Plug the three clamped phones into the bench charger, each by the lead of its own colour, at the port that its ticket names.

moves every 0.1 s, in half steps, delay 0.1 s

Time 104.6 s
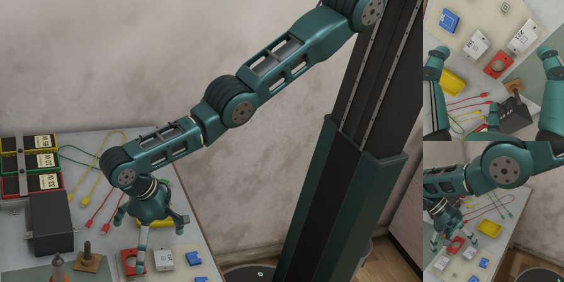C535 R493719450500600500411500454148t500416653i573542653m427542653e529637475

hold
R502498496500504500500t500505500i496498500m504498500
R504496490500510500500
R506494480500520500500i496498500m504498500
R507490470500530500500t500503500i496498500m504498500
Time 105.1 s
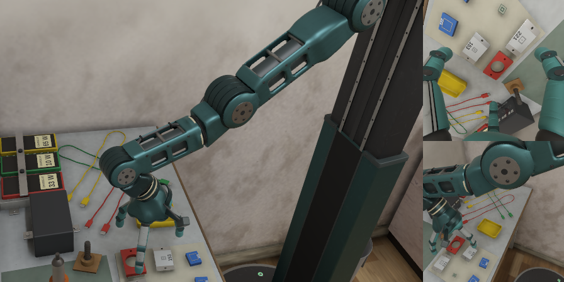C535 R494719449500600500409500459143t500420653i569540653m431540653e529637475

R509490466500536500500t500503500i496498500m504498500
R511492466500538500500t500503500
R513494466500540500500t500503500i497498500m503498500
R515498468498540500500t500503500i497498500m503498500
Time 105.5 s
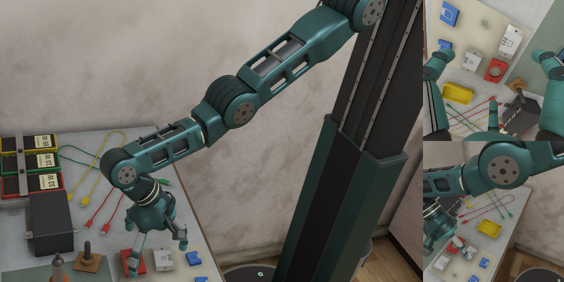C535 R496717441500600501401500489133t500424653i565537653m435537653e530636473

R519500470498538500500t500503500i497498500m503498500
R519500472500538500500t500503500i497498500m503498500
R521502474500540500500t500503500i497498500m503498500
R526504477498540500500t500503500i497498500m503498500
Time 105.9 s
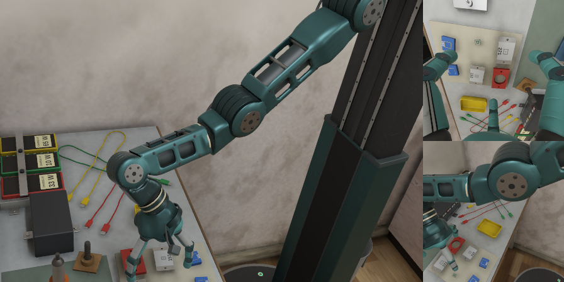C535 R500717435500600501401500514126t500428653i561535653m439535653e534641474

R530504479498538500500t500503500i497498500m503498500
R532506483500538500500t500503500i497498500m503498500
R534508485500540500500t500503500i497498500m503498500
R536508487500540500500t500503500i497498500m503498500
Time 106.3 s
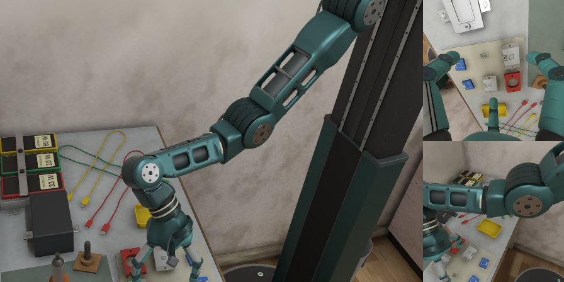C535 R506718431500600500409500542118t500432653i558533653m442533653e541650477

R538508489500540500500t500503500i496498500m504498500
R540510491500538500500t500503500m504498500
R544514493498538500500t500503500i496498500m504498500
R546516495498540500500t500503500i496498500m504498500
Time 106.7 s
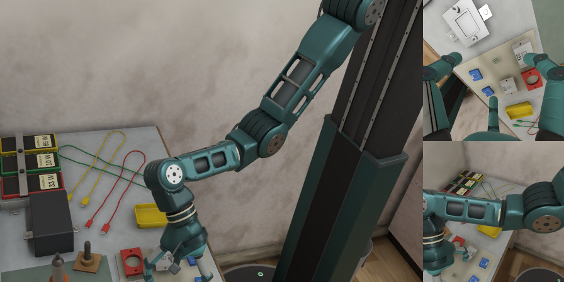C535 R514720429500600501425500567110t500435653i554531653m446531653e551659481

R546516497500538500500t500503500i496498500m504498500
R546518499500538500500t500503500i496498500m504498500
R540518499500532500500t500504500i496498500m504498500
R528514499500522500500t500504500i496498500m504498500
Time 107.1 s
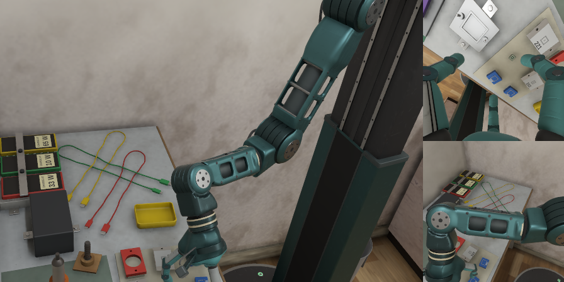C535 R524724428500600500447500585101t500439653i550529653m450529653e562666487

R514508500498512500500t500504500i496498500m504498500
R506504500t500504500i496498500m504498500
Ri496498500m504498500
Rt500503500i496498500m504498500
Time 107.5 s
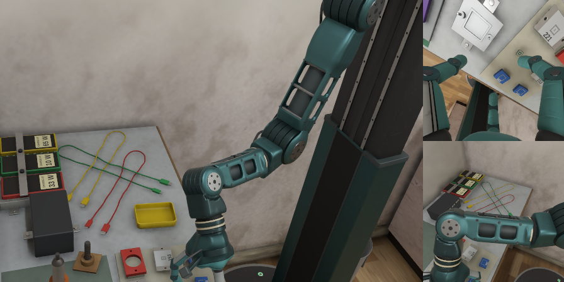C535 R527725428500600499454501589090t500444653i545526653m455526653e566668490

Rt500504500i496498500m504498500
Rt500504500i496498500m504498500
Rt500504500i496497500m504497500
Rt500505500i496497500m504497500
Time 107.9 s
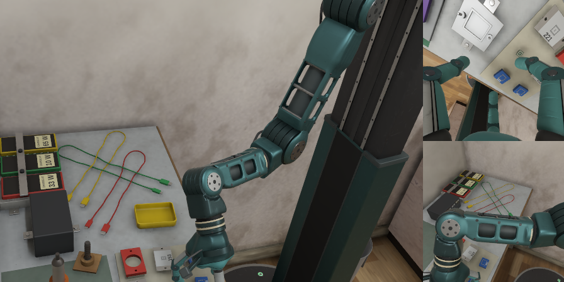C535 R527725428500600499454501589081t500448653i541524653m459524653e566668490

Rt500505500i496497500m504497500
Rt500505500i495497500m505497500
Rt500505500i495497500m505497500
Rt500505500i495497500m505497500
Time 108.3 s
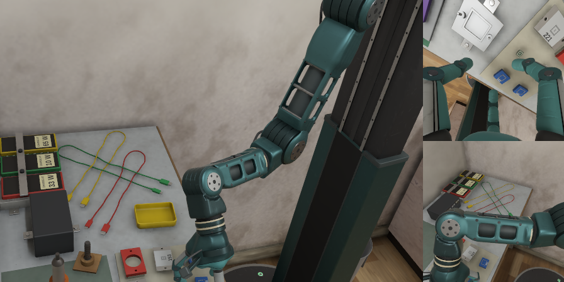C535 R527725428500600499454501589071t500453653i537521653m464521653e566668490

Rt500505500i495497500m505497500
Rt500505500i495497500m505497500
Rt500506500i495497500m505497500
Rt500506500i495497500m505497500
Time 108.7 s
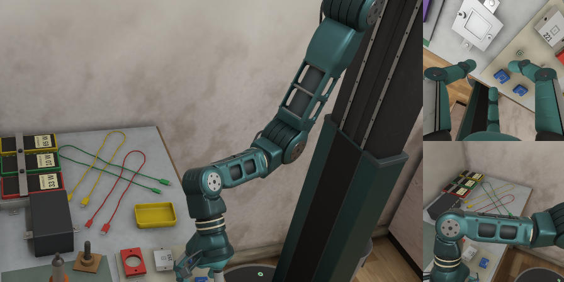C535 R527725428500600499454501589058t500459653i531518653m469518653e566668490

Rt500506500i495497500m505497500
Rt500506500i495497500m505497500
Rt500506500i495497500m505497500
Rt500506500i495497500m505497500
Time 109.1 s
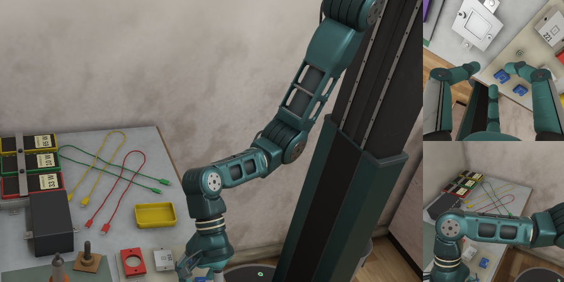C535 R527725428500600499454501589042t500468653i525514653m476514653e566668490

Rt500506500i495497500m505497500
Rt500506500i495497500m505497500 B499500495
Rt500506500i495497500m505497500 B498500486
Rt500506500i495497500m505497500 B497500475
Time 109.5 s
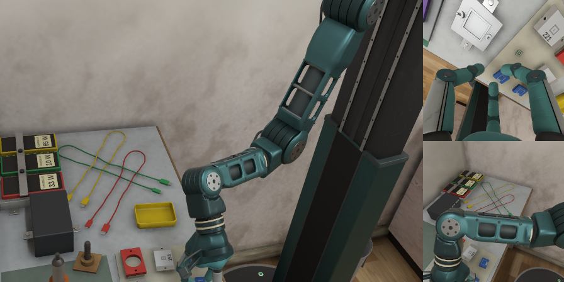C535 R527725428500600500455500589031t500474653i520511653m481511653e566668490

R498500502t500506500i495497500m505497500 B495500464
R498500502500502500500t500506500i495497500m505497500 B493500454
Rt500506500i495497500m505497500 B492500446
R500498502t500506500i495497500m505497500 B491500438
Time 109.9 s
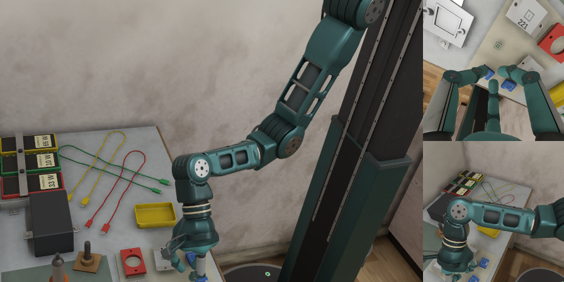C535 R518725439500600500466500594017t500482653i514508653m486508653e565668495

Rt500506500i495497500m505497500 B490501432
Rt500506499m503498499 B489501426
Rt500505498i494496497m506496497 B489501423
R501500502t500502500i499499500m501500500 B489501421
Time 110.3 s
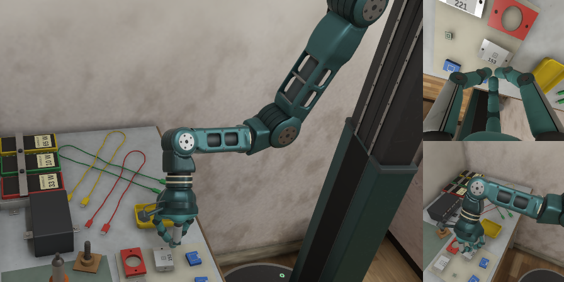C535 R507725461500600500486500599005t500489652i509505653m491505653e564668506

B488501419
Rm499501501 B488501420
B489501422
B489501425
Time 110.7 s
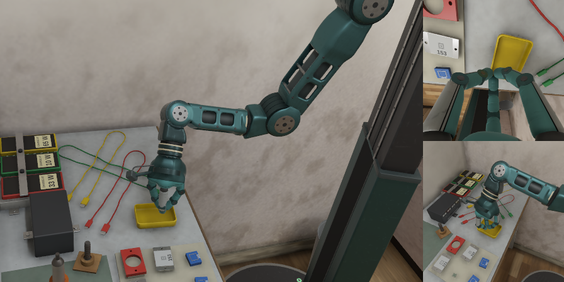C535 R500725489500600500510500599003t500490653i508505653m492505653e567668518

B490501431
B491501437
B492501445
R499500499 B493501453
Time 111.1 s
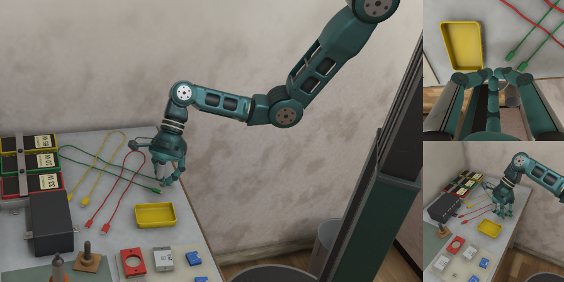C535 R500725512500600500530501595003t500490653i508505653m492505653e571668528

R500500497 B495500463
B496500473
B497500484
R498500499 B500500494
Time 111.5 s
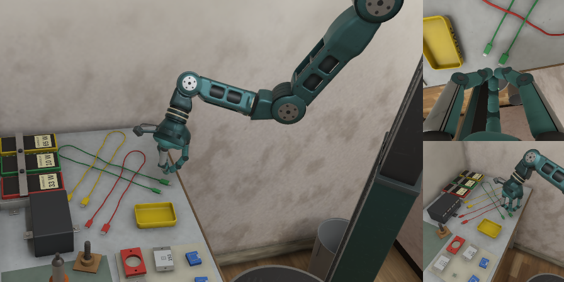C535 R502725524500600500539501592003t500490653i508505653m492505653e574668533

R500500497 B508500503
B519500510
B532501516
B543501521
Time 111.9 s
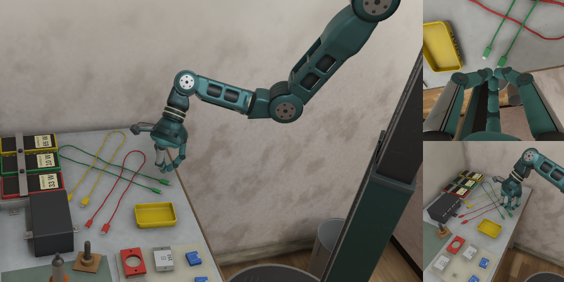C535 R498724523499600500538500592003t500490653i508505653m492505653e571668534

R490506502500498497500 B553501525
B559502528
B563502532
B565502532
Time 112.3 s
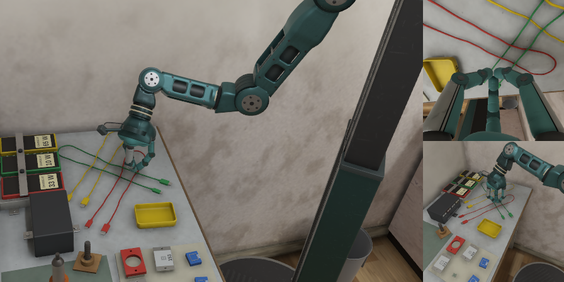C535 R475725522500600500530500596003t500490653i508505653m492505653e550668538

R501498499 B564502531
B559502529
B552501526
B543501521
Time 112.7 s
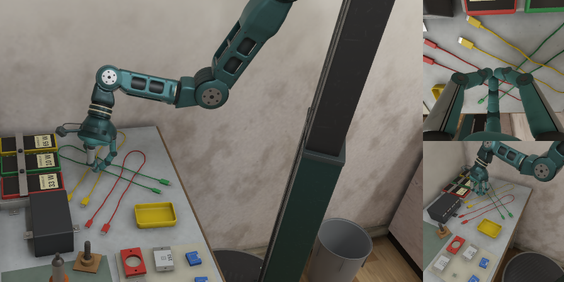C535 R451725517501600500521500598003t500490653i508505653m492505653e523668540

B532501516
B520501510
hold
hold
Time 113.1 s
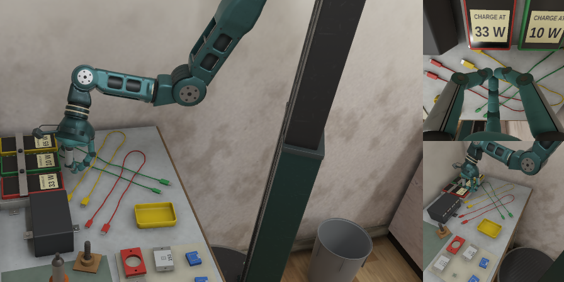C535 R440725515501600500517500599003t500490653i508505653m492505653e509668541

hold
hold
hold
R496502501
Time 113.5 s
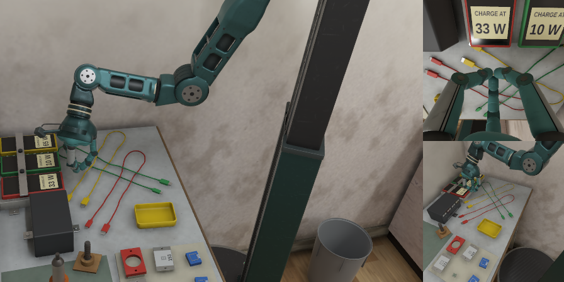C535 R441725515500600500517500599003t500490653i508505653m492505653e509668541

hold
hold
hold
R501514502
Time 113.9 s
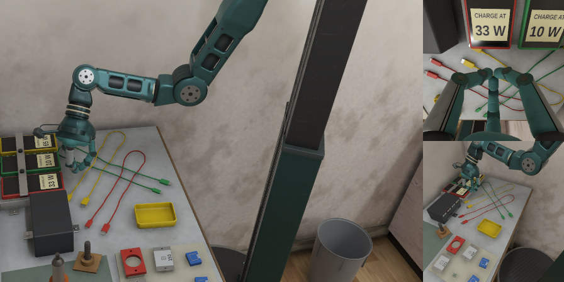C535 R441725515500600500517500599003t500490653i508505653m492505653e509668541

R498532504
R497548505500502500500
R497554505
R498550504501502502500
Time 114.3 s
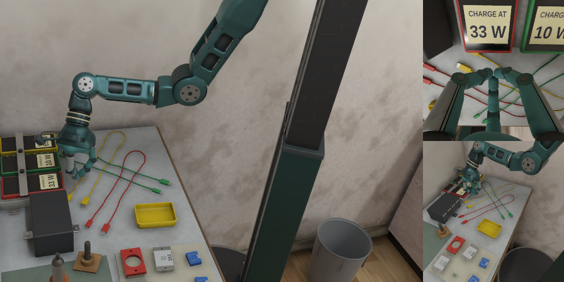C535 R440733515501600500517500598003t500490653i508505653m492505653e508668541

R500540503
R501528502
R501518502
R506508508
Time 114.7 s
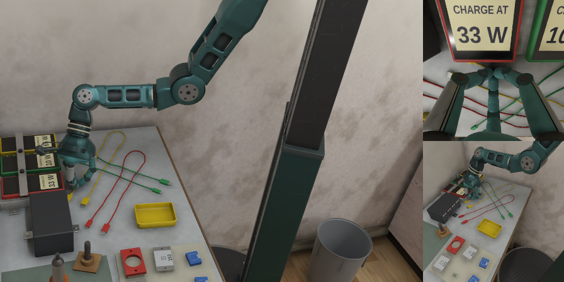C535 R440740516500600500518500598003t500490653i508505653m492505653e507667541

R512504519i500500499
R519504528
R526504533t500502499
R528506536t500503499
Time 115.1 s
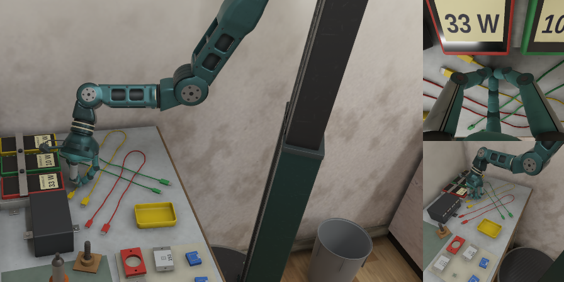C535 R443740520499600500518500598004t500488653i508505652m492505653e511669543

R527504535
R524504530t500503499
R519504524t500503499
R511496514
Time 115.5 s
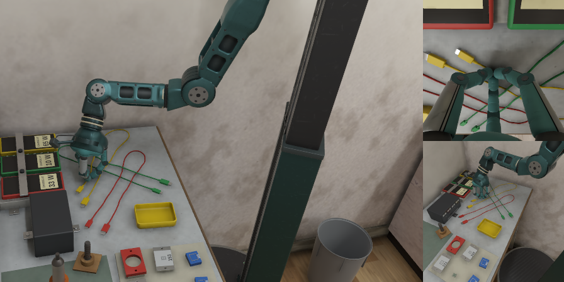C535 R447741526499600500518500598003t500489653i508505652m492505653e515670544

R507490505502496499500t500500499i503501501m498501500
R499484496500486500500t500495499i505503500m495503499
R497484490500476500500t500494500
R493488485500470500500m497502500
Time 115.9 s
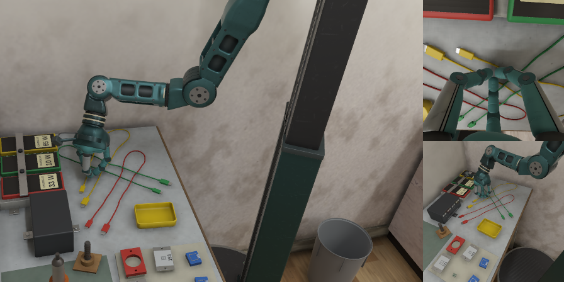C535 R448738526499600500511500599008t500488652i511506652m489506652e516670545

R493492485500466500500
R493494485499464498500
R492494486500464497500
R492494483502464499500
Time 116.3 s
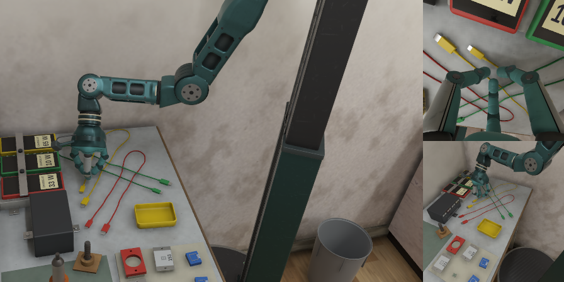C535 R446737523500600500486500599013t500485652i513508652m487508653e510668544

R492494483500464500500
R493494485500464500500
R493494485500464500500
R496496488500472500500
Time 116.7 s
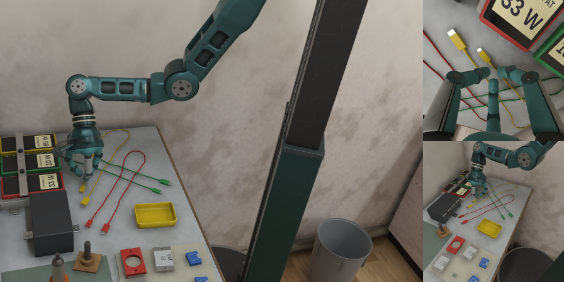C535 R445735520500600500460500592014t500485652i513508652m487508653e503665542

R497496492500480500500
R498498497500488500500
R499498498
hold
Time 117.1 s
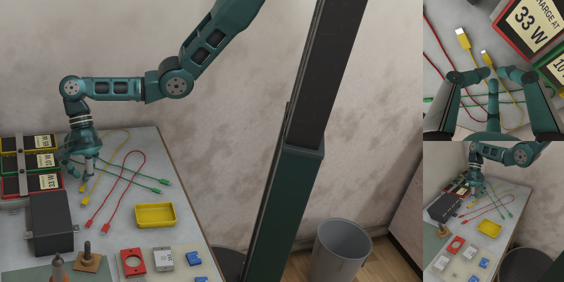C535 R444735518500600500448500585014t500485652i513508652m487508653e499663540

hold
R502502499500492500500
R500504497500484500500
R499506496500472500500
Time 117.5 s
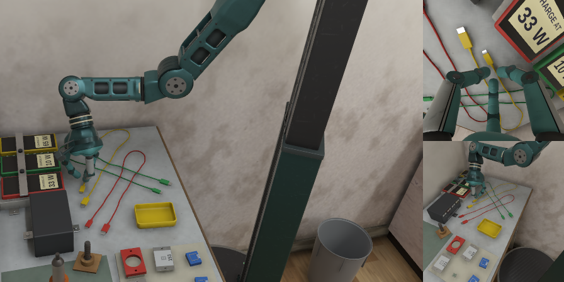C535 R444735518500600500445500583014t500485652i513508652m487508653e499663540

R501506494500464500500
R503508495499462498500
R501508494500462500500
R501510494502468499500
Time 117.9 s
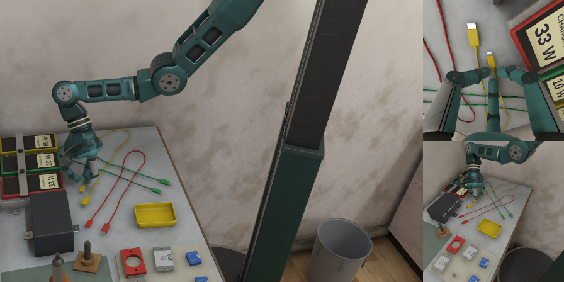C535 R444737517500600500423500564014t500485652i513508652m487508653e493659538

R502514496502478499500
R502516499500488500500
R500514500
hold
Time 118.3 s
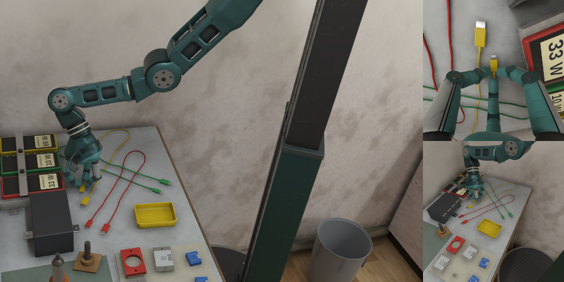C535 R445740516500600500417500555014t500485652i513508652m487508653e490657536

R500502500
hold
Rt500504500i496498500m504497500
hold
Rt500505500i496498500m505497500
Rt500505500i496498500m505497500
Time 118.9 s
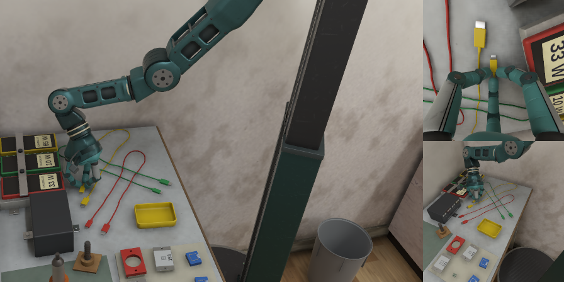C535 R445740516500600500417500555008t500488652i511506652m489506653e490657536

Ri496498500m505497500
Rt500505500i495497500m505497500
Rt500500499i499500499m506497499
Rt500502499i497498498
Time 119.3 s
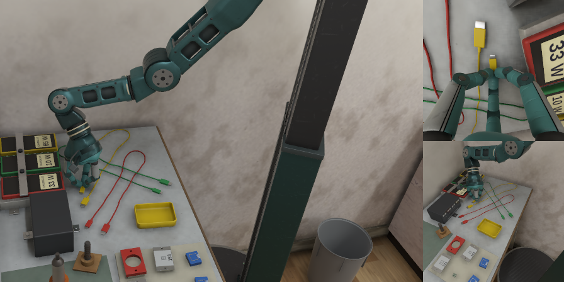C535 R444740516500600500417500555002t500491653i510506654m493504654e490657536

Rt500509496i488493494m511494493
Rt500515492i481489488m518489486
Rt500520489i475486483m524486481
hold
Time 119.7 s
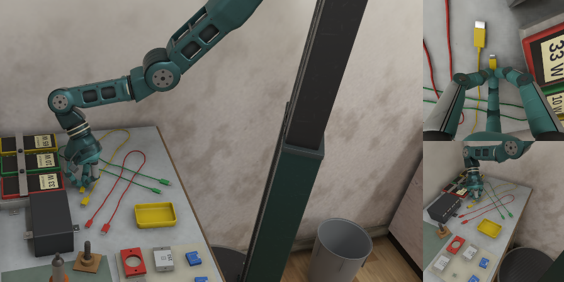C535 R444740516500600500417500555000t500491653i509505654m496502653e490657536

Rm521488483
hold
Rm520488484
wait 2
Rt500518490i478487484m518490486
Rt500509494i488493491m507496493
Rt500498498i499500497m494503499
Rt500494499i504502499m490506500
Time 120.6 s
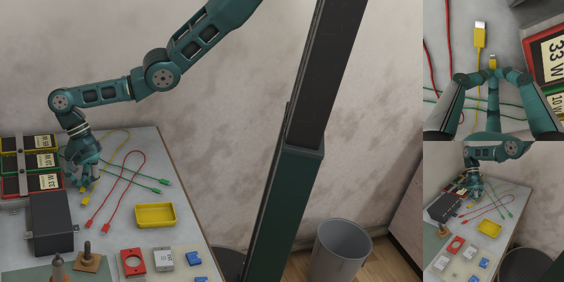C535 R444740516500600500417500555000t500491653i509505653m496502652e490657536

Rt500494500i504503499m491505501
Rt500495501i505503501
Ri502501500
Rt500500501
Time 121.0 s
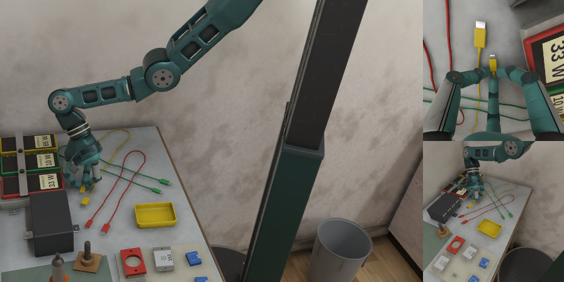C535 R445740516500600500417500555014t500485652i513508652m487507652e490657536

R500498500t500501500
R500496500
R499496498500496500500
R498498497500490500500
R498502497500490500500
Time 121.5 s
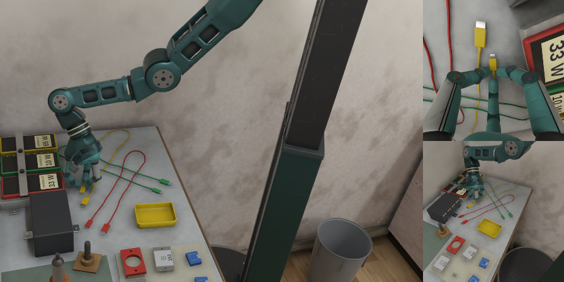C535 R445740516500600500416500554013t500485653i513508652m487508652e490657536

R500506500500494500500
hold
R500502500
hold
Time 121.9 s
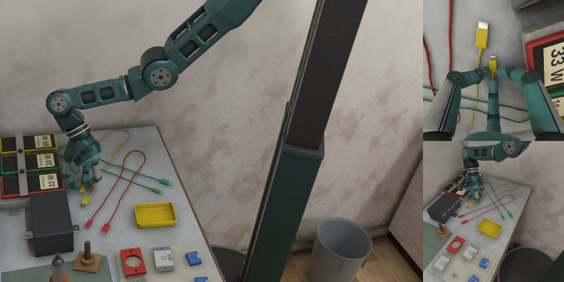C535 R444740516500600500413500550013t500485653i513508652m487508652e488655535

Rt500505500i497498500m504498500
hold
Rt500505500
Rt500499500m505497500
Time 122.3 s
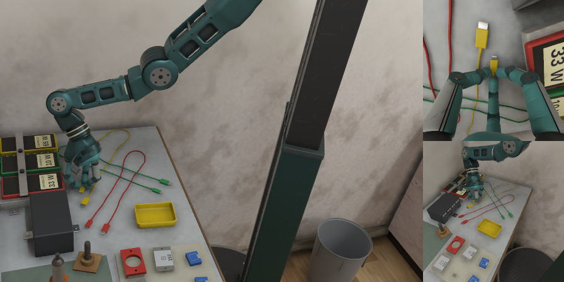C535 R444740516500600500413500550009t500488653i512507652m488507653e488655535

Ri501500500
Rm505497500
Rm506496499
Rm506496499
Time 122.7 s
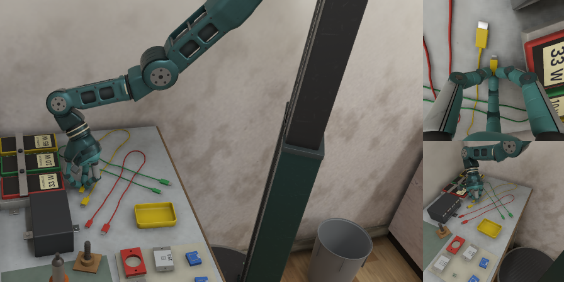C535 R444740516500600500414500550007t500487653i511507652m491505653e488655535

Rm506497499
Rt500504498i497498498m504498497
Rt500511495i488493494m511494492
Rt500503500i499499501m503498500
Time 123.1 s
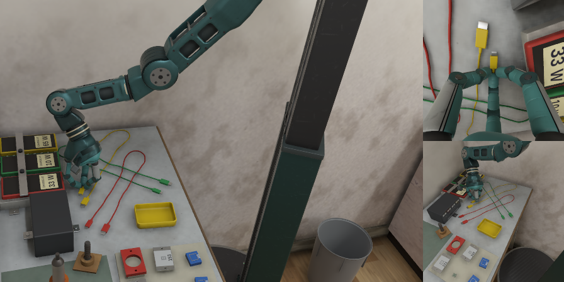C535 R444740516500600500414500550002t500488652i511506652m497502652e488655535

Rt500504500i498499501
Rt500504500i497499501
Rt500507499i495497499
Rt500507499i494497499
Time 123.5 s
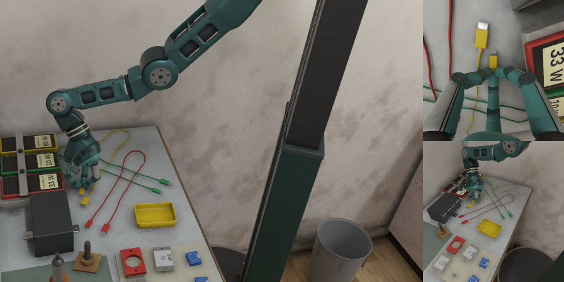C535 R444740516500600500413500550000t500489654i510506654m497502654e488655535

Rt500508499i493496499
Rt500509498
Rt500510497i492495498
Rt500509496i493496496m506497496
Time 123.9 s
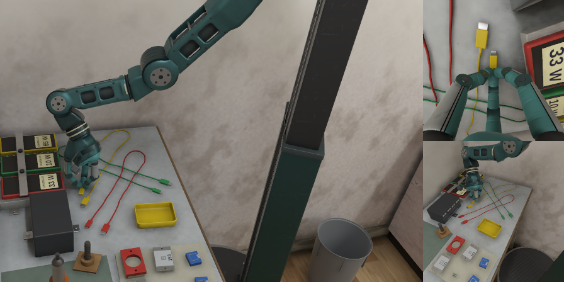C535 R444740516500600500413500550000t500491656i508505655m496502655e488655535

Rt500515492i484491490m515492490
Rt500513493i486492491m513493491
Rt500505495i494497495m504498495
Rt500496497i503501497m494503497
Rt500493498i506503499m491505499
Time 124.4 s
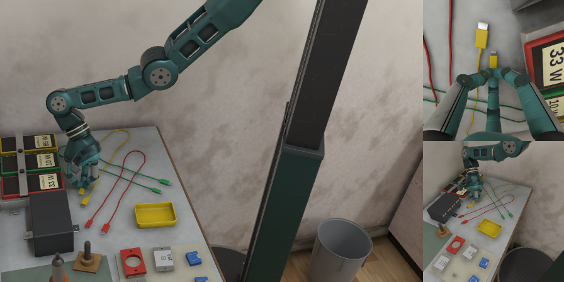C535 R444740516500600500414500550000t500492655i507504654m496502654e488655535

Ri505503499m491505499
Rm494503501
hold
hold
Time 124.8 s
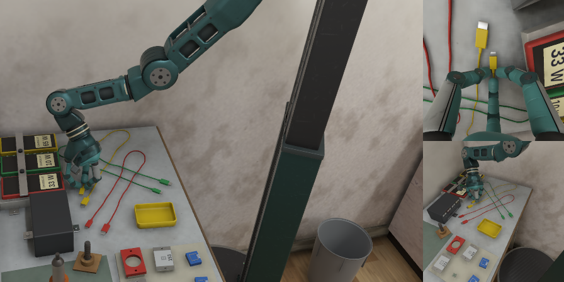C535 R444740516500600500414500550012t500485653i512507652m488507652e488655535

R500498500
R500496500
R499494496
R500494487
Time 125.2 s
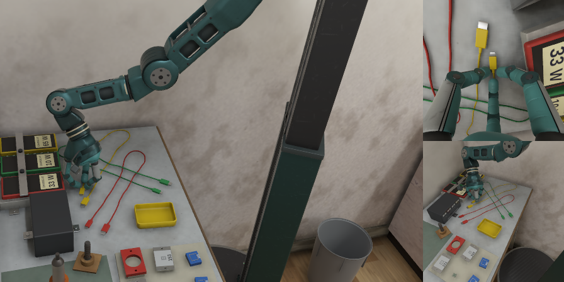C535 R444740516500600500414500550014t500485653i513507652m487508653e488655535

R499498486
R499504493
hold
R500502500
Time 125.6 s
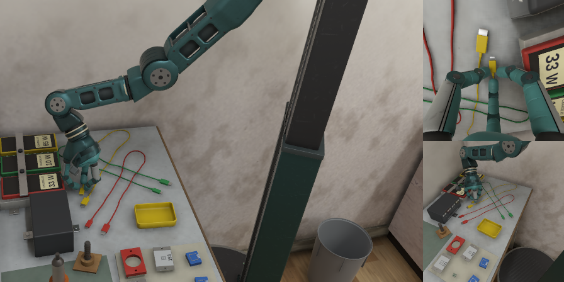C535 R444740514500600500414500550014t500485653i513507652m487508653e488655534

hold
Rt500505500i496498500m505497500
hold
Rt500505500
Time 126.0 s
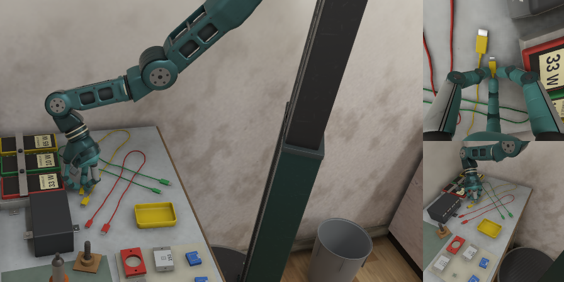C535 R444740514500600500414500550010t500487653i512507652m488507653e488655534

Rt500505500i496498500m505497500
Rt500505500i496498500m505497500
Rt500502499i499500499m502499499
Rt500509495i490494494m511494493
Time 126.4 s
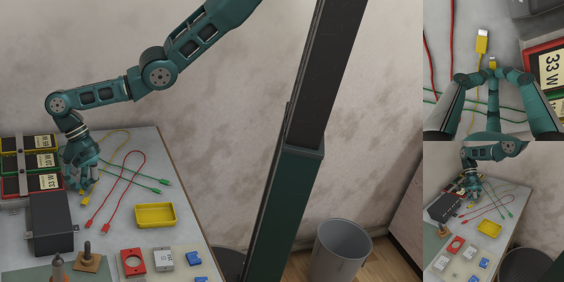C535 R444740514500600500414500550003t500491654i510506653m492505654e488655534

Rt500516491i481489488m519489487
Rt500520489i476486484m524486483
hold
Rt500519490i478487485m517490488
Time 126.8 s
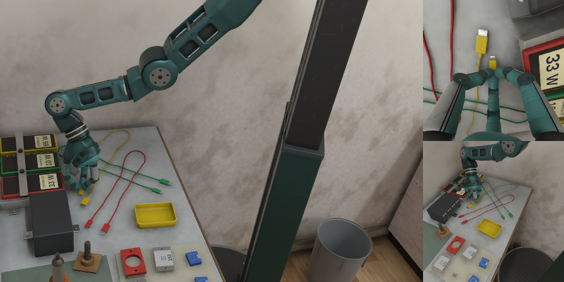C535 R444740514500600500414500550000t500491653i509505653m497502651e488655534

Rt500517491i480488487m515492490
Rt500515492i482490489m513493491
Rt500517491i480488487m515491489
Rt500519490i478487485m517490487
Rt500520488i476486483m519489485
hold
Rt500518490i479488485m516491488
Rt500508494i489494491m505497494
Rt500496498i501501497m493504500
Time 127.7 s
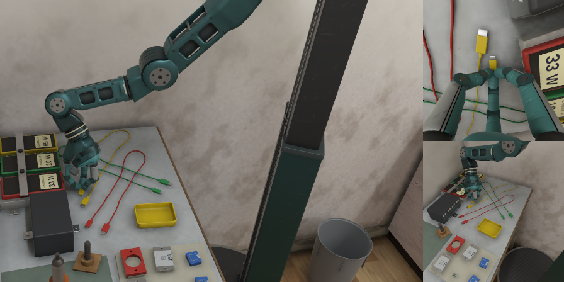C535 R444740514500600500414500550000t500491653i509505653m497502651e488655534

Rt500492499i506503499m488507501
Rt500492500i507504500
Ri506503502
Rt500498500m497502501
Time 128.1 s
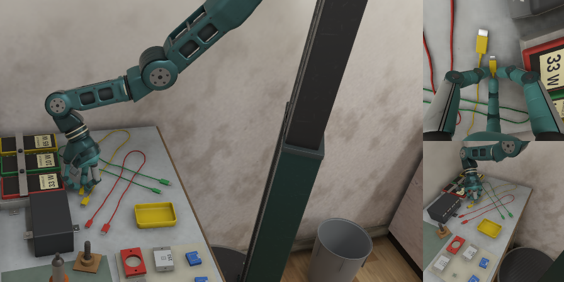C535 R444740514500600500414500550015t500483652i514508652m487508652e488655534

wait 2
R500498500
R499498498504500499500
R499500496512498499500
R498502494513498500500
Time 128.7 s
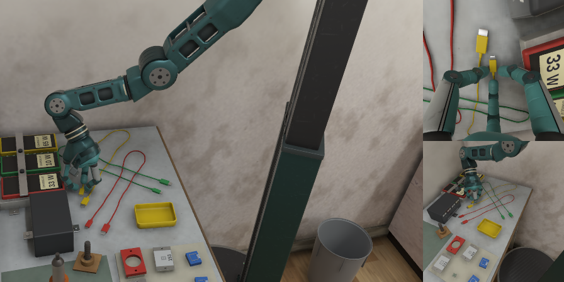C535 R444740514500600502413499550018t500482652i515509653m485509652e488655534

R499506496
R499506498i501501500
hold
hold
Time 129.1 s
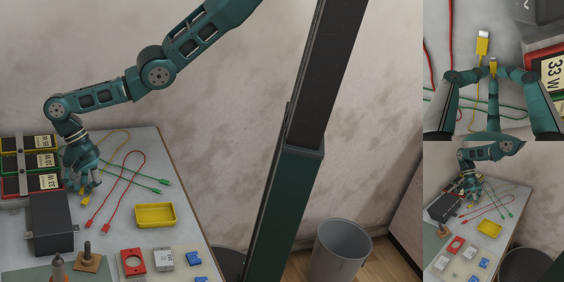C535 R444740513500600507413496549017t500482652i513507652m485509652e486653532

Rt500502500i499500501m502499500
Rt500504500i498499501m504498500
R497504500i497498501
Rt500504500m504498500
Rt500503499i495497498m505497498
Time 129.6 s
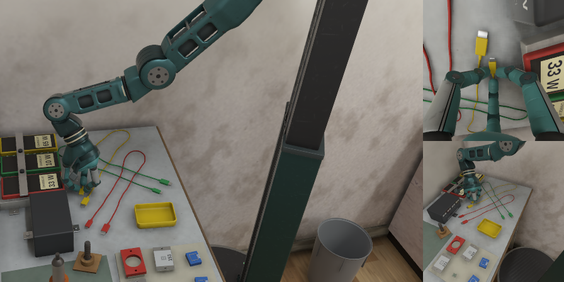C535 R444741513500600507413497549012t500485652i511506653m487508653e486653532

Rt500506498i492496496m509495496
Rt500506497
R500502500i493496496
Rt500506498m504498498
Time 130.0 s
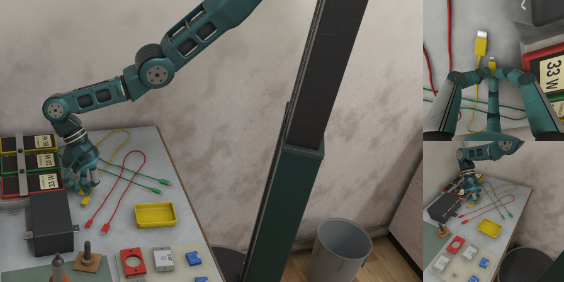C535 R444740513500600507413497549005t500487652i509505652m492505651e485652531

Rt500505498i493496496m505497497
Rt500506497i492495495m506497496
Rt500506497i490495495m506497497
Rt500507497i489494494m506497497
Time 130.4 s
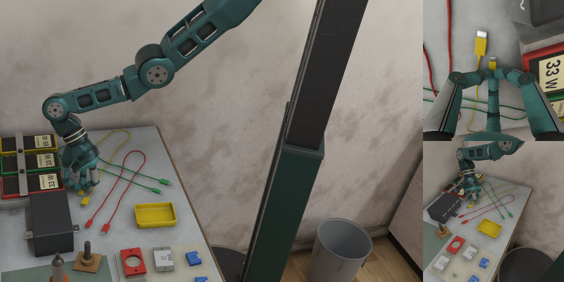C535 R444740513500600507413497549001t500489651i509505652m495503649e485652532

Rt500508496i488493493m506496496
hold
Rt500504498i492496495m502499498
R503502500t500498500i501500499m494503502
R502502499500506500500t500493501i507504500m489506503
R503504498500512500500t500492502i508504501m489506504
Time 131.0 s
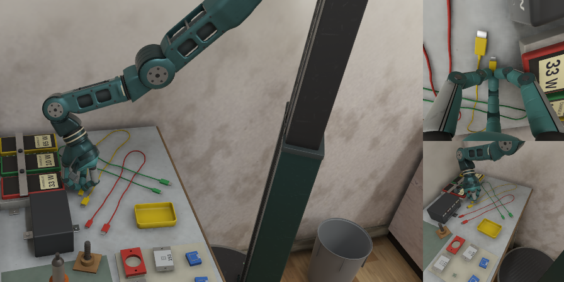C535 R444740513500600507413497550003t500489651i509505651m494504649e486653532

R502506499t500492502
R499506498t500497501i508504502
Ri507504502
R496506498t500501499i508505502
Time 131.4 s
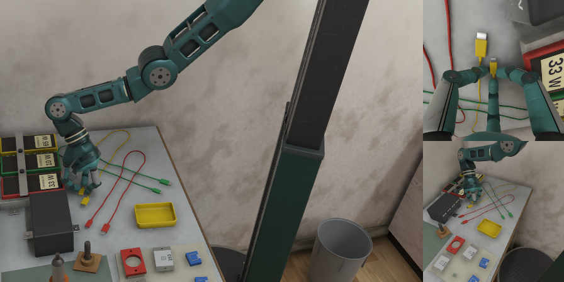C535 R445741513500600507416496554017t500481653i512507651m486508652e487654532

Rm498501500
Rt500501500i509505503
Ri510506503m497502500
Ri511506503m497502501
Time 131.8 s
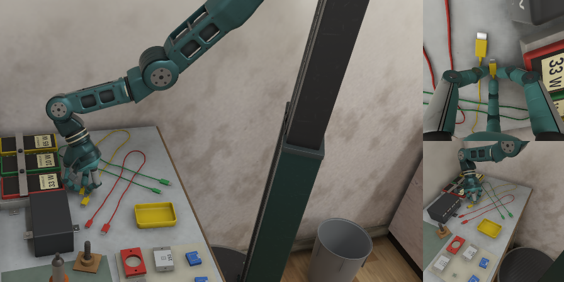C535 R445741513499600506416496554017t500482653i513507651m485509652e488654532

Ri511506503
Ri511506504
Rt500504500i501501502m503498501
Ri499499501
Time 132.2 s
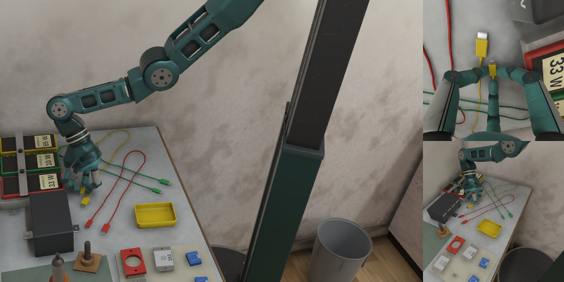C535 R445741513499600506416496554018t500482653i514508652m484509652e488654532

Rm504498500
Rt500503498i496498498m504498498
Rt500508496i491495495m510494495
Rt500512494i487492492m515491492
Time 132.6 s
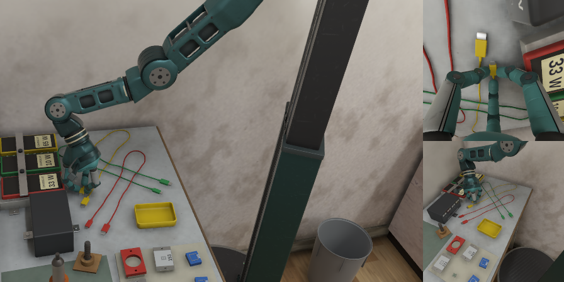C535 R445741513500600507416496554015t500485653i512507652m484509653e487654532

Ri487492493
Ri489493494
Rt500504499i495497498m505497498
Rt500503499m504498498
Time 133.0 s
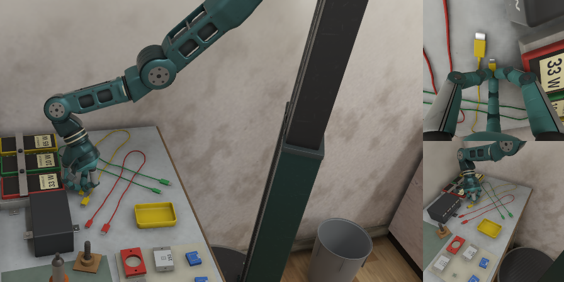C535 R444741513500600507416496554006t500489651i509505651m490506651e486653532

Rt500504499i494497497m505497498
R500506503500504500500t500505498i493496496m506496496
R501506507500512500500t500506498i492495496m507496496
R500506516500522500500t500507497i490495495m508495495
R500506526502530499500t500508497i490494494m509495495
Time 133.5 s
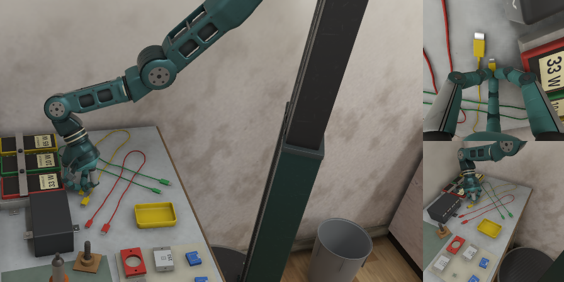C535 R444741513501600506418497557005t500489651i509505651m490506651e487654533

R500506533502536499500t500507497i491495495m506497497
R502506534500540500500t500505498i493496496m501500500
R502508534500540500500t500503498i495497497m498501501
R502508532502540499500t500502499i497498498m496502502
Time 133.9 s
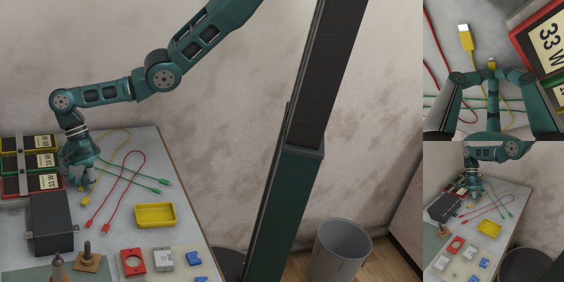C535 R444740518502600506434497575001t500489651i509505651m495503648e491658537

R502506529502536499500t500501500i498499499m496502502
R501506524502528499500t500502500
R501506517503518500500t500504498i495497497m502499499
Rt500504499m502499499
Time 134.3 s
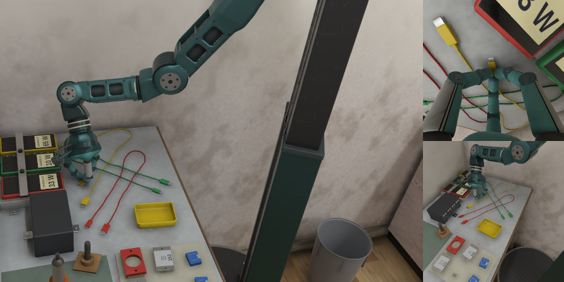C535 R444740523504600505455497589004t500489651i509505651m492505650e495661541

R502508506500502500500t500502499i496498498m501500500
hold
Ri497498499m498501501
R502506503t500501500i498499499
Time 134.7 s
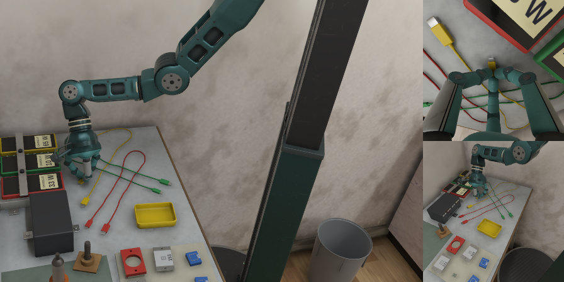C535 R444740524504600505458497591004t500489651i509505651m493504650e496662542

R502502503t500498500i501501500m496502501
R501500502503498498500t500495501i505503501m493504502
R499500498506490498500t500493501i507504501m493504502
R498498497506486498500t500493502
R498500497503492498500t500496501
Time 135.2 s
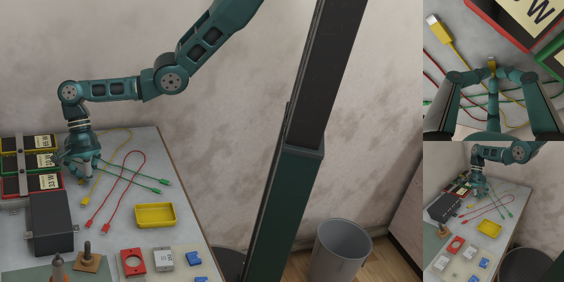C535 R444740524505600507456496590013t500485652i513507652m487508651e496661541

R499504498t500499501
R500504500
hold
R501502502t500501499
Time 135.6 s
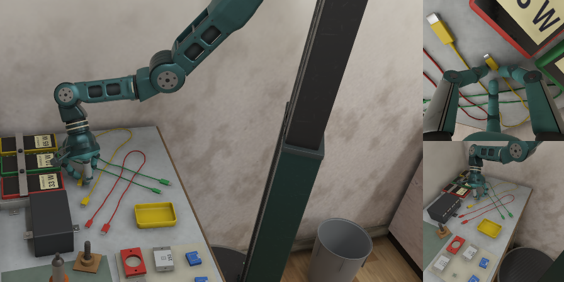C535 R444741524506599509453495588020t500481653i516509652m485509652e494660540

hold
R500502500
hold
R500498500500496500500t500504500i497498500m504498500
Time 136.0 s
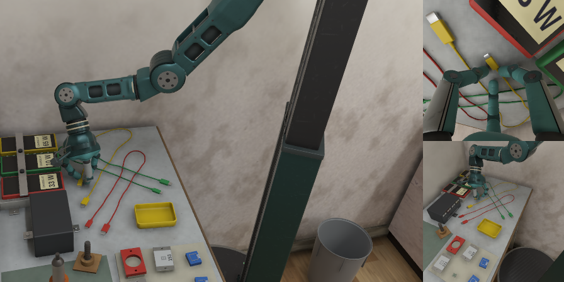C535 R444741524506599508453495588020t500482652i516509652m484509652e494660540

R499488498498492501500
R496484498497484502500i496498500
R495492497494472502500t500501500i499499500
R493498495493464501500t500504498i494496497m506496497
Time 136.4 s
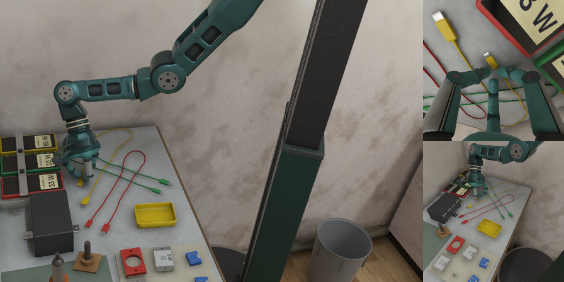C535 R443739523504600507445496583012t500486652i513508652m488507652e493659540

R495500497493462501500t500499500i501500500m499500500
R495500497492462503500t500503499i495497498m504498498
R495500497492460503500t500506498i493496496m507496496
R496502495494468502500t500509496i489493494m511493494
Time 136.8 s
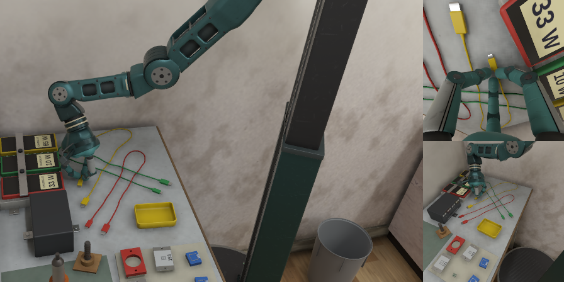C535 R442739522501600502424499565007t500488651i510506651m490506651e488656539

R498510497497482500500t500498501i503502502m497502502
R503512500500492500500t500498501i502501501m498501501
R511506504t500496502i504502503m495503503
R521506507500500500500t500499501i499500500m501499500
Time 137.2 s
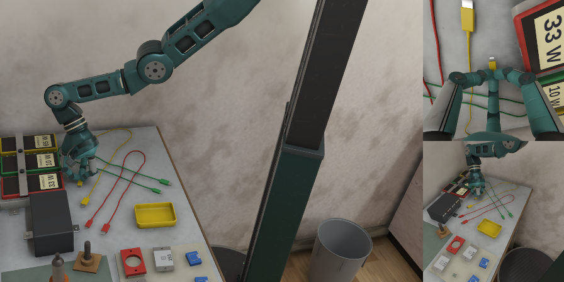C535 R441740522500600500416500554003t500491650i508505650m492505651e485653538

R526504507t500503498i494497497m507496496
R523504507t500505498m507496496
R512502503t500499500i501500500m501500499
R503498500504498499500t500494502i506504502m494504502
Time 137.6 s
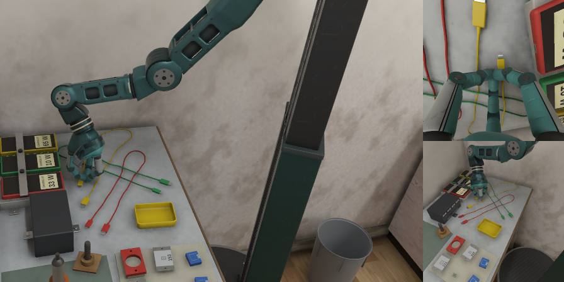C535 R446741523500600500416500554000t500491650i507504649m493504650e492659539

R500496500516490500500t500492502i509505503m492505502
R499496498520486500500
Rt500496501
Ri504502502m498501501
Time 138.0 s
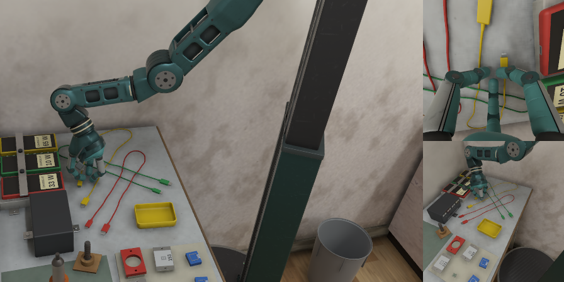C535 R446740523500600509413496549014t500484652i513507651m487508652e491658537

R501502502i502501501
R501502502500500500500
R497500500501498502500t500501500i501501501
R489496496500492503500m501500500
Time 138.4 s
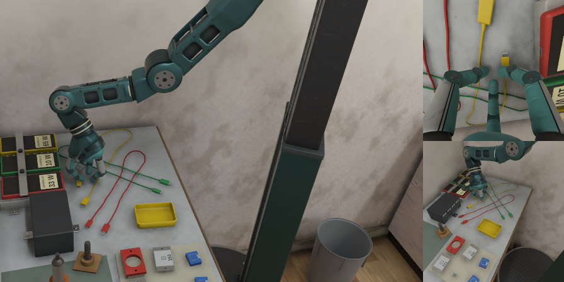C535 R446740523500600510412495548018t500482653i514508652m485509653e491658536

R480496490498488504500
R474498490498484507500
R477504490498486507500
R489510496498492504500
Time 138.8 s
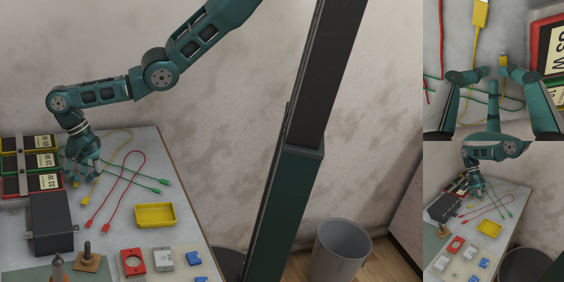C535 R441739522495599509408492539017t500483653i515508652m485509653e488655535

R497512500
hold
hold
R504496502500502497500t500498500i507504503m498501500
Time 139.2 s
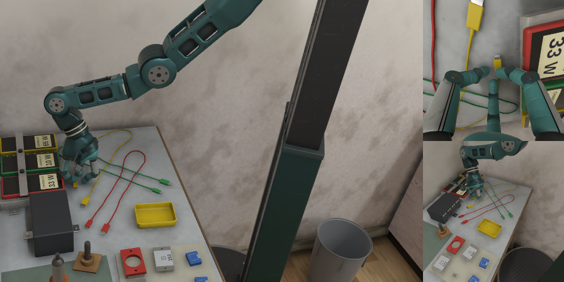C535 R440740521493599508408491537015t500483653i511507650m485509653e487654534

R509484498500504497500t500497500i510506504m497502500
R517480479500514497500t500497500i509505503
R527484456499526496500i502501500
R533490438499534493500
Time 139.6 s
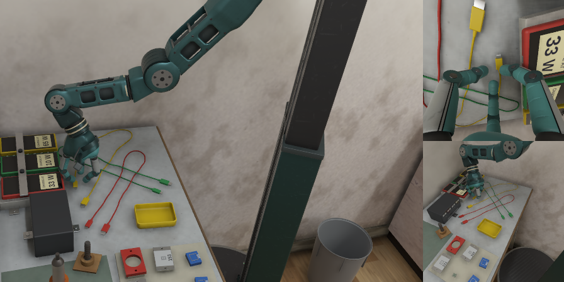C535 R442738519495600508409492542024t500481653i519511654m483510653e490657535

R532494434499536493500i497498499
R523502446498528494500i498499499
R516506465498518497500
R508506484499510498500
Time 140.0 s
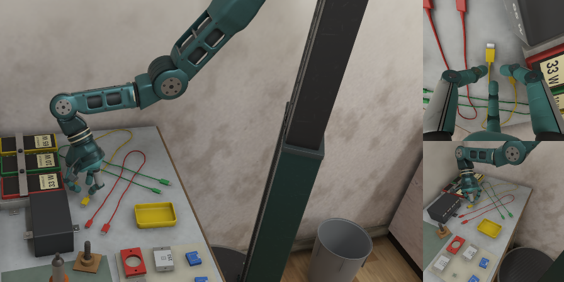C535 R448736507501600508421496562024t500480653i518510653m482510653e494659531

hold
hold
hold
R500506500
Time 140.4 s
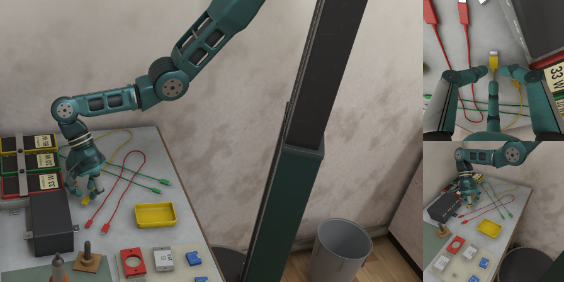C535 R449737505502600507424497565024t500480653i517510652m482510653e495659530

R500514500
R498518501498498501500
R497518500
R499510498498500501500
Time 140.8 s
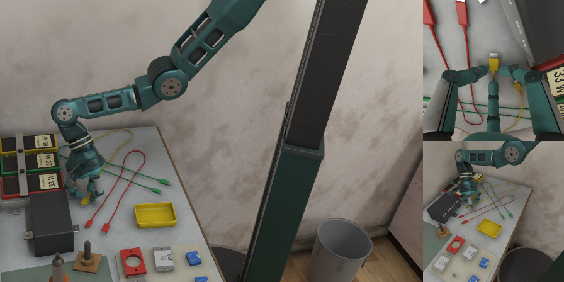C535 R449739505502600507424497565024t500480653i517510652m482510653e494659530

hold
hold
Rt500503500i498499500m503498500
Rt500502499i498499499m503498499
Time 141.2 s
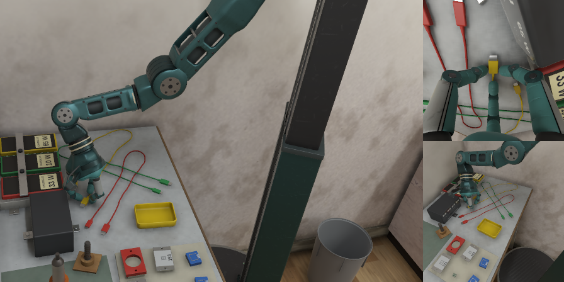C535 R449741504501600506424497565024t500480653i517510652m482511653e494658530

Rt500507497i491495496m509495496
R500502500t500501500i499500500m502499499
Rt500505498i495497498m506496497
hold
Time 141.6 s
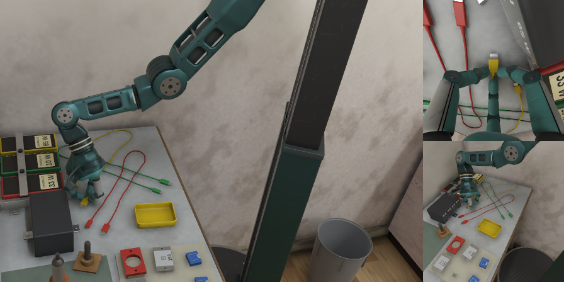C535 R449741504501600506424497565014t500484651i513508651m487507651e494658530

hold
Rt500503499i496498498
hold
hold
R500490500t500503499
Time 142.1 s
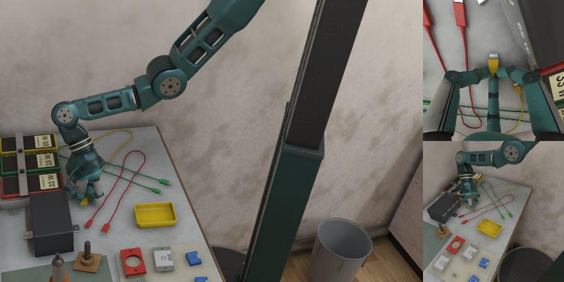C535 R449741504501600506424497565011t500485651i513507651m491505649e494658530

R500480500
R500472500501504502500i497498499m501499500
R501468502504510502500t500502499i497498499m502499499
R502476499505520503500t500496502i504502503m495503503
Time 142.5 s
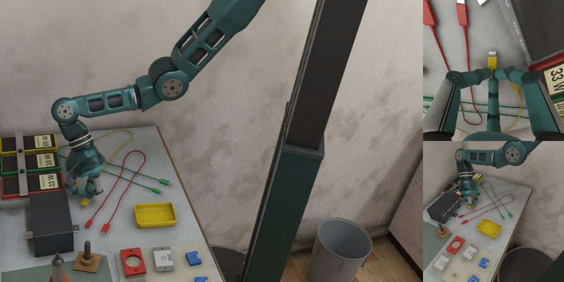C535 R449737504501600507425496566006t500488650i510506649m491505649e496660531

R502488496507528505500
R502498496507534505500i505503503
R503500495505536503500
R505500493504536505500
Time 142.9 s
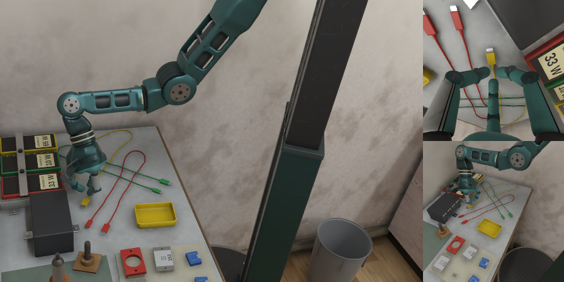C535 R449734504500599511439491578014t500484652i513507652m487508652e500663532

R509498493504536505500
R511496491501536504500
R510496490500536503500
R510496487498536501500
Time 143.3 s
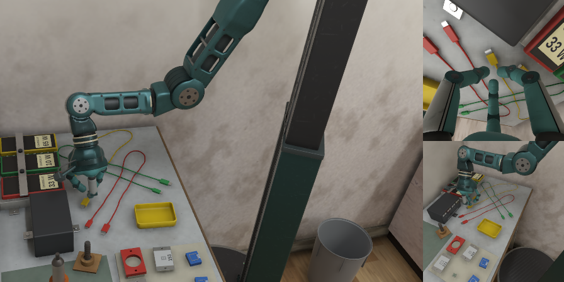C535 R451733502500599514462487592016t500484652i514508652m486508652e506666533

R512494486496536501500
R513492484494538499500
R515490483493536501500
R515490480492536499500
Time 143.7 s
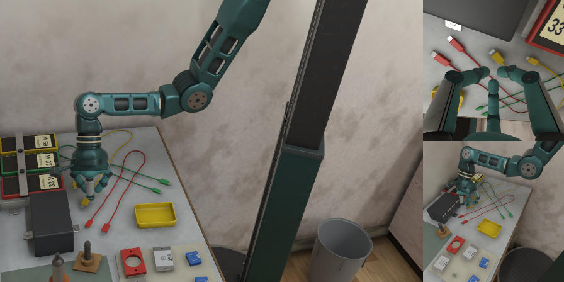C535 R453732499503599511489490599016t500484652i514508652m486508652e511668534

R512490480492534499500
R505496481492528499500
R498504484494520499500
R491510489496510498500
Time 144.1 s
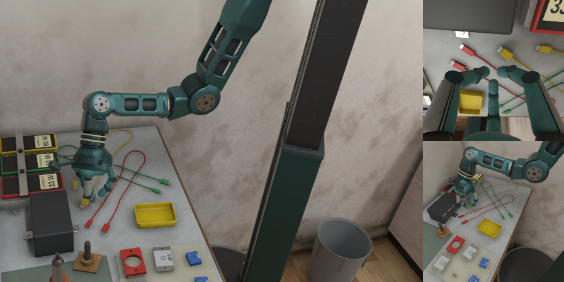C535 R456730495505600504513496599016t500484652i514508652m486508652e516670535

R489510493
hold
R497502500
hold
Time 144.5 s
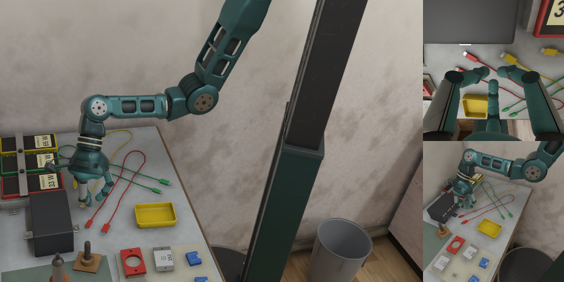C535 R454732493507600502518497598016t500484652i514508652m486508652e515669534

hold
R500500503500494500500t500497500i503502500m497502500
R498502507500484500500t500496500i504502500
R496504511502474499500
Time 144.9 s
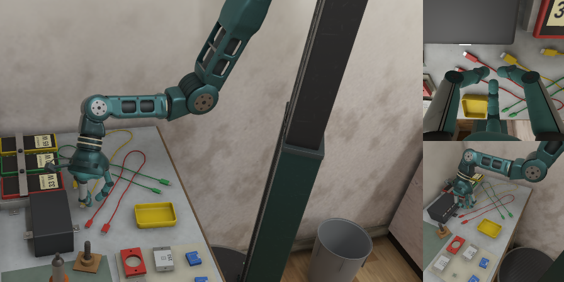C535 R454732493506600502516497599017t500483652i514508652m486508652e515669534

R496504511502466499500
R496504511502464499500
R494504512503464500500
R496506514502464499500
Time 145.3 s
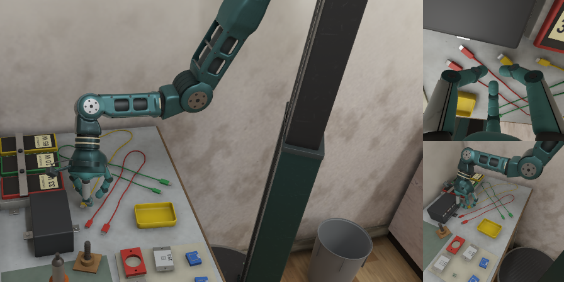C535 R453733496506600504490496599023t500480652i517510652m483510652e509667533

R496504514503462498500
R496504514503462498500
R496504514502464499500
R496506514502464499500
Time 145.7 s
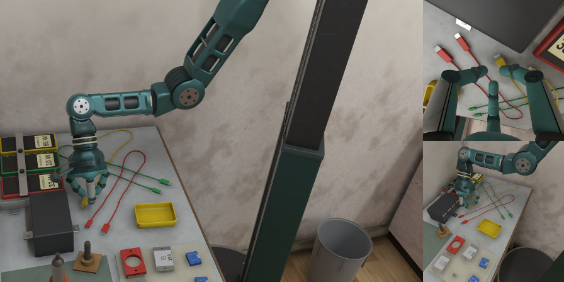C535 R452734499505600508463495593023t500480652i517510652m483510652e504665532

R496506514502464499500
R494504512502464499500
R494504512503464498500
R495508509503468500500
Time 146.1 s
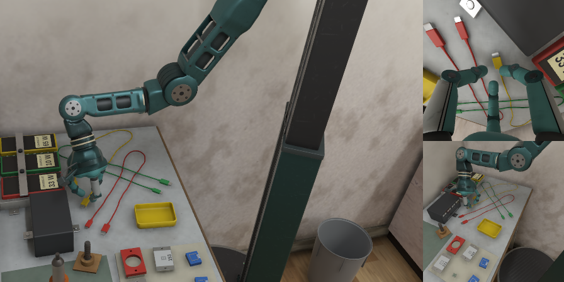C535 R451735502504599510439494579023t500480652i517510652m483510652e498661530

R495514509503474500500
R494520505502484499500
R494524499
R497520500500498500500
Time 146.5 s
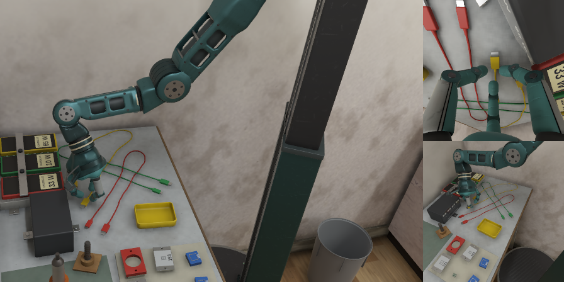C535 R450738503502599512427494569023t500480652i517510652m483510652e495659529

R498514501
hold
R500504500
hold
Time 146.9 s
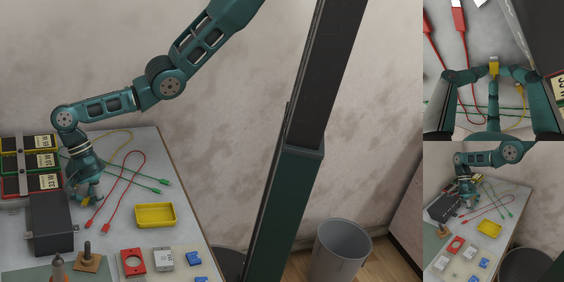C535 R450741503502599512427494568023t500480652i517510652m483510652e493657528

hold
Rt500503501i497498501m503498501
Rt500503499i495497498m505497498
Rt500509496i488493494m512493494
Rt500513494i483490491m517490490
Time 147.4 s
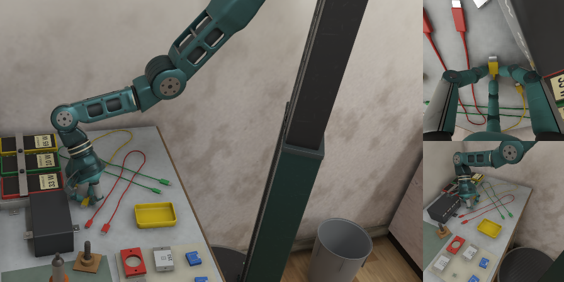C535 R450741503502599512427494568018t500482652i515509652m485508652e493657528

Ri485491492
Rm509495495
hold
hold
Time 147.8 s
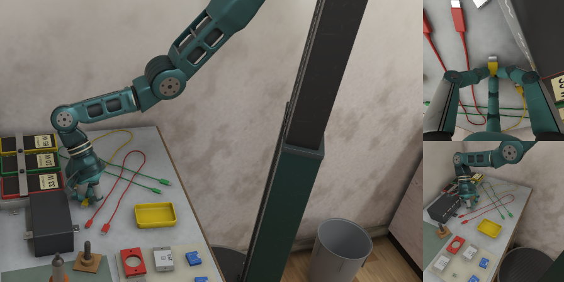C535 R450741503502599512427494568010t500484651i513507651m492505649e493657528

R501500502t500510496i488493493m507496496
Rt500504498i494497497m501499499
R501498504t500498501i502501501m494504503
R502498509t500496501i504502501m491505503
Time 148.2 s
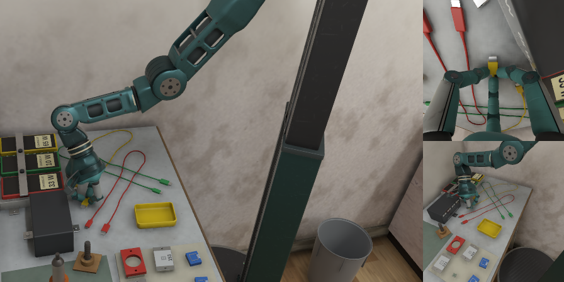C535 R450741503502599512427494568012t500483652i513508651m491505649e493658529

R501500507i505503502m491505504
R500504503t500497501i504502501m495503502
R500504500i502501501
hold
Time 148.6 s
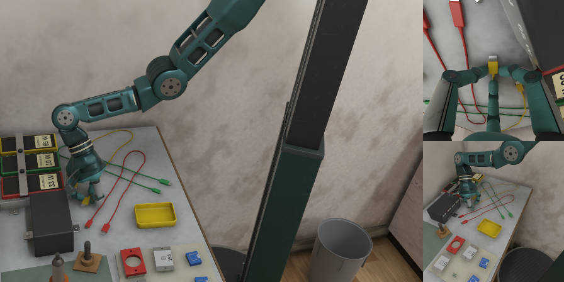C535 R450741504502599512427494568022t500481652i517510652m484509652e494658529

Rt500501501i498499500m502499500
Rt500502499i496498498m504498498
Rt500508497i490494495m510494495
Rt500513494i484491491m516491491
hold
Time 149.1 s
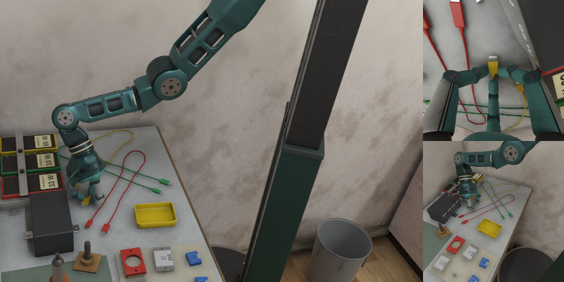C535 R450741504502599512427494568016t500483652i514508651m487508651e494658529

hold
hold
R500494500
R501486502
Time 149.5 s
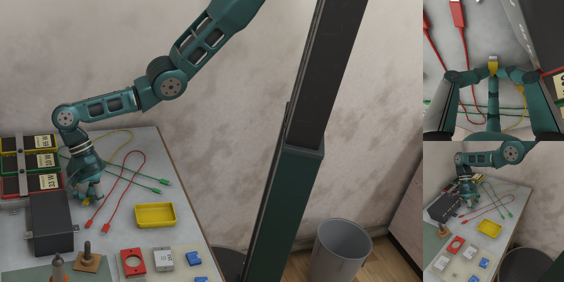C535 R450741504502599512427494568009t500484651i512507650m493504648e494658529

R504478499500504500500t500507497i490494495m503498499
R505474496500512500500t500508496i490494494m501499500
R504478492500522500500
R503486488500530500500
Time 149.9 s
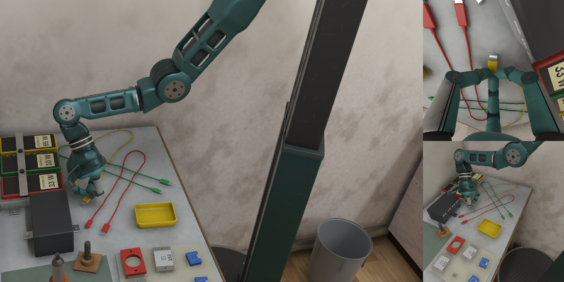C535 R451737504503599512430494571002t500486651i510506650m498501646e497660530

R504492486500536500500
R504494486500538500500t500506497i491495495m499500500
R504496486500538500500i492495495
R505496483498536501500
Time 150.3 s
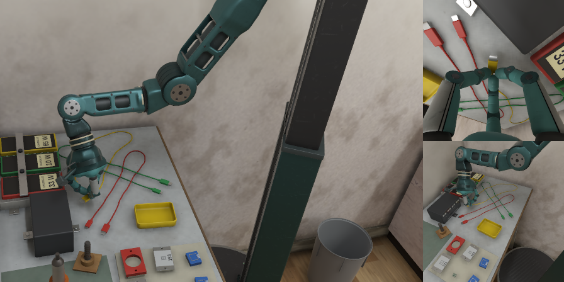C535 R451735502506599511449493586002t500486650i510506650m498501646e500663531

R506494485498536501500
R504494486500538500500t500508496i490494494m502499499
R504494486500538500500
R504496486500538500500
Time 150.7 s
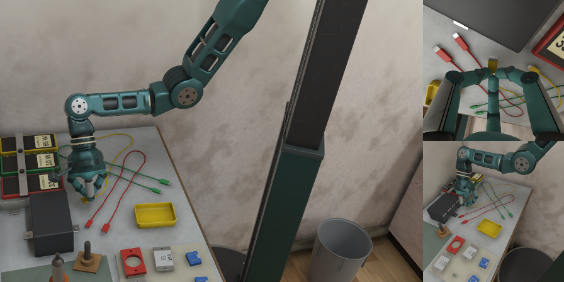C535 R453733498509599509479494597002t500486651i510506650m497501645e506666532

R504496486498538501500m502499499
R504496486498536501500
R503496485500534500500
R502498486500532500500t500507496m501500499
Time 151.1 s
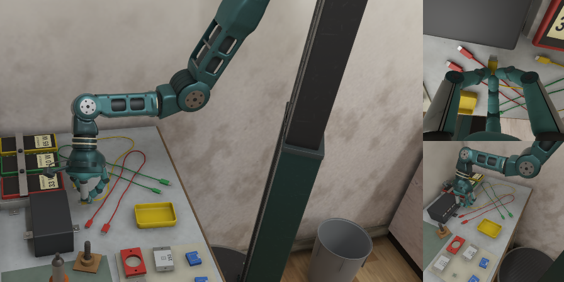C535 R454732495510599505506494600002t500486651i510506650m498501645e510668533

R498500491500522500500
R496504495500512500500t500507497i491495495m501500500
Rt500508496i490494494
hold
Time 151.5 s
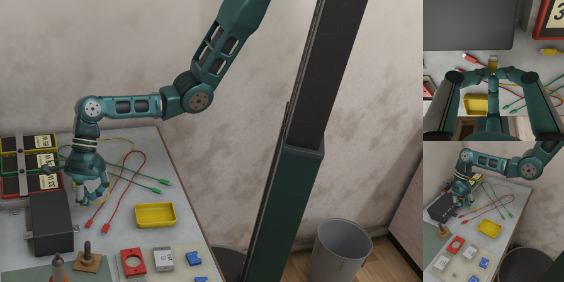C535 R453733493511599504520494598002t500486650i510506650m498501645e511668533

hold
R500498503492496499500t500506497i491495495
R499498506483490495500i492496495m499500500
R501498507479486493500t500505497i493496496m499501501
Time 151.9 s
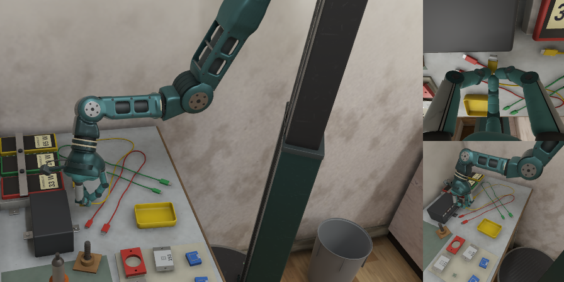C535 R453733493512599500518498598002t500486651i510506650m498501646e511668534

R499498506481486495500m498501501
R498500504489492496500
Rt500507497i491495495m501499499
Rt500508496i490494494m503498498
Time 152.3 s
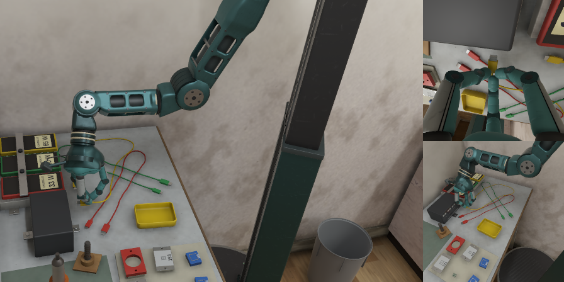C535 R453732494516598491511508599003t500486650i510506650m496502646e509667535

hold
Rm503498498
hold
R494500499500498500500m502499499
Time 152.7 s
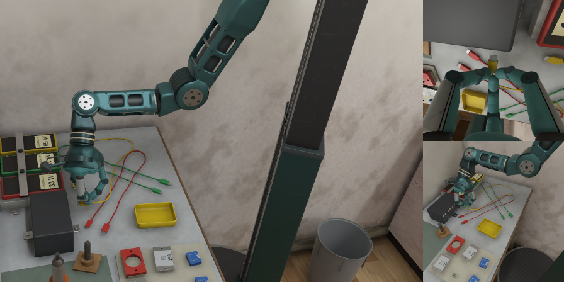C535 R453732494516598491511507599002t500486650i510506650m498501646e508667535

R486500496
R479500493500498500500
R479500493
R486500496
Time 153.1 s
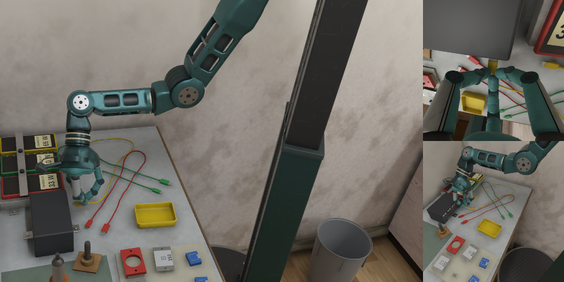C535 R450732493516598491509507599002t500486650i510506650m498501646e505666534

Rt500507497i491495495m501500500
hold
hold
R496500498t500506497i493496496m499500500
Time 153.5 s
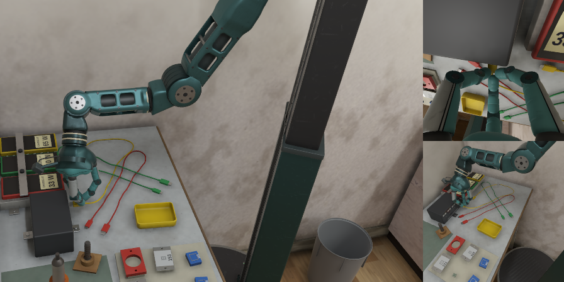C535 R449732492516598491509507599002t500486651i510506650m497502646e503665534

R493500498t500504498i495497497m497501501
R493498498t500502499i497498498m496502502
R496500498m496503503
Rt500503498m498501501
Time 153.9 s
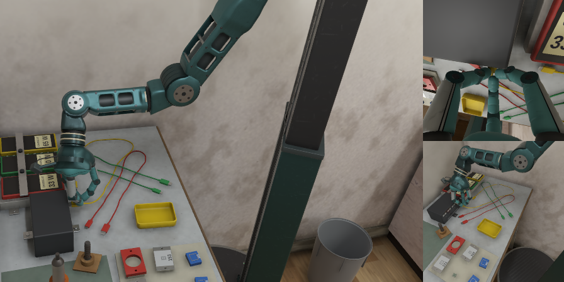C535 R448732492516598491509507599005t500486651i510506650m495503647e502664533

Rt500504498i495497497m501499499
R500498500
Ri496498498m501500500
Rt500501499i499499499m497502502
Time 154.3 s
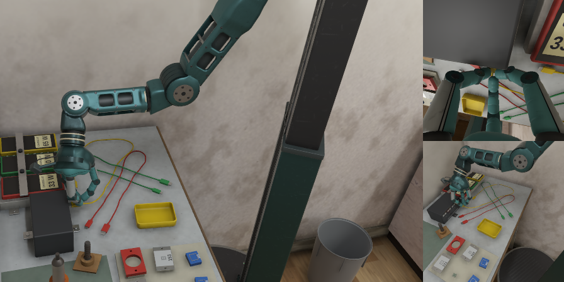C535 R448732492516598491509507599005t500486651i510506650m495503647e502664533

hold
R499500498
R496500498i498499499
hold
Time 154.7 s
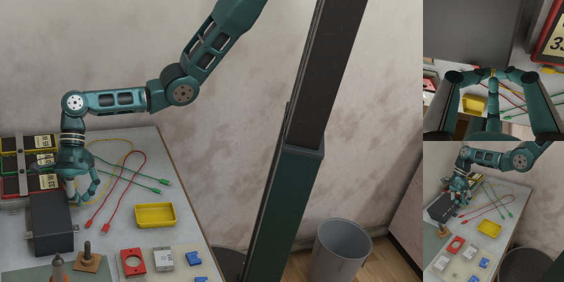C535 R447732492516598491509507599007t500486650i511506650m492505649e502664533

hold
Rt500502499i497498499m502499499
Rt500503499i496498498m503498498
Rt500496502i505503503m496502503
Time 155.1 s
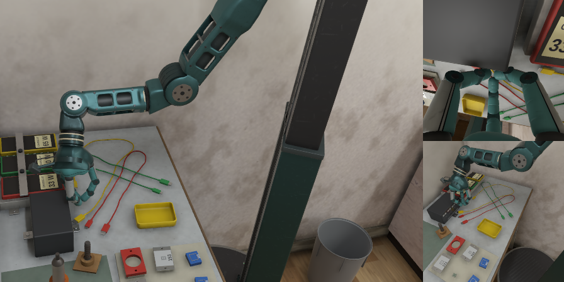C535 R447732492516598491509507599003t500488649i508504649m493504649e502664533

R503500500t500500501i500500501m501500501
R509498505t500499503i502501504m498501504
R516496513m501500502
R509498537504506505500t500502502i499499502
R497502561506512511500t500502500i498499499m502499499
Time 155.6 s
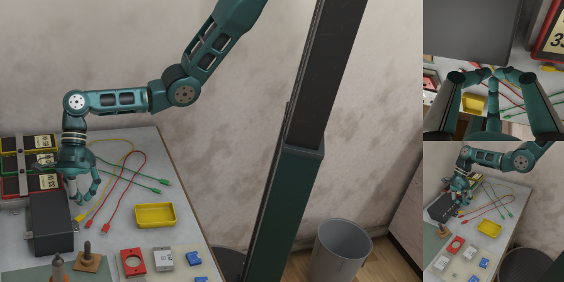C535 R449732494516598491510507599007t500487652i510506652m491505652e506666535

R481504579508516514500t500509496i489494494m511494494
R467508587511518514500t500502499i497499499m502499499
R465512581511518514500t500507496i491495495m509495495
R470518565509516511500t500501500i498499499m502499499
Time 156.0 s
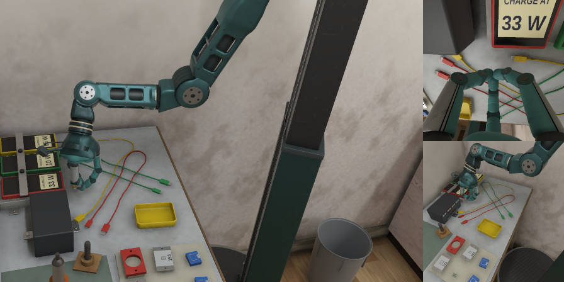C535 R445733508506600496520503598000t500491651i507504651m494504651e509668539

R479526537506508508500t500499501i502501501m498501501
R486530514t500501500i498499499m502499499
R493526501501500502500t500500501i501501501m498501501
R499516498
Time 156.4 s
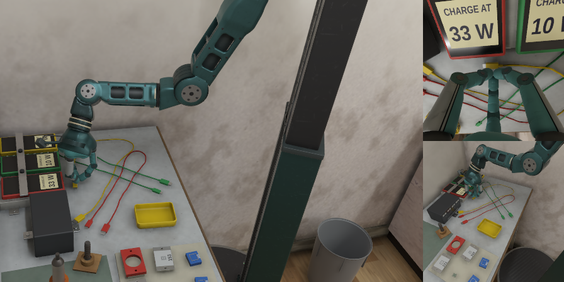C535 R440739518500600500526500596001t500490652i508504652m493504652e509668542

R509508495
R521504494
R533506490t500498501
R537506486
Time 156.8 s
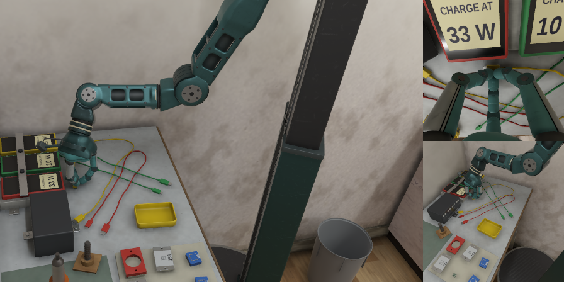C535 R441740517500600500527501596002t500491652i508505652m491505652e510668541

R540504486
R536498487
R530500489
R524498491t500500499
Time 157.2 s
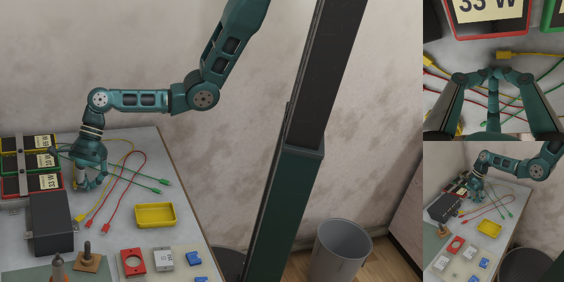C535 R450740514500600500526500596003t500490653i508505652m491505652e519671541

R513492494
R504486499500496500500t500498500i503502500m498501500
R498484501501484502500t500495500i505503500m496503500
R496488501502474503500
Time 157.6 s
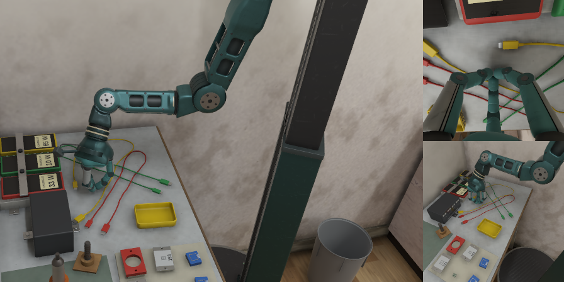C535 R452739513500600500525500597004t500489652i509505652m491505652e521672541

R497494500504466505500t500497500
R498496501502462506500
R498498501502460506500
R497498502504462505500
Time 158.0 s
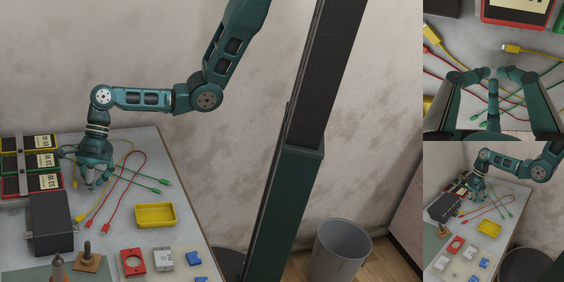C535 R452737513496600501502499600013t500485652i513508652m487507652e519671541

R497498502504462505500
R497498502504462505500
R497498502504462505500
R497498500502462506500
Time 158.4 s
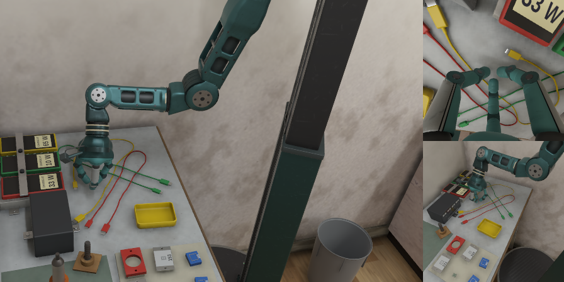C535 R451736514492600502474496596014t500485652i513508652m487507652e516670541

R497498500502462506500
R498498501504460505500
R497498502504460505500
R497498502504462505500
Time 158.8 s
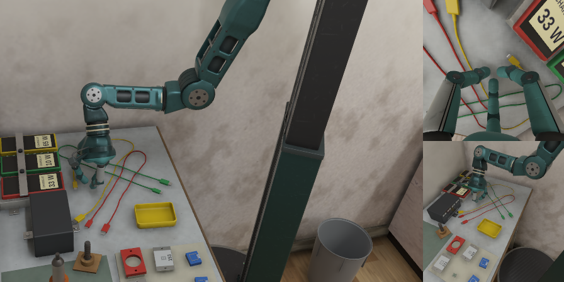C535 R450736514486599501444492583014t500485652i513508652m487507652e512669540

R497498502504462505500
R497498502504462505500
R497498502502462506500
R498498501502462506500
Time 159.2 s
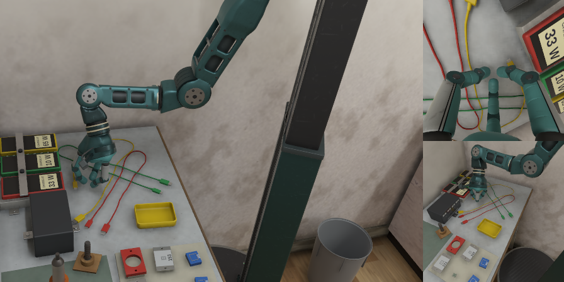C535 R449736515483599499426488566014t500485652i513508652m487507652e511668539

R498500501504462505500
R497498502504464505500
R497498502504470505500
R498498501502478503500
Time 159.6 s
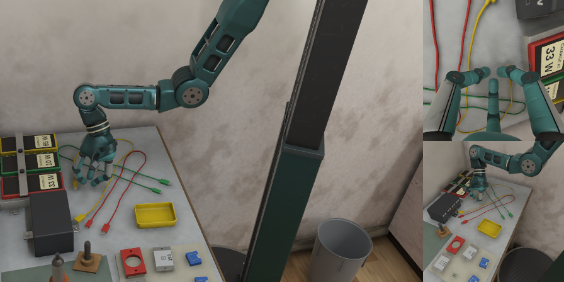C535 R449735515480598495411483543014t500485652i513508652m487507652e509668538

R500500500501488502500
R500500500501496502500
hold
hold
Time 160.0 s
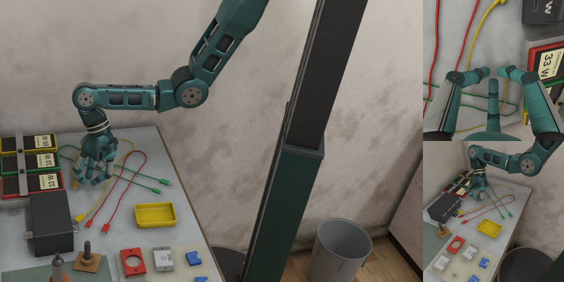C535 R449735515478597494407481532014t500485652i513508652m487507652e509668538

R497500502499508498500t500505500i496498500m504498500
R494500505496516498500
R491500507496526498500i496498500m504498500
R492502509495534497500t500503499i496498498m504498498
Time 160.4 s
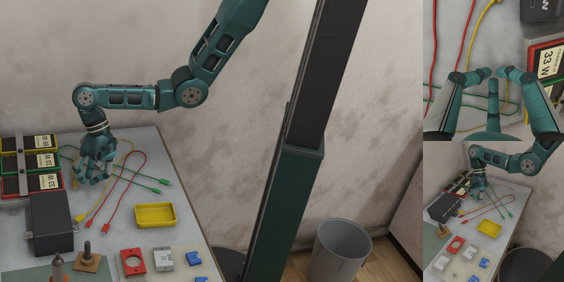C535 R448735515479598495409482538008t500488652i511506653m489506653e508668538

R490502510493538495500t500508496i490494494m510494494
R490502510493538495500t500503499i496498498m504498498
R489500509495536497500t500507496i491495495m509495495
R490500510495536497500t500501499i498499499m502499499
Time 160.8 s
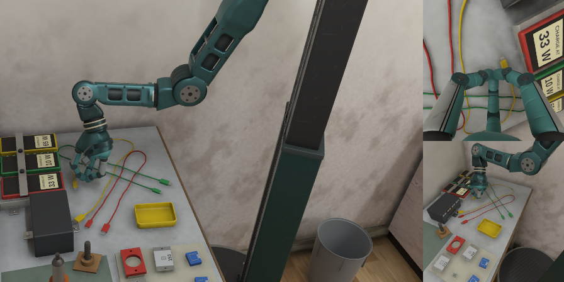C535 R446736517481598496422487561000t500492651i507504651m493504651e508667540

R490500510495538497500t500498501i502501502m498501502
R490502510495538497500i502501502
R489502509495536497500t500499501
R489502509495536497500
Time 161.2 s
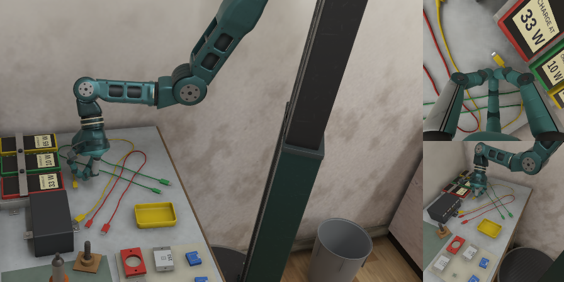C535 R444736520482598498441491581003t500490652i508505652m492505652e509668542

R489502511495538497500
R490502510493538495500
R490500510493536495500
R490500510495536497500
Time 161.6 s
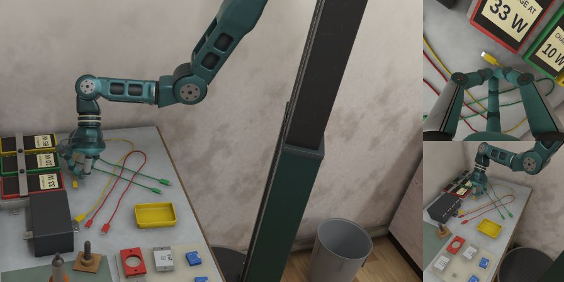C535 R441736522485599498466497594004t500490652i509505653m491505653e509668543

R490502510495536497500
R490502510495538497500
R490502510495538497500
R489500509495536497500
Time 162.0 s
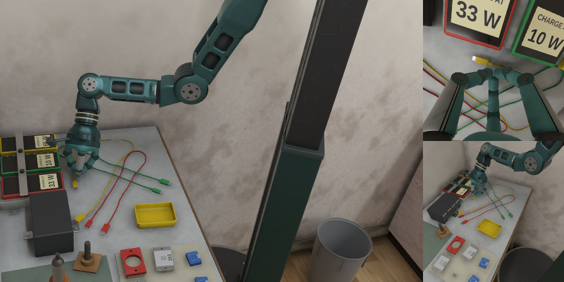C535 R439736524488599498493502600004t500490652i509505653m491505653e510668544

R489502509495534497500
R491506507496530498500
R494514505499518498500
R494520502500508500500
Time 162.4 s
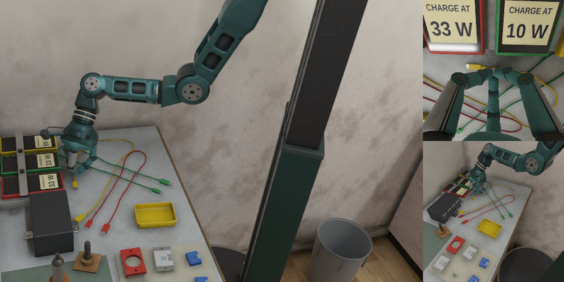C535 R437737526490599497520505598004t500490652i509505653m491505653e511669545

R494518499
R496514498
hold
R502504499
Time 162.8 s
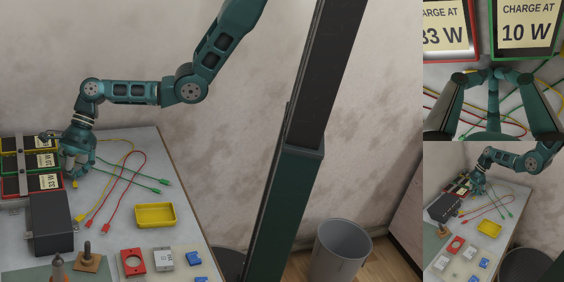C535 R436741526490599497522505597003t500490652i508505652m491505653e510668545

R509504498
R519502495
R529502492
R535504490
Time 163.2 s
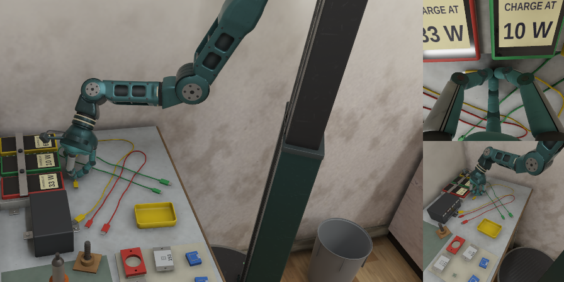C535 R438741525489599497522505597004t500490652i509505653m491505653e513670545

R538504490
R539504492
R533504494i498499499
R526502495
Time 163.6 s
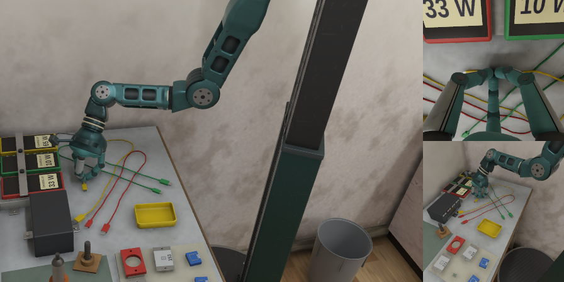C535 R445741523489599497522505598004t500490652i510506653m491505653e520672544

R518496496
R509488498499496498500t500497500i500500499m498501500
R500482497501488502500t500495500i504502500m496502500
R498484497504478502500
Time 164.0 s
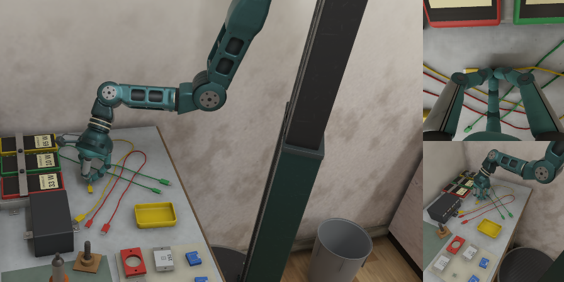C535 R448739523490599496519505598005t500489652i509505652m491505653e522672544

R499490496505468503500
R501496494505464503500
R501498492505462503500
R499496493507462505500
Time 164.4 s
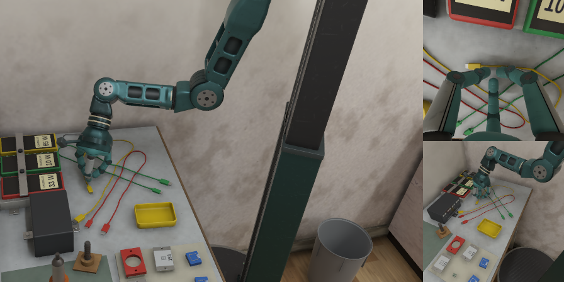C535 R448737522488599498500502600012t500485652i512507652m488507653e520672544

R501496494507462505500
R501498494505462503500
R499498493505462503500
R499498493505464503500
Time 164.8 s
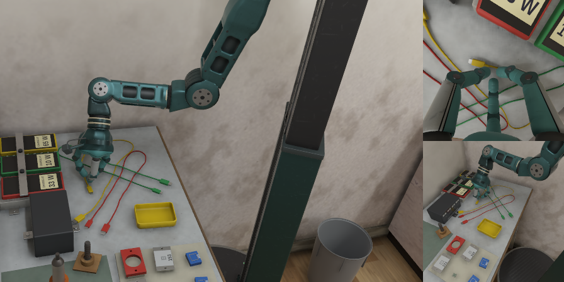C535 R448737520485599498468497595013t500485652i513507652m487507653e516670543

R501498494507464505500
R501498494507462505500
R501498494508462504500
R501496494505462503500
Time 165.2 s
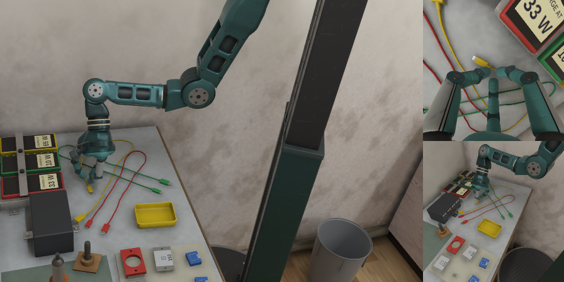C535 R448736519482598498446492584013t500485652i513507652m487507653e514670542

R501496494505464503500
R501498494505464503500
R499498493507462505500
R499498493507462505500
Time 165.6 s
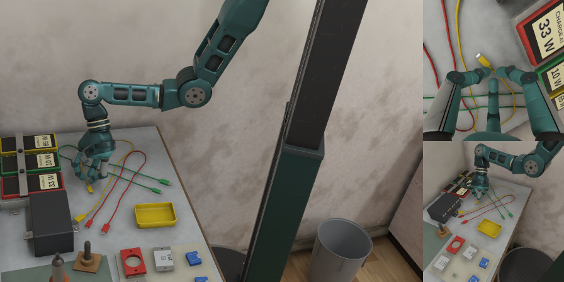C535 R448736518479598496423486563013t500485652i513507652m487507653e511669540

R501498494507464505500
R501498494505464503500
R499498496505470503500
R499498498504480502500
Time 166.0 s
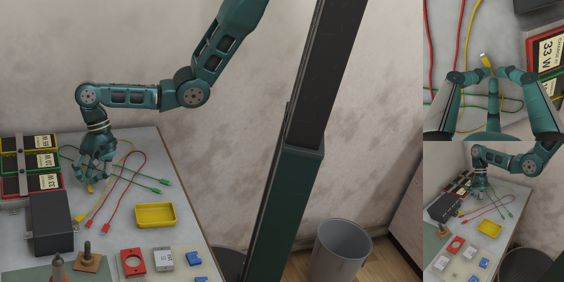C535 R448735516477597495411481542013t500485652i513507652m487507653e510668539

R502498499503490500500
hold
R500500500
R498500501500500500500
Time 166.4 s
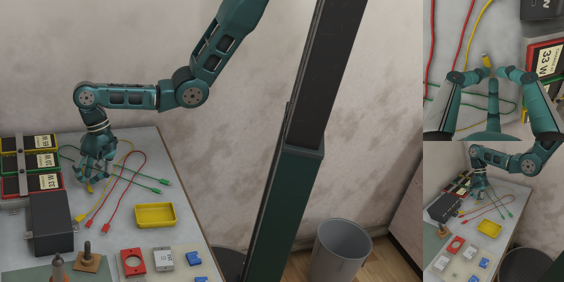C535 R448735516477597495408479533013t500485652i513507652m487507653e509668538

hold
R500500500t500498500i502501500m498501500
R500504500503494500500t500497500i503502500m497502500
R502506499508488501500
R500510497516482500500
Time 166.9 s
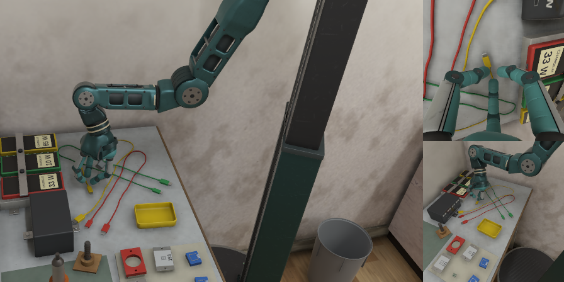C535 R448735516477597496407479529017t500483652i514508652m486508653e509668538

R500512497518476501500
R500514497519474498500
R502514499518478494500
R499514498513486484500
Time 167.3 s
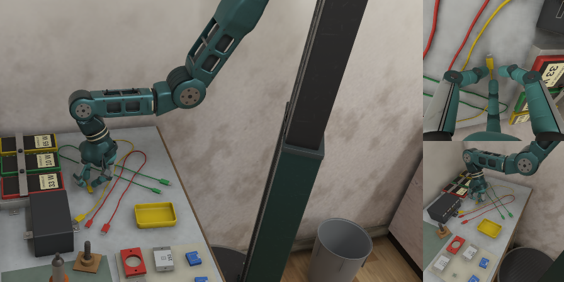C535 R448738516477597504403477510019t500482652i516509652m484509653e507666535

R499516498510494477500
R496512498507498477500
R497508500504500482500
R498506501503500490500
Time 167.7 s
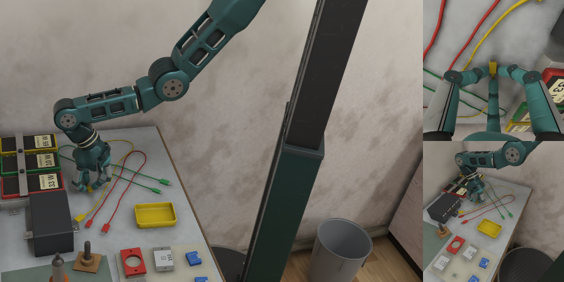C535 R448741516493599510400492504019t500483652i515509652m484509653e492657529

R501504502
R501504502500500500500
Rm500500499
Rt500502500i498499500m503498499
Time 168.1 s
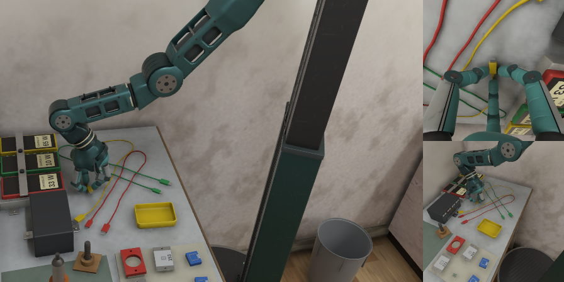C535 R448741516494599511400494504019t500483652i515509652m484509653e491656529

Rt500504500i496498500m505497499
Rm504498500
Rt500504500i496498500m504498500
Rt500502499i497499499m502499499
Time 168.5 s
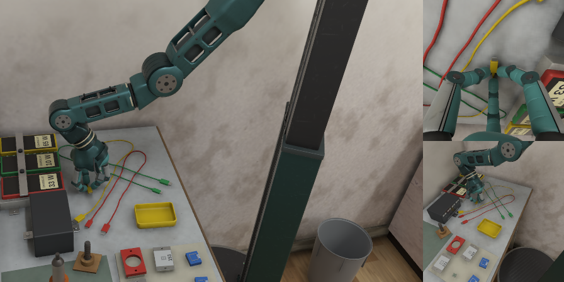C535 R448741516494599510400494504013t500485652i513508653m487507653e491656529

R501504502t500505498i493496497m507496497
Rt500506497i492495496m508495496
hold
Rm503498498
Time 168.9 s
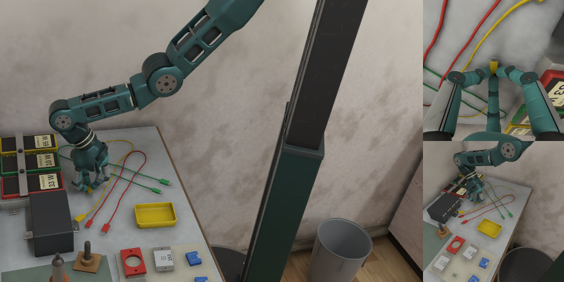C535 R448741516494599510400494504007t500487652i512507652m493504650e491656529

hold
hold
R501498502500506500500
R501494504500512500500
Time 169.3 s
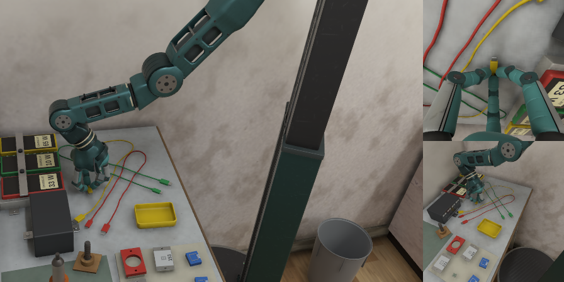C535 R448741516494599511400494504006t500487652i512507652m494504650e491656529

R501492507498522504500
R503490510498528507500
R503490510497532510500
R501490512497532510500t500502499i497498498m500500501
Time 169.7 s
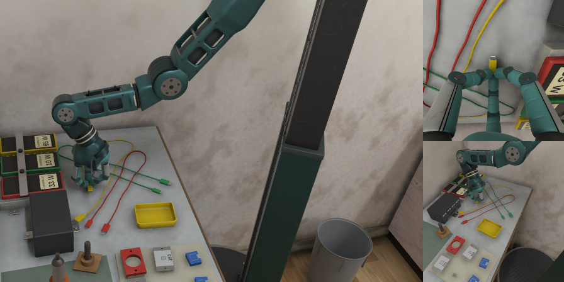C535 R448739517493599511403491521002t500489651i509505651m494503649e494659531

R501490514498532504500t500501500i499499499m498501501
R499492518499532498500
R498494520499534493500
R499492518501532492500
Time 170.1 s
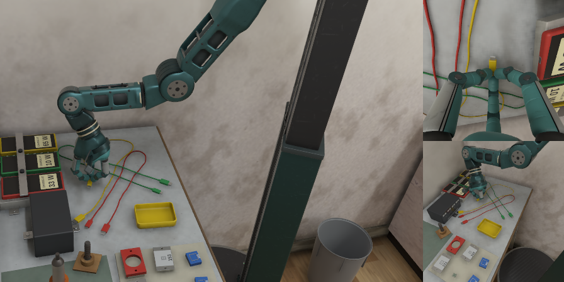C535 R448737520494599511411489544003t500489651i509505651m493504650e499662535

R499492518499528493500
R501496514501522494500
R499498508500512497500
hold
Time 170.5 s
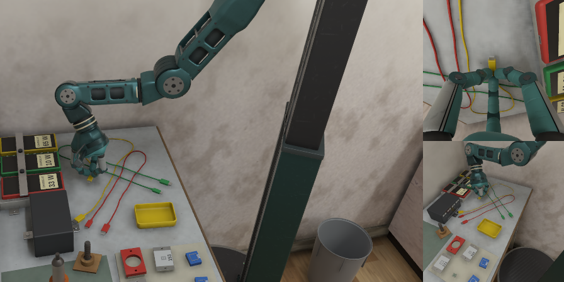C535 R448736524501599512421494561004t500489651i509505651m492504650e497662538

hold
R500500500500500500500
hold
hold
hold
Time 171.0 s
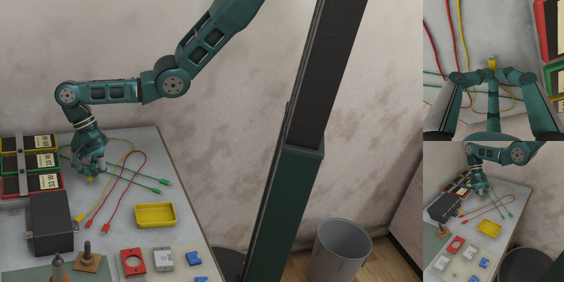C535 R448736524501599512421494561004t500489651i509505651m492504650e497662538

hold
R499494506500506500500
R501488514500512500500
R503482526502520499500
R503478533502528499500
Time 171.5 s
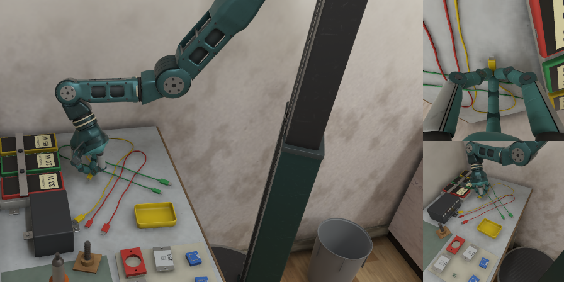C535 R448735525502599512424494564004t500489651i509505651m492504650e498662539

R497478538502534499500
R494482538500536497500
R491486537502536499500
R489488537502538499500
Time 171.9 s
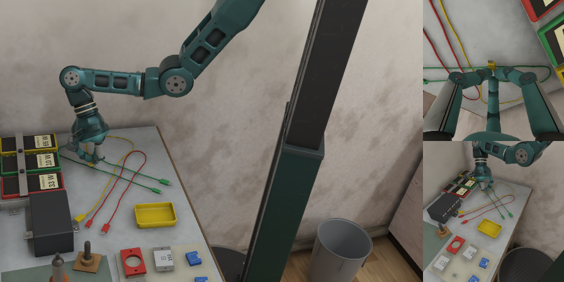C535 R448730533506599512440494580004t500489651i509505651m492504650e499663543

R489488537502538499500
R489488537502538499500
R489490537502538499500
R487490536502536499500
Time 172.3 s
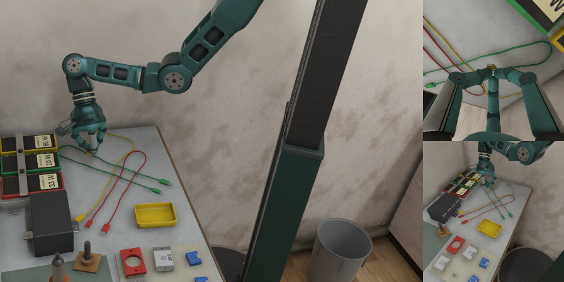C535 R446728541510599511465494594004t500489651i509505651m492504650e499663547

R483490536503536500500
R477492536503538500500
R475494533500538500500
R472496532500538500500
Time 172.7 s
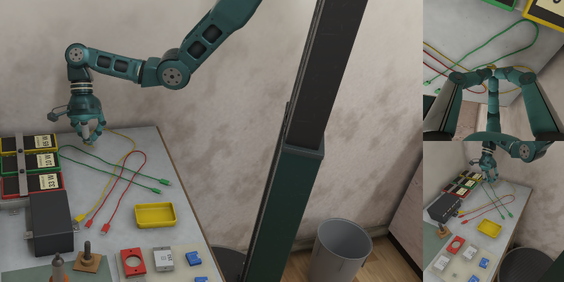C535 R442726549513599509492492599004t500489651i509505651m492504650e498662551

R471496531502536499500
R468496528502534499500i499499500m501500500
R471496521502530499500t500501500i498499500m501499500
R471496512503524500500t500498501i503501502m497502502
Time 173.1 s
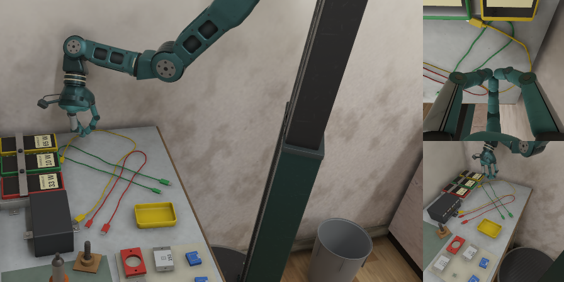C535 R435725556517599504522492597002t500490651i508505650m492504650e493659556

R478498507501514502500t500502499i498499499m502499499
R484500502500508500500t500499502i502501502m498501502
R493500501500504500500t500501500i498499499m502499499
Rt500503499i495497498m504498498
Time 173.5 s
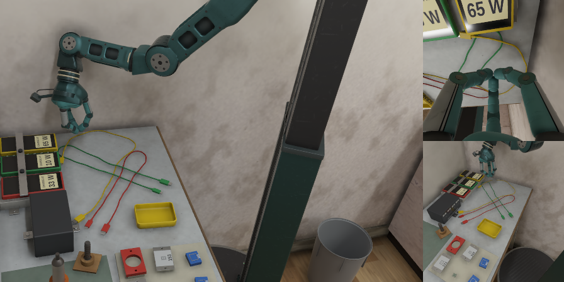C535 R431724557517598503532491594002t500490651i508505651m492504651e490657557

Rt500499500i501500501m499501501
R500500500
hold
hold
R503500500 B500500500
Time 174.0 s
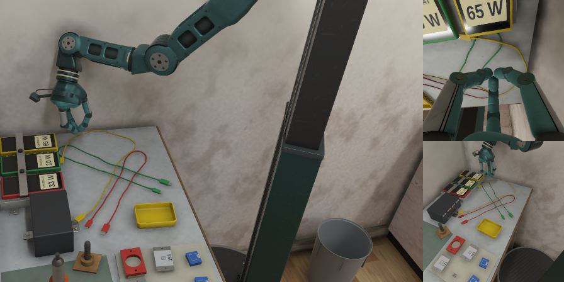C535 R431724557517598503532491594005t500489652i509505653m491505652e490656557

R519504508500502503500
R541510516499504506500
R567518524499506511500
R583520531498508514500
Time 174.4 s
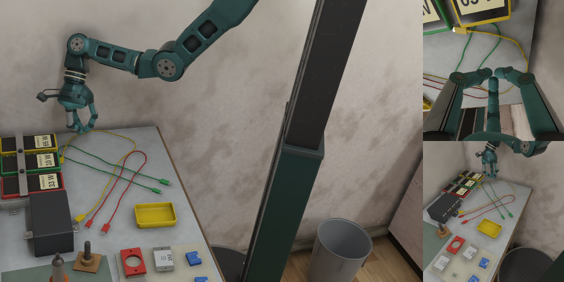C535 R436726559514599503534493594005t500489652i509505653m491505652e496660557

R594522535498510514500
R593524537498510514500
R587526533499508511500
R578526530499506508500
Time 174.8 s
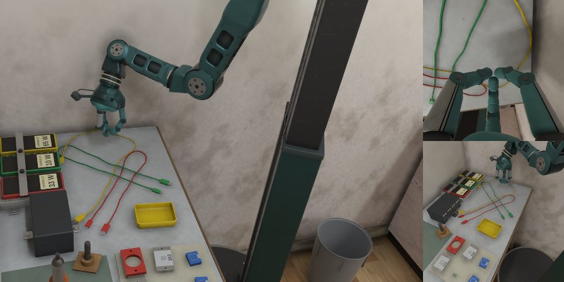C535 R458731567502600500542499591005t500489652i509505653m491505652e523672554

R564530526
R551532523
R536532517500500500500
R523528513
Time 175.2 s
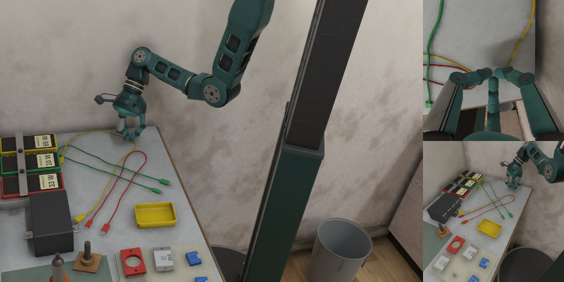C535 R469738572500600500543501590005t500489652i509505653m491505652e531673552

R511520507
R504514502
R499508498
R502504499
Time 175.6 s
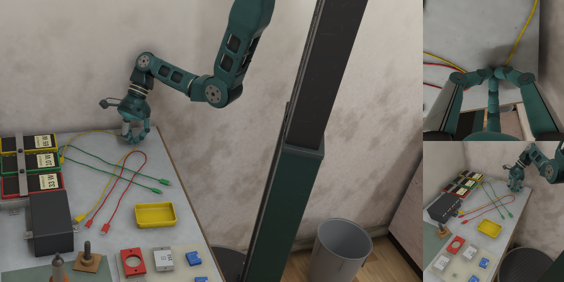C535 R471741573500600500543500590005t500489652i510505653m491505652e532674552

R507504499
R516504500
R530504502m499501501
R541504503m499500500
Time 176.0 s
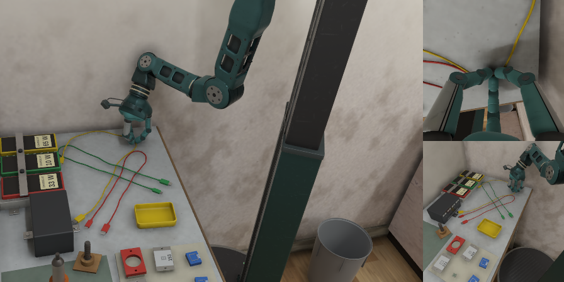C535 R472741573499600500543500590005t500489652i510506652m491505652e533674551

R548504503
R548504503
R545504502
R544504504
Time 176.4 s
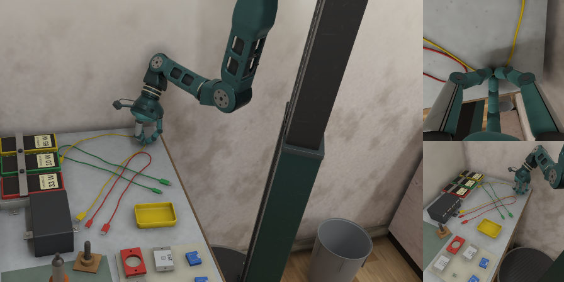C535 R481741574499600500543501590006t500489652i510505652m490506652e538674548

R544504504
R544504504
R538502503
R530502502i501501500
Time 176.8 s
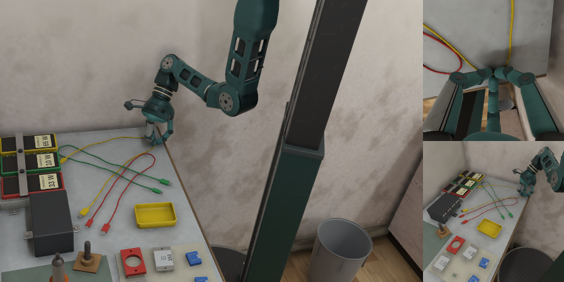C535 R490741575499600500543501590006t500489652i509505652m490506652e542674544

R516494500
R502486499t500497500i504502500m497502500
R482476494502494499500t500496500i504502500
R468470485502488499500
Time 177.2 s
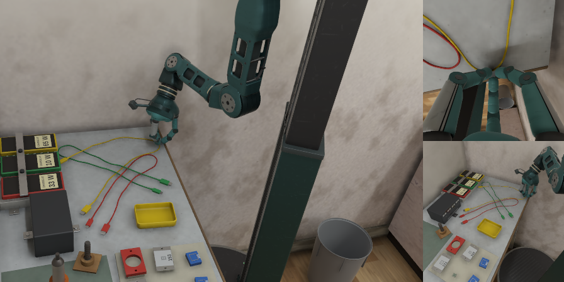C535 R491738575500600500541500591011t500487652i512507652m488507652e543674543

R447474475502476499500i501501500
R430482466503468500500
R421486461503462500500
R418488460503460500500
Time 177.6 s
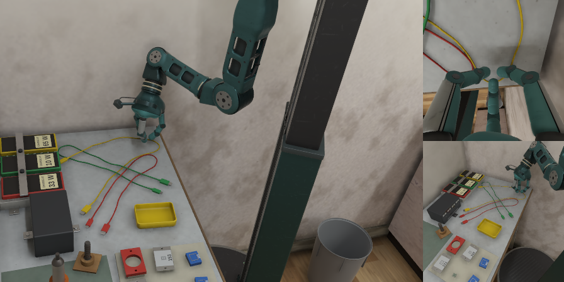C535 R480734569500600502524498597014t500485652i513508652m487507652e539674546

R419488462501460502500
R419488462500462500500
R421486461502462499500
R423486461503464500500
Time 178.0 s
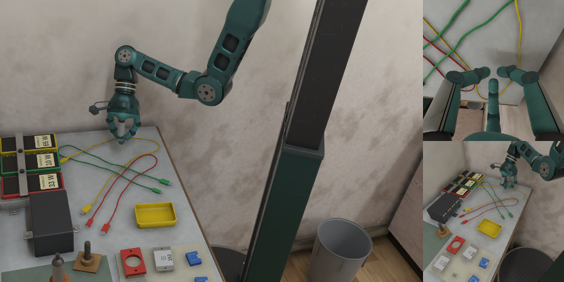C535 R462731561500600504495496600014t500485652i513508652m487507652e525673552

R437490468501470502500
R455494479500478500500
R480496490
R495498497
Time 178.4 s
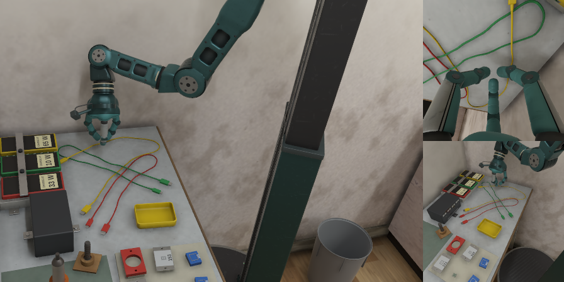C535 R450729555499600505475495597014t500485652i513508652m487507652e511668553

R502500499498500501500
hold
R501500502
hold
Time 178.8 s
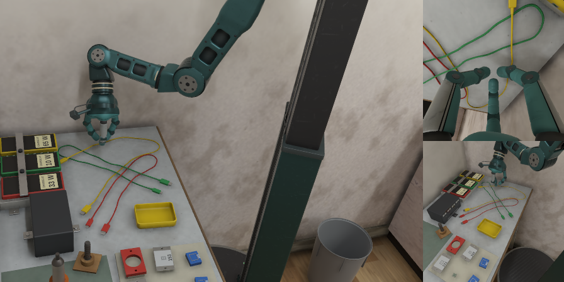C535 R450729555498600505475495597014t500485652i513508652m487507652e510668553

hold
R494506505501506502500t500504500i496498500m504498500
R485512510501514502500
R475520517501524502500t500504500i496498500
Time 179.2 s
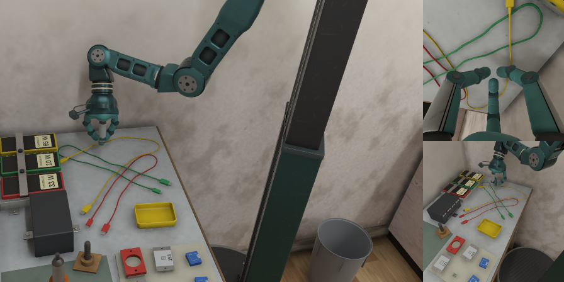C535 R449730555498600505478495597011t500486652i512507652m488507653e510668553

R469526519500532503500t500502499i497498498m503498498
R465526520500534503500t500507496i490494494m510494494
R468526520500532503500t500502500i497498499m503498499
R474526515500524503500t500507497i491495495m509495495
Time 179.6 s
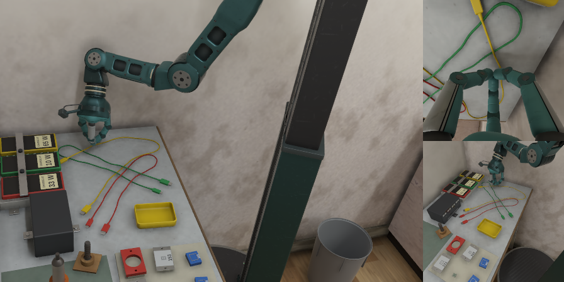C535 R442736559498600506501494600000t500491651i507504650m493504650e507666555

R485526510501516502500t500501500i499499500m502499500
R492518503t500499501i501501501m498501501
R498512501t500501500i499499500m502499500
R500508500i498499499m502499499
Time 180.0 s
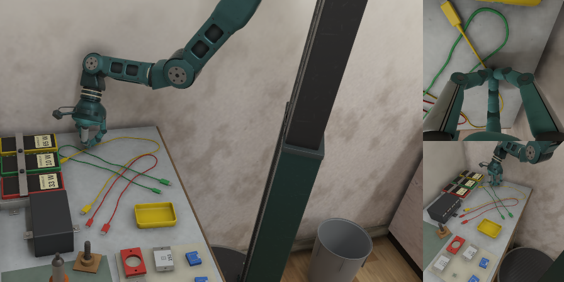C535 R440740561498600506511494599001t500491652i508504652m492504652e504665557

R503504500t500499501i501500501m499500501
R510502503500502500500
R519502505500506500500
R532504508500508500500
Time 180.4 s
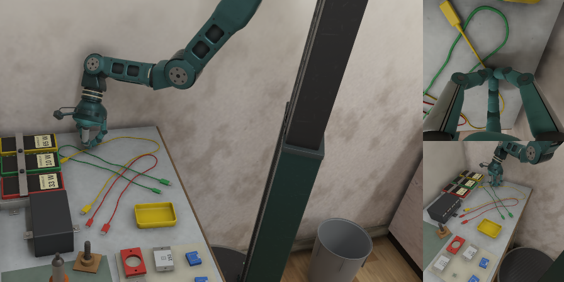C535 R440740562498600506512494599002t500490652i508505652m492505652e504665557

R541504511500510500500m499501500
R547504511499512498500
R547504511500512497500
R546504512502512499500
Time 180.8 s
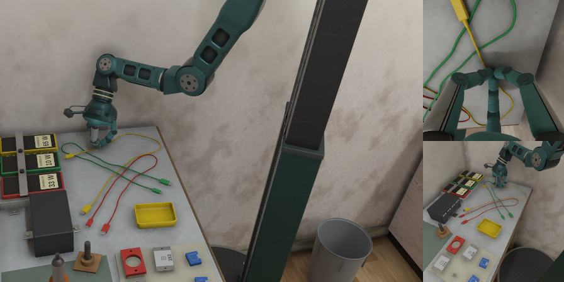C535 R448740564497600506520495598003t500490653i509505653m492505652e512669555

R546504512502512499500
R547504511500512497500
R547504511500512497500
R547504511500512497500
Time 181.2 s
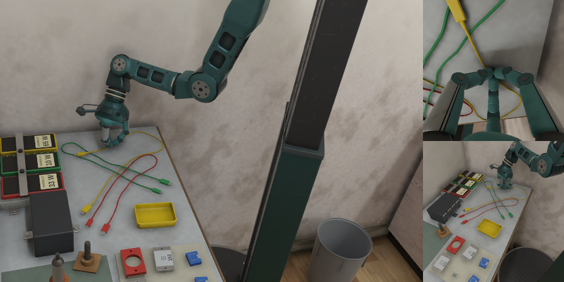C535 R456740566498600506528494596003t500490653i509505653m491505652e521672554

R544504511500512497500
R537504509500508500500
R528502506500506500500
R517496502
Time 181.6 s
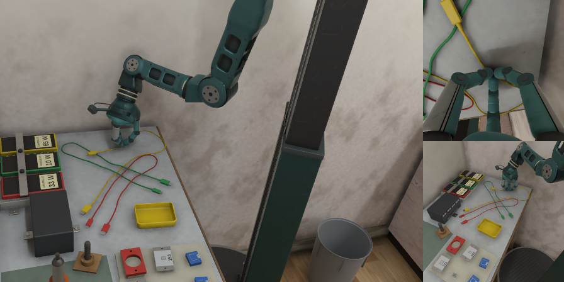C535 R464740568498600506535495593004t500490653i509505653m491505652e529673551

R504490499500500497500t500497500i502501500m498501500
R487482493500492497500t500494500i504503500m496502500
R470478485500484500500t500495500
R456482476499474498500m497502500
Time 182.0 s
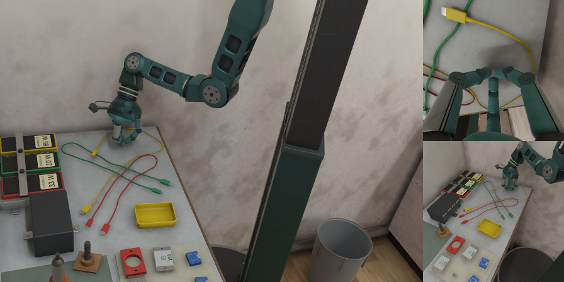C535 R463738567499600506533495594009t500486653i511506652m489506652e529673551

R448488470499468498500
R445490469499464498500
R446492471497466500500
R459492477497472500500
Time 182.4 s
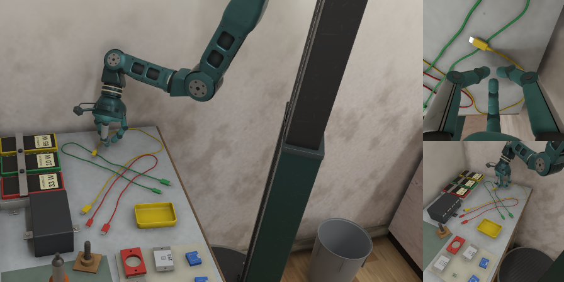C535 R451735560498600505506495600014t500484653i513507653m487507652e515670554

R472494484497482500500
R488498491499490498500
hold
R500500500500500500500
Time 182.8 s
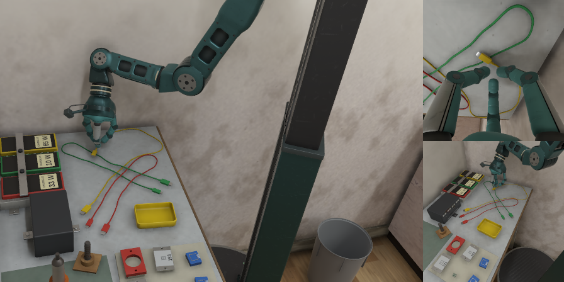C535 R448734558499600504497496600014t500484653i513507653m487508652e510668554

hold
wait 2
R500500500501492502500
R500502497501484504500
R499502496502474506500
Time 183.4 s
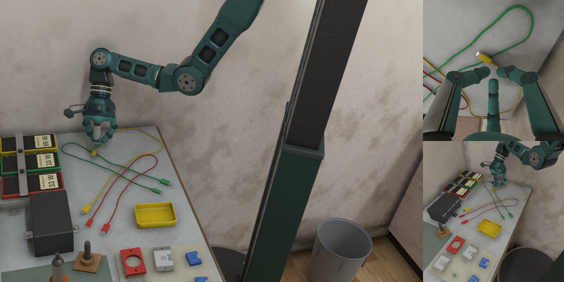C535 R447734558498600504495496600014t500484653i513507653m487508652e510668554

R499502496503466508500
R498502497505462509500
R498502497505462509500
R499502496506464508500
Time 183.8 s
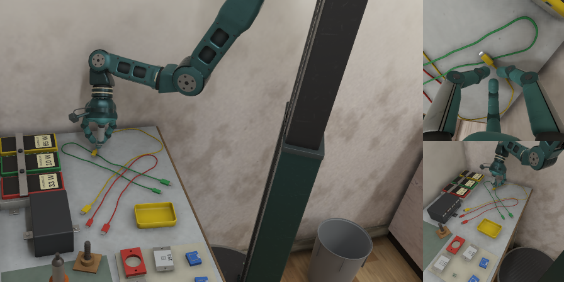C535 R447735557491599505473493596014t500484653i513507653m487508652e510668554

R499502496506464508500
R499504496503462508500
R498504497503462508500
R498502497505464509500
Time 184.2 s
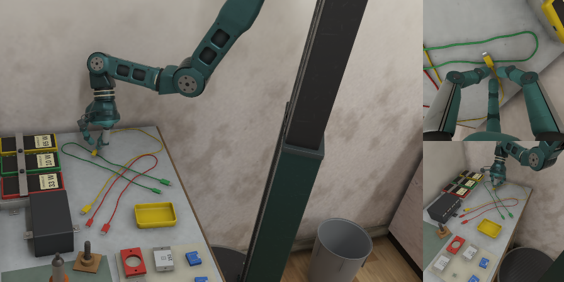C535 R446735556483598505445486582014t500484653i513507653m487508652e510668553

R498502497505464509500
R500502497505470506500
R500502497502480503500
R499500498501490502500
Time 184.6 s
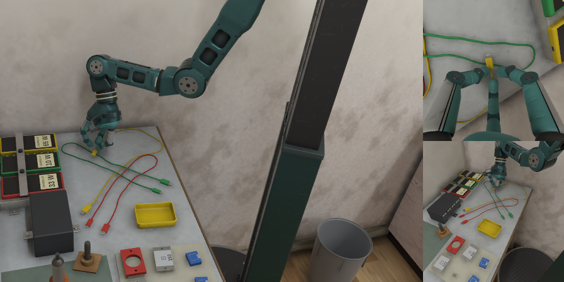C535 R446736556476597503428480567014t500484653i513507653m487508652e511668552

hold
hold
R500500500500500500500
hold
R500504500499502496500
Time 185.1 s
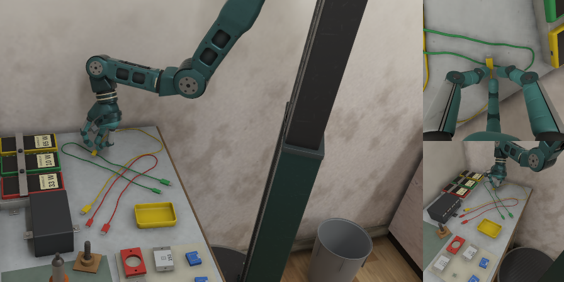C535 R446736556476597503426480565014t500484653i513507653m487508652e511668552

R498508501499504488500
R497510502497504477500
R496512501496502470500
R496510501496500472500
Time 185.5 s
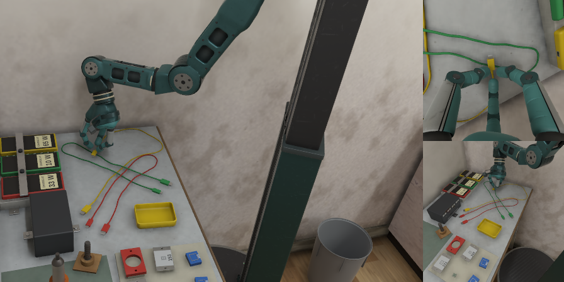C535 R446738556487599502426489566014t500484653i513507653m487508652e501664554

R498508501497500480500
R502502499499500488500
R502500499
hold
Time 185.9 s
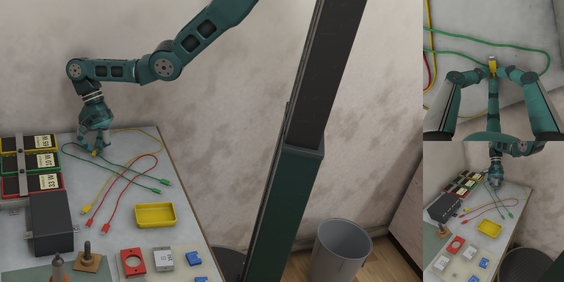C535 R446739556500600500425500566014t500484653i513507653m487508652e493659555

Rt500504500i497498500m502499500
Rt500506500i495497500m504498500
R500500500
Rt500506500i495497500m504498500
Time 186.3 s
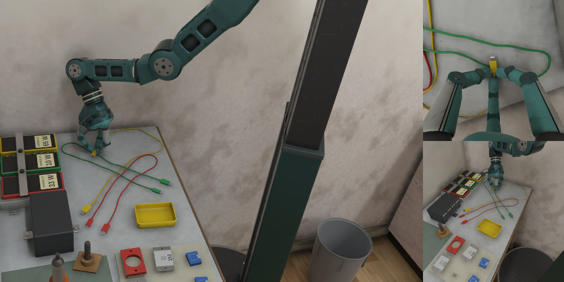C535 R446739556500600500425500566009t500487653i511506653m488507652e493659555

Rt500506500i495497500m504498500
Rt500501499i499499499m504498500
Rm504497500
Rt500507497i492495496m504498498
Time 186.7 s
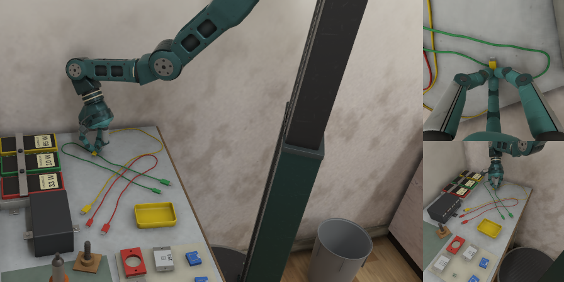C535 R446739556500600500425500566002t500491654i509505654m492504653e493659555

Rt500514494i484491491m511494492
Rt500520490i477486485m518490486
Rt500521488i474485482m519489485
hold
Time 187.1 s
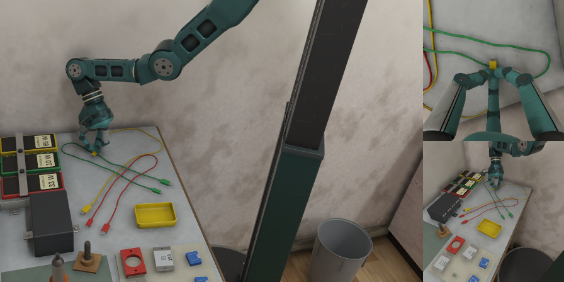C535 R446739556500600500425500566000t500491654i509505654m496502651e493659555

hold
Rm516491488
hold
hold
R500498500500506500500
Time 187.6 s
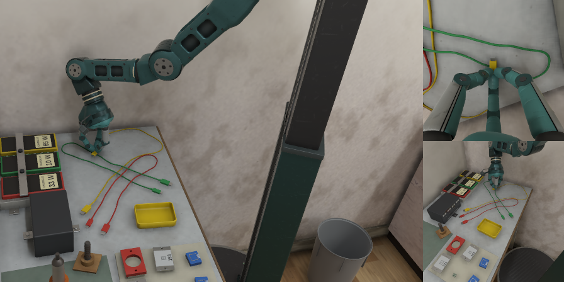C535 R446739556500600500425500566000t500491654i509505654m497502650e493659555

R500496500500514500500
R500494500500520500500
R500492500500522500500
R500492500500520500500
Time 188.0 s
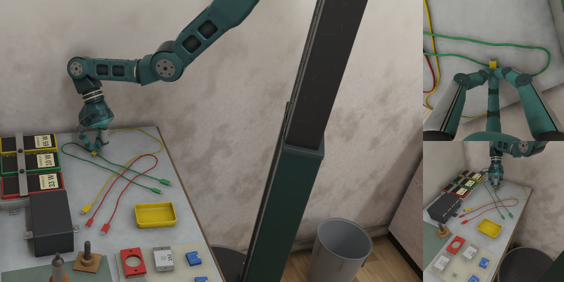C535 R446738556500600500431500573000t500491654i509505654m497502650e495660555

R500494500500516500500
R500496500500510500500
hold
hold
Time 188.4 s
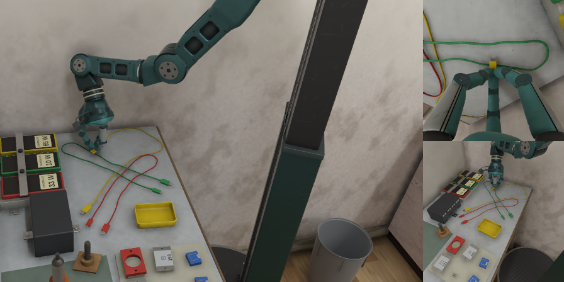C535 R446737556500600500441500580000t500491654i509505654m497502650e497661555

R498498501500504500500
R496496501501512502500
R493492501503520500500
R490490500503528500500
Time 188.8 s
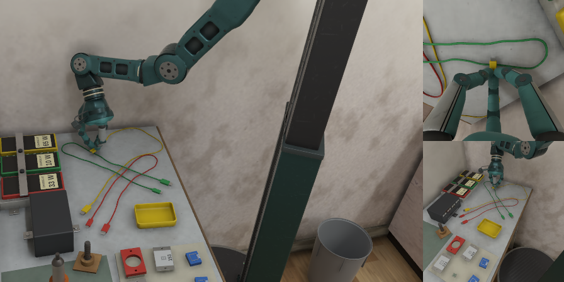C535 R445736556500600500444500583000t500491654i509505654m497502650e497662555

R488488501503532500500
R488488501504534499500
R486486501504536499500
R483484501504536499500
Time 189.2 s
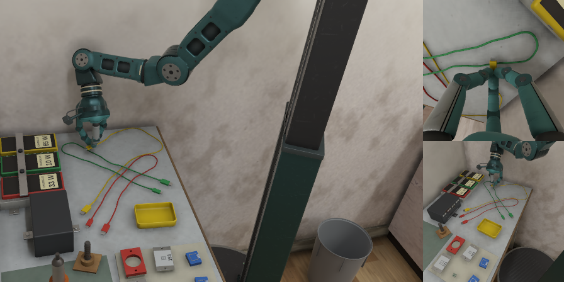C535 R443734556501600503464497593000t500491654i509505654m497502650e499662555

R477482500503536500500
R472480499504536502500
R467476500506534501500
R466476499504534499500
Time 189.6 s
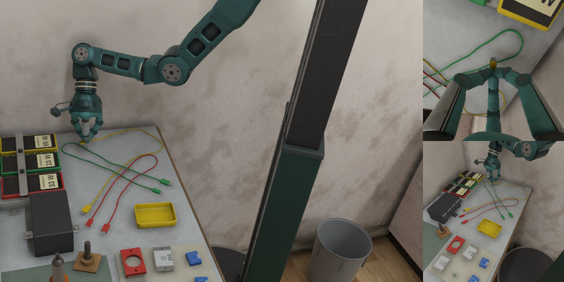C535 R438730556502600506491495599000t500491654i509505654m497502650e499662555

R466478499503534500500
R469480499503532500500
R476484501503524500500
R486488501503516500500
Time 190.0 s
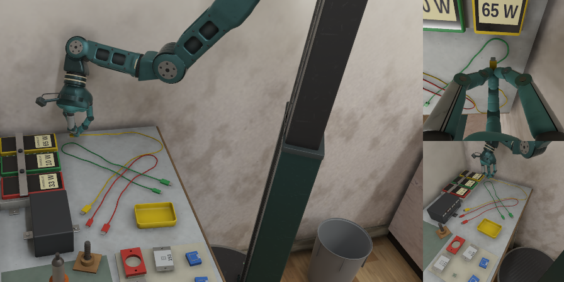C535 R431725556504600508515492599000t500491654i509505654m497502650e496660555

R493494501
hold
hold
hold
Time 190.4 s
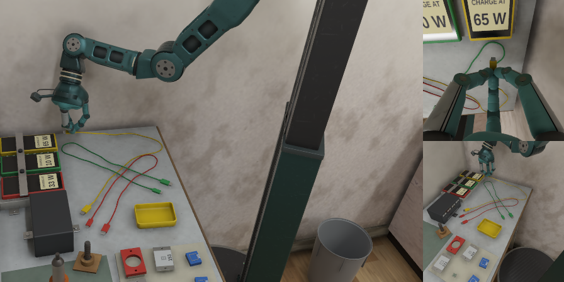C535 R429724556505600509522491597000t500491654i509505654m497502650e495660555

R500504500
R500518500e500518500
R500532500e500534500
R502536499e500540500
R500528500e500530500
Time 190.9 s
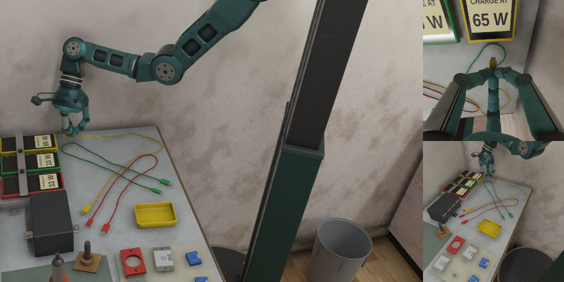C535 R429729556505600509522491597000t500491654i509505654m497502650e495665555

Re500516500
hold
hold
hold
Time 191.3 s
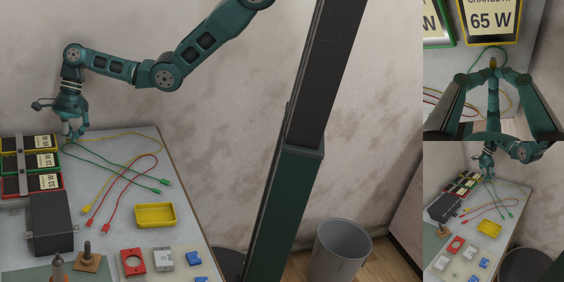C535 R429731556505600509522491597000t500491654i509505654m497502650e495667555

hold
R489504496500500497500
R479504493499498496500
R479502493499498496500
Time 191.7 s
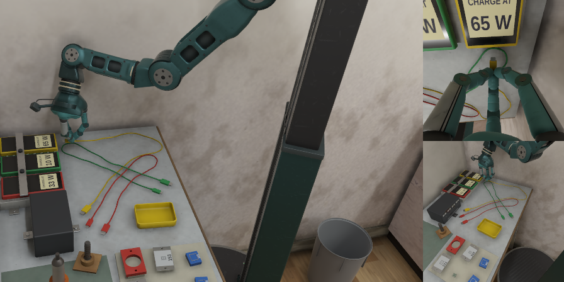C535 R427732556507599508521490597000t500491654i509505654m497502650e491665555

R483502495
R492500496
hold
hold
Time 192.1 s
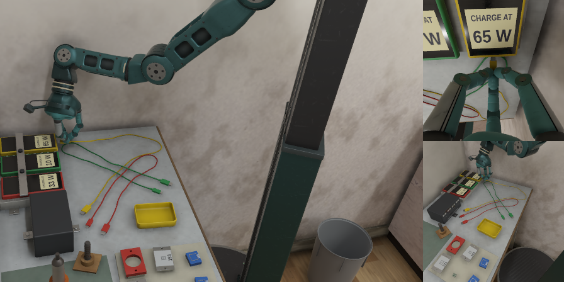C535 R425732555508599508521490597000t500491654i509505654m497502650e488663555

R500500500
hold
hold
R497500500
R494500499
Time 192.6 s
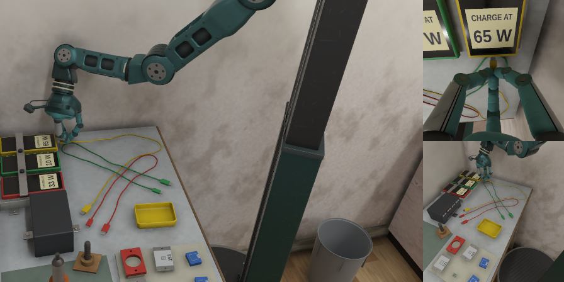C535 R425732555508599508521490597000t500491654i509505654m497502650e489663555

R492500499
R493500498
R493498498500500500500
hold
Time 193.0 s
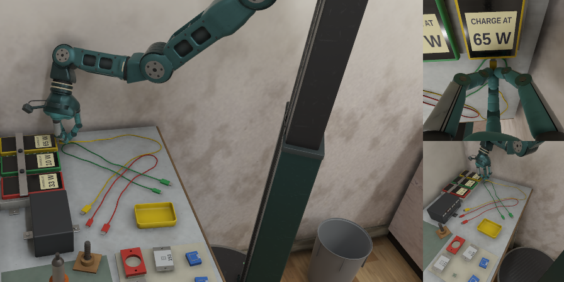C535 R424732555508599508521490597000t500491654i509505654m497502650e487662555

hold
hold
R497500500
R499500498
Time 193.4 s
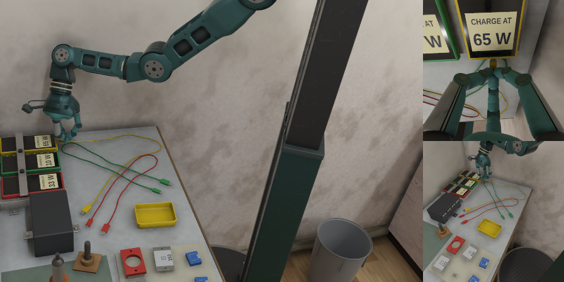C535 R424732555508599508521490597000t500491654i509505654m497502650e487661555

R499498498
hold
R496498498
R495498497
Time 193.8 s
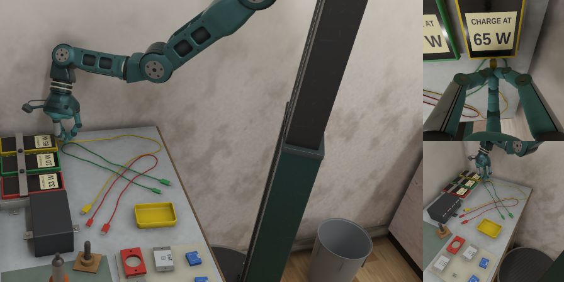C535 R424732555508599508521490597000t500491654i509505654m497502650e487662555

hold
hold
hold
R493498498
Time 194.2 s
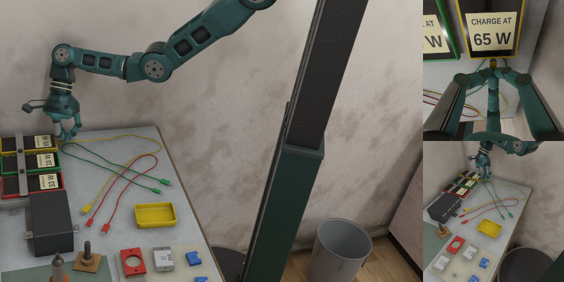C535 R424732555508599508521490597000t500491654i509505654m497502650e487661555

R492498496
hold
R492498496
hold
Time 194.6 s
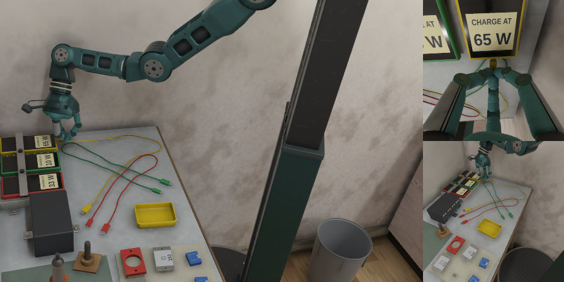C535 R424732555509599508521490597000t500491654i509505654m497502650e486661555

hold
hold
R489496496
hold
hold
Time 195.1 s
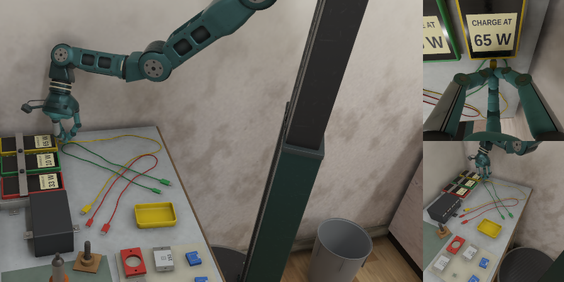C535 R423731554508599508521490597000t500491654i509505654m497502650e486661555

hold
hold
hold
hold
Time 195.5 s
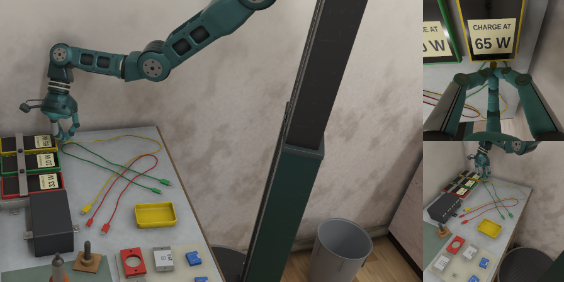C535 R423731554508599508521490597000t500491654i509505654m497502650e486661555

Ri475486481
Rt500513492i483490487m508495493
R500498500t500498497i498499495m495503500
R500496500t500488498i509505498m485509502
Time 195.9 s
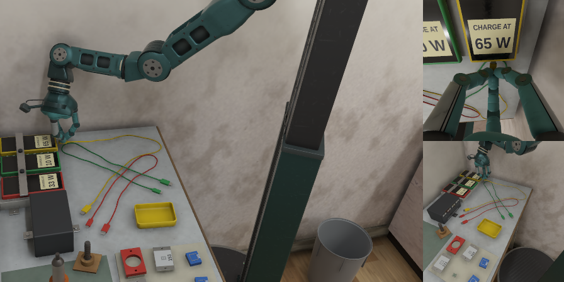C535 R423731554508599508521490597000t500490653i508505653m496502649e486661555

R500496500t500487499i512507499m484509503
R500494500t500489501i511506501
R500492500
R503490500501498502500
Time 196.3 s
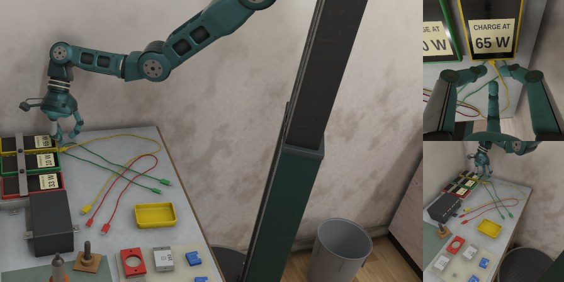C535 R423730554508599508521490597026t500478652i518510652m482511652e486661555

R507490502501494504500
R510490503500486510500
R510494503502480516500
R508498501505474522500
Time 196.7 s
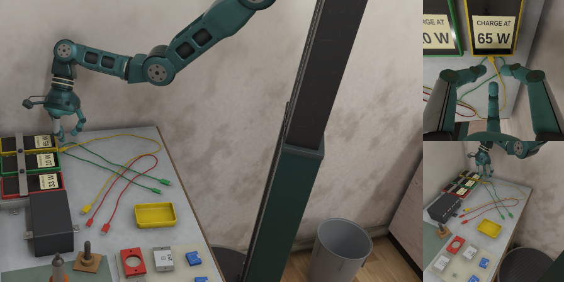C535 R424728554502600509514491599028t500477653i519511652m480511653e489663555

R507500502506470523500
R507502502504470525500
R506502501503470523500
R507502502503470523500
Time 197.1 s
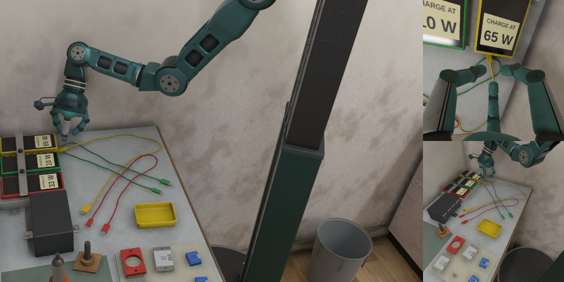C535 R425728555482598511495488599028t500477653i519511652m480511653e498670553

R505502503504470525500
R507504502504470525500
R506504501506468523500
R505502503506470523500
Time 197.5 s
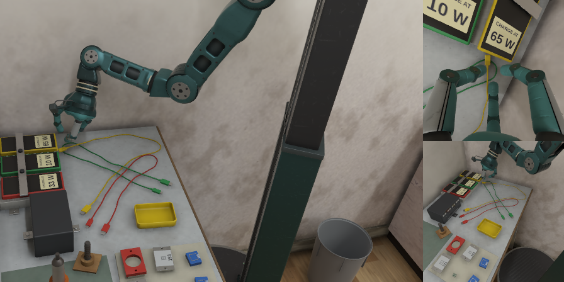C535 R425728555462592507475483595028t500477653i519511652m480511653e506674553

R505502503504470525500
R505502503503470523500
R507504502503470523500
R506502501504470525500
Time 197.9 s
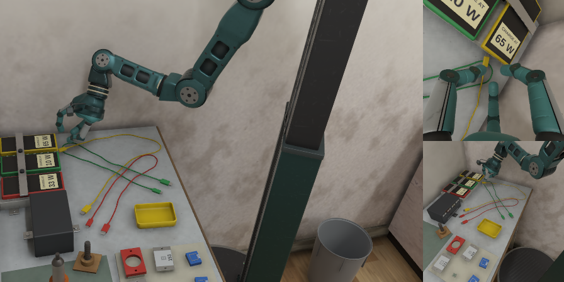C535 R426729556446584499458474587028t500477653i519511652m480511653e513676553

R504502502504470525500
R505502503504468525500
R505504503506470523500
R502510503505476519500
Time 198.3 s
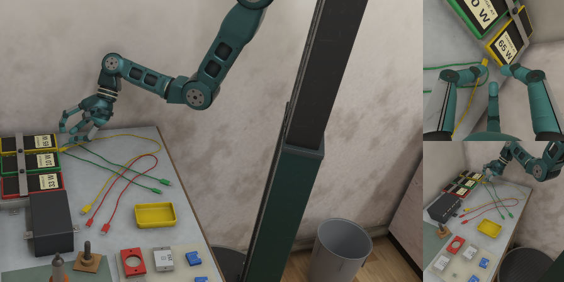C535 R427729556433573488445462575028t500477653i519511652m480511653e518678553

R501516502503482513500
R500522500501488507500
R498526501501496504500
R498524501
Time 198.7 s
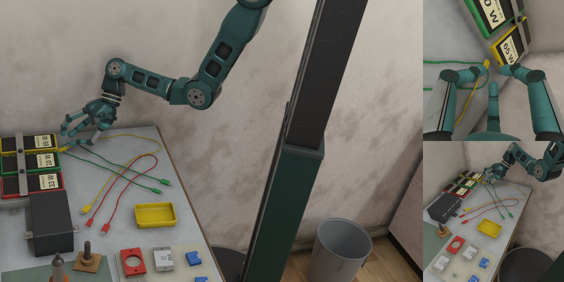C535 R427732556428567480441456567028t500477653i519511652m480511653e519678554

R499518498
hold
R500502500
hold
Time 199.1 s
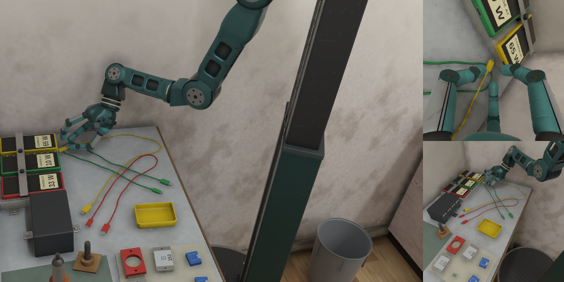C535 R427736556428567481441455567028t500477653i519511652m480511653e518678554

hold
R507492502t500505500i496498500m504497500
R514484504499502498500
R516484508498510494500t500505500m505497500
R515488509496518488500t500505500i496498500m505497500
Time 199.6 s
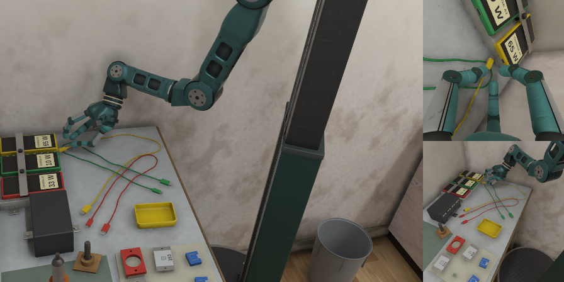C535 R429733557429568483442457570020t500482653i516509652m484509653e520679554

R509494508495526484500t500505500i496498500m505497500
R506500508494530482500t500505500i496498500m505497500
R505504506494532479500t500505500i496498500m505497500
R506504508494532479500i496498500
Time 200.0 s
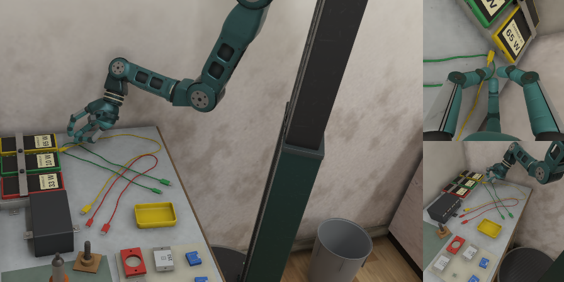C535 R431733559434575492452466581010t500487653i513507652m489506653e521679553

R505502509494532482500t500502499i497498499m504498498
R505504509494534482500t500508496i490494495m510494494
R503504508494534479500t500501500i498499500m500500499
R505502509494532479500t500499501i500500501m498501501
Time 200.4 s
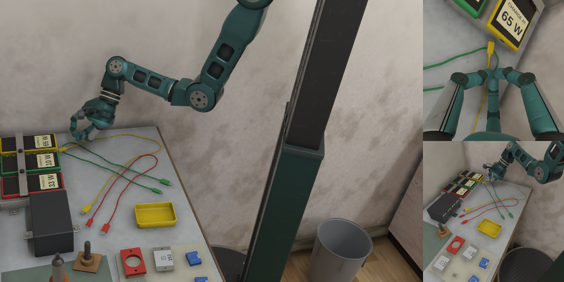C535 R432734561448585505471477593000t500492651i508504651m494504651e520679553

R505504509492532481500
R505504509492532481500
R505504509494532479500
R505504509495532481500
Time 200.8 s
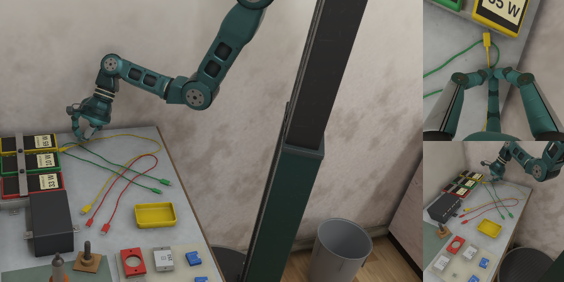C535 R434735563461591510489484598003t500490652i509505652m492505652e517678553

R505504509495532481500
R505504509492532481500
R503502510492532481500
R503504510494532479500
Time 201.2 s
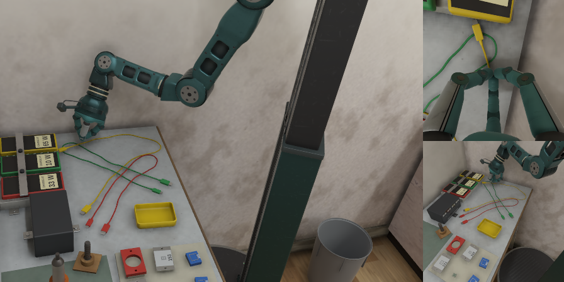C535 R435736565477597513511489599003t500490652i509505652m492505652e513677554

R505504509495532481500
R505506509495530484500
R502512506496520488500
R501518504498512494500
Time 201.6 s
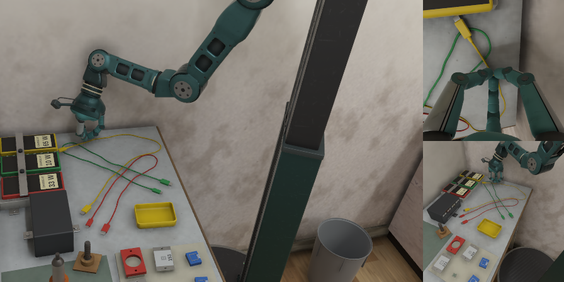C535 R436738567495599512532490594003t500490652i509505652m492505652e508674556

R501518502
R501514502
R500508500
R502504499
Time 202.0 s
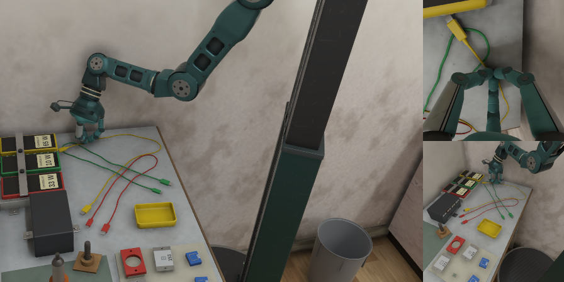C535 R437740567496599512534490594003t500490652i509505652m491505652e507674556

R507504499
R517504499
R529504498
R536504494
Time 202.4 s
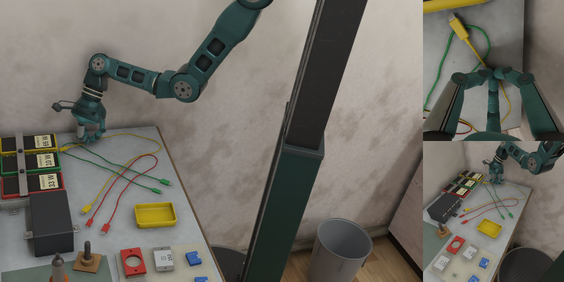C535 R438741567495599512534490593003t500491652i509505652m491505652e509675556

R539504495t500499501
R539504495
R532504495
R523502497t500498501
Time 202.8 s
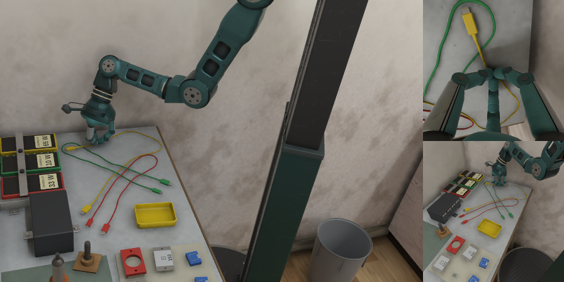C535 R445740566495599512534490593003t500491652i509505652m491505652e516677554

R513496497
R502490496500498497500t500495501i502501500m498501500
R488482491498490497500t500493500i504503500m496503500
R476480486498482497500t500496499
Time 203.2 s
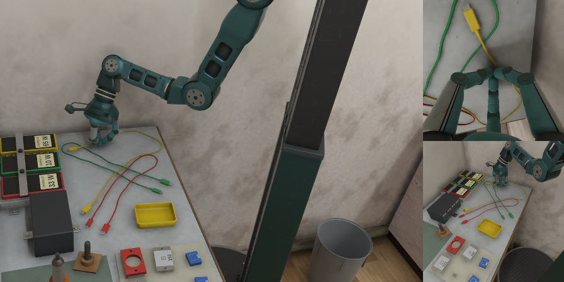C535 R446738565496599511531490594007t500487653i510506652m490506652e517678554

R467486478496474498500
R461492473495468497500
R458496472493464495500
R459496474493464495500
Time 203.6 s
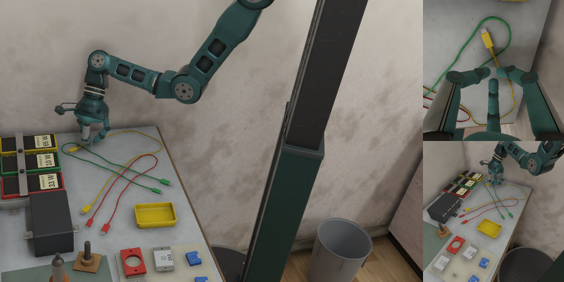C535 R440736561496600508513492599013t500485652i513507652m487507652e509675555

R468496479495472497500
R480496485496482498500
R491498492499492498500
hold
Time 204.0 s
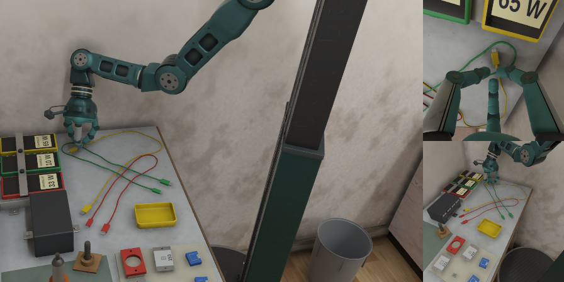C535 R434736556498600504495496600013t500485652i513507652m487507652e498669556

R500500500
hold
R498502501500498500500
R496502501498492501500
R491504502500486503500
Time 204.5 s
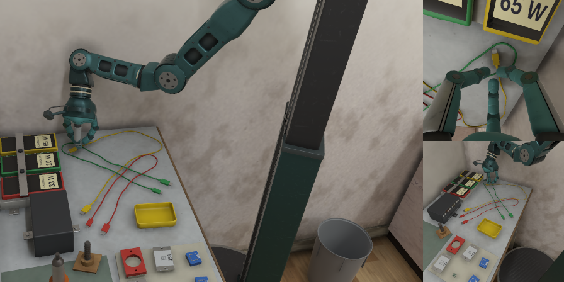C535 R433736556498600504493496600013t500485652i513507652m487507652e497668556

R490510503501484502500
R491516502500484500500
R493516501500490500500
R497514500
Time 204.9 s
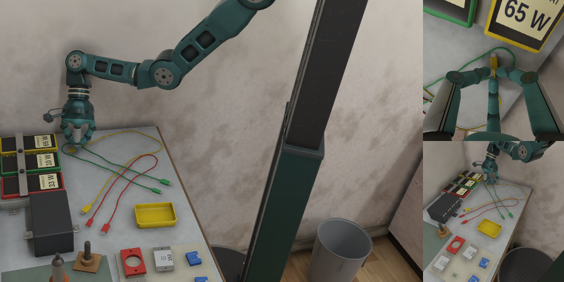C535 R431738557496600504482496598013t500485652i513507652m487507652e493666557

hold
hold
Rt500502500i498499500m502499500
Rt500504500i496498500m504498500
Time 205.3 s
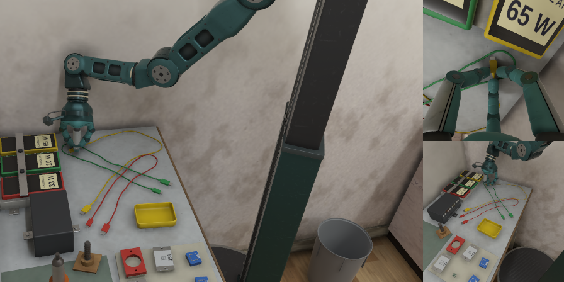C535 R431740557496600504481495598013t500485652i513507652m487507652e492665557

hold
Rt500504500i496497500m504498500
Rt500504500i495497500m504498500
Rt500504500m504498500
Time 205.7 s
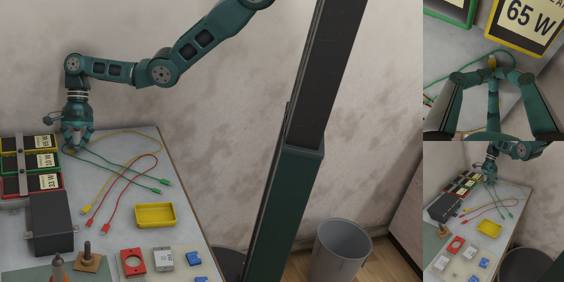C535 R431740557496600504482495598005t500489652i509505653m491505652e492666557

Rt500499500i499500499m504497500
Rm505497500
Rt500502499i497498498m501499499
Rt500508496i489493494m508495494
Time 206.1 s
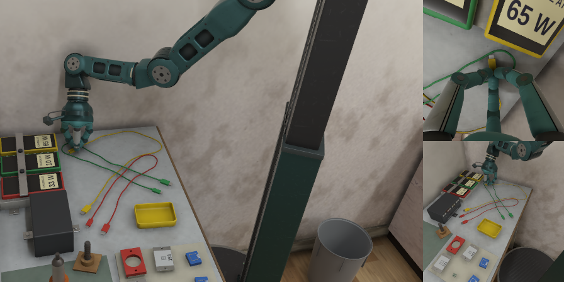C535 R431740557496600504482495598002t500489653i509505653m494503653e492666557

Rt500515493i481489489m515491488
Rt500519490i475486483m521488484
hold
Rm518490486
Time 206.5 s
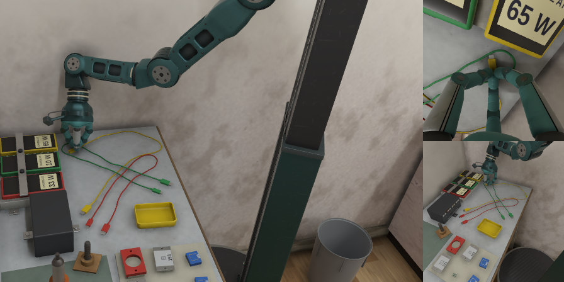C535 R431740557496600504482495598000t500490653i509505654m497502651e492666557

hold
hold
R501496502500502500500
R501488502500506500500
R501478502500514500500
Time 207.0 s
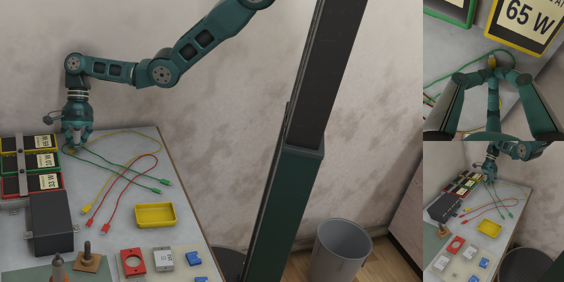C535 R431739557496600504483495598000t500490653i509505654m498501650e493666557

R500474500500520500500
R499478498500524500500
R496482498500528497500
R493486498502534496500
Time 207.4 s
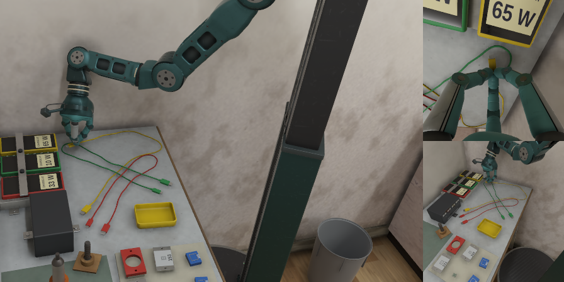C535 R431734557498600505501495600000t500490653i509505654m498501650e496668556

R493490498502536496500
R490492497502534496500
R490494497502530499500
R489494499502522499500
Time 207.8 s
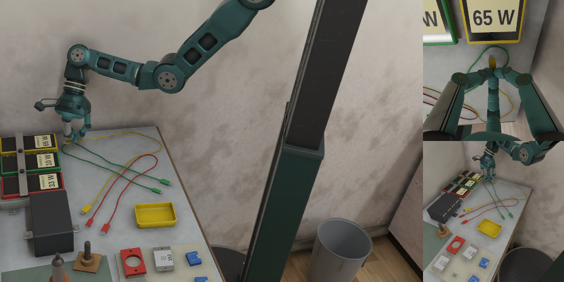C535 R430732556502600506523494597000t500490653i509505654m498501650e497669555

R493498498502512499500
hold
hold
hold
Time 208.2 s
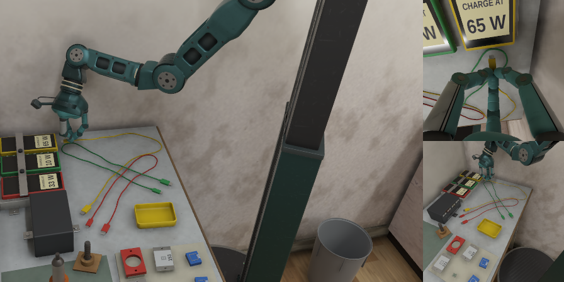C535 R428732556503600507531493595000t500490653i509505654m498501650e496668555

R496500498500500503500
R492502496499500506500
R490502497
R493502498500500503500
R493500498
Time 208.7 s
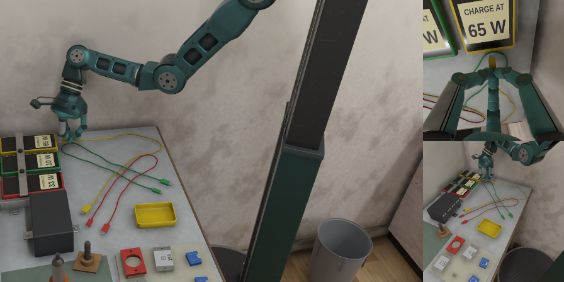C535 R427732555500600506531494595000t500490653i509505654m498501650e496668555

hold
R500498500
hold
hold
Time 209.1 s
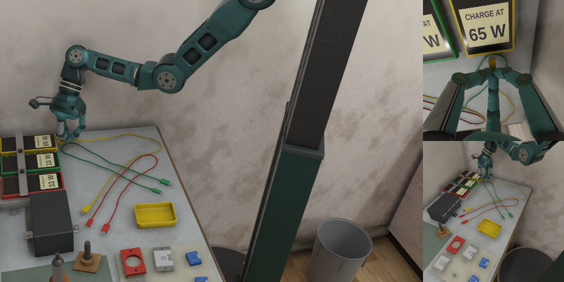C535 R426732555500600506531494595000t500490653i509505654m498501650e496668555

R499500498
R496500498
R493500498
R493500498
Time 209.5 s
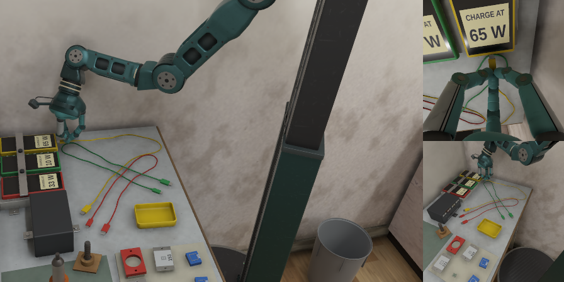C535 R426732555500600506531494595000t500490653i509505654m498501650e496668555

R496500498
hold
hold
hold
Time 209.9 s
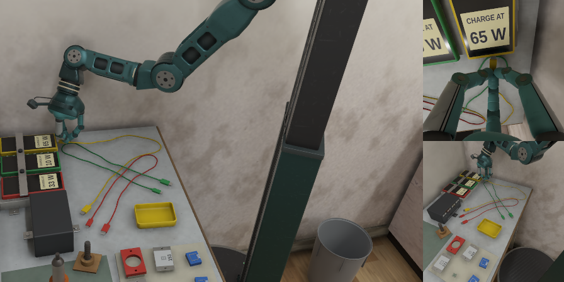C535 R425732555500600506531494595000t500490653i508505654m498501650e495668554

hold
R503498500500496500500
R507498502500492500500
R510498503502484499500
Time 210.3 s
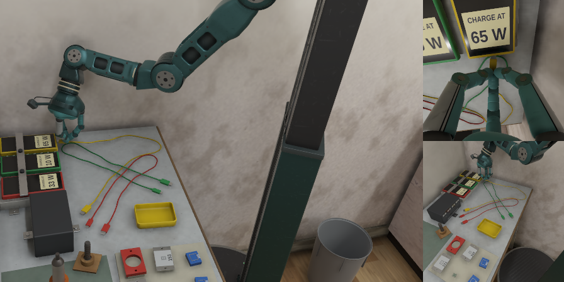C535 R425732555500600506529494596000t500490653i508505654m498501650e495668555

R508498504502480499500
R504498502502486499500
hold
hold
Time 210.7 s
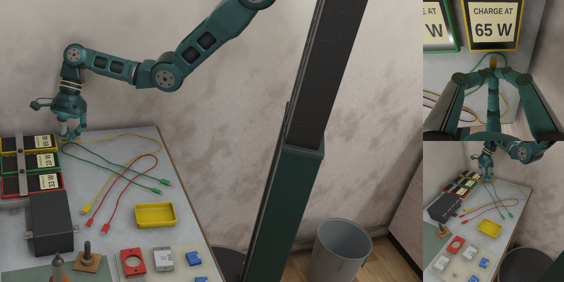C535 R427731555499600507519493598000t500490653i508505654m498501650e495667555

R497500500497498500500
R496500501497496500500
R494500502496494501500
R496500501
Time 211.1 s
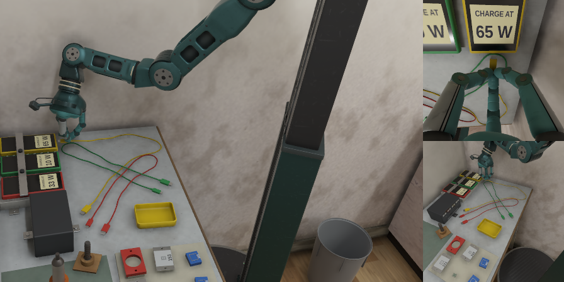C535 R426731555499600506517494598000t500490653i508505654m498501650e494667555

R497500500497498500500
hold
hold
hold
R497498500
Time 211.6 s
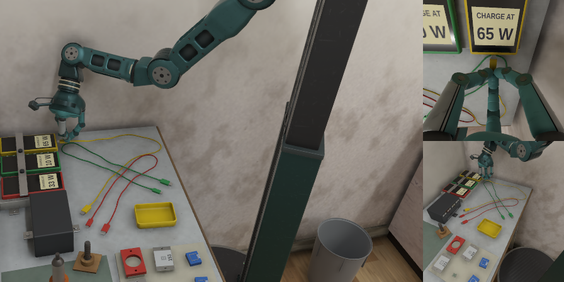C535 R426731555499600504515496599000t500490653i508505654m498501650e493666556

R494498499
hold
R496498498
hold
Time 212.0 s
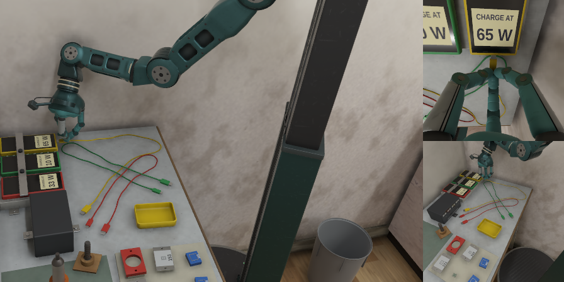C535 R425731555500600504515496599000t500490653i508505654m498501650e492665556

R496500498
hold
hold
R497500500
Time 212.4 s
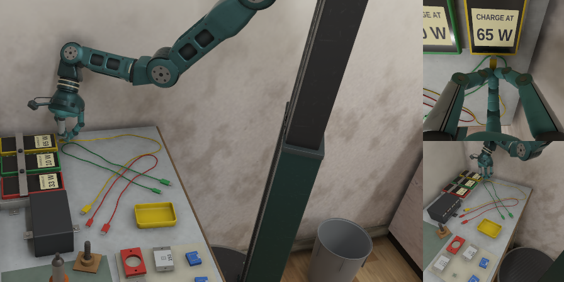C535 R425731555500600504515496599000t500490653i508505654m498501650e492665556

R500500500
R500502500
hold
R499502498
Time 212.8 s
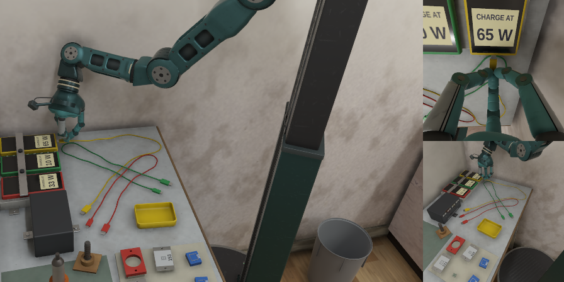C535 R425731555500600504515496599000t500490653i508505654m498501650e492665556

hold
R496500498
hold
hold
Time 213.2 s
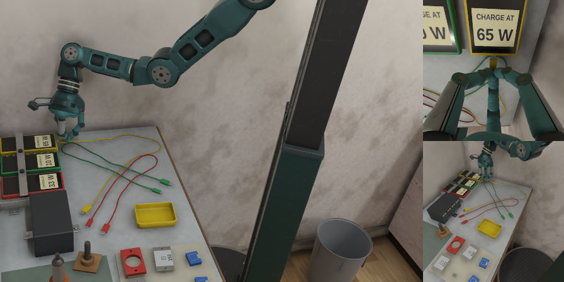C535 R425731555500600504515496599000t500490653i508505654m498501650e492665556

R497500500
R500500500
R500502500
hold
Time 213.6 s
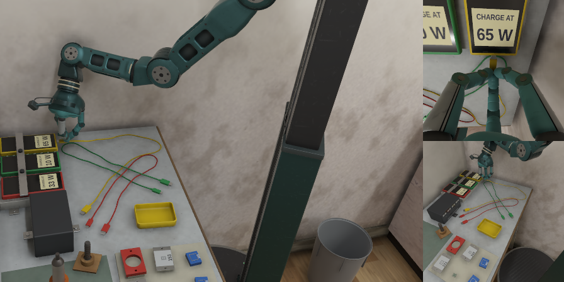C535 R425731555499600504515496599000t500490653i508505654m498501650e492665556

hold
R497500500
hold
R496500498
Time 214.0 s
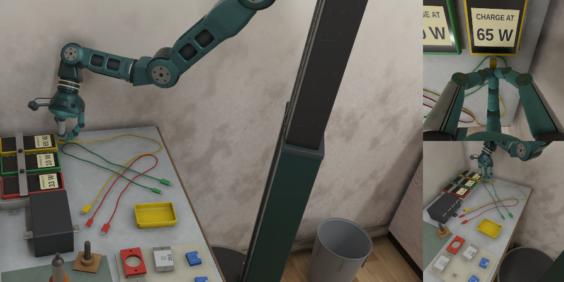C535 R425732555500600504515496599000t500490653i508505654m498501650e492665556

hold
hold
R500500500
R504500502
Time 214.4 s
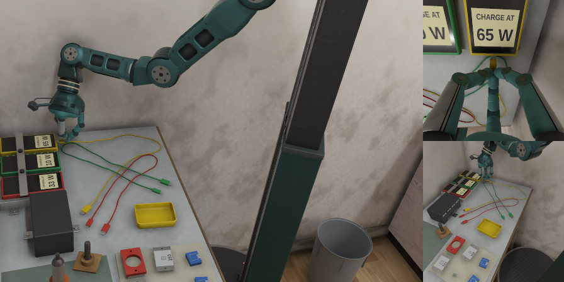C535 R425732555500600504515496599000t500490653i508505654m498501650e492665556

hold
R503502500
hold
R501502502
R500502500
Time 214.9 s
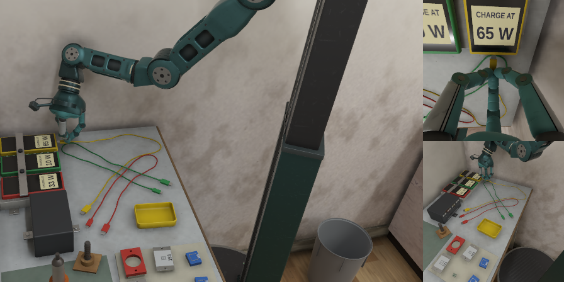C535 R426732555499600504515496599000t500490653i508505654m498501650e493666556

hold
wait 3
R497500500
R494500499
R493498498
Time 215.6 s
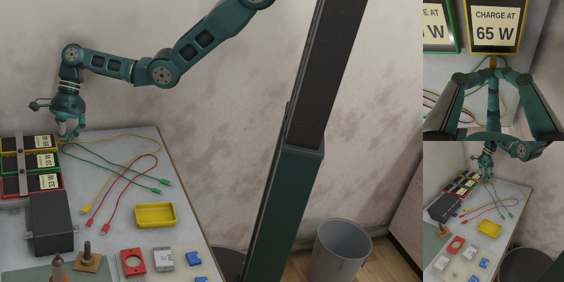C535 R425732555499600504515496599000t500490653i508505654m498501650e492665556

hold
hold
hold
R500500500
R503500500
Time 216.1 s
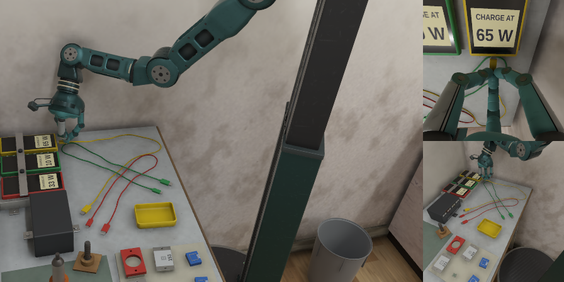C535 R425732555500600504515496599000t500490653i508505654m498501650e492665556

R503500500
R503498500
R500498500
hold
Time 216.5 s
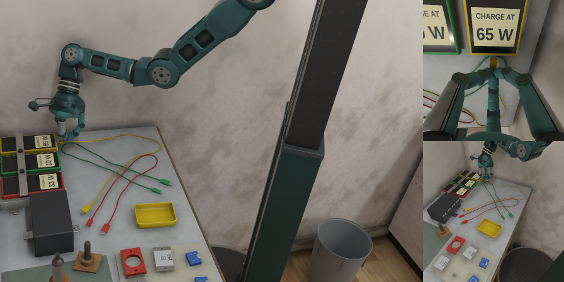C535 R425732555499600504515496599000t500490653i508505654m498501650e493666556

R496498498
R495498497
R496500498
hold
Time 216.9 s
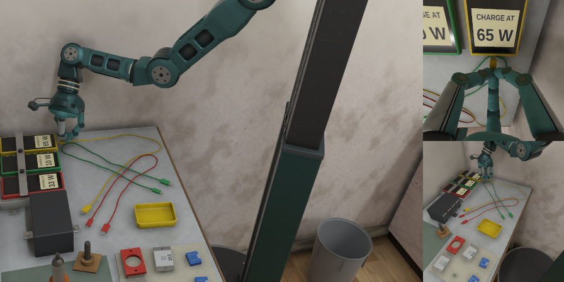C535 R425732555500600504515496599000t500490653i508505654m498501650e492665556

R497500500
hold
hold
R496500498
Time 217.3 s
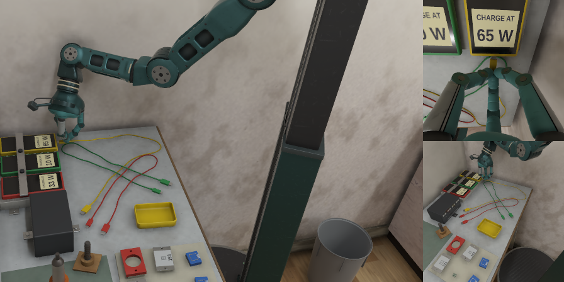C535 R425732555500600504515496599000t500490653i508505654m498501650e492665556

R494498499
hold
hold
R496500498
hold
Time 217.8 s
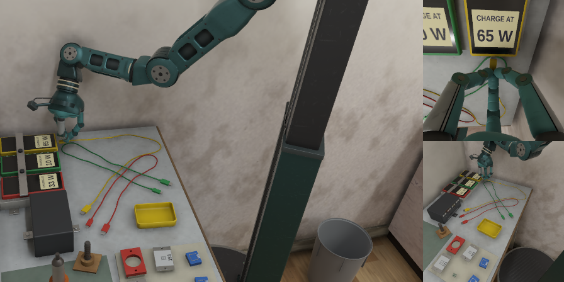C535 R425731555500600504515496599000t500490653i508505654m498501650e491665556

Rt500522486i472484477m521488482
R493498498t500532477i461478462m531482468
Rt500534474i459476457m534481464
R493498498i459476456m533481464
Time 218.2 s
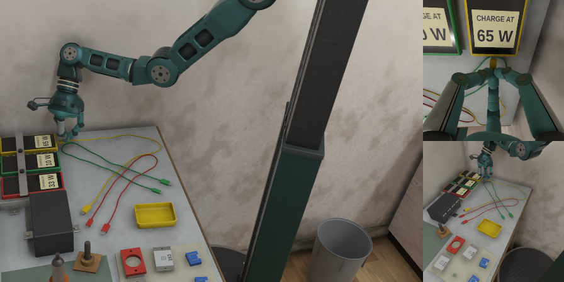C535 R425731555500600504515496599000t500490653i508505654m499501650e491665556

R493498498
hold
hold
R490498497
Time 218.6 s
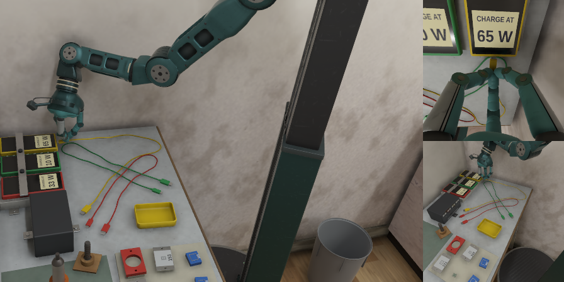C535 R425731555500600504515496599000t500490653i508505654m500500649e491665556

R489496496
hold
Ri460477457
hold
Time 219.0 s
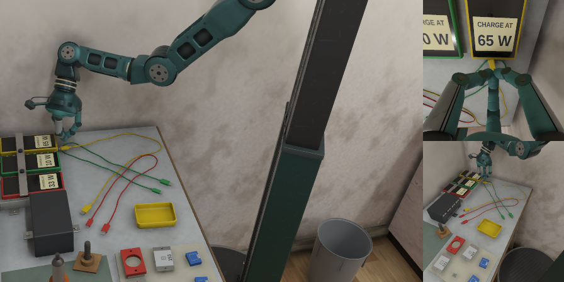C535 R423731554499600504515496599000t500492652i507504653m499501649e490664556

hold
hold
hold
R500496500
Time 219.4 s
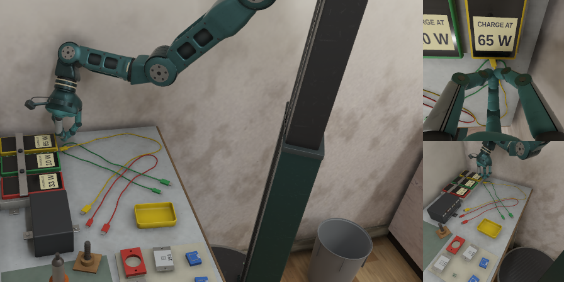C535 R423731554499600504515496599000t500492652i507504653m499501649e490664556

R500482500t500528480i465480466m528484472e500482500
R500466500t500522485i471483474m522487480e500464500
R500458500t500516490i478487483m515491488e500456500
R500466500t500509494i486492490m507496494e500462500
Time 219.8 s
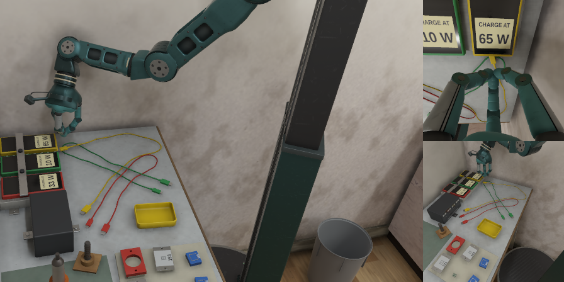C535 R423726554499600504515496599000t500491652i507504653m498501649e491661556

R500478500t500502498i495497496m499500500e500476500
Rt500500499i497498497m497502501
hold
Rt500501499
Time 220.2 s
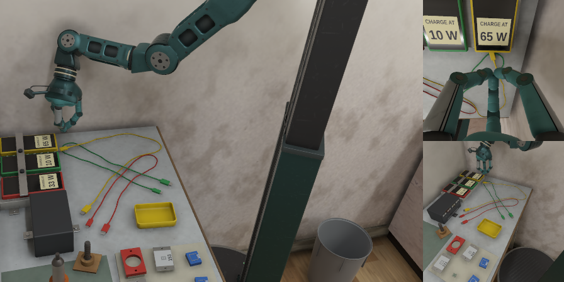C535 R423722554499600504515496599000t500489652i508505653m496502650e490655556

Rt500500501i499499500m497502502
Rt500500501
R503500498501496502500t500490501i510506501m488507502
R504500492500492503500t500487500i513508500m486508501
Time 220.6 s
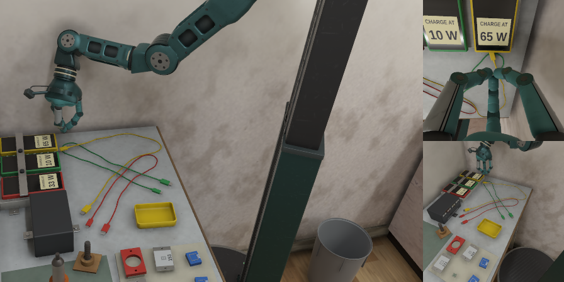C535 R423722554499600504515496599003t500489653i508505653m492504652e491655556

R509502483498484507500t500489500i512507500m488507501
R517504474496476511500t500495500i506504500m494503500
R522506467496470514500t500499500
R523506464495466517500t500501500
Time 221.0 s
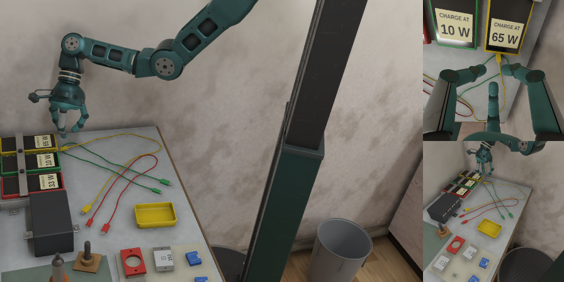C535 R426722550492600502501498600029t500477653i520512653m480511653e494658554

R521506463495464517500i499500500m501500500
R523508461495464517500
R523508464495464517500t500501500i499499500
R523506464495466517500
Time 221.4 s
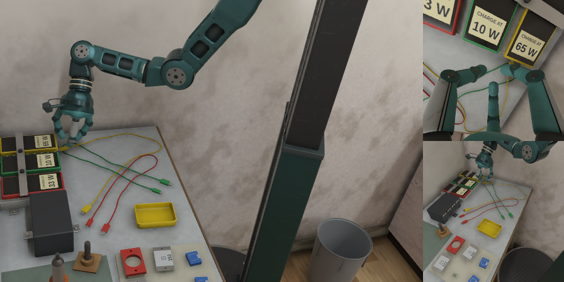C535 R431724541479598494472500596028t500478653i519511653m481511652e503664551

R523506464494466515500
R521506463496464514500t500501500i499499500m501499500
R521506463497464515500
R521508463495466517500
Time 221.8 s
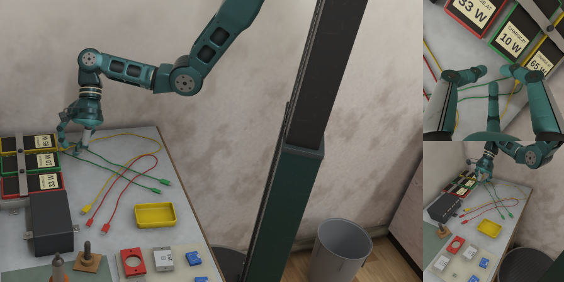C535 R435725534472595485450499587026t500479653i519511653m481511652e507666549

R523508464494466515500
R523506464495464517500
R521506465495464517500
R523508464494464515500
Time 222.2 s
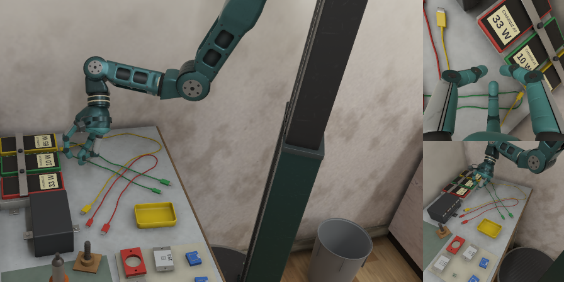C535 R440727525465589472428493569025t500479653i518510653m482510652e513668547

R520506464494466515500
R521506463495466517500
R521506463497464515500
R521508463497464515500
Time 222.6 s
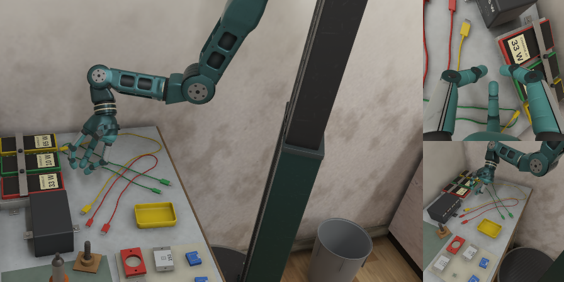C535 R444728517463584461415487551025t500479653i518510653m482510652e515669546

R520508464495466517500
R520508464495466517500
R520506464495464517500
R520506464494464515500
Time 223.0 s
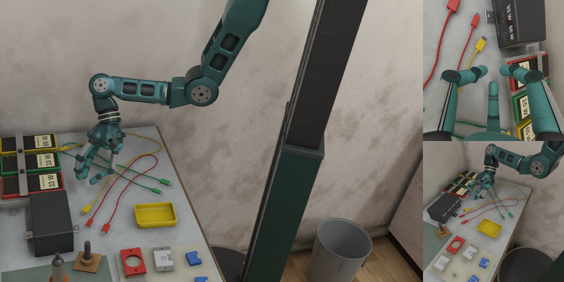C535 R448729509465579449407477528025t500479653i518510653m482510652e517669545

R520508464496466514500
R517510466496468514500
R512518470497474512500
R506528475499484508500
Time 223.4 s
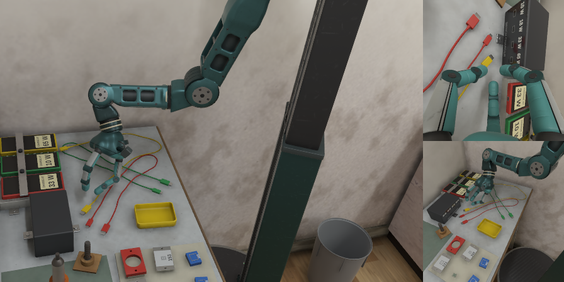C535 R453732500472573438406467504025t500479653i518510653m482510652e517669543

R501530482498492504500
R497524490
R498514494500500500500
R500506497
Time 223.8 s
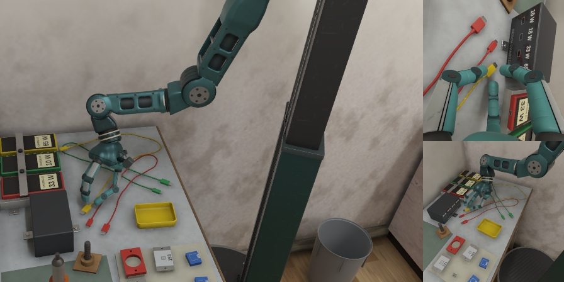C535 R453737498473572436406465501025t500479653i518510653m482510652e514669542

hold
hold
R497506502
R496514501
R496516501
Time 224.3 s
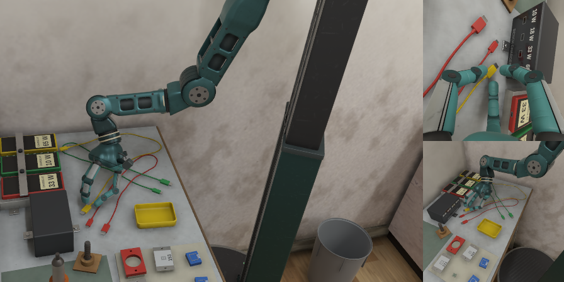C535 R453737497473572436406465501025t500479653i518510653m482510652e514668542

R497512500
R498506501
Rt500499500
hold
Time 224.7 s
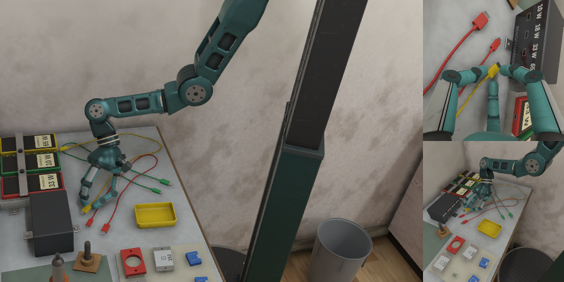C535 R452740497473572436406465501024t500480652i518510653m482510652e512668542

hold
R499502498t500501500i497498499m502499499
R499500498t500506498i491495496m508495497
Rt500511496i485491492m514492493
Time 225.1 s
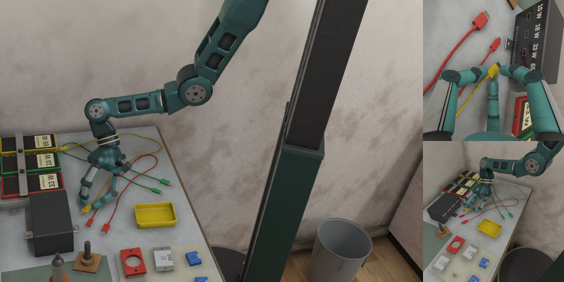C535 R452740497473572436406465501024t500480652i518510653m482510652e512668541

R499502498t500516493i480489488m520489489
Rt500513494i484491490m516491490
Rt500507497i491495495m509495495
Rt500507497i490494495m510494495
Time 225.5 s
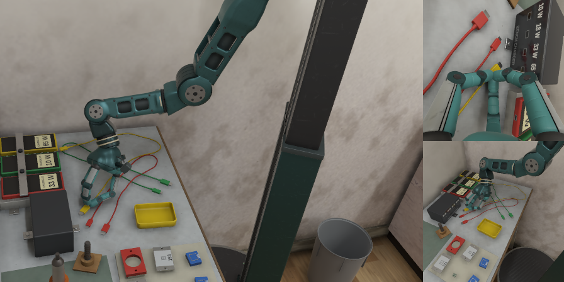C535 R452740497473572436406465501000t500492648i506503647m494504647e512668541

Rt500495505i506503506m495503506
Rt500498502i501501502m499500502
Rt500495503i506503504m495503504
Rt500499500i502501501m497502501
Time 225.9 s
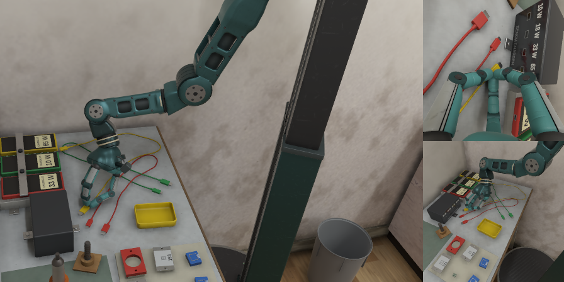C535 R452740497473572436406465501003t500489651i508505650m493504650e512668541

R500496500t500497501i503502502m496503502
R500492503t500494501i505503501m492504502
R498492501t500492501i508504501m492505502
R500494500m493504501
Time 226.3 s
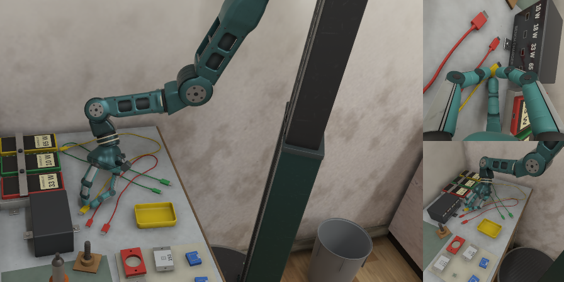C535 R452739498473572436406465501013t500484652i512507652m488507652e512668542

R500494500
hold
hold
hold
R496504495500502500500
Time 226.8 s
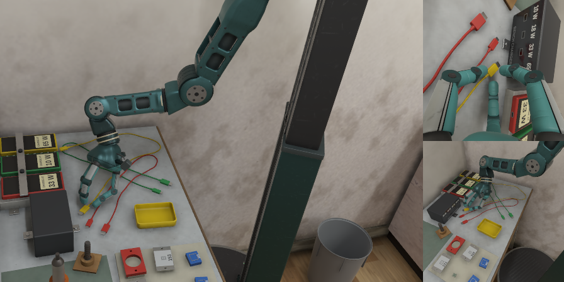C535 R452738498473572436406465501024t500480653i518510652m482510652e513668542

R495508491499504498500
R495508491
R499508496
R499506498
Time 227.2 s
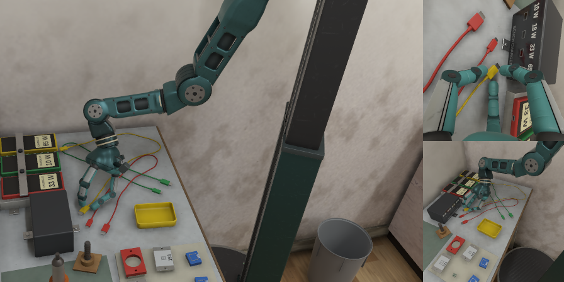C535 R451740496472572436406466503025t500480653i518510652m482510652e511667541

hold
hold
Rt500502500i498499500m502499500
R498504501t500504500i496498500m504498500
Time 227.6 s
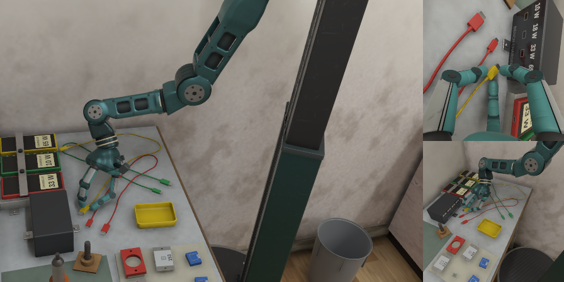C535 R451740496472572436406466503024t500481652i518510652m482510652e511667541

hold
R500504500t500505498i492496496m507496497
Rt500510495i486492492m514492492
Rt500515492i481489487m520488487
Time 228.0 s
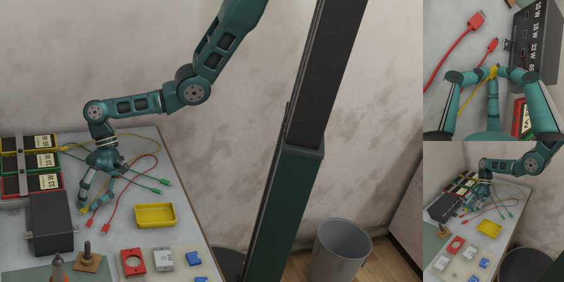C535 R451740496472572436406466503014t500485652i512507651m485509652e511667541

Rt500511494i488493493m516491490
Rt500508497i498499500m511494494
Rt500501500i503502503m503498499
hold
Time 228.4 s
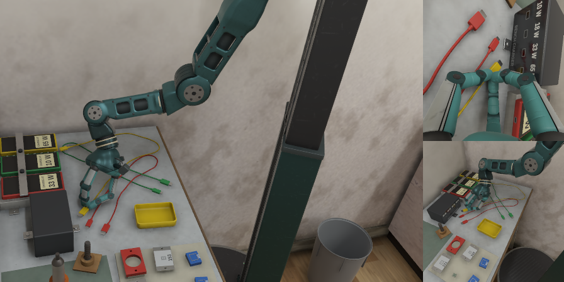C535 R451741496472572436406466503000t500490649i503502645m491505649e511667541

Rt500495503i511506507m495503504
Rm495503503
hold
R500496500t500496501
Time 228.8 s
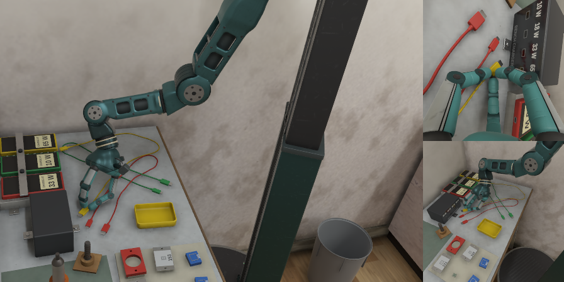C535 R451740496472572436406466503012t500487652i513507652m487507652e511667541

R500494500t500496501
Rt500498501
R500498500
Rt500501500
hold
R504492502
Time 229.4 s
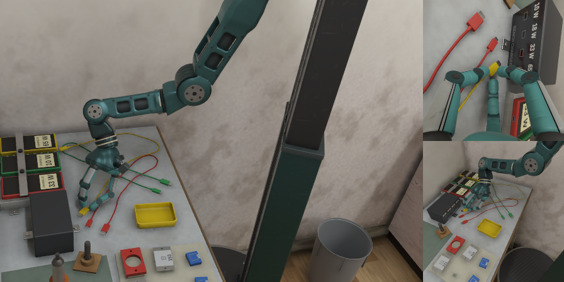C535 R451740496472572436406466503016t500483653i514508653m486508652e511667541

R508480501t500498500i502501500m498501500
R517472499502508499500t500493500i507504500m493504500
R525468493503516498500t500487500i511507500m489506500
R530474486505522493500t500485500i514508500m487508500
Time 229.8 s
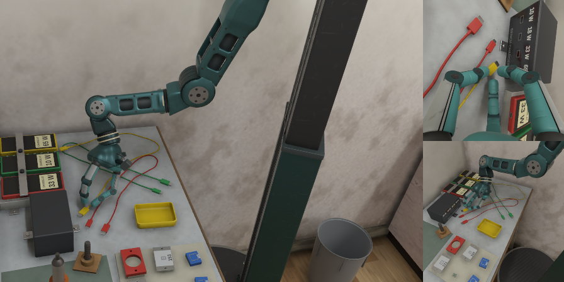C535 R452736496471572438406466504019t500482653i515509653m485509652e515669541

R531484481510528490500i510506500
R528492478513532484500
R525494477514532482500
R524494479512530480500
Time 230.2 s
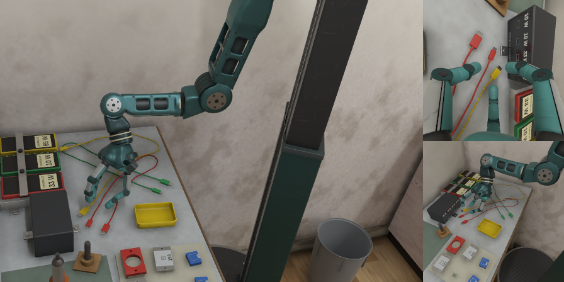C535 R459732492465580451406473523049t500467653i528516653m472516652e527672541

R524494479514530479500
R524494481515528478500
R522494483516526475500
R519494482516526475500
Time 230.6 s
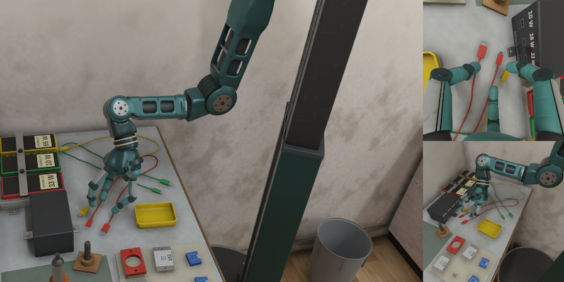C535 R465731489470590468410484541050t500467653i529517653m471517652e527671539

R518496481517526476500
R519496482519524475500
R518494484517522474500
R516496485517522474500
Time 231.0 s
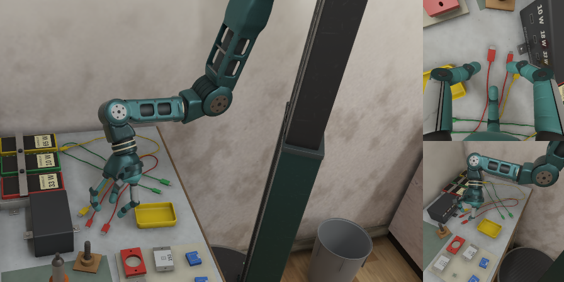C535 R468730485481597483416493554050t500467653i529517653m471517652e523670535

R514496486519520475500
R510496490515514480500
R505498493510510487500
R505498496507506492500
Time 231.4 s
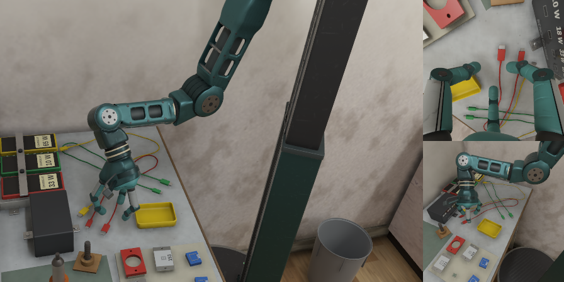C535 R472729483497600497424499565050t500467653i529517653m471517652e517668530

hold
hold
hold
hold
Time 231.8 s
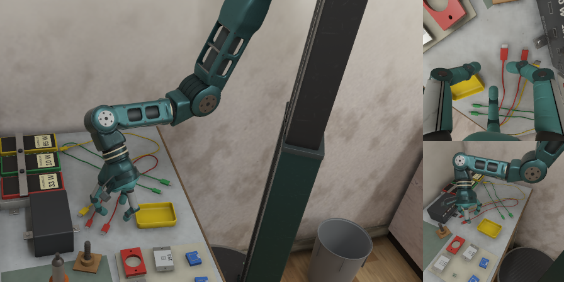C535 R473729483500600500426500567050t500467653i529517653m471517652e515667529

Rt500494502i506503502m494503502
Rt500478504i519511504m481511504
Rt500463503i534520503m466520503
Rt500456498i538522498m462522499
Ri528516496m472516496
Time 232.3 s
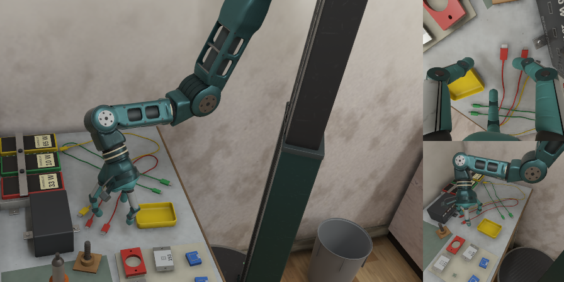C535 R473729483500600500426500567087t500447657i545526657m455526657e515667529

Rt500483496
Rt500494498
Ri502501499
Rt500500499
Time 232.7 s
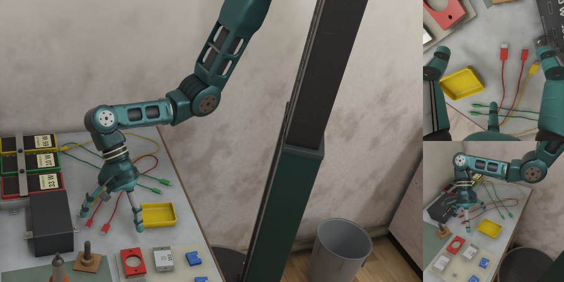C535 R473729483500600500426500567148t500416653i572542653m428541653e515667529

Rt500505500i499499500m501499500
Rt500513500i494496500m506496500
Rt500513500i490494500m510494500
R498502501497500500500t500510500i491495500m509495500
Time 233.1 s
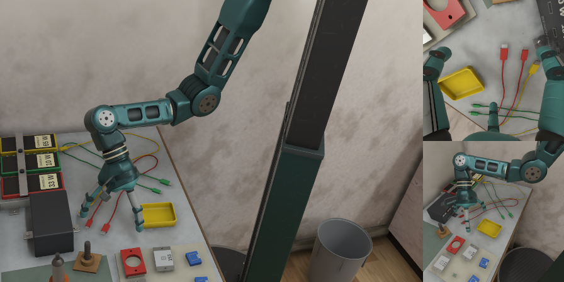C535 R473729483500600500426500567145t500421653i571541653m430541653e515667529

Rt500506499i491495499m509495499
R500500500500500500500t500505500i491495499m509495499
Rt500504500i491495500m509495500
Rt500505500i490494500m511494500
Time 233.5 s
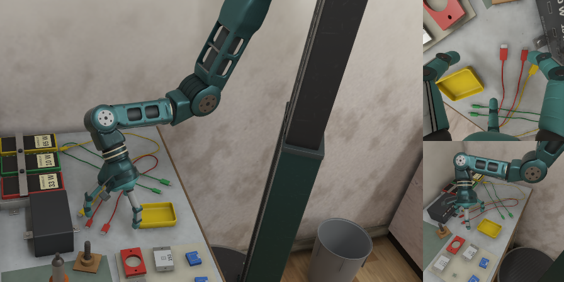C535 R472729483500600499426501567118t500432652i558534653m442534652e515667529

Rt500507500i489494500m511494500
Rt500508500i490494500m510494500
Rt500508500i490494500m510494500
Rt500508500i490494497m511494496
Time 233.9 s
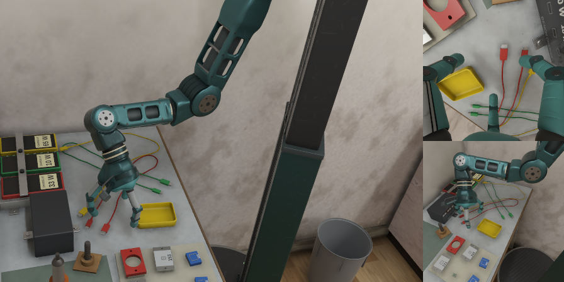C535 R472729483500600500426500567095t500440652i547527653m454527652e515667529

Rt500508500i490494493m510494492
Rt500508500i490494488m510494488
Rt500510498i489494486m510494487
Rt500512493i490494490m510494491
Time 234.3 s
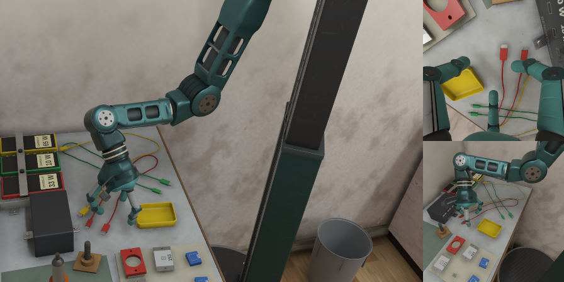C535 R472729483500600500426500567066t500451652i532519644m468518643e515667529

Rt500512490i490494495m510495496
Rt500511487m507496499
Rt500512490
Rt500509494
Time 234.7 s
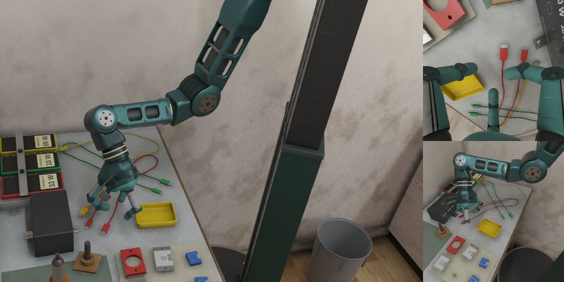C535 R472729483500600500426500567041t500464643i522513637m478513637e515667529

Rt500507498
Rt500505499
Rt500494502i498499499m502499499
Rt500503500i499500500m500500499
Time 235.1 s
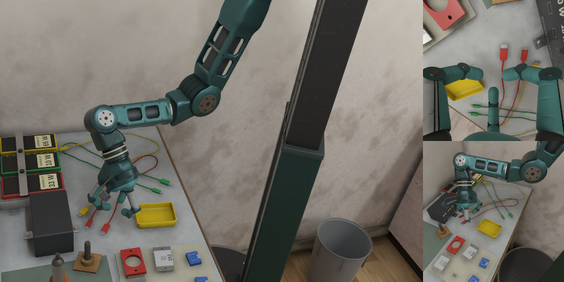C535 R472729483500600500426500567032t500474637i521512636m480512637e515667529

R498504501m499500500
R494512499
R486522496
R478534495
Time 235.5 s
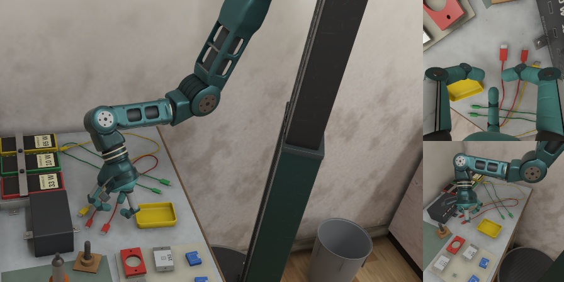C535 R472731482500600500426500567030t500477637i520511636m480512636e514667528

R476538496
R479532496
R486520498
R494508499
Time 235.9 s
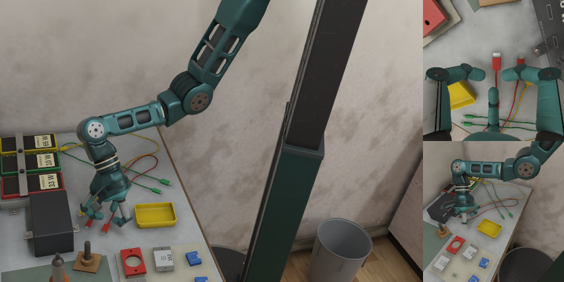C535 R468738481500600500426500567030t500477637i520511636m480512636e510665526

hold
R500500500
hold
hold
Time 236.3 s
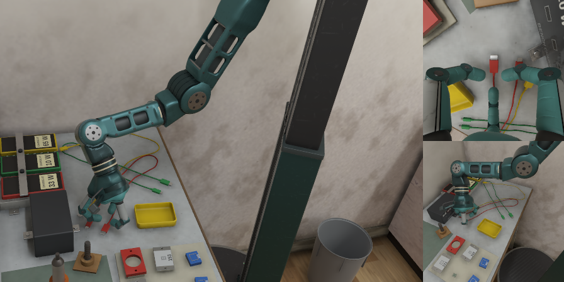C535 R467739481500600500426500567030t500477637i520511636m480512636e508664526

R500510500i499500500m501500500
R501522502t500502498i497498498m504498498
R501526502t500502500i499499500m502499500
R498522501t500502499i498499499m502499499
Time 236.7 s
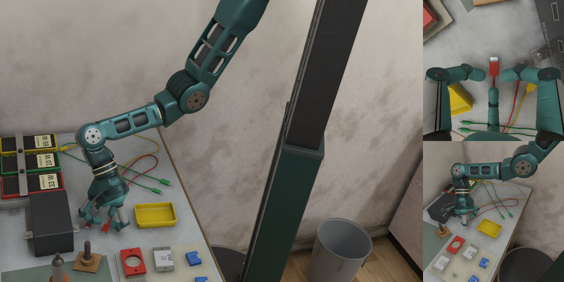C535 R467743482500600500426500567026t500478636i518510635m482511636e507663525

R498518501t500500501i500500501m500500501
R500512500
R500506500
hold
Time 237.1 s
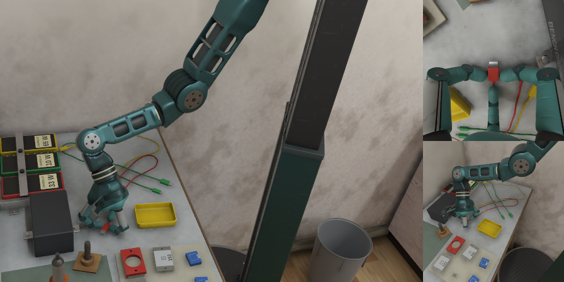C535 R467745482500600500426500567025t500479636i518510636m482510636e506663525

hold
Rt500503500i498499500m501499501
Rt500505500i496498500m503498501
Rt500505500
Rt500504500i496498500m500500501
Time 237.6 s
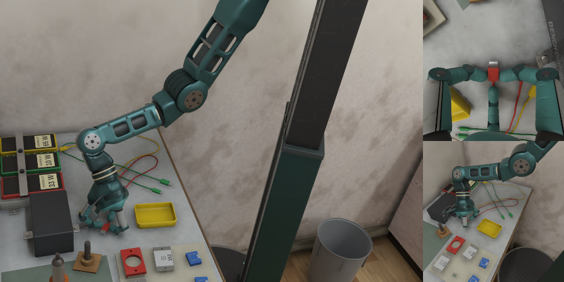C535 R467745482500600500426500567021t500482637i516509636m483510636e506663525

Rt500499500i499500500
Rt500502498i496498498m503498499
Rt500503498i495497497m505497498
Rt500504498i495497497
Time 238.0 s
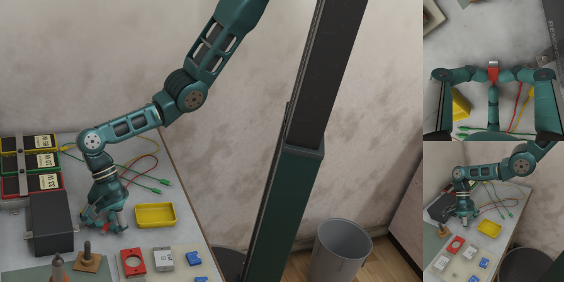C535 R467745482500600500426500567020t500482637i515509637m483510636e506663525

hold
hold
R500494497
R500488497
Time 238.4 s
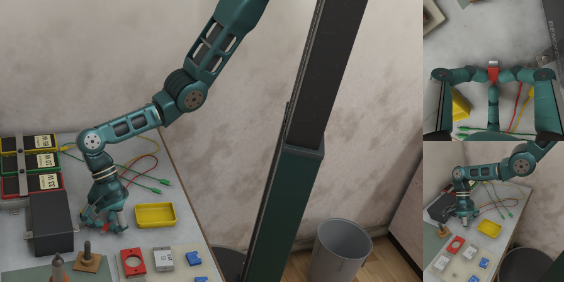C535 R467745482500600500426500567019t500482637i515509637m484509636e506663525

R500482500
R501482502
R501488502
hold
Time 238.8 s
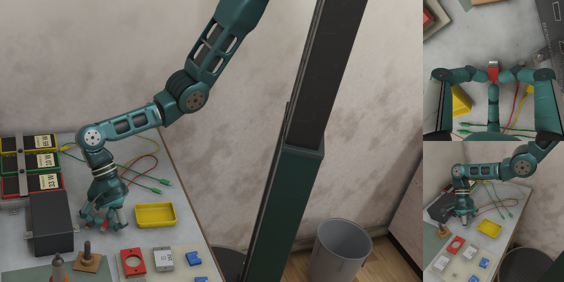C535 R467742482500600500426500567016t500483637i515509637m487507634e508664525

hold
hold
R499508498t500506497i492495495m504498498
R500514500t500509494i488493491m507496495
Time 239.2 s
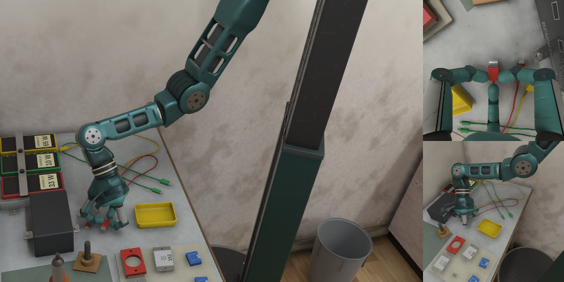C535 R467742482500600500426500567016t500483637i515509637m488507634e508664525

R500510500t500510494i487493491m508496495
R500504500t500511493i486492490
hold
hold
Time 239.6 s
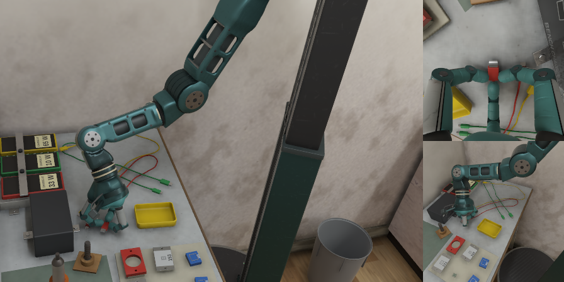C535 R467743482500600500426500567010t500483637i515509637m495503629e507663525

hold
R500504500
R500510500t500508495i489494493
Rt500503498i496498498
Rt500499500i501500500m499500500
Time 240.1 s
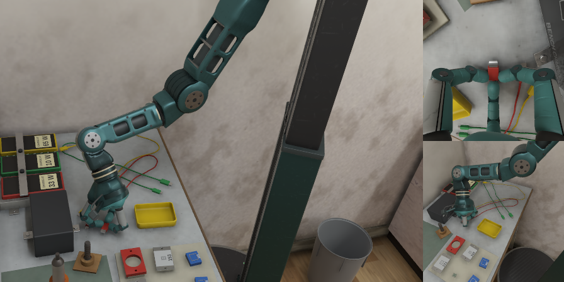C535 R467745482500600500426500567010t500483637i515509637m496503629e507663525

Rt500498500i501501500m499501500
Rt500497500i502501500m498501500
Rt500497500i503502500m497502501
Rt500496500i504502500m492504503
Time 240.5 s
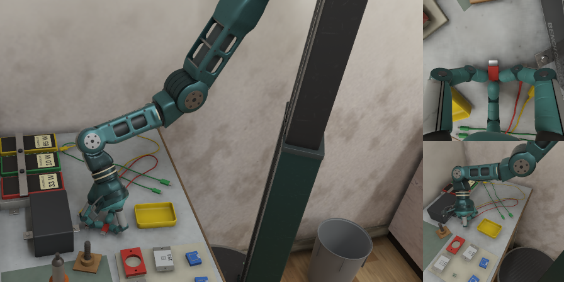C535 R467745482500600500426500567013t500481637i517510637m494503629e507663525

Rt500498500i502501500m491505505
Rt500499499i500500499m491505505
Rm493504504
hold
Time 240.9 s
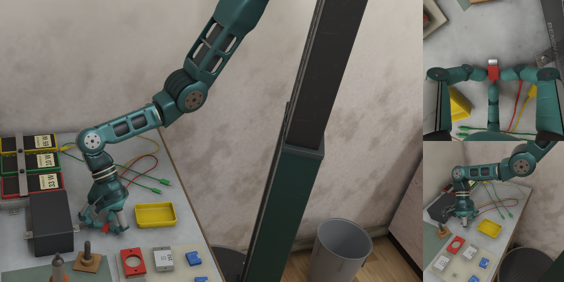C535 R467745482500600500426500567023t500478637i519511637m486508633e507663525

R501498504m497502502
R501494507
R501496507
R502498506
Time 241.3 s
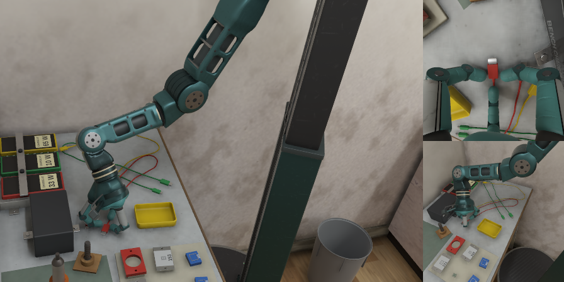C535 R467744482500600500426500567026t500478636i518511637m482510636e507663525

R501500504
hold
hold
hold
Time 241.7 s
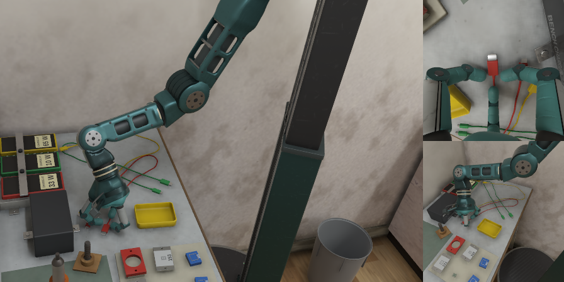C535 R467744483500600500426500567026t500478636i518511637m482511636e508664526

R500500497501492502500
R500502497500488500500
R499504498500490500500
R498508501
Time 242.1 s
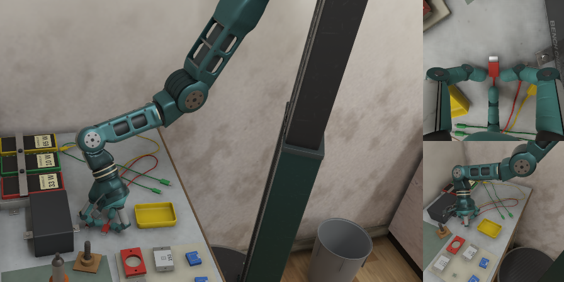C535 R467744483500600500422500563026t500478636i518511637m482511636e507663525

hold
hold
hold
Rt500503500i498499500m502499501
Rt500505500i496497500m504498501
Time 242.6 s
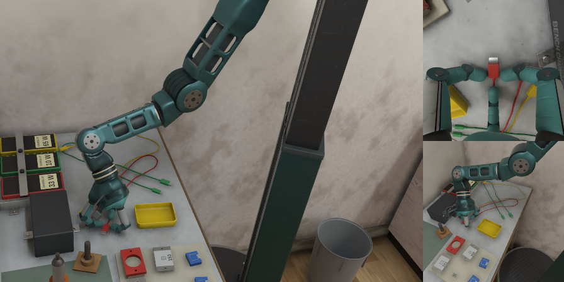C535 R467745483500600500421500562026t500478636i518511637m482511636e506663524

Rt500505500
Rt500504500i496497500m504498500
Rt500501500i498499500m501500500
Rt500501499i497498498m503498498
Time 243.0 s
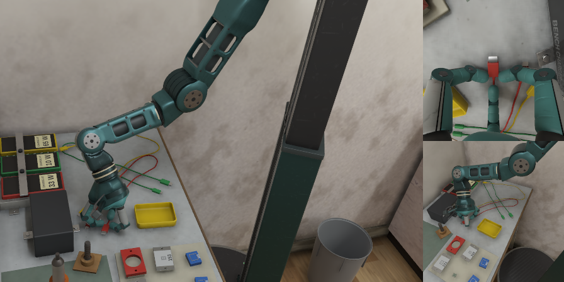C535 R467745483500600500421500562019t500483637i515509637m484509637e506663525

Rt500503498i494497496m506497497
hold
hold
hold
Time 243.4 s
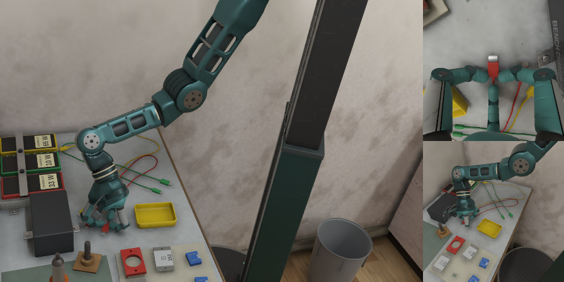C535 R467745483500600500421500562017t500483636i515509637m487508635e506663525

hold
R500494500t500504498
R500488500
R500484500
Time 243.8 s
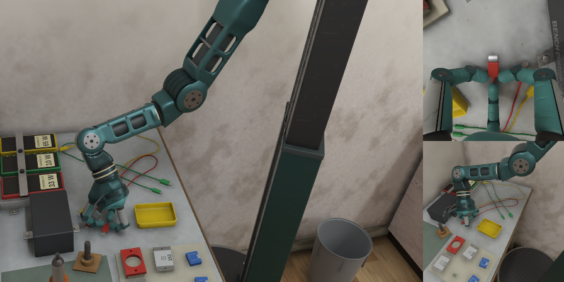C535 R467745483500600500421500562015t500483637i515509637m489506634e506663525

R500482500
hold
R501496502
hold
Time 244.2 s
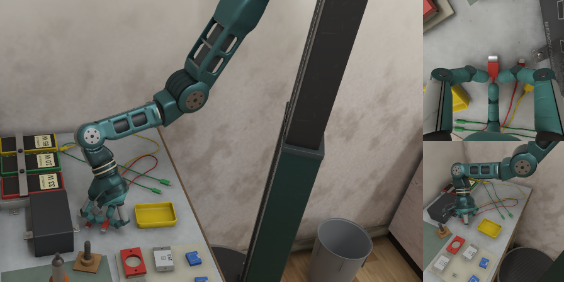C535 R467741483500600500421500562015t500483637i515509637m489506634e507663525

hold
R500494500500506500500t500505497i493496496m502499499
R500488500500514500500t500508495i489494492m505497496
R498484501500526500500t500510494i487492491m507496495
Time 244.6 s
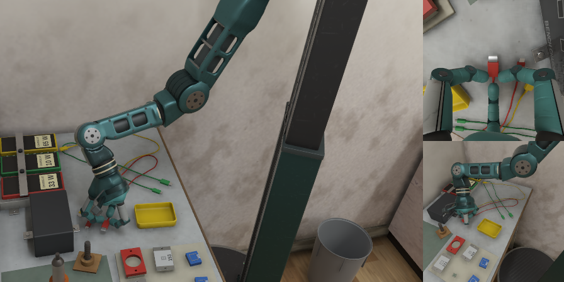C535 R467741483500600500422500563015t500483637i515509637m490506634e508664526

R496482501500534500500i486492490
R494486502500536500500t500511493m504498498
R490492503500538500500
R488496504500538500500
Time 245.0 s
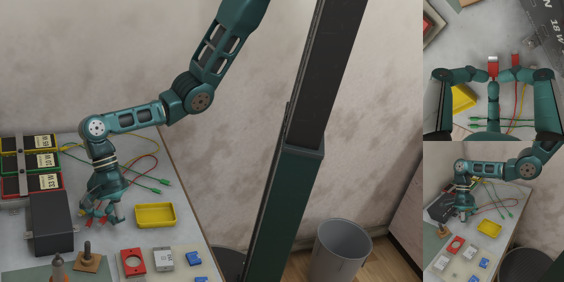C535 R466737483500600500441500581009t500483637i515509637m496502629e512666529

R487498506500538500500
R488498507500538500500
R489498506500538500500
R488498504500538503500
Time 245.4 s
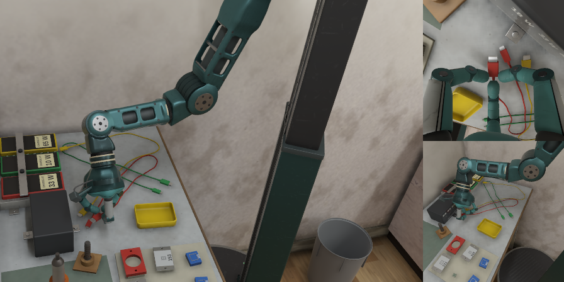C535 R463737484500600500463500593009t500483637i515509637m497502629e514667531

R488500504500538503500
R485500504500538500500
R483500501500538500500
R479500496500536500500
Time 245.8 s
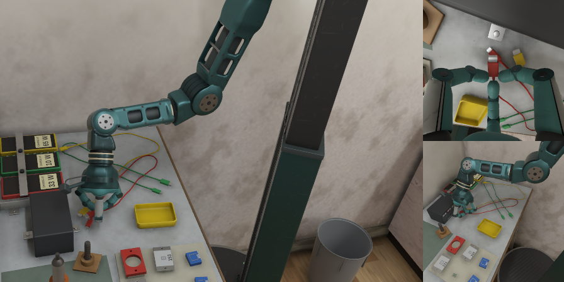C535 R460737485500600500495500600009t500483637i515509637m497502629e517669532

R478500495500534500500
R479500493501528502500
R486502496501520502500
R493502498
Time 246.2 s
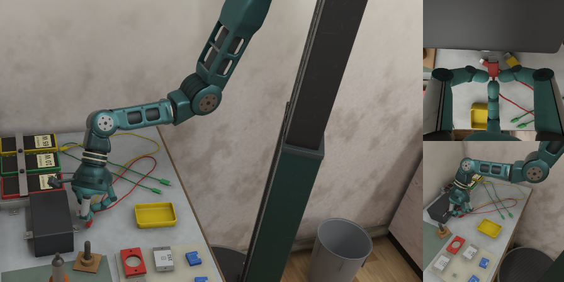C535 R456737484500600501516499599009t500483637i515509637m497502629e516668532

R497500500498502501500
hold
R500500500500500500500
R500500500
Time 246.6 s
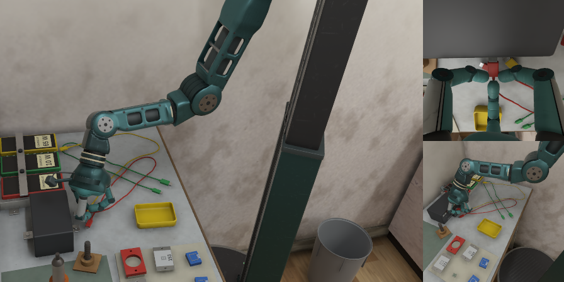C535 R455737484500600500520500598009t500483637i515509637m497502629e516668532

hold
R497500500
R493502498
R492504496500502500500
R495504497
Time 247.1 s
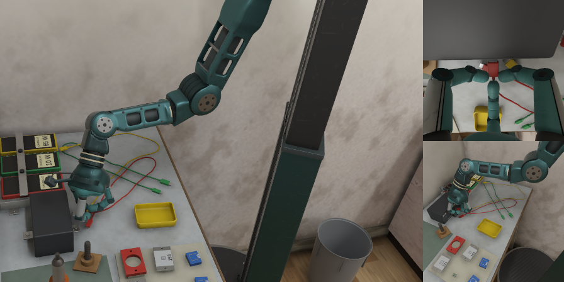C535 R454737484500600500520500598009t500483637i515509637m497502629e515668531

hold
hold
hold
R498502501496498508500
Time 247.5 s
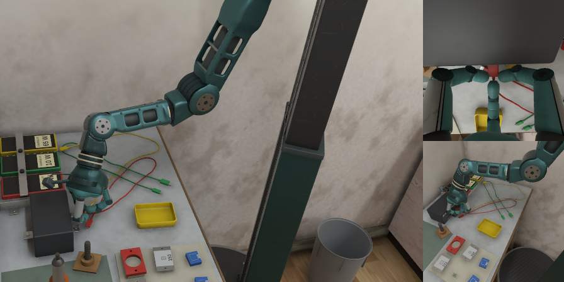C535 R454738483500600500521500598009t500483637i515509637m497502629e515667531

R500506503495496517500
R502504503496498514500
hold
hold
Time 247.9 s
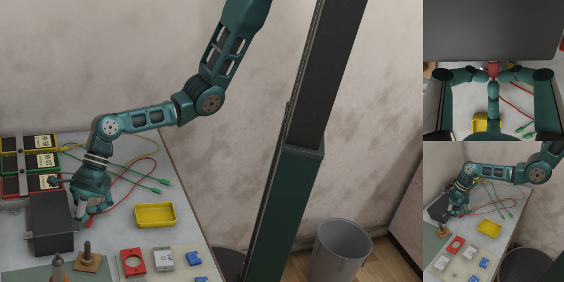C535 R454738484492600498519504598009t500483637i515509637m497502629e519669533

hold
R496502498
R496504498
hold
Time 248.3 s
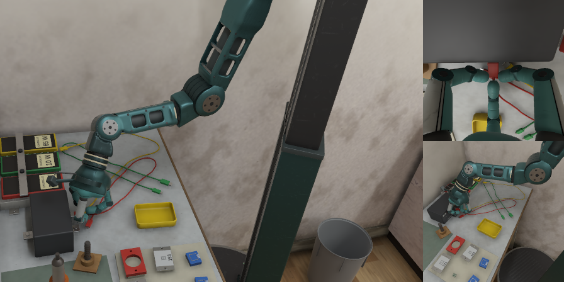C535 R453739483492600498519504598009t500483637i515509637m497502629e519669533

R500498500
hold
hold
R501500502
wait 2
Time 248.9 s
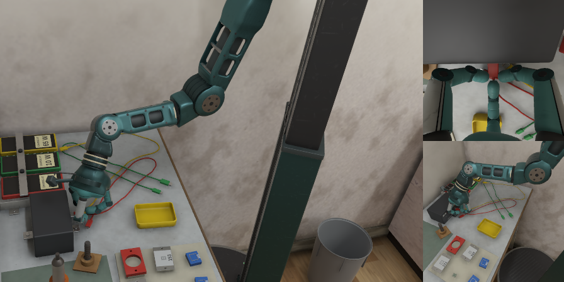C535 R453739483492600498519504598009t500483637i515509637m497502629e518669533

hold
R499500498
R498500497
R498498497
R496498498
hold
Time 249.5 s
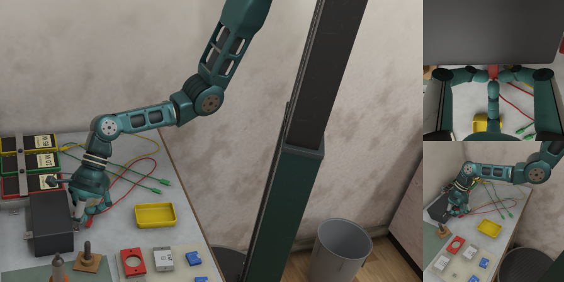C535 R453739483492600498519504598009t500483637i515509637m497502629e518669532

hold
hold
hold
R497500500
hold
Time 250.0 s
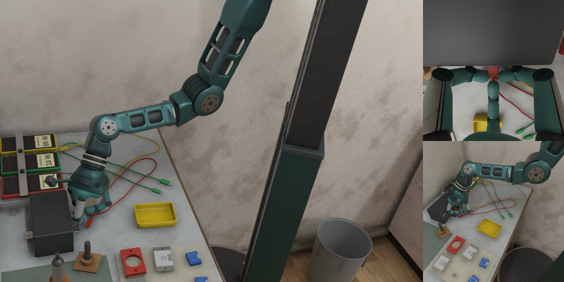C535 R452738483492600498519504598009t500483637i515509637m497502629e518669532

hold
R497498500
R497498500500500503500
R497496500
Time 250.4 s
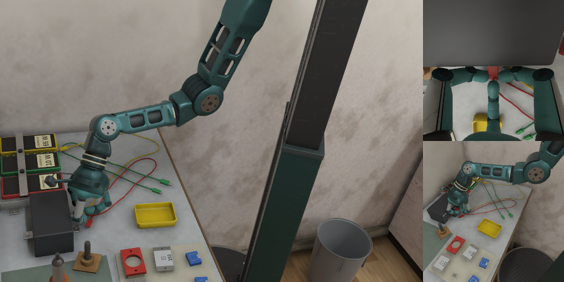C535 R452739483492600498519504598009t500483637i515509637m497502629e517669532

R497494500498500504500
R497494500498500504500
R497494500
R497496500500500503500
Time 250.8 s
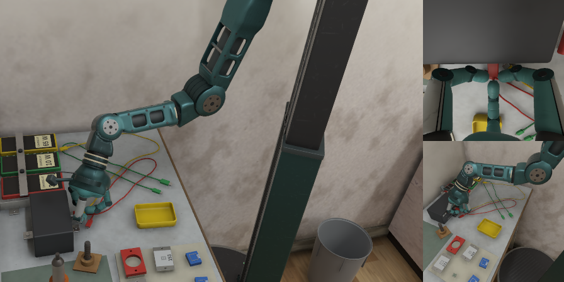C535 R453738483490599497519505598009t500483637i515509637m497502629e519669533

hold
hold
R500498500
R501500502
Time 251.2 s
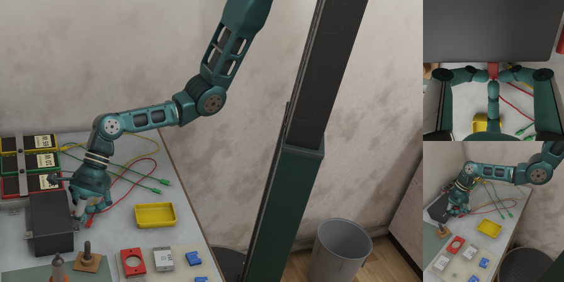C535 R453738483489599497519505598009t500483637i515509637m497502629e519669533

R504500502
R507502502
hold
R503500500
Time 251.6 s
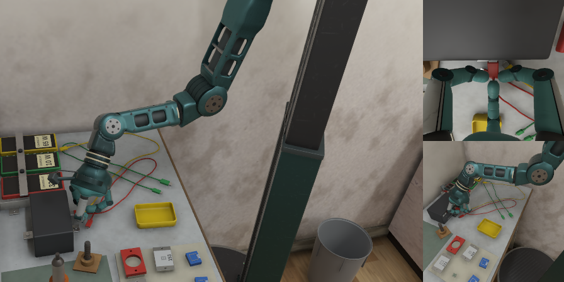C535 R453738483488599497519505598009t500483637i515509637m497502629e521670534

hold
hold
R497504500500500497500
R497506500501500494500
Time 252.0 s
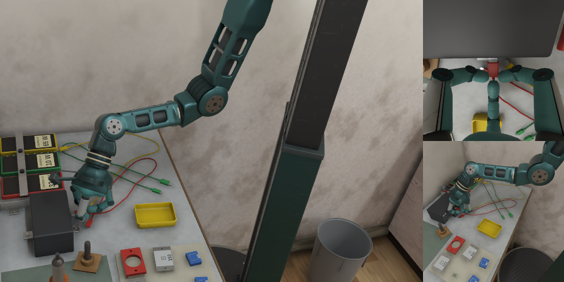C535 R454738483489599497519505598009t500483637i515509637m497502629e521670534

hold
R500502500
hold
hold
hold
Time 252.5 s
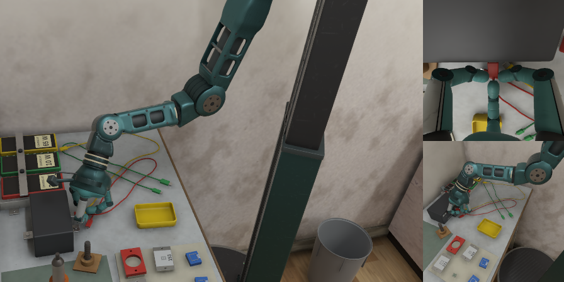C535 R453739483491600497519505598009t500483637i515509637m497502629e519669533

R499500498
R496500498
R496500498
R496500498
R496500498
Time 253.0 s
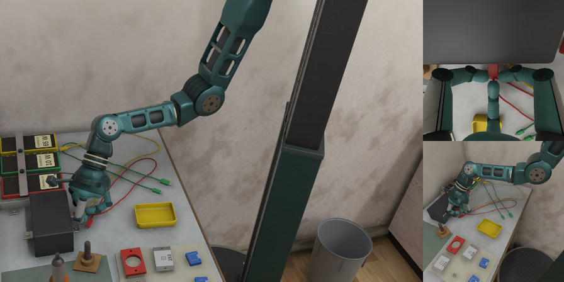C535 R453739483491600497519505598009t500483637i515509637m497502629e518669533

hold
hold
R497498500t500512491i484491488m502499499
R494498499t500514489i481490486m504498497
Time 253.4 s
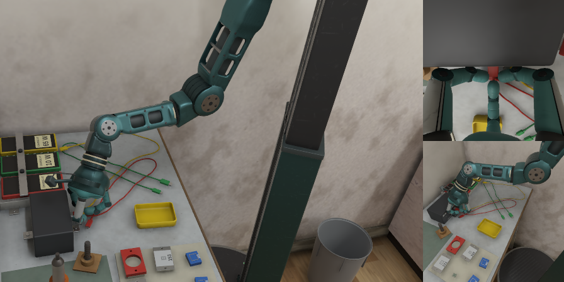C535 R452739483491600497519505598009t500483637i515509637m497502629e518669532

hold
Ri481490485
Ri481490485
hold
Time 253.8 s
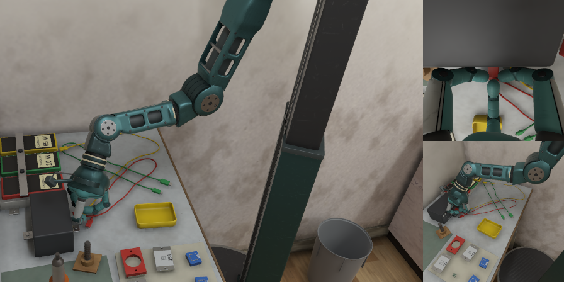C535 R452739483491600497519505598006t500483637i515509638m500500627e517669532

hold
hold
R496496498
R494494499
hold
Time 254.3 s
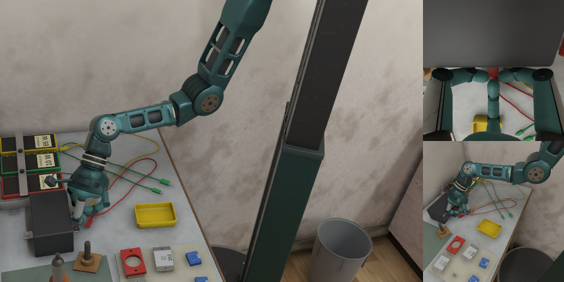C535 R452739483491600497519504598007t500483637i515509638m501500626e517669532

hold
R496496498
hold
hold
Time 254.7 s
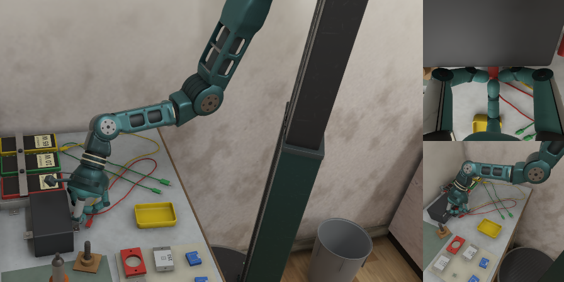C535 R452738483491600497519505598007t500483637i515509638m501500626e517669532

hold
R493494498
hold
R493494498t500514490i480490484m500500501
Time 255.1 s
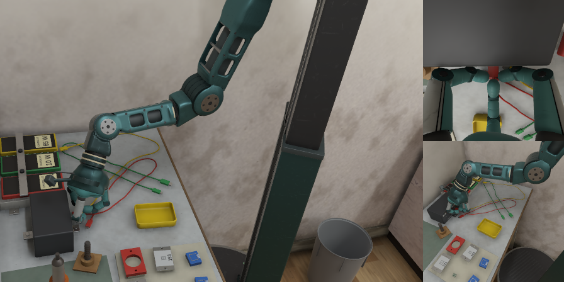C535 R452738483491600497519505598007t500483637i515509638m501500626e517669532

R494496499
hold
hold
R493496498t500517487i476487478m504498496
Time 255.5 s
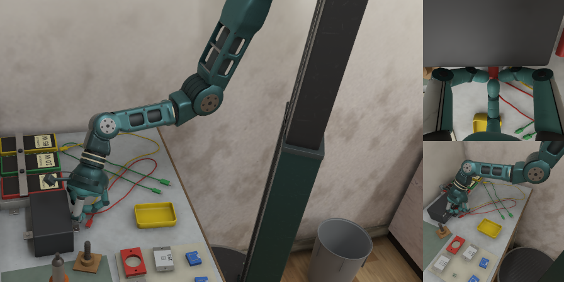C535 R452737483491600497519504598006t500483637i515509638m500500627e517669532

R492496496t500518486i475487477m505497495
Ri475487476
Ri475487476m502499498
hold
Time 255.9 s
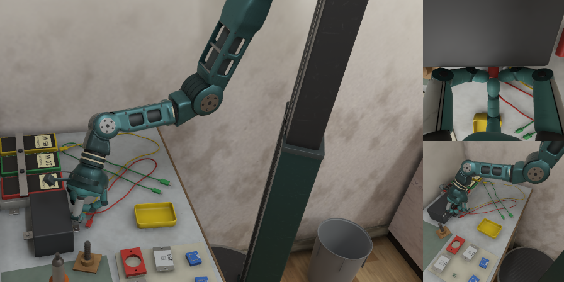C535 R452737483492600497519504598010t500483637i515509638m505497623e517668532

Ri475487476m500500501
hold
R490498497
R489498496
hold
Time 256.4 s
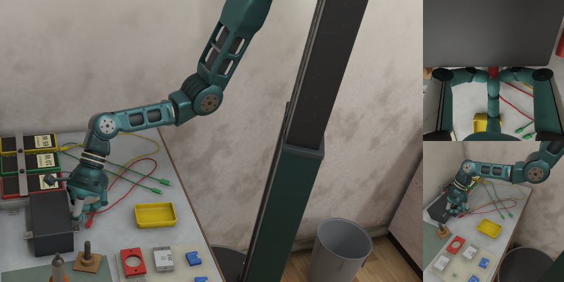C535 R452737483492600497519504598010t500483637i515509638m505497624e517668532

R489496496
hold
hold
R486494496t500520483i472485471m503499497
Rt500521482i472485470
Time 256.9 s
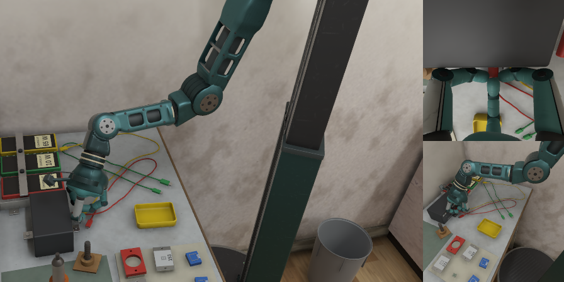C535 R452738483492600497519504598010t500483637i515509638m505497624e517668532

Ri472485470m503498497
Ri471485470m501499499
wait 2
R485494494
R483494495
hold
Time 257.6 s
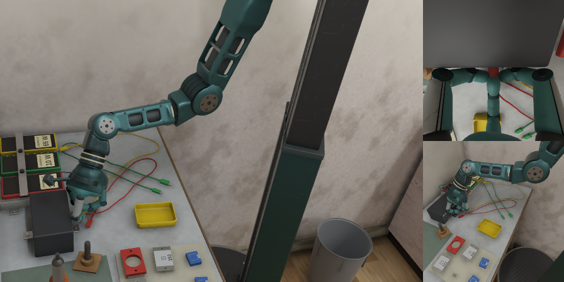C535 R452737483492600497519504598012t500484637i515509638m508496621e516668532

hold
R482494494
R481492492
R481492492500500503500
hold
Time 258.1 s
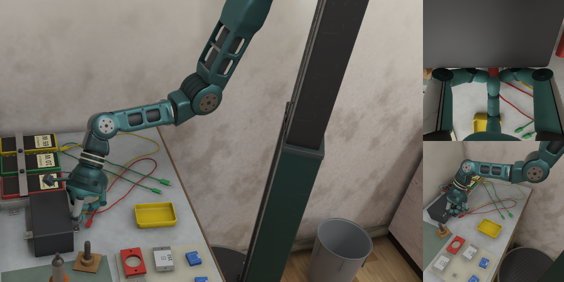C535 R452737483492600497519504598012t500484637i515509638m508496621e516668532

hold
R486496496t500520484i472486472m498501502
R493498498498500504500t500519485i473486474m498501503
R496498498496500508500t500518485i474486474m497502503
R497500500496500511500t500518486i474487475
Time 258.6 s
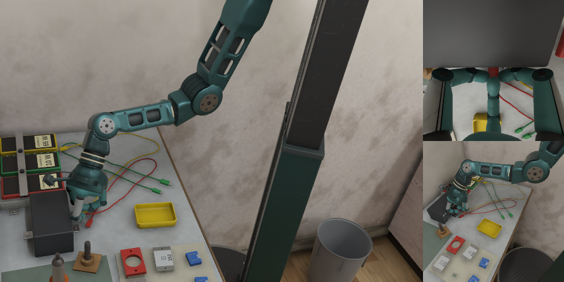C535 R452737483492600497519504598011t500484637i515509638m507496622e517668532

R497500500496500514500i475487476
R497498500496500514500t500517486i475487476
R496498498497500510500i475487476
Ri475488477
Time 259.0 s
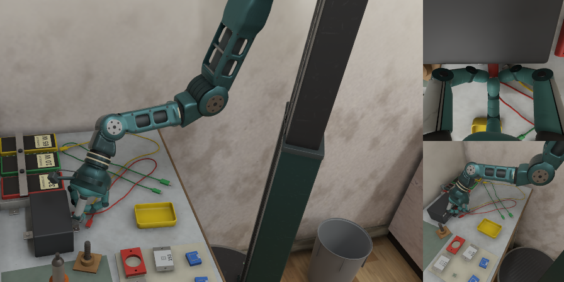C535 R452738483483598494518509598009t500483638i515509638m505497624e521670534

Ri475488477
Ri476488477
Rt500519484i473486473m502499498
R493496498t500521483i472485471m503498497
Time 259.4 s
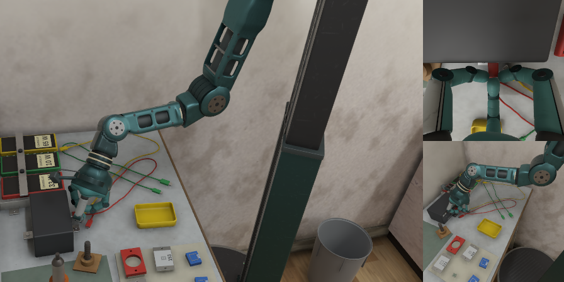C535 R452738483482598494518509598010t500483638i515509638m505497624e522670534

R490496497t500521482i471485470m504498496
Ri471485470m502499498
Ri471485470
Ri471485470m500500501
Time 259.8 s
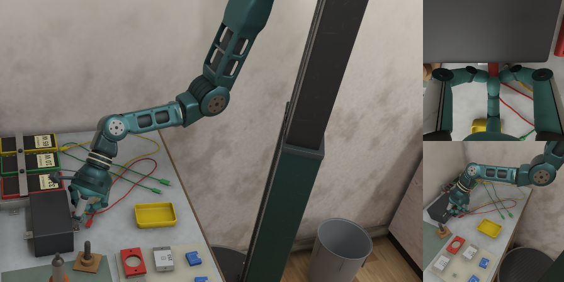C535 R452738483482598494518509598012t500483638i515509638m508496621e522670534

Ri471485470
Ri471485470
R490496497i471485470
R488496497i471485470
Ri471485470m500500499
Ri471485470
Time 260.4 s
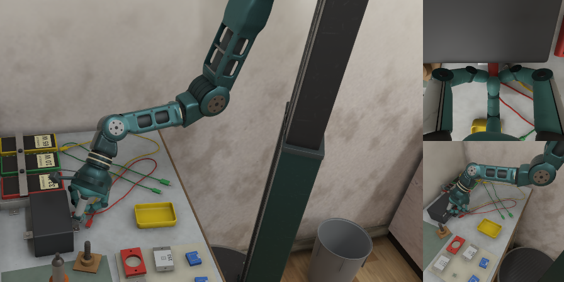C535 R452738483483598494518509598012t500483638i515509638m508496622e521670534

Ri471485470
Ri471485470
R486494496i471485470m500500501
Ri471485470
R483494495i471485470
Ri471485470
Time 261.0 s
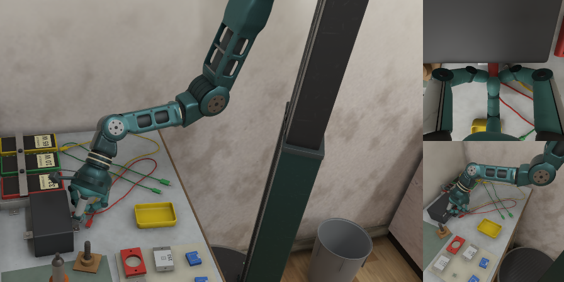C535 R452738483483598494518509598012t500483638i515509638m508496622e521670534

Ri471485470m500500499
Ri471485470
Ri471485470
Rt500523480i470484467m501499499
R482494494t500524479i469484465m503499498
Rt500524478i469484464
Ri469484464
Ri469484464
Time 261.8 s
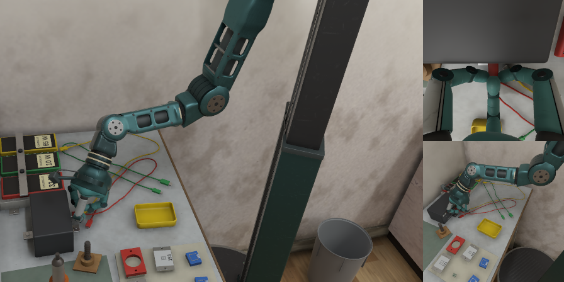C535 R452738483483598494518509598014t500483638i515509638m510494619e521670534

Ri469484464m500500501
Ri468484464
R479492493i468484464
Ri468484464
Ri468484464m500500499
R478492492i468484464
Ri468484464
Rt500524477i469482465
hold
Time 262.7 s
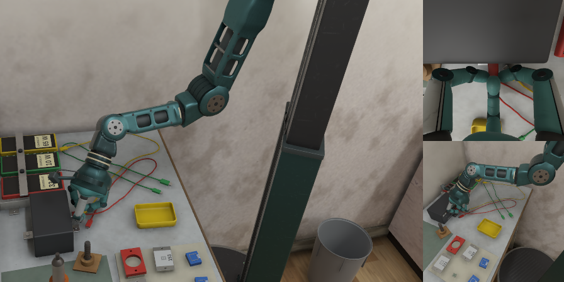C535 R452738483483598494518509598014t500484638i515509638m510494619e521670534

hold
hold
R475492491
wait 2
Rt500525476i468482463m501500500
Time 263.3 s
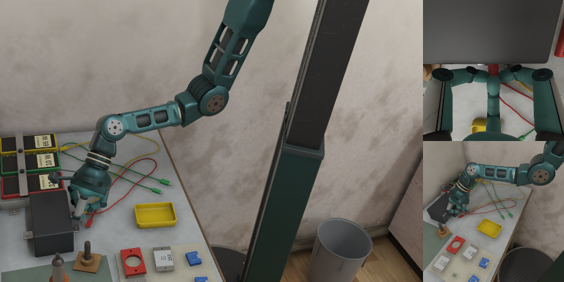C535 R451738483483598494518509598014t500484638i515509638m510494619e521670534

R474490490t500525475i468481462m501499499
hold
hold
R471490490
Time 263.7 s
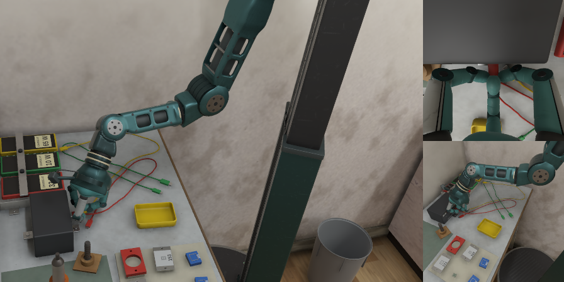C535 R451738483483598494518509598014t500484638i515509638m511494618e520670534

hold
hold
hold
hold
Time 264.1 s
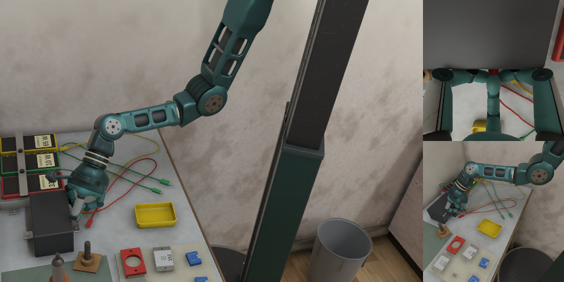C535 R450737482482598494518509598014t500484638i515509638m511494618e520669533

R489498496t500523479i470482467m498501503
R493498498t500520482i473484472m494503506
R497500500t500518485i475486477m492505508
R498502501t500516486i477487479m492504506
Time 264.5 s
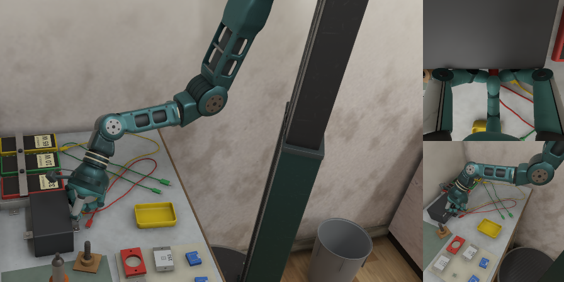C535 R450737482482598494518509598011t500484638i515509638m507496623e520670534

Rt500515488i479488481
Rt500514488i480488482
Rt500514489i480489483m498501501
Ri481489484m498501501
R500500500t500513490i482489485m498501501
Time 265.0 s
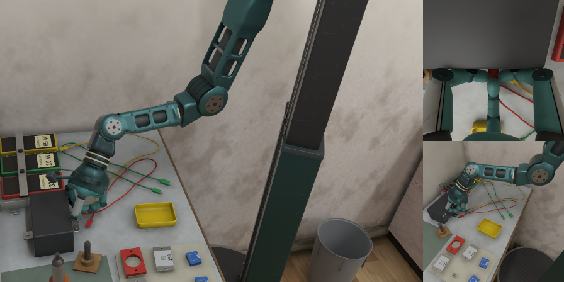C535 R450737482481598494518509598007t500483638i515509638m502499627e520670534

R501502502
R504502502
hold
R504502502
hold
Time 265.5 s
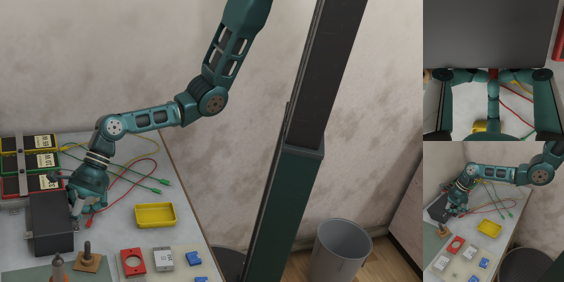C535 R450737482481598494518510598006t500483638i515509638m500500627e521670534

hold
R501500502i483490486m499500500
R500500500t500510493i487492490
Rt500503498i495497497
R500498500t500499500i501500500
R501496502t500499500m499501500
R501492502t500498500i502501500m498501500
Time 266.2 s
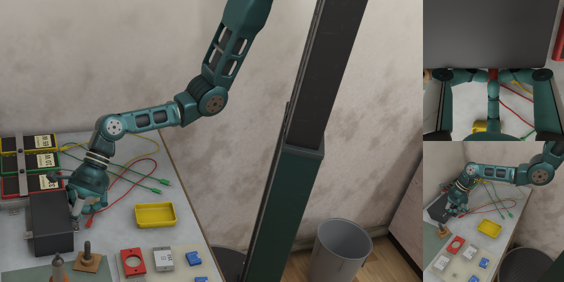C535 R450737482482598494518509598006t500483638i515508638m500500628e521670534

R504486502498500501500t500497500i503502500m495503502
R508482504498498501500t500495499i505503499m487508505
R516480508498488507500t500497499i503502499m486508507
R521480514494480512500i501501499m488507506
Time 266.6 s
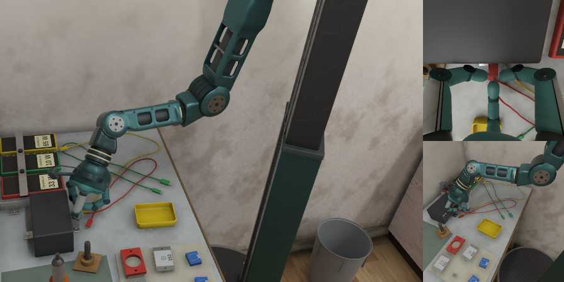C535 R451734483481598493516510598018t500479637i518511638m492505630e524671536

R524484517492474516500m493504504
R524486517491472517500m496502503
R521488514491476515500t500501500
R516492510495482509500
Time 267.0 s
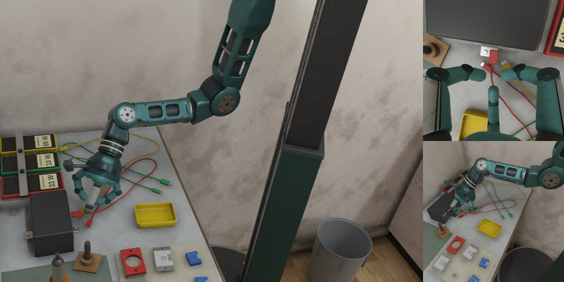C535 R455730485472595484499516599026t500478637i519511637m483510635e531672540

R507496505498490504500
hold
R500502500500500500500
R500502500
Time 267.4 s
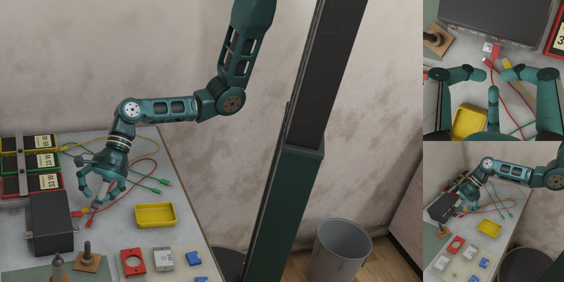C535 R457729487470593479489518598026t500479637i519511637m482510636e533673542

hold
hold
R498502497503504495500t500503498i496498497m503498498
R495506494507510489500t500502500i498499500m501499500
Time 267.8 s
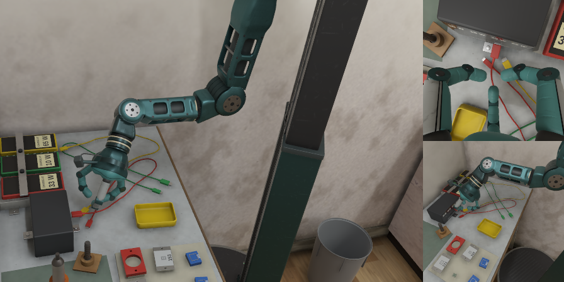C535 R457729487469593479489518598026t500479637i519511637m482510636e534673542

R491508492509516483500t500503499i496498498m504498498
R490512490510520477500t500505497i493496496m507496496
R489512489511522476500t500500501i500500501m499500501
R490512490513522477500t500498501
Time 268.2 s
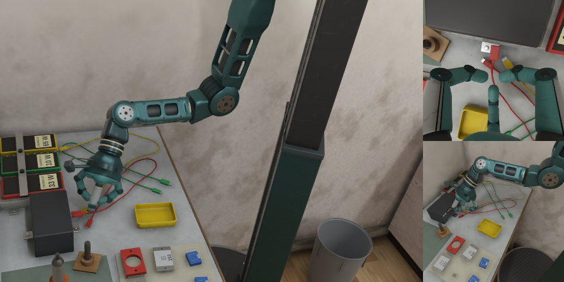C535 R456731485479597488502513599017t500482635i515509635m486508635e528672538

R491512492510518480500i504502503
R494516492508514484500
R496518495505508491500
R499518498502504496500
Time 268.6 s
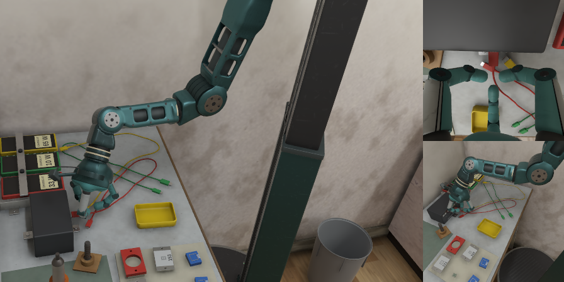C535 R454735484494600498517503598021t500481636i516509637m484509637e518669533

R500514500
R500510500
R500506500
hold
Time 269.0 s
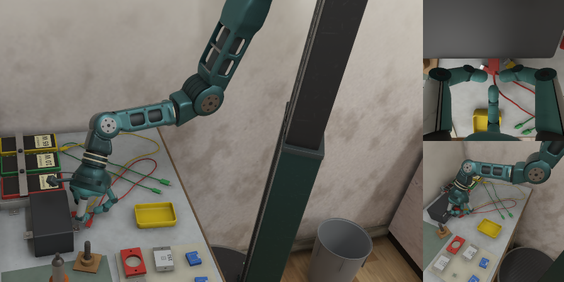C535 R454738483495600498518503598022t500481636i517510637m484509637e518669532

hold
hold
R498504501t500502500i498499499m502499499
R498506501t500504498i495497497m505497497
Rt500505500i496497500m504498500
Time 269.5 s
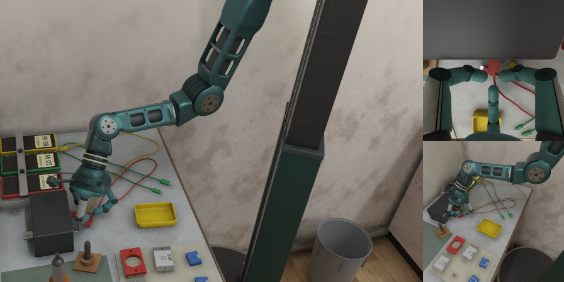C535 R454738484495600498518503598021t500481636i516509637m484509636e518669532

R500500500t500504501i496498501m504498501
R500500500t500503501i497498501m503498501
Rt500504500i496498500m504498500
Rt500504500i496497500m505497500
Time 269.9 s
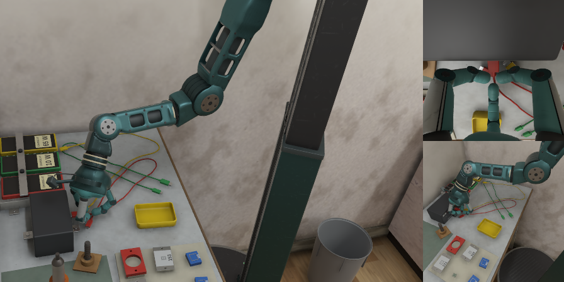C535 R454739484495600498518503598010t500486637i511506636m488507637e518669532

Rt500505500i496498500
Rt500504500i496498500m504497500
Rt500505500i496497500m505497500
Rt500501499i499499499m501499499
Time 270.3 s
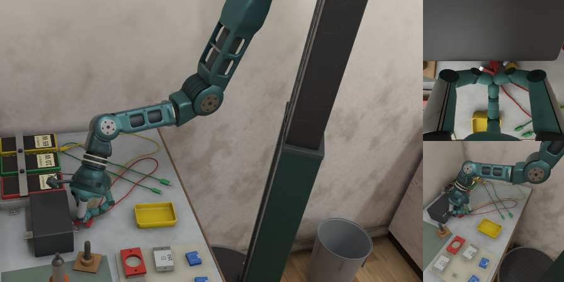C535 R454739484495600498518503598000t500492637i507504637m493504638e518669532

Rt500504498i495497496m506497496
Rt500507495i490494492m510494492
Rt500509494i488493491m512493490
Rt500506496i493496495m507496494
Rt500502498i497498498m504498497
Rt500502499m503498498
hold
Rt500502498i497499498m503498497
R507494502t500499499i500500499m500500498
R512488506498498504500t500494500i505503500m495503499
R517484509494492512500t500490500i509505500m492505499
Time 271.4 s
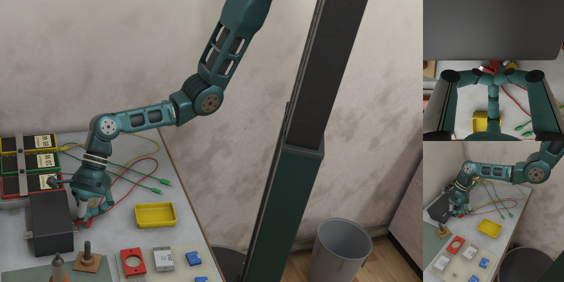C535 R455738484495600498518503598000t500491636i507504636m493504637e520669533

R521482511490486520500
R523480513488482527500
R520482512487482528500
R516488510490486523500t500501500
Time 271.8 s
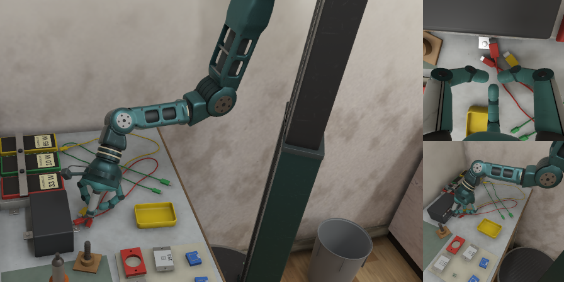C535 R458735486482598491508511599017t500482637i515508636m486508636e529672538

R511492507492490516500t500501500
R505496503496494508500
hold
hold
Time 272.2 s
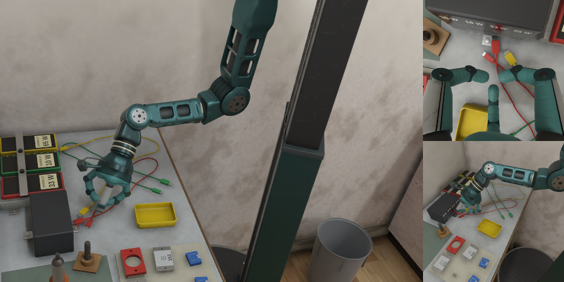C535 R461732487470594483499517599018t500483636i515509637m485509636e537673543

R497504502503494498500t500497500i502501500m498501500
R493504508506486495500t500496500i503502500m497502500
R490506513510478490500
R485510517513474487500
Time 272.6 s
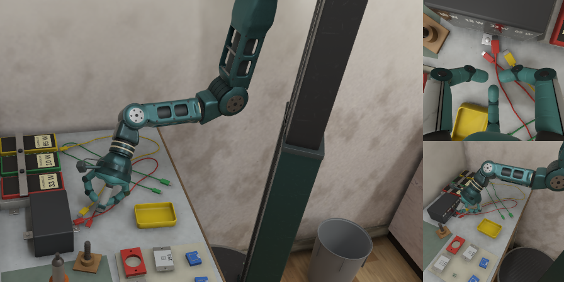C535 R460733488473595484494515599022t500481636i517510636m484509636e534673542

R484510518514472486500
R485510520514470486500
R485510520514470486500
R486510518514470486500
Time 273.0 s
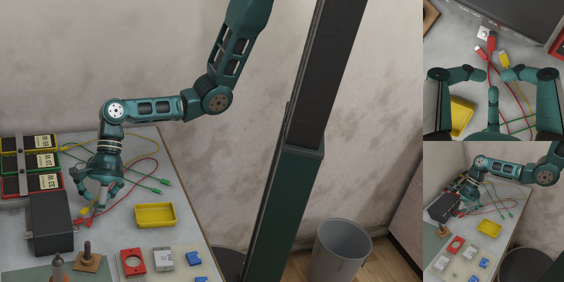C535 R457735492485598489474507596025t500479637i518511637m482510636e523671538

R485508517514472486500
R485510517513472487500
R484514512510478490500
R488518507507484492500
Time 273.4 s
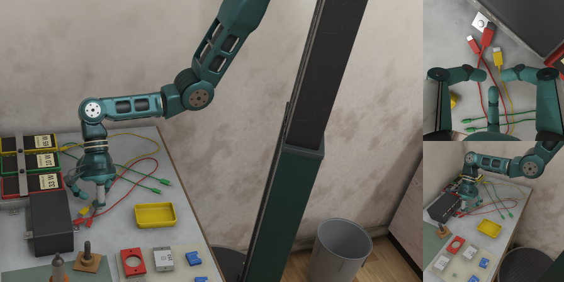C535 R455737496496600497455501589025t500479637i518511637m482510636e510666534

R491518502503492495500
R494514499
R497508500
hold
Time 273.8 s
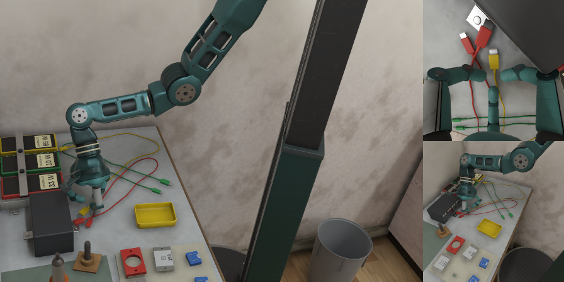C535 R453741497500600500448500585025t500479637i518511637m482510636e503663532

hold
hold
R498504501
R497510500
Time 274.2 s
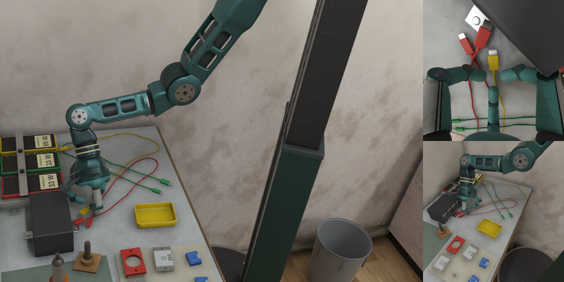C535 R452742497500600500448500586025t500479637i518511637m482510636e503663532

R497514500
R500514500
R500512500
R500508500
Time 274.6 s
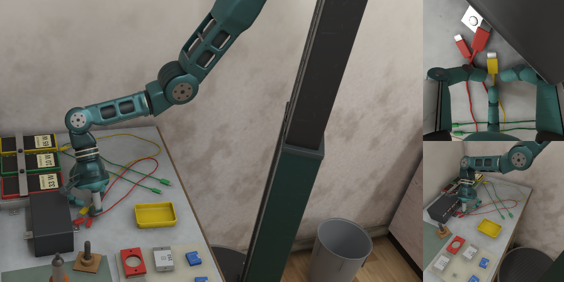C535 R452744497500600500448500586025t500479637i518511637m482510636e501662532

R500504500
R500502500
Rt500504500i497499500m502499501
Rt500506500i496497500m504498501
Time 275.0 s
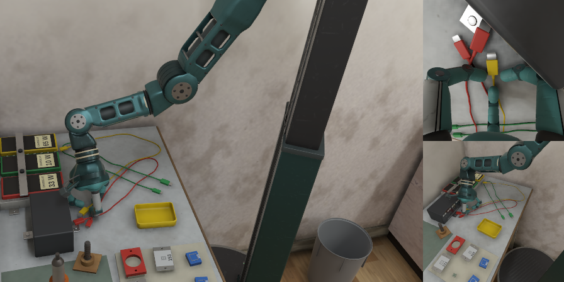C535 R452745497500600500448500586025t500480637i518511637m482510636e501661531

hold
Rt500505500i495497500m502499500
Rt500504500i495497500m499500500
Rt500504500
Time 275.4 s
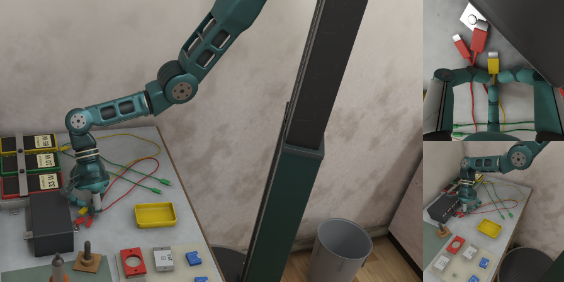C535 R452745497500600500448500586015t500486637i513508637m484509636e501661531

Rt500504500i495497500
Rt500504500i495497500
Rt500505500i495497500
Rt500505500i499499500
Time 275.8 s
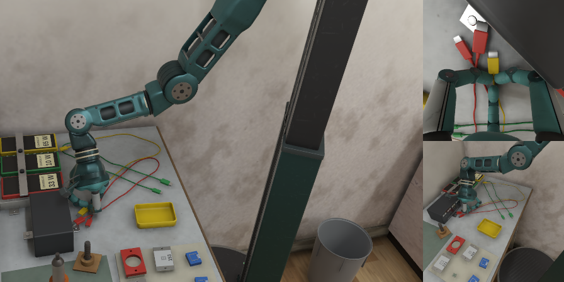C535 R452745497500600500448500586009t500490637i509505637m484509636e501661531

Rt500501499i498499498m501500500
Rt500503497i495497496m504498498
Rt500503497i493496495m505497498
hold
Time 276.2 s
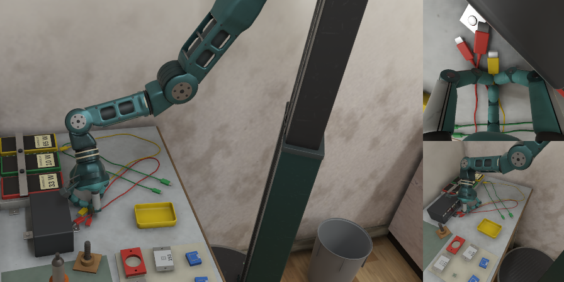C535 R452745497500600500448500586008t500491637i509505637m485509635e501661531

Ri494497497
Rt500502498i495497497m500500501
hold
hold
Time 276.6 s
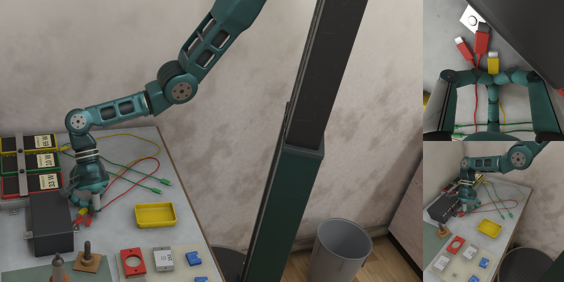C535 R452745497500600500448500586005t500491637i508505637m488507635e501661531

R500496500
R500492500
R500490500
R500488500
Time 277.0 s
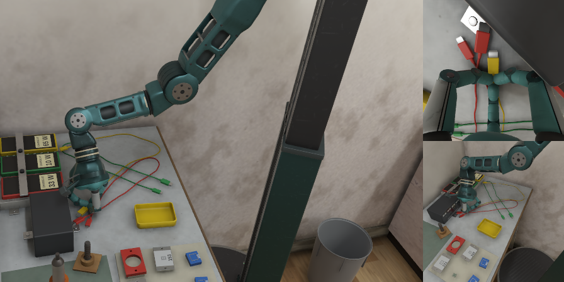C535 R452744497500600500448500586005t500491637i508505637m488507635e501662531

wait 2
R500500500
hold
R500498500
R501494502
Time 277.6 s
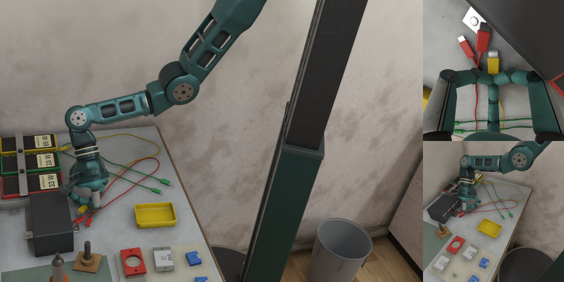C535 R452743497500600500448500586005t500491637i508505637m488507635e502662532

R504490502
R506488501501508502500
R506488498500516500500
R506490495500524500500
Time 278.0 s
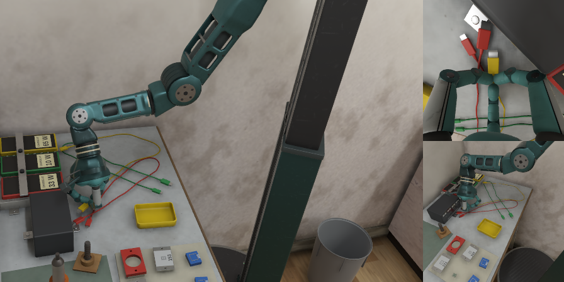C535 R453741497500600500450500587005t500491637i508505637m488507635e504663532

R503492495498532501500
R502496493498536501500
R502496493498536501500
R504494492498536501500
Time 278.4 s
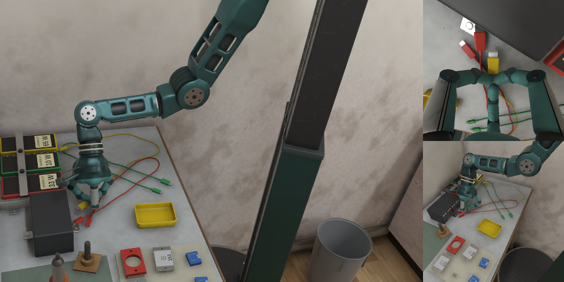C535 R454739496499600500470500595005t500491637i508505637m488507635e509666534

R502494493498536501500
R502496493500534500500
R503496495500534500500
R502496493500534503500
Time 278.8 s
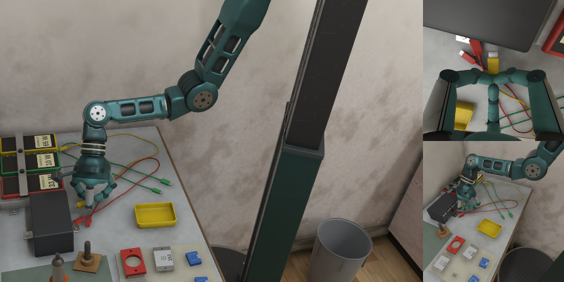C535 R454738494499600499496501600005t500491637i508505637m488507635e515668535

R501496494500530503500
R498496494498522501500
R496498495500512500500
hold
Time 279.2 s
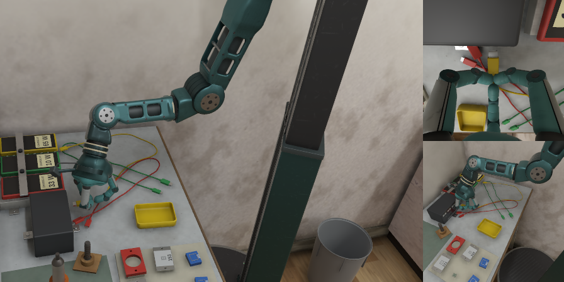C535 R454737493498600499519501598005t500491637i508505637m487507635e519669536

R497500500
hold
hold
R497500500
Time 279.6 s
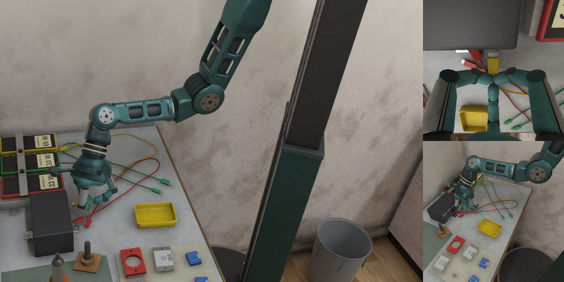C535 R454737493498600500520501598005t500491637i508505637m487507635e519669535

R495500497498500501500
R492500496
R493500498
R496500498
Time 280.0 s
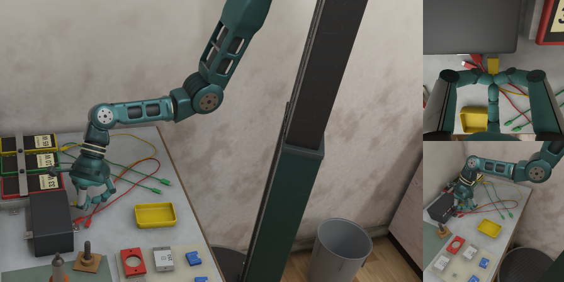C535 R453737492497600499520502598005t500491637i508505637m487507635e518669535

hold
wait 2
R499500498
R496498498
R494498499
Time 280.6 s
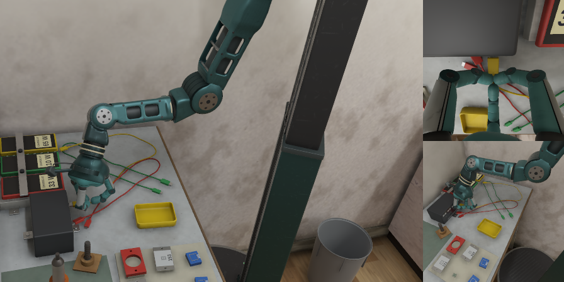C535 R452737492497600499520502598005t500491637i508505637m487507635e517669535

R494500499
hold
hold
hold
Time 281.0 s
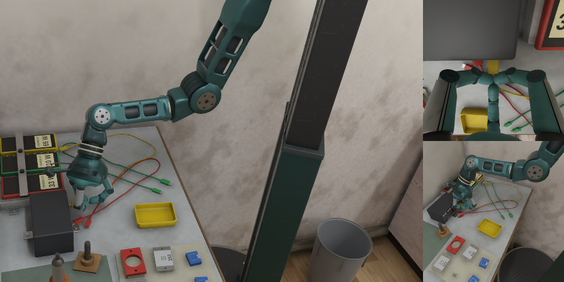C535 R451737492498600499520501598005t500491637i508505637m487507635e516669535

R496500498
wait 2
Rt500503498m500500499
Rt500504498i495497497m501500499
Ri494497496m501499499
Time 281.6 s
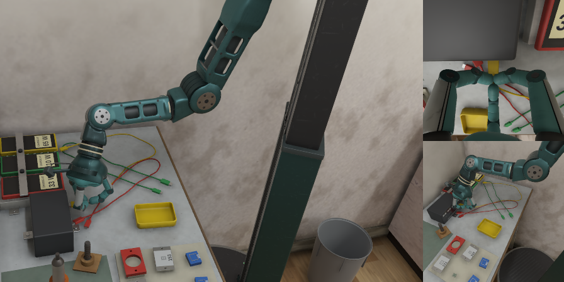C535 R451737492497600499520501598005t500491637i508504637m487507635e516668534

R496498498
R493498498t500504497
hold
hold
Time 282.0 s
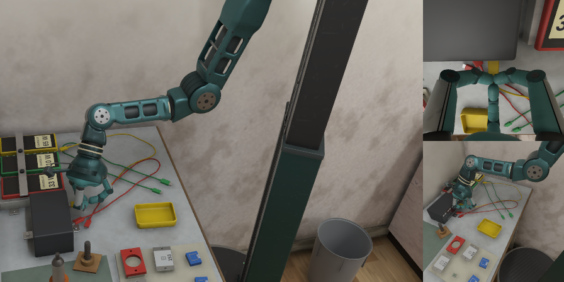C535 R451737492498600499520501598004t500491637i508505637m488507634e516668534

R492498496
R490496497
R490496497
hold
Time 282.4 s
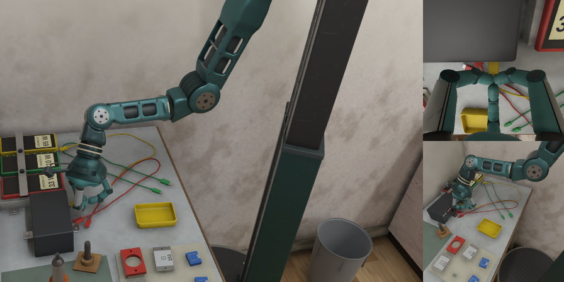C535 R451737492498600499520501598004t500491637i508505637m488507634e515668534

R490498497500500503500
hold
hold
R489498496498500504500
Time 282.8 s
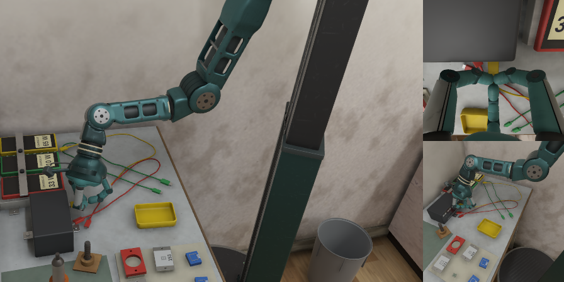C535 R451737492497600499520501598004t500491637i508505637m488507634e516668534

R486498496498500507500
R486498496
hold
hold
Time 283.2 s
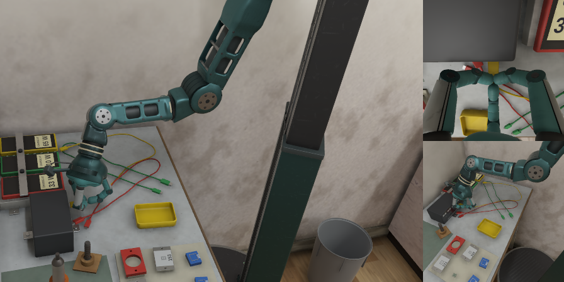C535 R451737491495600498519503598004t500491637i508505637m488507634e516669535

R483498495498500504500
R481498495498502507500
hold
hold
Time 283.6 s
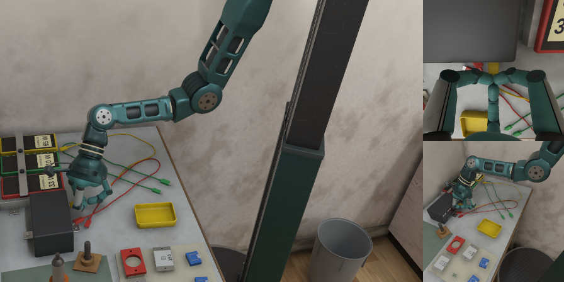C535 R450737491494600498520504598004t500491637i508504637m488507634e517669535

R479494493498500504500
R477492493
hold
hold
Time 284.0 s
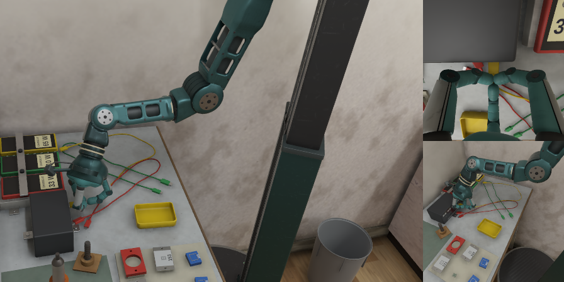C535 R450737491493600497520504598004t500491637i508504637m488507634e517669535

hold
hold
hold
hold
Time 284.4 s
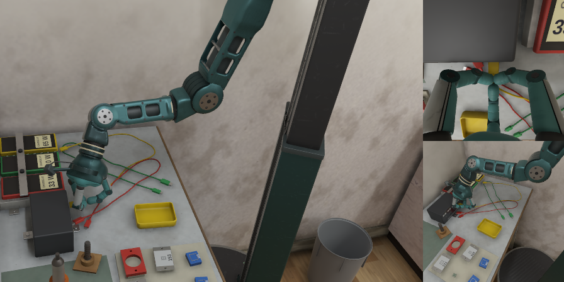C535 R450737491493600497520504598004t500491637i508504637m488507634e517669535

hold
R474496493499500506500
R471496492
hold
hold
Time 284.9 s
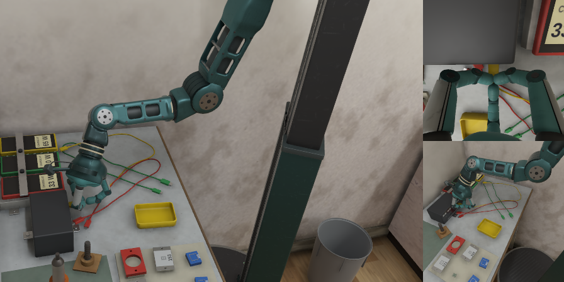C535 R449737491491600497519505598004t500491637i508504637m488507634e517669535

hold
R483496495
R490498497
R497500500
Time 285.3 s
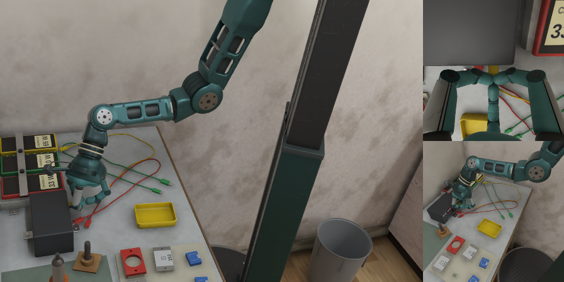C535 R449737491491600497519505598004t500491637i508504637m488507634e517669535

R504500502
R504500502
hold
R504500502500500500500t500503498i495497497m499501501
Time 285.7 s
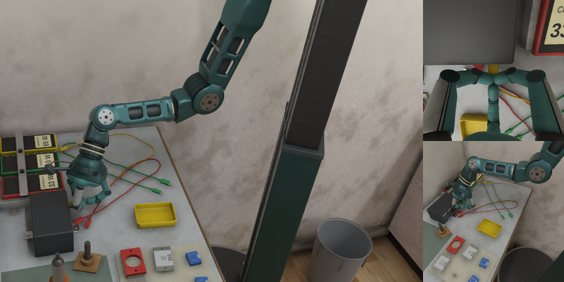C535 R449737491490599497520505598004t500491637i508505637m488507634e519669535

hold
Ri496497497
R501500502t500500499i498499498
R500500500t500495499i503502498m498501501
R500498500t500492499i507504499m497502502
R502494499t500492500i507504500
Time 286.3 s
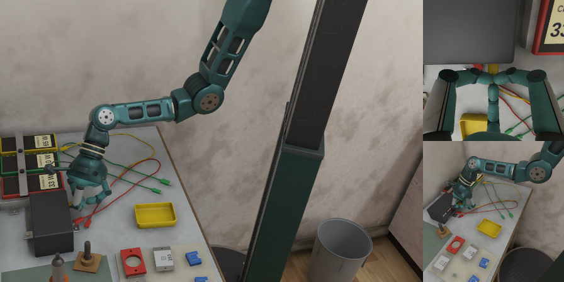C535 R449737491490599497520505598007t500489636i509505637m488507635e518669535

R504492502i506503500
R508490501498498501500t500498500i503501500
R519486495498494507500
R531486488496490511500
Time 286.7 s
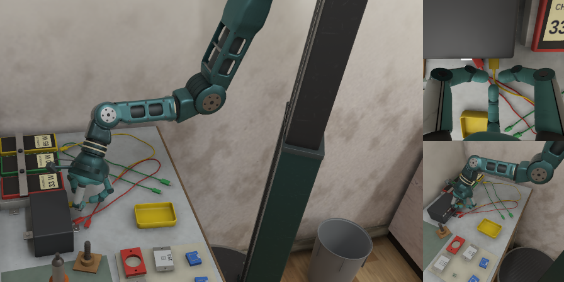C535 R451735491489599496518506598018t500482636i515509636m485509636e520670536

R545490482494486515500
R547494478492484519500
R541496481492484516500
R529498485496488511500
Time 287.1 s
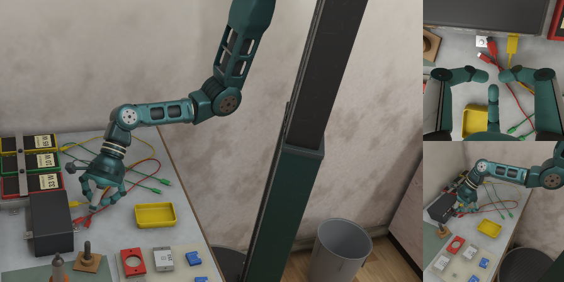C535 R460733487477597489505513599018t500482636i515509636m485509636e533672540

R513500494
R503500498498498501500
hold
R500500500
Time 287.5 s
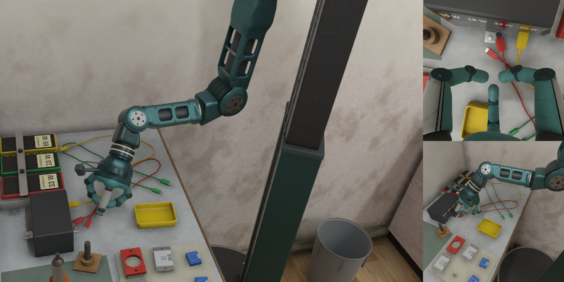C535 R462733485475596487502514599018t500482636i515509636m485509636e535673541

Rt500503500i498499500m502499500
R497502500505496503500t500505500i496498500m504497500
R492506496511490507500t500505500
R487508493514484512500t500504500i496498500m504497500
R483512491520482515500t500500499i499499499m501499499
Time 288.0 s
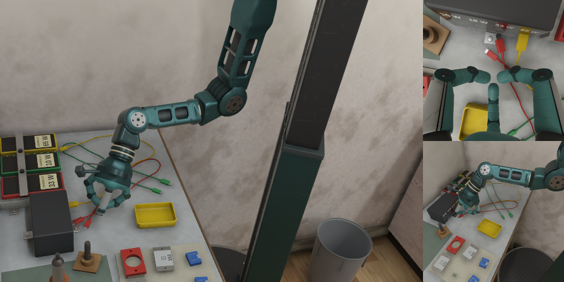C535 R461733485473596490499510599011t500487636i513507636m488507637e534673541

R483512491524480517500t500503498i494497496m506497496
R483512491524478517500t500499500i499500499m501499499
R484512492521478517500t500504498i495497497m505497497
R481512492521478517500t500506496i492495494m508495494
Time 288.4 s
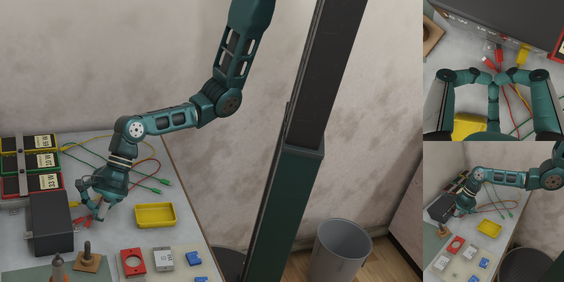C535 R457736484463593500484493598004t500489635i509505634m492505634e530672537

R484516492520480515500t500509494i489494492m511494491
R485516494516484513500t500498502i501500502m499500502
R490520497511490507500t500498502i501500502m500500501
R493520498t500498503i502501503m497502503
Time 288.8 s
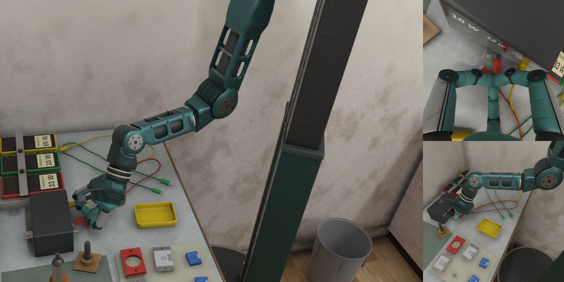C535 R453740482451587507471476593000t500491634i507504634m493504634e527671534

R496518498
R497514500
hold
R503504500
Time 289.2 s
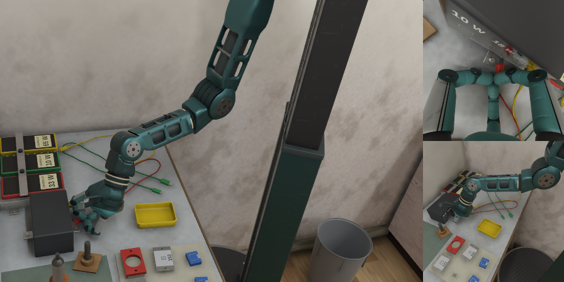C535 R452743482451587507470475592003t500490636i508505636m492505636e525671533

R512504499500496500500
R523504500500492500500t500499501
R533504500500490500500
R537502499500490500500
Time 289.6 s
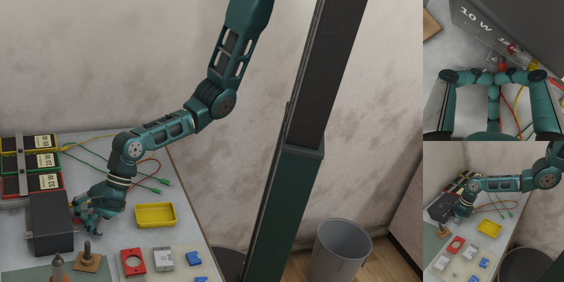C535 R454743482451587506468475591003t500490636i508505636m492505636e527671534

R534498498500490500500
R527496499500492500500
R514492499
R504486499500496497500t500497500i503502501m498501500
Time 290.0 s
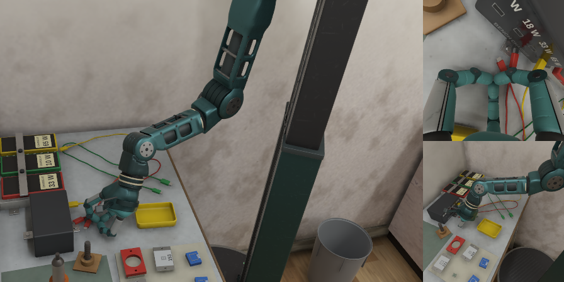C535 R461743481450587503461475589004t500490637i508505636m491505636e532672537

R501486502503492490500t500492500i507504501m493504500
R501490507503484485500i507504500
R500494510504478479500
R500498510506476475500
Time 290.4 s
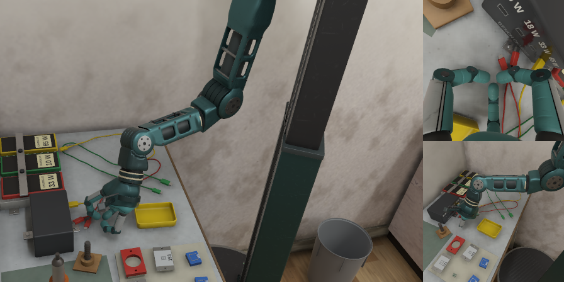C535 R462740482457590500452477584017t500483637i514508636m485508636e529672536

R502502509507476474500
R502502509507476474500
R502500509505476473500
R500500510505474473500
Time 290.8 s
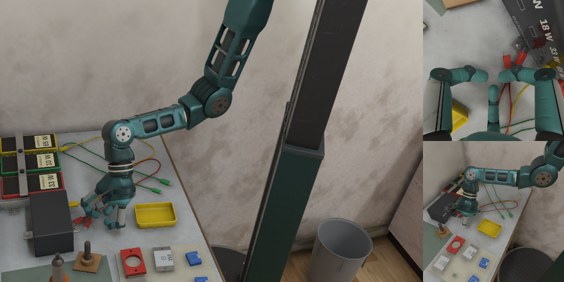C535 R463741484473596498436483575020t500482637i516509636m484509636e522670533

R500502510506474475500
R502500509506476475500
R503500508505480478500
R501500507504484482500
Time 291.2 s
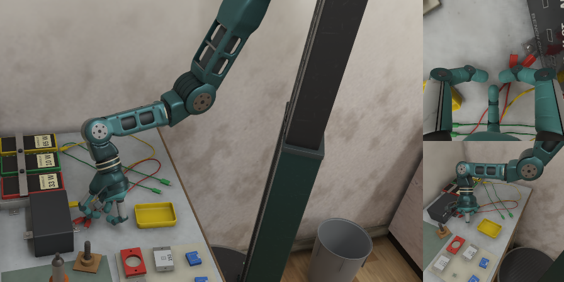C535 R464741486492600498421494560020t500482637i516509636m484509636e511666528

R501500504503490490500
hold
hold
hold
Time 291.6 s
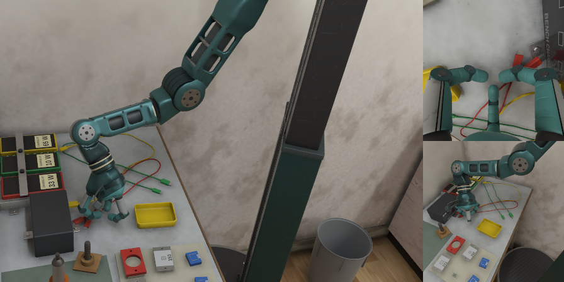C535 R464741487500600500416500554020t500482637i516509636m484509636e505663526

R499492498500502500500t500495500i504503500m496502500
R499484498500506500500t500498500i502501500m498501500
R498484497500516500500t500493500i507504500m494504500
R498488497500526500500t500489500i510506500m490506500
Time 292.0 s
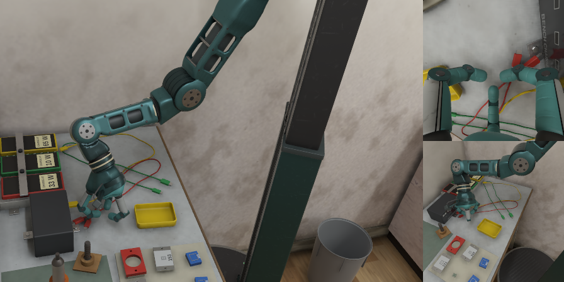C535 R464739486500600500417500555025t500479637i518510636m482510636e506663526

R498492494500532500500t500487503i511506503m489506503
R498494494500536500500t500491502
R497496492500536500500
R498498494500536500500
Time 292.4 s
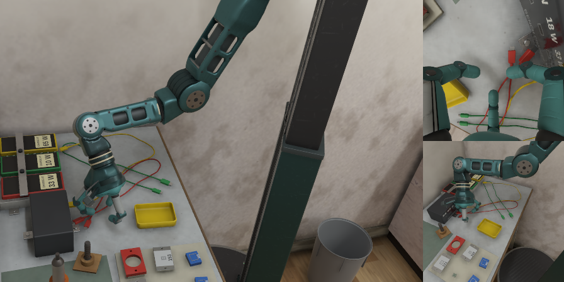C535 R464737485500600500431500572049t500467639i528516638m472516639e509665528

R497496492500536500500
R497496492500536500500
R498496494500536500500
R496496495500536500500
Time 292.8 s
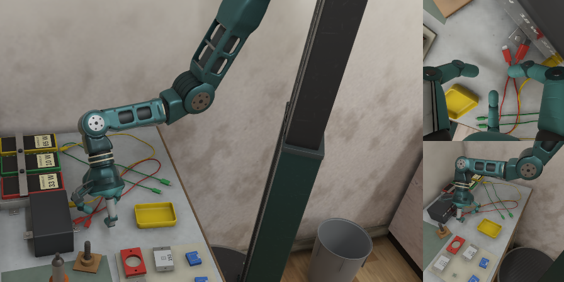C535 R463736484500600500456500590051t500466639i529517639m471517639e513667530

R495496494500536500500
R497496492500536500500
R498496494500536503500
R498496494500536503500
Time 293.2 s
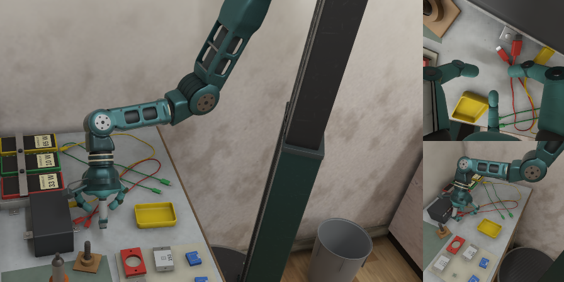C535 R462736482501600500478500598051t500466639i529517639m471517639e515668531

R498498494500528500500
R498498497500520500500
R499500498500510500500
hold
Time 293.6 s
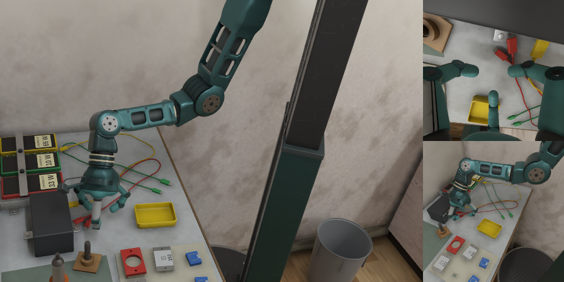C535 R462735481500600500500500600051t500466639i529517639m471517639e518669532

R500500500500500500500
hold
hold
R500500503500492500500
R502500506500484500500
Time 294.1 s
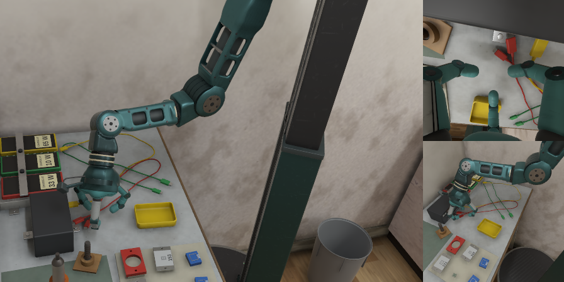C535 R462735481500600500499500600051t500466639i529517639m471517639e518669532

R502500509500474500500
R503502510500468500500
R503502510500466500500
R504502512501464502500
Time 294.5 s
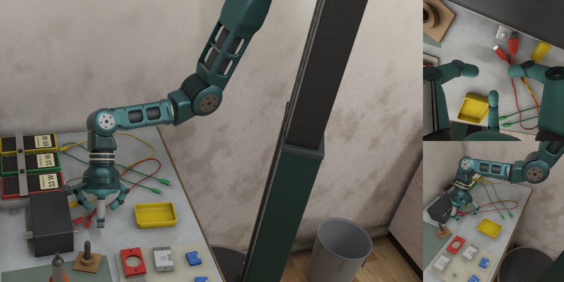C535 R462735483500600500481500598051t500466639i529517639m471517639e517668532

R503502510501464502500
R503502510500464500500
R503502510500464500500
R503502510500464500500
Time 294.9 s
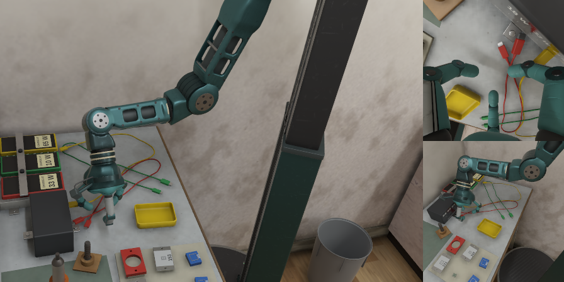C535 R463736485499600500455499589051t500466639i529517639m471517639e514667531

R504502512500466500500
R503502513500466500500
R499512508500474500500
R495522504500482500500
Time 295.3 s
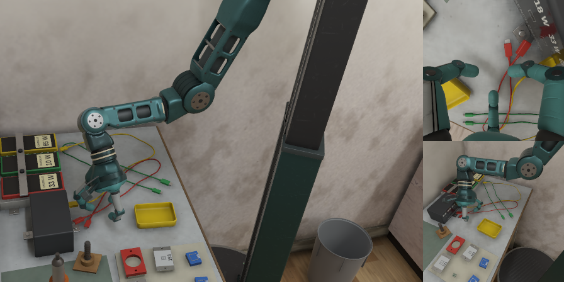C535 R464736488498600499434499575051t500466639i529517639m471517639e512666530

R496528501
R496530498
R496522498
R497514500
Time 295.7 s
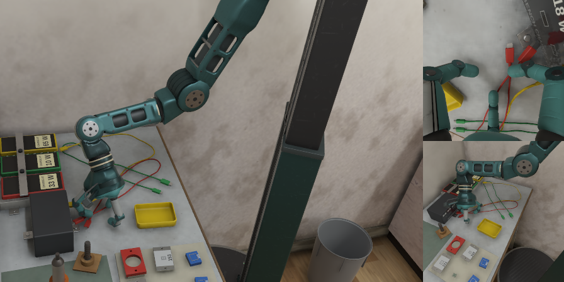C535 R463743488499600500430499572051t500466639i529517639m471517639e507664528

hold
R500502500
hold
hold
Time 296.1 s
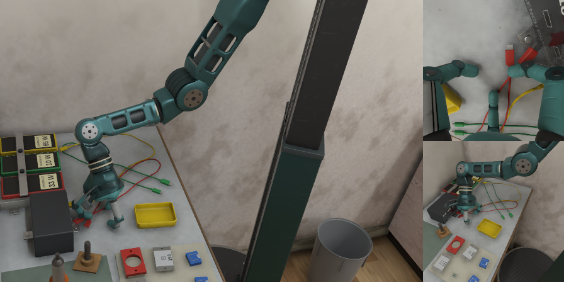C535 R462744488499600499430499572051t500466639i529517639m471517639e507664528

hold
R502502499
R506502498i501501500
R516502498
R522500498
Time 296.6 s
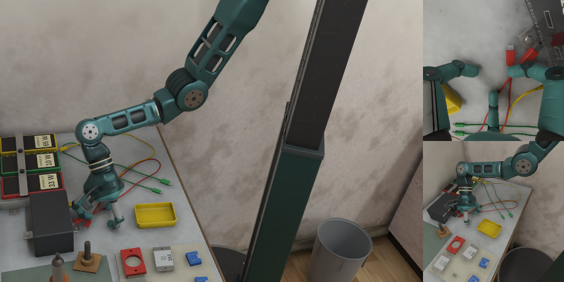C535 R463744488498600499430499572051t500466639i529517639m471517639e508665528

R516500498
hold
hold
hold
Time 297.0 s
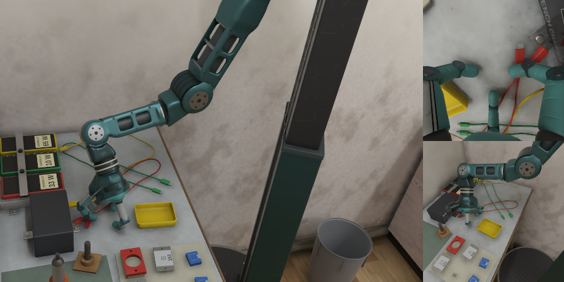C535 R466744487498600500430499572052t500466639i530517639m471517639e510666529

R500488500
R500474500
R497464500497506502500
R492460499491514505500
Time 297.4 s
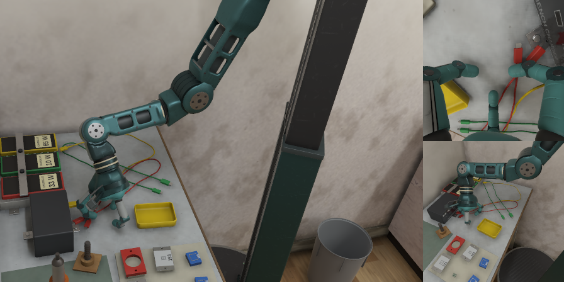C535 R466741487499600499430499572052t500466639i530517639m471517639e511666529

R483462498486522508500
R480468498482528509500
R479472496480530510500
R479474496481530512500
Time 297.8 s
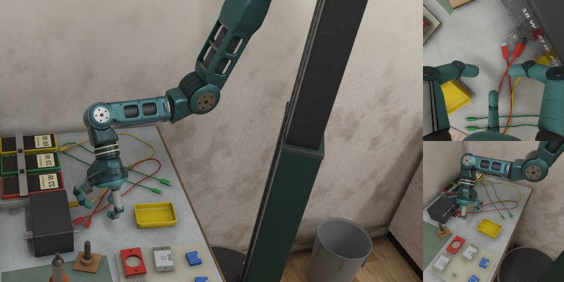C535 R463733486493599491442503581052t500466639i530517639m471517639e516668533

R479472496481530512500
R479472496479530512500
R479474496479530512500
R478476495481530512500
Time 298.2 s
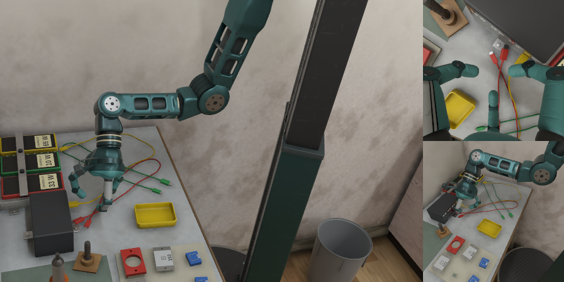C535 R458727485481596479461512591052t500466639i530517639m471517639e523671538

R477482493484530515500
R474490490486530518500
R471494490486530518500
R471494490488530517500
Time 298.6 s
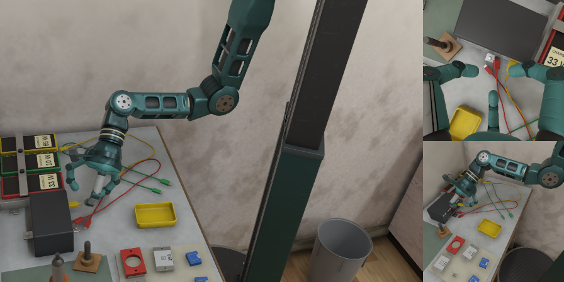C535 R451723483463589474483521596052t500466639i530517639m471517639e531672541

R471494490489530519500
R473494491489530519500
R477496493490524516500
R483498495491518512500
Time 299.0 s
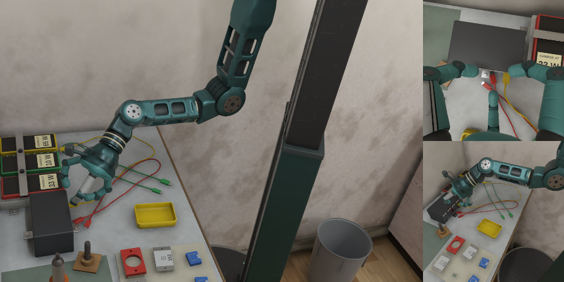C535 R445721481449582476499527596052t500466639i530517639m471517639e534673541

R490498497
R497500500500502503500
hold
R500500500
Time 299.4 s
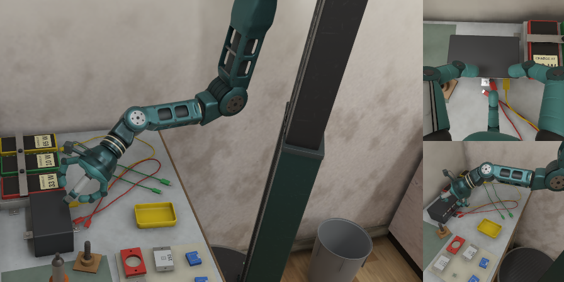C535 R443721481442579478505531595052t500466639i530517639m471517639e535673541

hold
Rt500494505i505503505m494503505
Rt500479513i518511513m481511513
Rt500466514i531518514m469518514
Rt500457508i536521508m464521508
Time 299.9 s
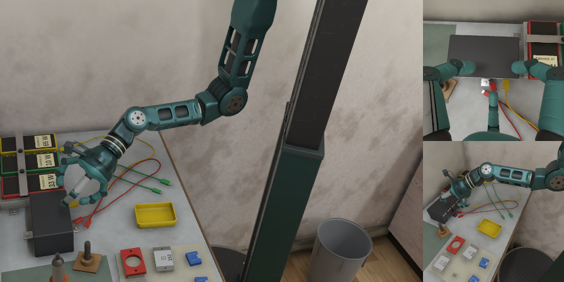C535 R443721481442579478505531595076t500453648i540523648m460523648e535673541

Ri527516502m473516501
hold
Ri505503499
hold
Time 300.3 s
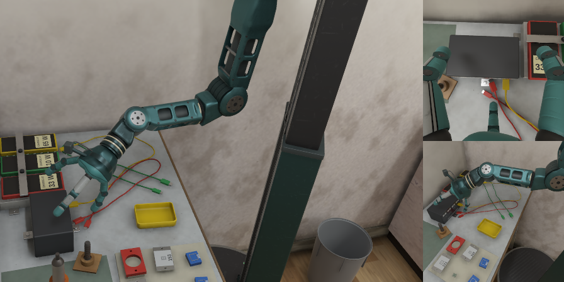C535 R443721481442579478505531595148t500417653i573542653m428541653e535673541

Rt500499500
hold
R500502500
R496508498
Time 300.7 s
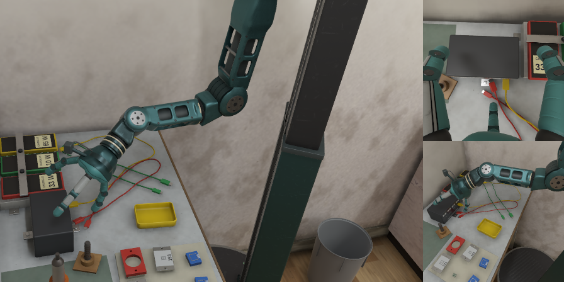C535 R443721481442579478505531595148t500415653i573542652m428542652e535673541

R489516496
R486524496
R486528496
R492524496
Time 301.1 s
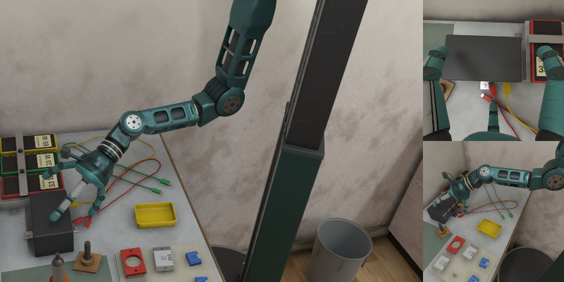C535 R441725480442579478505531595148t500415653i573542652m428542652e532672540

R497516500
hold
R503506500
R508504497
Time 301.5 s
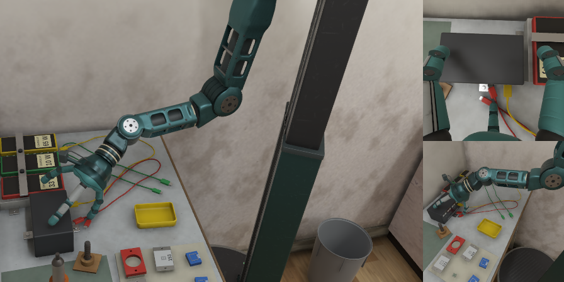C535 R440728480443579478505531595148t500415653i573542652m427542652e531672539

R515502496
R518502496
R519500498
hold
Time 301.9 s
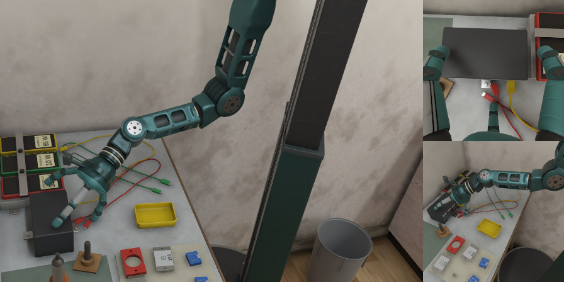C535 R443728479443579478505531595148t500415653i573542652m427542652e533672540

hold
R500500500
hold
hold
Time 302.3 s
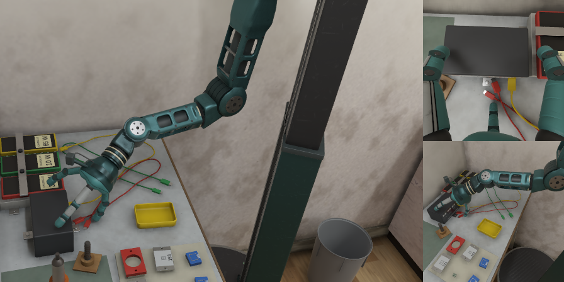C535 R444728479442579478505531595148t500415653i573542652m427542652e534673541

R496492498
R491484495
R480482488
R471488480
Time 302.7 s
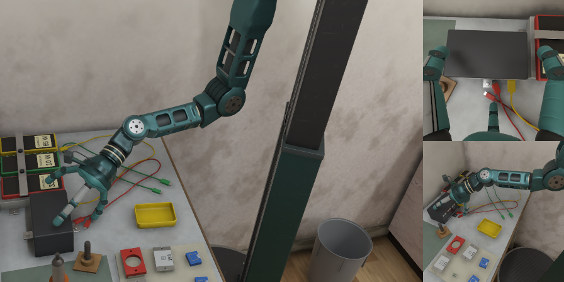C535 R443726478442579478505531595148t500415653i573542652m427542652e533672540

R467494475
R469500474
R481508482
R491512492
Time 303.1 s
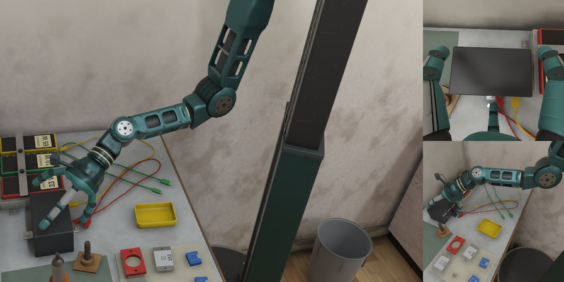C535 R436725473442579478505531595148t500415653i573542652m427542652e526671536

R499514498
R500512500
R504508505
R507504509
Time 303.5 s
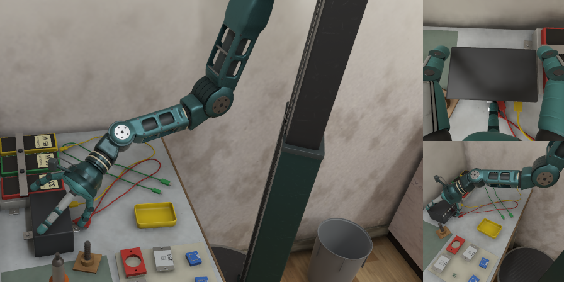C535 R436728473442578478505531595148t500415653i573542652m427542652e525671535

R513502513
R516500513
R517500515
R517500515
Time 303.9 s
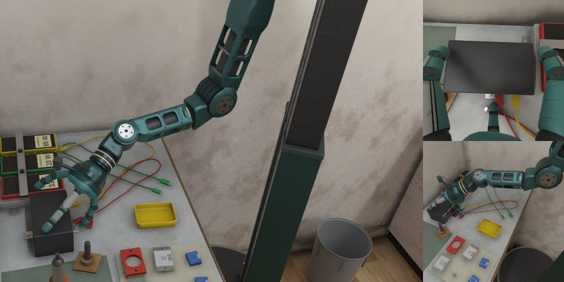C535 R438728475442579477505531595148t500415653i573542652m427542652e527671537

R514500512
R512500509
R507502505
hold
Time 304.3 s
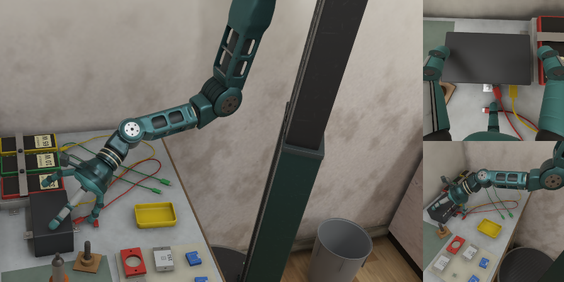C535 R441728478442579477505531595148t500415653i573542652m428542653e531672539

Rm499501500
hold
hold
hold
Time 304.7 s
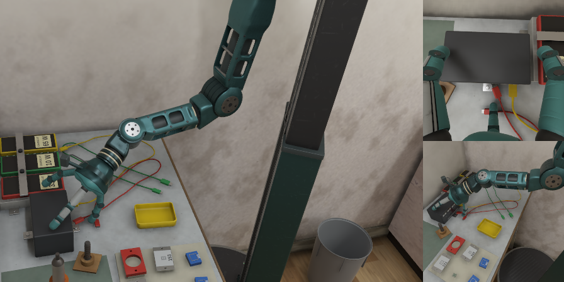C535 R441728478442579478505531595148t500415653i573542652m427542653e531672539

hold
R508498501
R518498504
R525500506
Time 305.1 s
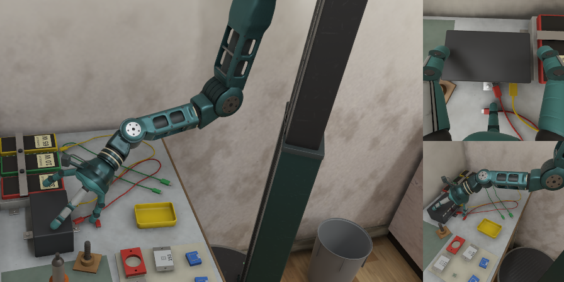C535 R442728478442579477505531595148t500415653i573542652m427542653e531672539

R528500506
R531500506
R529500505
R527500505
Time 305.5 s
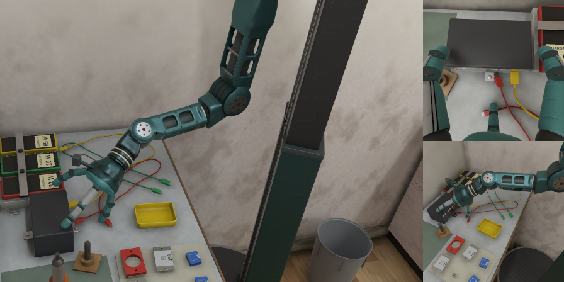C535 R448728479442579478505531595148t500415653i573542652m427542653e537673542

R520500502
R511500501
R503500500
hold
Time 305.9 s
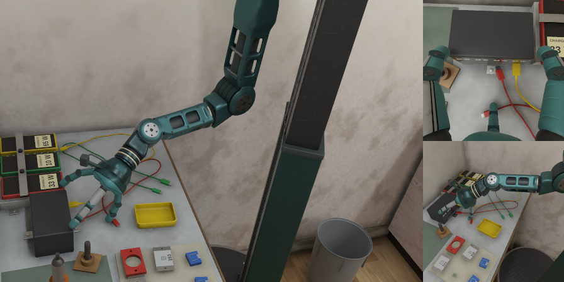C535 R452728480442579478505531595148t500415653i573542652m427542653e540673544

hold
hold
R493500508
R486500514
R486500521
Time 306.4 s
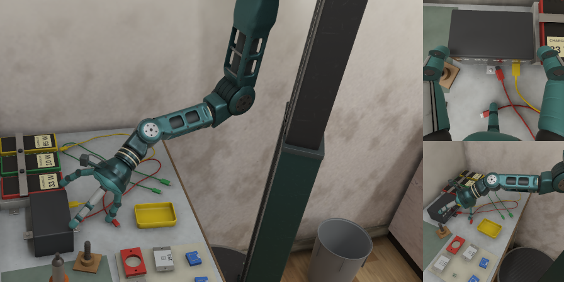C535 R451728481442579478505531595148t500415653i573542652m427542653e540673544

R493500523
R509500521
R525500516
R534502514
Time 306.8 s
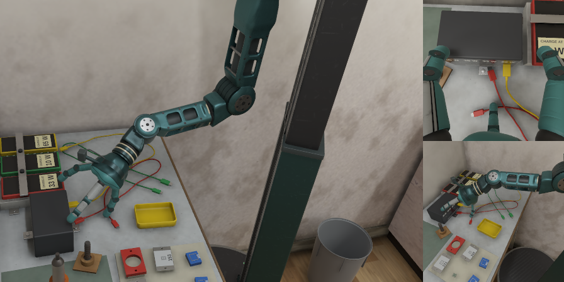C535 R450728484442579477505531595148t500415653i573542652m427542653e541673545

R533500512
R529500510
R525500509
R511492504
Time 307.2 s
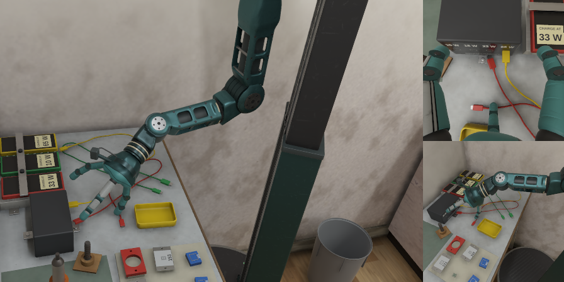C535 R457728487442579478505531595148t500415653i573542652m427542653e547673548

R497484500
R477480493
R459482487
R438490480
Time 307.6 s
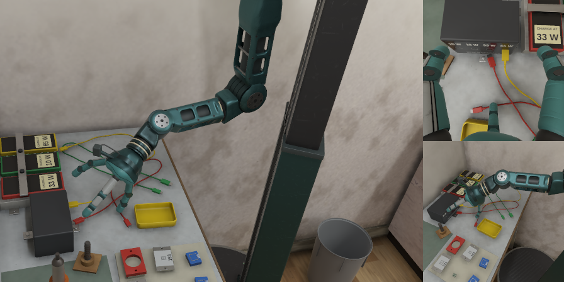C535 R457726487442578477505531595148t500415653i573542652m427542653e547673548

R427496476
R435500480
R455500485
R477500493
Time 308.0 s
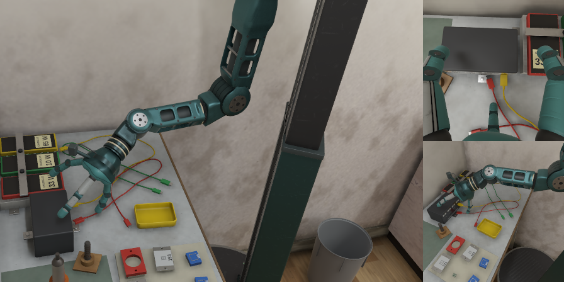C535 R443724483442579478505531595148t500415653i573542652m427542653e535673542

hold
R501498502
hold
R500502500
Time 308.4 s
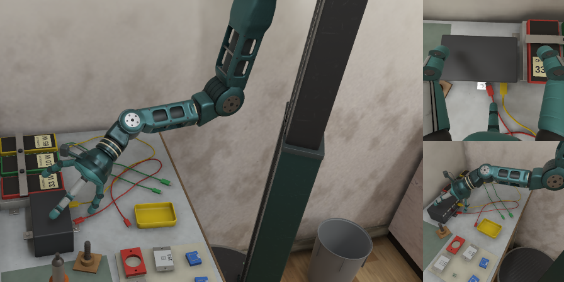C535 R440724482442579478505531595148t500415653i573542652m427542653e532672541

R496510498
R493516498499502498500
R494518499
R497516500
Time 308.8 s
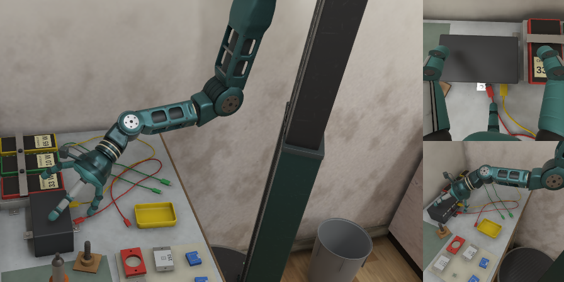C535 R440726482443579478505531595148t500415653i573542652m427542653e531672540

hold
hold
R507502499
R515502496
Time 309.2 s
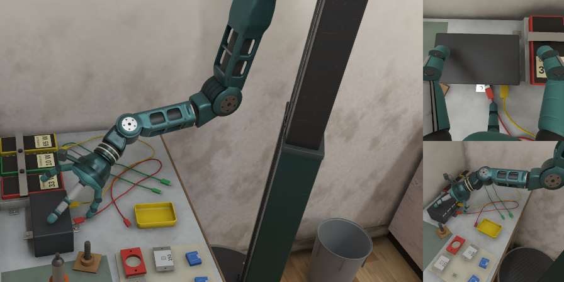C535 R439728482443579478506531595148t500415653i573542652m427542653e531672540

R522502493
R528502491
R529500488500500500500m497502498
R527500486
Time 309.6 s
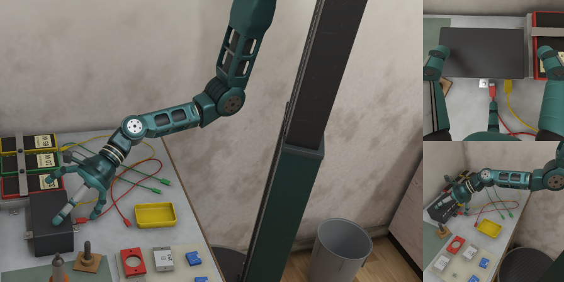C535 R443728480443579478506531595148t500415653i573542652m429541654e534672541

R525500483m496502498
R522500483m496502498
R520500484
R516500488
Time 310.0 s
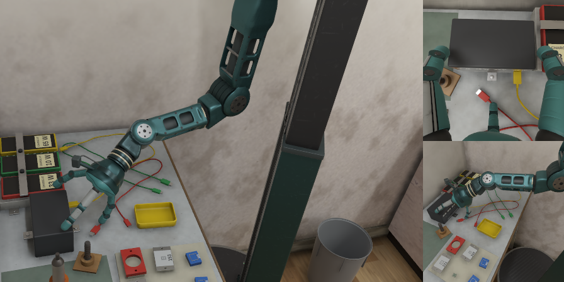C535 R449728477443579478506531595148t500415653i573542652m428542652e537673542

R508500494m497502499
R503500498
hold
hold
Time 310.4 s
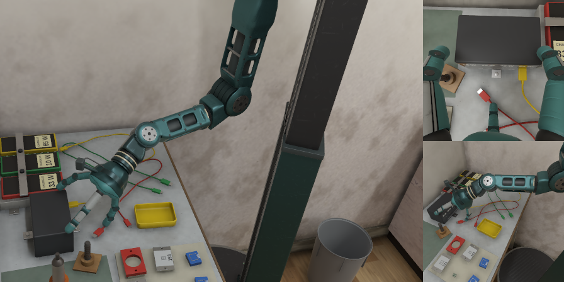C535 R451728476443579478506531595148t500415653i573542652m427542652e537673542

hold
R502492503
R508484507
R519484518m499500500
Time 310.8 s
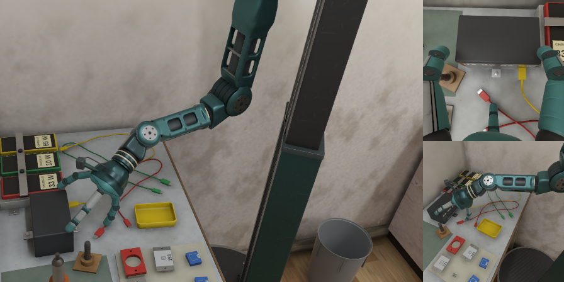C535 R451727476443579478506531595148t500415653i573542652m425543652e538673542

R531490529m501499501
R538496539m502499501
R538500539
R527506527
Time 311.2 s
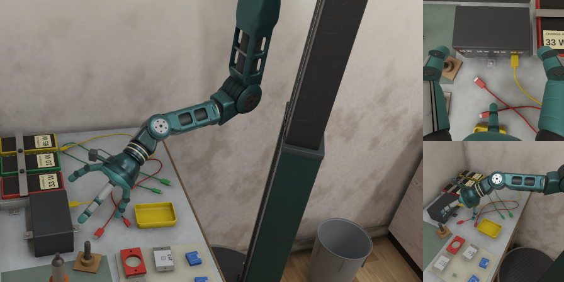C535 R458725482443579478506531595148t500415653i573542652m426543652e545673547

R514512514
R504516505
R500514500
hold
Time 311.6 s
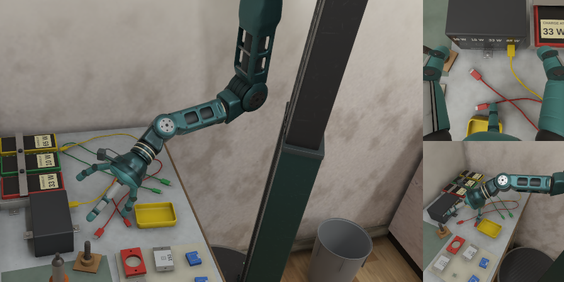C535 R461728485443579478506531595148t500415653i573542652m427542652e549672550

hold
R492500496
R481500492
R476500489
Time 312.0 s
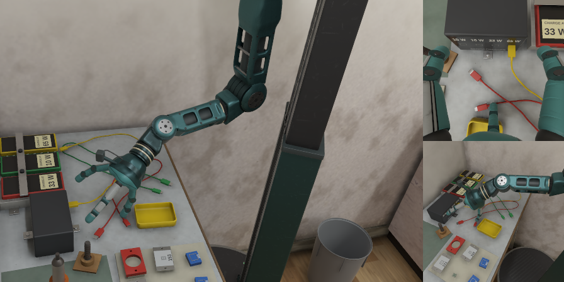C535 R460728485443579478506531595148t500415653i573542652m427542652e548673549

R479502489
R487500493
hold
hold
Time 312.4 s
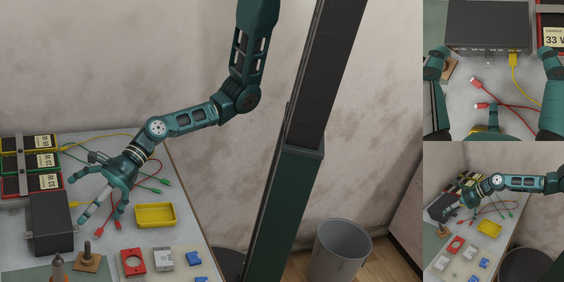C535 R456728483443579478506531595148t500415653i573542652m427542652e544673547

R497500500m501500500
R495500497
R495492497
R497482500
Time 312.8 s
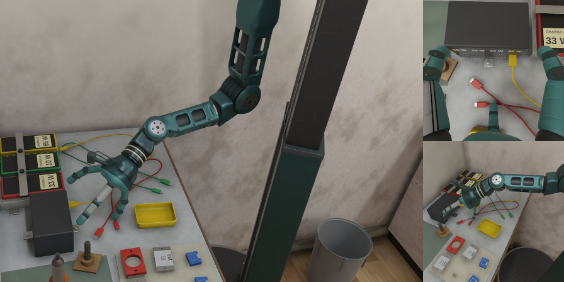C535 R455728483443579478506531595148t500415653i573542652m427542652e544673547

R501476502
R501476502
R500486500
R500496500
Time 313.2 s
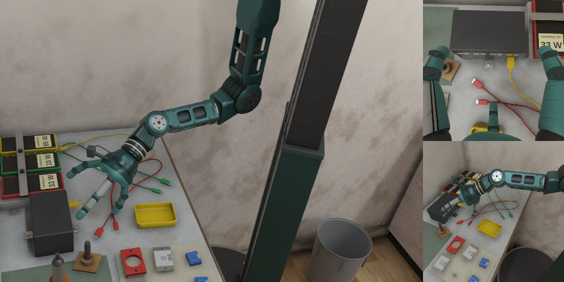C535 R455723483443579478506531595148t500415653i573542652m427542652e545673547

hold
hold
hold
hold
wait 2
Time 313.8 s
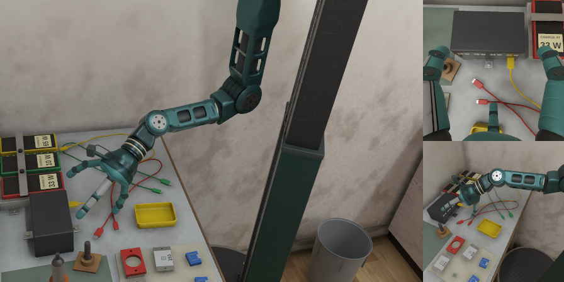C535 R455723483443579478506531595148t500415653i573542652m427542652e545673547

hold
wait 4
R506498501503492495500t500503500i498499500m502499500
R511496501509484488500t500509500i493496500m507496500
R517494502513476484500t500512500i490494500m510494500
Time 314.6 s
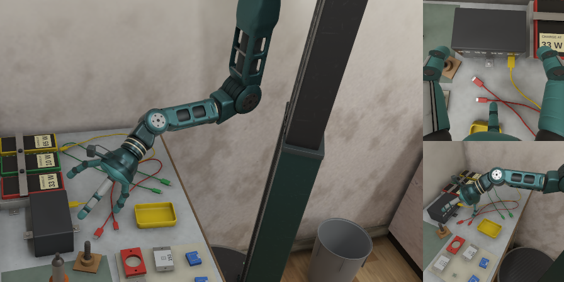C535 R457723483447582477501528596145t500419653i570541653m430540653e544673546

R521496504516472482500t500511500i490494500m510494500
R522496505515472480500t500508500i490494500m510494500
R521496504515472478500t500505500i490494500m510494500
R522494503515470478500t500504500i490494500m510494500
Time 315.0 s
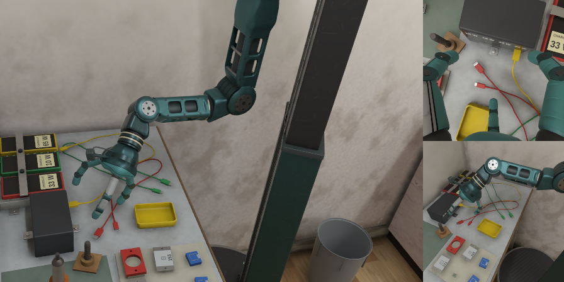C535 R461722484461589477487519597121t500430653i559534653m441534653e541673545

R522494503517470479500t500505500i490494500m510494500
R522496503517470479500t500507500i490494500m510494500
R522496503517470479500t500508500i490494500m510494500
R518500501514472482500t500509500i490494500m510494500
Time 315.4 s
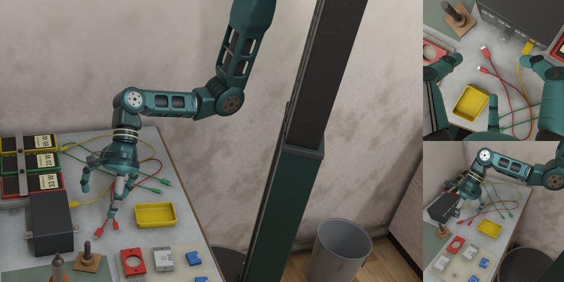C535 R467721484480596482467511594098t500437653i547527653m453527653e532672541

R514504499512476486500t500509499i490494495m510494495
R509508498510480490500t500509500i490494491m510494491
R505512496509482493500t500509500i490494487m510494487
R501516494509484495500t500510498i490494488m510494488
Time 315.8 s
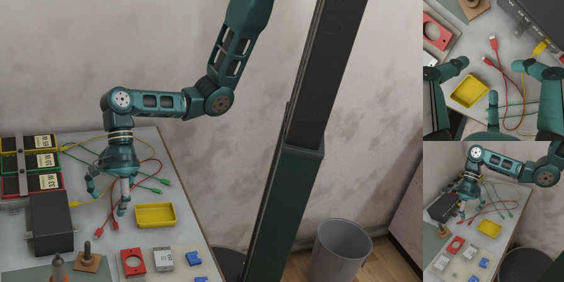C535 R470723484492599488453507588071t500448653i534520647m466520647e525671537

R501516494508484497500t500512493i490494492m509495492
R501516494508484497500t500512489i491495496m509495496
R501516494508484497500t500512486i492495498m508495498
R501514494508484497500t500512490i495497499m505497499
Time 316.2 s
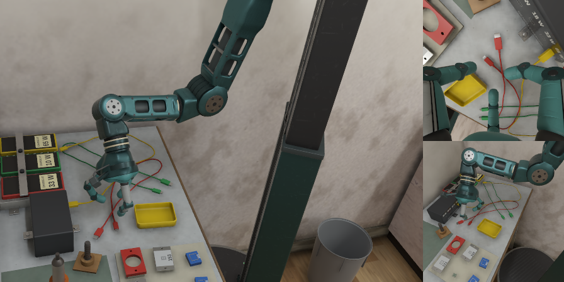C535 R470727483496600494441503581041t500465642i522513637m478513637e519669533

R502514496508486497500t500509494i496498500m504498500
R502514496508486497500t500507498
R502514496508486497500t500505499
R499512496503490498500t500505500
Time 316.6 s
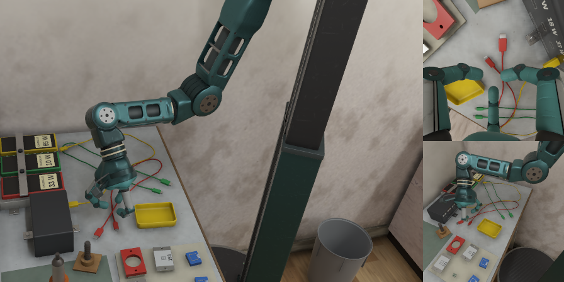C535 R470729483499600499434500575029t500474636i518511637m481511637e516668530

R498510497502494499500t500502500
R496508498t500503499i496498498m504498498
R497508500t500502500i499500500m501500500
R497510500t500502499i496498498m503498498
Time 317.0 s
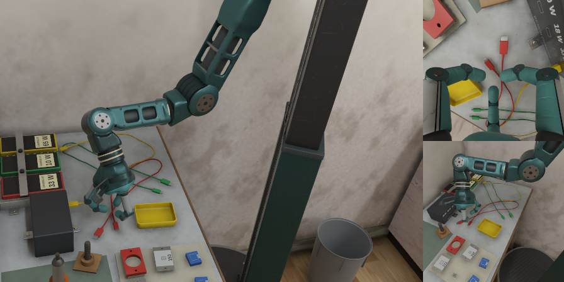C535 R470732482500600500431500572024t500478636i517510636m483510636e514667528

R497510500t500506497i493496495m507496495
R497508500t500501501i501501501m499501501
R496508498i503502502
R496508498
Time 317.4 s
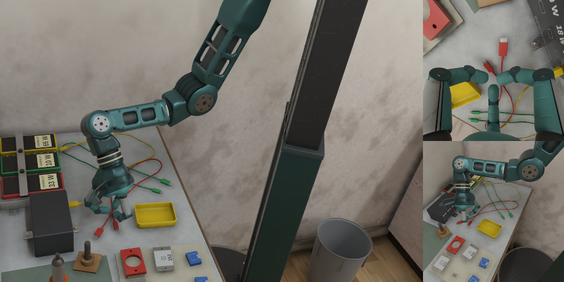C535 R469734482500600500431500572017t500482635i514508634m486508634e513666528

R496508498
R497508500
R497508500
R496508498
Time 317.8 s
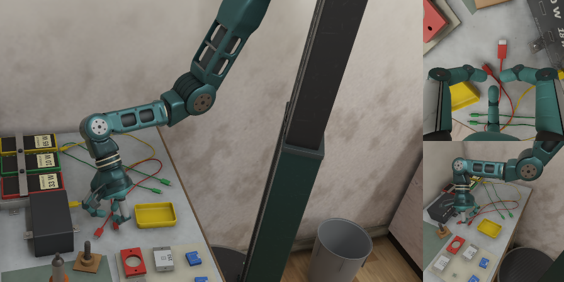C535 R468735482500600500431500572023t500480637i517510636m483510637e512666528

R494508499
R493510498
R493510498
R493510498
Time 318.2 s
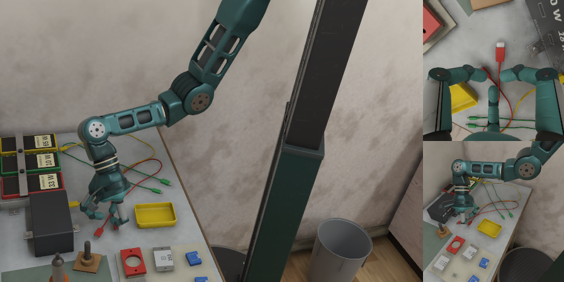C535 R467738481500600500431500572023t500480637i517510636m483510637e510665526

R493510498
R492510496
R493510498
R493508498
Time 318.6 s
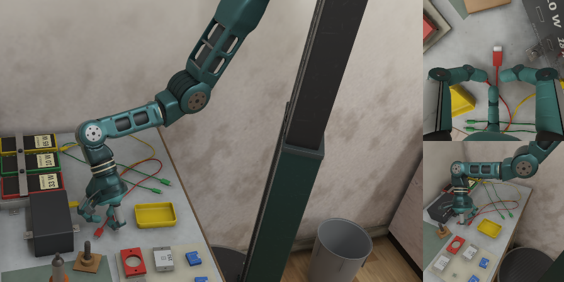C535 R466740480500600500431500572023t500480637i517510636m483510637e508664526

R494506499
hold
hold
R500500500
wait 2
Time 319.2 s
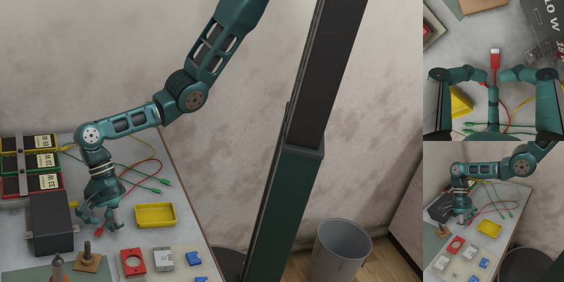C535 R465741480500600500431500572023t500480637i517510636m483510637e507663525

R499504498
R497510500500502500500
R497516500
R497518500
R497516500
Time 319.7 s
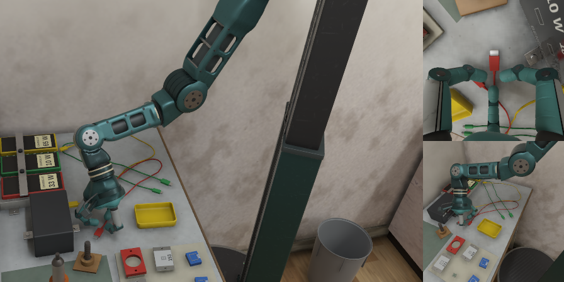C535 R464743480500600500431500573023t500480637i517510636m483510637e506663524

R500510500
R500504500
hold
R500502500t500506500i496497500m504498500
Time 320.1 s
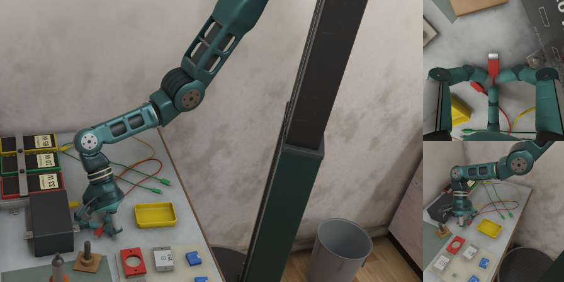C535 R464745480500600500431500573023t500480637i517510636m483510636e505662524

hold
hold
Rt500504500i495497500m499500501
Rt500504500
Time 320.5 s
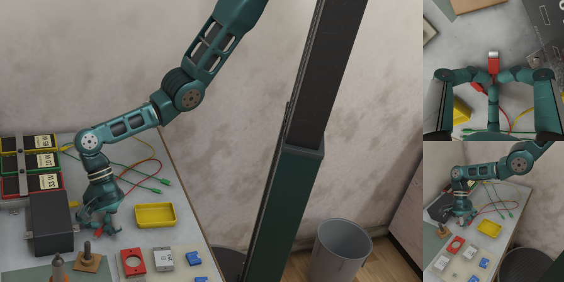C535 R464745480500600500431500573015t500485637i514508637m485508636e505662524

Rt500504500i495497500
Rt500505500i495497500
Rt500505500i495497500
Rt500505500i499500500
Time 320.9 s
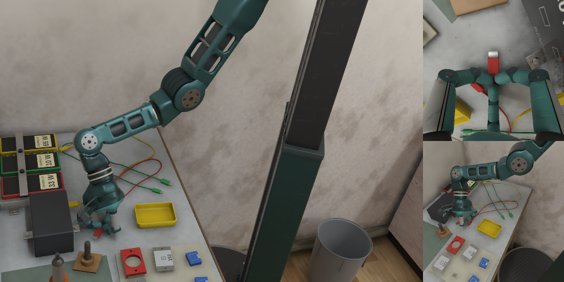C535 R464745480500600500431500573009t500490637i509505637m485509636e505662524

Rt500502498i497498497m503499499
Rt500504496i494496495m506497497
hold
Rm505497498
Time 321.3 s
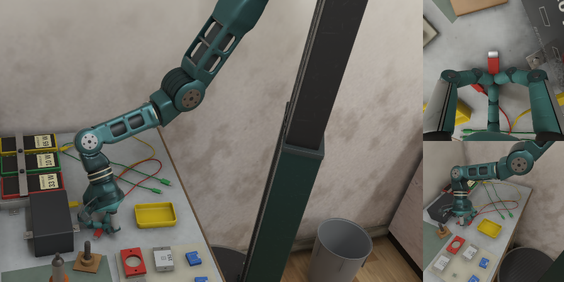C535 R464745480500600500431500573007t500492637i509505637m485508636e505662524

Rt500503498i495497497m501499500
hold
Rm499501501
hold
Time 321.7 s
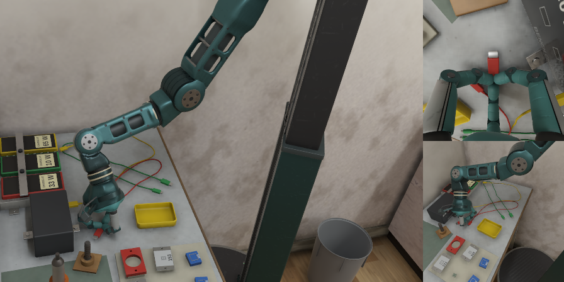C535 R464745480500600500431500573003t500492637i508505637m489506634e505662524

hold
R500496500
R500490500
R498484501500506500500
R498480501500514500500
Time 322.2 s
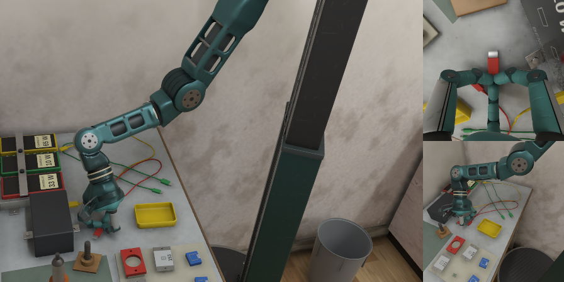C535 R464744480500600500431500573004t500492637i508505637m489506634e505662524

R497480502500524500500
R495484504500532500500
R494486505499536498500
R492486503500536500500
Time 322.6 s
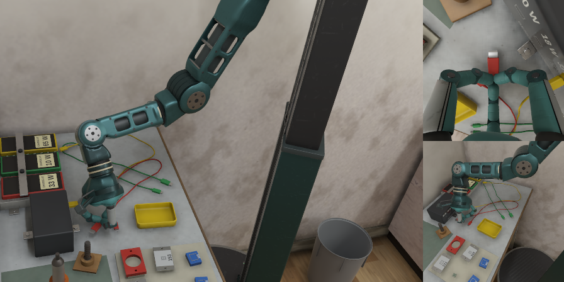C535 R463740481500600500444500583004t500492637i508505637m489506635e509664526

R492488506500536500500
R493490508498536501500
R493494508498536501500
R493496508501536502500
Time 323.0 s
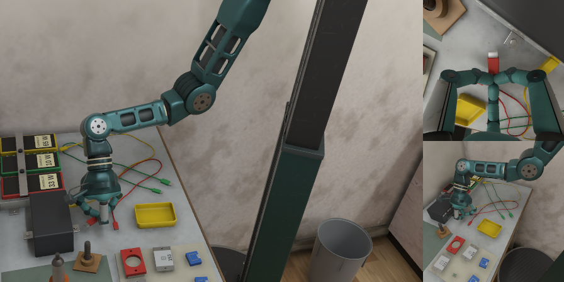C535 R462738482500600500468500595004t500492637i508505637m489506635e513667530

R492498506501536502500
R492498506498536501500
R492498509498536501500
R492496509500536503500
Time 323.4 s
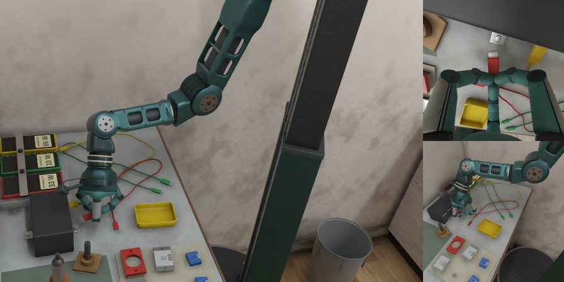C535 R460737483499600500495500600004t500492637i508505637m489506635e517668532

R492498506500532503500
R490500503498524501500
R491504502500514500500
R492506499
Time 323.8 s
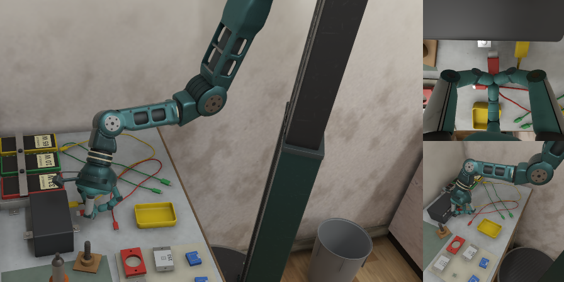C535 R458737485498600499518501598004t500492637i508505637m489506635e520669533

hold
R497500500500500500500
hold
R500500500
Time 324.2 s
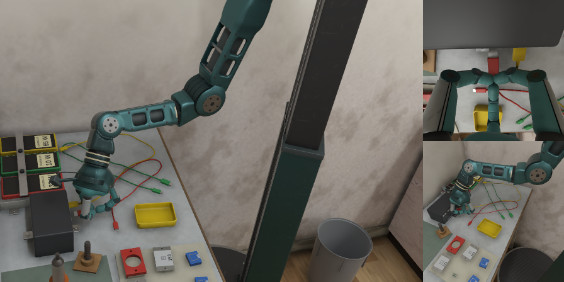C535 R457737485498600499521501598004t500492637i508505637m489506635e519669533

hold
R495500497500502503500
R489500496
R489500496500500503500
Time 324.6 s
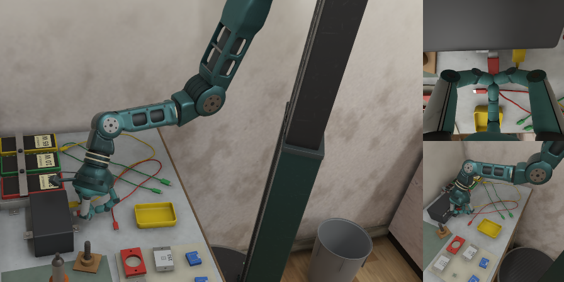C535 R456737484497600499522501598004t500492637i508505637m489506635e519669533

R491500495
R492500496
R493500498
R494500499
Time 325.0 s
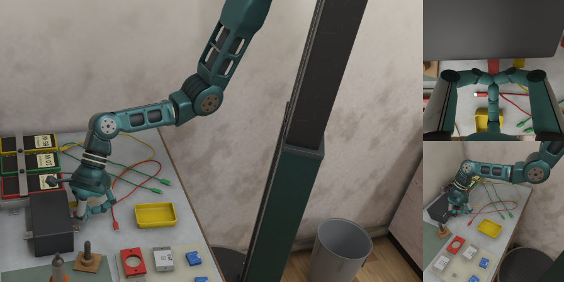C535 R454738483497600499521502598004t500492637i508505637m489506635e517669532

hold
hold
R497498500505500496500m501500500
R500496500509502493500t500504497i494497496
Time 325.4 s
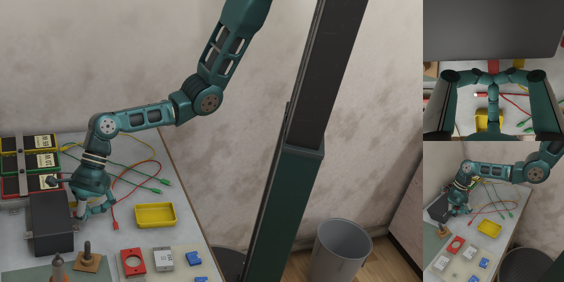C535 R454738483497600500521501598004t500492637i508505637m489506635e517668532

R500496500508500494500m502499499
Rm501500499
R499498498t500503498i495497497m499500500
R496498498
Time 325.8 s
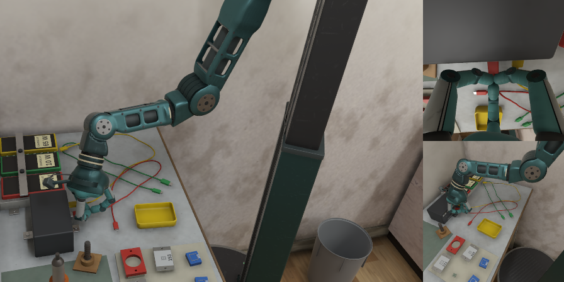C535 R454737483500600504521496598003t500492637i508505637m490506634e515667530

hold
hold
R494500499
R493500498i494497496m501500500
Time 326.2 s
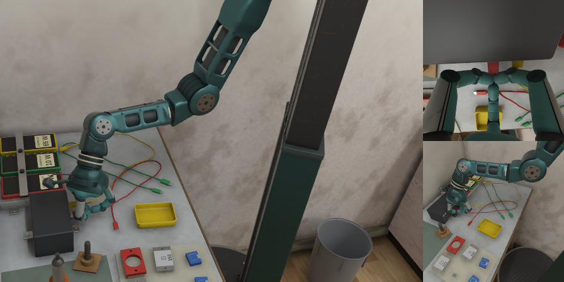C535 R454737483500600504521496598004t500492637i508505637m489506634e514667530

R493498498t500504497
Ri493496495m502499499
hold
hold
R490498497499502506500
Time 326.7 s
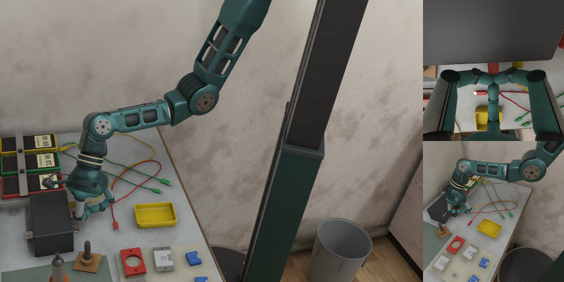C535 R454737483501600504521496598002t500492637i508505637m491505634e514667530

R488498497500502510500
R489496496
hold
R489498496500500503500
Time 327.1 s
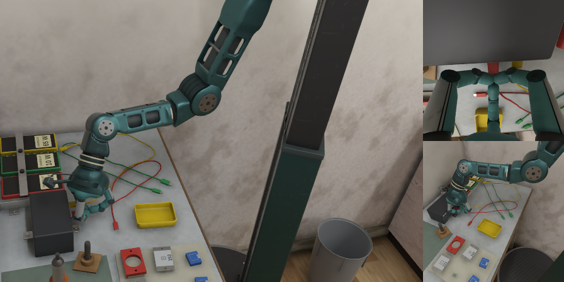C535 R454737483497600504522496597002t500492637i508505637m491505634e515668530

hold
hold
R485498497499500506500
R485498497500500510500
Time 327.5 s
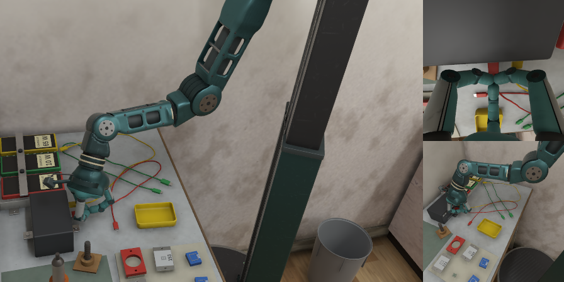C535 R454737483496600505522496597002t500492637i508505637m491505634e516668530

R485496497
R483496495499500506500
hold
hold
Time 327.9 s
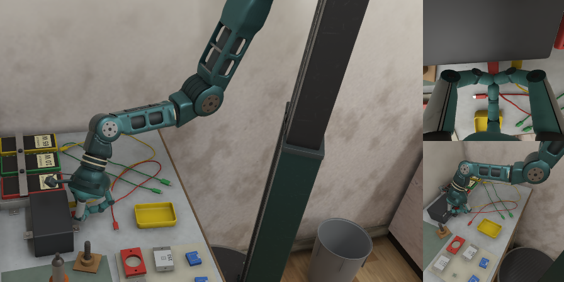C535 R453737483492600505522497598002t500492637i508505637m491505634e517668531

R481496495498500507500
R479494493499500511500
R479494493
hold
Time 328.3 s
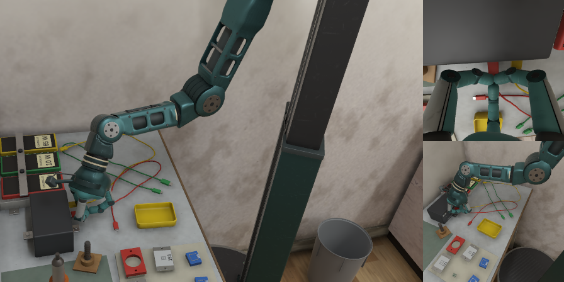C535 R453737483490599505522498598002t500492637i508505637m491505634e518669531

hold
hold
hold
R477494493499500506500
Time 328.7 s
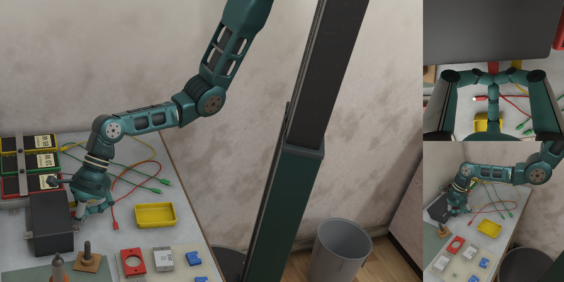C535 R453737483489599505522498598002t500492637i508505637m491505633e518669531

R474494493
hold
R475494491498502504500
R481496495
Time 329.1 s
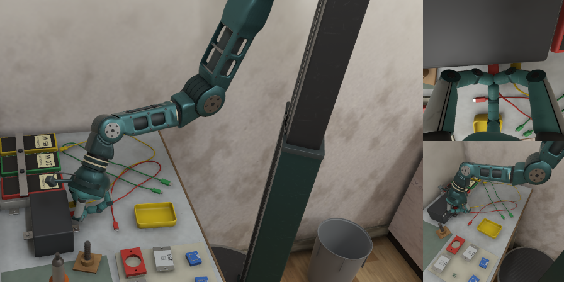C535 R452737483488599505522498598002t500492637i508505637m491505633e518669531

hold
hold
R485496497
R490498497
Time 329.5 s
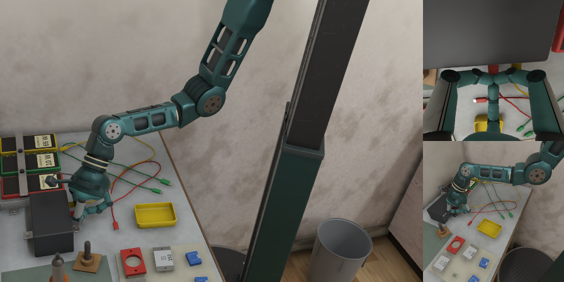C535 R452737483487599505522498597002t500492637i508505637m491505633e518669531

R497500500
R504500502
R504500502
Ri494497496m499500501
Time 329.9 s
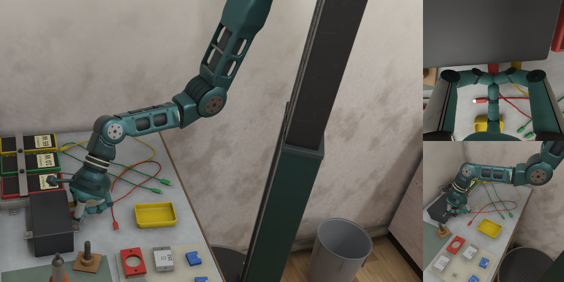C535 R452737483486599504522499597002t500492637i508505637m491505633e520669532

R504500502t500503498i495497497m498501501
hold
hold
R501500502t500500498i498499497m498501501
R500500500t500494499i504502499m496502502
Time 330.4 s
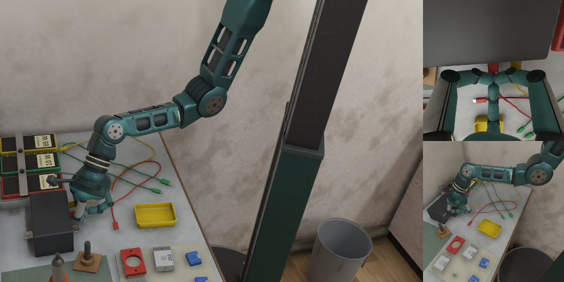C535 R452737483486599504522499597003t500491637i508505637m489506634e520669532

R500498500t500491499i507504499m495503502
R502492499t500491500i508505500m495503502
R506490501m496503502
R508488504500498500500m498501501
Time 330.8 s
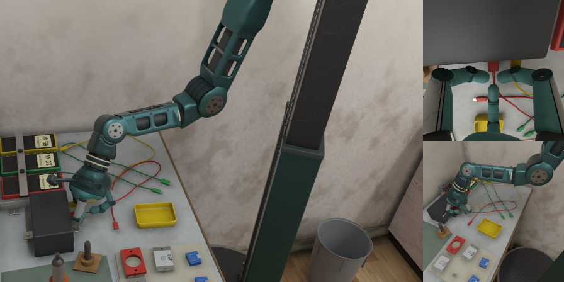C535 R453736483486599504522499597019t500482636i515509637m485509636e520669532

R512488506502488499500
R514488504500478497500
R515494503500470497500
R515500503502466496500
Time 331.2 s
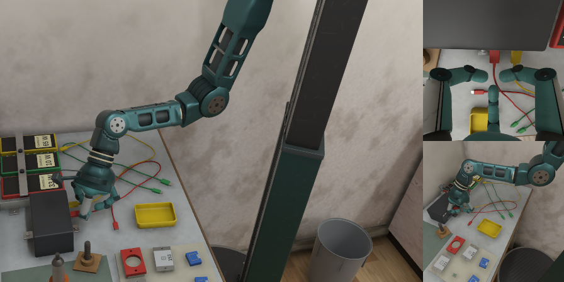C535 R456734484487599503508498600021t500481636i516509637m484509637e521670533

R514502504502464496500
R512502503501462494500
R514502504502462493500
R514502504503462495500
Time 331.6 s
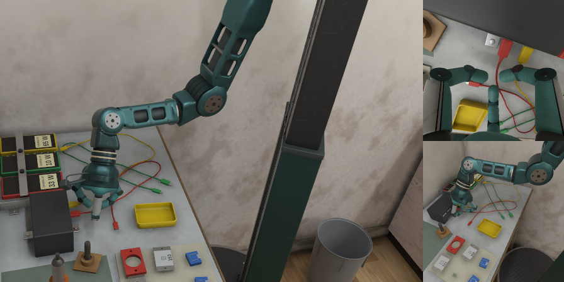C535 R459734484489599501484498599021t500481636i516509637m484509637e520669533

R515502503502462496500
R515500503501464494500
R515502503501464494500
R515502503502462496500
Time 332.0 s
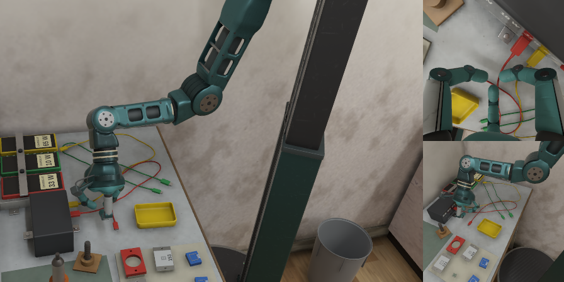C535 R462735485493600499457497590021t500481636i516509637m484509637e517668532

R512502503502462496500
R512500503503462495500
R515502503503462495500
R515502503502462496500
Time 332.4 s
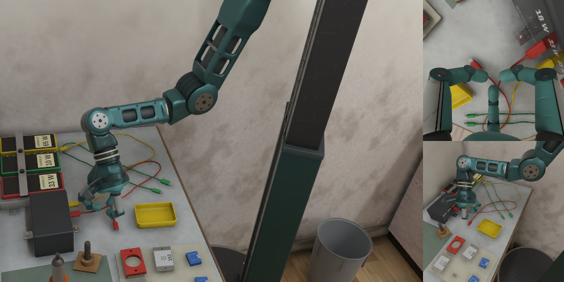C535 R465735486496600500430498572021t500481636i516509637m484509637e513667530

R515502503501464494500
R512502503501464494500
R512508503502462496500
R512516503503462498500
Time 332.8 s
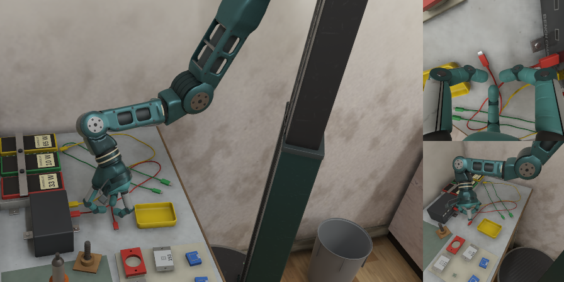C535 R468736486499600499415500553021t500481636i516509637m484509637e511665528

R510520503502462499500
R507522502500464500500
R505518503500470500500
R504514502500478500500
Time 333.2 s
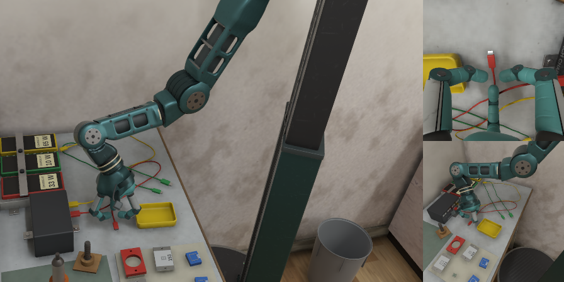C535 R470740487500600500404500528021t500481636i516509637m484509637e508664525

R503508500
hold
R500500500500500500500
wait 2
R498504501
R498510501500498500500
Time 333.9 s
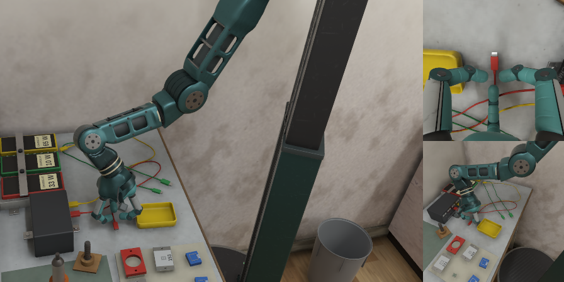C535 R471741487500600500402500521021t500481636i516509637m484509637e507663524

R497514500
R499514498
R500512500
R500508500
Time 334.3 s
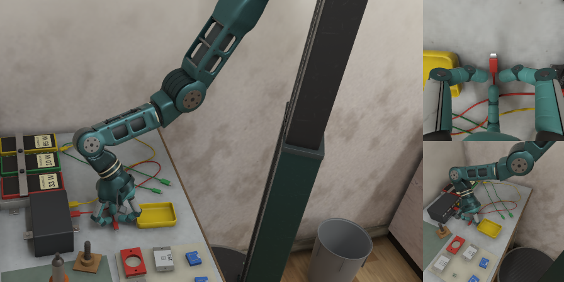C535 R470744487500600500402500520021t500481636i516509637m484509637e505662523

R500504500
R500502500
Rt500503500i497498500m502499500
Rt500506500i495497499m504498500
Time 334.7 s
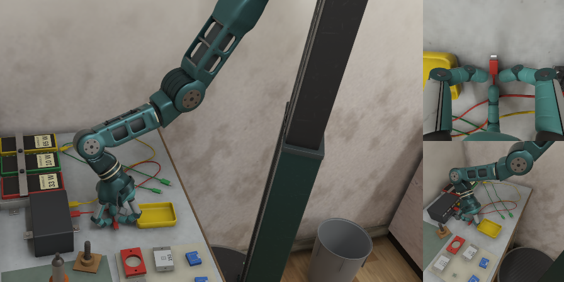C535 R470745487500600500402500520021t500481636i516509637m484509636e505661522

R500502500i495497500
Rt500505500i495497500m504498501
Rt500504500i496498500m504498500
Rt500504500i495497500m500500501
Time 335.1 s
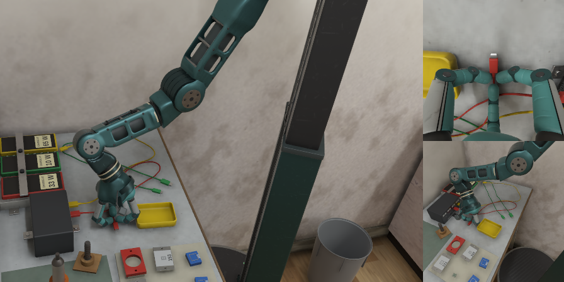C535 R470745487500600500402500520010t500488636i511506637m487508636e505661523

Rt500504500i495497500m499500500
Rt500504500
Rt500505500i495497499
Rt500505499i495497499
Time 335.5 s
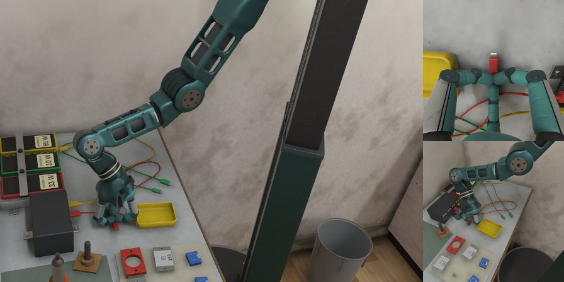C535 R470745487500600500402500520005t500491637i507504637m487508636e505661522

Rt500501499i494497499
Rt500503497i496498496m502499499
Rt500505496i493496494m505497497
hold
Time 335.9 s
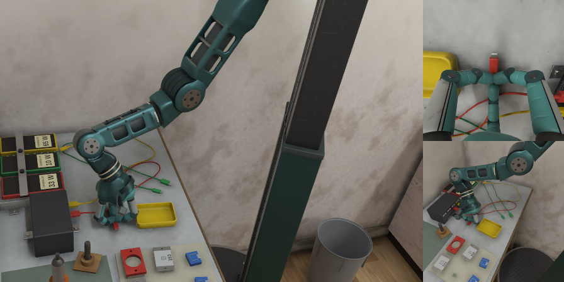C535 R470745487500600500402500520004t500492638i507504638m487507636e505661523

Rm504498498
hold
hold
hold
R502498499
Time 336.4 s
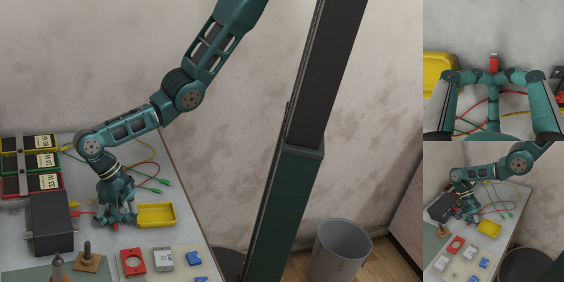C535 R470745487500600500402500520001t500492637i507504638m491505634e505661523

R502492499
R500488500i494497496m500500501
R500486500
R501490502
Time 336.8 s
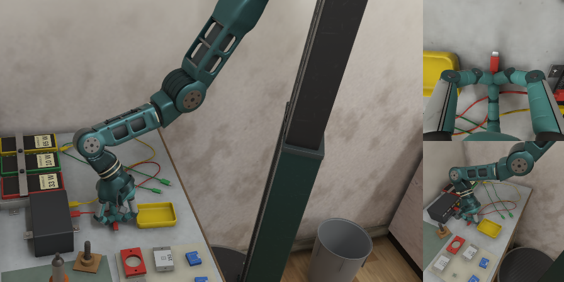C535 R470744487500600500402500520001t500492638i507504638m491505634e505662523

hold
hold
hold
R499504498
R499510498
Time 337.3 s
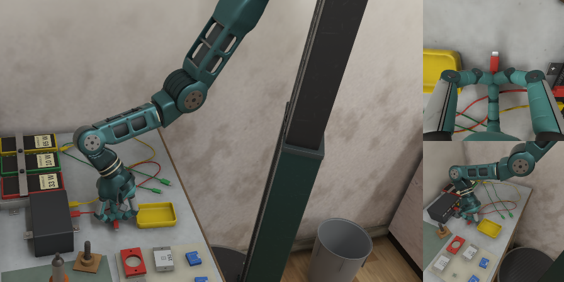C535 R470742487500600500402500520001t500492638i507504638m491505635e506662523

R500510500
R500508500
R500504500t500501497i497499496m498501500
Rt500495498i504502498m495503501
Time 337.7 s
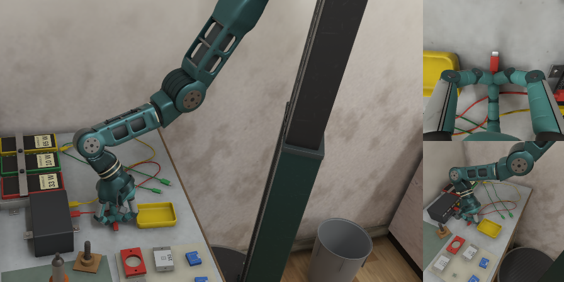C535 R470744487500600500402500520001t500492638i507504638m491505635e505662523

Rt500490500i508505499m493504502
Rt500490500i509505500
hold
Rt500498500
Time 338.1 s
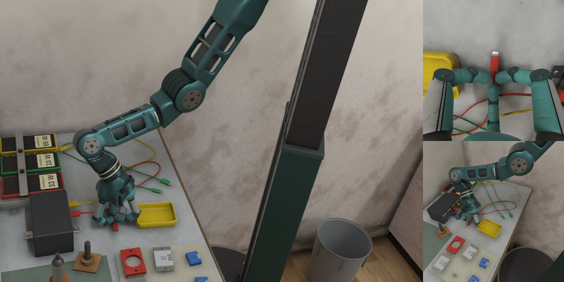C535 R470744487500600500402500520015t500484637i513507636m486508636e505662523

hold
R500500500503500500500
R500498497510504503500
R499496496517506505500
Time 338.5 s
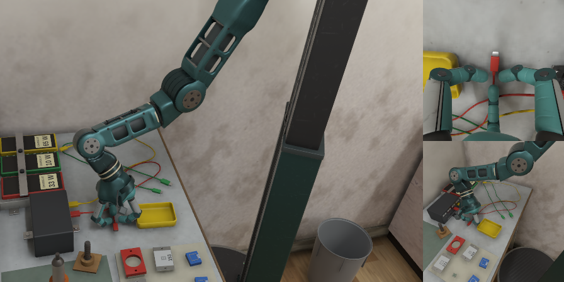C535 R470744487500600501402500520020t500482637i516509637m484509636e505662522

R500496497
R502496499504502502500
hold
hold
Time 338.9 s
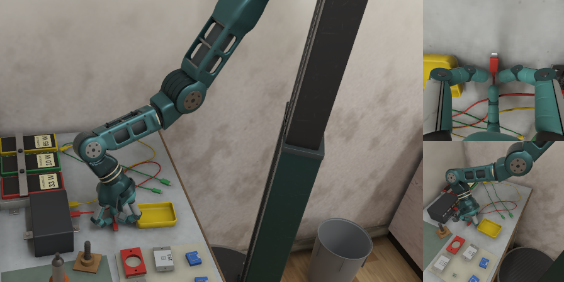C535 R470744487498600508403496523020t500482637i516509637m484509636e505661521

hold
hold
R500504497500504500500
R501506494500508500500
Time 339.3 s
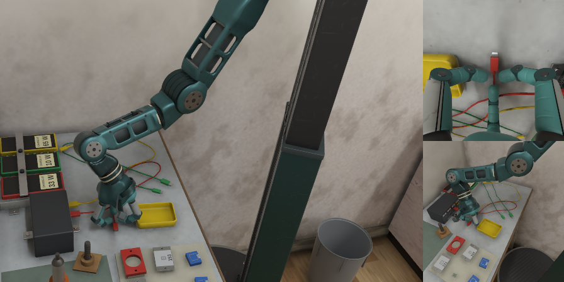C535 R470744487498600508403496523020t500482637i516509637m484509636e505661521

R501508494
R500508497500502500500
R500506500500502500500
hold
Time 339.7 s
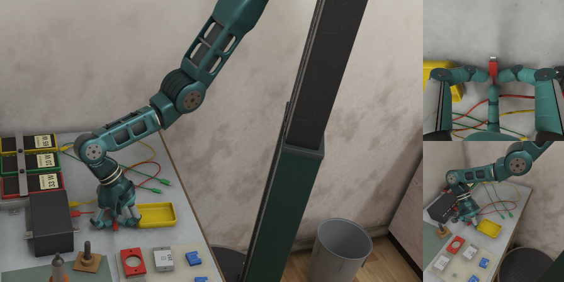C535 R471745486498600509404496527020t500482637i516509637m484509636e505661520

hold
Rt500504500i497499500m502499500
Rt500506500i496497500m504498500
hold
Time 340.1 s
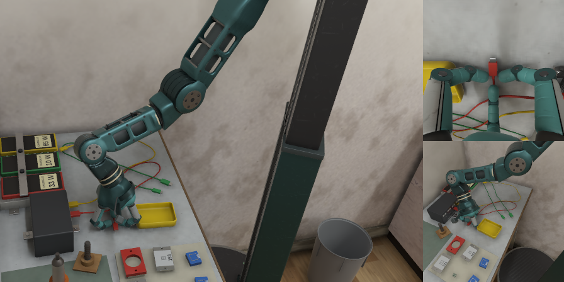C535 R470745486498600509404496527018t500483637i515509637m485509636e505661520

Rt500505500i495497500m504498500
Rt500499500i500500499m504498500
Ri501501500m504498501
Rm504498500
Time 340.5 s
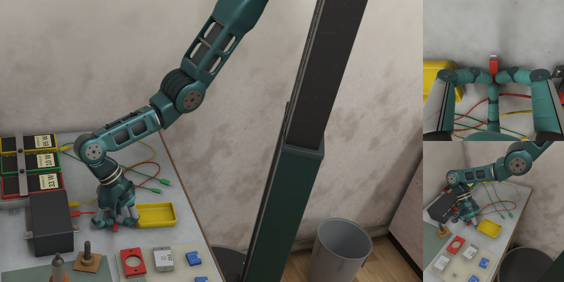C535 R470745486498600509404496527011t500487637i512507636m488507636e505661520

Rt500501500i499500500m501500500
Rt500504498i496498498m503498498
Rt500502500i498499500m502499500
Rt500505500i496498500m504498500
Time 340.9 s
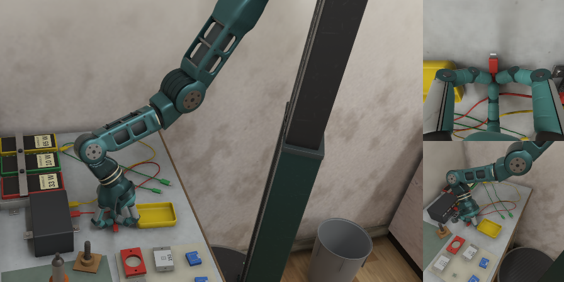C535 R471745486498600509404496527008t500488636i511506636m490506636e505661520

Ri497498501
Rt500505500i496498500m499500500
Rt500505500i496498500
Rt500505500i496497500
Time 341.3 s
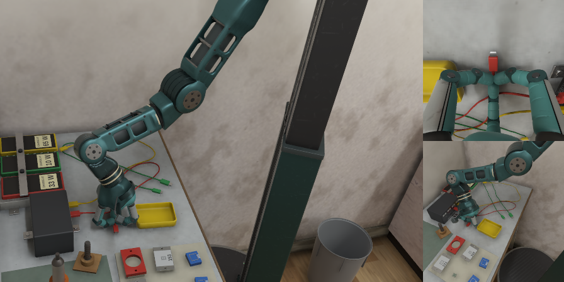C535 R471745486498600509404496527001t500492637i508504637m491505636e505661520

Rt500501500i495497500
Rt500502499i498499499
Rt500504497i495497496m503498499
Rt500506496i494497495m505497498
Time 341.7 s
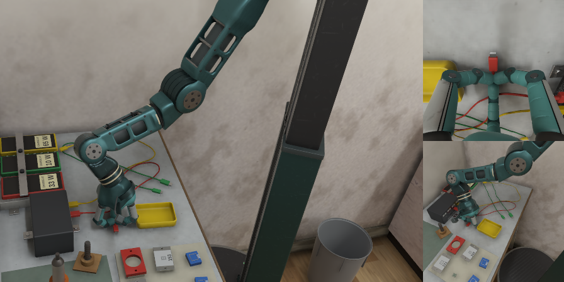C535 R471745486498600508404496527002t500492638i507504638m490506636e505661520

hold
Rm503498498
Rt500505496
Rt500501497i498499496m499500499
R502500499t500493498i505503498m494503500
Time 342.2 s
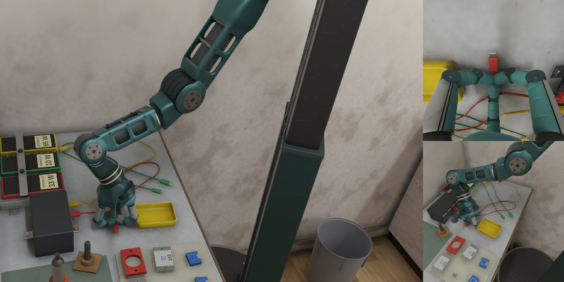C535 R471745486498600509404496527000t500493638i507504638m492504635e505661520

R502496499t500488499i509505499m491505501
R500494500t500488501i510506501
R500490497504500502500t500493501i507504501
R501486494510500503500
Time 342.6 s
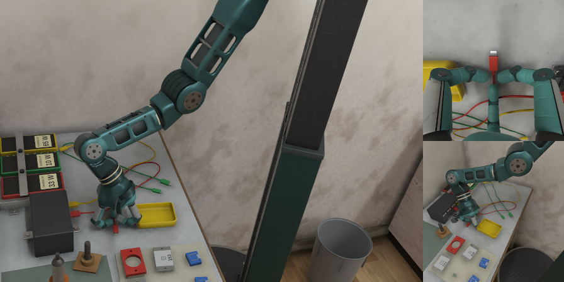C535 R471744486498600509404496527020t500481637i516509636m485509636e505661520

R501488494512498503500
R501492494510498503500
R502496496507500502500
hold
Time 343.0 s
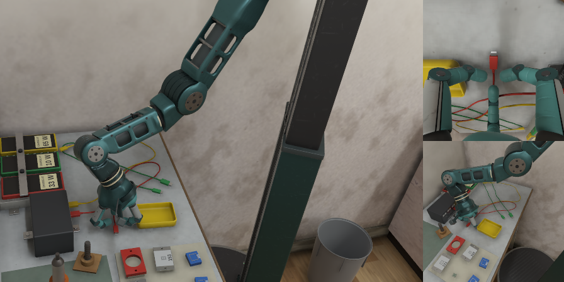C535 R471742485496599516404492526023t500480637i517510637m483510636e505660518

R500500500500500500500
R498500501
hold
hold
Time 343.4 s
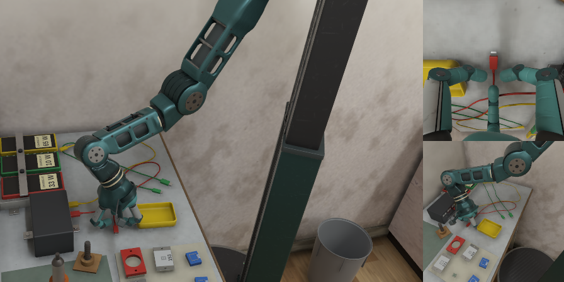C535 R471742485496598517404491526023t500480637i517510637m483510636e505660517

R502506499
R502510499
R500512500
R499510498
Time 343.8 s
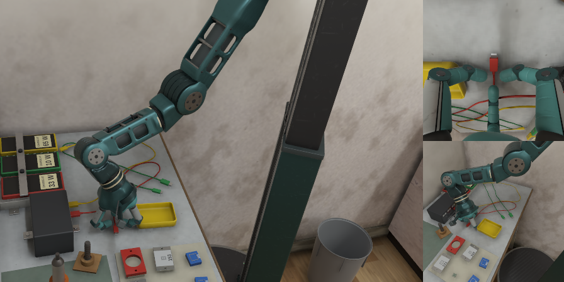C535 R471743485496598517404491526023t500480637i517510637m483510636e505660517

R500508500499502498500
hold
R500500500500500500500
Rt500504500i498499500m502499501
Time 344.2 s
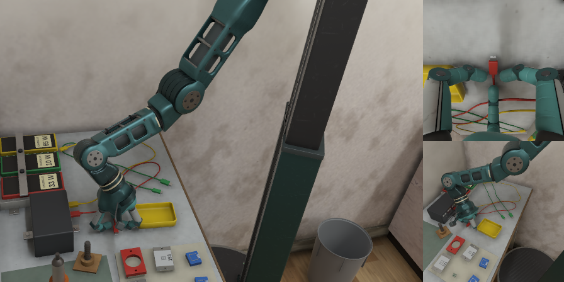C535 R471745485496599516404492527023t500480637i517510637m483510636e504659516

Rt500506500i496497500m504498501
Rm504498500
Rt500505500i496497500m505497500
Rt500501500i498499500m501499500
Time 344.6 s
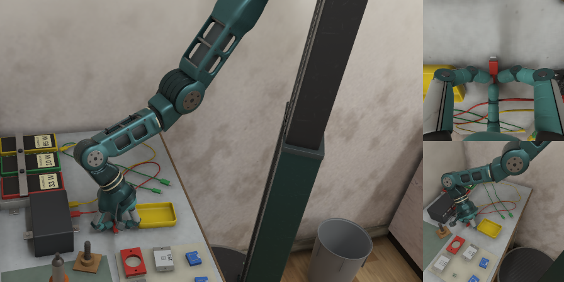C535 R471745485496599517404492527013t500486637i514508637m487507637e504659516

Rt500502498i497498498m503498498
Rt500502498i496498498m504498498
Ri497498498m503498498
hold
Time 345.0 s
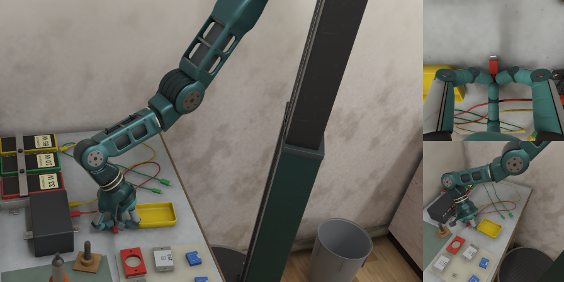C535 R471745485496599517404492527007t500488635i511506635m490506635e504659516

hold
R498500501506500501500t500500501i500500501m499501501
R498498501511500504500t500499502i501500502m498501502
R500500500511500504500t500498501i502501501m497502501
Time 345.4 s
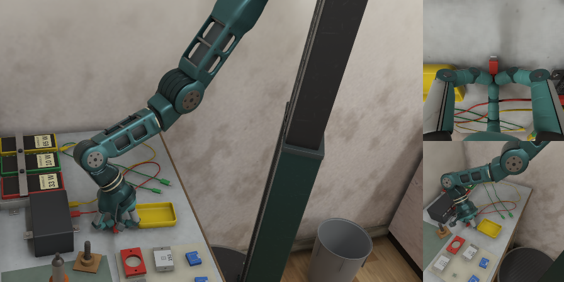C535 R471744485495598520404489526006t500488636i510506636m491505636e503658515

R500502500510500503500t500498501i502501501m497502501
R500502500t500498500
hold
hold
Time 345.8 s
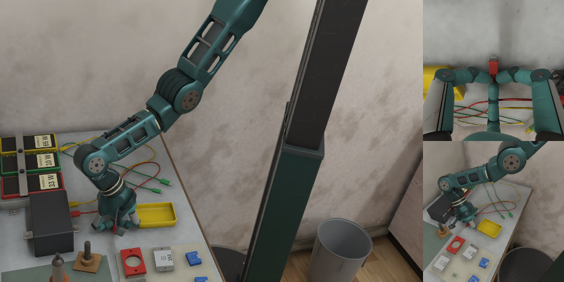C535 R471745485494597525404487526011t500486636i512507636m488507636e503657513

Rt500503500i498499500m502499500
Rt500505500i496498500m504497500
Rt500505500
Rt500505500i496497500m504497500
Rt500505500i496497500m505497500
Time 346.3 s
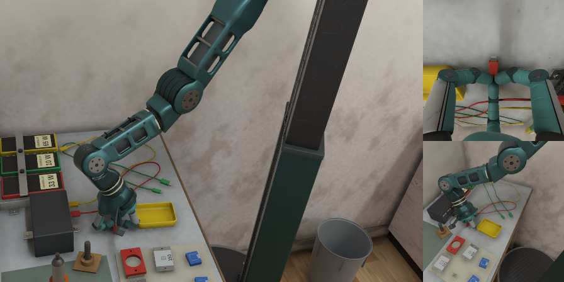C535 R471745485494597525404487526003t500491637i509505637m491505637e503657513

Rt500499500i499500500
Rt500499499i500500499m505497499
R500502500m506497499
hold
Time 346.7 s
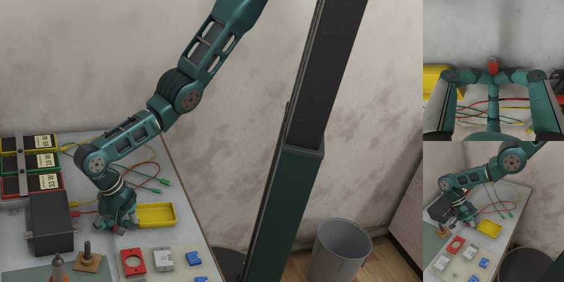C535 R471745485494597525404487526001t500491637i508505637m493504638e503657513

Ri499499499m502499498
Rt500503498i496498497m504498496
Rt500504497i494497496m506497494
Rm506497496
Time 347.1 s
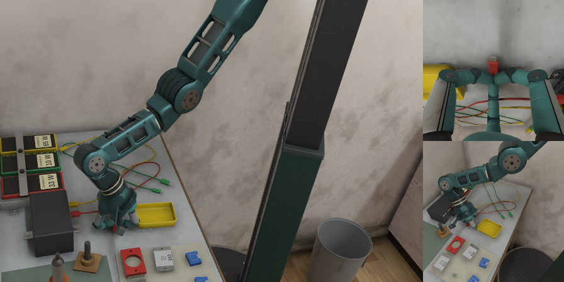C535 R471745485494597525404487526001t500490637i508505636m494503637e503657513

hold
hold
Rt500502499i498499498m504498497
Ri497498498
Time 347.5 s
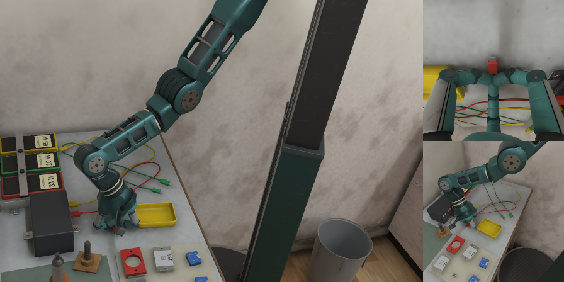C535 R471745485494597525404487526000t500491636i507504636m495503637e503657513

Rt500501499i498499498m503498497
R500498500t500496500i503502500m497502499
R502496499t500491501i508505501m490506500
R502492499497498500500t500490501i509505501m489506500
R502490496493496498500
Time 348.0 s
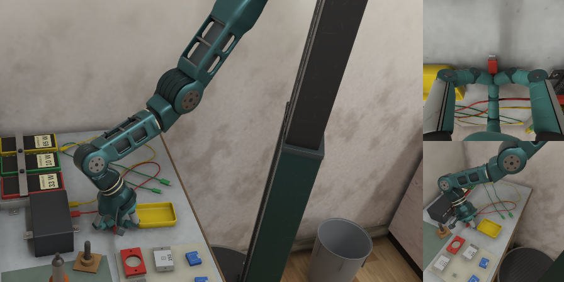C535 R471744485494597524404487526009t500486636i511506636m490506636e503657513

R501490494486496496500
R501494494488496497500i502501500
hold
R502500499499500498500
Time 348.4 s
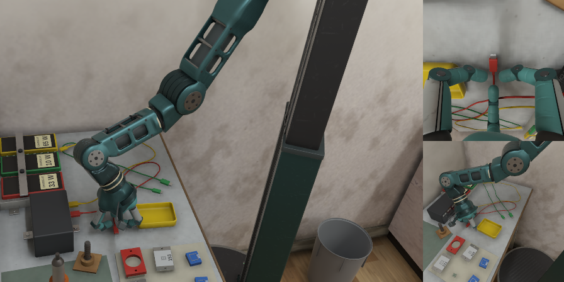C535 R471743484495598517403491524022t500481637i516509637m484510637e504659516

hold
hold
R500504497
R502508496
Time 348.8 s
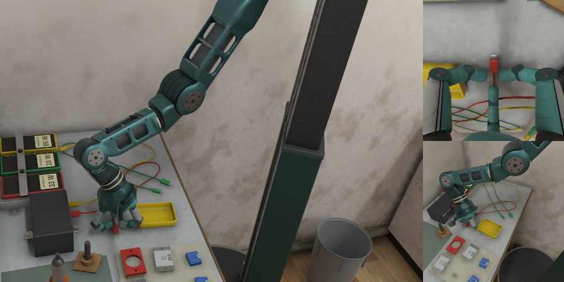C535 R471743483496599516403492524022t500480637i517510637m483510637e504659516

R502510496
R500510497501498502500
hold
R500502500500500500500
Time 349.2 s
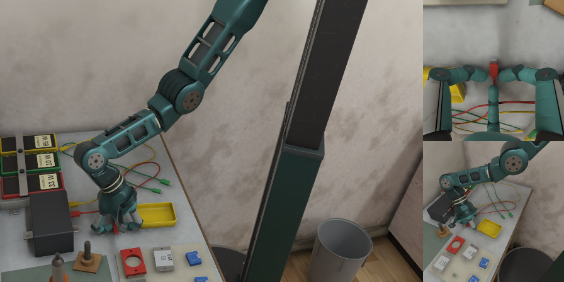C535 R471745483495598517403491523022t500480637i517510637m483510637e503658514

hold
Rt500506500i496497500m505497500
hold
hold
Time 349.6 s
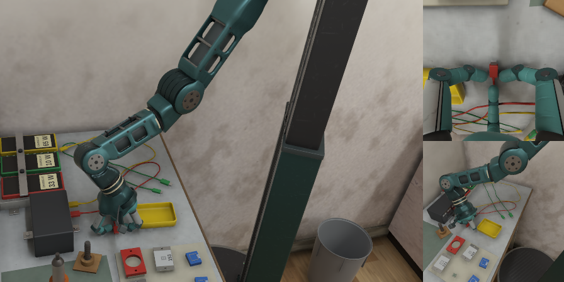C535 R471745483495598517403491523021t500481637i516509637m484509637e503658514

Rt500501499i498499499m502499499
Rt500503498i495497497m504498497
Rt500504497
Rm504498498
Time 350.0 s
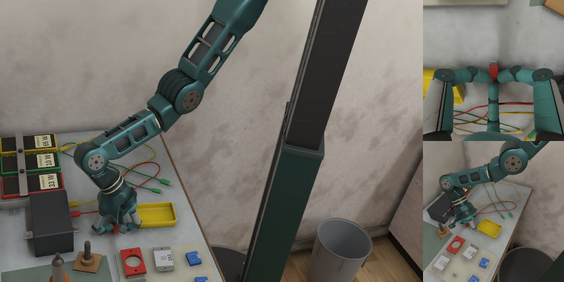C535 R471745483495598517403491523012t500485637i514508637m489506635e503658514

hold
hold
hold
R500492500t500505496i492496495m502499498
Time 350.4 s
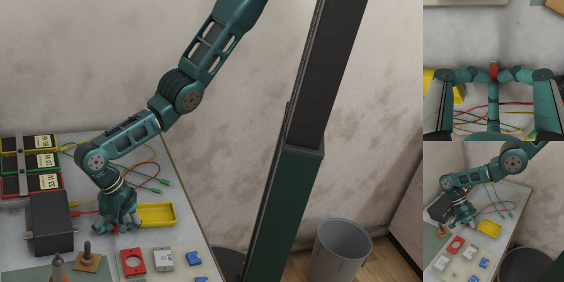C535 R471745483495598517403491523010t500485637i514508637m492505634e503658514

R500484500t500506496i491495494m503498497
R500478500t500507496
R500476500
R500482500m501499500
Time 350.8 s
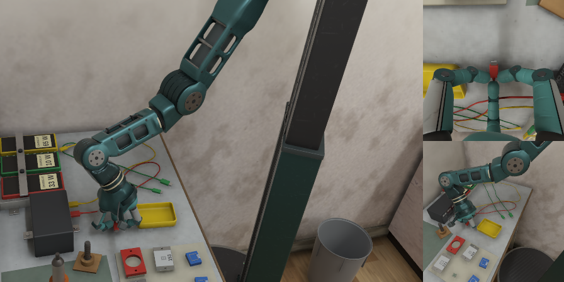C535 R471741483495598517403491523008t500485637i514508637m495503631e505659515

hold
hold
hold
R499496506500510500500t500505497i492495495m499501501
R499494511500520500500i493496496m498501502
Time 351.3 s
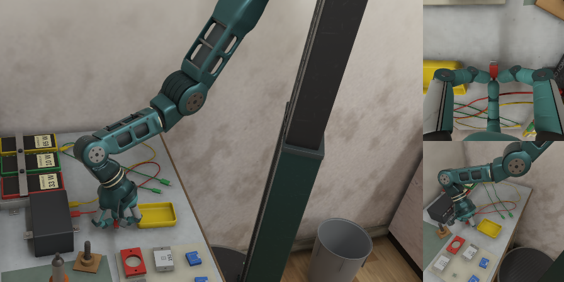C535 R471740483495598517403491524007t500486637i514508637m495503632e506660517

R498492517500528500500t500504497
R496488521500536500500i494497496m498501501
R496488524500540500500t500504498m498501501
R495488522500540500500t500503498i495497497m498501501
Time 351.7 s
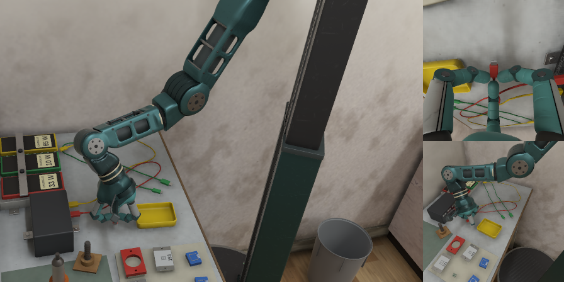C535 R471738486499598517411491546009t500485637i514508637m493504633e508663522

R493490526500538500500i494497496
R489494531500538500500t500504497i493496496m500500499
R486496537500540500500t500505497i493496495m501499499
R483498539500540500500t500505496i492496494m502499498
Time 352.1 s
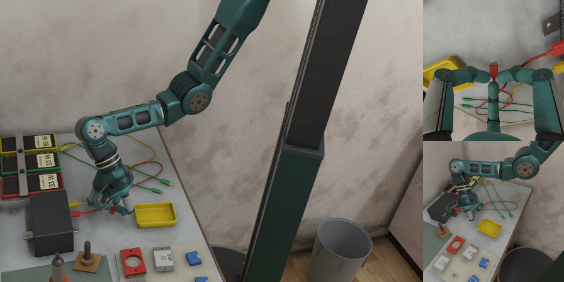C535 R469736492505598517428492569010t500485637i514508637m492504634e510665528

R479498542501538502500t500506496i491495494m502499499
R479500542501538502500
R481498540500540500500
R480498539500538500500
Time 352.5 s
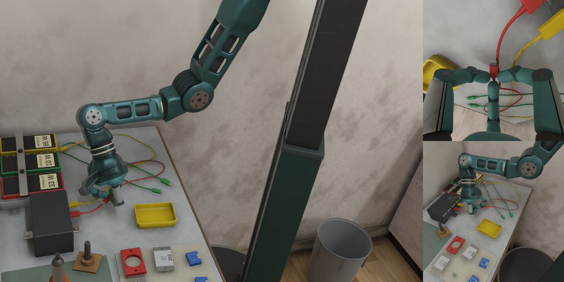C535 R465736500508598515448491585008t500485637i514508637m494503632e511667532

R476500537501538502500
R472502532501538502500t500505497i492496495
R468502530500538500500m499500501
R464502528500538500500i493496495
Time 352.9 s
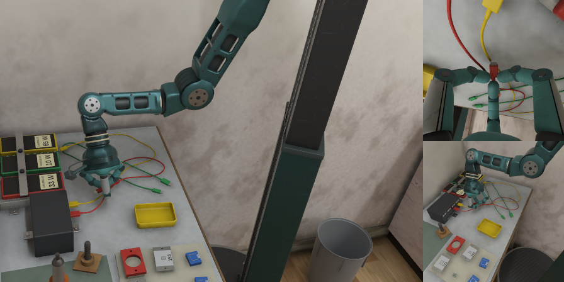C535 R461736508513598512475491596008t500485637i514508637m494503632e512667536

R463504527501540502500m499501501
R460504524500538503500t500504497i494497496
R454504516498534501500m498501501
R451504508498528501500
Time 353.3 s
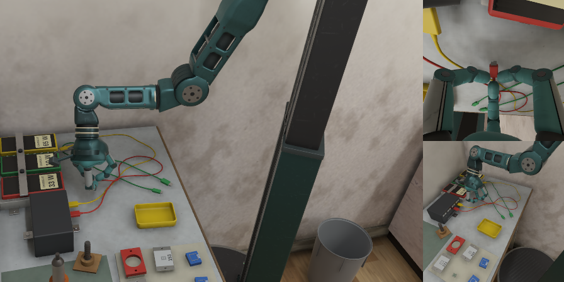C535 R453736514515598508504491600009t500485637i514508637m493504633e508666539

R461504503501518502500m499500500
R476504499501508502500t500505497i492496495m501499499
R490502497t500506496i491495494m502499498
Rm503498499
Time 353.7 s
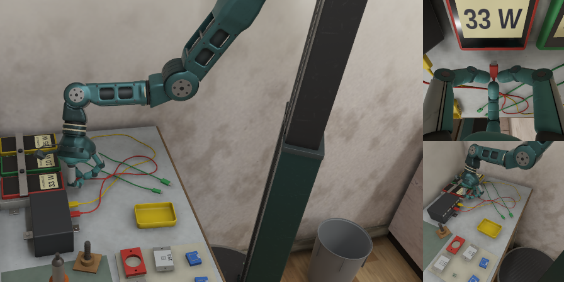C535 R444737514516599506519491598009t500485637i514508637m493504633e502663539

R500500500m502499499
hold
Ri492496494m499500500
Rt500504497i493497495m498501501
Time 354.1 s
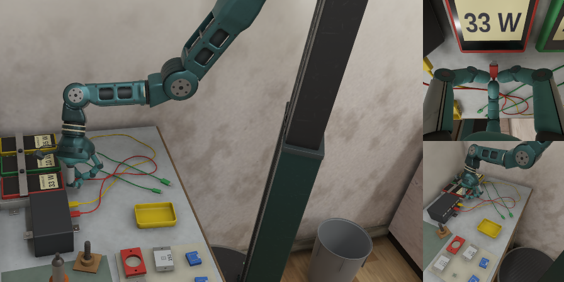C535 R444737514516599506518492598008t500485637i514508637m495503632e502663539

R495500497499500498500i494497496m497502502
R491500495500502497500
R486498496500502497500t500505497i493496495m500500501
R489500496t500506496i491495494m502499498
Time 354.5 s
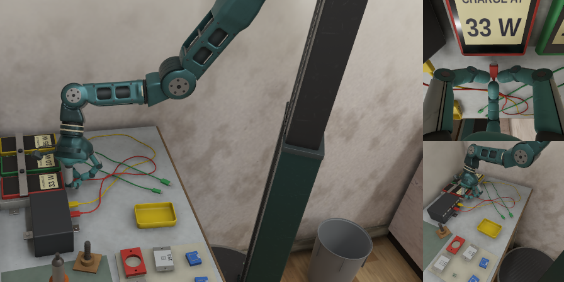C535 R443737514517598505519491598010t500485637i514508637m493504633e500662538

R492500496m503498498
R495500497
R496500498m501500500
R496500498i492496494
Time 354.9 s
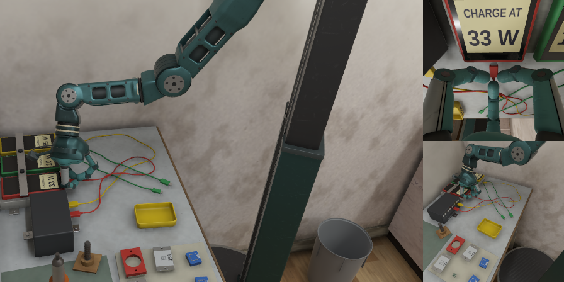C535 R441737513517598505519491598008t500485637i514508637m495503632e497660538

Rt500505497i493496495m498501501
Rm498501501
Rt500504497i494497496
Rm498501501
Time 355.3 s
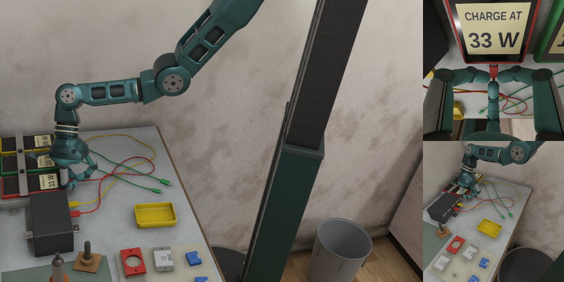C535 R441738513517598505519491598009t500485637i514508637m494504633e496660537

Ri493497496m499500501
Rt500505497i493496495m501500500
Rt500506496i491495494m502499499
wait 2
Ri492496495
Rt500505497i493496495m499500500
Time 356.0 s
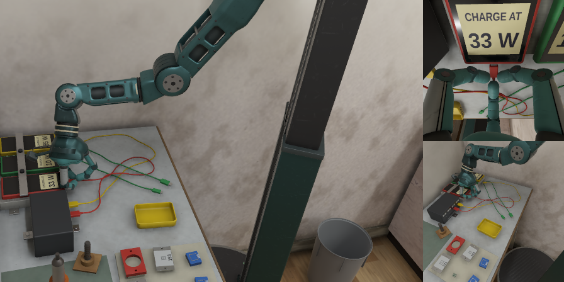C535 R441738513517598505519491598008t500485637i514508637m494503633e496660537

Rm499501501
R496498501500500503500t500504497i494497496m498501501
R494496499498500507500
Ri494497496
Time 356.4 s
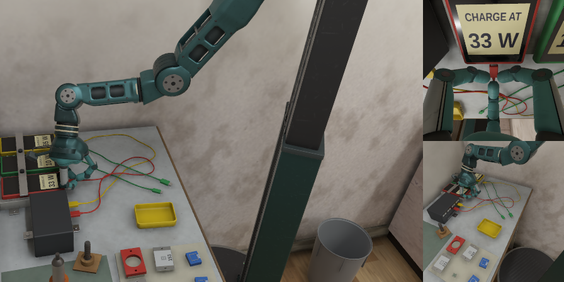C535 R440737513516599505519492598009t500485637i514508637m493504633e497661538

Rt500505497i493496495
Ri492496494m502499499
Rt500506496i491495494
Rt500504497i494497496
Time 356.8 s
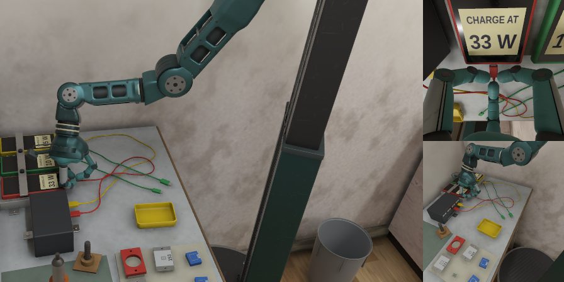C535 R440737513514599504519493598009t500485637i514508637m493504633e498661538

Rt500501499i498499499m499500500
Rt500499500i501500500m498501501
Rt500498500i502501500m497502501
Rt500497500m497502501
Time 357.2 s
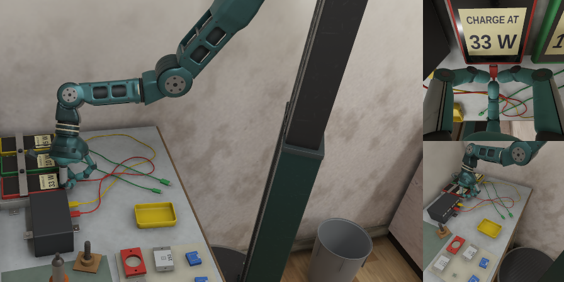C535 R440737513514599504519493598009t500485637i514508637m493504633e498661538

Rt500495500i504502500m493504501
Rt500497500i502501500m493504502
Rm494504502
Rm496502502
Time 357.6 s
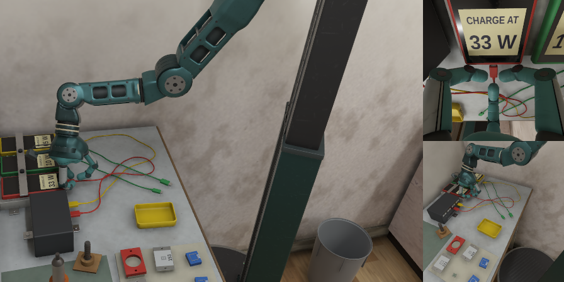C535 R440737513514599504519493598019t500481637i517510637m488507634e498661538

Rt500500499i500500499
hold
R504500502500498497500
R508502504501498494500
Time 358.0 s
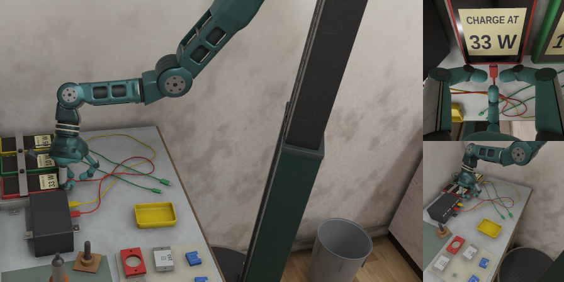C535 R440737513515599505519493598021t500481636i517510636m484509636e498661538

R511504504502498493500
R511506504504500492500
R507508502504500492500
R504506502
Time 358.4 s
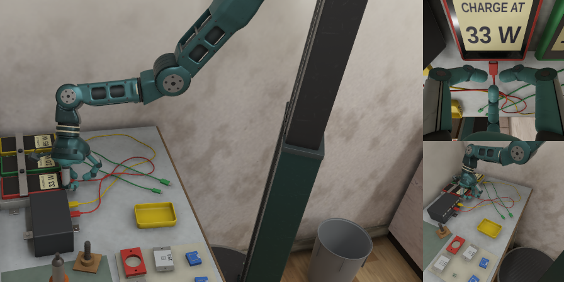C535 R443738514520598506518490598022t500481636i517510636m484509636e497660538

R503504500
hold
hold
Rt500501500
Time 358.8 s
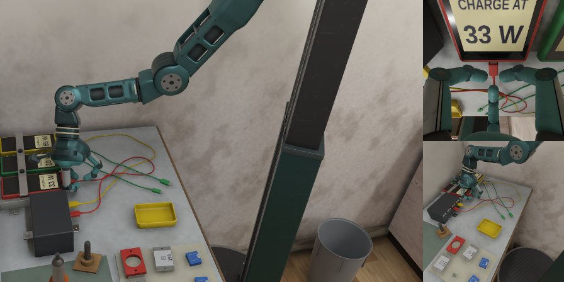C535 R443739514521598507517489598022t500480636i517510636m484509636e495659537

Rt500505500i496498500m504498500
hold
Rt500505500i496498500m504498500
Rt500504500i496498500m504498500
Rt500504500i496498500m504498500
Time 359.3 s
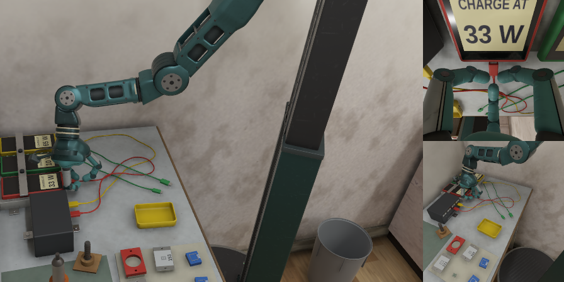C535 R443739514521598507518489598012t500486636i513508636m488507636e496659537

Rt500504500i496498500m504498500
Rt500504500i496498500m504498500
Rt500504500i496498500m504498500
Rt500504500i496498500m504498500
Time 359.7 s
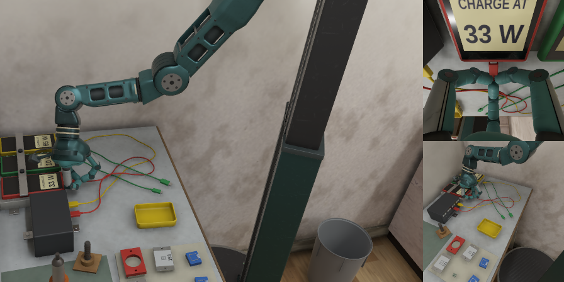C535 R443739514521598507518489598004t500490636i509505636m491505636e496659537

Rt500505500i496497500m504497500
Rt500505500i495497500m505497500
Rt500506499i494497499m506497499
Rt500507498i493496498m507496498
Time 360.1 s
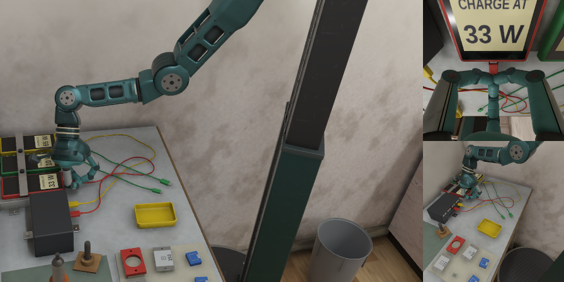C535 R443739514521598507518489598000t500493639i507504639m493504639e496659537

Rt500505497i495497496m505497496
Rt500507495i492495493m509495493
R500500500i492496494m508495493
Rt500506495m508496494
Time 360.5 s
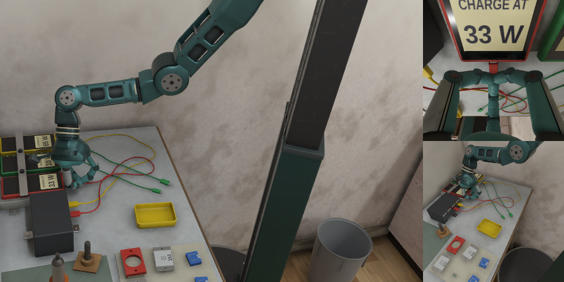C535 R443739514521598507518489598000t500494639i507504640m493504640e496659537

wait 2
R500498500t500506496
R500494500
R500492500
R499494498
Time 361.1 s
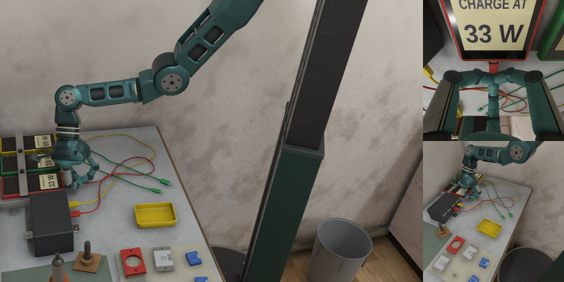C535 R443738514521598507517489598000t500494639i507504640m493504640e496659537

R497496500
R497498500
hold
hold
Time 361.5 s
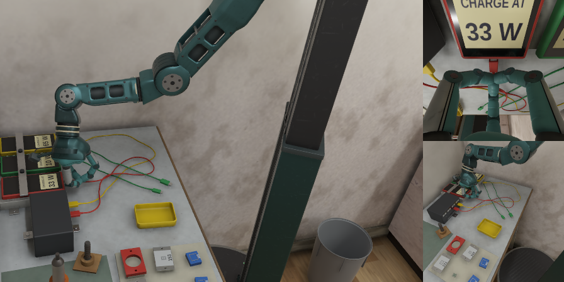C535 R443738514521597507517489598000t500494639i507504640m493504640e496660537

R499498498i492495494
Rt500507495m508495493
R497498500t500503496i496498495m505497495
Rt500495497i503501496m497501496
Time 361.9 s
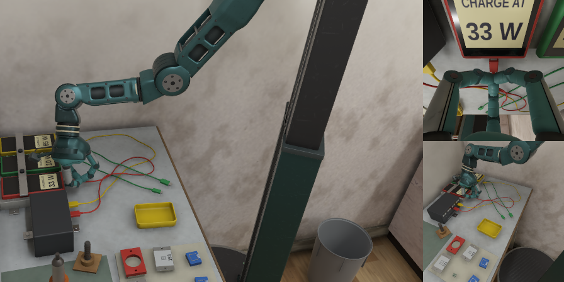C535 R443737514521598507518489598000t500494639i507504640m493504640e496660537

Rt500490498i507504497m493504497
Rt500490499i508504498m492504498
hold
R503500500
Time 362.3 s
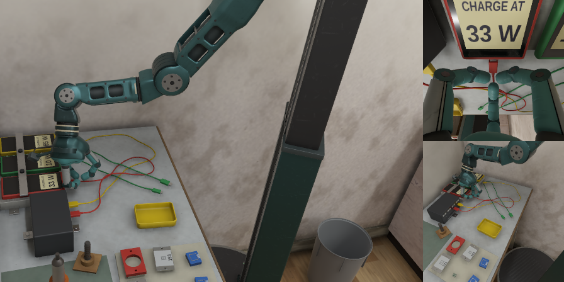C535 R442737514521598507518489598015t500484637i513508636m487508637e496660537

hold
R501500502502500499500
R500504500502500493500
R500508500504500489500
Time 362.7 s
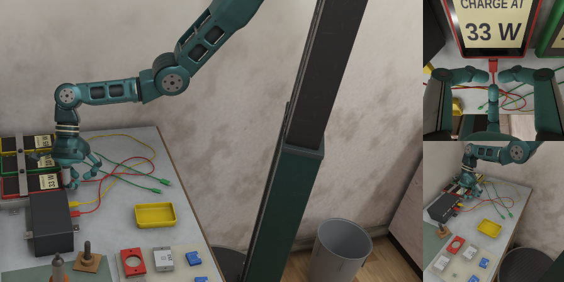C535 R443737514522597508517489598017t500483636i515508636m485508637e496660537

R500510500504500489500
R500510500503500490500
hold
hold
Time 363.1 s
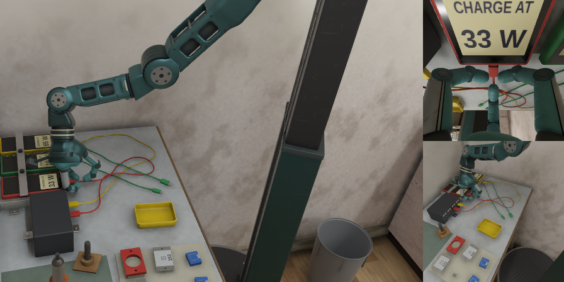C535 R443739514529595510516485597017t500483637i515508636m485508637e489654536

hold
Rt500501500m501500500
Rt500503499i497498499m504498498
R500500500t500503500i498499500m502499500
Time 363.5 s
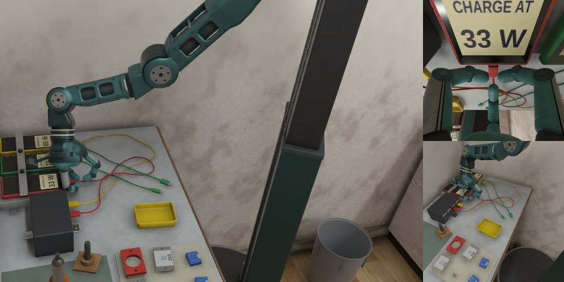C535 R443739514529595510517485597017t500483637i515508636m486508637e488654536

Rt500501499i499499499m501499499
Rt500503499i497498498m503498498
Rt500500499i499500500m501500500
Rt500502499i497498499m503498499
Rt500502499i497498499m503498499
Rt500500501i500500501m500500501
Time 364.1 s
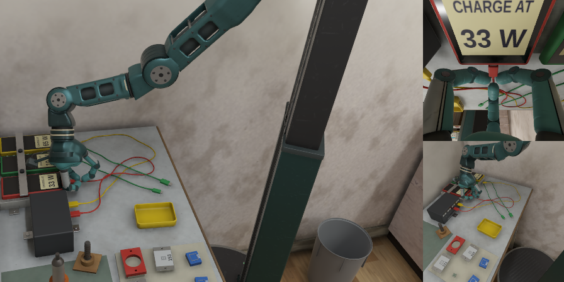C535 R443739514529595510517485597009t500487635i511506635m489506635e488654536

Rm498501502
hold
Rt500499501
R496500498498500504500
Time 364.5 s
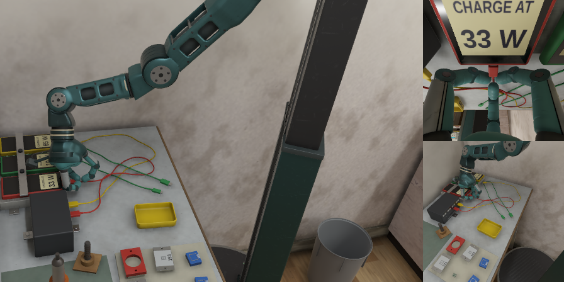C535 R443739514529595510517485597009t500487636i511506636m489507637e488654536

R494500499499500506500
R497500500
hold
hold
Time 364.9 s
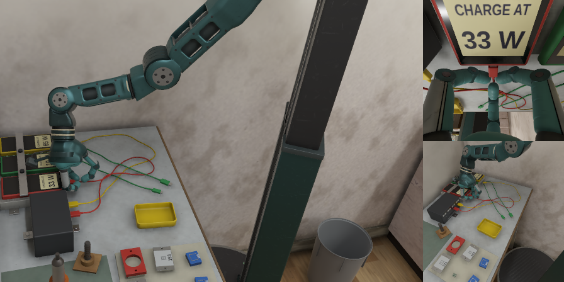C535 R443739514527596509517486598010t500486636i511507636m488507637e490655536

Ri501500501
R497498500498500501500
R494498499497500505500
R494498499498500507500
hold
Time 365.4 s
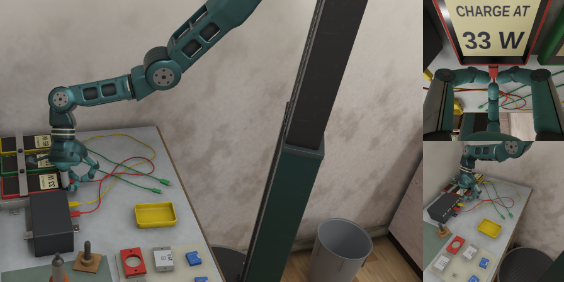C535 R442739514525596508517487598011t500486637i512507637m488507637e491656536

Ri500500499
Ri499500499
Rt500501499
Rm505497500
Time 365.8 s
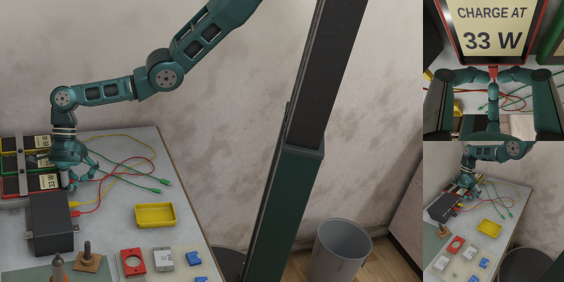C535 R442739514524597508517488598012t500486637i513507637m488507637e492657536

R498500497
hold
Rm506497499
Rm506497499
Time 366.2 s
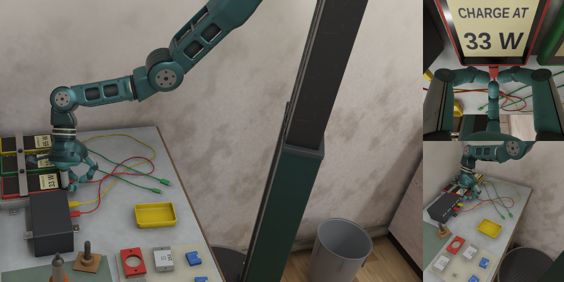C535 R442739513524597508517488598010t500486637i513508637m491505638e492657536

Rm506496498
Rm507496498
Rt500503498i495497497m506497495
Rt500508495i489493491m511494489
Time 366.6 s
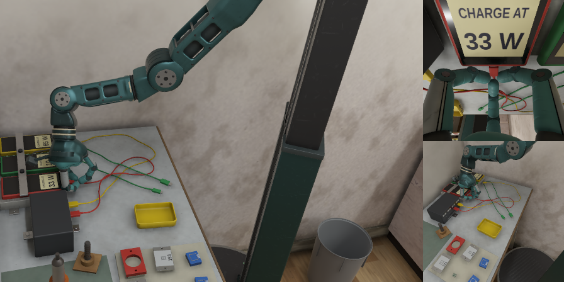C535 R442739513524597508517488598007t500486637i513508638m495503639e491656536

Rt500513492i483490486m515491484
Rt500513491i482490485m514492485
Ri485491488m514492487
Rt500509494i487492490m513493489
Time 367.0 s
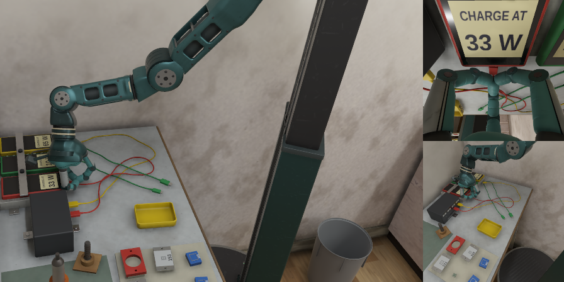C535 R441739513523597508517488598000t500490635i509505635m498501634e491656536

Rt500503502i497498502m501499502
Rm498501502
Rt500504501i496498501
Rt500506499i494497499
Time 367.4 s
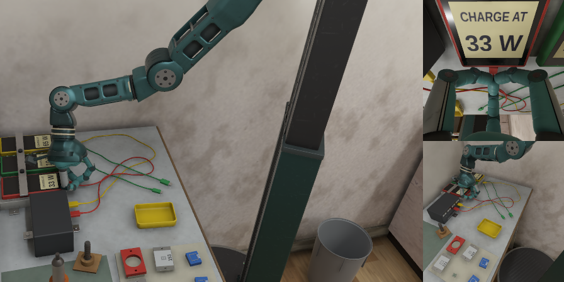C535 R442739513524597508517488598000t500490638i509505638m496502638e491656536

Rt500506496i492495494m507496494
R500498500t500509493i489493490m511494490
R500494500t500507494i490494491m509495492
R500492500t500508494i489494491m511494491
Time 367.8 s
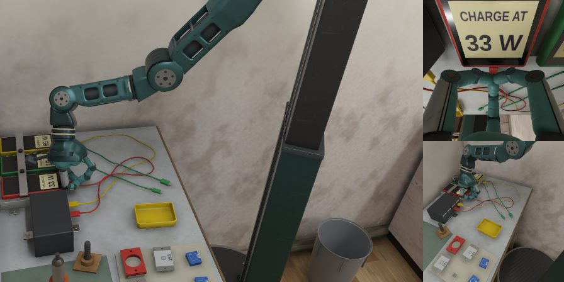C535 R442739513524597508517488598000t500492637i507504638m495503637e491656536

R500492500t500509492i488493489m512493489
R500490500t500511492i486492488m514492488
R500492500t500512491i485491486m515491486
R500494500t500513489i483490484m517490484
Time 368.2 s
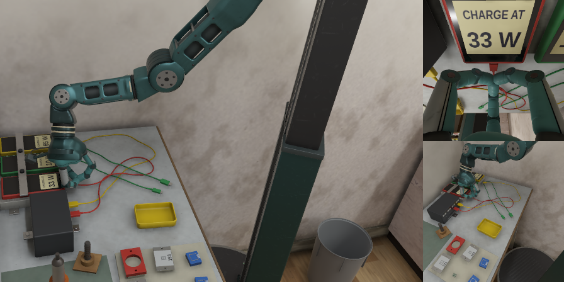C535 R442737513524597508517488598000t500492637i507504637m495503637e492657536

Rt500513489
Rt500509492i488493488m513493488
Rt500505495i493496493m507496493
Rt500500498i498499497m502499497
Rt500499498i500500498m501500498
Rt500494500i504503500m495503500
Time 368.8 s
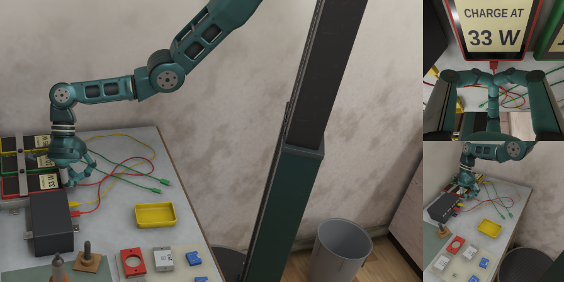C535 R442736513524597508517488598000t500491636i507504636m495503636e493657536

Rt500489500i509505500m489506501
Rt500489501i510506501m487507501
Ri508504500
Rt500497500i504502500m495503500
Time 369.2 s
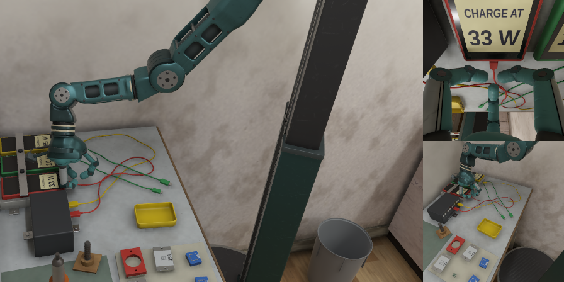C535 R442736513524597508517488598020t500480636i516509637m485509636e493657536

Rm499501500
Rt500501500
R500502500498500504500
R500506500496500511500i499500500
R501512502494500518500
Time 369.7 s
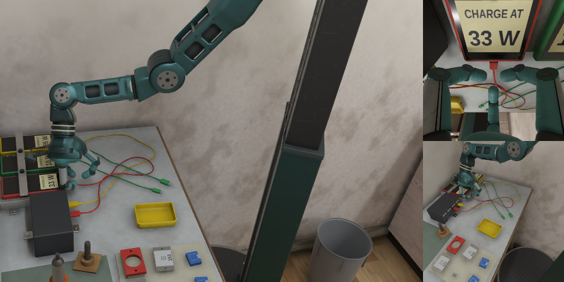C535 R441736513523597508517488598024t500480637i518510636m482510636e493658537

R500514500491500525500t500501500m501499500
R500514500491500525500
R500514500495500517500
R499512498496500508500
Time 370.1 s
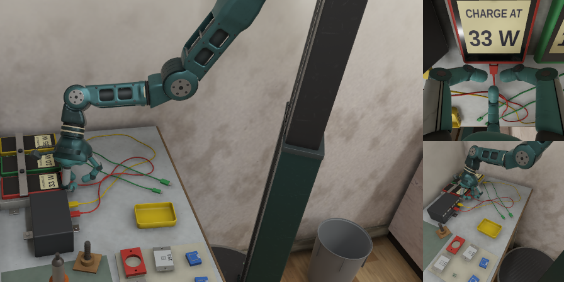C535 R441739513507600502519497598023t500481637i517510636m483510636e503664539

R496510498
hold
hold
hold
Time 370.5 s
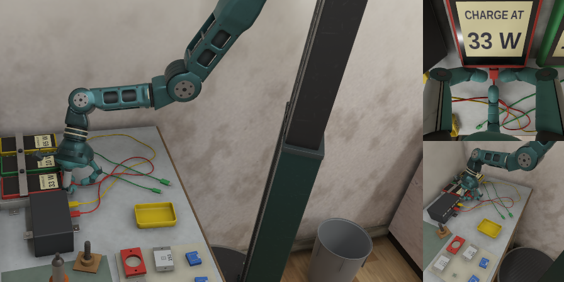C535 R440741513504600501519499598022t500481637i517510636m483510636e504664539

Rt500502500i498499500m502499500
Rt500505500i496498500m504498500
Rm504498500
Rt500504500i496498500m504498500
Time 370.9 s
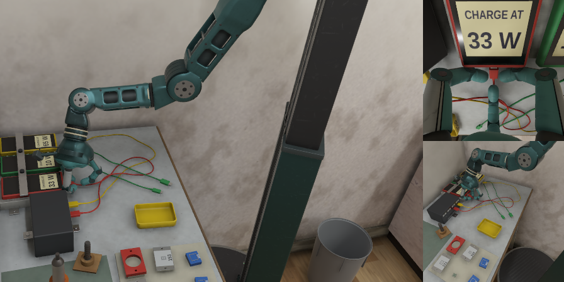C535 R440741513504600501519499598019t500483637i516509636m485509636e504664539

Rt500500499i499499499m501499499
Rt500502498i496498497m503498497
Rt500504496i494496495m506497495
hold
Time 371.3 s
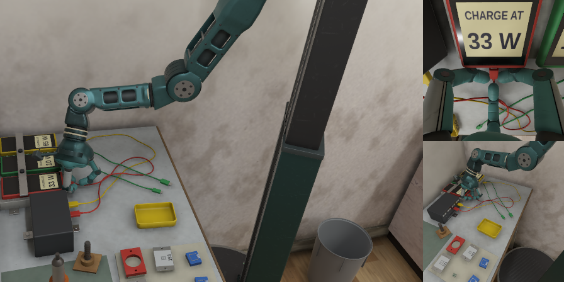C535 R440741513504600501519499598013t500485636i514508636m488507635e504664539

Rt500505497i493496496m505497497
hold
hold
Ri493496496
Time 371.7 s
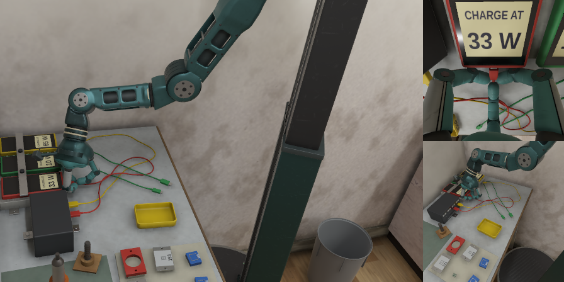C535 R440741513504600501519499598008t500486635i512507635m493504632e504664539

Rt500505497m502499499
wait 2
R500498500502500496500
R500496500504500492500
R500494500506500488500
R500492500506500485500
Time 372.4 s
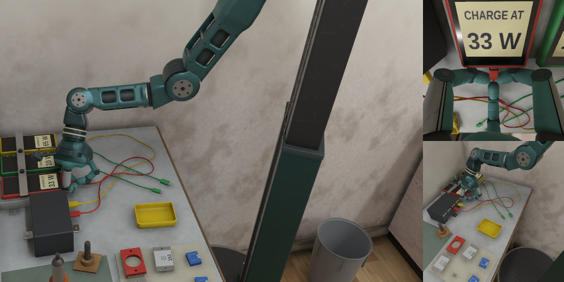C535 R441741513507600502519497598008t500486635i512507635m493504633e502663539

R500490500505500483500
R500490500505500483500
R499492498504500486500
R499494498504500489500
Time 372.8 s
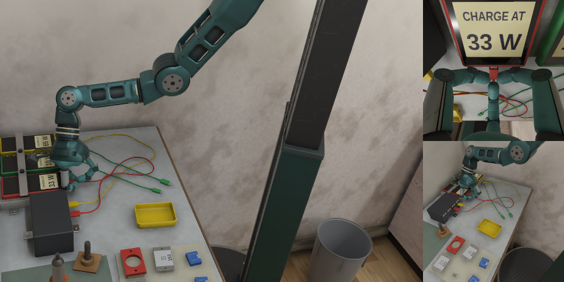C535 R441739513520598506518490598008t500486635i512507636m493504633e493658537

hold
hold
hold
R496496501500500503500t500509495i488493491m507496495
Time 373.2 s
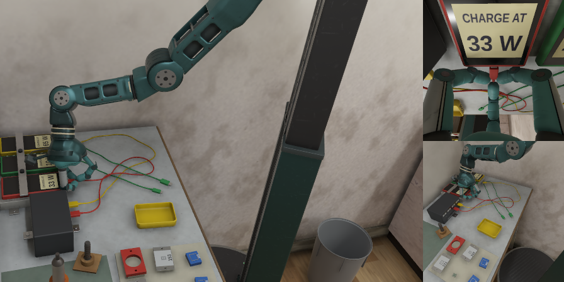C535 R441739513523597508517488598008t500486635i512507636m493504633e492657536

R494496499499500506500t500514491i482490485m513492489
Rt500515490i481489484m514492488
R493498498m514492488
R493498498498500501500m514492488
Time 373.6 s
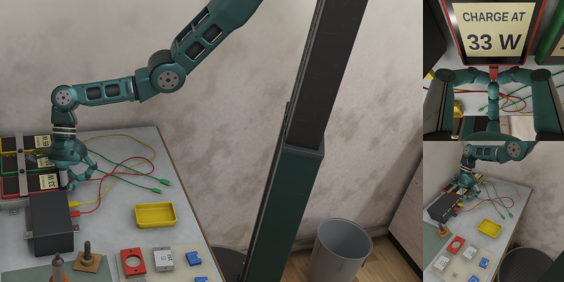C535 R441738513521597508518489598006t500487636i512507635m493504633e493657536

Rt500515489
hold
R493496498t500517487i478488481m517490484
R490496497499500506500t500520484i476486476m520489480
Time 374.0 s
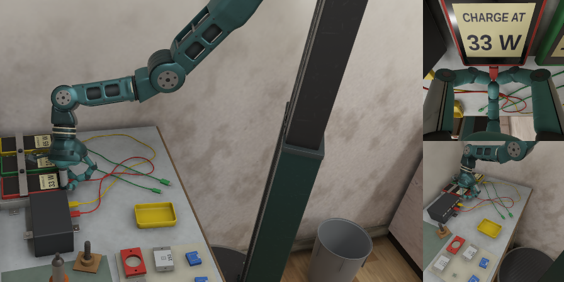C535 R441738513521597507518489598006t500487636i512507635m493504633e493657537

R488496497498500507500i475486476
R488496497498500507500i475486475m520488479
Rt500517488i479488480m518490482
Rt500515489i481489483m516491484
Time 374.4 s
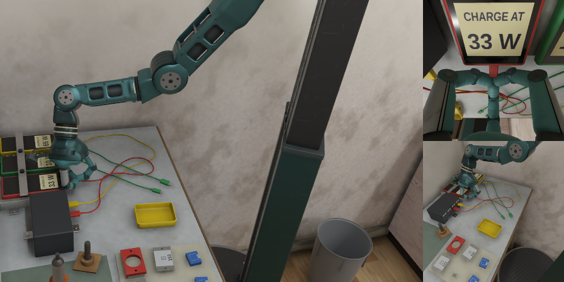C535 R441738513518598506518491598000t500491634i508504634m496502632e494659537

R488496497t500500501i499500501m500500502
Rt500502499i497498499m501499500
Rt500502499
R485498497498500504500
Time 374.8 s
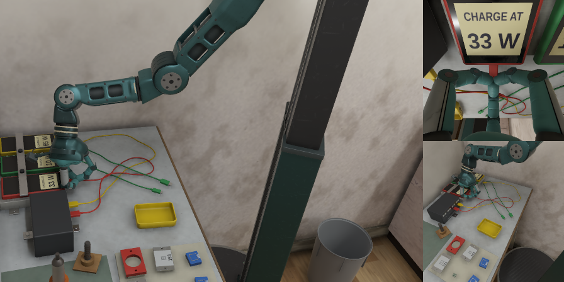C535 R441738513518598506518491598000t500490636i508505636m496502634e495659537

R482498496498500507500m503499499
R482498496498500507500t500504498i495497497
Rt500504497i494497496m504498498
Rt500505497i493496496m505497497
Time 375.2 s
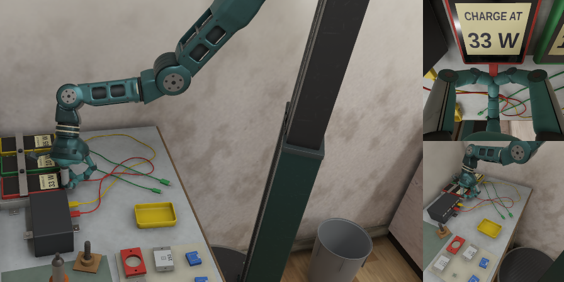C535 R441738513516599505518492598000t500490636i508505636m496502634e496660537

Rt500506496i493496495
Rt500504497i495497496m503498498
R479498493499500506500t500503498i496498497m502499499
R477498493499500508500
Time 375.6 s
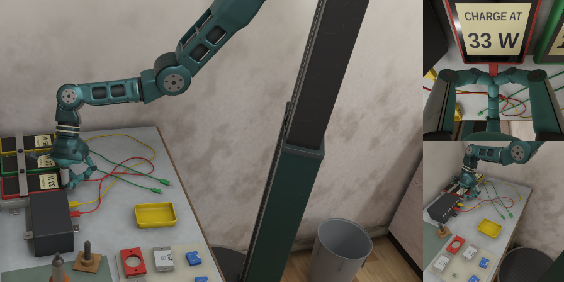C535 R441738513516599505518493598000t500490636i508505636m496502634e496660538

R477498493
hold
hold
R482498494
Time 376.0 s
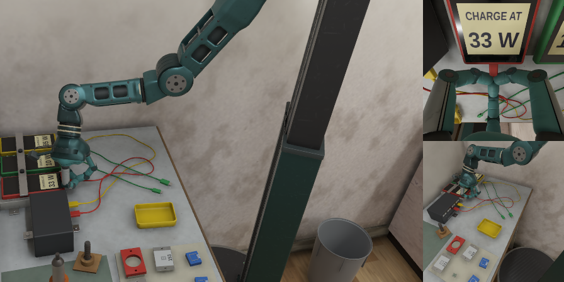C535 R441738513513599504518493598000t500490636i508505636m496502634e497660538

R489500496
R497500500500500503500
R506500501
R507500502
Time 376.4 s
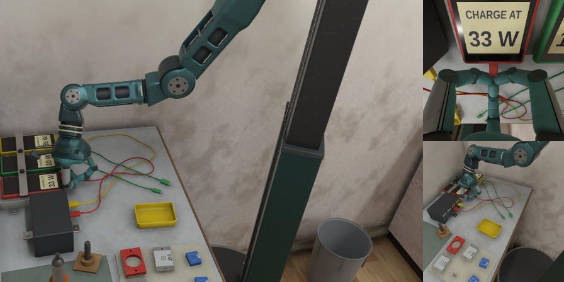C535 R441738513512599504518494598000t500490636i509505636m496502634e499662538

hold
hold
Rt500499500i498499500m500500502
Rt500498500i502501500m493504502
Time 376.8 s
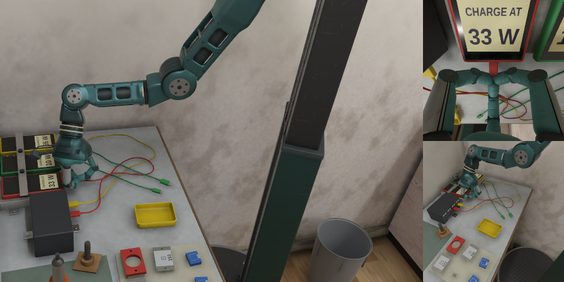C535 R441738513512599504518494598000t500490636i509505636m496502635e501663538

R500500500t500492500i507504500m486508502
R497500500t500491500i509505500m482510501
R497492500m487508501
R503486500m496502500
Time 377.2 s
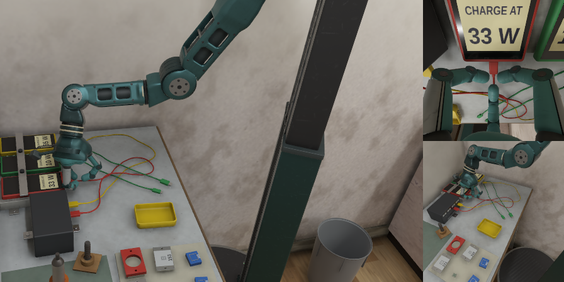C535 R441738513512599504518494598020t500482636i515509636m483510636e501662538

R508482504m501499500
R511482504
R507488502m502499500
hold
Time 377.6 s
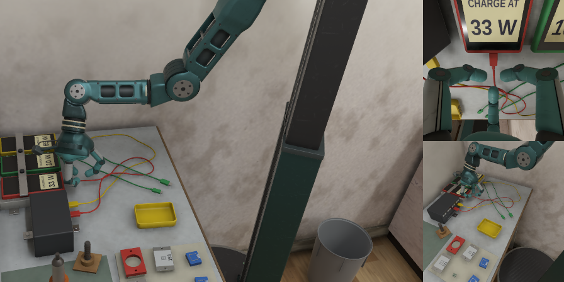C535 R443734514512599504518494598025t500480637i518510637m481511636e503664539

hold
hold
hold
R500498500
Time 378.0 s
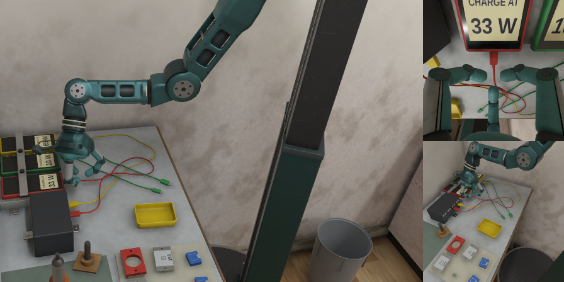C535 R443734514512599504518494598024t500480637i518510637m482510636e503664539

R501490502e501492502
R501480502e501480502
R500476500e500474500
R500484500e500482500
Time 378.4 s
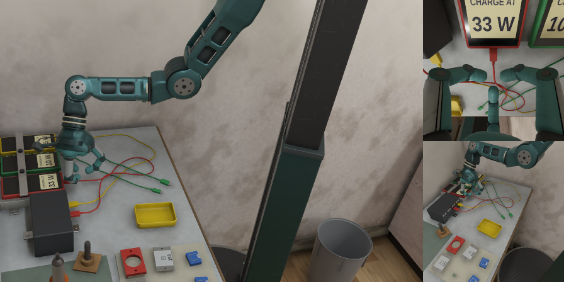C535 R443731514512599504518494598024t500480637i518510637m482510636e504662539

hold
hold
hold
R504500502498494501500
R512502503498486501500
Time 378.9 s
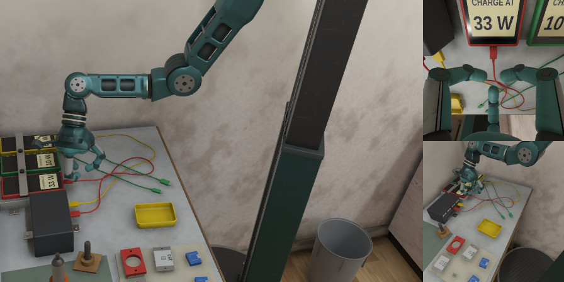C535 R443730514512599504518494598024t500480637i518510637m482510636e504660539

R521502507498476501500
R527504509497468502500
R530506509498464504500
R530506509498464504500
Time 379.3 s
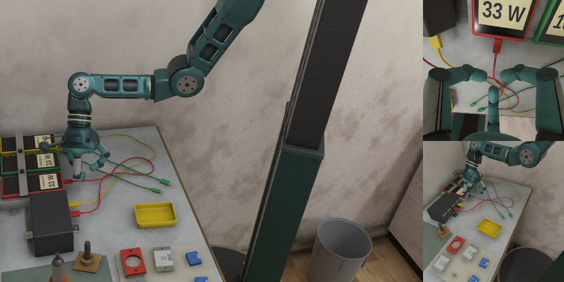C535 R447731515510599504502496600024t500480637i518510637m482510636e506661540

R532506508497462502500
R530504509497462502500
R530504509498464504500
R530504509499464506500
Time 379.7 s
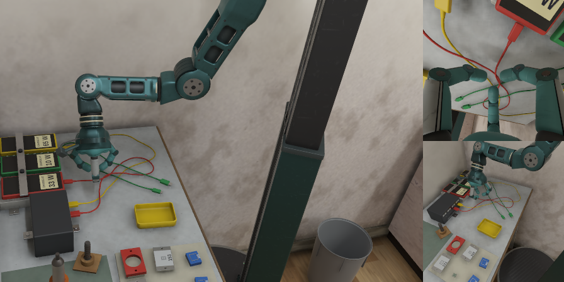C535 R453732517505600504474497597024t500480637i518510637m482510636e510663541

R530504509502464506500
R531504511503464508500
R530502509505464509500
R529502510506464511500
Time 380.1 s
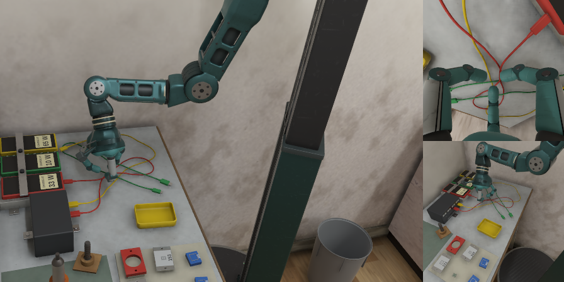C535 R461733520498600506447494584024t500480637i518510637m482510636e518666541

R529502510506466511500
R530502509506466511500
R530502509506464511500
R530502509504464512500
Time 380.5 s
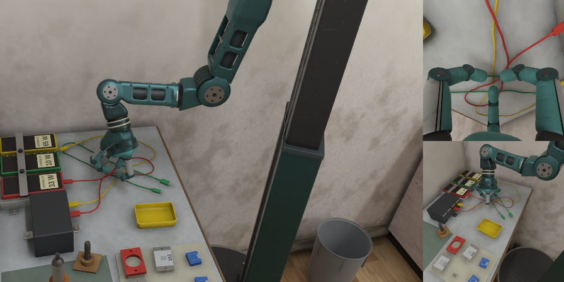C535 R466733521489599508430486570024t500480637i518510637m482510636e524667542

R530502509503466510500
R529502510506466511500
R529502510506464511500
R530502509506464511500
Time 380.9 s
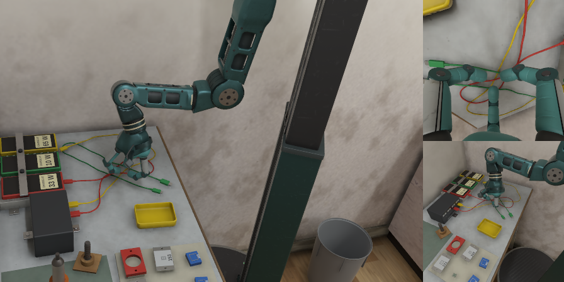C535 R472733524478597507415478549024t500480637i518510637m482510636e533668543

R529504510506466508500
R529504510508466507500
R526506510511464504500
R525508509513464500500
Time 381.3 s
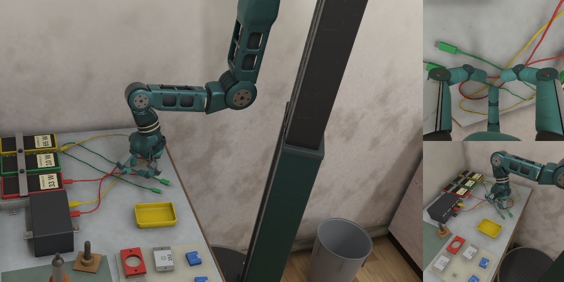C535 R478734526470595504407470524024t500480637i518510637m482510636e542669545

R525508509513464500500
R525508509513466500500
R523508510513466500500
R524508511513464500500
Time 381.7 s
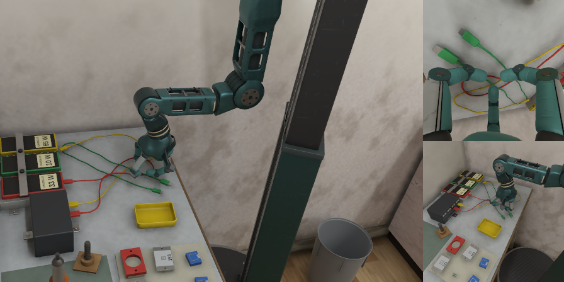C535 R483735528468595505405469495024t500480637i518510637m482510636e546669547

R526508510511464501500
R526508510511466501500
R525508509512466499500
R523512507509466495500
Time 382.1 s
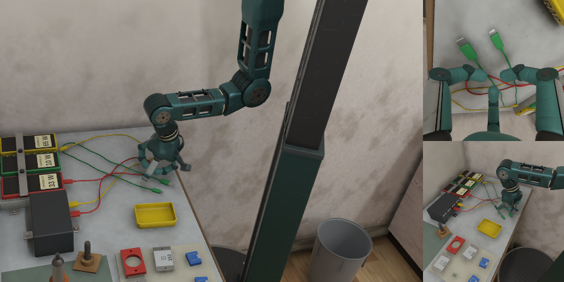C535 R489737530467594505411470465024t500480637i518510637m482510636e552668550

R521516507507466489500
R518518506504470486500
R514514504503476488500
R510510503501484492500
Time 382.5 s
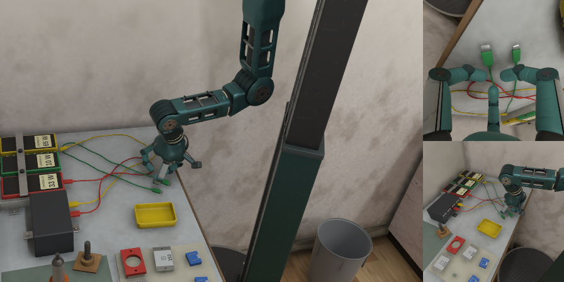C535 R493740531472596502419478445024t500480637i518510637m482510636e552668551

R506506501501492494500
hold
hold
R496506501501500494500
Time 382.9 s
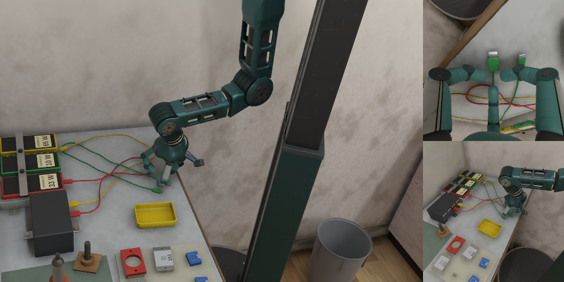C535 R495742532476597500423481439024t500480637i518510637m482510636e552668550

R493514501503500488500
R494516499502500486500
R497512500501500489500
R500506500
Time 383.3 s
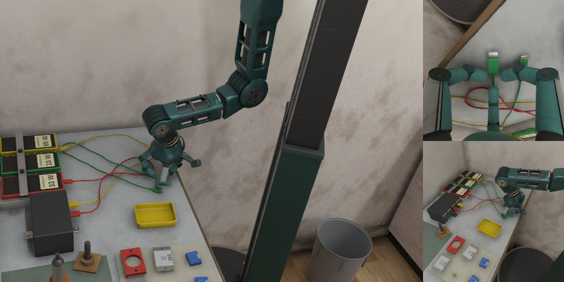C535 R494745532484599501422488439024t500480637i518510637m482510636e546669547

R500502500500500497500
hold
Rt500505500i496498500m504498500
hold
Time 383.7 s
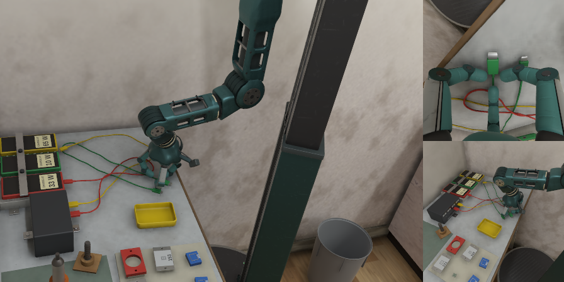C535 R494745532486599501422490439024t500480637i518510636m482510636e546669547

R500504500i496498500m504498500
Rt500504500i496498500m504498500
Rt500504500i496498501m504498500
Rt500504500m504498500
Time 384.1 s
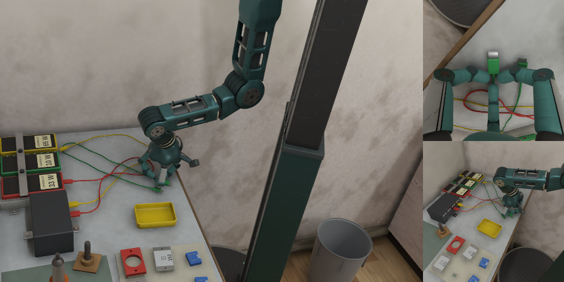C535 R494745532486599501422490439014t500485637i513507636m486508636e546669547

Rt500504500i496498501m504497500
R500500500t500504500i496497500m504497500
Rt500505500i495497500m504497500
Rt500505500i495497500m505497500
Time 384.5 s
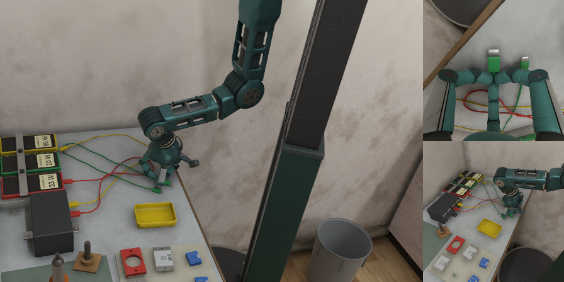C535 R494745532486599502422490439004t500490637i509505637m490506637e546669547

Rt500505500i495497500m505497500
Rt500501499i496498499m501500499
Rt500504497i495497496m505497496
Rt500506495i492496493m507496494
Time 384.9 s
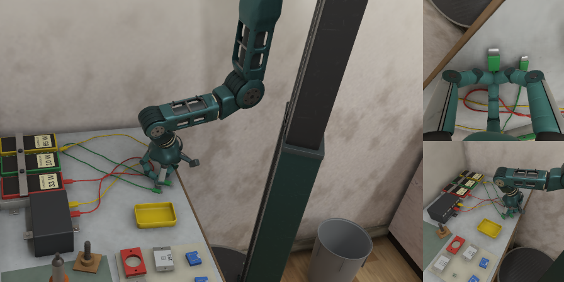C535 R494745532486599502422490439001t500492639i507504639m491505638e546669547

Rt500506496
Ri492496494m505497497
hold
R500500500501500502500
R500498500501500504500
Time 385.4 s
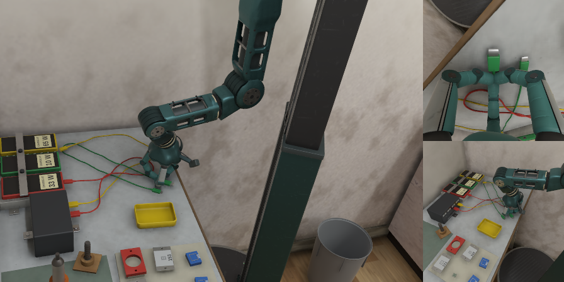C535 R494745532486599502422490439000t500492638i507504638m494504636e546669547

R500496500499500506500t500504497i494497495m503498497
Rt500497498i501501497m497502499
Rt500489499i509505498m490506500
Rt500486499i512507498m488507500
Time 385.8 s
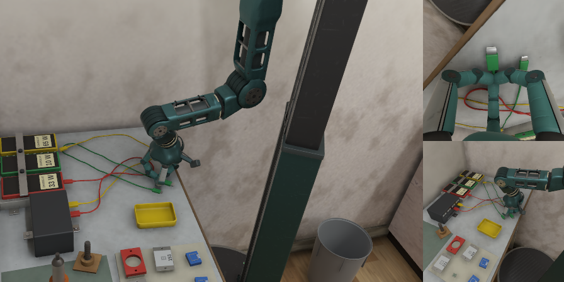C535 R494744532483599502422488439000t500492637i507504638m493504636e547669548

hold
hold
Ri502501501
hold
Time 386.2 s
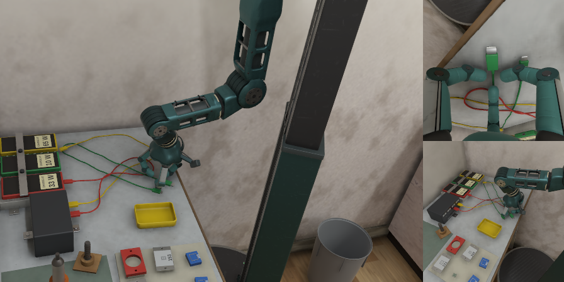C535 R494744532483599502422488439027t500478636i519511636m481511636e547669548

R502498499
R508496497500500503500
R511496494
R511496494501500504500
R508496497
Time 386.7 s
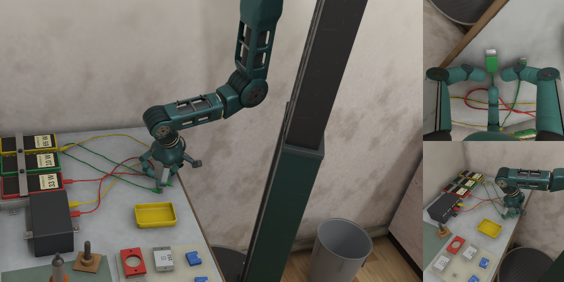C535 R495744531482598502422487439027t500478636i519511637m481511636e548668549

R504498499
hold
hold
R503502500502496499500
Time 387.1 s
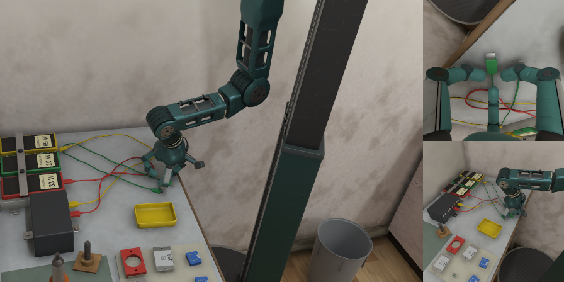C535 R496743530481598502422486439027t500478636i519511637m481511636e550668550

R506506501502492496500
R506508501502492496500
R504506499500496497500
R502504499500498497500
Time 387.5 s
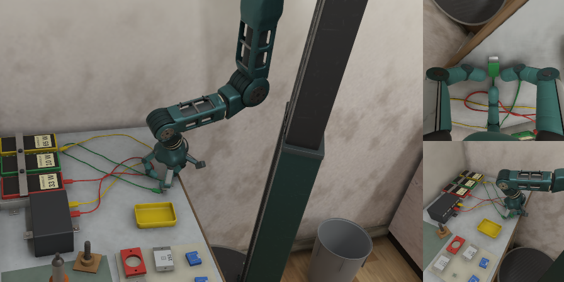C535 R497744531483598503425488435027t500478636i519511637m481511636e549668549

hold
hold
Rt500504500i497498500m502499500
Rt500506500i495497500m504498500
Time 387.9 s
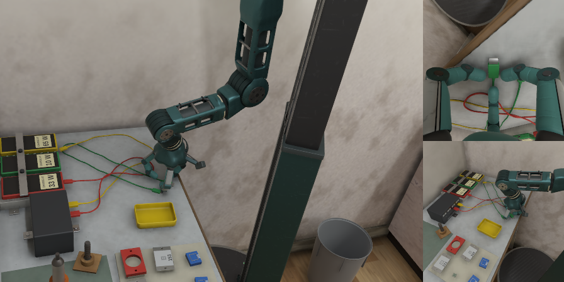C535 R497745530484599502425489435027t500478636i519511637m481511636e549668549

hold
Rt500504500i495497499m504498500
Rt500499500i499500499m504498500
Rt500501498i497498497m502499498
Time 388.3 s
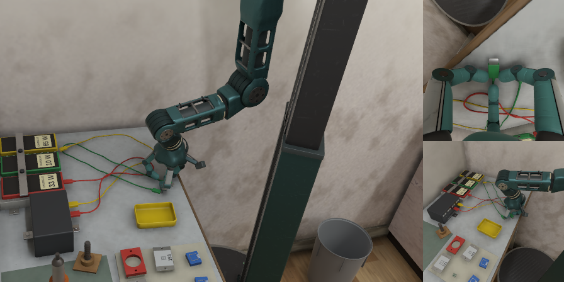C535 R497745530484599502425489435018t500483637i515509637m485509636e549668549

Rt500503497i494496495m504498497
Rt500507496i490495494m506496495
hold
Rm504498498
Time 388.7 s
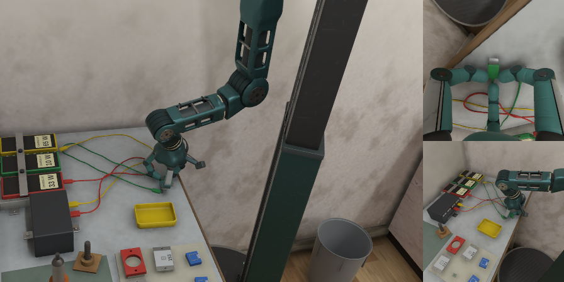C535 R497745530484599502425489435013t500482637i515508637m491505632e549668549

hold
hold
R500494500500500503500
R499488498498500507500
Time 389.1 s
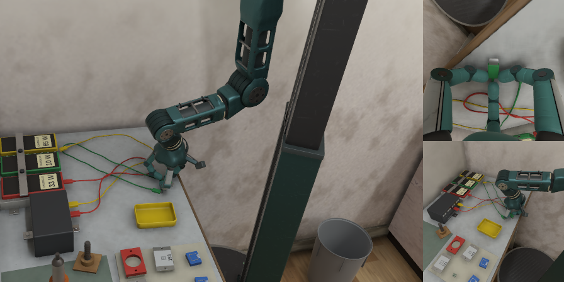C535 R497744530483598502425489435012t500482637i514508637m493504632e549668549

R493480498497506512500
R486474496497512515500
R475470491496520521500
R466470486495528522500
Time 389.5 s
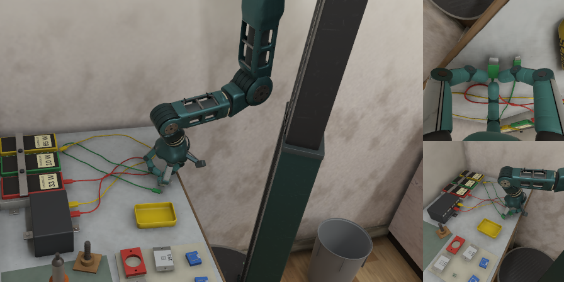C535 R495740530474597502423480440012t500482637i514508637m493504632e551668551

R462474481492532519500
R462478474490532513500
R460480468488534507500
R458482467485536504500
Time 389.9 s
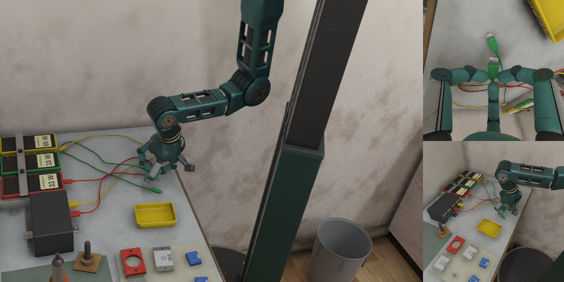C535 R487734525463593504414467461012t500482637i514508637m493504632e550668550

R460484465485536504500
R461484467487536503500
R464486464487536500500
R467490462489534496500
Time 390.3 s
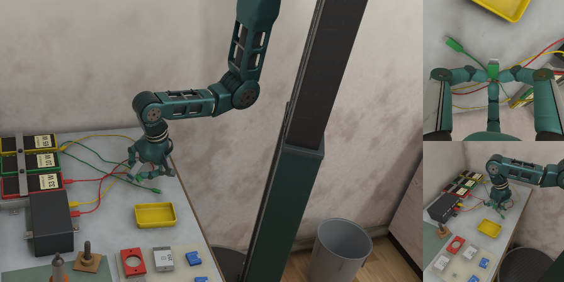C535 R478731518462592505408463489012t500482637i514508637m493504632e542669546

R475498459494534489500
R481504456498532484500
R485506456501532482500
R487508454501532479500
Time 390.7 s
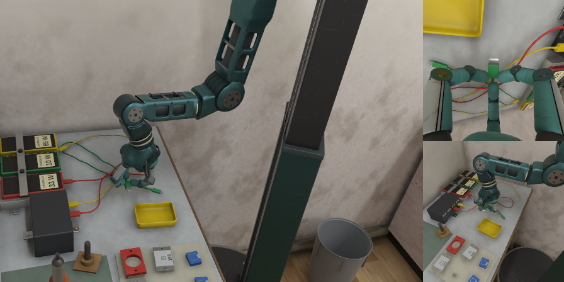C535 R473731509472595510405470514012t500482637i514508637m493504632e532668539

R487508454501532479500
R485508456500532480500
R485510456500532480500
R488512456501532482500
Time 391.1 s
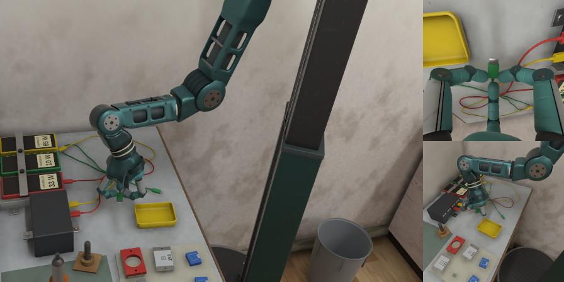C535 R470733498492598516409486539012t500482637i514508637m493504632e515663529

R494518454500532487500
R498526453498530494500
R503530452499528498500
R502530455498526501500
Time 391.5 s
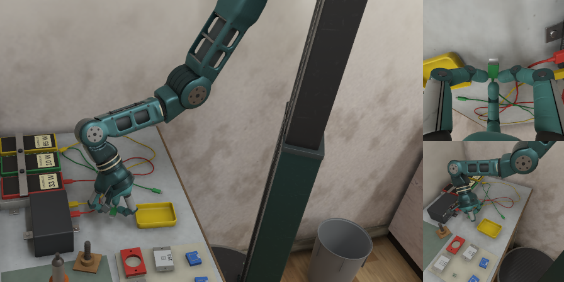C535 R470738488502598517419492559012t500482637i514508637m493504632e507658522

R501530466498520501500
R500528480497514500500
R500520490
R500512497
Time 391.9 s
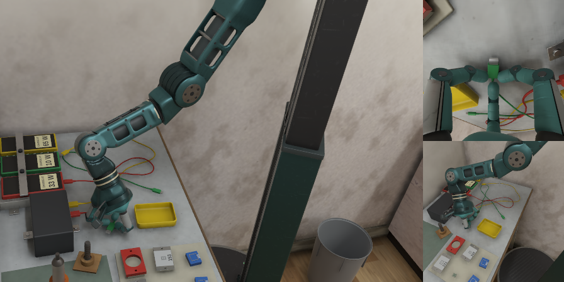C535 R470744483504599516426492567012t500482637i514508637m493504632e504656519

R500506500
hold
R500500500
hold
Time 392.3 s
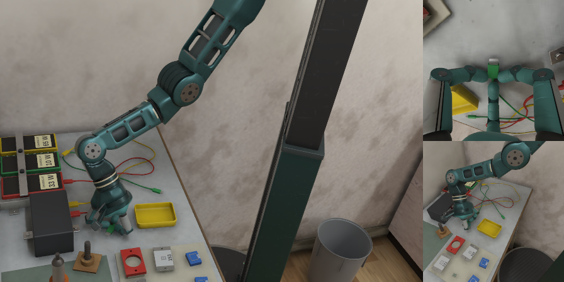C535 R470745483504599516426492567012t500482637i514508637m493504632e503655518

Rt500505497i493496496
Rt500502499i498499499
Rt500499500i501500500
Rt500498500i501501500m499501500
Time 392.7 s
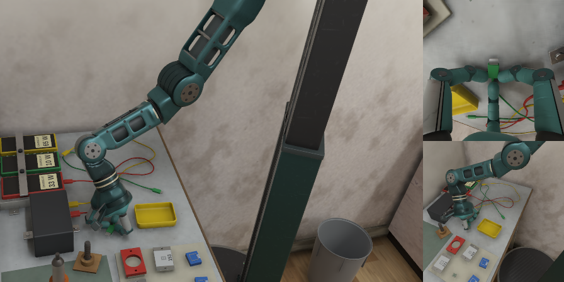C535 R470745483504599516426492567012t500482637i514508637m493504632e503655518

Rt500497500i502501500m498501500
Rt500497500i503501500m497502500
Rt500496500i504502500m496502501
Rt500498500m494503502
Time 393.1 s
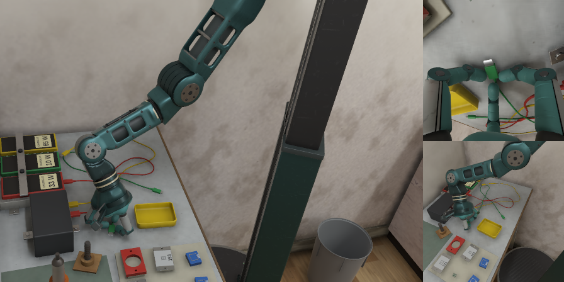C535 R470745483504599516426492567017t500479637i517510637m491505632e503655518

Ri502501500
Rm497502501
hold
R500496500
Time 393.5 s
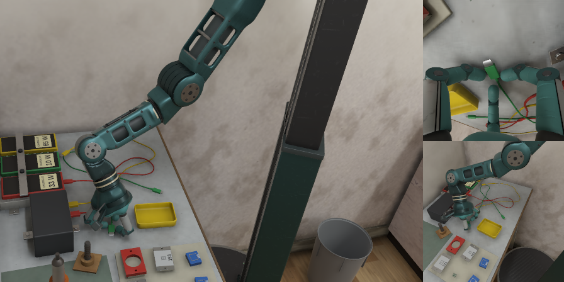C535 R470745483504599516426492567024t500477637i519511637m486508633e503655518

R501490502498500501500
R501488504491502502500t500501500m498501501
R502490509482506504500m497502502
R503492510479506506500
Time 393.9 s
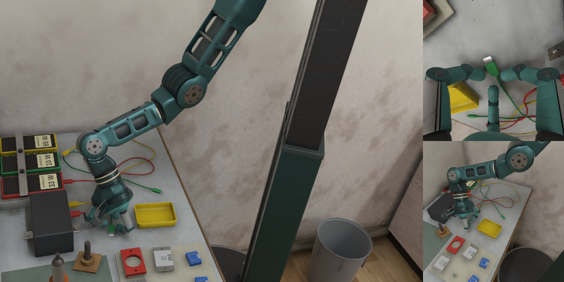C535 R470743483503599511427494568024t500478637i519511637m485509634e505657521

R505494509481504505500i500500499m497502502
hold
R500498500496502501500
hold
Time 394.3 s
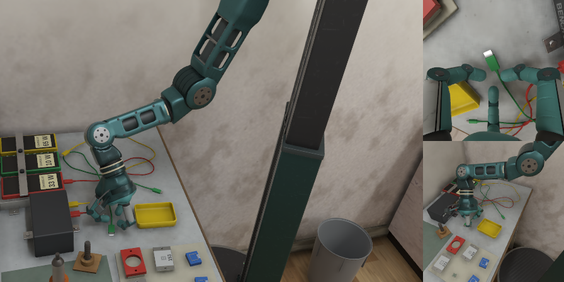C535 R471742484500600500429500570026t500478637i519511636m482510636e512662527

hold
R498502501500492500500t500502499i498499500m501499500
R498502501500482500500t500503498i498499499m502499499
R496502501500474500500t500502499i499499500m501499500
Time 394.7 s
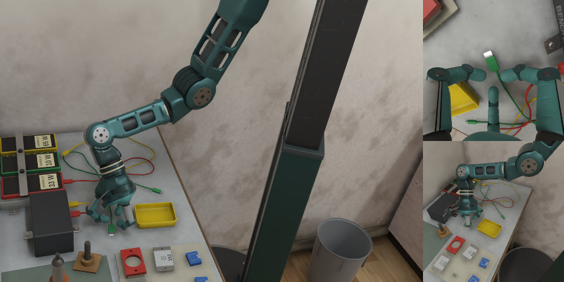C535 R471742484500600500427500568025t500479637i518510636m482510636e512662528

R496504501500466500500t500502499i498499499m502499499
R493504501500462500500t500503499i496498498m503498498
R494504499502462499500t500500501i499499500m501500500
R496506501503468500500t500499501i501501501m499501501
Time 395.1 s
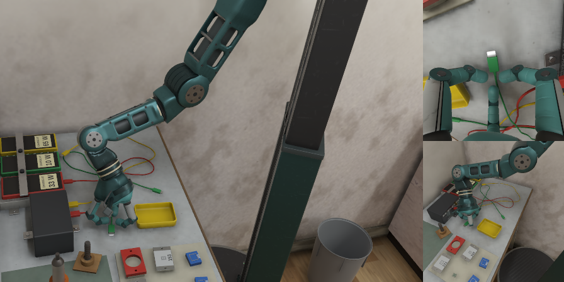C535 R470743484500600500412500548019t500482635i515509635m484509635e507659524

R498510501501476502500m498501502
R500512500500488500500
R500510500
R498506501
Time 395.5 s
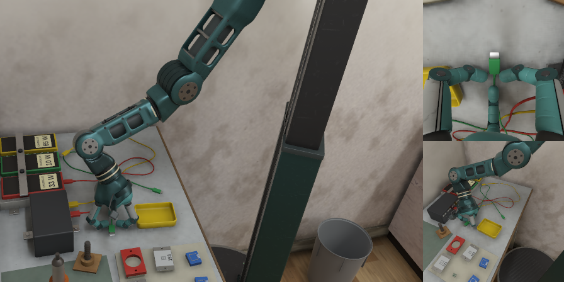C535 R469745484500600500406500534022t500481636i517510636m483510636e502655521

hold
hold
Rt500503500i498499500m501499501
Rt500505500i496498500m503498501
Rt500505500
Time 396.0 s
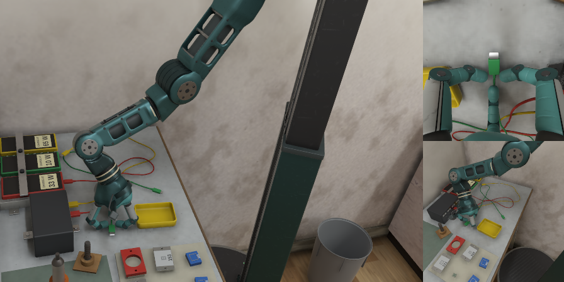C535 R469745485500600501406500534019t500483636i516509636m484509636e501655520

Rt500504500i496498500m499500501
Rt500504500i496498500
Rt500504500i496498500
Rt500504500i496498500
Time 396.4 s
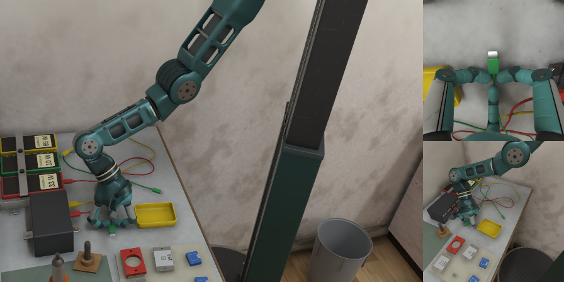C535 R469745485500600501406500535013t500487636i512507636m485509635e501655520

Rt500504500i496497500
Rt500504500i496497500
Rt500504500i495497500
Rt500500499i499500499
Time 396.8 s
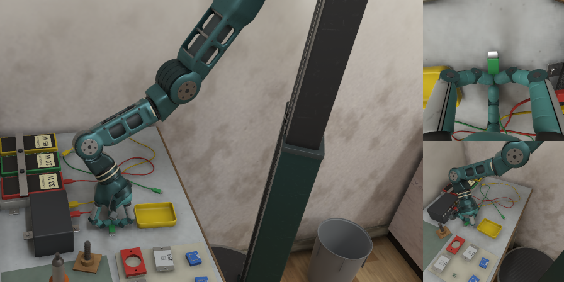C535 R469745485500600501406500534008t500491637i509505637m484509635e501655520

Rt500502498i496498497m503499499
Rt500504497i494497495m505497498
hold
hold
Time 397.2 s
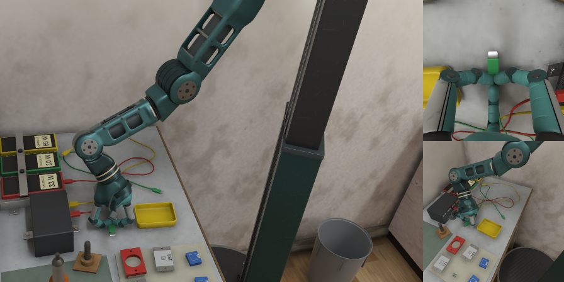C535 R469745485500600501406500534007t500492636i509505637m486508635e501655520

hold
hold
R502496499
R502490499
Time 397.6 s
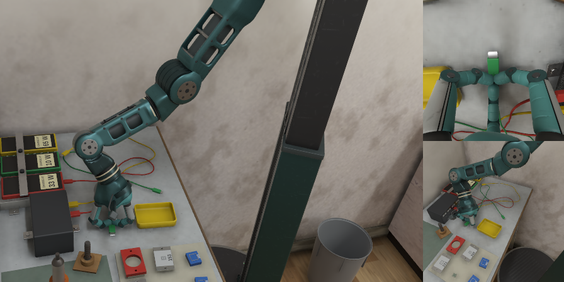C535 R469745485500600500406500535004t500492636i509505637m489506634e501655520

R500484497500506500500i495497497m499500500
R501480494500516500500t500503499i496498498m498501501
R501480492500526500500
R503482490500534500500
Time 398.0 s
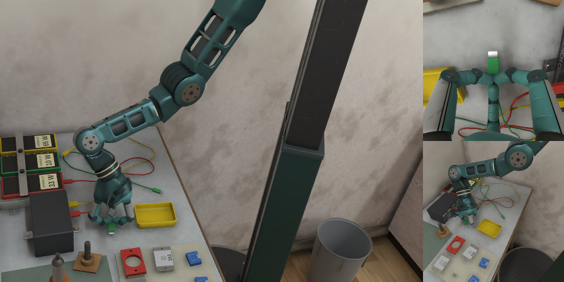C535 R469742484500600500409500542004t500492637i509505637m488507634e504657522

R503484488500538500500
R503486488500538500500
R502486486498536501500
R500488487498536501500
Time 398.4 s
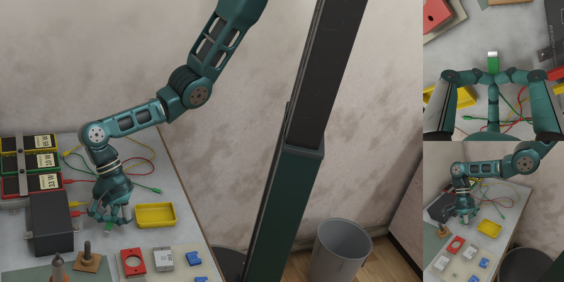C535 R470738481500600501424500565005t500492637i509505637m487507635e509660525

R500492487500538500500
R497496487500538500500
R496498485500538500500
R496498485498538501500
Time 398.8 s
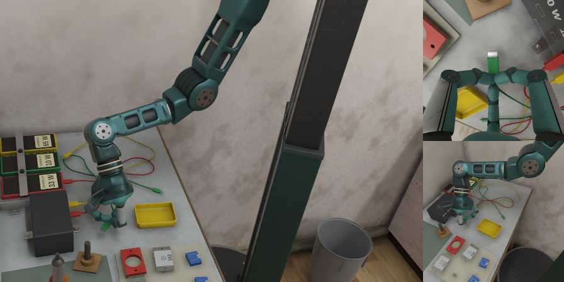C535 R469737478500600501445500583005t500492637i509505637m487507635e513662527

R496498485498536501500
R497498487500536500500
R494498487500538500500
R494498487498538501500
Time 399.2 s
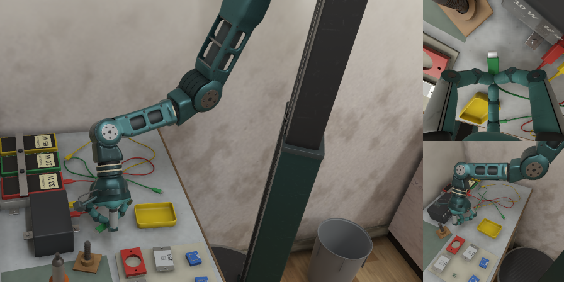C535 R469736475500600500470500595005t500492637i509505637m487507635e516663528

R494498487498538501500
R493500485500536500500
R489500483500536503500
R486502483500536503500
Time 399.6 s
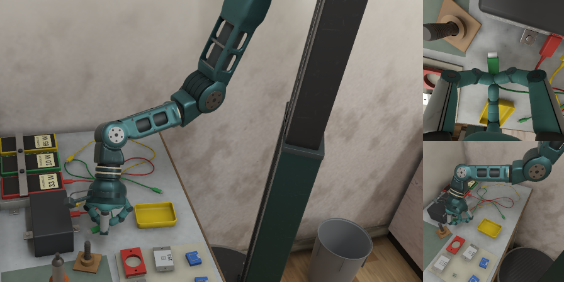C535 R467736472500600500497500600005t500492637i509505637m487507635e518664528

R485504484498534501500
R483506485498528501500
R487506490500516503500
R492506496
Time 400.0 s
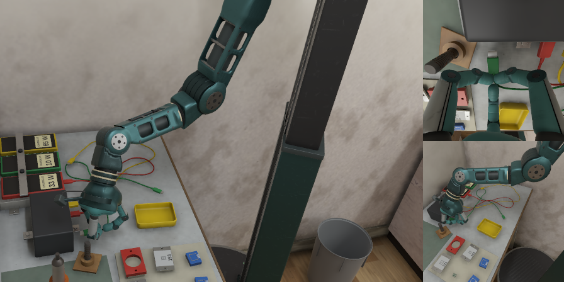C535 R464737468499600500520501598005t500492637i509505637m487507635e518663526

R496502498500500500500
hold
R500500500
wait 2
R496498498500502500500
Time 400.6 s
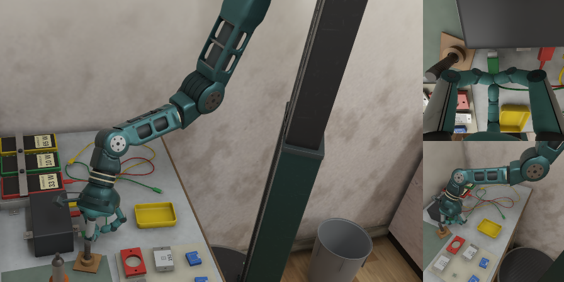C535 R463738468499600500521501598005t500492637i509505637m487507635e517663525

R489498496
R488498494500502503500
R489498496500502503500
R493500498
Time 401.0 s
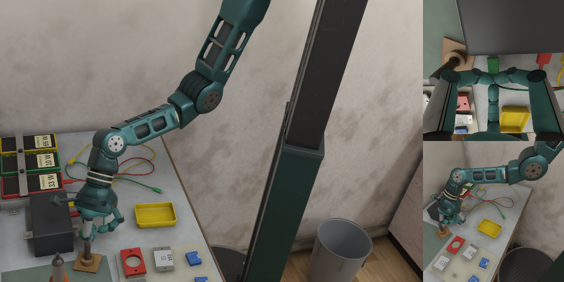C535 R461737467498600500522501598005t500492637i509505637m487507635e516662525

R493500498
hold
R496498498
R496498498
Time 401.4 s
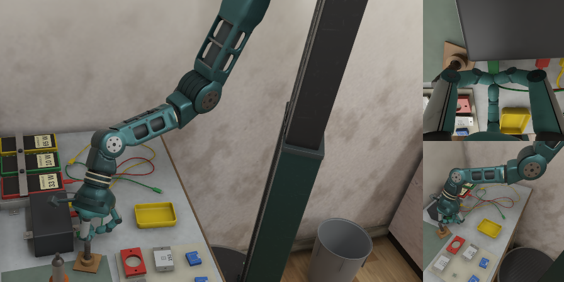C535 R460737467498600500522501597005t500492637i509505637m487507635e515662524

hold
Rt500503498i495497497m501499500
Ri495497496
Rt500504497i494496496m502499499
R493498498498500501500m502499499
R490498497498500504500
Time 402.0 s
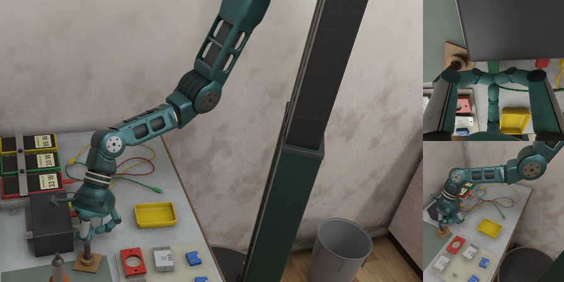C535 R460737467498600499522501597004t500492637i509505638m489507634e515662524

R490496497
hold
hold
hold
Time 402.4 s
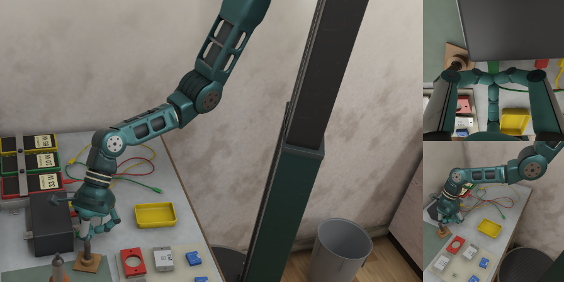C535 R460737467496600499522502597003t500492637i509505637m490506634e515662524

R489498496498500504500
R486498496498500507500
R485496497498502507500
R486496496
hold
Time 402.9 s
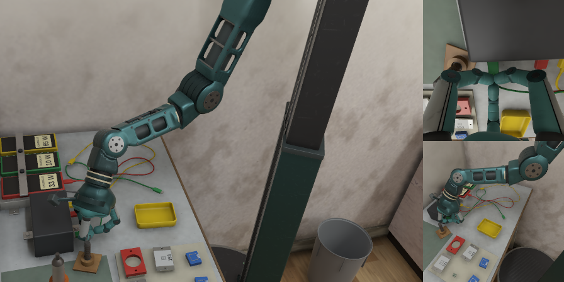C535 R459737467494600498523503597003t500492637i509505637m490506634e516662525

hold
R483496495497500505500
R481496495496500508500
R481496495498500507500
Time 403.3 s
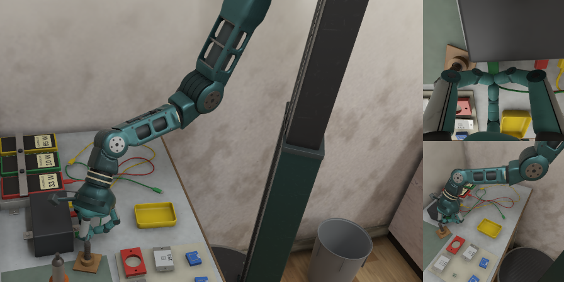C535 R459737466493600497523504597003t500492637i509505637m490506634e516663525

hold
hold
R479494493498500507500
R475494491497500510500
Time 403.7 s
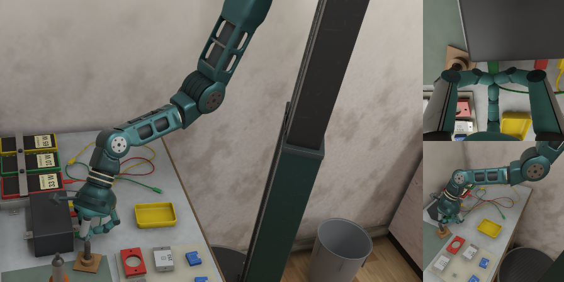C535 R459737466491600497522505597003t500492637i509505637m490506634e517663525

hold
hold
hold
R481494495
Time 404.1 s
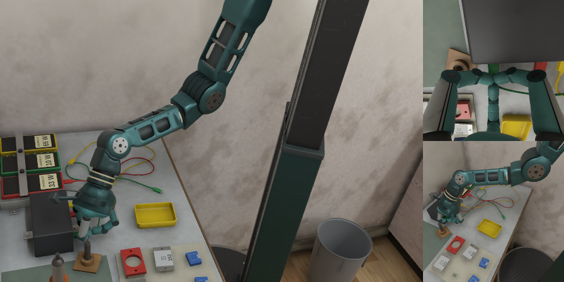C535 R458737466488599496522506597003t500492637i508505637m490506634e517663525

R478494495
hold
hold
R483496495
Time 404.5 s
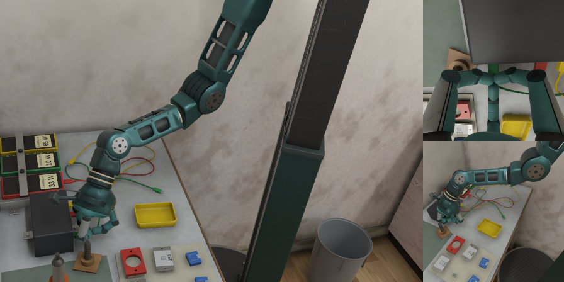C535 R458737466488599496522506597003t500492637i508505637m490506634e517663525

R489496499
R497498500
R504500502
R505500503
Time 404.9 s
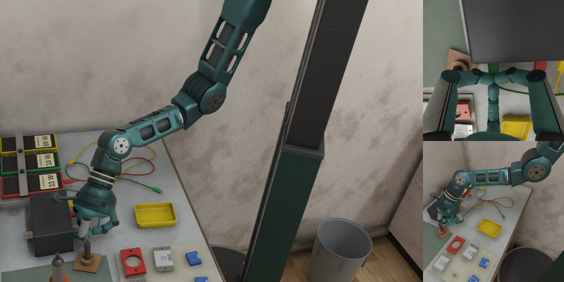C535 R458737466487599496522507597003t500492637i508505638m490506634e518663526

hold
Rm499500501
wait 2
R501500502t500502498i496498497
R501498502t500498499i500500498m500500502
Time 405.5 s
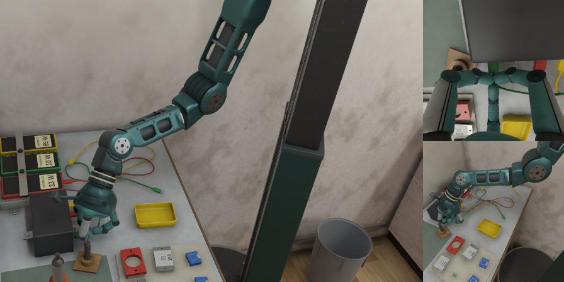C535 R458737466487599496522507597003t500492637i508505638m489506634e519664526

R502494503t500495499i502501499
R505488503t500496499m500500502
R509480508500494500500t500491499i507504499m494504502
R514478514500486497500t500492500i508505500m493504501
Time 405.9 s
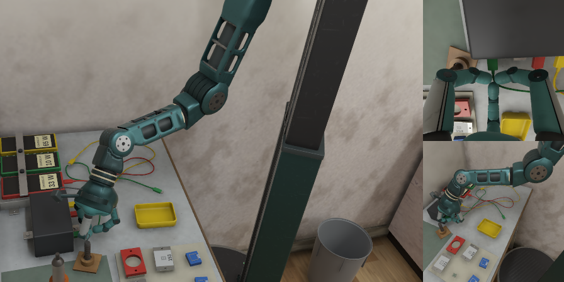C535 R459735467487599496520507598009t500487636i511506637m489506636e520664528

R519482524502476493500i507504500
R521486527504468492500
R521488530507464492500
R521488529507462492500
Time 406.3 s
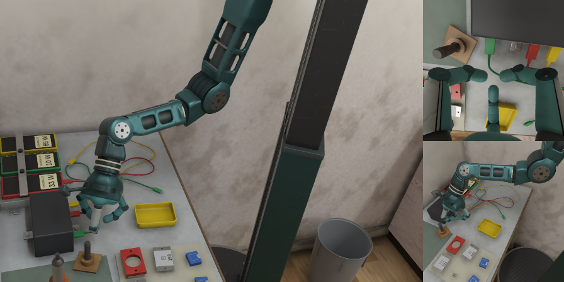C535 R464731472493600496499504600023t500480636i517510637m483510637e521665530

R519492531505462493500
R516496530503462495500
R514500530505462496500
R512502529505464496500
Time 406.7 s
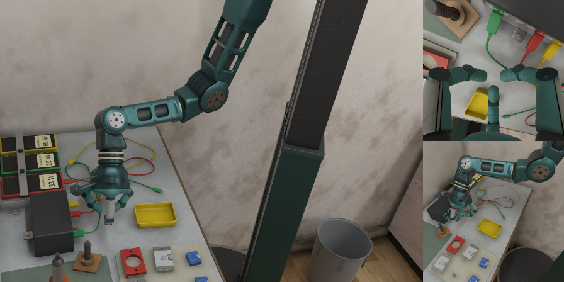C535 R467730478497600497474502597023t500480636i518510637m483510637e520665532

R512502531505464496500
R512500531505462496500
R511502530506462498500
R512502529506462498500
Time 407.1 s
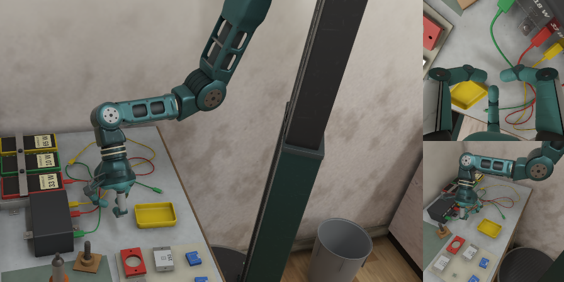C535 R470730485499600500449499586023t500480636i518510637m483510637e519665532

R514502530505462496500
R512502531505464496500
R512502531506464498500
R511502530504462499500
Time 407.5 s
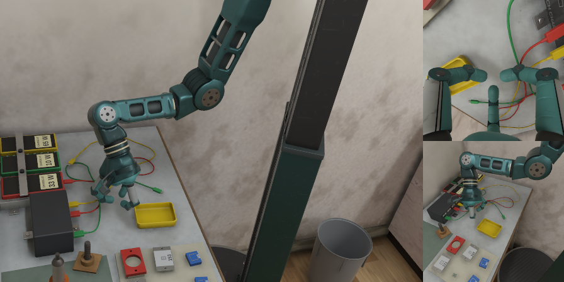C535 R472731491500600503427498568023t500480636i518510637m483510637e518664532

R512502529504462502500
R514504527507464505500
R515506526506466508500
R514506524504466512500
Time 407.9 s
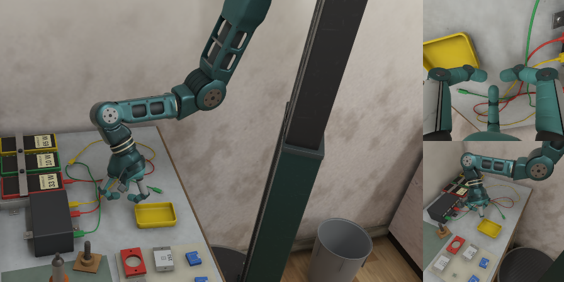C535 R475732498496600506411494546023t500480636i518510637m483510637e519665533

R514508524504464515500
R514508524506464513500
R514508524506466513500
R514508524506466513500
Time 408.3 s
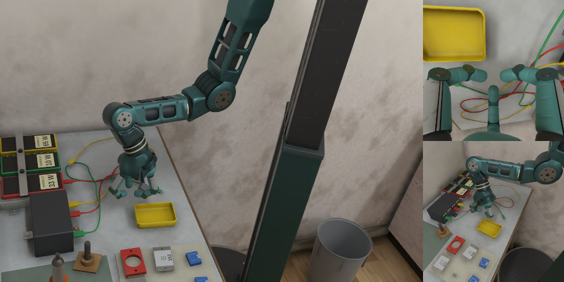C535 R478733504483598507403482518023t500480636i518510637m483510637e527667537

R515508526504464512500
R515506526504464512500
R514506524503466513500
R514506524504466512500
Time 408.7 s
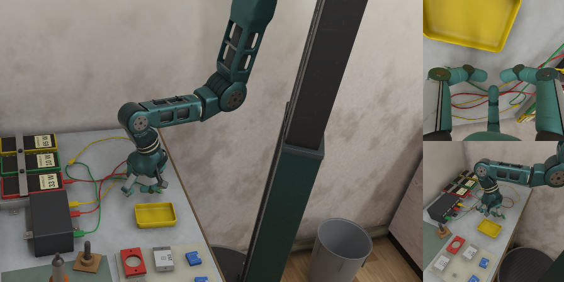C535 R481735508474596504404474494023t500480636i518510637m483510637e533668540

R514508524506464508500
R517512522508464504500
R519514521509464498500
R518514519509464495500
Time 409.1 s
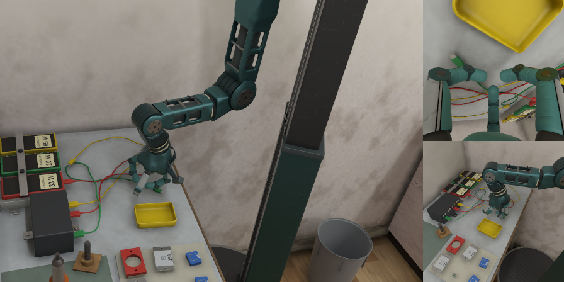C535 R484737513469595501410470468023t500480636i518510637m483510637e540669544

R518514519511464494500
R519514518511466494500
R519514518511466494500
R519514518511466494500
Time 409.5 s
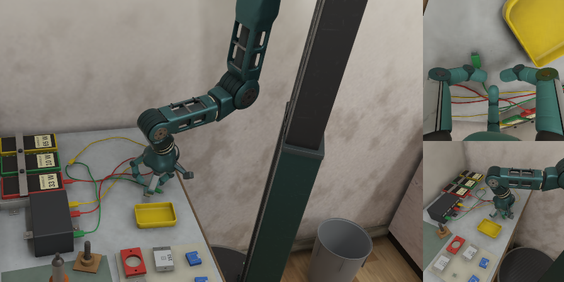C535 R488740517473596500421477443023t500480636i518510637m483510637e542669546

R515510516509472495500
R510508510506480495500
R504504505503490498500
R501500502
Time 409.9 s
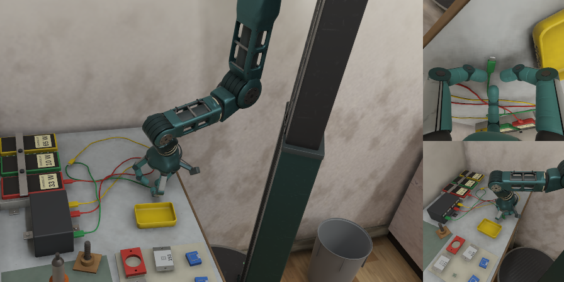C535 R491742520476597500432484428023t500480636i518510637m483510637e544669547

hold
R500500500500500500500
hold
R498502501500508500500
R498504504501516502500
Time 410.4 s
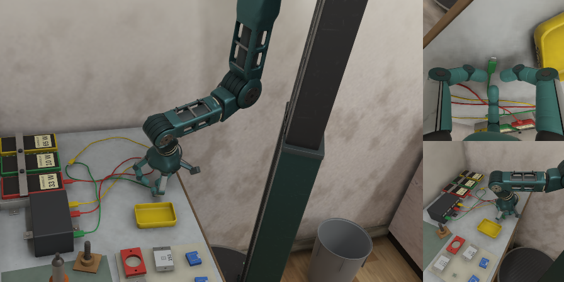C535 R491742520476597500432484428023t500480636i518510637m483510637e544669547

R499508506501522502500
R501510507502524499500
R501510504501518494500
R501510502502508493500
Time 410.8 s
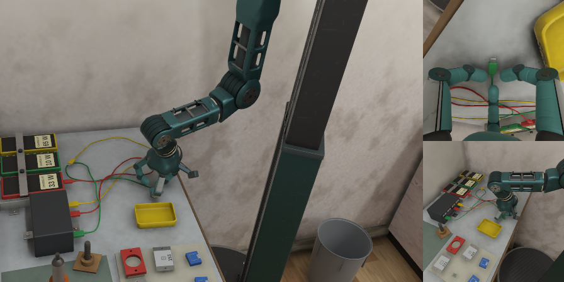C535 R491744522477597505422485440023t500480636i518510637m483510637e542669545

hold
hold
hold
Rt500505500i496497500m505497500
hold
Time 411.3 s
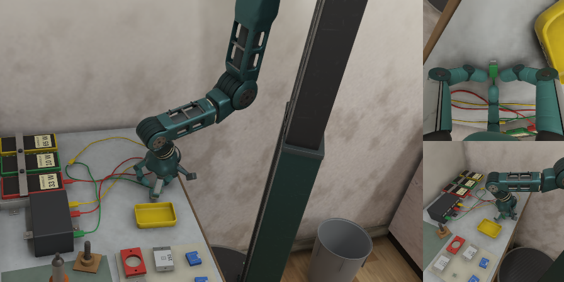C535 R491745522479598506420487441023t500480636i518510637m483510637e541669545

Rt500505500
Rt500501500m501499499
Rt500501499i497498498m503498498
R500500500499500498500t500503498i494497496m506497496
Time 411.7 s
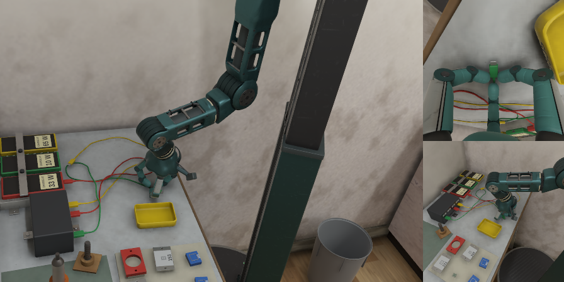C535 R491745522479598506420487441014t500485636i514508637m487507637e541669545

Rt500505496i492495494m507496494
Rm506497496
Rt500506497m504498498
Rt500506497
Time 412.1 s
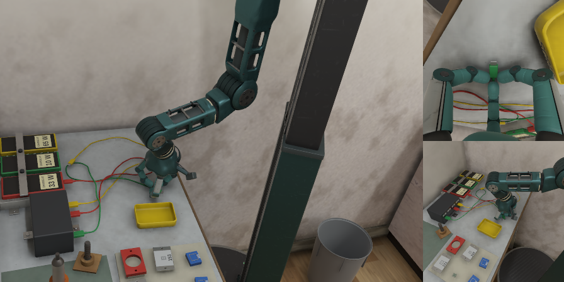C535 R491745522480598506420487441009t500485636i514508636m494504632e541669545

hold
Rt500506496
hold
hold
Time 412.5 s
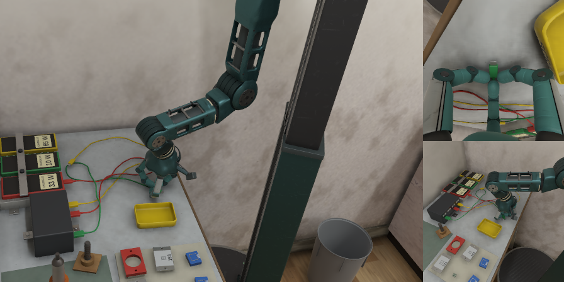C535 R491745522480598506420487441007t500485636i514508636m496503631e541669545

R500494500499500506500
R498486501497500510500
R494478502495506517500
R488472504493514521500
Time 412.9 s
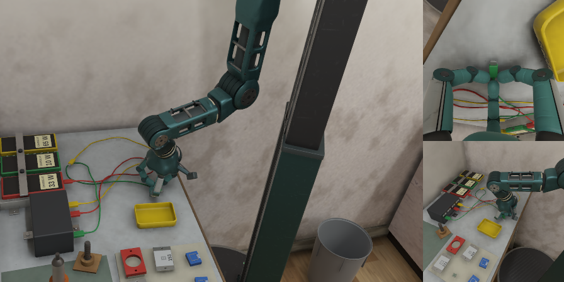C535 R491743522477597505421484441007t500485636i514508636m496503631e543669546

R482470506492522522500
R478472507493528521500
R473478508491532515500
R472486509490534510500
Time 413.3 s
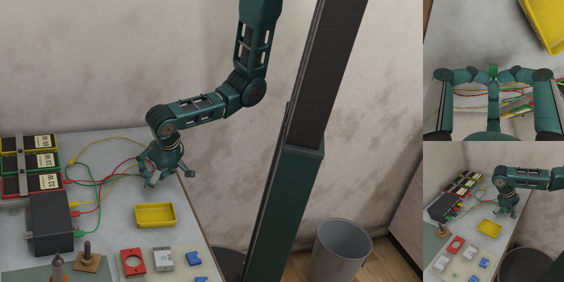C535 R486737523462592505416467457007t500485636i514508636m496503631e548668549

R469490509489534506500
R470490511489534506500
R470490511489536506500
R472490509491536505500
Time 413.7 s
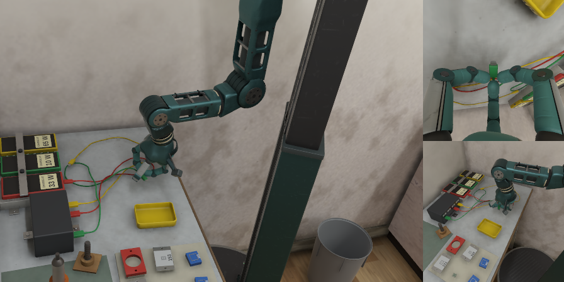C535 R481735525459591508410461479007t500485636i514508636m496503631e547669548

R472492509490536503500
R472494509490536500500
R472496509490536497500
R475498510493536495500
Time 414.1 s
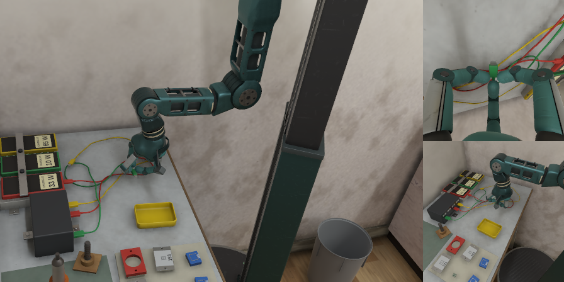C535 R475733527460591512409459507007t500485636i514508636m496503631e543669546

R475498510494536492500
R475498507493536491500
R476500509493536491500
R475500510493536491500
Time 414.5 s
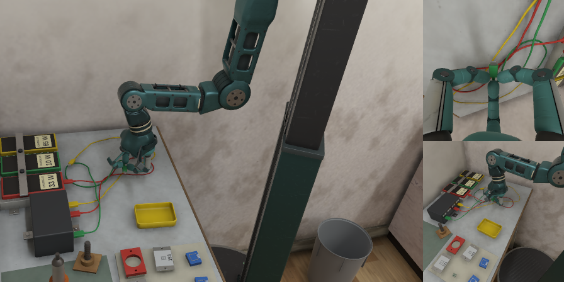C535 R469732529469593517413465534007t500485636i514508636m496503631e535669543

R475498510493536491500
R475498510493534491500
R475500510494534492500
R475500510494536492500
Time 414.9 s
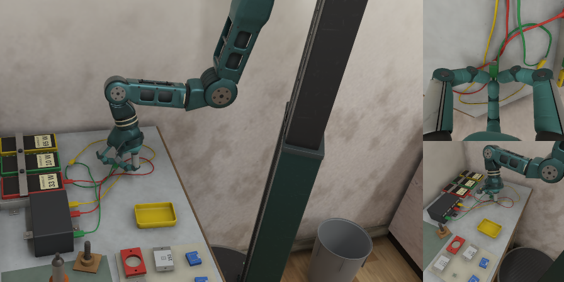C535 R464732531480596518423473558007t500485636i514508636m496503631e527668542

R475500510494536492500
R473500508494536492500
R473502508494536492500
R473502508495536491500
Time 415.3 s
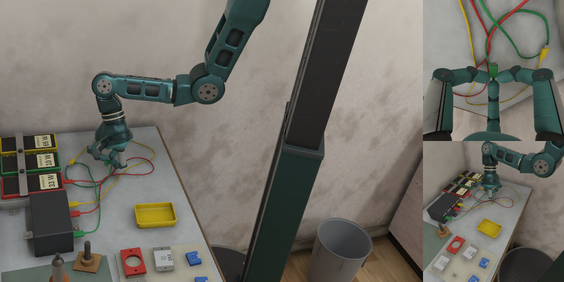C535 R459733533491598518440481577007t500485636i514508636m496503631e519666543

R476502509498536491500
R475504507499538493500
R475504507498538494500
R475504507497536492500
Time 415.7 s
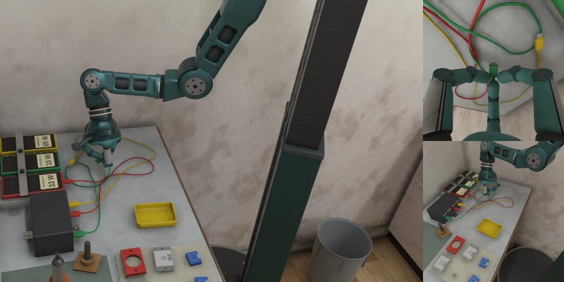C535 R453733535504599516465486593007t500485636i514508636m496503631e509663544

R476504509497536492500
R476504509497536492500
R475506507499536493500
R471506505501536494500
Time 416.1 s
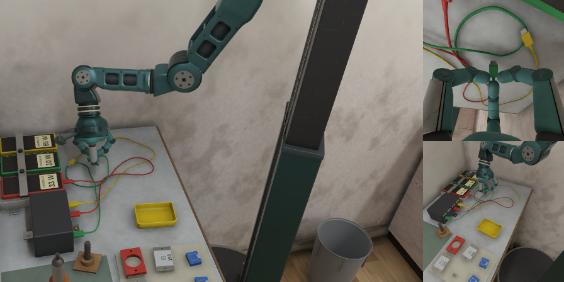C535 R449734537513598512488489599007t500485636i514508636m496503631e504660546

R466510502502536499500
R459512497503532500500
R461510493501522502500
R467506493501512502500
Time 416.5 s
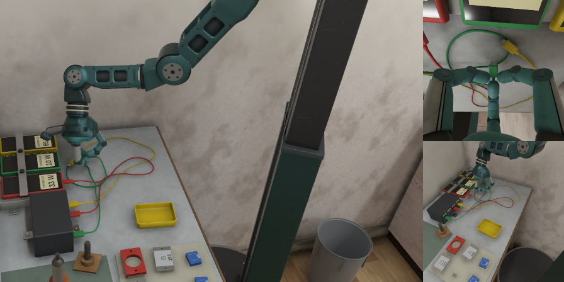C535 R442736537518598509513488598007t500485636i514508636m496503631e496656547

R478504495
R485500494
R492500496
hold
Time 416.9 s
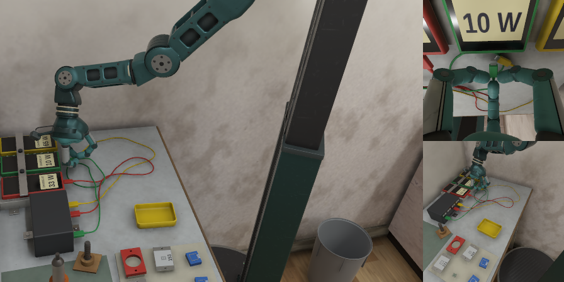C535 R437737535518598509519487597007t500485636i514508636m496503631e489651546

hold
Ri492495495
hold
R500498500
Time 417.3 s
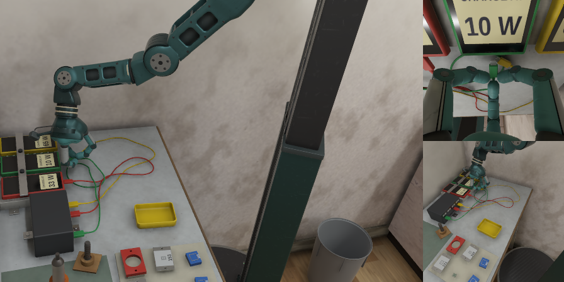C535 R436737535518598509519488597007t500485636i514508637m496503631e489651546

Re512520499
Re517534499
Re517540499
Re514542499
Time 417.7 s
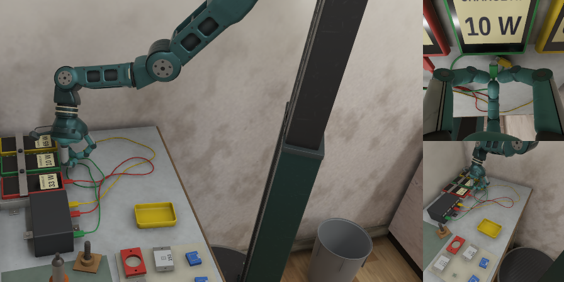C535 R436737535518598509519488597007t500485636i514508637m496503631e491655546

Re514546499
Re513548500
Re510546500
Re507542499
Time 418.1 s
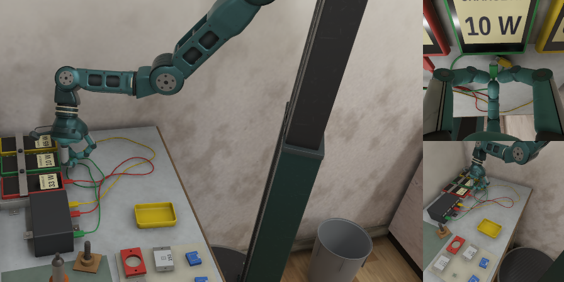C535 R436737535518598509519488597007t500485636i514508637m496503631e494665546

Re504538499
Re504532499
R500502500e503524500
Re502516499
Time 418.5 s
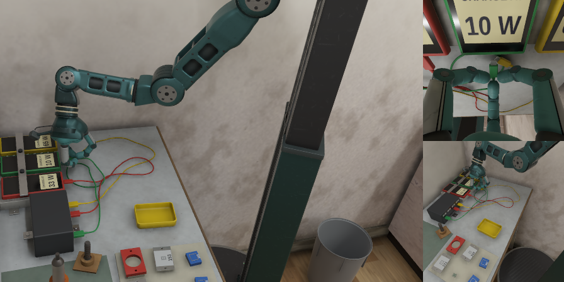C535 R436737535518598509519488597007t500485636i514508637m496503631e495674546

hold
hold
hold
R493500498
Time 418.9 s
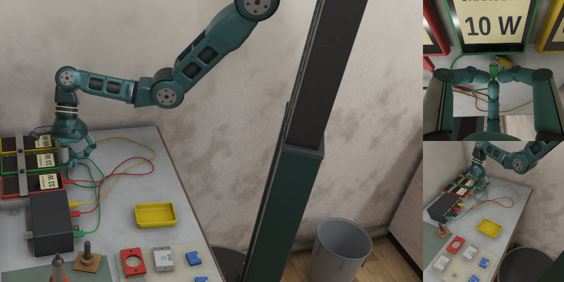C535 R436737535518598509519488597007t500485636i514508637m496503631e495675546

R488500494502502499500
R488500494
R489500496
R492500499
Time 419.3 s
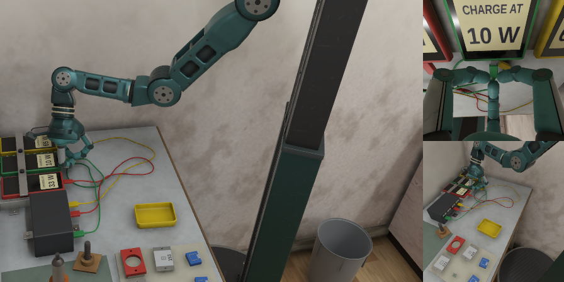C535 R434737534519598510519487597007t500485636i514508637m496503631e493674545

R494500499
hold
hold
hold
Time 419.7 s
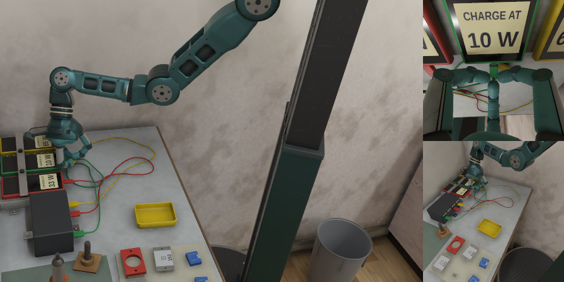C535 R434737534519598510519487597007t500485636i514508637m496503631e492673545

hold
hold
R496500498500500503500t500508495i490493493m502499499
R493498498498500504500t500512491i484490487m507496494
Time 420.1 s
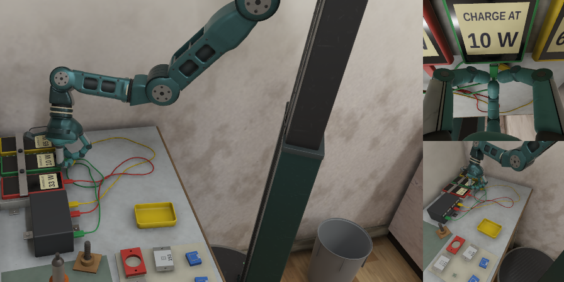C535 R433737534519598510519487597007t500485636i514508637m496503631e492673545

R493498498498500504500t500515489i481488483m510494491
Ri480488482
Rt500517488i479487481m506497496
Ri479487481m502499500
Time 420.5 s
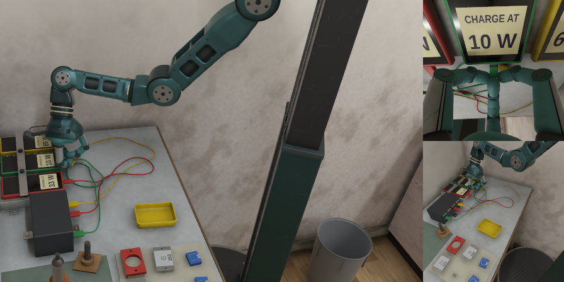C535 R433737534517598509520488597007t500485636i514508637m505497623e492673545

Rt500519486i476485478m503498500
R493500498500500503500t500521482i473484472m505497496
R492500496498500504500i472483470
Rt500519483i471482467
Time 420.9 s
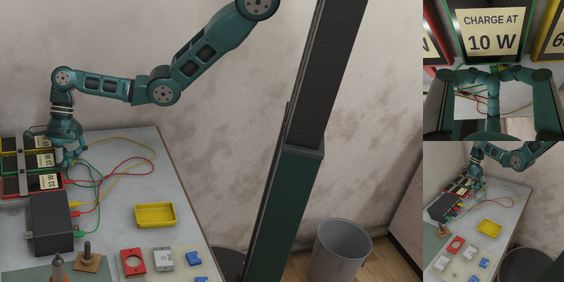C535 R433737534516598509520488597010t500488636i515509639m509495622e493673545

Rt500518484i471483468m501499500
hold
hold
R495500494
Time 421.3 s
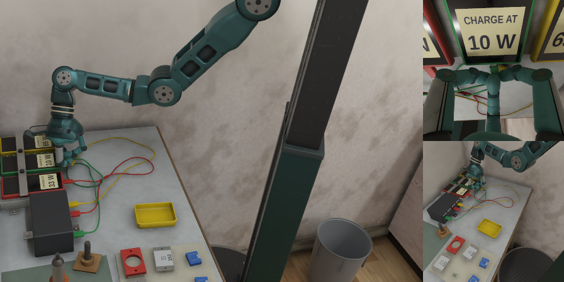C535 R433737534515598508520489597011t500488636i515509639m511494621e493674546

R497500492
hold
hold
R496500495t500515488i473485473m497502503
R497500500t500510492i480489482
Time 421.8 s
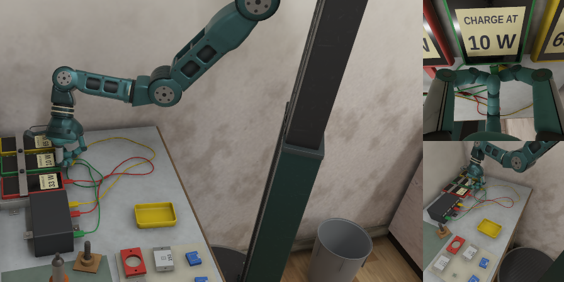C535 R433737534515599508521489597011t500488636i515509639m511494621e493674545

Rt500504498i492496495m499500501
R499500498t500499500i501500500m501499498
Rt500499500m501500498
Rt500498499i502501500m499500499
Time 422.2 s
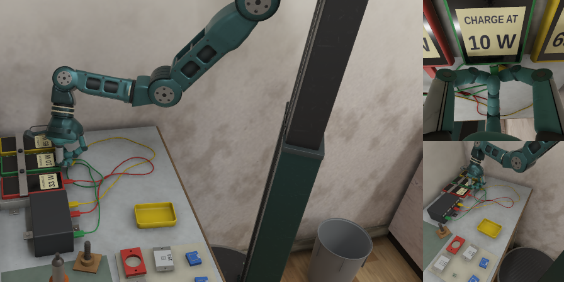C535 R433737534515599508520489597010t500487637i515509639m509495623e493674546

Ri502501500
Rt500498500
Ri499500500
Ri498499500
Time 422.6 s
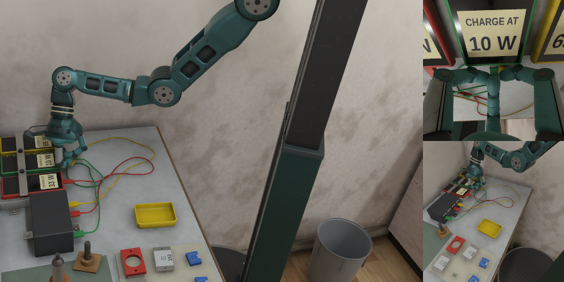C535 R432737534515599508520489597013t500485636i517510639m508495622e493674546

Ri497498500m497502502
Rt500502500i497498499m489506508
Ri497498498m487508509
Rm489506508
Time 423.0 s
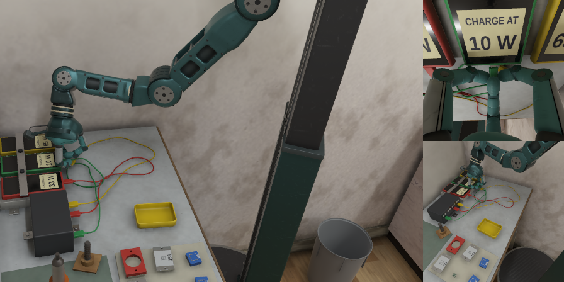C535 R432737534515599508520489597009t500485636i515508639m506497624e493674546

Rt500501500i499499498m493504504
Rt500496500i503502498m490506504
Rt500495500i503502498m490506505
Rt500495500
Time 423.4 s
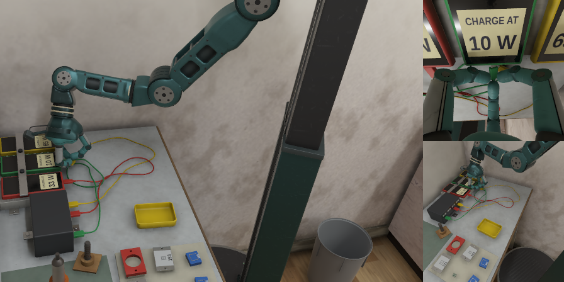C535 R432737534515599508520489597008t500486637i514508637m494504631e493674546

Rt500498500m495503503
hold
Ri499500500m498501501
R501502502502500499500
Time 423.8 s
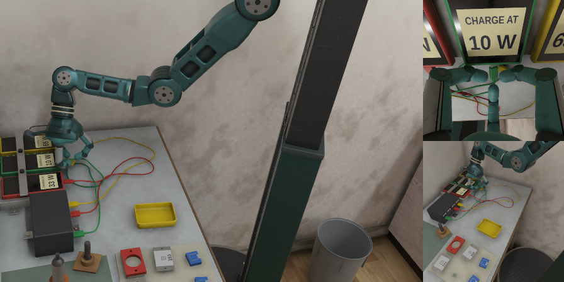C535 R433737534515599508520489597020t500481636i517510636m485508636e493674546

R504502502502500496500
R506502501501498492500
R507502502497496490500
hold
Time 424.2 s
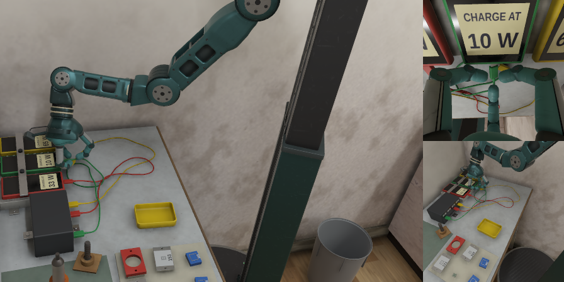C535 R434738534519598509519488598020t500481637i516509636m484509636e492673546

hold
hold
R498502501493500501500
R497502502483502501500
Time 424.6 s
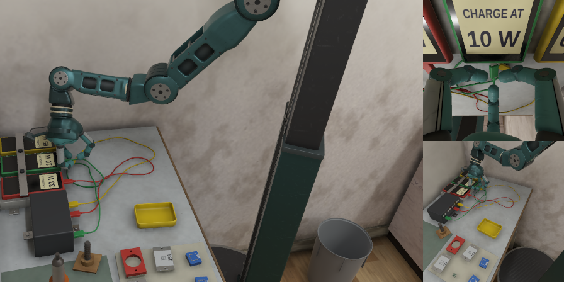C535 R434738534520598507518489598020t500481637i516509636m484509636e491672546

R497502502476502501500
R500502503471502502500
R500502503468500502500
R500502500471500502500
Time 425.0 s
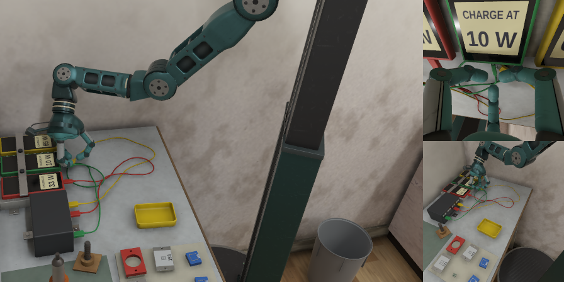C535 R434738534519597486519511598020t500481637i516509636m484509636e490671552

R499500498483502501500
hold
Ri501501501
hold
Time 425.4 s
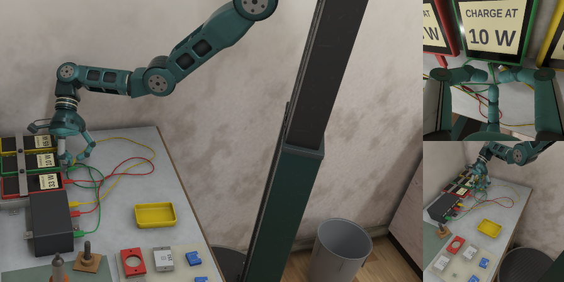C535 R434738534518596478520518596019t500481637i515509636m484509636e490671553

R500500500500498500500
R504496502502498506500
R508490504507500515500
R508484507509502524500
R503476508508502532500
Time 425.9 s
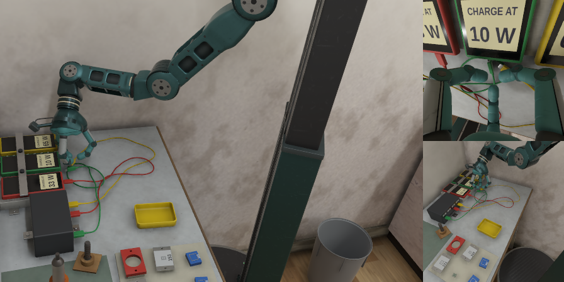C535 R434737535513597480518517597020t500481637i516509637m484509636e494674553

R492474509507500538500
R481478508505498539500
R473480508503498539500
R472480509501500537500
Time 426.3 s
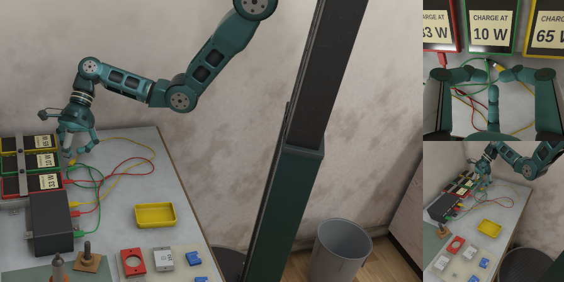C535 R432732536487598485514517598020t500481637i516509637m484509636e507681551

R473478508503500539500
R473478508503498539500
R473480508503498539500
R473480508501498537500
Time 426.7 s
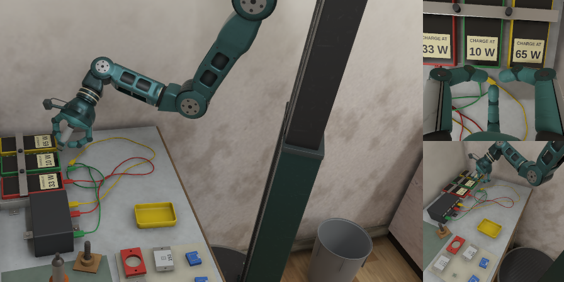C535 R425727538460591486508518598020t500481637i516509637m484509636e514684550

R479484506502500532500
R484488505500500523500
R492494503500500513500
hold
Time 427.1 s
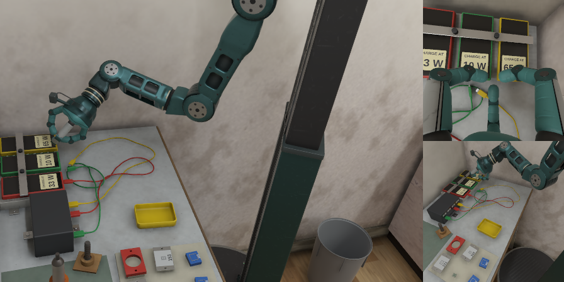C535 R420723540440579487503519598020t500481637i516509637m484509636e519685550

hold
hold
Rt500495500i505503500m495503500
Rt500489500i510506500m490506500
Rt500486502i514508503m486508504
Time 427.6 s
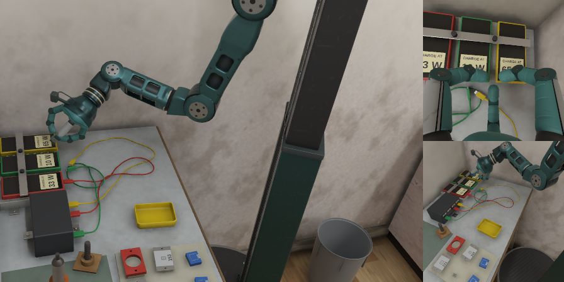C535 R419723540439578487503519598022t500480637i517510637m484509636e520686550

Rt500486508i516509511m484509512
Rt500482515i516509515m486508514
Rt500481513i516509512m483510512
Rt500480508i515509506m484509506
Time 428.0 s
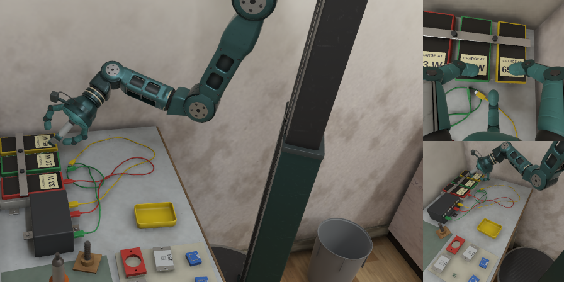C535 R419723540439578487503519598061t500462645i534520646m466519646e520686550

Rt500482502i515509502m483510502
Rt500482500i516509501m484510501
Rt500482499i517510500m483510500
Rt500482500i517510500m484509500
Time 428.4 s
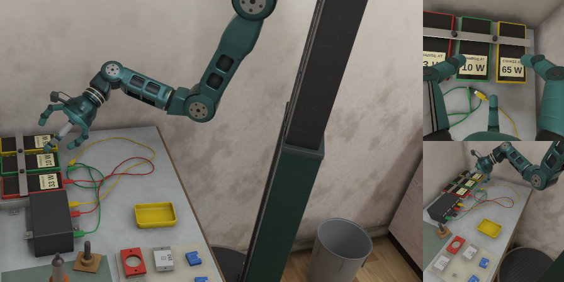C535 R419723540439578487503519598105t500439653i553530653m447530653e520686550

Rt500483500i515509499m485509499
Rt500488500
Rm495503500
hold
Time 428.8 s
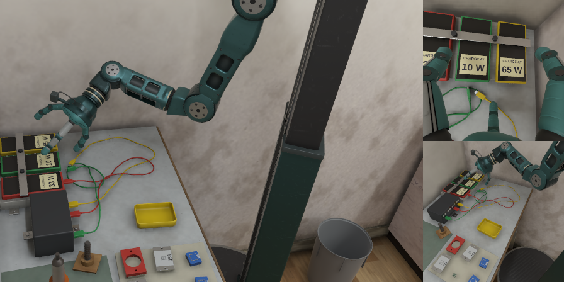C535 R419723540439578487503519598148t500417653i572541652m428541652e520686550

hold
R500514497
R502526496t500501500
R503528498
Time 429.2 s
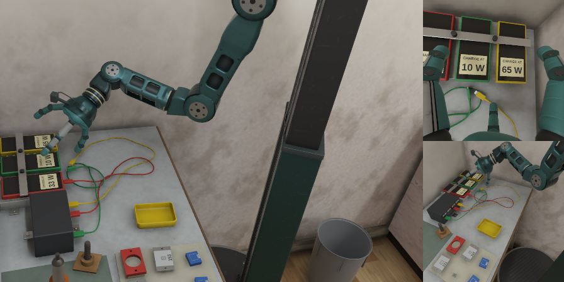C535 R419724540439578487503519598148t500415653i573542652m427542653e520686550

R502520499
R500510500
R501504502502502499500
R503504508
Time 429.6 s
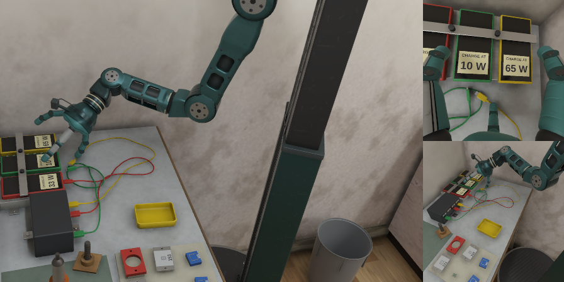C535 R420728539439578487503519598148t500416653i573542652m427542653e520686550

R508502514
R518502519m497502499
R525500519m496502498
R530500515
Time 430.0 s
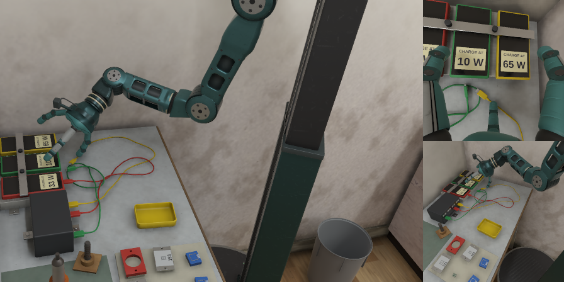C535 R422728542439578488504518598148t500416653i573542652m431540654e523686550

R531500511m495503497
R532502505m495503498
R534502501m495503498
R534502498
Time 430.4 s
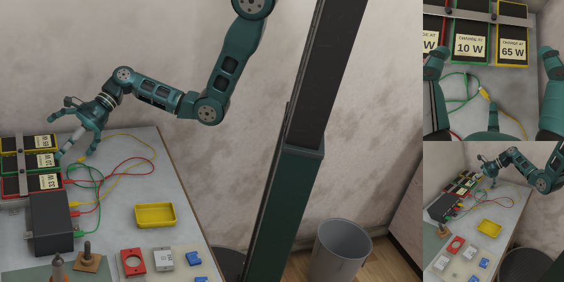C535 R428728544439578488504518598148t500416653i573542652m429541653e527687549

R533502497
R530502496m495503498
R523500497m495503498
R513500497
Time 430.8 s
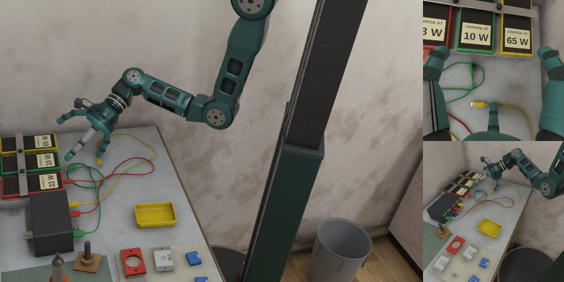C535 R436728544439578488504518598148t500416653i573542652m427542653e535688547

hold
R500502500
Rm497502498
R499500498
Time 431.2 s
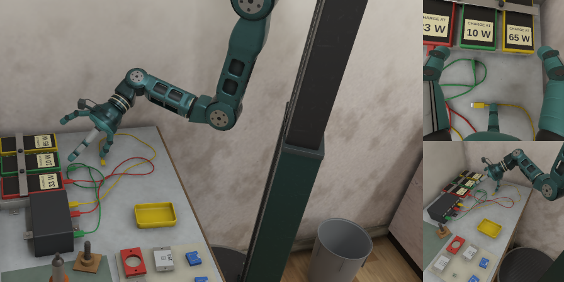C535 R437728543439578488504518598148t500416653i573542652m426543652e535688547

R495488494498500501500m497501498
R489476483m498501499
R475476456494500499500m501499501
R462482433490500497500m503498502
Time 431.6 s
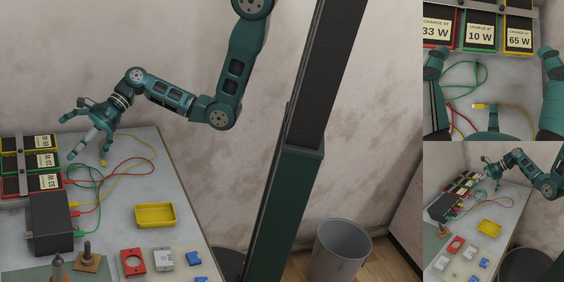C535 R436726542439578488504519598148t500416652i573542652m424544651e535688547

R456486422489500496500
R456492425489500496500
R459504441
R462516461494498499500
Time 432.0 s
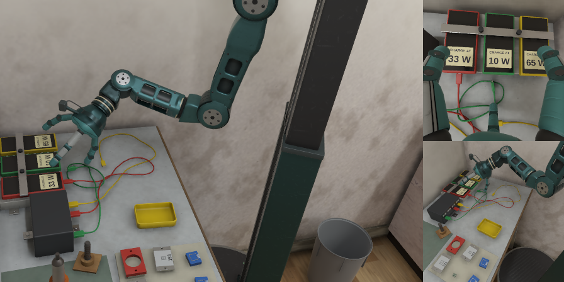C535 R427723526441579482505525597148t500416652i573542652m426542652e527687546

R474518487
R487514506
R494508515
R495502517
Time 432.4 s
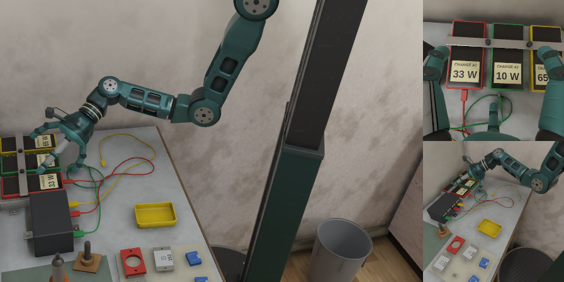C535 R421726522442579480504527596148t500416652i573542652m427542653e522686546

R497500515
R497500512
hold
hold
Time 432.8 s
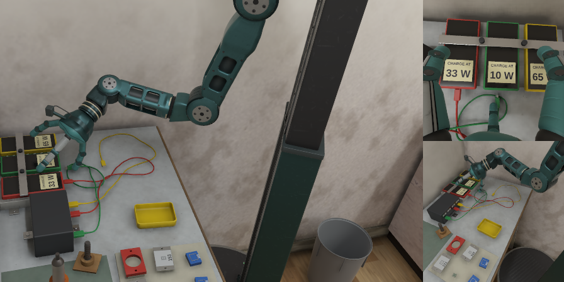C535 R421727525442579480504528596148t500416652i573542652m427542653e521686547

hold
R498492501
R498486501
R495488507
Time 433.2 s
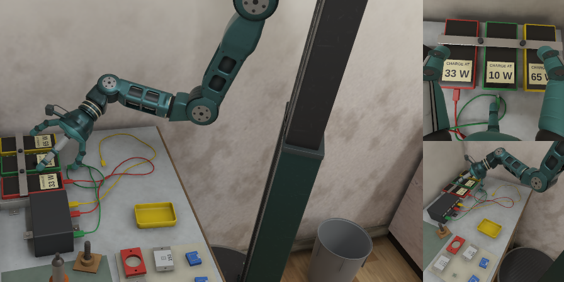C535 R420726526442579480504527596148t500416652i573542652m427542653e520686547

R494496512
R493502511
R498506507
R498506507
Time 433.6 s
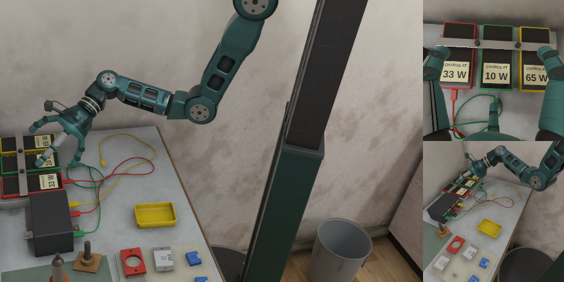C535 R419725527442579480504528596148t500416652i573542652m427542653e519686548

R496506511
R496506511
R497506510
R498506504
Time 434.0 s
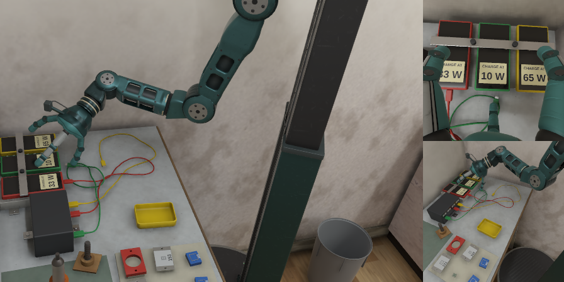C535 R419726529442579480504528596148t500416652i573542652m427542653e518685548

hold
hold
R507504499
R514504502
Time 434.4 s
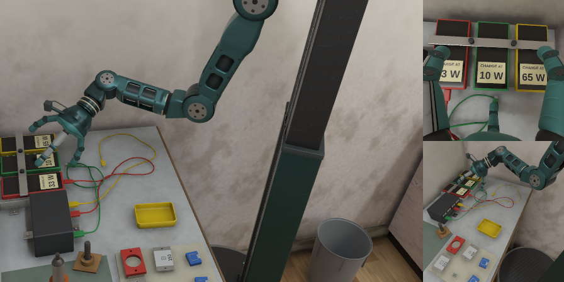C535 R418727530442579480504527596148t500416652i573542652m427542653e518685548

R521504501
R523504497m499501499
R519504488
R514500482
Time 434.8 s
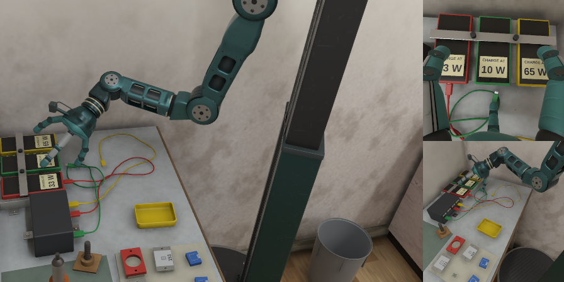C535 R422727530442579480504527596148t500416652i573542652m428542653e522686548

R510500480
R506500482
R503496490
R503490498
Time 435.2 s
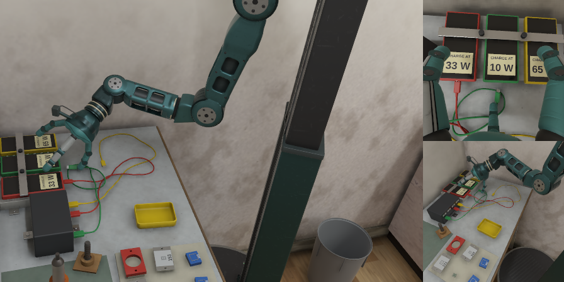C535 R424727526442579480504527596148t500416653i573542652m427542652e525687547

R510482503
R517478505
R518478506
R515480506
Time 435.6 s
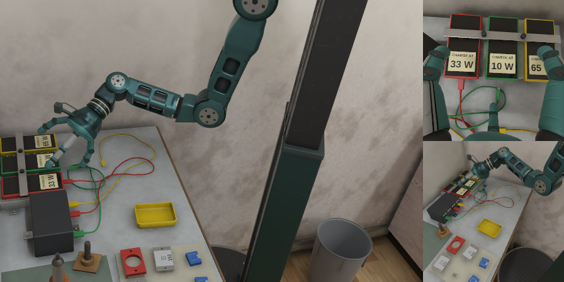C535 R426724526442579480504527596148t500416653i573542652m427542652e526687547

R508488504
hold
hold
R500502500500502497500t500503500i497498500m503498500
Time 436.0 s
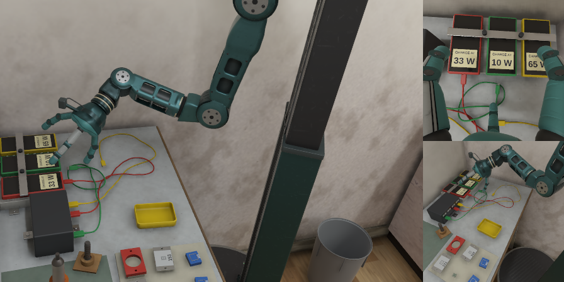C535 R428721527442579480504527596148t500416653i573542652m427542652e528688547

R501500502t500508500i492495500m508495500
R502500503501500494500t500512500i489494500m511494500
R505502503502500493500t500510500i489494500m510494500
R504502505504502492500t500508500i489494500m510494500
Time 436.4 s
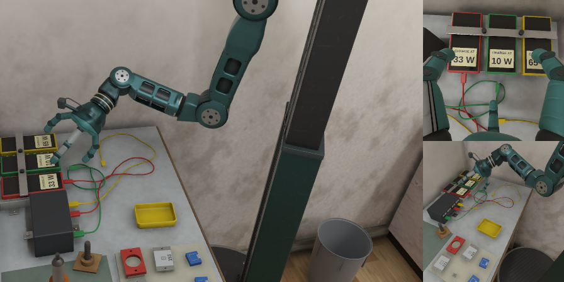C535 R429722527444581481506527596131t500426653i564537652m436537653e527687547

R505502503503502490500t500505500i489494500m510494500
R505502503501502492500t500505500i489494500m510494500
R505502503502502493500t500506500i489494500m510494500
R504502505502502493500t500507499i489494500m510494500
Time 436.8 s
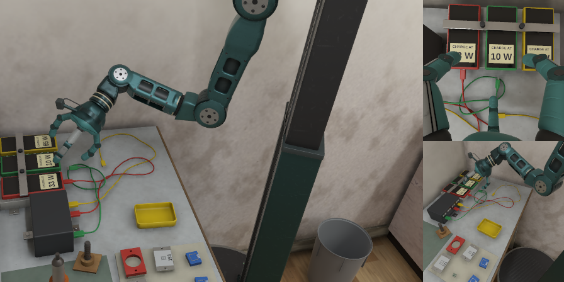C535 R430722528449584483509525596108t500433653i551530652m448530652e526687547

R504502505501500492500t500508500i489494500m510494500
R504502505501500492500t500509500i489494497m510494499
R504502505504502492500t500509500i490494492m510494494
R505502503504502492500t500509500i490494488m510494490
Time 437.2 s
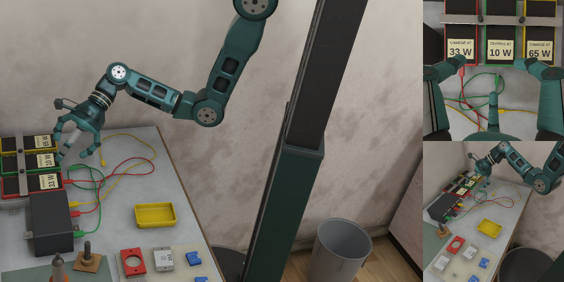C535 R431723530454588485511522597078t500445653i536521649m461522651e524687547

R504502502501502492500t500509500i490494487m511494486
R504502502501502492500t500512496i490494491m510494489
R505502503502502493500t500512491i491495495m510494493
R505502503502500493500t500512488i492495498m509495497
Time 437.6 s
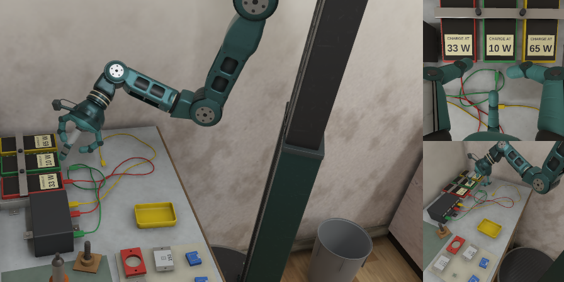C535 R432723530459590487514520597053t500456651i526515637m473516638e523687547

R505502503501500492500t500512487i495497499m509495499
R504504505503502490500t500511492i496498500m504497500
R504504505504502492500t500508495i496498500m504498500
R505502503502502493500t500506499
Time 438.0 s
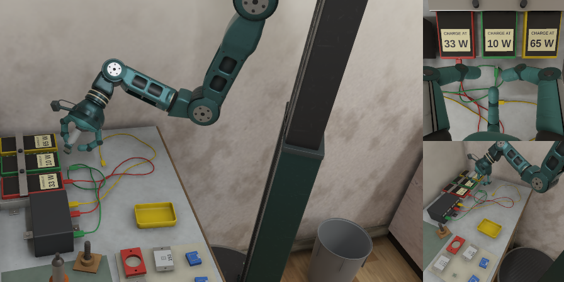C535 R433724531464593489516518597032t500471637i519511636m481511636e521686547

R505502503501502492500t500505500m502499500
R504502505501502492500t500505500
R502502503504502492500t500506500
R505502503504500492500t500501499i499499499m501499499
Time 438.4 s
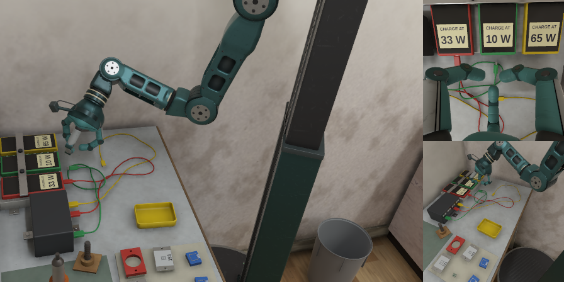C535 R435725532470595490518516597024t500477636i517510636m483510636e520686547

R505502503501500492500t500502499i496498498m504497498
R505502503501502492500t500499500i500500501m501500500
R505502503502502493500t500502499i498499499m502499499
R505504503502502493500t500502500i502501501m498501501
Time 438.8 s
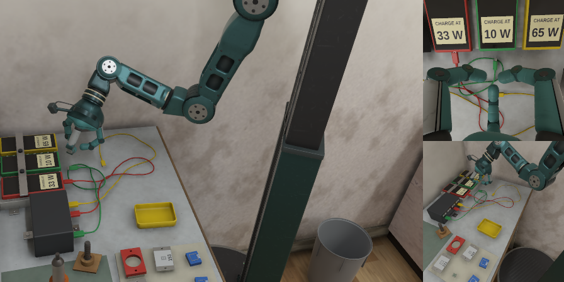C535 R436725533475597492520513597020t500479636i515509636m485508635e518685547

R504504505503502490500t500502501
R502504503503502490500t500501501
R502508503502502493500
R504512502502502493500
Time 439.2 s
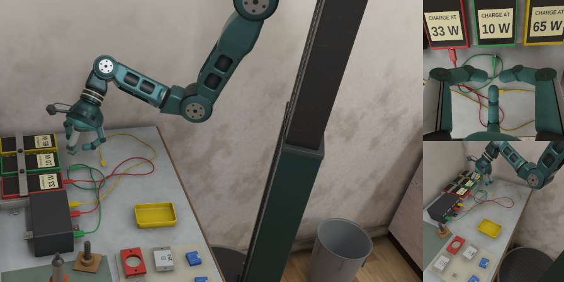C535 R437726533481598494522510597021t500481636i516509636m484509636e516685548

R504512502501502492500
R503512500503502490500
R501512502504502492500
R501512502502504493500
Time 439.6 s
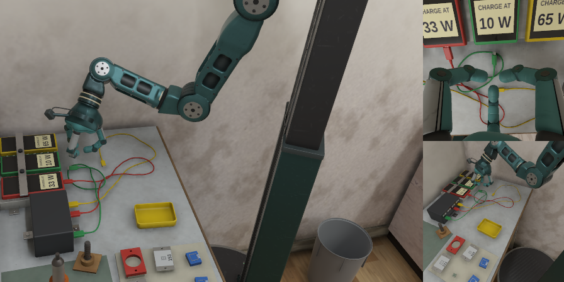C535 R438729534487599496524507597021t500481636i516509636m484509636e514684547

R504512502501504492500
R504512502502502493500
R501514502502502493500
R500514500502502493500
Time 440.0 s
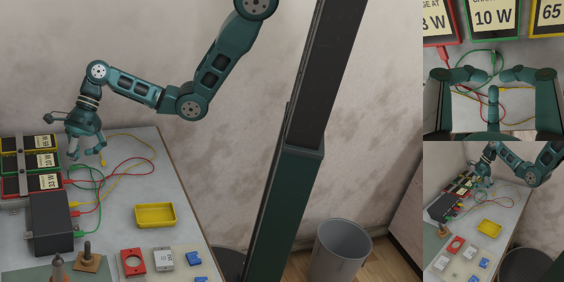C535 R439732534493600498526504596021t500481636i516509636m484509636e512684547

R500516500502502493500
R500518500
R500518500500500497500
R497516500500500497500
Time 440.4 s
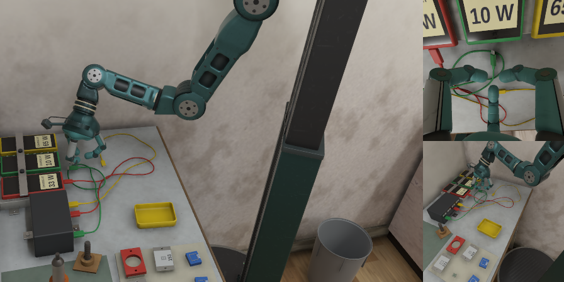C535 R439736534497600499527502596021t500481636i516509636m484509636e511683547

R497516500500500497500
R497518500500500497500
R497518500500500497500
R499514498
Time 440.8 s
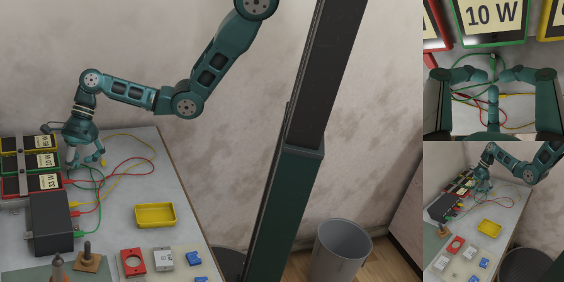C535 R438739534499600499527501596021t500481636i516509636m484509636e510682547

R500510500502500499500
hold
hold
R500500500
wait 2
R502504499500498500500
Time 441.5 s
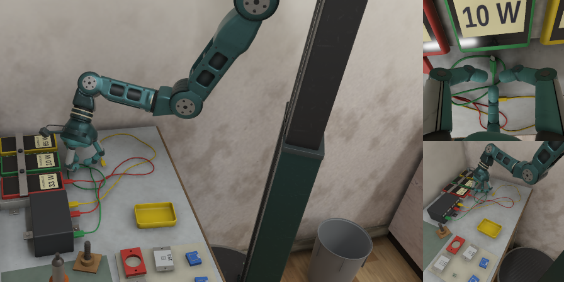C535 R438741534500600500527500596021t500481636i516509636m484509636e509682547

R502510499499496498500
R502512499499496498500
R500510500500498500500
R500508503
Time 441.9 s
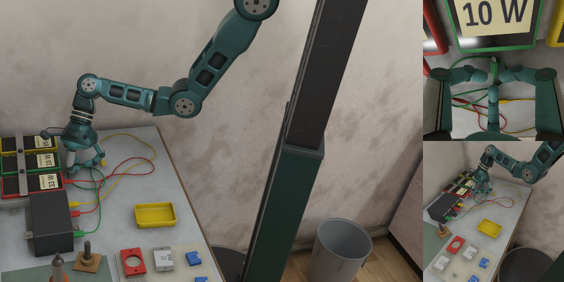C535 R438743534501600500525500597021t500481636i516509636m484509636e508682547

R498506504
R498506504
R498506504
hold
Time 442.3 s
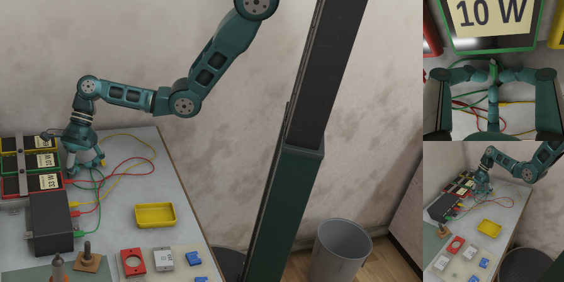C535 R438744535500600500525500597021t500481636i516509636m484509636e508682547

hold
Rm500500501
hold
R500502500
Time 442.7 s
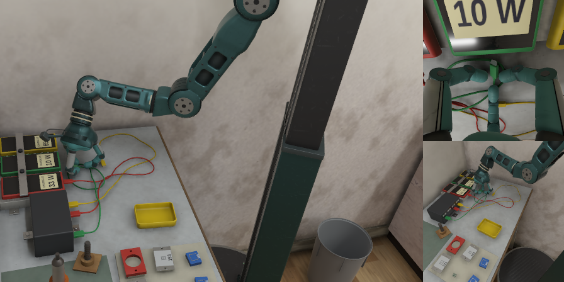C535 R438744535500600500525500597021t500481636i516509636m484509636e508682547

hold
R500504500
R500504503
R498502504
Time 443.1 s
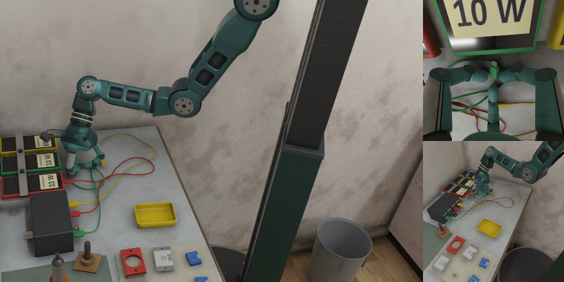C535 R438745535500600500525500597021t500481636i516509636m484509636e508682547

hold
hold
hold
hold
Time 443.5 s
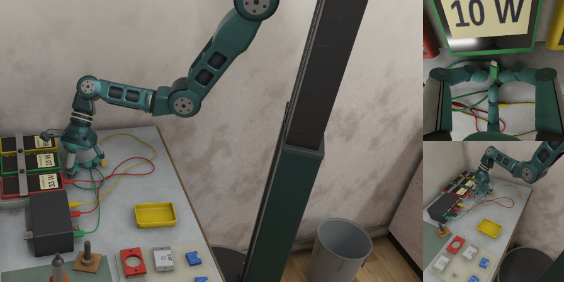C535 R438745535501600500525500597021t500481636i516509636m484509636e508682548

Rm499501501
R500502503
R498502504
R497502505
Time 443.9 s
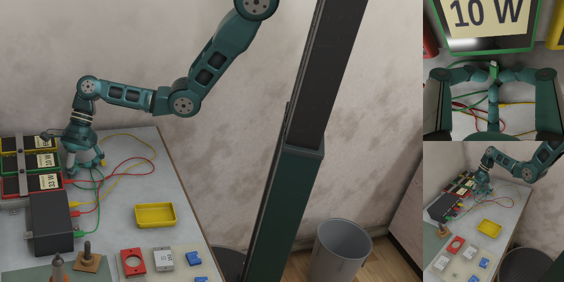C535 R438745536501600500525500597021t500481636i516509636m484509636e507682548

R498502507
hold
R500502503
hold
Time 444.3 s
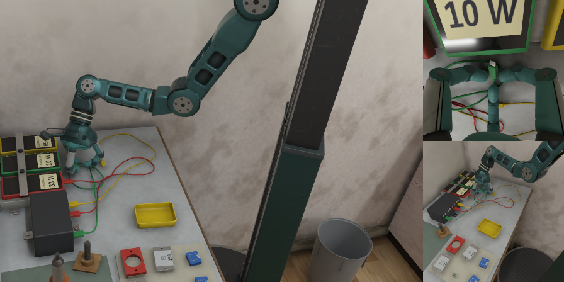C535 R437745536500600500525500597021t500481636i516509636m484509636e507681548

hold
hold
R502502499507498512500
R503502498513496523500
R503500498517496525500
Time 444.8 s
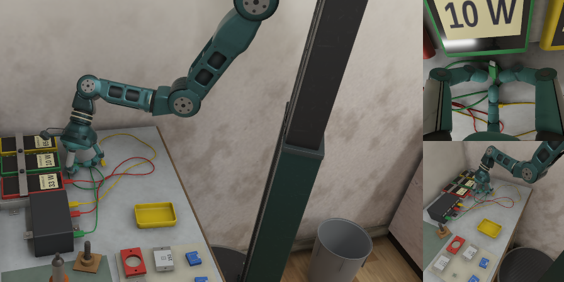C535 R437745536497600502525499597021t500481636i516509636m484509636e509682547

R503500498519496524500m499501502
R503500498519494524500
R503502498519494524500
R503502498519494524500
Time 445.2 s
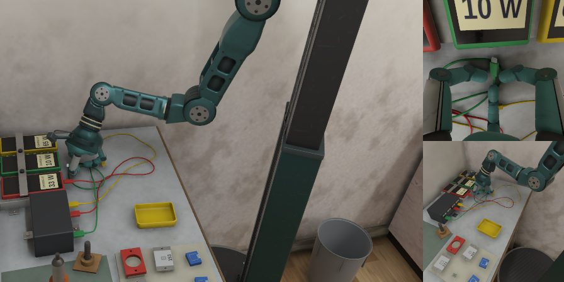C535 R437744536480597514522491597021t500481636i516509636m485509636e519686545

R502502499516494520500m497501503
R502504499510494513500
hold
R498504501501500502500
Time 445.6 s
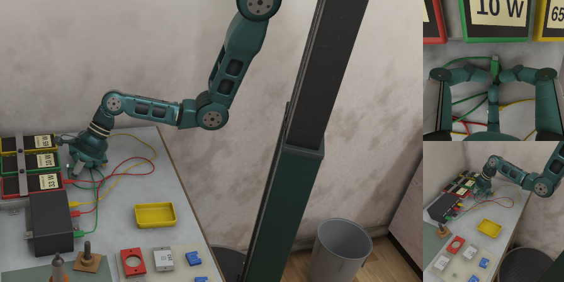C535 R438743536466591523520483596020t500481636i516509636m485509636e526687544

Rm496502503
hold
hold
R498504501494502489500
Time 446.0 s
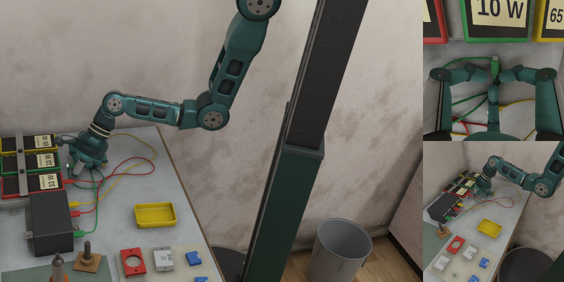C535 R438743536466591524520482596021t500481636i516509636m484509636e527687544

R498504501490506477500m496502503
R497504502488508471500
R497502502486506470500
R498502504490504480500
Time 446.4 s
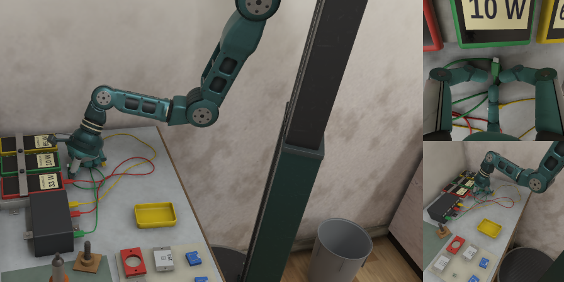C535 R437744536484597517522486597021t500481636i516509636m484509637e516685544

R499500506494502492500
R499500506
R498502507
R497504505500500500500m498501501
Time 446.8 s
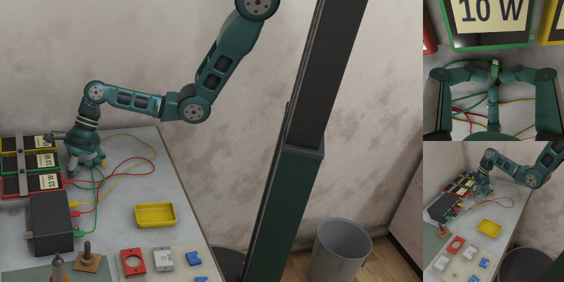C535 R437744537488598515522488597022t500481636i516510636m483510638e514684545

R497506505
hold
Rm499501501
hold
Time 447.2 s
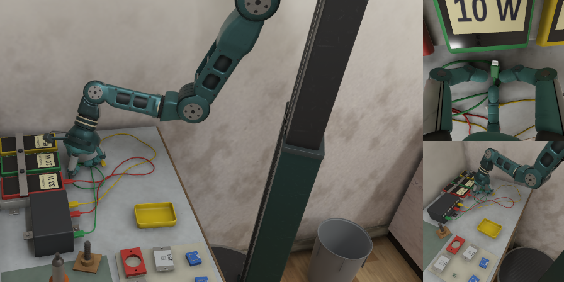C535 R437744537489598514522488597022t500481636i517510636m483510637e513684545

hold
hold
Rm499500501
Rm501500500
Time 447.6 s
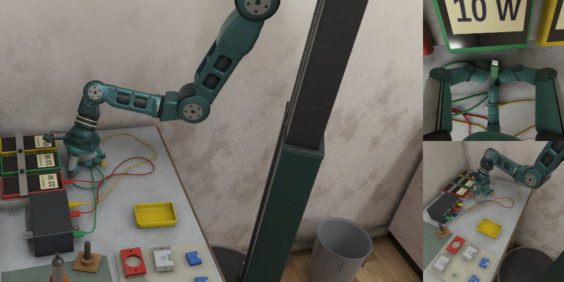C535 R437744537489598514522488597022t500481636i517510636m483510637e513684545

R498502501t500503499i497498499m504498498
Rt500502500i499499500m502499500
Rt500501499m501499499
Rt500503498i496498498m504498498
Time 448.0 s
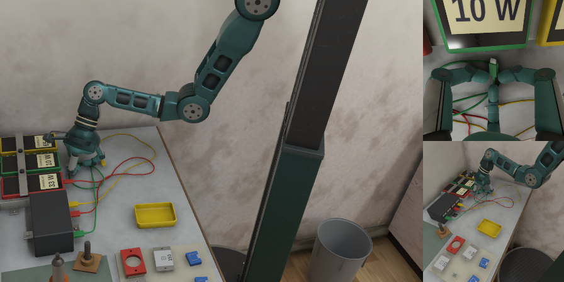C535 R437745538489598515522488597017t500483636i515509636m485508635e513684545

Rt500499500i499500500m500500501
Rt500502499i497498498m502499499
Rt500499502i501501502m499501502
Rt500501500i499499500m501499500
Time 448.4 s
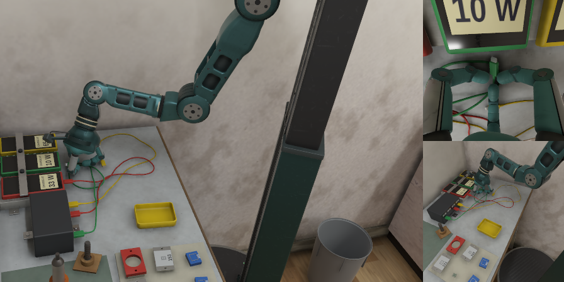C535 R437745538488598515522488597014t500484635i513508635m487507635e513684545

Rt500499501i501501502m499501502
hold
Rm498501502
hold
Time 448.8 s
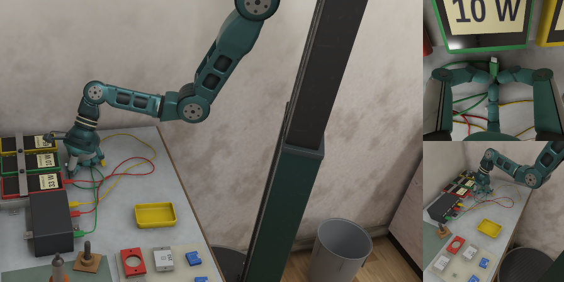C535 R437745538488598515522488597015t500483636i514508636m487508636e513684545

Rm498501502
R500498500t500498501i502501500m495503502
R500496500500500497500
R500496500501500494500i502501500m495503501
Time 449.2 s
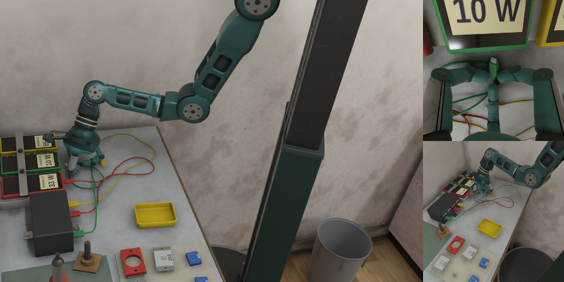C535 R437744537489598515522488597018t500482636i515508637m485509637e513684545

R499494498
R498494497500500497500
R493496495m501499499
R493498495m502499499
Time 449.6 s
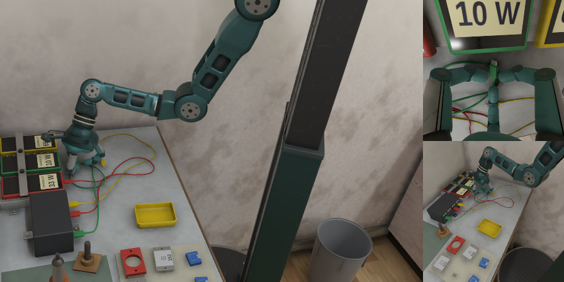C535 R437743537491598515522487597022t500481637i516509637m481511638e512683545

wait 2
Rm501499500
hold
R500502500500502500500
R500504503500504500500
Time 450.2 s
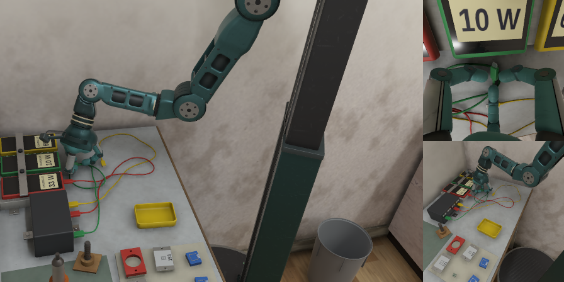C535 R436743537492599515522487597021t500481637i516509637m484509637e511683545

R500506503500504500500
R499504506501504502500
R498502507500504503500
R498502507
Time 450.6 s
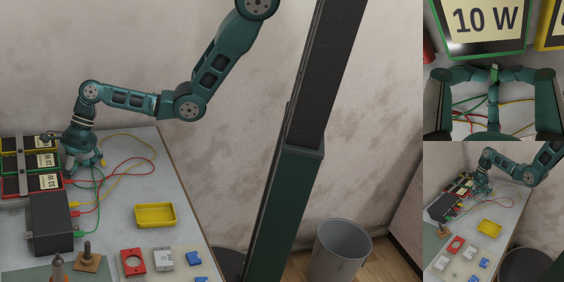C535 R436744537492598516524487596021t500481637i516509637m484509637e511683545

R499504506500500503500
R501504504500498503500
R500504503500498503500
hold
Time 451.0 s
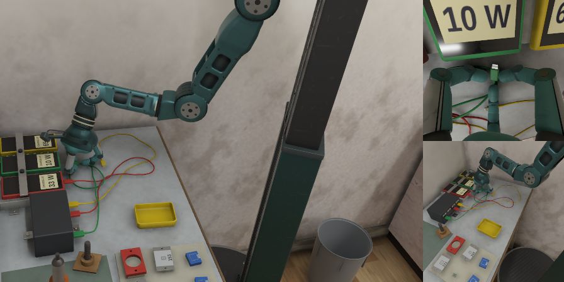C535 R436744538490598515525488596020t500481637i516509637m484509636e512683545

hold
hold
R500500500498502504500t500501499i498499499m501499500
R500500500497502510500t500503498i496498497m504498498
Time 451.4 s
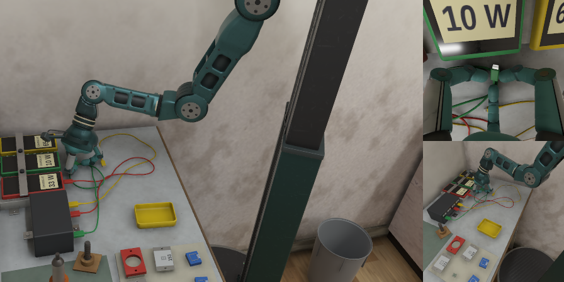C535 R435745538489598515525488596020t500481637i516509637m485509636e513684546

Rt500501499i499499499m501500500
Rt500503498i497498498m503498498
Rt500504498i495497497m505497497
Rt500505497i493496496m506496496
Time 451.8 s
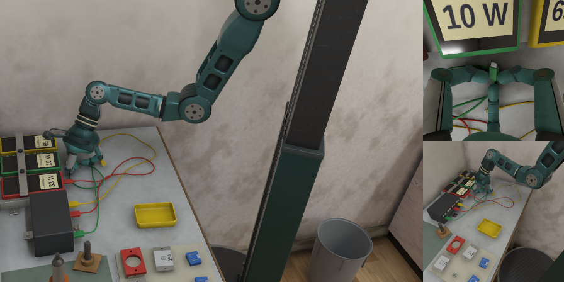C535 R435745538485598514526490596014t500484635i513508635m487507635e515684546

hold
Rt500505498m503498499
R501500502497500500500t500503499i497498499m501499500
R500500500492502493500i498499500m500500501
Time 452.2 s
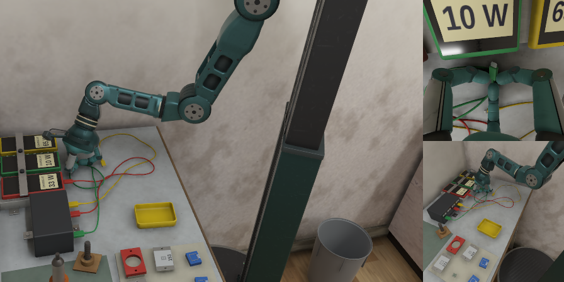C535 R435745538485598514526490596011t500484635i512507634m490506633e514684546

R500502500486502488500t500503499i497498500
R500502500490500490500m501500500
R500500500495500497500i497498499
R500498500499500498500
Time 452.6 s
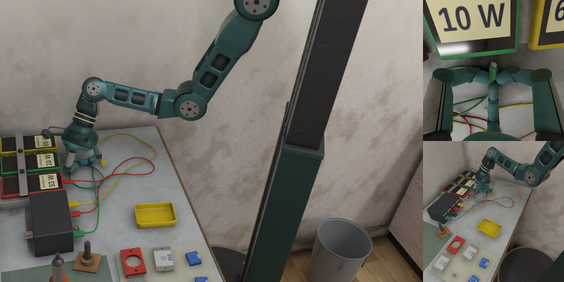C535 R435745538491599507526496596010t500485636i512507635m490506634e511683547

R502494499t500504498i496498498m502499499
R503490500
R504486502
R504490502
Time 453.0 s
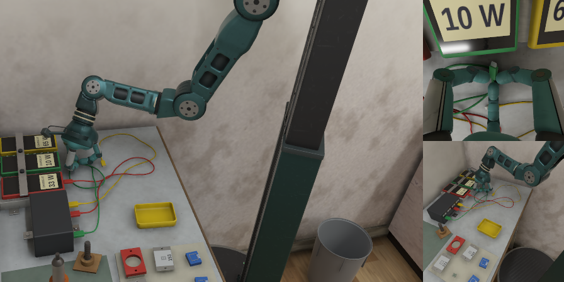C535 R436743538491599507526496596010t500485637i512507635m490506634e511683547

hold
hold
hold
R500494503496510495500
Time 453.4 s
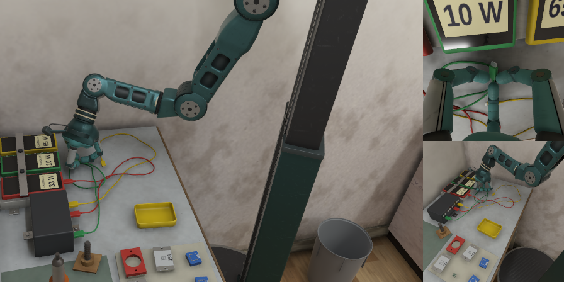C535 R436742538491599507526496596010t500485637i512507635m490506634e512683547

R502488506493520491500
R506486511491528489500
R509488511490530490500
R506492508492520493500
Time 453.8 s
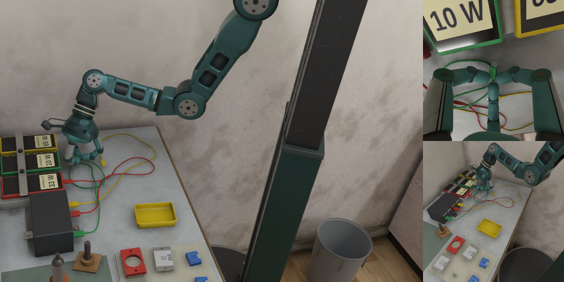C535 R437740540498600502541499591010t500485637i512507635m490506634e511683548

hold
hold
hold
R501500504499510498500
R502502509496522498500
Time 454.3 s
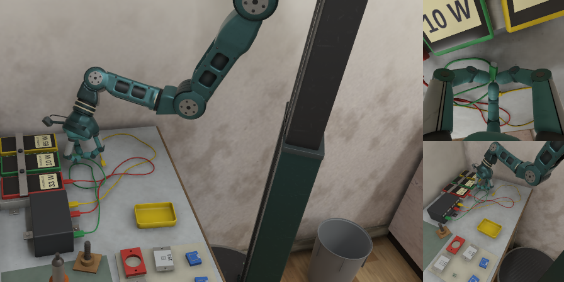C535 R438739540501600500547500588010t500485637i512507635m490506634e512683549

R504502512493532498500
R506502513492536496500
R503502513492538496500
R503504513492538496500
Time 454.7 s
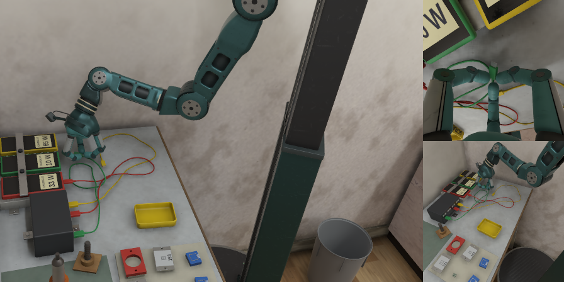C535 R439740543502600495564503577010t500485637i512507635m490506634e514684549

R503504513492538496500
R503506513492536499500
R503508510490536500500
R503512510488536501500
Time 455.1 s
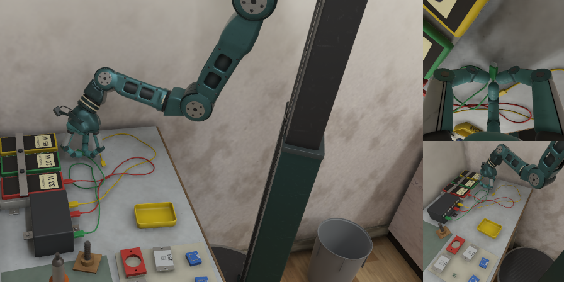C535 R439741545502599487584506553010t500485637i512507635m490506634e519685550

R502512509490532503500
R502514506492524503500
R500512503494512502500
R500510500496504501500t500503498i497498498
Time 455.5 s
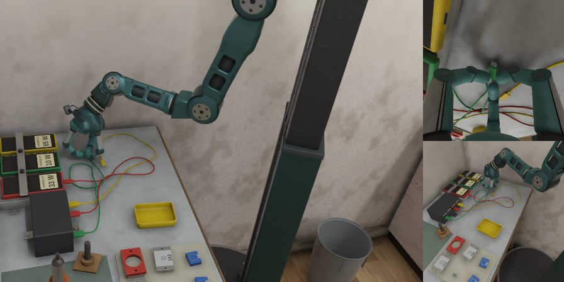C535 R440743547497598480593510535010t500485637i512507635m490506634e522686549

Rt500501499i499499499m501500499
Rt500499500i501500500m499500500
Rt500498500i501501500m499501500
Rt500498500i502501500m497501500
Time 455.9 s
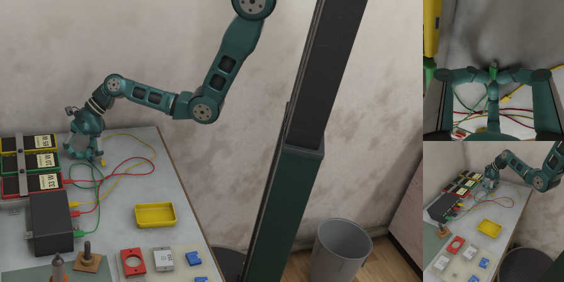C535 R440744547496598478594511533010t500485637i512507635m490506634e523686549

Rt500497500i503502500m497502500
Rt500497500m497502500
Rt500498500m497502502
Ri502501501m497502502
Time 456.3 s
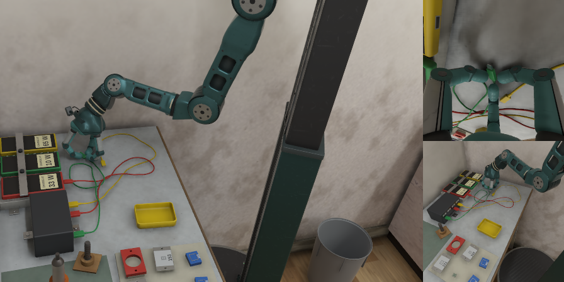C535 R440744547496598478594511533017t500481637i515508635m487507634e523686549

hold
Rm498501501
hold
hold
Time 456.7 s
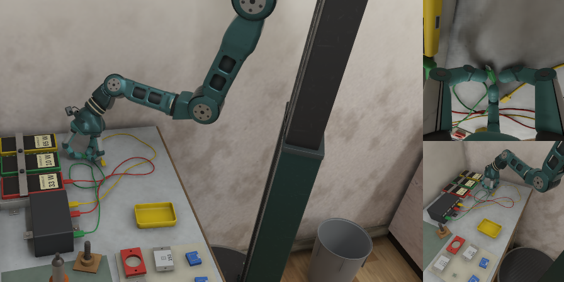C535 R440744547496598478594511533021t500480637i516509636m484509636e523686549

hold
R502498499506490495500
R502498496512480493500
R501498494514476492500
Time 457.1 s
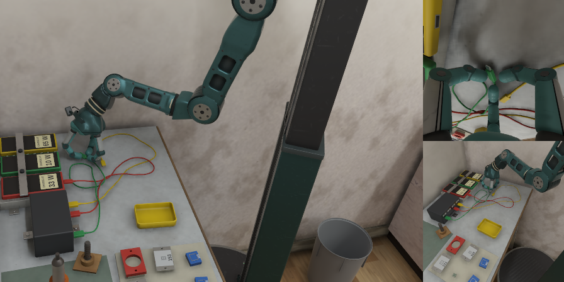C535 R440744547498598480593509536021t500480637i516509636m484509636e522686549

R501498494514478489500
R501500494515478490500
R499500496514478492500
R500500497509486495500
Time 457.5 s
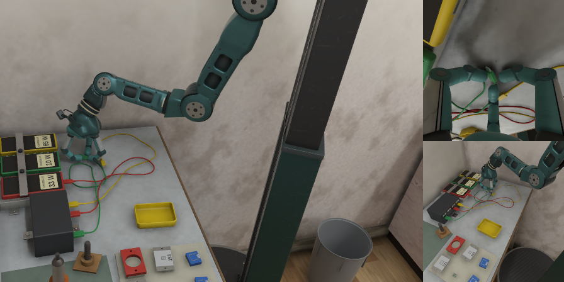C535 R440744546507599491586498551021t500480637i516509636m484509636e517685549

hold
hold
hold
R502494499497498500500
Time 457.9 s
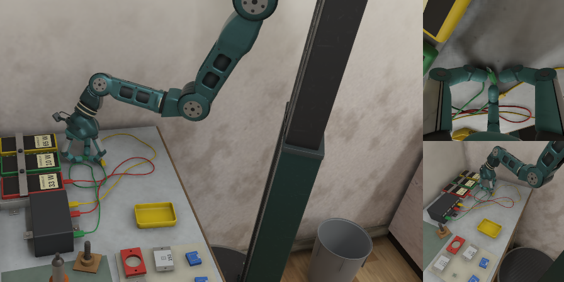C535 R440744546510599496582494557021t500480637i516509636m484509636e515684549

R500490497500494500500
R499486496500484500500
R503486495500472500500
R508488497500466500500
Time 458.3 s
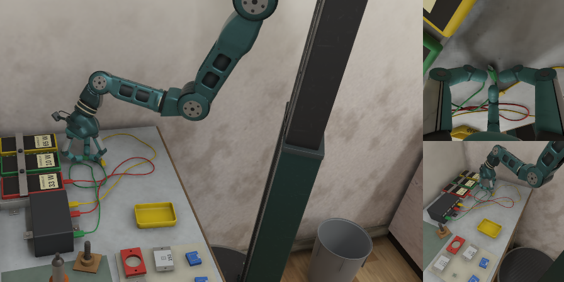C535 R441742545510599496579495561021t500480637i516509636m484509636e514684549

R509494498500466500500
R507498499500478500500
R503500500
hold
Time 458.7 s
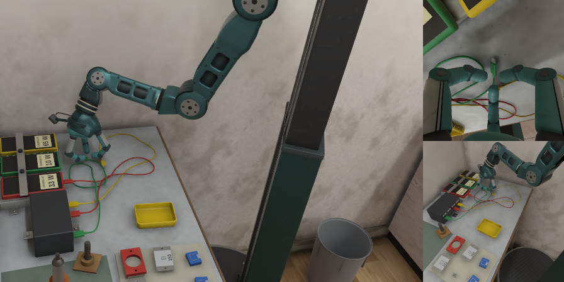C535 R442741545510599499564495577021t500480637i516509636m484509636e513684549

hold
hold
R503508498500498510500
R505514493502494519500
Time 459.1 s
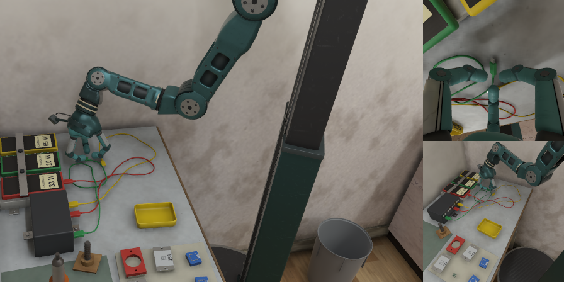C535 R442741545509600499563495577021t500480637i516509636m484509636e514684549

R506514495503496520500
R503510498502498516500
R502510499501500512500
R500508503501500507500
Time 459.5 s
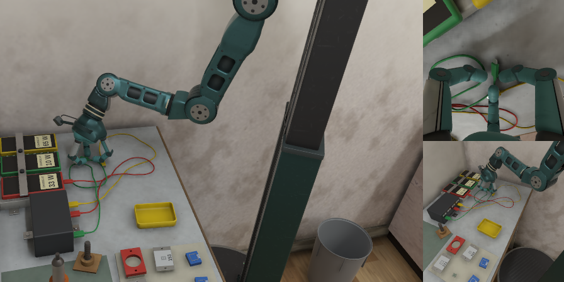C535 R443743544497600500561501579021t500480637i516509636m484509636e520686548

hold
R501502507
R502502509
R502502509
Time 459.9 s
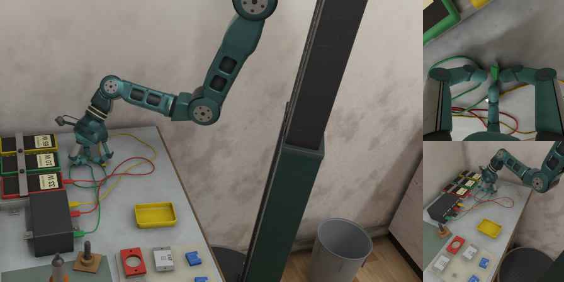C535 R443744544494600501561503579021t500480637i516509636m484509636e522686548

hold
Rm499501501
hold
hold
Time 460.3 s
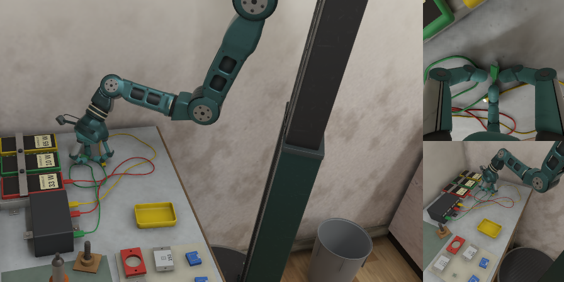C535 R443744546494600500561503579021t500480637i516509636m484509636e522686548

R501502502501500504500
R501502504501500507500m498501502
R503502508501500507500
R502504509
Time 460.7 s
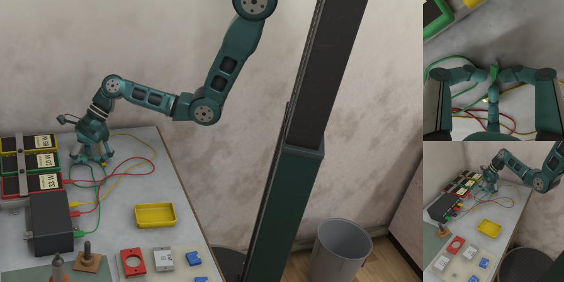C535 R443744546492600501561504579021t500480637i516509636m484509636e523687548

R501504507
R501504507501500502500m497502502
hold
Rm497502502
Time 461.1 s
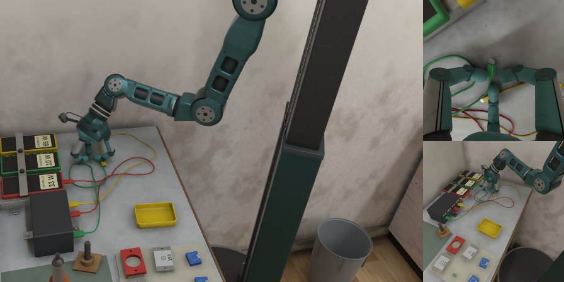C535 R443744547490600501561505579021t500480637i516509636m484509636e524687548

hold
Rm498501502
R500504500502500499500
R500500500504500492500
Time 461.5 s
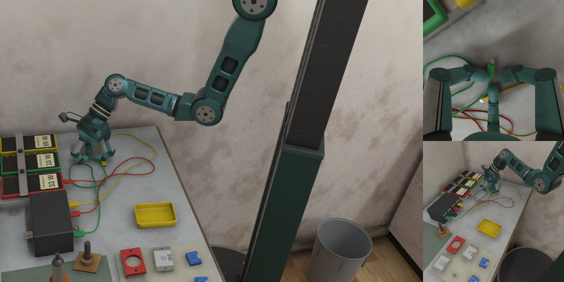C535 R443744547490600501561505579022t500480637i516509636m484509636e524687548

R500496500507500487500m498501502
R499492496517500492500
R498490491524500501500m501500499
R500492487527498509500
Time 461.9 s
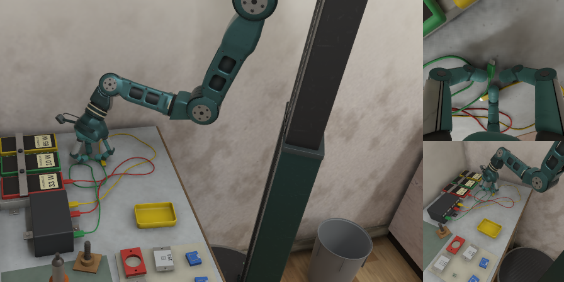C535 R443743548497600508561496579023t500480637i516509636m482510638e521686548

R500496487527496512500
R499498493519498508500
hold
hold
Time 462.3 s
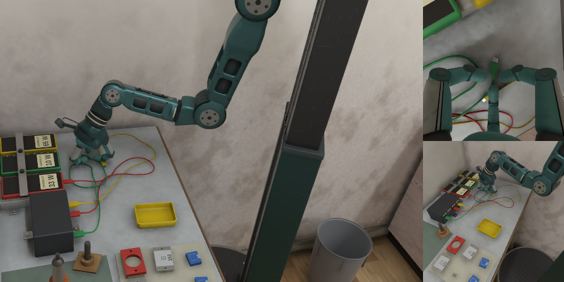C535 R443742546490596526561485578022t500480637i516509636m483510637e525687545

hold
R499500498501510504500
R500502497501518507500
R500504497501512507500
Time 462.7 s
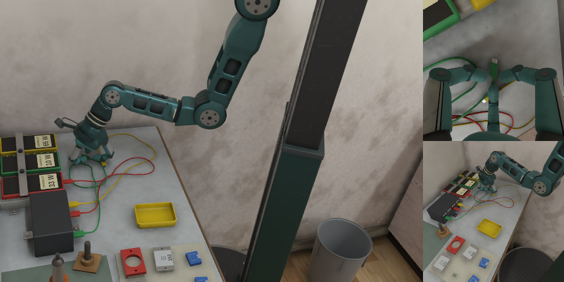C535 R442742546490596526563486576022t500480637i516509636m483510637e526687545

R500506500501504507500
R500508500498500504500
R501508502496500501500
R500510503484500500500m501500500
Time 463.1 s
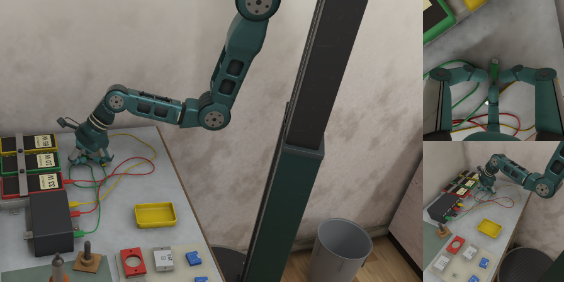C535 R442743546487595527568489573022t500480637i516509636m483510637e528687545

R499510506475502497500
R499510506468502495500
R499508506469500496500
R501506504482500499500
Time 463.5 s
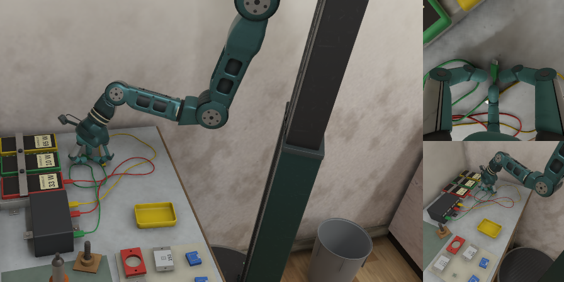C535 R443744546490599511569499573021t500480637i516509636m484509636e526687546

R500504503493500501500
hold
Rm499500501
hold
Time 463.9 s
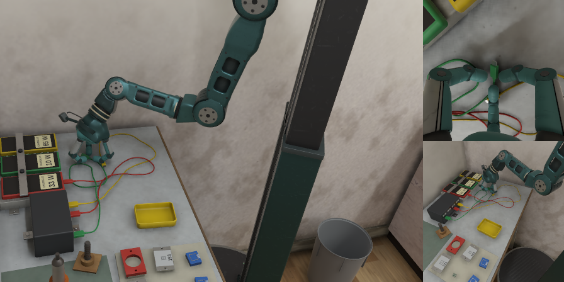C535 R443744546490600502569505572021t500480637i516509636m484509636e525687547

Rm499501502
hold
hold
hold
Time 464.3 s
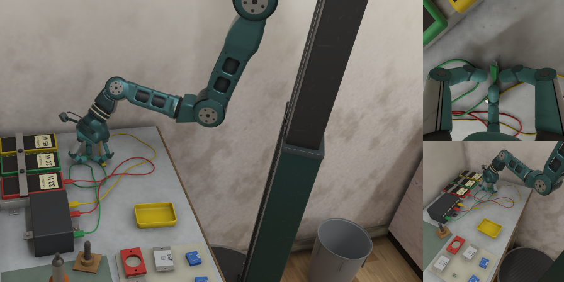C535 R443744546490600502569505572021t500480637i516509636m484509636e525687547

hold
R501504502500506500500
R502504503500512500500
R502504503501514502500
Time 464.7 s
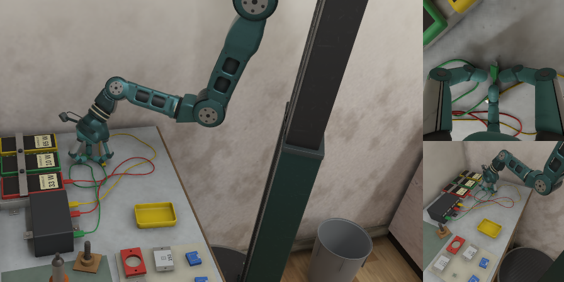C535 R443744546491600502571505570021t500480637i516509636m484509637e526687547

R502504503501514502500m498501501
R501504502
R500504500500504500500
hold
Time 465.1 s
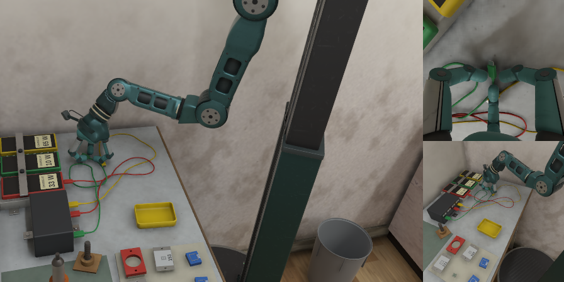C535 R443744547490599503576505565021t500480637i516509636m484509637e527687547

Rm498501501
hold
hold
hold
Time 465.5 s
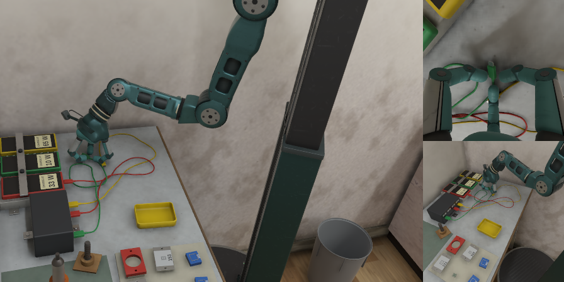C535 R443744547490599503577505564022t500480637i516509636m484510637e527687547

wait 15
Rm499500501
hold
hold
hold
hold
hold
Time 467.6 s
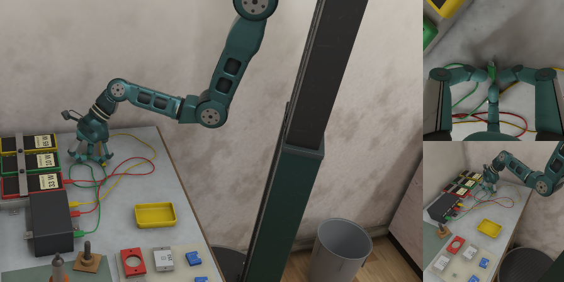C535 R443744547490599503577505564022t500480637i516509636m483510637e527687547

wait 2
R502498499505500493500
R502492499513500487500
R494490499519500488500
R490494500519500492500m500500499
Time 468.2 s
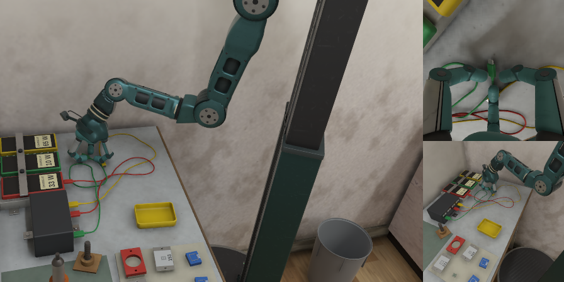C535 R443743547495600508577499564022t500480637i516509636m483510637e525687547

R493502501518500496500m501500499
R496506501514502502500
R501508502
R501508502502502503500
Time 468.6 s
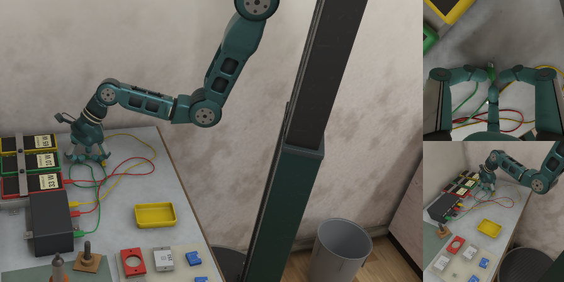C535 R442743547498598521577488562022t500480637i516509636m483510637e523687545

R501506502
hold
hold
hold
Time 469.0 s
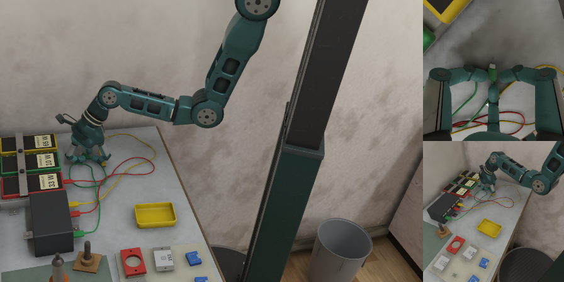C535 R442744548497598521578489562021t500480637i516509636m484509636e523687545

hold
R498504501500500500500
Rt500503500i498499500m501499501
R500502500504500499500t500505500i496498501m503498501
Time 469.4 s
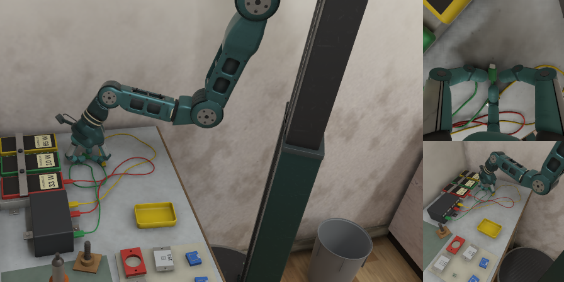C535 R442744548498598521578488562021t500480637i516509636m484509636e523687545

R500502500507500499500i496498500
R500502500506500501500t500505500i496498500m504498500
Rt500502499i497499498m502499499
Rt500503498i496498498m503499499
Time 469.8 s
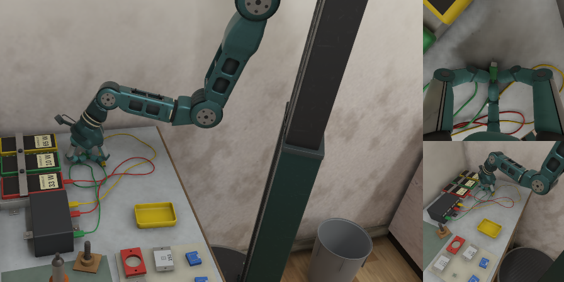C535 R442744548498597525578486561014t500485638i514508638m487507636e523687545

Rm502499498
Rm502499499
hold
hold
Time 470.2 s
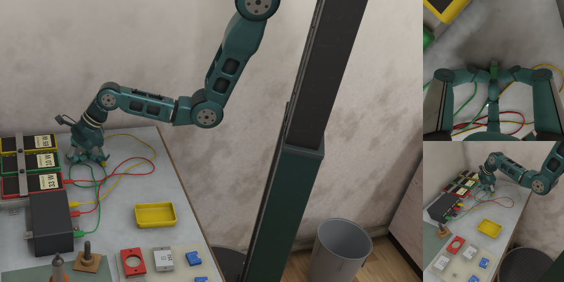C535 R442744548498597525578486561012t500485637i514508637m489506635e523687545

R500496500496500501500
R500492500491500502500
R498488501487496500500
R499486498482492496500
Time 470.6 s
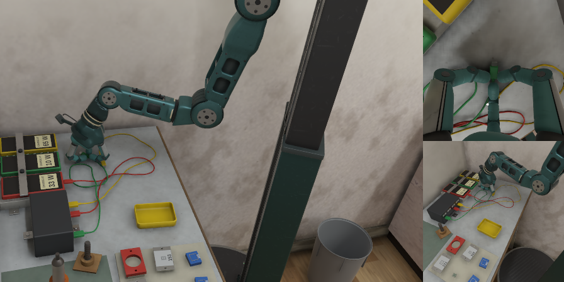C535 R442743547497598522578488562012t500485637i514508637m490506635e523687545

R496482495478486495500
R497482492479484493500
R498488494486488496500
hold
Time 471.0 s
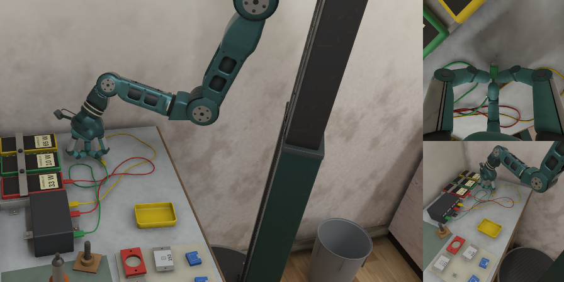C535 R441740546499600507572495570012t500485637i514508637m490506635e520686547

hold
R498496494499490498500
R496494488498480497500
R493494485495472494500
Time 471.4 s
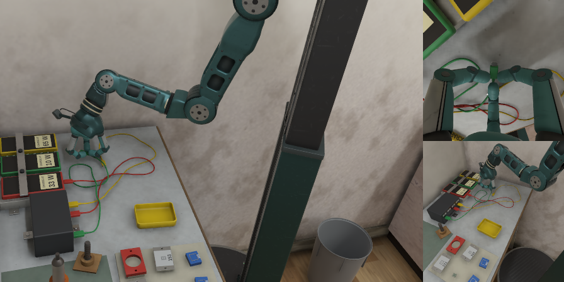C535 R441739545500600505568497573012t500485637i514508637m490506635e519685548

R492494483494468492500
R492492483494468492500
R492492481495468494500
R491494479495466494500
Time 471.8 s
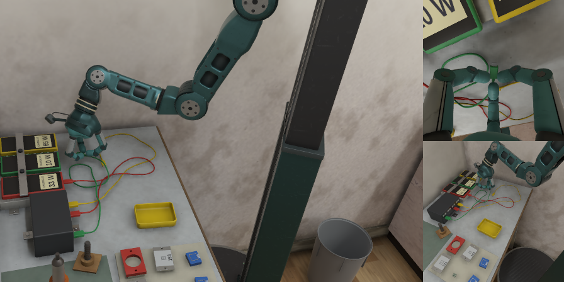C535 R440738542504600501550497586012t500485637i514508637m490506635e512683548

R488496479495466494500
R487498480496468495500
R487500480496470495500
R490500485498476497500
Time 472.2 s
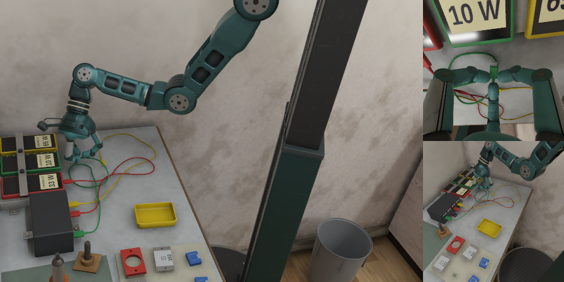C535 R438737537508600500527498596012t500485637i514508637m490506635e504680548

R493498491496486498500
R495500497
R497500500
hold
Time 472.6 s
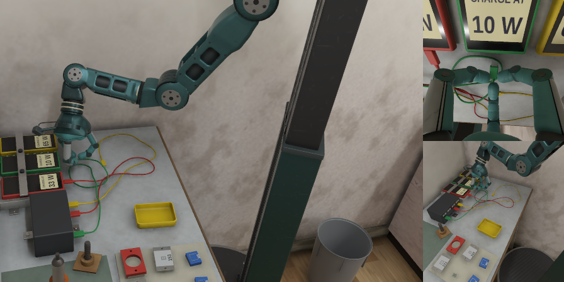C535 R436737535510599499515500599012t500485637i514508637m490506635e499677548

hold
R494500499503498498500
R489500496506498495500
R486500496505498496500
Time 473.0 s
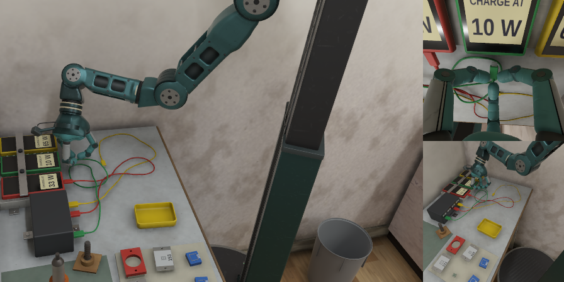C535 R435737535512599501515497599012t500485637i514508637m490506635e496676548

R489502496502498496500
R490500497
hold
R496500498
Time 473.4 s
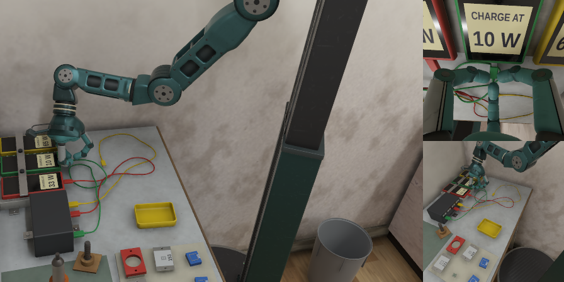C535 R433737534513599502514496599012t500485637i514508637m490506635e493674547

R496500498
hold
hold
R498498501506500498500
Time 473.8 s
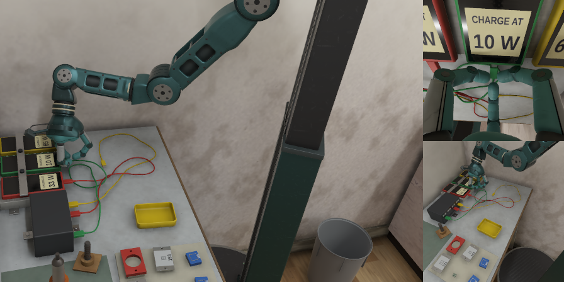C535 R432737534513599502514496599012t500485637i514508637m490506635e493673547

R498498501509500495500
R499498498508498494500
R499498498505498496500
R497500500504500499500
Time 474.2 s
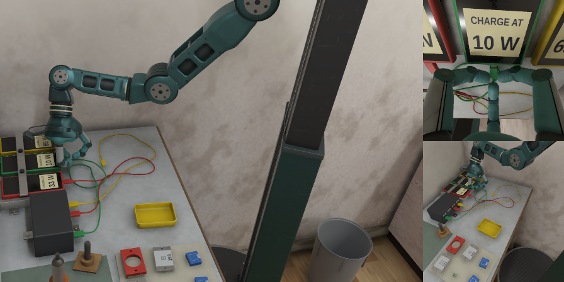C535 R432737534517598507513491599012t500485637i514508637m490506635e491672546

R497500500
R497500500500500500500
hold
hold
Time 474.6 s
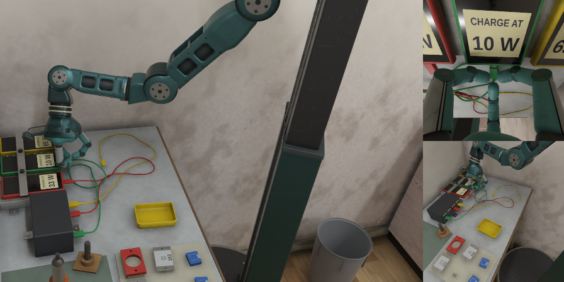C535 R432737534517598508513489599012t500485637i513508637m490506635e490672546

R499500498499500508500t500504498i496497497
R499500498498502514500t500504497m501499499
R500500500498502517500i495497496
R500500500497502515500i495497497
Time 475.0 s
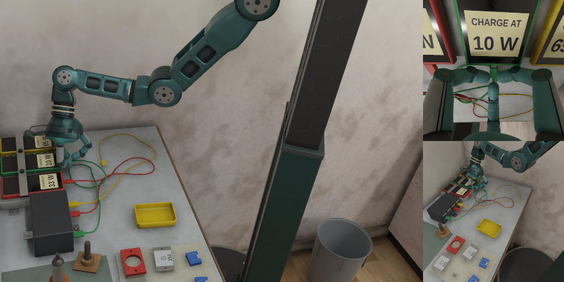C535 R432737534510599507514491599011t500485637i513508637m490506634e493674546

R503500500497500510500t500503498i496498498m500500501
R500500500498500504500t500501500i499499500
Rt500499502i502501502m498501503
Rm499501502
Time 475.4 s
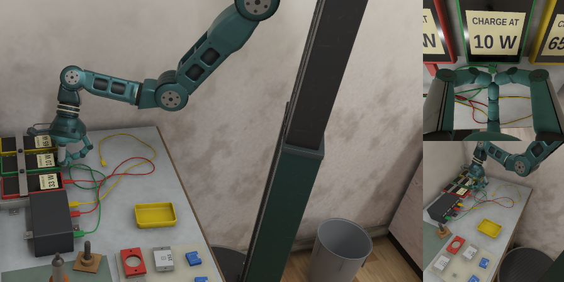C535 R432737534504600506515494599006t500488635i509505635m490506635e498677546

R501500502500500503500t500496501i504502501m496502501
R507502502500504513500t500493500i506504500m494504500
R512506503499508524500t500494500
R517512502498508530500
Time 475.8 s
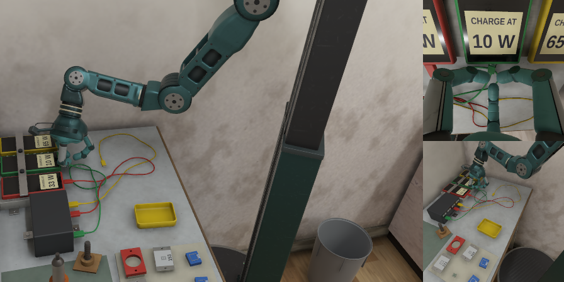C535 R432737534495600505519496598018t500482636i515509636m485509636e505680546

R516516500497508528500
R507518499499504518500
R498516497501502507500
R495510497
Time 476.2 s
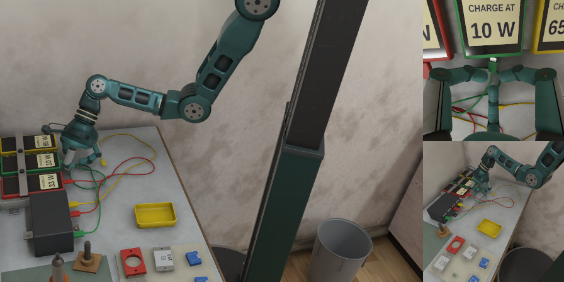C535 R434740534481598505522500597021t500481637i516509636m484509636e514684546

hold
hold
hold
hold
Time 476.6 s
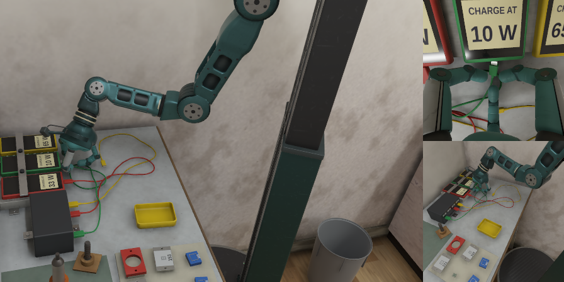C535 R433741534481598505523499597021t500481637i516509636m484510636e514684546

hold
R497504500
R493506498500498497500
R493506498
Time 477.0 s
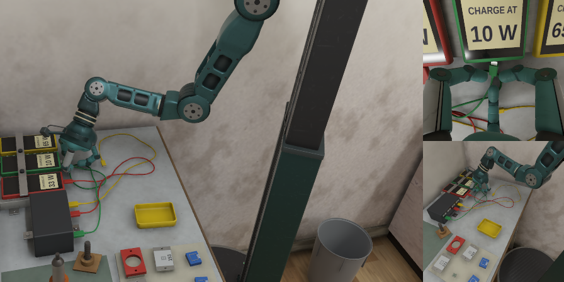C535 R433742534482598505523499597021t500481637i516509636m484510636e514684546

R496506498
hold
hold
hold
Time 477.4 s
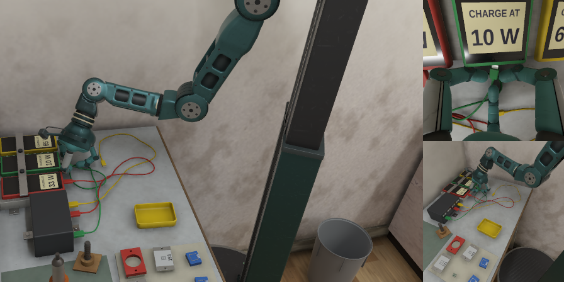C535 R432742533482598505522499598021t500481636i516509636m484510636e512683546

hold
Rt500505500i496498500m504498500
hold
Rt500505500i496498500m504498500
Rt500500499i499499499m501499499
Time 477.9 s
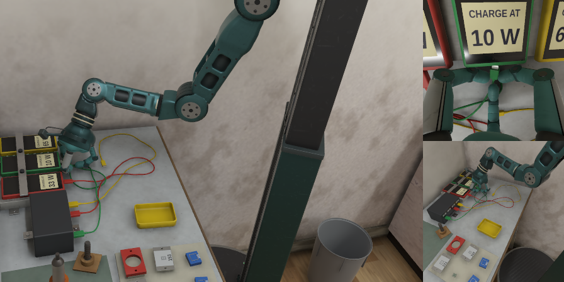C535 R432742533482598505522499598015t500485637i514508637m486508637e512684546

Rt500502498i496498497m503498497
Rt500504497i493496495m506497496
hold
hold
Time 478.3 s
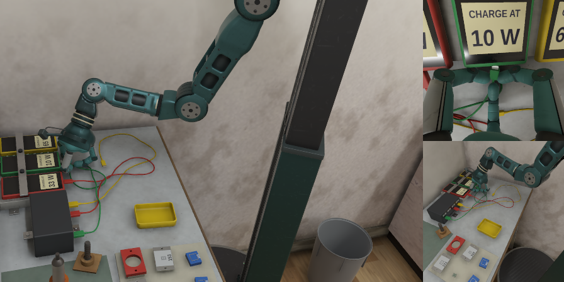C535 R432743533483598505522499598010t500486636i513507636m491505634e512683546

Rt500504498
hold
hold
R501498502495496494500
R500496503490492485500
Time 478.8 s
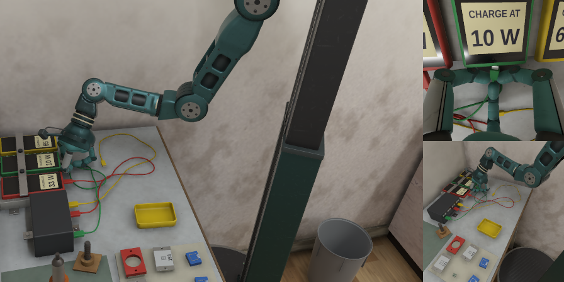C535 R432743533483598504521499598009t500486636i513507636m492505633e512683546

R500496503490492480500
R498496501491492482500
R498498501494496489500
R497498500
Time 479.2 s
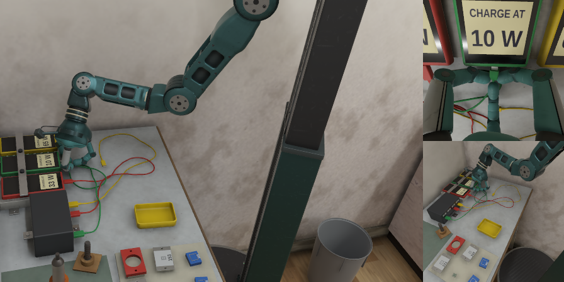C535 R433742534496600496516504599009t500486636i513507636m492505633e504680548

hold
hold
R497500500
R497500500
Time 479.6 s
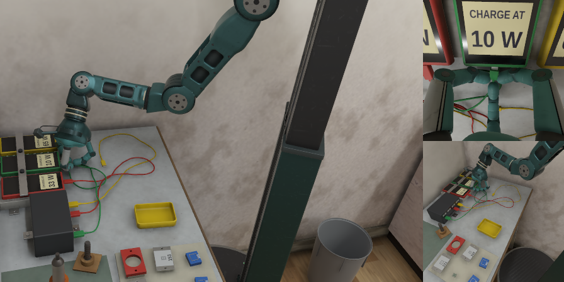C535 R433742534496600496516504599009t500486636i513507636m492505633e503680548

hold
hold
R500500500t500504498
Rt500503498i496498498m499500500
R501502502502500499500t500499500i500500499m496502502
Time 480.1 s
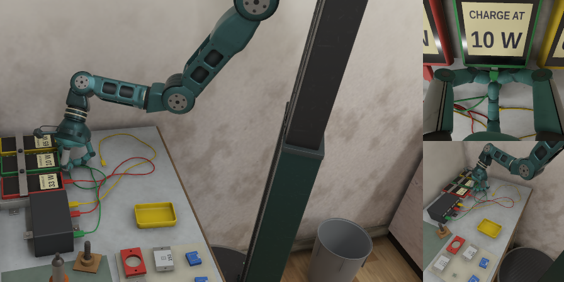C535 R433742534496600496516504599009t500486636i513507636m492505633e503680548

R503502500506500498500t500496501i502501501m493504503
R503500500i502501501
Rt500497500i502501501
hold
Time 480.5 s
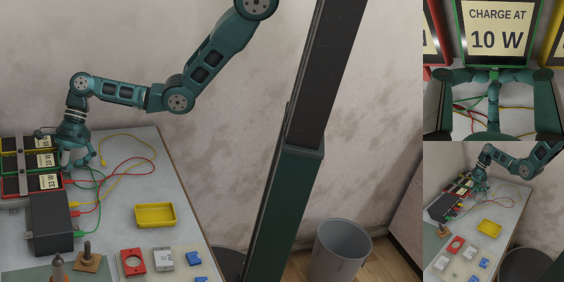C535 R433742534497600499516502599017t500483637i514508636m486508636e503680547

hold
Rt500501500
R500502500501500502500
R502502499503506510500
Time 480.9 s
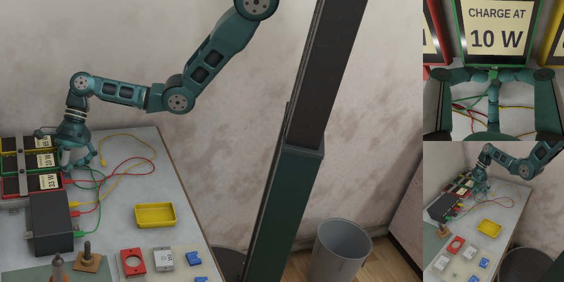C535 R433742534497600499516502599019t500482636i515509637m485509636e503680547

R502504499505512519500
R502504499507516525500
R500502497507514525500
R500502497504508515500
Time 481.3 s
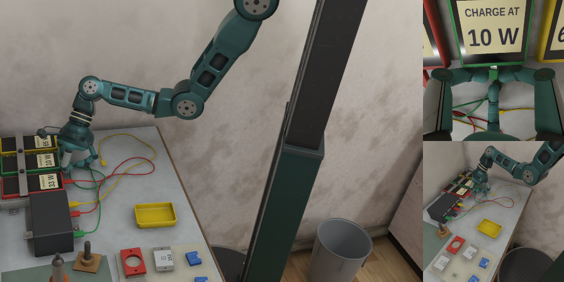C535 R433743534485599503523501597019t500483637i516509637m485509636e511683546

R499500498502504506500
hold
R498500501500500500500t500499500
hold
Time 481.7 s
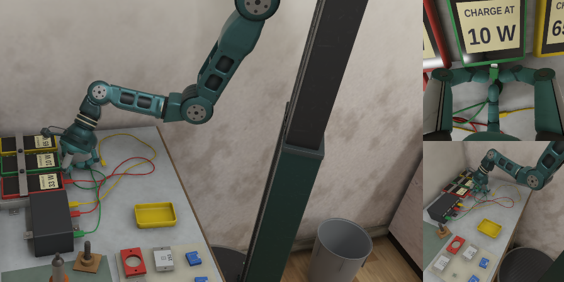C535 R433743534478597506527500596018t500483636i516509637m485509636e516685546

Rt500503500i497498500m502499500
Rt500501500i498499499m501499500
Rt500503498i496497497m504498498
Rt500505497i493496495m506496496
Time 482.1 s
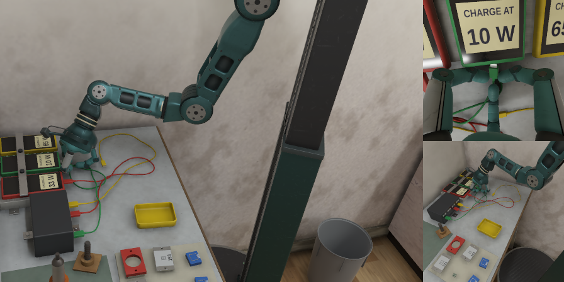C535 R432743534478597506527500596016t500484637i514508637m486508636e516685546

hold
R499500498i495497497
Ri495497497
Rt500504498m502499500
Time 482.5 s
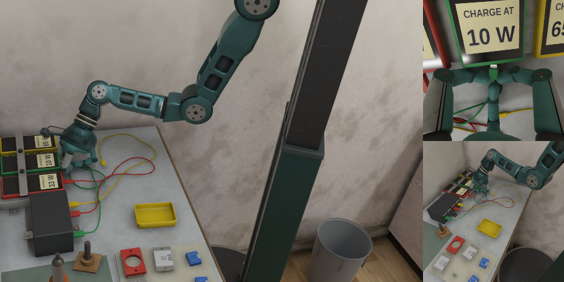C535 R432743534478597506527500596009t500485636i512507635m491505633e516685546

R500500500i494497497
Rm501499500
Rt500505497i493496496m501499499
R500500500499500498500
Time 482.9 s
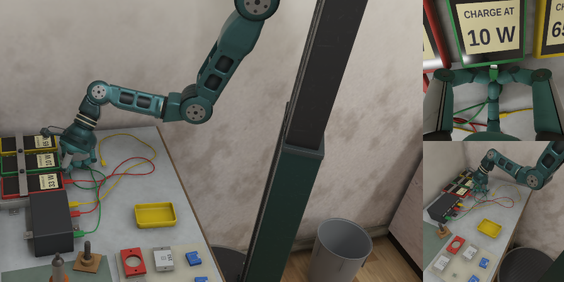C535 R432743534478597506527500596008t500486636i512507636m493504633e516685546

R501498502496494488500
R501494504493486478500
R501492504491486472500
R500494503492488473500
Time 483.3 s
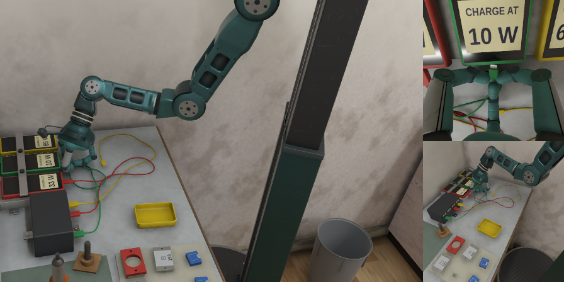C535 R433742534489599501521501598008t500486636i512507636m493504633e511683546

R498494501495494478500
R498494501500498484500
R499494498503500488500
R499496498504500489500
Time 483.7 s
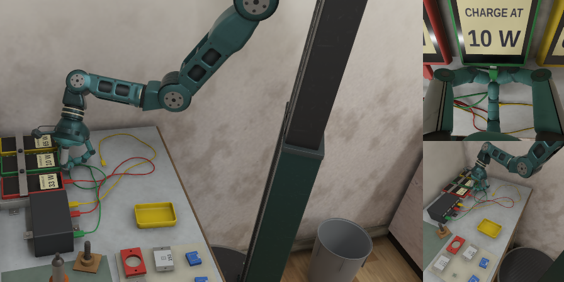C535 R433741534503600499517501598008t500486636i512507636m493504633e501678548

R497498500
hold
hold
R499496498501500494500
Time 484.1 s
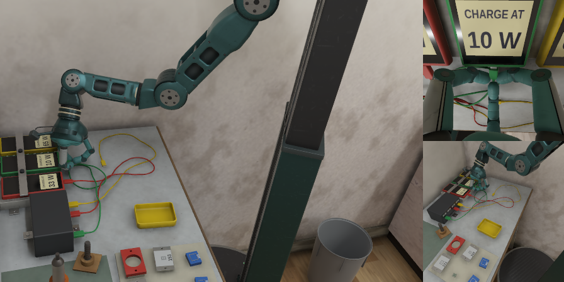C535 R433741534507600500518499598008t500486636i512507636m492504633e498677548

R500496500503502488500
R500496500506502485500
R499496498506500485500
R499494498505500483500
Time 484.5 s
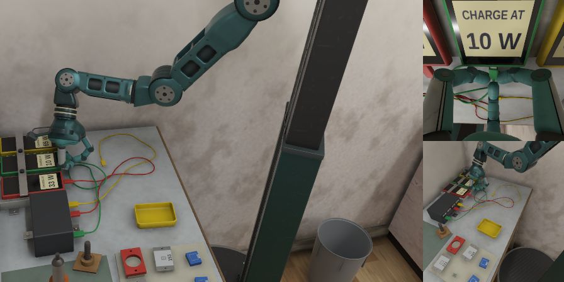C535 R434740534516599503518494598008t500486636i512507636m493504633e494674547

R498494501506500485500
R498496501504500492500
R500498500500500497500
hold
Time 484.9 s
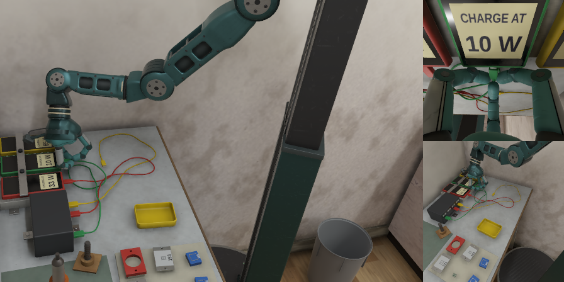C535 R434739534524597506517490598007t500486636i512507636m493504632e488670546

hold
R499498498498502494500
R499498498497502487500
R500498500497502490500
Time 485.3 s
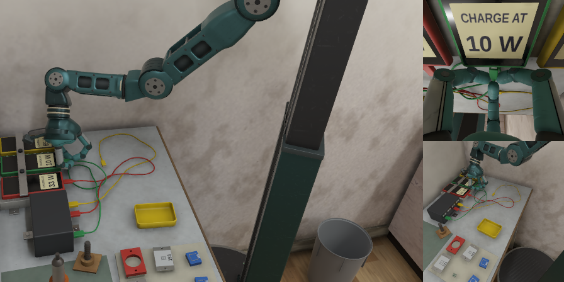C535 R434739534527596504518491598007t500486636i512507636m493504632e487669547

hold
R500500500
hold
Rt500507496i491495494m503499499
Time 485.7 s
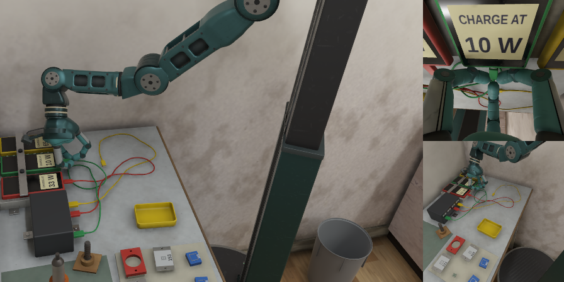C535 R434739534530595503518491598007t500486636i512507636m493504632e484667547

R497498500500500503500t500511493i486492489m508496494
R494498499498500507500t500514491i482490486m511494492
Ri482490485m508495493
Rt500514491m507496495
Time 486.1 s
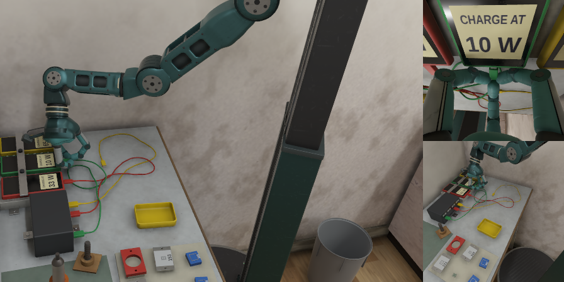C535 R434738534527596502518492598003t500487636i512507635m498501629e485668547

hold
hold
R493498498499500506500t500518486i477487478m512493488
R490498497500500510500t500519484i476486476m513492486
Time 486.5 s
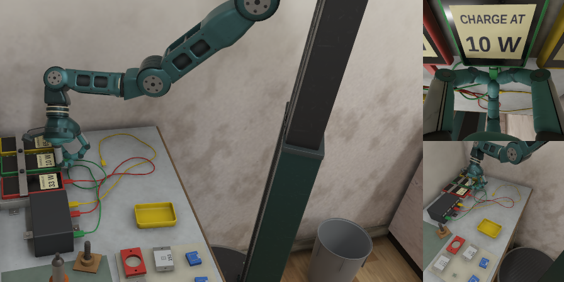C535 R434738534527596502518493598003t500487636i512507636m498501630e486668547

Ri475486476m514492486
R492498499501500504500t500519484
hold
hold
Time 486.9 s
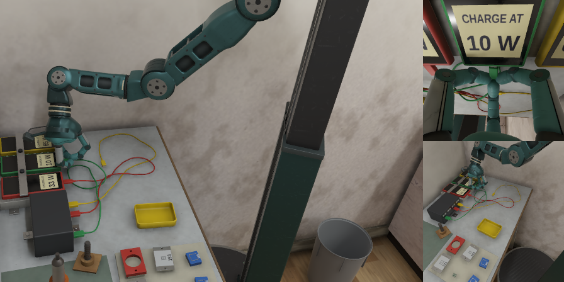C535 R433738534523597503519493598002t500487636i511506635m498501630e488670547

hold
R490498497497500510500t500522481i473484471m517491481
R489498496497500515500t500524479i471483467m519489478
R490496497497500512500t500524478i471483466m519489476
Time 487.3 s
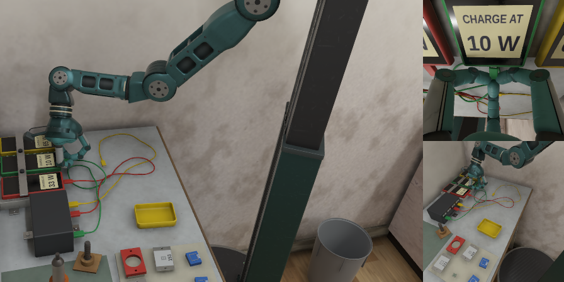C535 R433739534519598502519495598002t500487636i511506635m498501630e490671547

hold
hold
hold
R488498497494500502500
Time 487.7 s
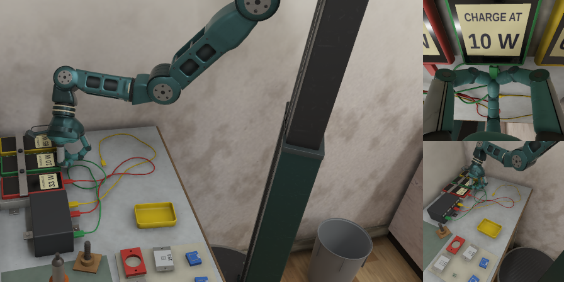C535 R433738534516599501519496598001t500488636i511506635m499501630e492673547

R488498497488500501500
hold
hold
R488496497500500500500
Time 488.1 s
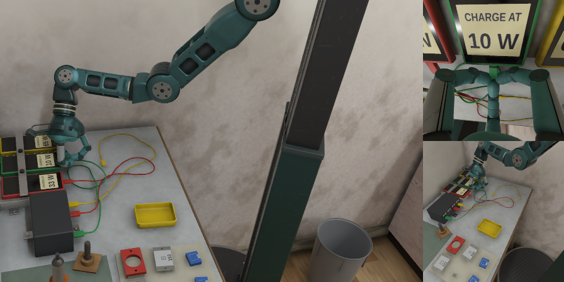C535 R433739534516599496519501598001t500488636i511506635m499501630e492673549

R488494497502500499500
hold
R488496497500500500500
hold
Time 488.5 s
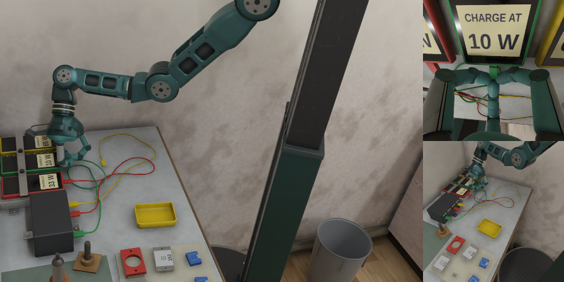C535 R433738534518598497519500598001t500488636i511506635m499501630e491672548

hold
R488496497497502510500
R488496497497504515500
hold
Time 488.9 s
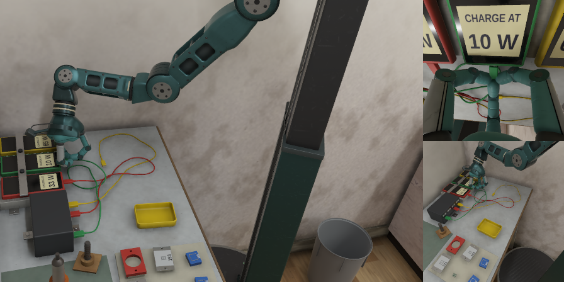C535 R433739534513599495520502598001t500488636i511506635m499501630e494674549

Rt500526477i469482465m520489476
R488496497500500500500
hold
hold
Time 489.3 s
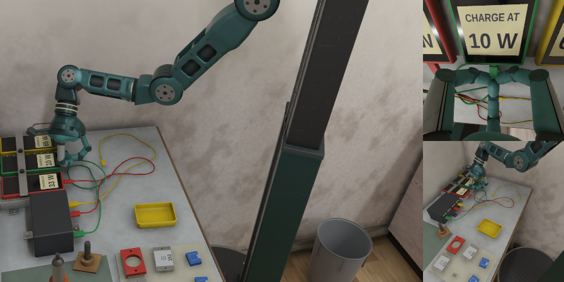C535 R433738534513599495520502598001t500488636i511506636m499501630e494674549

hold
R488498497
hold
R486498496
hold
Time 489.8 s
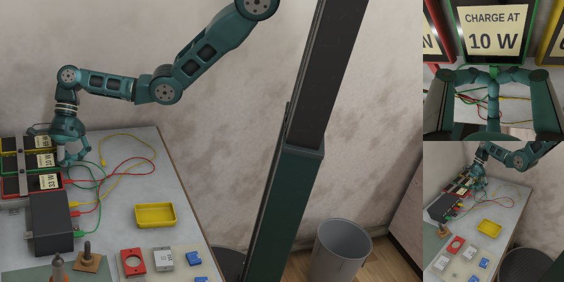C535 R433739534513599495520502598001t500488636i511506636m499501630e494674549

hold
R485496497499500506500
R485496497499500508500
hold
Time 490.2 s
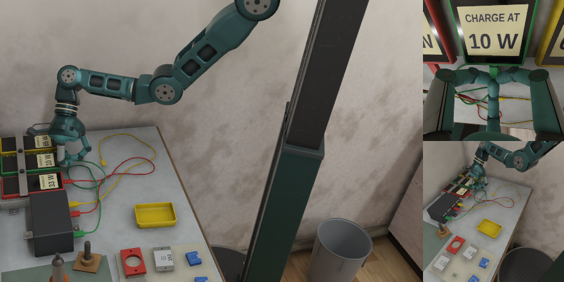C535 R433739534512599495520503598001t500488636i511506636m499501630e495675549

hold
hold
R485496497499500506500
R483496495499500508500
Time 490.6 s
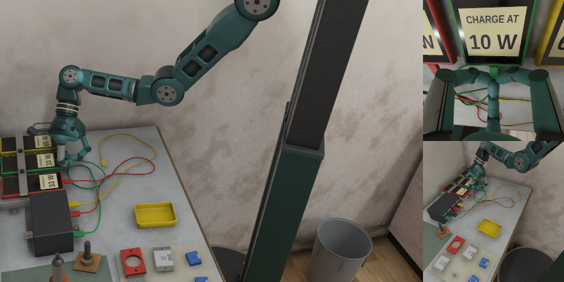C535 R433739533510599494520503598001t500488636i511506636m499501630e495675549

R483496495499500508500
hold
hold
R483494495503500500500
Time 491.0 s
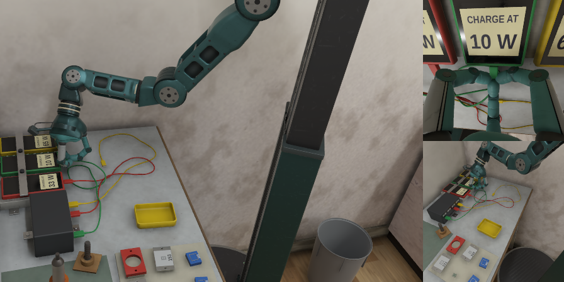C535 R432739533507600494520505598001t500488636i511506636m499501630e497676549

R483494495503502498500
R483494495503502498500
R483494495503502498500
hold
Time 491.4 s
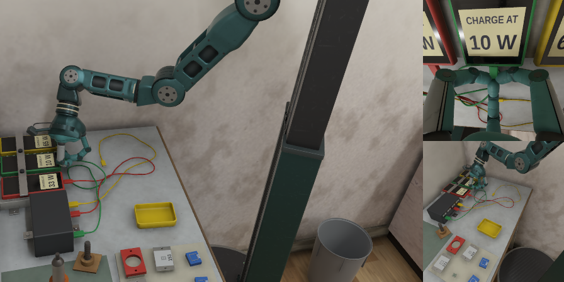C535 R432739533510599495522502598001t500488636i511506636m499501630e495675548

hold
R485496497501500502500
hold
hold
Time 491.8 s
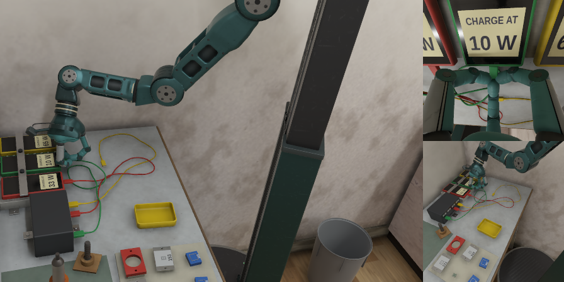C535 R432738533511599496522501598001t500488636i511506636m499501630e495675548

R485496497500500500500
R485496497500500497500
R485496497502500499500
hold
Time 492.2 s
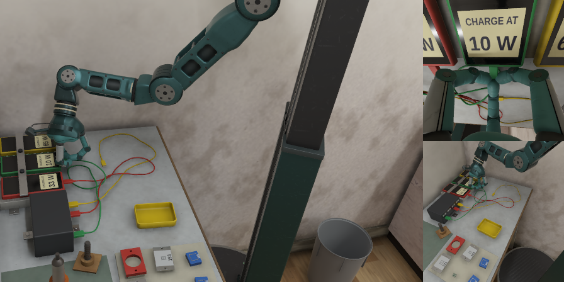C535 R432738533513599496522501598001t500488636i511506636m499501630e493674548

hold
R489498499
R493498498
R497500500
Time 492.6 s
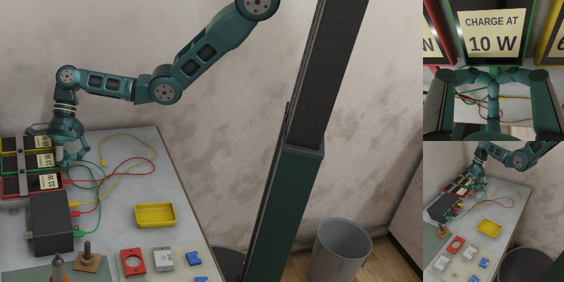C535 R432738533513599497522500598001t500488636i511506636m499501630e493674548

R501502502
hold
R501500502
hold
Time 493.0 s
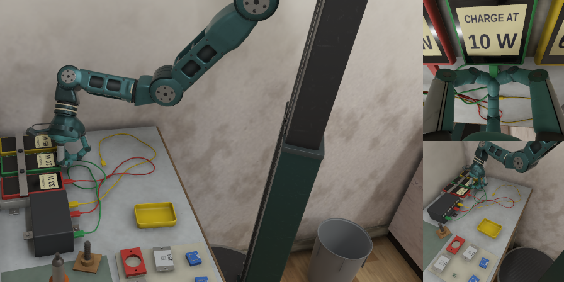C535 R434739534513599497522500598000t500489635i509505635m502499628e495675548

Rt500524480i471483469m516491482
R493502498t500502502i500500502m495503509
R496500498t500504501m497502508
R497500500t500505500m498501507
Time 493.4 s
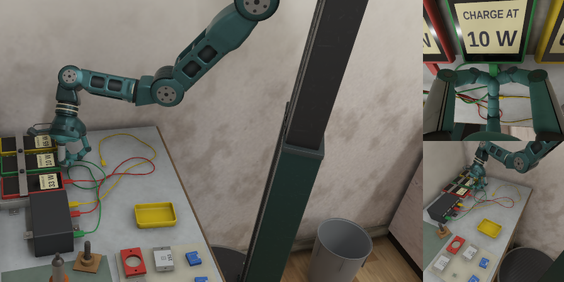C535 R433738534513599497522500598001t500488639i511506638m501499632e495675548

R501502502t500508498
R507502502t500509497
Rt500510496
Rt500513490i488493491m503498495
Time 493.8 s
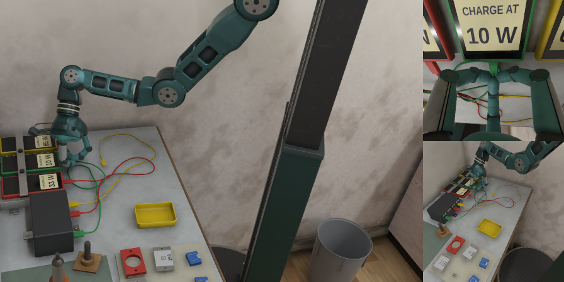C535 R434738534512599497522500598002t500488641i512507639m501499634e496676548

Rt500522480i477487478m514492483
Rt500529469i469482462m522487468
Rt500530468i469482461m523487467
Ri469482463m522487469
Rt500529469i469482464
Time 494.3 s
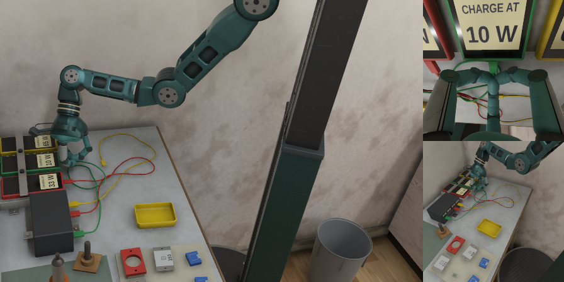C535 R434738534513599497522500598000t500489640i510506636m503499632e497676548

Rt500525474i473484471m517490477
Rt500511487i487492488m502499493
Rt500495496i503502499m484509503
Rt500491498i507504501m480511505
hold
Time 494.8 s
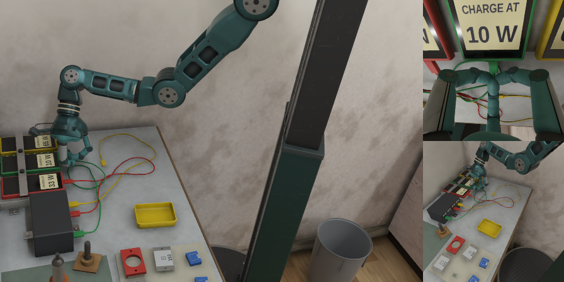C535 R434738534513599497522500598001t500487637i511507634m499501629e497676548

Rt500495500i505503502
hold
Rm498501501
R500496500
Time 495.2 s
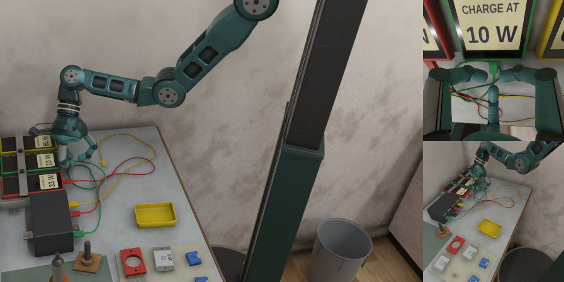C535 R434738534513599497522500598022t500481637i517510636m484509636e497676548

R500494500
R503486500
R507478502
R507482502
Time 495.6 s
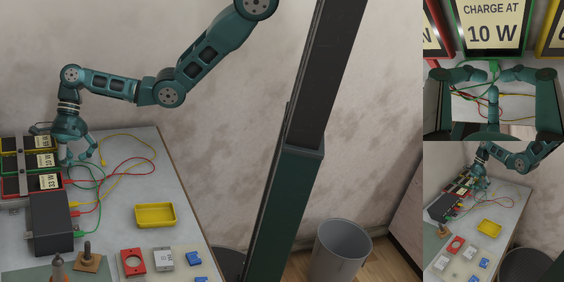C535 R435736534513599497522500598022t500480636i517510636m483510636e497676548

R504492502
hold
hold
hold
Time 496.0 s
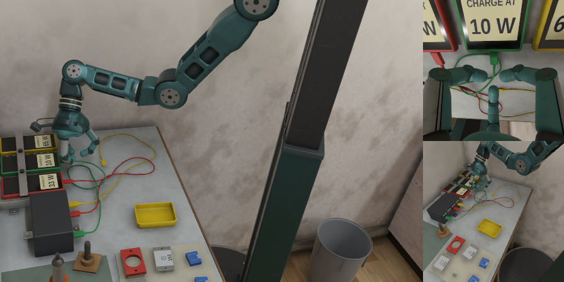C535 R435734535513599497522500598022t500480636i517510636m483510636e498677548

R500494500
R500480500e500482500
R500464500e500464500
R500452500e500456500
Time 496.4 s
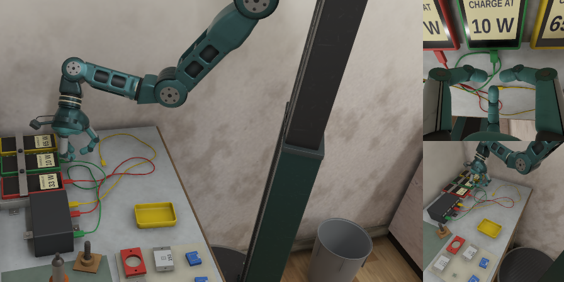C535 R435731535513599497522500598022t500480636i517510636m483510636e498676548

R502450499e500458500
R502454499e500458500
R500458500e500458500
R500460500e500458500
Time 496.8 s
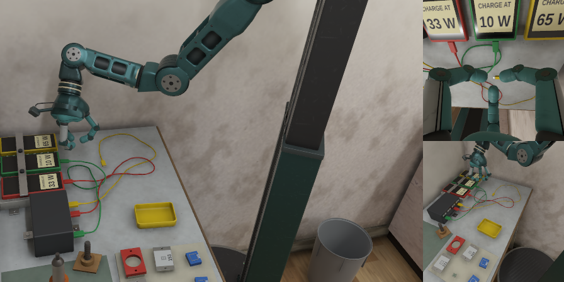C535 R435721535513599497522500598022t500480636i517510636m483510636e498666548

R500464500e500458500
R500476500e500462500
hold
hold
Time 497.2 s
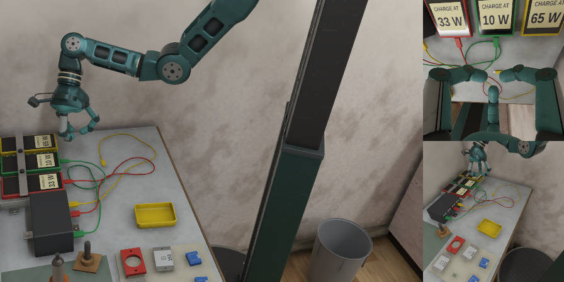C535 R435715535513599497522500598022t500480636i517510636m483510636e498657548

hold
hold
hold
R504504502501490502500
R508510504502480503500
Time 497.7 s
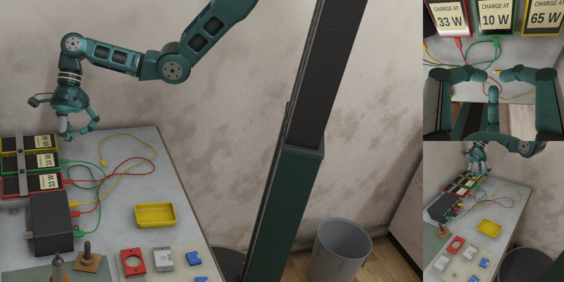C535 R435715535513599497522500598022t500480636i517510636m483510636e498657548

R512516506507470505500
R515520509508466507500
R515522509507462505500
R515522509507462505500
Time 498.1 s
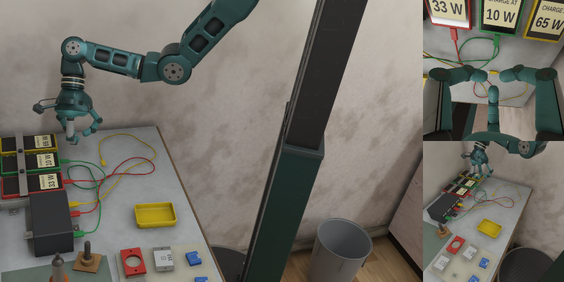C535 R438718536509600503502497600022t500481636i517510636m483510636e499657548

R515522509508462507500
R517522509508462507500
R516522508507462505500
R516520508507462505500
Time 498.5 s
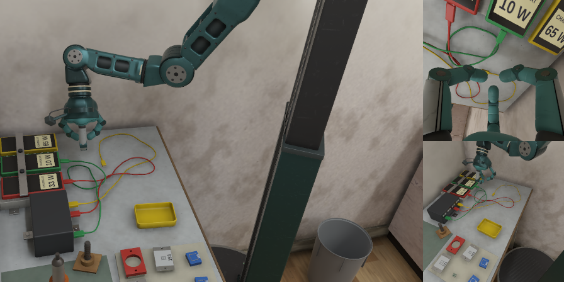C535 R441723538503599510474491596022t500481636i517510636m483510636e500658547

R516520510508462507500
R516522510508462507500
R516522508507462505500
R515520509507462505500
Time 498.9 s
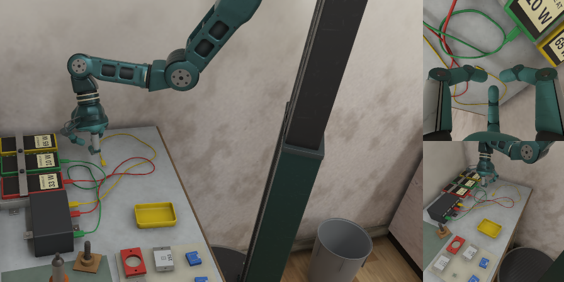C535 R444728540495599515449485584022t500481636i517510636m483510636e504660546

R513518510507462505500
R514518512508462504500
R514518512507462502500
R514518512507462502500
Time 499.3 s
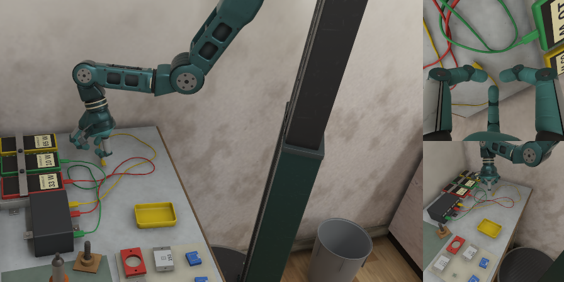C535 R447732543486598517428479566022t500481636i517510636m483510636e507662545

R511516511507462502500
R513516513508462504500
R514516512508462504500
R513516510508464501500
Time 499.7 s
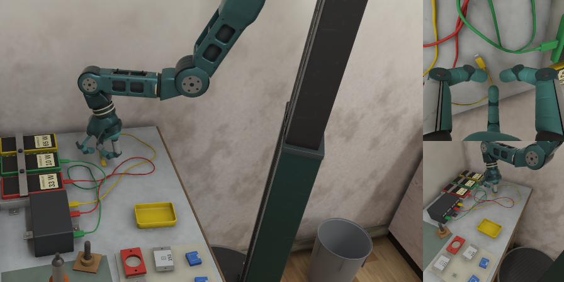C535 R449735545480596517413474541022t500481636i517510636m483510636e511663544

R510520510504472492500
R505524506502480483500
R500522503501490479500
R498518501500498477500
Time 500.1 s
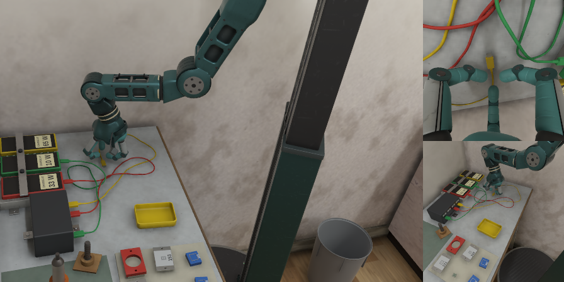C535 R452740547481597516405478520022t500481636i517510636m483510636e510663544

R498508501499500486500
R500502500
hold
hold
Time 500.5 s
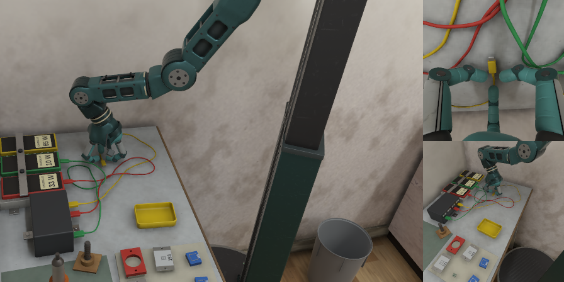C535 R452742547491598515403488519022t500481636i517510636m483510636e501659544

R500504500502494499500
R500510500502488499500
R499512498500490500500
R500510497500494500500
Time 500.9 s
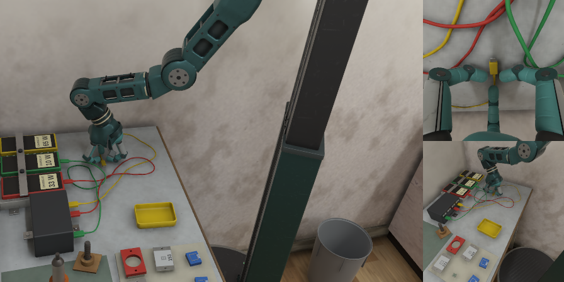C535 R452743547491598515402488515022t500481636i517510636m483510636e501659543

R502506499
hold
hold
Rt500503500i498499500m502499500
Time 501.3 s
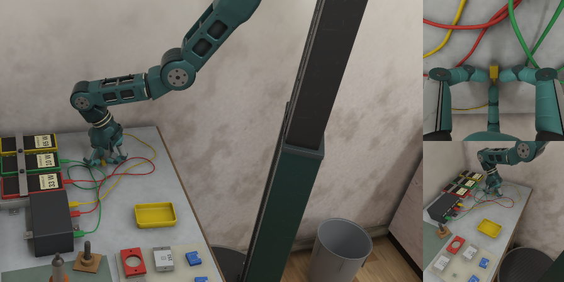C535 R452745547490598515401488512022t500481636i517510636m483510636e500658543

Rt500505500i496498500m504498500
Rt500505500
Rt500504500i496498500m504498500
Rt500500499i498499499m501499499
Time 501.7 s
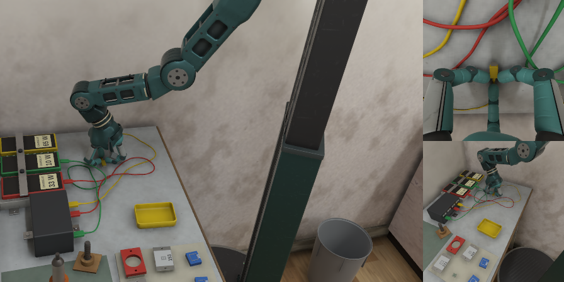C535 R452745547490598515401488512015t500485637i514508637m486508636e500658543

Rt500503498i495497497m504498497
Rt500505496i492495494m507496495
Rt500506496i491495494
hold
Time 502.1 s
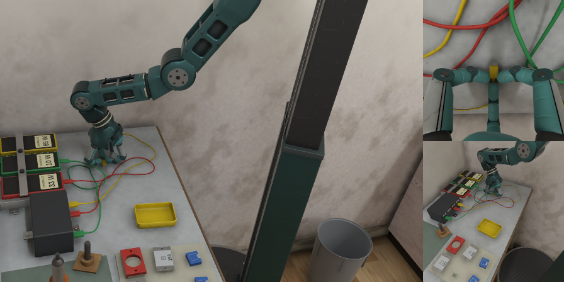C535 R452745547490598515401488512011t500485636i514508637m491505633e500658543

hold
Rt500507496
hold
hold
R498498501
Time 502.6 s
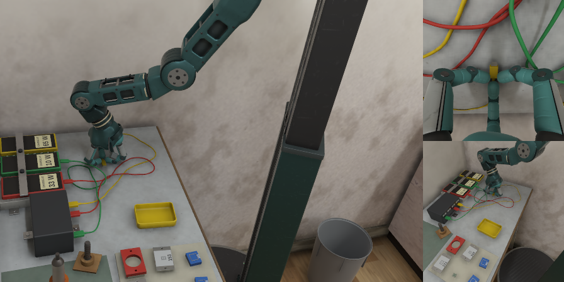C535 R452745547490598515401488512009t500485636i514508637m494504632e500658543

R498494501500502500500
R497488502498508501500
R498484504500514503500
R493484508500524503500
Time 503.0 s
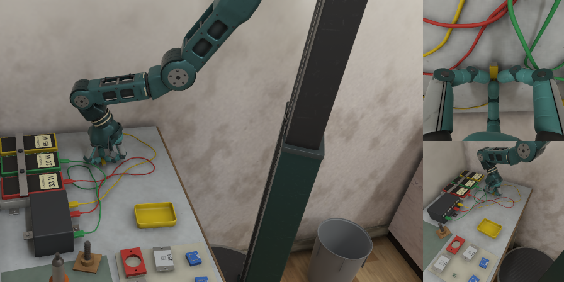C535 R452743547490598515402488516009t500485637i514508637m494504632e501659544

R491488512500532503500
R487490513500536503500
R487492513500538503500
R486492514498538501500
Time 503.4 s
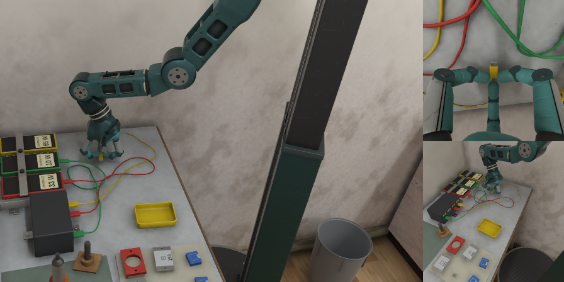C535 R450741549492598517407486535009t500485637i514508637m494504631e500659545

R486494514497536502500
R484494512497536502500
R486496511497536502500
R483496511497538502500
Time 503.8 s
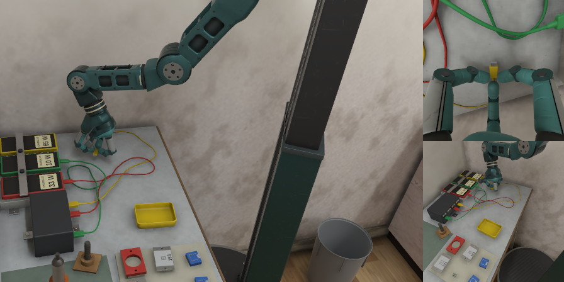C535 R447739552495598517421486559009t500485637i514508637m494504631e498657548

R483496511497538502500
R483496511498536504500
R485496510500536503500
R483496508500536503500
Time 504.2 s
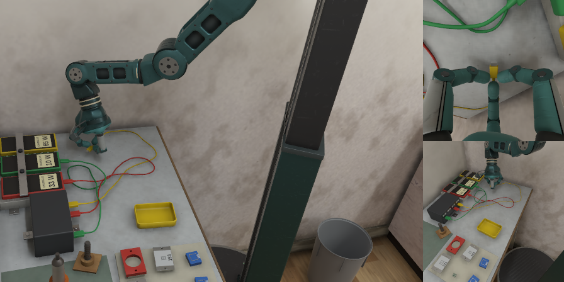C535 R443738555498599517441485579009t500485637i514508637m494504631e496655551

R482498506498536504500
R481498505498538504500
R481498505500538503500
R481498505500536503500
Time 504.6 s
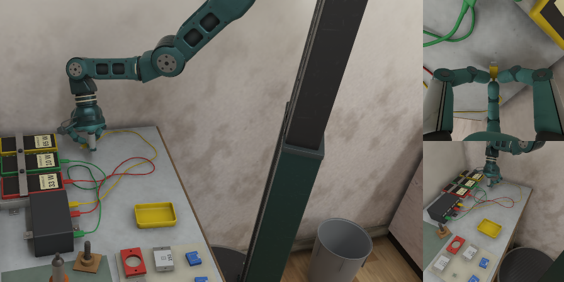C535 R440738556500599516465485593009t500485637i514508637m494504631e494654553

R482498506498534504500
R487498506497528502500
R490500503498522501500
R494500502
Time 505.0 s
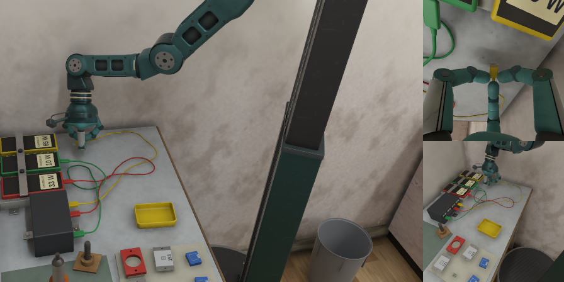C535 R436737557503599515489486598009t500485637i514508637m494504631e493653554

hold
hold
hold
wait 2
R500498500e506514498
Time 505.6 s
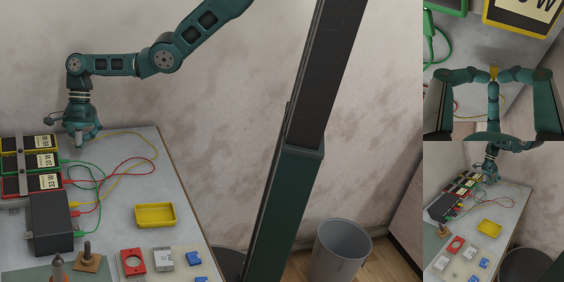C535 R436737557503599514494486599009t500485637i514508637m494504631e493653555

Re510528497
Re513536497
Re513538497
R500498500500502500500e510540497
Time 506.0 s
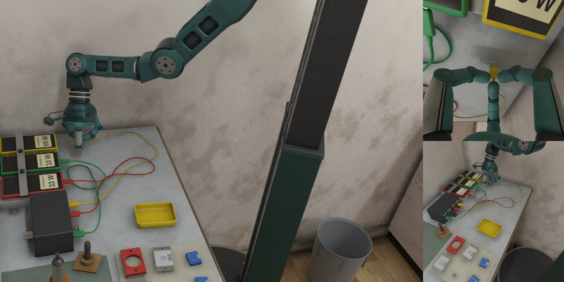C535 R436737557503599514494486599009t500485637i514508637m494504631e495658554

Re510544497
Re509546498
R500500500e506546498
Re503544498
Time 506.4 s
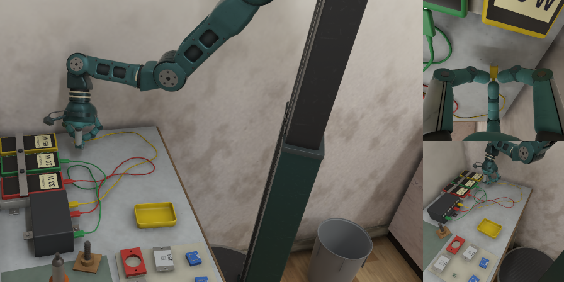C535 R436737557503599514495486599009t500485637i514508637m494504631e497667554

Re502542499
R500500500e500538500
Re500534500
Re499528498
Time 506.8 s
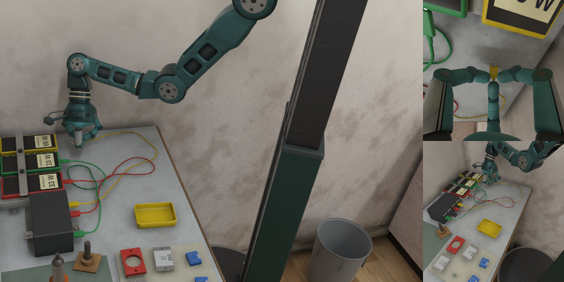C535 R436737557503599514495486599009t500485637i514508637m494504631e498676554

R500502500e497522500
Re497514500
hold
hold
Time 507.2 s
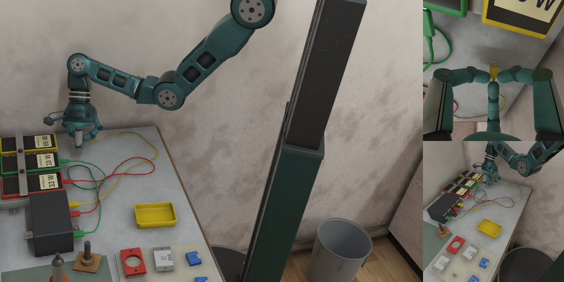C535 R436737557503599514495486599009t500485637i514508637m494504631e498681554

hold
hold
R494500499500506497500
R486500498502512496500
R475500497501520494500
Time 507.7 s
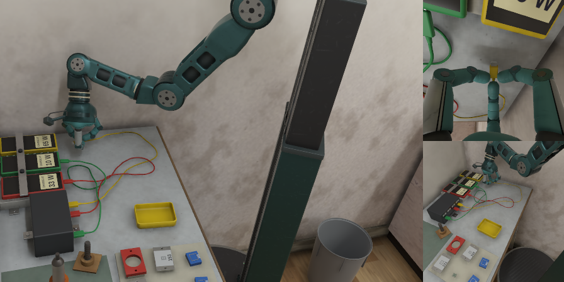C535 R435737557504599514496486599009t500485637i514508637m494504631e497681554

R470502498501526492500
R473500498499524493500
R480500498499516496500
R492500499500508497500
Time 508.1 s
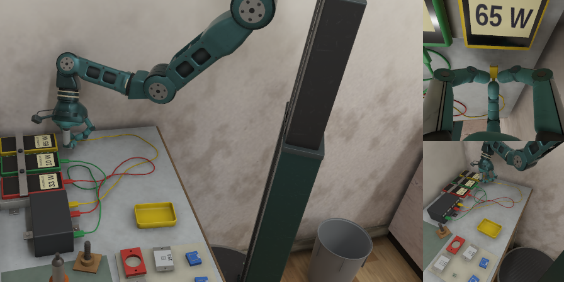C535 R429737557512598513513485598009t500485637i514508637m494504631e489676554

hold
hold
hold
R492500496498502501500
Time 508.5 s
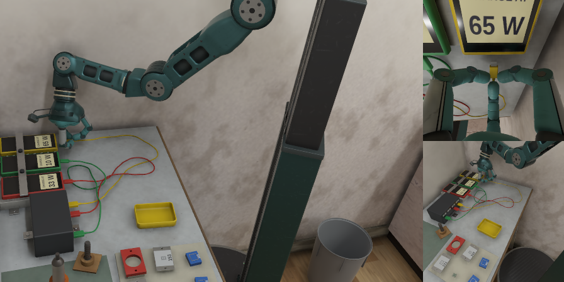C535 R429737557513598513515485598009t500485637i514508637m494504631e489675554

R485500494498504504500
R483498495
R488498497
R493500498
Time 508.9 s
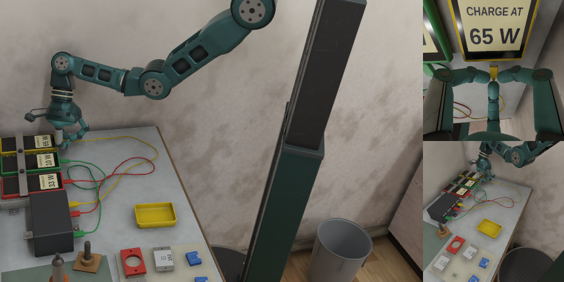C535 R426737556512598512517486597009t500485637i514508637m494504631e487674554

R496502498
R496500498
hold
hold
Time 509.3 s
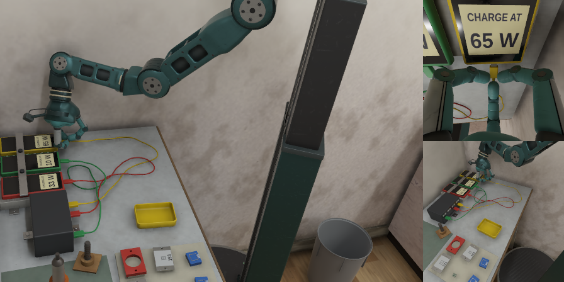C535 R425737555512598512517486597009t500485637i514508637m494504631e486673554

R500500500
R501498502497500500500
hold
R500500500500500500500
hold
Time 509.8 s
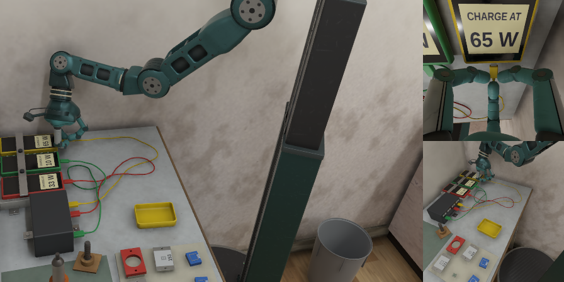C535 R426737556512599511517487598009t500485637i514508637m494504631e486673555

R499500498
R496498498
hold
R496500498
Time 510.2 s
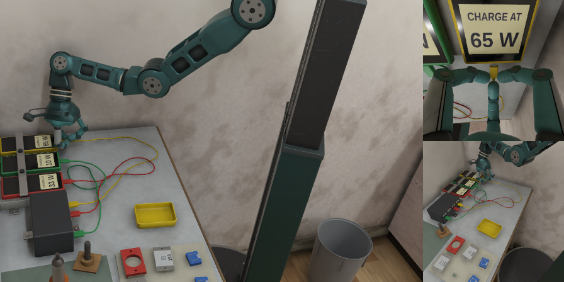C535 R425737555512599512517486598009t500485637i514508637m494504631e486673555

hold
hold
hold
hold
R496500498497500500500
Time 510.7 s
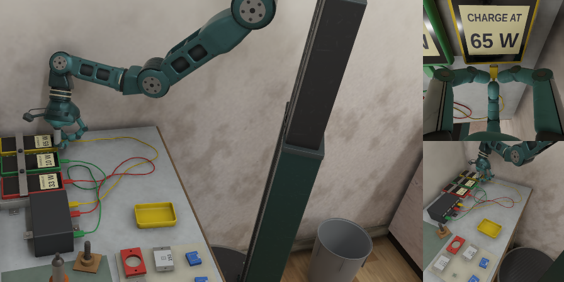C535 R425737555512599512517486598008t500485637i514508637m494504631e486673555

R496498498498498497500
R496498501501498494500
R497500500500500500500
R499500498499502506500
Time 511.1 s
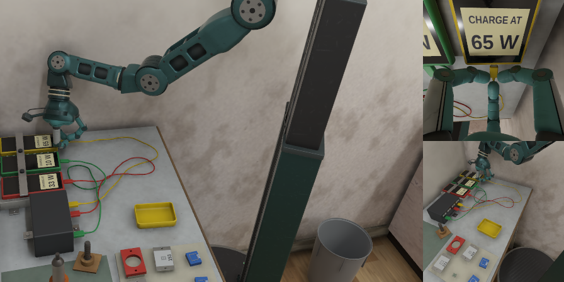C535 R425737555514598511516487598008t500485637i514508637m494504631e484671555

hold
R500500500498500501500
hold
hold
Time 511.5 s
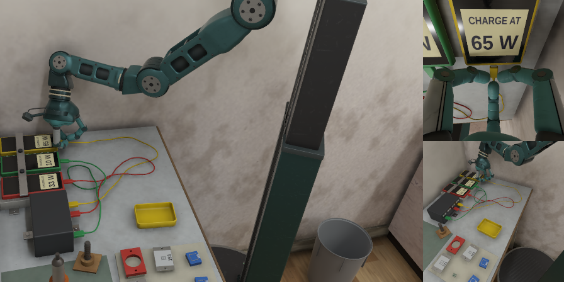C535 R425737555512599510517488598008t500485637i514508637m494504631e486673555

Rt500505497i492496495m501499500
Rt500502499i497498499m501500500
Rt500499500i501500500m499500500
Rt500498500i501501500m498501500
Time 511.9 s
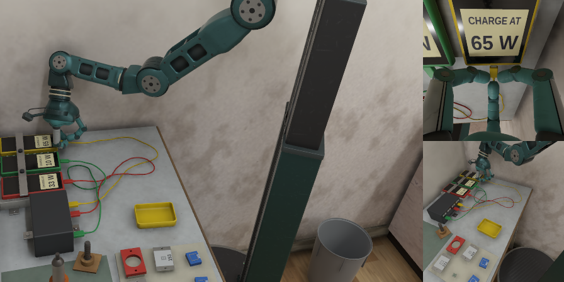C535 R425737555512599510517488598008t500485637i514508637m495503631e486673555

Rt500497500i502501500m497502500
Rt500497500i503502500m494503502
Ri502501500m493504503
Rm494503503
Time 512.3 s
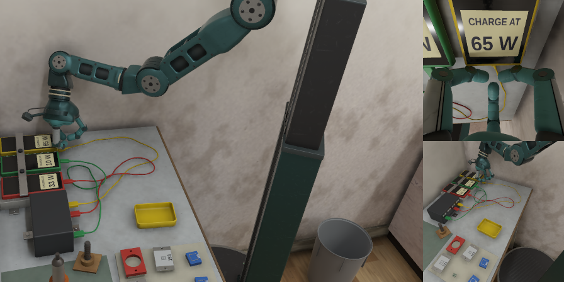C535 R425737555512599510517488598013t500483637i515509637m492505632e485673555

Rt500499500
R503500500500500503500
R507502502499500506500
R508502504499500506500
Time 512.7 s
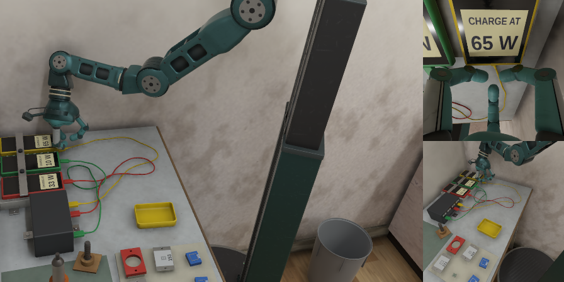C535 R425737555511599510517488598019t500482637i516509637m486508634e486673555

R507504502501500504500m499501501
R504502502m498501502
hold
R500500500
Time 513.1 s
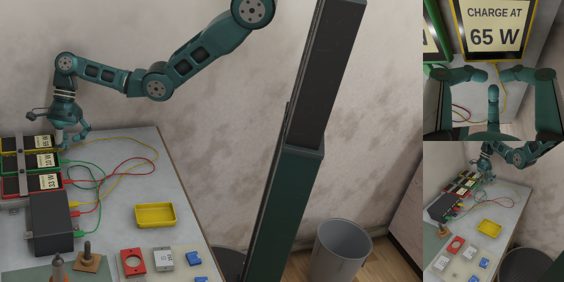C535 R426738556508599510517489598020t500481637i516509637m485508635e489676555

hold
R500500500501500502500t500503500i497498499m502499500
R504506505501498504500t500502499i497498498m502499499
R509512511499494508500t500504498i495497497m504497497
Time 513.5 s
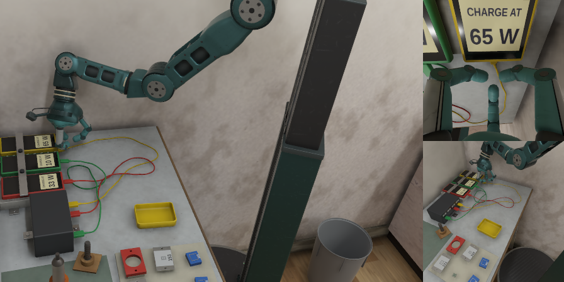C535 R426738556507599511517488598018t500482637i515509637m485509636e490676555

R507518512497492510500t500500499i499500500m501500500
R503520510499492508500t500502499i498499499m502499499
R498520504499494506500t500500502i500500502m500500502
R496520501t500500501i499499500m501500500
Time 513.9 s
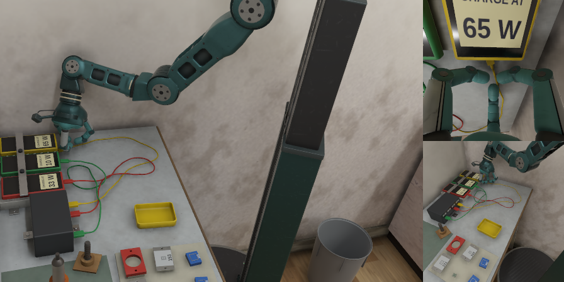C535 R427742558500600510513490599013t500484635i513507635m487507635e493679555

R494516499498498501500t500502499i496498498m503498498
R497512500t500501500i500500501m500500501
Ri501501501
hold
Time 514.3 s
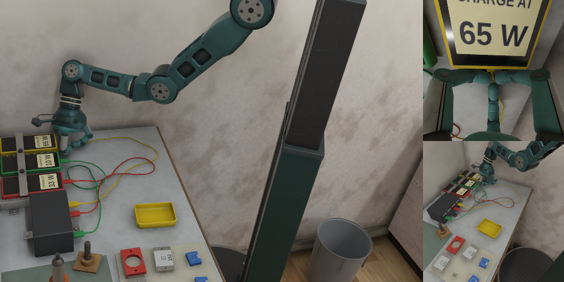C535 R426745558500600509511491599011t500485636i511507636m488507636e493678556

Rt500502501i498499501m502499501
Rt500505500i496498500m504498500
hold
Rt500505500i495497500m505497500
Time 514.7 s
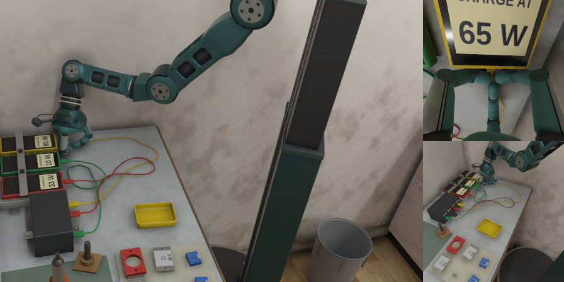C535 R426745558500600509511491599006t500489636i509505637m490506637e493678556

Rt500505500i495497500
R497502500t500505500m501499499
Rt500505500i495497499
Rt500501499i494497499
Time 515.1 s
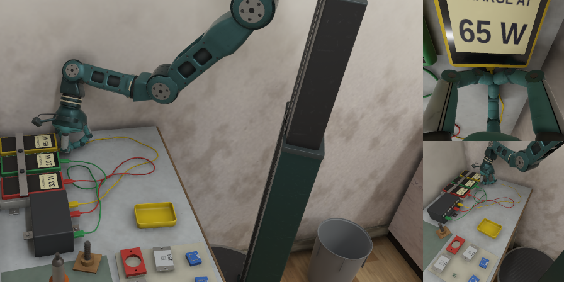C535 R427745558500600509511491599001t500492638i507504638m491505637e493678556

hold
Rt500503497i496498496m503499498
Rt500506496i494496494m505497496
Ri493496494m506497496
Ri493496494
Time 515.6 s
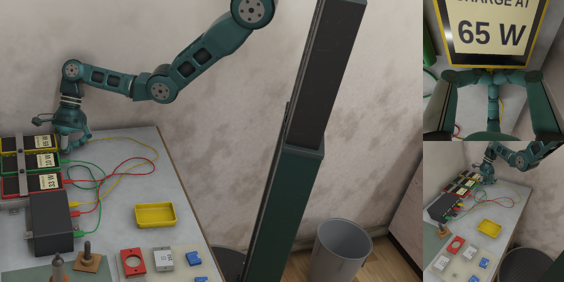C535 R426745558499600509511491599000t500492637i506504638m492504636e492678556

hold
R504504499500502500500
R511502501500504500500
R518504501500504500500
R522504503500504500500
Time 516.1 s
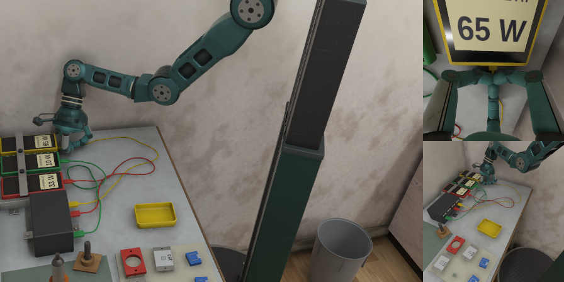C535 R427745558499600509513491599000t500492637i506504638m492504636e494679556

R524502501499506498500
R524504501
R521504501499504498500
R520504500499504498500
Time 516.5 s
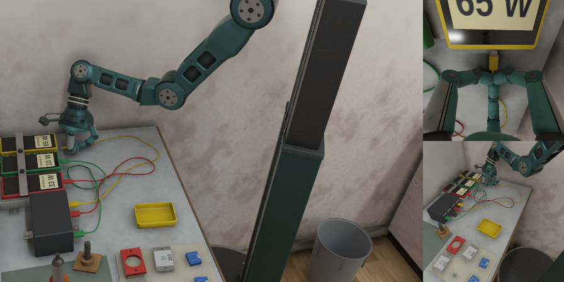C535 R432745559499600508517492598000t500492637i506504638m492504636e499682555

R519504498
R517504499499502498500
R513504500
hold
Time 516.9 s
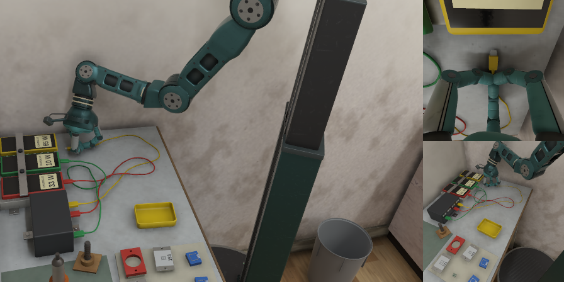C535 R435745558500600508518492598000t500492637i506504638m492504636e502684555

hold
hold
R502502499t500504497i494497495m503498498
Rt500498498i501501497m498501499
R502498499t500490499i508505498m492504500
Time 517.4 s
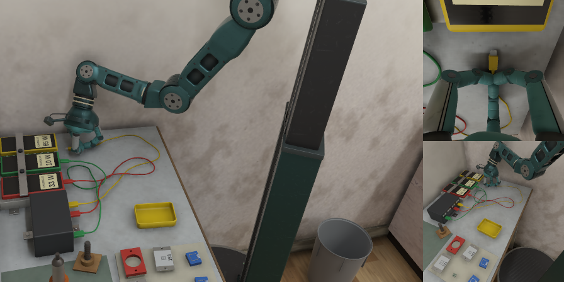C535 R435745558500600508518492598000t500492637i506504638m492504636e502684555

R499494498500502497500t500488500i511506499m491505501
R490490497500504487500
R483490495501506479500
R486494496502504483500m498501500
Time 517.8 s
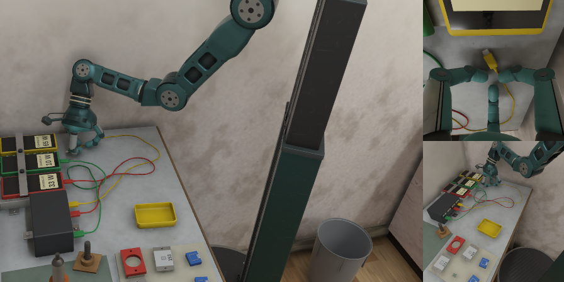C535 R434743558506599508520491598020t500481636i516509636m484509636e500683555

hold
hold
hold
hold
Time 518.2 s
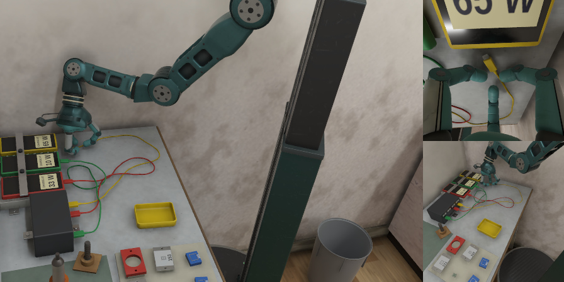C535 R433743558512599508520489597022t500480636i517510636m483510636e494679555

hold
R494502499502488499500t500497500i502501500m498501500
R490504497500478497500
R490506497500480497500i502501500m498501500
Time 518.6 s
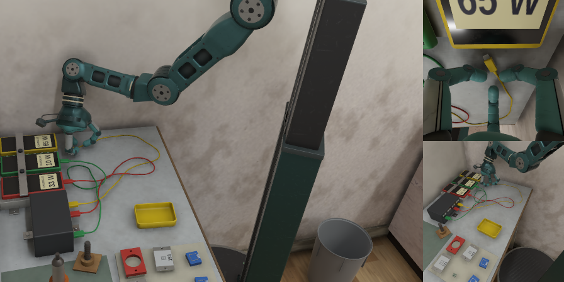C535 R433743558512599510515489598024t500479636i518510636m482510636e493679555

R496510498t500501500i499500500m500500501
R500508497500496500500t500504499i497498499m503498499
R502502496t500503500i498499500m502499500
R501500494500500500500t500502499i498499499m502499498
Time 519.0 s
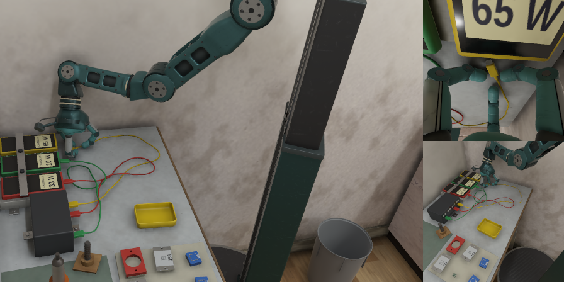C535 R432745557512599510507489599023t500480636i517510636m483510636e490676555

Rt500503499i496498498m504498498
Rt500499500i499500500m501499500
R500500500t500501499i497498499m503498499
Rt500499501i501501501m499501501
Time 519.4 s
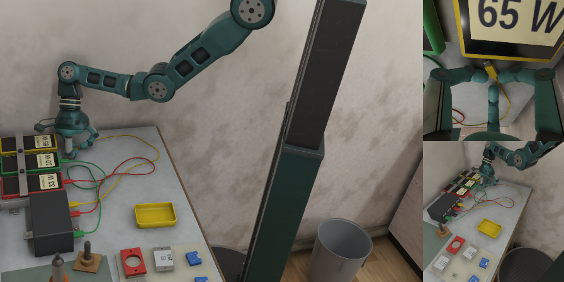C535 R432745556512599510508489599018t500482636i515509635m485509635e490677555

Ri501501501m499501501
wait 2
Rt500503500i498499500m502499500
Rt500501500i499499500m501499500
Rt500503498i497498498m503498498
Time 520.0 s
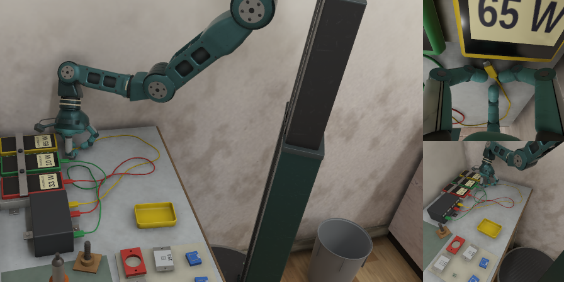C535 R432745556512599510508489599020t500482636i516509636m484509636e490677555

Rt500504500i497498500m503498500
Rt500501499i498499499m502499499
Rt500501499i497499498m502499499
hold
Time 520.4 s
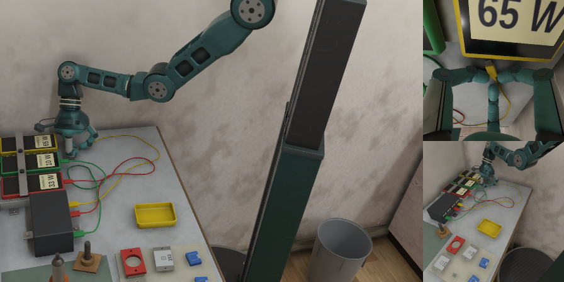C535 R432745556512599510508489599014t500484636i514508636m488507635e490677555

Rt500503499i496498498m502499499
Ri497498499
R506498501
R514498502
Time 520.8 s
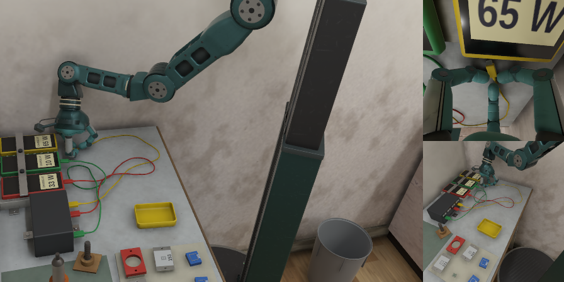C535 R432745556512599510508489599013t500484636i514508636m489506634e490677555

R524500504
R525502506
R517500502
R506500501
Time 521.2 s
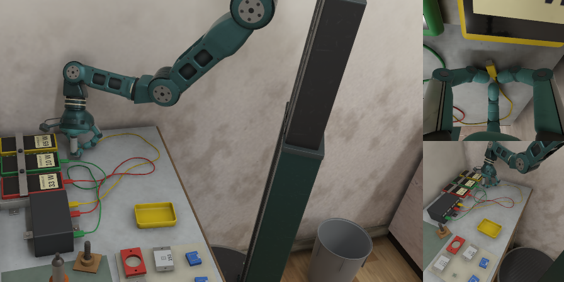C535 R436745557512599510508489599012t500484636i514508636m490506634e495680555

hold
hold
Rt500502499
Rt500501500i499499500
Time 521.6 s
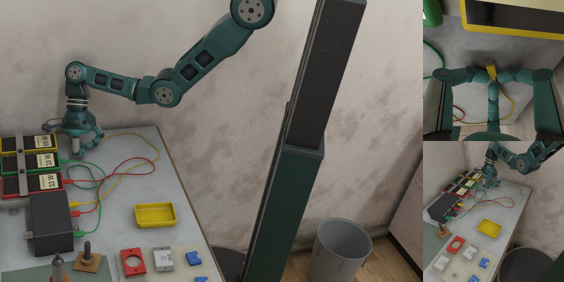C535 R437745557512599510508489599012t500484636i514508636m490506634e495680555

Rt500499500i501500500
Rt500498500i501501500m499501500
R500500500t500497500i502501500m498501500
Rt500497500i503502500m497502500
Rt500496500i504502500m494503501
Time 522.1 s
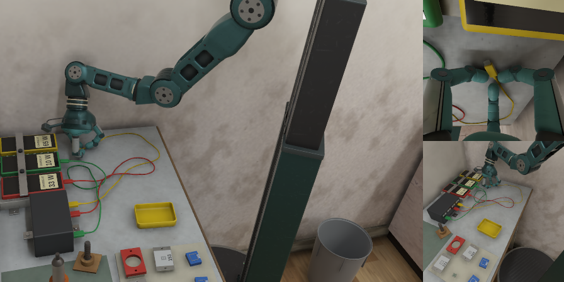C535 R437745557512599510508489599017t500481636i515509636m488507634e495680555

Rm494503502
hold
hold
R500498500m498501501
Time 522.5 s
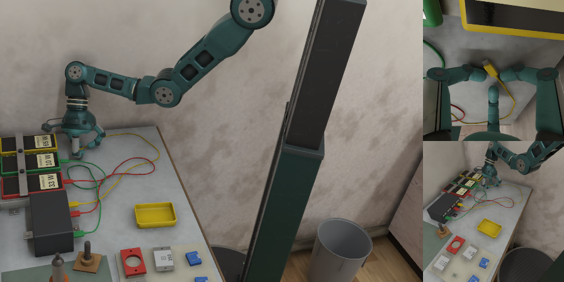C535 R437745557512599510508489599025t500479636i518510636m483510636e495680555

R500496500500494500500
R500494500500488500500
R498494501500478500500
R497496502500468500500
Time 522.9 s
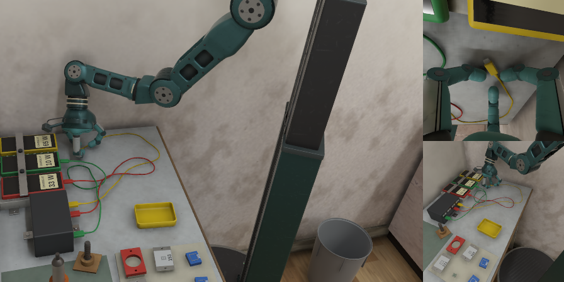C535 R437744557511599511502489599026t500478636i518511636m482511636e495680555

R497498502500464500500
R500498503500464500500
R500498503500468500500
R498498501500474500500
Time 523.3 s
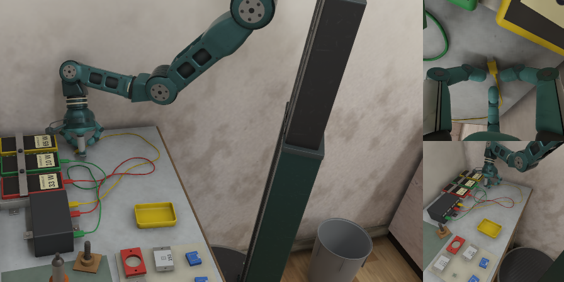C535 R436743558508599514476489596026t500478636i518511636m482511636e492678555

R498500501500484500500
R500500500
hold
hold
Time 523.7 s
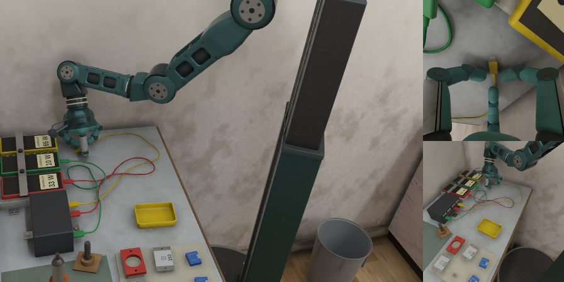C535 R436743558506599514466489594026t500478636i518511636m482511636e491677554

R500502500499496498500t500501499i499499499m501499499
R497506500497490500500t500504499i496498498m504498498
R496508498497490500500t500501500i499499500m501499500
R497508500497492500500t500503499i497498498m503498498
R499506498t500500501i500500501m500500501
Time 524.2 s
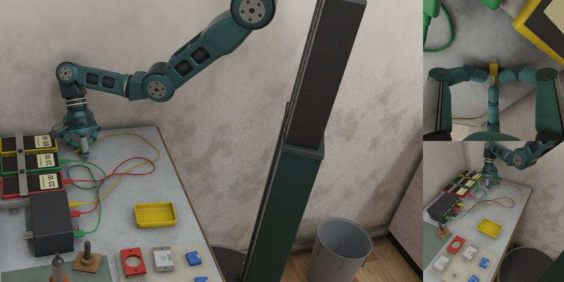C535 R435744558506599513462490592021t500481636i516509635m484509635e489676555

R500502500t500501499i498499499m502499499
Rt500503498i496498498m504498498
Rt500502500i499499501m501499501
Rt500504502i498499502m502499502
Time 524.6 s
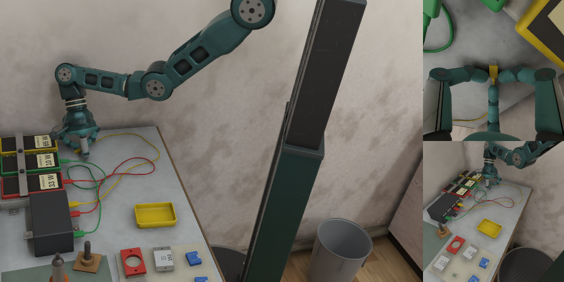C535 R435745558506599512460491591018t500482635i515508635m485508635e489675555

Rt500503502i498499502m502499502
Rt500504501i497498501m503498501
Rt500502498i497498498m503498498
Rt500504497i494496496m505497497
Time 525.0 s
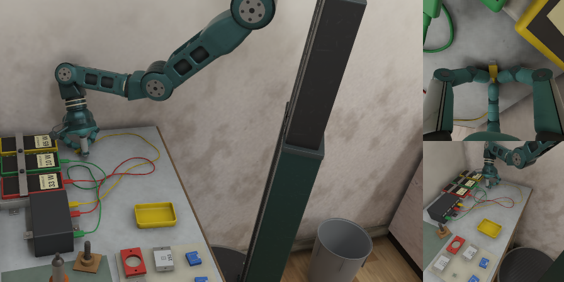C535 R435745558506599512460491591013t500485637i514508637m488507636e489675555

Rt500506495i491495493m507496494
Rt500504497i494496496m503498498
Rt500503498i496497497m499501501
hold
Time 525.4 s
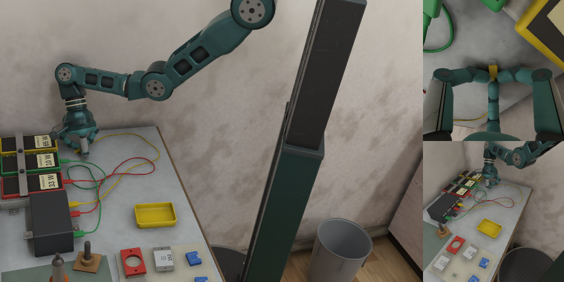C535 R435745558506599512460491591009t500485637i513508637m494504632e489675555

hold
R500498500
R500496500
R500490500500506500500
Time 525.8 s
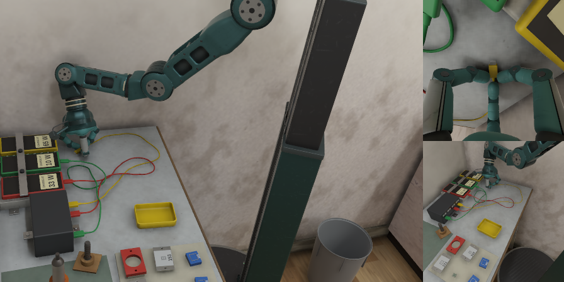C535 R435745558506599512460491591011t500485637i513508637m491505634e489675555

R499486498501514502500
R497484500500524503500
R494482499500532503500
R490484500501536502500
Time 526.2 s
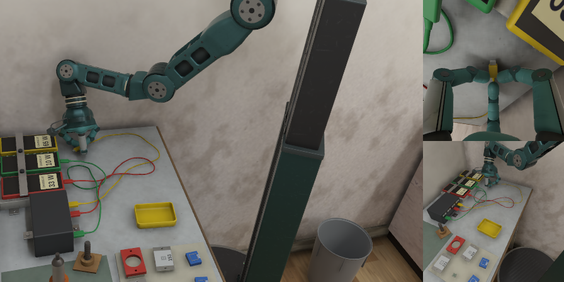C535 R435742558506599512469490595011t500485637i513508637m491505634e490677555

R489488499501536502500
R486488498501536502500
R486488498501534502500
R482490496501532502500
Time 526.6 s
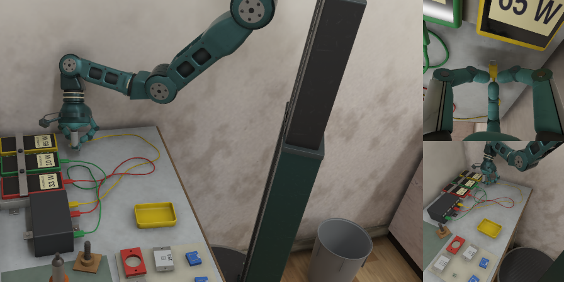C535 R433739557508599511496489599011t500485637i513508637m491505634e492678555

R481494495498530501500
R481496495498524501500
R486498498500516500500
R493498498
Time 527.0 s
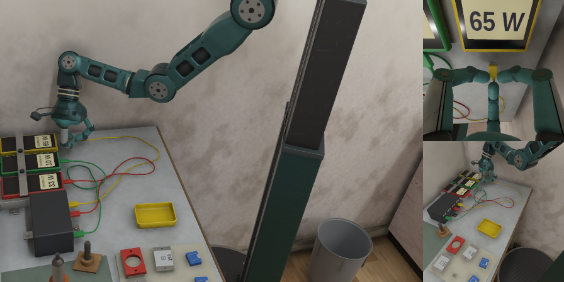C535 R429738557510599509517490598011t500485637i513508637m491505634e491677555

hold
hold
hold
R494498499500500497500
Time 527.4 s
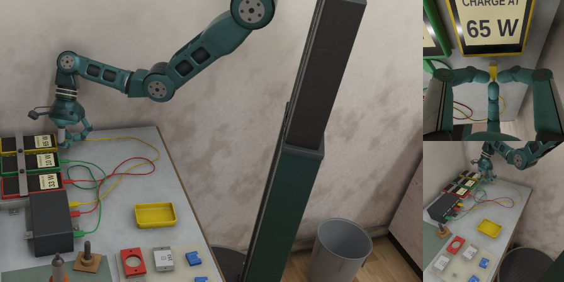C535 R428737556510599509520489597011t500485637i513508637m491505634e490676555

R490498497501502494500
R490498497
hold
R500500500
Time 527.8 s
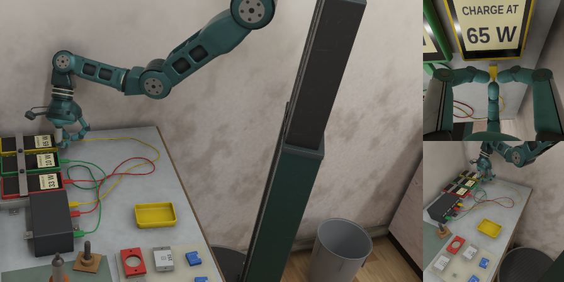C535 R426737556513599509521489597011t500485637i513508637m491505634e488674555

hold
hold
hold
hold
R499502498
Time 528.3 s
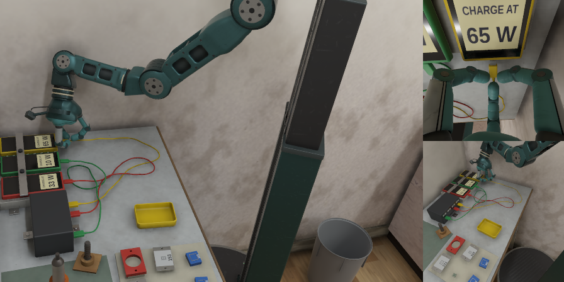C535 R427737556513599509521489597011t500485637i513508637m491505634e488674555

hold
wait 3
R497498500
hold
hold
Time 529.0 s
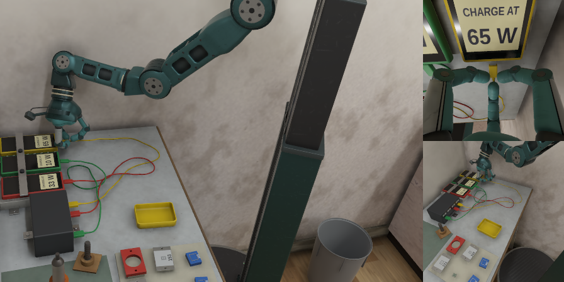C535 R426737556513599509521489597011t500485637i513508637m491505634e487674555

R499500498
hold
R497500500
R497500500
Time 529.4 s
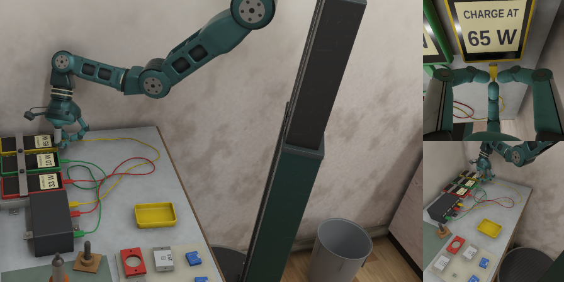C535 R426737556513599509521489597011t500485637i513508637m491505634e487674555

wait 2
Rt500504497i494497496m501499499
Rt500505497i493496496m502499498
Rt500505496i493496495m503498498
Rt500506496i492495494m503498498
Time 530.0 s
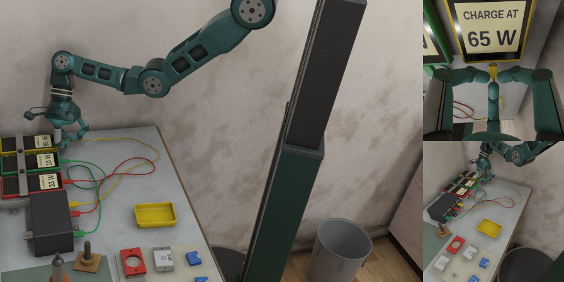C535 R426737556513599509521489597010t500485637i513508637m491505634e487674555

hold
hold
R499502498
hold
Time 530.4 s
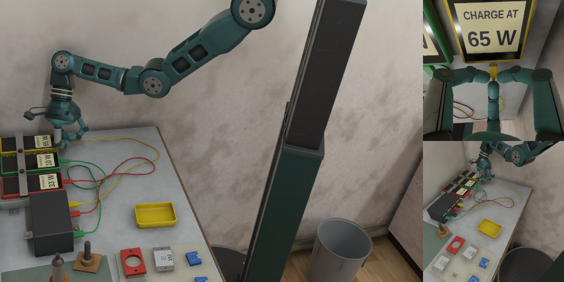C535 R426737556513599509521489597008t500485637i513508637m494503632e487674555

hold
hold
hold
R497500500
hold
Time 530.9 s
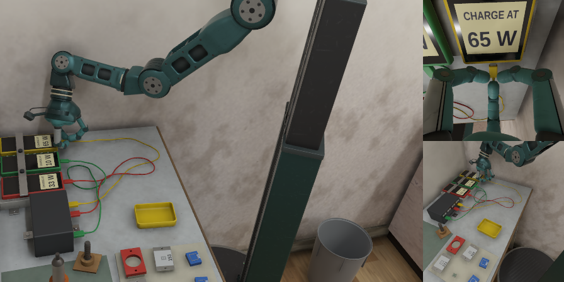C535 R426738555513599509521489597008t500485637i513508637m494503632e487674555

hold
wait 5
R499500498
hold
hold
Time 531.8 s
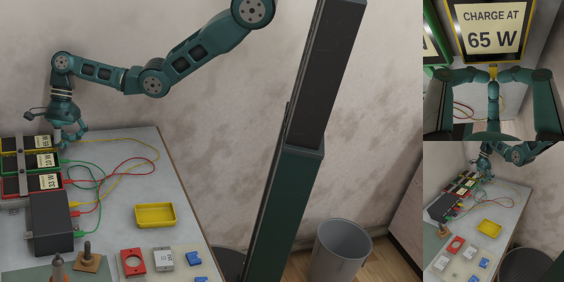C535 R426738555513599509521489597008t500485637i513508637m494503632e487674555

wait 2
R499498498499500498500t500508494i489494492m503498498
R497498500496500498500i488493491m503498497
Rt500509493
Rt500509494m501499499
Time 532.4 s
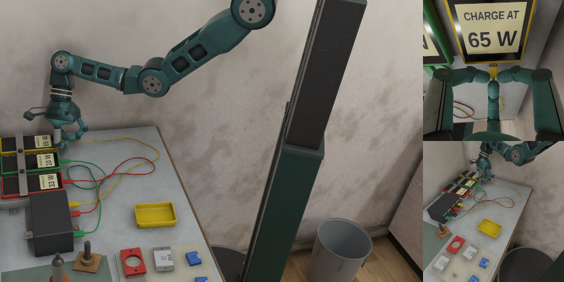C535 R426737555513599508521490597007t500485637i513508637m496502631e486673556

hold
hold
hold
R496500498t500508494i490494492m499501501
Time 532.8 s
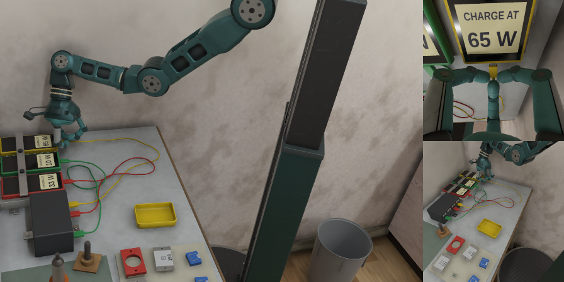C535 R426737555514599507521490597006t500485637i513508637m497502630e486673556

Ri490494493
Rt500507495m498501502
Ri491495493
hold
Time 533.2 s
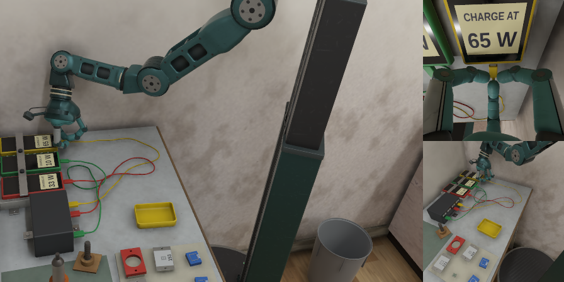C535 R426738555514599507521490597007t500485637i513508637m496502631e486673556

hold
hold
R496498498
hold
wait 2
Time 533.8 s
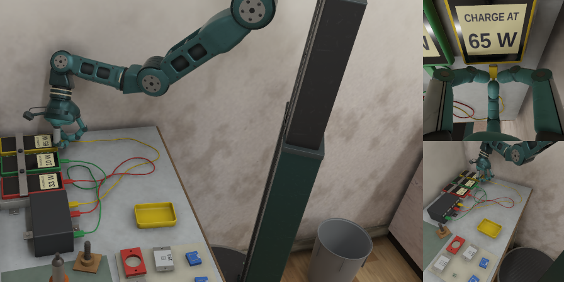C535 R425737555513599507521490597007t500485637i513508637m495503632e486673556

R497500500
hold
Rt500510493i487492490m504498497
Rt500512491i485491488m506497495
Rt500514490i483490487m507496494
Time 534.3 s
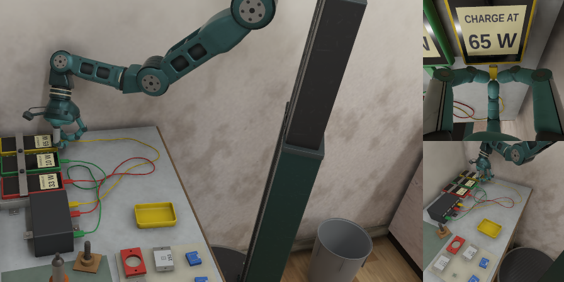C535 R425737555513599507521490597006t500485637i513508637m497502631e486673556

R497500500500500503500m504497497
hold
hold
hold
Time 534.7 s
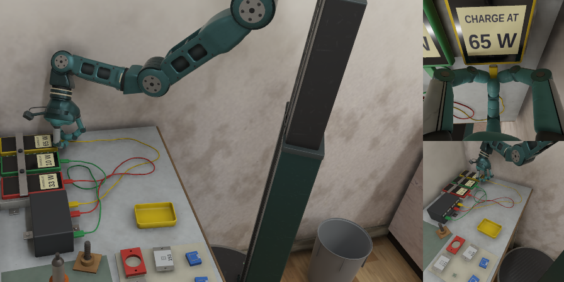C535 R425738555512599507521491597005t500485637i513508637m502499626e486673556

R496500498500500503500t500515489i482489485
R494500499498500504500m501500500
R494498499i481489484
hold
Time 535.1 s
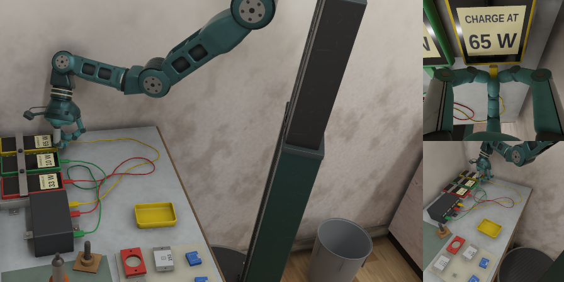C535 R425738555511599506521491597005t500485637i513508638m502499627e487674556

hold
hold
R493498498
Ri480489483m501499499
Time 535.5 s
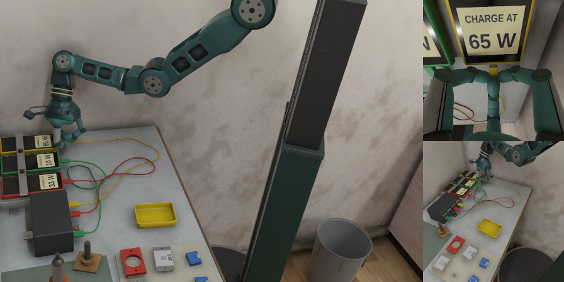C535 R425738555511599506521492597006t500485637i513508638m503498627e487674556

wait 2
R494498499
R497500500500498503500
R497500500497498510500
R499500498497500515500
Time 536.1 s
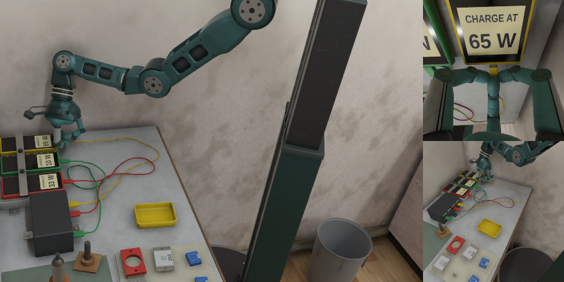C535 R425738555510599506520492598006t500485637i513508638m504498626e487674556

R499498498497500512500
hold
hold
hold
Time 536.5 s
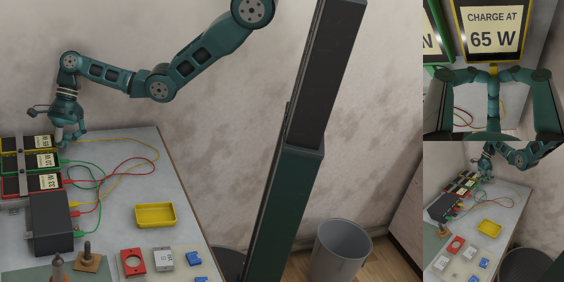C535 R425738555503600504521495598006t500485637i513508638m504498626e491677556

R494498499t500516487i478488481m501499499
R493498498i478488480
R493498498500504500500
hold
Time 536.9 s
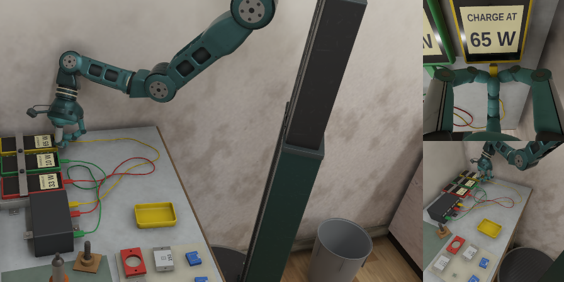C535 R425738555503600504521495598007t500485637i513508638m505497625e491677556

R492498499500498503500
R492498499500494503500
hold
R492496499500502500500
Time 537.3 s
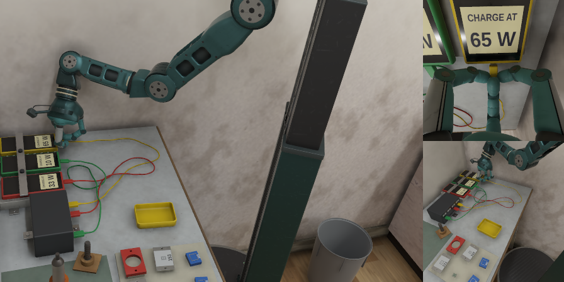C535 R425738555503600504520495598007t500485637i513508638m505497625e491677556

hold
hold
R494498499
R497500500t500515488i479489482m499501501
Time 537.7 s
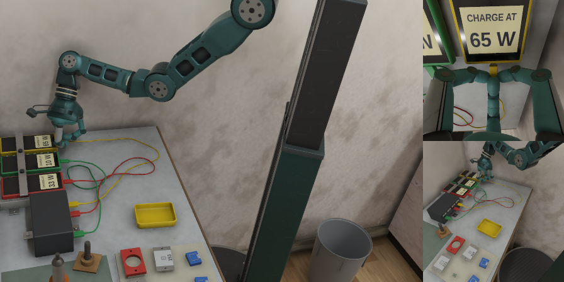C535 R425738555504600504521495598007t500486637i513508638m505497625e491677556

Rt500515489i480489483
Rt500514490i480489484m498501502
Ri481490484
Ri481490484
Rt500513490i481490484
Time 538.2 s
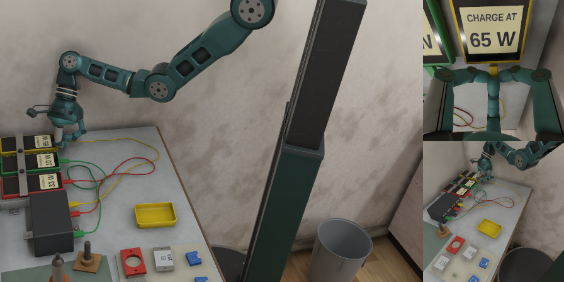C535 R425738555503600504521495598006t500486638i514508638m503498627e491677556

hold
hold
R497498500502500499500
R497498500502500496500
R497500500502500496500
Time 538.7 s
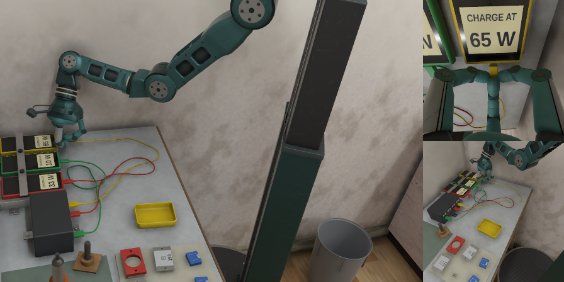C535 R425738555504600505521495598006t500486638i513508638m503498627e491677556

R497500500502500496500
R498498501502500496500
Ri481490484m499501500
Ri481490484
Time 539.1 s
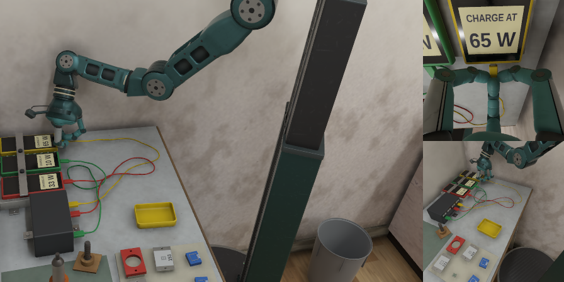C535 R425737555507600506521493598006t500486638i514508638m503498627e489676556

Ri481490484
Ri481490485
R497502500
hold
Ri481491484
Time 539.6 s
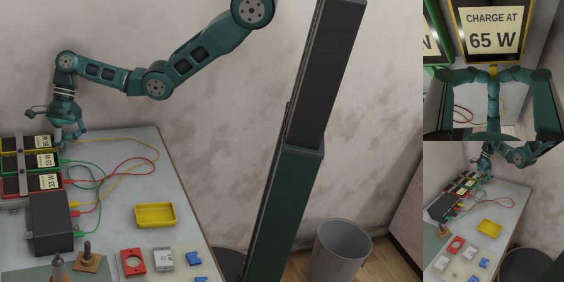C535 R425738555507600506521493598005t500486638i514508638m502499627e489675556

Ri481491484
R499500498i481491484
Ri481491484
Ri481491484
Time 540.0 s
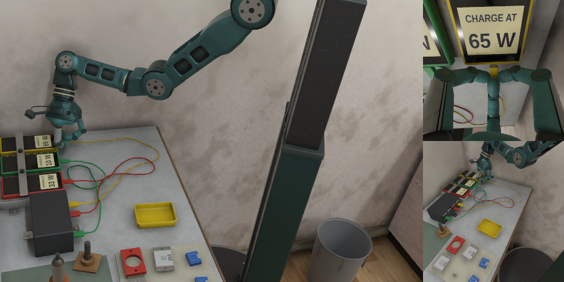C535 R425738555507600506521493598005t500486638i513508638m502499627e489675556

Ri481491484
Ri481491484
R499502498i481491484
Ri481491484
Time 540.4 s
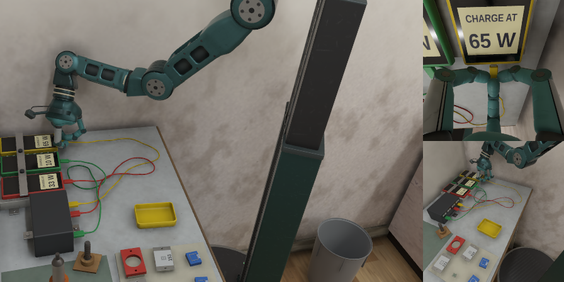C535 R425738555507600506521493598005t500486638i513508638m502499627e489675556

Ri481491484
Ri481491484
Ri481491484
Ri481491484
Ri481491484
R498498501498500504500i481491484
R498498501498500507500i481491484
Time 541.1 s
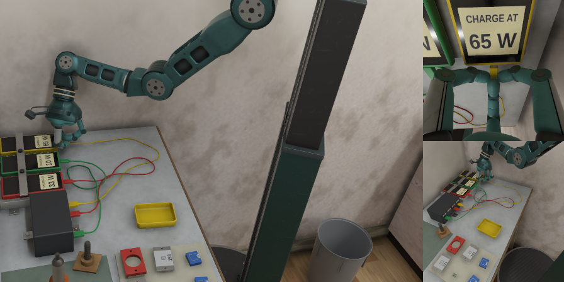C535 R425738555507600506521493598005t500486638i513508638m502499627e489675556

R500500500498500507500i481491484
R500500500499500506500i481491484
R498500501498500504500i481491484
Rt500512492i482492486m499501502
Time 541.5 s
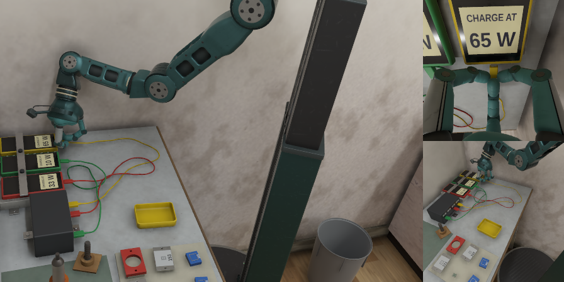C535 R425738555502600504521495598005t500486638i513508638m502499627e492678556

Rt500513490i481491484m500500501
Ri481491484
Ri481491484m501500499
R499498498i481491484
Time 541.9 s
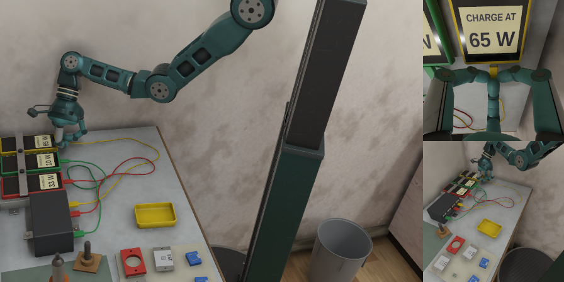C535 R425738555502600504521496598005t500485638i513508638m502499628e492678556

Ri481491484
Ri481491485
Ri481491484
Ri481491484
R497500500i481491484
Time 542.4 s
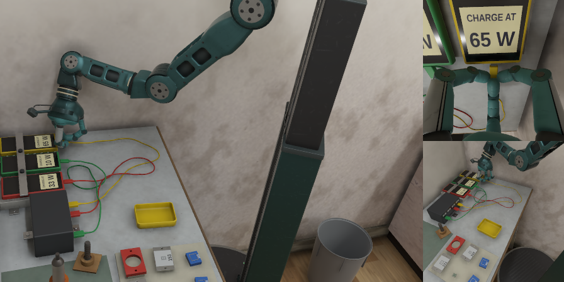C535 R425738555502600504521496598005t500485638i513508638m502499627e492678556

R497500500500500503500i481491484
R496500498499500506500i481491484
R496500498498500504500i481491484
Ri481491484
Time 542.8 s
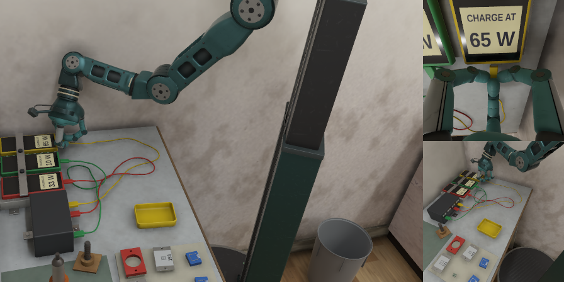C535 R425738555500600503521497598005t500485638i513508638m502499627e493678556

R494498499498500501500i481491485
Ri481491485
Ri481491485
R496498498500500503500t500515488i479490482m502499498
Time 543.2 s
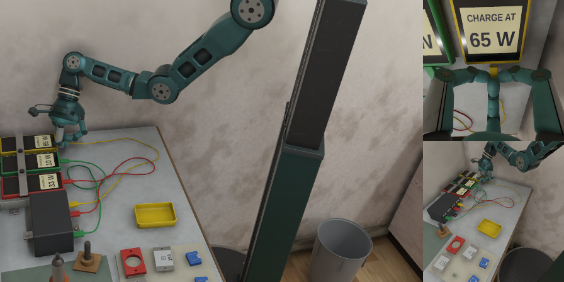C535 R425738555499600502521498598005t500485638i513508638m502499627e493678556

R494500499499500508500t500516488i478490481m503498498
R494502499496500514500t500516487i478489480m503498497
R494502499495500517500i478489480m502499499
R493500498495500517500i478489480
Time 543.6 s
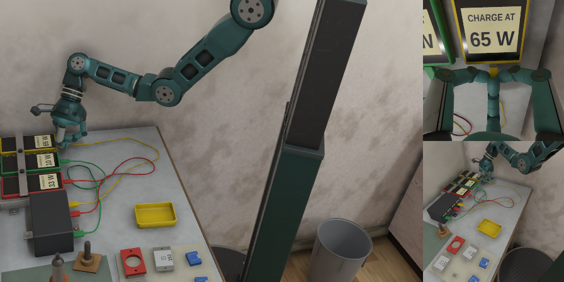C535 R425739555493600500521501598007t500485638i513508638m505497625e496680556

R493500498496500514500i478489480
R493500498497500510500i478489480
Ri478489480
R493496498500500503500i478489480
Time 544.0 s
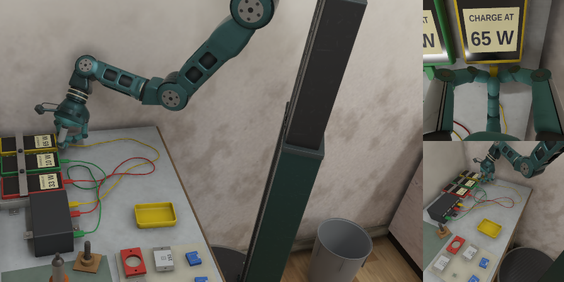C535 R425739555485599498521505598007t500485638i513508638m505497625e501683556

Ri478489480
Ri478490480
R493496498500500500500i478490480
R493494498502500493500i478490480
R493492498504498486500i478490481
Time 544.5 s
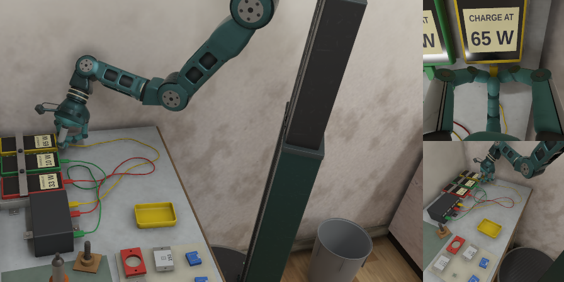C535 R425739555485599498521505598007t500485638i513508638m505497625e500682556

R492492499506498482500i478490481
R492492499506500482500i478490481
R493490498508500484500i478490481
R493490498506500485500i478490481
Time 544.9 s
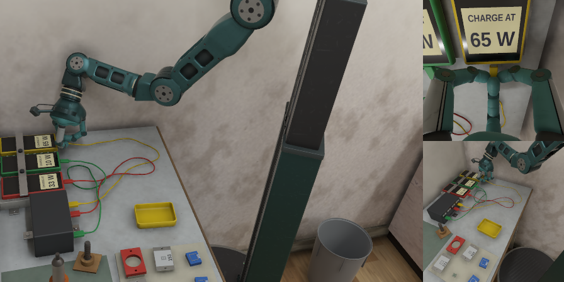C535 R425739555497600502521499598007t500485638i513508638m505497625e494679556

R492492499504500486500i478490481
R493494498503500488500i478490481
R493494498502500493500i478490481
Ri478490481
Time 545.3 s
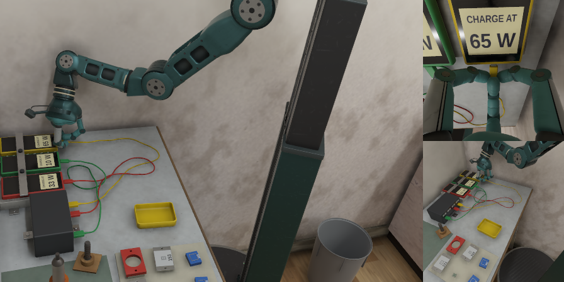C535 R425737555508600505521493598007t500485638i513508638m505497625e488675556

Ri478490481
Ri478490481
R493498498502500499500i477489480
R493496498502500496500t500517486i477489480
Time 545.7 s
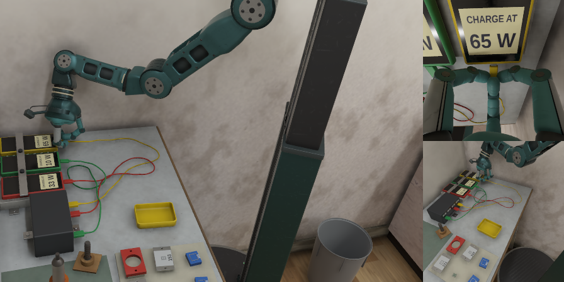C535 R425737555509599506521493598007t500485638i513508638m505497625e488674556

Ri477489480
R493500498497500510500i477489480
R494504499493500521500i477489480
R494504499491500527500i477489480
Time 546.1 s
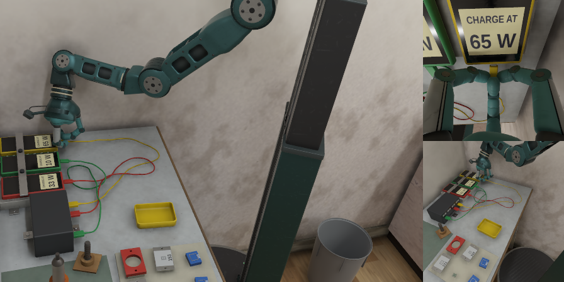C535 R425738555507600505521494598007t500485638i513508638m505497625e490676556

R494504499491500527500i477489480
R493504501493500526500i477489480
R492502499493500521500i477489480
R496500498500500503500i477489480
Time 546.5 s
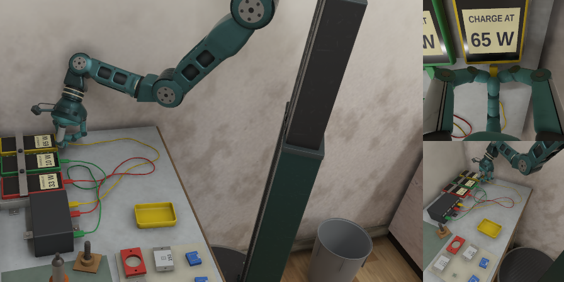C535 R424739555488599499521503598007t500485638i513508638m505497625e499682556

R496494498504500486500i477489480
R494492499507500477500i477489480
R493492498509500475500i477489480
R493492498508500478500i477489480
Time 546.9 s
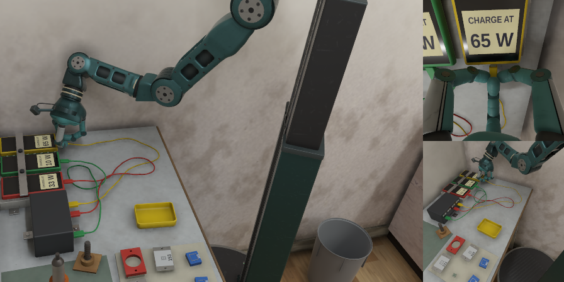C535 R424738555498600502522498598007t500485638i513508638m505497625e492678556

R496492498506500482500i477490480
R496494498i477490480
R496498498502500496500i477490480
Ri477490480
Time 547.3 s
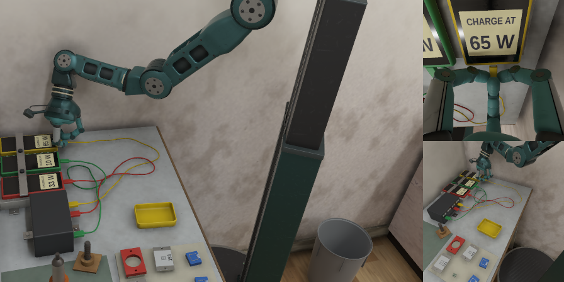C535 R425737555509599506521492597007t500485638i513508638m505497625e488674556

Ri477490480
R496498498500498503500i478490481
R497500500497498510500t500516487i478490482m499500501
R497502500494500518500i479491482
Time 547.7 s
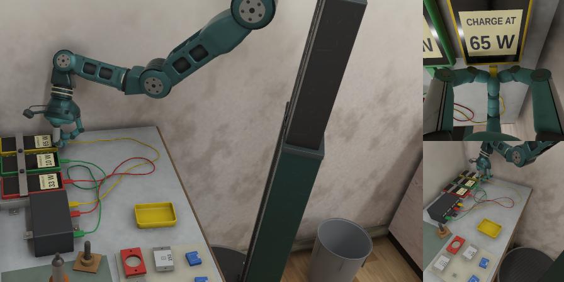C535 R425737555509599506521492598007t500485638i513508638m505497625e488674556

R496504498492500522500i479491483m499501501
R496504498492500522500t500515487i479491483
R496504498492500522500i479491483
R496504498493500521500i480491483
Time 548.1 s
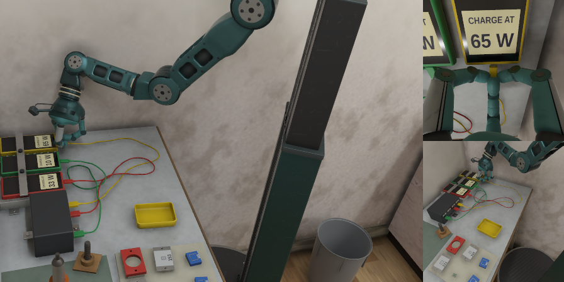C535 R424738555495600501521500598007t500485638i513508638m504498626e495680556

R497502500496500514500i480491484
R497500500498500507500i480491484
Rt500515488i480491484
Ri480491484
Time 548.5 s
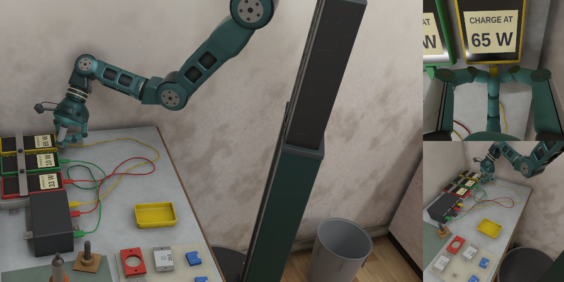C535 R424739555485599497521506598006t500485638i513508638m504498626e500683556

Ri480491484
Ri480491484
Rt500511491i485494489
Rt500503498i495498497
R499498498t500499500i501500500
Rt500498500i501501500m498501500
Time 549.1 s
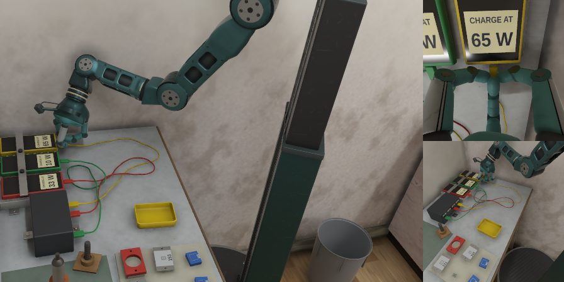C535 R424739555485599497521506598006t500485638i513508638m504498626e500683556

R500500500500500500500t500497500i502501500
Rt500496500i504502500m493504503
Rt500496499i504502499m486508507
Rt500499499i502501499m485509508
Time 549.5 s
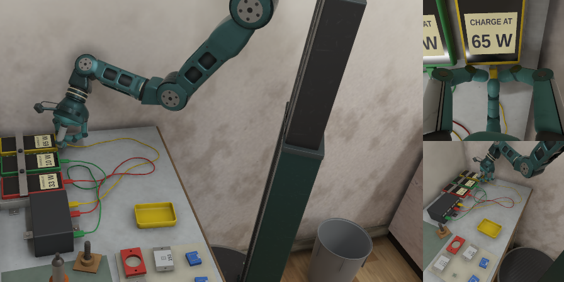C535 R424739555484599497521506598008t500482638i515509638m500500627e500683556

Rt500500499i500500499m487507507
Rt500501499
hold
Rm498501502
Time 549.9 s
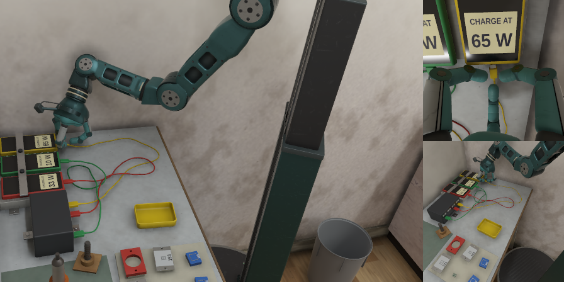C535 R424739555484599497521506598020t500481637i516509637m486508635e500683556

R502498499
R503496500m499501501
R503496500
R504498502
hold
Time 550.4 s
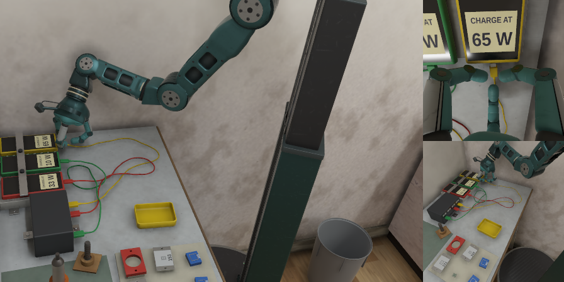C535 R424738555484599497521506598020t500481637i516509637m485509637e501683556

hold
Rm499500500
R500502500502500499500t500499500i501500500m498501500
R501504502502498496500
R504506502502496496500
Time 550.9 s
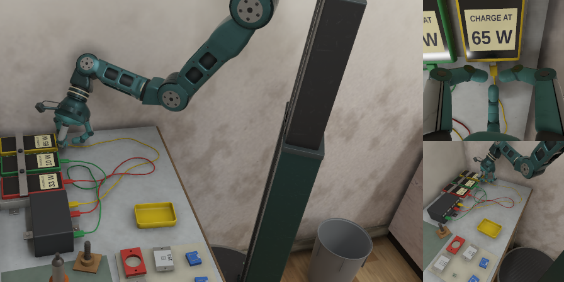C535 R425738555485599498521505598021t500481637i516509637m484509637e501683556

R504510502503496495500
R501512502504496492500
R498510501505496491500
R498508501504496492500
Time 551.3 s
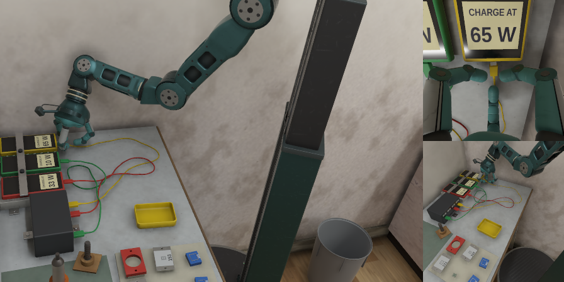C535 R426740556489599500518502598023t500480637i517510637m483510637e499682556

R500506500503498495500
hold
hold
hold
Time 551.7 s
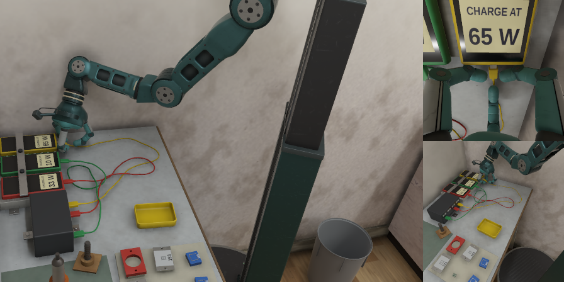C535 R425742556493600502517499599023t500480637i517510637m483510637e496680556

R500502500t500501499i498499499m501499499
R500504500t500503498i496498497m504498497
Rt500501499i499499499m501499499
Rt500502499i497498498m503498498
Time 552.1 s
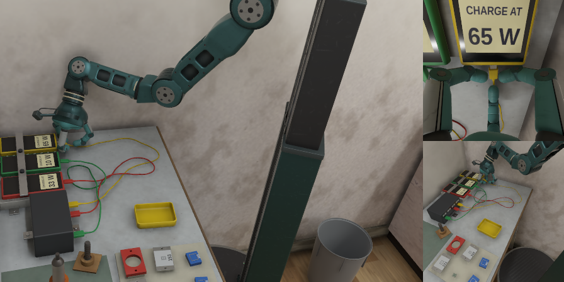C535 R425742556493600502517499599019t500482635i515509635m484509635e496680556

Rt500501501i500500501m500500501
Rt500503501i497498501m503498501
Rt500504501m502499502
Rt500504501m503498501
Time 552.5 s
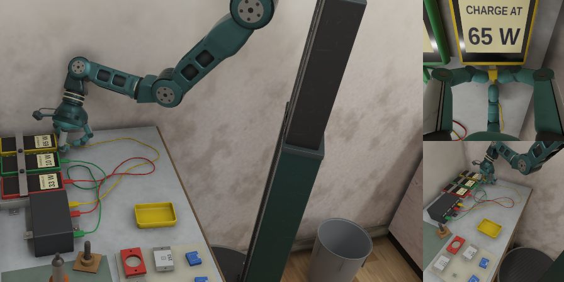C535 R425742556493600502517499599015t500484636i513508636m486508636e496681556

Rt500501499i498499499m501499499
Rt500504498i495497497m504498497
Rt500506496i492495495m507496496
Ri492495495m506496496
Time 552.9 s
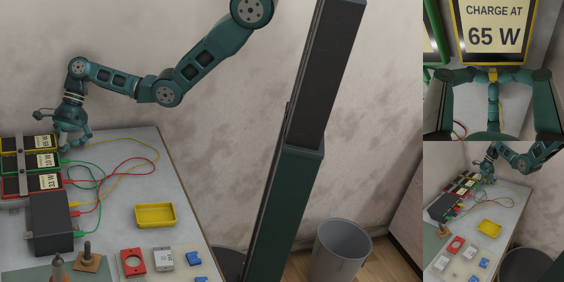C535 R425742556493600502517499599010t500486636i512507636m490506634e496681556

hold
hold
hold
hold
R500500500501500494500
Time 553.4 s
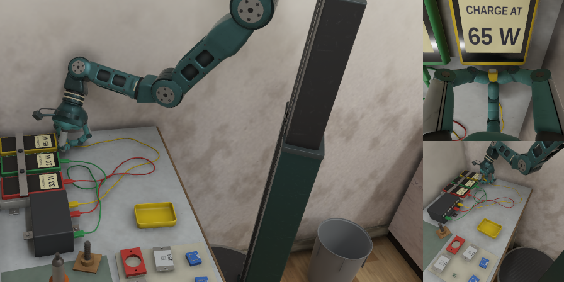C535 R425742556493600502517499599008t500486636i512507636m492505633e496681556

R500502500503500490500
R500502500504500489500
R498504501504500489500
R497502500501500492500
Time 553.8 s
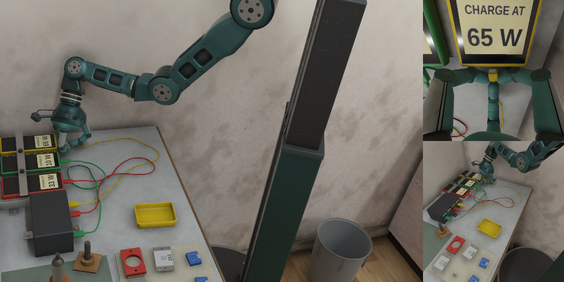C535 R426742556499600504517497599008t500486636i512507636m492505633e494679556

hold
hold
hold
hold
R497500500501502502500
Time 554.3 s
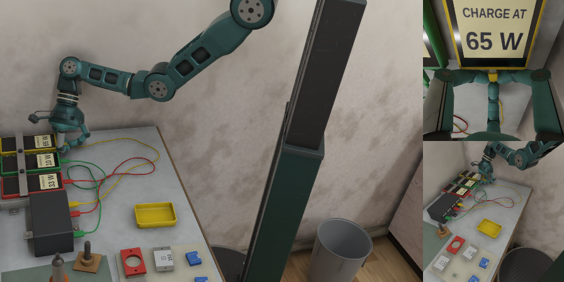C535 R425743556502600504516496599008t500486636i512507636m492505633e491677556

hold
hold
hold
hold
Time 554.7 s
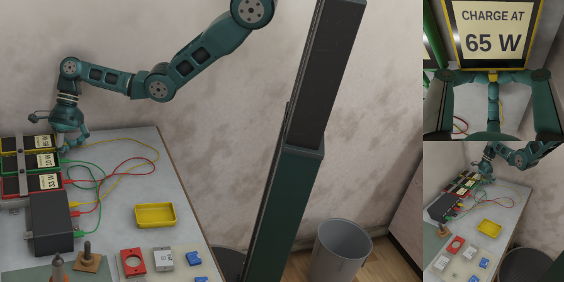C535 R425743556502600505517495598008t500486636i512507636m492505633e491677556

R500498500
hold
hold
hold
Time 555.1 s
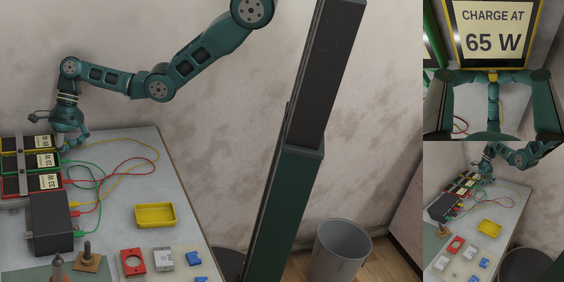C535 R425742556502600505517495598008t500486636i512507636m492505633e491677556

hold
R500498500
hold
hold
hold
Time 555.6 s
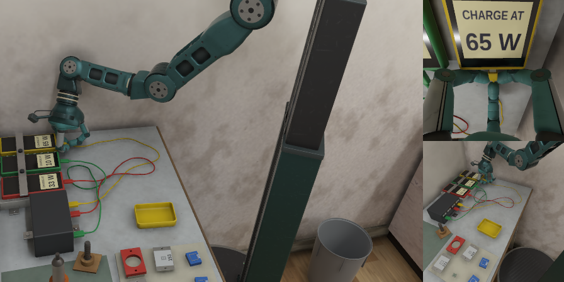C535 R425742556502600505517495598008t500486636i512507636m492505633e491677556

R500498500
R500496500499500498500
R500494500500500497500
R500494500500500497500
R500494500502500496500
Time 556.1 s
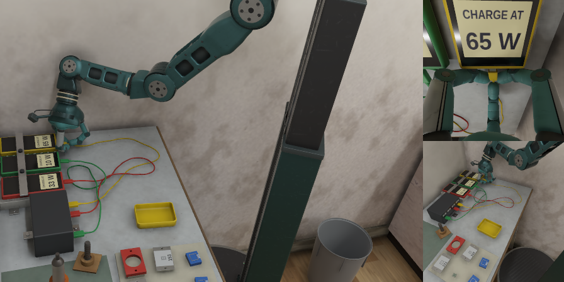C535 R425742556503600504517495598008t500486637i512507636m492505633e491677556

R500494500502500496500
R499494498502500496500
R499496498502500496500
R500496500500500497500
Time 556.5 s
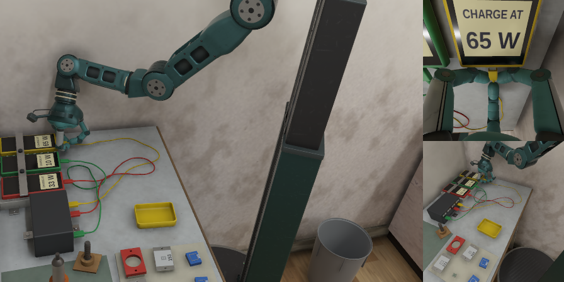C535 R426741556506600506517493598008t500486637i512507637m492505633e489676556

hold
hold
hold
R497496500500500497500t500507496i491495494m504498498
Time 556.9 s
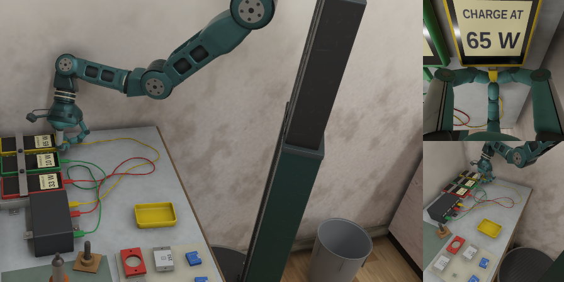C535 R426740556507600506517493598008t500486637i512507637m492505633e489675556

R497494500502500496500
R499494498502500493500
R499494498504500492500
R497494500504500492500t500506496i492495495m503498499
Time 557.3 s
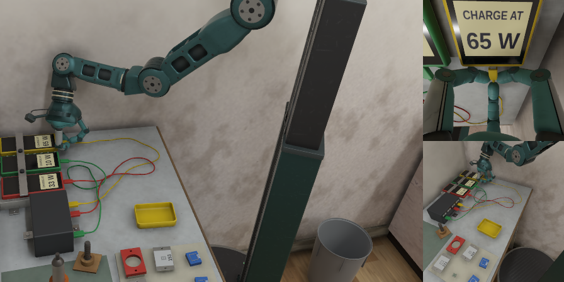C535 R426740556512599507517491598008t500486637i512507637m492505633e487673556

R497494500502500493500i493496495
Rt500505497i493496496m502499500
Ri494497496m501499500
Rt500504498i495497497m500500501
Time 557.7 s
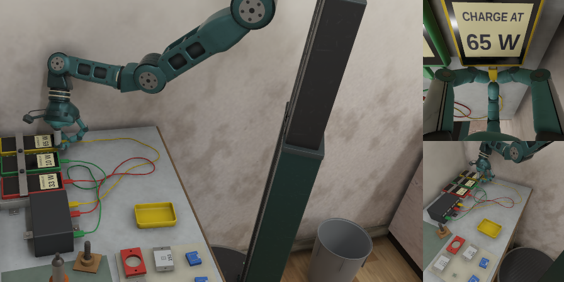C535 R426739556516598509516489598009t500486638i512507637m492505634e484671556

Ri496497497
Rt500505497i494497496m501499500
R499498498500500503500t500509494i489493492m507496496
R496498498499500506500t500514489i483490485m512493490
R496496498t500516487i480488482m515491487
R495496497498500504500
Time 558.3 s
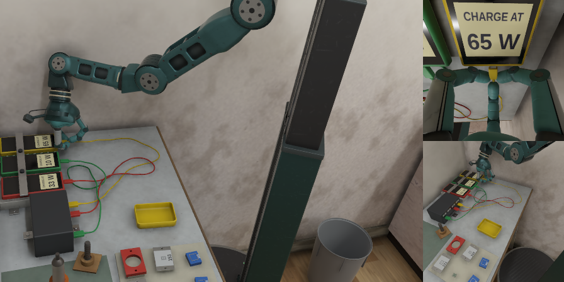C535 R426739556514599509517489598007t500487638i512507637m492505634e485672556

Rt500516488
R493496498500500503500
hold
hold
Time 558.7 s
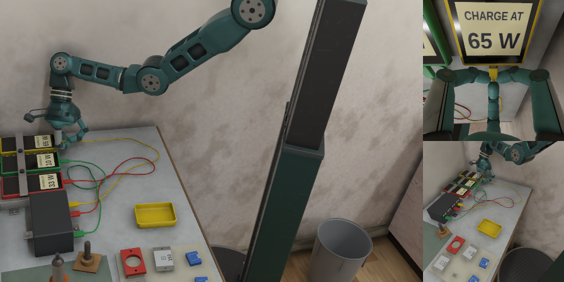C535 R426739556513599508517490598007t500487637i511507637m492504634e485672556

R493496498500500503500t500518486i477487479m517490485
R492496496498500504500t500521483i474485474m521488480
R490496497t500521482i474485473m521488479
R489494496498500504500i473485472m521488478
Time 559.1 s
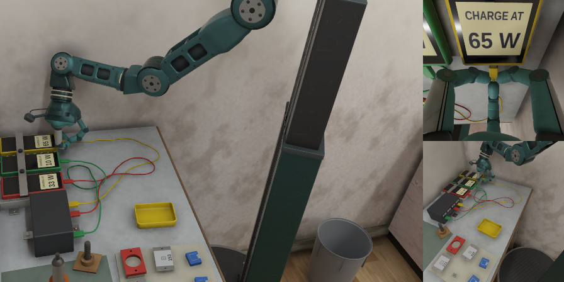C535 R426739556512599508517490598006t500487637i511507637m493504634e486673556

Rt500521481m521488478
hold
hold
hold
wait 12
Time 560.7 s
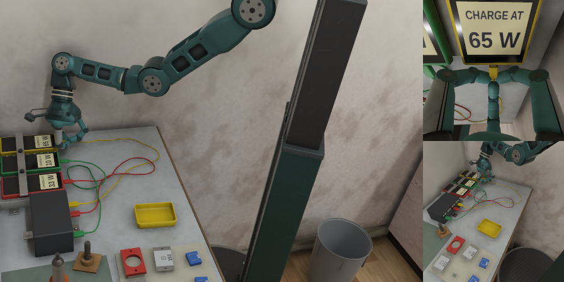C535 R426739556512599507517491598006t500488637i511506637m493504634e486673556

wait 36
R488494497501500502500t500524478i471483467m524486473
R488492497t500526476i469482463m526485470
R486492496501500502500t500526475i468482462m526485469
R485492497
R485494497500500500500t500523479i472484466m524486471
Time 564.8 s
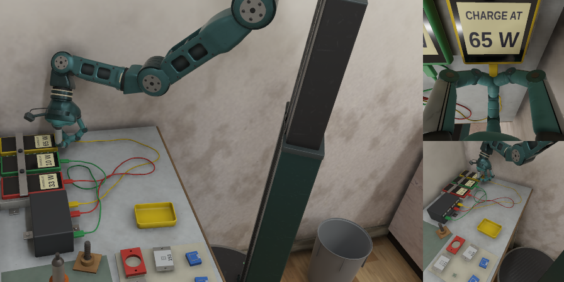C535 R426738556512599508517490598000t500492635i507504634m497502632e486673556

hold
Ri471483466
Ri471483464m525486469
Ri471483465m524486470
R488498497t500522480i473484469m523487473
R490498497t500520483i474485473m521488477
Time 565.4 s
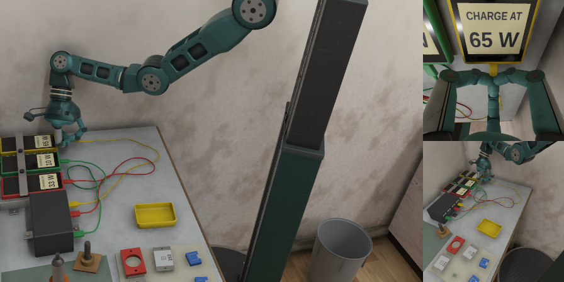C535 R426738556513599508517490598000t500492636i507504636m497502634e485672556

R493500498t500518485i476486476m519489480
R499500498t500517487i478488480m516491483
R503500500t500515489i481489483m514492486
R503502500t500513491i483490486m511494489
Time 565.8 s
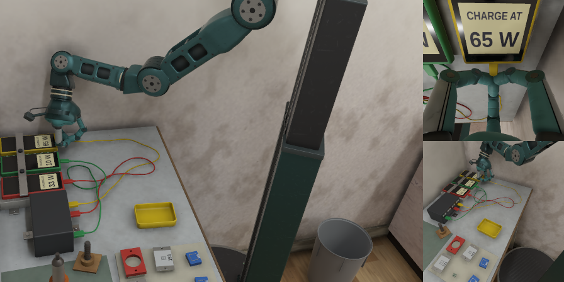C535 R426738555512599508517490598000t500492636i507504636m497502634e486673556

R503502500t500510493i486492489m508495492
Rt500508495i489494492m505497495
Rt500506497i493496495m502499498
Rt500505497i494496496m501500499
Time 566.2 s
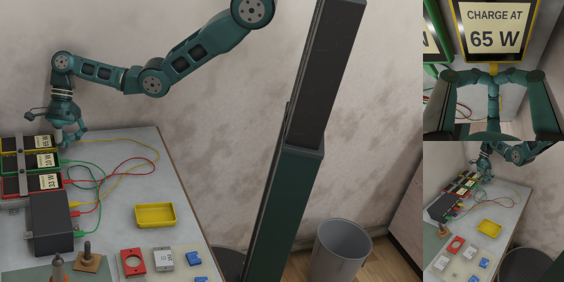C535 R426738555512599508517490598000t500491637i508504637m497502635e487674556

Rt500501498i497499497m498501500
Rt500494499i504502499m492505501
R503500500t500490499i509505499m488507501
Rt500490501i509505500
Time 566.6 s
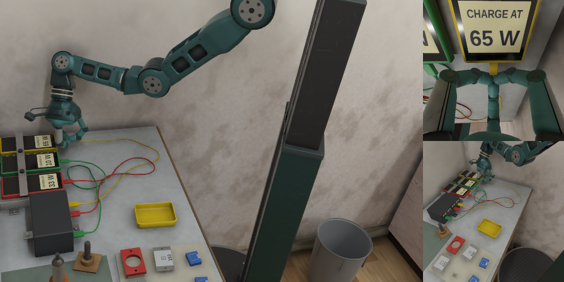C535 R426738556512599508517490598001t500490637i508505637m494504635e487674556

R500500500t500493500i509505500m493504501
Ri504502500
Rt500499499i501501500
hold
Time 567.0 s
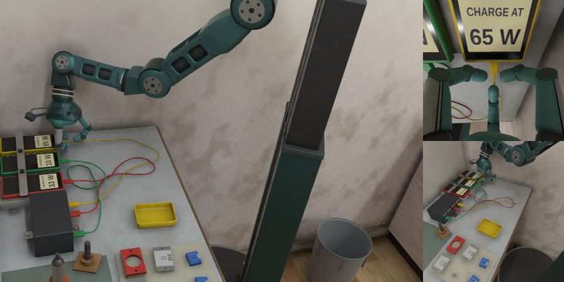C535 R426738556512599508517490598024t500480636i518510636m483510636e487674556

R501498502
R501496502
R506492501
R508490501
R507486502
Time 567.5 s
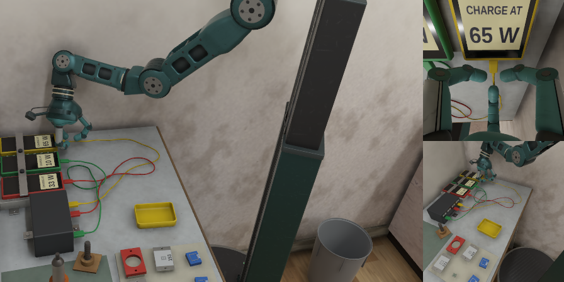C535 R427737556512599508517490598023t500480636i518510636m483510636e488674556

R506484501
hold
hold
R500500500
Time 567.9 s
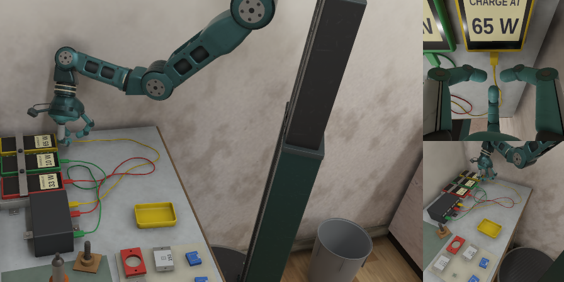C535 R428735556512599508517490598023t500480636i518510636m483510636e489675556

hold
R501498502
R507488499
R516474498t500497500i502501500m497502500
R526458495499500506500t500492500i507504500m492505500
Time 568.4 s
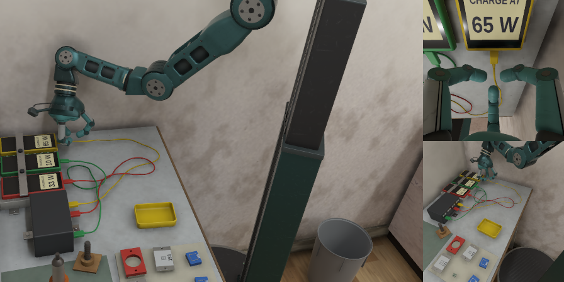C535 R429733556512599508517490598023t500480636i518510636m483510636e489676556

R539448492501500512500t500487502i511506502m488507502
R551444488503500523500t500490502
R559442484502500532500m494503501
R563442483503500536500i503502500
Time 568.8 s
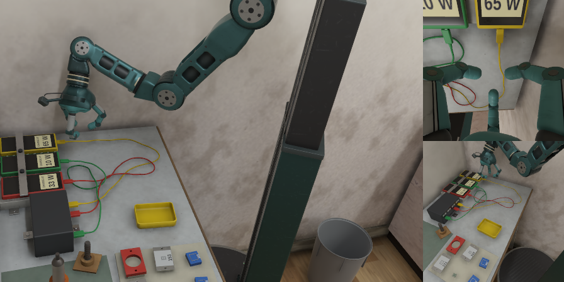C535 R437722554499600509518491598047t500468638i527516638m472516638e505686553

R563446483503500536500
R550456486502500529500
R535468490502500522500
R518484496
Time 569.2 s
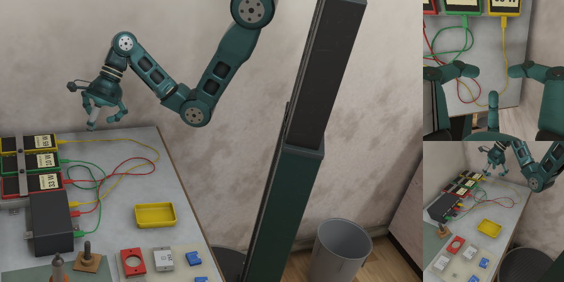C535 R448712551477597511520494598050t500467638i529517638m471517638e518691550

R504496499
hold
hold
hold
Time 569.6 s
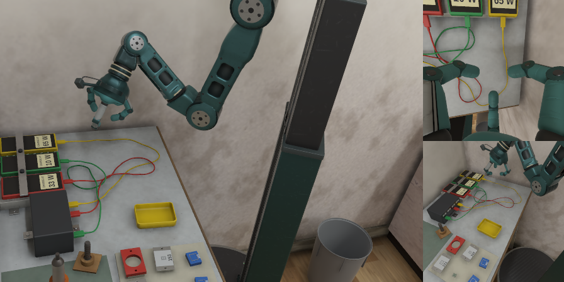C535 R450710550473596511520494598050t500467638i529517638m471517638e522692549

hold
hold
hold
hold
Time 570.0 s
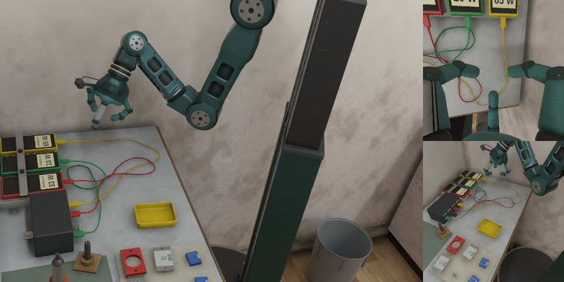C535 R450710550473596511520494598050t500467638i529517638m471517638e522692549

hold
hold
hold
hold
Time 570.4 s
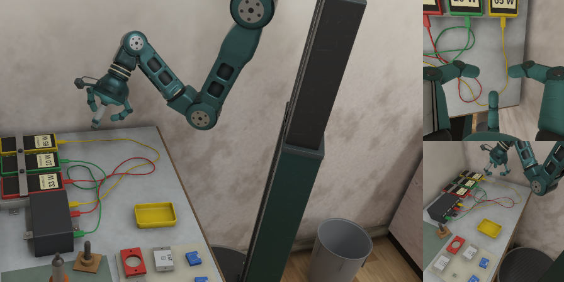C535 R450710550473596511520494598050t500467638i529517638m471517638e522692549

hold
hold
hold
hold
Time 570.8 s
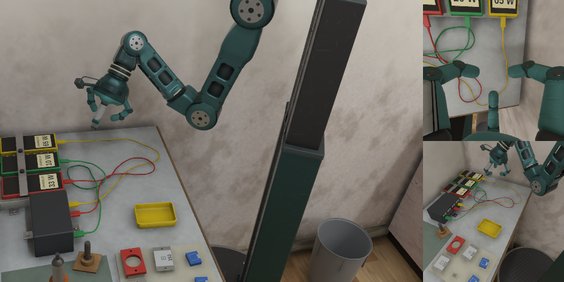C535 R450710550473596511520494598050t500467638i529517638m471517638e522692549

done
